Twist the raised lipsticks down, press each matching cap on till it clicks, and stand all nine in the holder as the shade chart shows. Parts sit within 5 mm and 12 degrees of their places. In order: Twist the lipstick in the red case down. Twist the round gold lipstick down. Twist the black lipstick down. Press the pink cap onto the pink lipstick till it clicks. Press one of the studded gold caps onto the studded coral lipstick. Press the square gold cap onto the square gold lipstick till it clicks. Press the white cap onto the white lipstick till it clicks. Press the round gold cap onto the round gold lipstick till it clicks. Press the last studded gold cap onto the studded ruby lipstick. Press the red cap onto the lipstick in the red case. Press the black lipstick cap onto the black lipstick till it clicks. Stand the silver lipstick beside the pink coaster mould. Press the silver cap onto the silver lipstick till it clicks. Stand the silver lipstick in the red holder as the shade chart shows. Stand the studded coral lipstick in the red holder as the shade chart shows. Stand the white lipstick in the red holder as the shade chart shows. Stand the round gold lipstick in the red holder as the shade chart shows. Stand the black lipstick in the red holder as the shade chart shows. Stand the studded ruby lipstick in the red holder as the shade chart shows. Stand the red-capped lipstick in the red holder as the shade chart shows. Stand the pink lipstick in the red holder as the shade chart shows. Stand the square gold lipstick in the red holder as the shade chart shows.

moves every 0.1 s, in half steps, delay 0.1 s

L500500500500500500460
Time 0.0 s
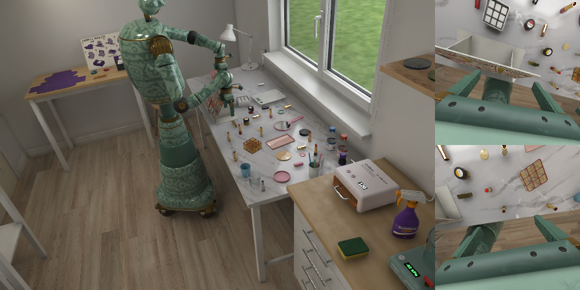C535 R487743678500600500531500405110e423708653 L481729766500600501532500405110e436668821

L495492510500500500460
L489482525500500500460
L478470547500500500476
L469460566
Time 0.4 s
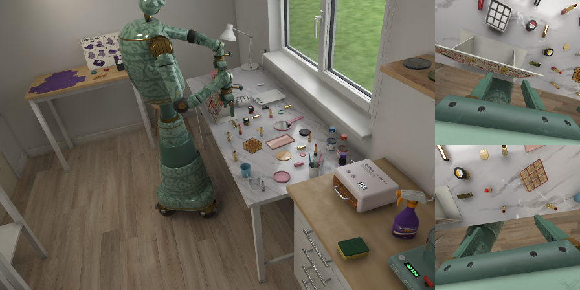C535 R487743678499600500531500405110e423708653 L480727769500600501532500405047e435667824

L462452582
R498498500 L453448590
L449448593
L445450595
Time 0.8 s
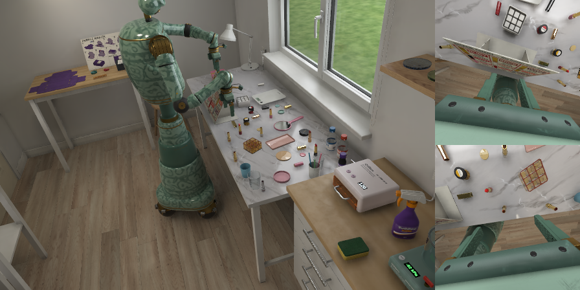C535 R487743678500600500531500405110e423708653 L471716787501600500532500405045e428661841

L441452595e424468578
L437454595e416470572
L435456593e410468565
L433456591500500502500
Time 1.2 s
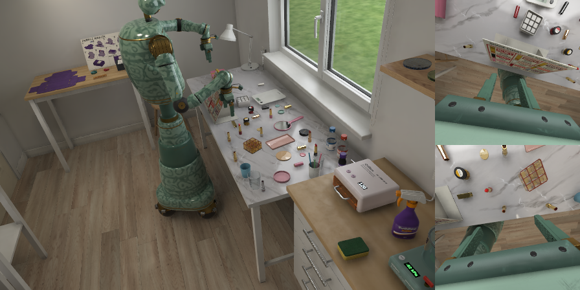C535 R487743678499600500531500405110e422708653 L458706807501600500532500405045e412653858

L431456591
L429454588
L430450584
L430444580
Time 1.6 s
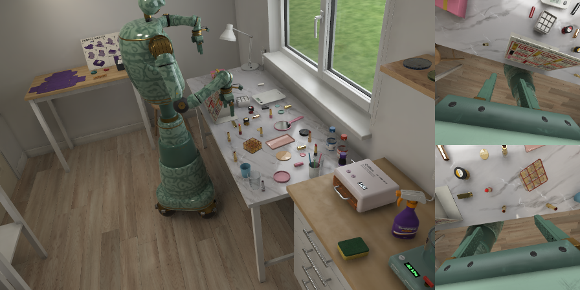C535 R486743678499600500531500405110e422708653 L444697826501600500532500405045e389646870

L440430575
L453414566
L471408549
L490412534500500502500
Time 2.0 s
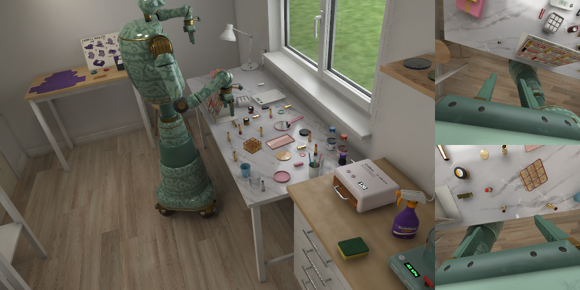C535 R486743678500600500531500405110e422708653 L432681841501600500532500405045e369637873

L503428520
L507448510
L506470506
L502488502
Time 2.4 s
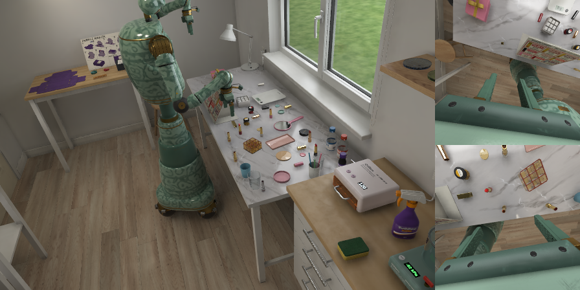C535 R487743678500600500531500405110e423708653 L432667844501600500532500405045e368633873

hold
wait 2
R502500498
R506498496496496496500
R512498495492492494500
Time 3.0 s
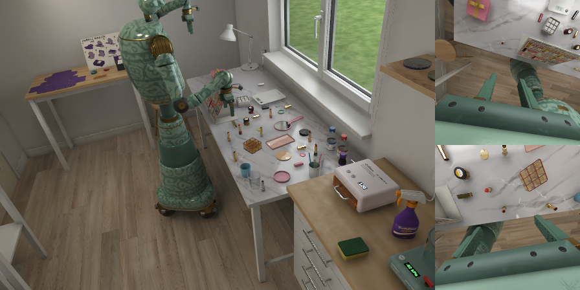C535 R487743678500600500531500405110e423708653 L432666845500600500532500405045e369633873

R520496491491488489500e509496490
R529494487487484487500e511494487
R535492484483480483500e511492489
R541490484481476481500e513492489
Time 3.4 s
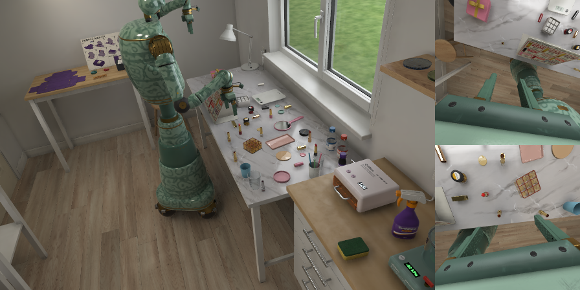C535 R491742676507599493539490408110e424707651 L432666845500600500532500405045e369633873

R549484485477470477500e515492487
R557480487473466475500e517490485
R565474491471464470500e519486483
R568468496472460468500e517484481
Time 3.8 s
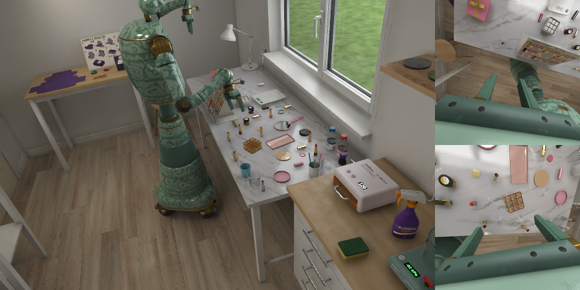C535 R502739673526594479554468422110e428705648 L432666845500600500532500405045e369633873

R570460504468454466500e519482479
R571454514466450466500e521480477
R573450526464446464500e521478475
R570448538464442462500e519476473
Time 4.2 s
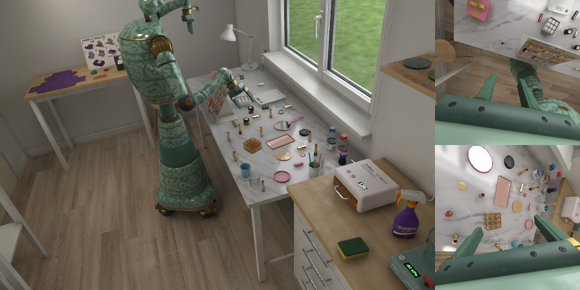C535 R517731674555579472564439453110e432701644 L432666845500600500532500405045e369633873

R561446551462438462500e520474471
R551446565462434462500e520472469
R536450578462430462500e520468467 L500498500
R521456589460426464500e518466467
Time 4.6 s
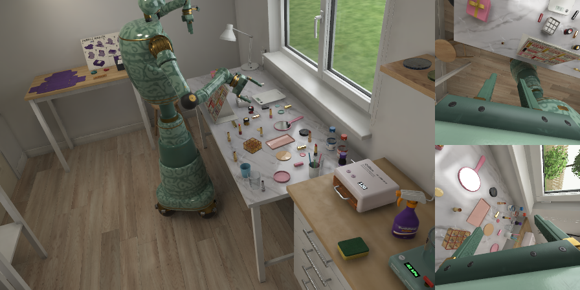C535 R530720684583553485554416502110e437696638 L432666845500600500532500405045e369633873

R505464592460424464500e520460465
R491468590460422466500e520454461
R484470577458422466500e522446459
R483466559458424466500e524436457
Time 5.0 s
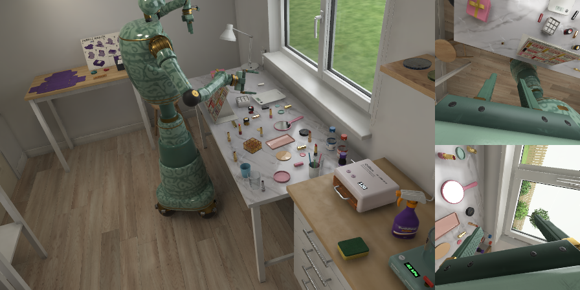C535 R533712703593530522516415549110e442688631 L432666845500600500532500405045e369633873

R484460541458428466500e524428457
R478456533458430466500e522426461
R468448536462428464500
R453434548470426462500
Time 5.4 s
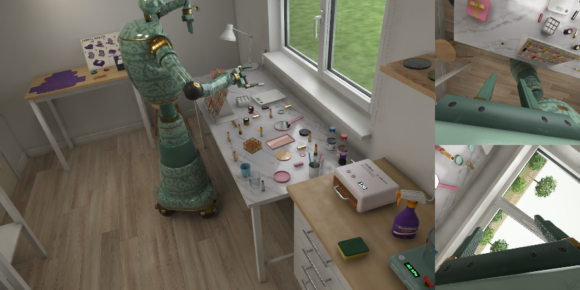C535 R529704714577522560464437569110e447674623 L433666845500600500532500405045e369633873

R437420561478426461500
R420414566482424459500
R409414559484422455500
R402424545482424453500e520474503
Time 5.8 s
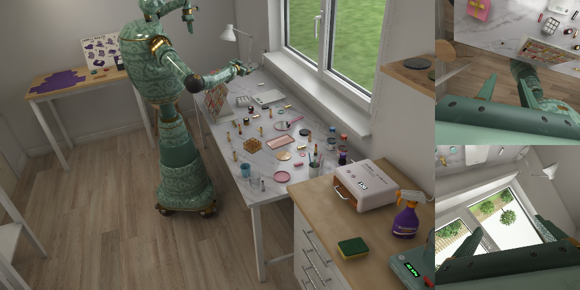C535 R516689726541518589417467545110e451664620 L432666845500600500532500405045e369633873

R396436527482424453500e520470503
R398450507481426451500e518472503
R404464489481430451500e516472503
R413476475479432451500
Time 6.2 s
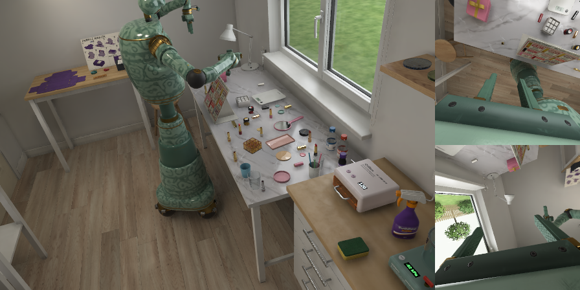C535 R495675732496525597400503495110e454658620 L433666845500600500532500405045e369633873

R424484462477434451500
R436494451475436451500
R451500441474440453500
R465502434474444455500
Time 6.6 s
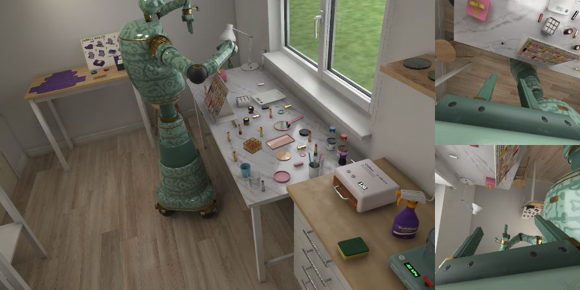C535 R479672724466548581421532448110e457652620 L433666845500600500532500405045e369633873

R478504431474446455500
R490504429474448457500
R502502430474452459500
R510498432474458459500
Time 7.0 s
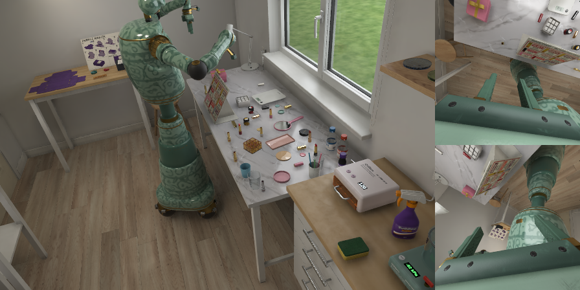C535 R474673709460574554460539417110e458647620 L432666845500600500532500405045e369633873

R517496435474460461500
R521492437476464465500
R525488441478468467500
R529486447478470469500
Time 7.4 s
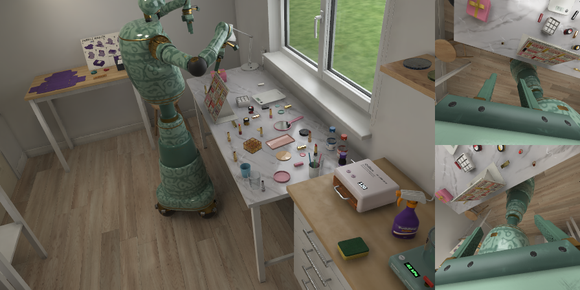C535 R477673695471591529497529404110e458643619 L432666845500600500532500405045e369633873

R528484453479474473500
R526484461481478477500e504494502
R524484467483482479500e502496500
R522486471487484481500e500496500
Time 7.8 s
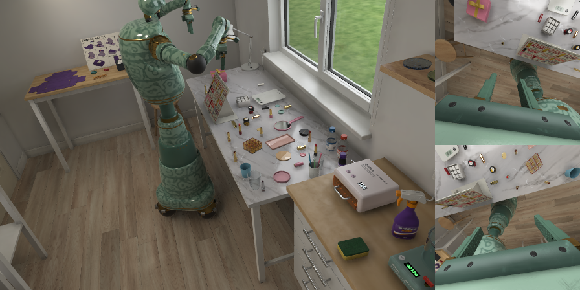C535 R484669685487599511520513403110e458640619 L432666845500600500532500405045e369633873

R517486477489488485500
R513488483491490489500
R511492489494492492500
R504496492496496496500
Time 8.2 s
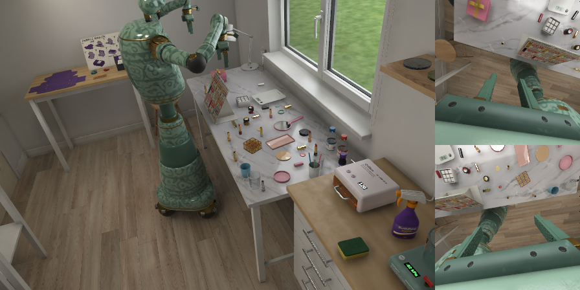C535 R488667680498600502530502405110e458639619 L432666845500600500532500405045e369633873

R500498496
R500498500
hold
hold
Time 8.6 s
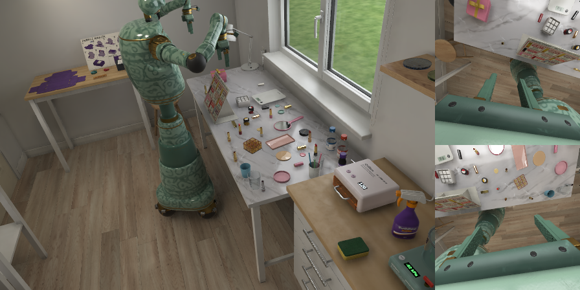C535 R488666679500600500532500405110e458638619 L432666845500600500532500405045e369633873

hold
R498506500 L500506500
R498514500e496506496 L500514500e502516500
R500524500e498512496 L500524500e504528502
R500534500e498524496 L500534500e502536502
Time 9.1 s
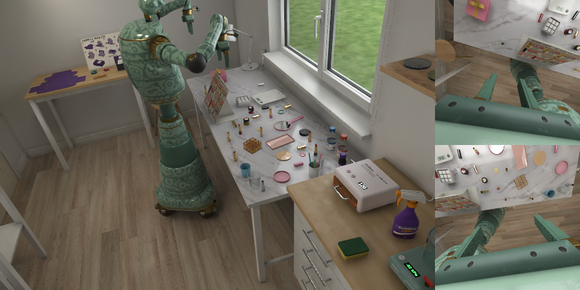C535 R488668679500600500532500405110e457639619 L433668845500600500532500405045e369634873

R502542500e498530496 L500544500e500540502
R500550500e496536494 L500552500e498542502
R498550500e498540496 L498550500e500544502
R500546500e500542498 L498544500e502544502
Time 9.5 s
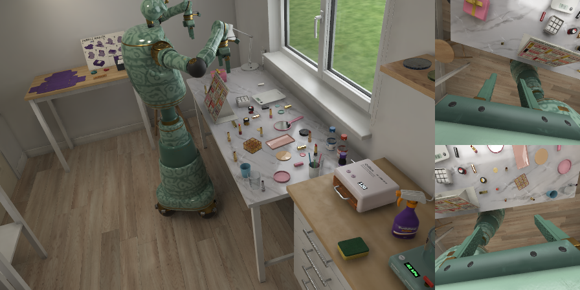C535 R488677679499600500532500405110e457645618 L433677845500600500532500405045e369643873

R500542500e500540498 L500542500e502542502
R500538500e500536498 L500538500e502538502
R500534498e500532498 L500532500e504536502
R500532498e502532498 L498532500500500502500e504536502
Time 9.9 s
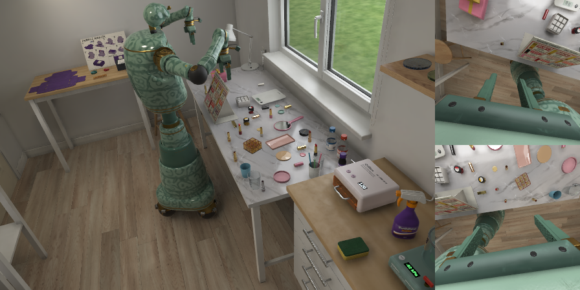C535 R489686679500600500532500405110e457654618 L433687845500600500532500405045e369652873

R500538500e502538498 L500538500e502540502
R500540500e502540500 L500540500e502542502
R500534500e502534498 L500536500e500536502
R498534500e502530498 L498534500e500532502
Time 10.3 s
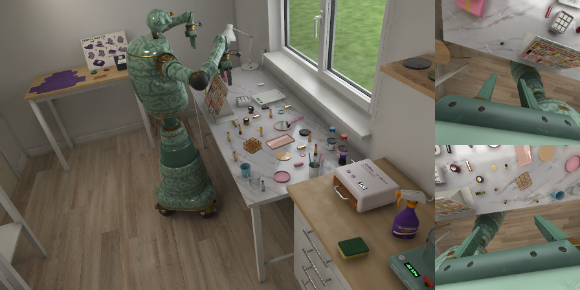C535 R489694679500600500532500405110e457661617 L433695845499600500532500405045e370660874

R498536500e502534498 L498534498e502538502
R500538500e504540500 L500538498e502544502
R500540500e504540498 L502542500e500542502
R498542500e502540498 L500542502e500540502
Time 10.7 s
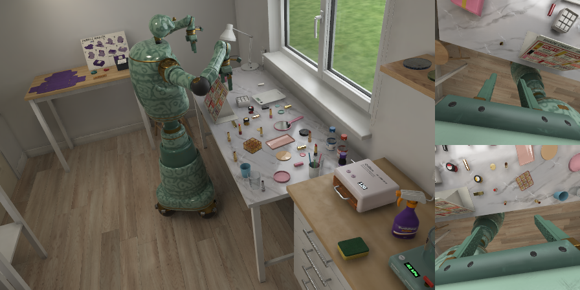C535 R489702679500600500532500405110e458669617 L433702845499600500532500405045e371668874

R498540500e504540498 L498538500e500542502
R500540500e504542500 L498538500e502544502
R500538500e504540500 L500540500e502542502
R500534500e502536498 L500536500e502538502
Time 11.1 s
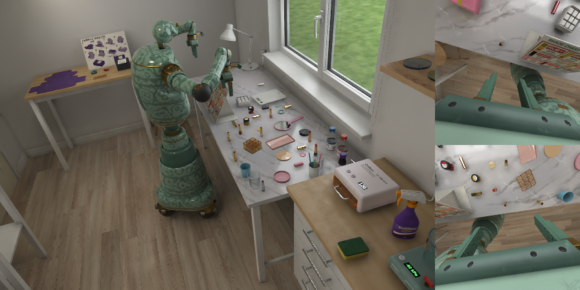C535 R489711679500600500532500405110e458678617 L433711845500600500532500405045e371677875

R498530500e502532498 L498530500e500534502
R498528500e502530498 L498528500e502532504
R498528498e504532498 L498528500e502534502
R500524500e506536500 L500524500e504536502
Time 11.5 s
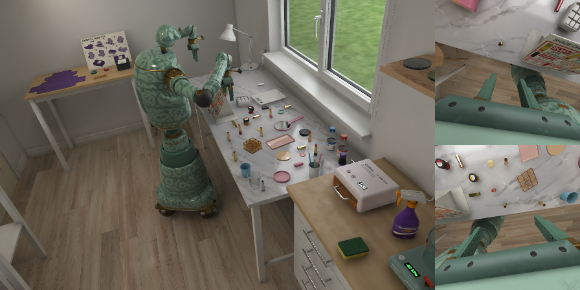C535 R488718679500600500532500405110e459685616 L433718845499600500532500405045e371685875

R498516500e504526500 L500514498e504528502
L498506498500500498500
hold
L498500500
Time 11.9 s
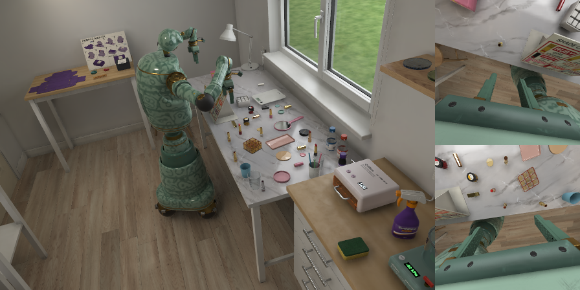C535 R488722679500600500532500405110e460690616 L433722845500600500532500405045e372690876

hold
hold
R502508502500480500460
R504516506500458498460
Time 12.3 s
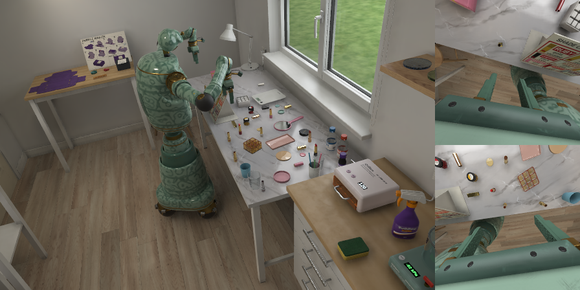C535 R488722679500600500532500405110e460690616 L433722845500600500532500405045e371690876

R507528512500432498460
R509536516500412500470
R509540516500402500500
R509542516500398500500
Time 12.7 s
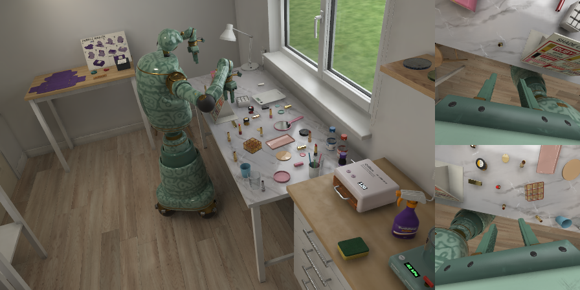C535 R490727681500600500571500430040e462692618 L433722845500600500532500405045e371690876

R509542516500396498500
R511542517500394498500
R511542519500394498500
R511542519500396500500
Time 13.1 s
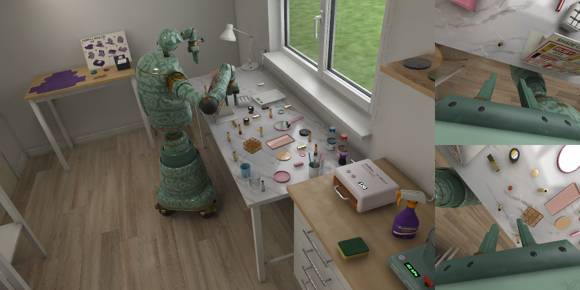C535 R492737685500600500600500500040e464698620 L433722845500600500532500405045e371690876

R509542518500396500500
R509544516500396498500
R509544516500396498500
R511542517500396498500
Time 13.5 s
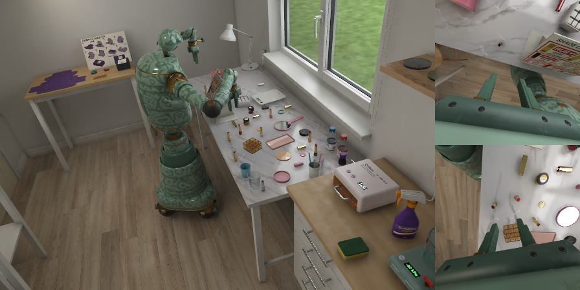C535 R494746689500600500571500570040e467705623 L433722845500600500532500405045e371690876

R511542519500394498500
R511542519500394498500
R511542517500396500500
R509542516500396500500
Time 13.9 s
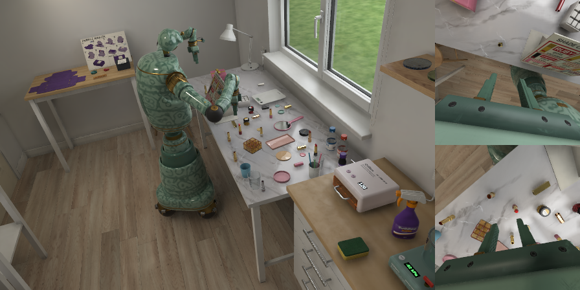C535 R497756693500600500501500600040e469715627 L433722845500600500532500405045e371690876

R509542518500394498500
R509542518500396498500
R511542517500402498500
R509540514500412498500e489556527
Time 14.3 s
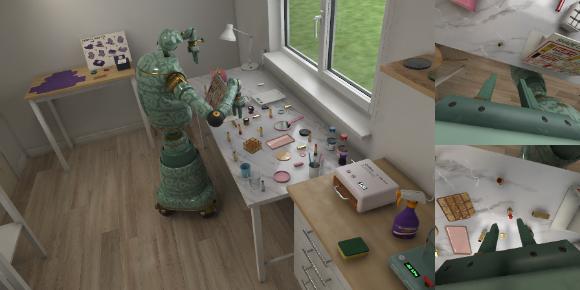C535 R499765696500600500431500572040e468726633 L433722845500600500532500405045e371690876

R505534510500434498500e487550523
R504528506500458498500
R502516502500480500500
R500504500500494500500
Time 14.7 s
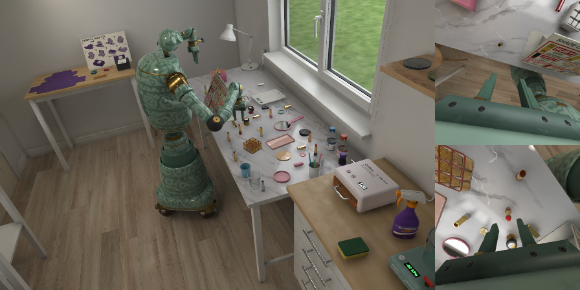C535 R501773699500600500404500529040e466736638 L433722845500600500532500405045e371691876

hold
hold
hold
R498504502500488500496
R498508502500476500500
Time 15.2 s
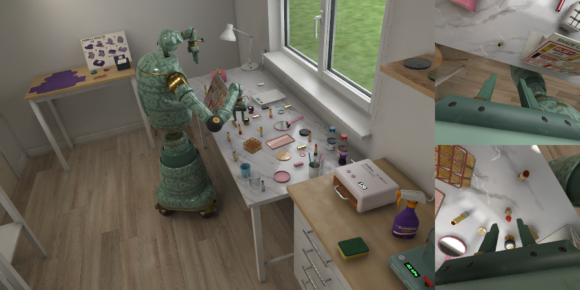C535 R501773699500600500404500527040e465736638 L433722845500600500532500405045e371691876

R498512502500466500500
R500514502500460500500
R500514502500462498500
R498514502500470498500
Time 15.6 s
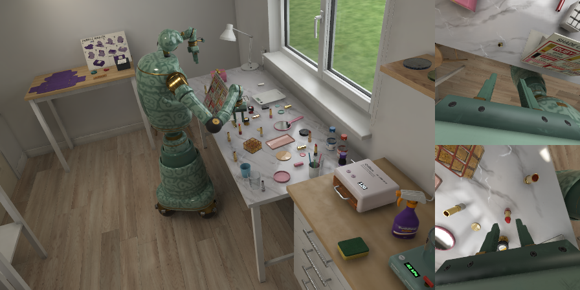C535 R500776699500600500400500503036e464739639 L433722845500600500532500405045e371691876

R498524500498482500500e483526513
R500536498
R500538500500500500500
R500532500
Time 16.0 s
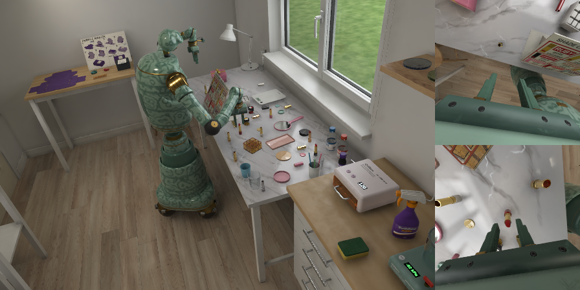C535 R500781699500600500401500488036e460744642 L433722845500600500532500405045e371690876

R498518500
R498506500500500500464
hold
hold
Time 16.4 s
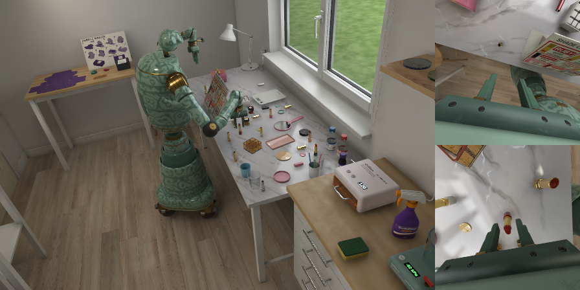C535 R500786699500600500401500488034e458747643 L433722845500600500532500405045e371690876

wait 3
R500502500
R500506500
R500510500
hold
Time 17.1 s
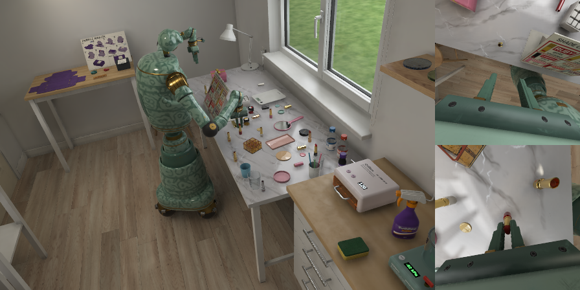C535 R500786699500600500401500488014e458748644 L432722845500600500532500405045e371690876

R500510500500524500500
R500510500500566500500
R500510500500594500500
R498510500502604500500
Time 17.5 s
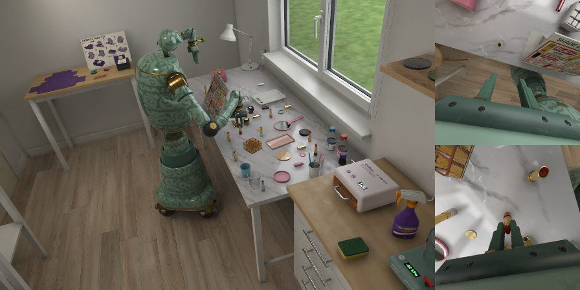C535 R500786699500600500402500520014e459747643 L432722845500600500532500405045e371690876

R498508500502606500500
R498510500500606500500
R498510500500606502500
R498510500502606502500
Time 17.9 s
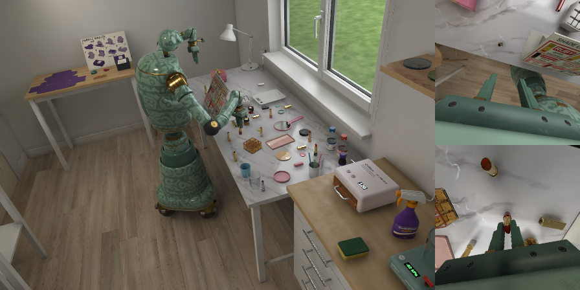C535 R500786699501600499444501583014e460743640 L432722845500600500532500405045e371690876

R498508500502606502500
R496510502502606502500
R496510502502606500500
R496510502502606502500
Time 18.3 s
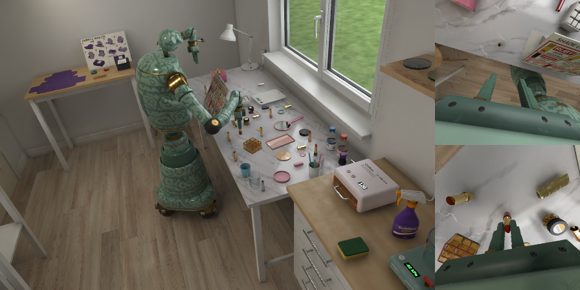C535 R501786699501600500519500598014e462740639 L432722845500600500532500405045e371690876

R498510502502606502500
R498510504502608502500
R498508504502608502500
R498510502502606502500
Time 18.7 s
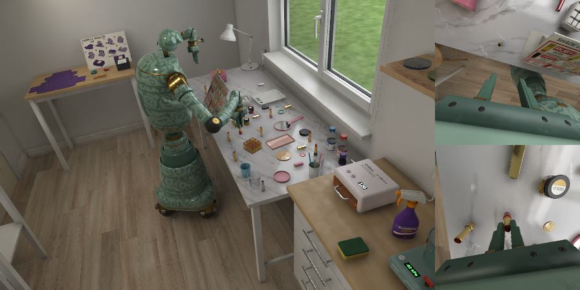C535 R500786699501600499583500556014e464738637 L432722845500600500532500405045e371690876

R498510502502606500500
R498510502502606500500
R498510502502606500500
R500508502502606500500
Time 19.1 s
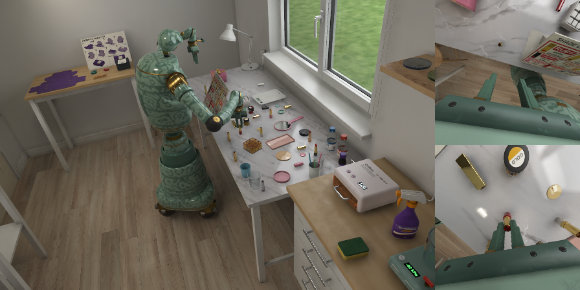C535 R500786699500600499598500481014e465735637 L432722845500600500532500405045e371690876

R500510502502606500500
R500510500502606500500
R500510500502608500500
R500510500502608500500
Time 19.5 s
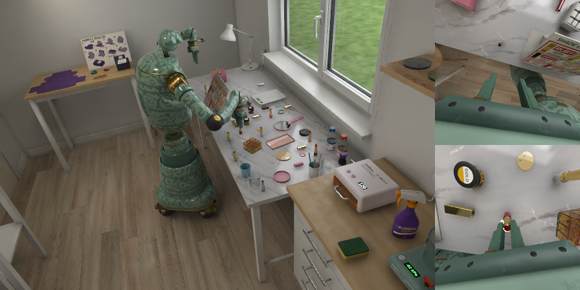C535 R500786699500600500557500418014e466733636 L432722845500600500532500405045e371690876

R500510500500606500500
R500510498500606500500
R500510498500606500500
R500510498500606500500
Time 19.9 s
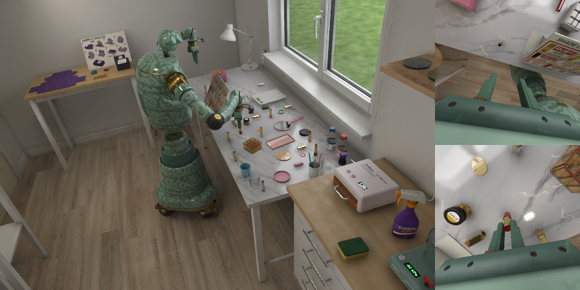C535 R500786700500600500482500402014e467731635 L432722845500600500532500405045e371690876

R500510498500606500500
R500510496500606500500
R500510496500584500500
R500510496498542500500
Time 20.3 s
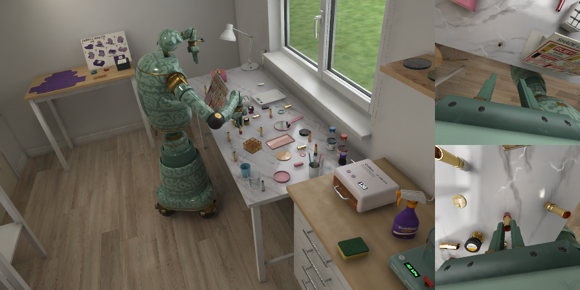C535 R500786700500600501419501442014e468730635 L432722845500600500532500405045e371690876

hold
hold
R500500500500500500516
hold
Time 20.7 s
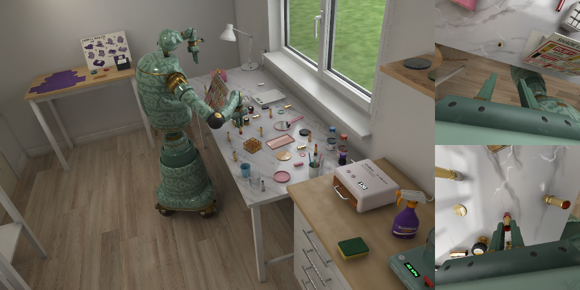C535 R500786700501600500413501450015e468729635 L432722845500600500532500405045e371690876

hold
hold
R498498500500498500500
R498488498500484500500
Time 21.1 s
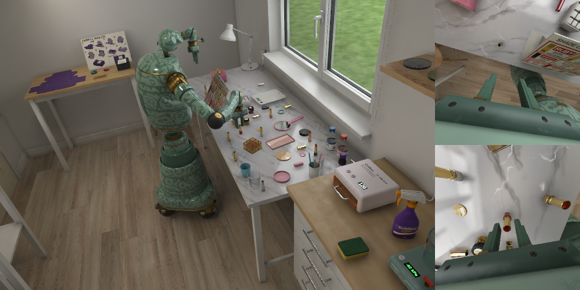C535 R500786700501600500413501450030e468729635 L432722845500600500532500405045e371691876

R498474496500464500500
R502454492498440500500
R511438483498422500510
R524444467500410500500
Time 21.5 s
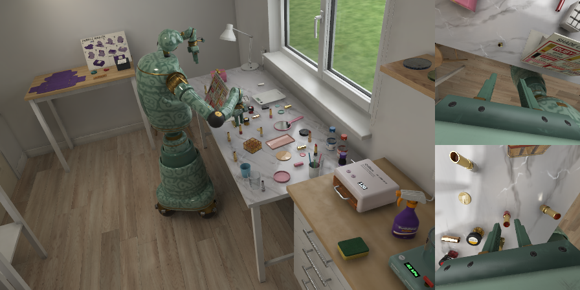C535 R501779699501600500435500424030e469727634 L433722845500600500532500405045e371690876

R535462450500404500500e489480477
R539482442498404502500e483492479
R541494442498402500500e485496483
R541498442498402500500e485496485
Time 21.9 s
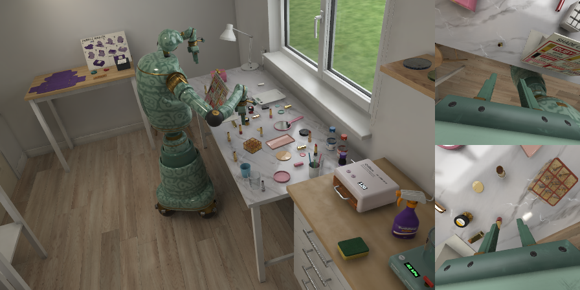C535 R508772688500600500499500400040e467722629 L433722845500600500532500405045e371690876

R541500440498402500500e485500487
R541498440500402500500e488502491
R539500442500402498500
R539500444498406498500
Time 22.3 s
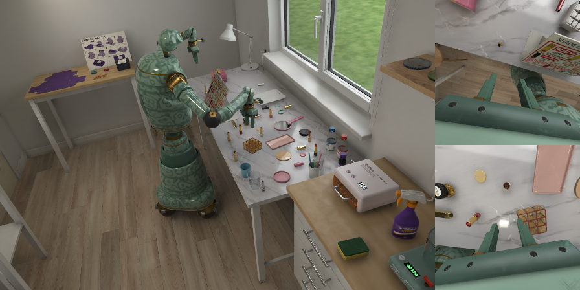C535 R517772675499600501566501425040e465722627 L432722845500600500532500405045e371691876

R537500448498412498500
R530498458498428498500
R522498469498446500500
R511500485498470500500
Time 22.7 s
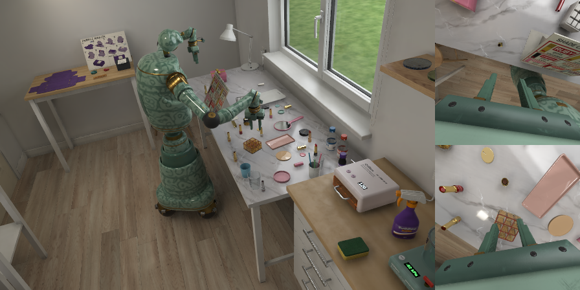C535 R524772665500600500597500474040e464722626 L433722845500600500532500405045e371691876

hold
hold
hold
B500499501
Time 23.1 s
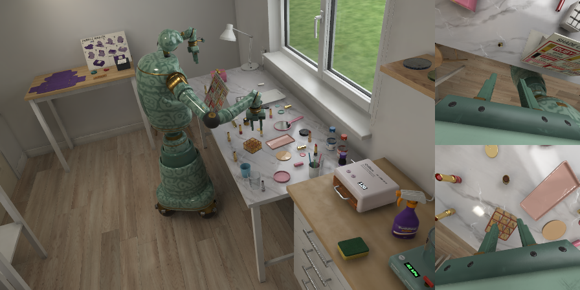C535 R525772664500600499598500483040e464723627 L433722845500600500532500405045e371691876

B500493507
B500481518
R500500496 B501469531
R500502494502500500500 B502459540
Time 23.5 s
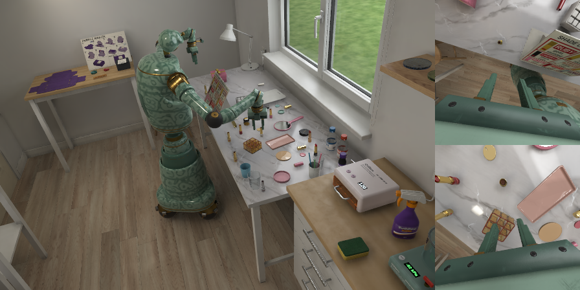C535 R529771665500600499599500486040e468723625 L430722842500600500535499406045e369691872

B502454545
B501453546
B501457543
B501465535
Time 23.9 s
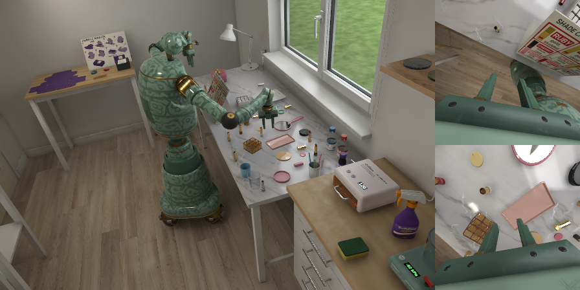C535 R545772666500600500600500499040e488722619 L423722829500600500547500412045e359691852

B501476523
B500488511
B499491509
R498496501 B497484516
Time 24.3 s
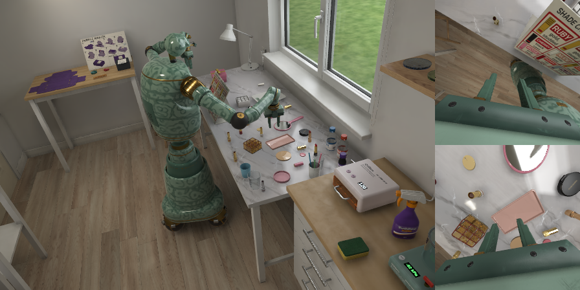C535 R552772668500600500600500505040e500722617 L420722823500600500552500415045e354691839

B494474526
B493465534
B492459540
B492457543
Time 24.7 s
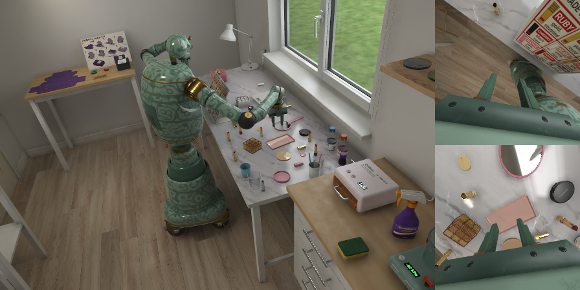C535 R559772669500600500599500514040e510722615 L415722812500600500560500420045e348691826

B492458541
B493463536
B494471528
B496482518
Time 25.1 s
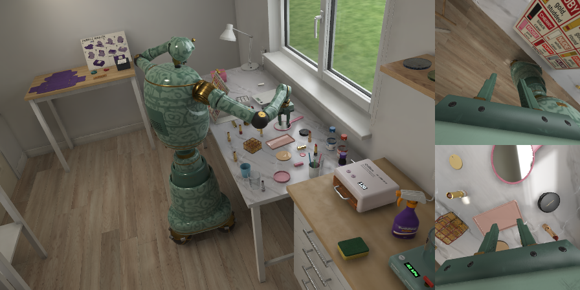C535 R568772672500600500597500525040e526722613 L409722798500600500568500427045e341691803

hold
hold
hold
hold
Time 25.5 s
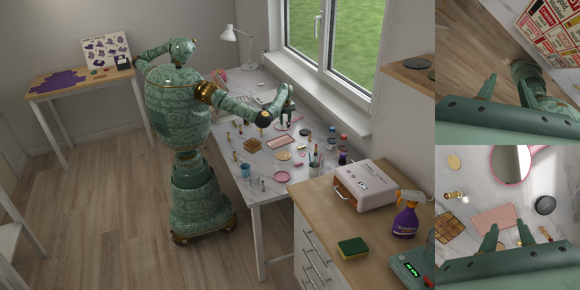C535 R569772673500600500596500527040e531722612 L407722796500600500570500429045e339691797

R511498492500484500500
R522496489500464500500
R535494483500444500500
R547494478501430498500
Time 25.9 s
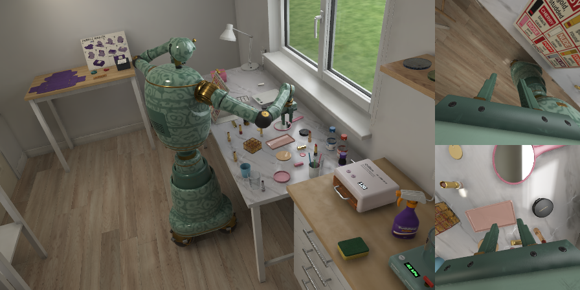C535 R573771672500600500590501544040e531723613 L407722795500600500570500428045e339691797

R554494473501418498500
R558498470501410498500
R559500471499408497500e506516531
R560498469499408497500e508514536
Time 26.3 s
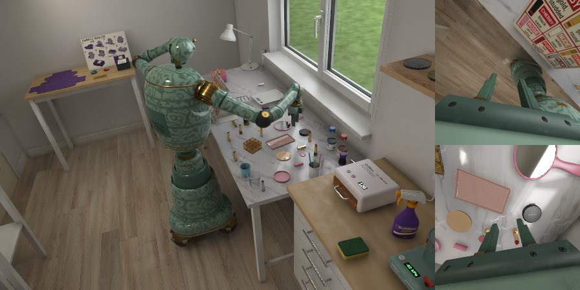C535 R585771666499600500547500588040e532724616 L407722795500600500570500428045e339691797

R560498469499408497500
R559498471499410497500
R553502474499418497500
R545504477499430497500
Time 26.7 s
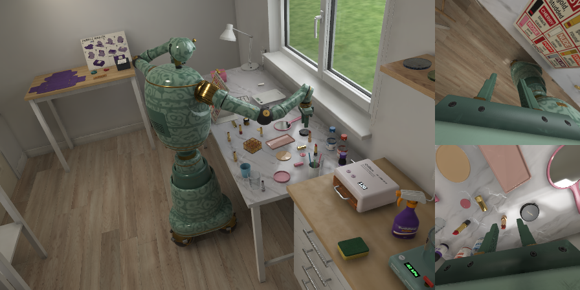C535 R597771660499600500482499598040e534725625 L408722795500600500570500428045e339691797

R533506482499450497500
R522510489499468497500
R510506494499484497500
hold
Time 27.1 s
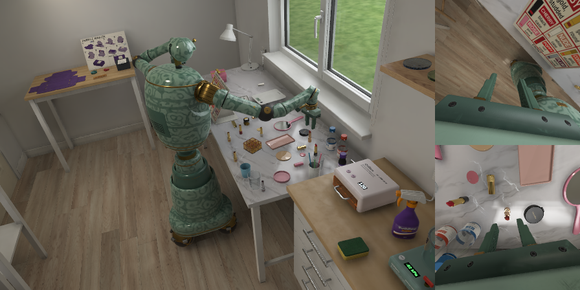C535 R603773656499600500451500587040e536723631 L408722795500600500570500428045e339691797

hold
R500500500
hold
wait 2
R500508500501484498496
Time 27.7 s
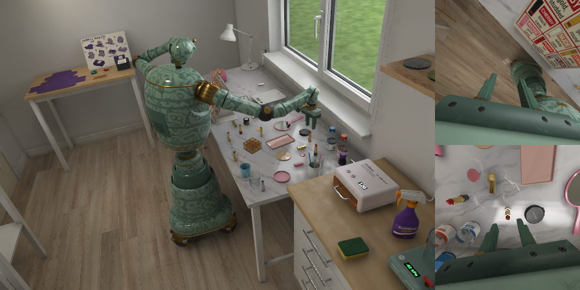C535 R603773656500600500450500587040e536723630 L408722795500600500570500428045e339691797

R500518500501468498500
R500524500500462500500
R499526502500464500500
R500532500500476500500
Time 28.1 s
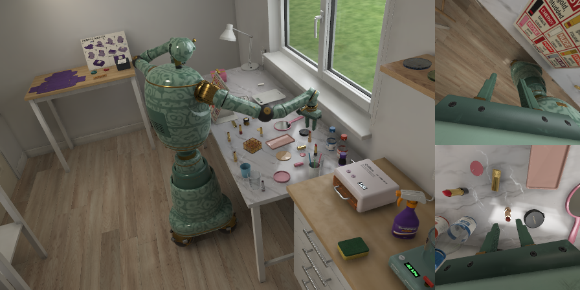C535 R603776656500600500435500576036e536725631 L408722795500600500570500428045e339691797

R499540497
R500538500
R499532502
R500518500
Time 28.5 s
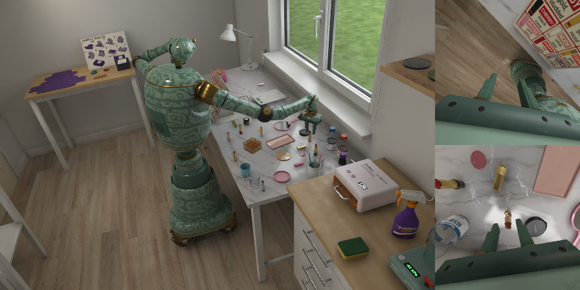C535 R603784657500600500427499569036e535726633 L408722795500600500570500428045e339691797

hold
hold
R498498499501500498464
hold
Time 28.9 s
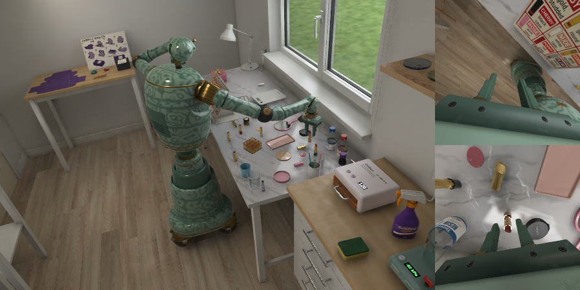C535 R603786657500600500427500569036e535727633 L408722795500600500570500428045e339691797

hold
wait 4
R500500500
R500504500
R500508500
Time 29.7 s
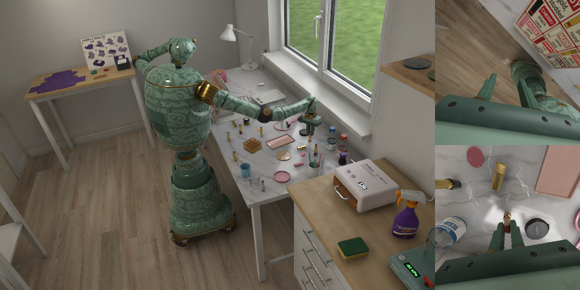C535 R603786657500600501427500569014e535727633 L408722795500600500570500428045e339691797

R500512500
R500514500500508500500
R500512500499544502500
R500512500501582503500
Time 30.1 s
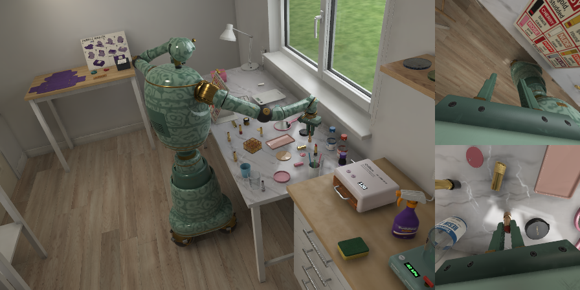C535 R603786657501600501429500570014e535727633 L407722795501600500570500428045e339691797

R500512500502602501500
R500512500500606500500
R499512502502606501500
R499512502502606501500
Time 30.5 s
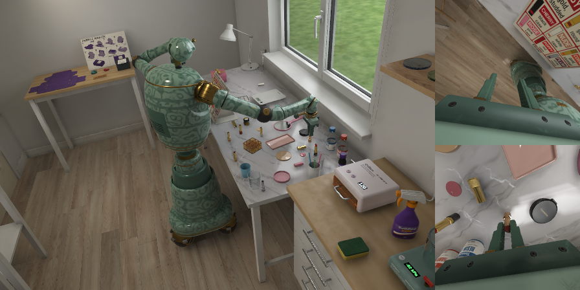C535 R603786656501600500489500599014e535727634 L407722795500600500570500428045e339691797

R499512502502606501500
R499512502502606501500
R499512502504606502500
R500512504504606502500
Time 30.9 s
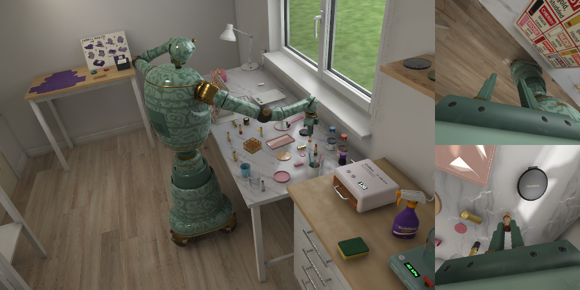C535 R603786656501600500562500578014e535728635 L407722795501600500570500428045e339691797

R500512504502606501500
R500512504503606499500
R501512503503606499500
R501512503504606500500
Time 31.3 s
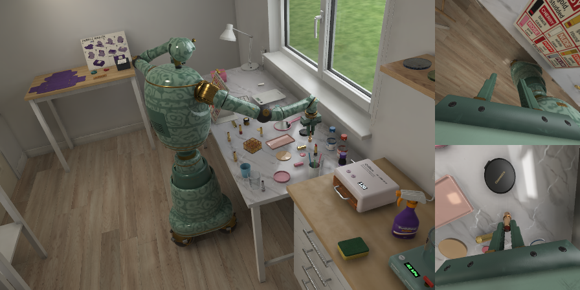C535 R603786656500600499599500512014e534729635 L407722795501600500570500428045e339691797

R501512503504606502500
R501512503502606501500
R501512503502608501500
R500512500503608499500
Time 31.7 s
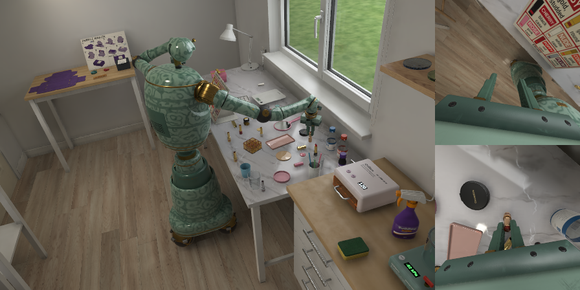C535 R603786656500600500579500438014e534729637 L407722795501600500570500428045e339691797

R500512500502606501500
R500512500500606500500
R500514500500606500500
R501512498502606501500
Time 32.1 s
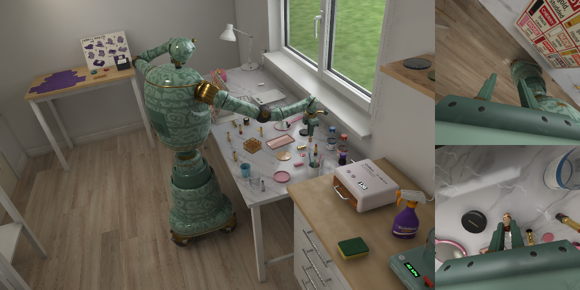C535 R603786657500600500512500401014e534731638 L407722795501600500570500428045e339691797

R501512498502606501500
R501514498500606500500
R501514498500608500500
R499512497502608501500
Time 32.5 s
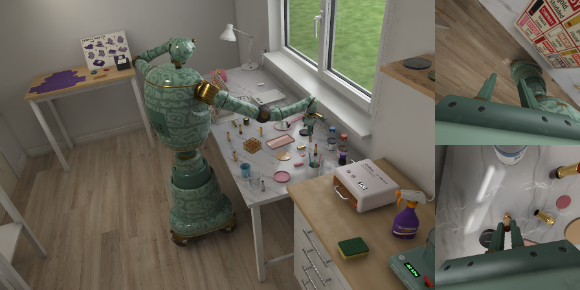C535 R603786657500600501438501421014e533732640 L407722795501600500570500428045e339691797

R499512497501606503500
R499514497499606502500
R498514499499606502500
R496514498499598502500
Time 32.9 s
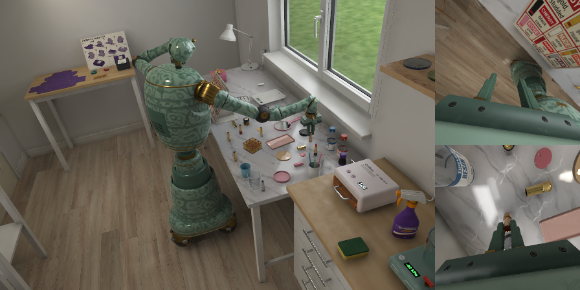C535 R604786657500600501401500488014e533732642 L407722795500600500570500428045e339691797

R497514496501562503500
R497514496500524500500
hold
hold
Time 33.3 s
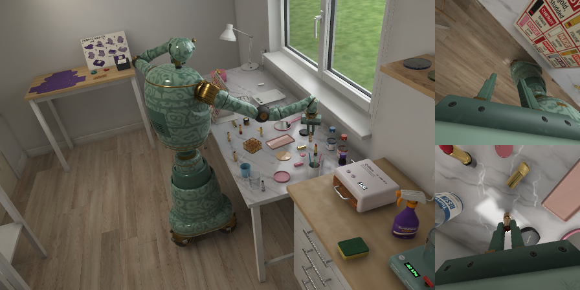C535 R604786657501600501406501535014e532733643 L407722795500600500570500428045e339691797

R503502499500500500516
hold
hold
hold
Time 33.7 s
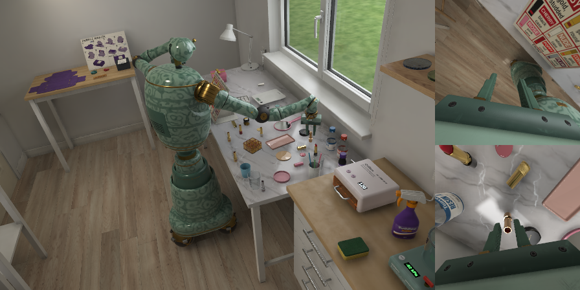C535 R604787657501600501406501535030e532734643 L408722795500600500570500428045e339691797

R497496501500496500500
R496488500499482502500
R496474500499464502500
R499446497500442500500
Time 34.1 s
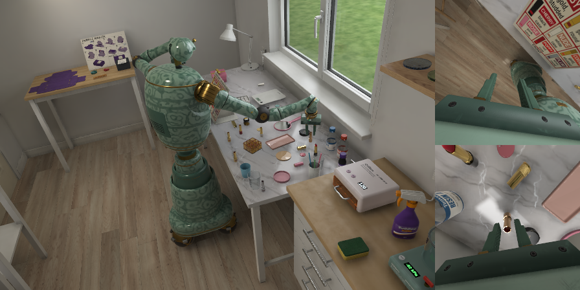C535 R604786657501600500405501530030e532734643 L408722795500600500570500428045e339691797

R499428493500424500510
R499440486498412499500
R498466478498404499500
R498488474499402502500
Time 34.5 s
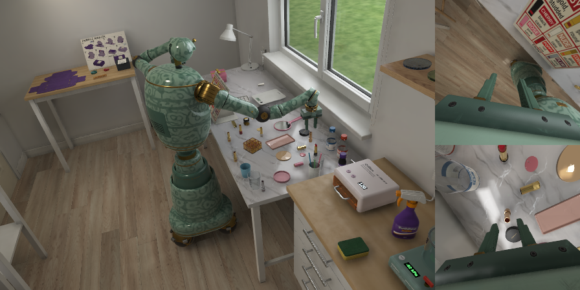C535 R604774655501600500403501478040e533732642 L407722795500600500570500428045e339691797

R500496475499402502500
R500498475500402500500
R498498474500400500500
R498500474500400500500
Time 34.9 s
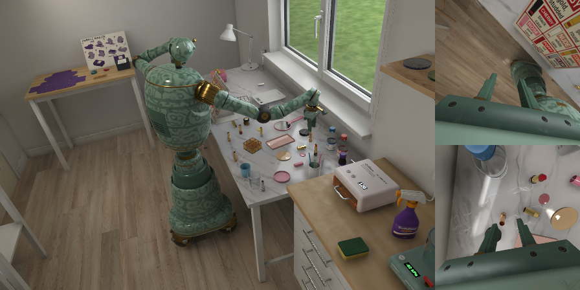C535 R604772650500600500443500418040e534730636 L408722795500600500570500428045e339691797

R500500475498402499500
R499500477498402499500
R499498477500402500500
R500498475500400500500
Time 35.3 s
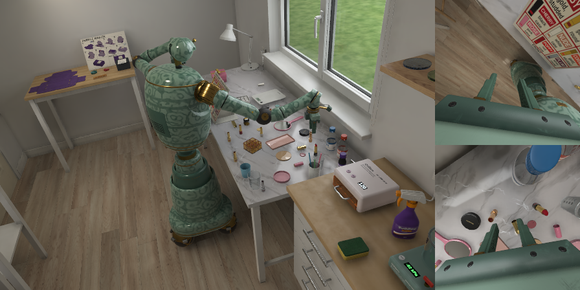C535 R603772645500600500513500401040e533729631 L408722795500600500570500428045e339691797

R498500474500400500500
R498500474500402500500
R500498475500402500500
R499498477500400500500
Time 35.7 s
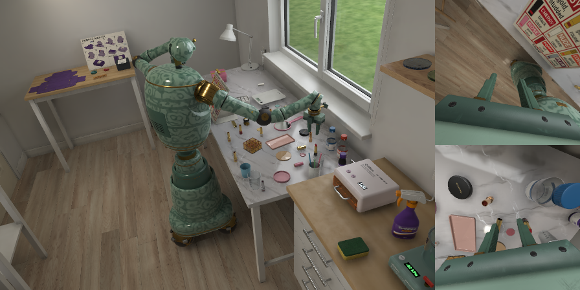C535 R603772639499600500576500436040e533728627 L408722795500600500570500428045e339691797

R499500477501400498500
R500500475501402498500
R498498474498402499500
R497500476498400499500
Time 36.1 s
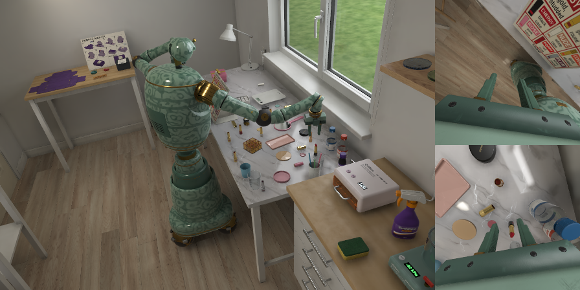C535 R603772634499600500600501504040e533726623 L408722795500600500570500428045e339691797

R500500475500400500500
R500500475500402500500
R500498475500402500500
R500498475500400500500
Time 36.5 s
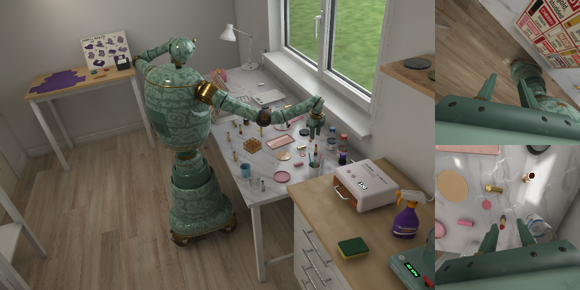C535 R603772629499600500571501570040e532725620 L408722795500600500570500428045e339691797

R499498477500402500500
R499502477500408500500
R500502479501418498500
R499508486501440498500
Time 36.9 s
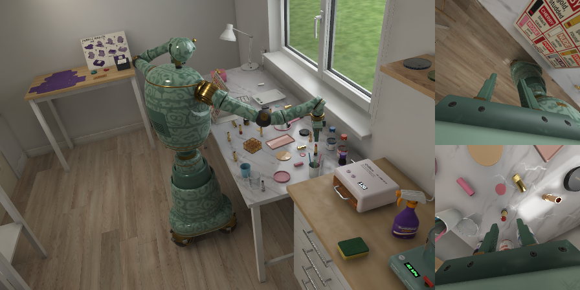C535 R603772624499600499507501600040e532723617 L407722795500600500570500428045e339691797

R499510490500460500500
R498506495500480500500
hold
R500500500
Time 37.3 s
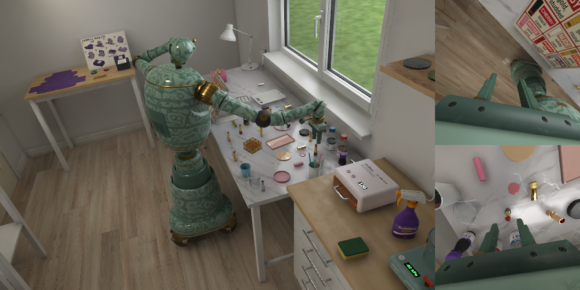C535 R603774622499600499475500597040e532723616 L408722795500600500570500428045e339691797

hold
hold
hold
R500506500500486500496
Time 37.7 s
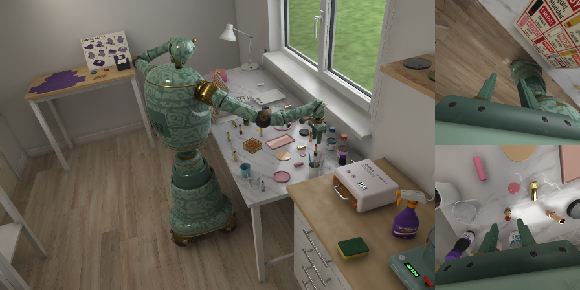C535 R603774622499600500475500597040e532724616 L408722795500600500570500428045e339691797

R500514500500470500500
R500516500500464500500
R502518501501466498500
R502528501501480498500
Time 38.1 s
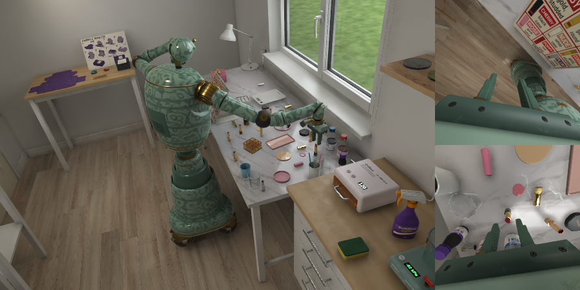C535 R603777622499600500455500589036e532724616 L408722795500600500570500428045e339691797

R500540500
R500538500
R498532499500500500500
R498518499
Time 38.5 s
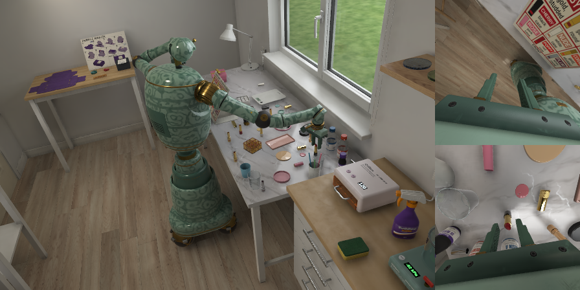C535 R603785622499600500450500587036e531726618 L408722795500600500570500428045e339691797

hold
hold
R500498500500500500464
hold
hold
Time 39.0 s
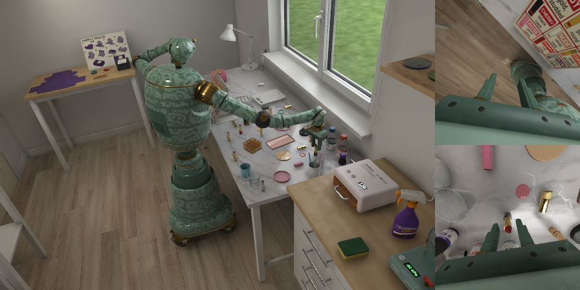C535 R603786622499600500450500587034e531726619 L407722795500600500570500428045e339691797

hold
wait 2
R500502500
R500506500
R500512500
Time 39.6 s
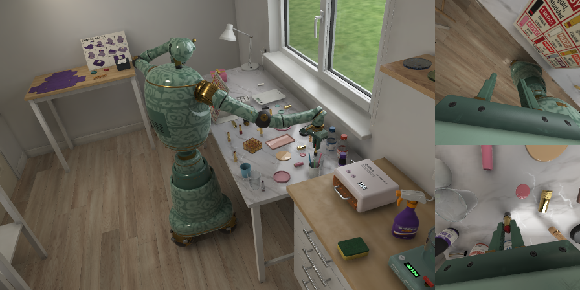C535 R603786622499600500450500587014e532726619 L407722795500600500570500428045e339691797

R500514500
R500512500500524500500
R500512500500566500500
R500512500500594500500
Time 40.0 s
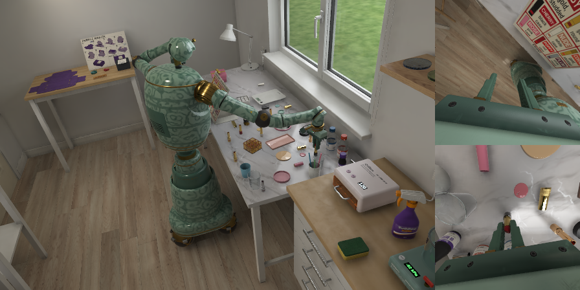C535 R603786622500600500462500592014e532726619 L407722795500600500570500428045e339691797

R500512500500604500500
R500512500502606501500
R500512500502606501500
R499512502500606500500
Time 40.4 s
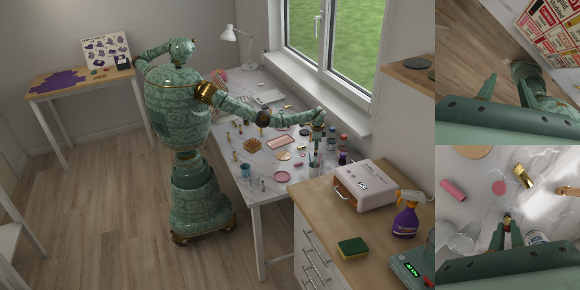C535 R603786622499600500536500593014e532726620 L407722795500600500570500428045e339691797

R499512502500606500500
R499512502502606501500
R501514503502608501500
R501512503502608501500
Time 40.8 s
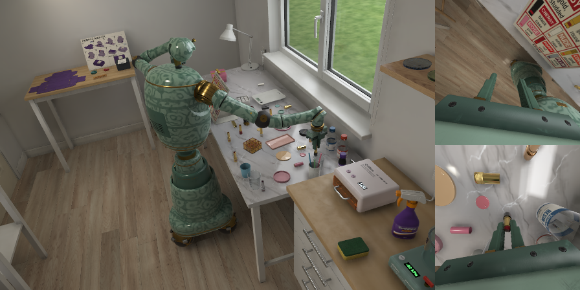C535 R603786621500600500591501540014e532727620 L407722795501600500570500428045e339691797

R501512503502606501500
R501512503502606501500
R501512503500606500500
R501514503501606498500
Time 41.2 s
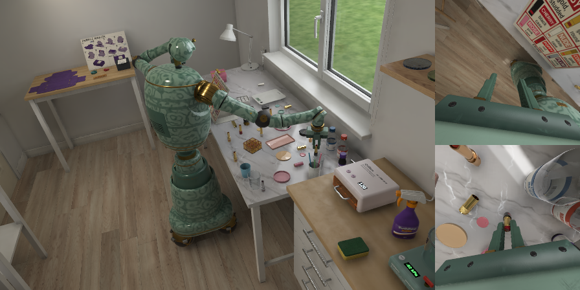C535 R603786622499600500593501464014e532728622 L407722795501600500570500428045e339691797

R502512501501606498500
R500512500502606501500
R500512500502606501500
R500512500500608500500
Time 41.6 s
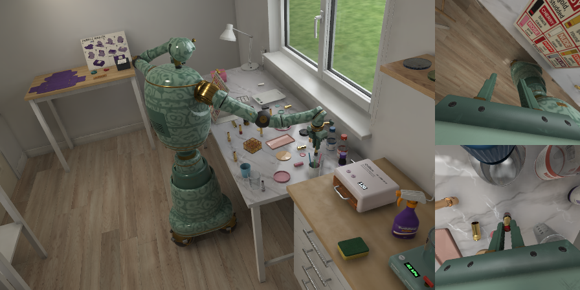C535 R603786622499600500541500409014e532729623 L407722796500600500570500428045e339691797

R500512500500608500500
R500512500500606500500
R501512498500606500500
R501512498500606500500
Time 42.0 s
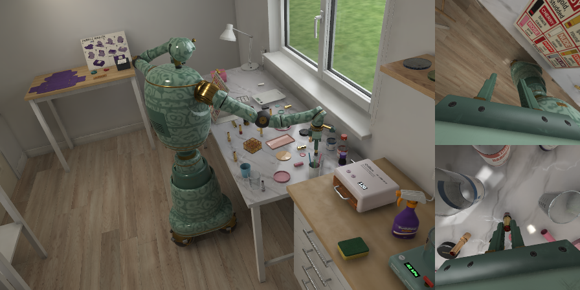C535 R603786622499600500464500407014e532730625 L407722796501600500570500428045e339691797

R501512498500606500500
R501512498500606500500
R499512497499606502500
R499514497499606502500
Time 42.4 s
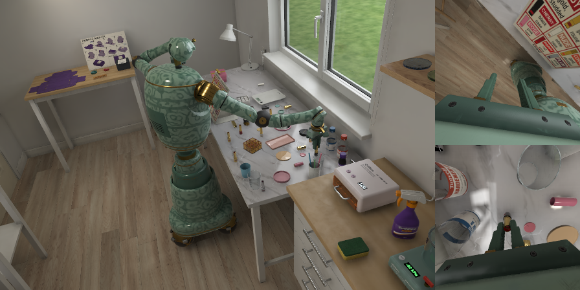C535 R603786622500600501409500459014e532730627 L407722796501600500570500428045e339691797

R499512497499608502500
R498512499499608502500
R496512498499606502500
R496512498500582500500
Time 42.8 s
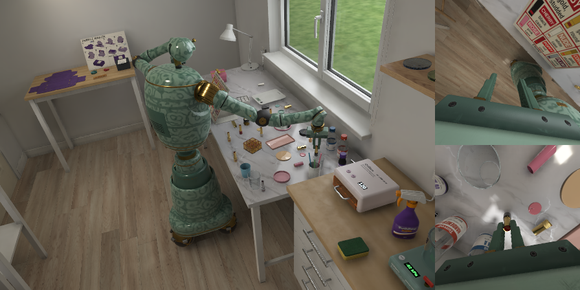C535 R604786622500600500407500537014e532731630 L407722795500600500570500428045e339691797

R496512498499540502500
R498514499499512502500
hold
hold
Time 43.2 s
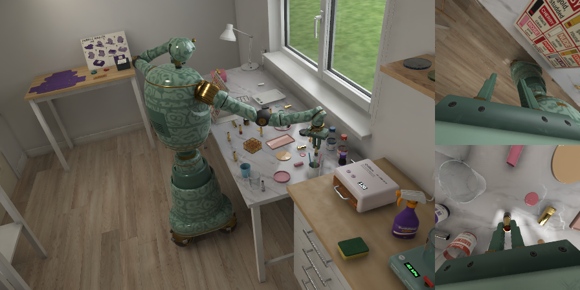C535 R604786622500600500420500561014e532731631 L407722796501600500570500428045e339691797

R501502498500500500516
hold
hold
hold
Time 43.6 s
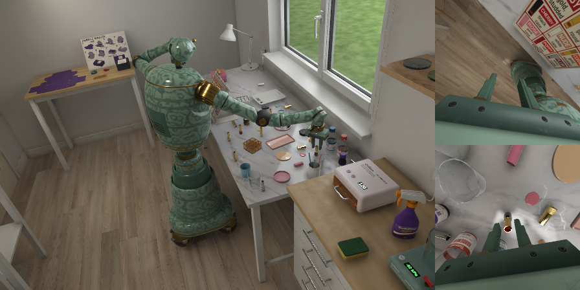C535 R604787622500600500421500561030e532732631 L408722795500600500570500428045e339691797

R497490501500490500500
R497480501499472502500
R493470496499448497500
R485458490500424491500
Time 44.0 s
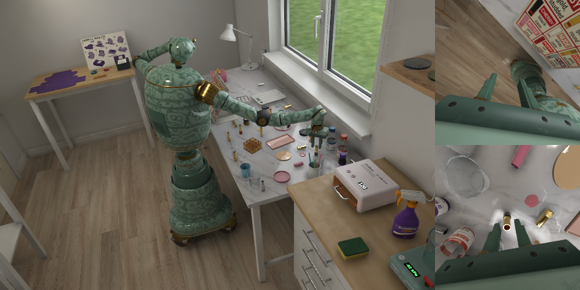C535 R604784622500600500413500549030e532732631 L408722795500600500570500428045e339691797

R473464483501408482516
R461480476499400472500
R453494470493398467500e412572436
R448498467487398461500
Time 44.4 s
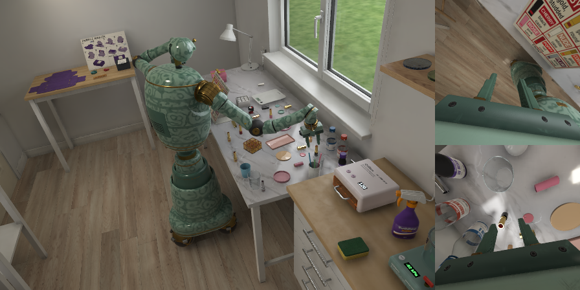C535 R597778618516599504403516483046e523743626 L408722795500600500570500428045e339691797

R448498467481400460500
R448498467476402460500
R448498467470404459500
R448500467463408455500
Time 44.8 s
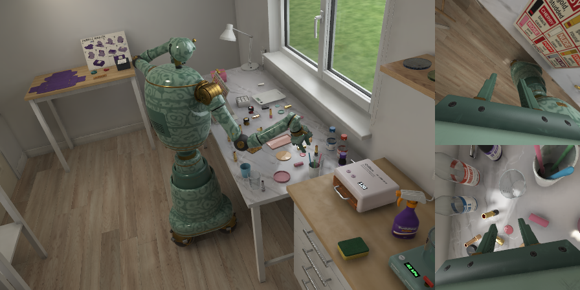C535 R586777611540591510449531420046e501754611 L407722795500600500570500428045e339691797

R449510468460416453500e390528481
R453526470458424456500e395524497
R463536475465442465500e415518506
R476536482477464476500
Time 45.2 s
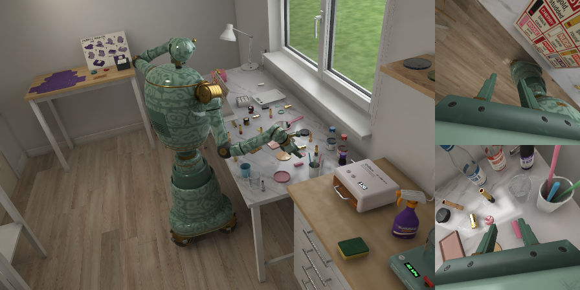C535 R576780604560579515512510401046e478760606 L407722795500600500570500428045e339691797

R487528491486482488500
hold
R498504499498498499500
hold
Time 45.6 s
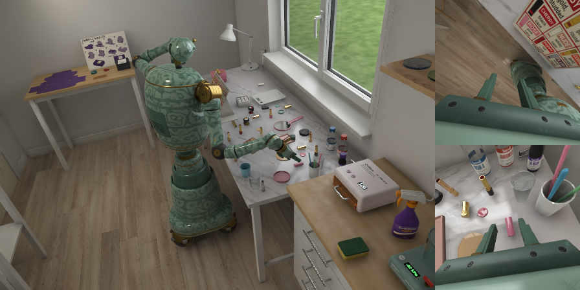C535 R574785603564575516525500403046e469761607 L407722795500600500570500428045e339691797

hold
hold
R500514500
R497528501
R497540501
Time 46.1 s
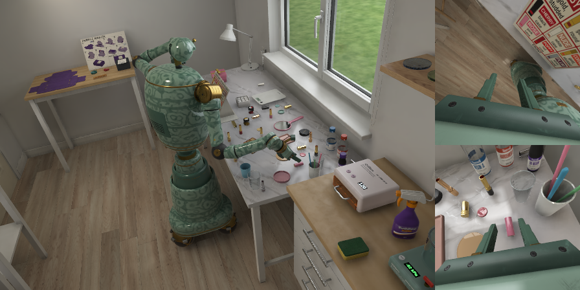C535 R573786603564575517525500403046e469762607 L407722795500600500570500428045e339691797

R498542499
R498536499501500498500
R498524499
R498512499
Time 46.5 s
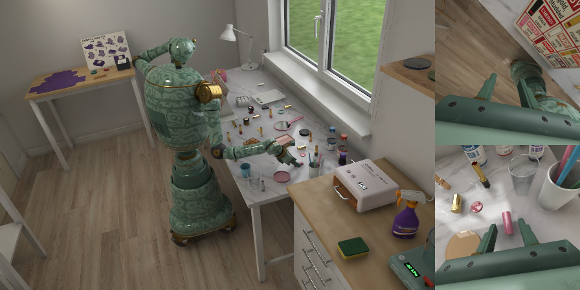C535 R573795603565574517525500403046e468763610 L407722795500600500570500428045e339691797

R500504500
hold
hold
R500500500500500500460
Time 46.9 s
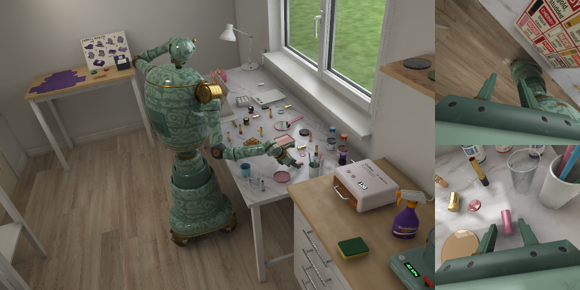C535 R573796603565574517525500403046e468763611 L407722795500600500570500428045e339691797

R500500500500500500460
R498500499500500500460
R498498499500500500480
hold
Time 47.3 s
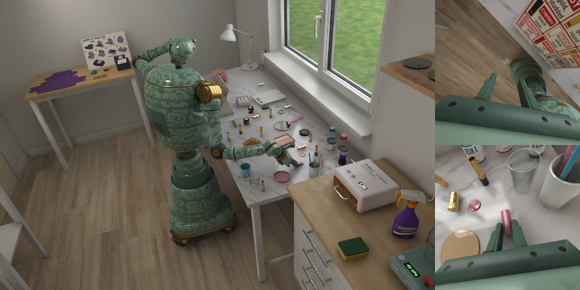C535 R573796602565574517525500403019e468763610 L407722795500600500570500428045e339691797

hold
R500500500
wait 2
R499480506497496501500e503500499
R497460514494490499500
R492446539484474496500
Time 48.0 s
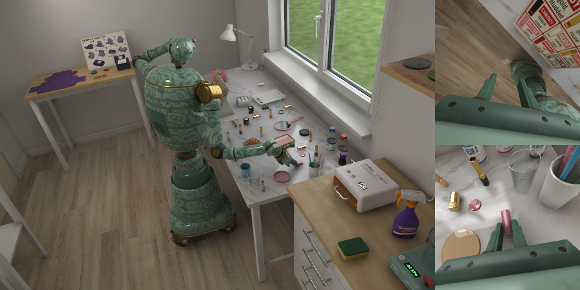C535 R573795603565574517526500403019e468763610 L407722795500600500570500428045e339691797

R485440565473458494500
R483436582468448492500
R479438591465440490500e502484471
R479442596462436486500e510482474
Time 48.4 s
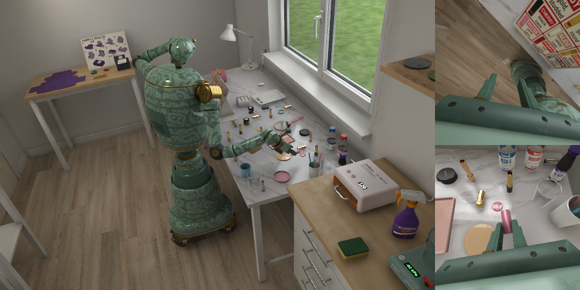C535 R570782615563575521550482415019e466761605 L407722795500600500570500428045e339691797

R477448599462434486500e518480471
R477460604461432483500e524482472
R476472610460428481500e529486480
R475484612460426478500e535488487
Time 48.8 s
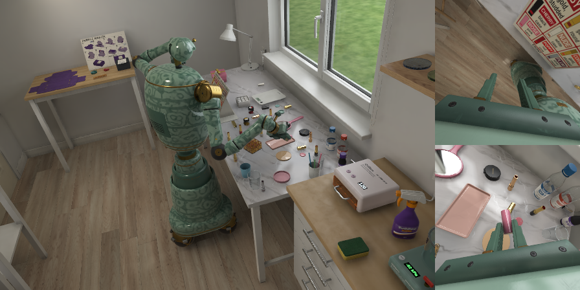C535 R566772636559576528578456456019e470757600 L407722795500600500570500428045e339691797

R474492614462426474500e539488492
R474496614463424473500e545490497
R474498614463424473500e554490502
R474498614464426469500e561490509
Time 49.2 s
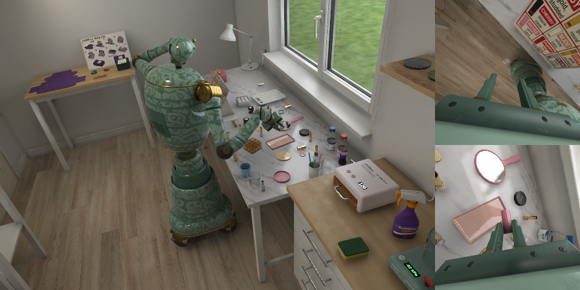C535 R560769660554575537576437516019e478755598 L407722795500600500570500428045e339691797

R475498612465426467500e567488514
R474498614466426466500e572488523
R474498614467426464500e573488533
R475498612468428462500e572492544
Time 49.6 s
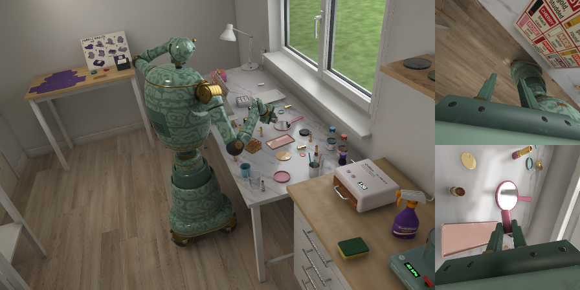C535 R555769685549574545537435566019e492752602 L407722795500600500570500428045e339690797

R475498612470428459500e567494553
R475496612471428457500e560496561
R475496612473428458500e554498568
R475496612474430456500
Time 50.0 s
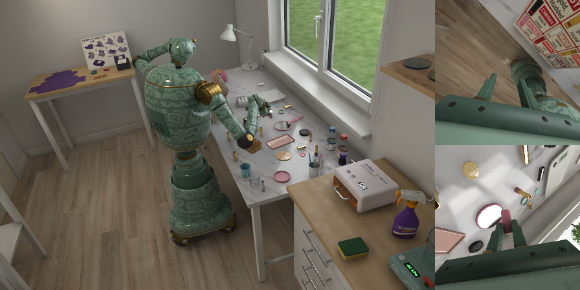C535 R550769709545572553478451584019e507751613 L408722795500600500570500428045e339691797

R475498612476430453500
R477498604478436453500
R479500591482444458500
R484506567487458470500
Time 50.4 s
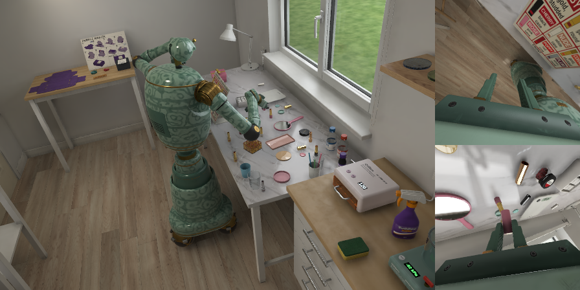C535 R545769732540569561428482567019e516750629 L408722795500600500570500428045e339691797

R490510543493474480500
R496506520497488489500
hold
hold
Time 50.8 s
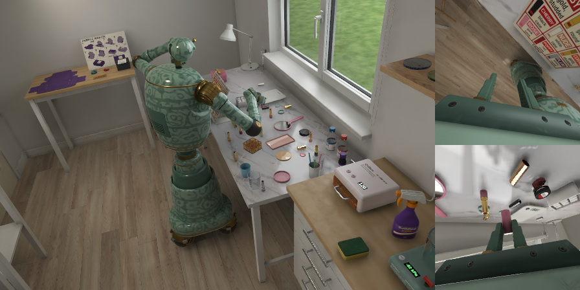C535 R542771742537567564414500551019e519750636 L408722795500600500570500428045e339691797

hold
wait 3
R516500495e502498496
R535502490498500499500e508490493
R547504485496498500500e515484490
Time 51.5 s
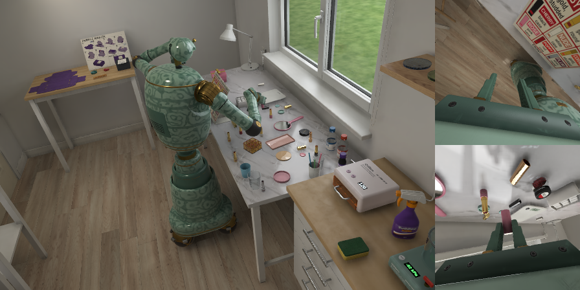C535 R544771742538567564414500551019e519749636 L407722795500600500570500428045e339691797

R552504485
R542504486
R528506490
R514504496
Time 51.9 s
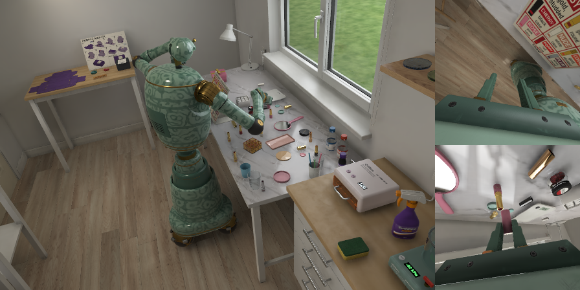C535 R554772739537568563413501550019e522746634 L408722795500600500570500428045e339691797

R504502497498502499500
hold
R498498499500500500500
hold
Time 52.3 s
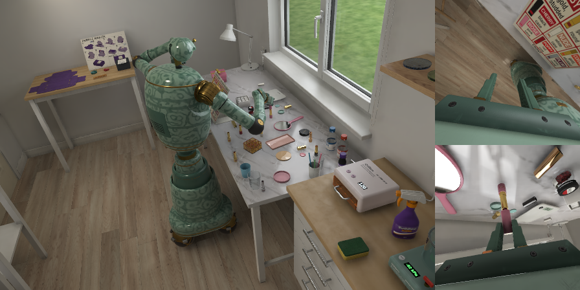C535 R555773738538568562414501551019e522746634 L407722795500600500570500428045e339691797

hold
R500500500
R499502502
R499506502
R500508500
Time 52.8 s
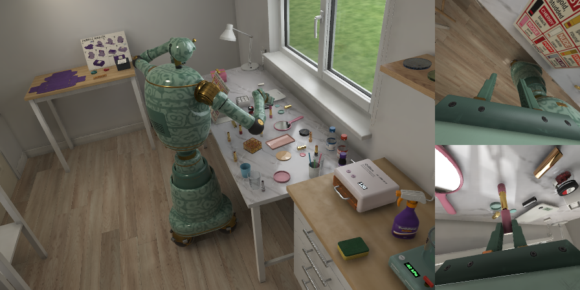C535 R555773739537568563414501550019e522746634 L407722795500600500570500428045e339691797

R498510499
R498510499
R500510500
R500510500
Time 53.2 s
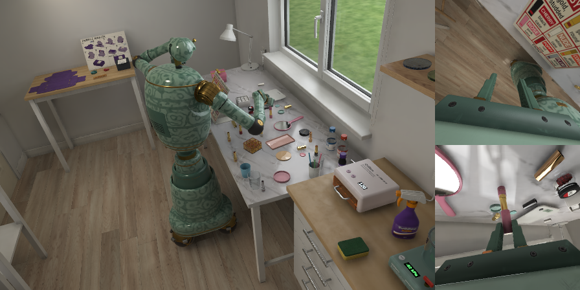C535 R555775739537568563414501550019e521746634 L407722795500600500570500428045e339691797

R500510500
R498510499
R498510499
R500510500
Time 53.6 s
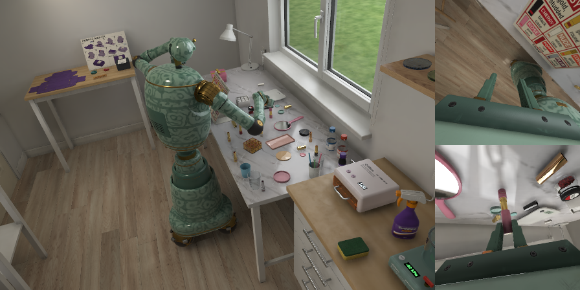C535 R555777739537568563414501550019e521747634 L407722795500600500570500428045e339691797

R500510500
R501510498
R501510498
R500510500
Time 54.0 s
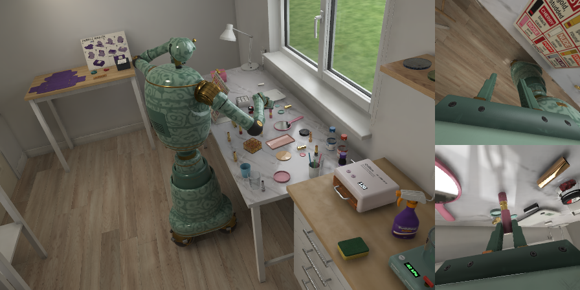C535 R555780739537568563414501550019e520747634 L407722795500600500570500428045e339691797

R498510499
R498510499
R500510500
R500510500
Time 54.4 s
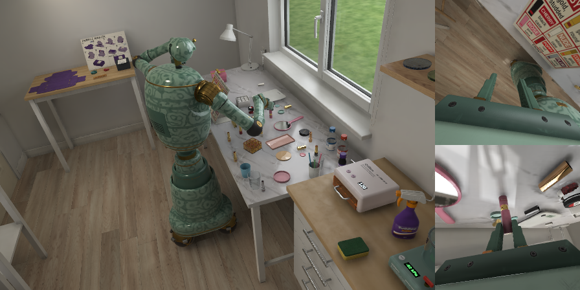C535 R555782739537568563414501550019e520748634 L407722795500600500570500428045e339691797

R501510498
R501498498
hold
R500500500
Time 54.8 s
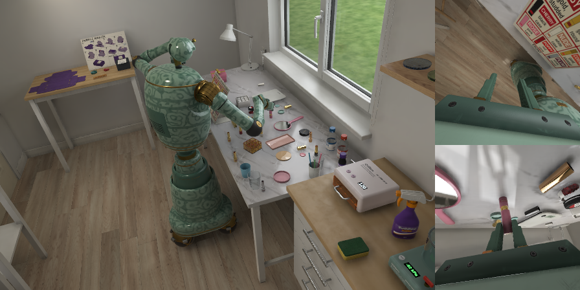C535 R555783739537568563414501550019e520748633 L407722795500600500570500428045e339691797

hold
hold
hold
hold
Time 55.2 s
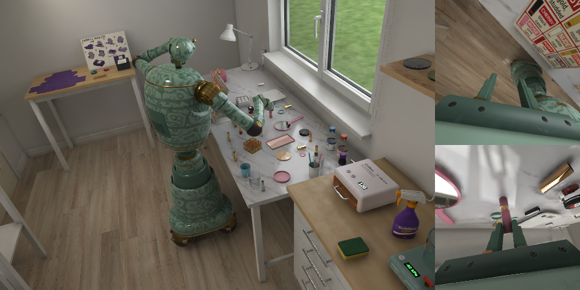C535 R555783739537568563414501550019e520748634 L407722795500600500570500428045e339691797

R501500498505500498500
R499500497510500494500
R499502497509500500500
R500502500503500511500
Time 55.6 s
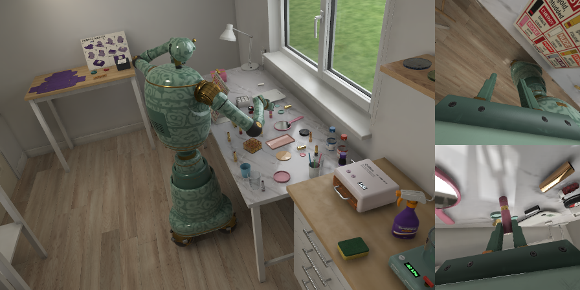C535 R555783738538565565414501550019e519749632 L407722795500600500570500428045e339691797

R501502503492500514500
R501502503484500509500
R499502502485500499500
R499500502490500490500
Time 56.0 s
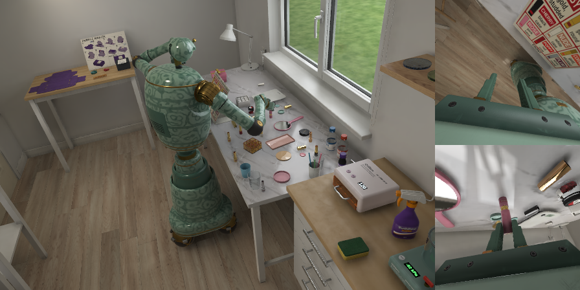C535 R556783739534571562414497550019e521747634 L407722795500600500570500428045e339691797

R497498501497500485500
R496498498506500485500
R499498497509500496500
R501498498508500507500
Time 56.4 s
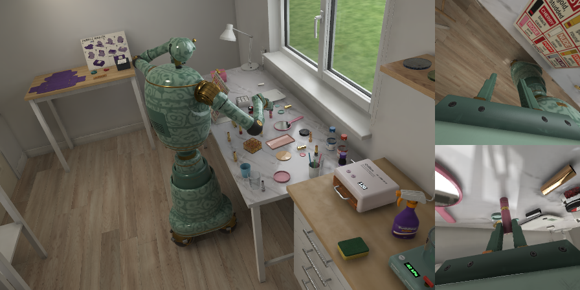C535 R555783739540569560414506550019e520748635 L407722795500600500570500428045e339691797

R503502499504500509500
R500508500
R500510500
R498510499
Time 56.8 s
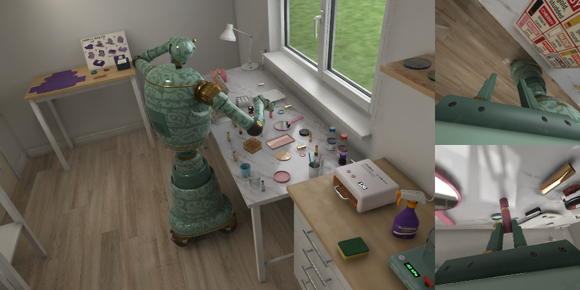C535 R556784739537568563414501551019e520748633 L408722795500600500570500428045e339691797

R498510499
R498512499
R498516499
R500522500
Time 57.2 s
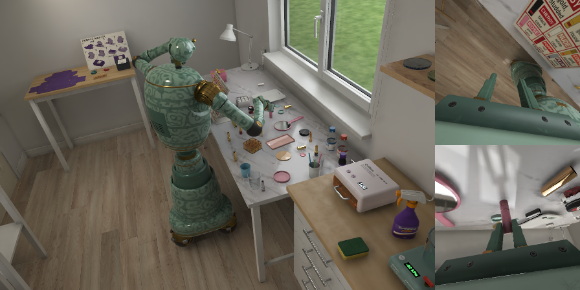C535 R555785739538567563414501551019e520748633 L407722795500600500570500428045e339691797

R502500501500500500500
R500500500497500501500
hold
hold
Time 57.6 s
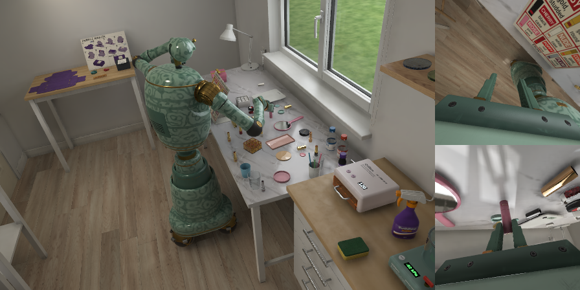C535 R556785739538568563414501551019e520748633 L408722795500600500570500428045e339691797

hold
hold
R500500500499500502515
R498500499
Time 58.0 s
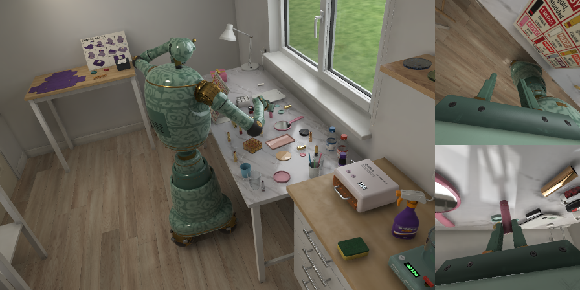C535 R555785739538568563414501551019e520748633 L407722795500600500570500428045e339691797

hold
hold
hold
R501482498
R501462498
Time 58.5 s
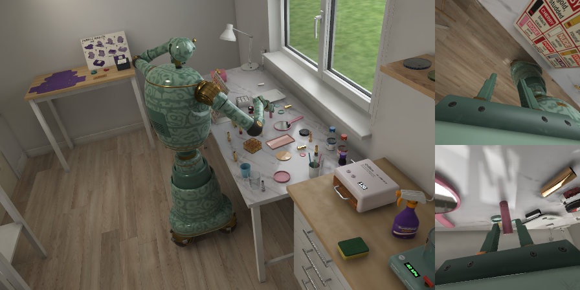C535 R555785739537568563414501551034e520748633 L407722795500600500570500428045e339691797

R501438494493504505500
R501420485483512514512
R500408475474520522500
R498406467468528528500
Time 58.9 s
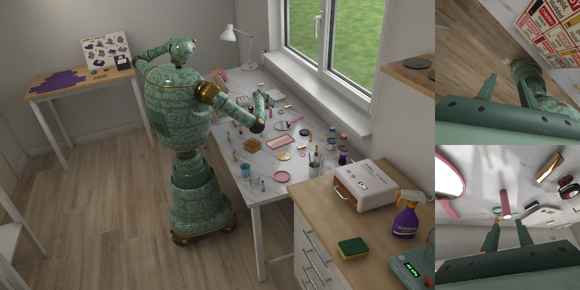C535 R556773737537573557416500554039e524743635 L407722795500600500570500428045e339691797

R486424456463530530500
R475452450462530532500
R506474476477532517500
R550488516496534498500e502492547
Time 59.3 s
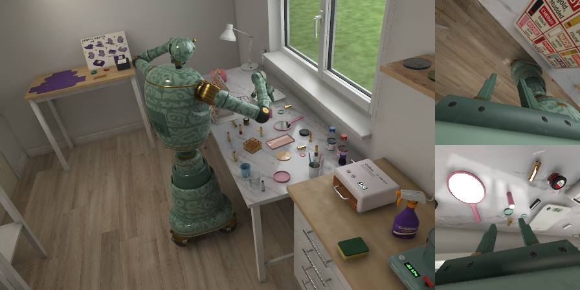C535 R553758728529591530429499571046e533732644 L407722795500600500570500428045e339691797

R565498536507526488500
R554498534510516485500
R532496520508508489500
R512498507
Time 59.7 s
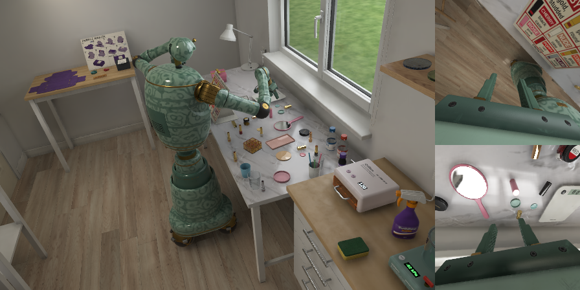C535 R564756734538589525444500583046e533732652 L408722796500600500570500428045e339690797

hold
R500500500
hold
B503506501
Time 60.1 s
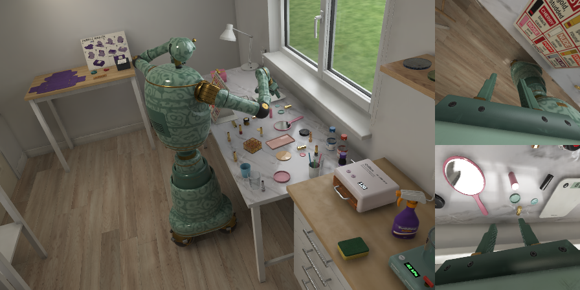C535 R566756735540588527445500583046e533732652 L407722795500600500570500428045e339690797

B508518502
B513528503
B514530503
B511523502
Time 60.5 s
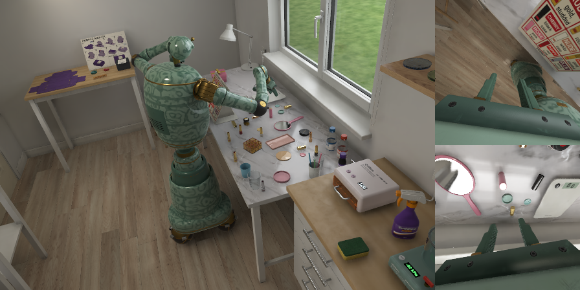C535 R562756745540587527444500583046e530732660 L403722804500600500570500429045e336690803

B505511501
hold
hold
hold
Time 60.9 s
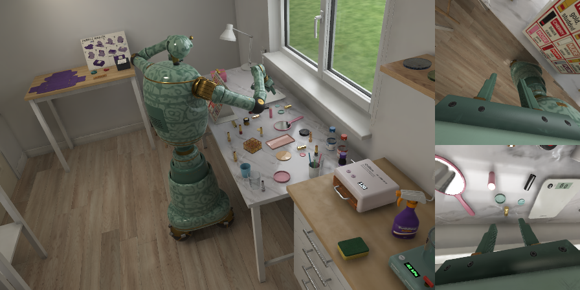C535 R561756749540587527444500583046e528732667 L402722808500600500571500429045e333690809

R501502503
R514512508502504497500
R531526515502508492500
R547544526505514487500
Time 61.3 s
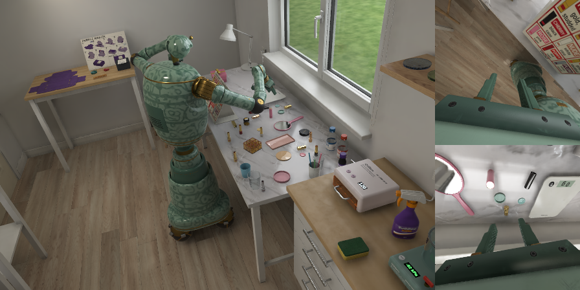C535 R563758750542587527446501584046e528732667 L402722809500600500571500429045e333690809

R561556534507518483500
R571566540511520481500
R576566540512520479500
R569564536512518479500
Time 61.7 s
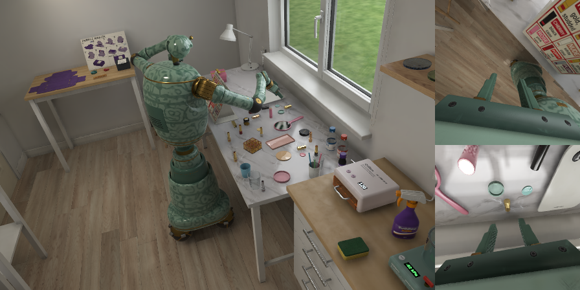C535 R576771758555580524457502590046e525735674 L402722809500600500571500429045e333690809

R558556532511514481500
R540544523508510486500
R523530513505506491500
R509514508
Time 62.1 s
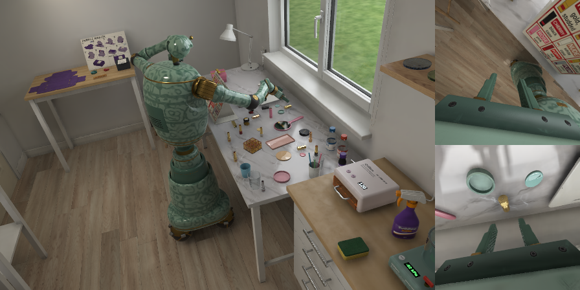C535 R587783764566572523466501594046e521735685 L402722809500600500571500429045e333690809

hold
hold
hold
hold
R501516498
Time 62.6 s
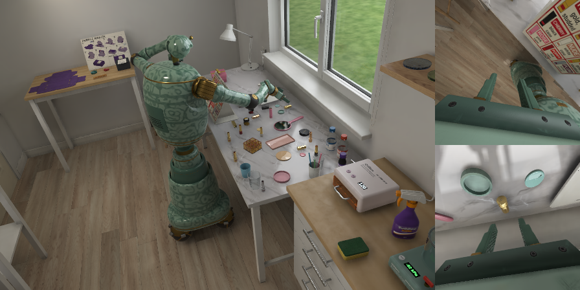C535 R588784764567571523467501594046e520734687 L402722809500600500571500429045e333690809

R501534498503500499500
R499546497
R499548497
R500540500
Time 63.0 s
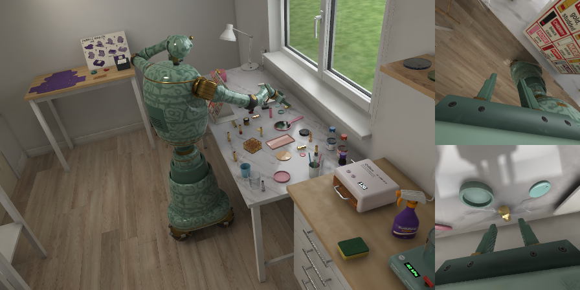C535 R588791764567570524467500594046e519736688 L402722809500600500571500429045e333690809

R500528500
R498514499
R498504499
hold
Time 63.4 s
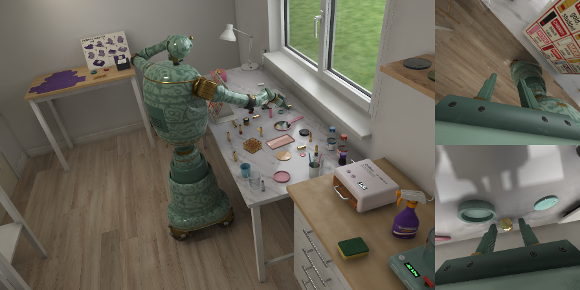C535 R588797764567570524467500594046e517736691 L402722809500600500571500429045e333690809

R500498500500500500460
R500498500500500500460
R500498500500500500471
hold
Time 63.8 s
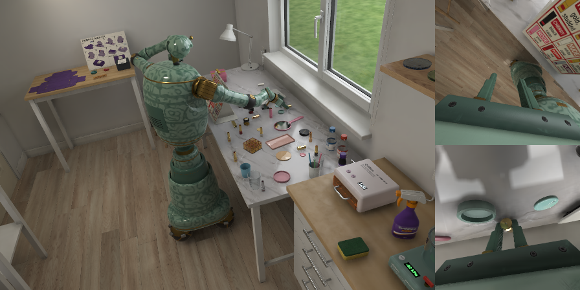C535 R588797764567570524467500594021e517736691 L402722809500600500571500429045e333690809

hold
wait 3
R497478496499500502500
R491458492500500504500
R475438479499500511500
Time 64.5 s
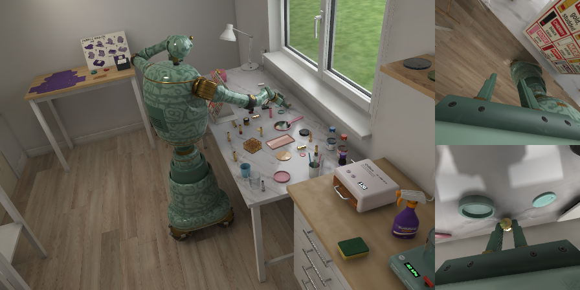C535 R588794764566571524467500594020e517736690 L402722809500600500571500429045e333690809

R459428468497500517500
R447420459495502520500
R442418456493502524500
R441416453493502524500
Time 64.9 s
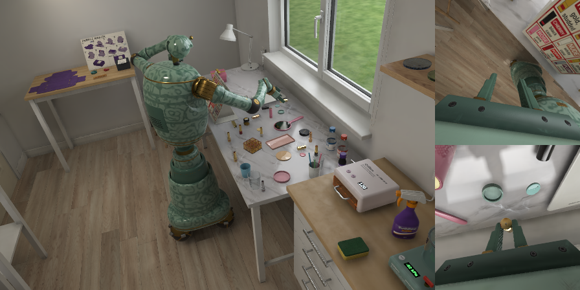C535 R578778757558579522468497595020e522737678 L402722809500600500571500429045e333690809

R440416452492502526500
R440416452492502526500
R437418453492502526500
R429428446492504530500e520474484
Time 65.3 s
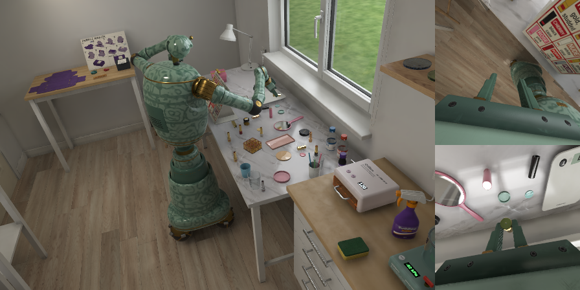C535 R565760747543588519469495595020e524736672 L402722809500600500571500429045e333690809

R422440443493506533500e536450465
R414460436491508536500e545432445
R407478429489510540500
R400492425488512542500
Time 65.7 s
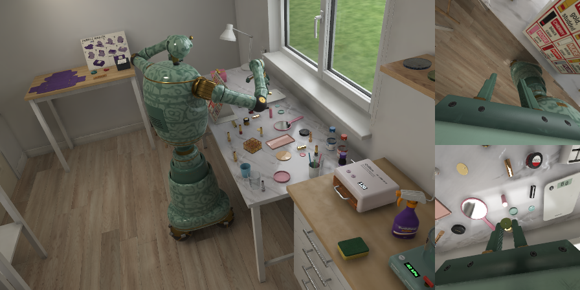C535 R548749735523596513475493597020e531728664 L402722809500600500571500429045e333690809

R400498425490512542500
R402500422490512542500
R405500419492510543500e498480430
R406498418492510543500e491488426
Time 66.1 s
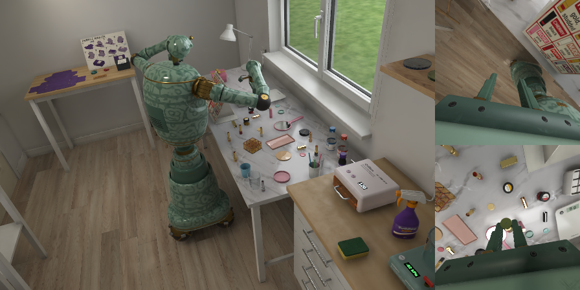C535 R528748719496600506486493599020e535718649 L402722809500600500571500429045e333690809

R408498419492512543500
R409504417492510543500
R411512418493508542500
R416526421494508540500
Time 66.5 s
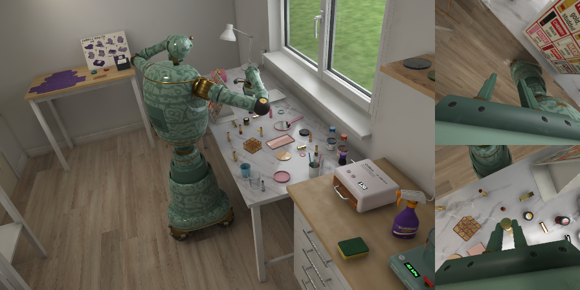C535 R509749701466594503495495600020e532715632 L402722809500600500571500429045e333691809

R421538424494506540500
R427552429496504537500
R432560434498502533500
R439560441498502529500
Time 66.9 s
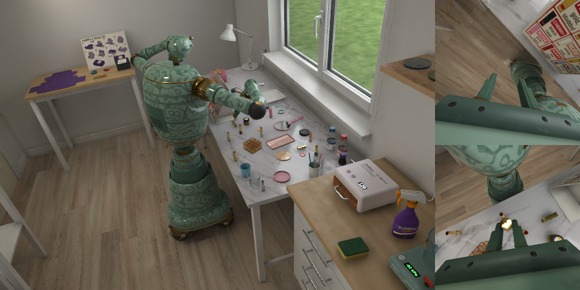C535 R492758686442582501500498600020e524709614 L402722809500600500571500429045e333691809

R449556448498502524500
R466544463497500517500
R479532477499500511500
R490516490
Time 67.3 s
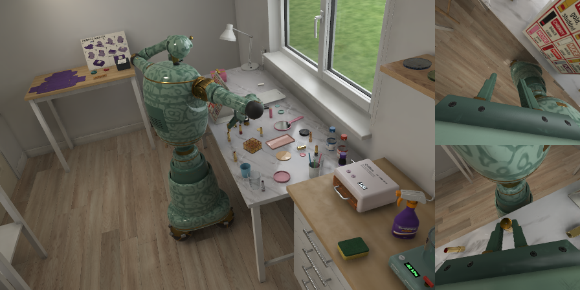C535 R483769676430571500500500600020e521704608 L402722809500600500571500429045e333691809

hold
R500500500
hold
hold
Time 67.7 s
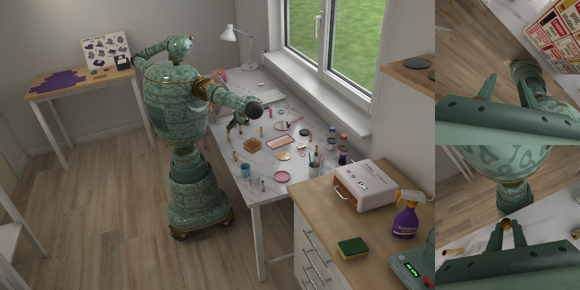C535 R482771675429571500500500600020e520705608 L402722809500600500571500429045e333691809

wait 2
R498502515
R497508530
R497512530498500499500
R497512521
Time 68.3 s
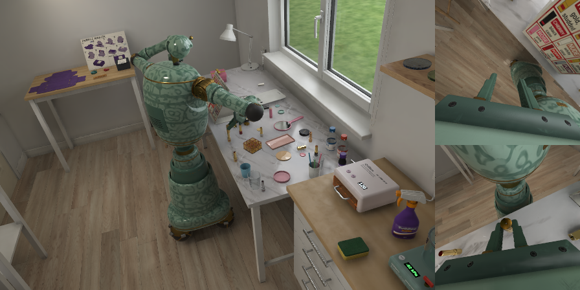C535 R481771679429571500500500600020e520710610 L402722809500600500571500429045e333691809

R498508512
hold
hold
hold
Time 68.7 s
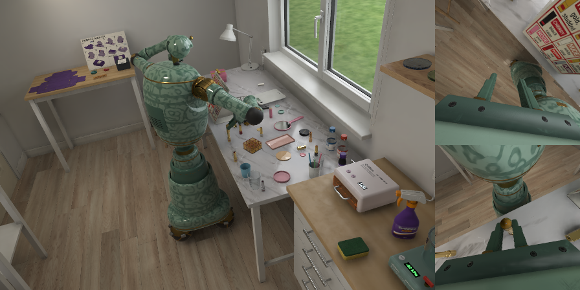C535 R481773682429571500500501600020e520715612 L402722809500600500571500429045e333691809

hold
hold
R499498497
hold
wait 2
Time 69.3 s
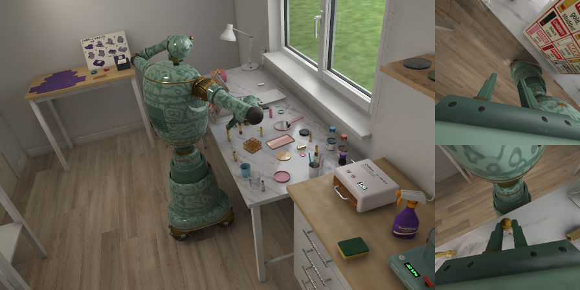C535 R481773681429571500500501600020e520715612 L402722809500600500571500429045e333691809

R501502498
R500504500
R500506500
R500508500
R500510500
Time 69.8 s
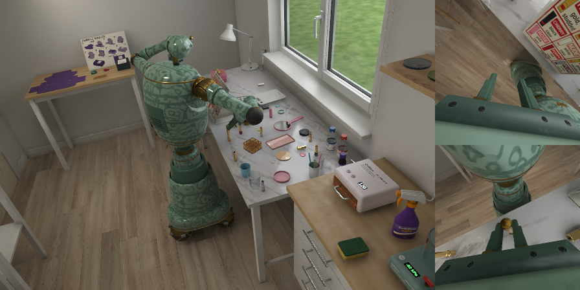C535 R481774682429571500500501600020e520715612 L402722809500600500571500429045e333691809

R500500500
R501498498
hold
hold
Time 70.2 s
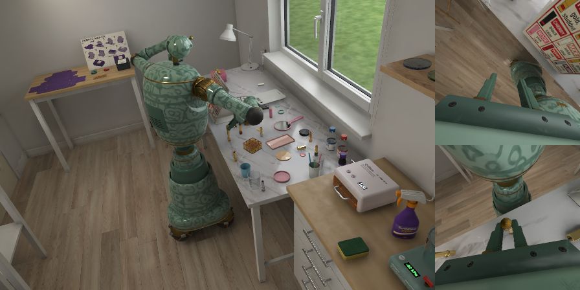C535 R481774682429571500500501600020e520716612 L402722809500600500571500429045e333691809

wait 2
R500498500
R500496500
R498494499
R496496500
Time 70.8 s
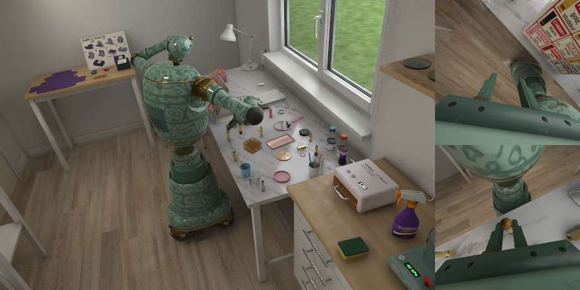C535 R481774682429571500500501600020e520715612 L402722809500600500571500429045e333691809

hold
hold
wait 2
R500502500
R500506500
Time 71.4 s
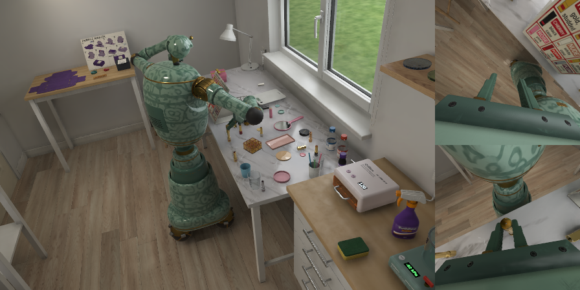C535 R481774682429571500500501600020e520715612 L402722809500600500571500429045e333691809

R498510499
R498512499
R500510500
R500510500
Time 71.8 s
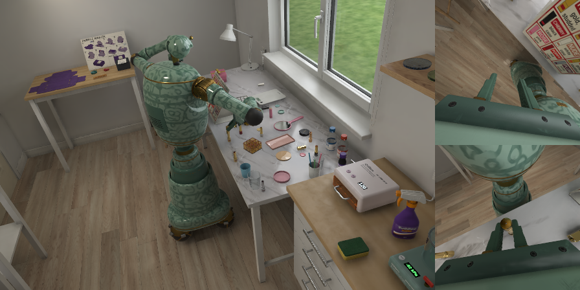C535 R481776682429571500501501600020e520717612 L402722809500600500571500429045e333691809

R500510500
R500510500
R500510500
R498510499
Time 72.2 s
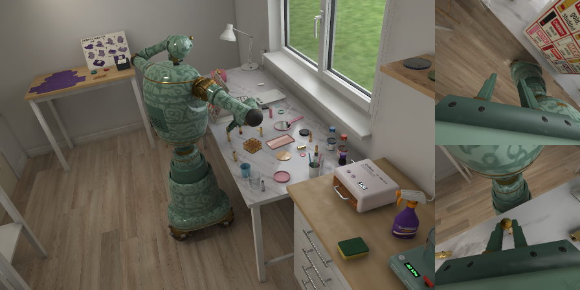C535 R481778682429571500500501600020e520718612 L402722809500600500571500429045e333691809

R498510499
R500510500
R500512500
R500512500
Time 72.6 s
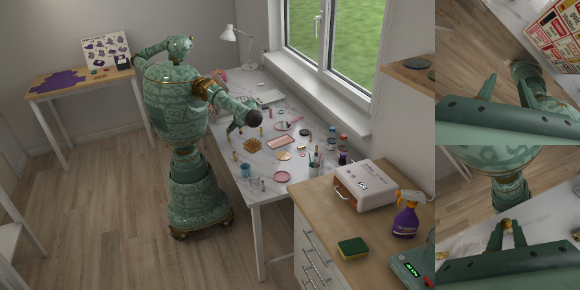C535 R481780682429571500500501600020e519719613 L402722809500600500571500429045e333691809

R500510500
R500510500
R500510500
R501510498
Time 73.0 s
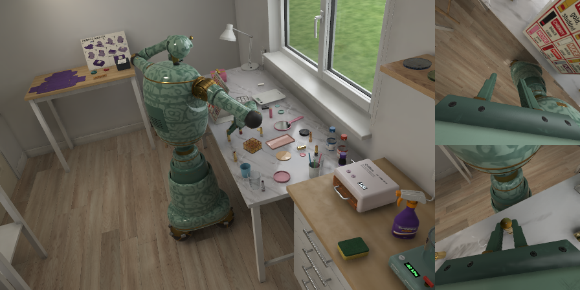C535 R481783682429571500500501600020e519721613 L402722809500600500571500429045e333691809

R498500499
hold
hold
hold
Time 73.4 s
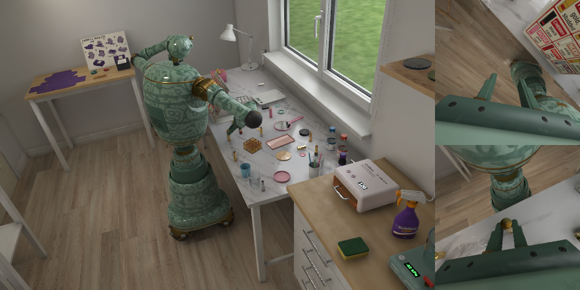C535 R481783682429571500500501600020e519721613 L402722809500600500571500429045e333691809

hold
hold
R501498498501500498500
R499500497500500491500
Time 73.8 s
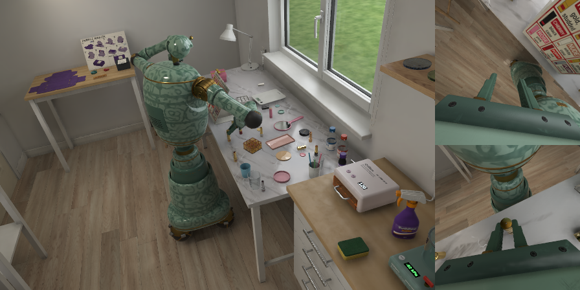C535 R481783682430571500500501600020e519721613 L402722809500600500571500429045e333691809

R498502499503500490500
R500502500510500499500
R503500499511500509500
R503498499503500515500
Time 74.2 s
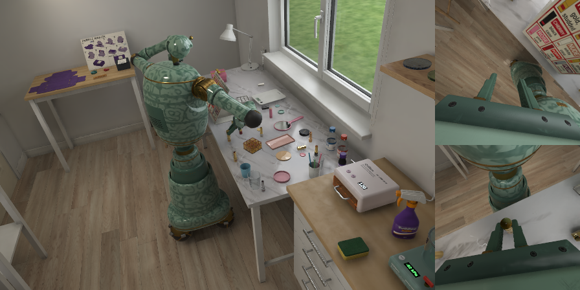C535 R481783682432573503500496600020e518720612 L402722809500600500571500429045e333691809

R502498501494500515500
R499500502486500508500
R499500502485500498500
R499500502488500489500
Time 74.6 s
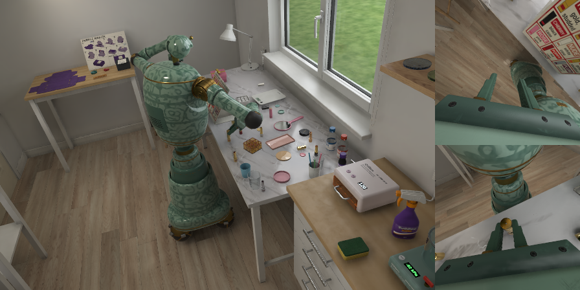C535 R481783682426567499501502600020e518722613 L402722809500600500571500429045e333691809

R497500501495500488500
R498500499507500495500
R499502497511500501500
R499506497
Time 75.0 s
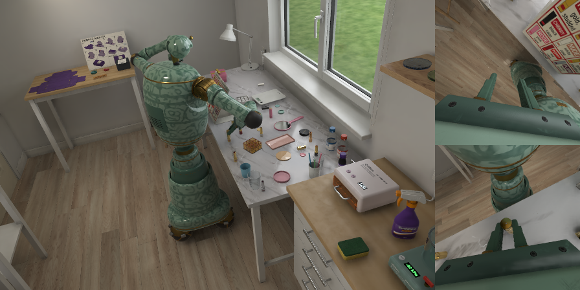C535 R481783682430571499501502600020e519722614 L402722809500600500571500429045e333691809

R501508498502500501500
R500510500
R500510500
R500510500
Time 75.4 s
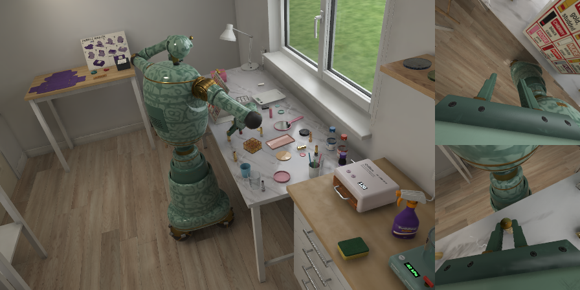C535 R481785682429570500501500600020e518722613 L402722809500600500571500429045e333691809

R500514500
R500518500
R500500500
hold
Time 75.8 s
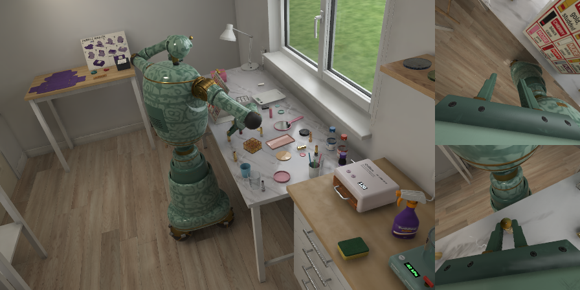C535 R481785682428570500501500600020e518723613 L401722809500600500571500429045e333690809

hold
hold
hold
R498500499
R498500499500500500514
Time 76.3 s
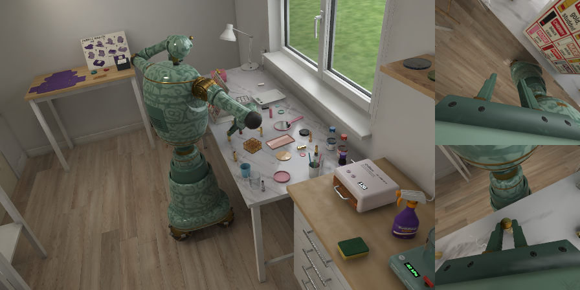C535 R481785682429571500501500600020e518722613 L402722809500600500571500429045e333691809

hold
hold
hold
R498490499
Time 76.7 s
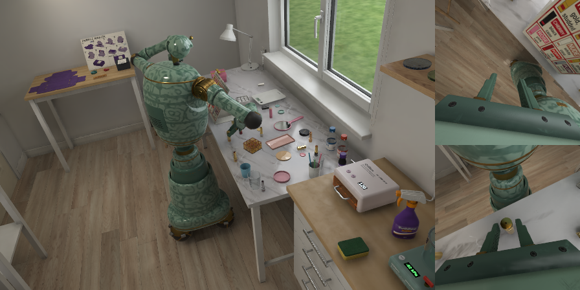C535 R481785682429571500501500600034e518722613 L402722809500600500571500429045e333691809

R498470499
R511452509500500496500
R532444529500500484500
R552444550499502474512
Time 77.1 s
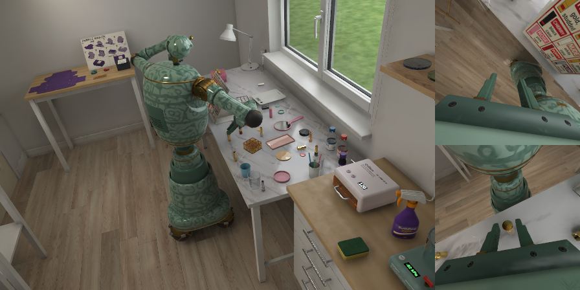C535 R481780682430572501501500600034e519719613 L402722808500600500571500429045e333691809

R567450565494508467500
R572462575489522462500
R575476583484542459500
R572490589484562459500
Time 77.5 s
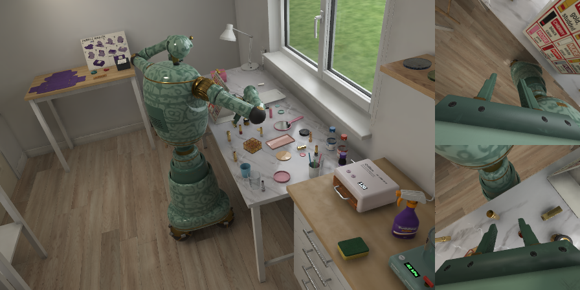C535 R495769695449586501509504600046e525720622 L402722809500600500571500429045e333691809

R564498591488582461500
R542500585494594469500
R510500572506598485500e498522531
R477510558517594498500
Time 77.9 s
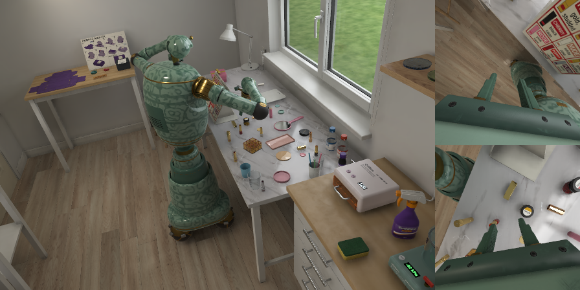C535 R508768714479597512562504578046e530723637 L402722809500600500571500429045e333691809

R446530543528584511500
R433548529532564516500
R435562514529532514500
R447562505523510508500
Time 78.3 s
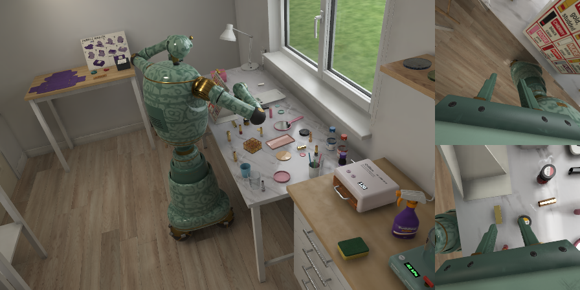C535 R500773724489592537596499529046e524732635 L402722809500600500571500429045e333690809

R466550499514500503500
R483532497508498502500
R492516498
hold
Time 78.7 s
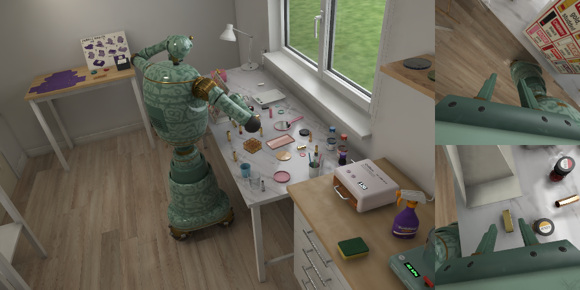C535 R492784725487587548597500526046e517739629 L402722809500600500571500429045e333690809

R497500498500500500500
R498500499
hold
hold
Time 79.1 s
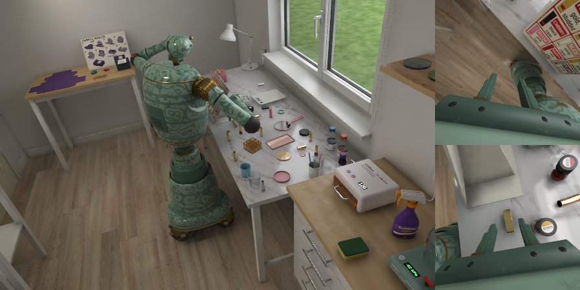C535 R492784725487587548597500526046e517739628 L402722809500600500571500429045e333690809

hold
R500514500
R500530500
R501544498
R501546498
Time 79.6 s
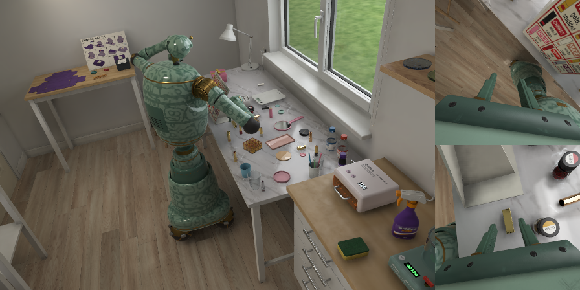C535 R492788725487587548597500526046e516740628 L402722809500600500571500429045e333690809

R499540497
R500528500
R500514500
R500502500500502500500
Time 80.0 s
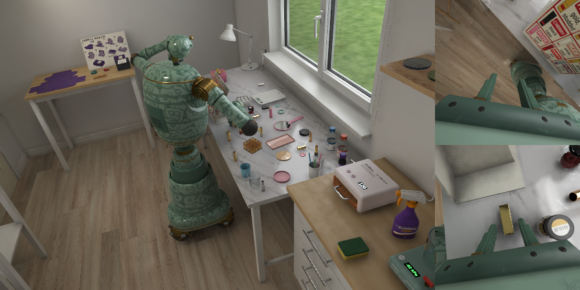C535 R492796725487587548597500526046e513743628 L402722809500600500571500429045e333690809

hold
hold
R498500499
R498500499500500500460
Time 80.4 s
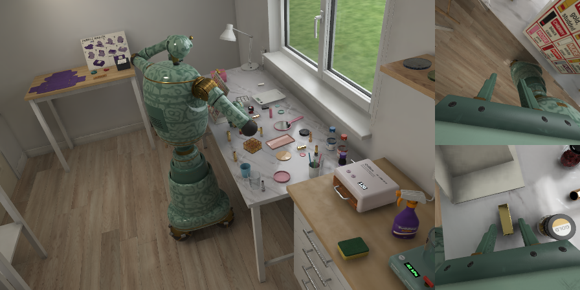C535 R492797725488587548597500525046e513743628 L402722809500600500571500429045e333690809

R500500500500500500460
R500498500500500500471
hold
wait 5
R503482499
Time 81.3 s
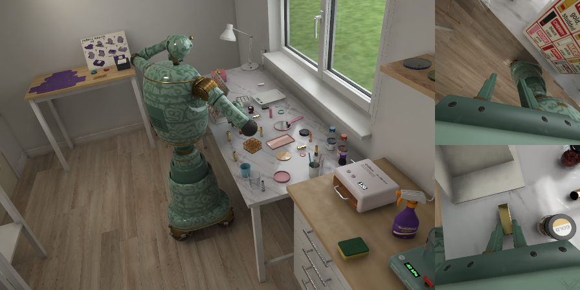C535 R492797725487587548597500525020e513743628 L402722809500600500571500429045e333690809

R508460498498498499500
R524440495494498499500
R539428492490498497500
R553420491486496497500
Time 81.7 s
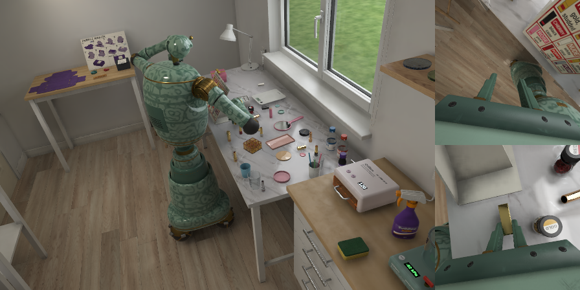C535 R494789725488588547597500526020e516739628 L402722809500600500571500429045e333690809

R561418489484496496500
R571422487484494496500
R579432487482492495500
R589452484479490493500
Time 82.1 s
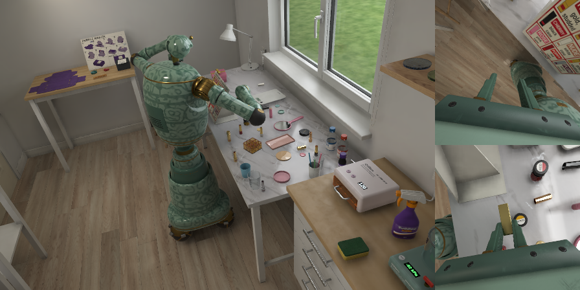C535 R507772722490592537596499529020e526727631 L402722809500600500571500429045e333690809

R600472481477488492500
R603488473486486497500
R599496466496486500500e499486481
R591498460506486501500
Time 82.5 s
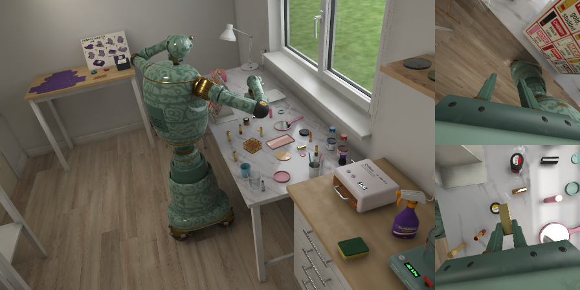C535 R527765718490597523593500537020e530719633 L402722809500600500571500429045e333690809

R581498458513488505500
R566498464513492505500
R548498472511494501500
R524498486
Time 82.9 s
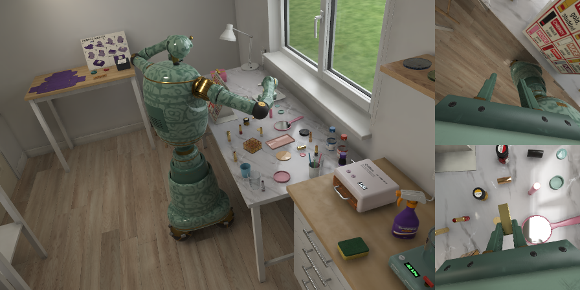C535 R545765710485595529589501545020e528717626 L402722808500600500571500429045e333690809

R507498495502500501500
hold
hold
hold
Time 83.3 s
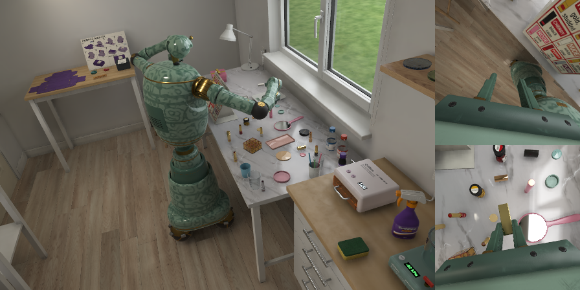C535 R548765708484594531589500546020e528716624 L402722809500600500571500429045e333690809

hold
R497500501
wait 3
B501502503
B506506514
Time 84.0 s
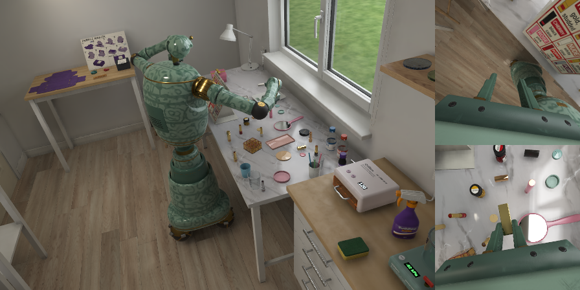C535 R548765708484594531589500546020e528716625 L402722809500600500571500429045e333690809

B511513528
B516520542
R497498505 B520525553
B523529560
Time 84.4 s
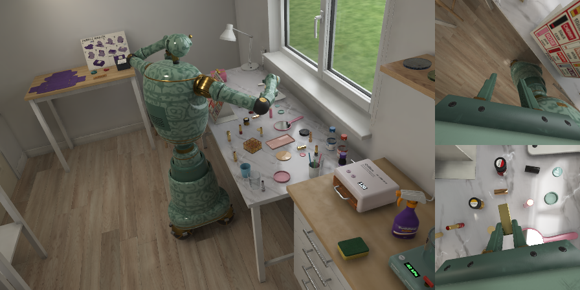C535 R545765725481594530585500553020e532716641 L392722814500600500576500435045e323690810

B525531564
B525531564
B523528560
B520525553
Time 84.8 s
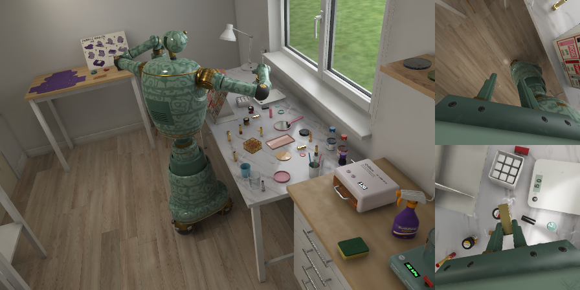C535 R533765767476594525573500568020e536716681 L366722826500600500587500450045e300690809

B516520542
B511513528
B505506513
B504503507
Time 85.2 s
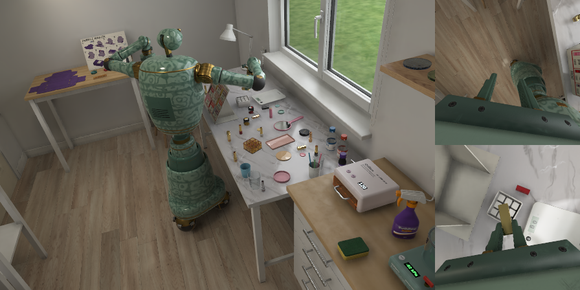C535 R521765794473594522564500577020e535716709 L347722831501600500592499461045e284690805

B507503511
B512505520
B516508530
B520510537
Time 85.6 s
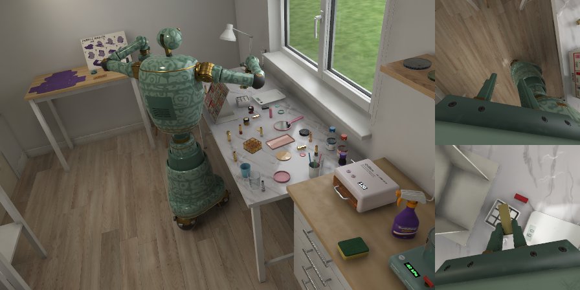C535 R518765802472594522561500579020e535716718 L343722832500600500594500465045e281690805

B524512543
B526514548
B527514550
B528514551
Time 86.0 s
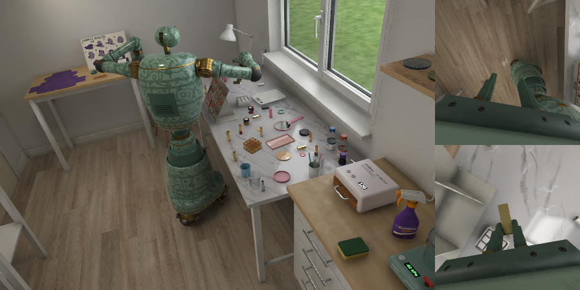C535 R506765827470594518551500586020e533716746 L329722836500600500597500477045e270690800

B528514549
B526514546
B523512542
B519510535
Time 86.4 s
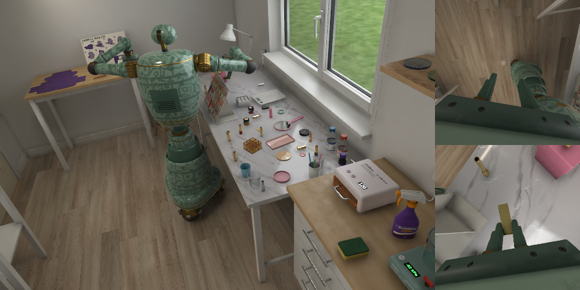C535 R487765855468594513538500593020e526716779 L311722838500600500600500491045e258690794

B515507527
B510505518
B505502509
hold
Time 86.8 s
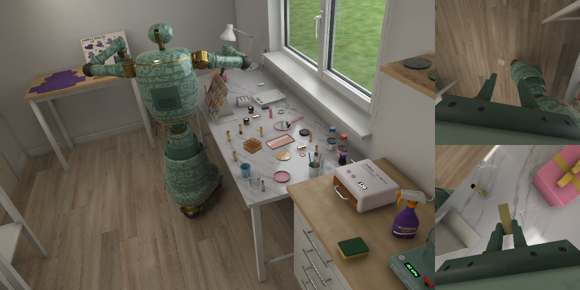C535 R475765870467594510530500595020e520716797 L301722838500600500600500500045e252690789

hold
hold
hold
hold
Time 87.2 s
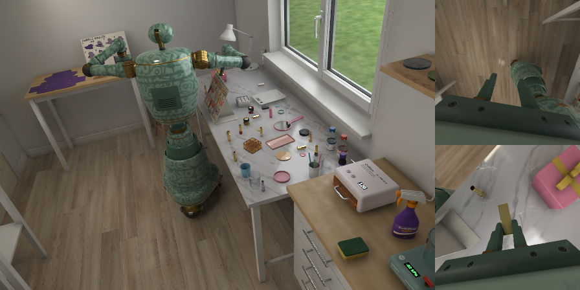C535 R475765870467594510529500596020e520716798 L301722837500600500600500500045e252690789

hold
R513510501501500502500
R524524506502498506500
R540538510503498510500
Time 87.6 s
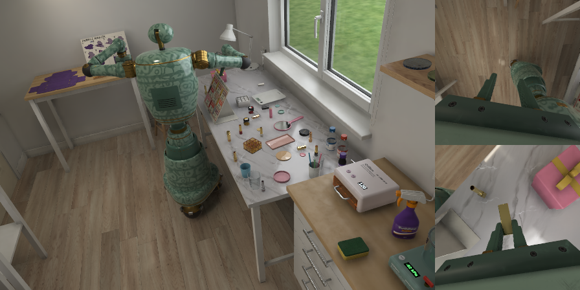C535 R476766870466594510529500596020e520716797 L300722837500600500600500500045e252690789

R551550511503498510500
R560558515505498511500
R564562515505498511500
R558558513505498511500
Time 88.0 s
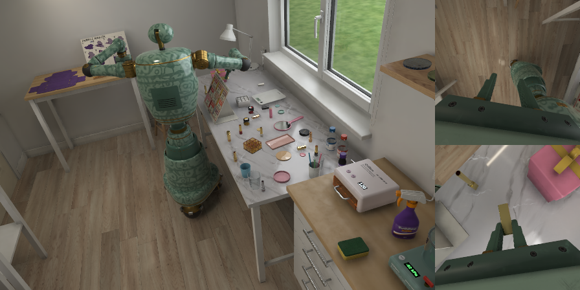C535 R486776873459590511527501596020e519720796 L301722837500600500600500500045e252690789

R548552510505498509500
R533540507
R518526503501500502500
R507512502
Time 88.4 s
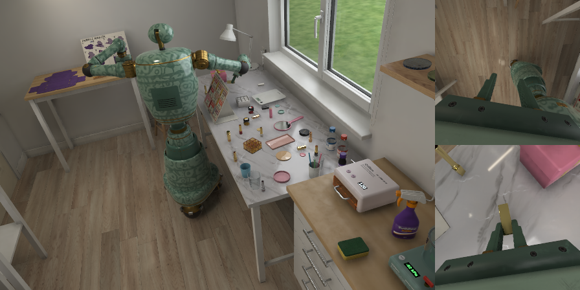C535 R496787875452587513526500597020e516725798 L301722837500600500600500500045e252690789

hold
hold
hold
R499512498
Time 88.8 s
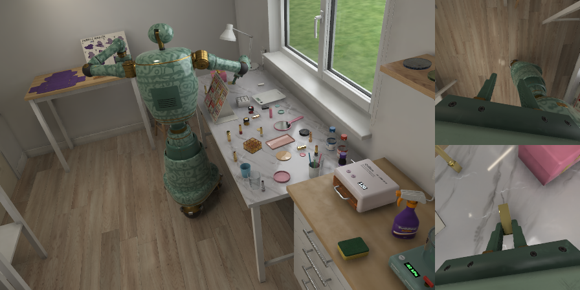C535 R497789876452587513526500597020e515726798 L301722837500600500600500500045e252690789

R500524500
R500528500
R500522500502500499500
R499512498
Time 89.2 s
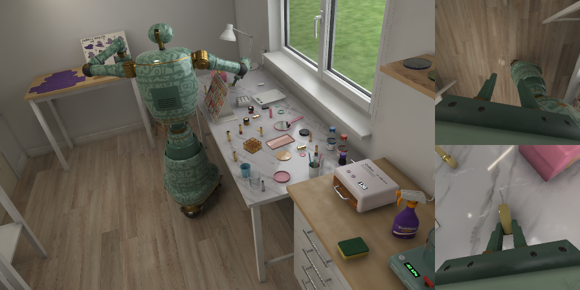C535 R497794876452587512525500597020e514728799 L301722837500600500600500500045e252690789

hold
R500500500
hold
hold
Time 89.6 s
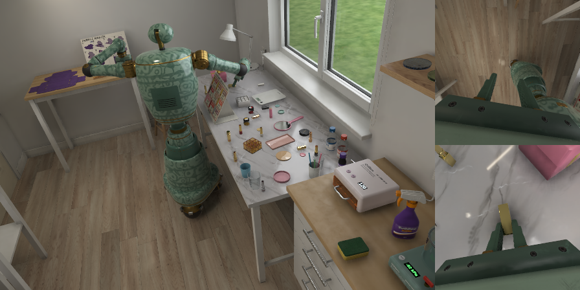C535 R497795876452587513525500597020e514729799 L301722837500600500600500500045e252690789

hold
hold
R500498500
R501498502
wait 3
R499500498
R499506498
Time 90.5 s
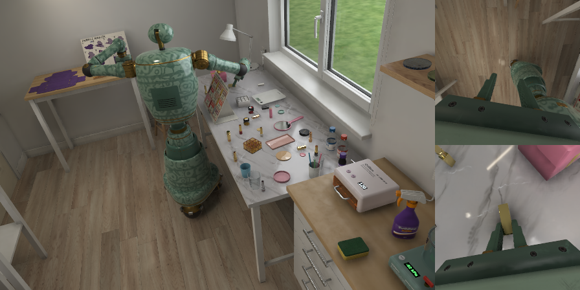C535 R497795876452587513525500597020e513729799 L301722837500600500600500500045e252690789

R499508498
R499510498
R499510498
R500510500
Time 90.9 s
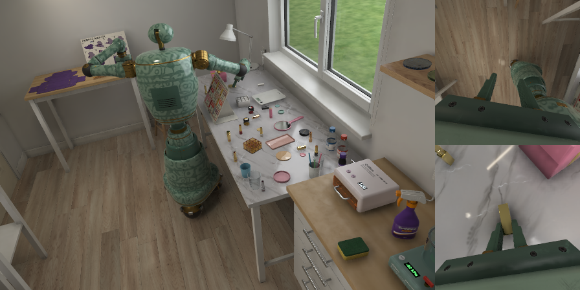C535 R497797876452587513525500597020e513730799 L301722837500600500600500500045e252690789

R500500500
hold
hold
hold
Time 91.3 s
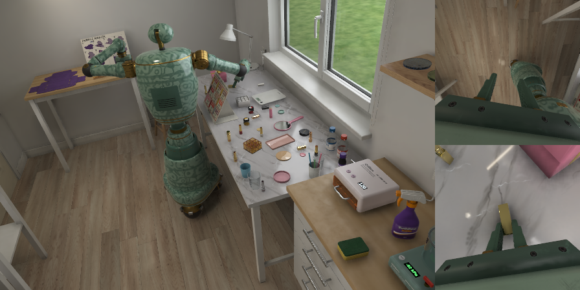C535 R497797876452587513525500597020e513730799 L301722837500600500600500500045e252690789

hold
hold
R500500500500500500514
hold
hold
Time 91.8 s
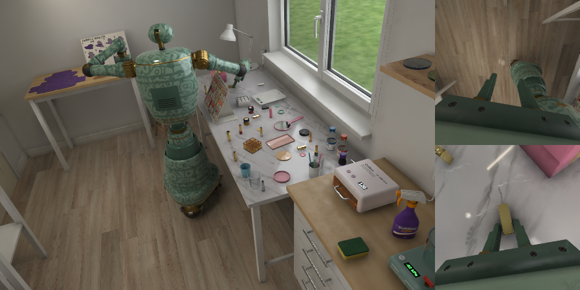C535 R497797876451586513525500597034e513730799 L301722837500600500600500500045e252690789

R500498500
hold
R499484498
R501464498498500499513
R511448487490502486500
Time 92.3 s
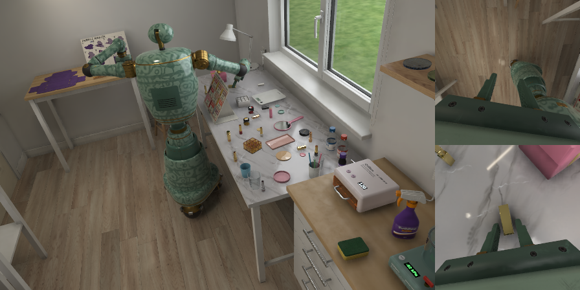C535 R497795876452587513526500597036e513730799 L301722837500600500600500500045e252690789

R522442473483506469500
R527456463478508458500
R532476458475508453500
R533492456474508449500
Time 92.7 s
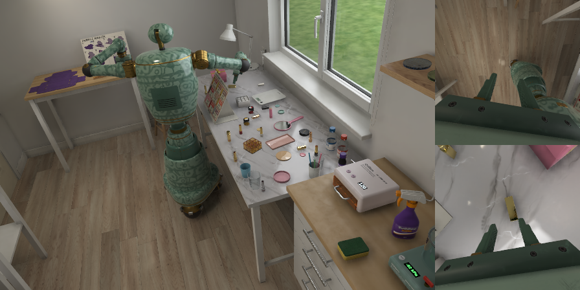C535 R501785870474596503530505595047e519721797 L300722837500600500600500500045e252690789

R534498457475508449500
R534498457475508449500
R535498455477510448500
R535498455477510448500
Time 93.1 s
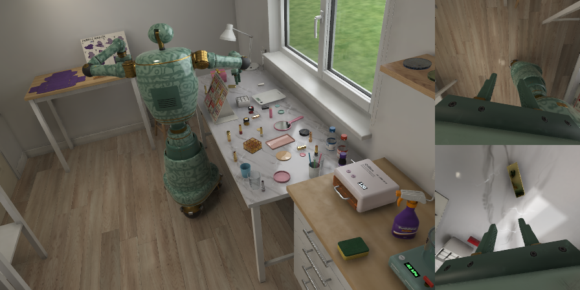C535 R509784861511598486539509592047e519717799 L301722837500600500600500500045e252690789

R534496457479508446500
R533494460479506446500
R531494460482506449500
R526494466486506456500
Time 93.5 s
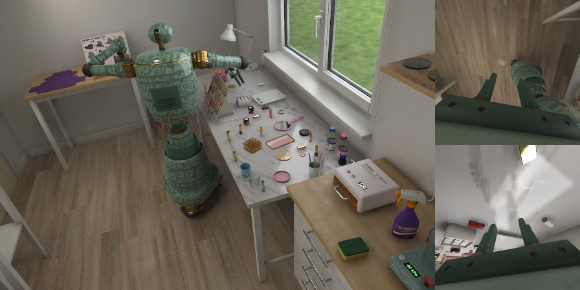C535 R516783852545584471547505588047e518718802 L300722837500600500600500500045e252690789

R518494474489504466500
R511496487492502479500
R505498495
hold
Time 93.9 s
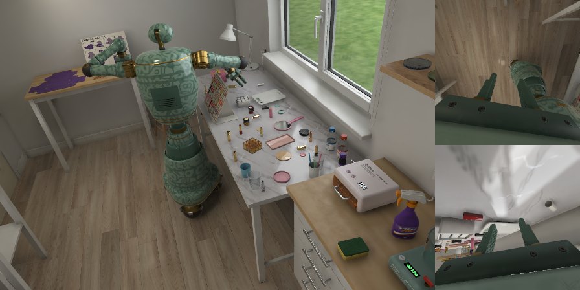C535 R519782847561571465550500587047e516719805 L301722837500600500600500500045e252690789

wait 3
R499500498
hold
hold
R499500498
hold
hold
B500500502
B499500513
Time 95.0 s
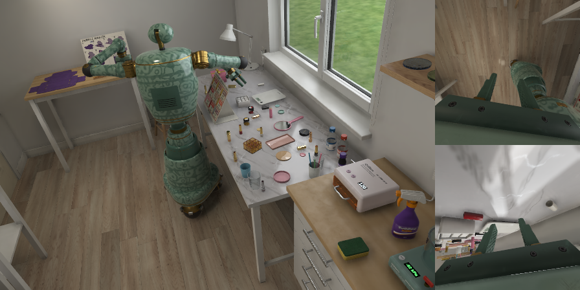C535 R519782847561571464550501587047e516719805 L301722837500600500600500500045e252690789

B499499531
B498498547
B498498557
B498498561
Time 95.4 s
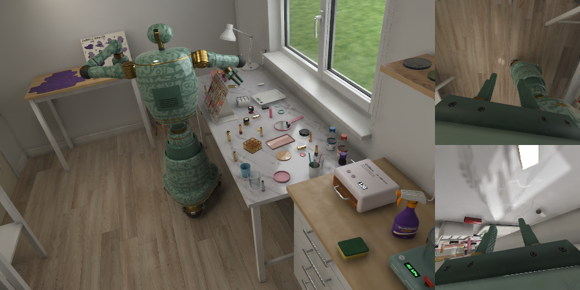C535 R512782857564571470543501590047e512719815 L294722829500600500600500509045e250690777

B498498557
B498498547
B499499530
B500500513
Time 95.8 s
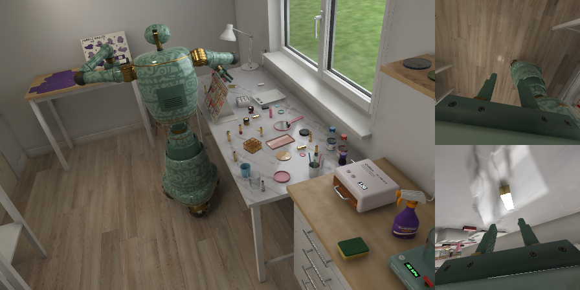C535 R494782875568571480527501596047e501719834 L284722812500600500597500525045e249690753

hold
hold
hold
R500506498
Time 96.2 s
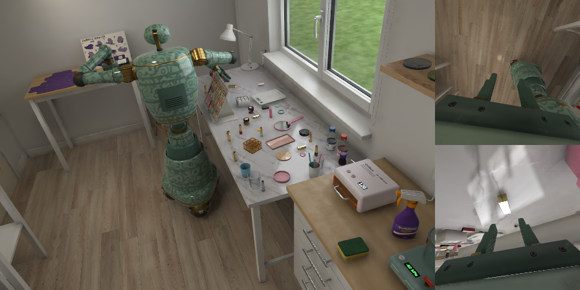C535 R491782877568571482525501597047e499719836 L283722809500600500596500527045e249690750

R498514500
R498510500502500500500
hold
hold
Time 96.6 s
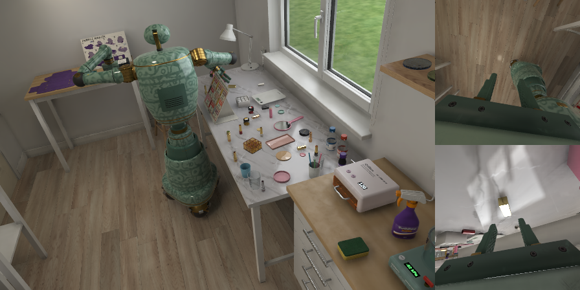C535 R491784877568571482525500597047e499720836 L283722810500600500596500527045e249690750

hold
hold
hold
R502516500
R502532500500500498500
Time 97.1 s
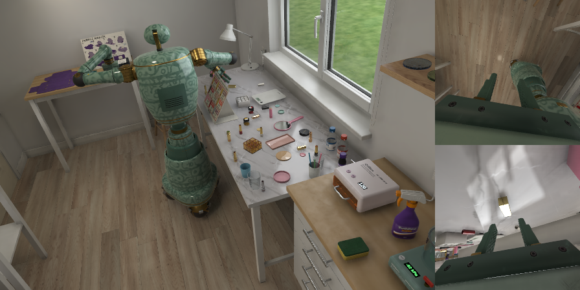C535 R491784877568571482525500597047e499720836 L283722810500600500596500527045e249690750

R502544500
R502548500
R502540500500500500500
R500528500
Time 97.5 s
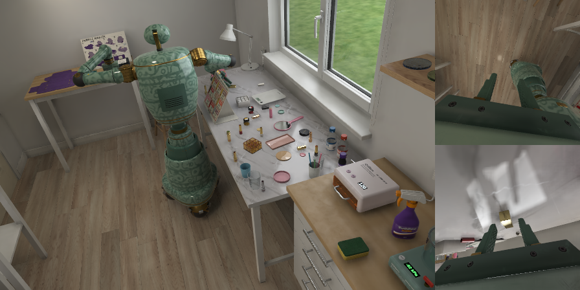C535 R492794877569570482525500597047e496725836 L283722810500600500596500527045e249690750

R500512500
R498504498
hold
hold
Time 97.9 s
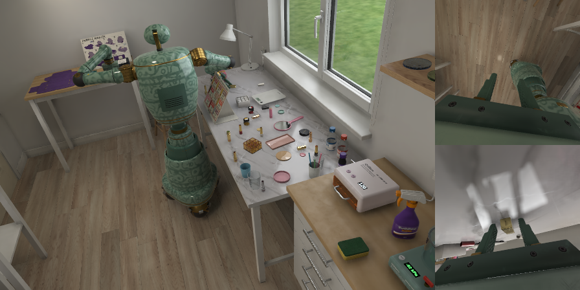C535 R492797877569570482525500597047e495727836 L283722810500600500596500527045e249690750

R500498500500500500460
R500498500500500500460
R500500500500500500471
hold
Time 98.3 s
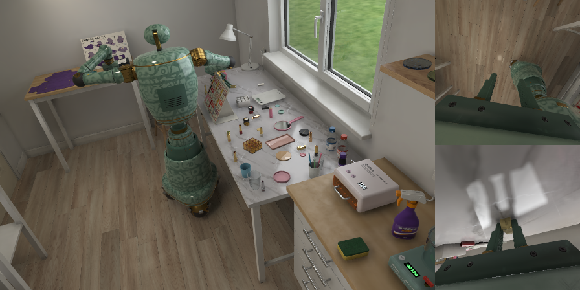C535 R492797877569570482525500597020e495727836 L283722810500600500596500527045e249690750

hold
hold
R498480496498500504500
R490462494496498512500
R476456486488492528500
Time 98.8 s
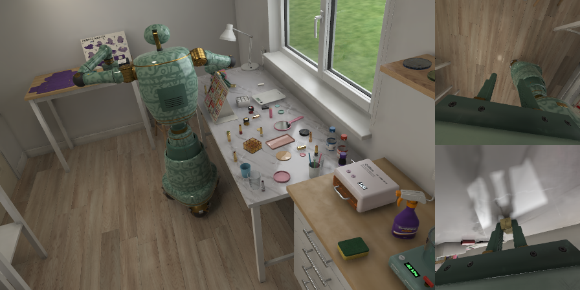C535 R491794877567572482525501597020e495726836 L283722810500600500596500527045e249690750

R462460476482488544500
R452464472480486556500
R446468470480484560500
R444468470482482562500
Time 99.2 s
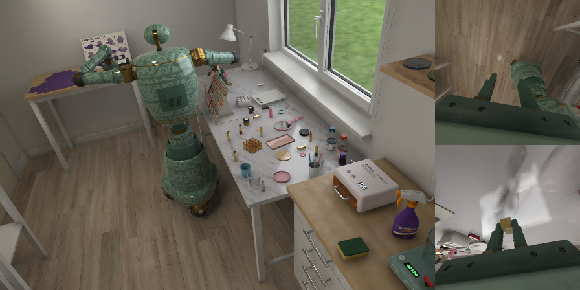C535 R483786872543588477512519597020e503718832 L283722810500600500596500527045e249690750

R444466468484482562500
R446462470488480562500
R444462470490480564500
R444462470494480564500
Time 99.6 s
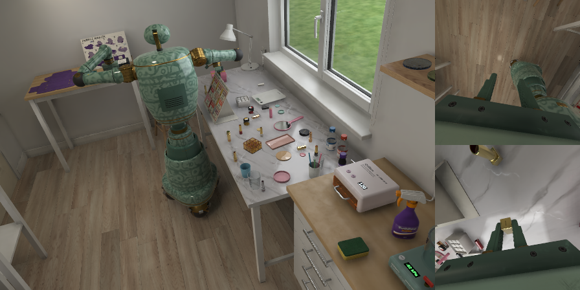C535 R471779866505596471487529595020e510711826 L283722810500600500596500527045e249690750

R444460470496480564500
R444458470498482566500
R446456472500482564500
R452460474504484560500
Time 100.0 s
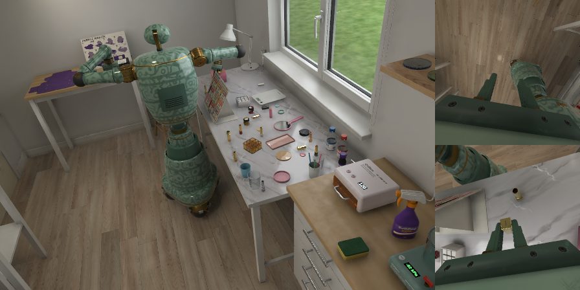C535 R459771859466588466461520590020e514703819 L283722810500600500596500527045e249690750

R458466478504488554500
R468480484504492540500
R480494490502496526500
R490500494500498512500
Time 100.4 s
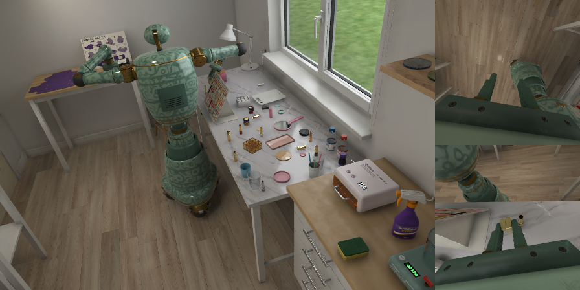C535 R451765855441573465450502587020e517698816 L283722809500600500596500527045e249690750

R498500498500500504500
hold
hold
hold
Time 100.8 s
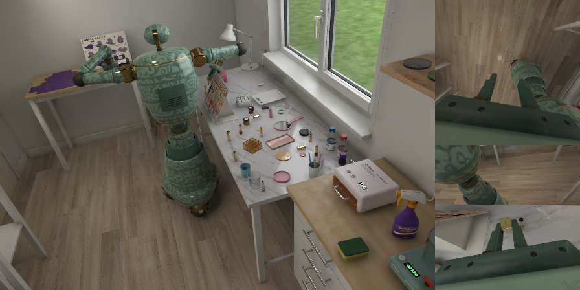C535 R450765855439571464450500587020e517698816 L283722810500600500596500527045e249690750

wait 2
R486500504500498500500
R470502510500496498500
R460506516500494498500
R456508518500494498500
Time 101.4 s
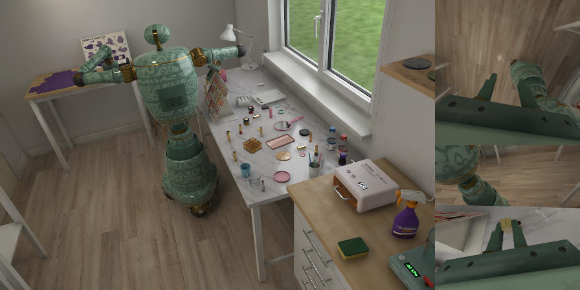C535 R446766856440571463448501586020e516702817 L283722809500600500596500527045e249690750

R464510514
R478510508502498498500
R490506502
hold
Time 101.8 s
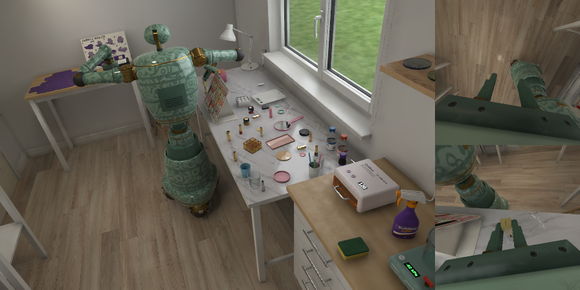C535 R439768859442572462446501584020e512710822 L283722810500600500596500527045e249690750

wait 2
R500502500
R502504500498500500500
R502506500
R500508500
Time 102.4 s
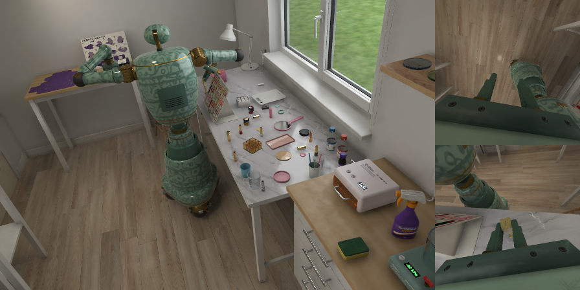C535 R439768859442572461446501584020e511711822 L283722809500600500596500527045e249690750

R500510498
R500498498
hold
hold
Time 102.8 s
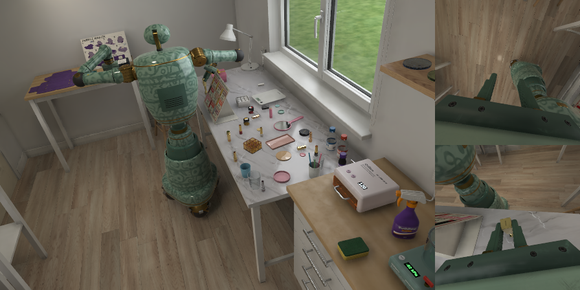C535 R440769859442572461446502584020e511711822 L283722809500600500596500527045e249690750

hold
hold
R500500500
hold
R500496500
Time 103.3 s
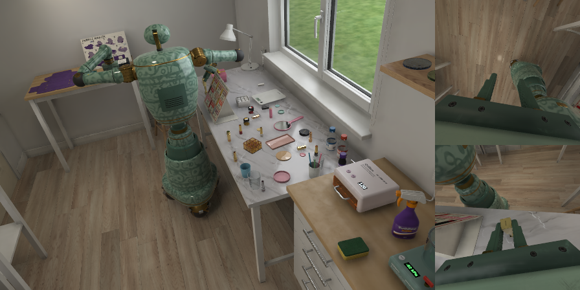C535 R439769859442572461446502584020e511711822 L283722810500600500596500527045e249690750

R500494498
R502494500
R504496500
hold
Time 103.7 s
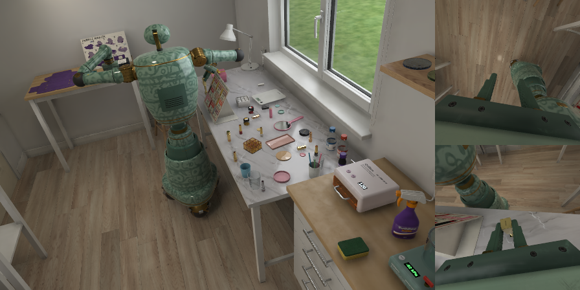C535 R440768859442572461446502584020e511711822 L283722809500600500596500527045e249690750

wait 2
R500502500
R500504500
R500506500
R500508500
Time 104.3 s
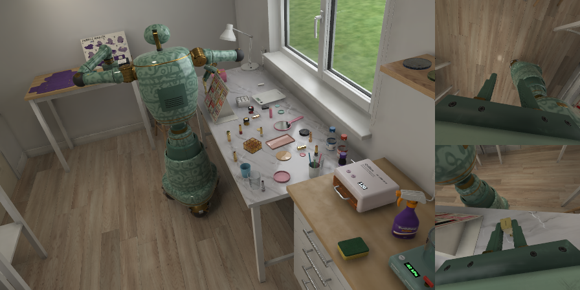C535 R440768859442572461446502584020e511711822 L283722810500600500596500527045e249690750

R500510500
R500510498
R500510498
R500510500
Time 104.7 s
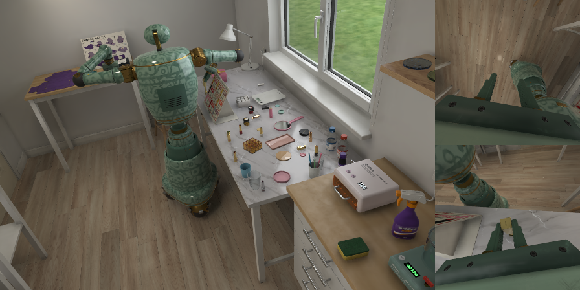C535 R440770859442572461446502584020e511712822 L283722810500600500596500527045e249690750

R500512500
R502512500
R502510500
R500508500
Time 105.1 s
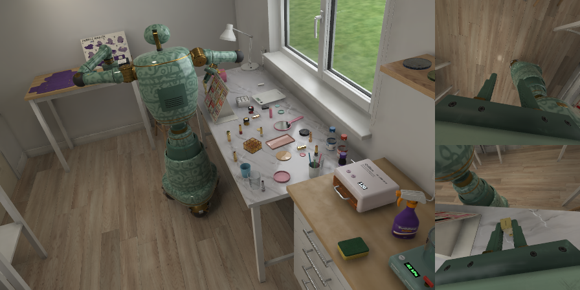C535 R440773859442572461446502584020e511713822 L283722810500600500596500527045e249690750

R498510500
R500510500
R500510498
R500510498
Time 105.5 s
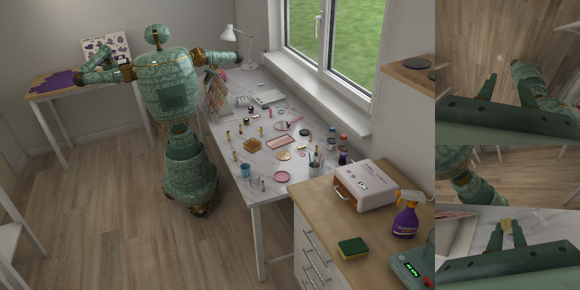C535 R440775859442572461446502584020e510715823 L283722810500600500596500527045e249690750

R500510500
R500510500
R500510500
R500510498
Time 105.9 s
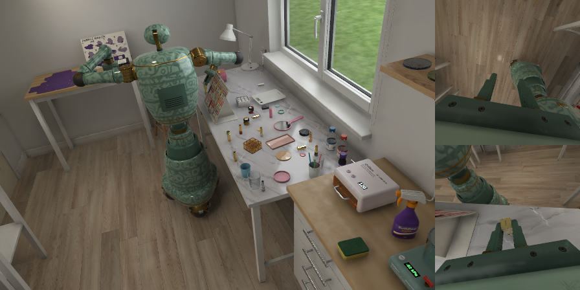C535 R440777859442572461446502584020e510716823 L283722810500600500596500527045e249690750

R500510498
R500510500
R500510500
R502510500
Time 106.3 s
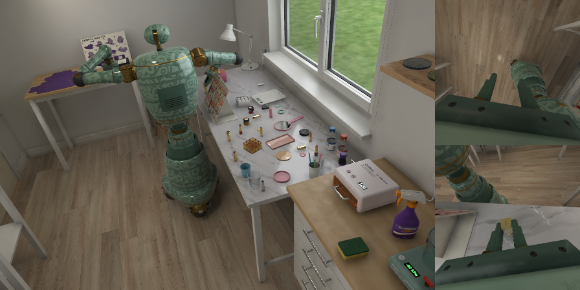C535 R440780859442572461446502584020e509717823 L283722809500600500596500527045e249690750

R502512500
R500510500
R500510500
R500510500
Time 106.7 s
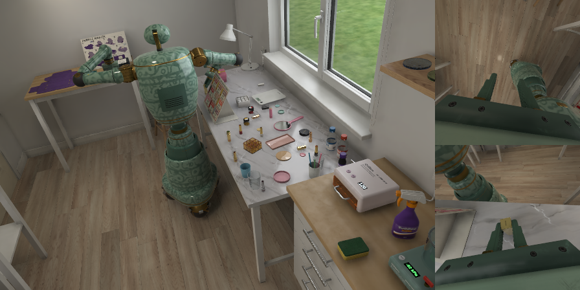C535 R440782859442572461446502584020e509719823 L283722810500600500596500527045e249690750

R500498500
R500498498
hold
hold
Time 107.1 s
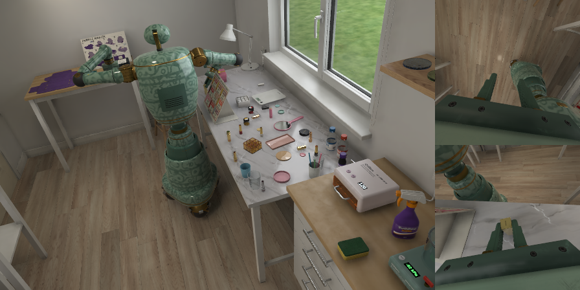C535 R440782859442572461446502584020e509719823 L283722810500600500596500527045e249690750

R500498500
hold
R500498500500500500514
hold
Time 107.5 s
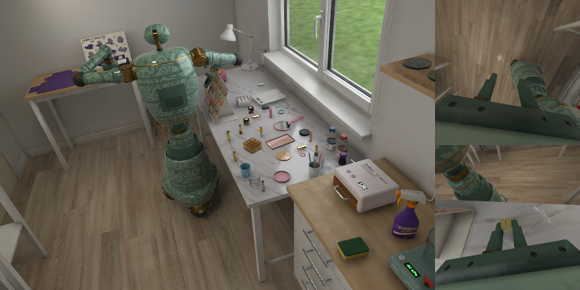C535 R440782859442572461446502584021e509719823 L283722810500600500596500527045e249690750

hold
hold
R500496500
R500476500
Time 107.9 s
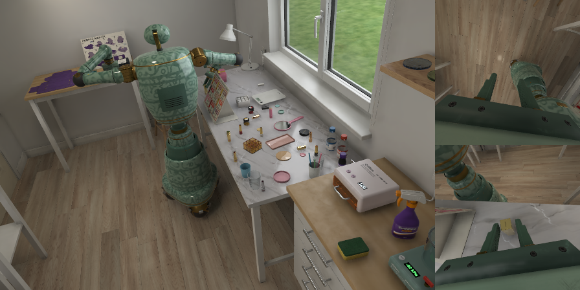C535 R440782859442572461446502584034e509719823 L283722810500600500596500527045e249690750

R500452502502502496500
R504426510508502484500
R506410520512502472512
R508404528518504462500
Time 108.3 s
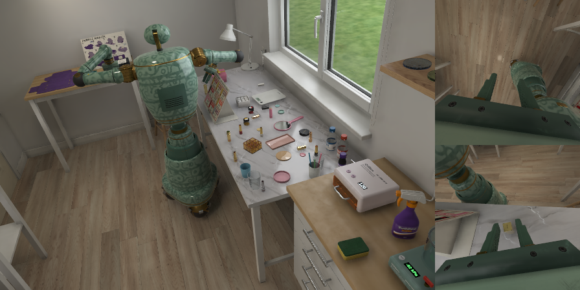C535 R440770861448578465447503585034e511713823 L283722809500600500596500527045e249690750

R510414534522508454500
R518440538522512450500
R528468538522516448500
R554488532522518450500
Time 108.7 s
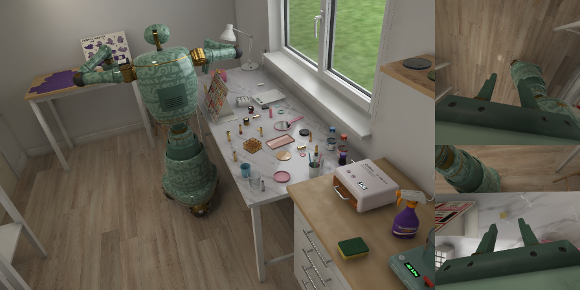C535 R444755868476595481455506589046e510707828 L283722809500600500596500527045e249690750

R582498524520520454500
R606502510514516464500
R618500500508512472500
R622500496506510478500
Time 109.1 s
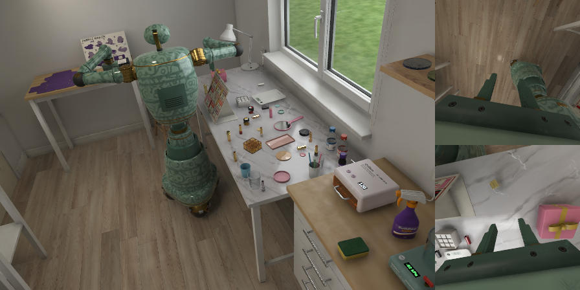C535 R462754873504600495468506595046e511703826 L283722810500600500596500527045e249690750

R622500494506510480500
R622502494506510482500
R620506494506508482500
R618516494506508482500
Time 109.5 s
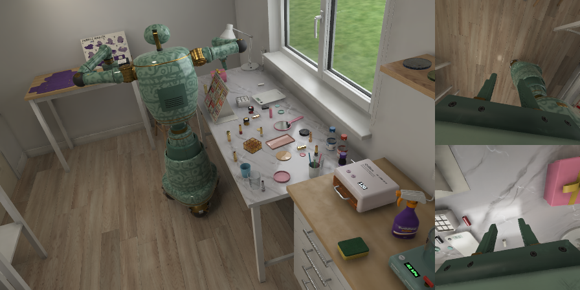C535 R488754872518598499476505597046e518691814 L283722809500600500596500527045e249690750

R616528494506506482500
R612540494506504482500
R608550494506504484500
R606556494506502484500
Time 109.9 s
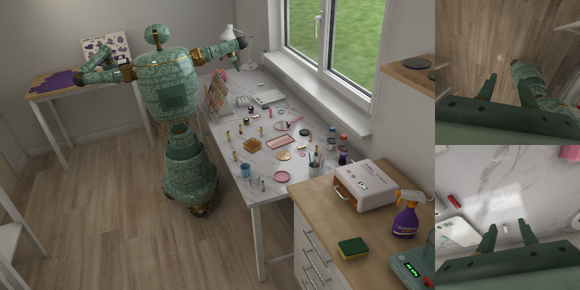C535 R513761870531595502481504598046e519684806 L283722809500600500596500527045e249690750

R604556496508502484500
R604556496508502484500
R602556494506502484500
R594554494506502484500
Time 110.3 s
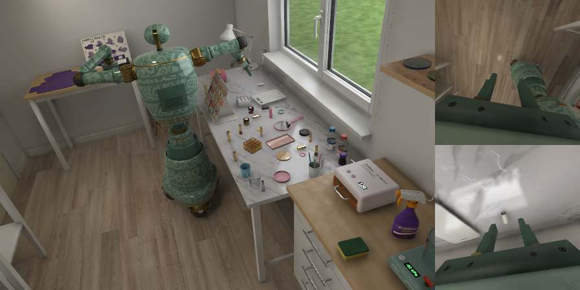C535 R536773869541591505483502599046e520684806 L283722809500600500596500527045e249690750

R582552496506502486500
R558542498504502490500
R532532498
R512516498502500498500
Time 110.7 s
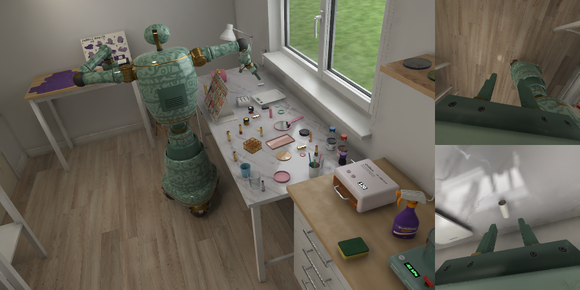C535 R552783869549587507485501599046e519689809 L283722810500600500596500527045e249690750

R502506500
hold
hold
hold
R500514498500502500500
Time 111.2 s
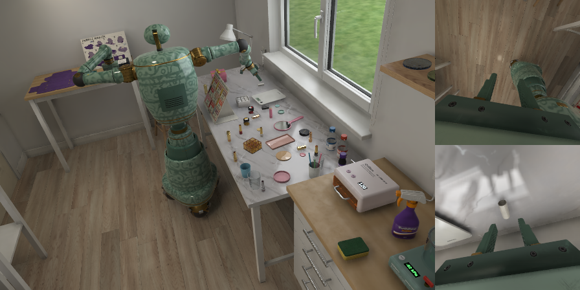C535 R552785869549587508485500599046e519690809 L283722810500600500596500527045e249690750

R500528496
R498542496500502500500
R500546498
R500538498
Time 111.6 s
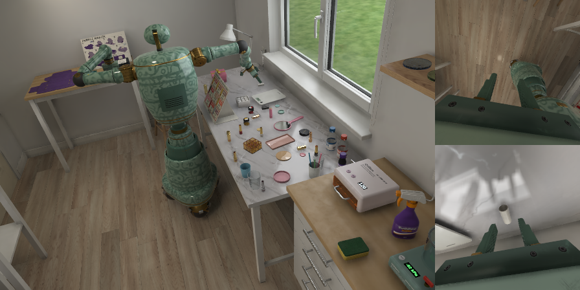C535 R552790868550587507486500599046e518693811 L283722810500600500596500527045e249690750

R500524498
R500512500
hold
hold
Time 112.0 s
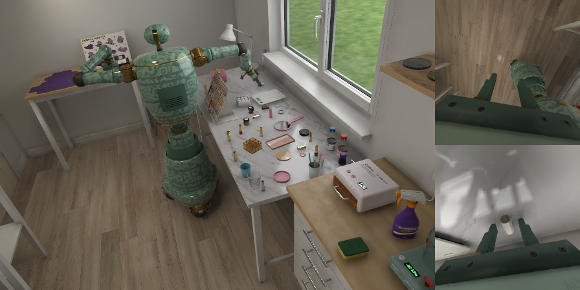C535 R552796868550587507486500599046e518698813 L283722809500600500596500527045e249690750

R498498498500500500460
R498498498500500500460
R500500500500500500460
R500500500500500500480
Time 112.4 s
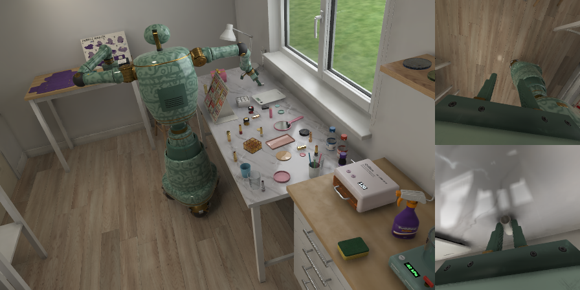C535 R552796868550587507486500599019e518697813 L283722809500600500596500527045e249690750

hold
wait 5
R500478500500502500500
R498454500502504502500
R492426500502512504500
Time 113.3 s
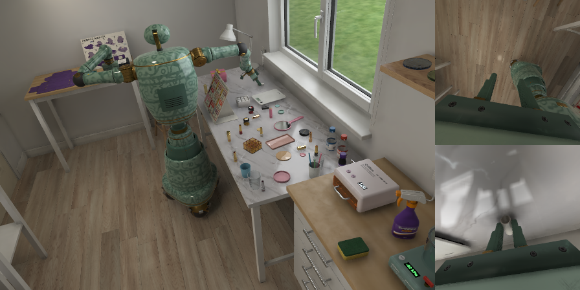C535 R552795868550587507487500599019e518697813 L283722810500600500596500527045e249690750

R484408498500520506500
R482396500500526506500e506458470
R480390500500530508500e506470470
R478388500500532508500e504476474
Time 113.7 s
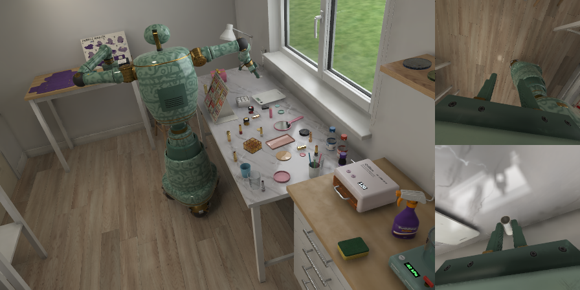C535 R549776868547588502499498600019e519687807 L283722809500600500596500527045e249690750

R478388498500532506500e500474488
R478388498498532504500e498480494
R478388500498532504500e498488502
R480390500498530504500e498494506
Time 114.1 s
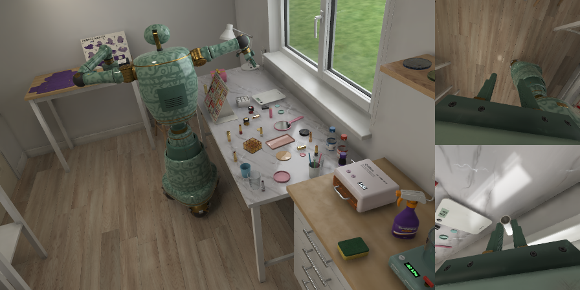C535 R544752868543590492522498597019e520681803 L283722809500600500596500527045e249691750

R482398498498528502500e498500512
R484416500498524502500
R488440500498518500500
R496468500498510500500
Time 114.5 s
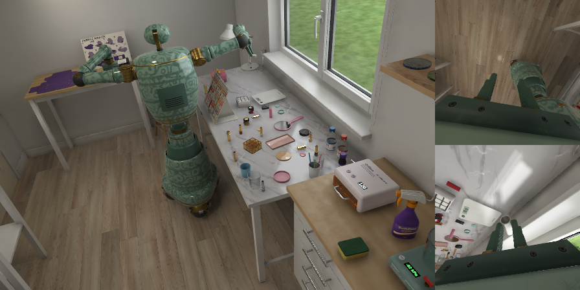C535 R540731868538591484541499591019e519680805 L283722809500600500596500527045e249690750

hold
hold
hold
hold
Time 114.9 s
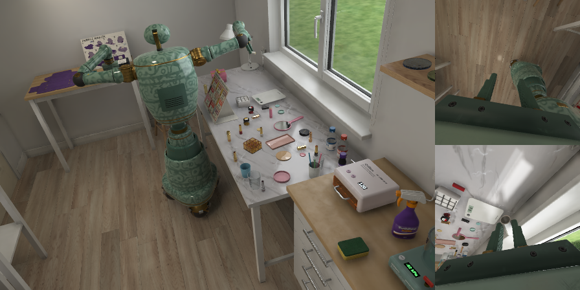C535 R540727868538591481545500589019e519681806 L283722809500600500596500527045e249690750

B499500493
B497500482
B495500469
B493501458
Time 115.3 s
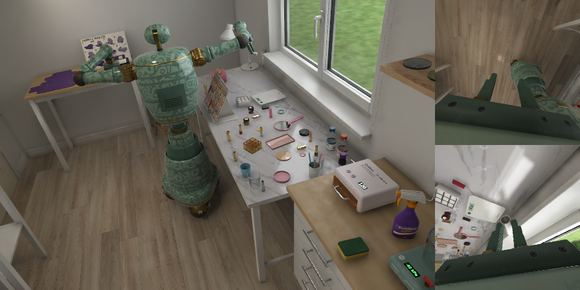C535 R544727862537591480548500588019e520681803 L285722813500600500597500523045e249690753

B491501447
B489501438
B488501430
R500500498 B487501425
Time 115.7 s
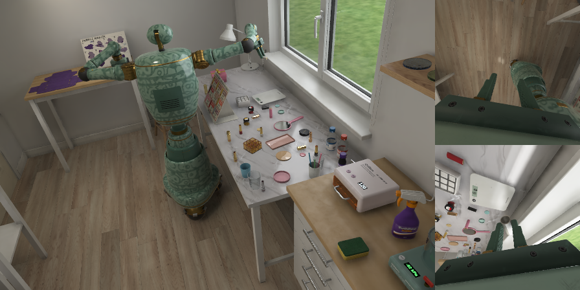C535 R560727831533591474562500578019e527681779 L297722825500600500600500507045e251690771

B487501423
B487502423
B487502425
B488501430
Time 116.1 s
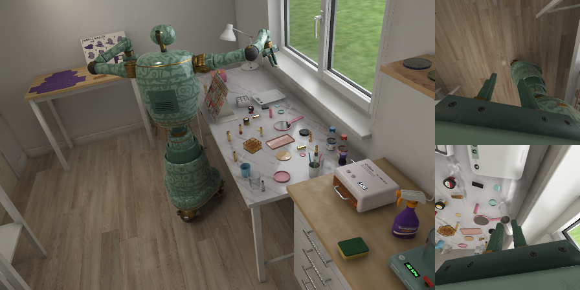C535 R574727785526591467578500562019e529681742 L317722839500600500599500484045e259690796

B489501437
B490501446
B492500456
B495500468
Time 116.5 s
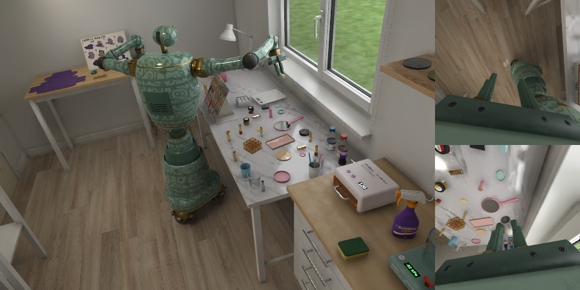C535 R577727747520591463588500547019e525681711 L333722846500600500594500467045e270690815

B497500480
B498500491
B499499491
B498498481
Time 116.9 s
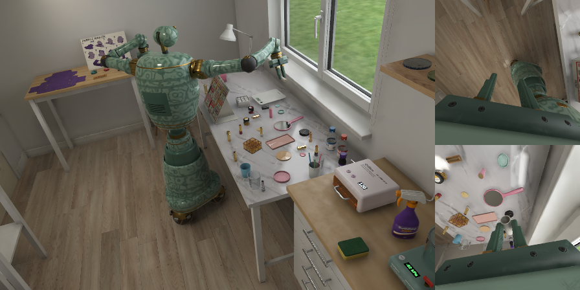C535 R577727736518591462591500542019e522681700 L339722848500600500592500462045e275690822

B495497467
B493496455
B492495445
B491494437
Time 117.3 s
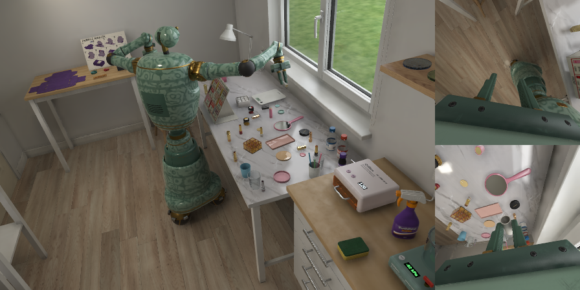C535 R576727712514591460595500532019e519681686 L352722850500600500588500452045e284690829

B490494430
B489494425
B489493423
B489493423
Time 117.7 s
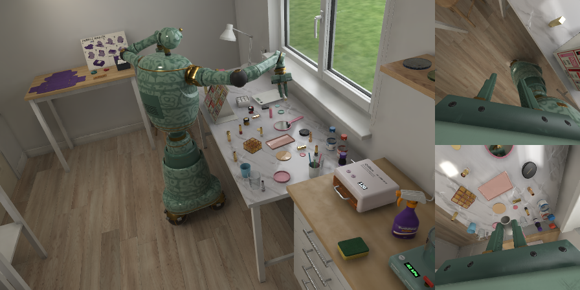C535 R567727668505591458599500511019e506681655 L377722850500600500575500434045e305690844

B489493425
B490493430
B491494438
B492495447
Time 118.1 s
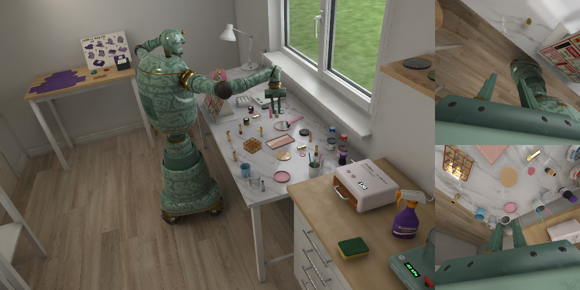C535 R548727626496591458599500490019e486681626 L402722845500600500559500420045e331690855

B494496457
B496497469
B497498482
hold
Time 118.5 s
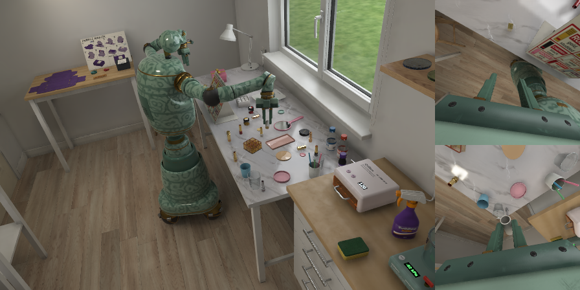C535 R535727606491591459598500478019e470681611 L415722840500600500550500413045e348690858

hold
hold
hold
hold
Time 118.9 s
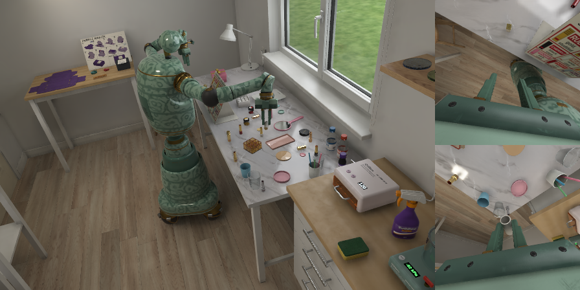C535 R534727605491591459597500478019e469681610 L415722839500600500549500413045e349690858

hold
hold
R499518506500506500500
R497542512500512500500
R496568517500518502500
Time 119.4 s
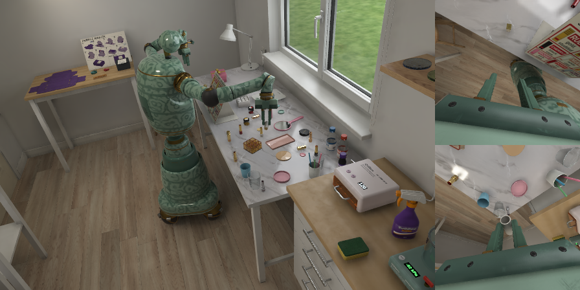C535 R534728606490591459597500476019e469681610 L415722839500600500549500413045e349690858

R492584523500522502500
R491596527500526502500
R493602529498528501500
R493606529497530503500
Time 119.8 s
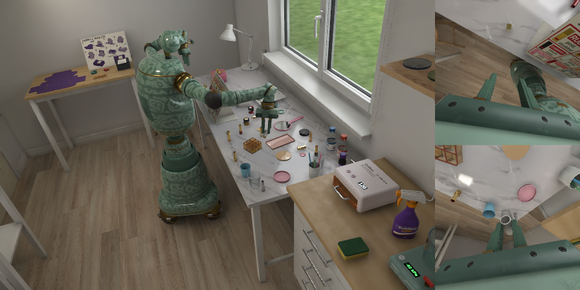C535 R533746610482590461592501461019e473686612 L415722839500600500549500413045e349690858

R493604529495530503500
R493604529496528501500
R491602529496526501500
R491594527495524503500
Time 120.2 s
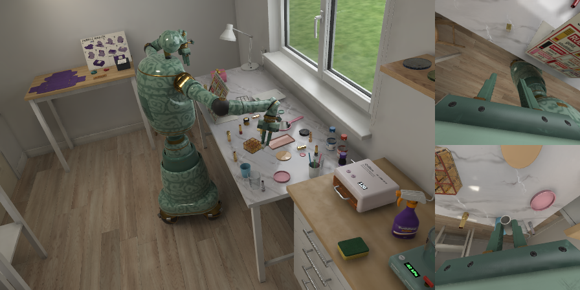C535 R531769616472589463581501442019e480700616 L415722839500600500549500413045e349690858

R494584523495522503500
R498562516496514501500
R498540508498508500500
R497518503
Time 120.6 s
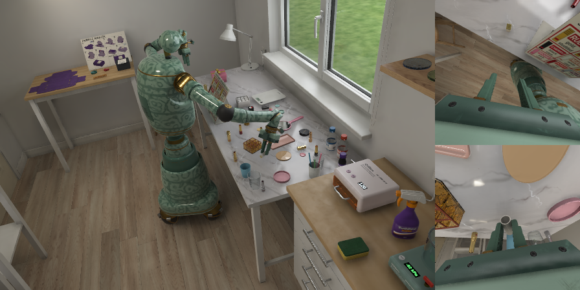C535 R530787621464587465571501430019e484713623 L415722839500600500549500413045e349690858

hold
hold
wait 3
R500498498
hold
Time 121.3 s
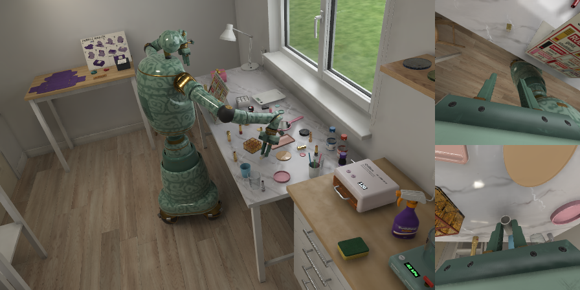C535 R530789622464587465570500429019e484714624 L415722839500600500549500413045e349690858

hold
hold
R500512500498500500500
R500524500
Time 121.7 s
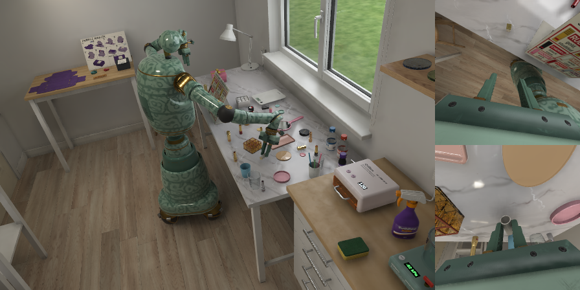C535 R530789621464587465570500429019e484714624 L415722839500600500549500413045e349690858

R498528501
R498522500
R500514500
R500504500
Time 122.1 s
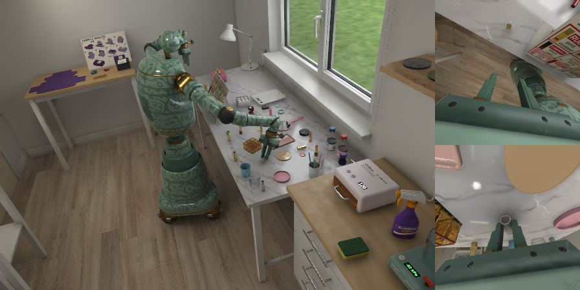C535 R530795621464586465570500429019e485717626 L415722839500600500549500413045e349690858

hold
hold
hold
R500504500
R500508500
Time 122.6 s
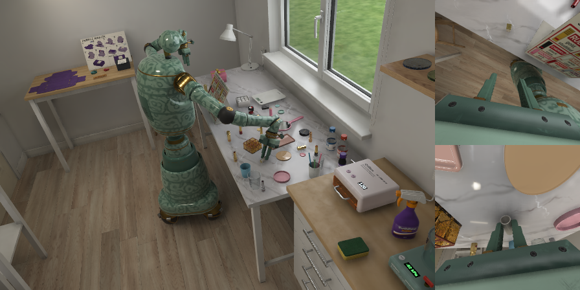C535 R530795621464586465570500429019e485718626 L415722839500600500549500413045e349690858

R500510500
R500510500
R500500500
hold
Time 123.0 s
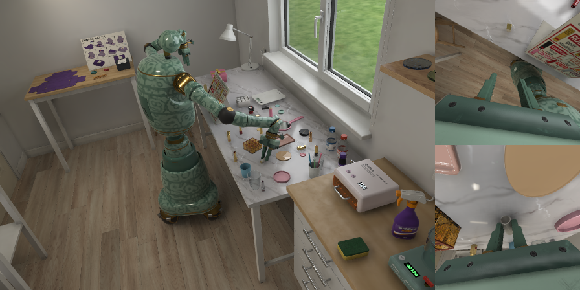C535 R530796621464586464570499429019e485719627 L415722840500600500549500413045e349690858

hold
R498500500
hold
hold
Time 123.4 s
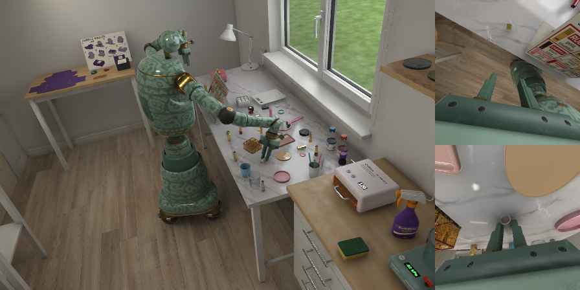C535 R530796621464586464570500429019e485719626 L415722839500600500549500413045e349690858

R500500500500500500514
R500500500502500499500
R498498500
R499480498
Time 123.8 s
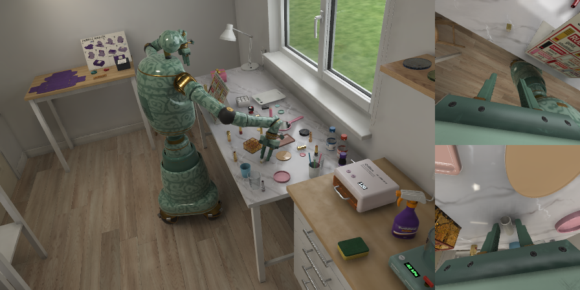C535 R530796622465587465570500429033e485719626 L415722839500600500549500413045e349690858

R499458498499504498513
R498430500498514491500
R498408500498528483500
R499392498498538477500
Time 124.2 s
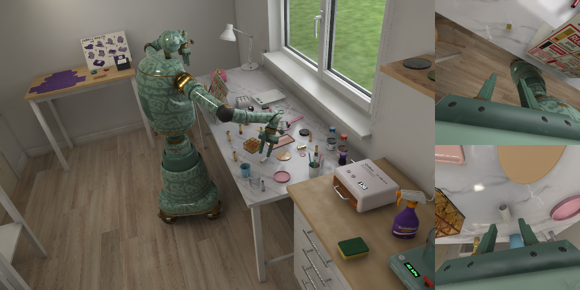C535 R530785621467588467565496424046e483712622 L415722839500600500549500413045e349690858

R497386497499544473500
R497384497501548473500
R497384497502550476500
R498382500502550476500
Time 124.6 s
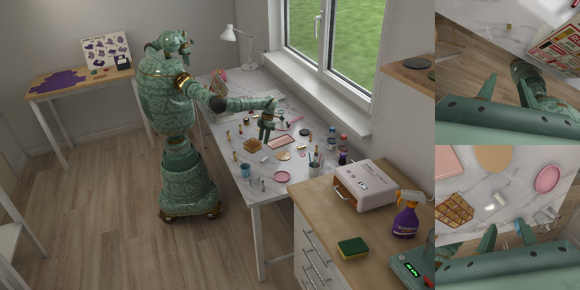C535 R529761621476594475535484408046e477693614 L415722839500600500549500413045e349690858

R498382500504552476500
R499392498507566473500
R497408497510584469500e447432489
R497438497516596469500e443442490
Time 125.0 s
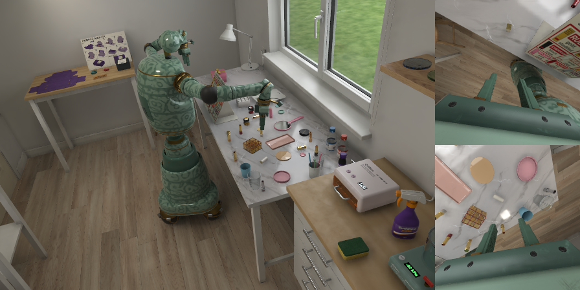C535 R529738621487598486488485402046e468677610 L415722839500600500549500413045e349690858

R499472498522600470500e443456490
R500492498527602474500e444464492
R499496498530604479500e444470492
R497504497535602484500
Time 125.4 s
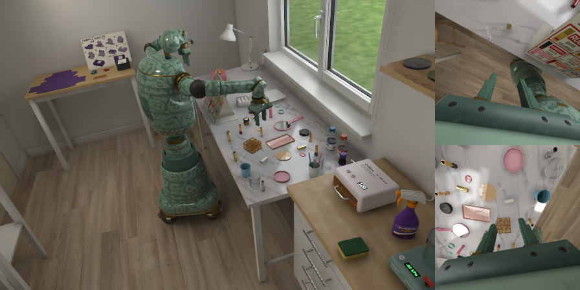C535 R529732620505600506423508436046e456666608 L415722839500600500549500413045e349690858

R497514497540600487500
R499546498543592492500
R500578498542582498500
R500604500537568501500
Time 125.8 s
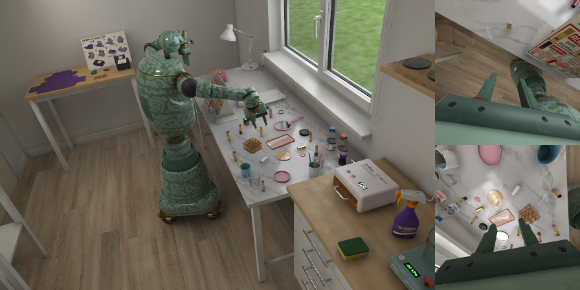C535 R528739620524594524403523507046e447663607 L415722839500600500549500413045e349690858

R500614500531554501500
R498614500529546501500e510564484
R499614498530544503500e508578484
R498610500530540503500e508588485
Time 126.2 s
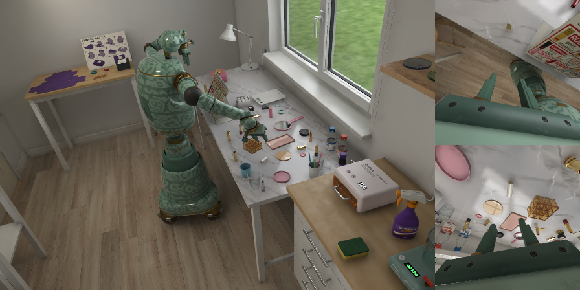C535 R528763620535587534415514551046e448673604 L415722839500600500549500413045e349690858

R498600500526534504500e504582491
R500578502517524504500e507570496
R500554502510514502500e504548499
R500528502504506501500
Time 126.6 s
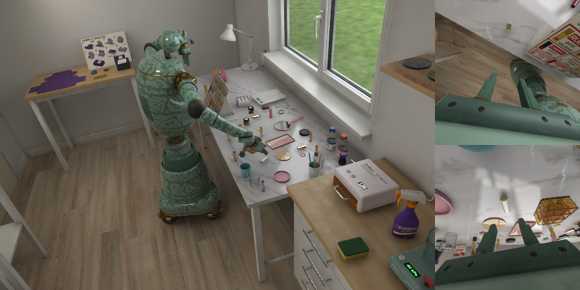C535 R528782619540582540429501570046e450690602 L415722839500600500549500413045e349690858

hold
hold
hold
hold
R500514500e500516500
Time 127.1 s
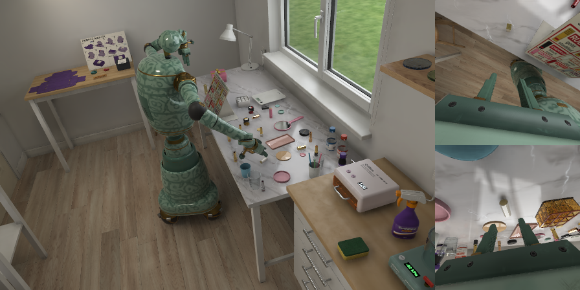C535 R528784620541582541430500571046e450693602 L415722839500600500549500413045e349690858

R500530502e498526501
R500540502e504534501
R500542500e505534503 Le500500498
R500534500e503530505
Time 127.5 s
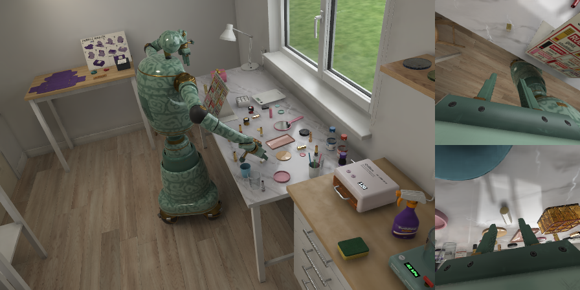C535 R528791620541582541430500571046e451698602 L415722839500600500549500413045e349691858

R500524500
R498514500
hold
hold
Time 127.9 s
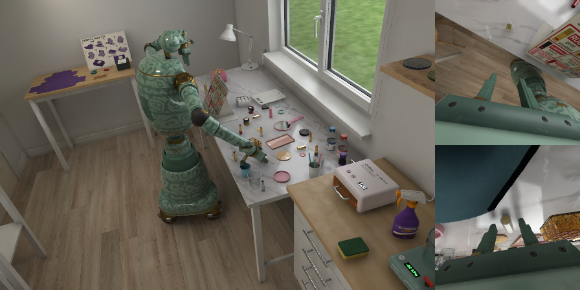C535 R528796620541582541430500571046e452703603 L415722839500600500549500413045e349690858

R500498500500500500460
R500498500500500500460
R500498500500500500460
hold
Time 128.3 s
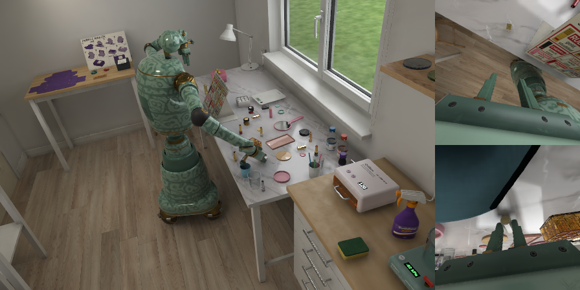C535 R528796620541582541430500571020e452703603 L415722839500600500549500413045e349690858

hold
R500500500
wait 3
R499478504499498498500
R497456512497496497500
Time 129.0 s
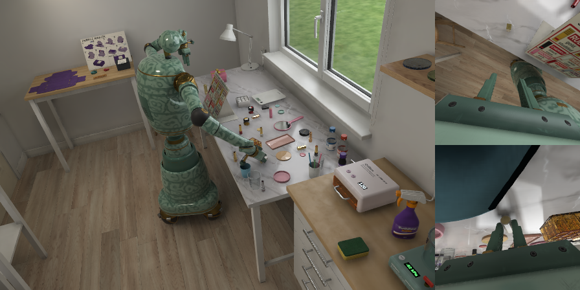C535 R528795620541582541429500571019e452703603 L415722839500600500549500413045e349690858

R490436531492488498500
R485424550488478497500
R483416566484470496500
R484414572483466496500e482448498
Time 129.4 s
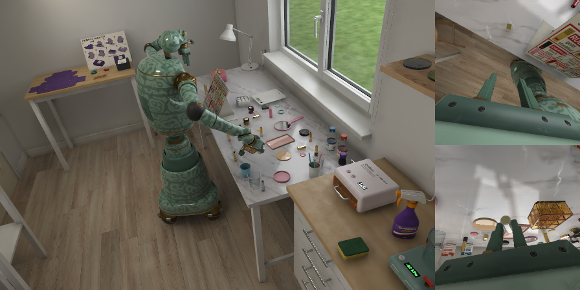C535 R526781628538584539422507562019e448693601 L415722839500600500549500413045e349690858

R483414574483466496500e484456500
R481414574483466496500e489462503
R481416578483462496500e489470501
R480420580481458493500
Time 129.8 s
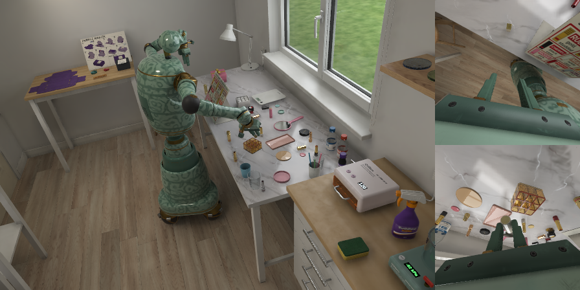C535 R522763643532588536409517539019e444682601 L415722839500600500549500413045e349690858

R479434585478444490500
R479452594473426485500
R480472596471414483500e553518509
R480488594472410481500e564526514
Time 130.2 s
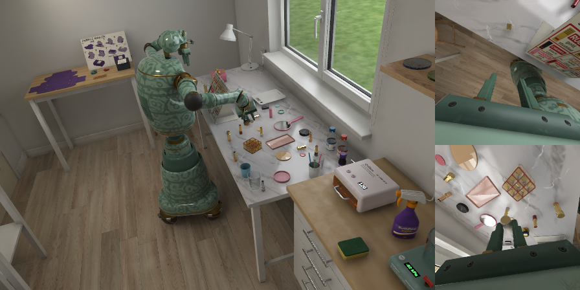C535 R518750662524591532405529490019e448679602 L415722839500600500549500413045e349690858

R481496590474406481500e575532521
R481500584474406481500e575534523
R482500565481406479500
R478500540487404476500
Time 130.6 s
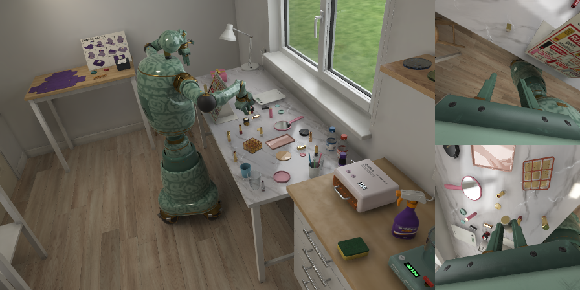C535 R514749681517595528440532427019e463686606 L415722839500600500549500413045e349691858

R476498506495404472500
R475498477502406468500
R475498452507412463500e410484471
R473498442508416459500e396500472
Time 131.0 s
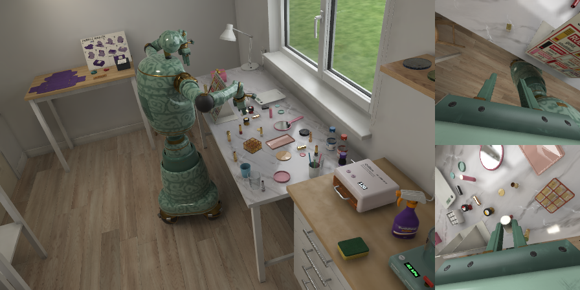C535 R509749681515592537509535407019e460685605 L415722839500600500549500413045e349691858

R474496438507416454500e392512477
R475496436508418452500e395524484
R479498445507432456500e415530493
R483498461504450466500e439528497
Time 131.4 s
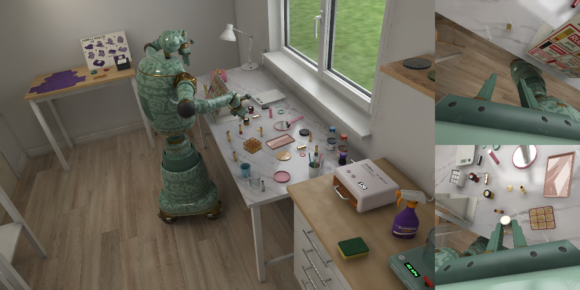C535 R504749668518583552570527434019e437687600 L415722839500600500549500413045e349690858

R491500477501470480500e469520500
hold
hold
R500498500498500500500
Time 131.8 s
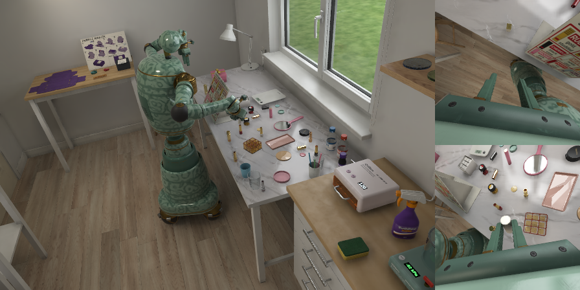C535 R502749664518580557583518448019e429691600 L415722839500600500549500413045e349690858

R498498500
hold
R500500500
B499498506
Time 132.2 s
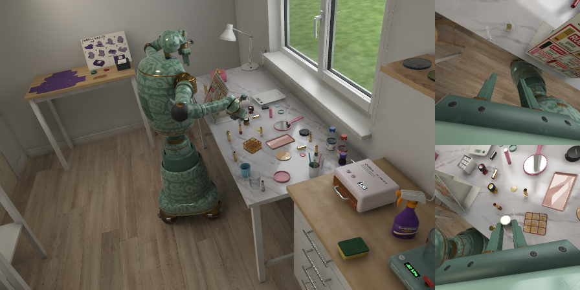C535 R502749664518581556583518448019e429691600 L415722839500600500549500413045e349690858

B497495518
B495491532
B493488545
B491484557
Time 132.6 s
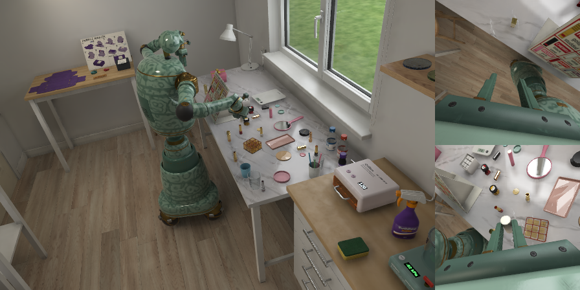C535 R506749668514581557587518454019e435691600 L407722838500600500555500417045e342690853

B489482566
B489480571
B489479573
B489480573
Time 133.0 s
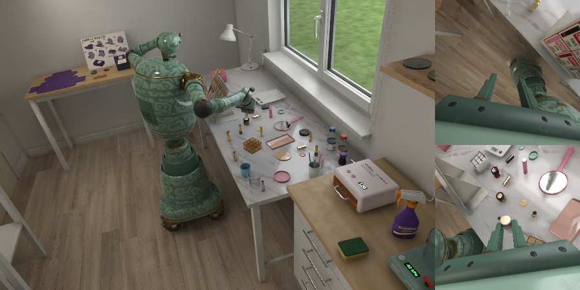C535 R514748684503581559594518472019e457691602 L384722830501600500571500429045e319690834

B489481568
B490483560
B492486550
B494490537
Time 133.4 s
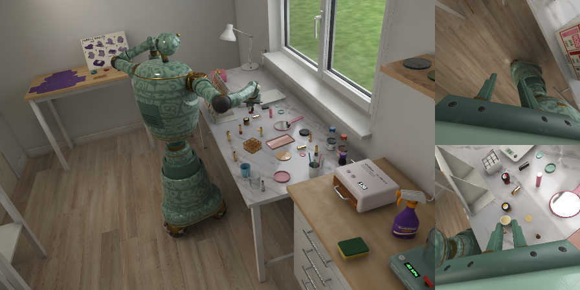C535 R520749700491581558598518490019e480691610 L363722819500600500583500444045e298690809

B496494523
hold
hold
hold
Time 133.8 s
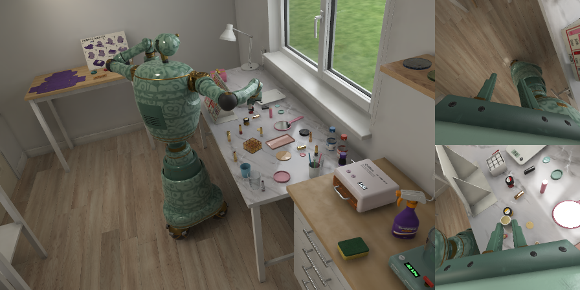C535 R521749705488581558598518496019e489691614 L358722815500600500586500449045e291690798

hold
hold
R503510486504496498500
R506522470511490497500
R512536453520486494500
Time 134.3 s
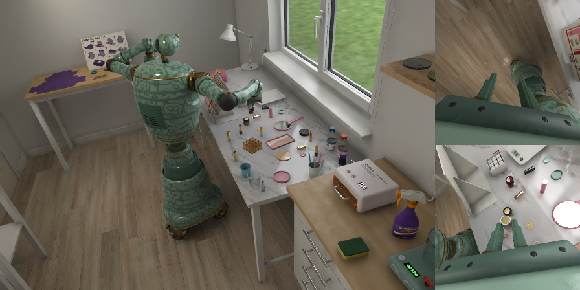C535 R521749704488580558598517497019e488692613 L358722815500600500586500449045e291690798

R517546439524482492500
R518554429527480490500e452570490
R520556425528480488500
R517554430527482490500
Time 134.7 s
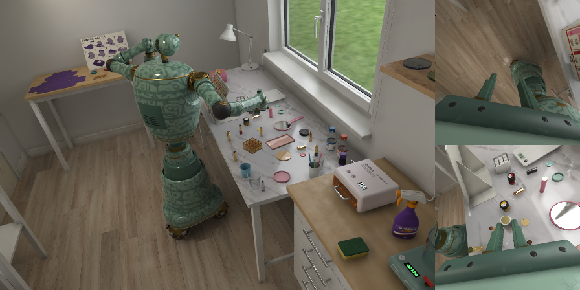C535 R524759692483570570599511512019e478703610 L358722815500600500586500449045e291691798

R513548443522484491500
R509540462515490493500
R505528477507494496500
R501514490503498497500
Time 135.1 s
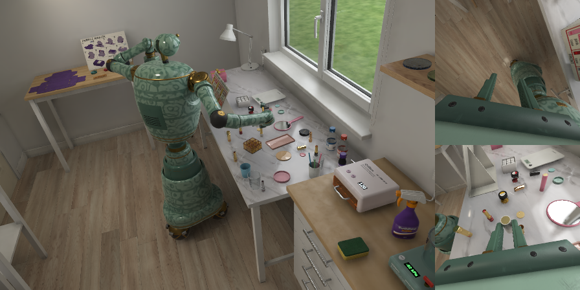C535 R527769679479558579597501524019e474715611 L358722815500600500586500449045e291691798

hold
hold
hold
hold
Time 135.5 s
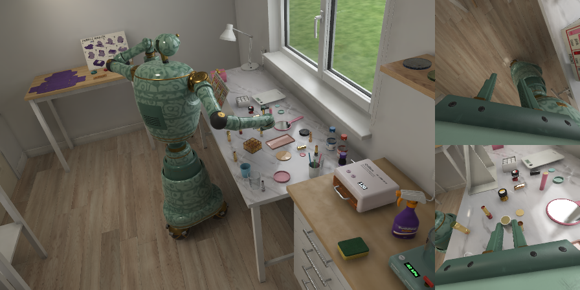C535 R527771678479557579597500525019e474716612 L358722815500600500586500449045e292691798

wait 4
R501500501
hold
hold
hold
R514502514499500499500
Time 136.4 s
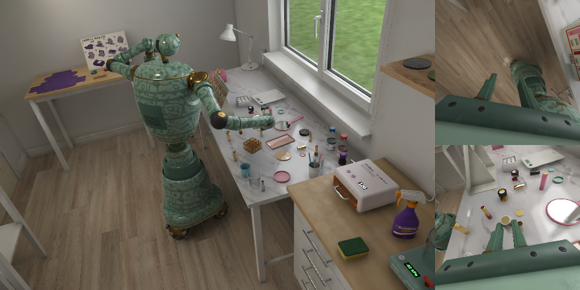C535 R528771678479557579597500525019e474716612 L358722815500600500586500449045e292691798

R528506529497500500500
R529510530497500500500
R522510524497500497500
R512506511
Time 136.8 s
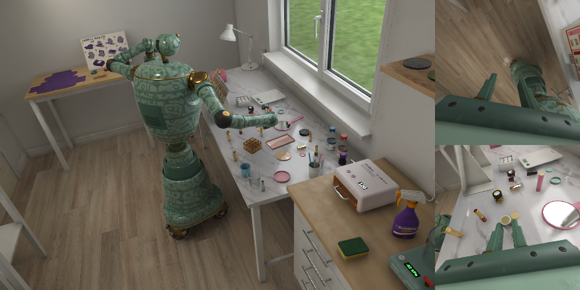C535 R532773684479559578597500525019e480717614 L358722815500600500586500449045e292691798

R504502504
hold
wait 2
R499502499501500501500
R499504499
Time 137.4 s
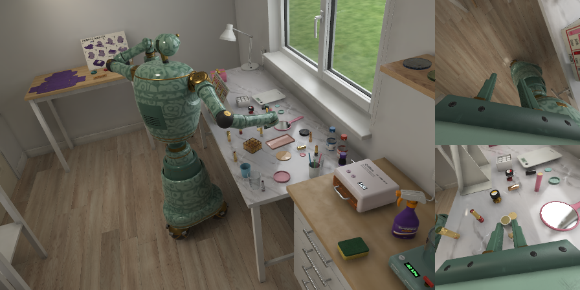C535 R533774685480559578597499526019e482717615 L358722815500600500586500449045e292691798

R500508500
R500510500
R500510500
R500510500
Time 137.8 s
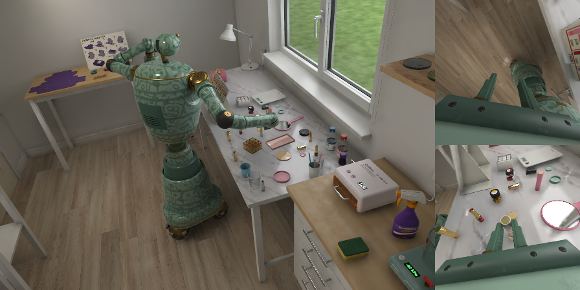C535 R533775685479559578597500526019e482718615 L358722815500600500586500449045e292691798

R500510500
R500510500
R500510500
R500510500
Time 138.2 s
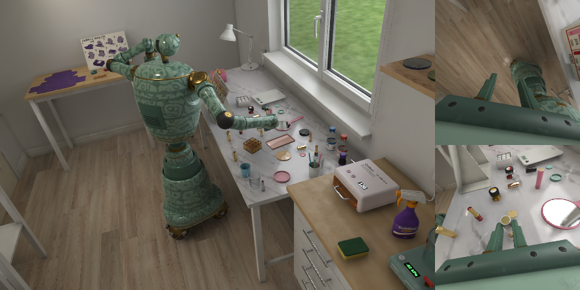C535 R533778685479559578597500526019e482719616 L358722815500600500586500449045e292691798

R499512499
R499512499
R500510500
R500510500
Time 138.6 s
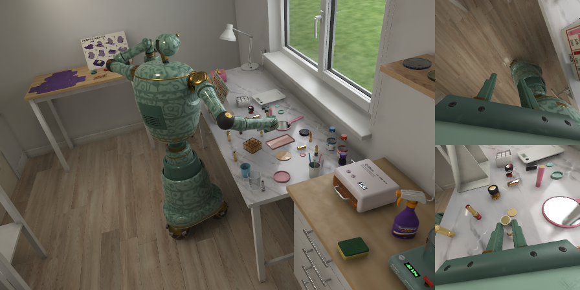C535 R533780685479559578597500526019e482721617 L358722815500600500586500449045e292691798

R500510500
R500510500
R501510499
R500510497
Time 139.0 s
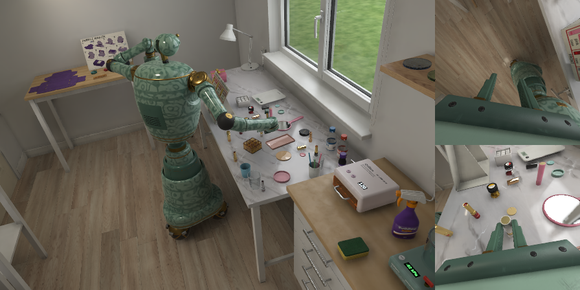C535 R533782685479559578597500526019e483722617 L358722815500600500586500449045e292691798

R500500500
hold
hold
hold
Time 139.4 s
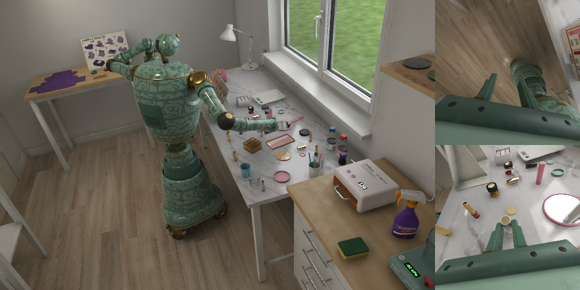C535 R534783685479559578597500526019e483722617 L358722815500600500586500449045e292691798

hold
hold
hold
R499500501493500499500
R499500501489500497500
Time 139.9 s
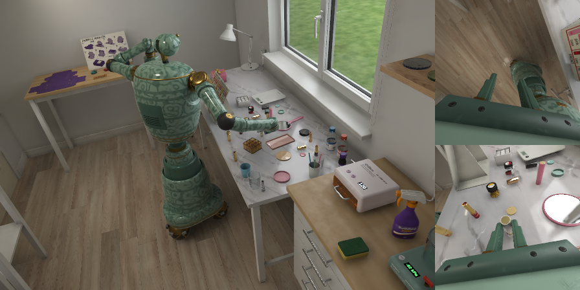C535 R534783685479559578597500526019e483722617 L358722815500600500586500449045e292691798

R499502499496500493500
R499502499508500491500
R500500497514500497500
R501498499516500504500
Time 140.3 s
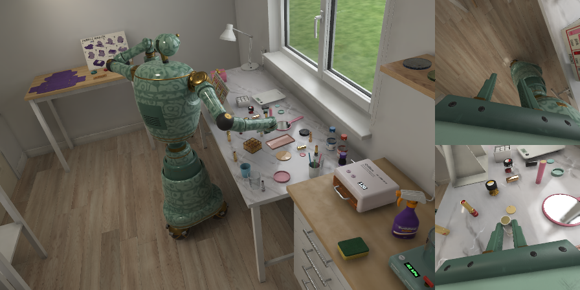C535 R533783685482560578597496526019e481722617 L358722815500600500586500449045e292691798

R501500499509500511500
R503500500500500517500
R501500501490500513500
R500500503485500505500
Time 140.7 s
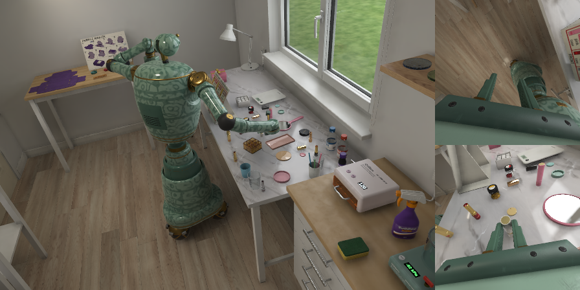C535 R534783685477555580597503525019e483723618 L358722815500600500586500449045e292691798

R499498501491500495500
R499498499501500490500
R497504497504500493500
R500508500
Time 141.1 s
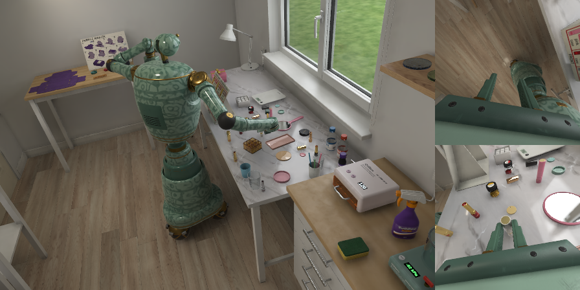C535 R533783685479559578597501525019e484721617 L358722815500600500586500449045e292691798

R500510500
R500510500
R500510500
R499512499
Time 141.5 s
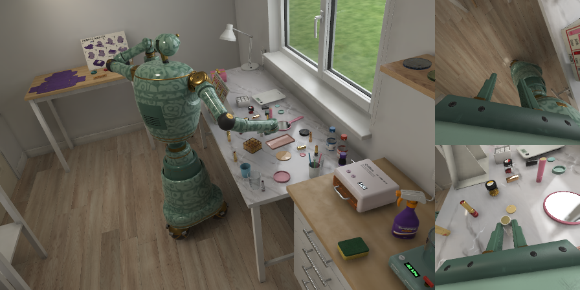C535 R533785685479559578597500525019e483723618 L358722815500600500586500449045e292691798

R499518499
R500520500
R501500499497500500500
hold
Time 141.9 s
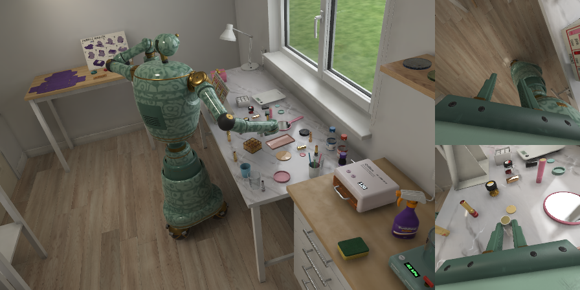C535 R533785685479557579597500525019e484724619 L357722815501600500586500449045e292691798

hold
hold
hold
hold
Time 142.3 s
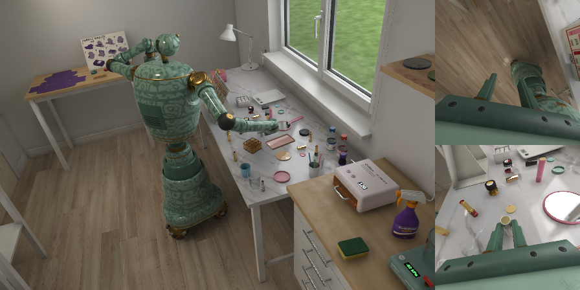C535 R534785685479558579597500525019e483723618 L358722815500600500586500449045e292691798

R497502500500500500515
hold
hold
hold
R500490500
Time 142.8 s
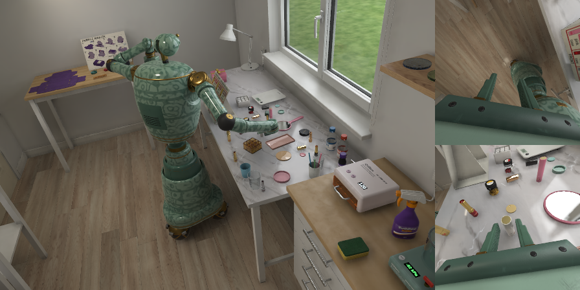C535 R533786685479558579597500525034e483723618 L358722815500600500586500449045e292691798

R500470500
R500446506498496496500
R498422520493488487500
R498406534490480479512
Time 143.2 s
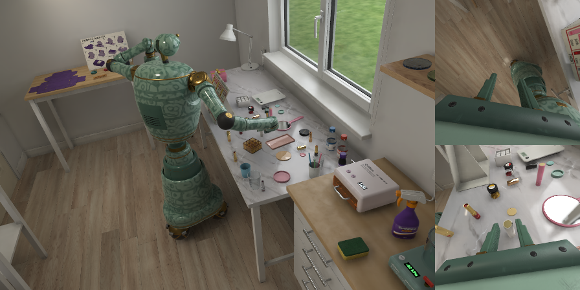C535 R533780685479559578597499526034e483720616 L358722815500600500586500449045e292691798

R497400544488474475500
R495398548487472473500e527456501
R497398550487470473500
R497398550487468473500
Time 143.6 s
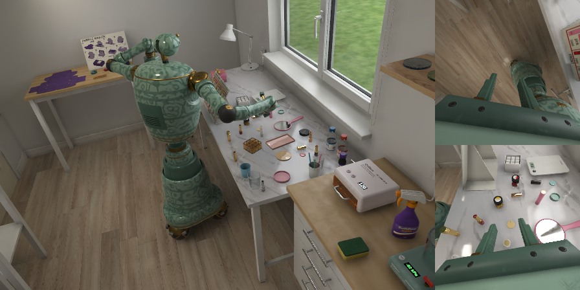C535 R533759694478570568589486543046e487709615 L358722815500600500586500449045e292691798

R495400551485466475500
R496408557484458473500e570464542
R496428571481446471500
R495460584477438469500
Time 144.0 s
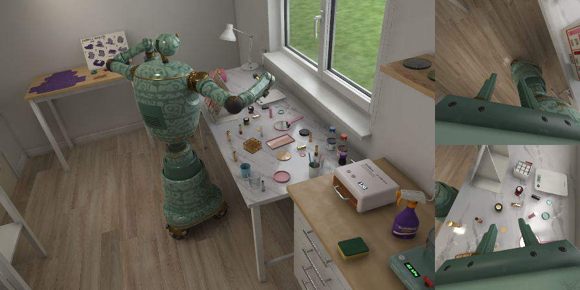C535 R532738705477581553571476566046e498699620 L358722815500600500586500449045e292691798

R496508588475432471500
R496550582478434476500
R496580565481444485500
R497598552484454490500
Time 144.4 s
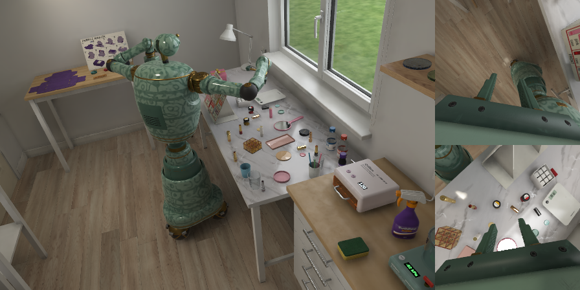C535 R531738723476593527526480594046e519693641 L358722815500600500586500449045e292691798

R498606545486460492500
R498608545487460493500
R498608545489460495500e528516593
R498604542489462497500e521520597
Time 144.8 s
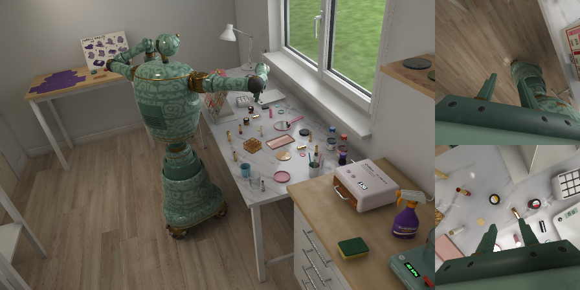C535 R531760734475597507493491599046e528694660 L358722815500600500586500449045e292691798

R499598538490464499500
R501586531492470500500
R502564521494482500500
R502538510499490499500
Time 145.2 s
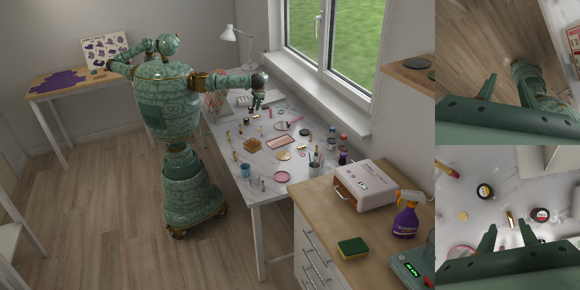C535 R530781742475596492466499594046e531700681 L358722815500600500586500449045e292691798

R501516501
R501504499
hold
hold
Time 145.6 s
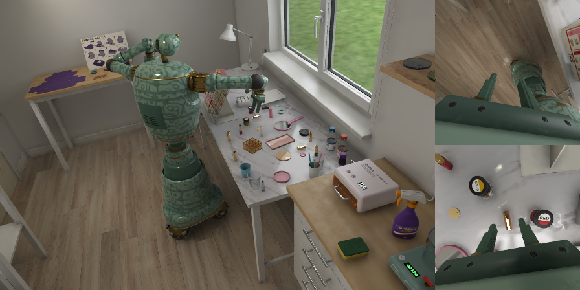C535 R530786744476597490462500593046e531703684 L358722815500600500586500449045e292691798

hold
R503514500
R506530500
R506542500499502499500
R504544498
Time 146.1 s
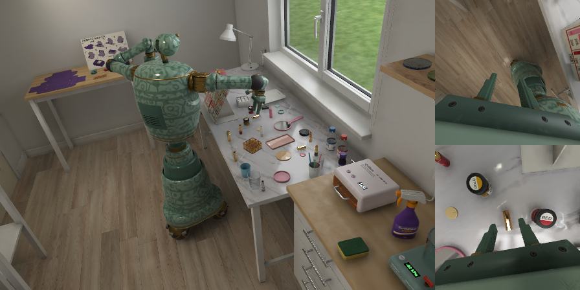C535 R531789744476597490462500593046e530704685 L358722815500600500586500449045e291691798

R501538499
R501526499
R500512500
R500502500
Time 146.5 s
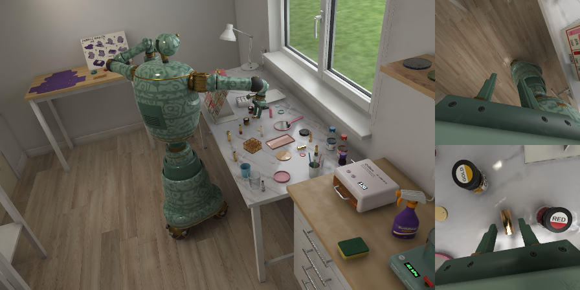C535 R531797744476597490463501593046e530708688 L358722815500600500586500449045e291691798

hold
R500500500500500500460
R500500500500500500460
R500498500500500500460
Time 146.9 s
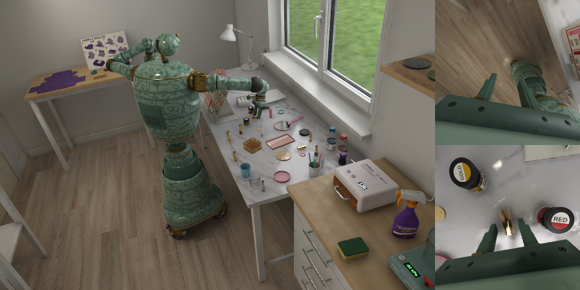C535 R531798744476597490463501593029e530708688 L358722815500600500586500449045e291691798

R501498499500500500480
hold
R499500499
hold
hold
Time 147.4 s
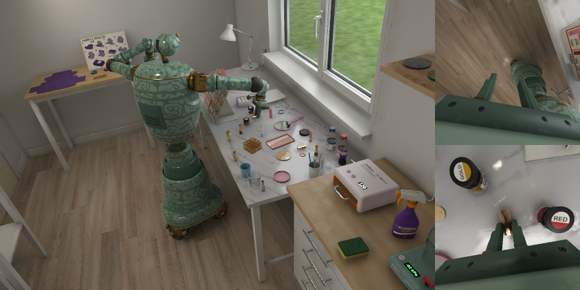C535 R531798744476597490463501593019e530708688 L358722815500600500586500449045e291691798

hold
hold
R504480496499502499500
R511460488496504496500
R530446471490510487500e508462477
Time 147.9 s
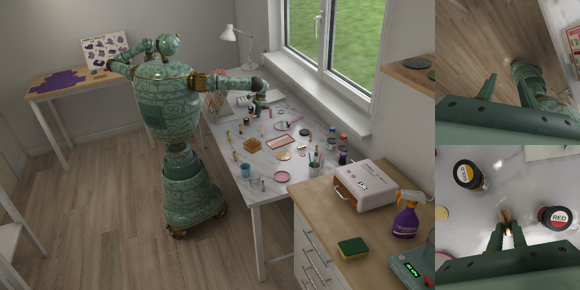C535 R532795743477597489464502593019e530708687 L358722815500600500586500449045e292691798

R550442451483516478500
R564438436477522469500
R571440429475526465500
R576448423475526460500
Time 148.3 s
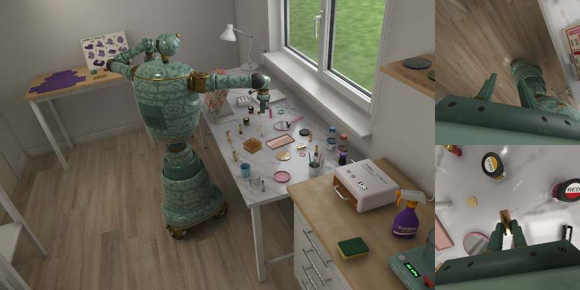C535 R543782733493598479478519596019e531700681 L358722815500600500586500449045e292691798

R580458419475528457500
R584472417476528455500
R587482415478528451500
R589490413480528448500
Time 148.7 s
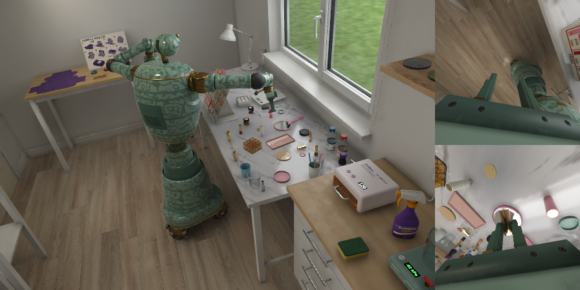C535 R561775716516591462507537593019e531696673 L358722815500600500586500449045e292691798

R587492415482526447500e498500487
R587494415483524445500e497502489
R587492417487522444500e497506489
R586492416489520442500
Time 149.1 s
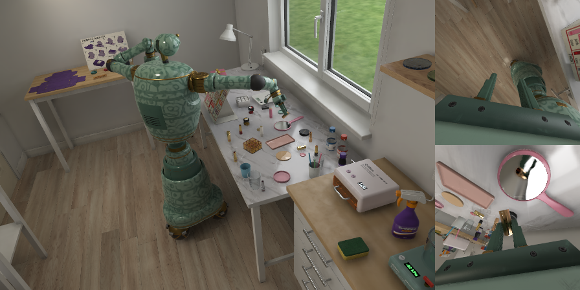C535 R579773698540574447539539583019e530697670 L358722815500600500586500449045e292691798

R586492416489520442500
R586490416492516442500
R583490419494512442500
R576492423496510444500
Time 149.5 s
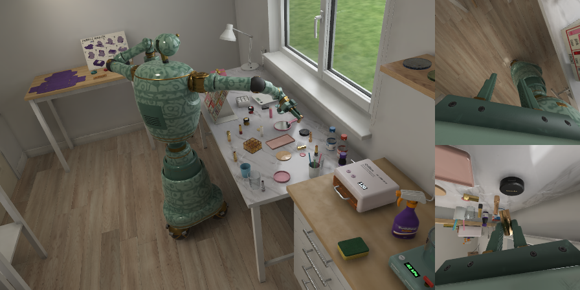C535 R597771680558550436563522574019e530700669 L358722815500600500586500449045e291691798

R565496435497508451500
R547502454498504465500
R530506471497500477500
R514504486500500489500
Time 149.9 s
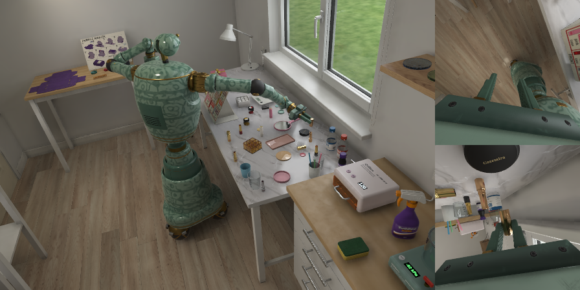C535 R610771668567529432571502570019e530706673 L358722815500600500586500449045e291691798

hold
R500500500500500500500
hold
hold
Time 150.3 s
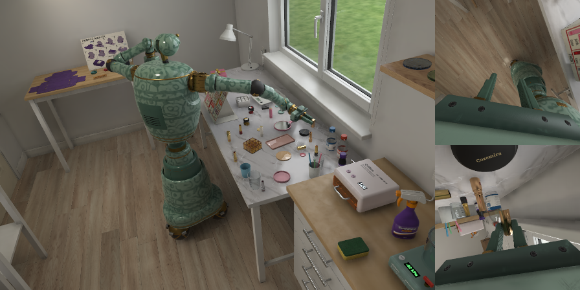C535 R611771667568526432571500570019e529707675 L358722815500600500586500449045e292691798

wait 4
R497500497
hold
hold
hold
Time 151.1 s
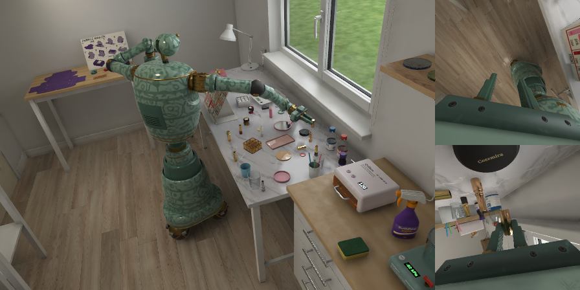C535 R611772667568526432571500571019e529707675 L358722815500600500586500449045e292691798

R494498486499500499500
R485498472
R478498459499500499500
R475498454497500497500
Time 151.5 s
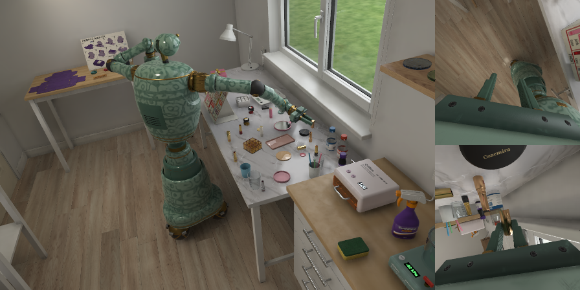C535 R609771664568526432571500571019e529707672 L358722815500600500586500449045e292691798

R479500461
R485504475
R493502487
hold
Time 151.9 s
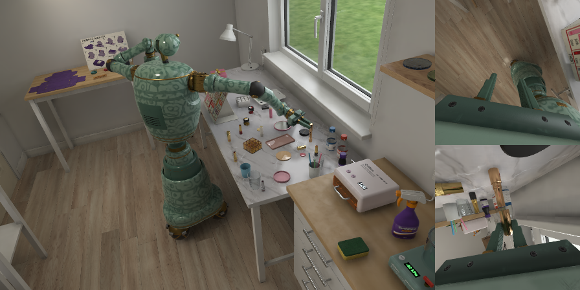C535 R605772656569524431571500571019e528705665 L358722815500600500586500449045e292691798

hold
hold
R500500500
R500504500499500499500
R500508500
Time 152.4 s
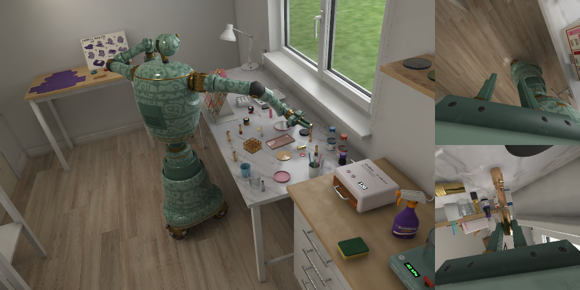C535 R605772656569524431571500571019e528705665 L358722815500600500586500449045e292691798

R500510500
R499508499
R499510499
R500512500
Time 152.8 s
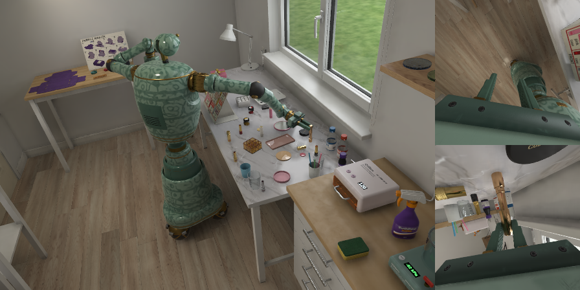C535 R605774656569523431571500571019e528706666 L358722815500600500586500449045e292691798

R500510500
R500510500
R500510500
R500510500
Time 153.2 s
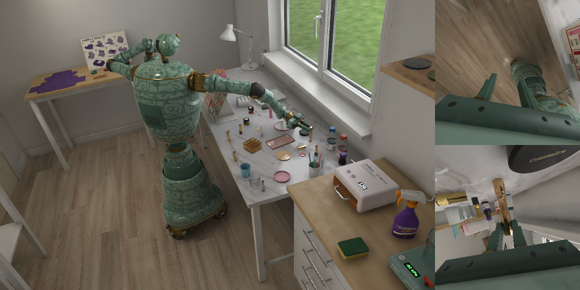C535 R605777656569523431571500571019e528708668 L358722815500600500586500449045e292691798

R499510499
R499510499
R500510500
R500510500
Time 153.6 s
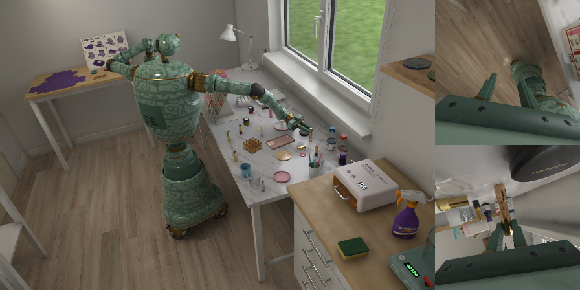C535 R605779656569523431571500571019e528709670 L358722815500600500586500449045e292691798

R499510501
R497510500
R499510499
R501510499
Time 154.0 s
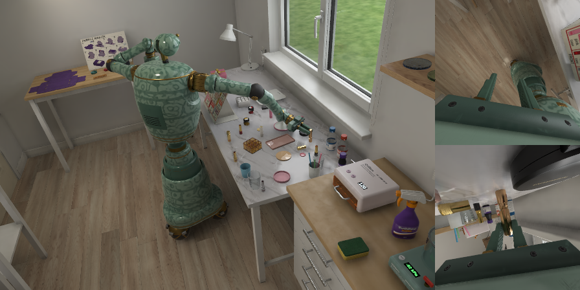C535 R605781656569523431571500571019e528711671 L358722815500600500586500449045e292691798

R500510500
R500500500
hold
hold
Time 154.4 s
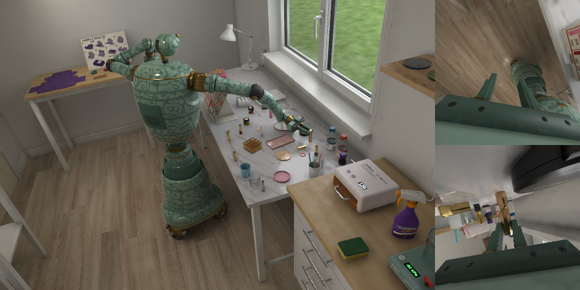C535 R605782656569523431571500571019e528712672 L358722815500600500586500449045e291691798

hold
hold
hold
hold
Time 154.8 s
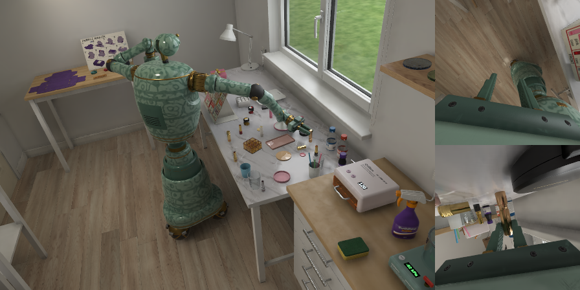C535 R605782656569523431571500571019e528712672 L358722815500600500586500449045e292691798

R497500500496500499500
R497500500493500493500
R497502500500502492500e496514502
R499502499510502496500
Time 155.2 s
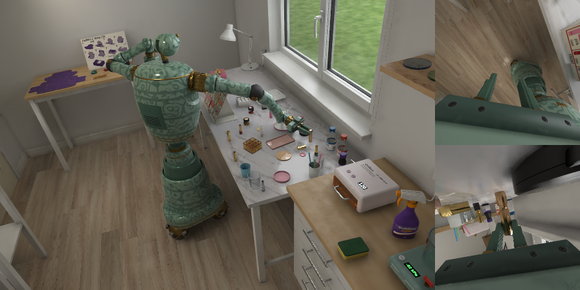C535 R604782656570519431571500571019e528713673 L358722815500600500586500449045e292691798

R501502496513500504500
R503500497512498511500
R503498500503498514500
R501498501493500513500
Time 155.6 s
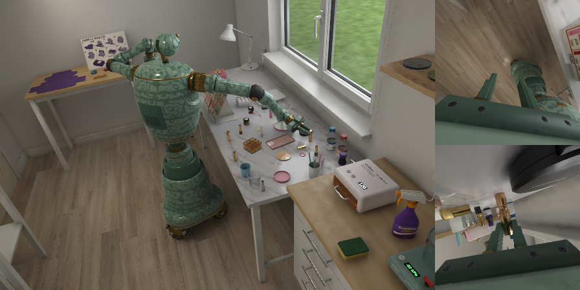C535 R605782655568527432571497570019e528712670 L358722815500600500586500449045e292691798

R501500501486500506500
R499500501483500498500
R497498500493500493500
R499498499507500493500
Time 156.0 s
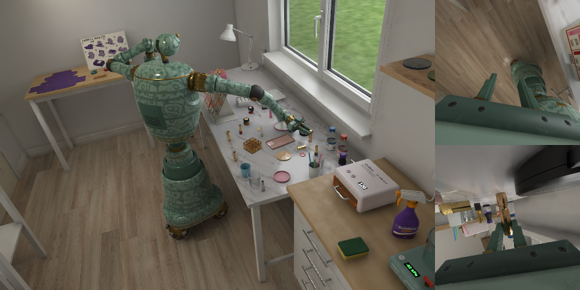C535 R605782656568522430571506570019e528713672 L358722815500600500586500449045e292691798

R500502497508500494500
R499508499
R500510500
R500512500
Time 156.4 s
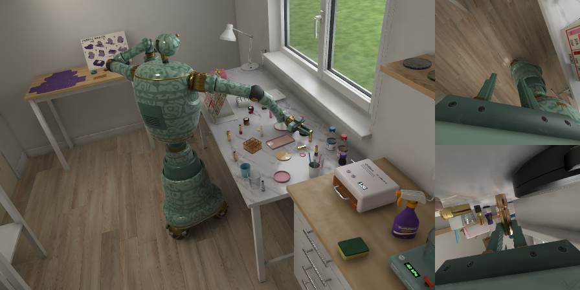C535 R605783656569523431571501570019e527714672 L358722815500600500586500449045e292691798

R499510499
R497512500
R500518500
R500520500
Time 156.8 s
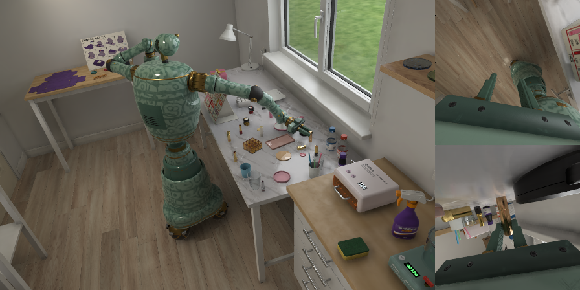C535 R605784656569521431571501571019e527716673 L358722815500600500586500449045e291691798

R501502499501500501500
R501502499503500503500
hold
hold
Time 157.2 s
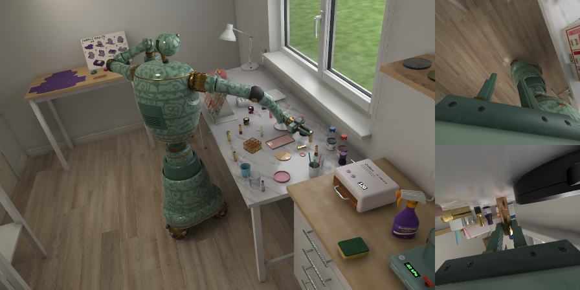C535 R605784655569522431571501570019e527715673 L358722815500600500586500449045e292691798

hold
hold
R501500499500500500500
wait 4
R500500500500500500515
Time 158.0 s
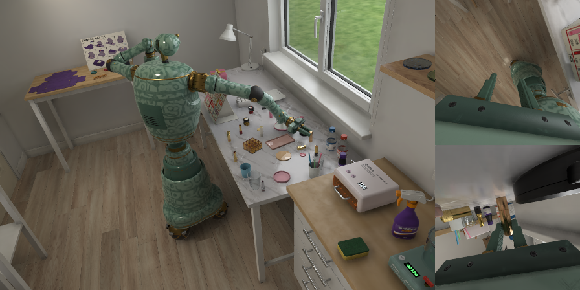C535 R605784655569522431571500570019e527715673 L358722815500600500586500449045e292691798

hold
hold
R499500499
R497492500501500501500
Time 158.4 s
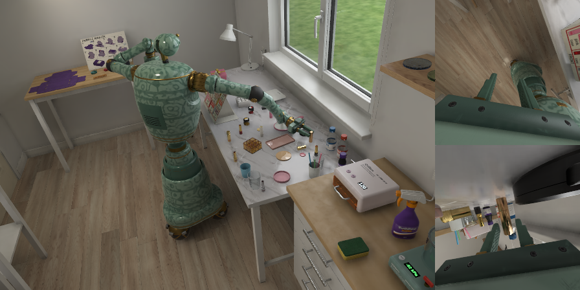C535 R605784655569522431571500570034e527716673 L358722815500600500586500449045e292691798

R497476500
R499454499507500498500
R497432494520502494500
R494414489531504488500
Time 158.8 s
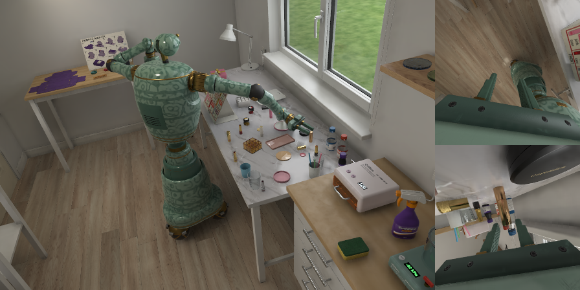C535 R605778656569524432571497570034e528711668 L358722815500600500586500449045e292691798

R491404486541506484500
R490402485548508482500
R490402485551508482500
R490400485552510480500
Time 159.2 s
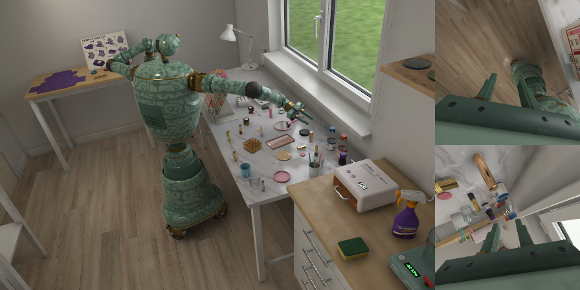C535 R603758653569537438572468561034e523697648 L358722815500600500586500449045e292691798

R488400483553512482500e447482422
R487402482558516483500
R484410482569522483500
R481430479582530481500
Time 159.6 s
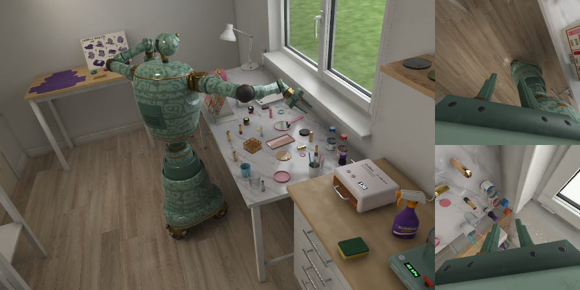C535 R600737650569552450571438534034e511692631 L358722815500600500586500449045e291690798

R477466478594536482500
R475508476597542485500e447524457
R475550479593542489500e447536463
R477580484582540495500e453542471
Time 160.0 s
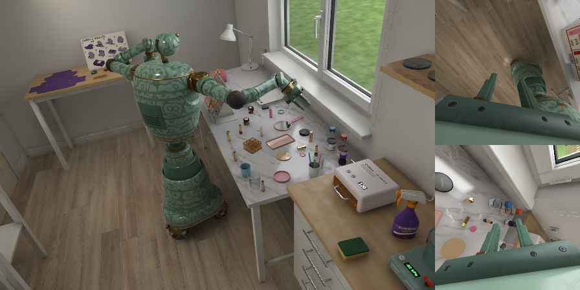C535 R595733645566571474562429467034e500694621 L358722815500600500586500449045e291690798

R481596488566534500500e467538482
R484602490555528503500e473538488
R483604489550526506500e479538491
R483604489548526507500e480542498
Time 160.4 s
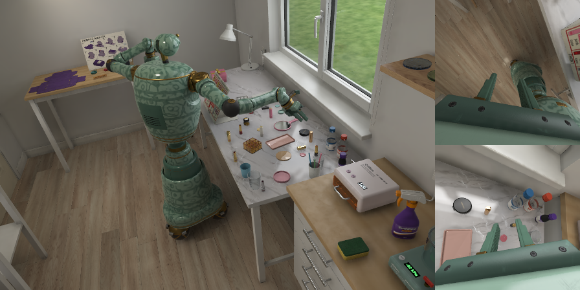C535 R591754643562578494548456424034e492702616 L358722815500600500586500449045e292691798

R484604490548526507500e484546502
R484598490545526507500e487546505
R487588490538522509500e492544509
R489572492528516508500
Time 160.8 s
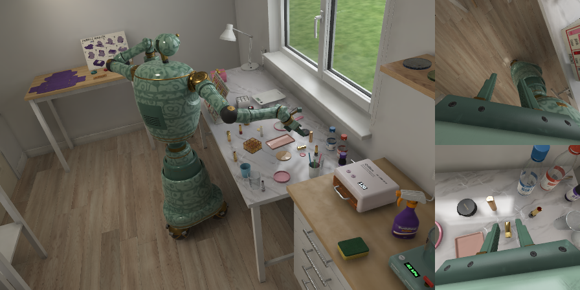C535 R588775641558581510533488406034e489712616 L358722815500600500586500449045e292691798

R493550496520510505500
R494530497510506504500
hold
R499502499500500500500
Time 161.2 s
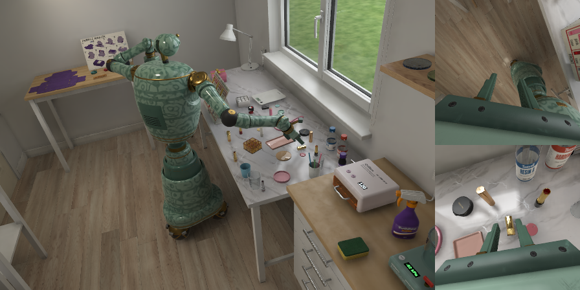C535 R586785640556582516526501403034e488718618 L358722815500600500586500449045e292691798

R500500500
hold
hold
R496512499499500499500
R494528497
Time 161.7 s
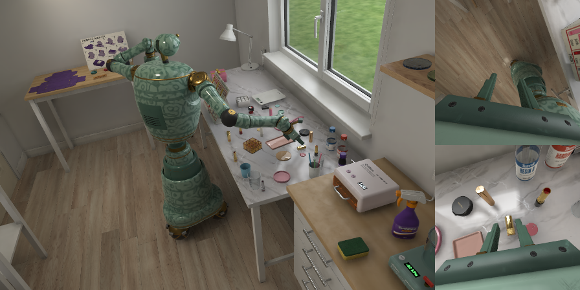C535 R586785640556581516526501403034e488718618 L358722815500600500586500449045e292691798

R496540499500502497500
R499544499
R499536499e500524511
R499524499
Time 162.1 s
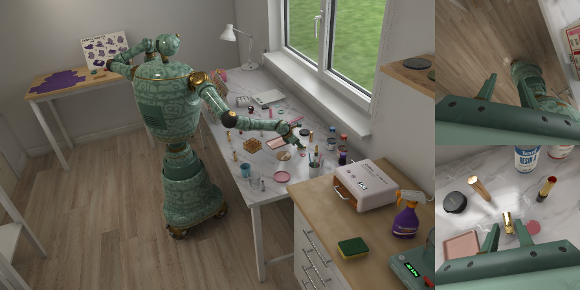C535 R586793640557581515525500403034e488721620 L358722815500600500586500449045e292691798

R497512500
hold
hold
hold
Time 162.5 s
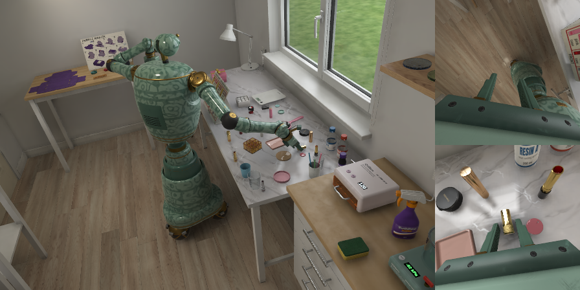C535 R585796640557581515525500403034e488724621 L358722815500600500586500449045e292691798

R501500499500500500466
hold
hold
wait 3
R499478501
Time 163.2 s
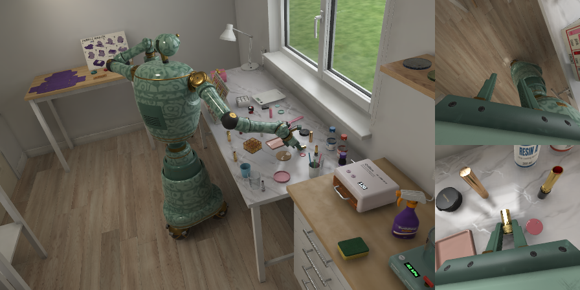C535 R586796639557581515525500403020e488724621 L358722815500600500586500449045e292691798

R497456497496498502500
R485438483480490506500
R471426470462482511500e491436472
R459426458447474518500e494426475
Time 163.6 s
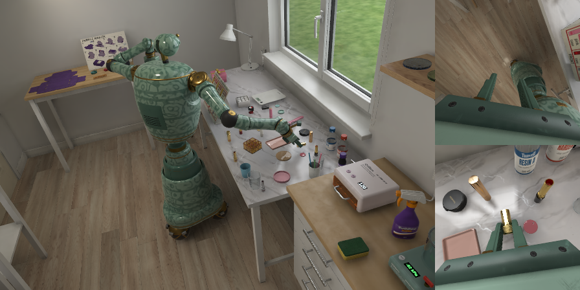C535 R584788638555583512528495404020e488718618 L358722815500600500586500449045e292691798

R456432450441472521500e501426482 Le500502500
R464446457450474521500e504438490
R472462468461480518500e504458496
R485480483479490510500e506478500
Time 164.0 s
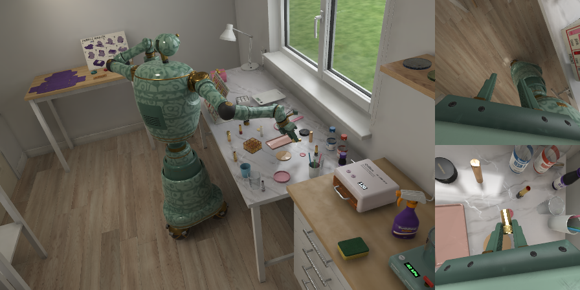C535 R576774629544589488548466419020e486703613 L358722815500600500586500449045e292691799

R496494493493496504500
hold
R499500499
hold
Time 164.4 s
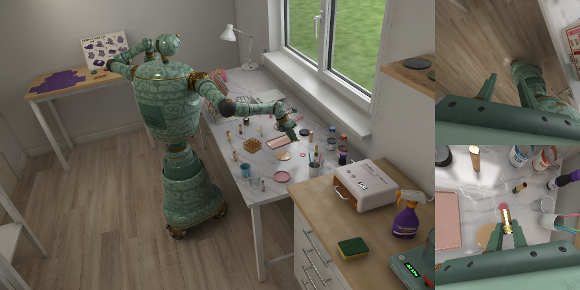C535 R574771627540590482554461426020e487700613 L358722815500600500586500449045e292691799

B503504497
B508512492
B515520487
B520527483
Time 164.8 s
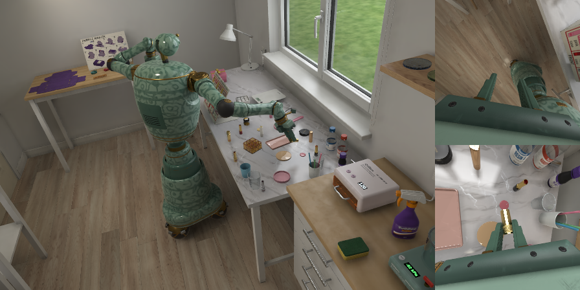C535 R571772627540590482553461425020e485700615 L358722818500600501585500448045e292691802

B525533478
B530539474
B533543472
B535546470
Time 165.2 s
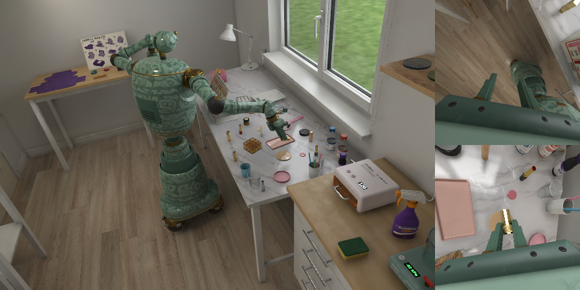C535 R559772633538590479548461421020e473700625 L360722838500600500581500442045e292691824

B536547469
B535547470
B533545471
B531541473
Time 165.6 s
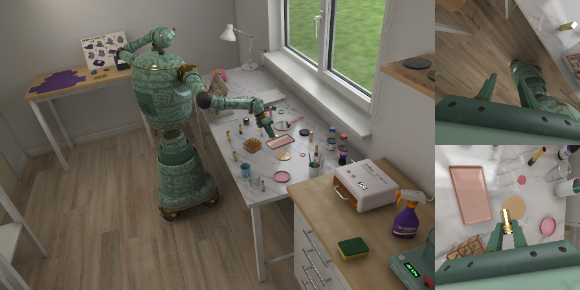C535 R544771642536590475540461417020e457700642 L363722864500600500576500435045e295691856

B528536476
B523530480
B517523485
B511515491
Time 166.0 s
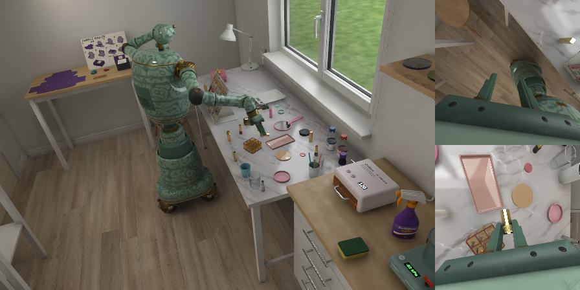C535 R533771649535590473535461415020e446700655 L368722883500600500571500430045e299691881

B505507496
hold
hold
hold
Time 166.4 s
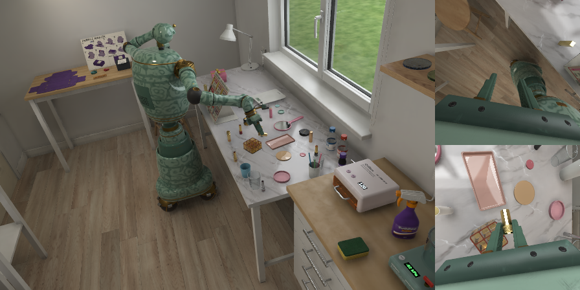C535 R531771650534590473534461414020e443700659 L369722886500600500570500429045e301691887

hold
hold
hold
R487500490490494510500
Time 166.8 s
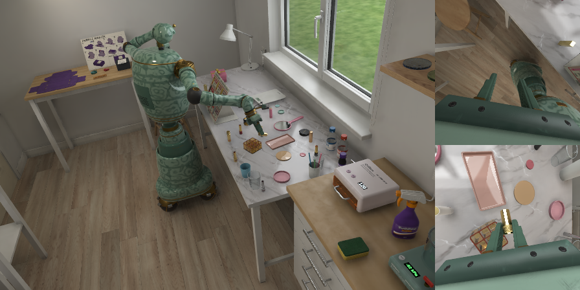C535 R531771650534590472534461414020e443700659 L369722886500600500570500429045e301691887

R471500482479486521500
R457498471467476534500
R445498463460470547500e523468504
R437498458457468556500e528470507
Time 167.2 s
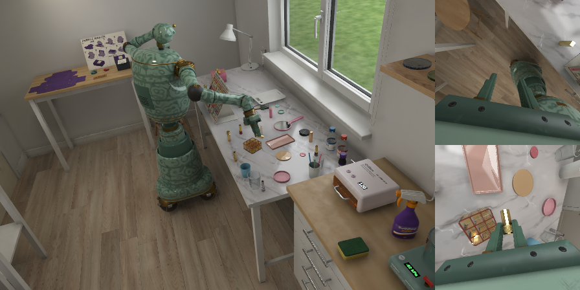C535 R524771645522589460552455428020e445696659 L369722886500600500570500429045e301691887

R433496456456466562500e532470509
R431494455457466568500e543472513
R433494456461470570500e542476515
R438494459467476567500e540486515
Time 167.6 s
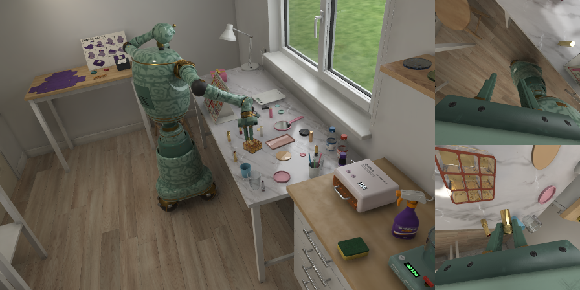C535 R510770636496577436585469458020e451689661 L369722886500600500570500429045e301691887

R446494465473480561500
R463502477483486543500
R477510487492494523500
R491510495497498510500
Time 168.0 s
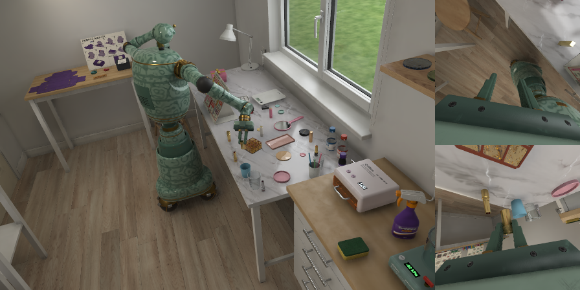C535 R500770630479560423596498473020e459687664 L369722886500600500570500429045e301691887

hold
R500500500
hold
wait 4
R485500498
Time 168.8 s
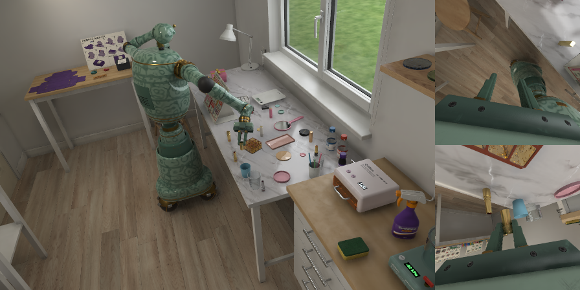C535 R500771629478559422596500473020e461688664 L369722886500600500570500429045e301691887

R471500495
R458500493503500499500
R453500494e462490486
R462502495
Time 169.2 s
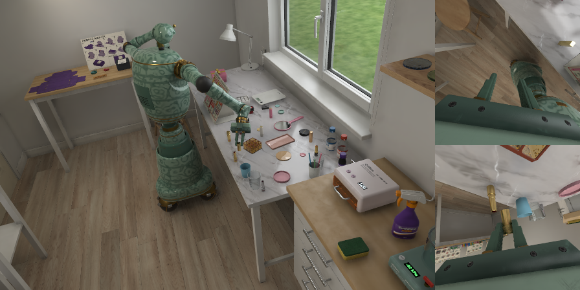C535 R494771629479560423596500473020e457686663 L369722886500600500570500429045e301691887

R474504497
R489504499502500501500
hold
hold
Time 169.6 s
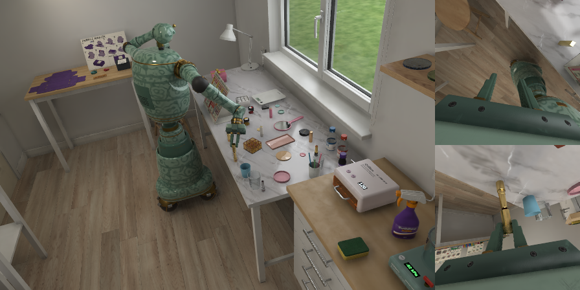C535 R488772628479560423596500474020e453685661 L369722886500600500570500429045e301691887

hold
R498500499
R498504499
R498508499
R500508500
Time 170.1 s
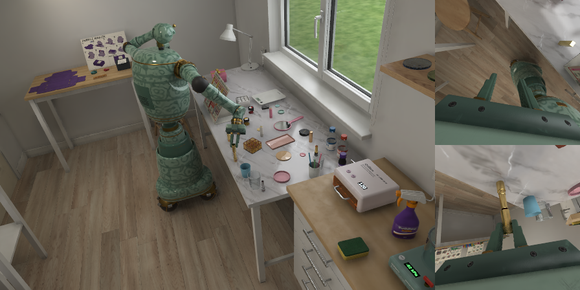C535 R488772628478560423596500473020e453685661 L369722886500600500570500429045e301691887

R499510502
R499512502
R500510500
R500510500
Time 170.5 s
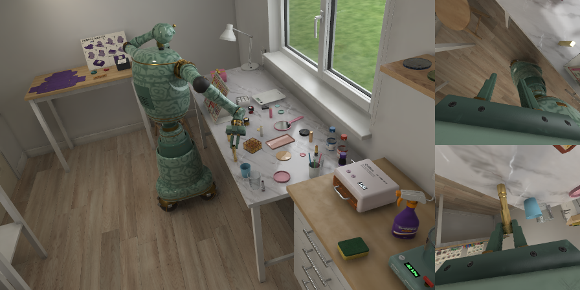C535 R488775628478560423596500473020e454686662 L369722886500600500570500429045e301691887

R500510500
R500510500
R500510500
R500510500
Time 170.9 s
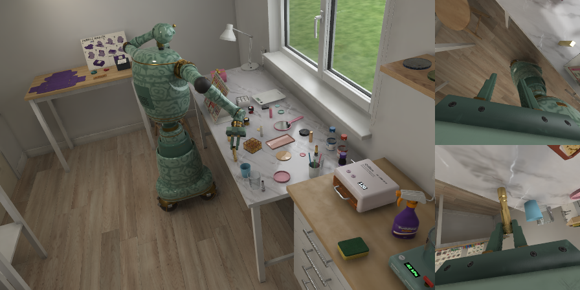C535 R488777628478560423596500473020e456687662 L369722886500600500570500429045e301691887

R500510500
R500510500e500508500
R500510500
R498510499
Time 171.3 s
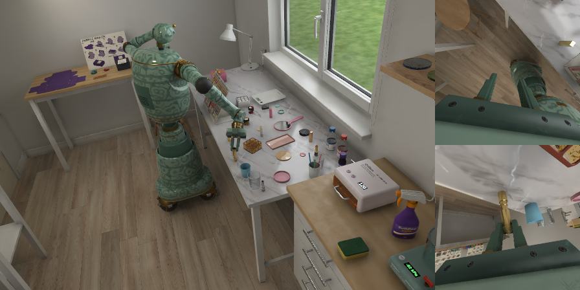C535 R488779628479560423596500473020e457688663 L369722886500600500570500429045e301691887

R500512500
R500512500
R500510500
R500510500
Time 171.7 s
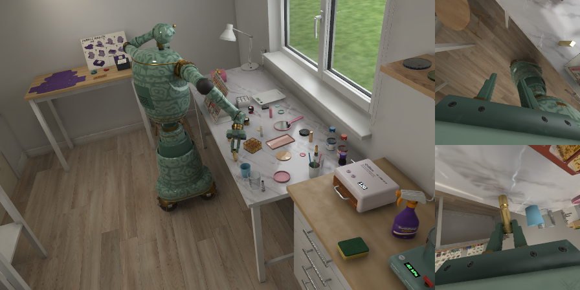C535 R488782628478560423596501473020e459690663 L369722886500600500570500429045e301691887

R500510500
R500510500
R499510502
R500500500
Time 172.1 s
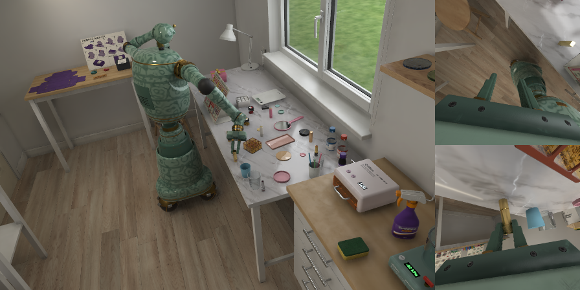C535 R488784628479560423596500473020e461691664 L369722886500600500570500429045e301691887

R500500500
R498500499
hold
hold
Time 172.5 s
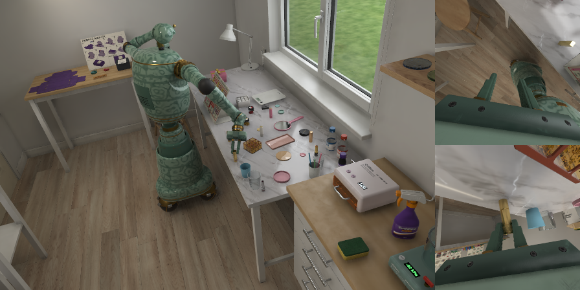C535 R488784628479560423596500473020e460691664 L369722886500600500570500429045e301691887

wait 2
R500502500
R500506500
R500510500
R500514500
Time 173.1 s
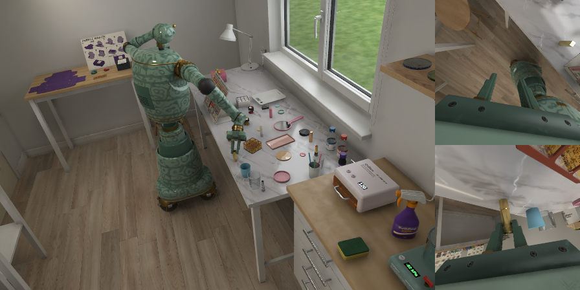C535 R488784628479560423596500473020e461691664 L369722886500600500570500429045e301691887

R500516500503502499500e522502510
R501502498502500501500e498500499
R501502498503500499500
hold
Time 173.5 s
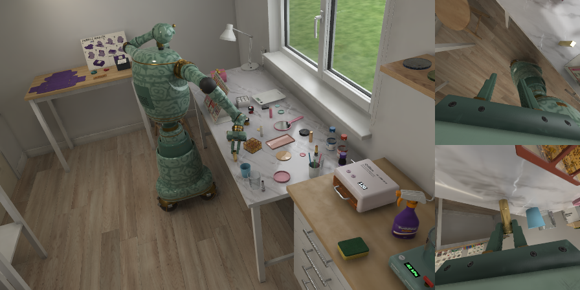C535 R488784628478559422596500473020e462691665 L369722887500600500570500429045e301691887

R498502499
hold
hold
R500500500
hold
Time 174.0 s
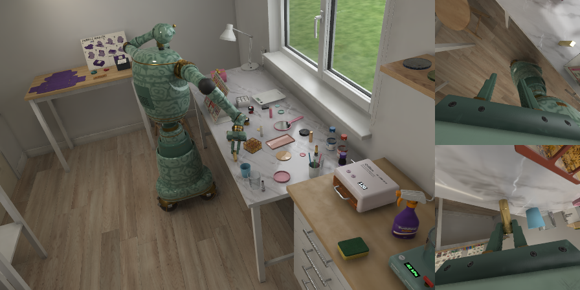C535 R488784628479560423596500473020e461691664 L369722886500600500570500429045e301691887

hold
hold
R500500500500500500514
hold
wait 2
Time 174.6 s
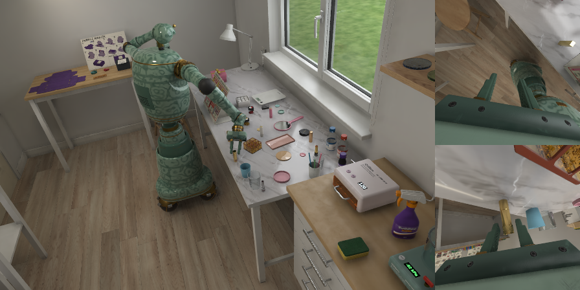C535 R488784628479560423596500473034e461691664 L369722886500600500570500429045e301691887

hold
R498484499
R498464503503500499500
R500450530506502497500
R502448565509504496500e469476490
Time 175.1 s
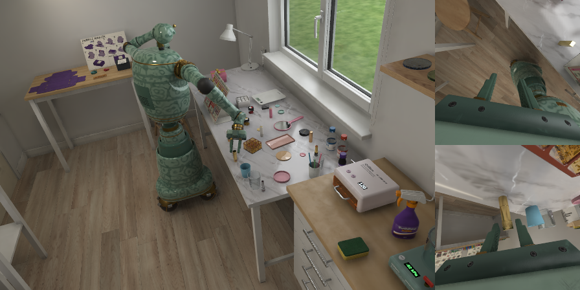C535 R488781628479561423596500473034e458689663 L369722886500600500570500429045e301691887

R504452592512504495500e476478494
R506458604516506493500e489480499
R506460609516506493500e501482503
R505462610516508493500e509486505
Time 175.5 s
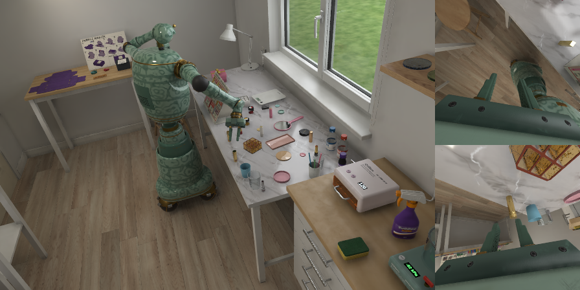C535 R489771646480568430595498470034e453683662 L369722886500600500570500429045e301691887

R505462610516508493500e514490508
R506462611517506494500e523490513
R505464610516506495500e526492510
R505464606515508494500e532496513
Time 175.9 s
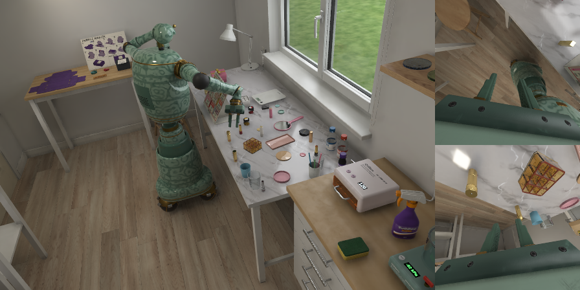C535 R491762670481577440594496466034e455680663 L369722886500600500570500429045e301692887

R504470587514506496500e531498515
R502478565510504499500e524500511
R501488539505504498500
R499496513503502499500
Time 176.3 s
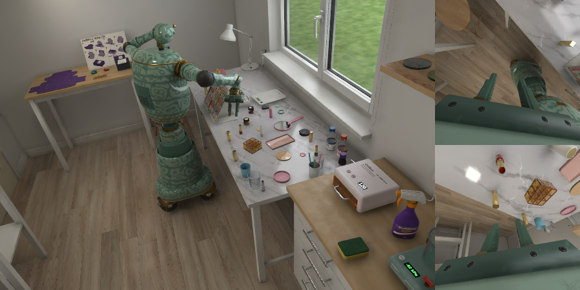C535 R492756688482583448592497462034e461680666 L369722886500600500570500429045e301691887

hold
R500500500
hold
B500498506
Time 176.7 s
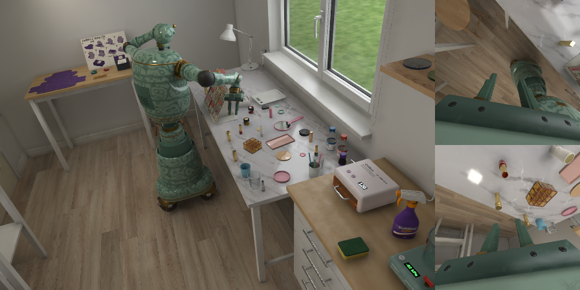C535 R492756690482584449592497461034e461680666 L369722886500600500570500429045e301692887

B500495518
B500490532
B501486545
B501483557
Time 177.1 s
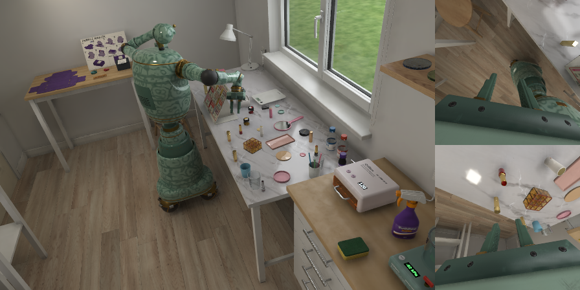C535 R497756695484584448594497466034e468680669 L364722884500600500574500433045e296692882

B501480566
B502479571
B502478573
B502478572
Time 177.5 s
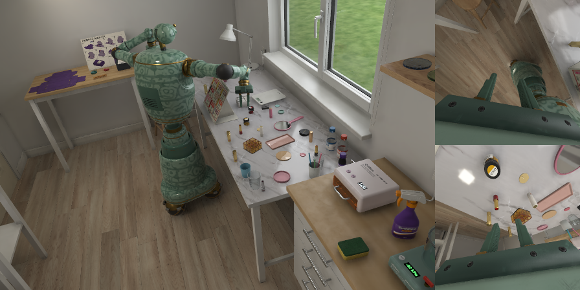C535 R514756714494584446599497484034e491680684 L348722875500600500585500448045e282692860

B501479568
B501482561
R499498498 B501485550
B501489537
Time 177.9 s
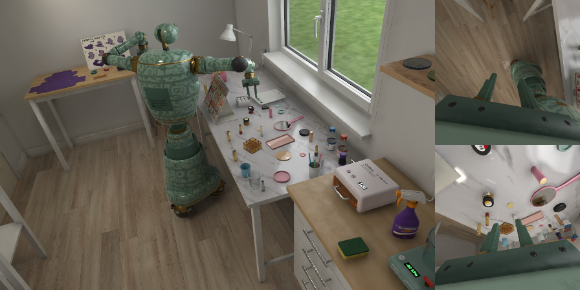C535 R529756738505584446600497504034e512680704 L334722863500600500594500466045e272692835

B500493523
hold
hold
hold
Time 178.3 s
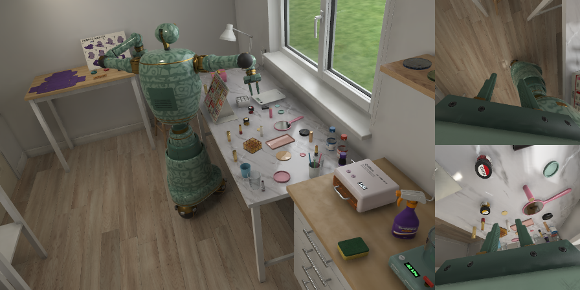C535 R533756748509584446599497512034e518680712 L329722857500600500596500473045e269692824

hold
hold
hold
hold
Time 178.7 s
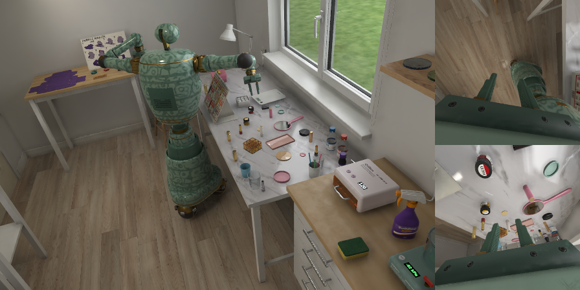C535 R533756748509584446599497512034e518680712 L329722857500600500596500473045e269692825

R495500522504512500500
R490500548509526499500
R484500578513542502500
R478502600514554503500
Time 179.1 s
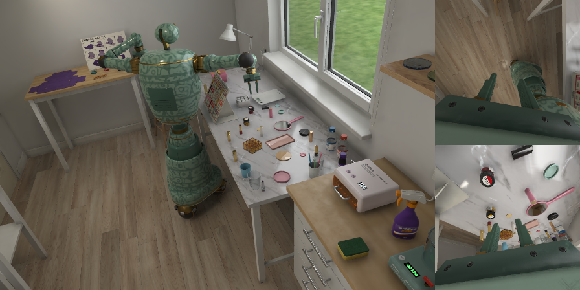C535 R531756755503586449600496499034e520680715 L329722857500600500596500473045e269692825

R474504612512562504500e539538572
R473508617509566506500e536548574
R474520616504566507500
R474538612501564509500
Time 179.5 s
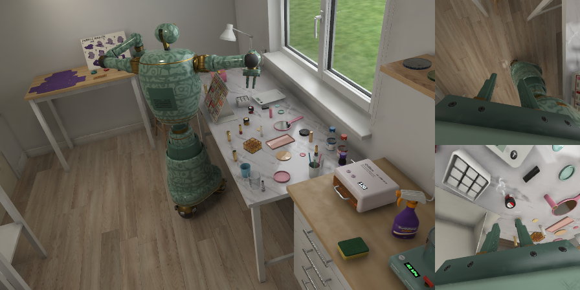C535 R526757779478589460589501454034e528687729 L329722857500600500596500473045e269691825

R476550608499560510500
R479558604497556511500
R478562602494554513500
R478562600489554513500
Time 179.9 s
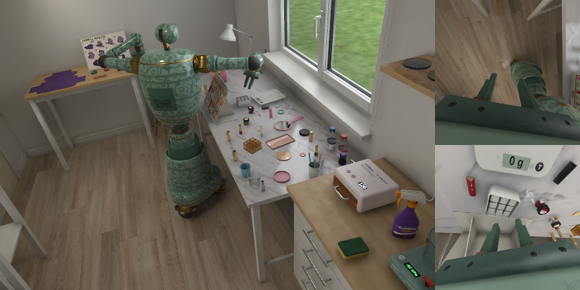C535 R520768802456585472561505421034e533699747 L329722857500600500596500473045e269692825

R480560591488550514500
R483556580488542512500
R489546558491530508500
R493532535496518505500
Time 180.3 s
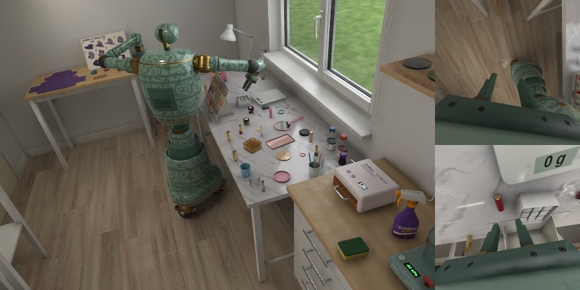C535 R516781820440578481530501405034e531711764 L329722858500600500596500473045e269692825

R498518513
hold
R502500499
R500498500500500500500
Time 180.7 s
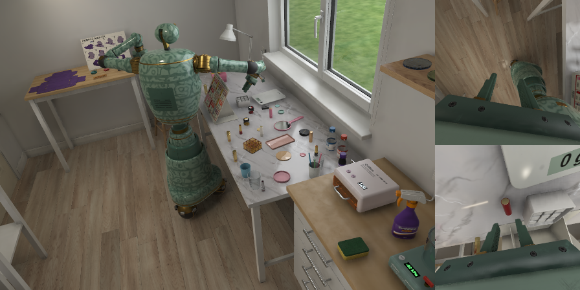C535 R516784823438577484525500403034e529715768 L329722857500600500596500473045e269692825

hold
hold
hold
R499502494
R494508490
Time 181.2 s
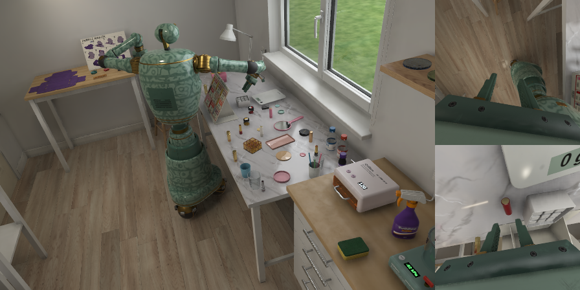C535 R516784823438576484525500403034e529715768 L329722857500600500596500473045e269692825

R495520491500502500500
R498530497
R500540500
R500546500
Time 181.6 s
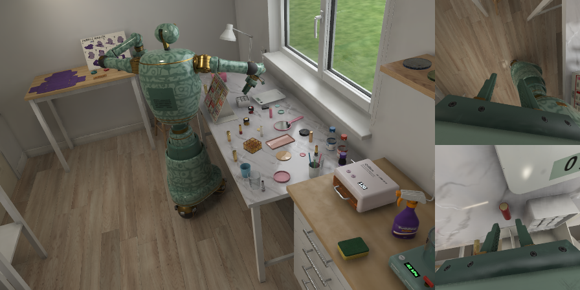C535 R515789822437576484524500403034e529716768 L329722857500600500596500473045e269692825

R499540498
R499528498
R500514500501500497500
hold
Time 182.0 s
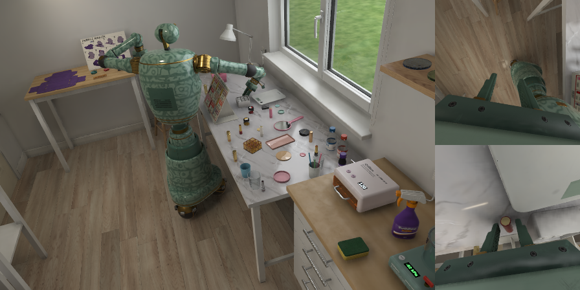C535 R515797822437576484525500403034e527720770 L329722857500600500596500473045e269692825

hold
hold
R500498500500500500466
hold
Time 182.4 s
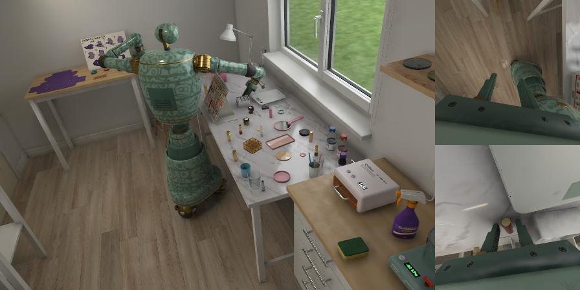C535 R515797822438577484525500403032e527721770 L329722857500600500596500473045e269692825

hold
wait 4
R499482498
R499460498
R495436499506492499500
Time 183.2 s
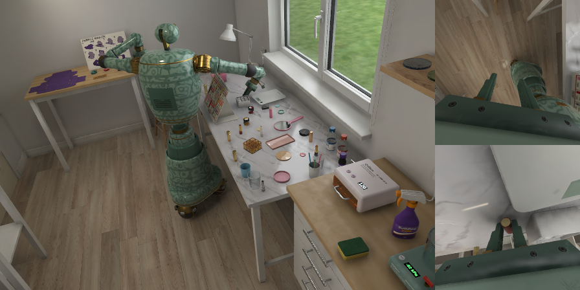C535 R515795822438577484525500403019e527720770 L329722858500600500596500473045e269692825

R486420499512484497500
R475410501517476497500
R468404501521470496500
R466402502525466494500
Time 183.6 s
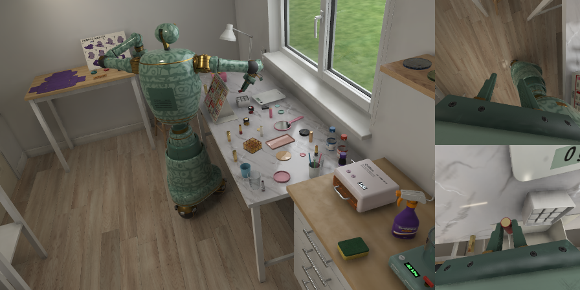C535 R512780822442580484535507406019e531712764 L329722857500600500596500473045e269692825

R466404502525464494500
R466408502522464494500
R467414504519466493500
R473430502516474495500
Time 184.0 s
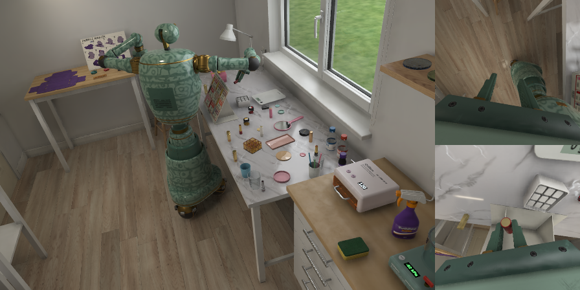C535 R505759823450585486558520421019e532704759 L329722857500600500596500473045e269692825

R482450501511480498500
R490474499504488500500
hold
R498498501
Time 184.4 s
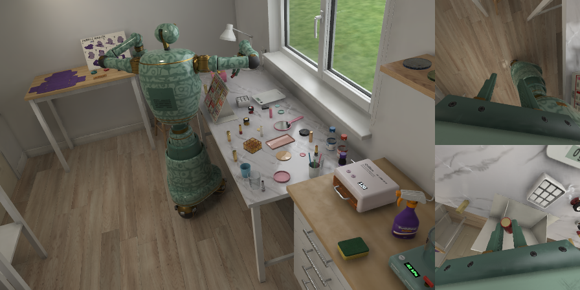C535 R501748823455588486569525432019e533701759 L329722857500600500596500473045e269692825

hold
hold
B496497497
B488492491
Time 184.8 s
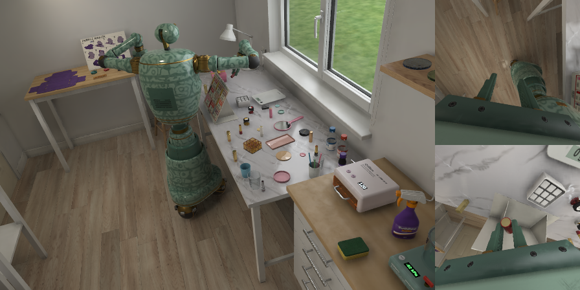C535 R501748823455588485570525432019e533701759 L329722857500600500596500473045e269692825

B480486484
B473482478
B467478473
B462474470
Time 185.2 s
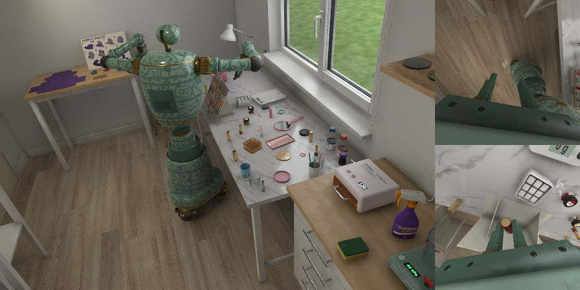C535 R507748810454588487566524429019e536701744 L336722851500600500595500469045e275692821

B459472467
B457472465
B457472465
B459473468
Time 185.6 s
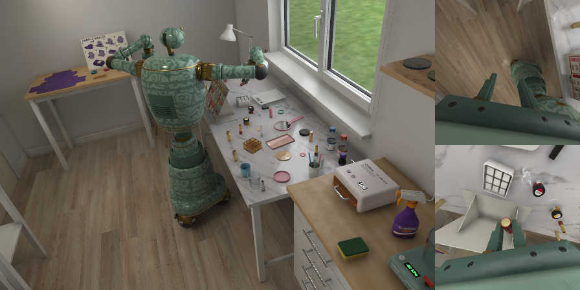C535 R518748778453588492559525423019e540701710 L352722836500600500592500460045e288692812

B462475471
B468478474
B475482479
B482488486
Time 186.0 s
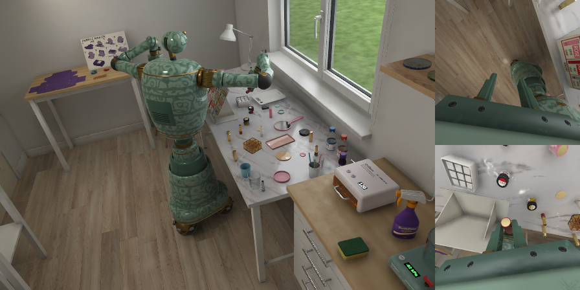C535 R525748748453588496552525418019e541701679 L365722820500600500588500452045e299692803

B491494493
hold
hold
hold
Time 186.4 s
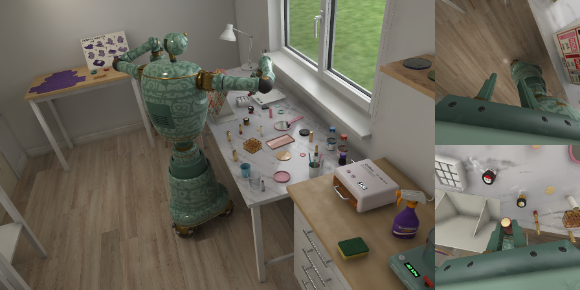C535 R526748739453588498550525417019e541701669 L369722816500600500586500449045e303692800

hold
hold
hold
hold
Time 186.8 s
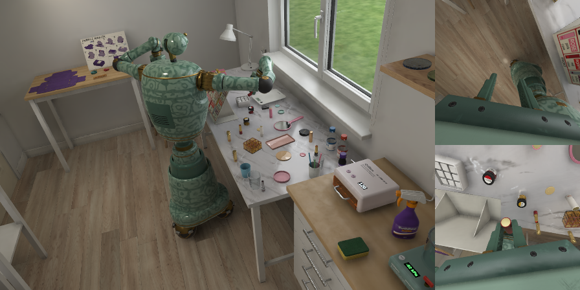C535 R526748740452588497550525417019e541701669 L369722816500600500586500450045e303692800

hold
R499500496501498501500
R494504489509484503500
R488510478517466505500
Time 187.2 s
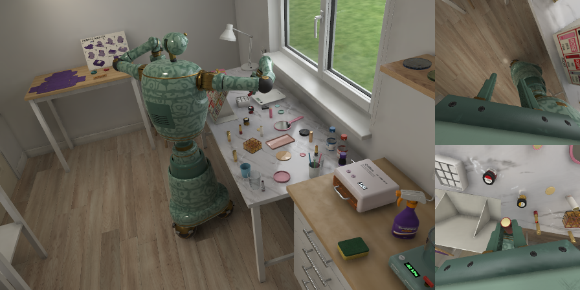C535 R526748739452588497550525417019e541701669 L369722816500600500586500450045e303692800

R482516461527444510500
R477520449536428515500
R472524442543420516500
R471524441547418518500
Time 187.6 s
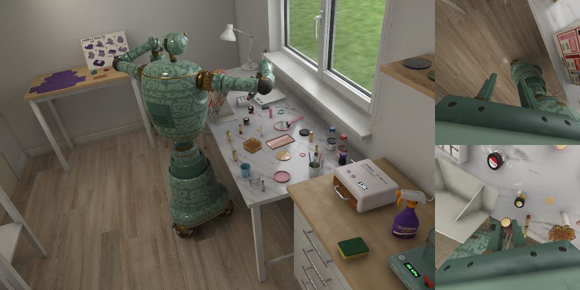C535 R523752732448585495574543448019e540701664 L369722816500600500586500450045e303692800

R472524440550416520500
R472524440551416522500
R472526440554418522500
R472526440557420522500
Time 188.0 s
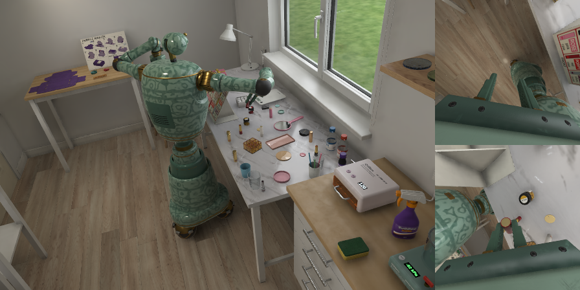C535 R517757719440579490577561517019e537698655 L369722816500600500586500450045e303692800

R472524440558422523500
R472524440560424525500
R472524440561424526500
R472524440563426527500
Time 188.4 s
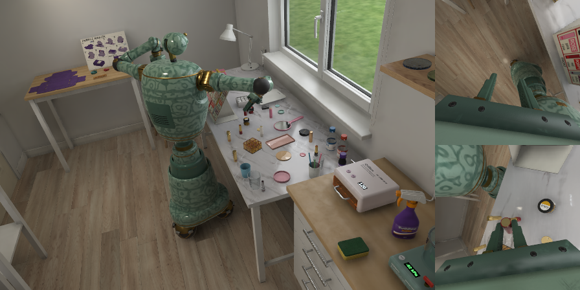C535 R511763706433573486538550577019e534693649 L369722816500600500586500450045e303692800

R475524445558434526500
R478524451554442525500
R482522463541458518500
R490520476526474511500
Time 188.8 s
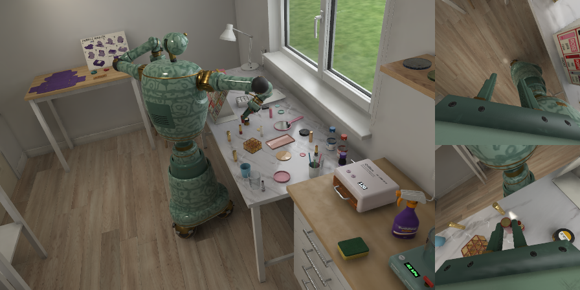C535 R505768694427566482487513598019e533690647 L369722816500600500586500450045e303692800

R494512489511488505500
R500504497504496501500
hold
hold
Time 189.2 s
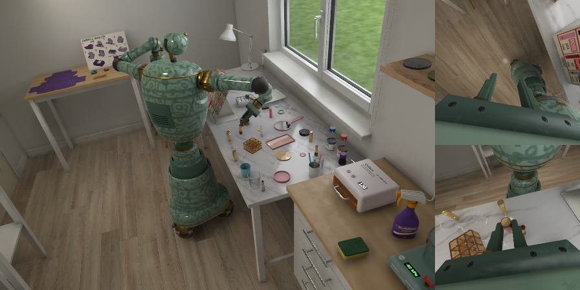C535 R504771691426564481475500597019e533690646 L369722816500600500586500450045e303692800

hold
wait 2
R493502518499500504500
R486506537496500510500
R486510540496500510500
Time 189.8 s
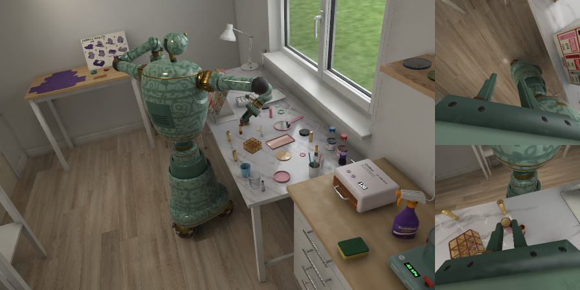C535 R503771693425563481475500597019e533692647 L369722816500600500586500450045e303692800

R489512531497500509500
R493508516
hold
hold
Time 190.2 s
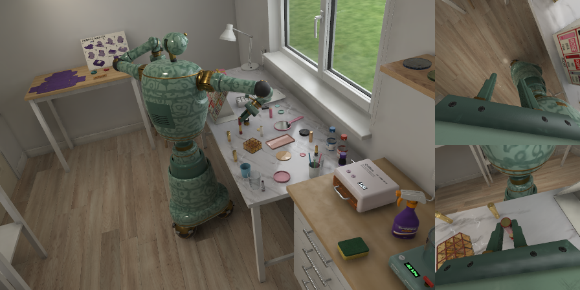C535 R501773699422558479475501597019e536699652 L369722816500600500586500450045e303692800

R500500500
R501502501
R503504500
R501508499
R499510499
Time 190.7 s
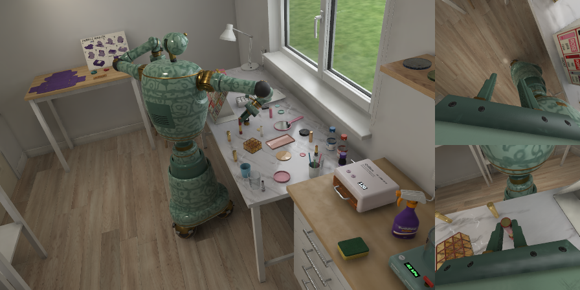C535 R501774700422558479475501597019e536700653 L369722816500600500586500450045e303692800

R500510500
R501500499
R501498499
hold
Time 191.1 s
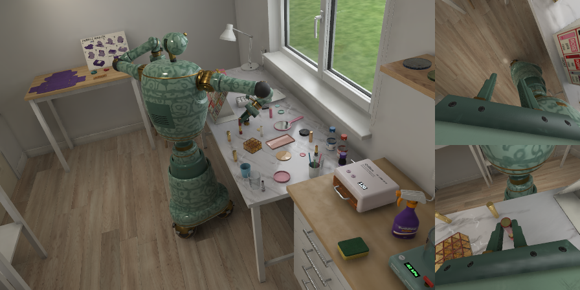C535 R501775699421557479475501597019e536700653 L369722816500600500586500450045e303692800

hold
hold
hold
R500498500
R500496500
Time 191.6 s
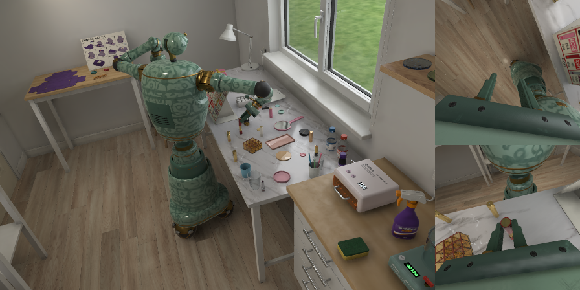C535 R501774699422558479475501597019e536700653 L369722816500600500586500450045e303692800

R497494500
R496496499
R496498499
hold
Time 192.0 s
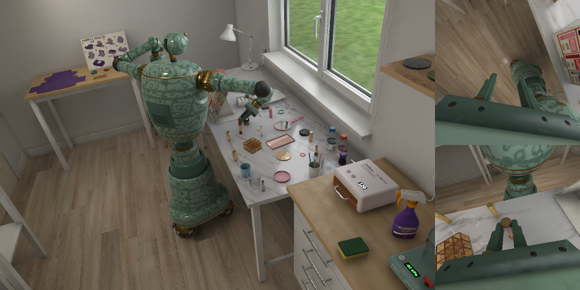C535 R501774700422559479475501597019e536699653 L369722816500600500586500450045e303692800

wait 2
R500500500
R500504500
R500506500
R500510500
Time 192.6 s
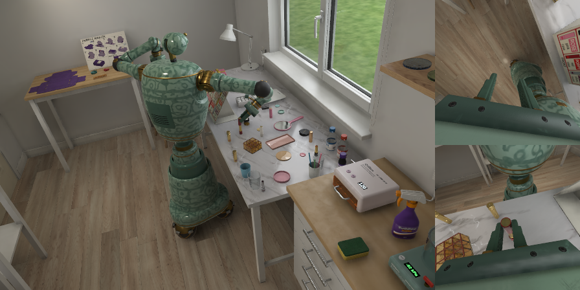C535 R501774700422558479475501597019e536700653 L369722816500600500586500450045e303692800

R500510500
R500510497
R500510497
R500512500
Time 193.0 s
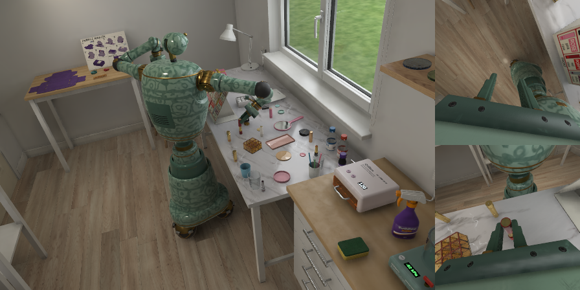C535 R501776699422558479475501597019e536701653 L369722816500600500586500450045e303692800

R500512500
R500510500
R500510500
R499510499
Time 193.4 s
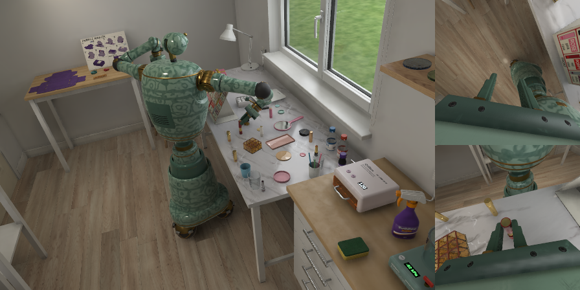C535 R501779699422558479475501597019e536702654 L369722816500600500586500450045e303692800

R499510499
R500510500
R500510500
R500510500
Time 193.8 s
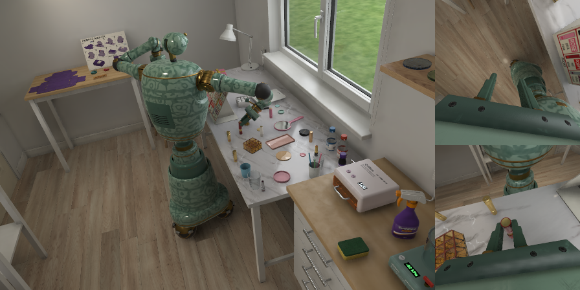C535 R501781699422558479475501597019e536704655 L369722816500600500586500450045e303692800

R500510500
R500510500
R500500500
hold
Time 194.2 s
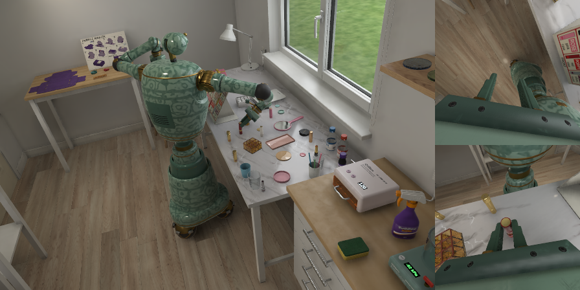C535 R501783699421558479475501597019e536705656 L369722816500600500586500450045e303691800

hold
hold
hold
hold
hold
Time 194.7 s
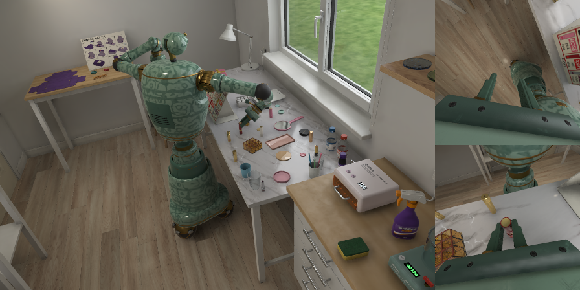C535 R501783699422558479475501597019e536705655 L369722816500600500586500450045e303692800

R499500499503500494500
R499500499504500487500
R499502499507500493500
R501502499510500507500
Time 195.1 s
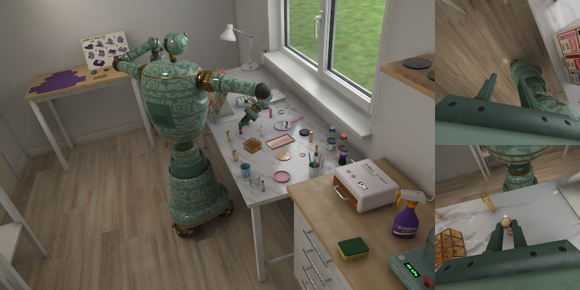C535 R501783699425563480475500597019e536703654 L369722816500600500586500450045e303692800

R501502499504500515500
R500502500496500516500
R499502501489500509500
R497502500484500502500
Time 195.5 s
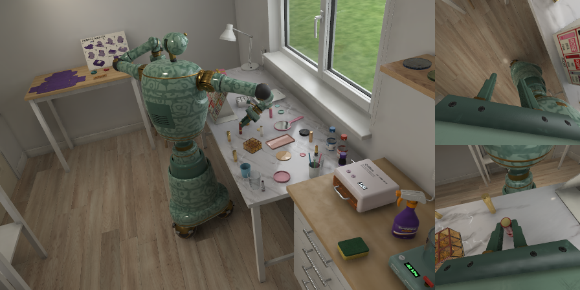C535 R501783699419556481475498597019e536705655 L369722816500600500586500450045e303692800

R497502500487500493500
R497500500494500486500
R497498500504500490500
R500498500510500501500
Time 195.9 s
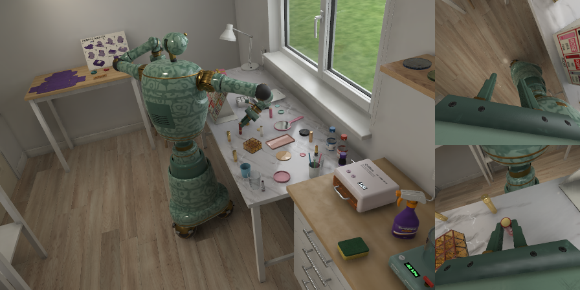C535 R501783700423559477475506597019e536706656 L369722816500600500586500450045e303692800

R501504499509500506500
R501508499
R499510499
R499510499
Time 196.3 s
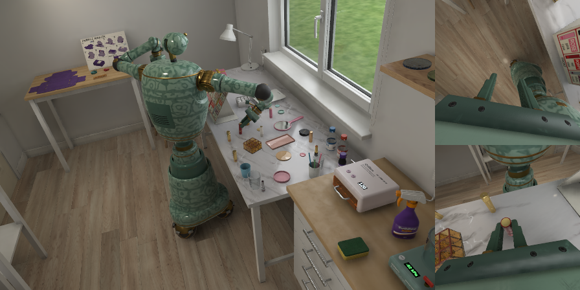C535 R501784699421558480475501597019e536705656 L369722816500600500586500450045e303692800

R500510500
R501512501
R501516501
R500500500500500500500
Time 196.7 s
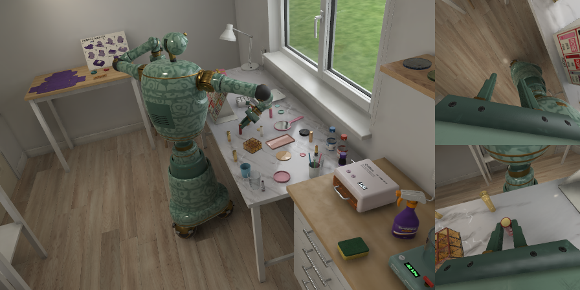C535 R501785699421558479475501597019e536706656 L369722816500600500586500450045e303691800

R500500500500500497500
hold
hold
hold
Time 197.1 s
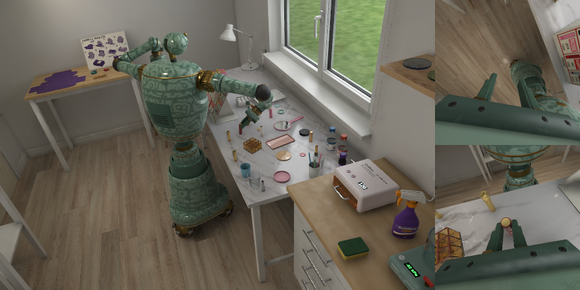C535 R501785699421558479475501597019e536706656 L369722816500600500586500450045e303692800

hold
R500500500
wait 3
R500500500500500500515
hold
hold
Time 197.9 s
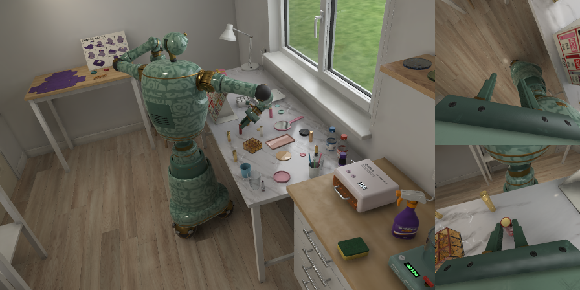C535 R501785699421558479475501597034e536706656 L369722816500600500586500450045e303692800

hold
hold
R500486500
R500466500501500499500
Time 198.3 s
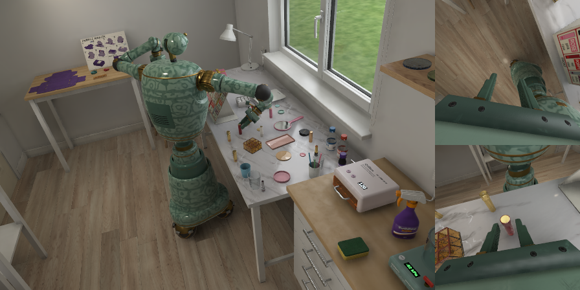C535 R501785699421558479475501597034e536706656 L369722816500600500586500450045e303692800

R514462522503502491500
R538470556504504484512
R558484581504504479500
R566496592504504476500
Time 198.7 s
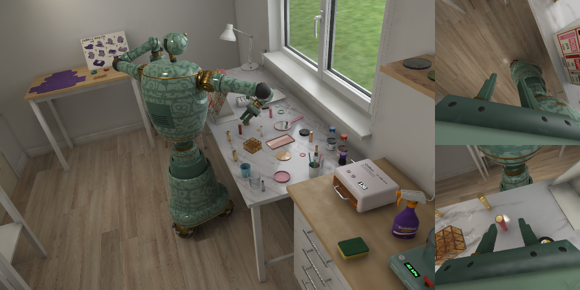C535 R506778707426565482477501597046e536704656 L369722816500600500586500450045e303692800

R568502597504504473500
R568502597504504473500
R568504597505504472500
R569504598507506473500
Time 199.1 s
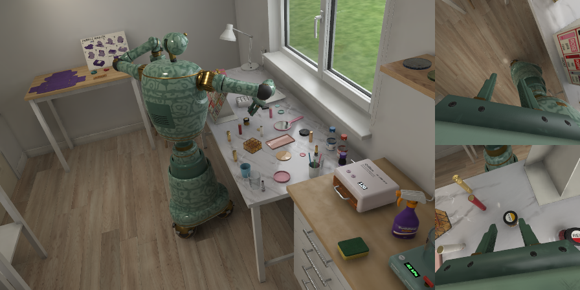C535 R521778728439578485480503598046e539711667 L369722816500600500586500450045e303692800

R569502598507506473500
R569502598505506472500e503512581
R569502598507506470500
R571504599508506472500
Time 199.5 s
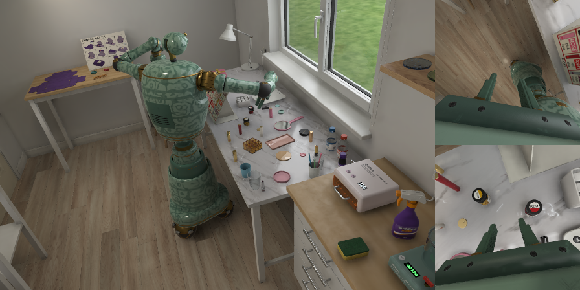C535 R536779749455589491484502599046e540716684 L369722816500600500586500450045e303691800

R568508594508506474500
R562514585507504476500
R546522564505504480500
R526528536503502486500
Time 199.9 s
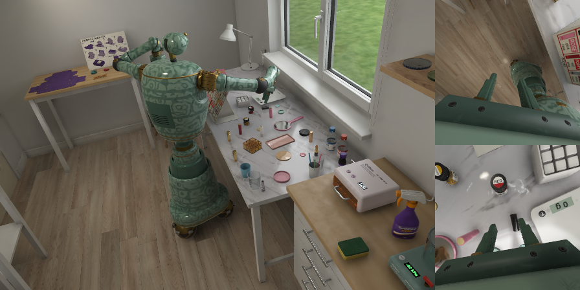C535 R550781768470595496488500599046e537718702 L369722816500600500586500450045e303691800

R513522515
R504512504
hold
R499500499501500499500
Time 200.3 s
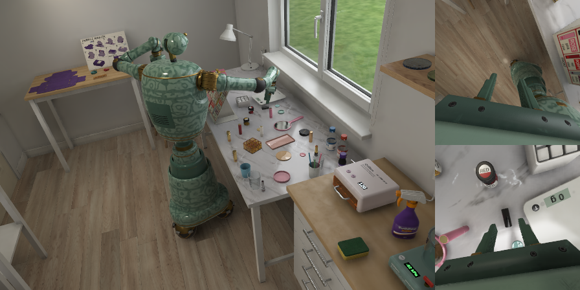C535 R552785771474597497488500599046e535720709 L369722816500600500586500450045e303691800

hold
R501500499
hold
hold
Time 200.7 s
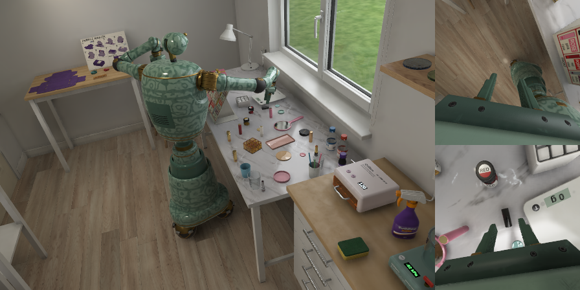C535 R552785771475597497488500599046e535720708 L369722816500600500586500450045e303691800

R499502499
R497516497
R497530497
R497544497499500501500
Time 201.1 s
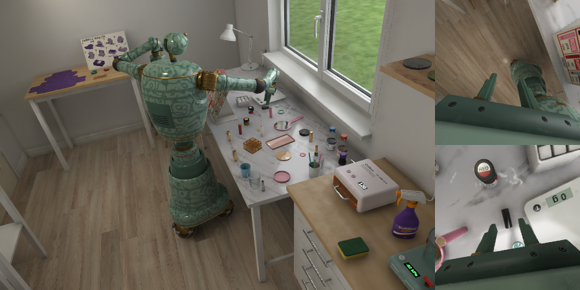C535 R552787771475597497488500599046e535720708 L369722816500600500586500450045e303691800

R497550497
R499542496
R499530499
hold
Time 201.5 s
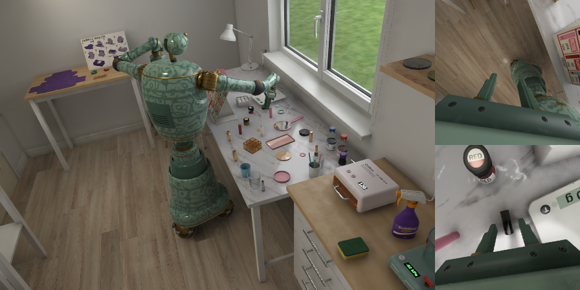C535 R552797770474597497488500599046e532725711 L369722816500600500586500450045e303691800

R500504500
hold
hold
R499498499500500500460
R499498499500500500460
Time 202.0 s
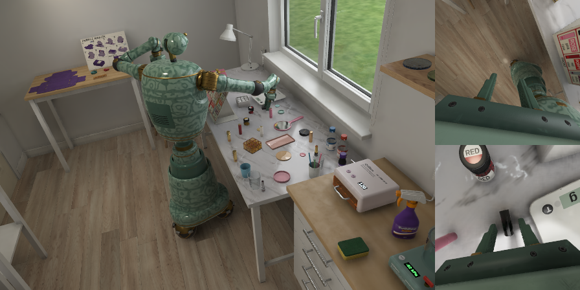C535 R552798770474597497488500599045e532725711 L369722816500600500586500450045e303691800

R499500499500500500468
R500500500
hold
hold
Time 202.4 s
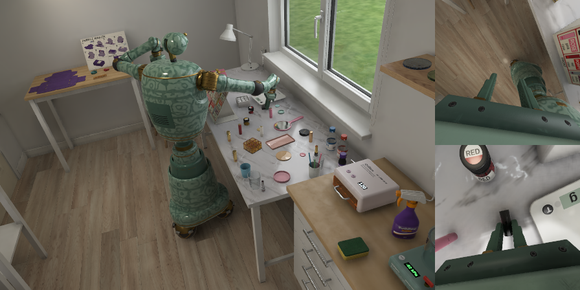C535 R552798770474597497488500599019e532725711 L369722816500600500586500450045e303691800

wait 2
R499478496
R497454494500502497500
R493428485497504494500
R488410472494506492500e533452449
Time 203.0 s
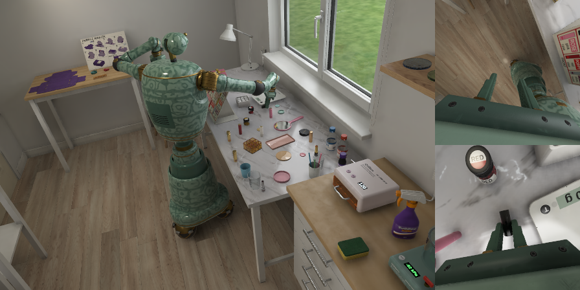C535 R551793770475597497489500599019e533724708 L369722816500600500586500450045e303691800

R484400462491506489500
R481396459490508487500
R480394458491510486500
R481398454490512485500
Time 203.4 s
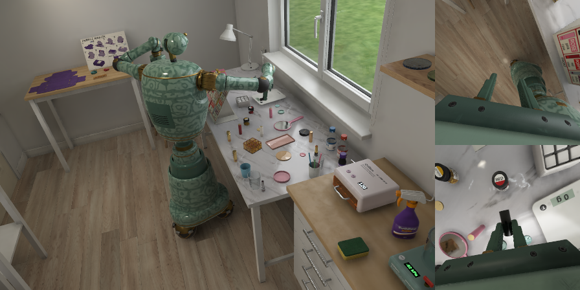C535 R548773763484599494494505600019e540713696 L369722816500600500586500450045e303691800

R475410440488522478500
R471428424485536469500
R479458404484546462500
R494484391482548461500
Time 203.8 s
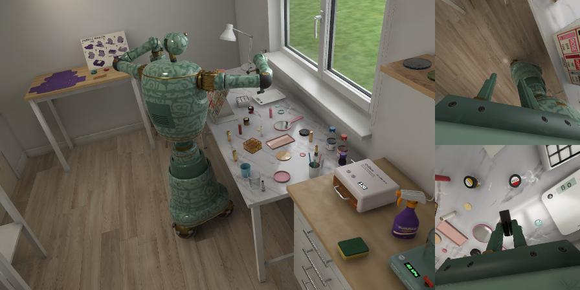C535 R543754751501599488513512599019e543702685 L369722816500600500586500450045e303691800

R522496388482540463500
R546498389484530468500
R559498393483522472500
R564496394483518472500
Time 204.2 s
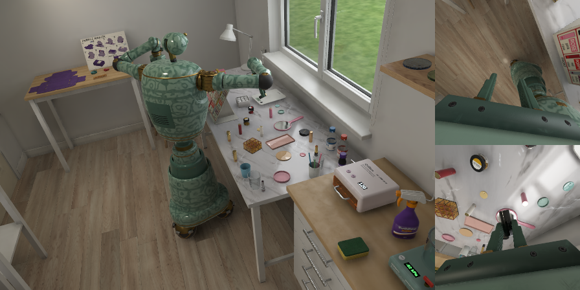C535 R547752728522594474544514589019e541697670 L369722816500600500586500450045e303691800

R566496397484516473500
R566496397485514472500
R568496396484514471500
R565496396485514469500
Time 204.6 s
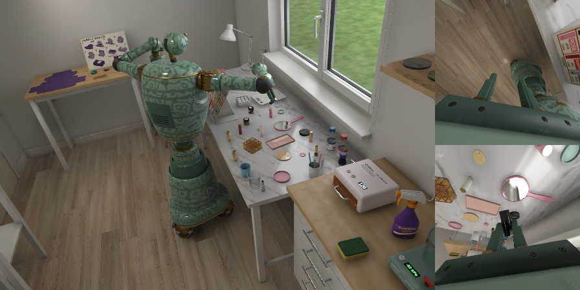C535 R561751706536585461557513581019e537695656 L369722816500600500586500450045e303691800

R565500396487512470500
R566504397487510470500
R566510400485508472500
R565518401484506473500e481498471
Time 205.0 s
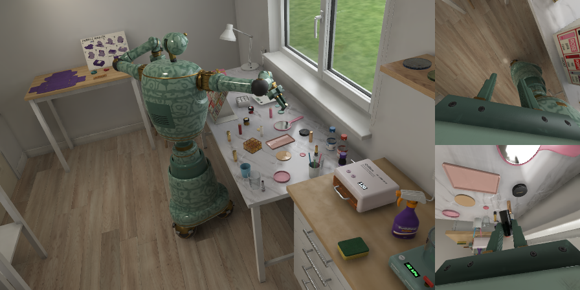C535 R574751684549571449566508575019e531692644 L369722816500600500586500450045e303691800

R564528403484504476500e484502476
R564532406484502479500
R562534407484500479500
R562534407483500478500
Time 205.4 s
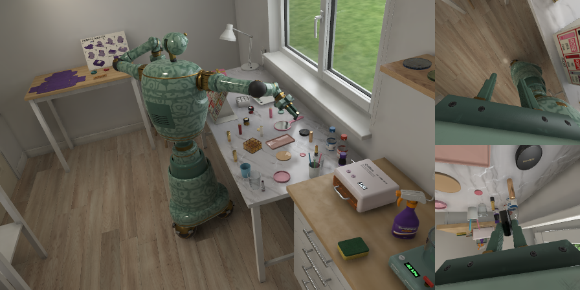C535 R588757664558556440570504571019e528692640 L369722816500600500586500450045e303691800

R562534407483500478500
R561536409484500479500
R555534414486500480500
R550530426487500482500
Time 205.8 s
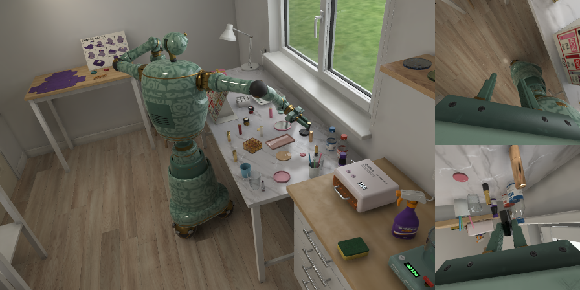C535 R601765644564538434571502570019e530693642 L369722816500600500586500450045e303691800

R536528446490500487500
R521522467494500492500
R510512484
hold
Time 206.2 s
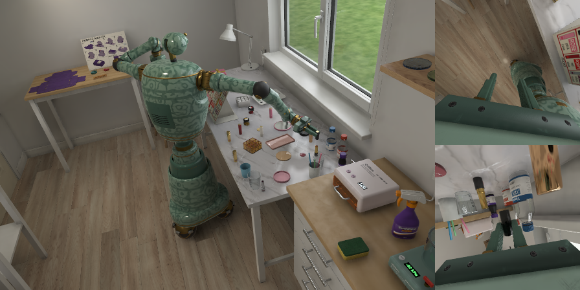C535 R609771632568526431571500570019e534698649 L369722816500600500586500450045e303692800

hold
hold
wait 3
R496500485
R488500469499500501500
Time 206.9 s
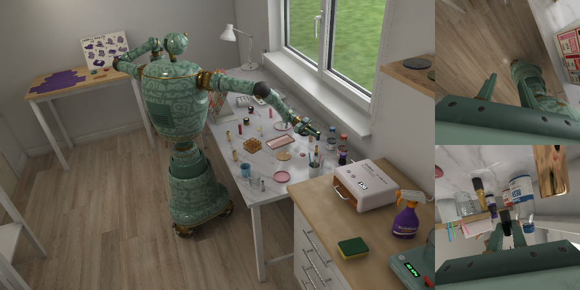C535 R610771632568526431571500570019e534699649 L369722816500600500586500450045e303692800

R482500458
R482502455499500501500
R485504463499500501500
R490506476
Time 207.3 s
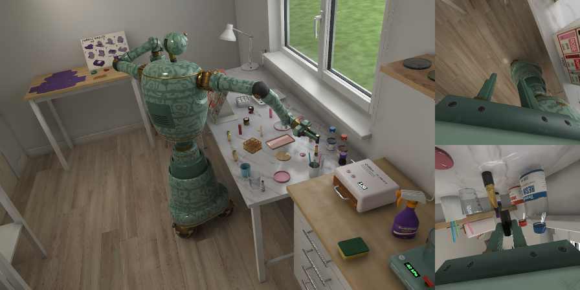C535 R607771624568526431571501570019e532697646 L369722816500600500586500450045e303691800

R496504487
R499500496
hold
hold
hold
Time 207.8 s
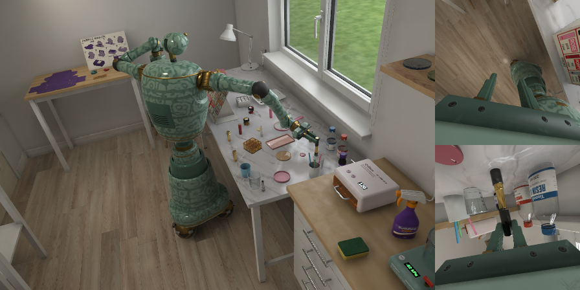C535 R605772620567526431571501570019e532696645 L369722816500600500586500450045e303692800

hold
R500502500
R499504501
R497506500501500501500
R499510499
R500510500
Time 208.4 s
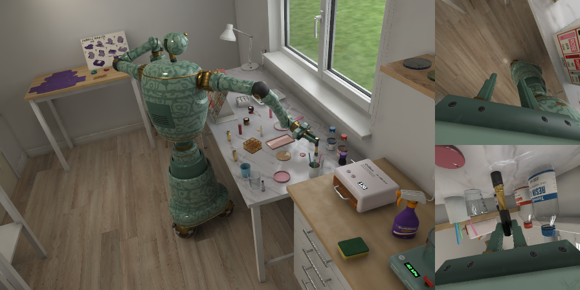C535 R605773621567527431571501570019e532697646 L369722816500600500586500450045e303692800

R500510500
R499510499
R500510500
R500510500
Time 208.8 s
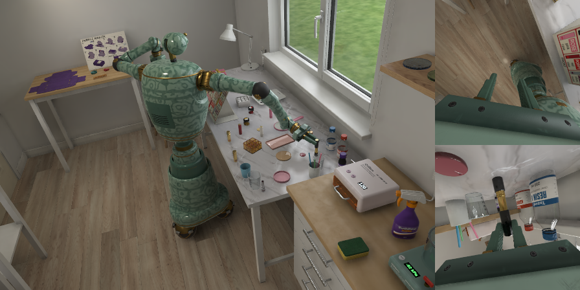C535 R605776621567527431571501570019e533698647 L369722816500600500586500450045e303692800

R500510500
R500510500
R500510500
R500510500
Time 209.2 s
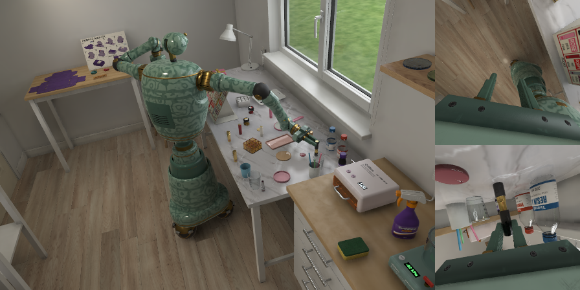C535 R605778621567527431571501570019e534700649 L369722816500600500586500450045e303692800

R499510499
R499512499
R500512500
R500510500
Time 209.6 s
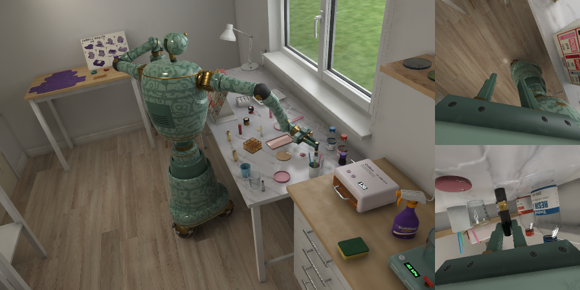C535 R605781621567527431571501570019e534702651 L369722816500600500586500450045e303692800

R500508500
R499510501
R500512500
R500498500
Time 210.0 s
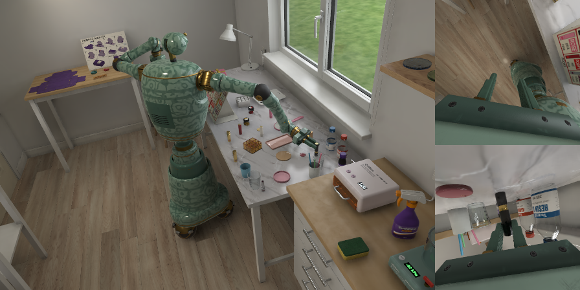C535 R605782621567526431571501570019e535704652 L368722816500600500586500450045e303691800

hold
hold
hold
hold
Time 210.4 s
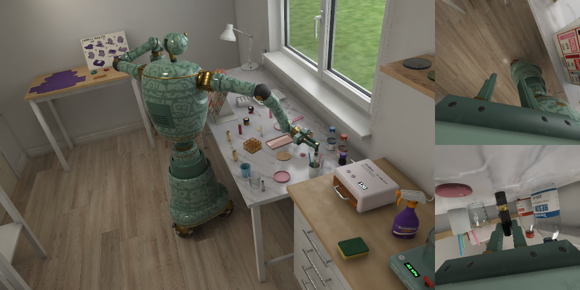C535 R605782621567527431571501570019e535703652 L369722816500600500586500450045e303692800

hold
R500500500497500497500
R497500500493500493500
R497500500494500492500
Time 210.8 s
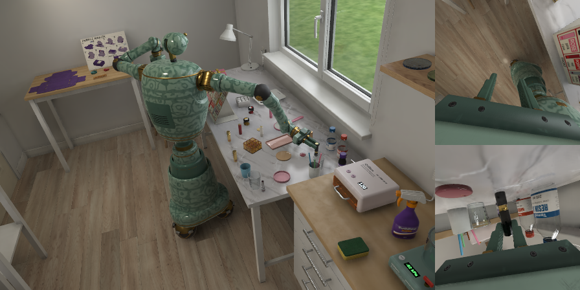C535 R605782621568525431571501570019e535704652 L369722816500600500586500450045e303691800

R499502499506500494500
R500504497516500501500
R501504499516500510500
R503504500506500514500
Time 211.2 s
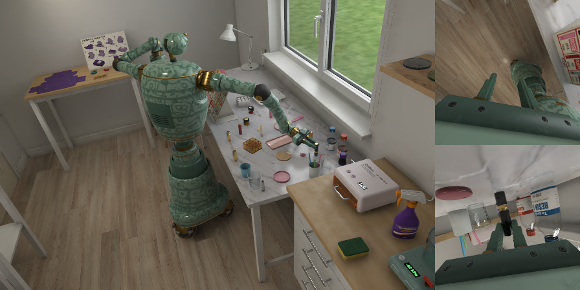C535 R605782620568527432571497570019e535704652 L369722816500600500586500450045e303691800

R503502503495500514500
R501498501487500510500
R499498501486500500500
R499498499490500493500
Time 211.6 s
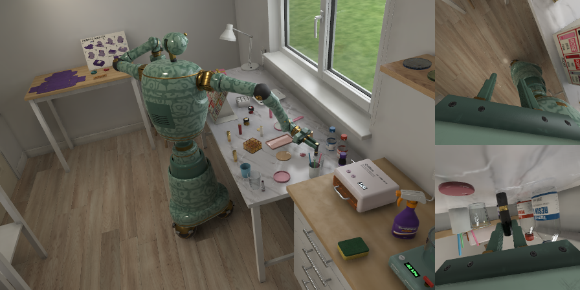C535 R605782621566530431571506570019e535703651 L369722816500600500586500450045e303692800

R499500499503500491500
R499502499508500494500
R499504499
R500508500
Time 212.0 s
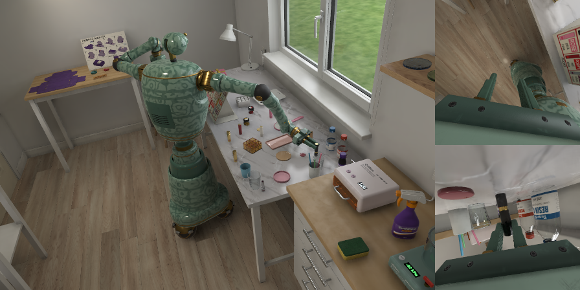C535 R605783621567527431571502570019e535704652 L369722816500600500586500450045e303692800

R500512500
R500512500
R500510500
R500516500
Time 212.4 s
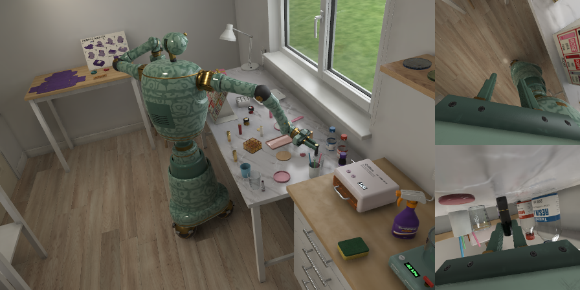C535 R605784621567526431571502570019e535706654 L368722816500600500586500450045e303691800

R500520500
R501502499501500501500
hold
hold
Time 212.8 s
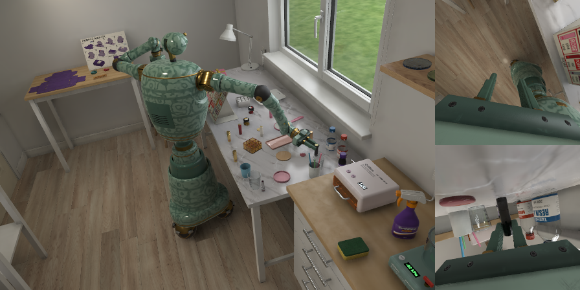C535 R605784621567526431571502570019e535706654 L369722816500600500586500450045e303692800

hold
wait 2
R500500500500500500500
hold
hold
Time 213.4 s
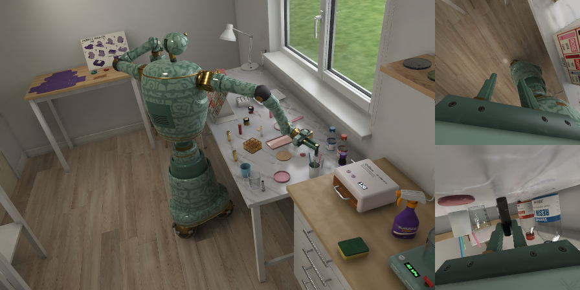C535 R605784620567526431571502570019e535706654 L369722816500600500586500450045e303692800

hold
R500500500500500500515
hold
hold
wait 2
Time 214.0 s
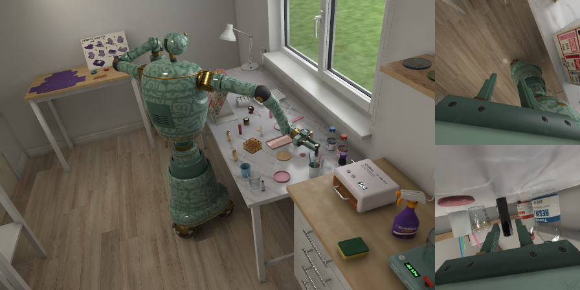C535 R605785621567526431571502570034e535706654 L369722816500600500586500450045e303692800

R499482499501500501500
R497460500
R489436511508500500500
R479418527514502500512
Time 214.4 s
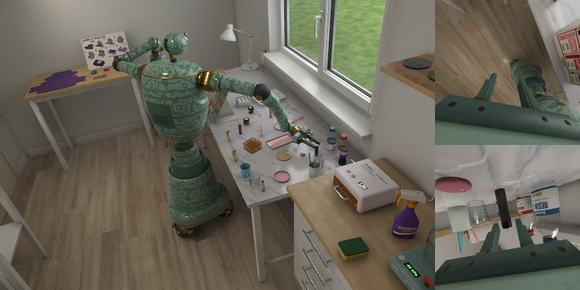C535 R605779621567527431571502570034e534702651 L369722816500600500586500450045e303692800

R471406536520504500500
R465404542523506500500
R464404546523506500500
R464404546523506500500e444460446
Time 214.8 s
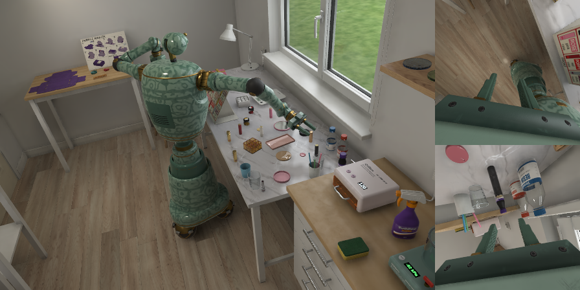C535 R598759629565538434574491567046e526687637 L369722816500600500586500450045e303692800

R464402546524508501500
R462402547524508501500
R462404547523510500500
R462404547521510501500
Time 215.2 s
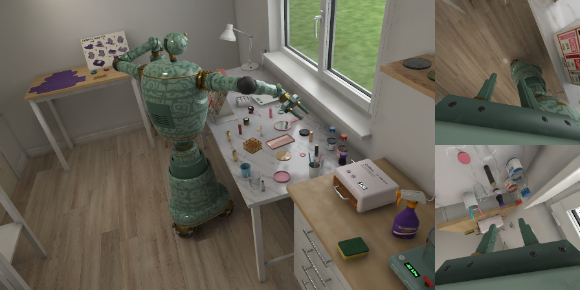C535 R590739640561549438577480560046e514679627 L369722816500600500586500450045e303691800

R457412553525512502500e479490488
R450422563530514504500
R440444576535518504500
R432468587538520507500
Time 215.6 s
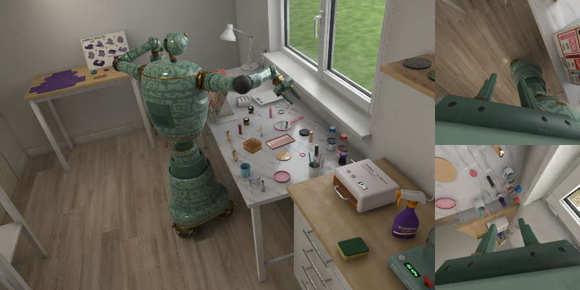C535 R580721652555562444582470548046e509675624 L369722816500600500586500450045e303692800

R426488593540524508500e522476524
R424500596540526508500e526478528
R422506597540528511500e527476532
R422508597538530512500e527476535
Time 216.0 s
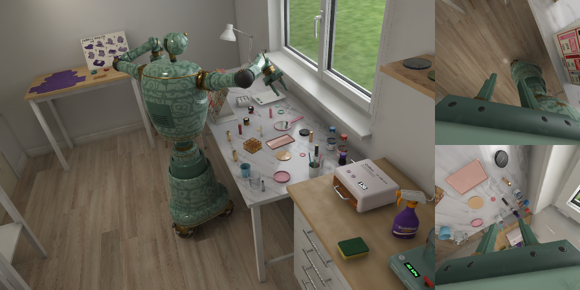C535 R564718672544579456590463523046e512670628 L369722816500600500586500450045e303691800

R422506597538532512500e529480536
R421506599538532515500e530486538
R421504599537532516500e533492541
R421504599536532518500e533498541
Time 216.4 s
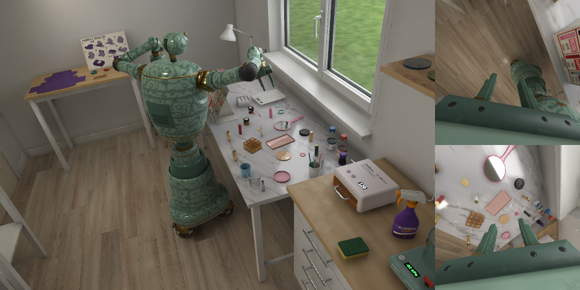C535 R548719692528592472595469493046e518665636 L369722816500600500586500450045e303691800

R419502600533534521500e536502543
R419502600531534522500e536504549
R424504593529532522500e532502548
R431504586526530519500e526498542
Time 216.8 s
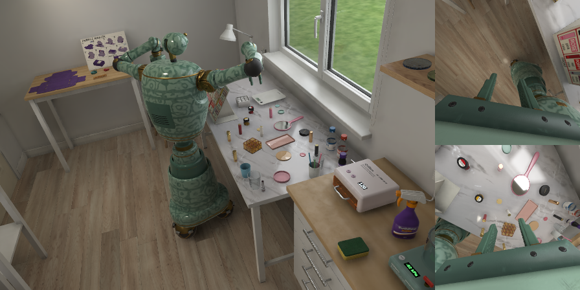C535 R531719713511599489592485465046e526664646 L369722816500600500586500450045e303692800

R446508567520524517500
R464512546514516514500
R481508523509510508500
hold
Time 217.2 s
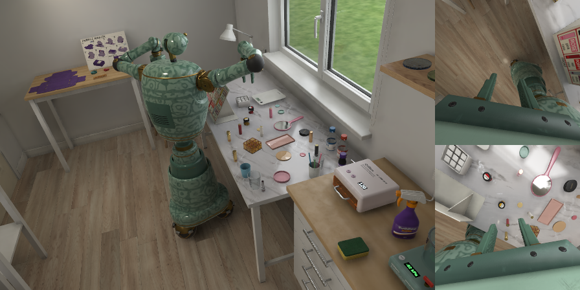C535 R521721726501600499587499450046e529662654 L369722816500600500586500449045e303692800

R499500501
hold
R500500500501500501500
R500500500
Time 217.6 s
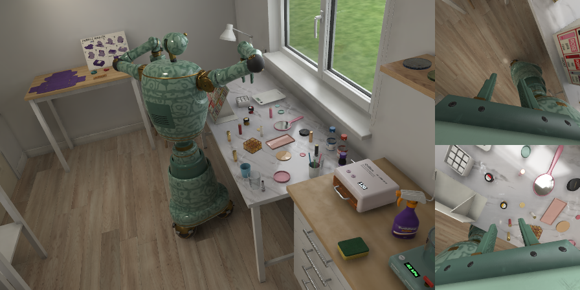C535 R521722726500600500586500449046e530663654 L369722816500600500586500450045e303692800

B499499499
B495495493
B489488485
B483482477
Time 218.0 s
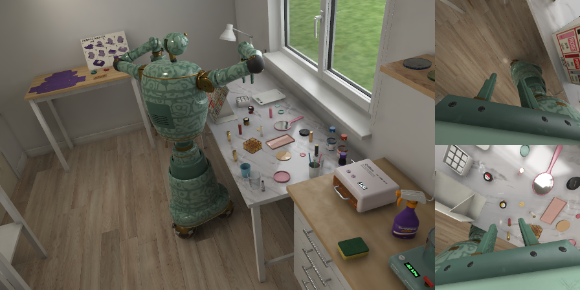C535 R522722723499600500585501448046e530663652 L371722815500600500586500448045e304692799

B477476470
B472472464
B469469460
B467467457
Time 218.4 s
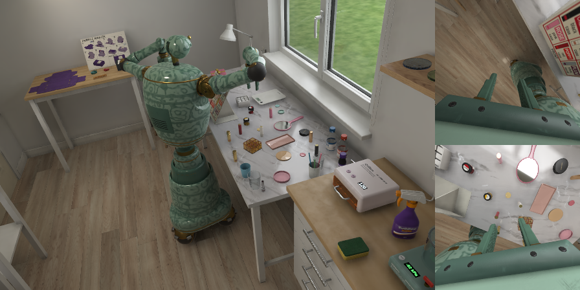C535 R527722697499600500580501440046e528663628 L386722803500600500580500440045e316692794

B466466457
B468467458
B471470462
B475475468
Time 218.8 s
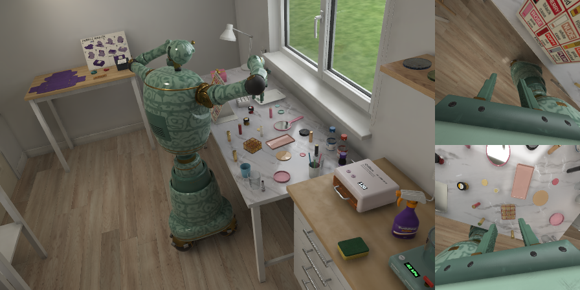C535 R531722661499600501572501430046e523663593 L403722784500600500572500431045e333692785

B480480474
B487486482
B493493491
B497495495
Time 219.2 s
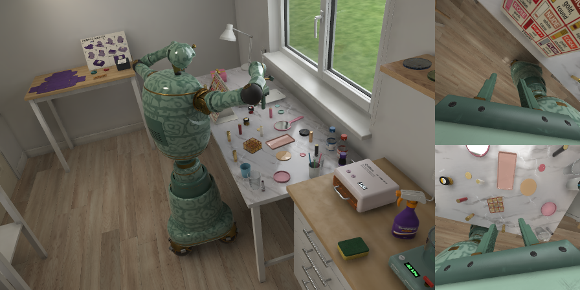C535 R530722642500600501567501426046e517663572 L412722774500600500567500426045e343692779

B496491491
B492483483
B488475475
B485469469
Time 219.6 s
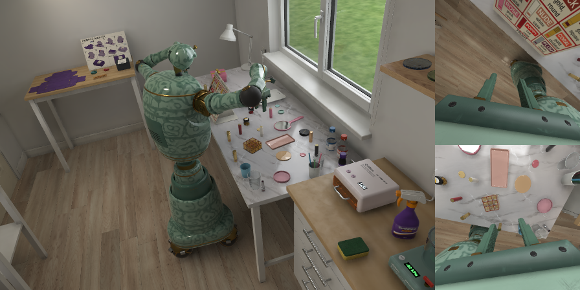C535 R531721633500600500564501423046e516663564 L418722769500600500564499424045e348692776

B483464464
B481461460
B480459458
B479459458
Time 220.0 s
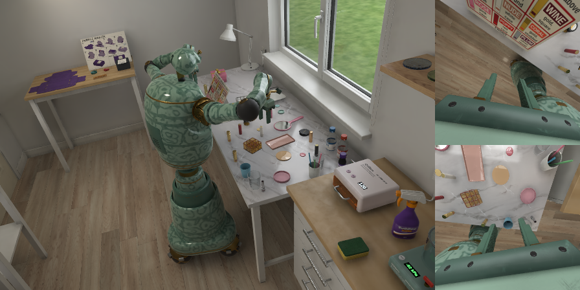C535 R533722602500600501555501417046e510663537 L435722750500600500556500417045e366692766

B480461460
B482464464
B485469469
B488475476
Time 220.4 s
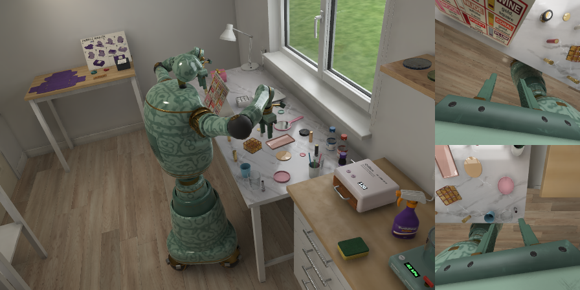C535 R530722571500600501545501411046e500663508 L450722729500600500546500411045e384692752

B492483483
B496491491
B499494495
B499489490
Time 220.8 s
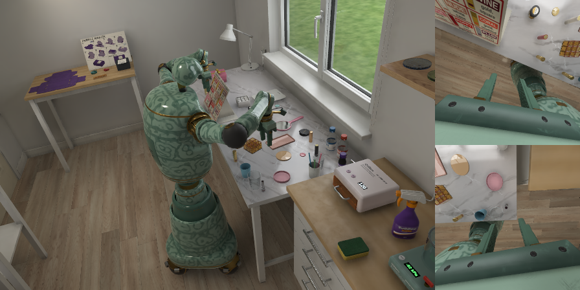C535 R529722559500600501541501409046e494663495 L456722720500600500542500409045e392692745

B497480481
B495471472
B494463465
B493457460
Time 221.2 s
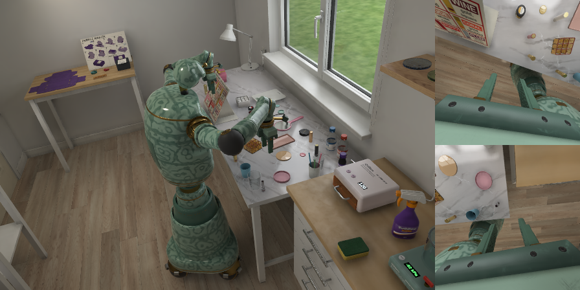C535 R528722542500600501535501406046e491663484 L466722708500600500536500407045e401692738

B492453456
B492452455
B492453456
B493456459
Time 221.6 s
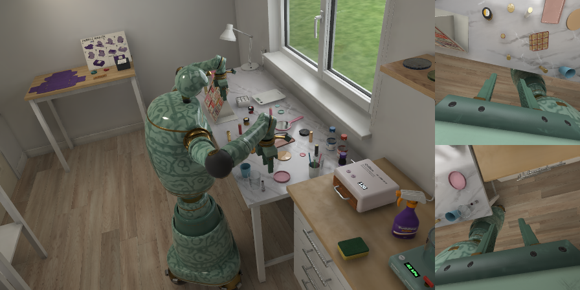C535 R524722509500600501523501403046e479663456 L483722681500600500523500403045e423692720

B494462464
B495469472
B496478480
B498489489
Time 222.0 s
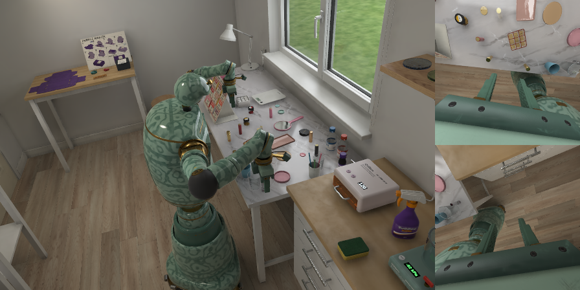C535 R518722484500600501513501401046e467663434 L494722659500600500514500401045e439692703

B500493493
B503486488
B505474477
B506463466
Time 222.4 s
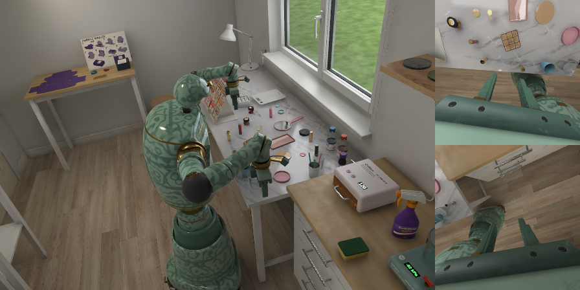C535 R516721477500600500510500400046e463663427 L499722653501600499510499401045e445692697

B506454457
B507448451
B507445449
B507446450
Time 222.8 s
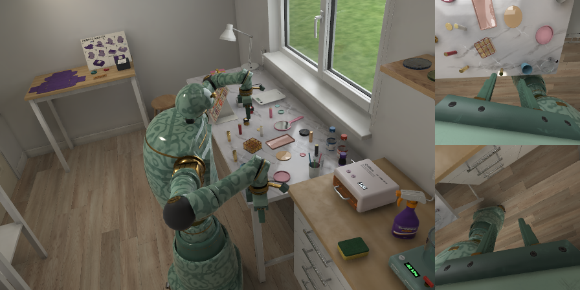C535 R509721444500600501496501400046e451663405 L515722621500600500497500400045e466692675

B507450455
B506458462
B505470472
B503483484
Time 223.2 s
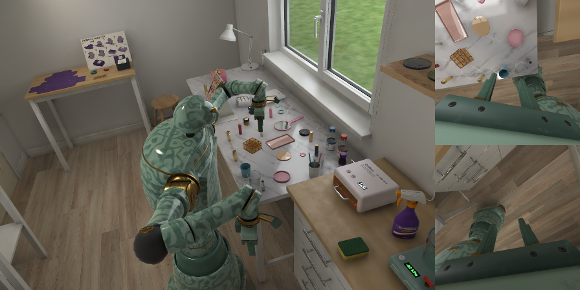C535 R498722414500600501484501401046e435663382 L527722589500600500484500401045e486692647

hold
hold
hold
hold
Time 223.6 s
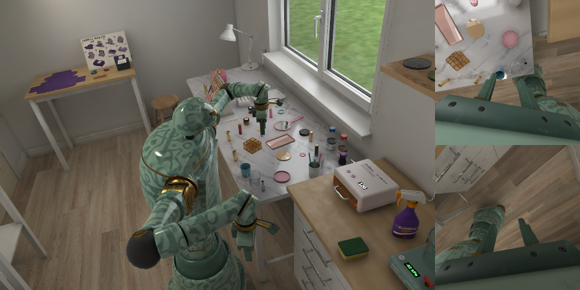C535 R496721411500600501482501402046e432663378 L528722586500600500483500402045e490692641

hold
hold
hold
L497516493504506503495
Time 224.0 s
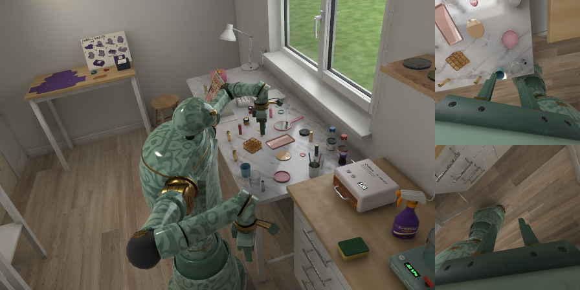C535 R497722411500600501482501402046e432663378 L528722585500600500483500402045e490692642

L492534484508512507500
L488556475511520513500
L487572468514526515500
L485584463516530519500
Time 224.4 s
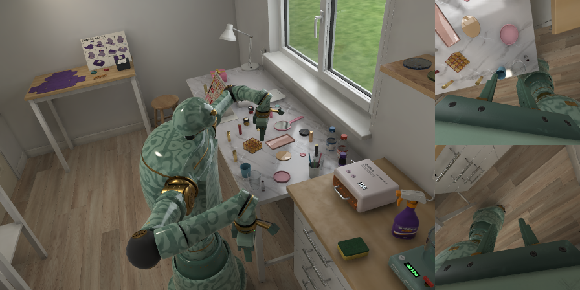C535 R497722411500600501482501402046e432663378 L526731581494600506472504404040e494694640

L483588459515530522500
L483590459513532523500e562534453
L481590460512532525500e560532449
L481588460512530525500
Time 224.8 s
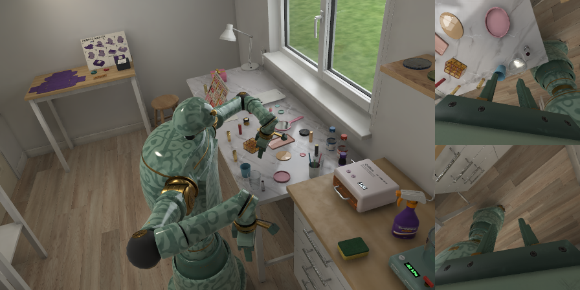C535 R497722411500600501482501402046e432663378 L523751573480596521449508414040e508702631

L483586459510530526500e552546437
L485578465507526523500e540544441
L488568470505520520500e527546450
L492550479503514512500
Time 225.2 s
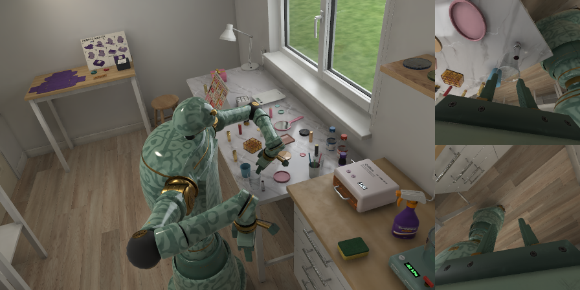C535 R497722411500600501482501402046e432663378 L520769565468589533432503427040e519711618

L495534489501508506500
L498516496
hold
L500498500
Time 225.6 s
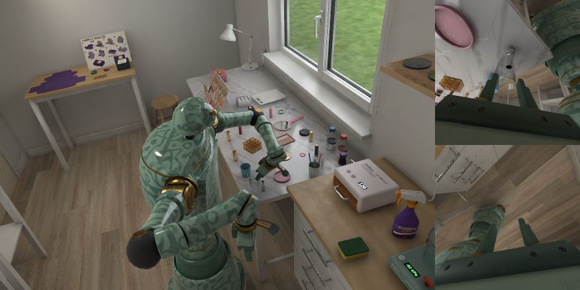C535 R497722411500600501482501402046e432663378 L519775563465587536428500431040e521717612

hold
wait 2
L504512498500502500500
L508526494
L508538494
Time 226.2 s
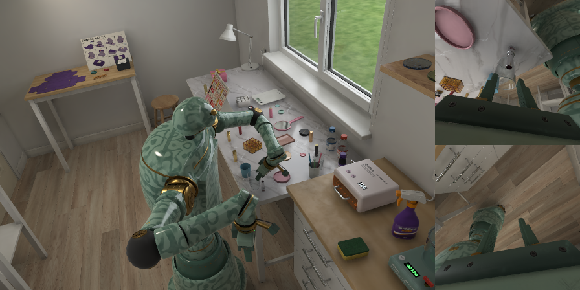C535 R497722411500600501482501402046e432663378 L519776563466587536428500431040e521718612

L505544496
L502538499
L500524500500500500500
L500512500
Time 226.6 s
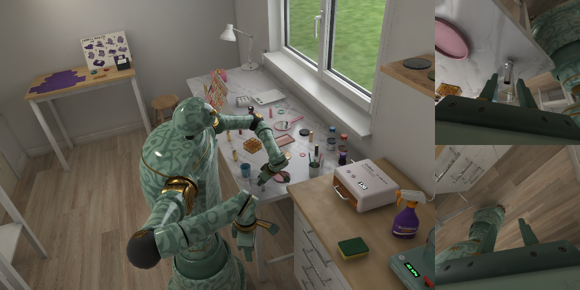C535 R497722411500600501482501402046e432663378 L521785562465586536428500431040e520723610

hold
hold
L500498500500500500460
hold
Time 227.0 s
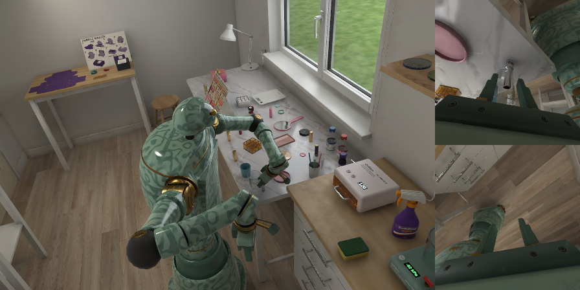C535 R497722411500600501482501402046e432663378 L521786562465586536427500431040e520725610

hold
hold
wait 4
L499498498
hold
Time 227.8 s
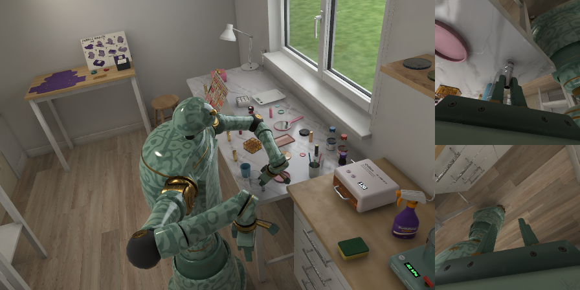C535 R497722411500600501482501402046e432663378 L521786562465586536428500431013e520724609

hold
hold
L498480501
L498456501
L500428500
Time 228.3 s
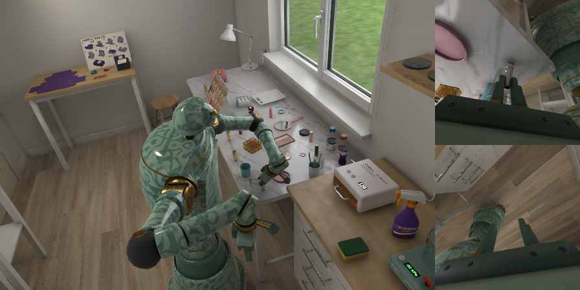C535 R497722411500600501482501402046e432663378 L521785561465586536427500431013e520723610

L501410502502498499500
L505404506502490495500
L516410515501476488500
L534442530500448476500
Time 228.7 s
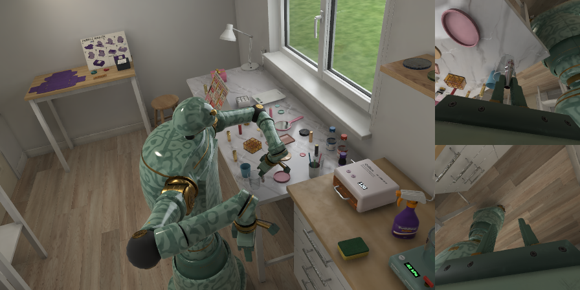C535 R497722411500600501482501402046e432663378 L521767562467587535429502429013e524710612

L550478545498422463500
L559496554494410461500
L562500555492406464500e428500568
L563500552491404471500
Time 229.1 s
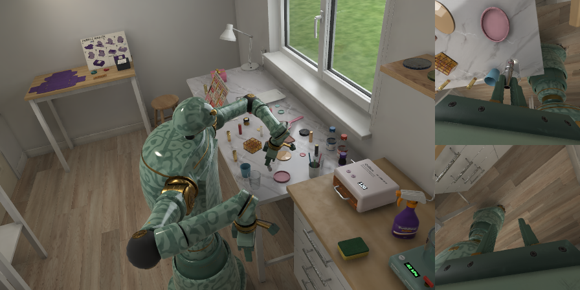C535 R497722411500600501482501402046e432663378 L531760570474595518475511404013e514702625

L563500552487402477500
L563502554482402482500
L563504554480402485500
L561514553477402493500
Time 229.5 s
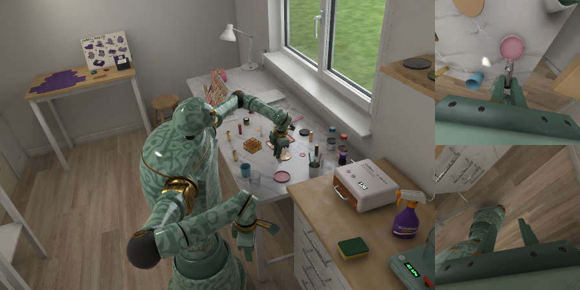C535 R497722411500600501482501402046e432663378 L544760582487599494547501412013e501701636

L563526552473402500500
L563542552469404506500
L561552553467408509500
L556558548468416513500
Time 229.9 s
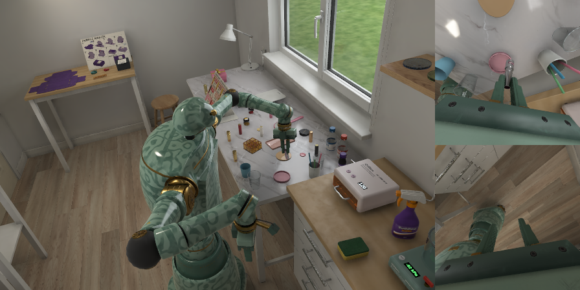C535 R497722411500600501482501402046e432663378 L558765593500595470593489466013e493700640

L549558543471428514500
L533548528479450512500
L518534516486472509500
L507518505493488503500
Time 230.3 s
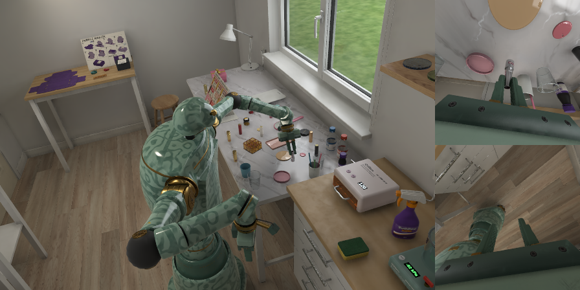C535 R497722411500600501482501402046e432663378 L568777603511588454598497519013e494704639

hold
hold
hold
hold
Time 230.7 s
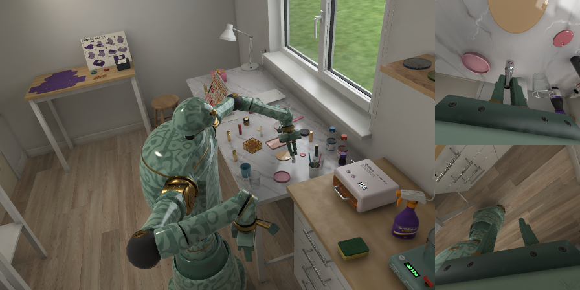C535 R497722411500600501482501402046e432663378 L569779603512587452597500524013e495706638

L499512498
L499524498
L500528500
L500522500
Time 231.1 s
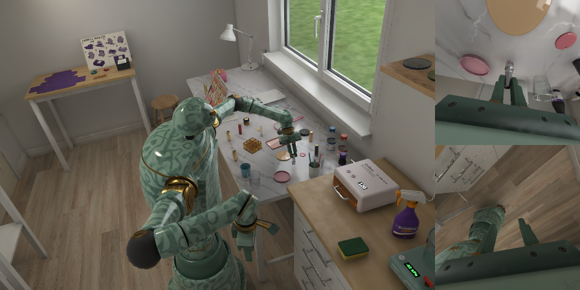C535 R497722411500600501482501402046e432663378 L569783603512587452597500524013e496707638

L498512501
L498504501
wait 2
L500500500
L500504500
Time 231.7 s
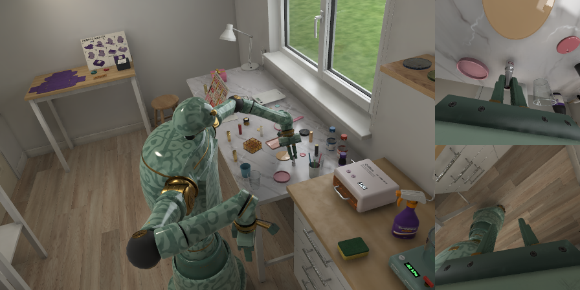C535 R497722411500600501482501402046e432663378 L569785603512587452597500524013e496708637

L500508500
L500510500
L500500500
hold
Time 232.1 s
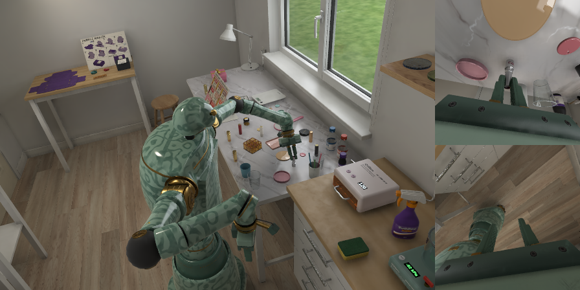C535 R496722411500600501482501402046e432663378 L569786603512587451597500524013e497709637

hold
hold
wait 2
L499500498500500500514
hold
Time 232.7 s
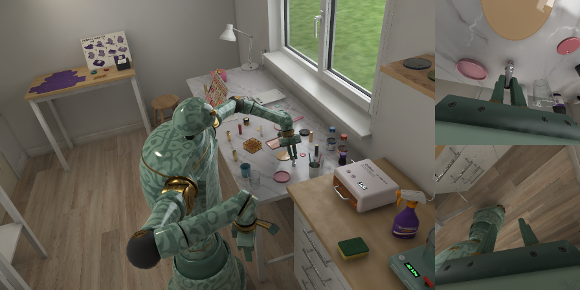C535 R497722411500600501482501402046e432663378 L569786603512587452597500524013e497709637

hold
hold
hold
L500484500
L500464500
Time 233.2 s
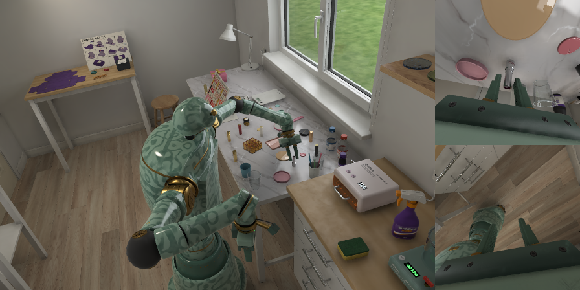C535 R497722411500600501482501402046e432663378 L569786603512587452597500524027e497709637

L495442507505508497500
L488424517510522493503
L481410529517538490500
L474406539524554486500
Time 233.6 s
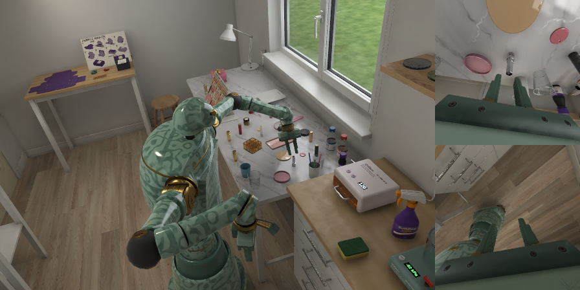C535 R497722411500600501482501402046e432663378 L568775605511588454599496517029e494704639

L471404545526564485500
L470406548525566488500
L469406550524568491500
L469406550523570493500
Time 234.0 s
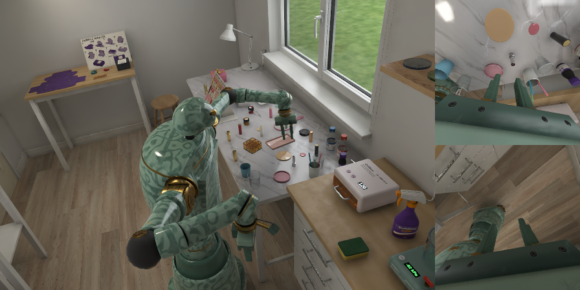C535 R497722411500600501482501402046e432663378 L562755614504595468595487473030e489697642

L470406548522570496500
L472410544520566499500
L476426538516556501500
L482444528512544501500
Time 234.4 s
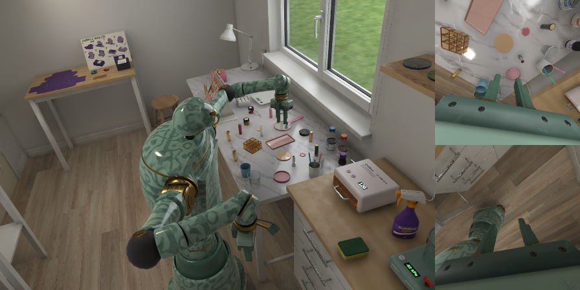C535 R497722411500600501482501402046e432663378 L556735624496599484570491429030e488694642

L489466519507526501500
L495486507504510503500
hold
hold
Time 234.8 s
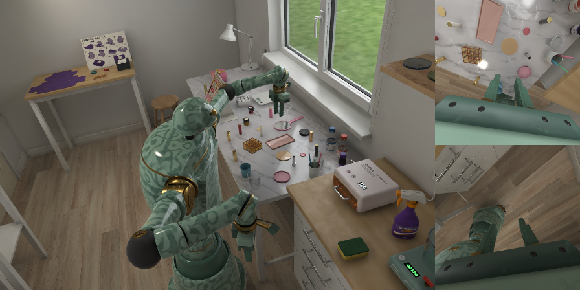C535 R497722411500600501482501402046e432663378 L553727628493599491554496416030e488693642

hold
B502498498
B506494494
B511490488
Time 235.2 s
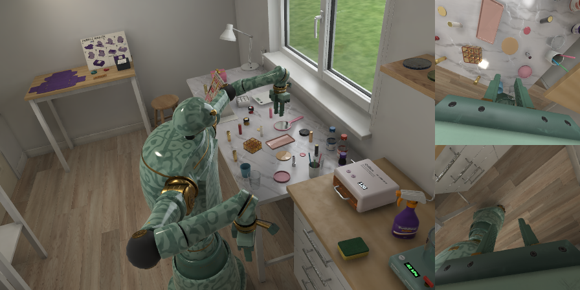C535 R496721411500600501482501402046e432663378 L553727628492599491553497415030e489693642

L503498496 B517485483
B521481479
B524477475
B526475472
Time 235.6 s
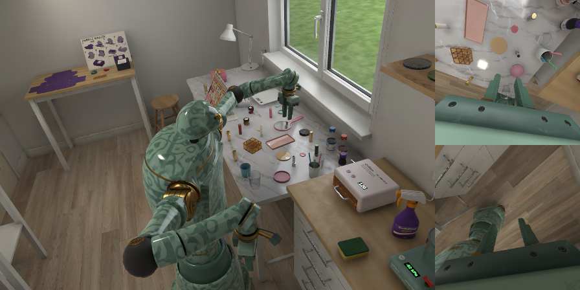C535 R497722401500600501477501403046e431663371 L564727615492599491549497413030e501693632

B528474471
B528474471
B527475472
B524477475
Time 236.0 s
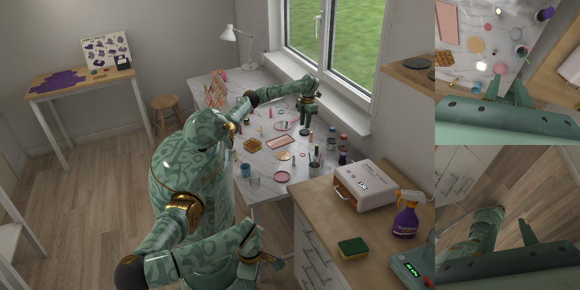C535 R497722382500600501469501405046e428663358 L582727590491599492542497409030e520693612

B521481479
B517485483
B512489488
B506494493
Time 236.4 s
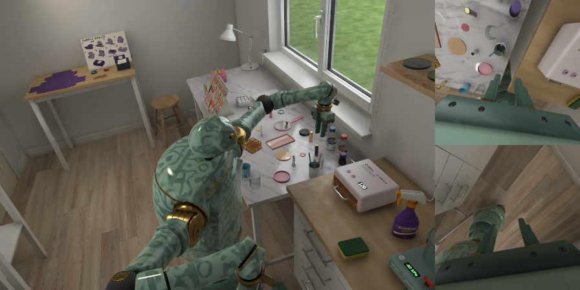C535 R496722368500600501463501407046e425663349 L594727570490599493536497407030e534693596

B503499497
B505501497
B510503494
B516504491
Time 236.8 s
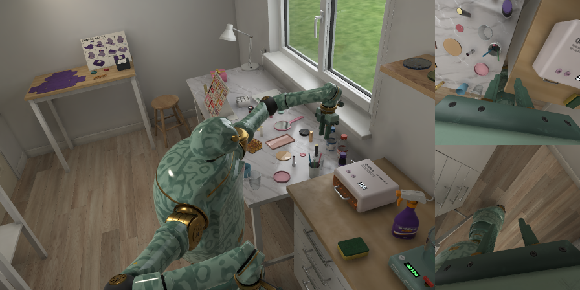C535 R495721366501600501462501408046e425663347 L597727566491599493534497406030e537693593

B520505488
B523506486
B526506484
B528506483
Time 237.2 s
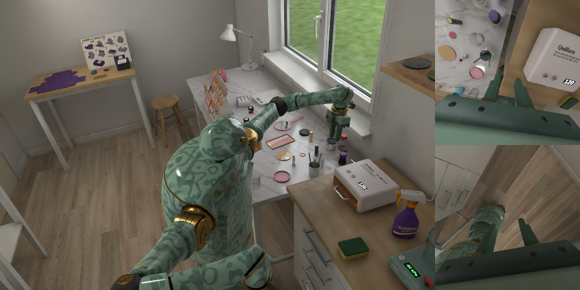C535 R500722363501600501458501409046e429663347 L608727559490599493531497405030e549693589

B529507482
B529507482
B528507483
B525506485
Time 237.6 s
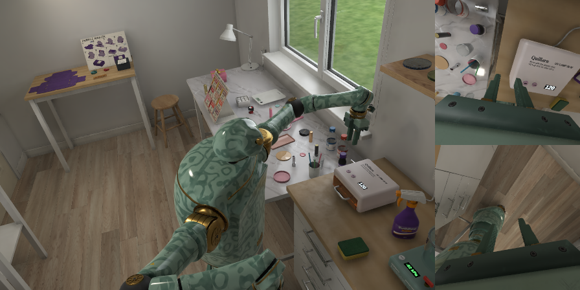C535 R506722359500600501454501411046e434663346 L625727549490599494526497403030e567693581

B522505487
B518504489
B513503492
B508502495
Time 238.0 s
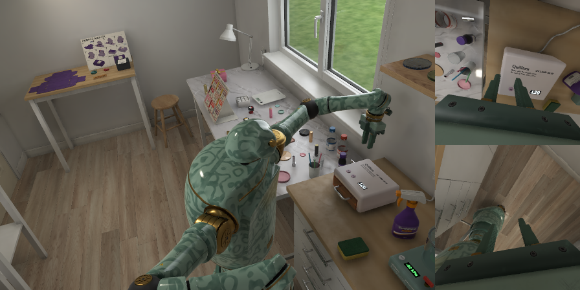C535 R511722355500600501450501413046e439663346 L637727540490599494522497403030e581693575

hold
hold
hold
hold
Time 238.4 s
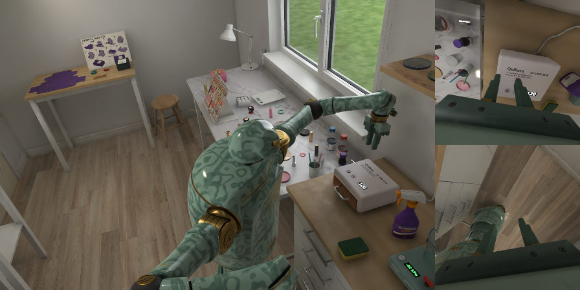C535 R512722354501600501449501414046e440663345 L640727539490599494521497402030e584693574

hold
L500500523504518499500
L502498549508538500500
L504498574513554501500
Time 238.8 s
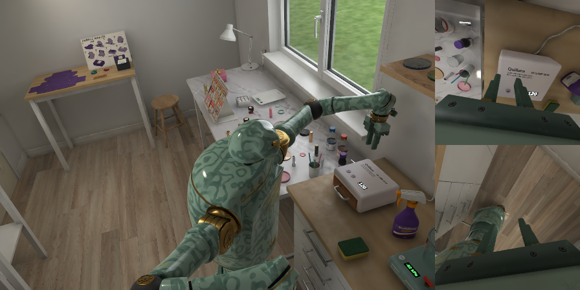C535 R512722354501600501449501414046e440663345 L640727540490599496516498401030e584693574

L504502588516566504500
L504512593517570508500
L504526590516566510500
L504546579516558510500
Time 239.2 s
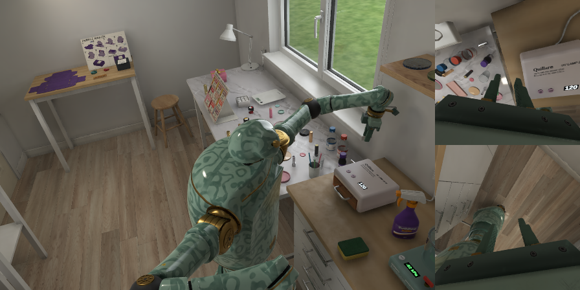C535 R512722354501600501449501414046e440663345 L641728558488599511471507405030e582692575

L504564565513550510500
L502572555510542510500
L502576552510538510500
L503578551510536510500
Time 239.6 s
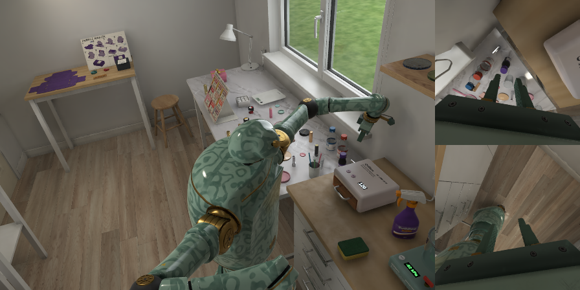C535 R512722354501600501449501414046e440663345 L641740572487596525437511423030e579693578

L502578549510536510500
L502576547507536510500
L502572544507532510500
L502558533506522508500
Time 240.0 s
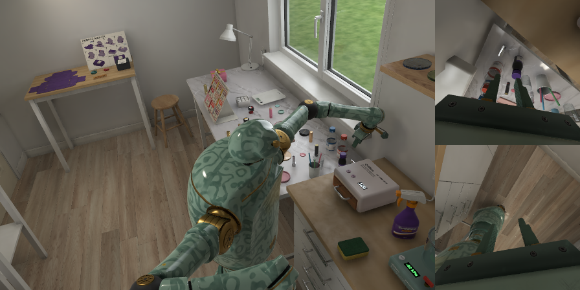C535 R512722354501600501449501414046e440663345 L642757583486593535418509443030e579695578

L502542518504514504500
L500522508
hold
hold
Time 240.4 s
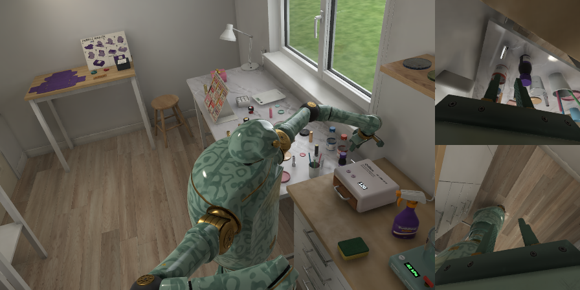C535 R512722354501600501449501414046e440663345 L642766588486591539412507454030e580698576

hold
hold
hold
L506516503499500501500
L514532506
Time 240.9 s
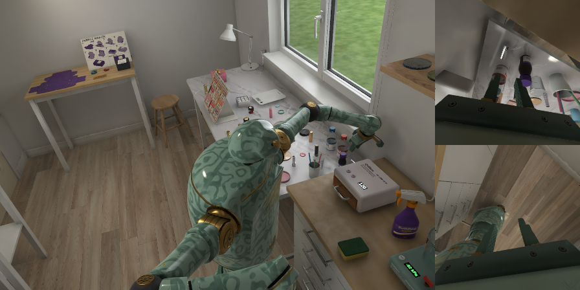C535 R512722354501600501449501414046e440663345 L642766588487591539412507454030e580698577

L517542505
L516544507
L514544508500500500500
L514544508499500501500
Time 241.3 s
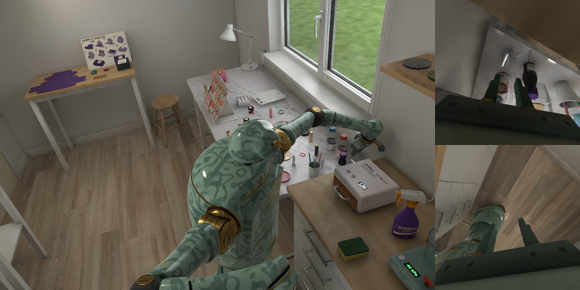C535 R512722354501600501449501414046e440663345 L646776590486591538412506453030e584702573

L510540507
L506532506
L503516503
L501504501
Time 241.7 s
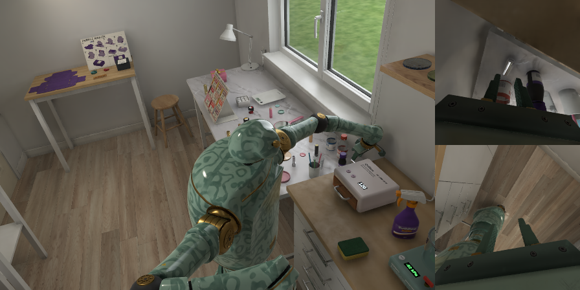C535 R512722354501600501449501414046e440663345 L648784591485591538412504453030e588708568

hold
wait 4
L499504501
L499508501
L499510501
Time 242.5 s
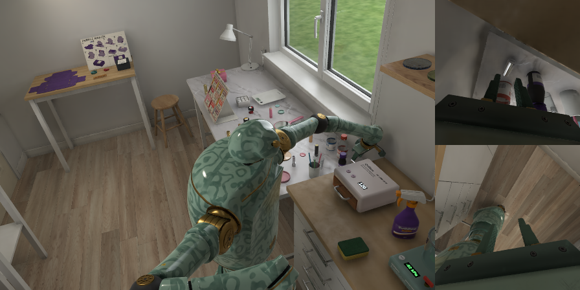C535 R512722354501600501449501414046e440663345 L648784591485591538412505453030e588709567

L499510501500498500500
L499510501
L499508501
L499508501
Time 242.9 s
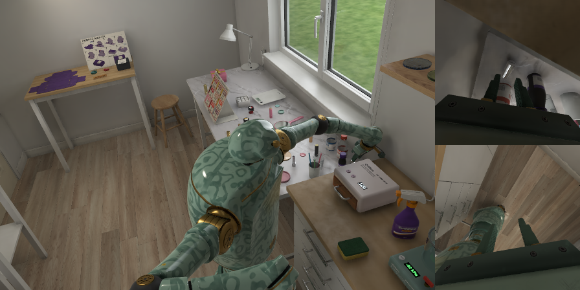C535 R512722354501600501449501414046e440663345 L648786592485591538412505452030e589710566

L499510501
L499510501
L500508503
L500508503e504498496
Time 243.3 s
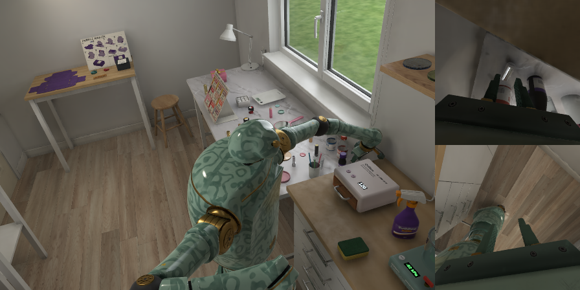C535 R512722354501600501449501414046e440663345 L648788592484591538412505453030e589711566

L499510501
L499508501
L499510501
L499510501
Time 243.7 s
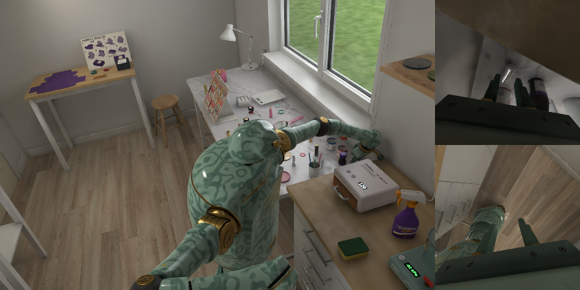C535 R512722354501600501449501414046e440663345 L647791592485591538412505453030e590711565

L499510501
L499508501
L499508501
L500508503
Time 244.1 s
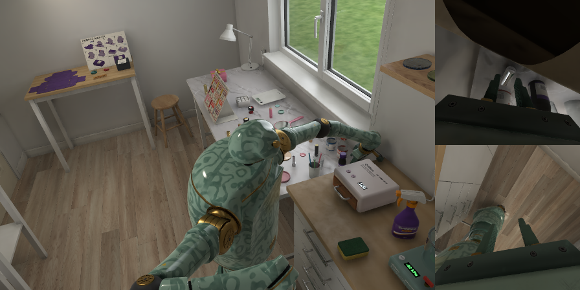C535 R512722354501600501449501414046e440663345 L647793593485591538412505453030e590713564

L500510503
L499510501
L499508501
L499504501
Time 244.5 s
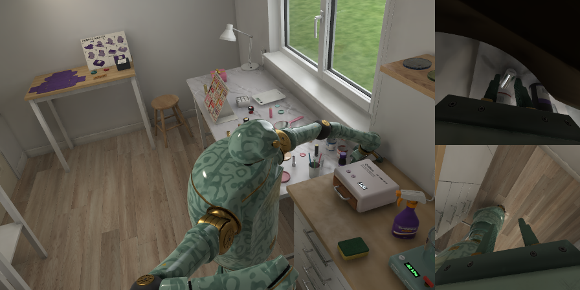C535 R512722354501600501449501414046e440663345 L647795593484591538412505452030e591714563

hold
hold
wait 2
L500500500501500499469
hold
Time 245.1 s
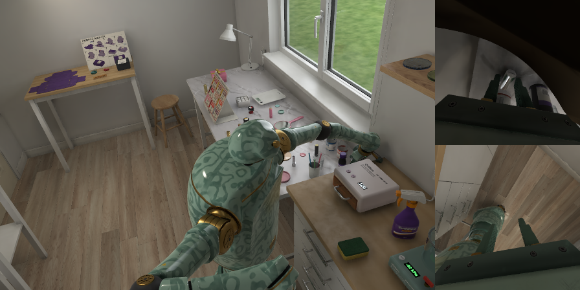C535 R512722354501600501449501414046e440663345 L647796593485591538412505453030e591715562

L500498500
hold
hold
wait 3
L501482499
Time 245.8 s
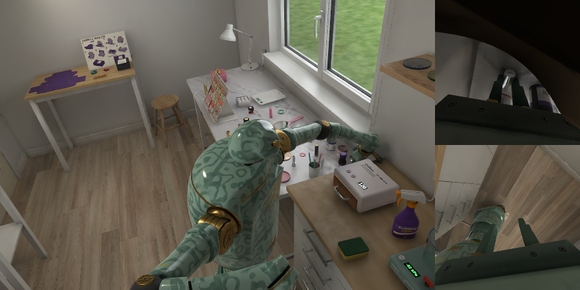C535 R512722354501600501449501414046e440663345 L647796593485591538412506453019e591714563

L501462496
L499450493
L496448493
L496446493
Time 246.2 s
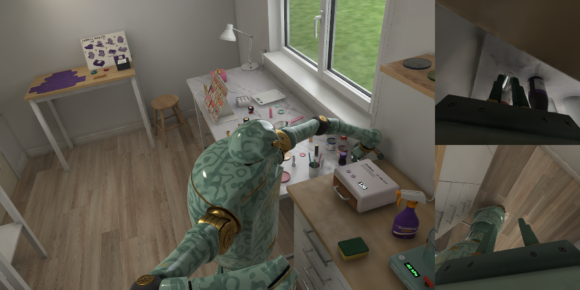C535 R512722354501600501449501414046e440663345 L647788592485591539412506453019e589710566

L493446493
L489446492
L487446490
L486448492
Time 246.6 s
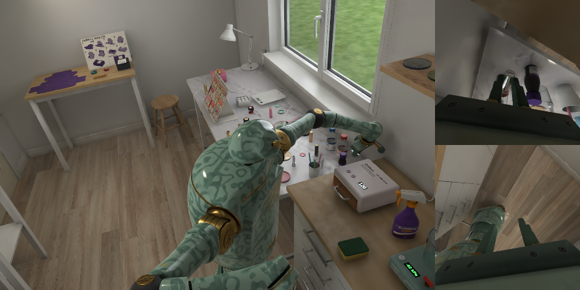C535 R512722354501600501449501414046e440663345 L646776590486591539412506453019e586704571

L484450493
L484458493
L489468494
L493482499
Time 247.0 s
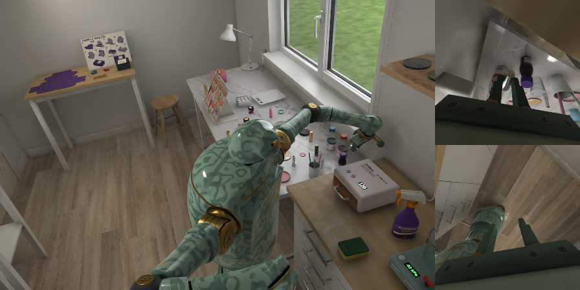C535 R512722354501600501449501414046e440663345 L643766589486591539412506453019e581699576

L497494500
hold
hold
hold
L500484492499500496500
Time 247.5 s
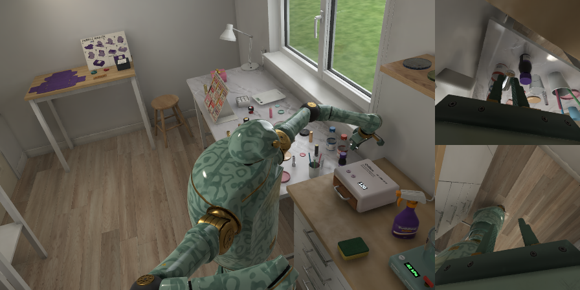C535 R512722354501600501449501414046e440663345 L642765588485591538412506453019e581698576

L503464483497498492500
L504442476493494487500
L508426469491492483500
L510414465490492479500
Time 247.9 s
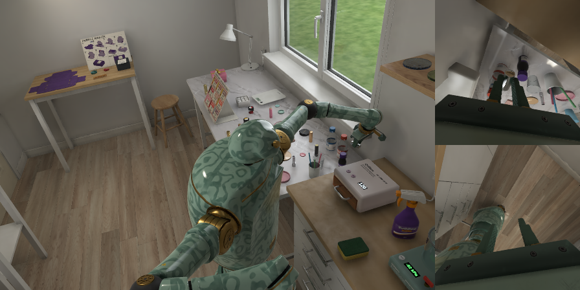C535 R512722354501600501449501414046e440663345 L643756584491593535414511450019e578695578

L511410460488492477500
L509412462490492479500
L508418463490492482500
L507432470490494485500
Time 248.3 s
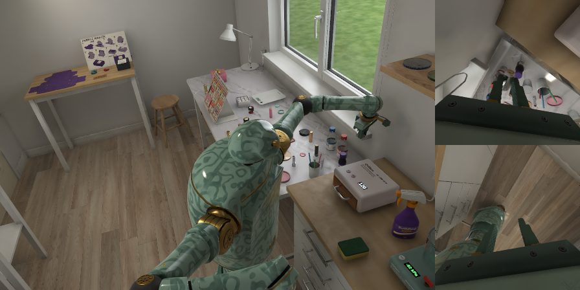C535 R512722354501600501449501414046e440663345 L645737576505596528420521444019e574691581

L505450480494496489500
L504474490497498494500
L501492496499498499500
hold
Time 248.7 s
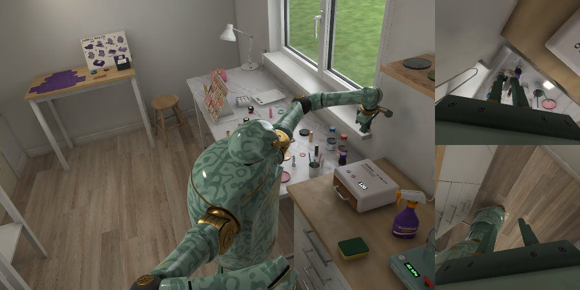C535 R512722354501600501449501414046e440663345 L646728572511596524423524441019e573690582

hold
hold
B495501502
B486502506
B475503510
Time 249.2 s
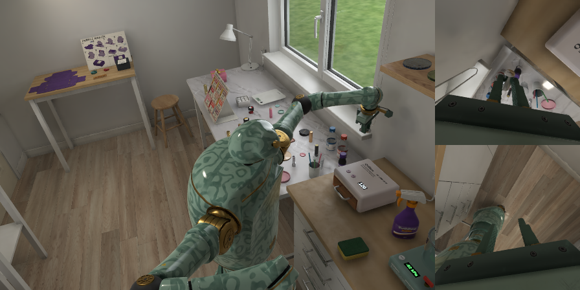C535 R512722354500600501450501414046e439663346 L646728573511596525423524441019e572690582

B465505514
B456506518
B449507521
B442508523
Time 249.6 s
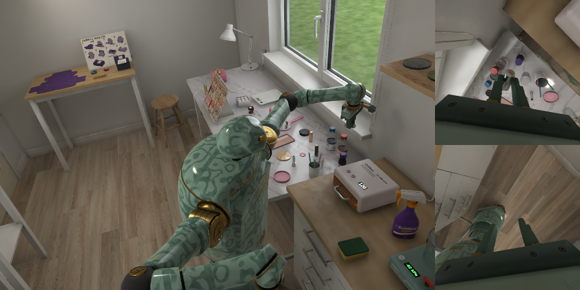C535 R505722365500600501453501412046e433663353 L630728588510596525426524437019e557690594

B437508525
B433508527
B432508527
B432508527
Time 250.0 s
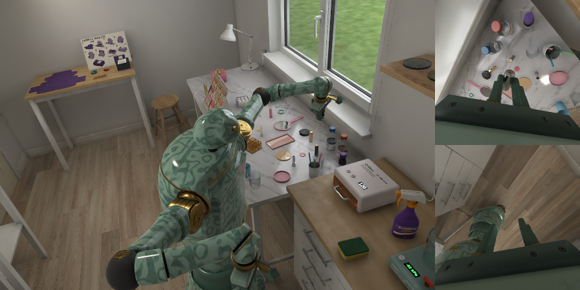C535 R491722382500600501460501408046e421663365 L600728615508596525431524432019e526690615

B434508527
B438508525
B444508522
B451507520
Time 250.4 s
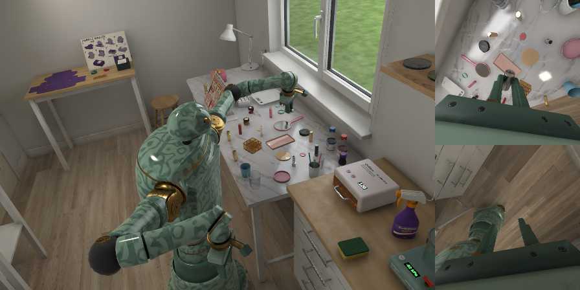C535 R475721400500600501467501406046e406663377 L565728640506596526436524427019e492690635

B458506517
B467504513
B478503509
B489502505
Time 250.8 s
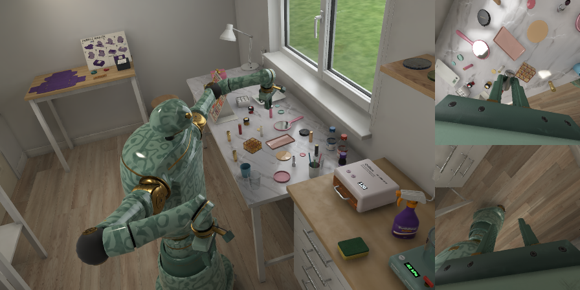C535 R464721411501600501472501404046e397663384 L541728655505596526440524424019e469690646

hold
hold
hold
hold
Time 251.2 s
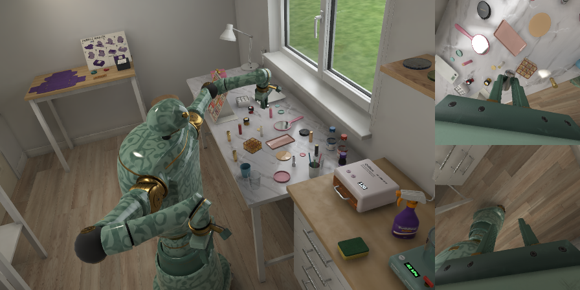C535 R463722412500600501473501404046e395663386 L538728657504596526441524423019e465690648

hold
hold
hold
hold
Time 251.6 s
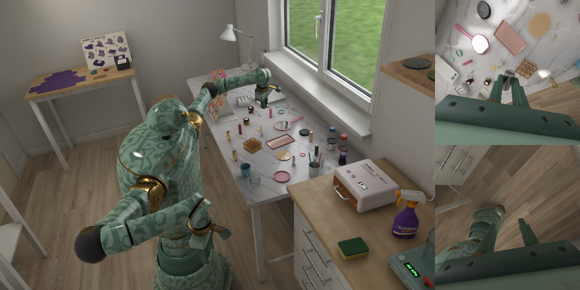C535 R463722412500600501473501404046e395663386 L538728657505596526441524423019e465690648

L501498497499500498500
L509500483498496489500
L517500466494492478500
L527498444489486462500
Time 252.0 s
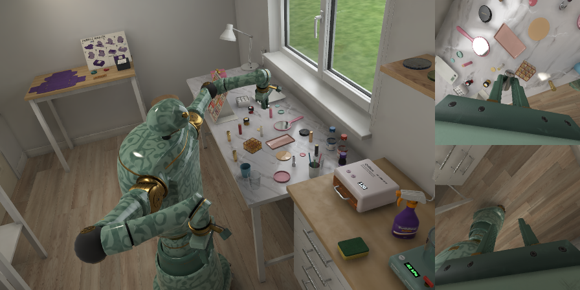C535 R463722412500600501473501404046e395663386 L540728655509596526443526422019e464689648

L536496427485482451500
L541496417479480445500
L545496412475482443500
L546504409472482442500
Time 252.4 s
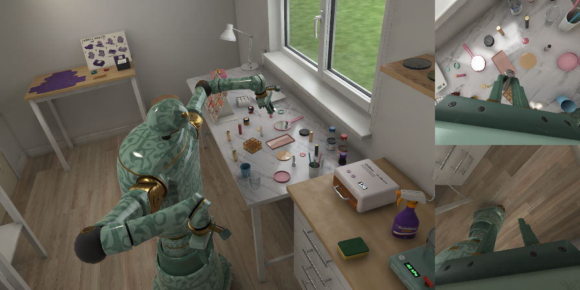C535 R463722412500600501473501404046e395663386 L548728639540590518466533412019e458687649

L542518411470482443500
L539546421472486449500
L532572432475490454500
L525588441477492462500
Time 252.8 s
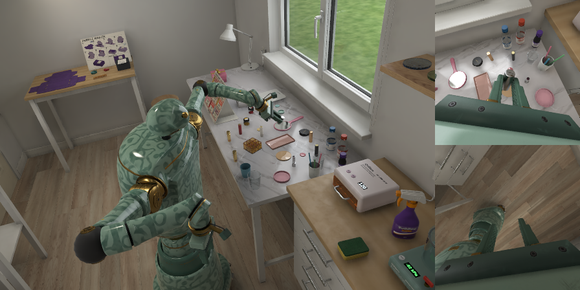C535 R463722412500600501473501404046e395663386 L557735622570571509489524404019e454686650

L521594445479494468500
L520598448480496470500
L520598451480496470500
L517590455482496474500
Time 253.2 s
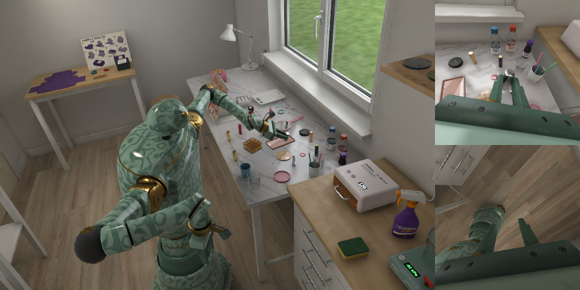C535 R463722412500600501473501404046e395663386 L562755611585553503497511401019e462693649

L514580461484498477500
L509562472490498483500
L504542484494500490500
L501520495
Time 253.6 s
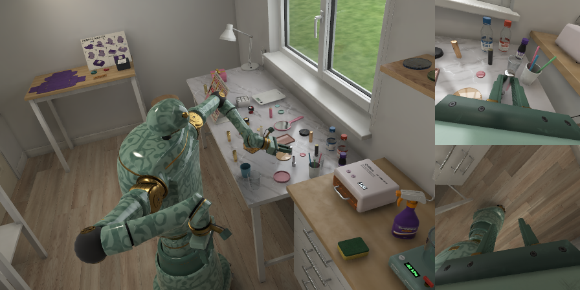C535 R463722412500600501473501404046e395663386 L565770603592540500500501400019e474702644

L499506498
hold
hold
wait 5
L501500502
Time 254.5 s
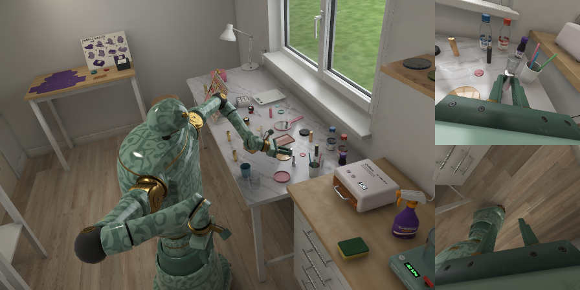C535 R463722412500600501473501404046e395663386 L565772603592539499499500400019e476704643

hold
L499498503
hold
hold
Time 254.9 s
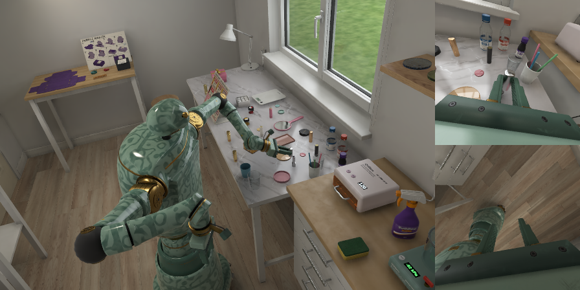C535 R463722412500600501473501404046e395663386 L565772603592539499499500400019e475704643

L514500503
L527502507
L529506506e520500490
L519508505500498500500e516500492
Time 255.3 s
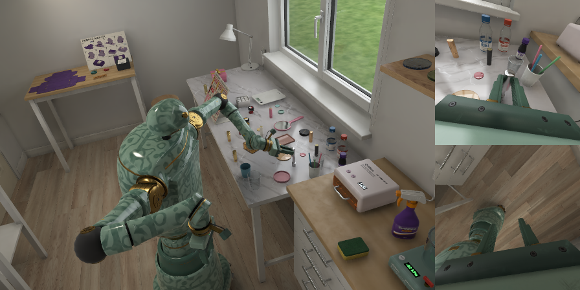C535 R463722412500600501473501404046e395663386 L569773604592539499499500400019e477705642

L511502503
L501502502
hold
hold
L498502501
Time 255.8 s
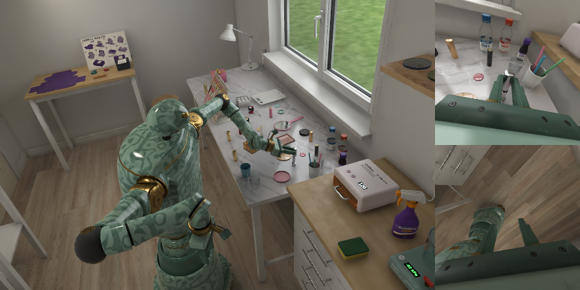C535 R463722412500600501473501404046e395663386 L571773605592539500500500400019e479705641

L498504501500502500500
L499506503
L499508503
L500510500
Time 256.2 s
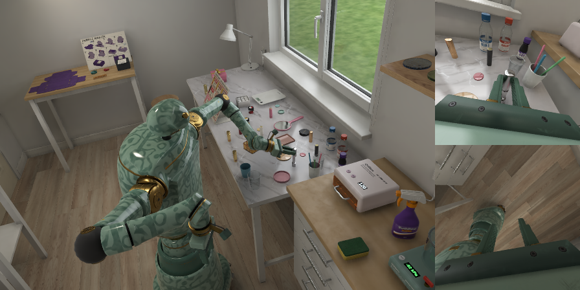C535 R463722412500600501473501404046e395663386 L571774605592539499499500400019e479705641

L500500500
hold
L500500500
hold
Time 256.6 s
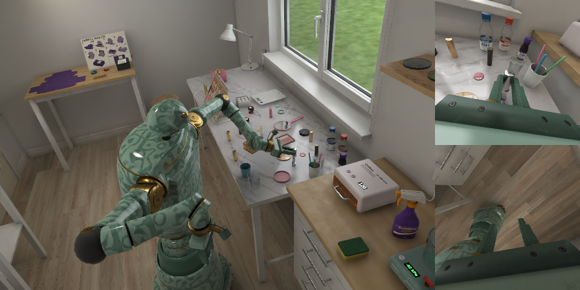C535 R463722412500600501473501404046e395663386 L571774605592539499499500400019e479705641

hold
hold
L500496500
L497494499
L497494499
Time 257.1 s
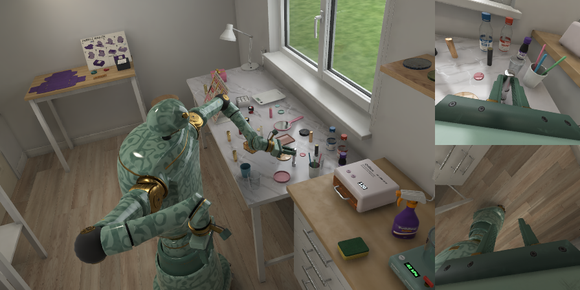C535 R463722412500600501473501404046e395663386 L570774605592539499499500400019e479705641

L496496498
hold
hold
hold
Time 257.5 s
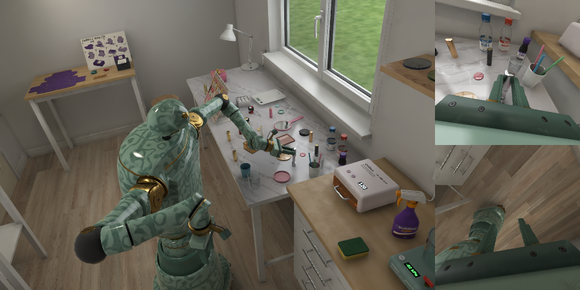C535 R463722412500600501473501404046e395663386 L570774605592539499499500400019e478705641

hold
L500502500
L500506500
L500510500
L498510501
L498500501
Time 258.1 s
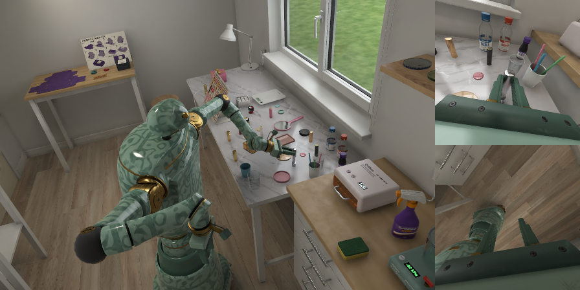C535 R463722412500600501473501404046e395663386 L570775605592539499499500400019e479705641

hold
hold
hold
hold
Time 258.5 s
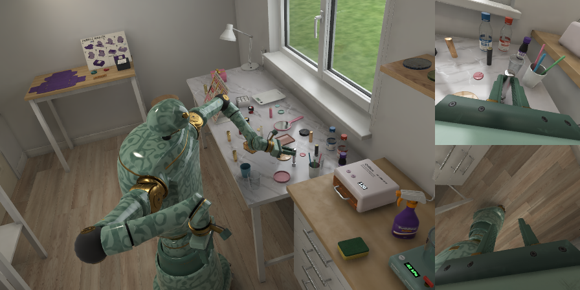C535 R463722412500600501473501404046e395663386 L570774605592539499499500400019e479705641

L500500500
L500498500
L500496500
L500494500
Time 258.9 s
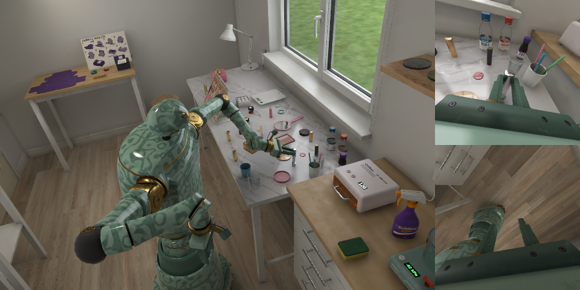C535 R463722412500600501473501404046e395663386 L570774605592539499499500400019e479705641

L502494499
hold
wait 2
L501500502
L501504502
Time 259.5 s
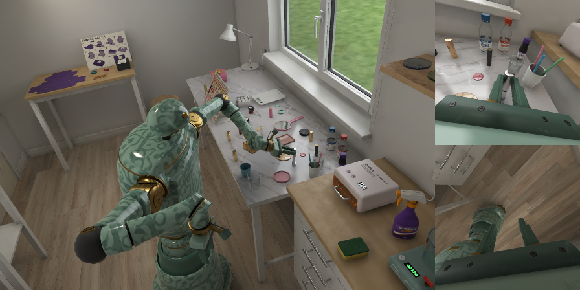C535 R463722412500600501473501404046e395663386 L570774604592539499499500400019e479705641

L500508500
L500510500
L500500500
hold
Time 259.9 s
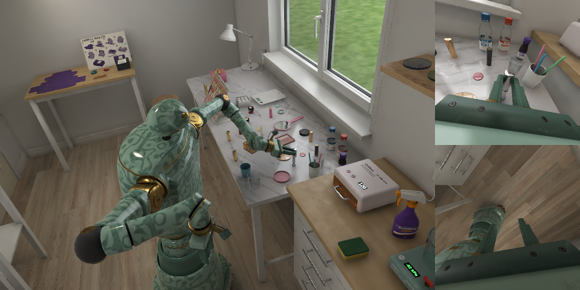C535 R463722412500600501473501404046e395663386 L571775605592539499499500400019e479706641

hold
hold
hold
hold
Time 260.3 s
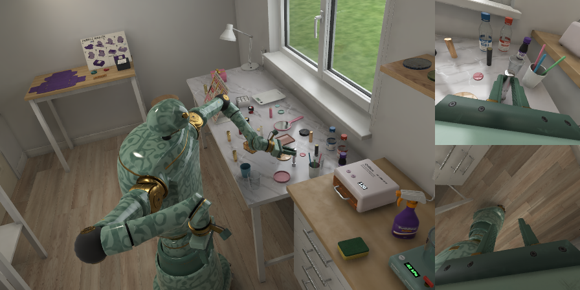C535 R463722412500600501473501404046e395663386 L571774605592539499499500400019e479706641

L500498500
L500496500
L500494500
L496494500
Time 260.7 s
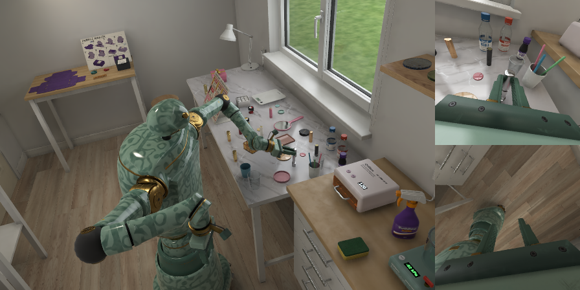C535 R463722412500600501473501404046e395663386 L571774605592539499499500400019e479705641

L491496501
L493498500
hold
hold
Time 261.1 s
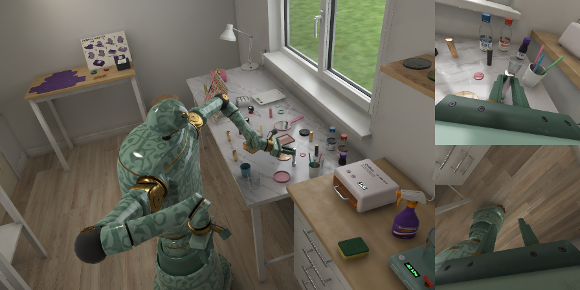C535 R463722412500600501473501404046e395663386 L570774605592539499499500400019e478705642

hold
L497502499
L497506499
L500508500
L500510500
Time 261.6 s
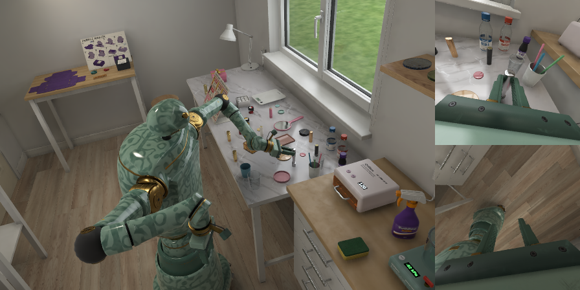C535 R463722412500600501473501404046e395663386 L569775604592539499499500400019e478705641

L500510500
L498510501
L498510501
L500510500
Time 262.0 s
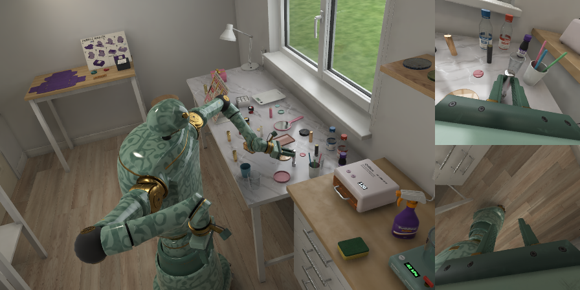C535 R463722412500600501473501404046e395663386 L569777604592539499499500400019e479706641

L500510500
L500510500
L498510501
L498510501
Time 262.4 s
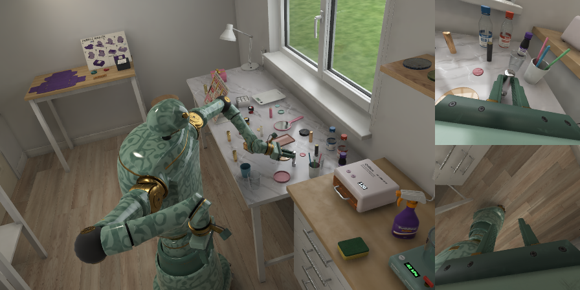C535 R463722412500600501473501404046e395663386 L570779604592539499499500400019e480708640

L500510500
L500510500
L500510500
L500510500
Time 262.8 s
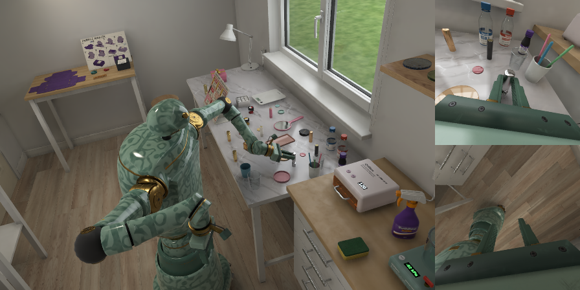C535 R463722412500600501473501404046e395663386 L569782604592539499499500400019e481709639

L500510500
L498510501
L500500500
L500498500
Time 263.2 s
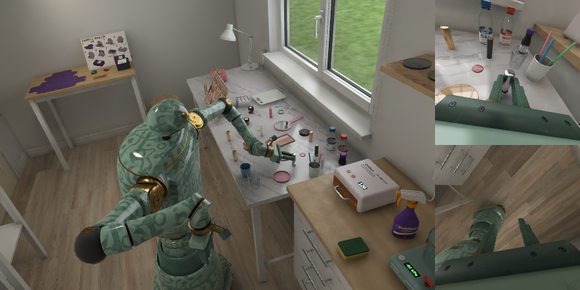C535 R463722412500600501473501404046e395663386 L570783604592539499499500400019e482710639

hold
hold
hold
L498500501
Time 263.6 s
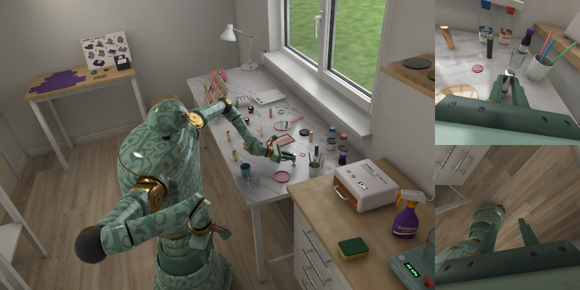C535 R463722412500600501473501404046e395663386 L570783604592539499499500400019e481710639

hold
L498500501502500503500
L500500500501500509500
L500502500495500508500
L498502501490500499500
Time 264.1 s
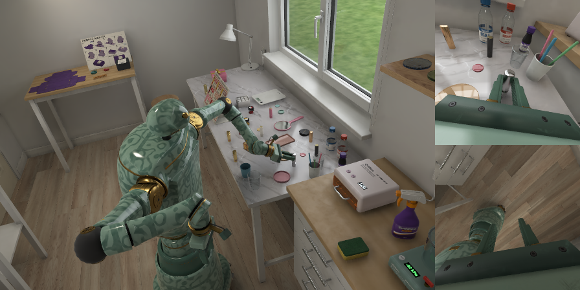C535 R463722412500600501473501404046e395663386 L570783604590543499499500400019e481709639

L498500501491500489500
L498498501497500483500
L497498499508500486500
L499498498515500493500
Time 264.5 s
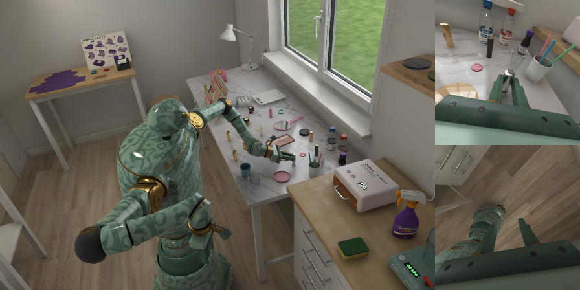C535 R463722412500600501473501404046e395663386 L569783605593536498499497400019e481710639

L501500497514500503500
L501500497509500511500
L500498500502500511500
L499498503493500504500
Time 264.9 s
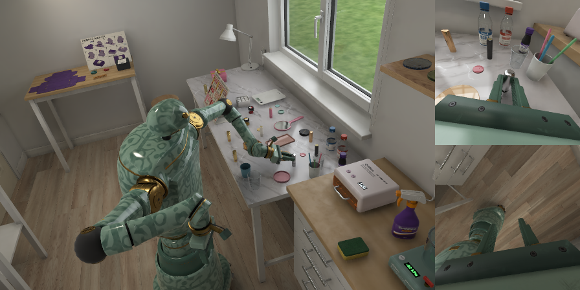C535 R463722412500600501473501404046e395663386 L569783604592539501499505400019e482711638

L500502500490500499500
L500506500
L500510500
L498510501
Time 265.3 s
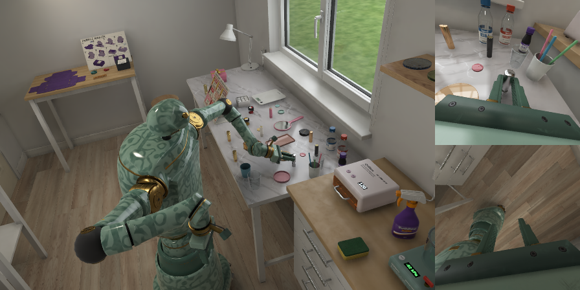C535 R463722412500600501473501404046e395663386 L570784604592539499499500400019e481711639

L498510501
L500512500
L500516500
L498520501
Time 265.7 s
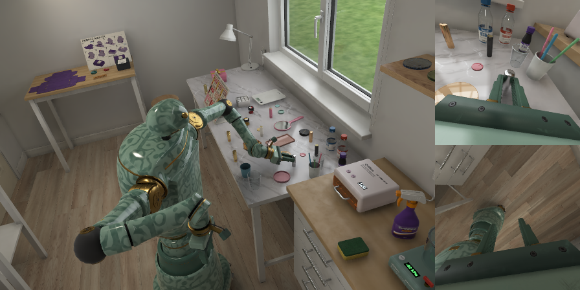C535 R463722412501600501473501404046e395663386 L569785604593538499499501400019e482712638

L501502502500500500500
L501502502499500503500
hold
hold
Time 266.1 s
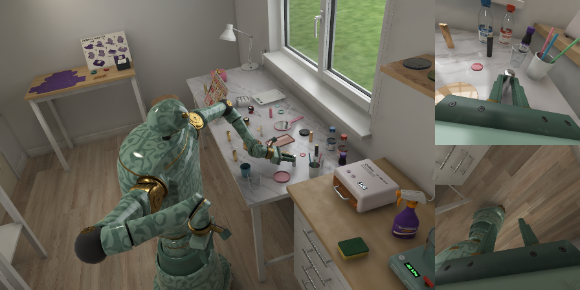C535 R463722412500600501473501404046e395664386 L570785604593538499499500400019e482712638

hold
hold
L500500500
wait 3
L500500500500500500515
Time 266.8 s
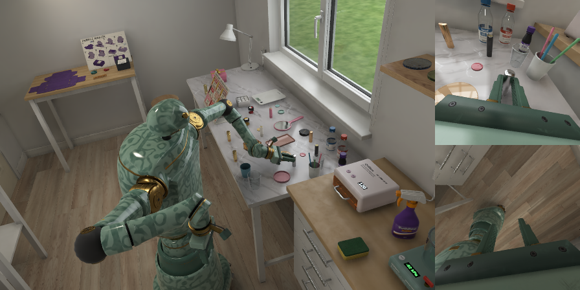C535 R463722412500600501473501404046e395663386 L570785604592538499499500400019e482712638

hold
hold
hold
hold
L498486501
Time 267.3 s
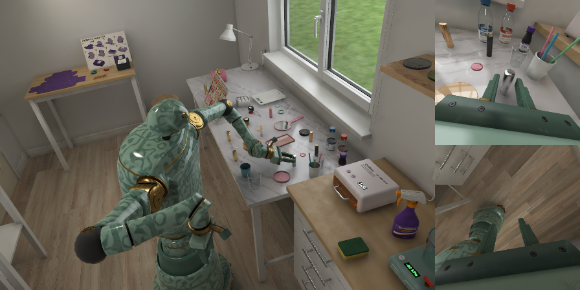C535 R463722412500600501473501404046e395663386 L570786604592538499499500400034e482712638

L498466501501500502500
L498448501519508508500
L500436500544522515500
L502436499560532522510
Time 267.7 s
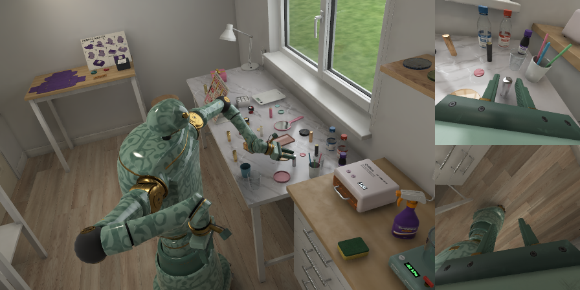C535 R463722412500600501473501404046e395663386 L570778605591542499495510401034e480708640

L503452498567540525500
L502468499568544527500
L502480499570550528500
L500492500571558529500
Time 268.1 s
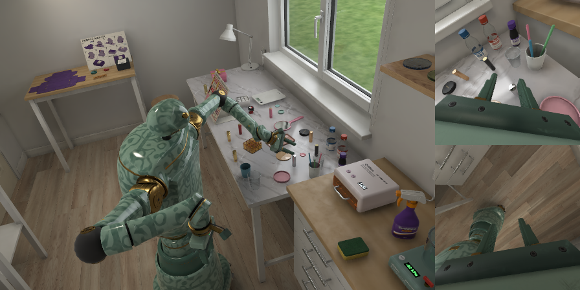C535 R463722412500600501473501404046e395663386 L570768605581559499462551423044e476700643

L500500500570564530500
L500504500568568532500
L498506501565574534500
L497506499560580534500e532488483
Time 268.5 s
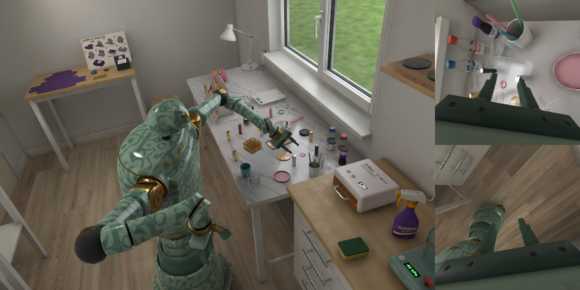C535 R463722412500600501473501404046e395663386 L570769605564577499424563482044e479699642

L497504499556586534500
L497502499550590533500
L497504499546592533500
L497502499538594533500
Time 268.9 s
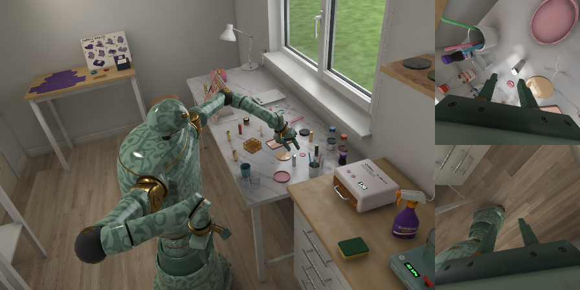C535 R463722412500600501473501404046e395663386 L570770605542591499424535554044e485697638

L497502499532598534500
L496502500525600534500e546494463
L497502499520596533500
L497502499513590529500
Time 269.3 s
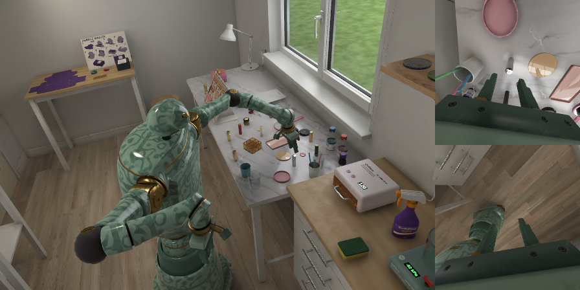C535 R463722412500600501473501404046e395663386 L569770605516599499476505597044e494696631

L496506500507574526500
L497510499503550517500
L497510499501528509500
L498504501500512504500
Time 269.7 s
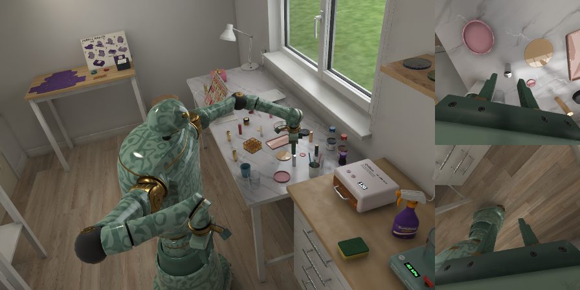C535 R463722412500600501473501404046e395663386 L569772604500600500523500597044e502697624

hold
hold
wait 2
L501514502501500497500
L504528502
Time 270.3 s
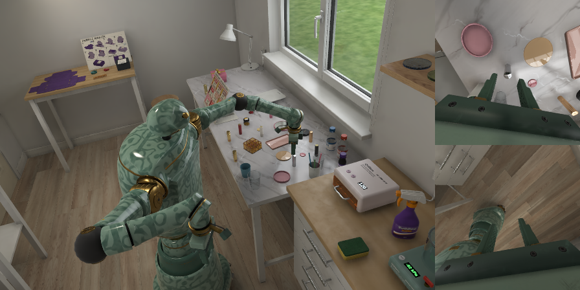C535 R463722412500600501473501404046e395663386 L569772604498600500526500597044e502698623

L504538500
L504542500499498498500
L503536501
L500524500501500497500
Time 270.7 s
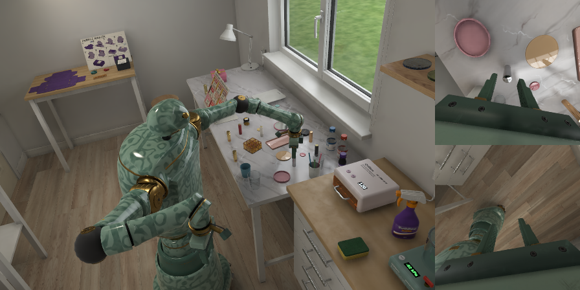C535 R463722412500600501473501404046e395663386 L570780605499600500526500597044e503702621

L500512500
Le502496499
hold
hold
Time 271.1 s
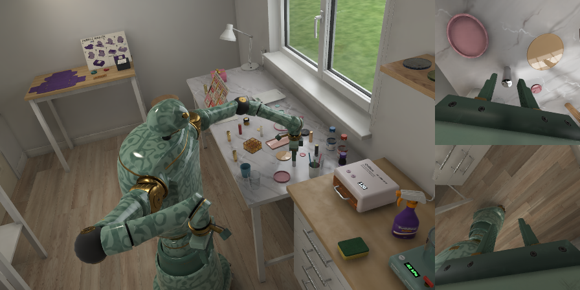C535 R463722412500600501473501404046e395664386 L570784605500600500526499597044e504703621

L497498499
L497498499500500500460
L498500501500500500460
L500500500500500500460
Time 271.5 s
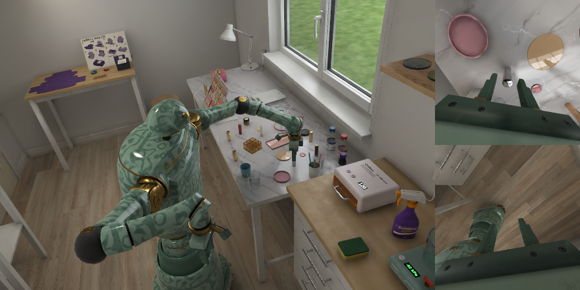C535 R463722412500600501473501404046e395664386 L570783604501600500526499597042e504702621

L500500500500500500490
L500500500500500500490
L498500501500500500490
hold
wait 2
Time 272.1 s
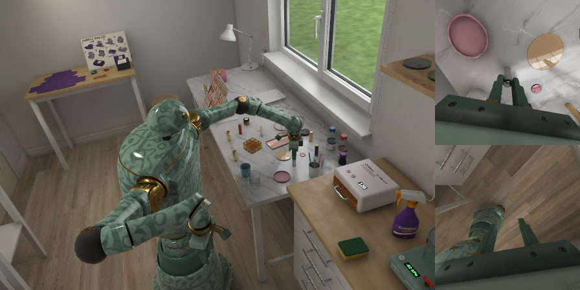C535 R463722412500600501473501404046e395664386 L570783605501600500526499597019e504702621

hold
L496482505500496500500
L489462509500488500500
L471446522498468501500
L451442539498448501500
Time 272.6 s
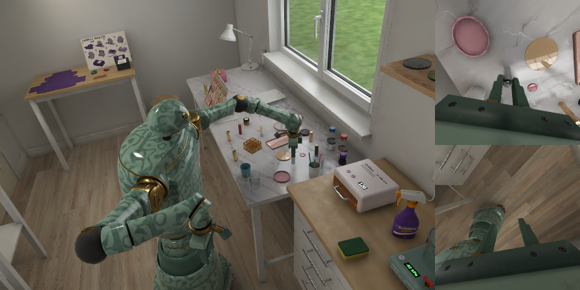C535 R463722412500600501473501404046e395664386 L568778606501600500519499598019e502701623

L434448554498430501500
L422458561499418503500
L418474566499412503500
L416486567499410503500
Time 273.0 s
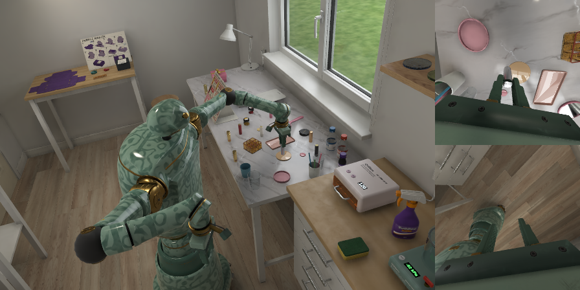C535 R463722412500600501473501404046e395664386 L554768617501600500466500594019e488695636

L415494568499408503500
L413498569499408503500
L414500570499408503500
Re500498500 L415500568499410503500e409510524
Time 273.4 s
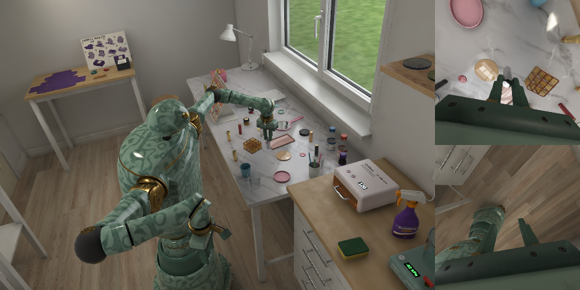C535 R463722412500600501473501404046e395664386 L536767632501600500415501552019e469696646

L422502561499416503500
L433506552501428502500
L454510539501448502500
L471510525500468500500
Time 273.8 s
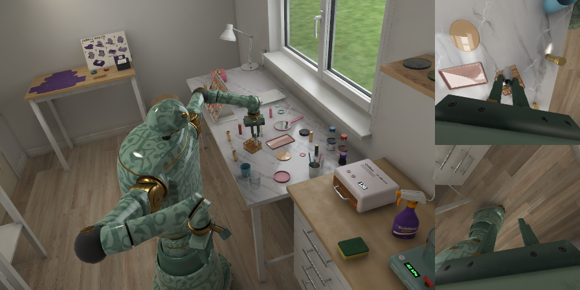C535 R463722412500600501473501404046e395663386 L520768644500600500400500497019e451697650

L486506511500486500500
L495502503
hold
hold
hold
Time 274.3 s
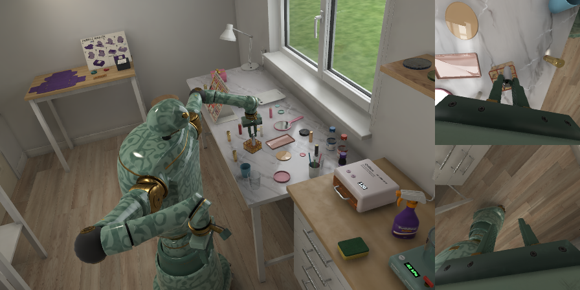C535 R463722412500600501473501404046e395663386 L518769646500600500401500487019e447697651

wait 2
L490508506499500503500
L482514509500502504500
L485510507
L495504503
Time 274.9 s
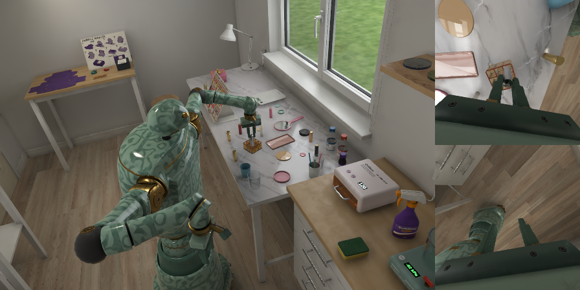C535 R463722412500600501473501404046e395663386 L515771647498600500401498488019e447697651

hold
hold
hold
L500502500
L500506500
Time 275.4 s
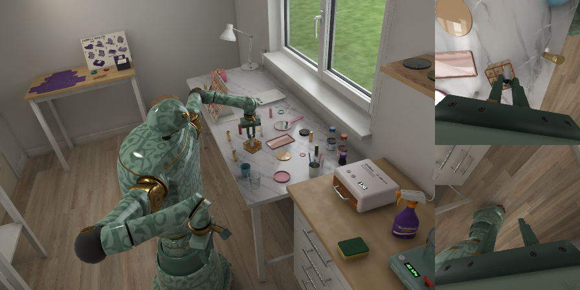C535 R463722412500600501473501404046e395663386 L515772648498600500401498488019e447697651

L498510501
L498510501
L500510500499500498500
L499510498
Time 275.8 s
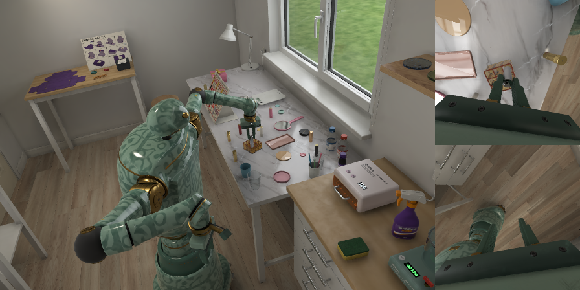C535 R463722412500600501473501404046e395663386 L515773648498600500401498488019e447697651

hold
hold
hold
L500518500e507506500
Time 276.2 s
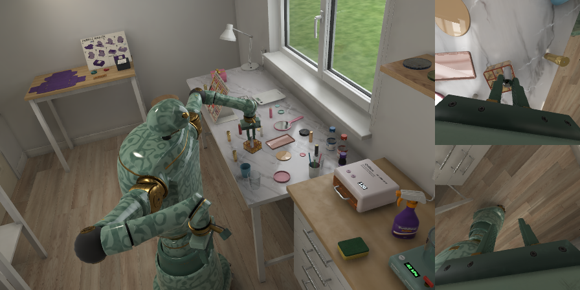C535 R463722412500600501473501404046e395663386 L515775648499600500401499488019e447697651

L499534503e514510501
L499536503501500502500
L498526501
L497514499
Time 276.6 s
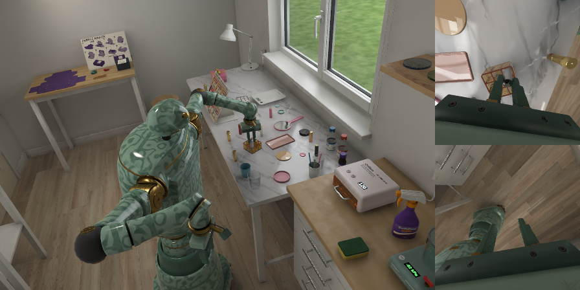C535 R463722412500600501473501404046e395663386 L515781648498600500401498488019e449698651

hold
hold
hold
L500500500500500500510
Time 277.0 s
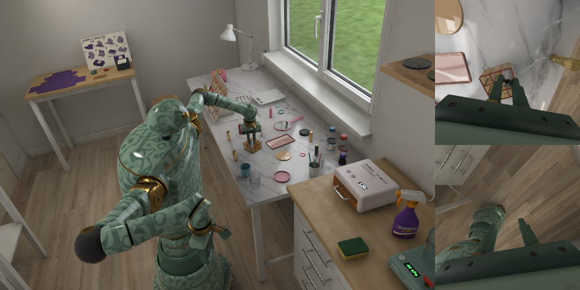C535 R463722412500600501473501404046e395663386 L515783648498600500401498488019e450698651

L500500500500500500505
hold
L500498500
L500486500
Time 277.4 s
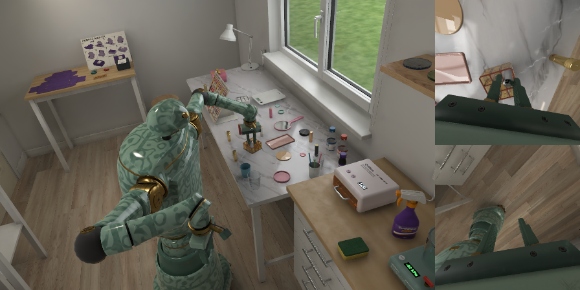C535 R463722412500600501473501404046e395663386 L515783648498600500401498488024e450698651

L500464500
L487448513500504500500
L465442535499512498500
L443454560499518498520e427510499
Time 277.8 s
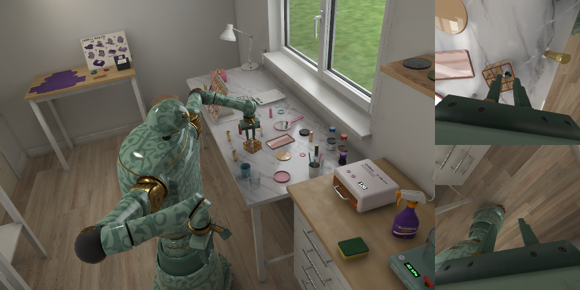C535 R463722412500600501473501404046e395663386 L513774650498600500400498490024e447698651

L427478577499524498500e422514495
L419494586500526500500e425514491
L415500588500526500500e432518487
L418502584500526500500e446518488
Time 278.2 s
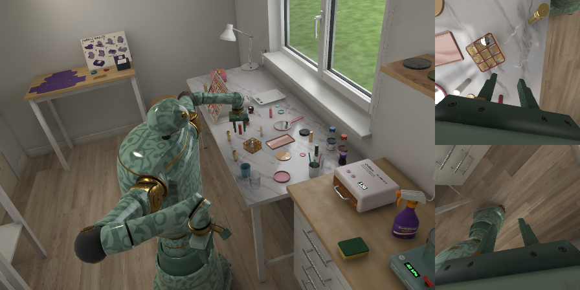C535 R463721412500600501473501404046e395663386 L498770666499600500400499508044e431700650

L424502579502524499500e452518487
L439504562502520499500e469514491
L459510544502514499500
L479510524500508500500
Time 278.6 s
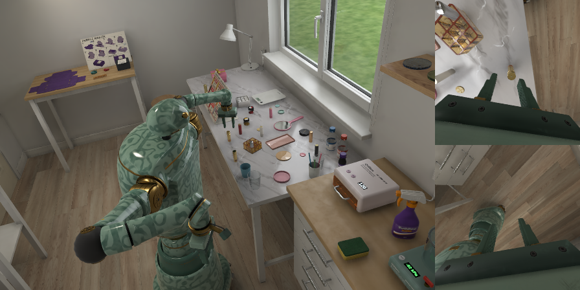C535 R463721412500600501473501404046e395663386 L483771681500600499403500524044e421704647

L492506510
hold
hold
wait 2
L500514500502500499500
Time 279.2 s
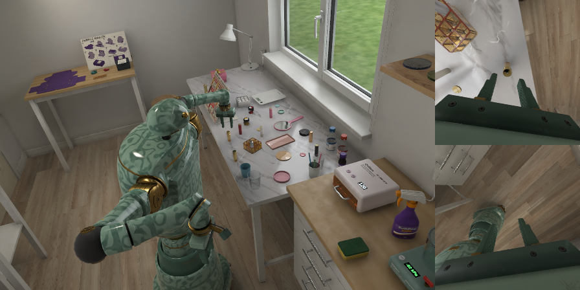C535 R463722412500600501473501404046e395663386 L481772683500600499404500526044e420705647

L499528498
L499538498
L500542500
L500534500e506518499
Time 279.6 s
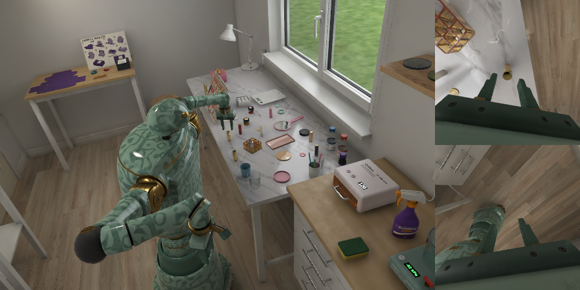C535 R463722412500600501473501404046e395663386 L481777683500600500404500526044e420707647

L500522500e500518496
L500512500
hold
hold
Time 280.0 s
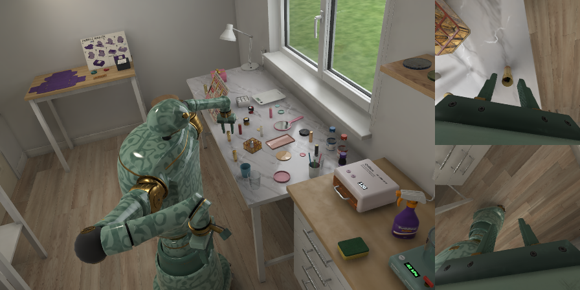C535 R463722412500600501473501404046e395663386 L481783683500600500404500526044e421710646

L499498498502498499460
L497498499500498500460
L498500501500500500473
hold
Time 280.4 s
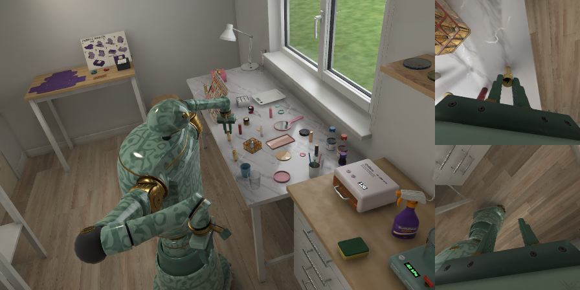C535 R463722412500600501473501404046e395663386 L481783683500600500403500525021e421710646

hold
hold
L502480499500502500500
L506456494500504500500
L515434486500510500500
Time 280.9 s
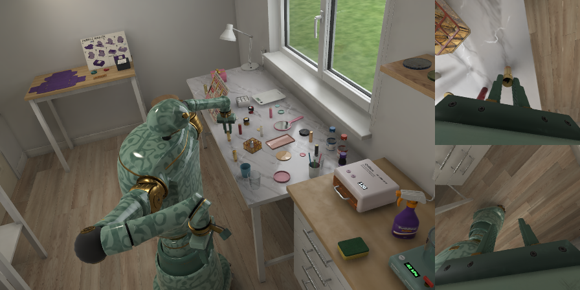C535 R463722412500600501473501404046e395663386 L481782683500600501404500526021e421709646

L524418478500516500500e504466507
L533408473498522501500e509466507
L536402471498526501500e517464509
L539400467498526501500e519462508
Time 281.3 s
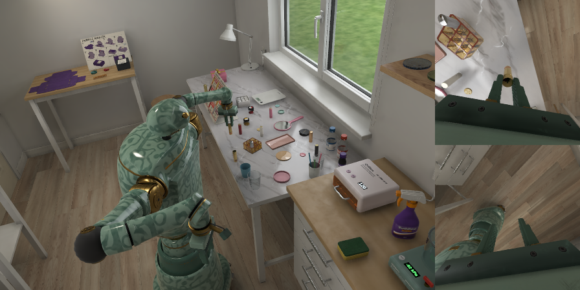C535 R463722412500600501473501404046e395663386 L486765679501600501407500537021e421702648

L539400467498526501500e523462507
L539402467498526501500e530462508
L540402469498526501500e535462507
L540402469501526502500e539462507
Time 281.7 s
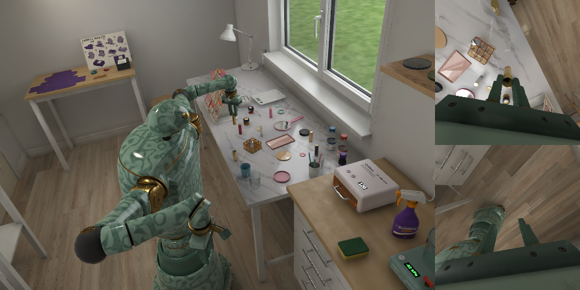C535 R463722412500600501473501404046e395664386 L494743672501600500416500554021e425694649

L542410465500528500500
L551448457498536501500
L558494453498540501500
L556544457500536500500
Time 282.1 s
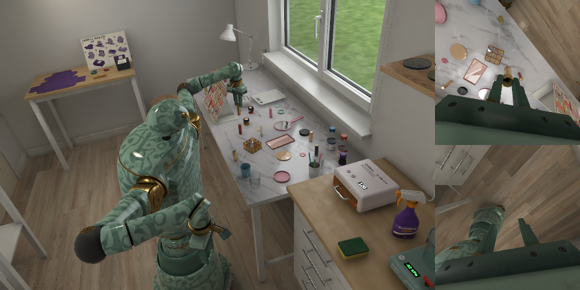C535 R463722412500600501473501404046e395663386 L503726665500600501430500571021e434687650

L546580463500530500500
L537596468499526498500e524532502
L536598471499526498500e526530501
L533590473499524498500
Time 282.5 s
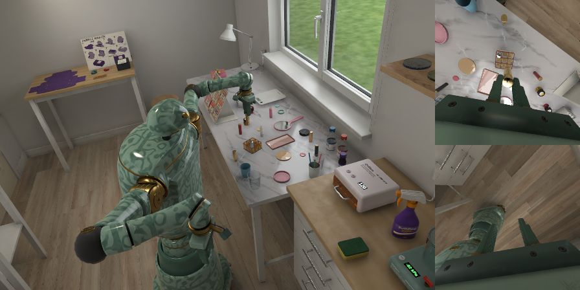C535 R463722412500600501473501404046e395663386 L514741657499600500448499586021e442692651

L528580476499520498500
L519560484501512497500
L511540491501508497500
L505520497
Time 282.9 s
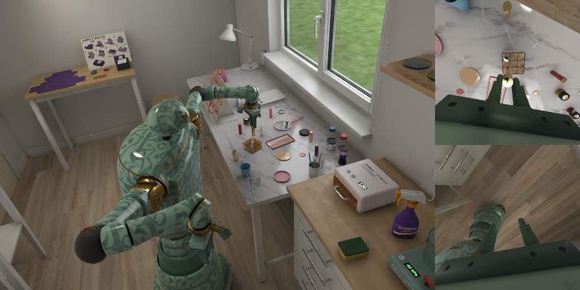C535 R463722412500600501473501404046e395663386 L520758652499600500461500592020e448695651

L500506500
hold
hold
hold
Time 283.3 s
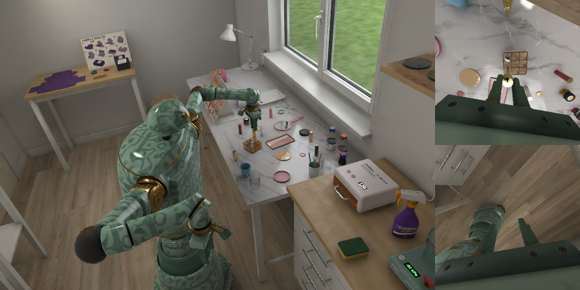C535 R463722412500600501473501404046e395663386 L520760651500600500463500593020e449695651

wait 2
L499520498
L501542497502500499500
L502550499
L500544500
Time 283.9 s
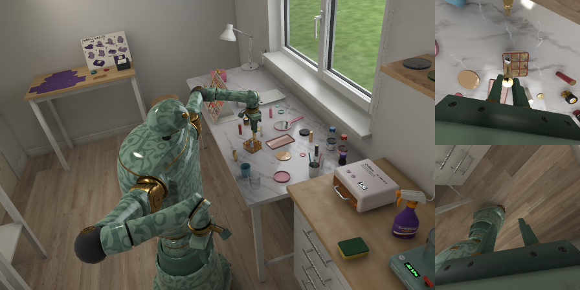C535 R463722412500600501473501404046e395663386 L521765651500600501463499593020e450695651

L498526501
hold
hold
hold
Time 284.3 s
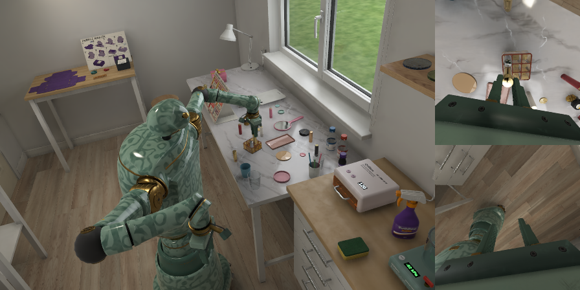C535 R463722412500600501473501404046e395663386 L521771651500600501463499593020e451695651

hold
L499500498
L499504498502498499500
L499508498
L500508500
L498510501
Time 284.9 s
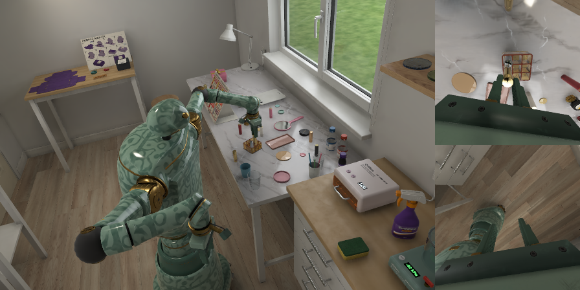C535 R463722412500600501473501404046e395663386 L521772651501600502462499593020e451695651

L498510501e498508501
L500510500
hold
hold
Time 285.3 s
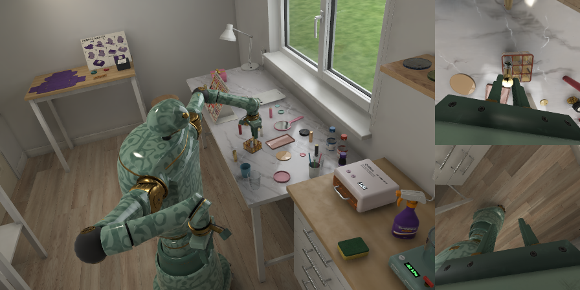C535 R463722412500600501473501404046e395664386 L521774651501600502462499593020e452696650

hold
L497516499e508490502
L497534499499500498500
L498536501
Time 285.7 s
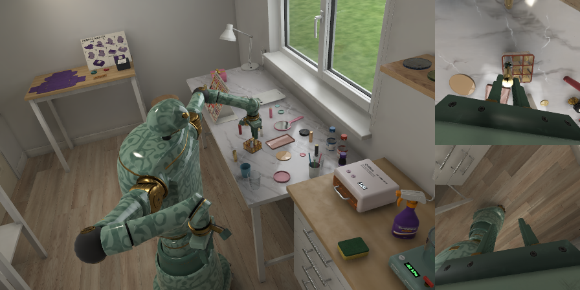C535 R463722412500600501473501404046e395663386 L520776651501600502462499593020e452696650

L498528501
L498514501
hold
hold
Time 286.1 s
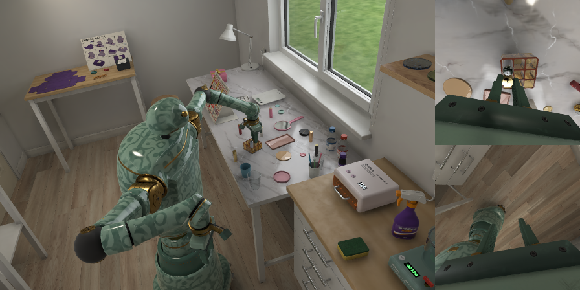C535 R463722412500600501473501404046e395663385 L520782651502600501462500593020e454695650

hold
L500500500498500501510
L500500500498500501505
hold
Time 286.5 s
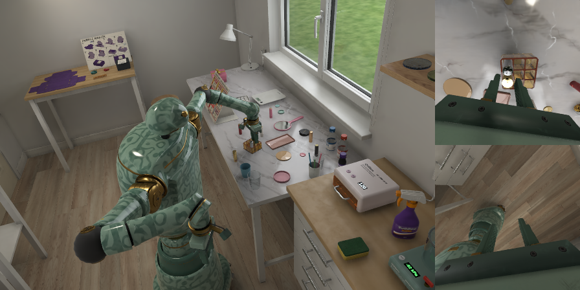C535 R463722412500600501473501404046e395663385 L520782651502600500462500593030e454695650

hold
L500496500
L500482500
L501464502500498500500
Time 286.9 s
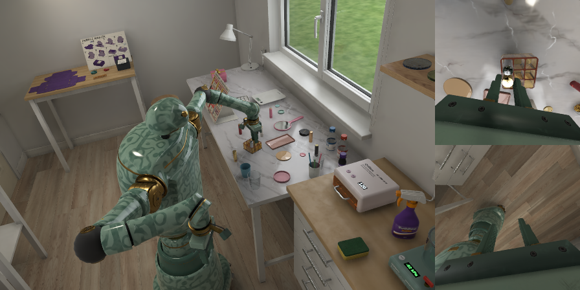C535 R463722412500600501473501404046e395663385 L520781651501600500462500593025e454695650

L510448513500486500500
L524444528500468500518
L543462549499444503500
L558486565499424503500
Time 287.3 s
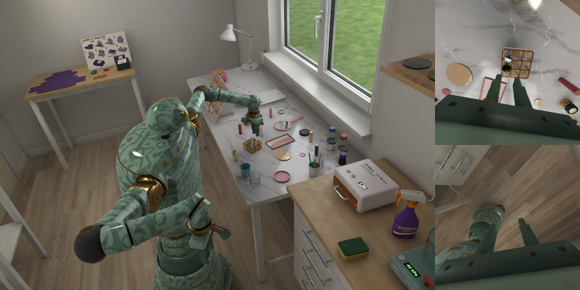C535 R463722412500600501473501404046e395663385 L524771655501600500447500585040e453695650

L563498570499416503500
L558500565501422502500
L546500554500436500500
L533500539502454499500
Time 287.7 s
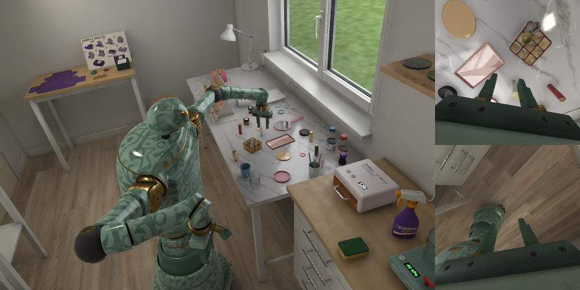C535 R463722412500600501473501404046e395663385 L536770669499600499409500542043e470695646

L518500522503476501500
L505498509503492501500
hold
hold
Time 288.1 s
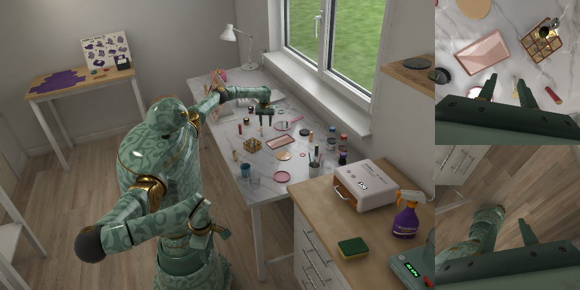C535 R463722412500600501473501404046e395663385 L539770673499600499404499527043e477696643

L500500500 B500501500
B496506501
B490513502
B486520503
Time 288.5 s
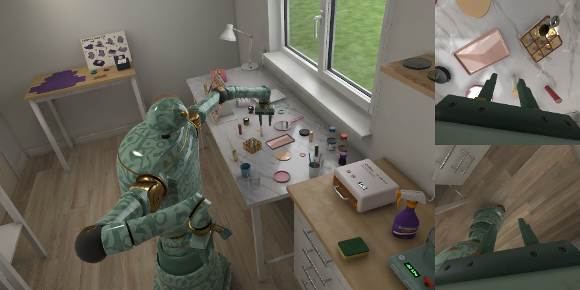C535 R463722414500600501473501404046e395663387 L539770675499600500404499527043e477696644

L497502507499500498500 B484522504
B487519503
L501498497 B493511501
hold
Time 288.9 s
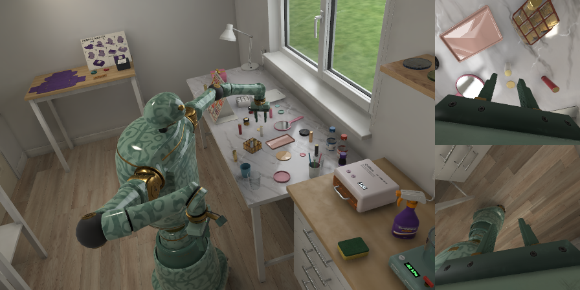C535 R460721425501600500474501403046e393663396 L534771687500600499404500526043e472696654

hold
hold
hold
hold
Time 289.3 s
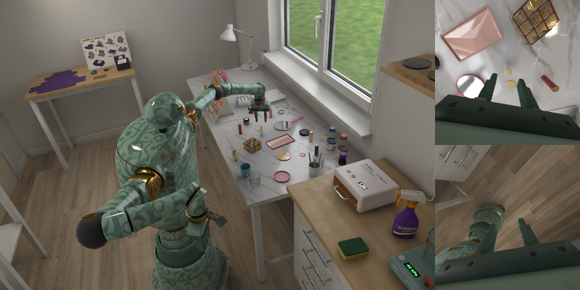C535 R460722425500600501474501403046e393663397 L534770686500600500404500526043e472696655

hold
L497504499
L497510502502498499500
L497508502
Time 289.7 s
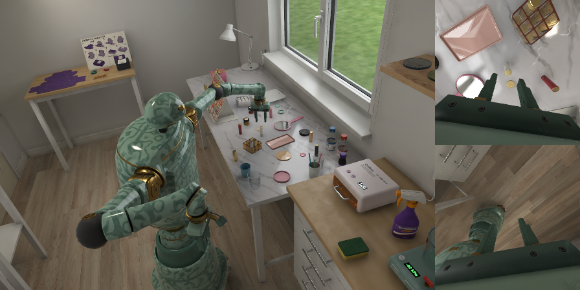C535 R460722425500600501474501403046e393663397 L534771686500600500404500526043e472696655

hold
hold
hold
hold
L500512500
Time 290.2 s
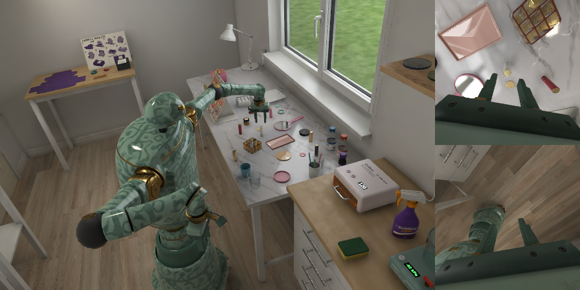C535 R460722425500600501474501403046e393663397 L533772686500600500403500526043e471696656

L500528500
L500538500
L500542500
L500534500
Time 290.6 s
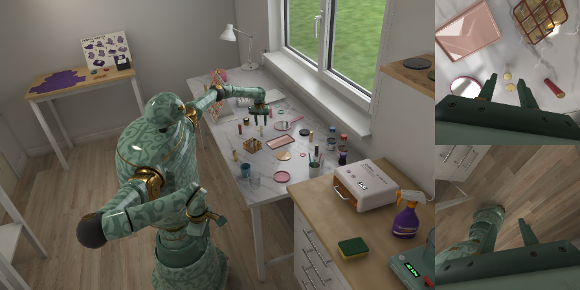C535 R460722425500600501474501403046e393663397 L533778686500600500403500526043e473698654

L498524501
hold
L500502500
L500500500498502501500
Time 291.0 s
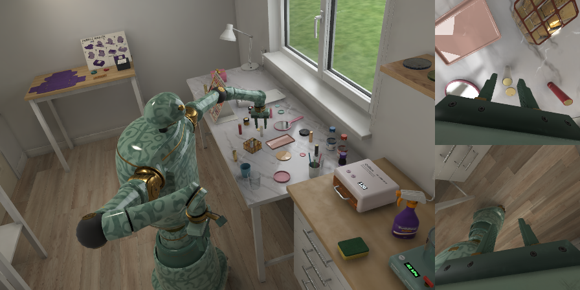C535 R460722425500600501474501403046e393663397 L533783687500600500403500526043e475700653

L500500500498502501460
L500498500500500500460
L500498500500500500465
hold
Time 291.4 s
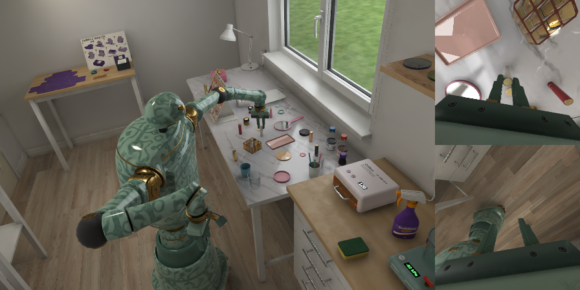C535 R460722425500600501474501403046e393663397 L533783687500600500404500526019e476700653

hold
hold
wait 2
L498478497499498498500
L496454493499494498500
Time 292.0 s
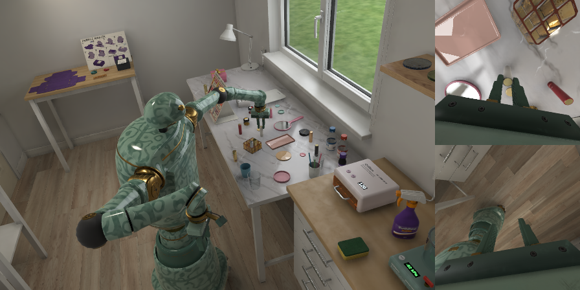C535 R460722425500600501474501403046e393663397 L533782686499600500404500526019e476700653

L490426487500488500500
L485408479500482500500
L484398472500476500500
L482394469499474503500
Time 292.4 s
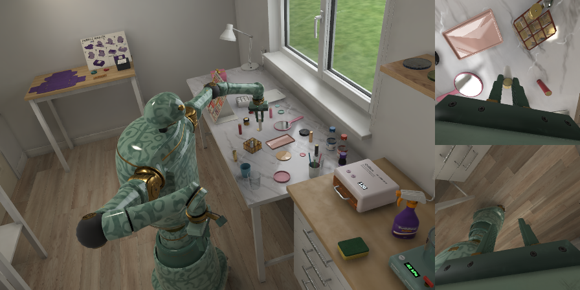C535 R460722425500600501474501403046e393663397 L531766683501600500401501516019e467695658

L481392467499472503500
L479390468498472501500
L479390468498472501500
L480394466499472503500
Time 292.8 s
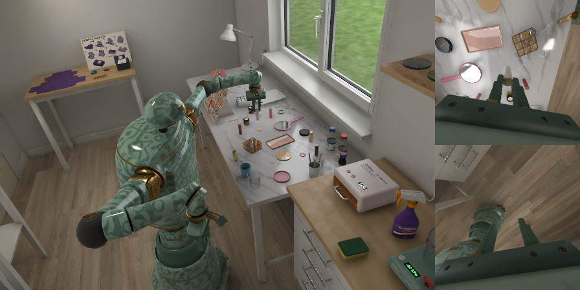C535 R460722425500600501474501403046e393663397 L527742676501600500400501495019e457692661

L476408459499466503500
L472434452497458502500e487502505
L472502452497458502500
L476568456499464503500
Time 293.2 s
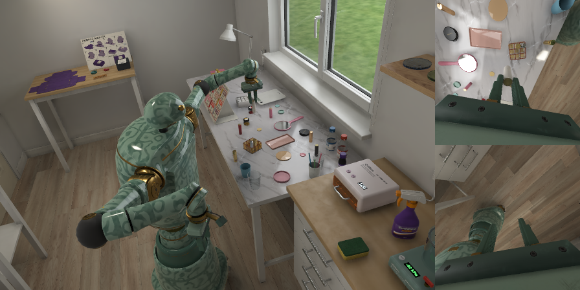C535 R460722425500600501474501403046e393663397 L522726667502600500405502469019e453691662

L480604463499470503500
L482608466497472499500
L482602469497474499500e477514504
L483590475498478501500
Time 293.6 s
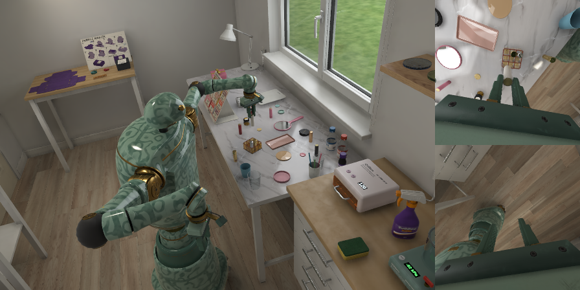C535 R460722425500600501474501403046e393663397 L518747660500600501415501448019e447693663

L489568481498486501500
L493546488500492500500
L495522496
L497506499
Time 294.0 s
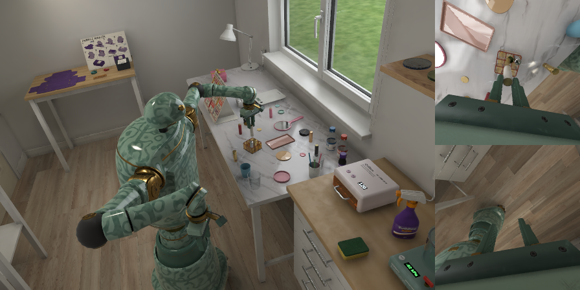C535 R460722425500600501474501403046e393663397 L516760656500600500420500440019e445695663

hold
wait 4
L499506503498500501500
L499514503499500503500
L499528503
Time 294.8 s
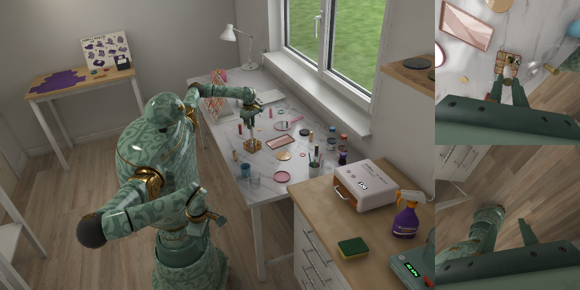C535 R460722425500600501474501403046e393663397 L516761656500600500420500440019e445695663

L499538503
L498542501
L500538500
L500522500500500500500
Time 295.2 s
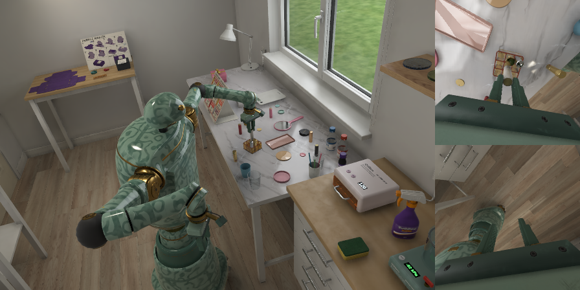C535 R460722425500600501474501403046e393663397 L516768657499600500420499440019e447695663

hold
hold
hold
hold
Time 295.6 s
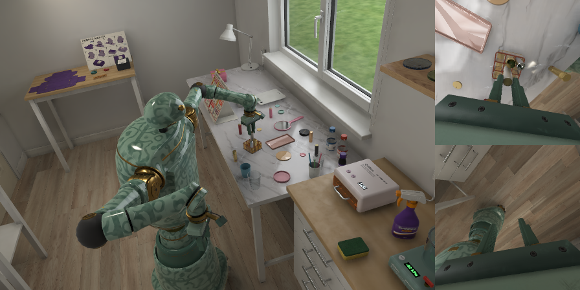C535 R460722425500600501474501403046e393663397 L516771657499600500420499440019e448695663

L500502500
L499506498
L499508498
L499510498
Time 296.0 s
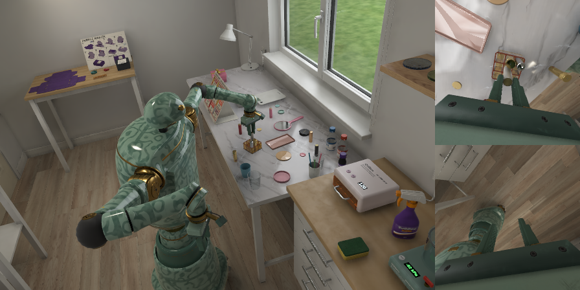C535 R460722425500600501474501403046e393663397 L516772657499600500420499440019e449695662

L498510501
L498510501
L500508500
hold
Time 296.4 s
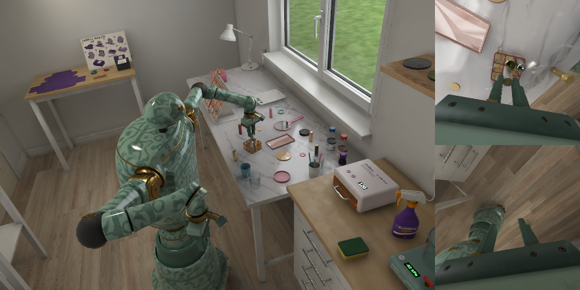C535 R460722425500600501474501403046e393663397 L516775657499600500420499440019e449695662

hold
hold
L498516501
L498534501
L500536500
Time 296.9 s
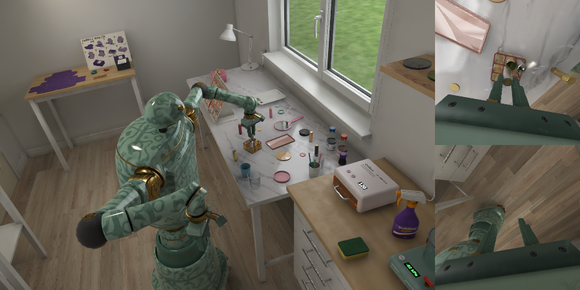C535 R460722425500600501474501403046e393663397 L516776657499600500420499440019e450695662

L500526500500500500500
L498514501
hold
hold
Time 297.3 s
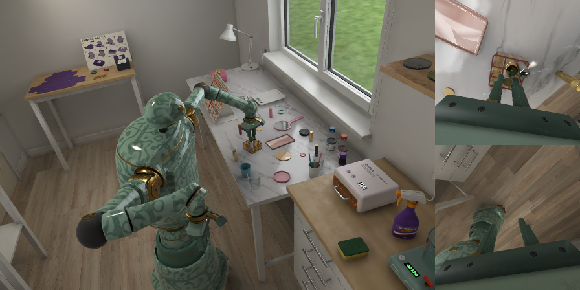C535 R460722425500600501474501403046e393663397 L516782657498600500420499440019e453695662

hold
L500500500
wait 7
L500500500500500500510
L500500500500500500505
hold
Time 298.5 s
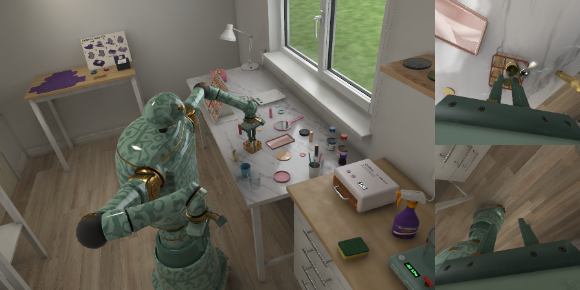C535 R460722425500600501474501403046e393663397 L516782657498600500420499440024e453695662

hold
L500494500
L498478501
L504462500500496500500
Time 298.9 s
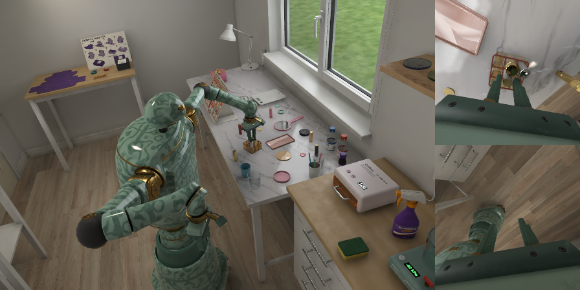C535 R460722425500600501474501403046e393663397 L516782657498600500420499440024e452695662

L526450496500482500500
L553450495500466500520
L578468491501452502500
L589488490501444502500
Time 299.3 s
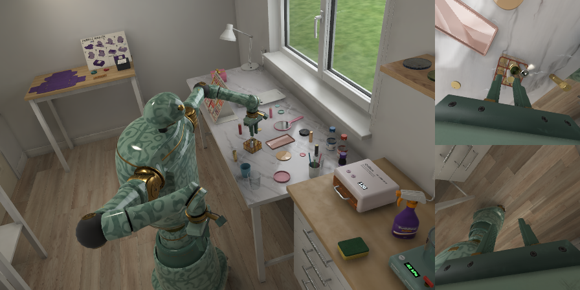C535 R460722425500600501474501403046e393663397 L522772656499600499429499430029e454694661

L578498491502450499500
L557498494502464499500
L528498497502482499500
hold
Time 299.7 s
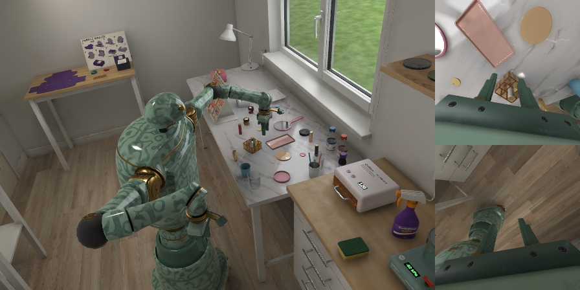C535 R460722425500600501474501403046e393663397 L538771654498600499457499410044e470695656

hold
L500500500499500498500
B500503498
L498500501500500500500 B500510493
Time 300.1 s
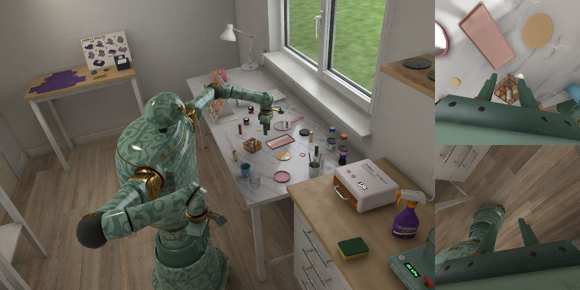C535 R460722425500600501474501403046e393663397 L539771654499600500459499409044e471695656

B500520486
B500530480
B501538474
L501500502 B501544469
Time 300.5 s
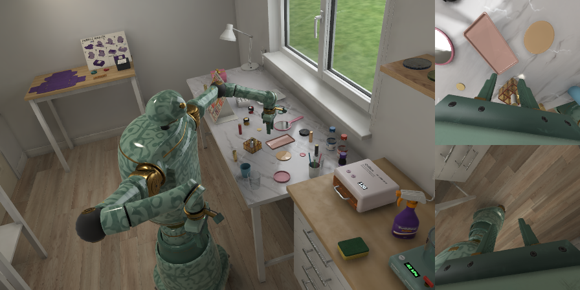C535 R458722430500600501470501405046e390663405 L546770657499600500456499410044e477695661

B501548466
B501551465
B502552465
B502549466
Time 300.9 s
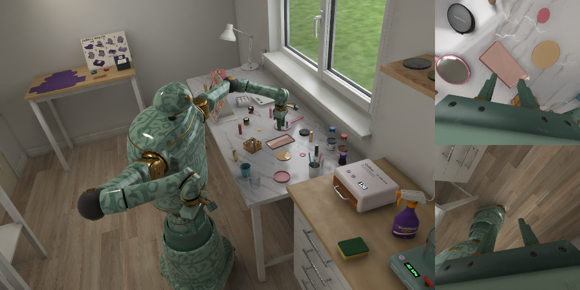C535 R454722445501600501461501408046e383663426 L563770661499600500447499415044e496695672

B501545469
B500539474
B500531479
B500521485
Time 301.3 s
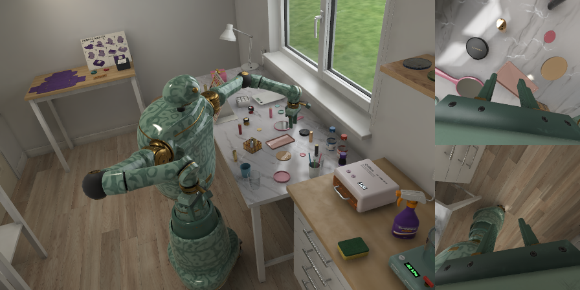C535 R452722459501600501453501412046e380663447 L581771665499600500440499420044e514695682

B500511492
hold
hold
hold
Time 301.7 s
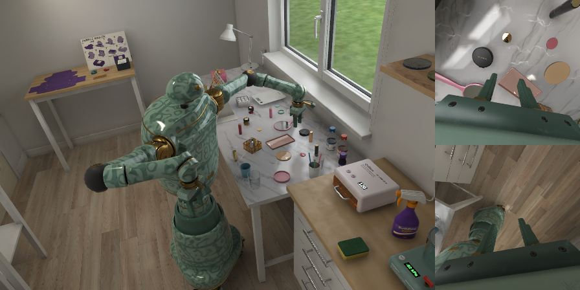C535 R451722463501600501450501413046e379663454 L586771665499600500437499422044e520695684

hold
L521498490500486500500
L545496480500470500500
L569498470501456499500
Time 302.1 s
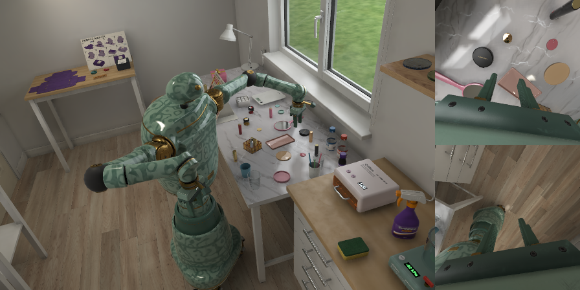C535 R451721464501600501450501413046e379663454 L587770665499600500441499420044e521695683

L579500466501450499500
L564506470500460497500
L538512482500476497500
L517508494501488499500
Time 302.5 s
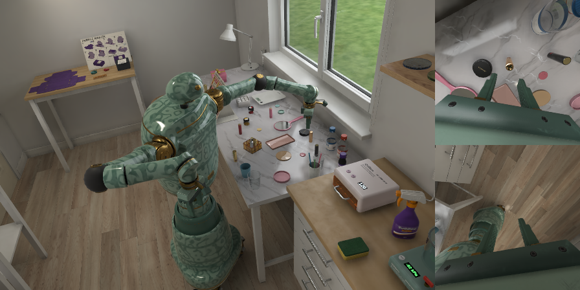C535 R451722463500600501450501413046e379663454 L602771658499600500468499405044e533697670

L506502500501496499500
hold
hold
hold
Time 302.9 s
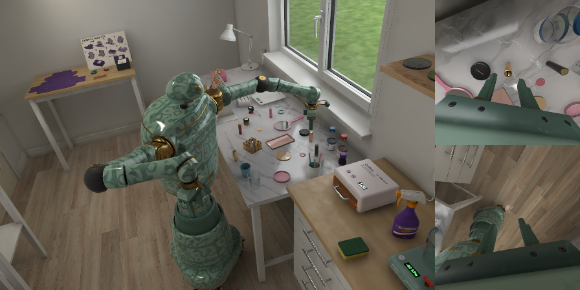C535 R451722463501600501450501413046e379663454 L604772657500600500474500404044e535698667

L500512500
L500528500
L500540500499500499500
L501542499
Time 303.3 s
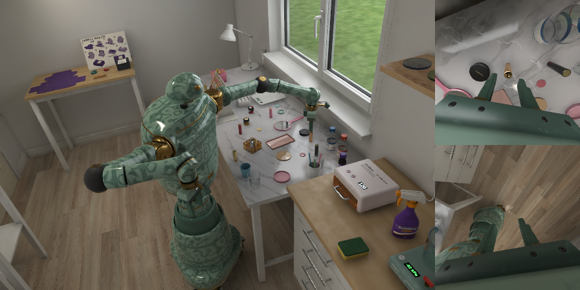C535 R451722463501600501450501413046e379663454 L604775657500600500474500404044e536700666

L500534500
L499524501
L500512500
hold
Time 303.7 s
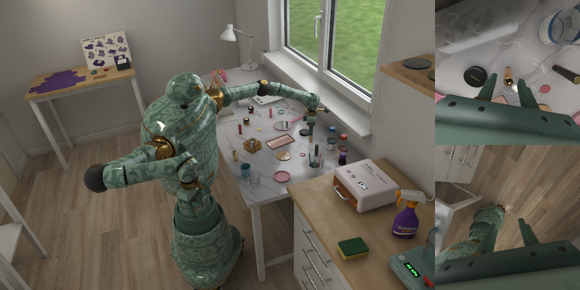C535 R451722463501600501450501413046e379663454 L604783657500600499474500404044e536703664

hold
L499498501500500500460
L499498501500500500460
L500498500500500500460
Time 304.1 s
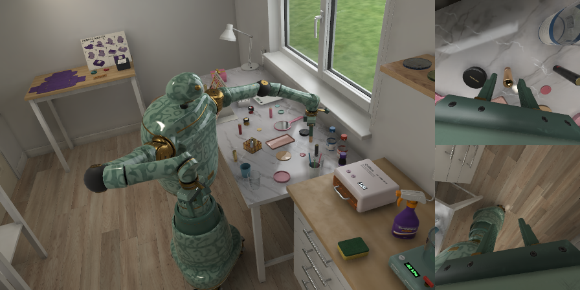C535 R451722463501600501450501413046e379663454 L605783657500600499474500404042e537703663

L500500500500500500480
hold
hold
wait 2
L492480500500504500500
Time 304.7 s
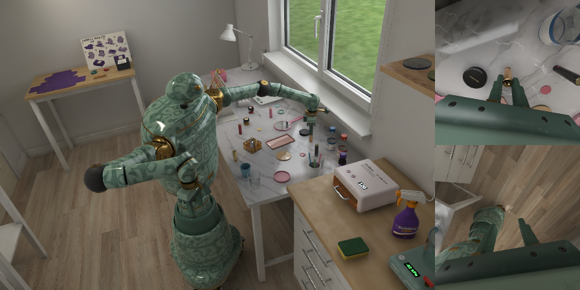C535 R451722463501600501450501413046e379663454 L605783657500600499474500404019e537703663

L482460501500512500500
L455444503500530500500
L429438503500548500500
L412434503500560500500
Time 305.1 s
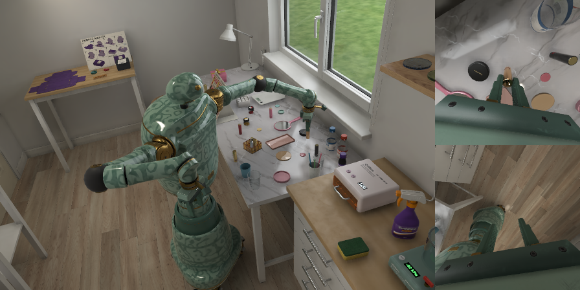C535 R451722463500600501450501413046e379663454 L598774658501600500459501409019e532699671

L405436504500564503500
L398444506500568503500
L394454504500572503500
L390468506500576503500e415498551
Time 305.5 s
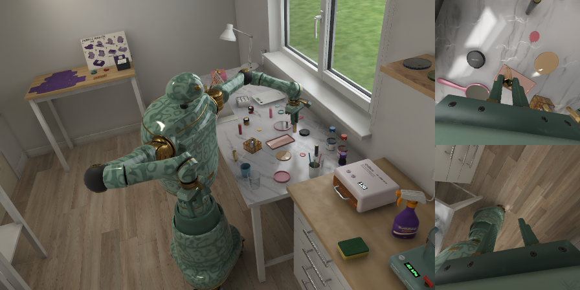C535 R451722463500600501450501413046e379663454 L578762658502600500421502439019e515694688

L387482506500580503500e411504547
L384494506500580503500e407510540
L383498504500580503500
L381500506500580503500
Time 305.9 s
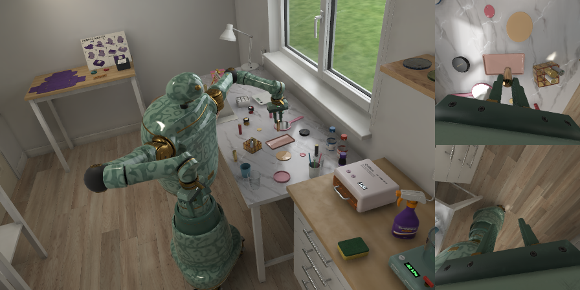C535 R451721463500600501450501413046e379663454 L554758659502600500400502492019e496694698

L384500506500580503500
L393502506500574503500e398514511
L405506504500566503500e409520503
L431510502500548503500
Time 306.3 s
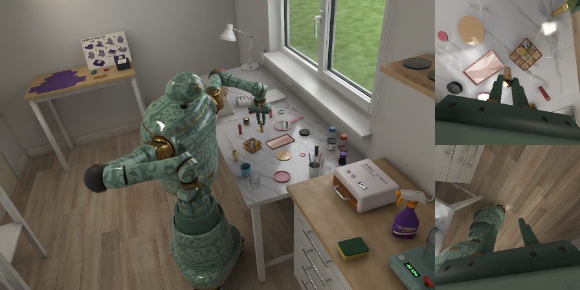C535 R451722463501600501450501413046e379663454 L530759660501600500411501546019e474696702

L456512501500530503500
L480508503
L493502501500504500500
hold
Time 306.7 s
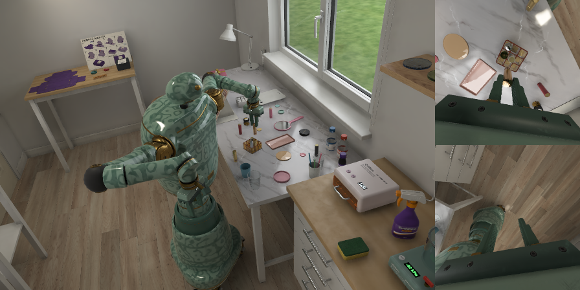C535 R451722463501600501450501413046e379663454 L522761661500600500422500562019e463698702

hold
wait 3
L499522499499500499500
L497544497e497524497
L499550499e496528499
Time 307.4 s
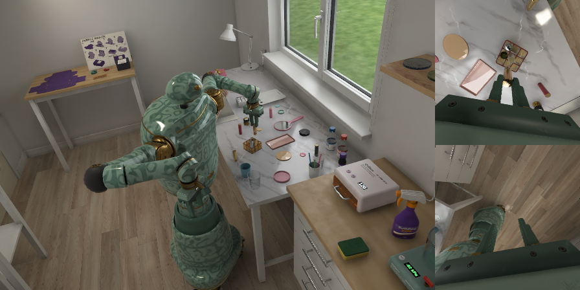C535 R451722463501600501450501413046e379663454 L522762661501600500422501562019e463699702

L500544500e499524499
L499526499e497512500
hold
L499500501
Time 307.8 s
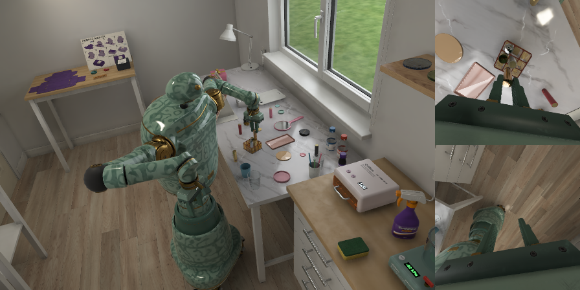C535 R451722463501600501450501413046e379663454 L522771660501600500422501562019e463704701

hold
L500500500499498499500
L500504500
L499508501501498499500
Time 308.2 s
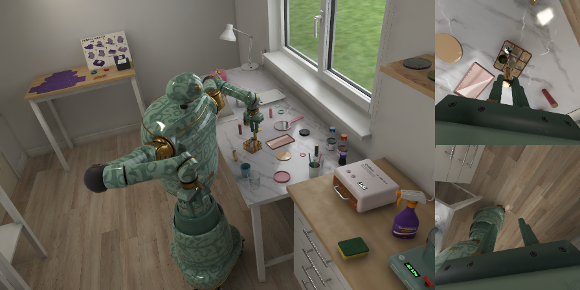C535 R451722463501600501450501413046e379663454 L522772660501600499422502562019e463704701

L500510503
L500510500
L500510500
L500508500
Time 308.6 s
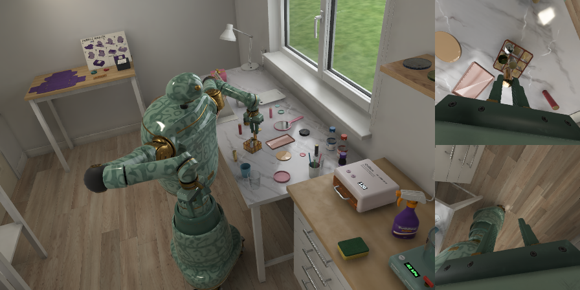C535 R451722463501600501450501413046e379663454 L522774661502600500421502561019e463704701

L500508500
L500510500
L500510500
L500510500
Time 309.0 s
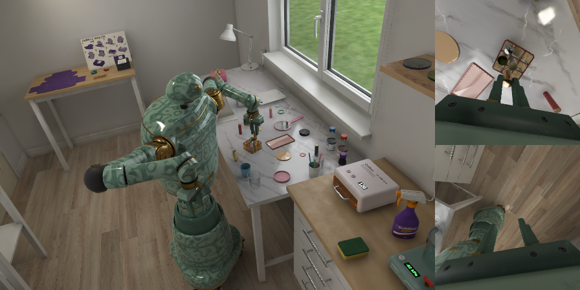C535 R451722463501600501450501413046e379663454 L522776661502600500421502561019e463705701

L500510500e497510500
L500510500
L499510501
L500510500
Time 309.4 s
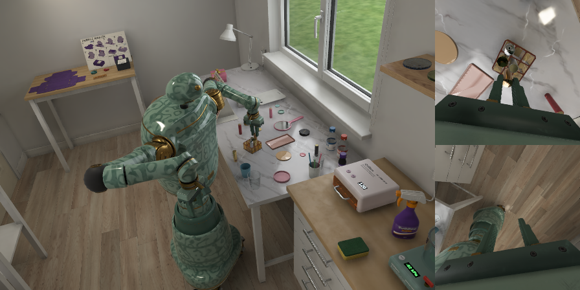C535 R451722463501600501450501413046e379663454 L522778661502600500421502561019e463706701

L500510500
L500510500
L500510500
L500508500
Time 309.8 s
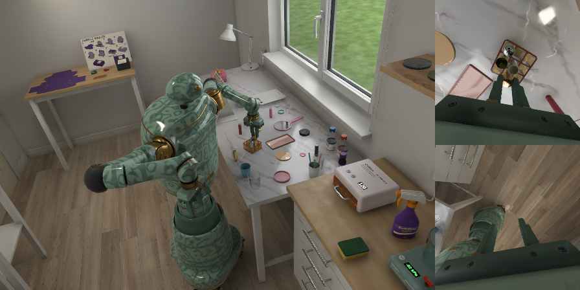C535 R451722463501600501450501413046e379663454 L522781661502600500421502561019e464707701

L500508500
L500510500
Le493512499
L500498500e497500500
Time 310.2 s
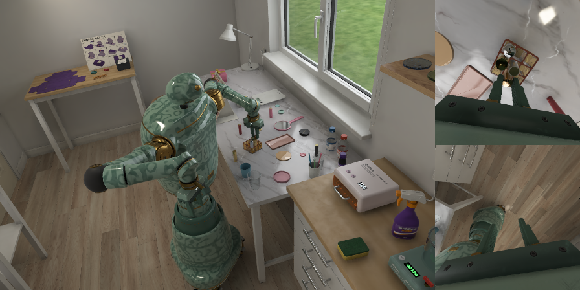C535 R451722463501600501450501413046e379663454 L522782661502600500421501561019e465707701

hold
hold
L499500501
hold
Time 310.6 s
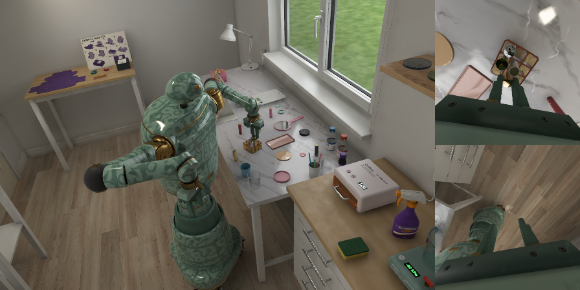C535 R451722463501600501450501413046e379662454 L522782661502600500421502561019e464707701

hold
L500500500500500500510
L500500500500500500505
hold
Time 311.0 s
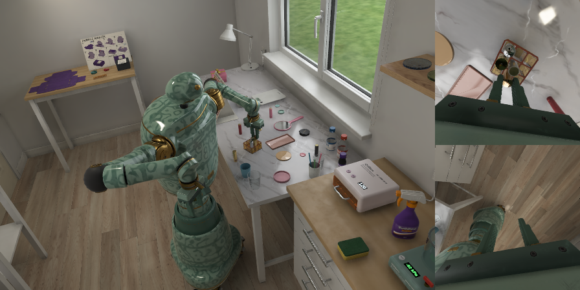C535 R451722463501600501450501413046e379663454 L522782661502600500421502561024e464707701

hold
L500488500
L500470500
L511454494
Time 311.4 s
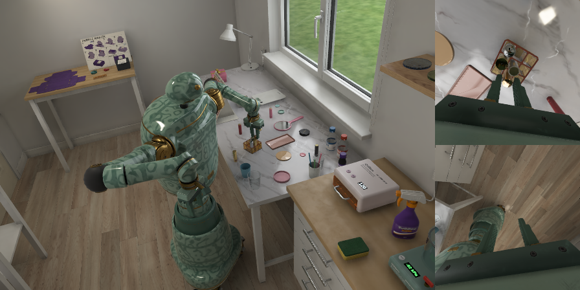C535 R451722463501600501450501413046e379663454 L522781661502600500421502561024e464707701

L533446484500502500500e535482504
L559456472499504501520e575488498
L583478462e610486497
L598492456501504501500e626486484
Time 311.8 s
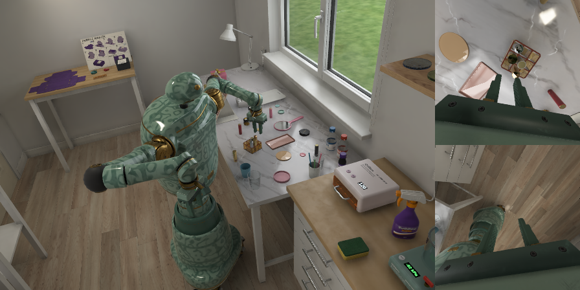C535 R451722463501600501450501413046e379663454 L529771657502600499422502562042e472703702

L600498453500506500500e624482474
L600498453e617478464
L599500455500504500500
L600498453500504500500
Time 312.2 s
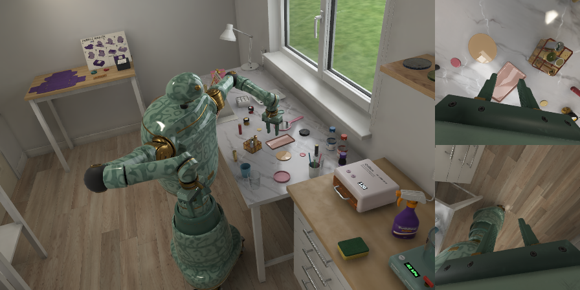C535 R451722463501600501450501413046e379663454 L550771648501600499424501565044e499699697

L600500453500506500500
L602500455
L602498455500504497500e583476428
L599498455500506497500e576476421
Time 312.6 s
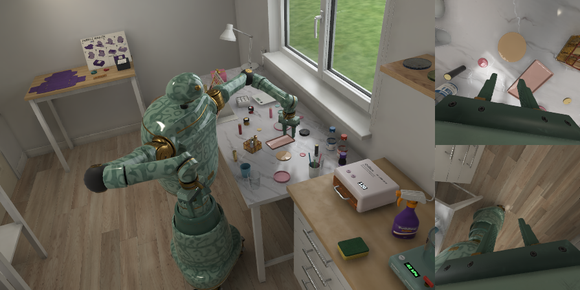C535 R451722463501600501450501413046e379663454 L572771637500600500426500567044e521693684

L600498456500506497500
L596502457
L589504462500504500500
L571506469
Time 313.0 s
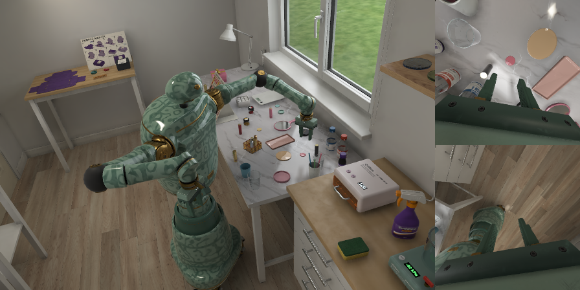C535 R451722463501600501450501413046e379662453 L593771627500600499428500570044e536691665

L547510482500502497500
L525510491
hold
L503500503
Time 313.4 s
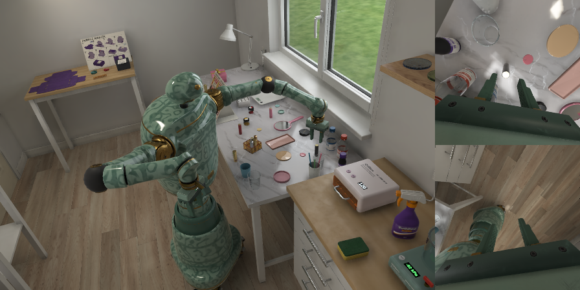C535 R451722463501600501450501413046e379662453 L604772622499600499430500571044e543694652

hold
hold
hold
L501522504
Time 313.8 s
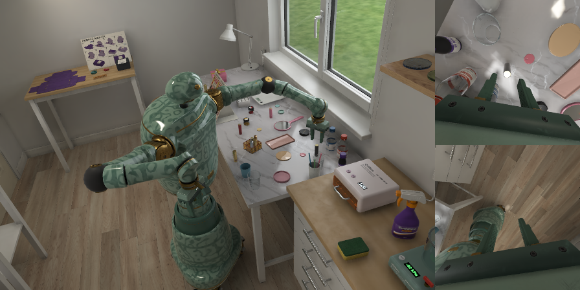C535 R451722463501600501450501413046e379662453 L604772622500600499430500571044e543694652

L504544504503502500500
L503550503e508522480
L501540501500500500500e506516486
L501520501
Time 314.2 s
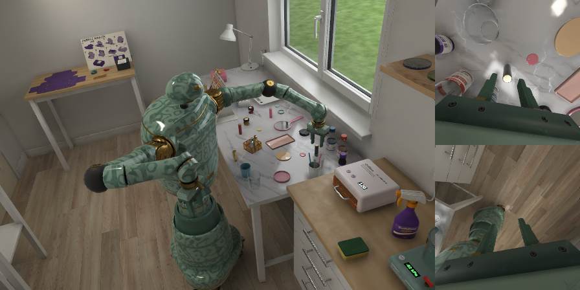C535 R451722463501600501450501413046e379663454 L605781623500600501430499572044e544697649

L500504500
hold
hold
L499500501500500500460
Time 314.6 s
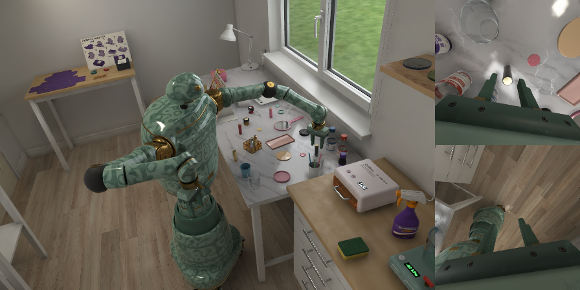C535 R451722463501600501450501413046e379663454 L605783623500600500430500571044e544699648

L499498501500500500460
L500498500500500500464
hold
hold
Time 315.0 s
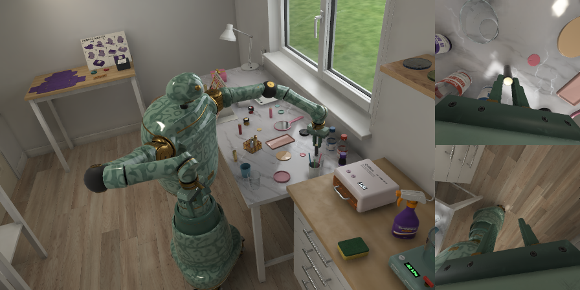C535 R451722463501600501450501413046e379663454 L605783623500600500430500571019e544699649

hold
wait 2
L493480499500506500500
L484458496500518500500
L462438490500544500500
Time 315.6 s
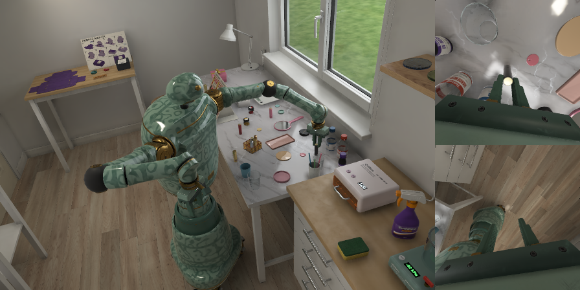C535 R451722463500600501450501413046e379663454 L604780623500600500432500574019e544698649

L439430482500568500500
L426428477500584500500e470466561
L425432479500586503500e470472552
L436444482500574503500e476482538
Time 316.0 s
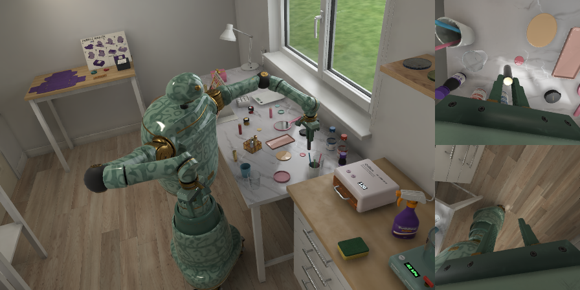C535 R451722463501600501450501413046e379663454 L592765619502600500477500597019e539690661

L452460486500554503500e483490525
L473478493500530503500e493492510
hold
L500498500
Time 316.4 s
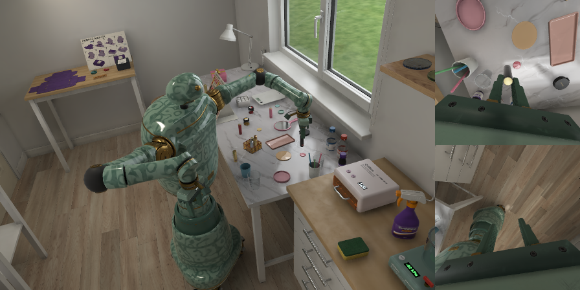C535 R451722463501600501450501413046e379663454 L583758616500600500511500599019e535687667

hold
hold
B499500501
B492500507
B478501518
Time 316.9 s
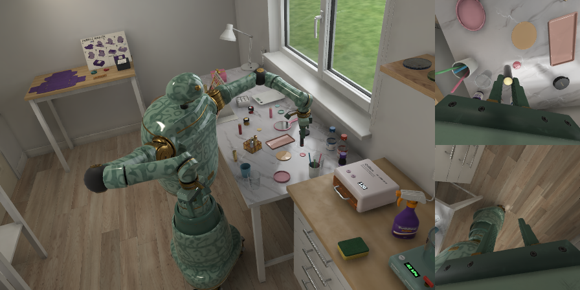C535 R451722463501600501450501413046e379663454 L583758617500600500510500599019e535687668

B464501531
B452501541
B445501547
B443500549
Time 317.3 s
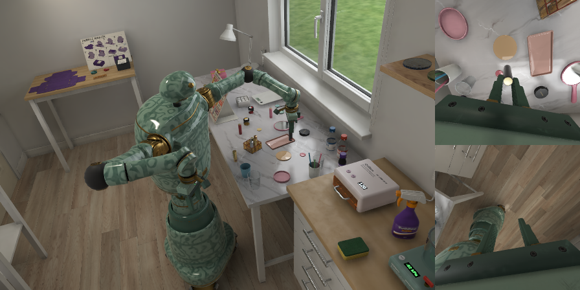C535 R449722473500600501458501409046e377663458 L568758637500600500502500600019e515687684

B445500548
B452501541
B464501531
B478500518
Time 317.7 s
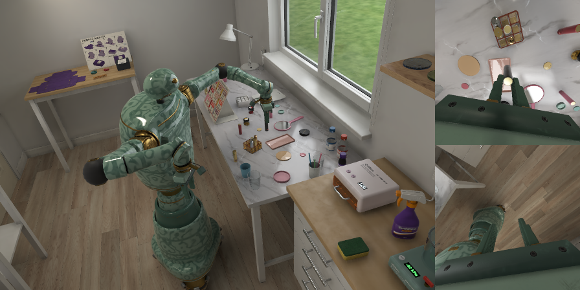C535 R442721489501600501471501404046e375663463 L538758667500600500488500599019e480687706

hold
hold
hold
hold
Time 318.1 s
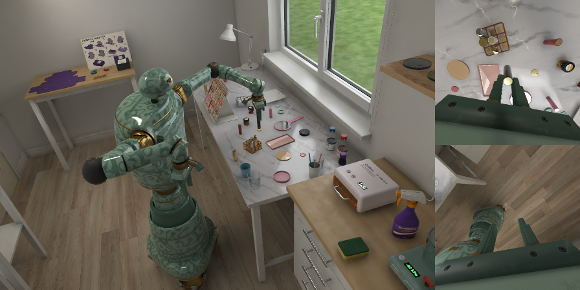C535 R441722492500600501474501404046e374663464 L531758673500600500485500599019e471687711

hold
hold
hold
hold
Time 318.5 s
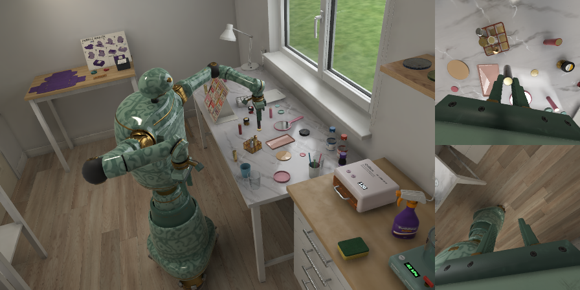C535 R441722492500600501474501404046e374663465 L531758673500600500485500599019e471687711

hold
L486484492500516500500
L472470484500536500500
L453462475500560500500
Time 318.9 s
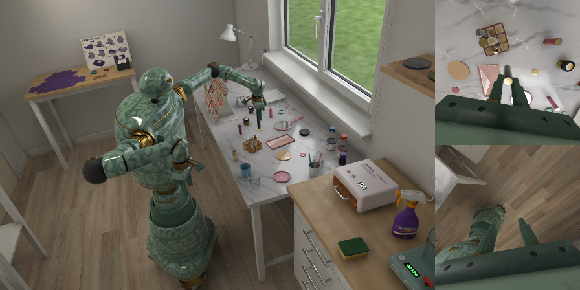C535 R441722492500600501474501404046e374663465 L530757673500600500490500599019e471687711

L437470468498578501500
L436502466498580501500
L444536468499572503500
L462544478501548502500
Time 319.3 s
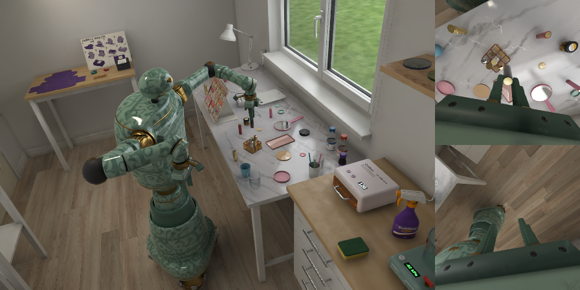C535 R441722492500600501474501404046e374663464 L518753666501600500540500592019e466688715

L479534489500526500500
L491518496497512499500
hold
L499500498500500500500
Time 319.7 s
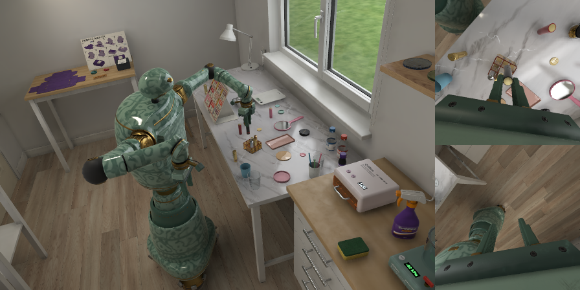C535 R441722492500600501474501404046e374663464 L513760663500600500561500579019e465690715

hold
hold
hold
hold
L500504493502500499500
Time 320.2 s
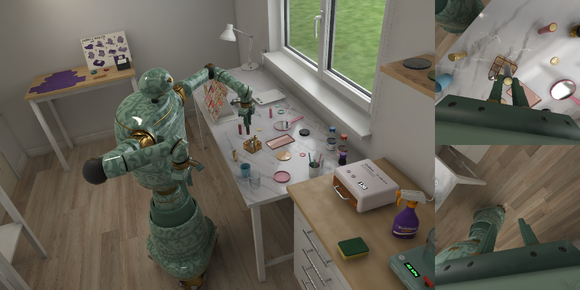C535 R441722492500600501474501404046e374663465 L513760663500600500561500579019e465690715

L504512486505500497500e516494488
L503526489e519498484
L501536495
L498542501
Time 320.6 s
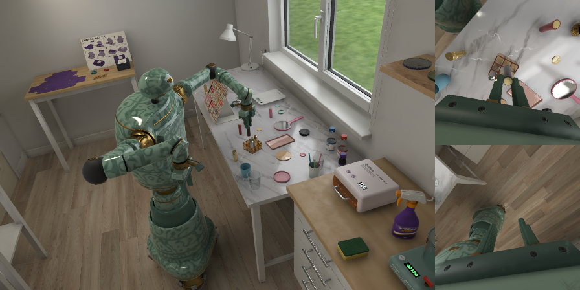C535 R441722492500600501474501404046e374663465 L514763661501600503561497579019e468690713

L498538501
L500522500
hold
hold
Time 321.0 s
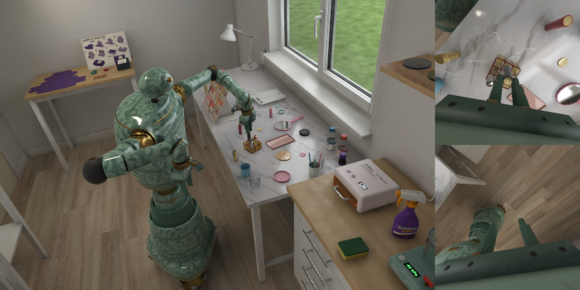C535 R441722492500600501474501404046e374663464 L514771661501600502561497579019e469692712

hold
L500500500
L499504498500502500500
L497508499
L497510499
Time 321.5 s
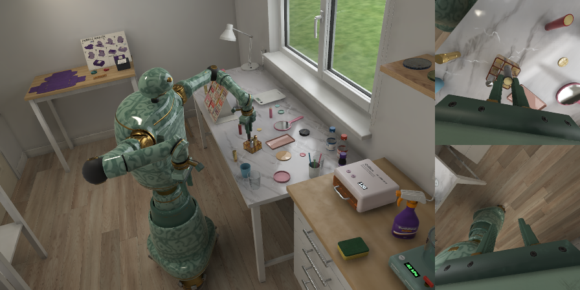C535 R441722492500600501474501404046e374663464 L514771661501600502562497579019e469693712

L500510500
L500510500
L498510501
L498508501
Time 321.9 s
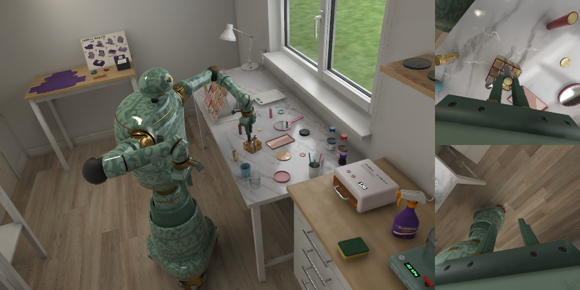C535 R441722492500600501474501404046e374663464 L514774661501600502562497578019e470693712

L500508500
L500510500
L498510501
L498510501
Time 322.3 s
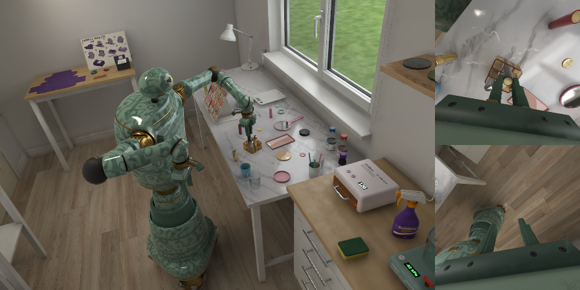C535 R441722492500600501474501404046e374663464 L514776661501600502562497578019e470694711

L500510500
L500510500
L500510500
L498510501
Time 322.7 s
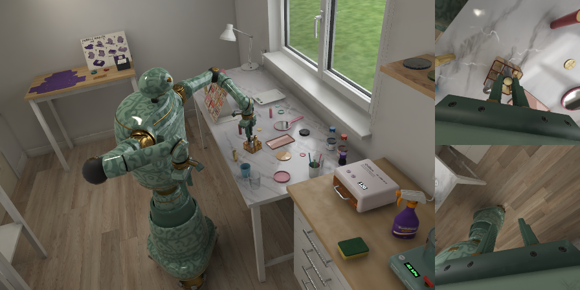C535 R441722492500600501474501404046e374663464 L514778661501600502562497578019e471695711

L498510501
L499510498
L499508498
L500508500
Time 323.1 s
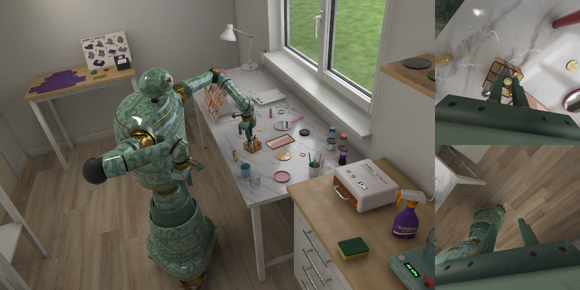C535 R441722492500600501474501404046e374663464 L513781661501600502562497578019e471696711

L498510501
hold
L498498501
hold
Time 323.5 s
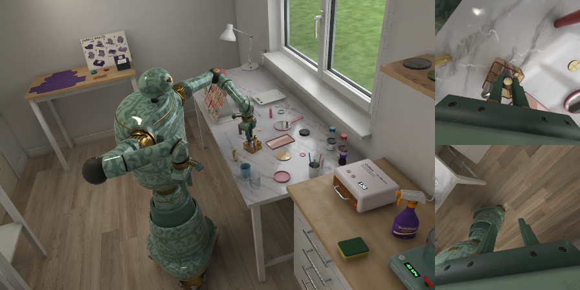C535 R441722492500600501474501404046e374663464 L513782661502600502562497578019e471696710

hold
L500500500
hold
hold
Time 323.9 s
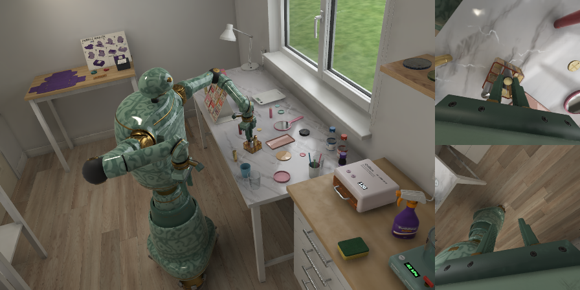C535 R441722492500600501474501404046e374663464 L513782661501600502562497578019e471696710

L500500500500500500510
L498500501500500500505
hold
hold
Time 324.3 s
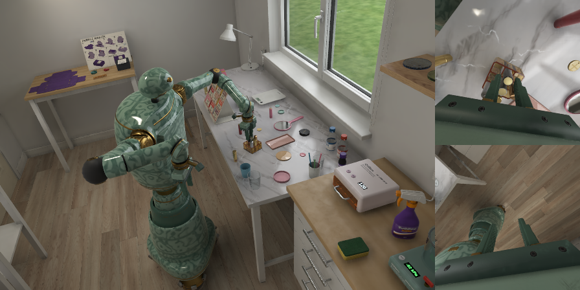C535 R441722492500600501474501404046e374663464 L513782661501600502562497578024e471696710

L500490500
L500472500
L495456491500494500500
L484448477500480500500
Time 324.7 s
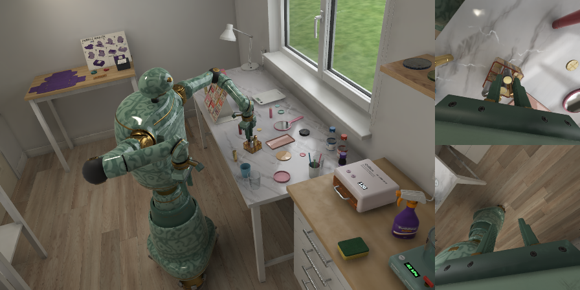C535 R441722492500600501474501404046e374663464 L513779661501600502562497578024e471695711

L467454457500462500520
L450474434498444501500
L441492419498432501500
L439500416498428501500e541486459
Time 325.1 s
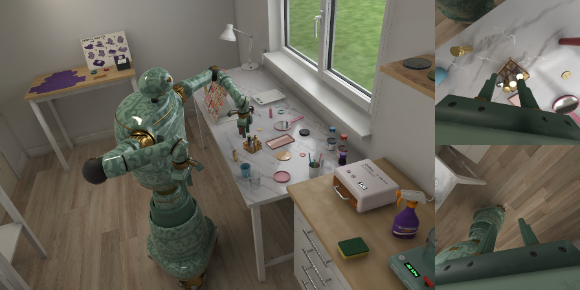C535 R441722492500600501474501404046e374663464 L507771652501600502539498592044e472692710

L441500419498430501500
L446500428498438501500
L457506442498450501500
L471510463498466501500
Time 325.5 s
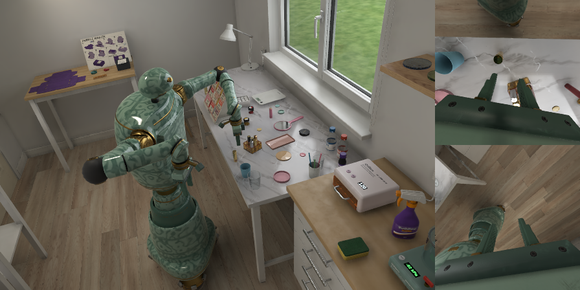C535 R441722492500600501474501404046e374663464 L495771635501600501490499600044e481690700

L483510480498482501500
hold
hold
hold
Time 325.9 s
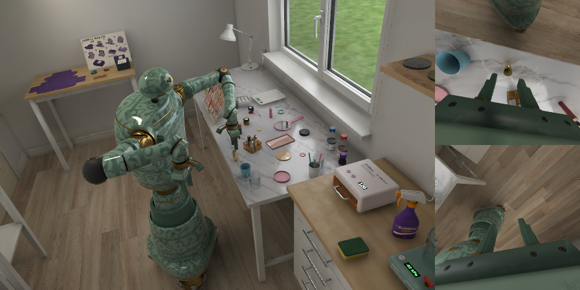C535 R441722492500600501474501404046e374663464 L491773629500600500474500597044e484691696

L500500500
hold
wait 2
L503522501
L504544502501498502500
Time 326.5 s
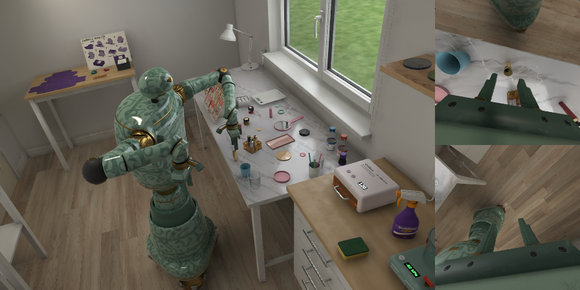C535 R441722492500600501474501404046e374663464 L491773629500600500474500597044e484691696

L504550502
L501540502
L498522501
hold
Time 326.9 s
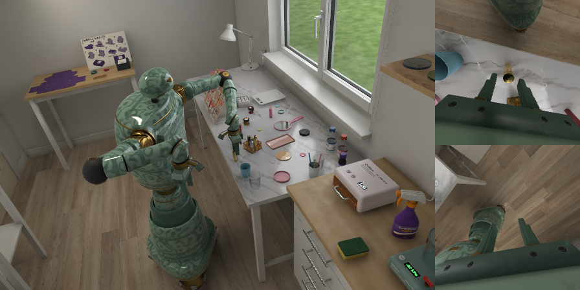C535 R441722492500600501474501404046e374663464 L491783629499600501473499596044e485696694

L500500500
L500500500500500500460
L500500500500500500460
L498500501500500500460
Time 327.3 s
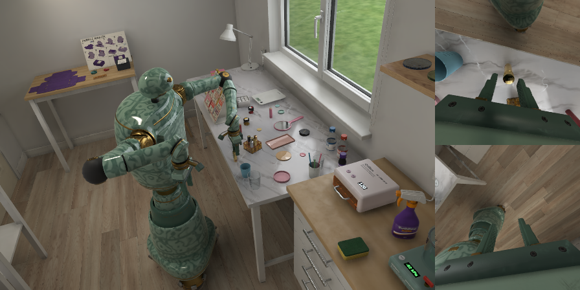C535 R441722492500600501474501404046e374663464 L491783629499600501473499596026e485697694

L498500501500500500490
L498500501500500500490
L500500500500500500490
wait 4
L501480502499498498500
L504458507499494498500
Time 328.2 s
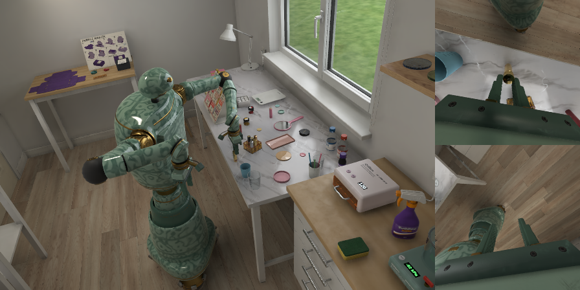C535 R441722492500600501474501404046e374663464 L491783629499600501473499596021e485697694

L513436518500484500500
L521422532501474502500
L528412539501466502500
L533408543500462500500
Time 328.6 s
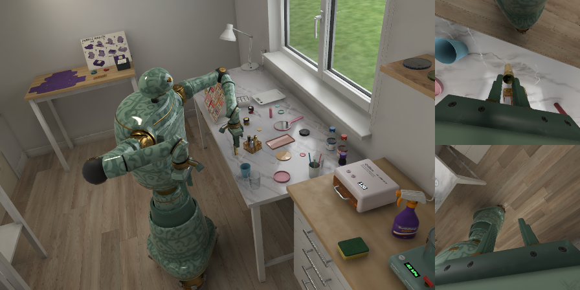C535 R441722492500600501474501404046e374663464 L494771633500600500463500593021e481690700

L536408549500458500500
L539416554501452502500
L548438565501442502500
L558466575502432499500e468490528
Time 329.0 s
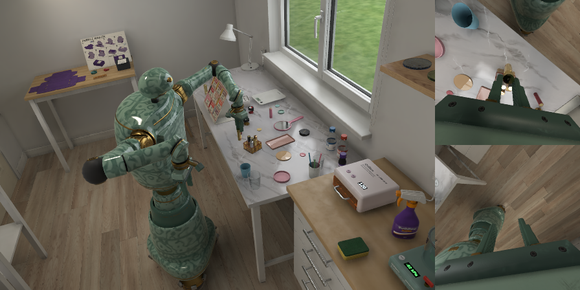C535 R441722492500600501474501404046e374663464 L501752643500600499436501577021e473683709

L562494582502426499500e475500524
L560514583502428499500e482510517
L549540567500442500500e492516510
L535556547500460500500
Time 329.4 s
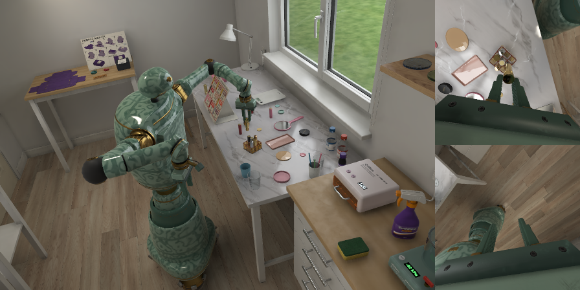C535 R441722492500600501474501404046e374663464 L514749660500600499406500535021e467683714

L519552528502476499500
L508538514502488499500
L503520505
hold
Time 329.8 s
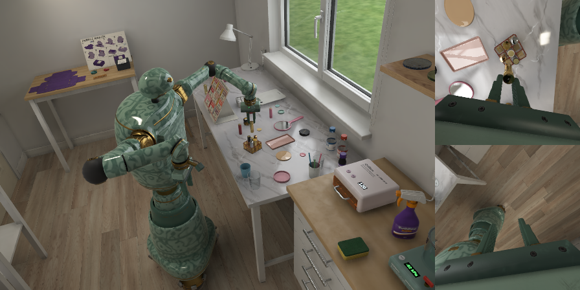C535 R441722492500600501474501404046e374663464 L519759667500600500401500515021e467686714

hold
hold
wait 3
L497504502499498498500
L494512506
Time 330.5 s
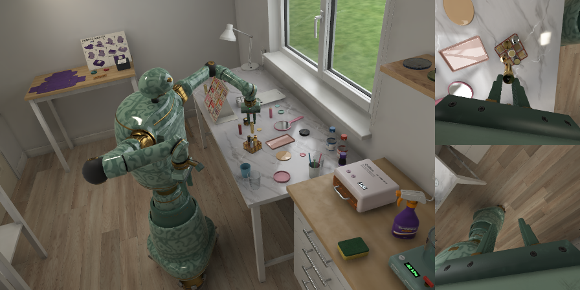C535 R441722492500600501474501404046e374663464 L519760667500600500401500515021e467686714

L494526506
L497538502
L500542500
L500538500
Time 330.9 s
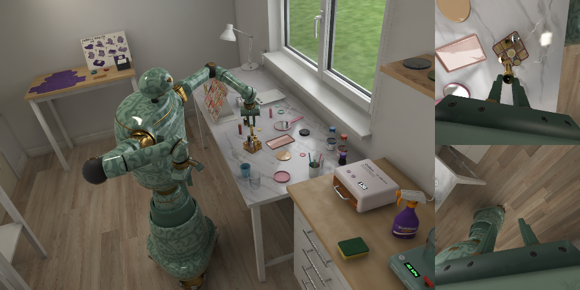C535 R441722492500600501474501404046e374663464 L518767668500600499401500514021e467688714

L500522500
hold
hold
hold
hold
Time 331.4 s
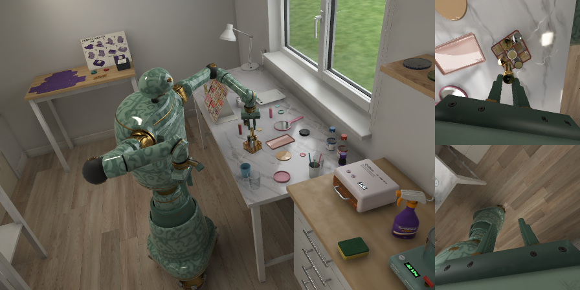C535 R441722492500600501474501404046e374663464 L518771668501600499401501514021e468690713

L498502501
L498506501
L498510501
L497510499
L499510498
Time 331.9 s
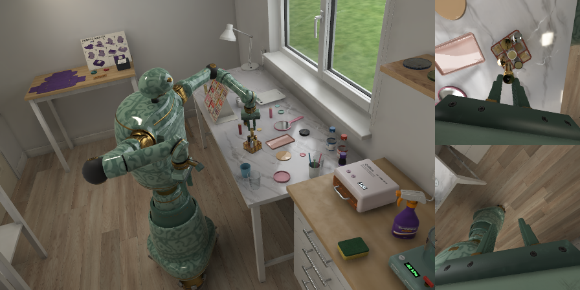C535 R441722492500600501474501404046e374663464 L518772668500600499401501514021e468690713

L500510500
L500510500
L500508500
L500508500
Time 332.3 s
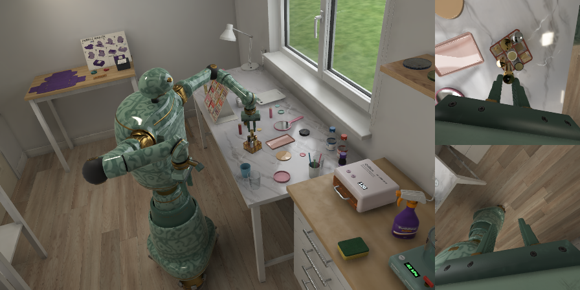C535 R441722492500600501474501404046e374663464 L518775668500600499401501514021e469691713

L498510501
L498510501
L500510500
L500510500
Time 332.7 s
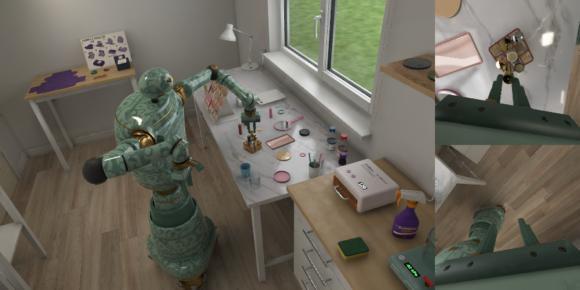C535 R441722492500600501474501404046e374663464 L518777668500600499401501514021e469692712

L500510500
L498510501
L498510501
L500508500
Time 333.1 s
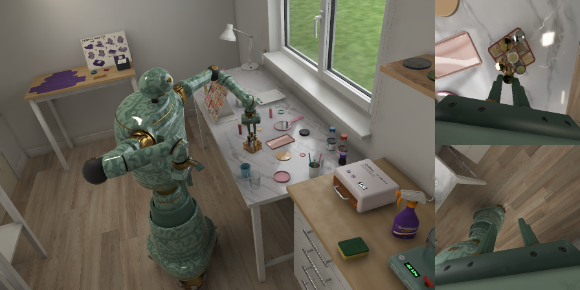C535 R441722492500600501474501404046e374663464 L518780668500600499401501514021e470692712

L500508500
L500510500
L500510500
L499508498
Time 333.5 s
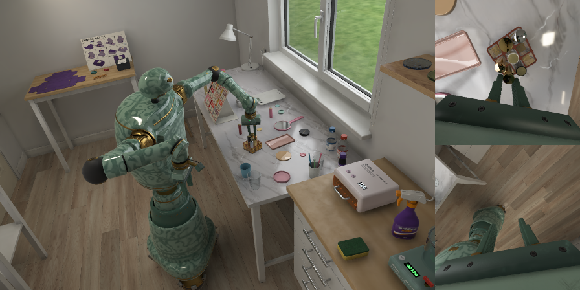C535 R441722492500600501474501404046e374663464 L518782668500600499401501514021e470693711

L500500500
hold
hold
hold
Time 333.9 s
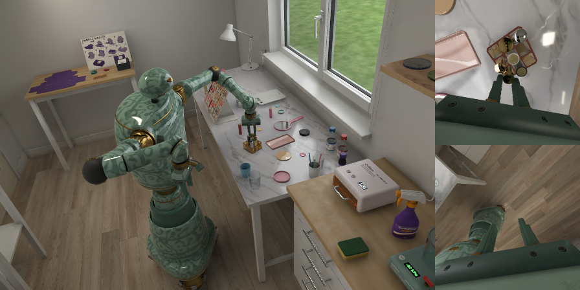C535 R441722492500600501474501404046e374663464 L518782668500600499401500514021e471693711

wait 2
L498500501500500500510
L497500499500500500505
hold
L500498500
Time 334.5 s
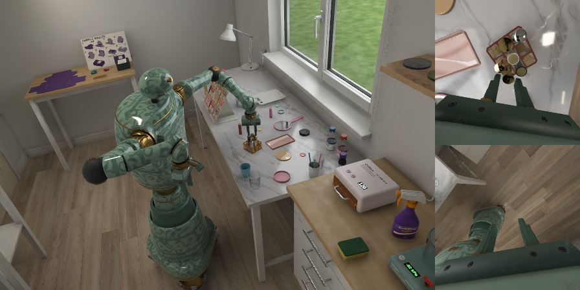C535 R441722492500600501474501404046e374663464 L518782668500600499401500514031e471693711

L500494500
L500476500
L496456505
L481448527500504500500
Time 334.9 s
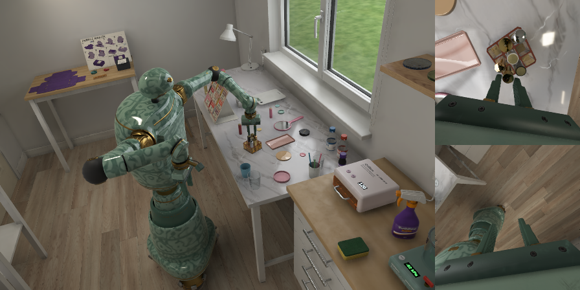C535 R441722492500600501474501404046e374663464 L518780668500600499401501514026e470693712

L467450554500508500518
L452468580503510501500
L442488595501510502500
L440500596501510502500
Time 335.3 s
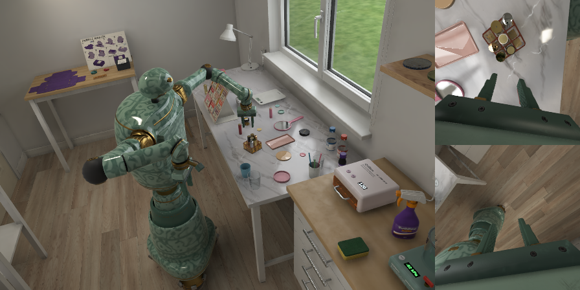C535 R441722492500600501474501404046e374663464 L512770678501600500402501519044e457692721

L446504585501510502500
L462508562
L477512537502504499500
L490510518
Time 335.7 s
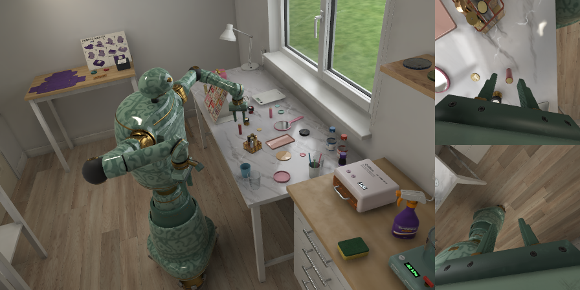C535 R441722492500600501474501404046e374663464 L501771696500600500403500525044e439696728

hold
L498500501501500502500
hold
hold
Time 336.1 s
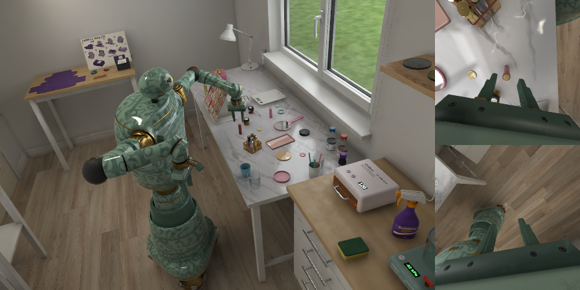C535 R441722492500600501474501404046e374663464 L500772698500600501403500526044e437697728

L500522504
L501544509
L502548508497498499500
L500540504
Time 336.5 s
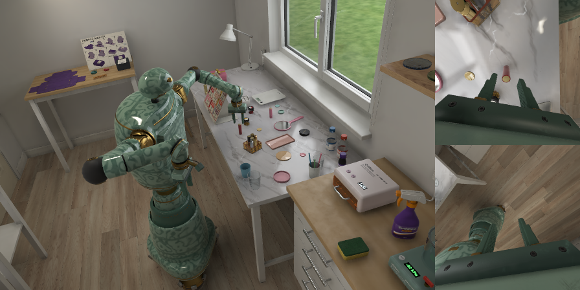C535 R441722492500600501474501404046e374663464 L500777699500600501403500526044e439697728

L498522501
hold
hold
L500498500500500500460
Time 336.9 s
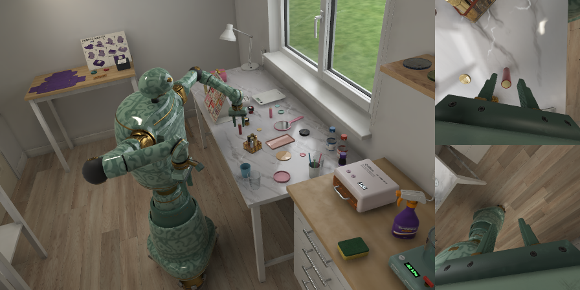C535 R441722492500600501474501404046e374663464 L500783699500600500403500525044e441697727

L500500500500500500460
L500500500500502500474
hold
L500500500500500500500
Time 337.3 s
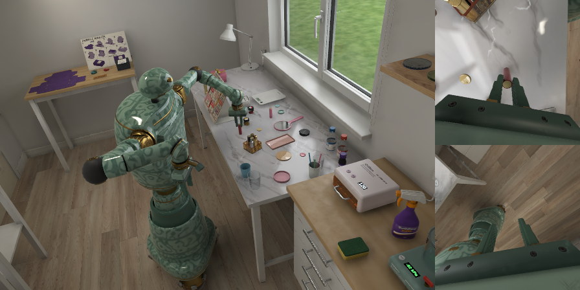C535 R441722492500600501474501404046e374663464 L500783699500600500403500526019e441697727

hold
hold
L500480496500504500500
L504460486500512500500
L507442465500532500500
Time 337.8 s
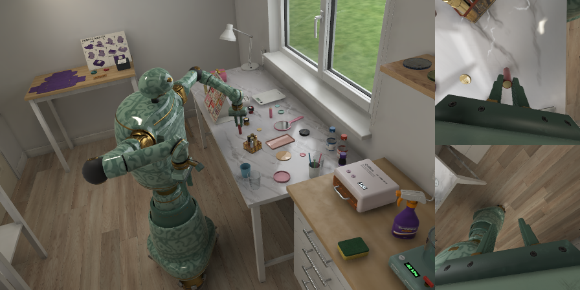C535 R441722492500600501474501404046e374663464 L500781699500600500404500527019e440697727

L511432445500552500500
L514426429500564500500
L516426421500572500500
L517426418500574500500
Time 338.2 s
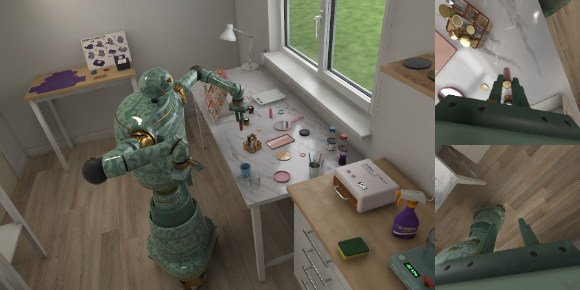C535 R441722492500600501474501404046e374663464 L502767688501600500418501557019e443695727

L518430417500576500500
L520446412501582502500
L520470407500586500500e577472457
L517506415500578500500e566482459
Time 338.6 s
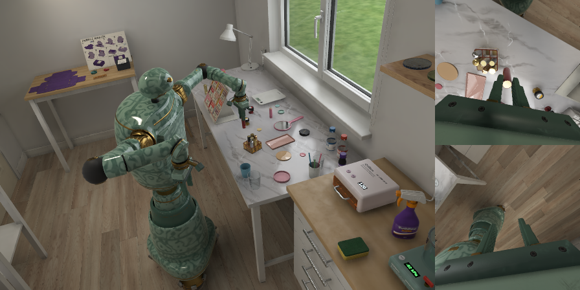C535 R441722492500600501474501404046e374663464 L506753670500600501464500593019e456691721

L514536434498562501500e557496459
L509544455498542501500
L505534476499522498500
L502518492499508498500
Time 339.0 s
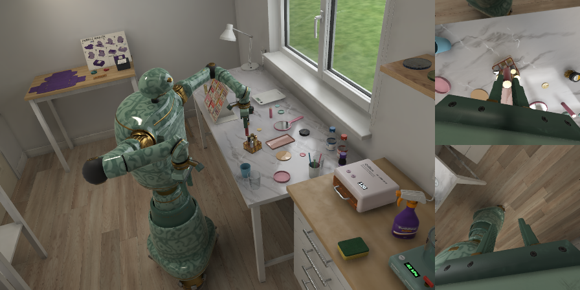C535 R441722492500600501474501404046e374663465 L510758655499600501511499599019e469689712

L499506498
hold
hold
hold
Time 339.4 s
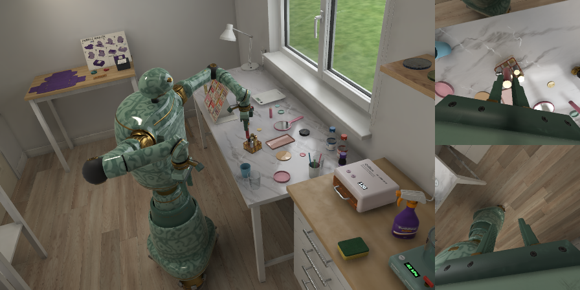C535 R441722492500600501474501404046e374663464 L510760654500600501514499599019e470690712

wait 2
L501506495501500497500
L503512489504500495500
L502526492
L499538498
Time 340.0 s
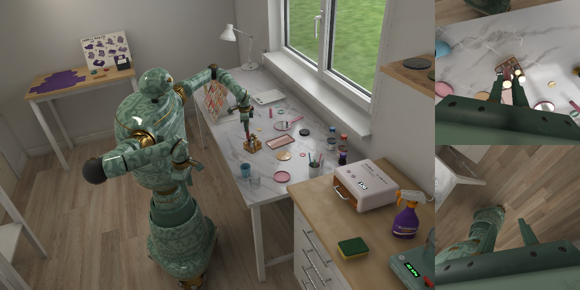C535 R441722492500600501474501404046e374663464 L510762653502600502514498599019e471690711

L498542501
L498538501
L500522500
hold
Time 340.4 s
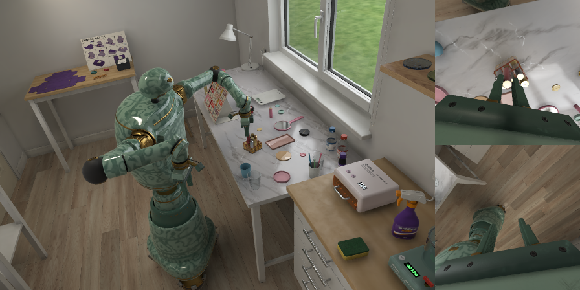C535 R441722492500600501474501404046e374663464 L510770653502600503514497599019e473693709

hold
hold
L497502499
L497506499
L497510499
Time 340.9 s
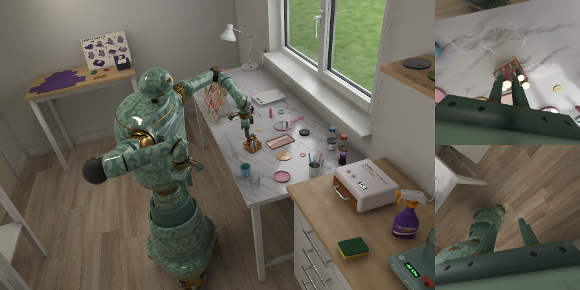C535 R441722492500600501474501404046e374663464 L510771652502600502514497599019e473694709

L497510499
L497510499
L500510500
L500510500
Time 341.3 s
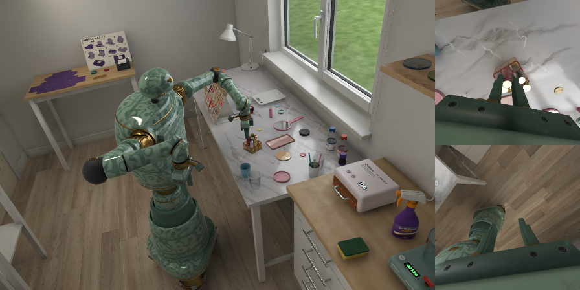C535 R441722492500600501474501404046e374663464 L510774652502600503514497599019e473694709

L500510500
L498510501
L498508501
L497508499
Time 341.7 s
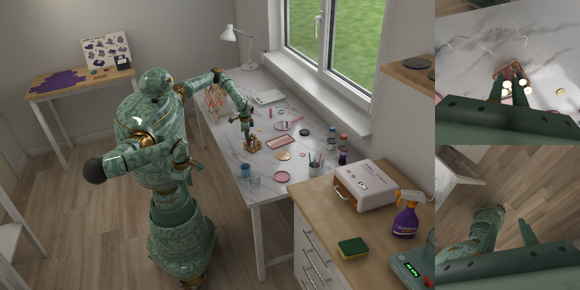C535 R441722492500600501474501404046e374663464 L510776652502600503514497599019e474695708

L499510498
L500510500
L500510500
L498510501
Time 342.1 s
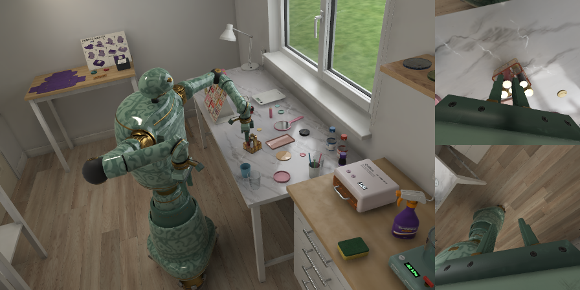C535 R441722492500600501474501404046e374663464 L510778652502600503514497599019e474696708

L498510501
L500510500
L499510498
L499510498
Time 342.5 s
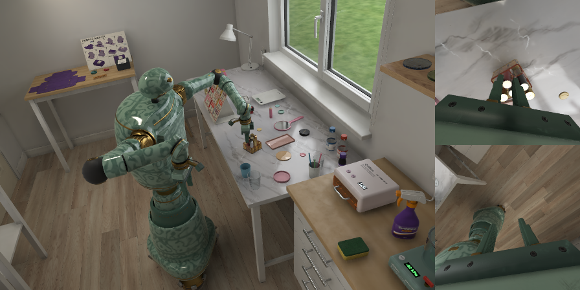C535 R441722492500600501474501404046e374663464 L510781652502600503514497599019e474697708

L498508501
L498498501
hold
L500500500
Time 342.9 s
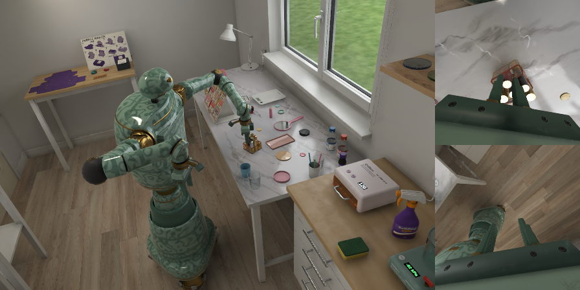C535 R441722492500600501474501404046e374663464 L510782652502600502514497599019e474698707

hold
hold
hold
L500500500500500500510
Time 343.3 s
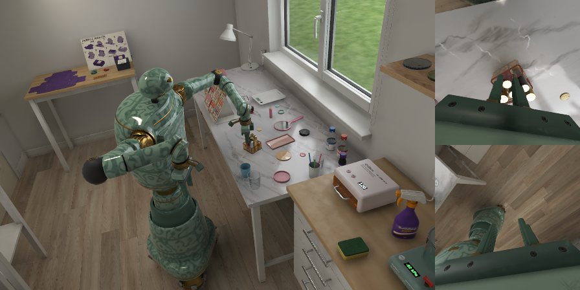C535 R441722492500600501474501404046e374663464 L510782652502600503514497599019e474698707

L500500500500500500505
hold
hold
L500496500
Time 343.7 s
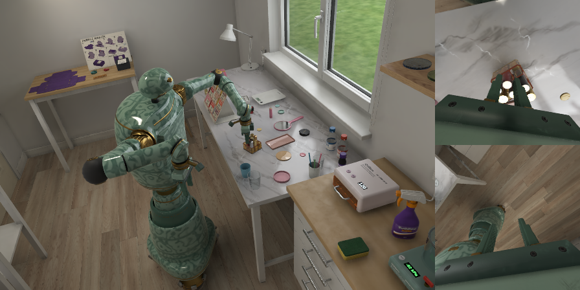C535 R441722492500600501474501404046e374663464 L510782652502600503514497599024e474698707

L500480500
L502462499500498500500
L518452492500490500500
L542450485500480500520
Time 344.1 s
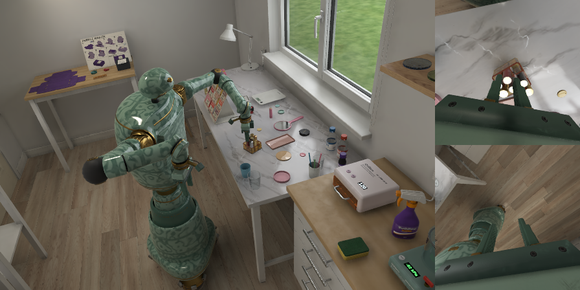C535 R441722492500600501474501404046e374663464 L511776652502600502513497599024e474696708

L571466474500470500500
L592486467498460501500
L600498462498456501500
L603500462498454501500e551500421
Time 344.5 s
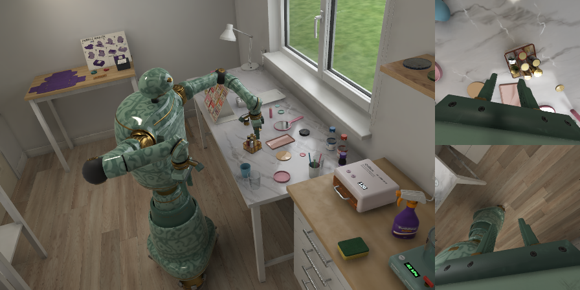C535 R441722492500600501474501404046e374663464 L527771646500600502488498599044e481694700

L600500464499456498500e548502416
L594498466499458498500e539510417
L576500471499466498500e530512424
L558502480499474498500e520510439
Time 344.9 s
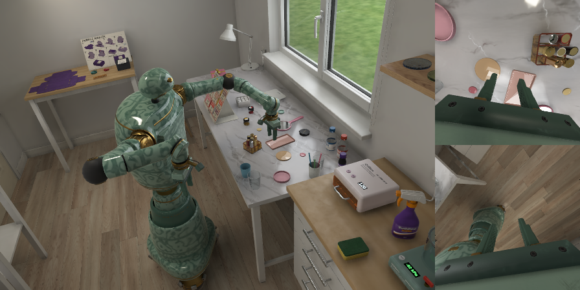C535 R441722492500600501474501404046e374663465 L547771638499600501458499591044e491695682

L531500489499486498500
L510500497
hold
hold
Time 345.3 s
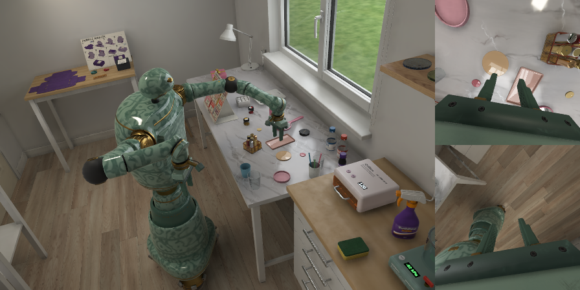C535 R441722492500600501474501404046e374663465 L553771636499600500450499587044e494696673

hold
B501506503
B503517510
B504529518
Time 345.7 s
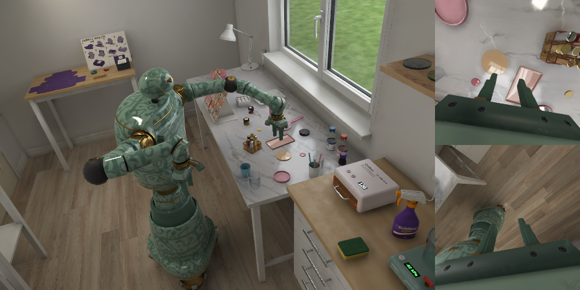C535 R442722493501600501474501403046e374663465 L553770638500600501450499586044e494696675

B505541525
B507551530
B508557534
B508561536
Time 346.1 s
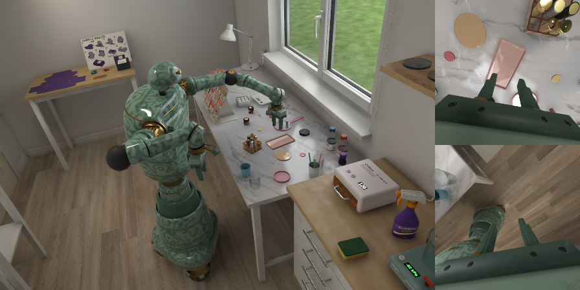C535 R458722516500600501482501402046e390663480 L557771670500600500443499582044e495696698

B508563537
B508562536
B507557534
L499498498 B507549530
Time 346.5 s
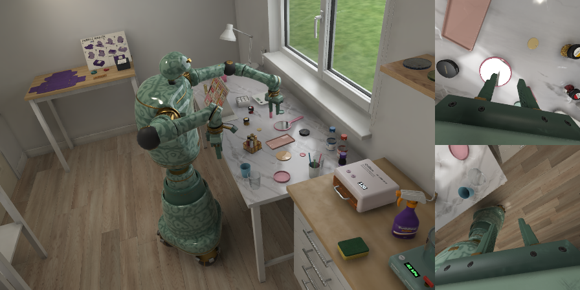C535 R476721550500600501493501400046e413663506 L558771713499600500434500575044e494696734

B506539524
B504528516
B502515508
hold
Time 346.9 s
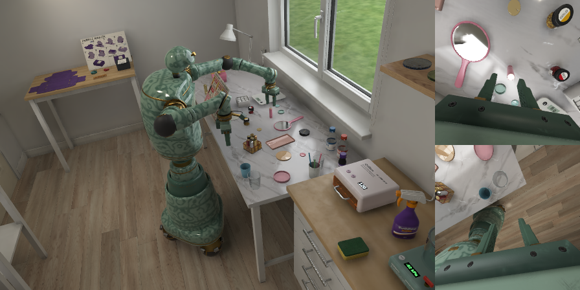C535 R485721570500600500499500400046e426663525 L556771738499600500430500571044e490697757

hold
hold
hold
hold
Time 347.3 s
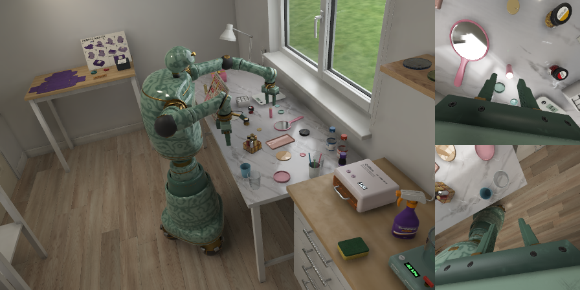C535 R485722570500600501499501400046e427663526 L556771738499600500430499571044e490697759

hold
L498500501
L495506505
L493510512499498498500
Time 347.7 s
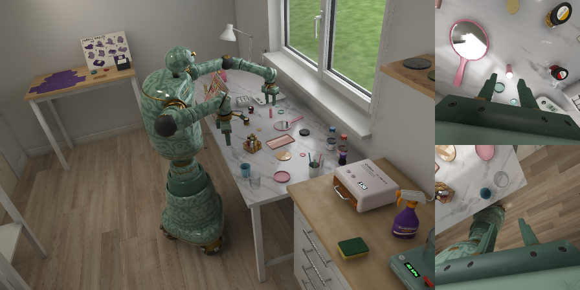C535 R485722569500600501499501400046e427663526 L556771738499600500430499571044e490697759

L494508510
hold
hold
hold
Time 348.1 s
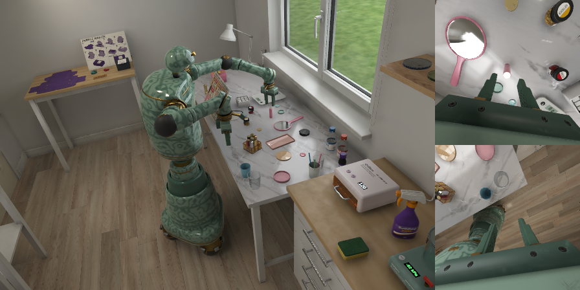C535 R485722570500600501499501400046e427663526 L555773739500600500429500571044e489697760

hold
L498520499
L497542497
L498548499501500502500
L500538500
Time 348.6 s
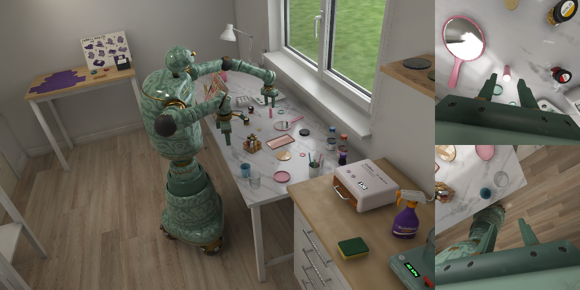C535 R485722570500600501499501400046e427663526 L555777739500600500429500571044e489700760

L500522500
hold
hold
L500498500499500498460
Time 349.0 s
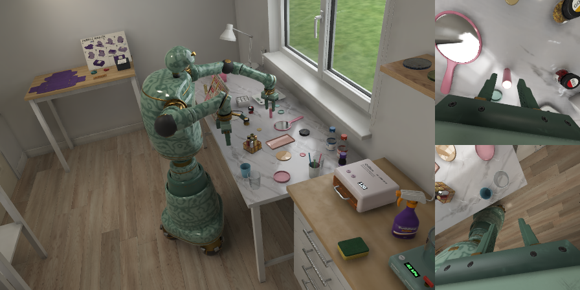C535 R485722570500600501499501400046e427663526 L555783739499600500429499571044e490703758

L500500500500500500460
L498500501500500500460
hold
hold
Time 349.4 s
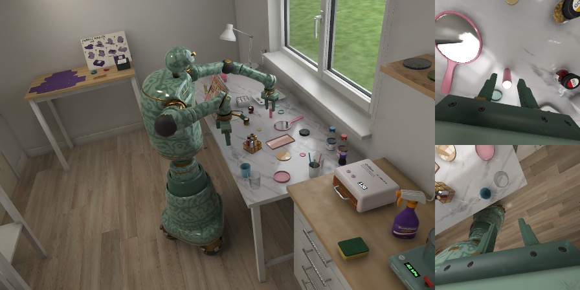C535 R485722570500600501499501400046e427663526 L555783739500600500429500571044e490703758

L500498500500500500473
hold
hold
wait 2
L496480495
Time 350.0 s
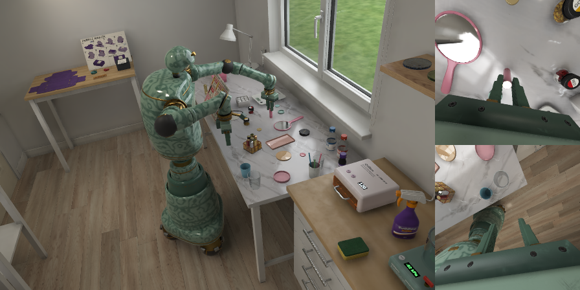C535 R485722570500600501499501400046e427663526 L555783739500600500429500571019e490703758

L490460486500504500500
L478446467500512500500
L466442445500518500500e494456516
L458438431501522502500
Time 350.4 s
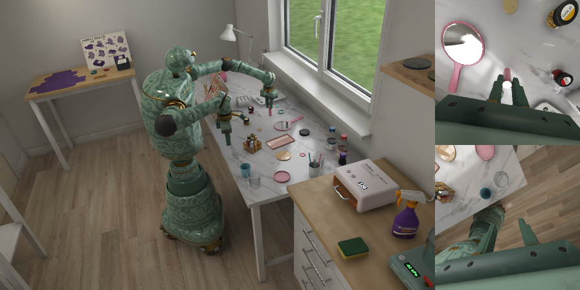C535 R485722570500600501499501400046e427663526 L553776735500600500432500573019e489699761

L452436424501526502500
L450438420499526502500
L450438420499526502500
L450438420499526502500
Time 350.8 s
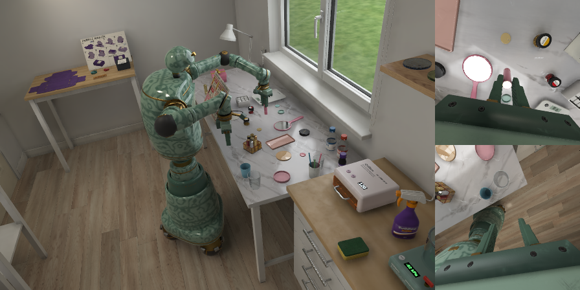C535 R485722570500600501499501400046e427663526 L544762720501600500446500584019e488690762

L450440419501526502500
L449448415501528502500e512460470
L446458411498530501500e516466462
L443474408498530501500e519478457
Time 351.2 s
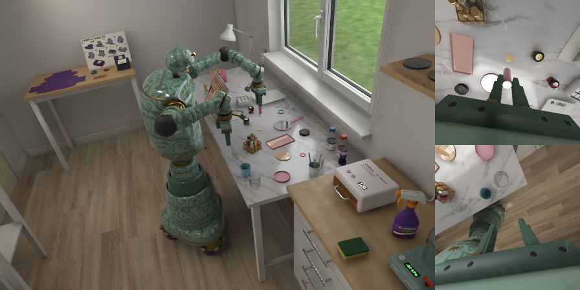C535 R485722570500600501499501400046e427663526 L533750703500600501463499593019e490682758

L442490406500530500500e523490450
L444498406501530502500e525494441
L442504406499532502500e524496437
L443518408498530501500e523508435
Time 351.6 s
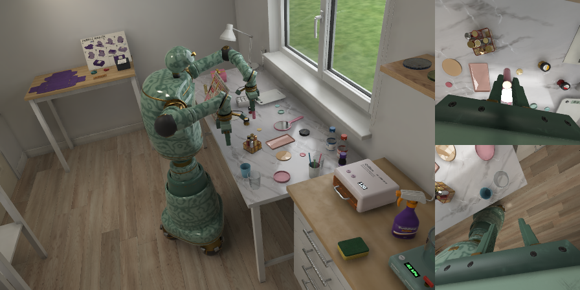C535 R485722570500600501499501400046e427663526 L522747683500600501485499599019e494678748

L446534413498528501500
L454542424498524501500
L462546438498520499500
L473540458499514498500
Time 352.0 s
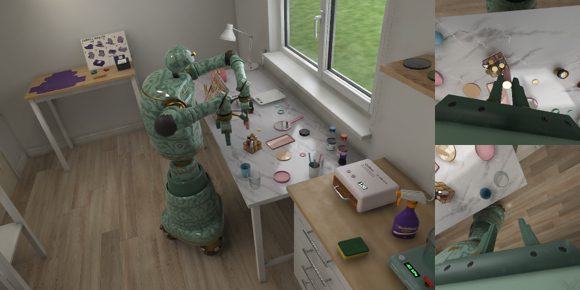C535 R485722570500600501499501400046e427663526 L510753664500600500506500600019e499682733

L485530475500508500500
L493516490498504501500
hold
hold
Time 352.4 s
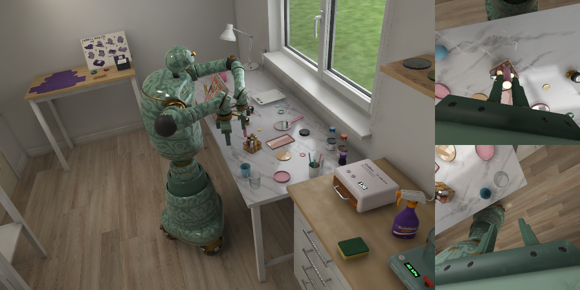C535 R485722569500600501499501400046e427663526 L507760657500600500513500599019e500687727

hold
hold
hold
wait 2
L498520501502502499500
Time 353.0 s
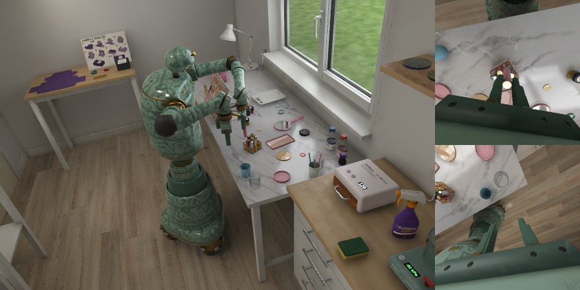C535 R485722570500600501499501400046e427663526 L506760658500600500514500599019e500687727

L496540501
L496548501
L498544501499500498500
L498526501
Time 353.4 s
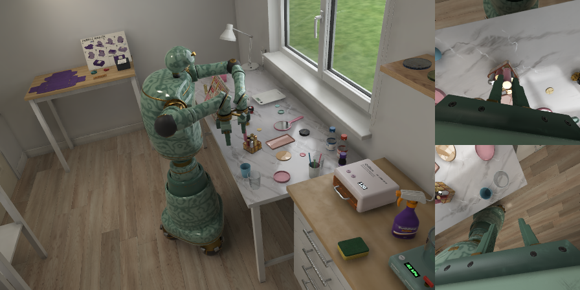C535 R485722570500600501499501400046e427663526 L506769658500600501514499599019e501692726

L498508501
hold
hold
L500500500
L500502500
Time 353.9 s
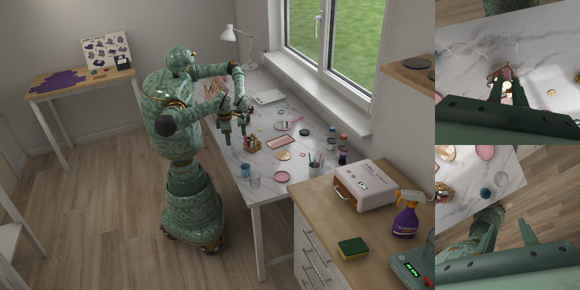C535 R485722570500600501499501400046e427663526 L506771658501600501514499599019e501694726

L500506500
L500510500
L500510500
L500510500
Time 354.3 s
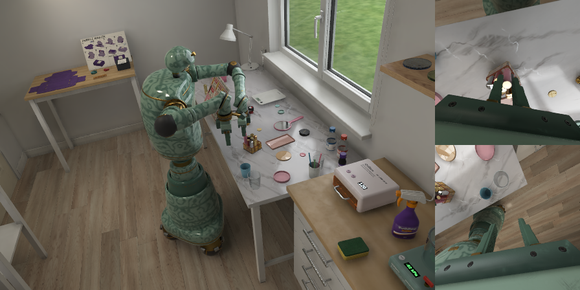C535 R485722570500600501499501400046e427663526 L506773658501600501514499599019e501695726

L500510500
L500510500
L498510501
L498510501
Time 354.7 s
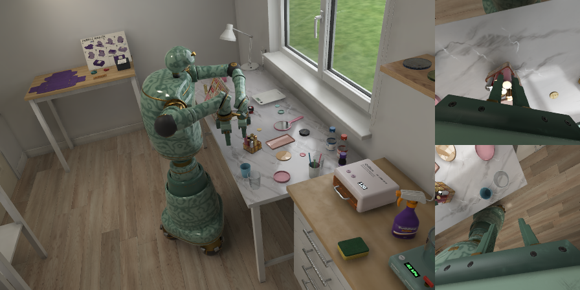C535 R485722570500600501499501400046e427663526 L506775658501600501514499599019e501697726

L500510500
L500510500
L500510500
L500508500
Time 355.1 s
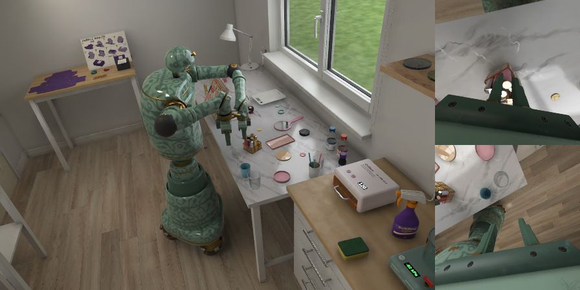C535 R485722570500600501499501400046e427663526 L506777658501600501514499599019e500699725

L498508501
L498510501
L500510500
L500510500
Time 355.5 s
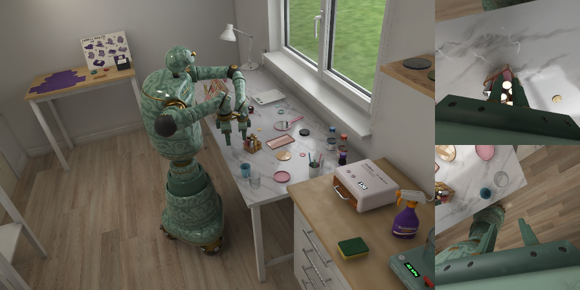C535 R485722570500600501499501400046e427663526 L506780658501600501514499599019e500700725

L500510500
L498510501
L498508501
L500498500
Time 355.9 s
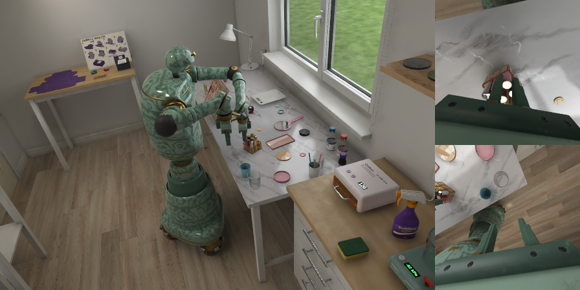C535 R485722570500600501499501400046e427663526 L506782658501600501514499599019e500702725

hold
L501500502
hold
hold
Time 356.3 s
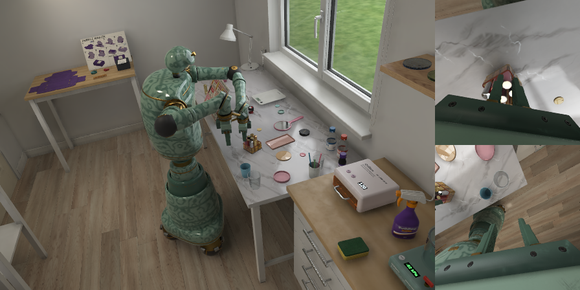C535 R485722570500600501499501400046e427663526 L506782658501600500514499599019e500702725

hold
L498500501500500500510
L498500501500500500505
hold
hold
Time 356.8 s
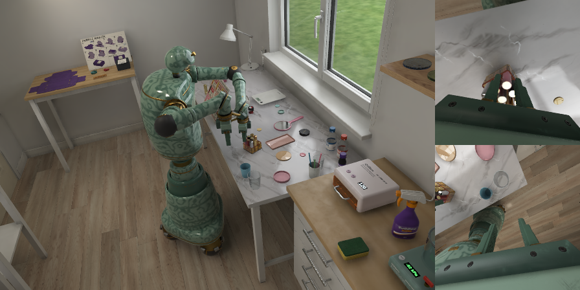C535 R485722570500600501499501400046e427663526 L506782658501600500514499599024e500702725

L500498500
L500484500
L500466500
L498442509500498500500
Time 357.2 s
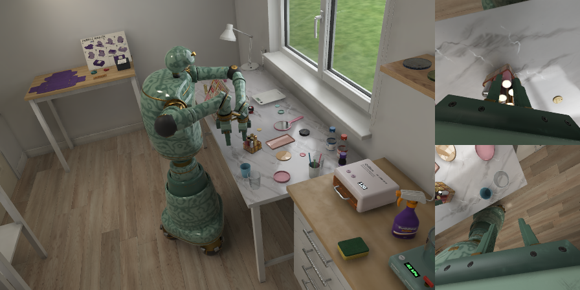C535 R485722570500600501499501400046e427663526 L506780658501600500514499599024e500701725

L497422519500494500520
L497410532500490500500
L495404543500488500500
L495402547501486502500
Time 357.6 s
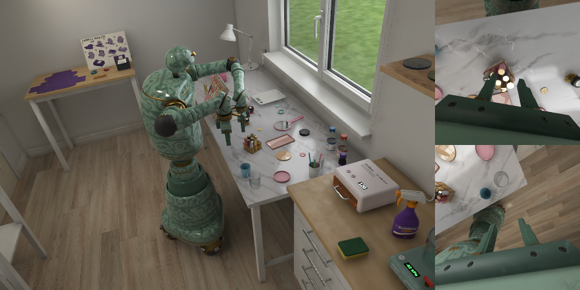C535 R485722570500600501499501400046e427663526 L506763663501600500509500600044e500690731

L495404549501484502500
L497406547502484501500
L496410545502486501500
L496424537501488502500
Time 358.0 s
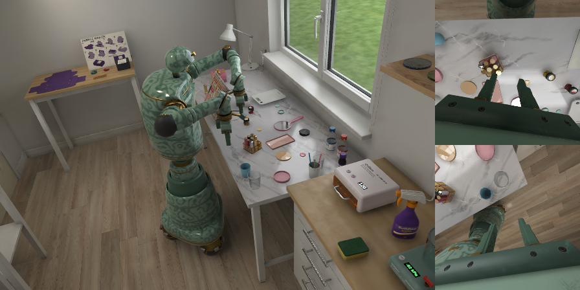C535 R485722570500600501499501400046e427663526 L505742673501600500498500600044e496675742

L496442530501492502500
L497466519
L498486507502498499500
hold
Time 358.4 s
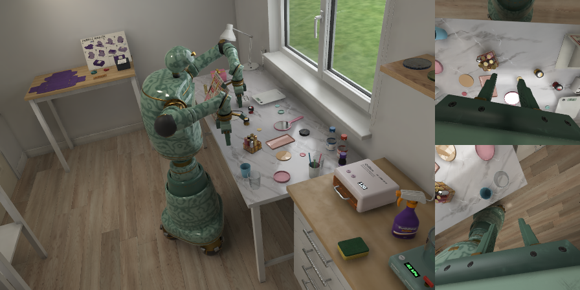C535 R485722570500600501499501400046e427663526 L505732678501600500493500600044e491667748

hold
hold
B500500507
B500500521
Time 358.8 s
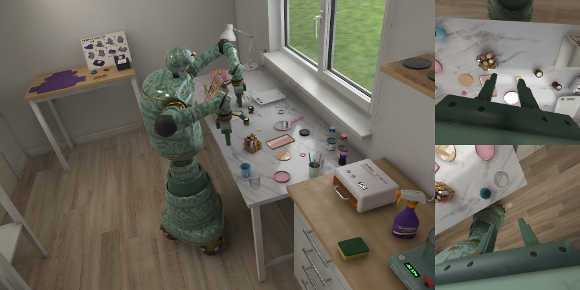C535 R485722570500600501499501400046e427663526 L505732678501600501492499600044e491667748

B500499538
B500499552
B500499560
B500499560
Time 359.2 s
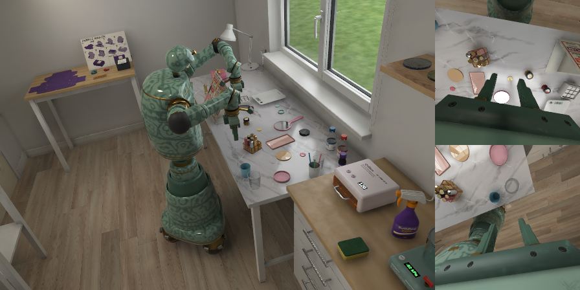C535 R495722580500600501512501401046e440663529 L501732690501600501480499598044e481667756

B500500554
B500500540
B500500522
hold
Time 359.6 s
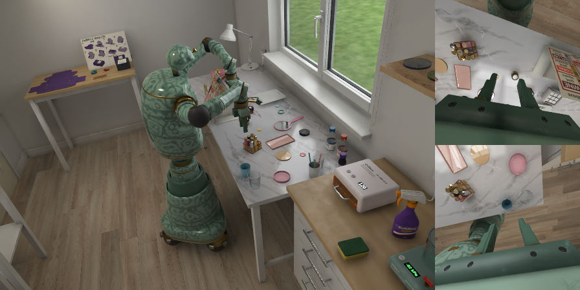C535 R505722594500600501525501403046e460663536 L496732704501600501467500594044e465667767

L500498498
hold
hold
L498500504
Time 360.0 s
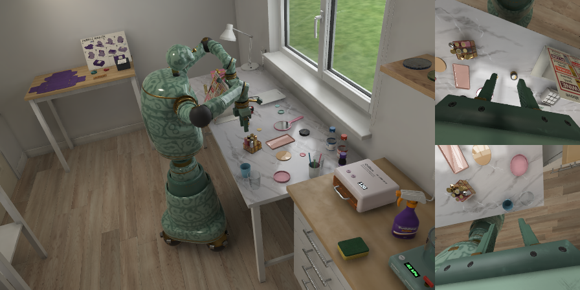C535 R506722594500600501526501403046e461663536 L496732704501600501466499594044e464667767

L490500520500494500500
L482498544500484500500
L474498572500476500500
L466500592500470500500
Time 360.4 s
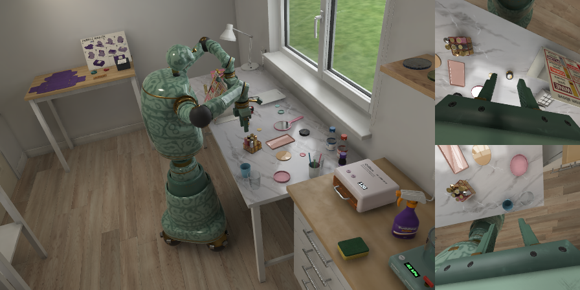C535 R506722594500600501526501403046e461663536 L493732710501600501459500591044e460667771

L461500604500466500500
L459498608500464500500
L459498610500464500500
L457500610500462502500
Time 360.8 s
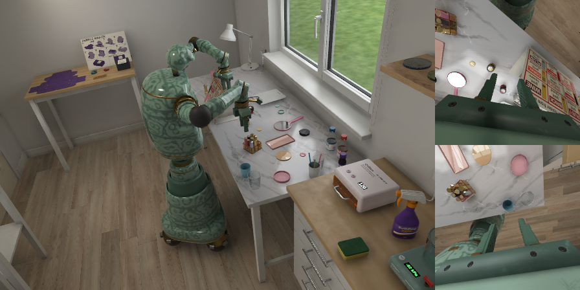C535 R506722594500600501526501403046e461663536 L485732733502600500438501578044e442669787

L457500610500462502500
L459498610502464502500
L459498612502464502500
L459500612502462502500
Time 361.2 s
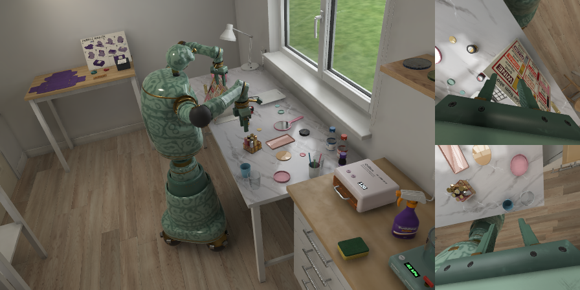C535 R506722594500600501526501403046e461663536 L476732756501600500419501558044e419677797

L461500612502464500500
L461500610502464500500
L459498610500462502500
L459498612500462502500
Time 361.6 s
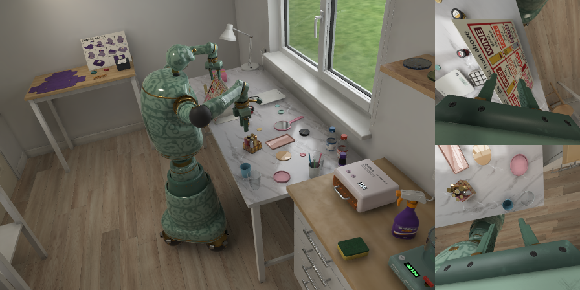C535 R506722594500600501526501403046e461663536 L468732780501600500406501534044e400687799

L461498612502464500500
L459500612502464500500
L459500612502462502500
L459498614502462502500
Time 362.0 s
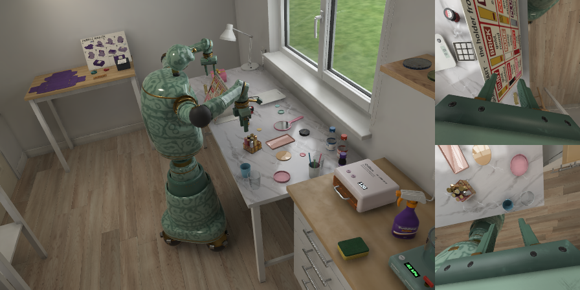C535 R506722594500600501526501403046e461663536 L459732803501600499400501507044e389693798

L461498614502464500500e492510496
L459498612502464500500e500506498
L459498612502462500500e508498500
L459498612502462500500e516488504
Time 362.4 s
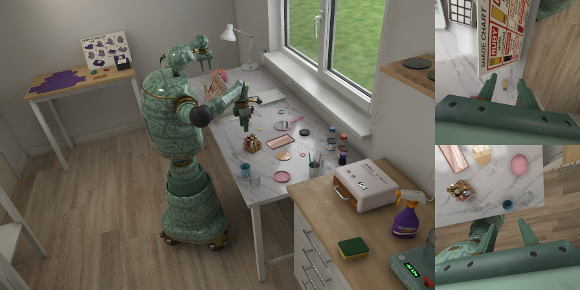C535 R506722594500600501526501403046e461663536 L450732827501600499402500480044e387696797

L459500612502464502500
L461506610504464502500
L467532600504468500500
L472560582502474500500
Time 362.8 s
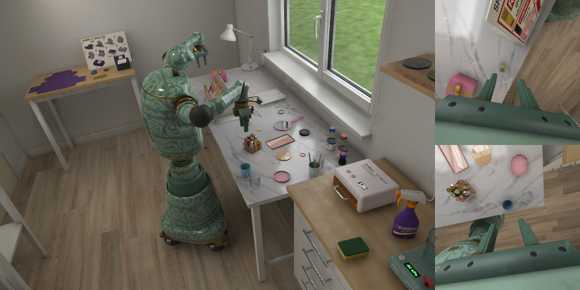C535 R506722594500600501526501403046e461663536 L441734850500600499411500455044e392692798

L480588552504484500500
L492606524504492500500
L498608508
L500598504
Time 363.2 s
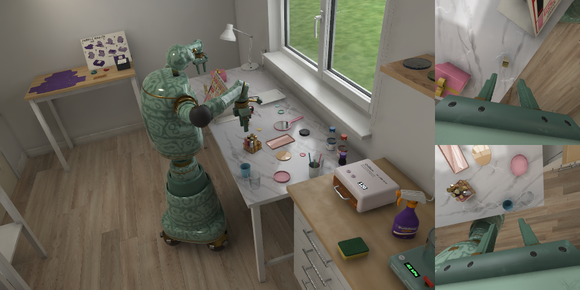C535 R506722594500600501526501403046e461663536 L438754859500600499416499446044e399691799

L500574502
L500550500
L502524500
hold
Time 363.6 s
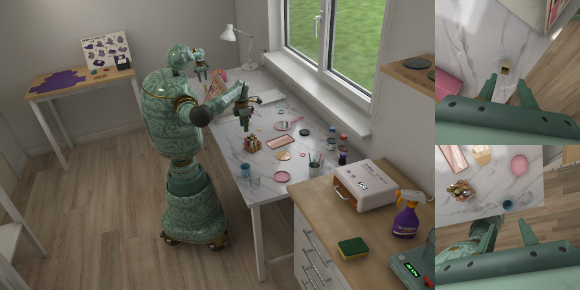C535 R506722594500600501526501403046e461663536 L438768860500600499416500446044e402694800

L500500500
hold
hold
L502512502
L506526502502500500500
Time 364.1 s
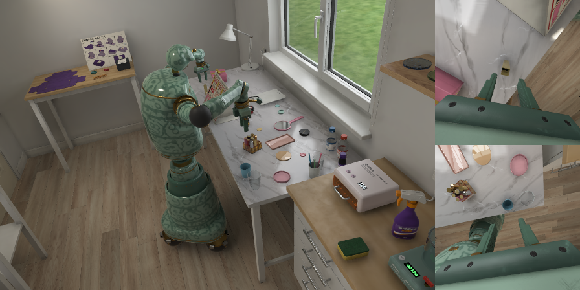C535 R506722594500600501526501403046e461663536 L438769860500600500416500446044e402695800

L508538502
L506542502
L502536502
L502524500
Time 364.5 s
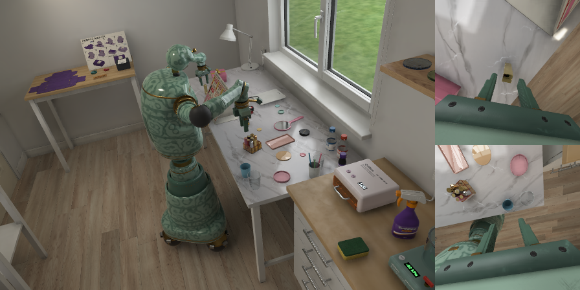C535 R506722594500600501526501403046e461663536 L439777860500600500416500446044e407697800

L500512500
hold
hold
L500498500500500500460
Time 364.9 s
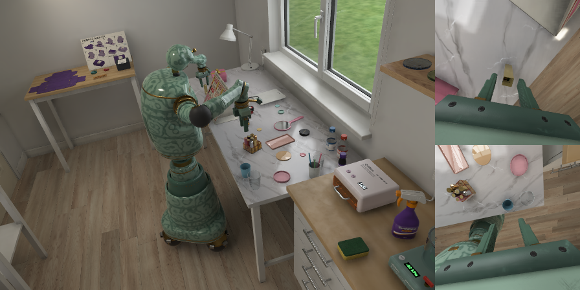C535 R506722594500600501526501403046e461663536 L440779860500600500416500446044e409699799

L500498500500500500460
L500500500500500500467
hold
hold
hold
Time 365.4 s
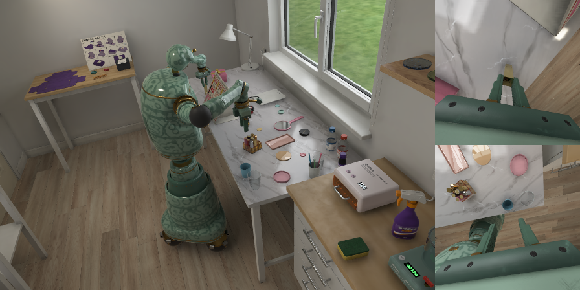C535 R506722594500600501526501403046e461663536 L440779860500600500416500446019e409699799

L500478496500502500500
L504454492500506500500
L514428482500512500500
L522410470500520500500
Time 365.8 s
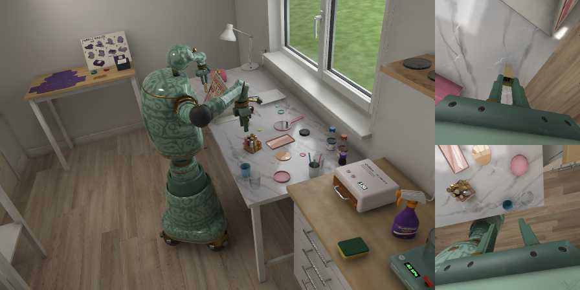C535 R506722594500600501526501403046e461663536 L440773859500600501414500449019e406697800

L528400462498526500500
L530398460498530500500
L532398458498530502500
L532396458500530502500
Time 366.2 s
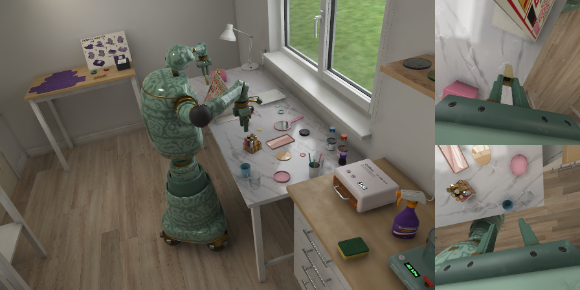C535 R506722594500600501526501403046e461663536 L446752851501600501406501466019e396693799

L532396458498530502500
L532396456498530500500
L534398454498532500500
L536402452498536502500
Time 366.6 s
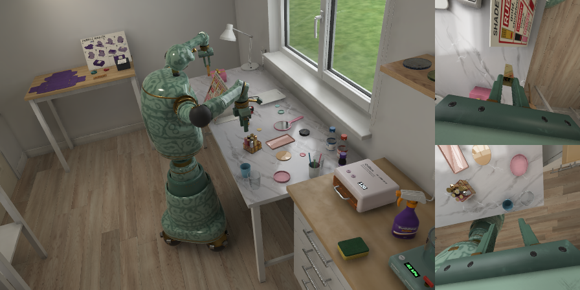C535 R506722594500600501526501403046e461663536 L453730843501600501401501487019e396690799

L546416440498544502500
L556436426498554502500
L564462414498562502500
L570484408498566500500
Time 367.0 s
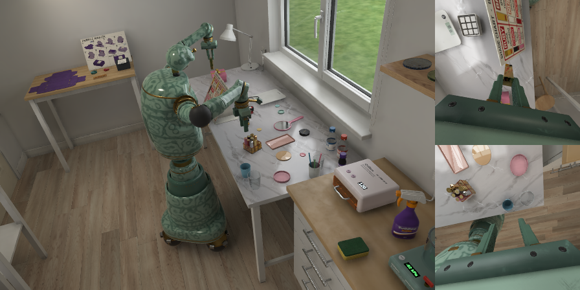C535 R506722594500600501526501403046e461663536 L463714829500600501403499522019e402685799

L569496406498566500500
L569500404496568500500e542482496
L569502404496568500500
L571500404498568500500
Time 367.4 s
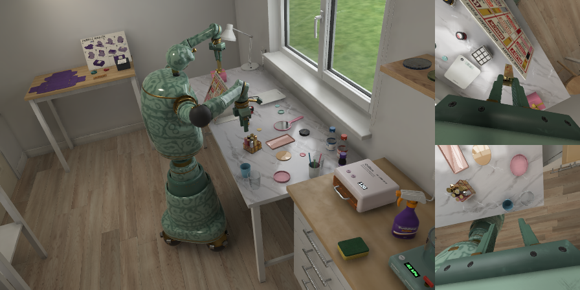C535 R506722594500600501526501403046e461663536 L478712810500600501425499566019e410682799

L571502404498570500500
L571502404498570500500
L569502404498568500500
L567500404498568500500
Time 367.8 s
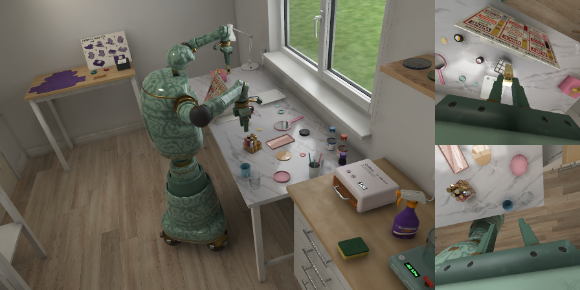C535 R506722594500600501526501403046e461663536 L494713790500600501466499594019e423679797

L568500408498566500500
L564502414498562500500
L552502428498550500500
L536500448498536500500
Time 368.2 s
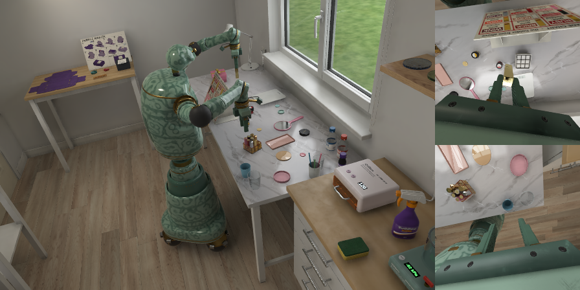C535 R506722594500600501526501403046e461663536 L508713771499600501513499599019e440679791

L518498472498520500500
hold
L500500500
hold
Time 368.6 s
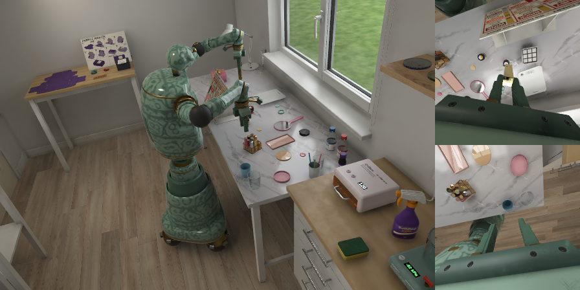C535 R506722594500600501526501403046e461663536 L511713766499600500525500597019e446679787

hold
B499498499
B497493496
B494486492
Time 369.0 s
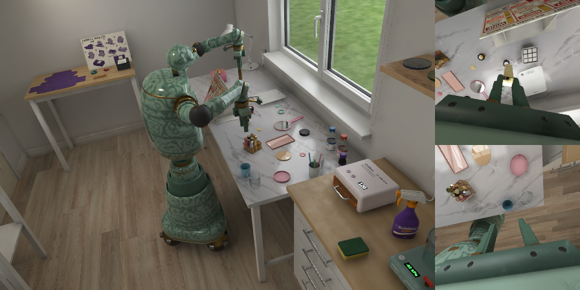C535 R505722593500600501526501403046e461663536 L512713765499600500525500597019e446679787

B491479487
B489473483
B486467479
B484462476
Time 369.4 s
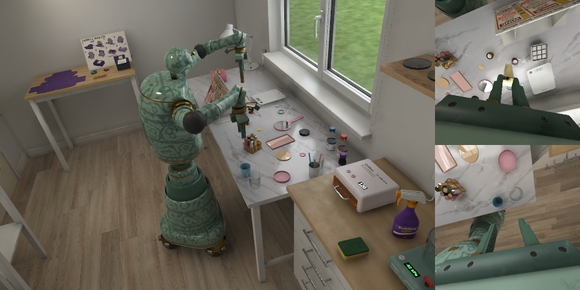C535 R501722578500600501521501402046e455663525 L514713750499600500529500596019e449679776

B482458474
B481456472
B480454471
B480454471
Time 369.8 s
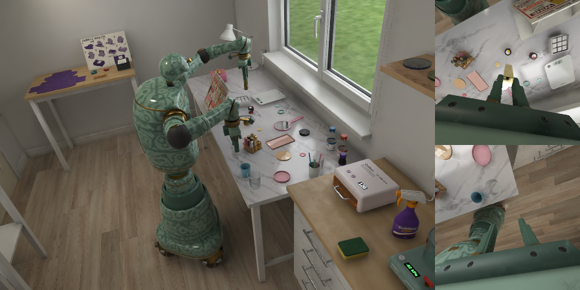C535 R491722551500600501513501401046e442663503 L518713721499600500537500593019e455679754

B481456473
B482459474
B483462476
B486467479
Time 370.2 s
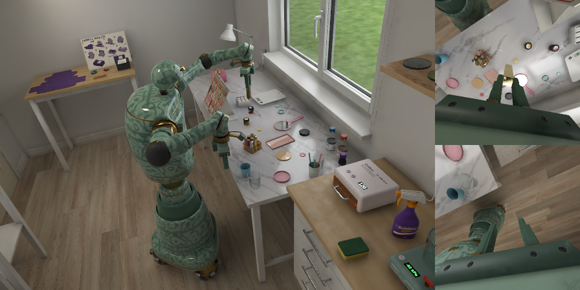C535 R479722524500600501505501400046e426663480 L520713692499600500544500590019e460679729

B489472483
B491479487
B494487492
B498494496
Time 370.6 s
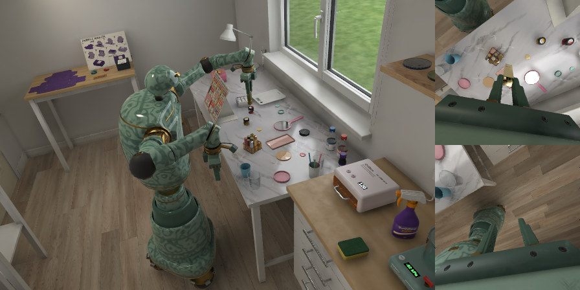C535 R471722509500600501501501400046e414663466 L519713674499600501548500588019e461679713

hold
hold
hold
hold
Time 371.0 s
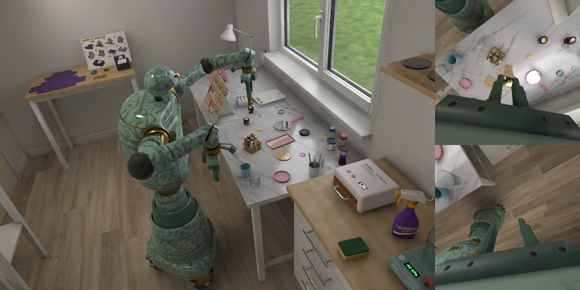C535 R471722509500600501500501400046e413663464 L520713674499600500548500587019e462679710

hold
hold
hold
L502514491500504500500
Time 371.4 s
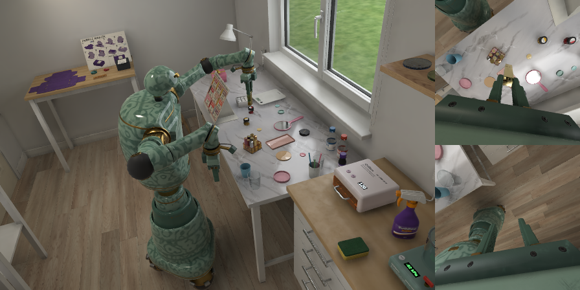C535 R470722509500600501500501400046e413663464 L520713674499600500548500587019e462679710

L506534484500510500500
L510556475500518500500
L513572465499522498500
L516584458499524498500
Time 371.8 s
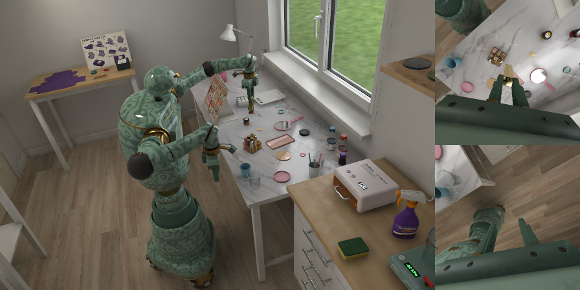C535 R470722509500600501500501400046e413663464 L521722669499600500557500583019e464684709

L516588458499526498500
L517592456499528498500
L517590456499528498500
L514582461499524498500
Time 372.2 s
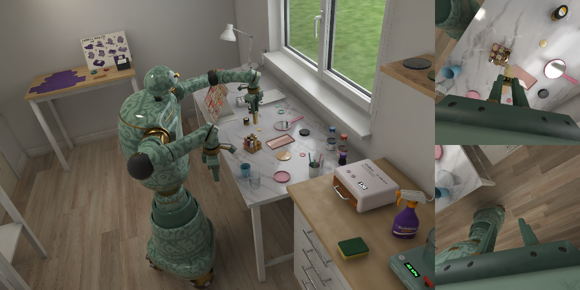C535 R470722509500600501500501400046e413663464 L525741660499600501572500570019e469697704

L513570470499520498500
L507552480499514498500
L505534488499508498500
L501518496
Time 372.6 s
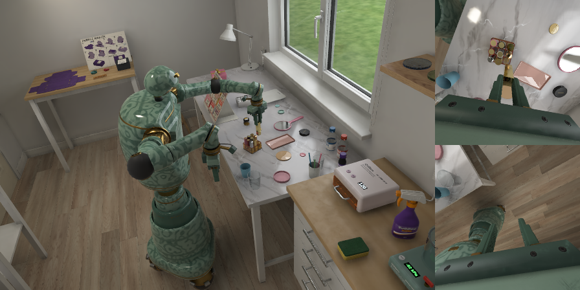C535 R471722509500600501500501400046e413663464 L528755654500600501580500560019e471707699

hold
hold
hold
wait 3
L492500500
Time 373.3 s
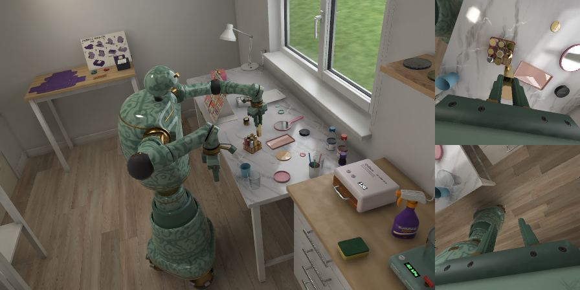C535 R470722509500600501500501400046e413663464 L528757654500600500580499559019e471709698

L488506501499500502500
L490522501
L496536501
L498542501
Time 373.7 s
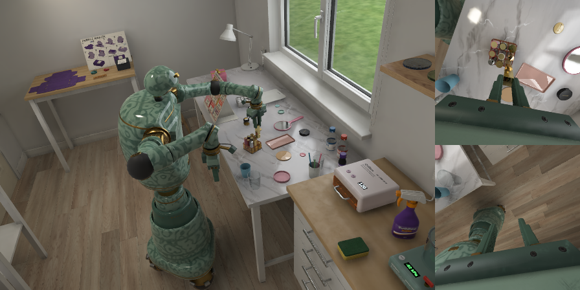C535 R470722509500600501500501400046e413663464 L526760654499600500580501559019e470710699

L498538501
L498522501
L500506500
hold
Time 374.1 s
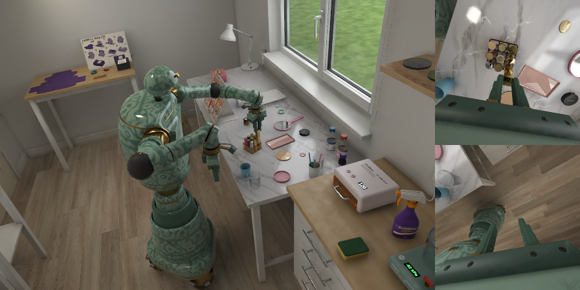C535 R470722509500600501500501400046e413663464 L526766654499600500580501559019e469714698

hold
hold
hold
L498498499
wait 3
L500500500499498498500
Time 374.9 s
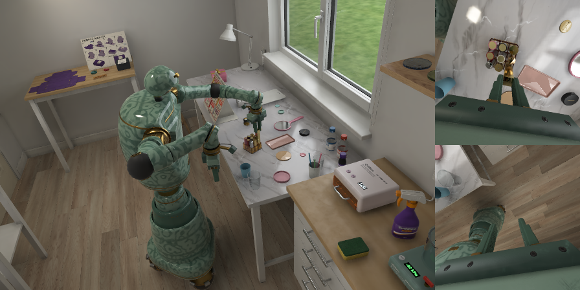C535 R470722508500600501500501400046e413663464 L526766654499600500580501559019e469714698

L501506502
L501510502501500498500
L501510502
L500508500
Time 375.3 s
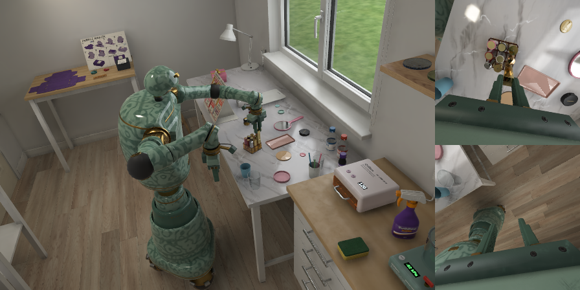C535 R470722509500600501500501400046e413663464 L526768654501600500580499560019e469715699

L500508500
L498498501
hold
L500500500
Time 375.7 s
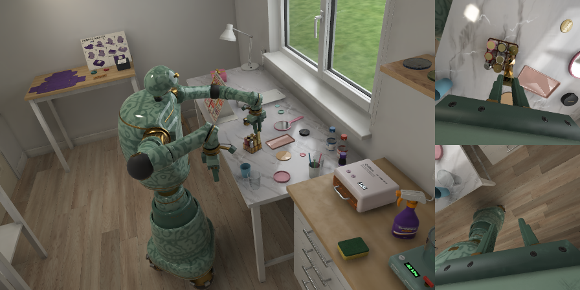C535 R470722508500600501500501400046e413663464 L526768654501600500580499560019e469716699

hold
hold
hold
L499496498
L499494498
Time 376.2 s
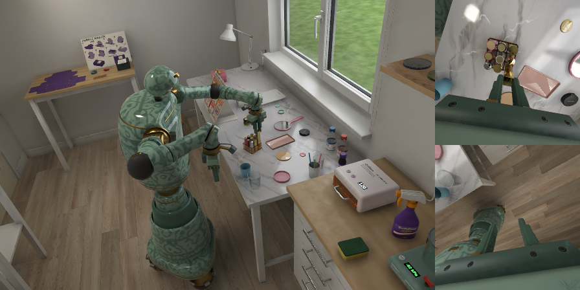C535 R470722509500600501500501400046e413663464 L526769654501600501580499560019e469716699

L498494501
L496496501499500502500
hold
L498498501
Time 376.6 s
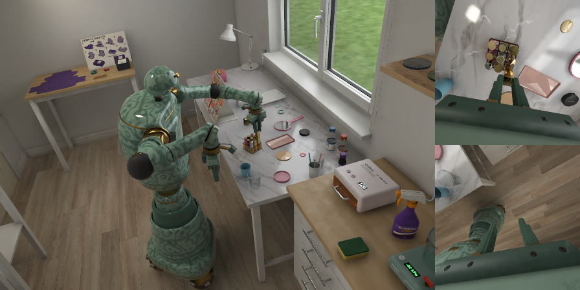C535 R470722509500600501500501400046e413663464 L526768654500600500580500560019e469715699

hold
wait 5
L499502502
L499506502
L499508502501500498500
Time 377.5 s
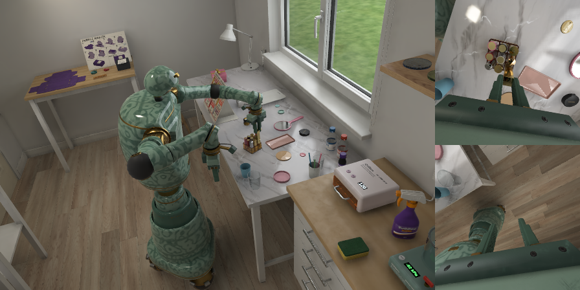C535 R470722508500600501500501400046e413663464 L525768654500600500580500560019e469715699

L500510500
L500510500
L498510501
L498506501
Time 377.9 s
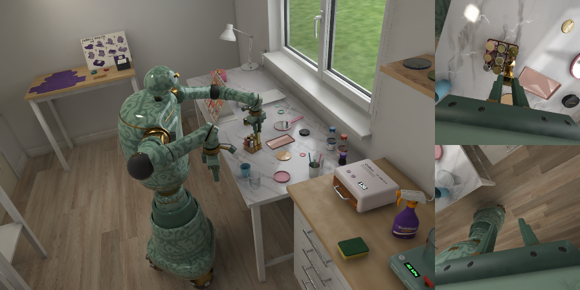C535 R470722508500600501500501400046e413663464 L526770655501600501580499560019e468717699

hold
L500500500
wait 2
L499512498
L499526498
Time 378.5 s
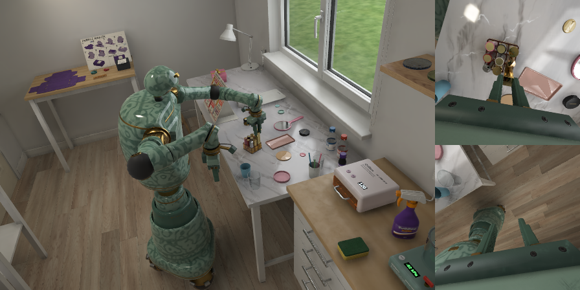C535 R470722509500600501500501400046e413663464 L526771655501600500580499560019e468717699

L499530498501500502500
L498524499
L498514501
hold
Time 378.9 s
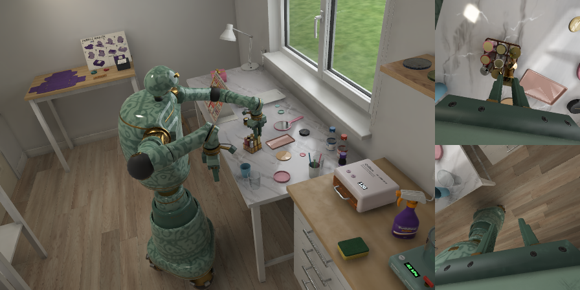C535 R471722509500600501500501400046e413663464 L526777654500600501580500560019e468720697

hold
hold
L500498500498500501510
L500498500498500501505
hold
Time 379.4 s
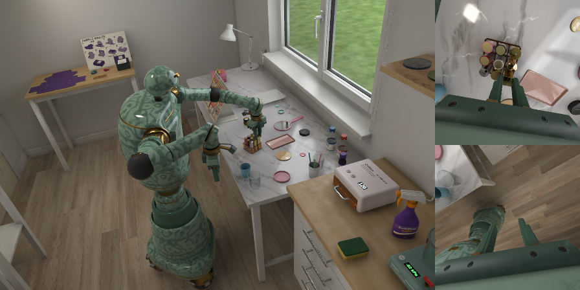C535 R470722508500600501500501400046e413663464 L526778654500600500580500560021e468720697

hold
L498488501
L498468501
L491444505502484499500
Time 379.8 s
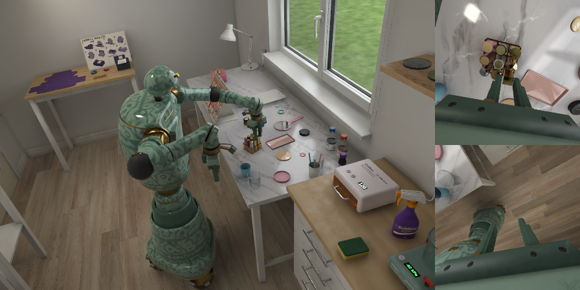C535 R470722508500600501500501400046e413663464 L526777654500600500580500560024e468720697

L478424512500456500500
L466416520500428500522
L457416524500410500500
L451420526501400502500
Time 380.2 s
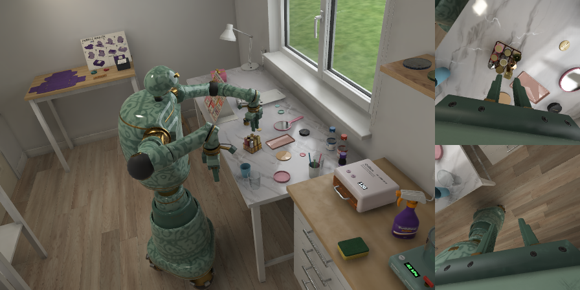C535 R470722508500600501500501400046e413663464 L522762657501600500559500581029e466711704

L451422528501398502500
L451422528501398502500
L451422528499398502500
L451422528499398502500
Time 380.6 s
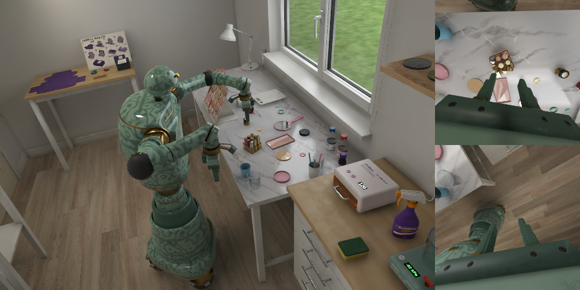C535 R470722508500600501500501400046e413663464 L512745662501600500489500599046e460697713

L451422528499398504500
L451426526501398504500
L451432526501398502500
L451446526501400502500
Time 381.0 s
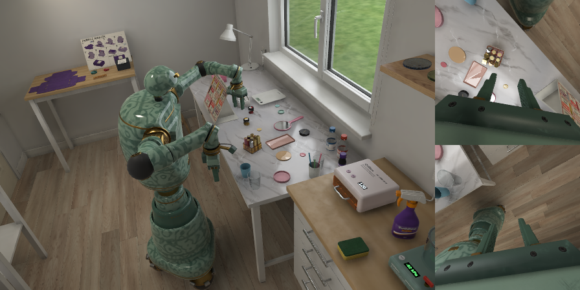C535 R470722509500600501500501400046e413663464 L501729668501600500424501565046e452684720

L451462528501400502500
L451476528501398502500
L453488525499398502500
L453496525499398502500
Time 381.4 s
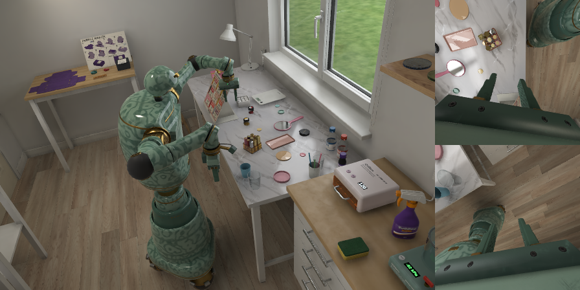C535 R470722509500600501500501400046e413663464 L491721673501600500400501496046e442678725

L451500526501398502500
L451500526501400502500
L451498526501400502500
L453500525499402502500
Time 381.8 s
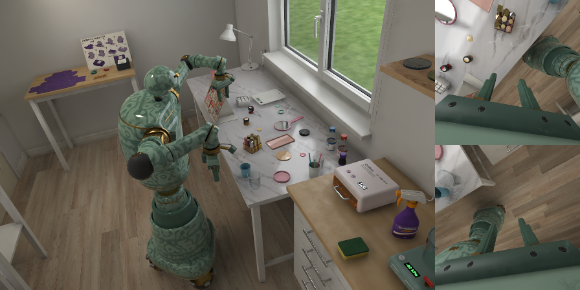C535 R470722509500600501500501400046e413663464 L481720679501600500429501429046e431678730

L457502524499408502500
L466506520501426502500
L476510513501450502500
L488510507501472502500
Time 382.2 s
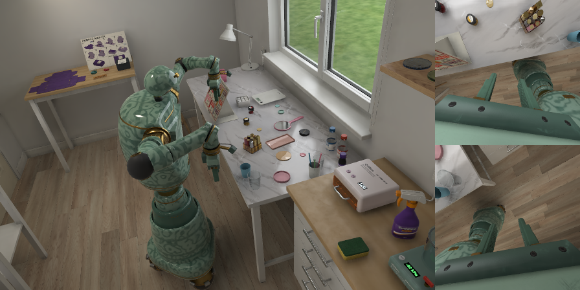C535 R470722509500600501500501400046e413663464 L472721683501600499487499401046e421682733

L495504503
L498500501500498500500
hold
hold
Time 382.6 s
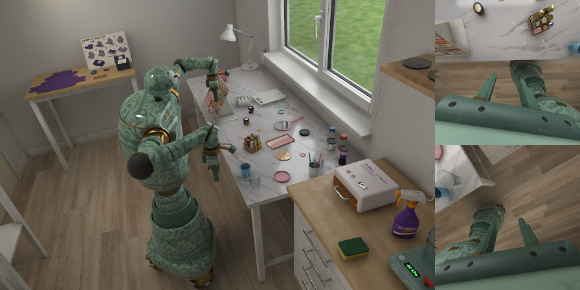C535 R470722509500600501500501400046e413663464 L470722684500600499500499400046e420684734

hold
hold
hold
hold
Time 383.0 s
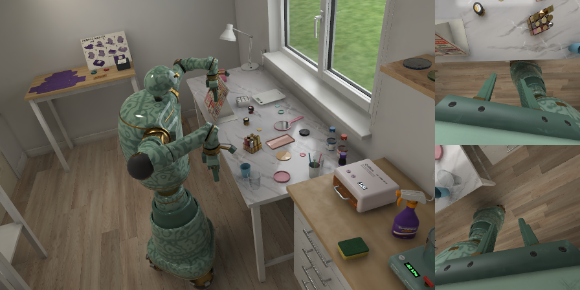C535 R470722509500600501500501400046e413663464 L470722684500600499500499400046e420684734

hold
hold
hold
hold
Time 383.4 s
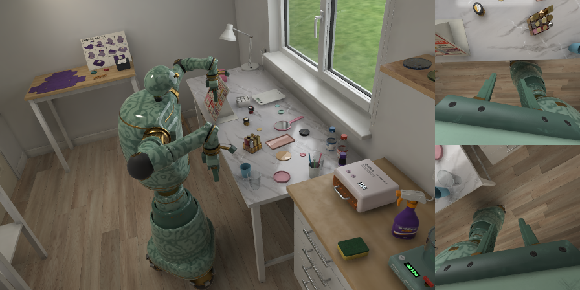C535 R470722509500600501500501400046e413663464 L470722684500600499500499400046e420684734

done
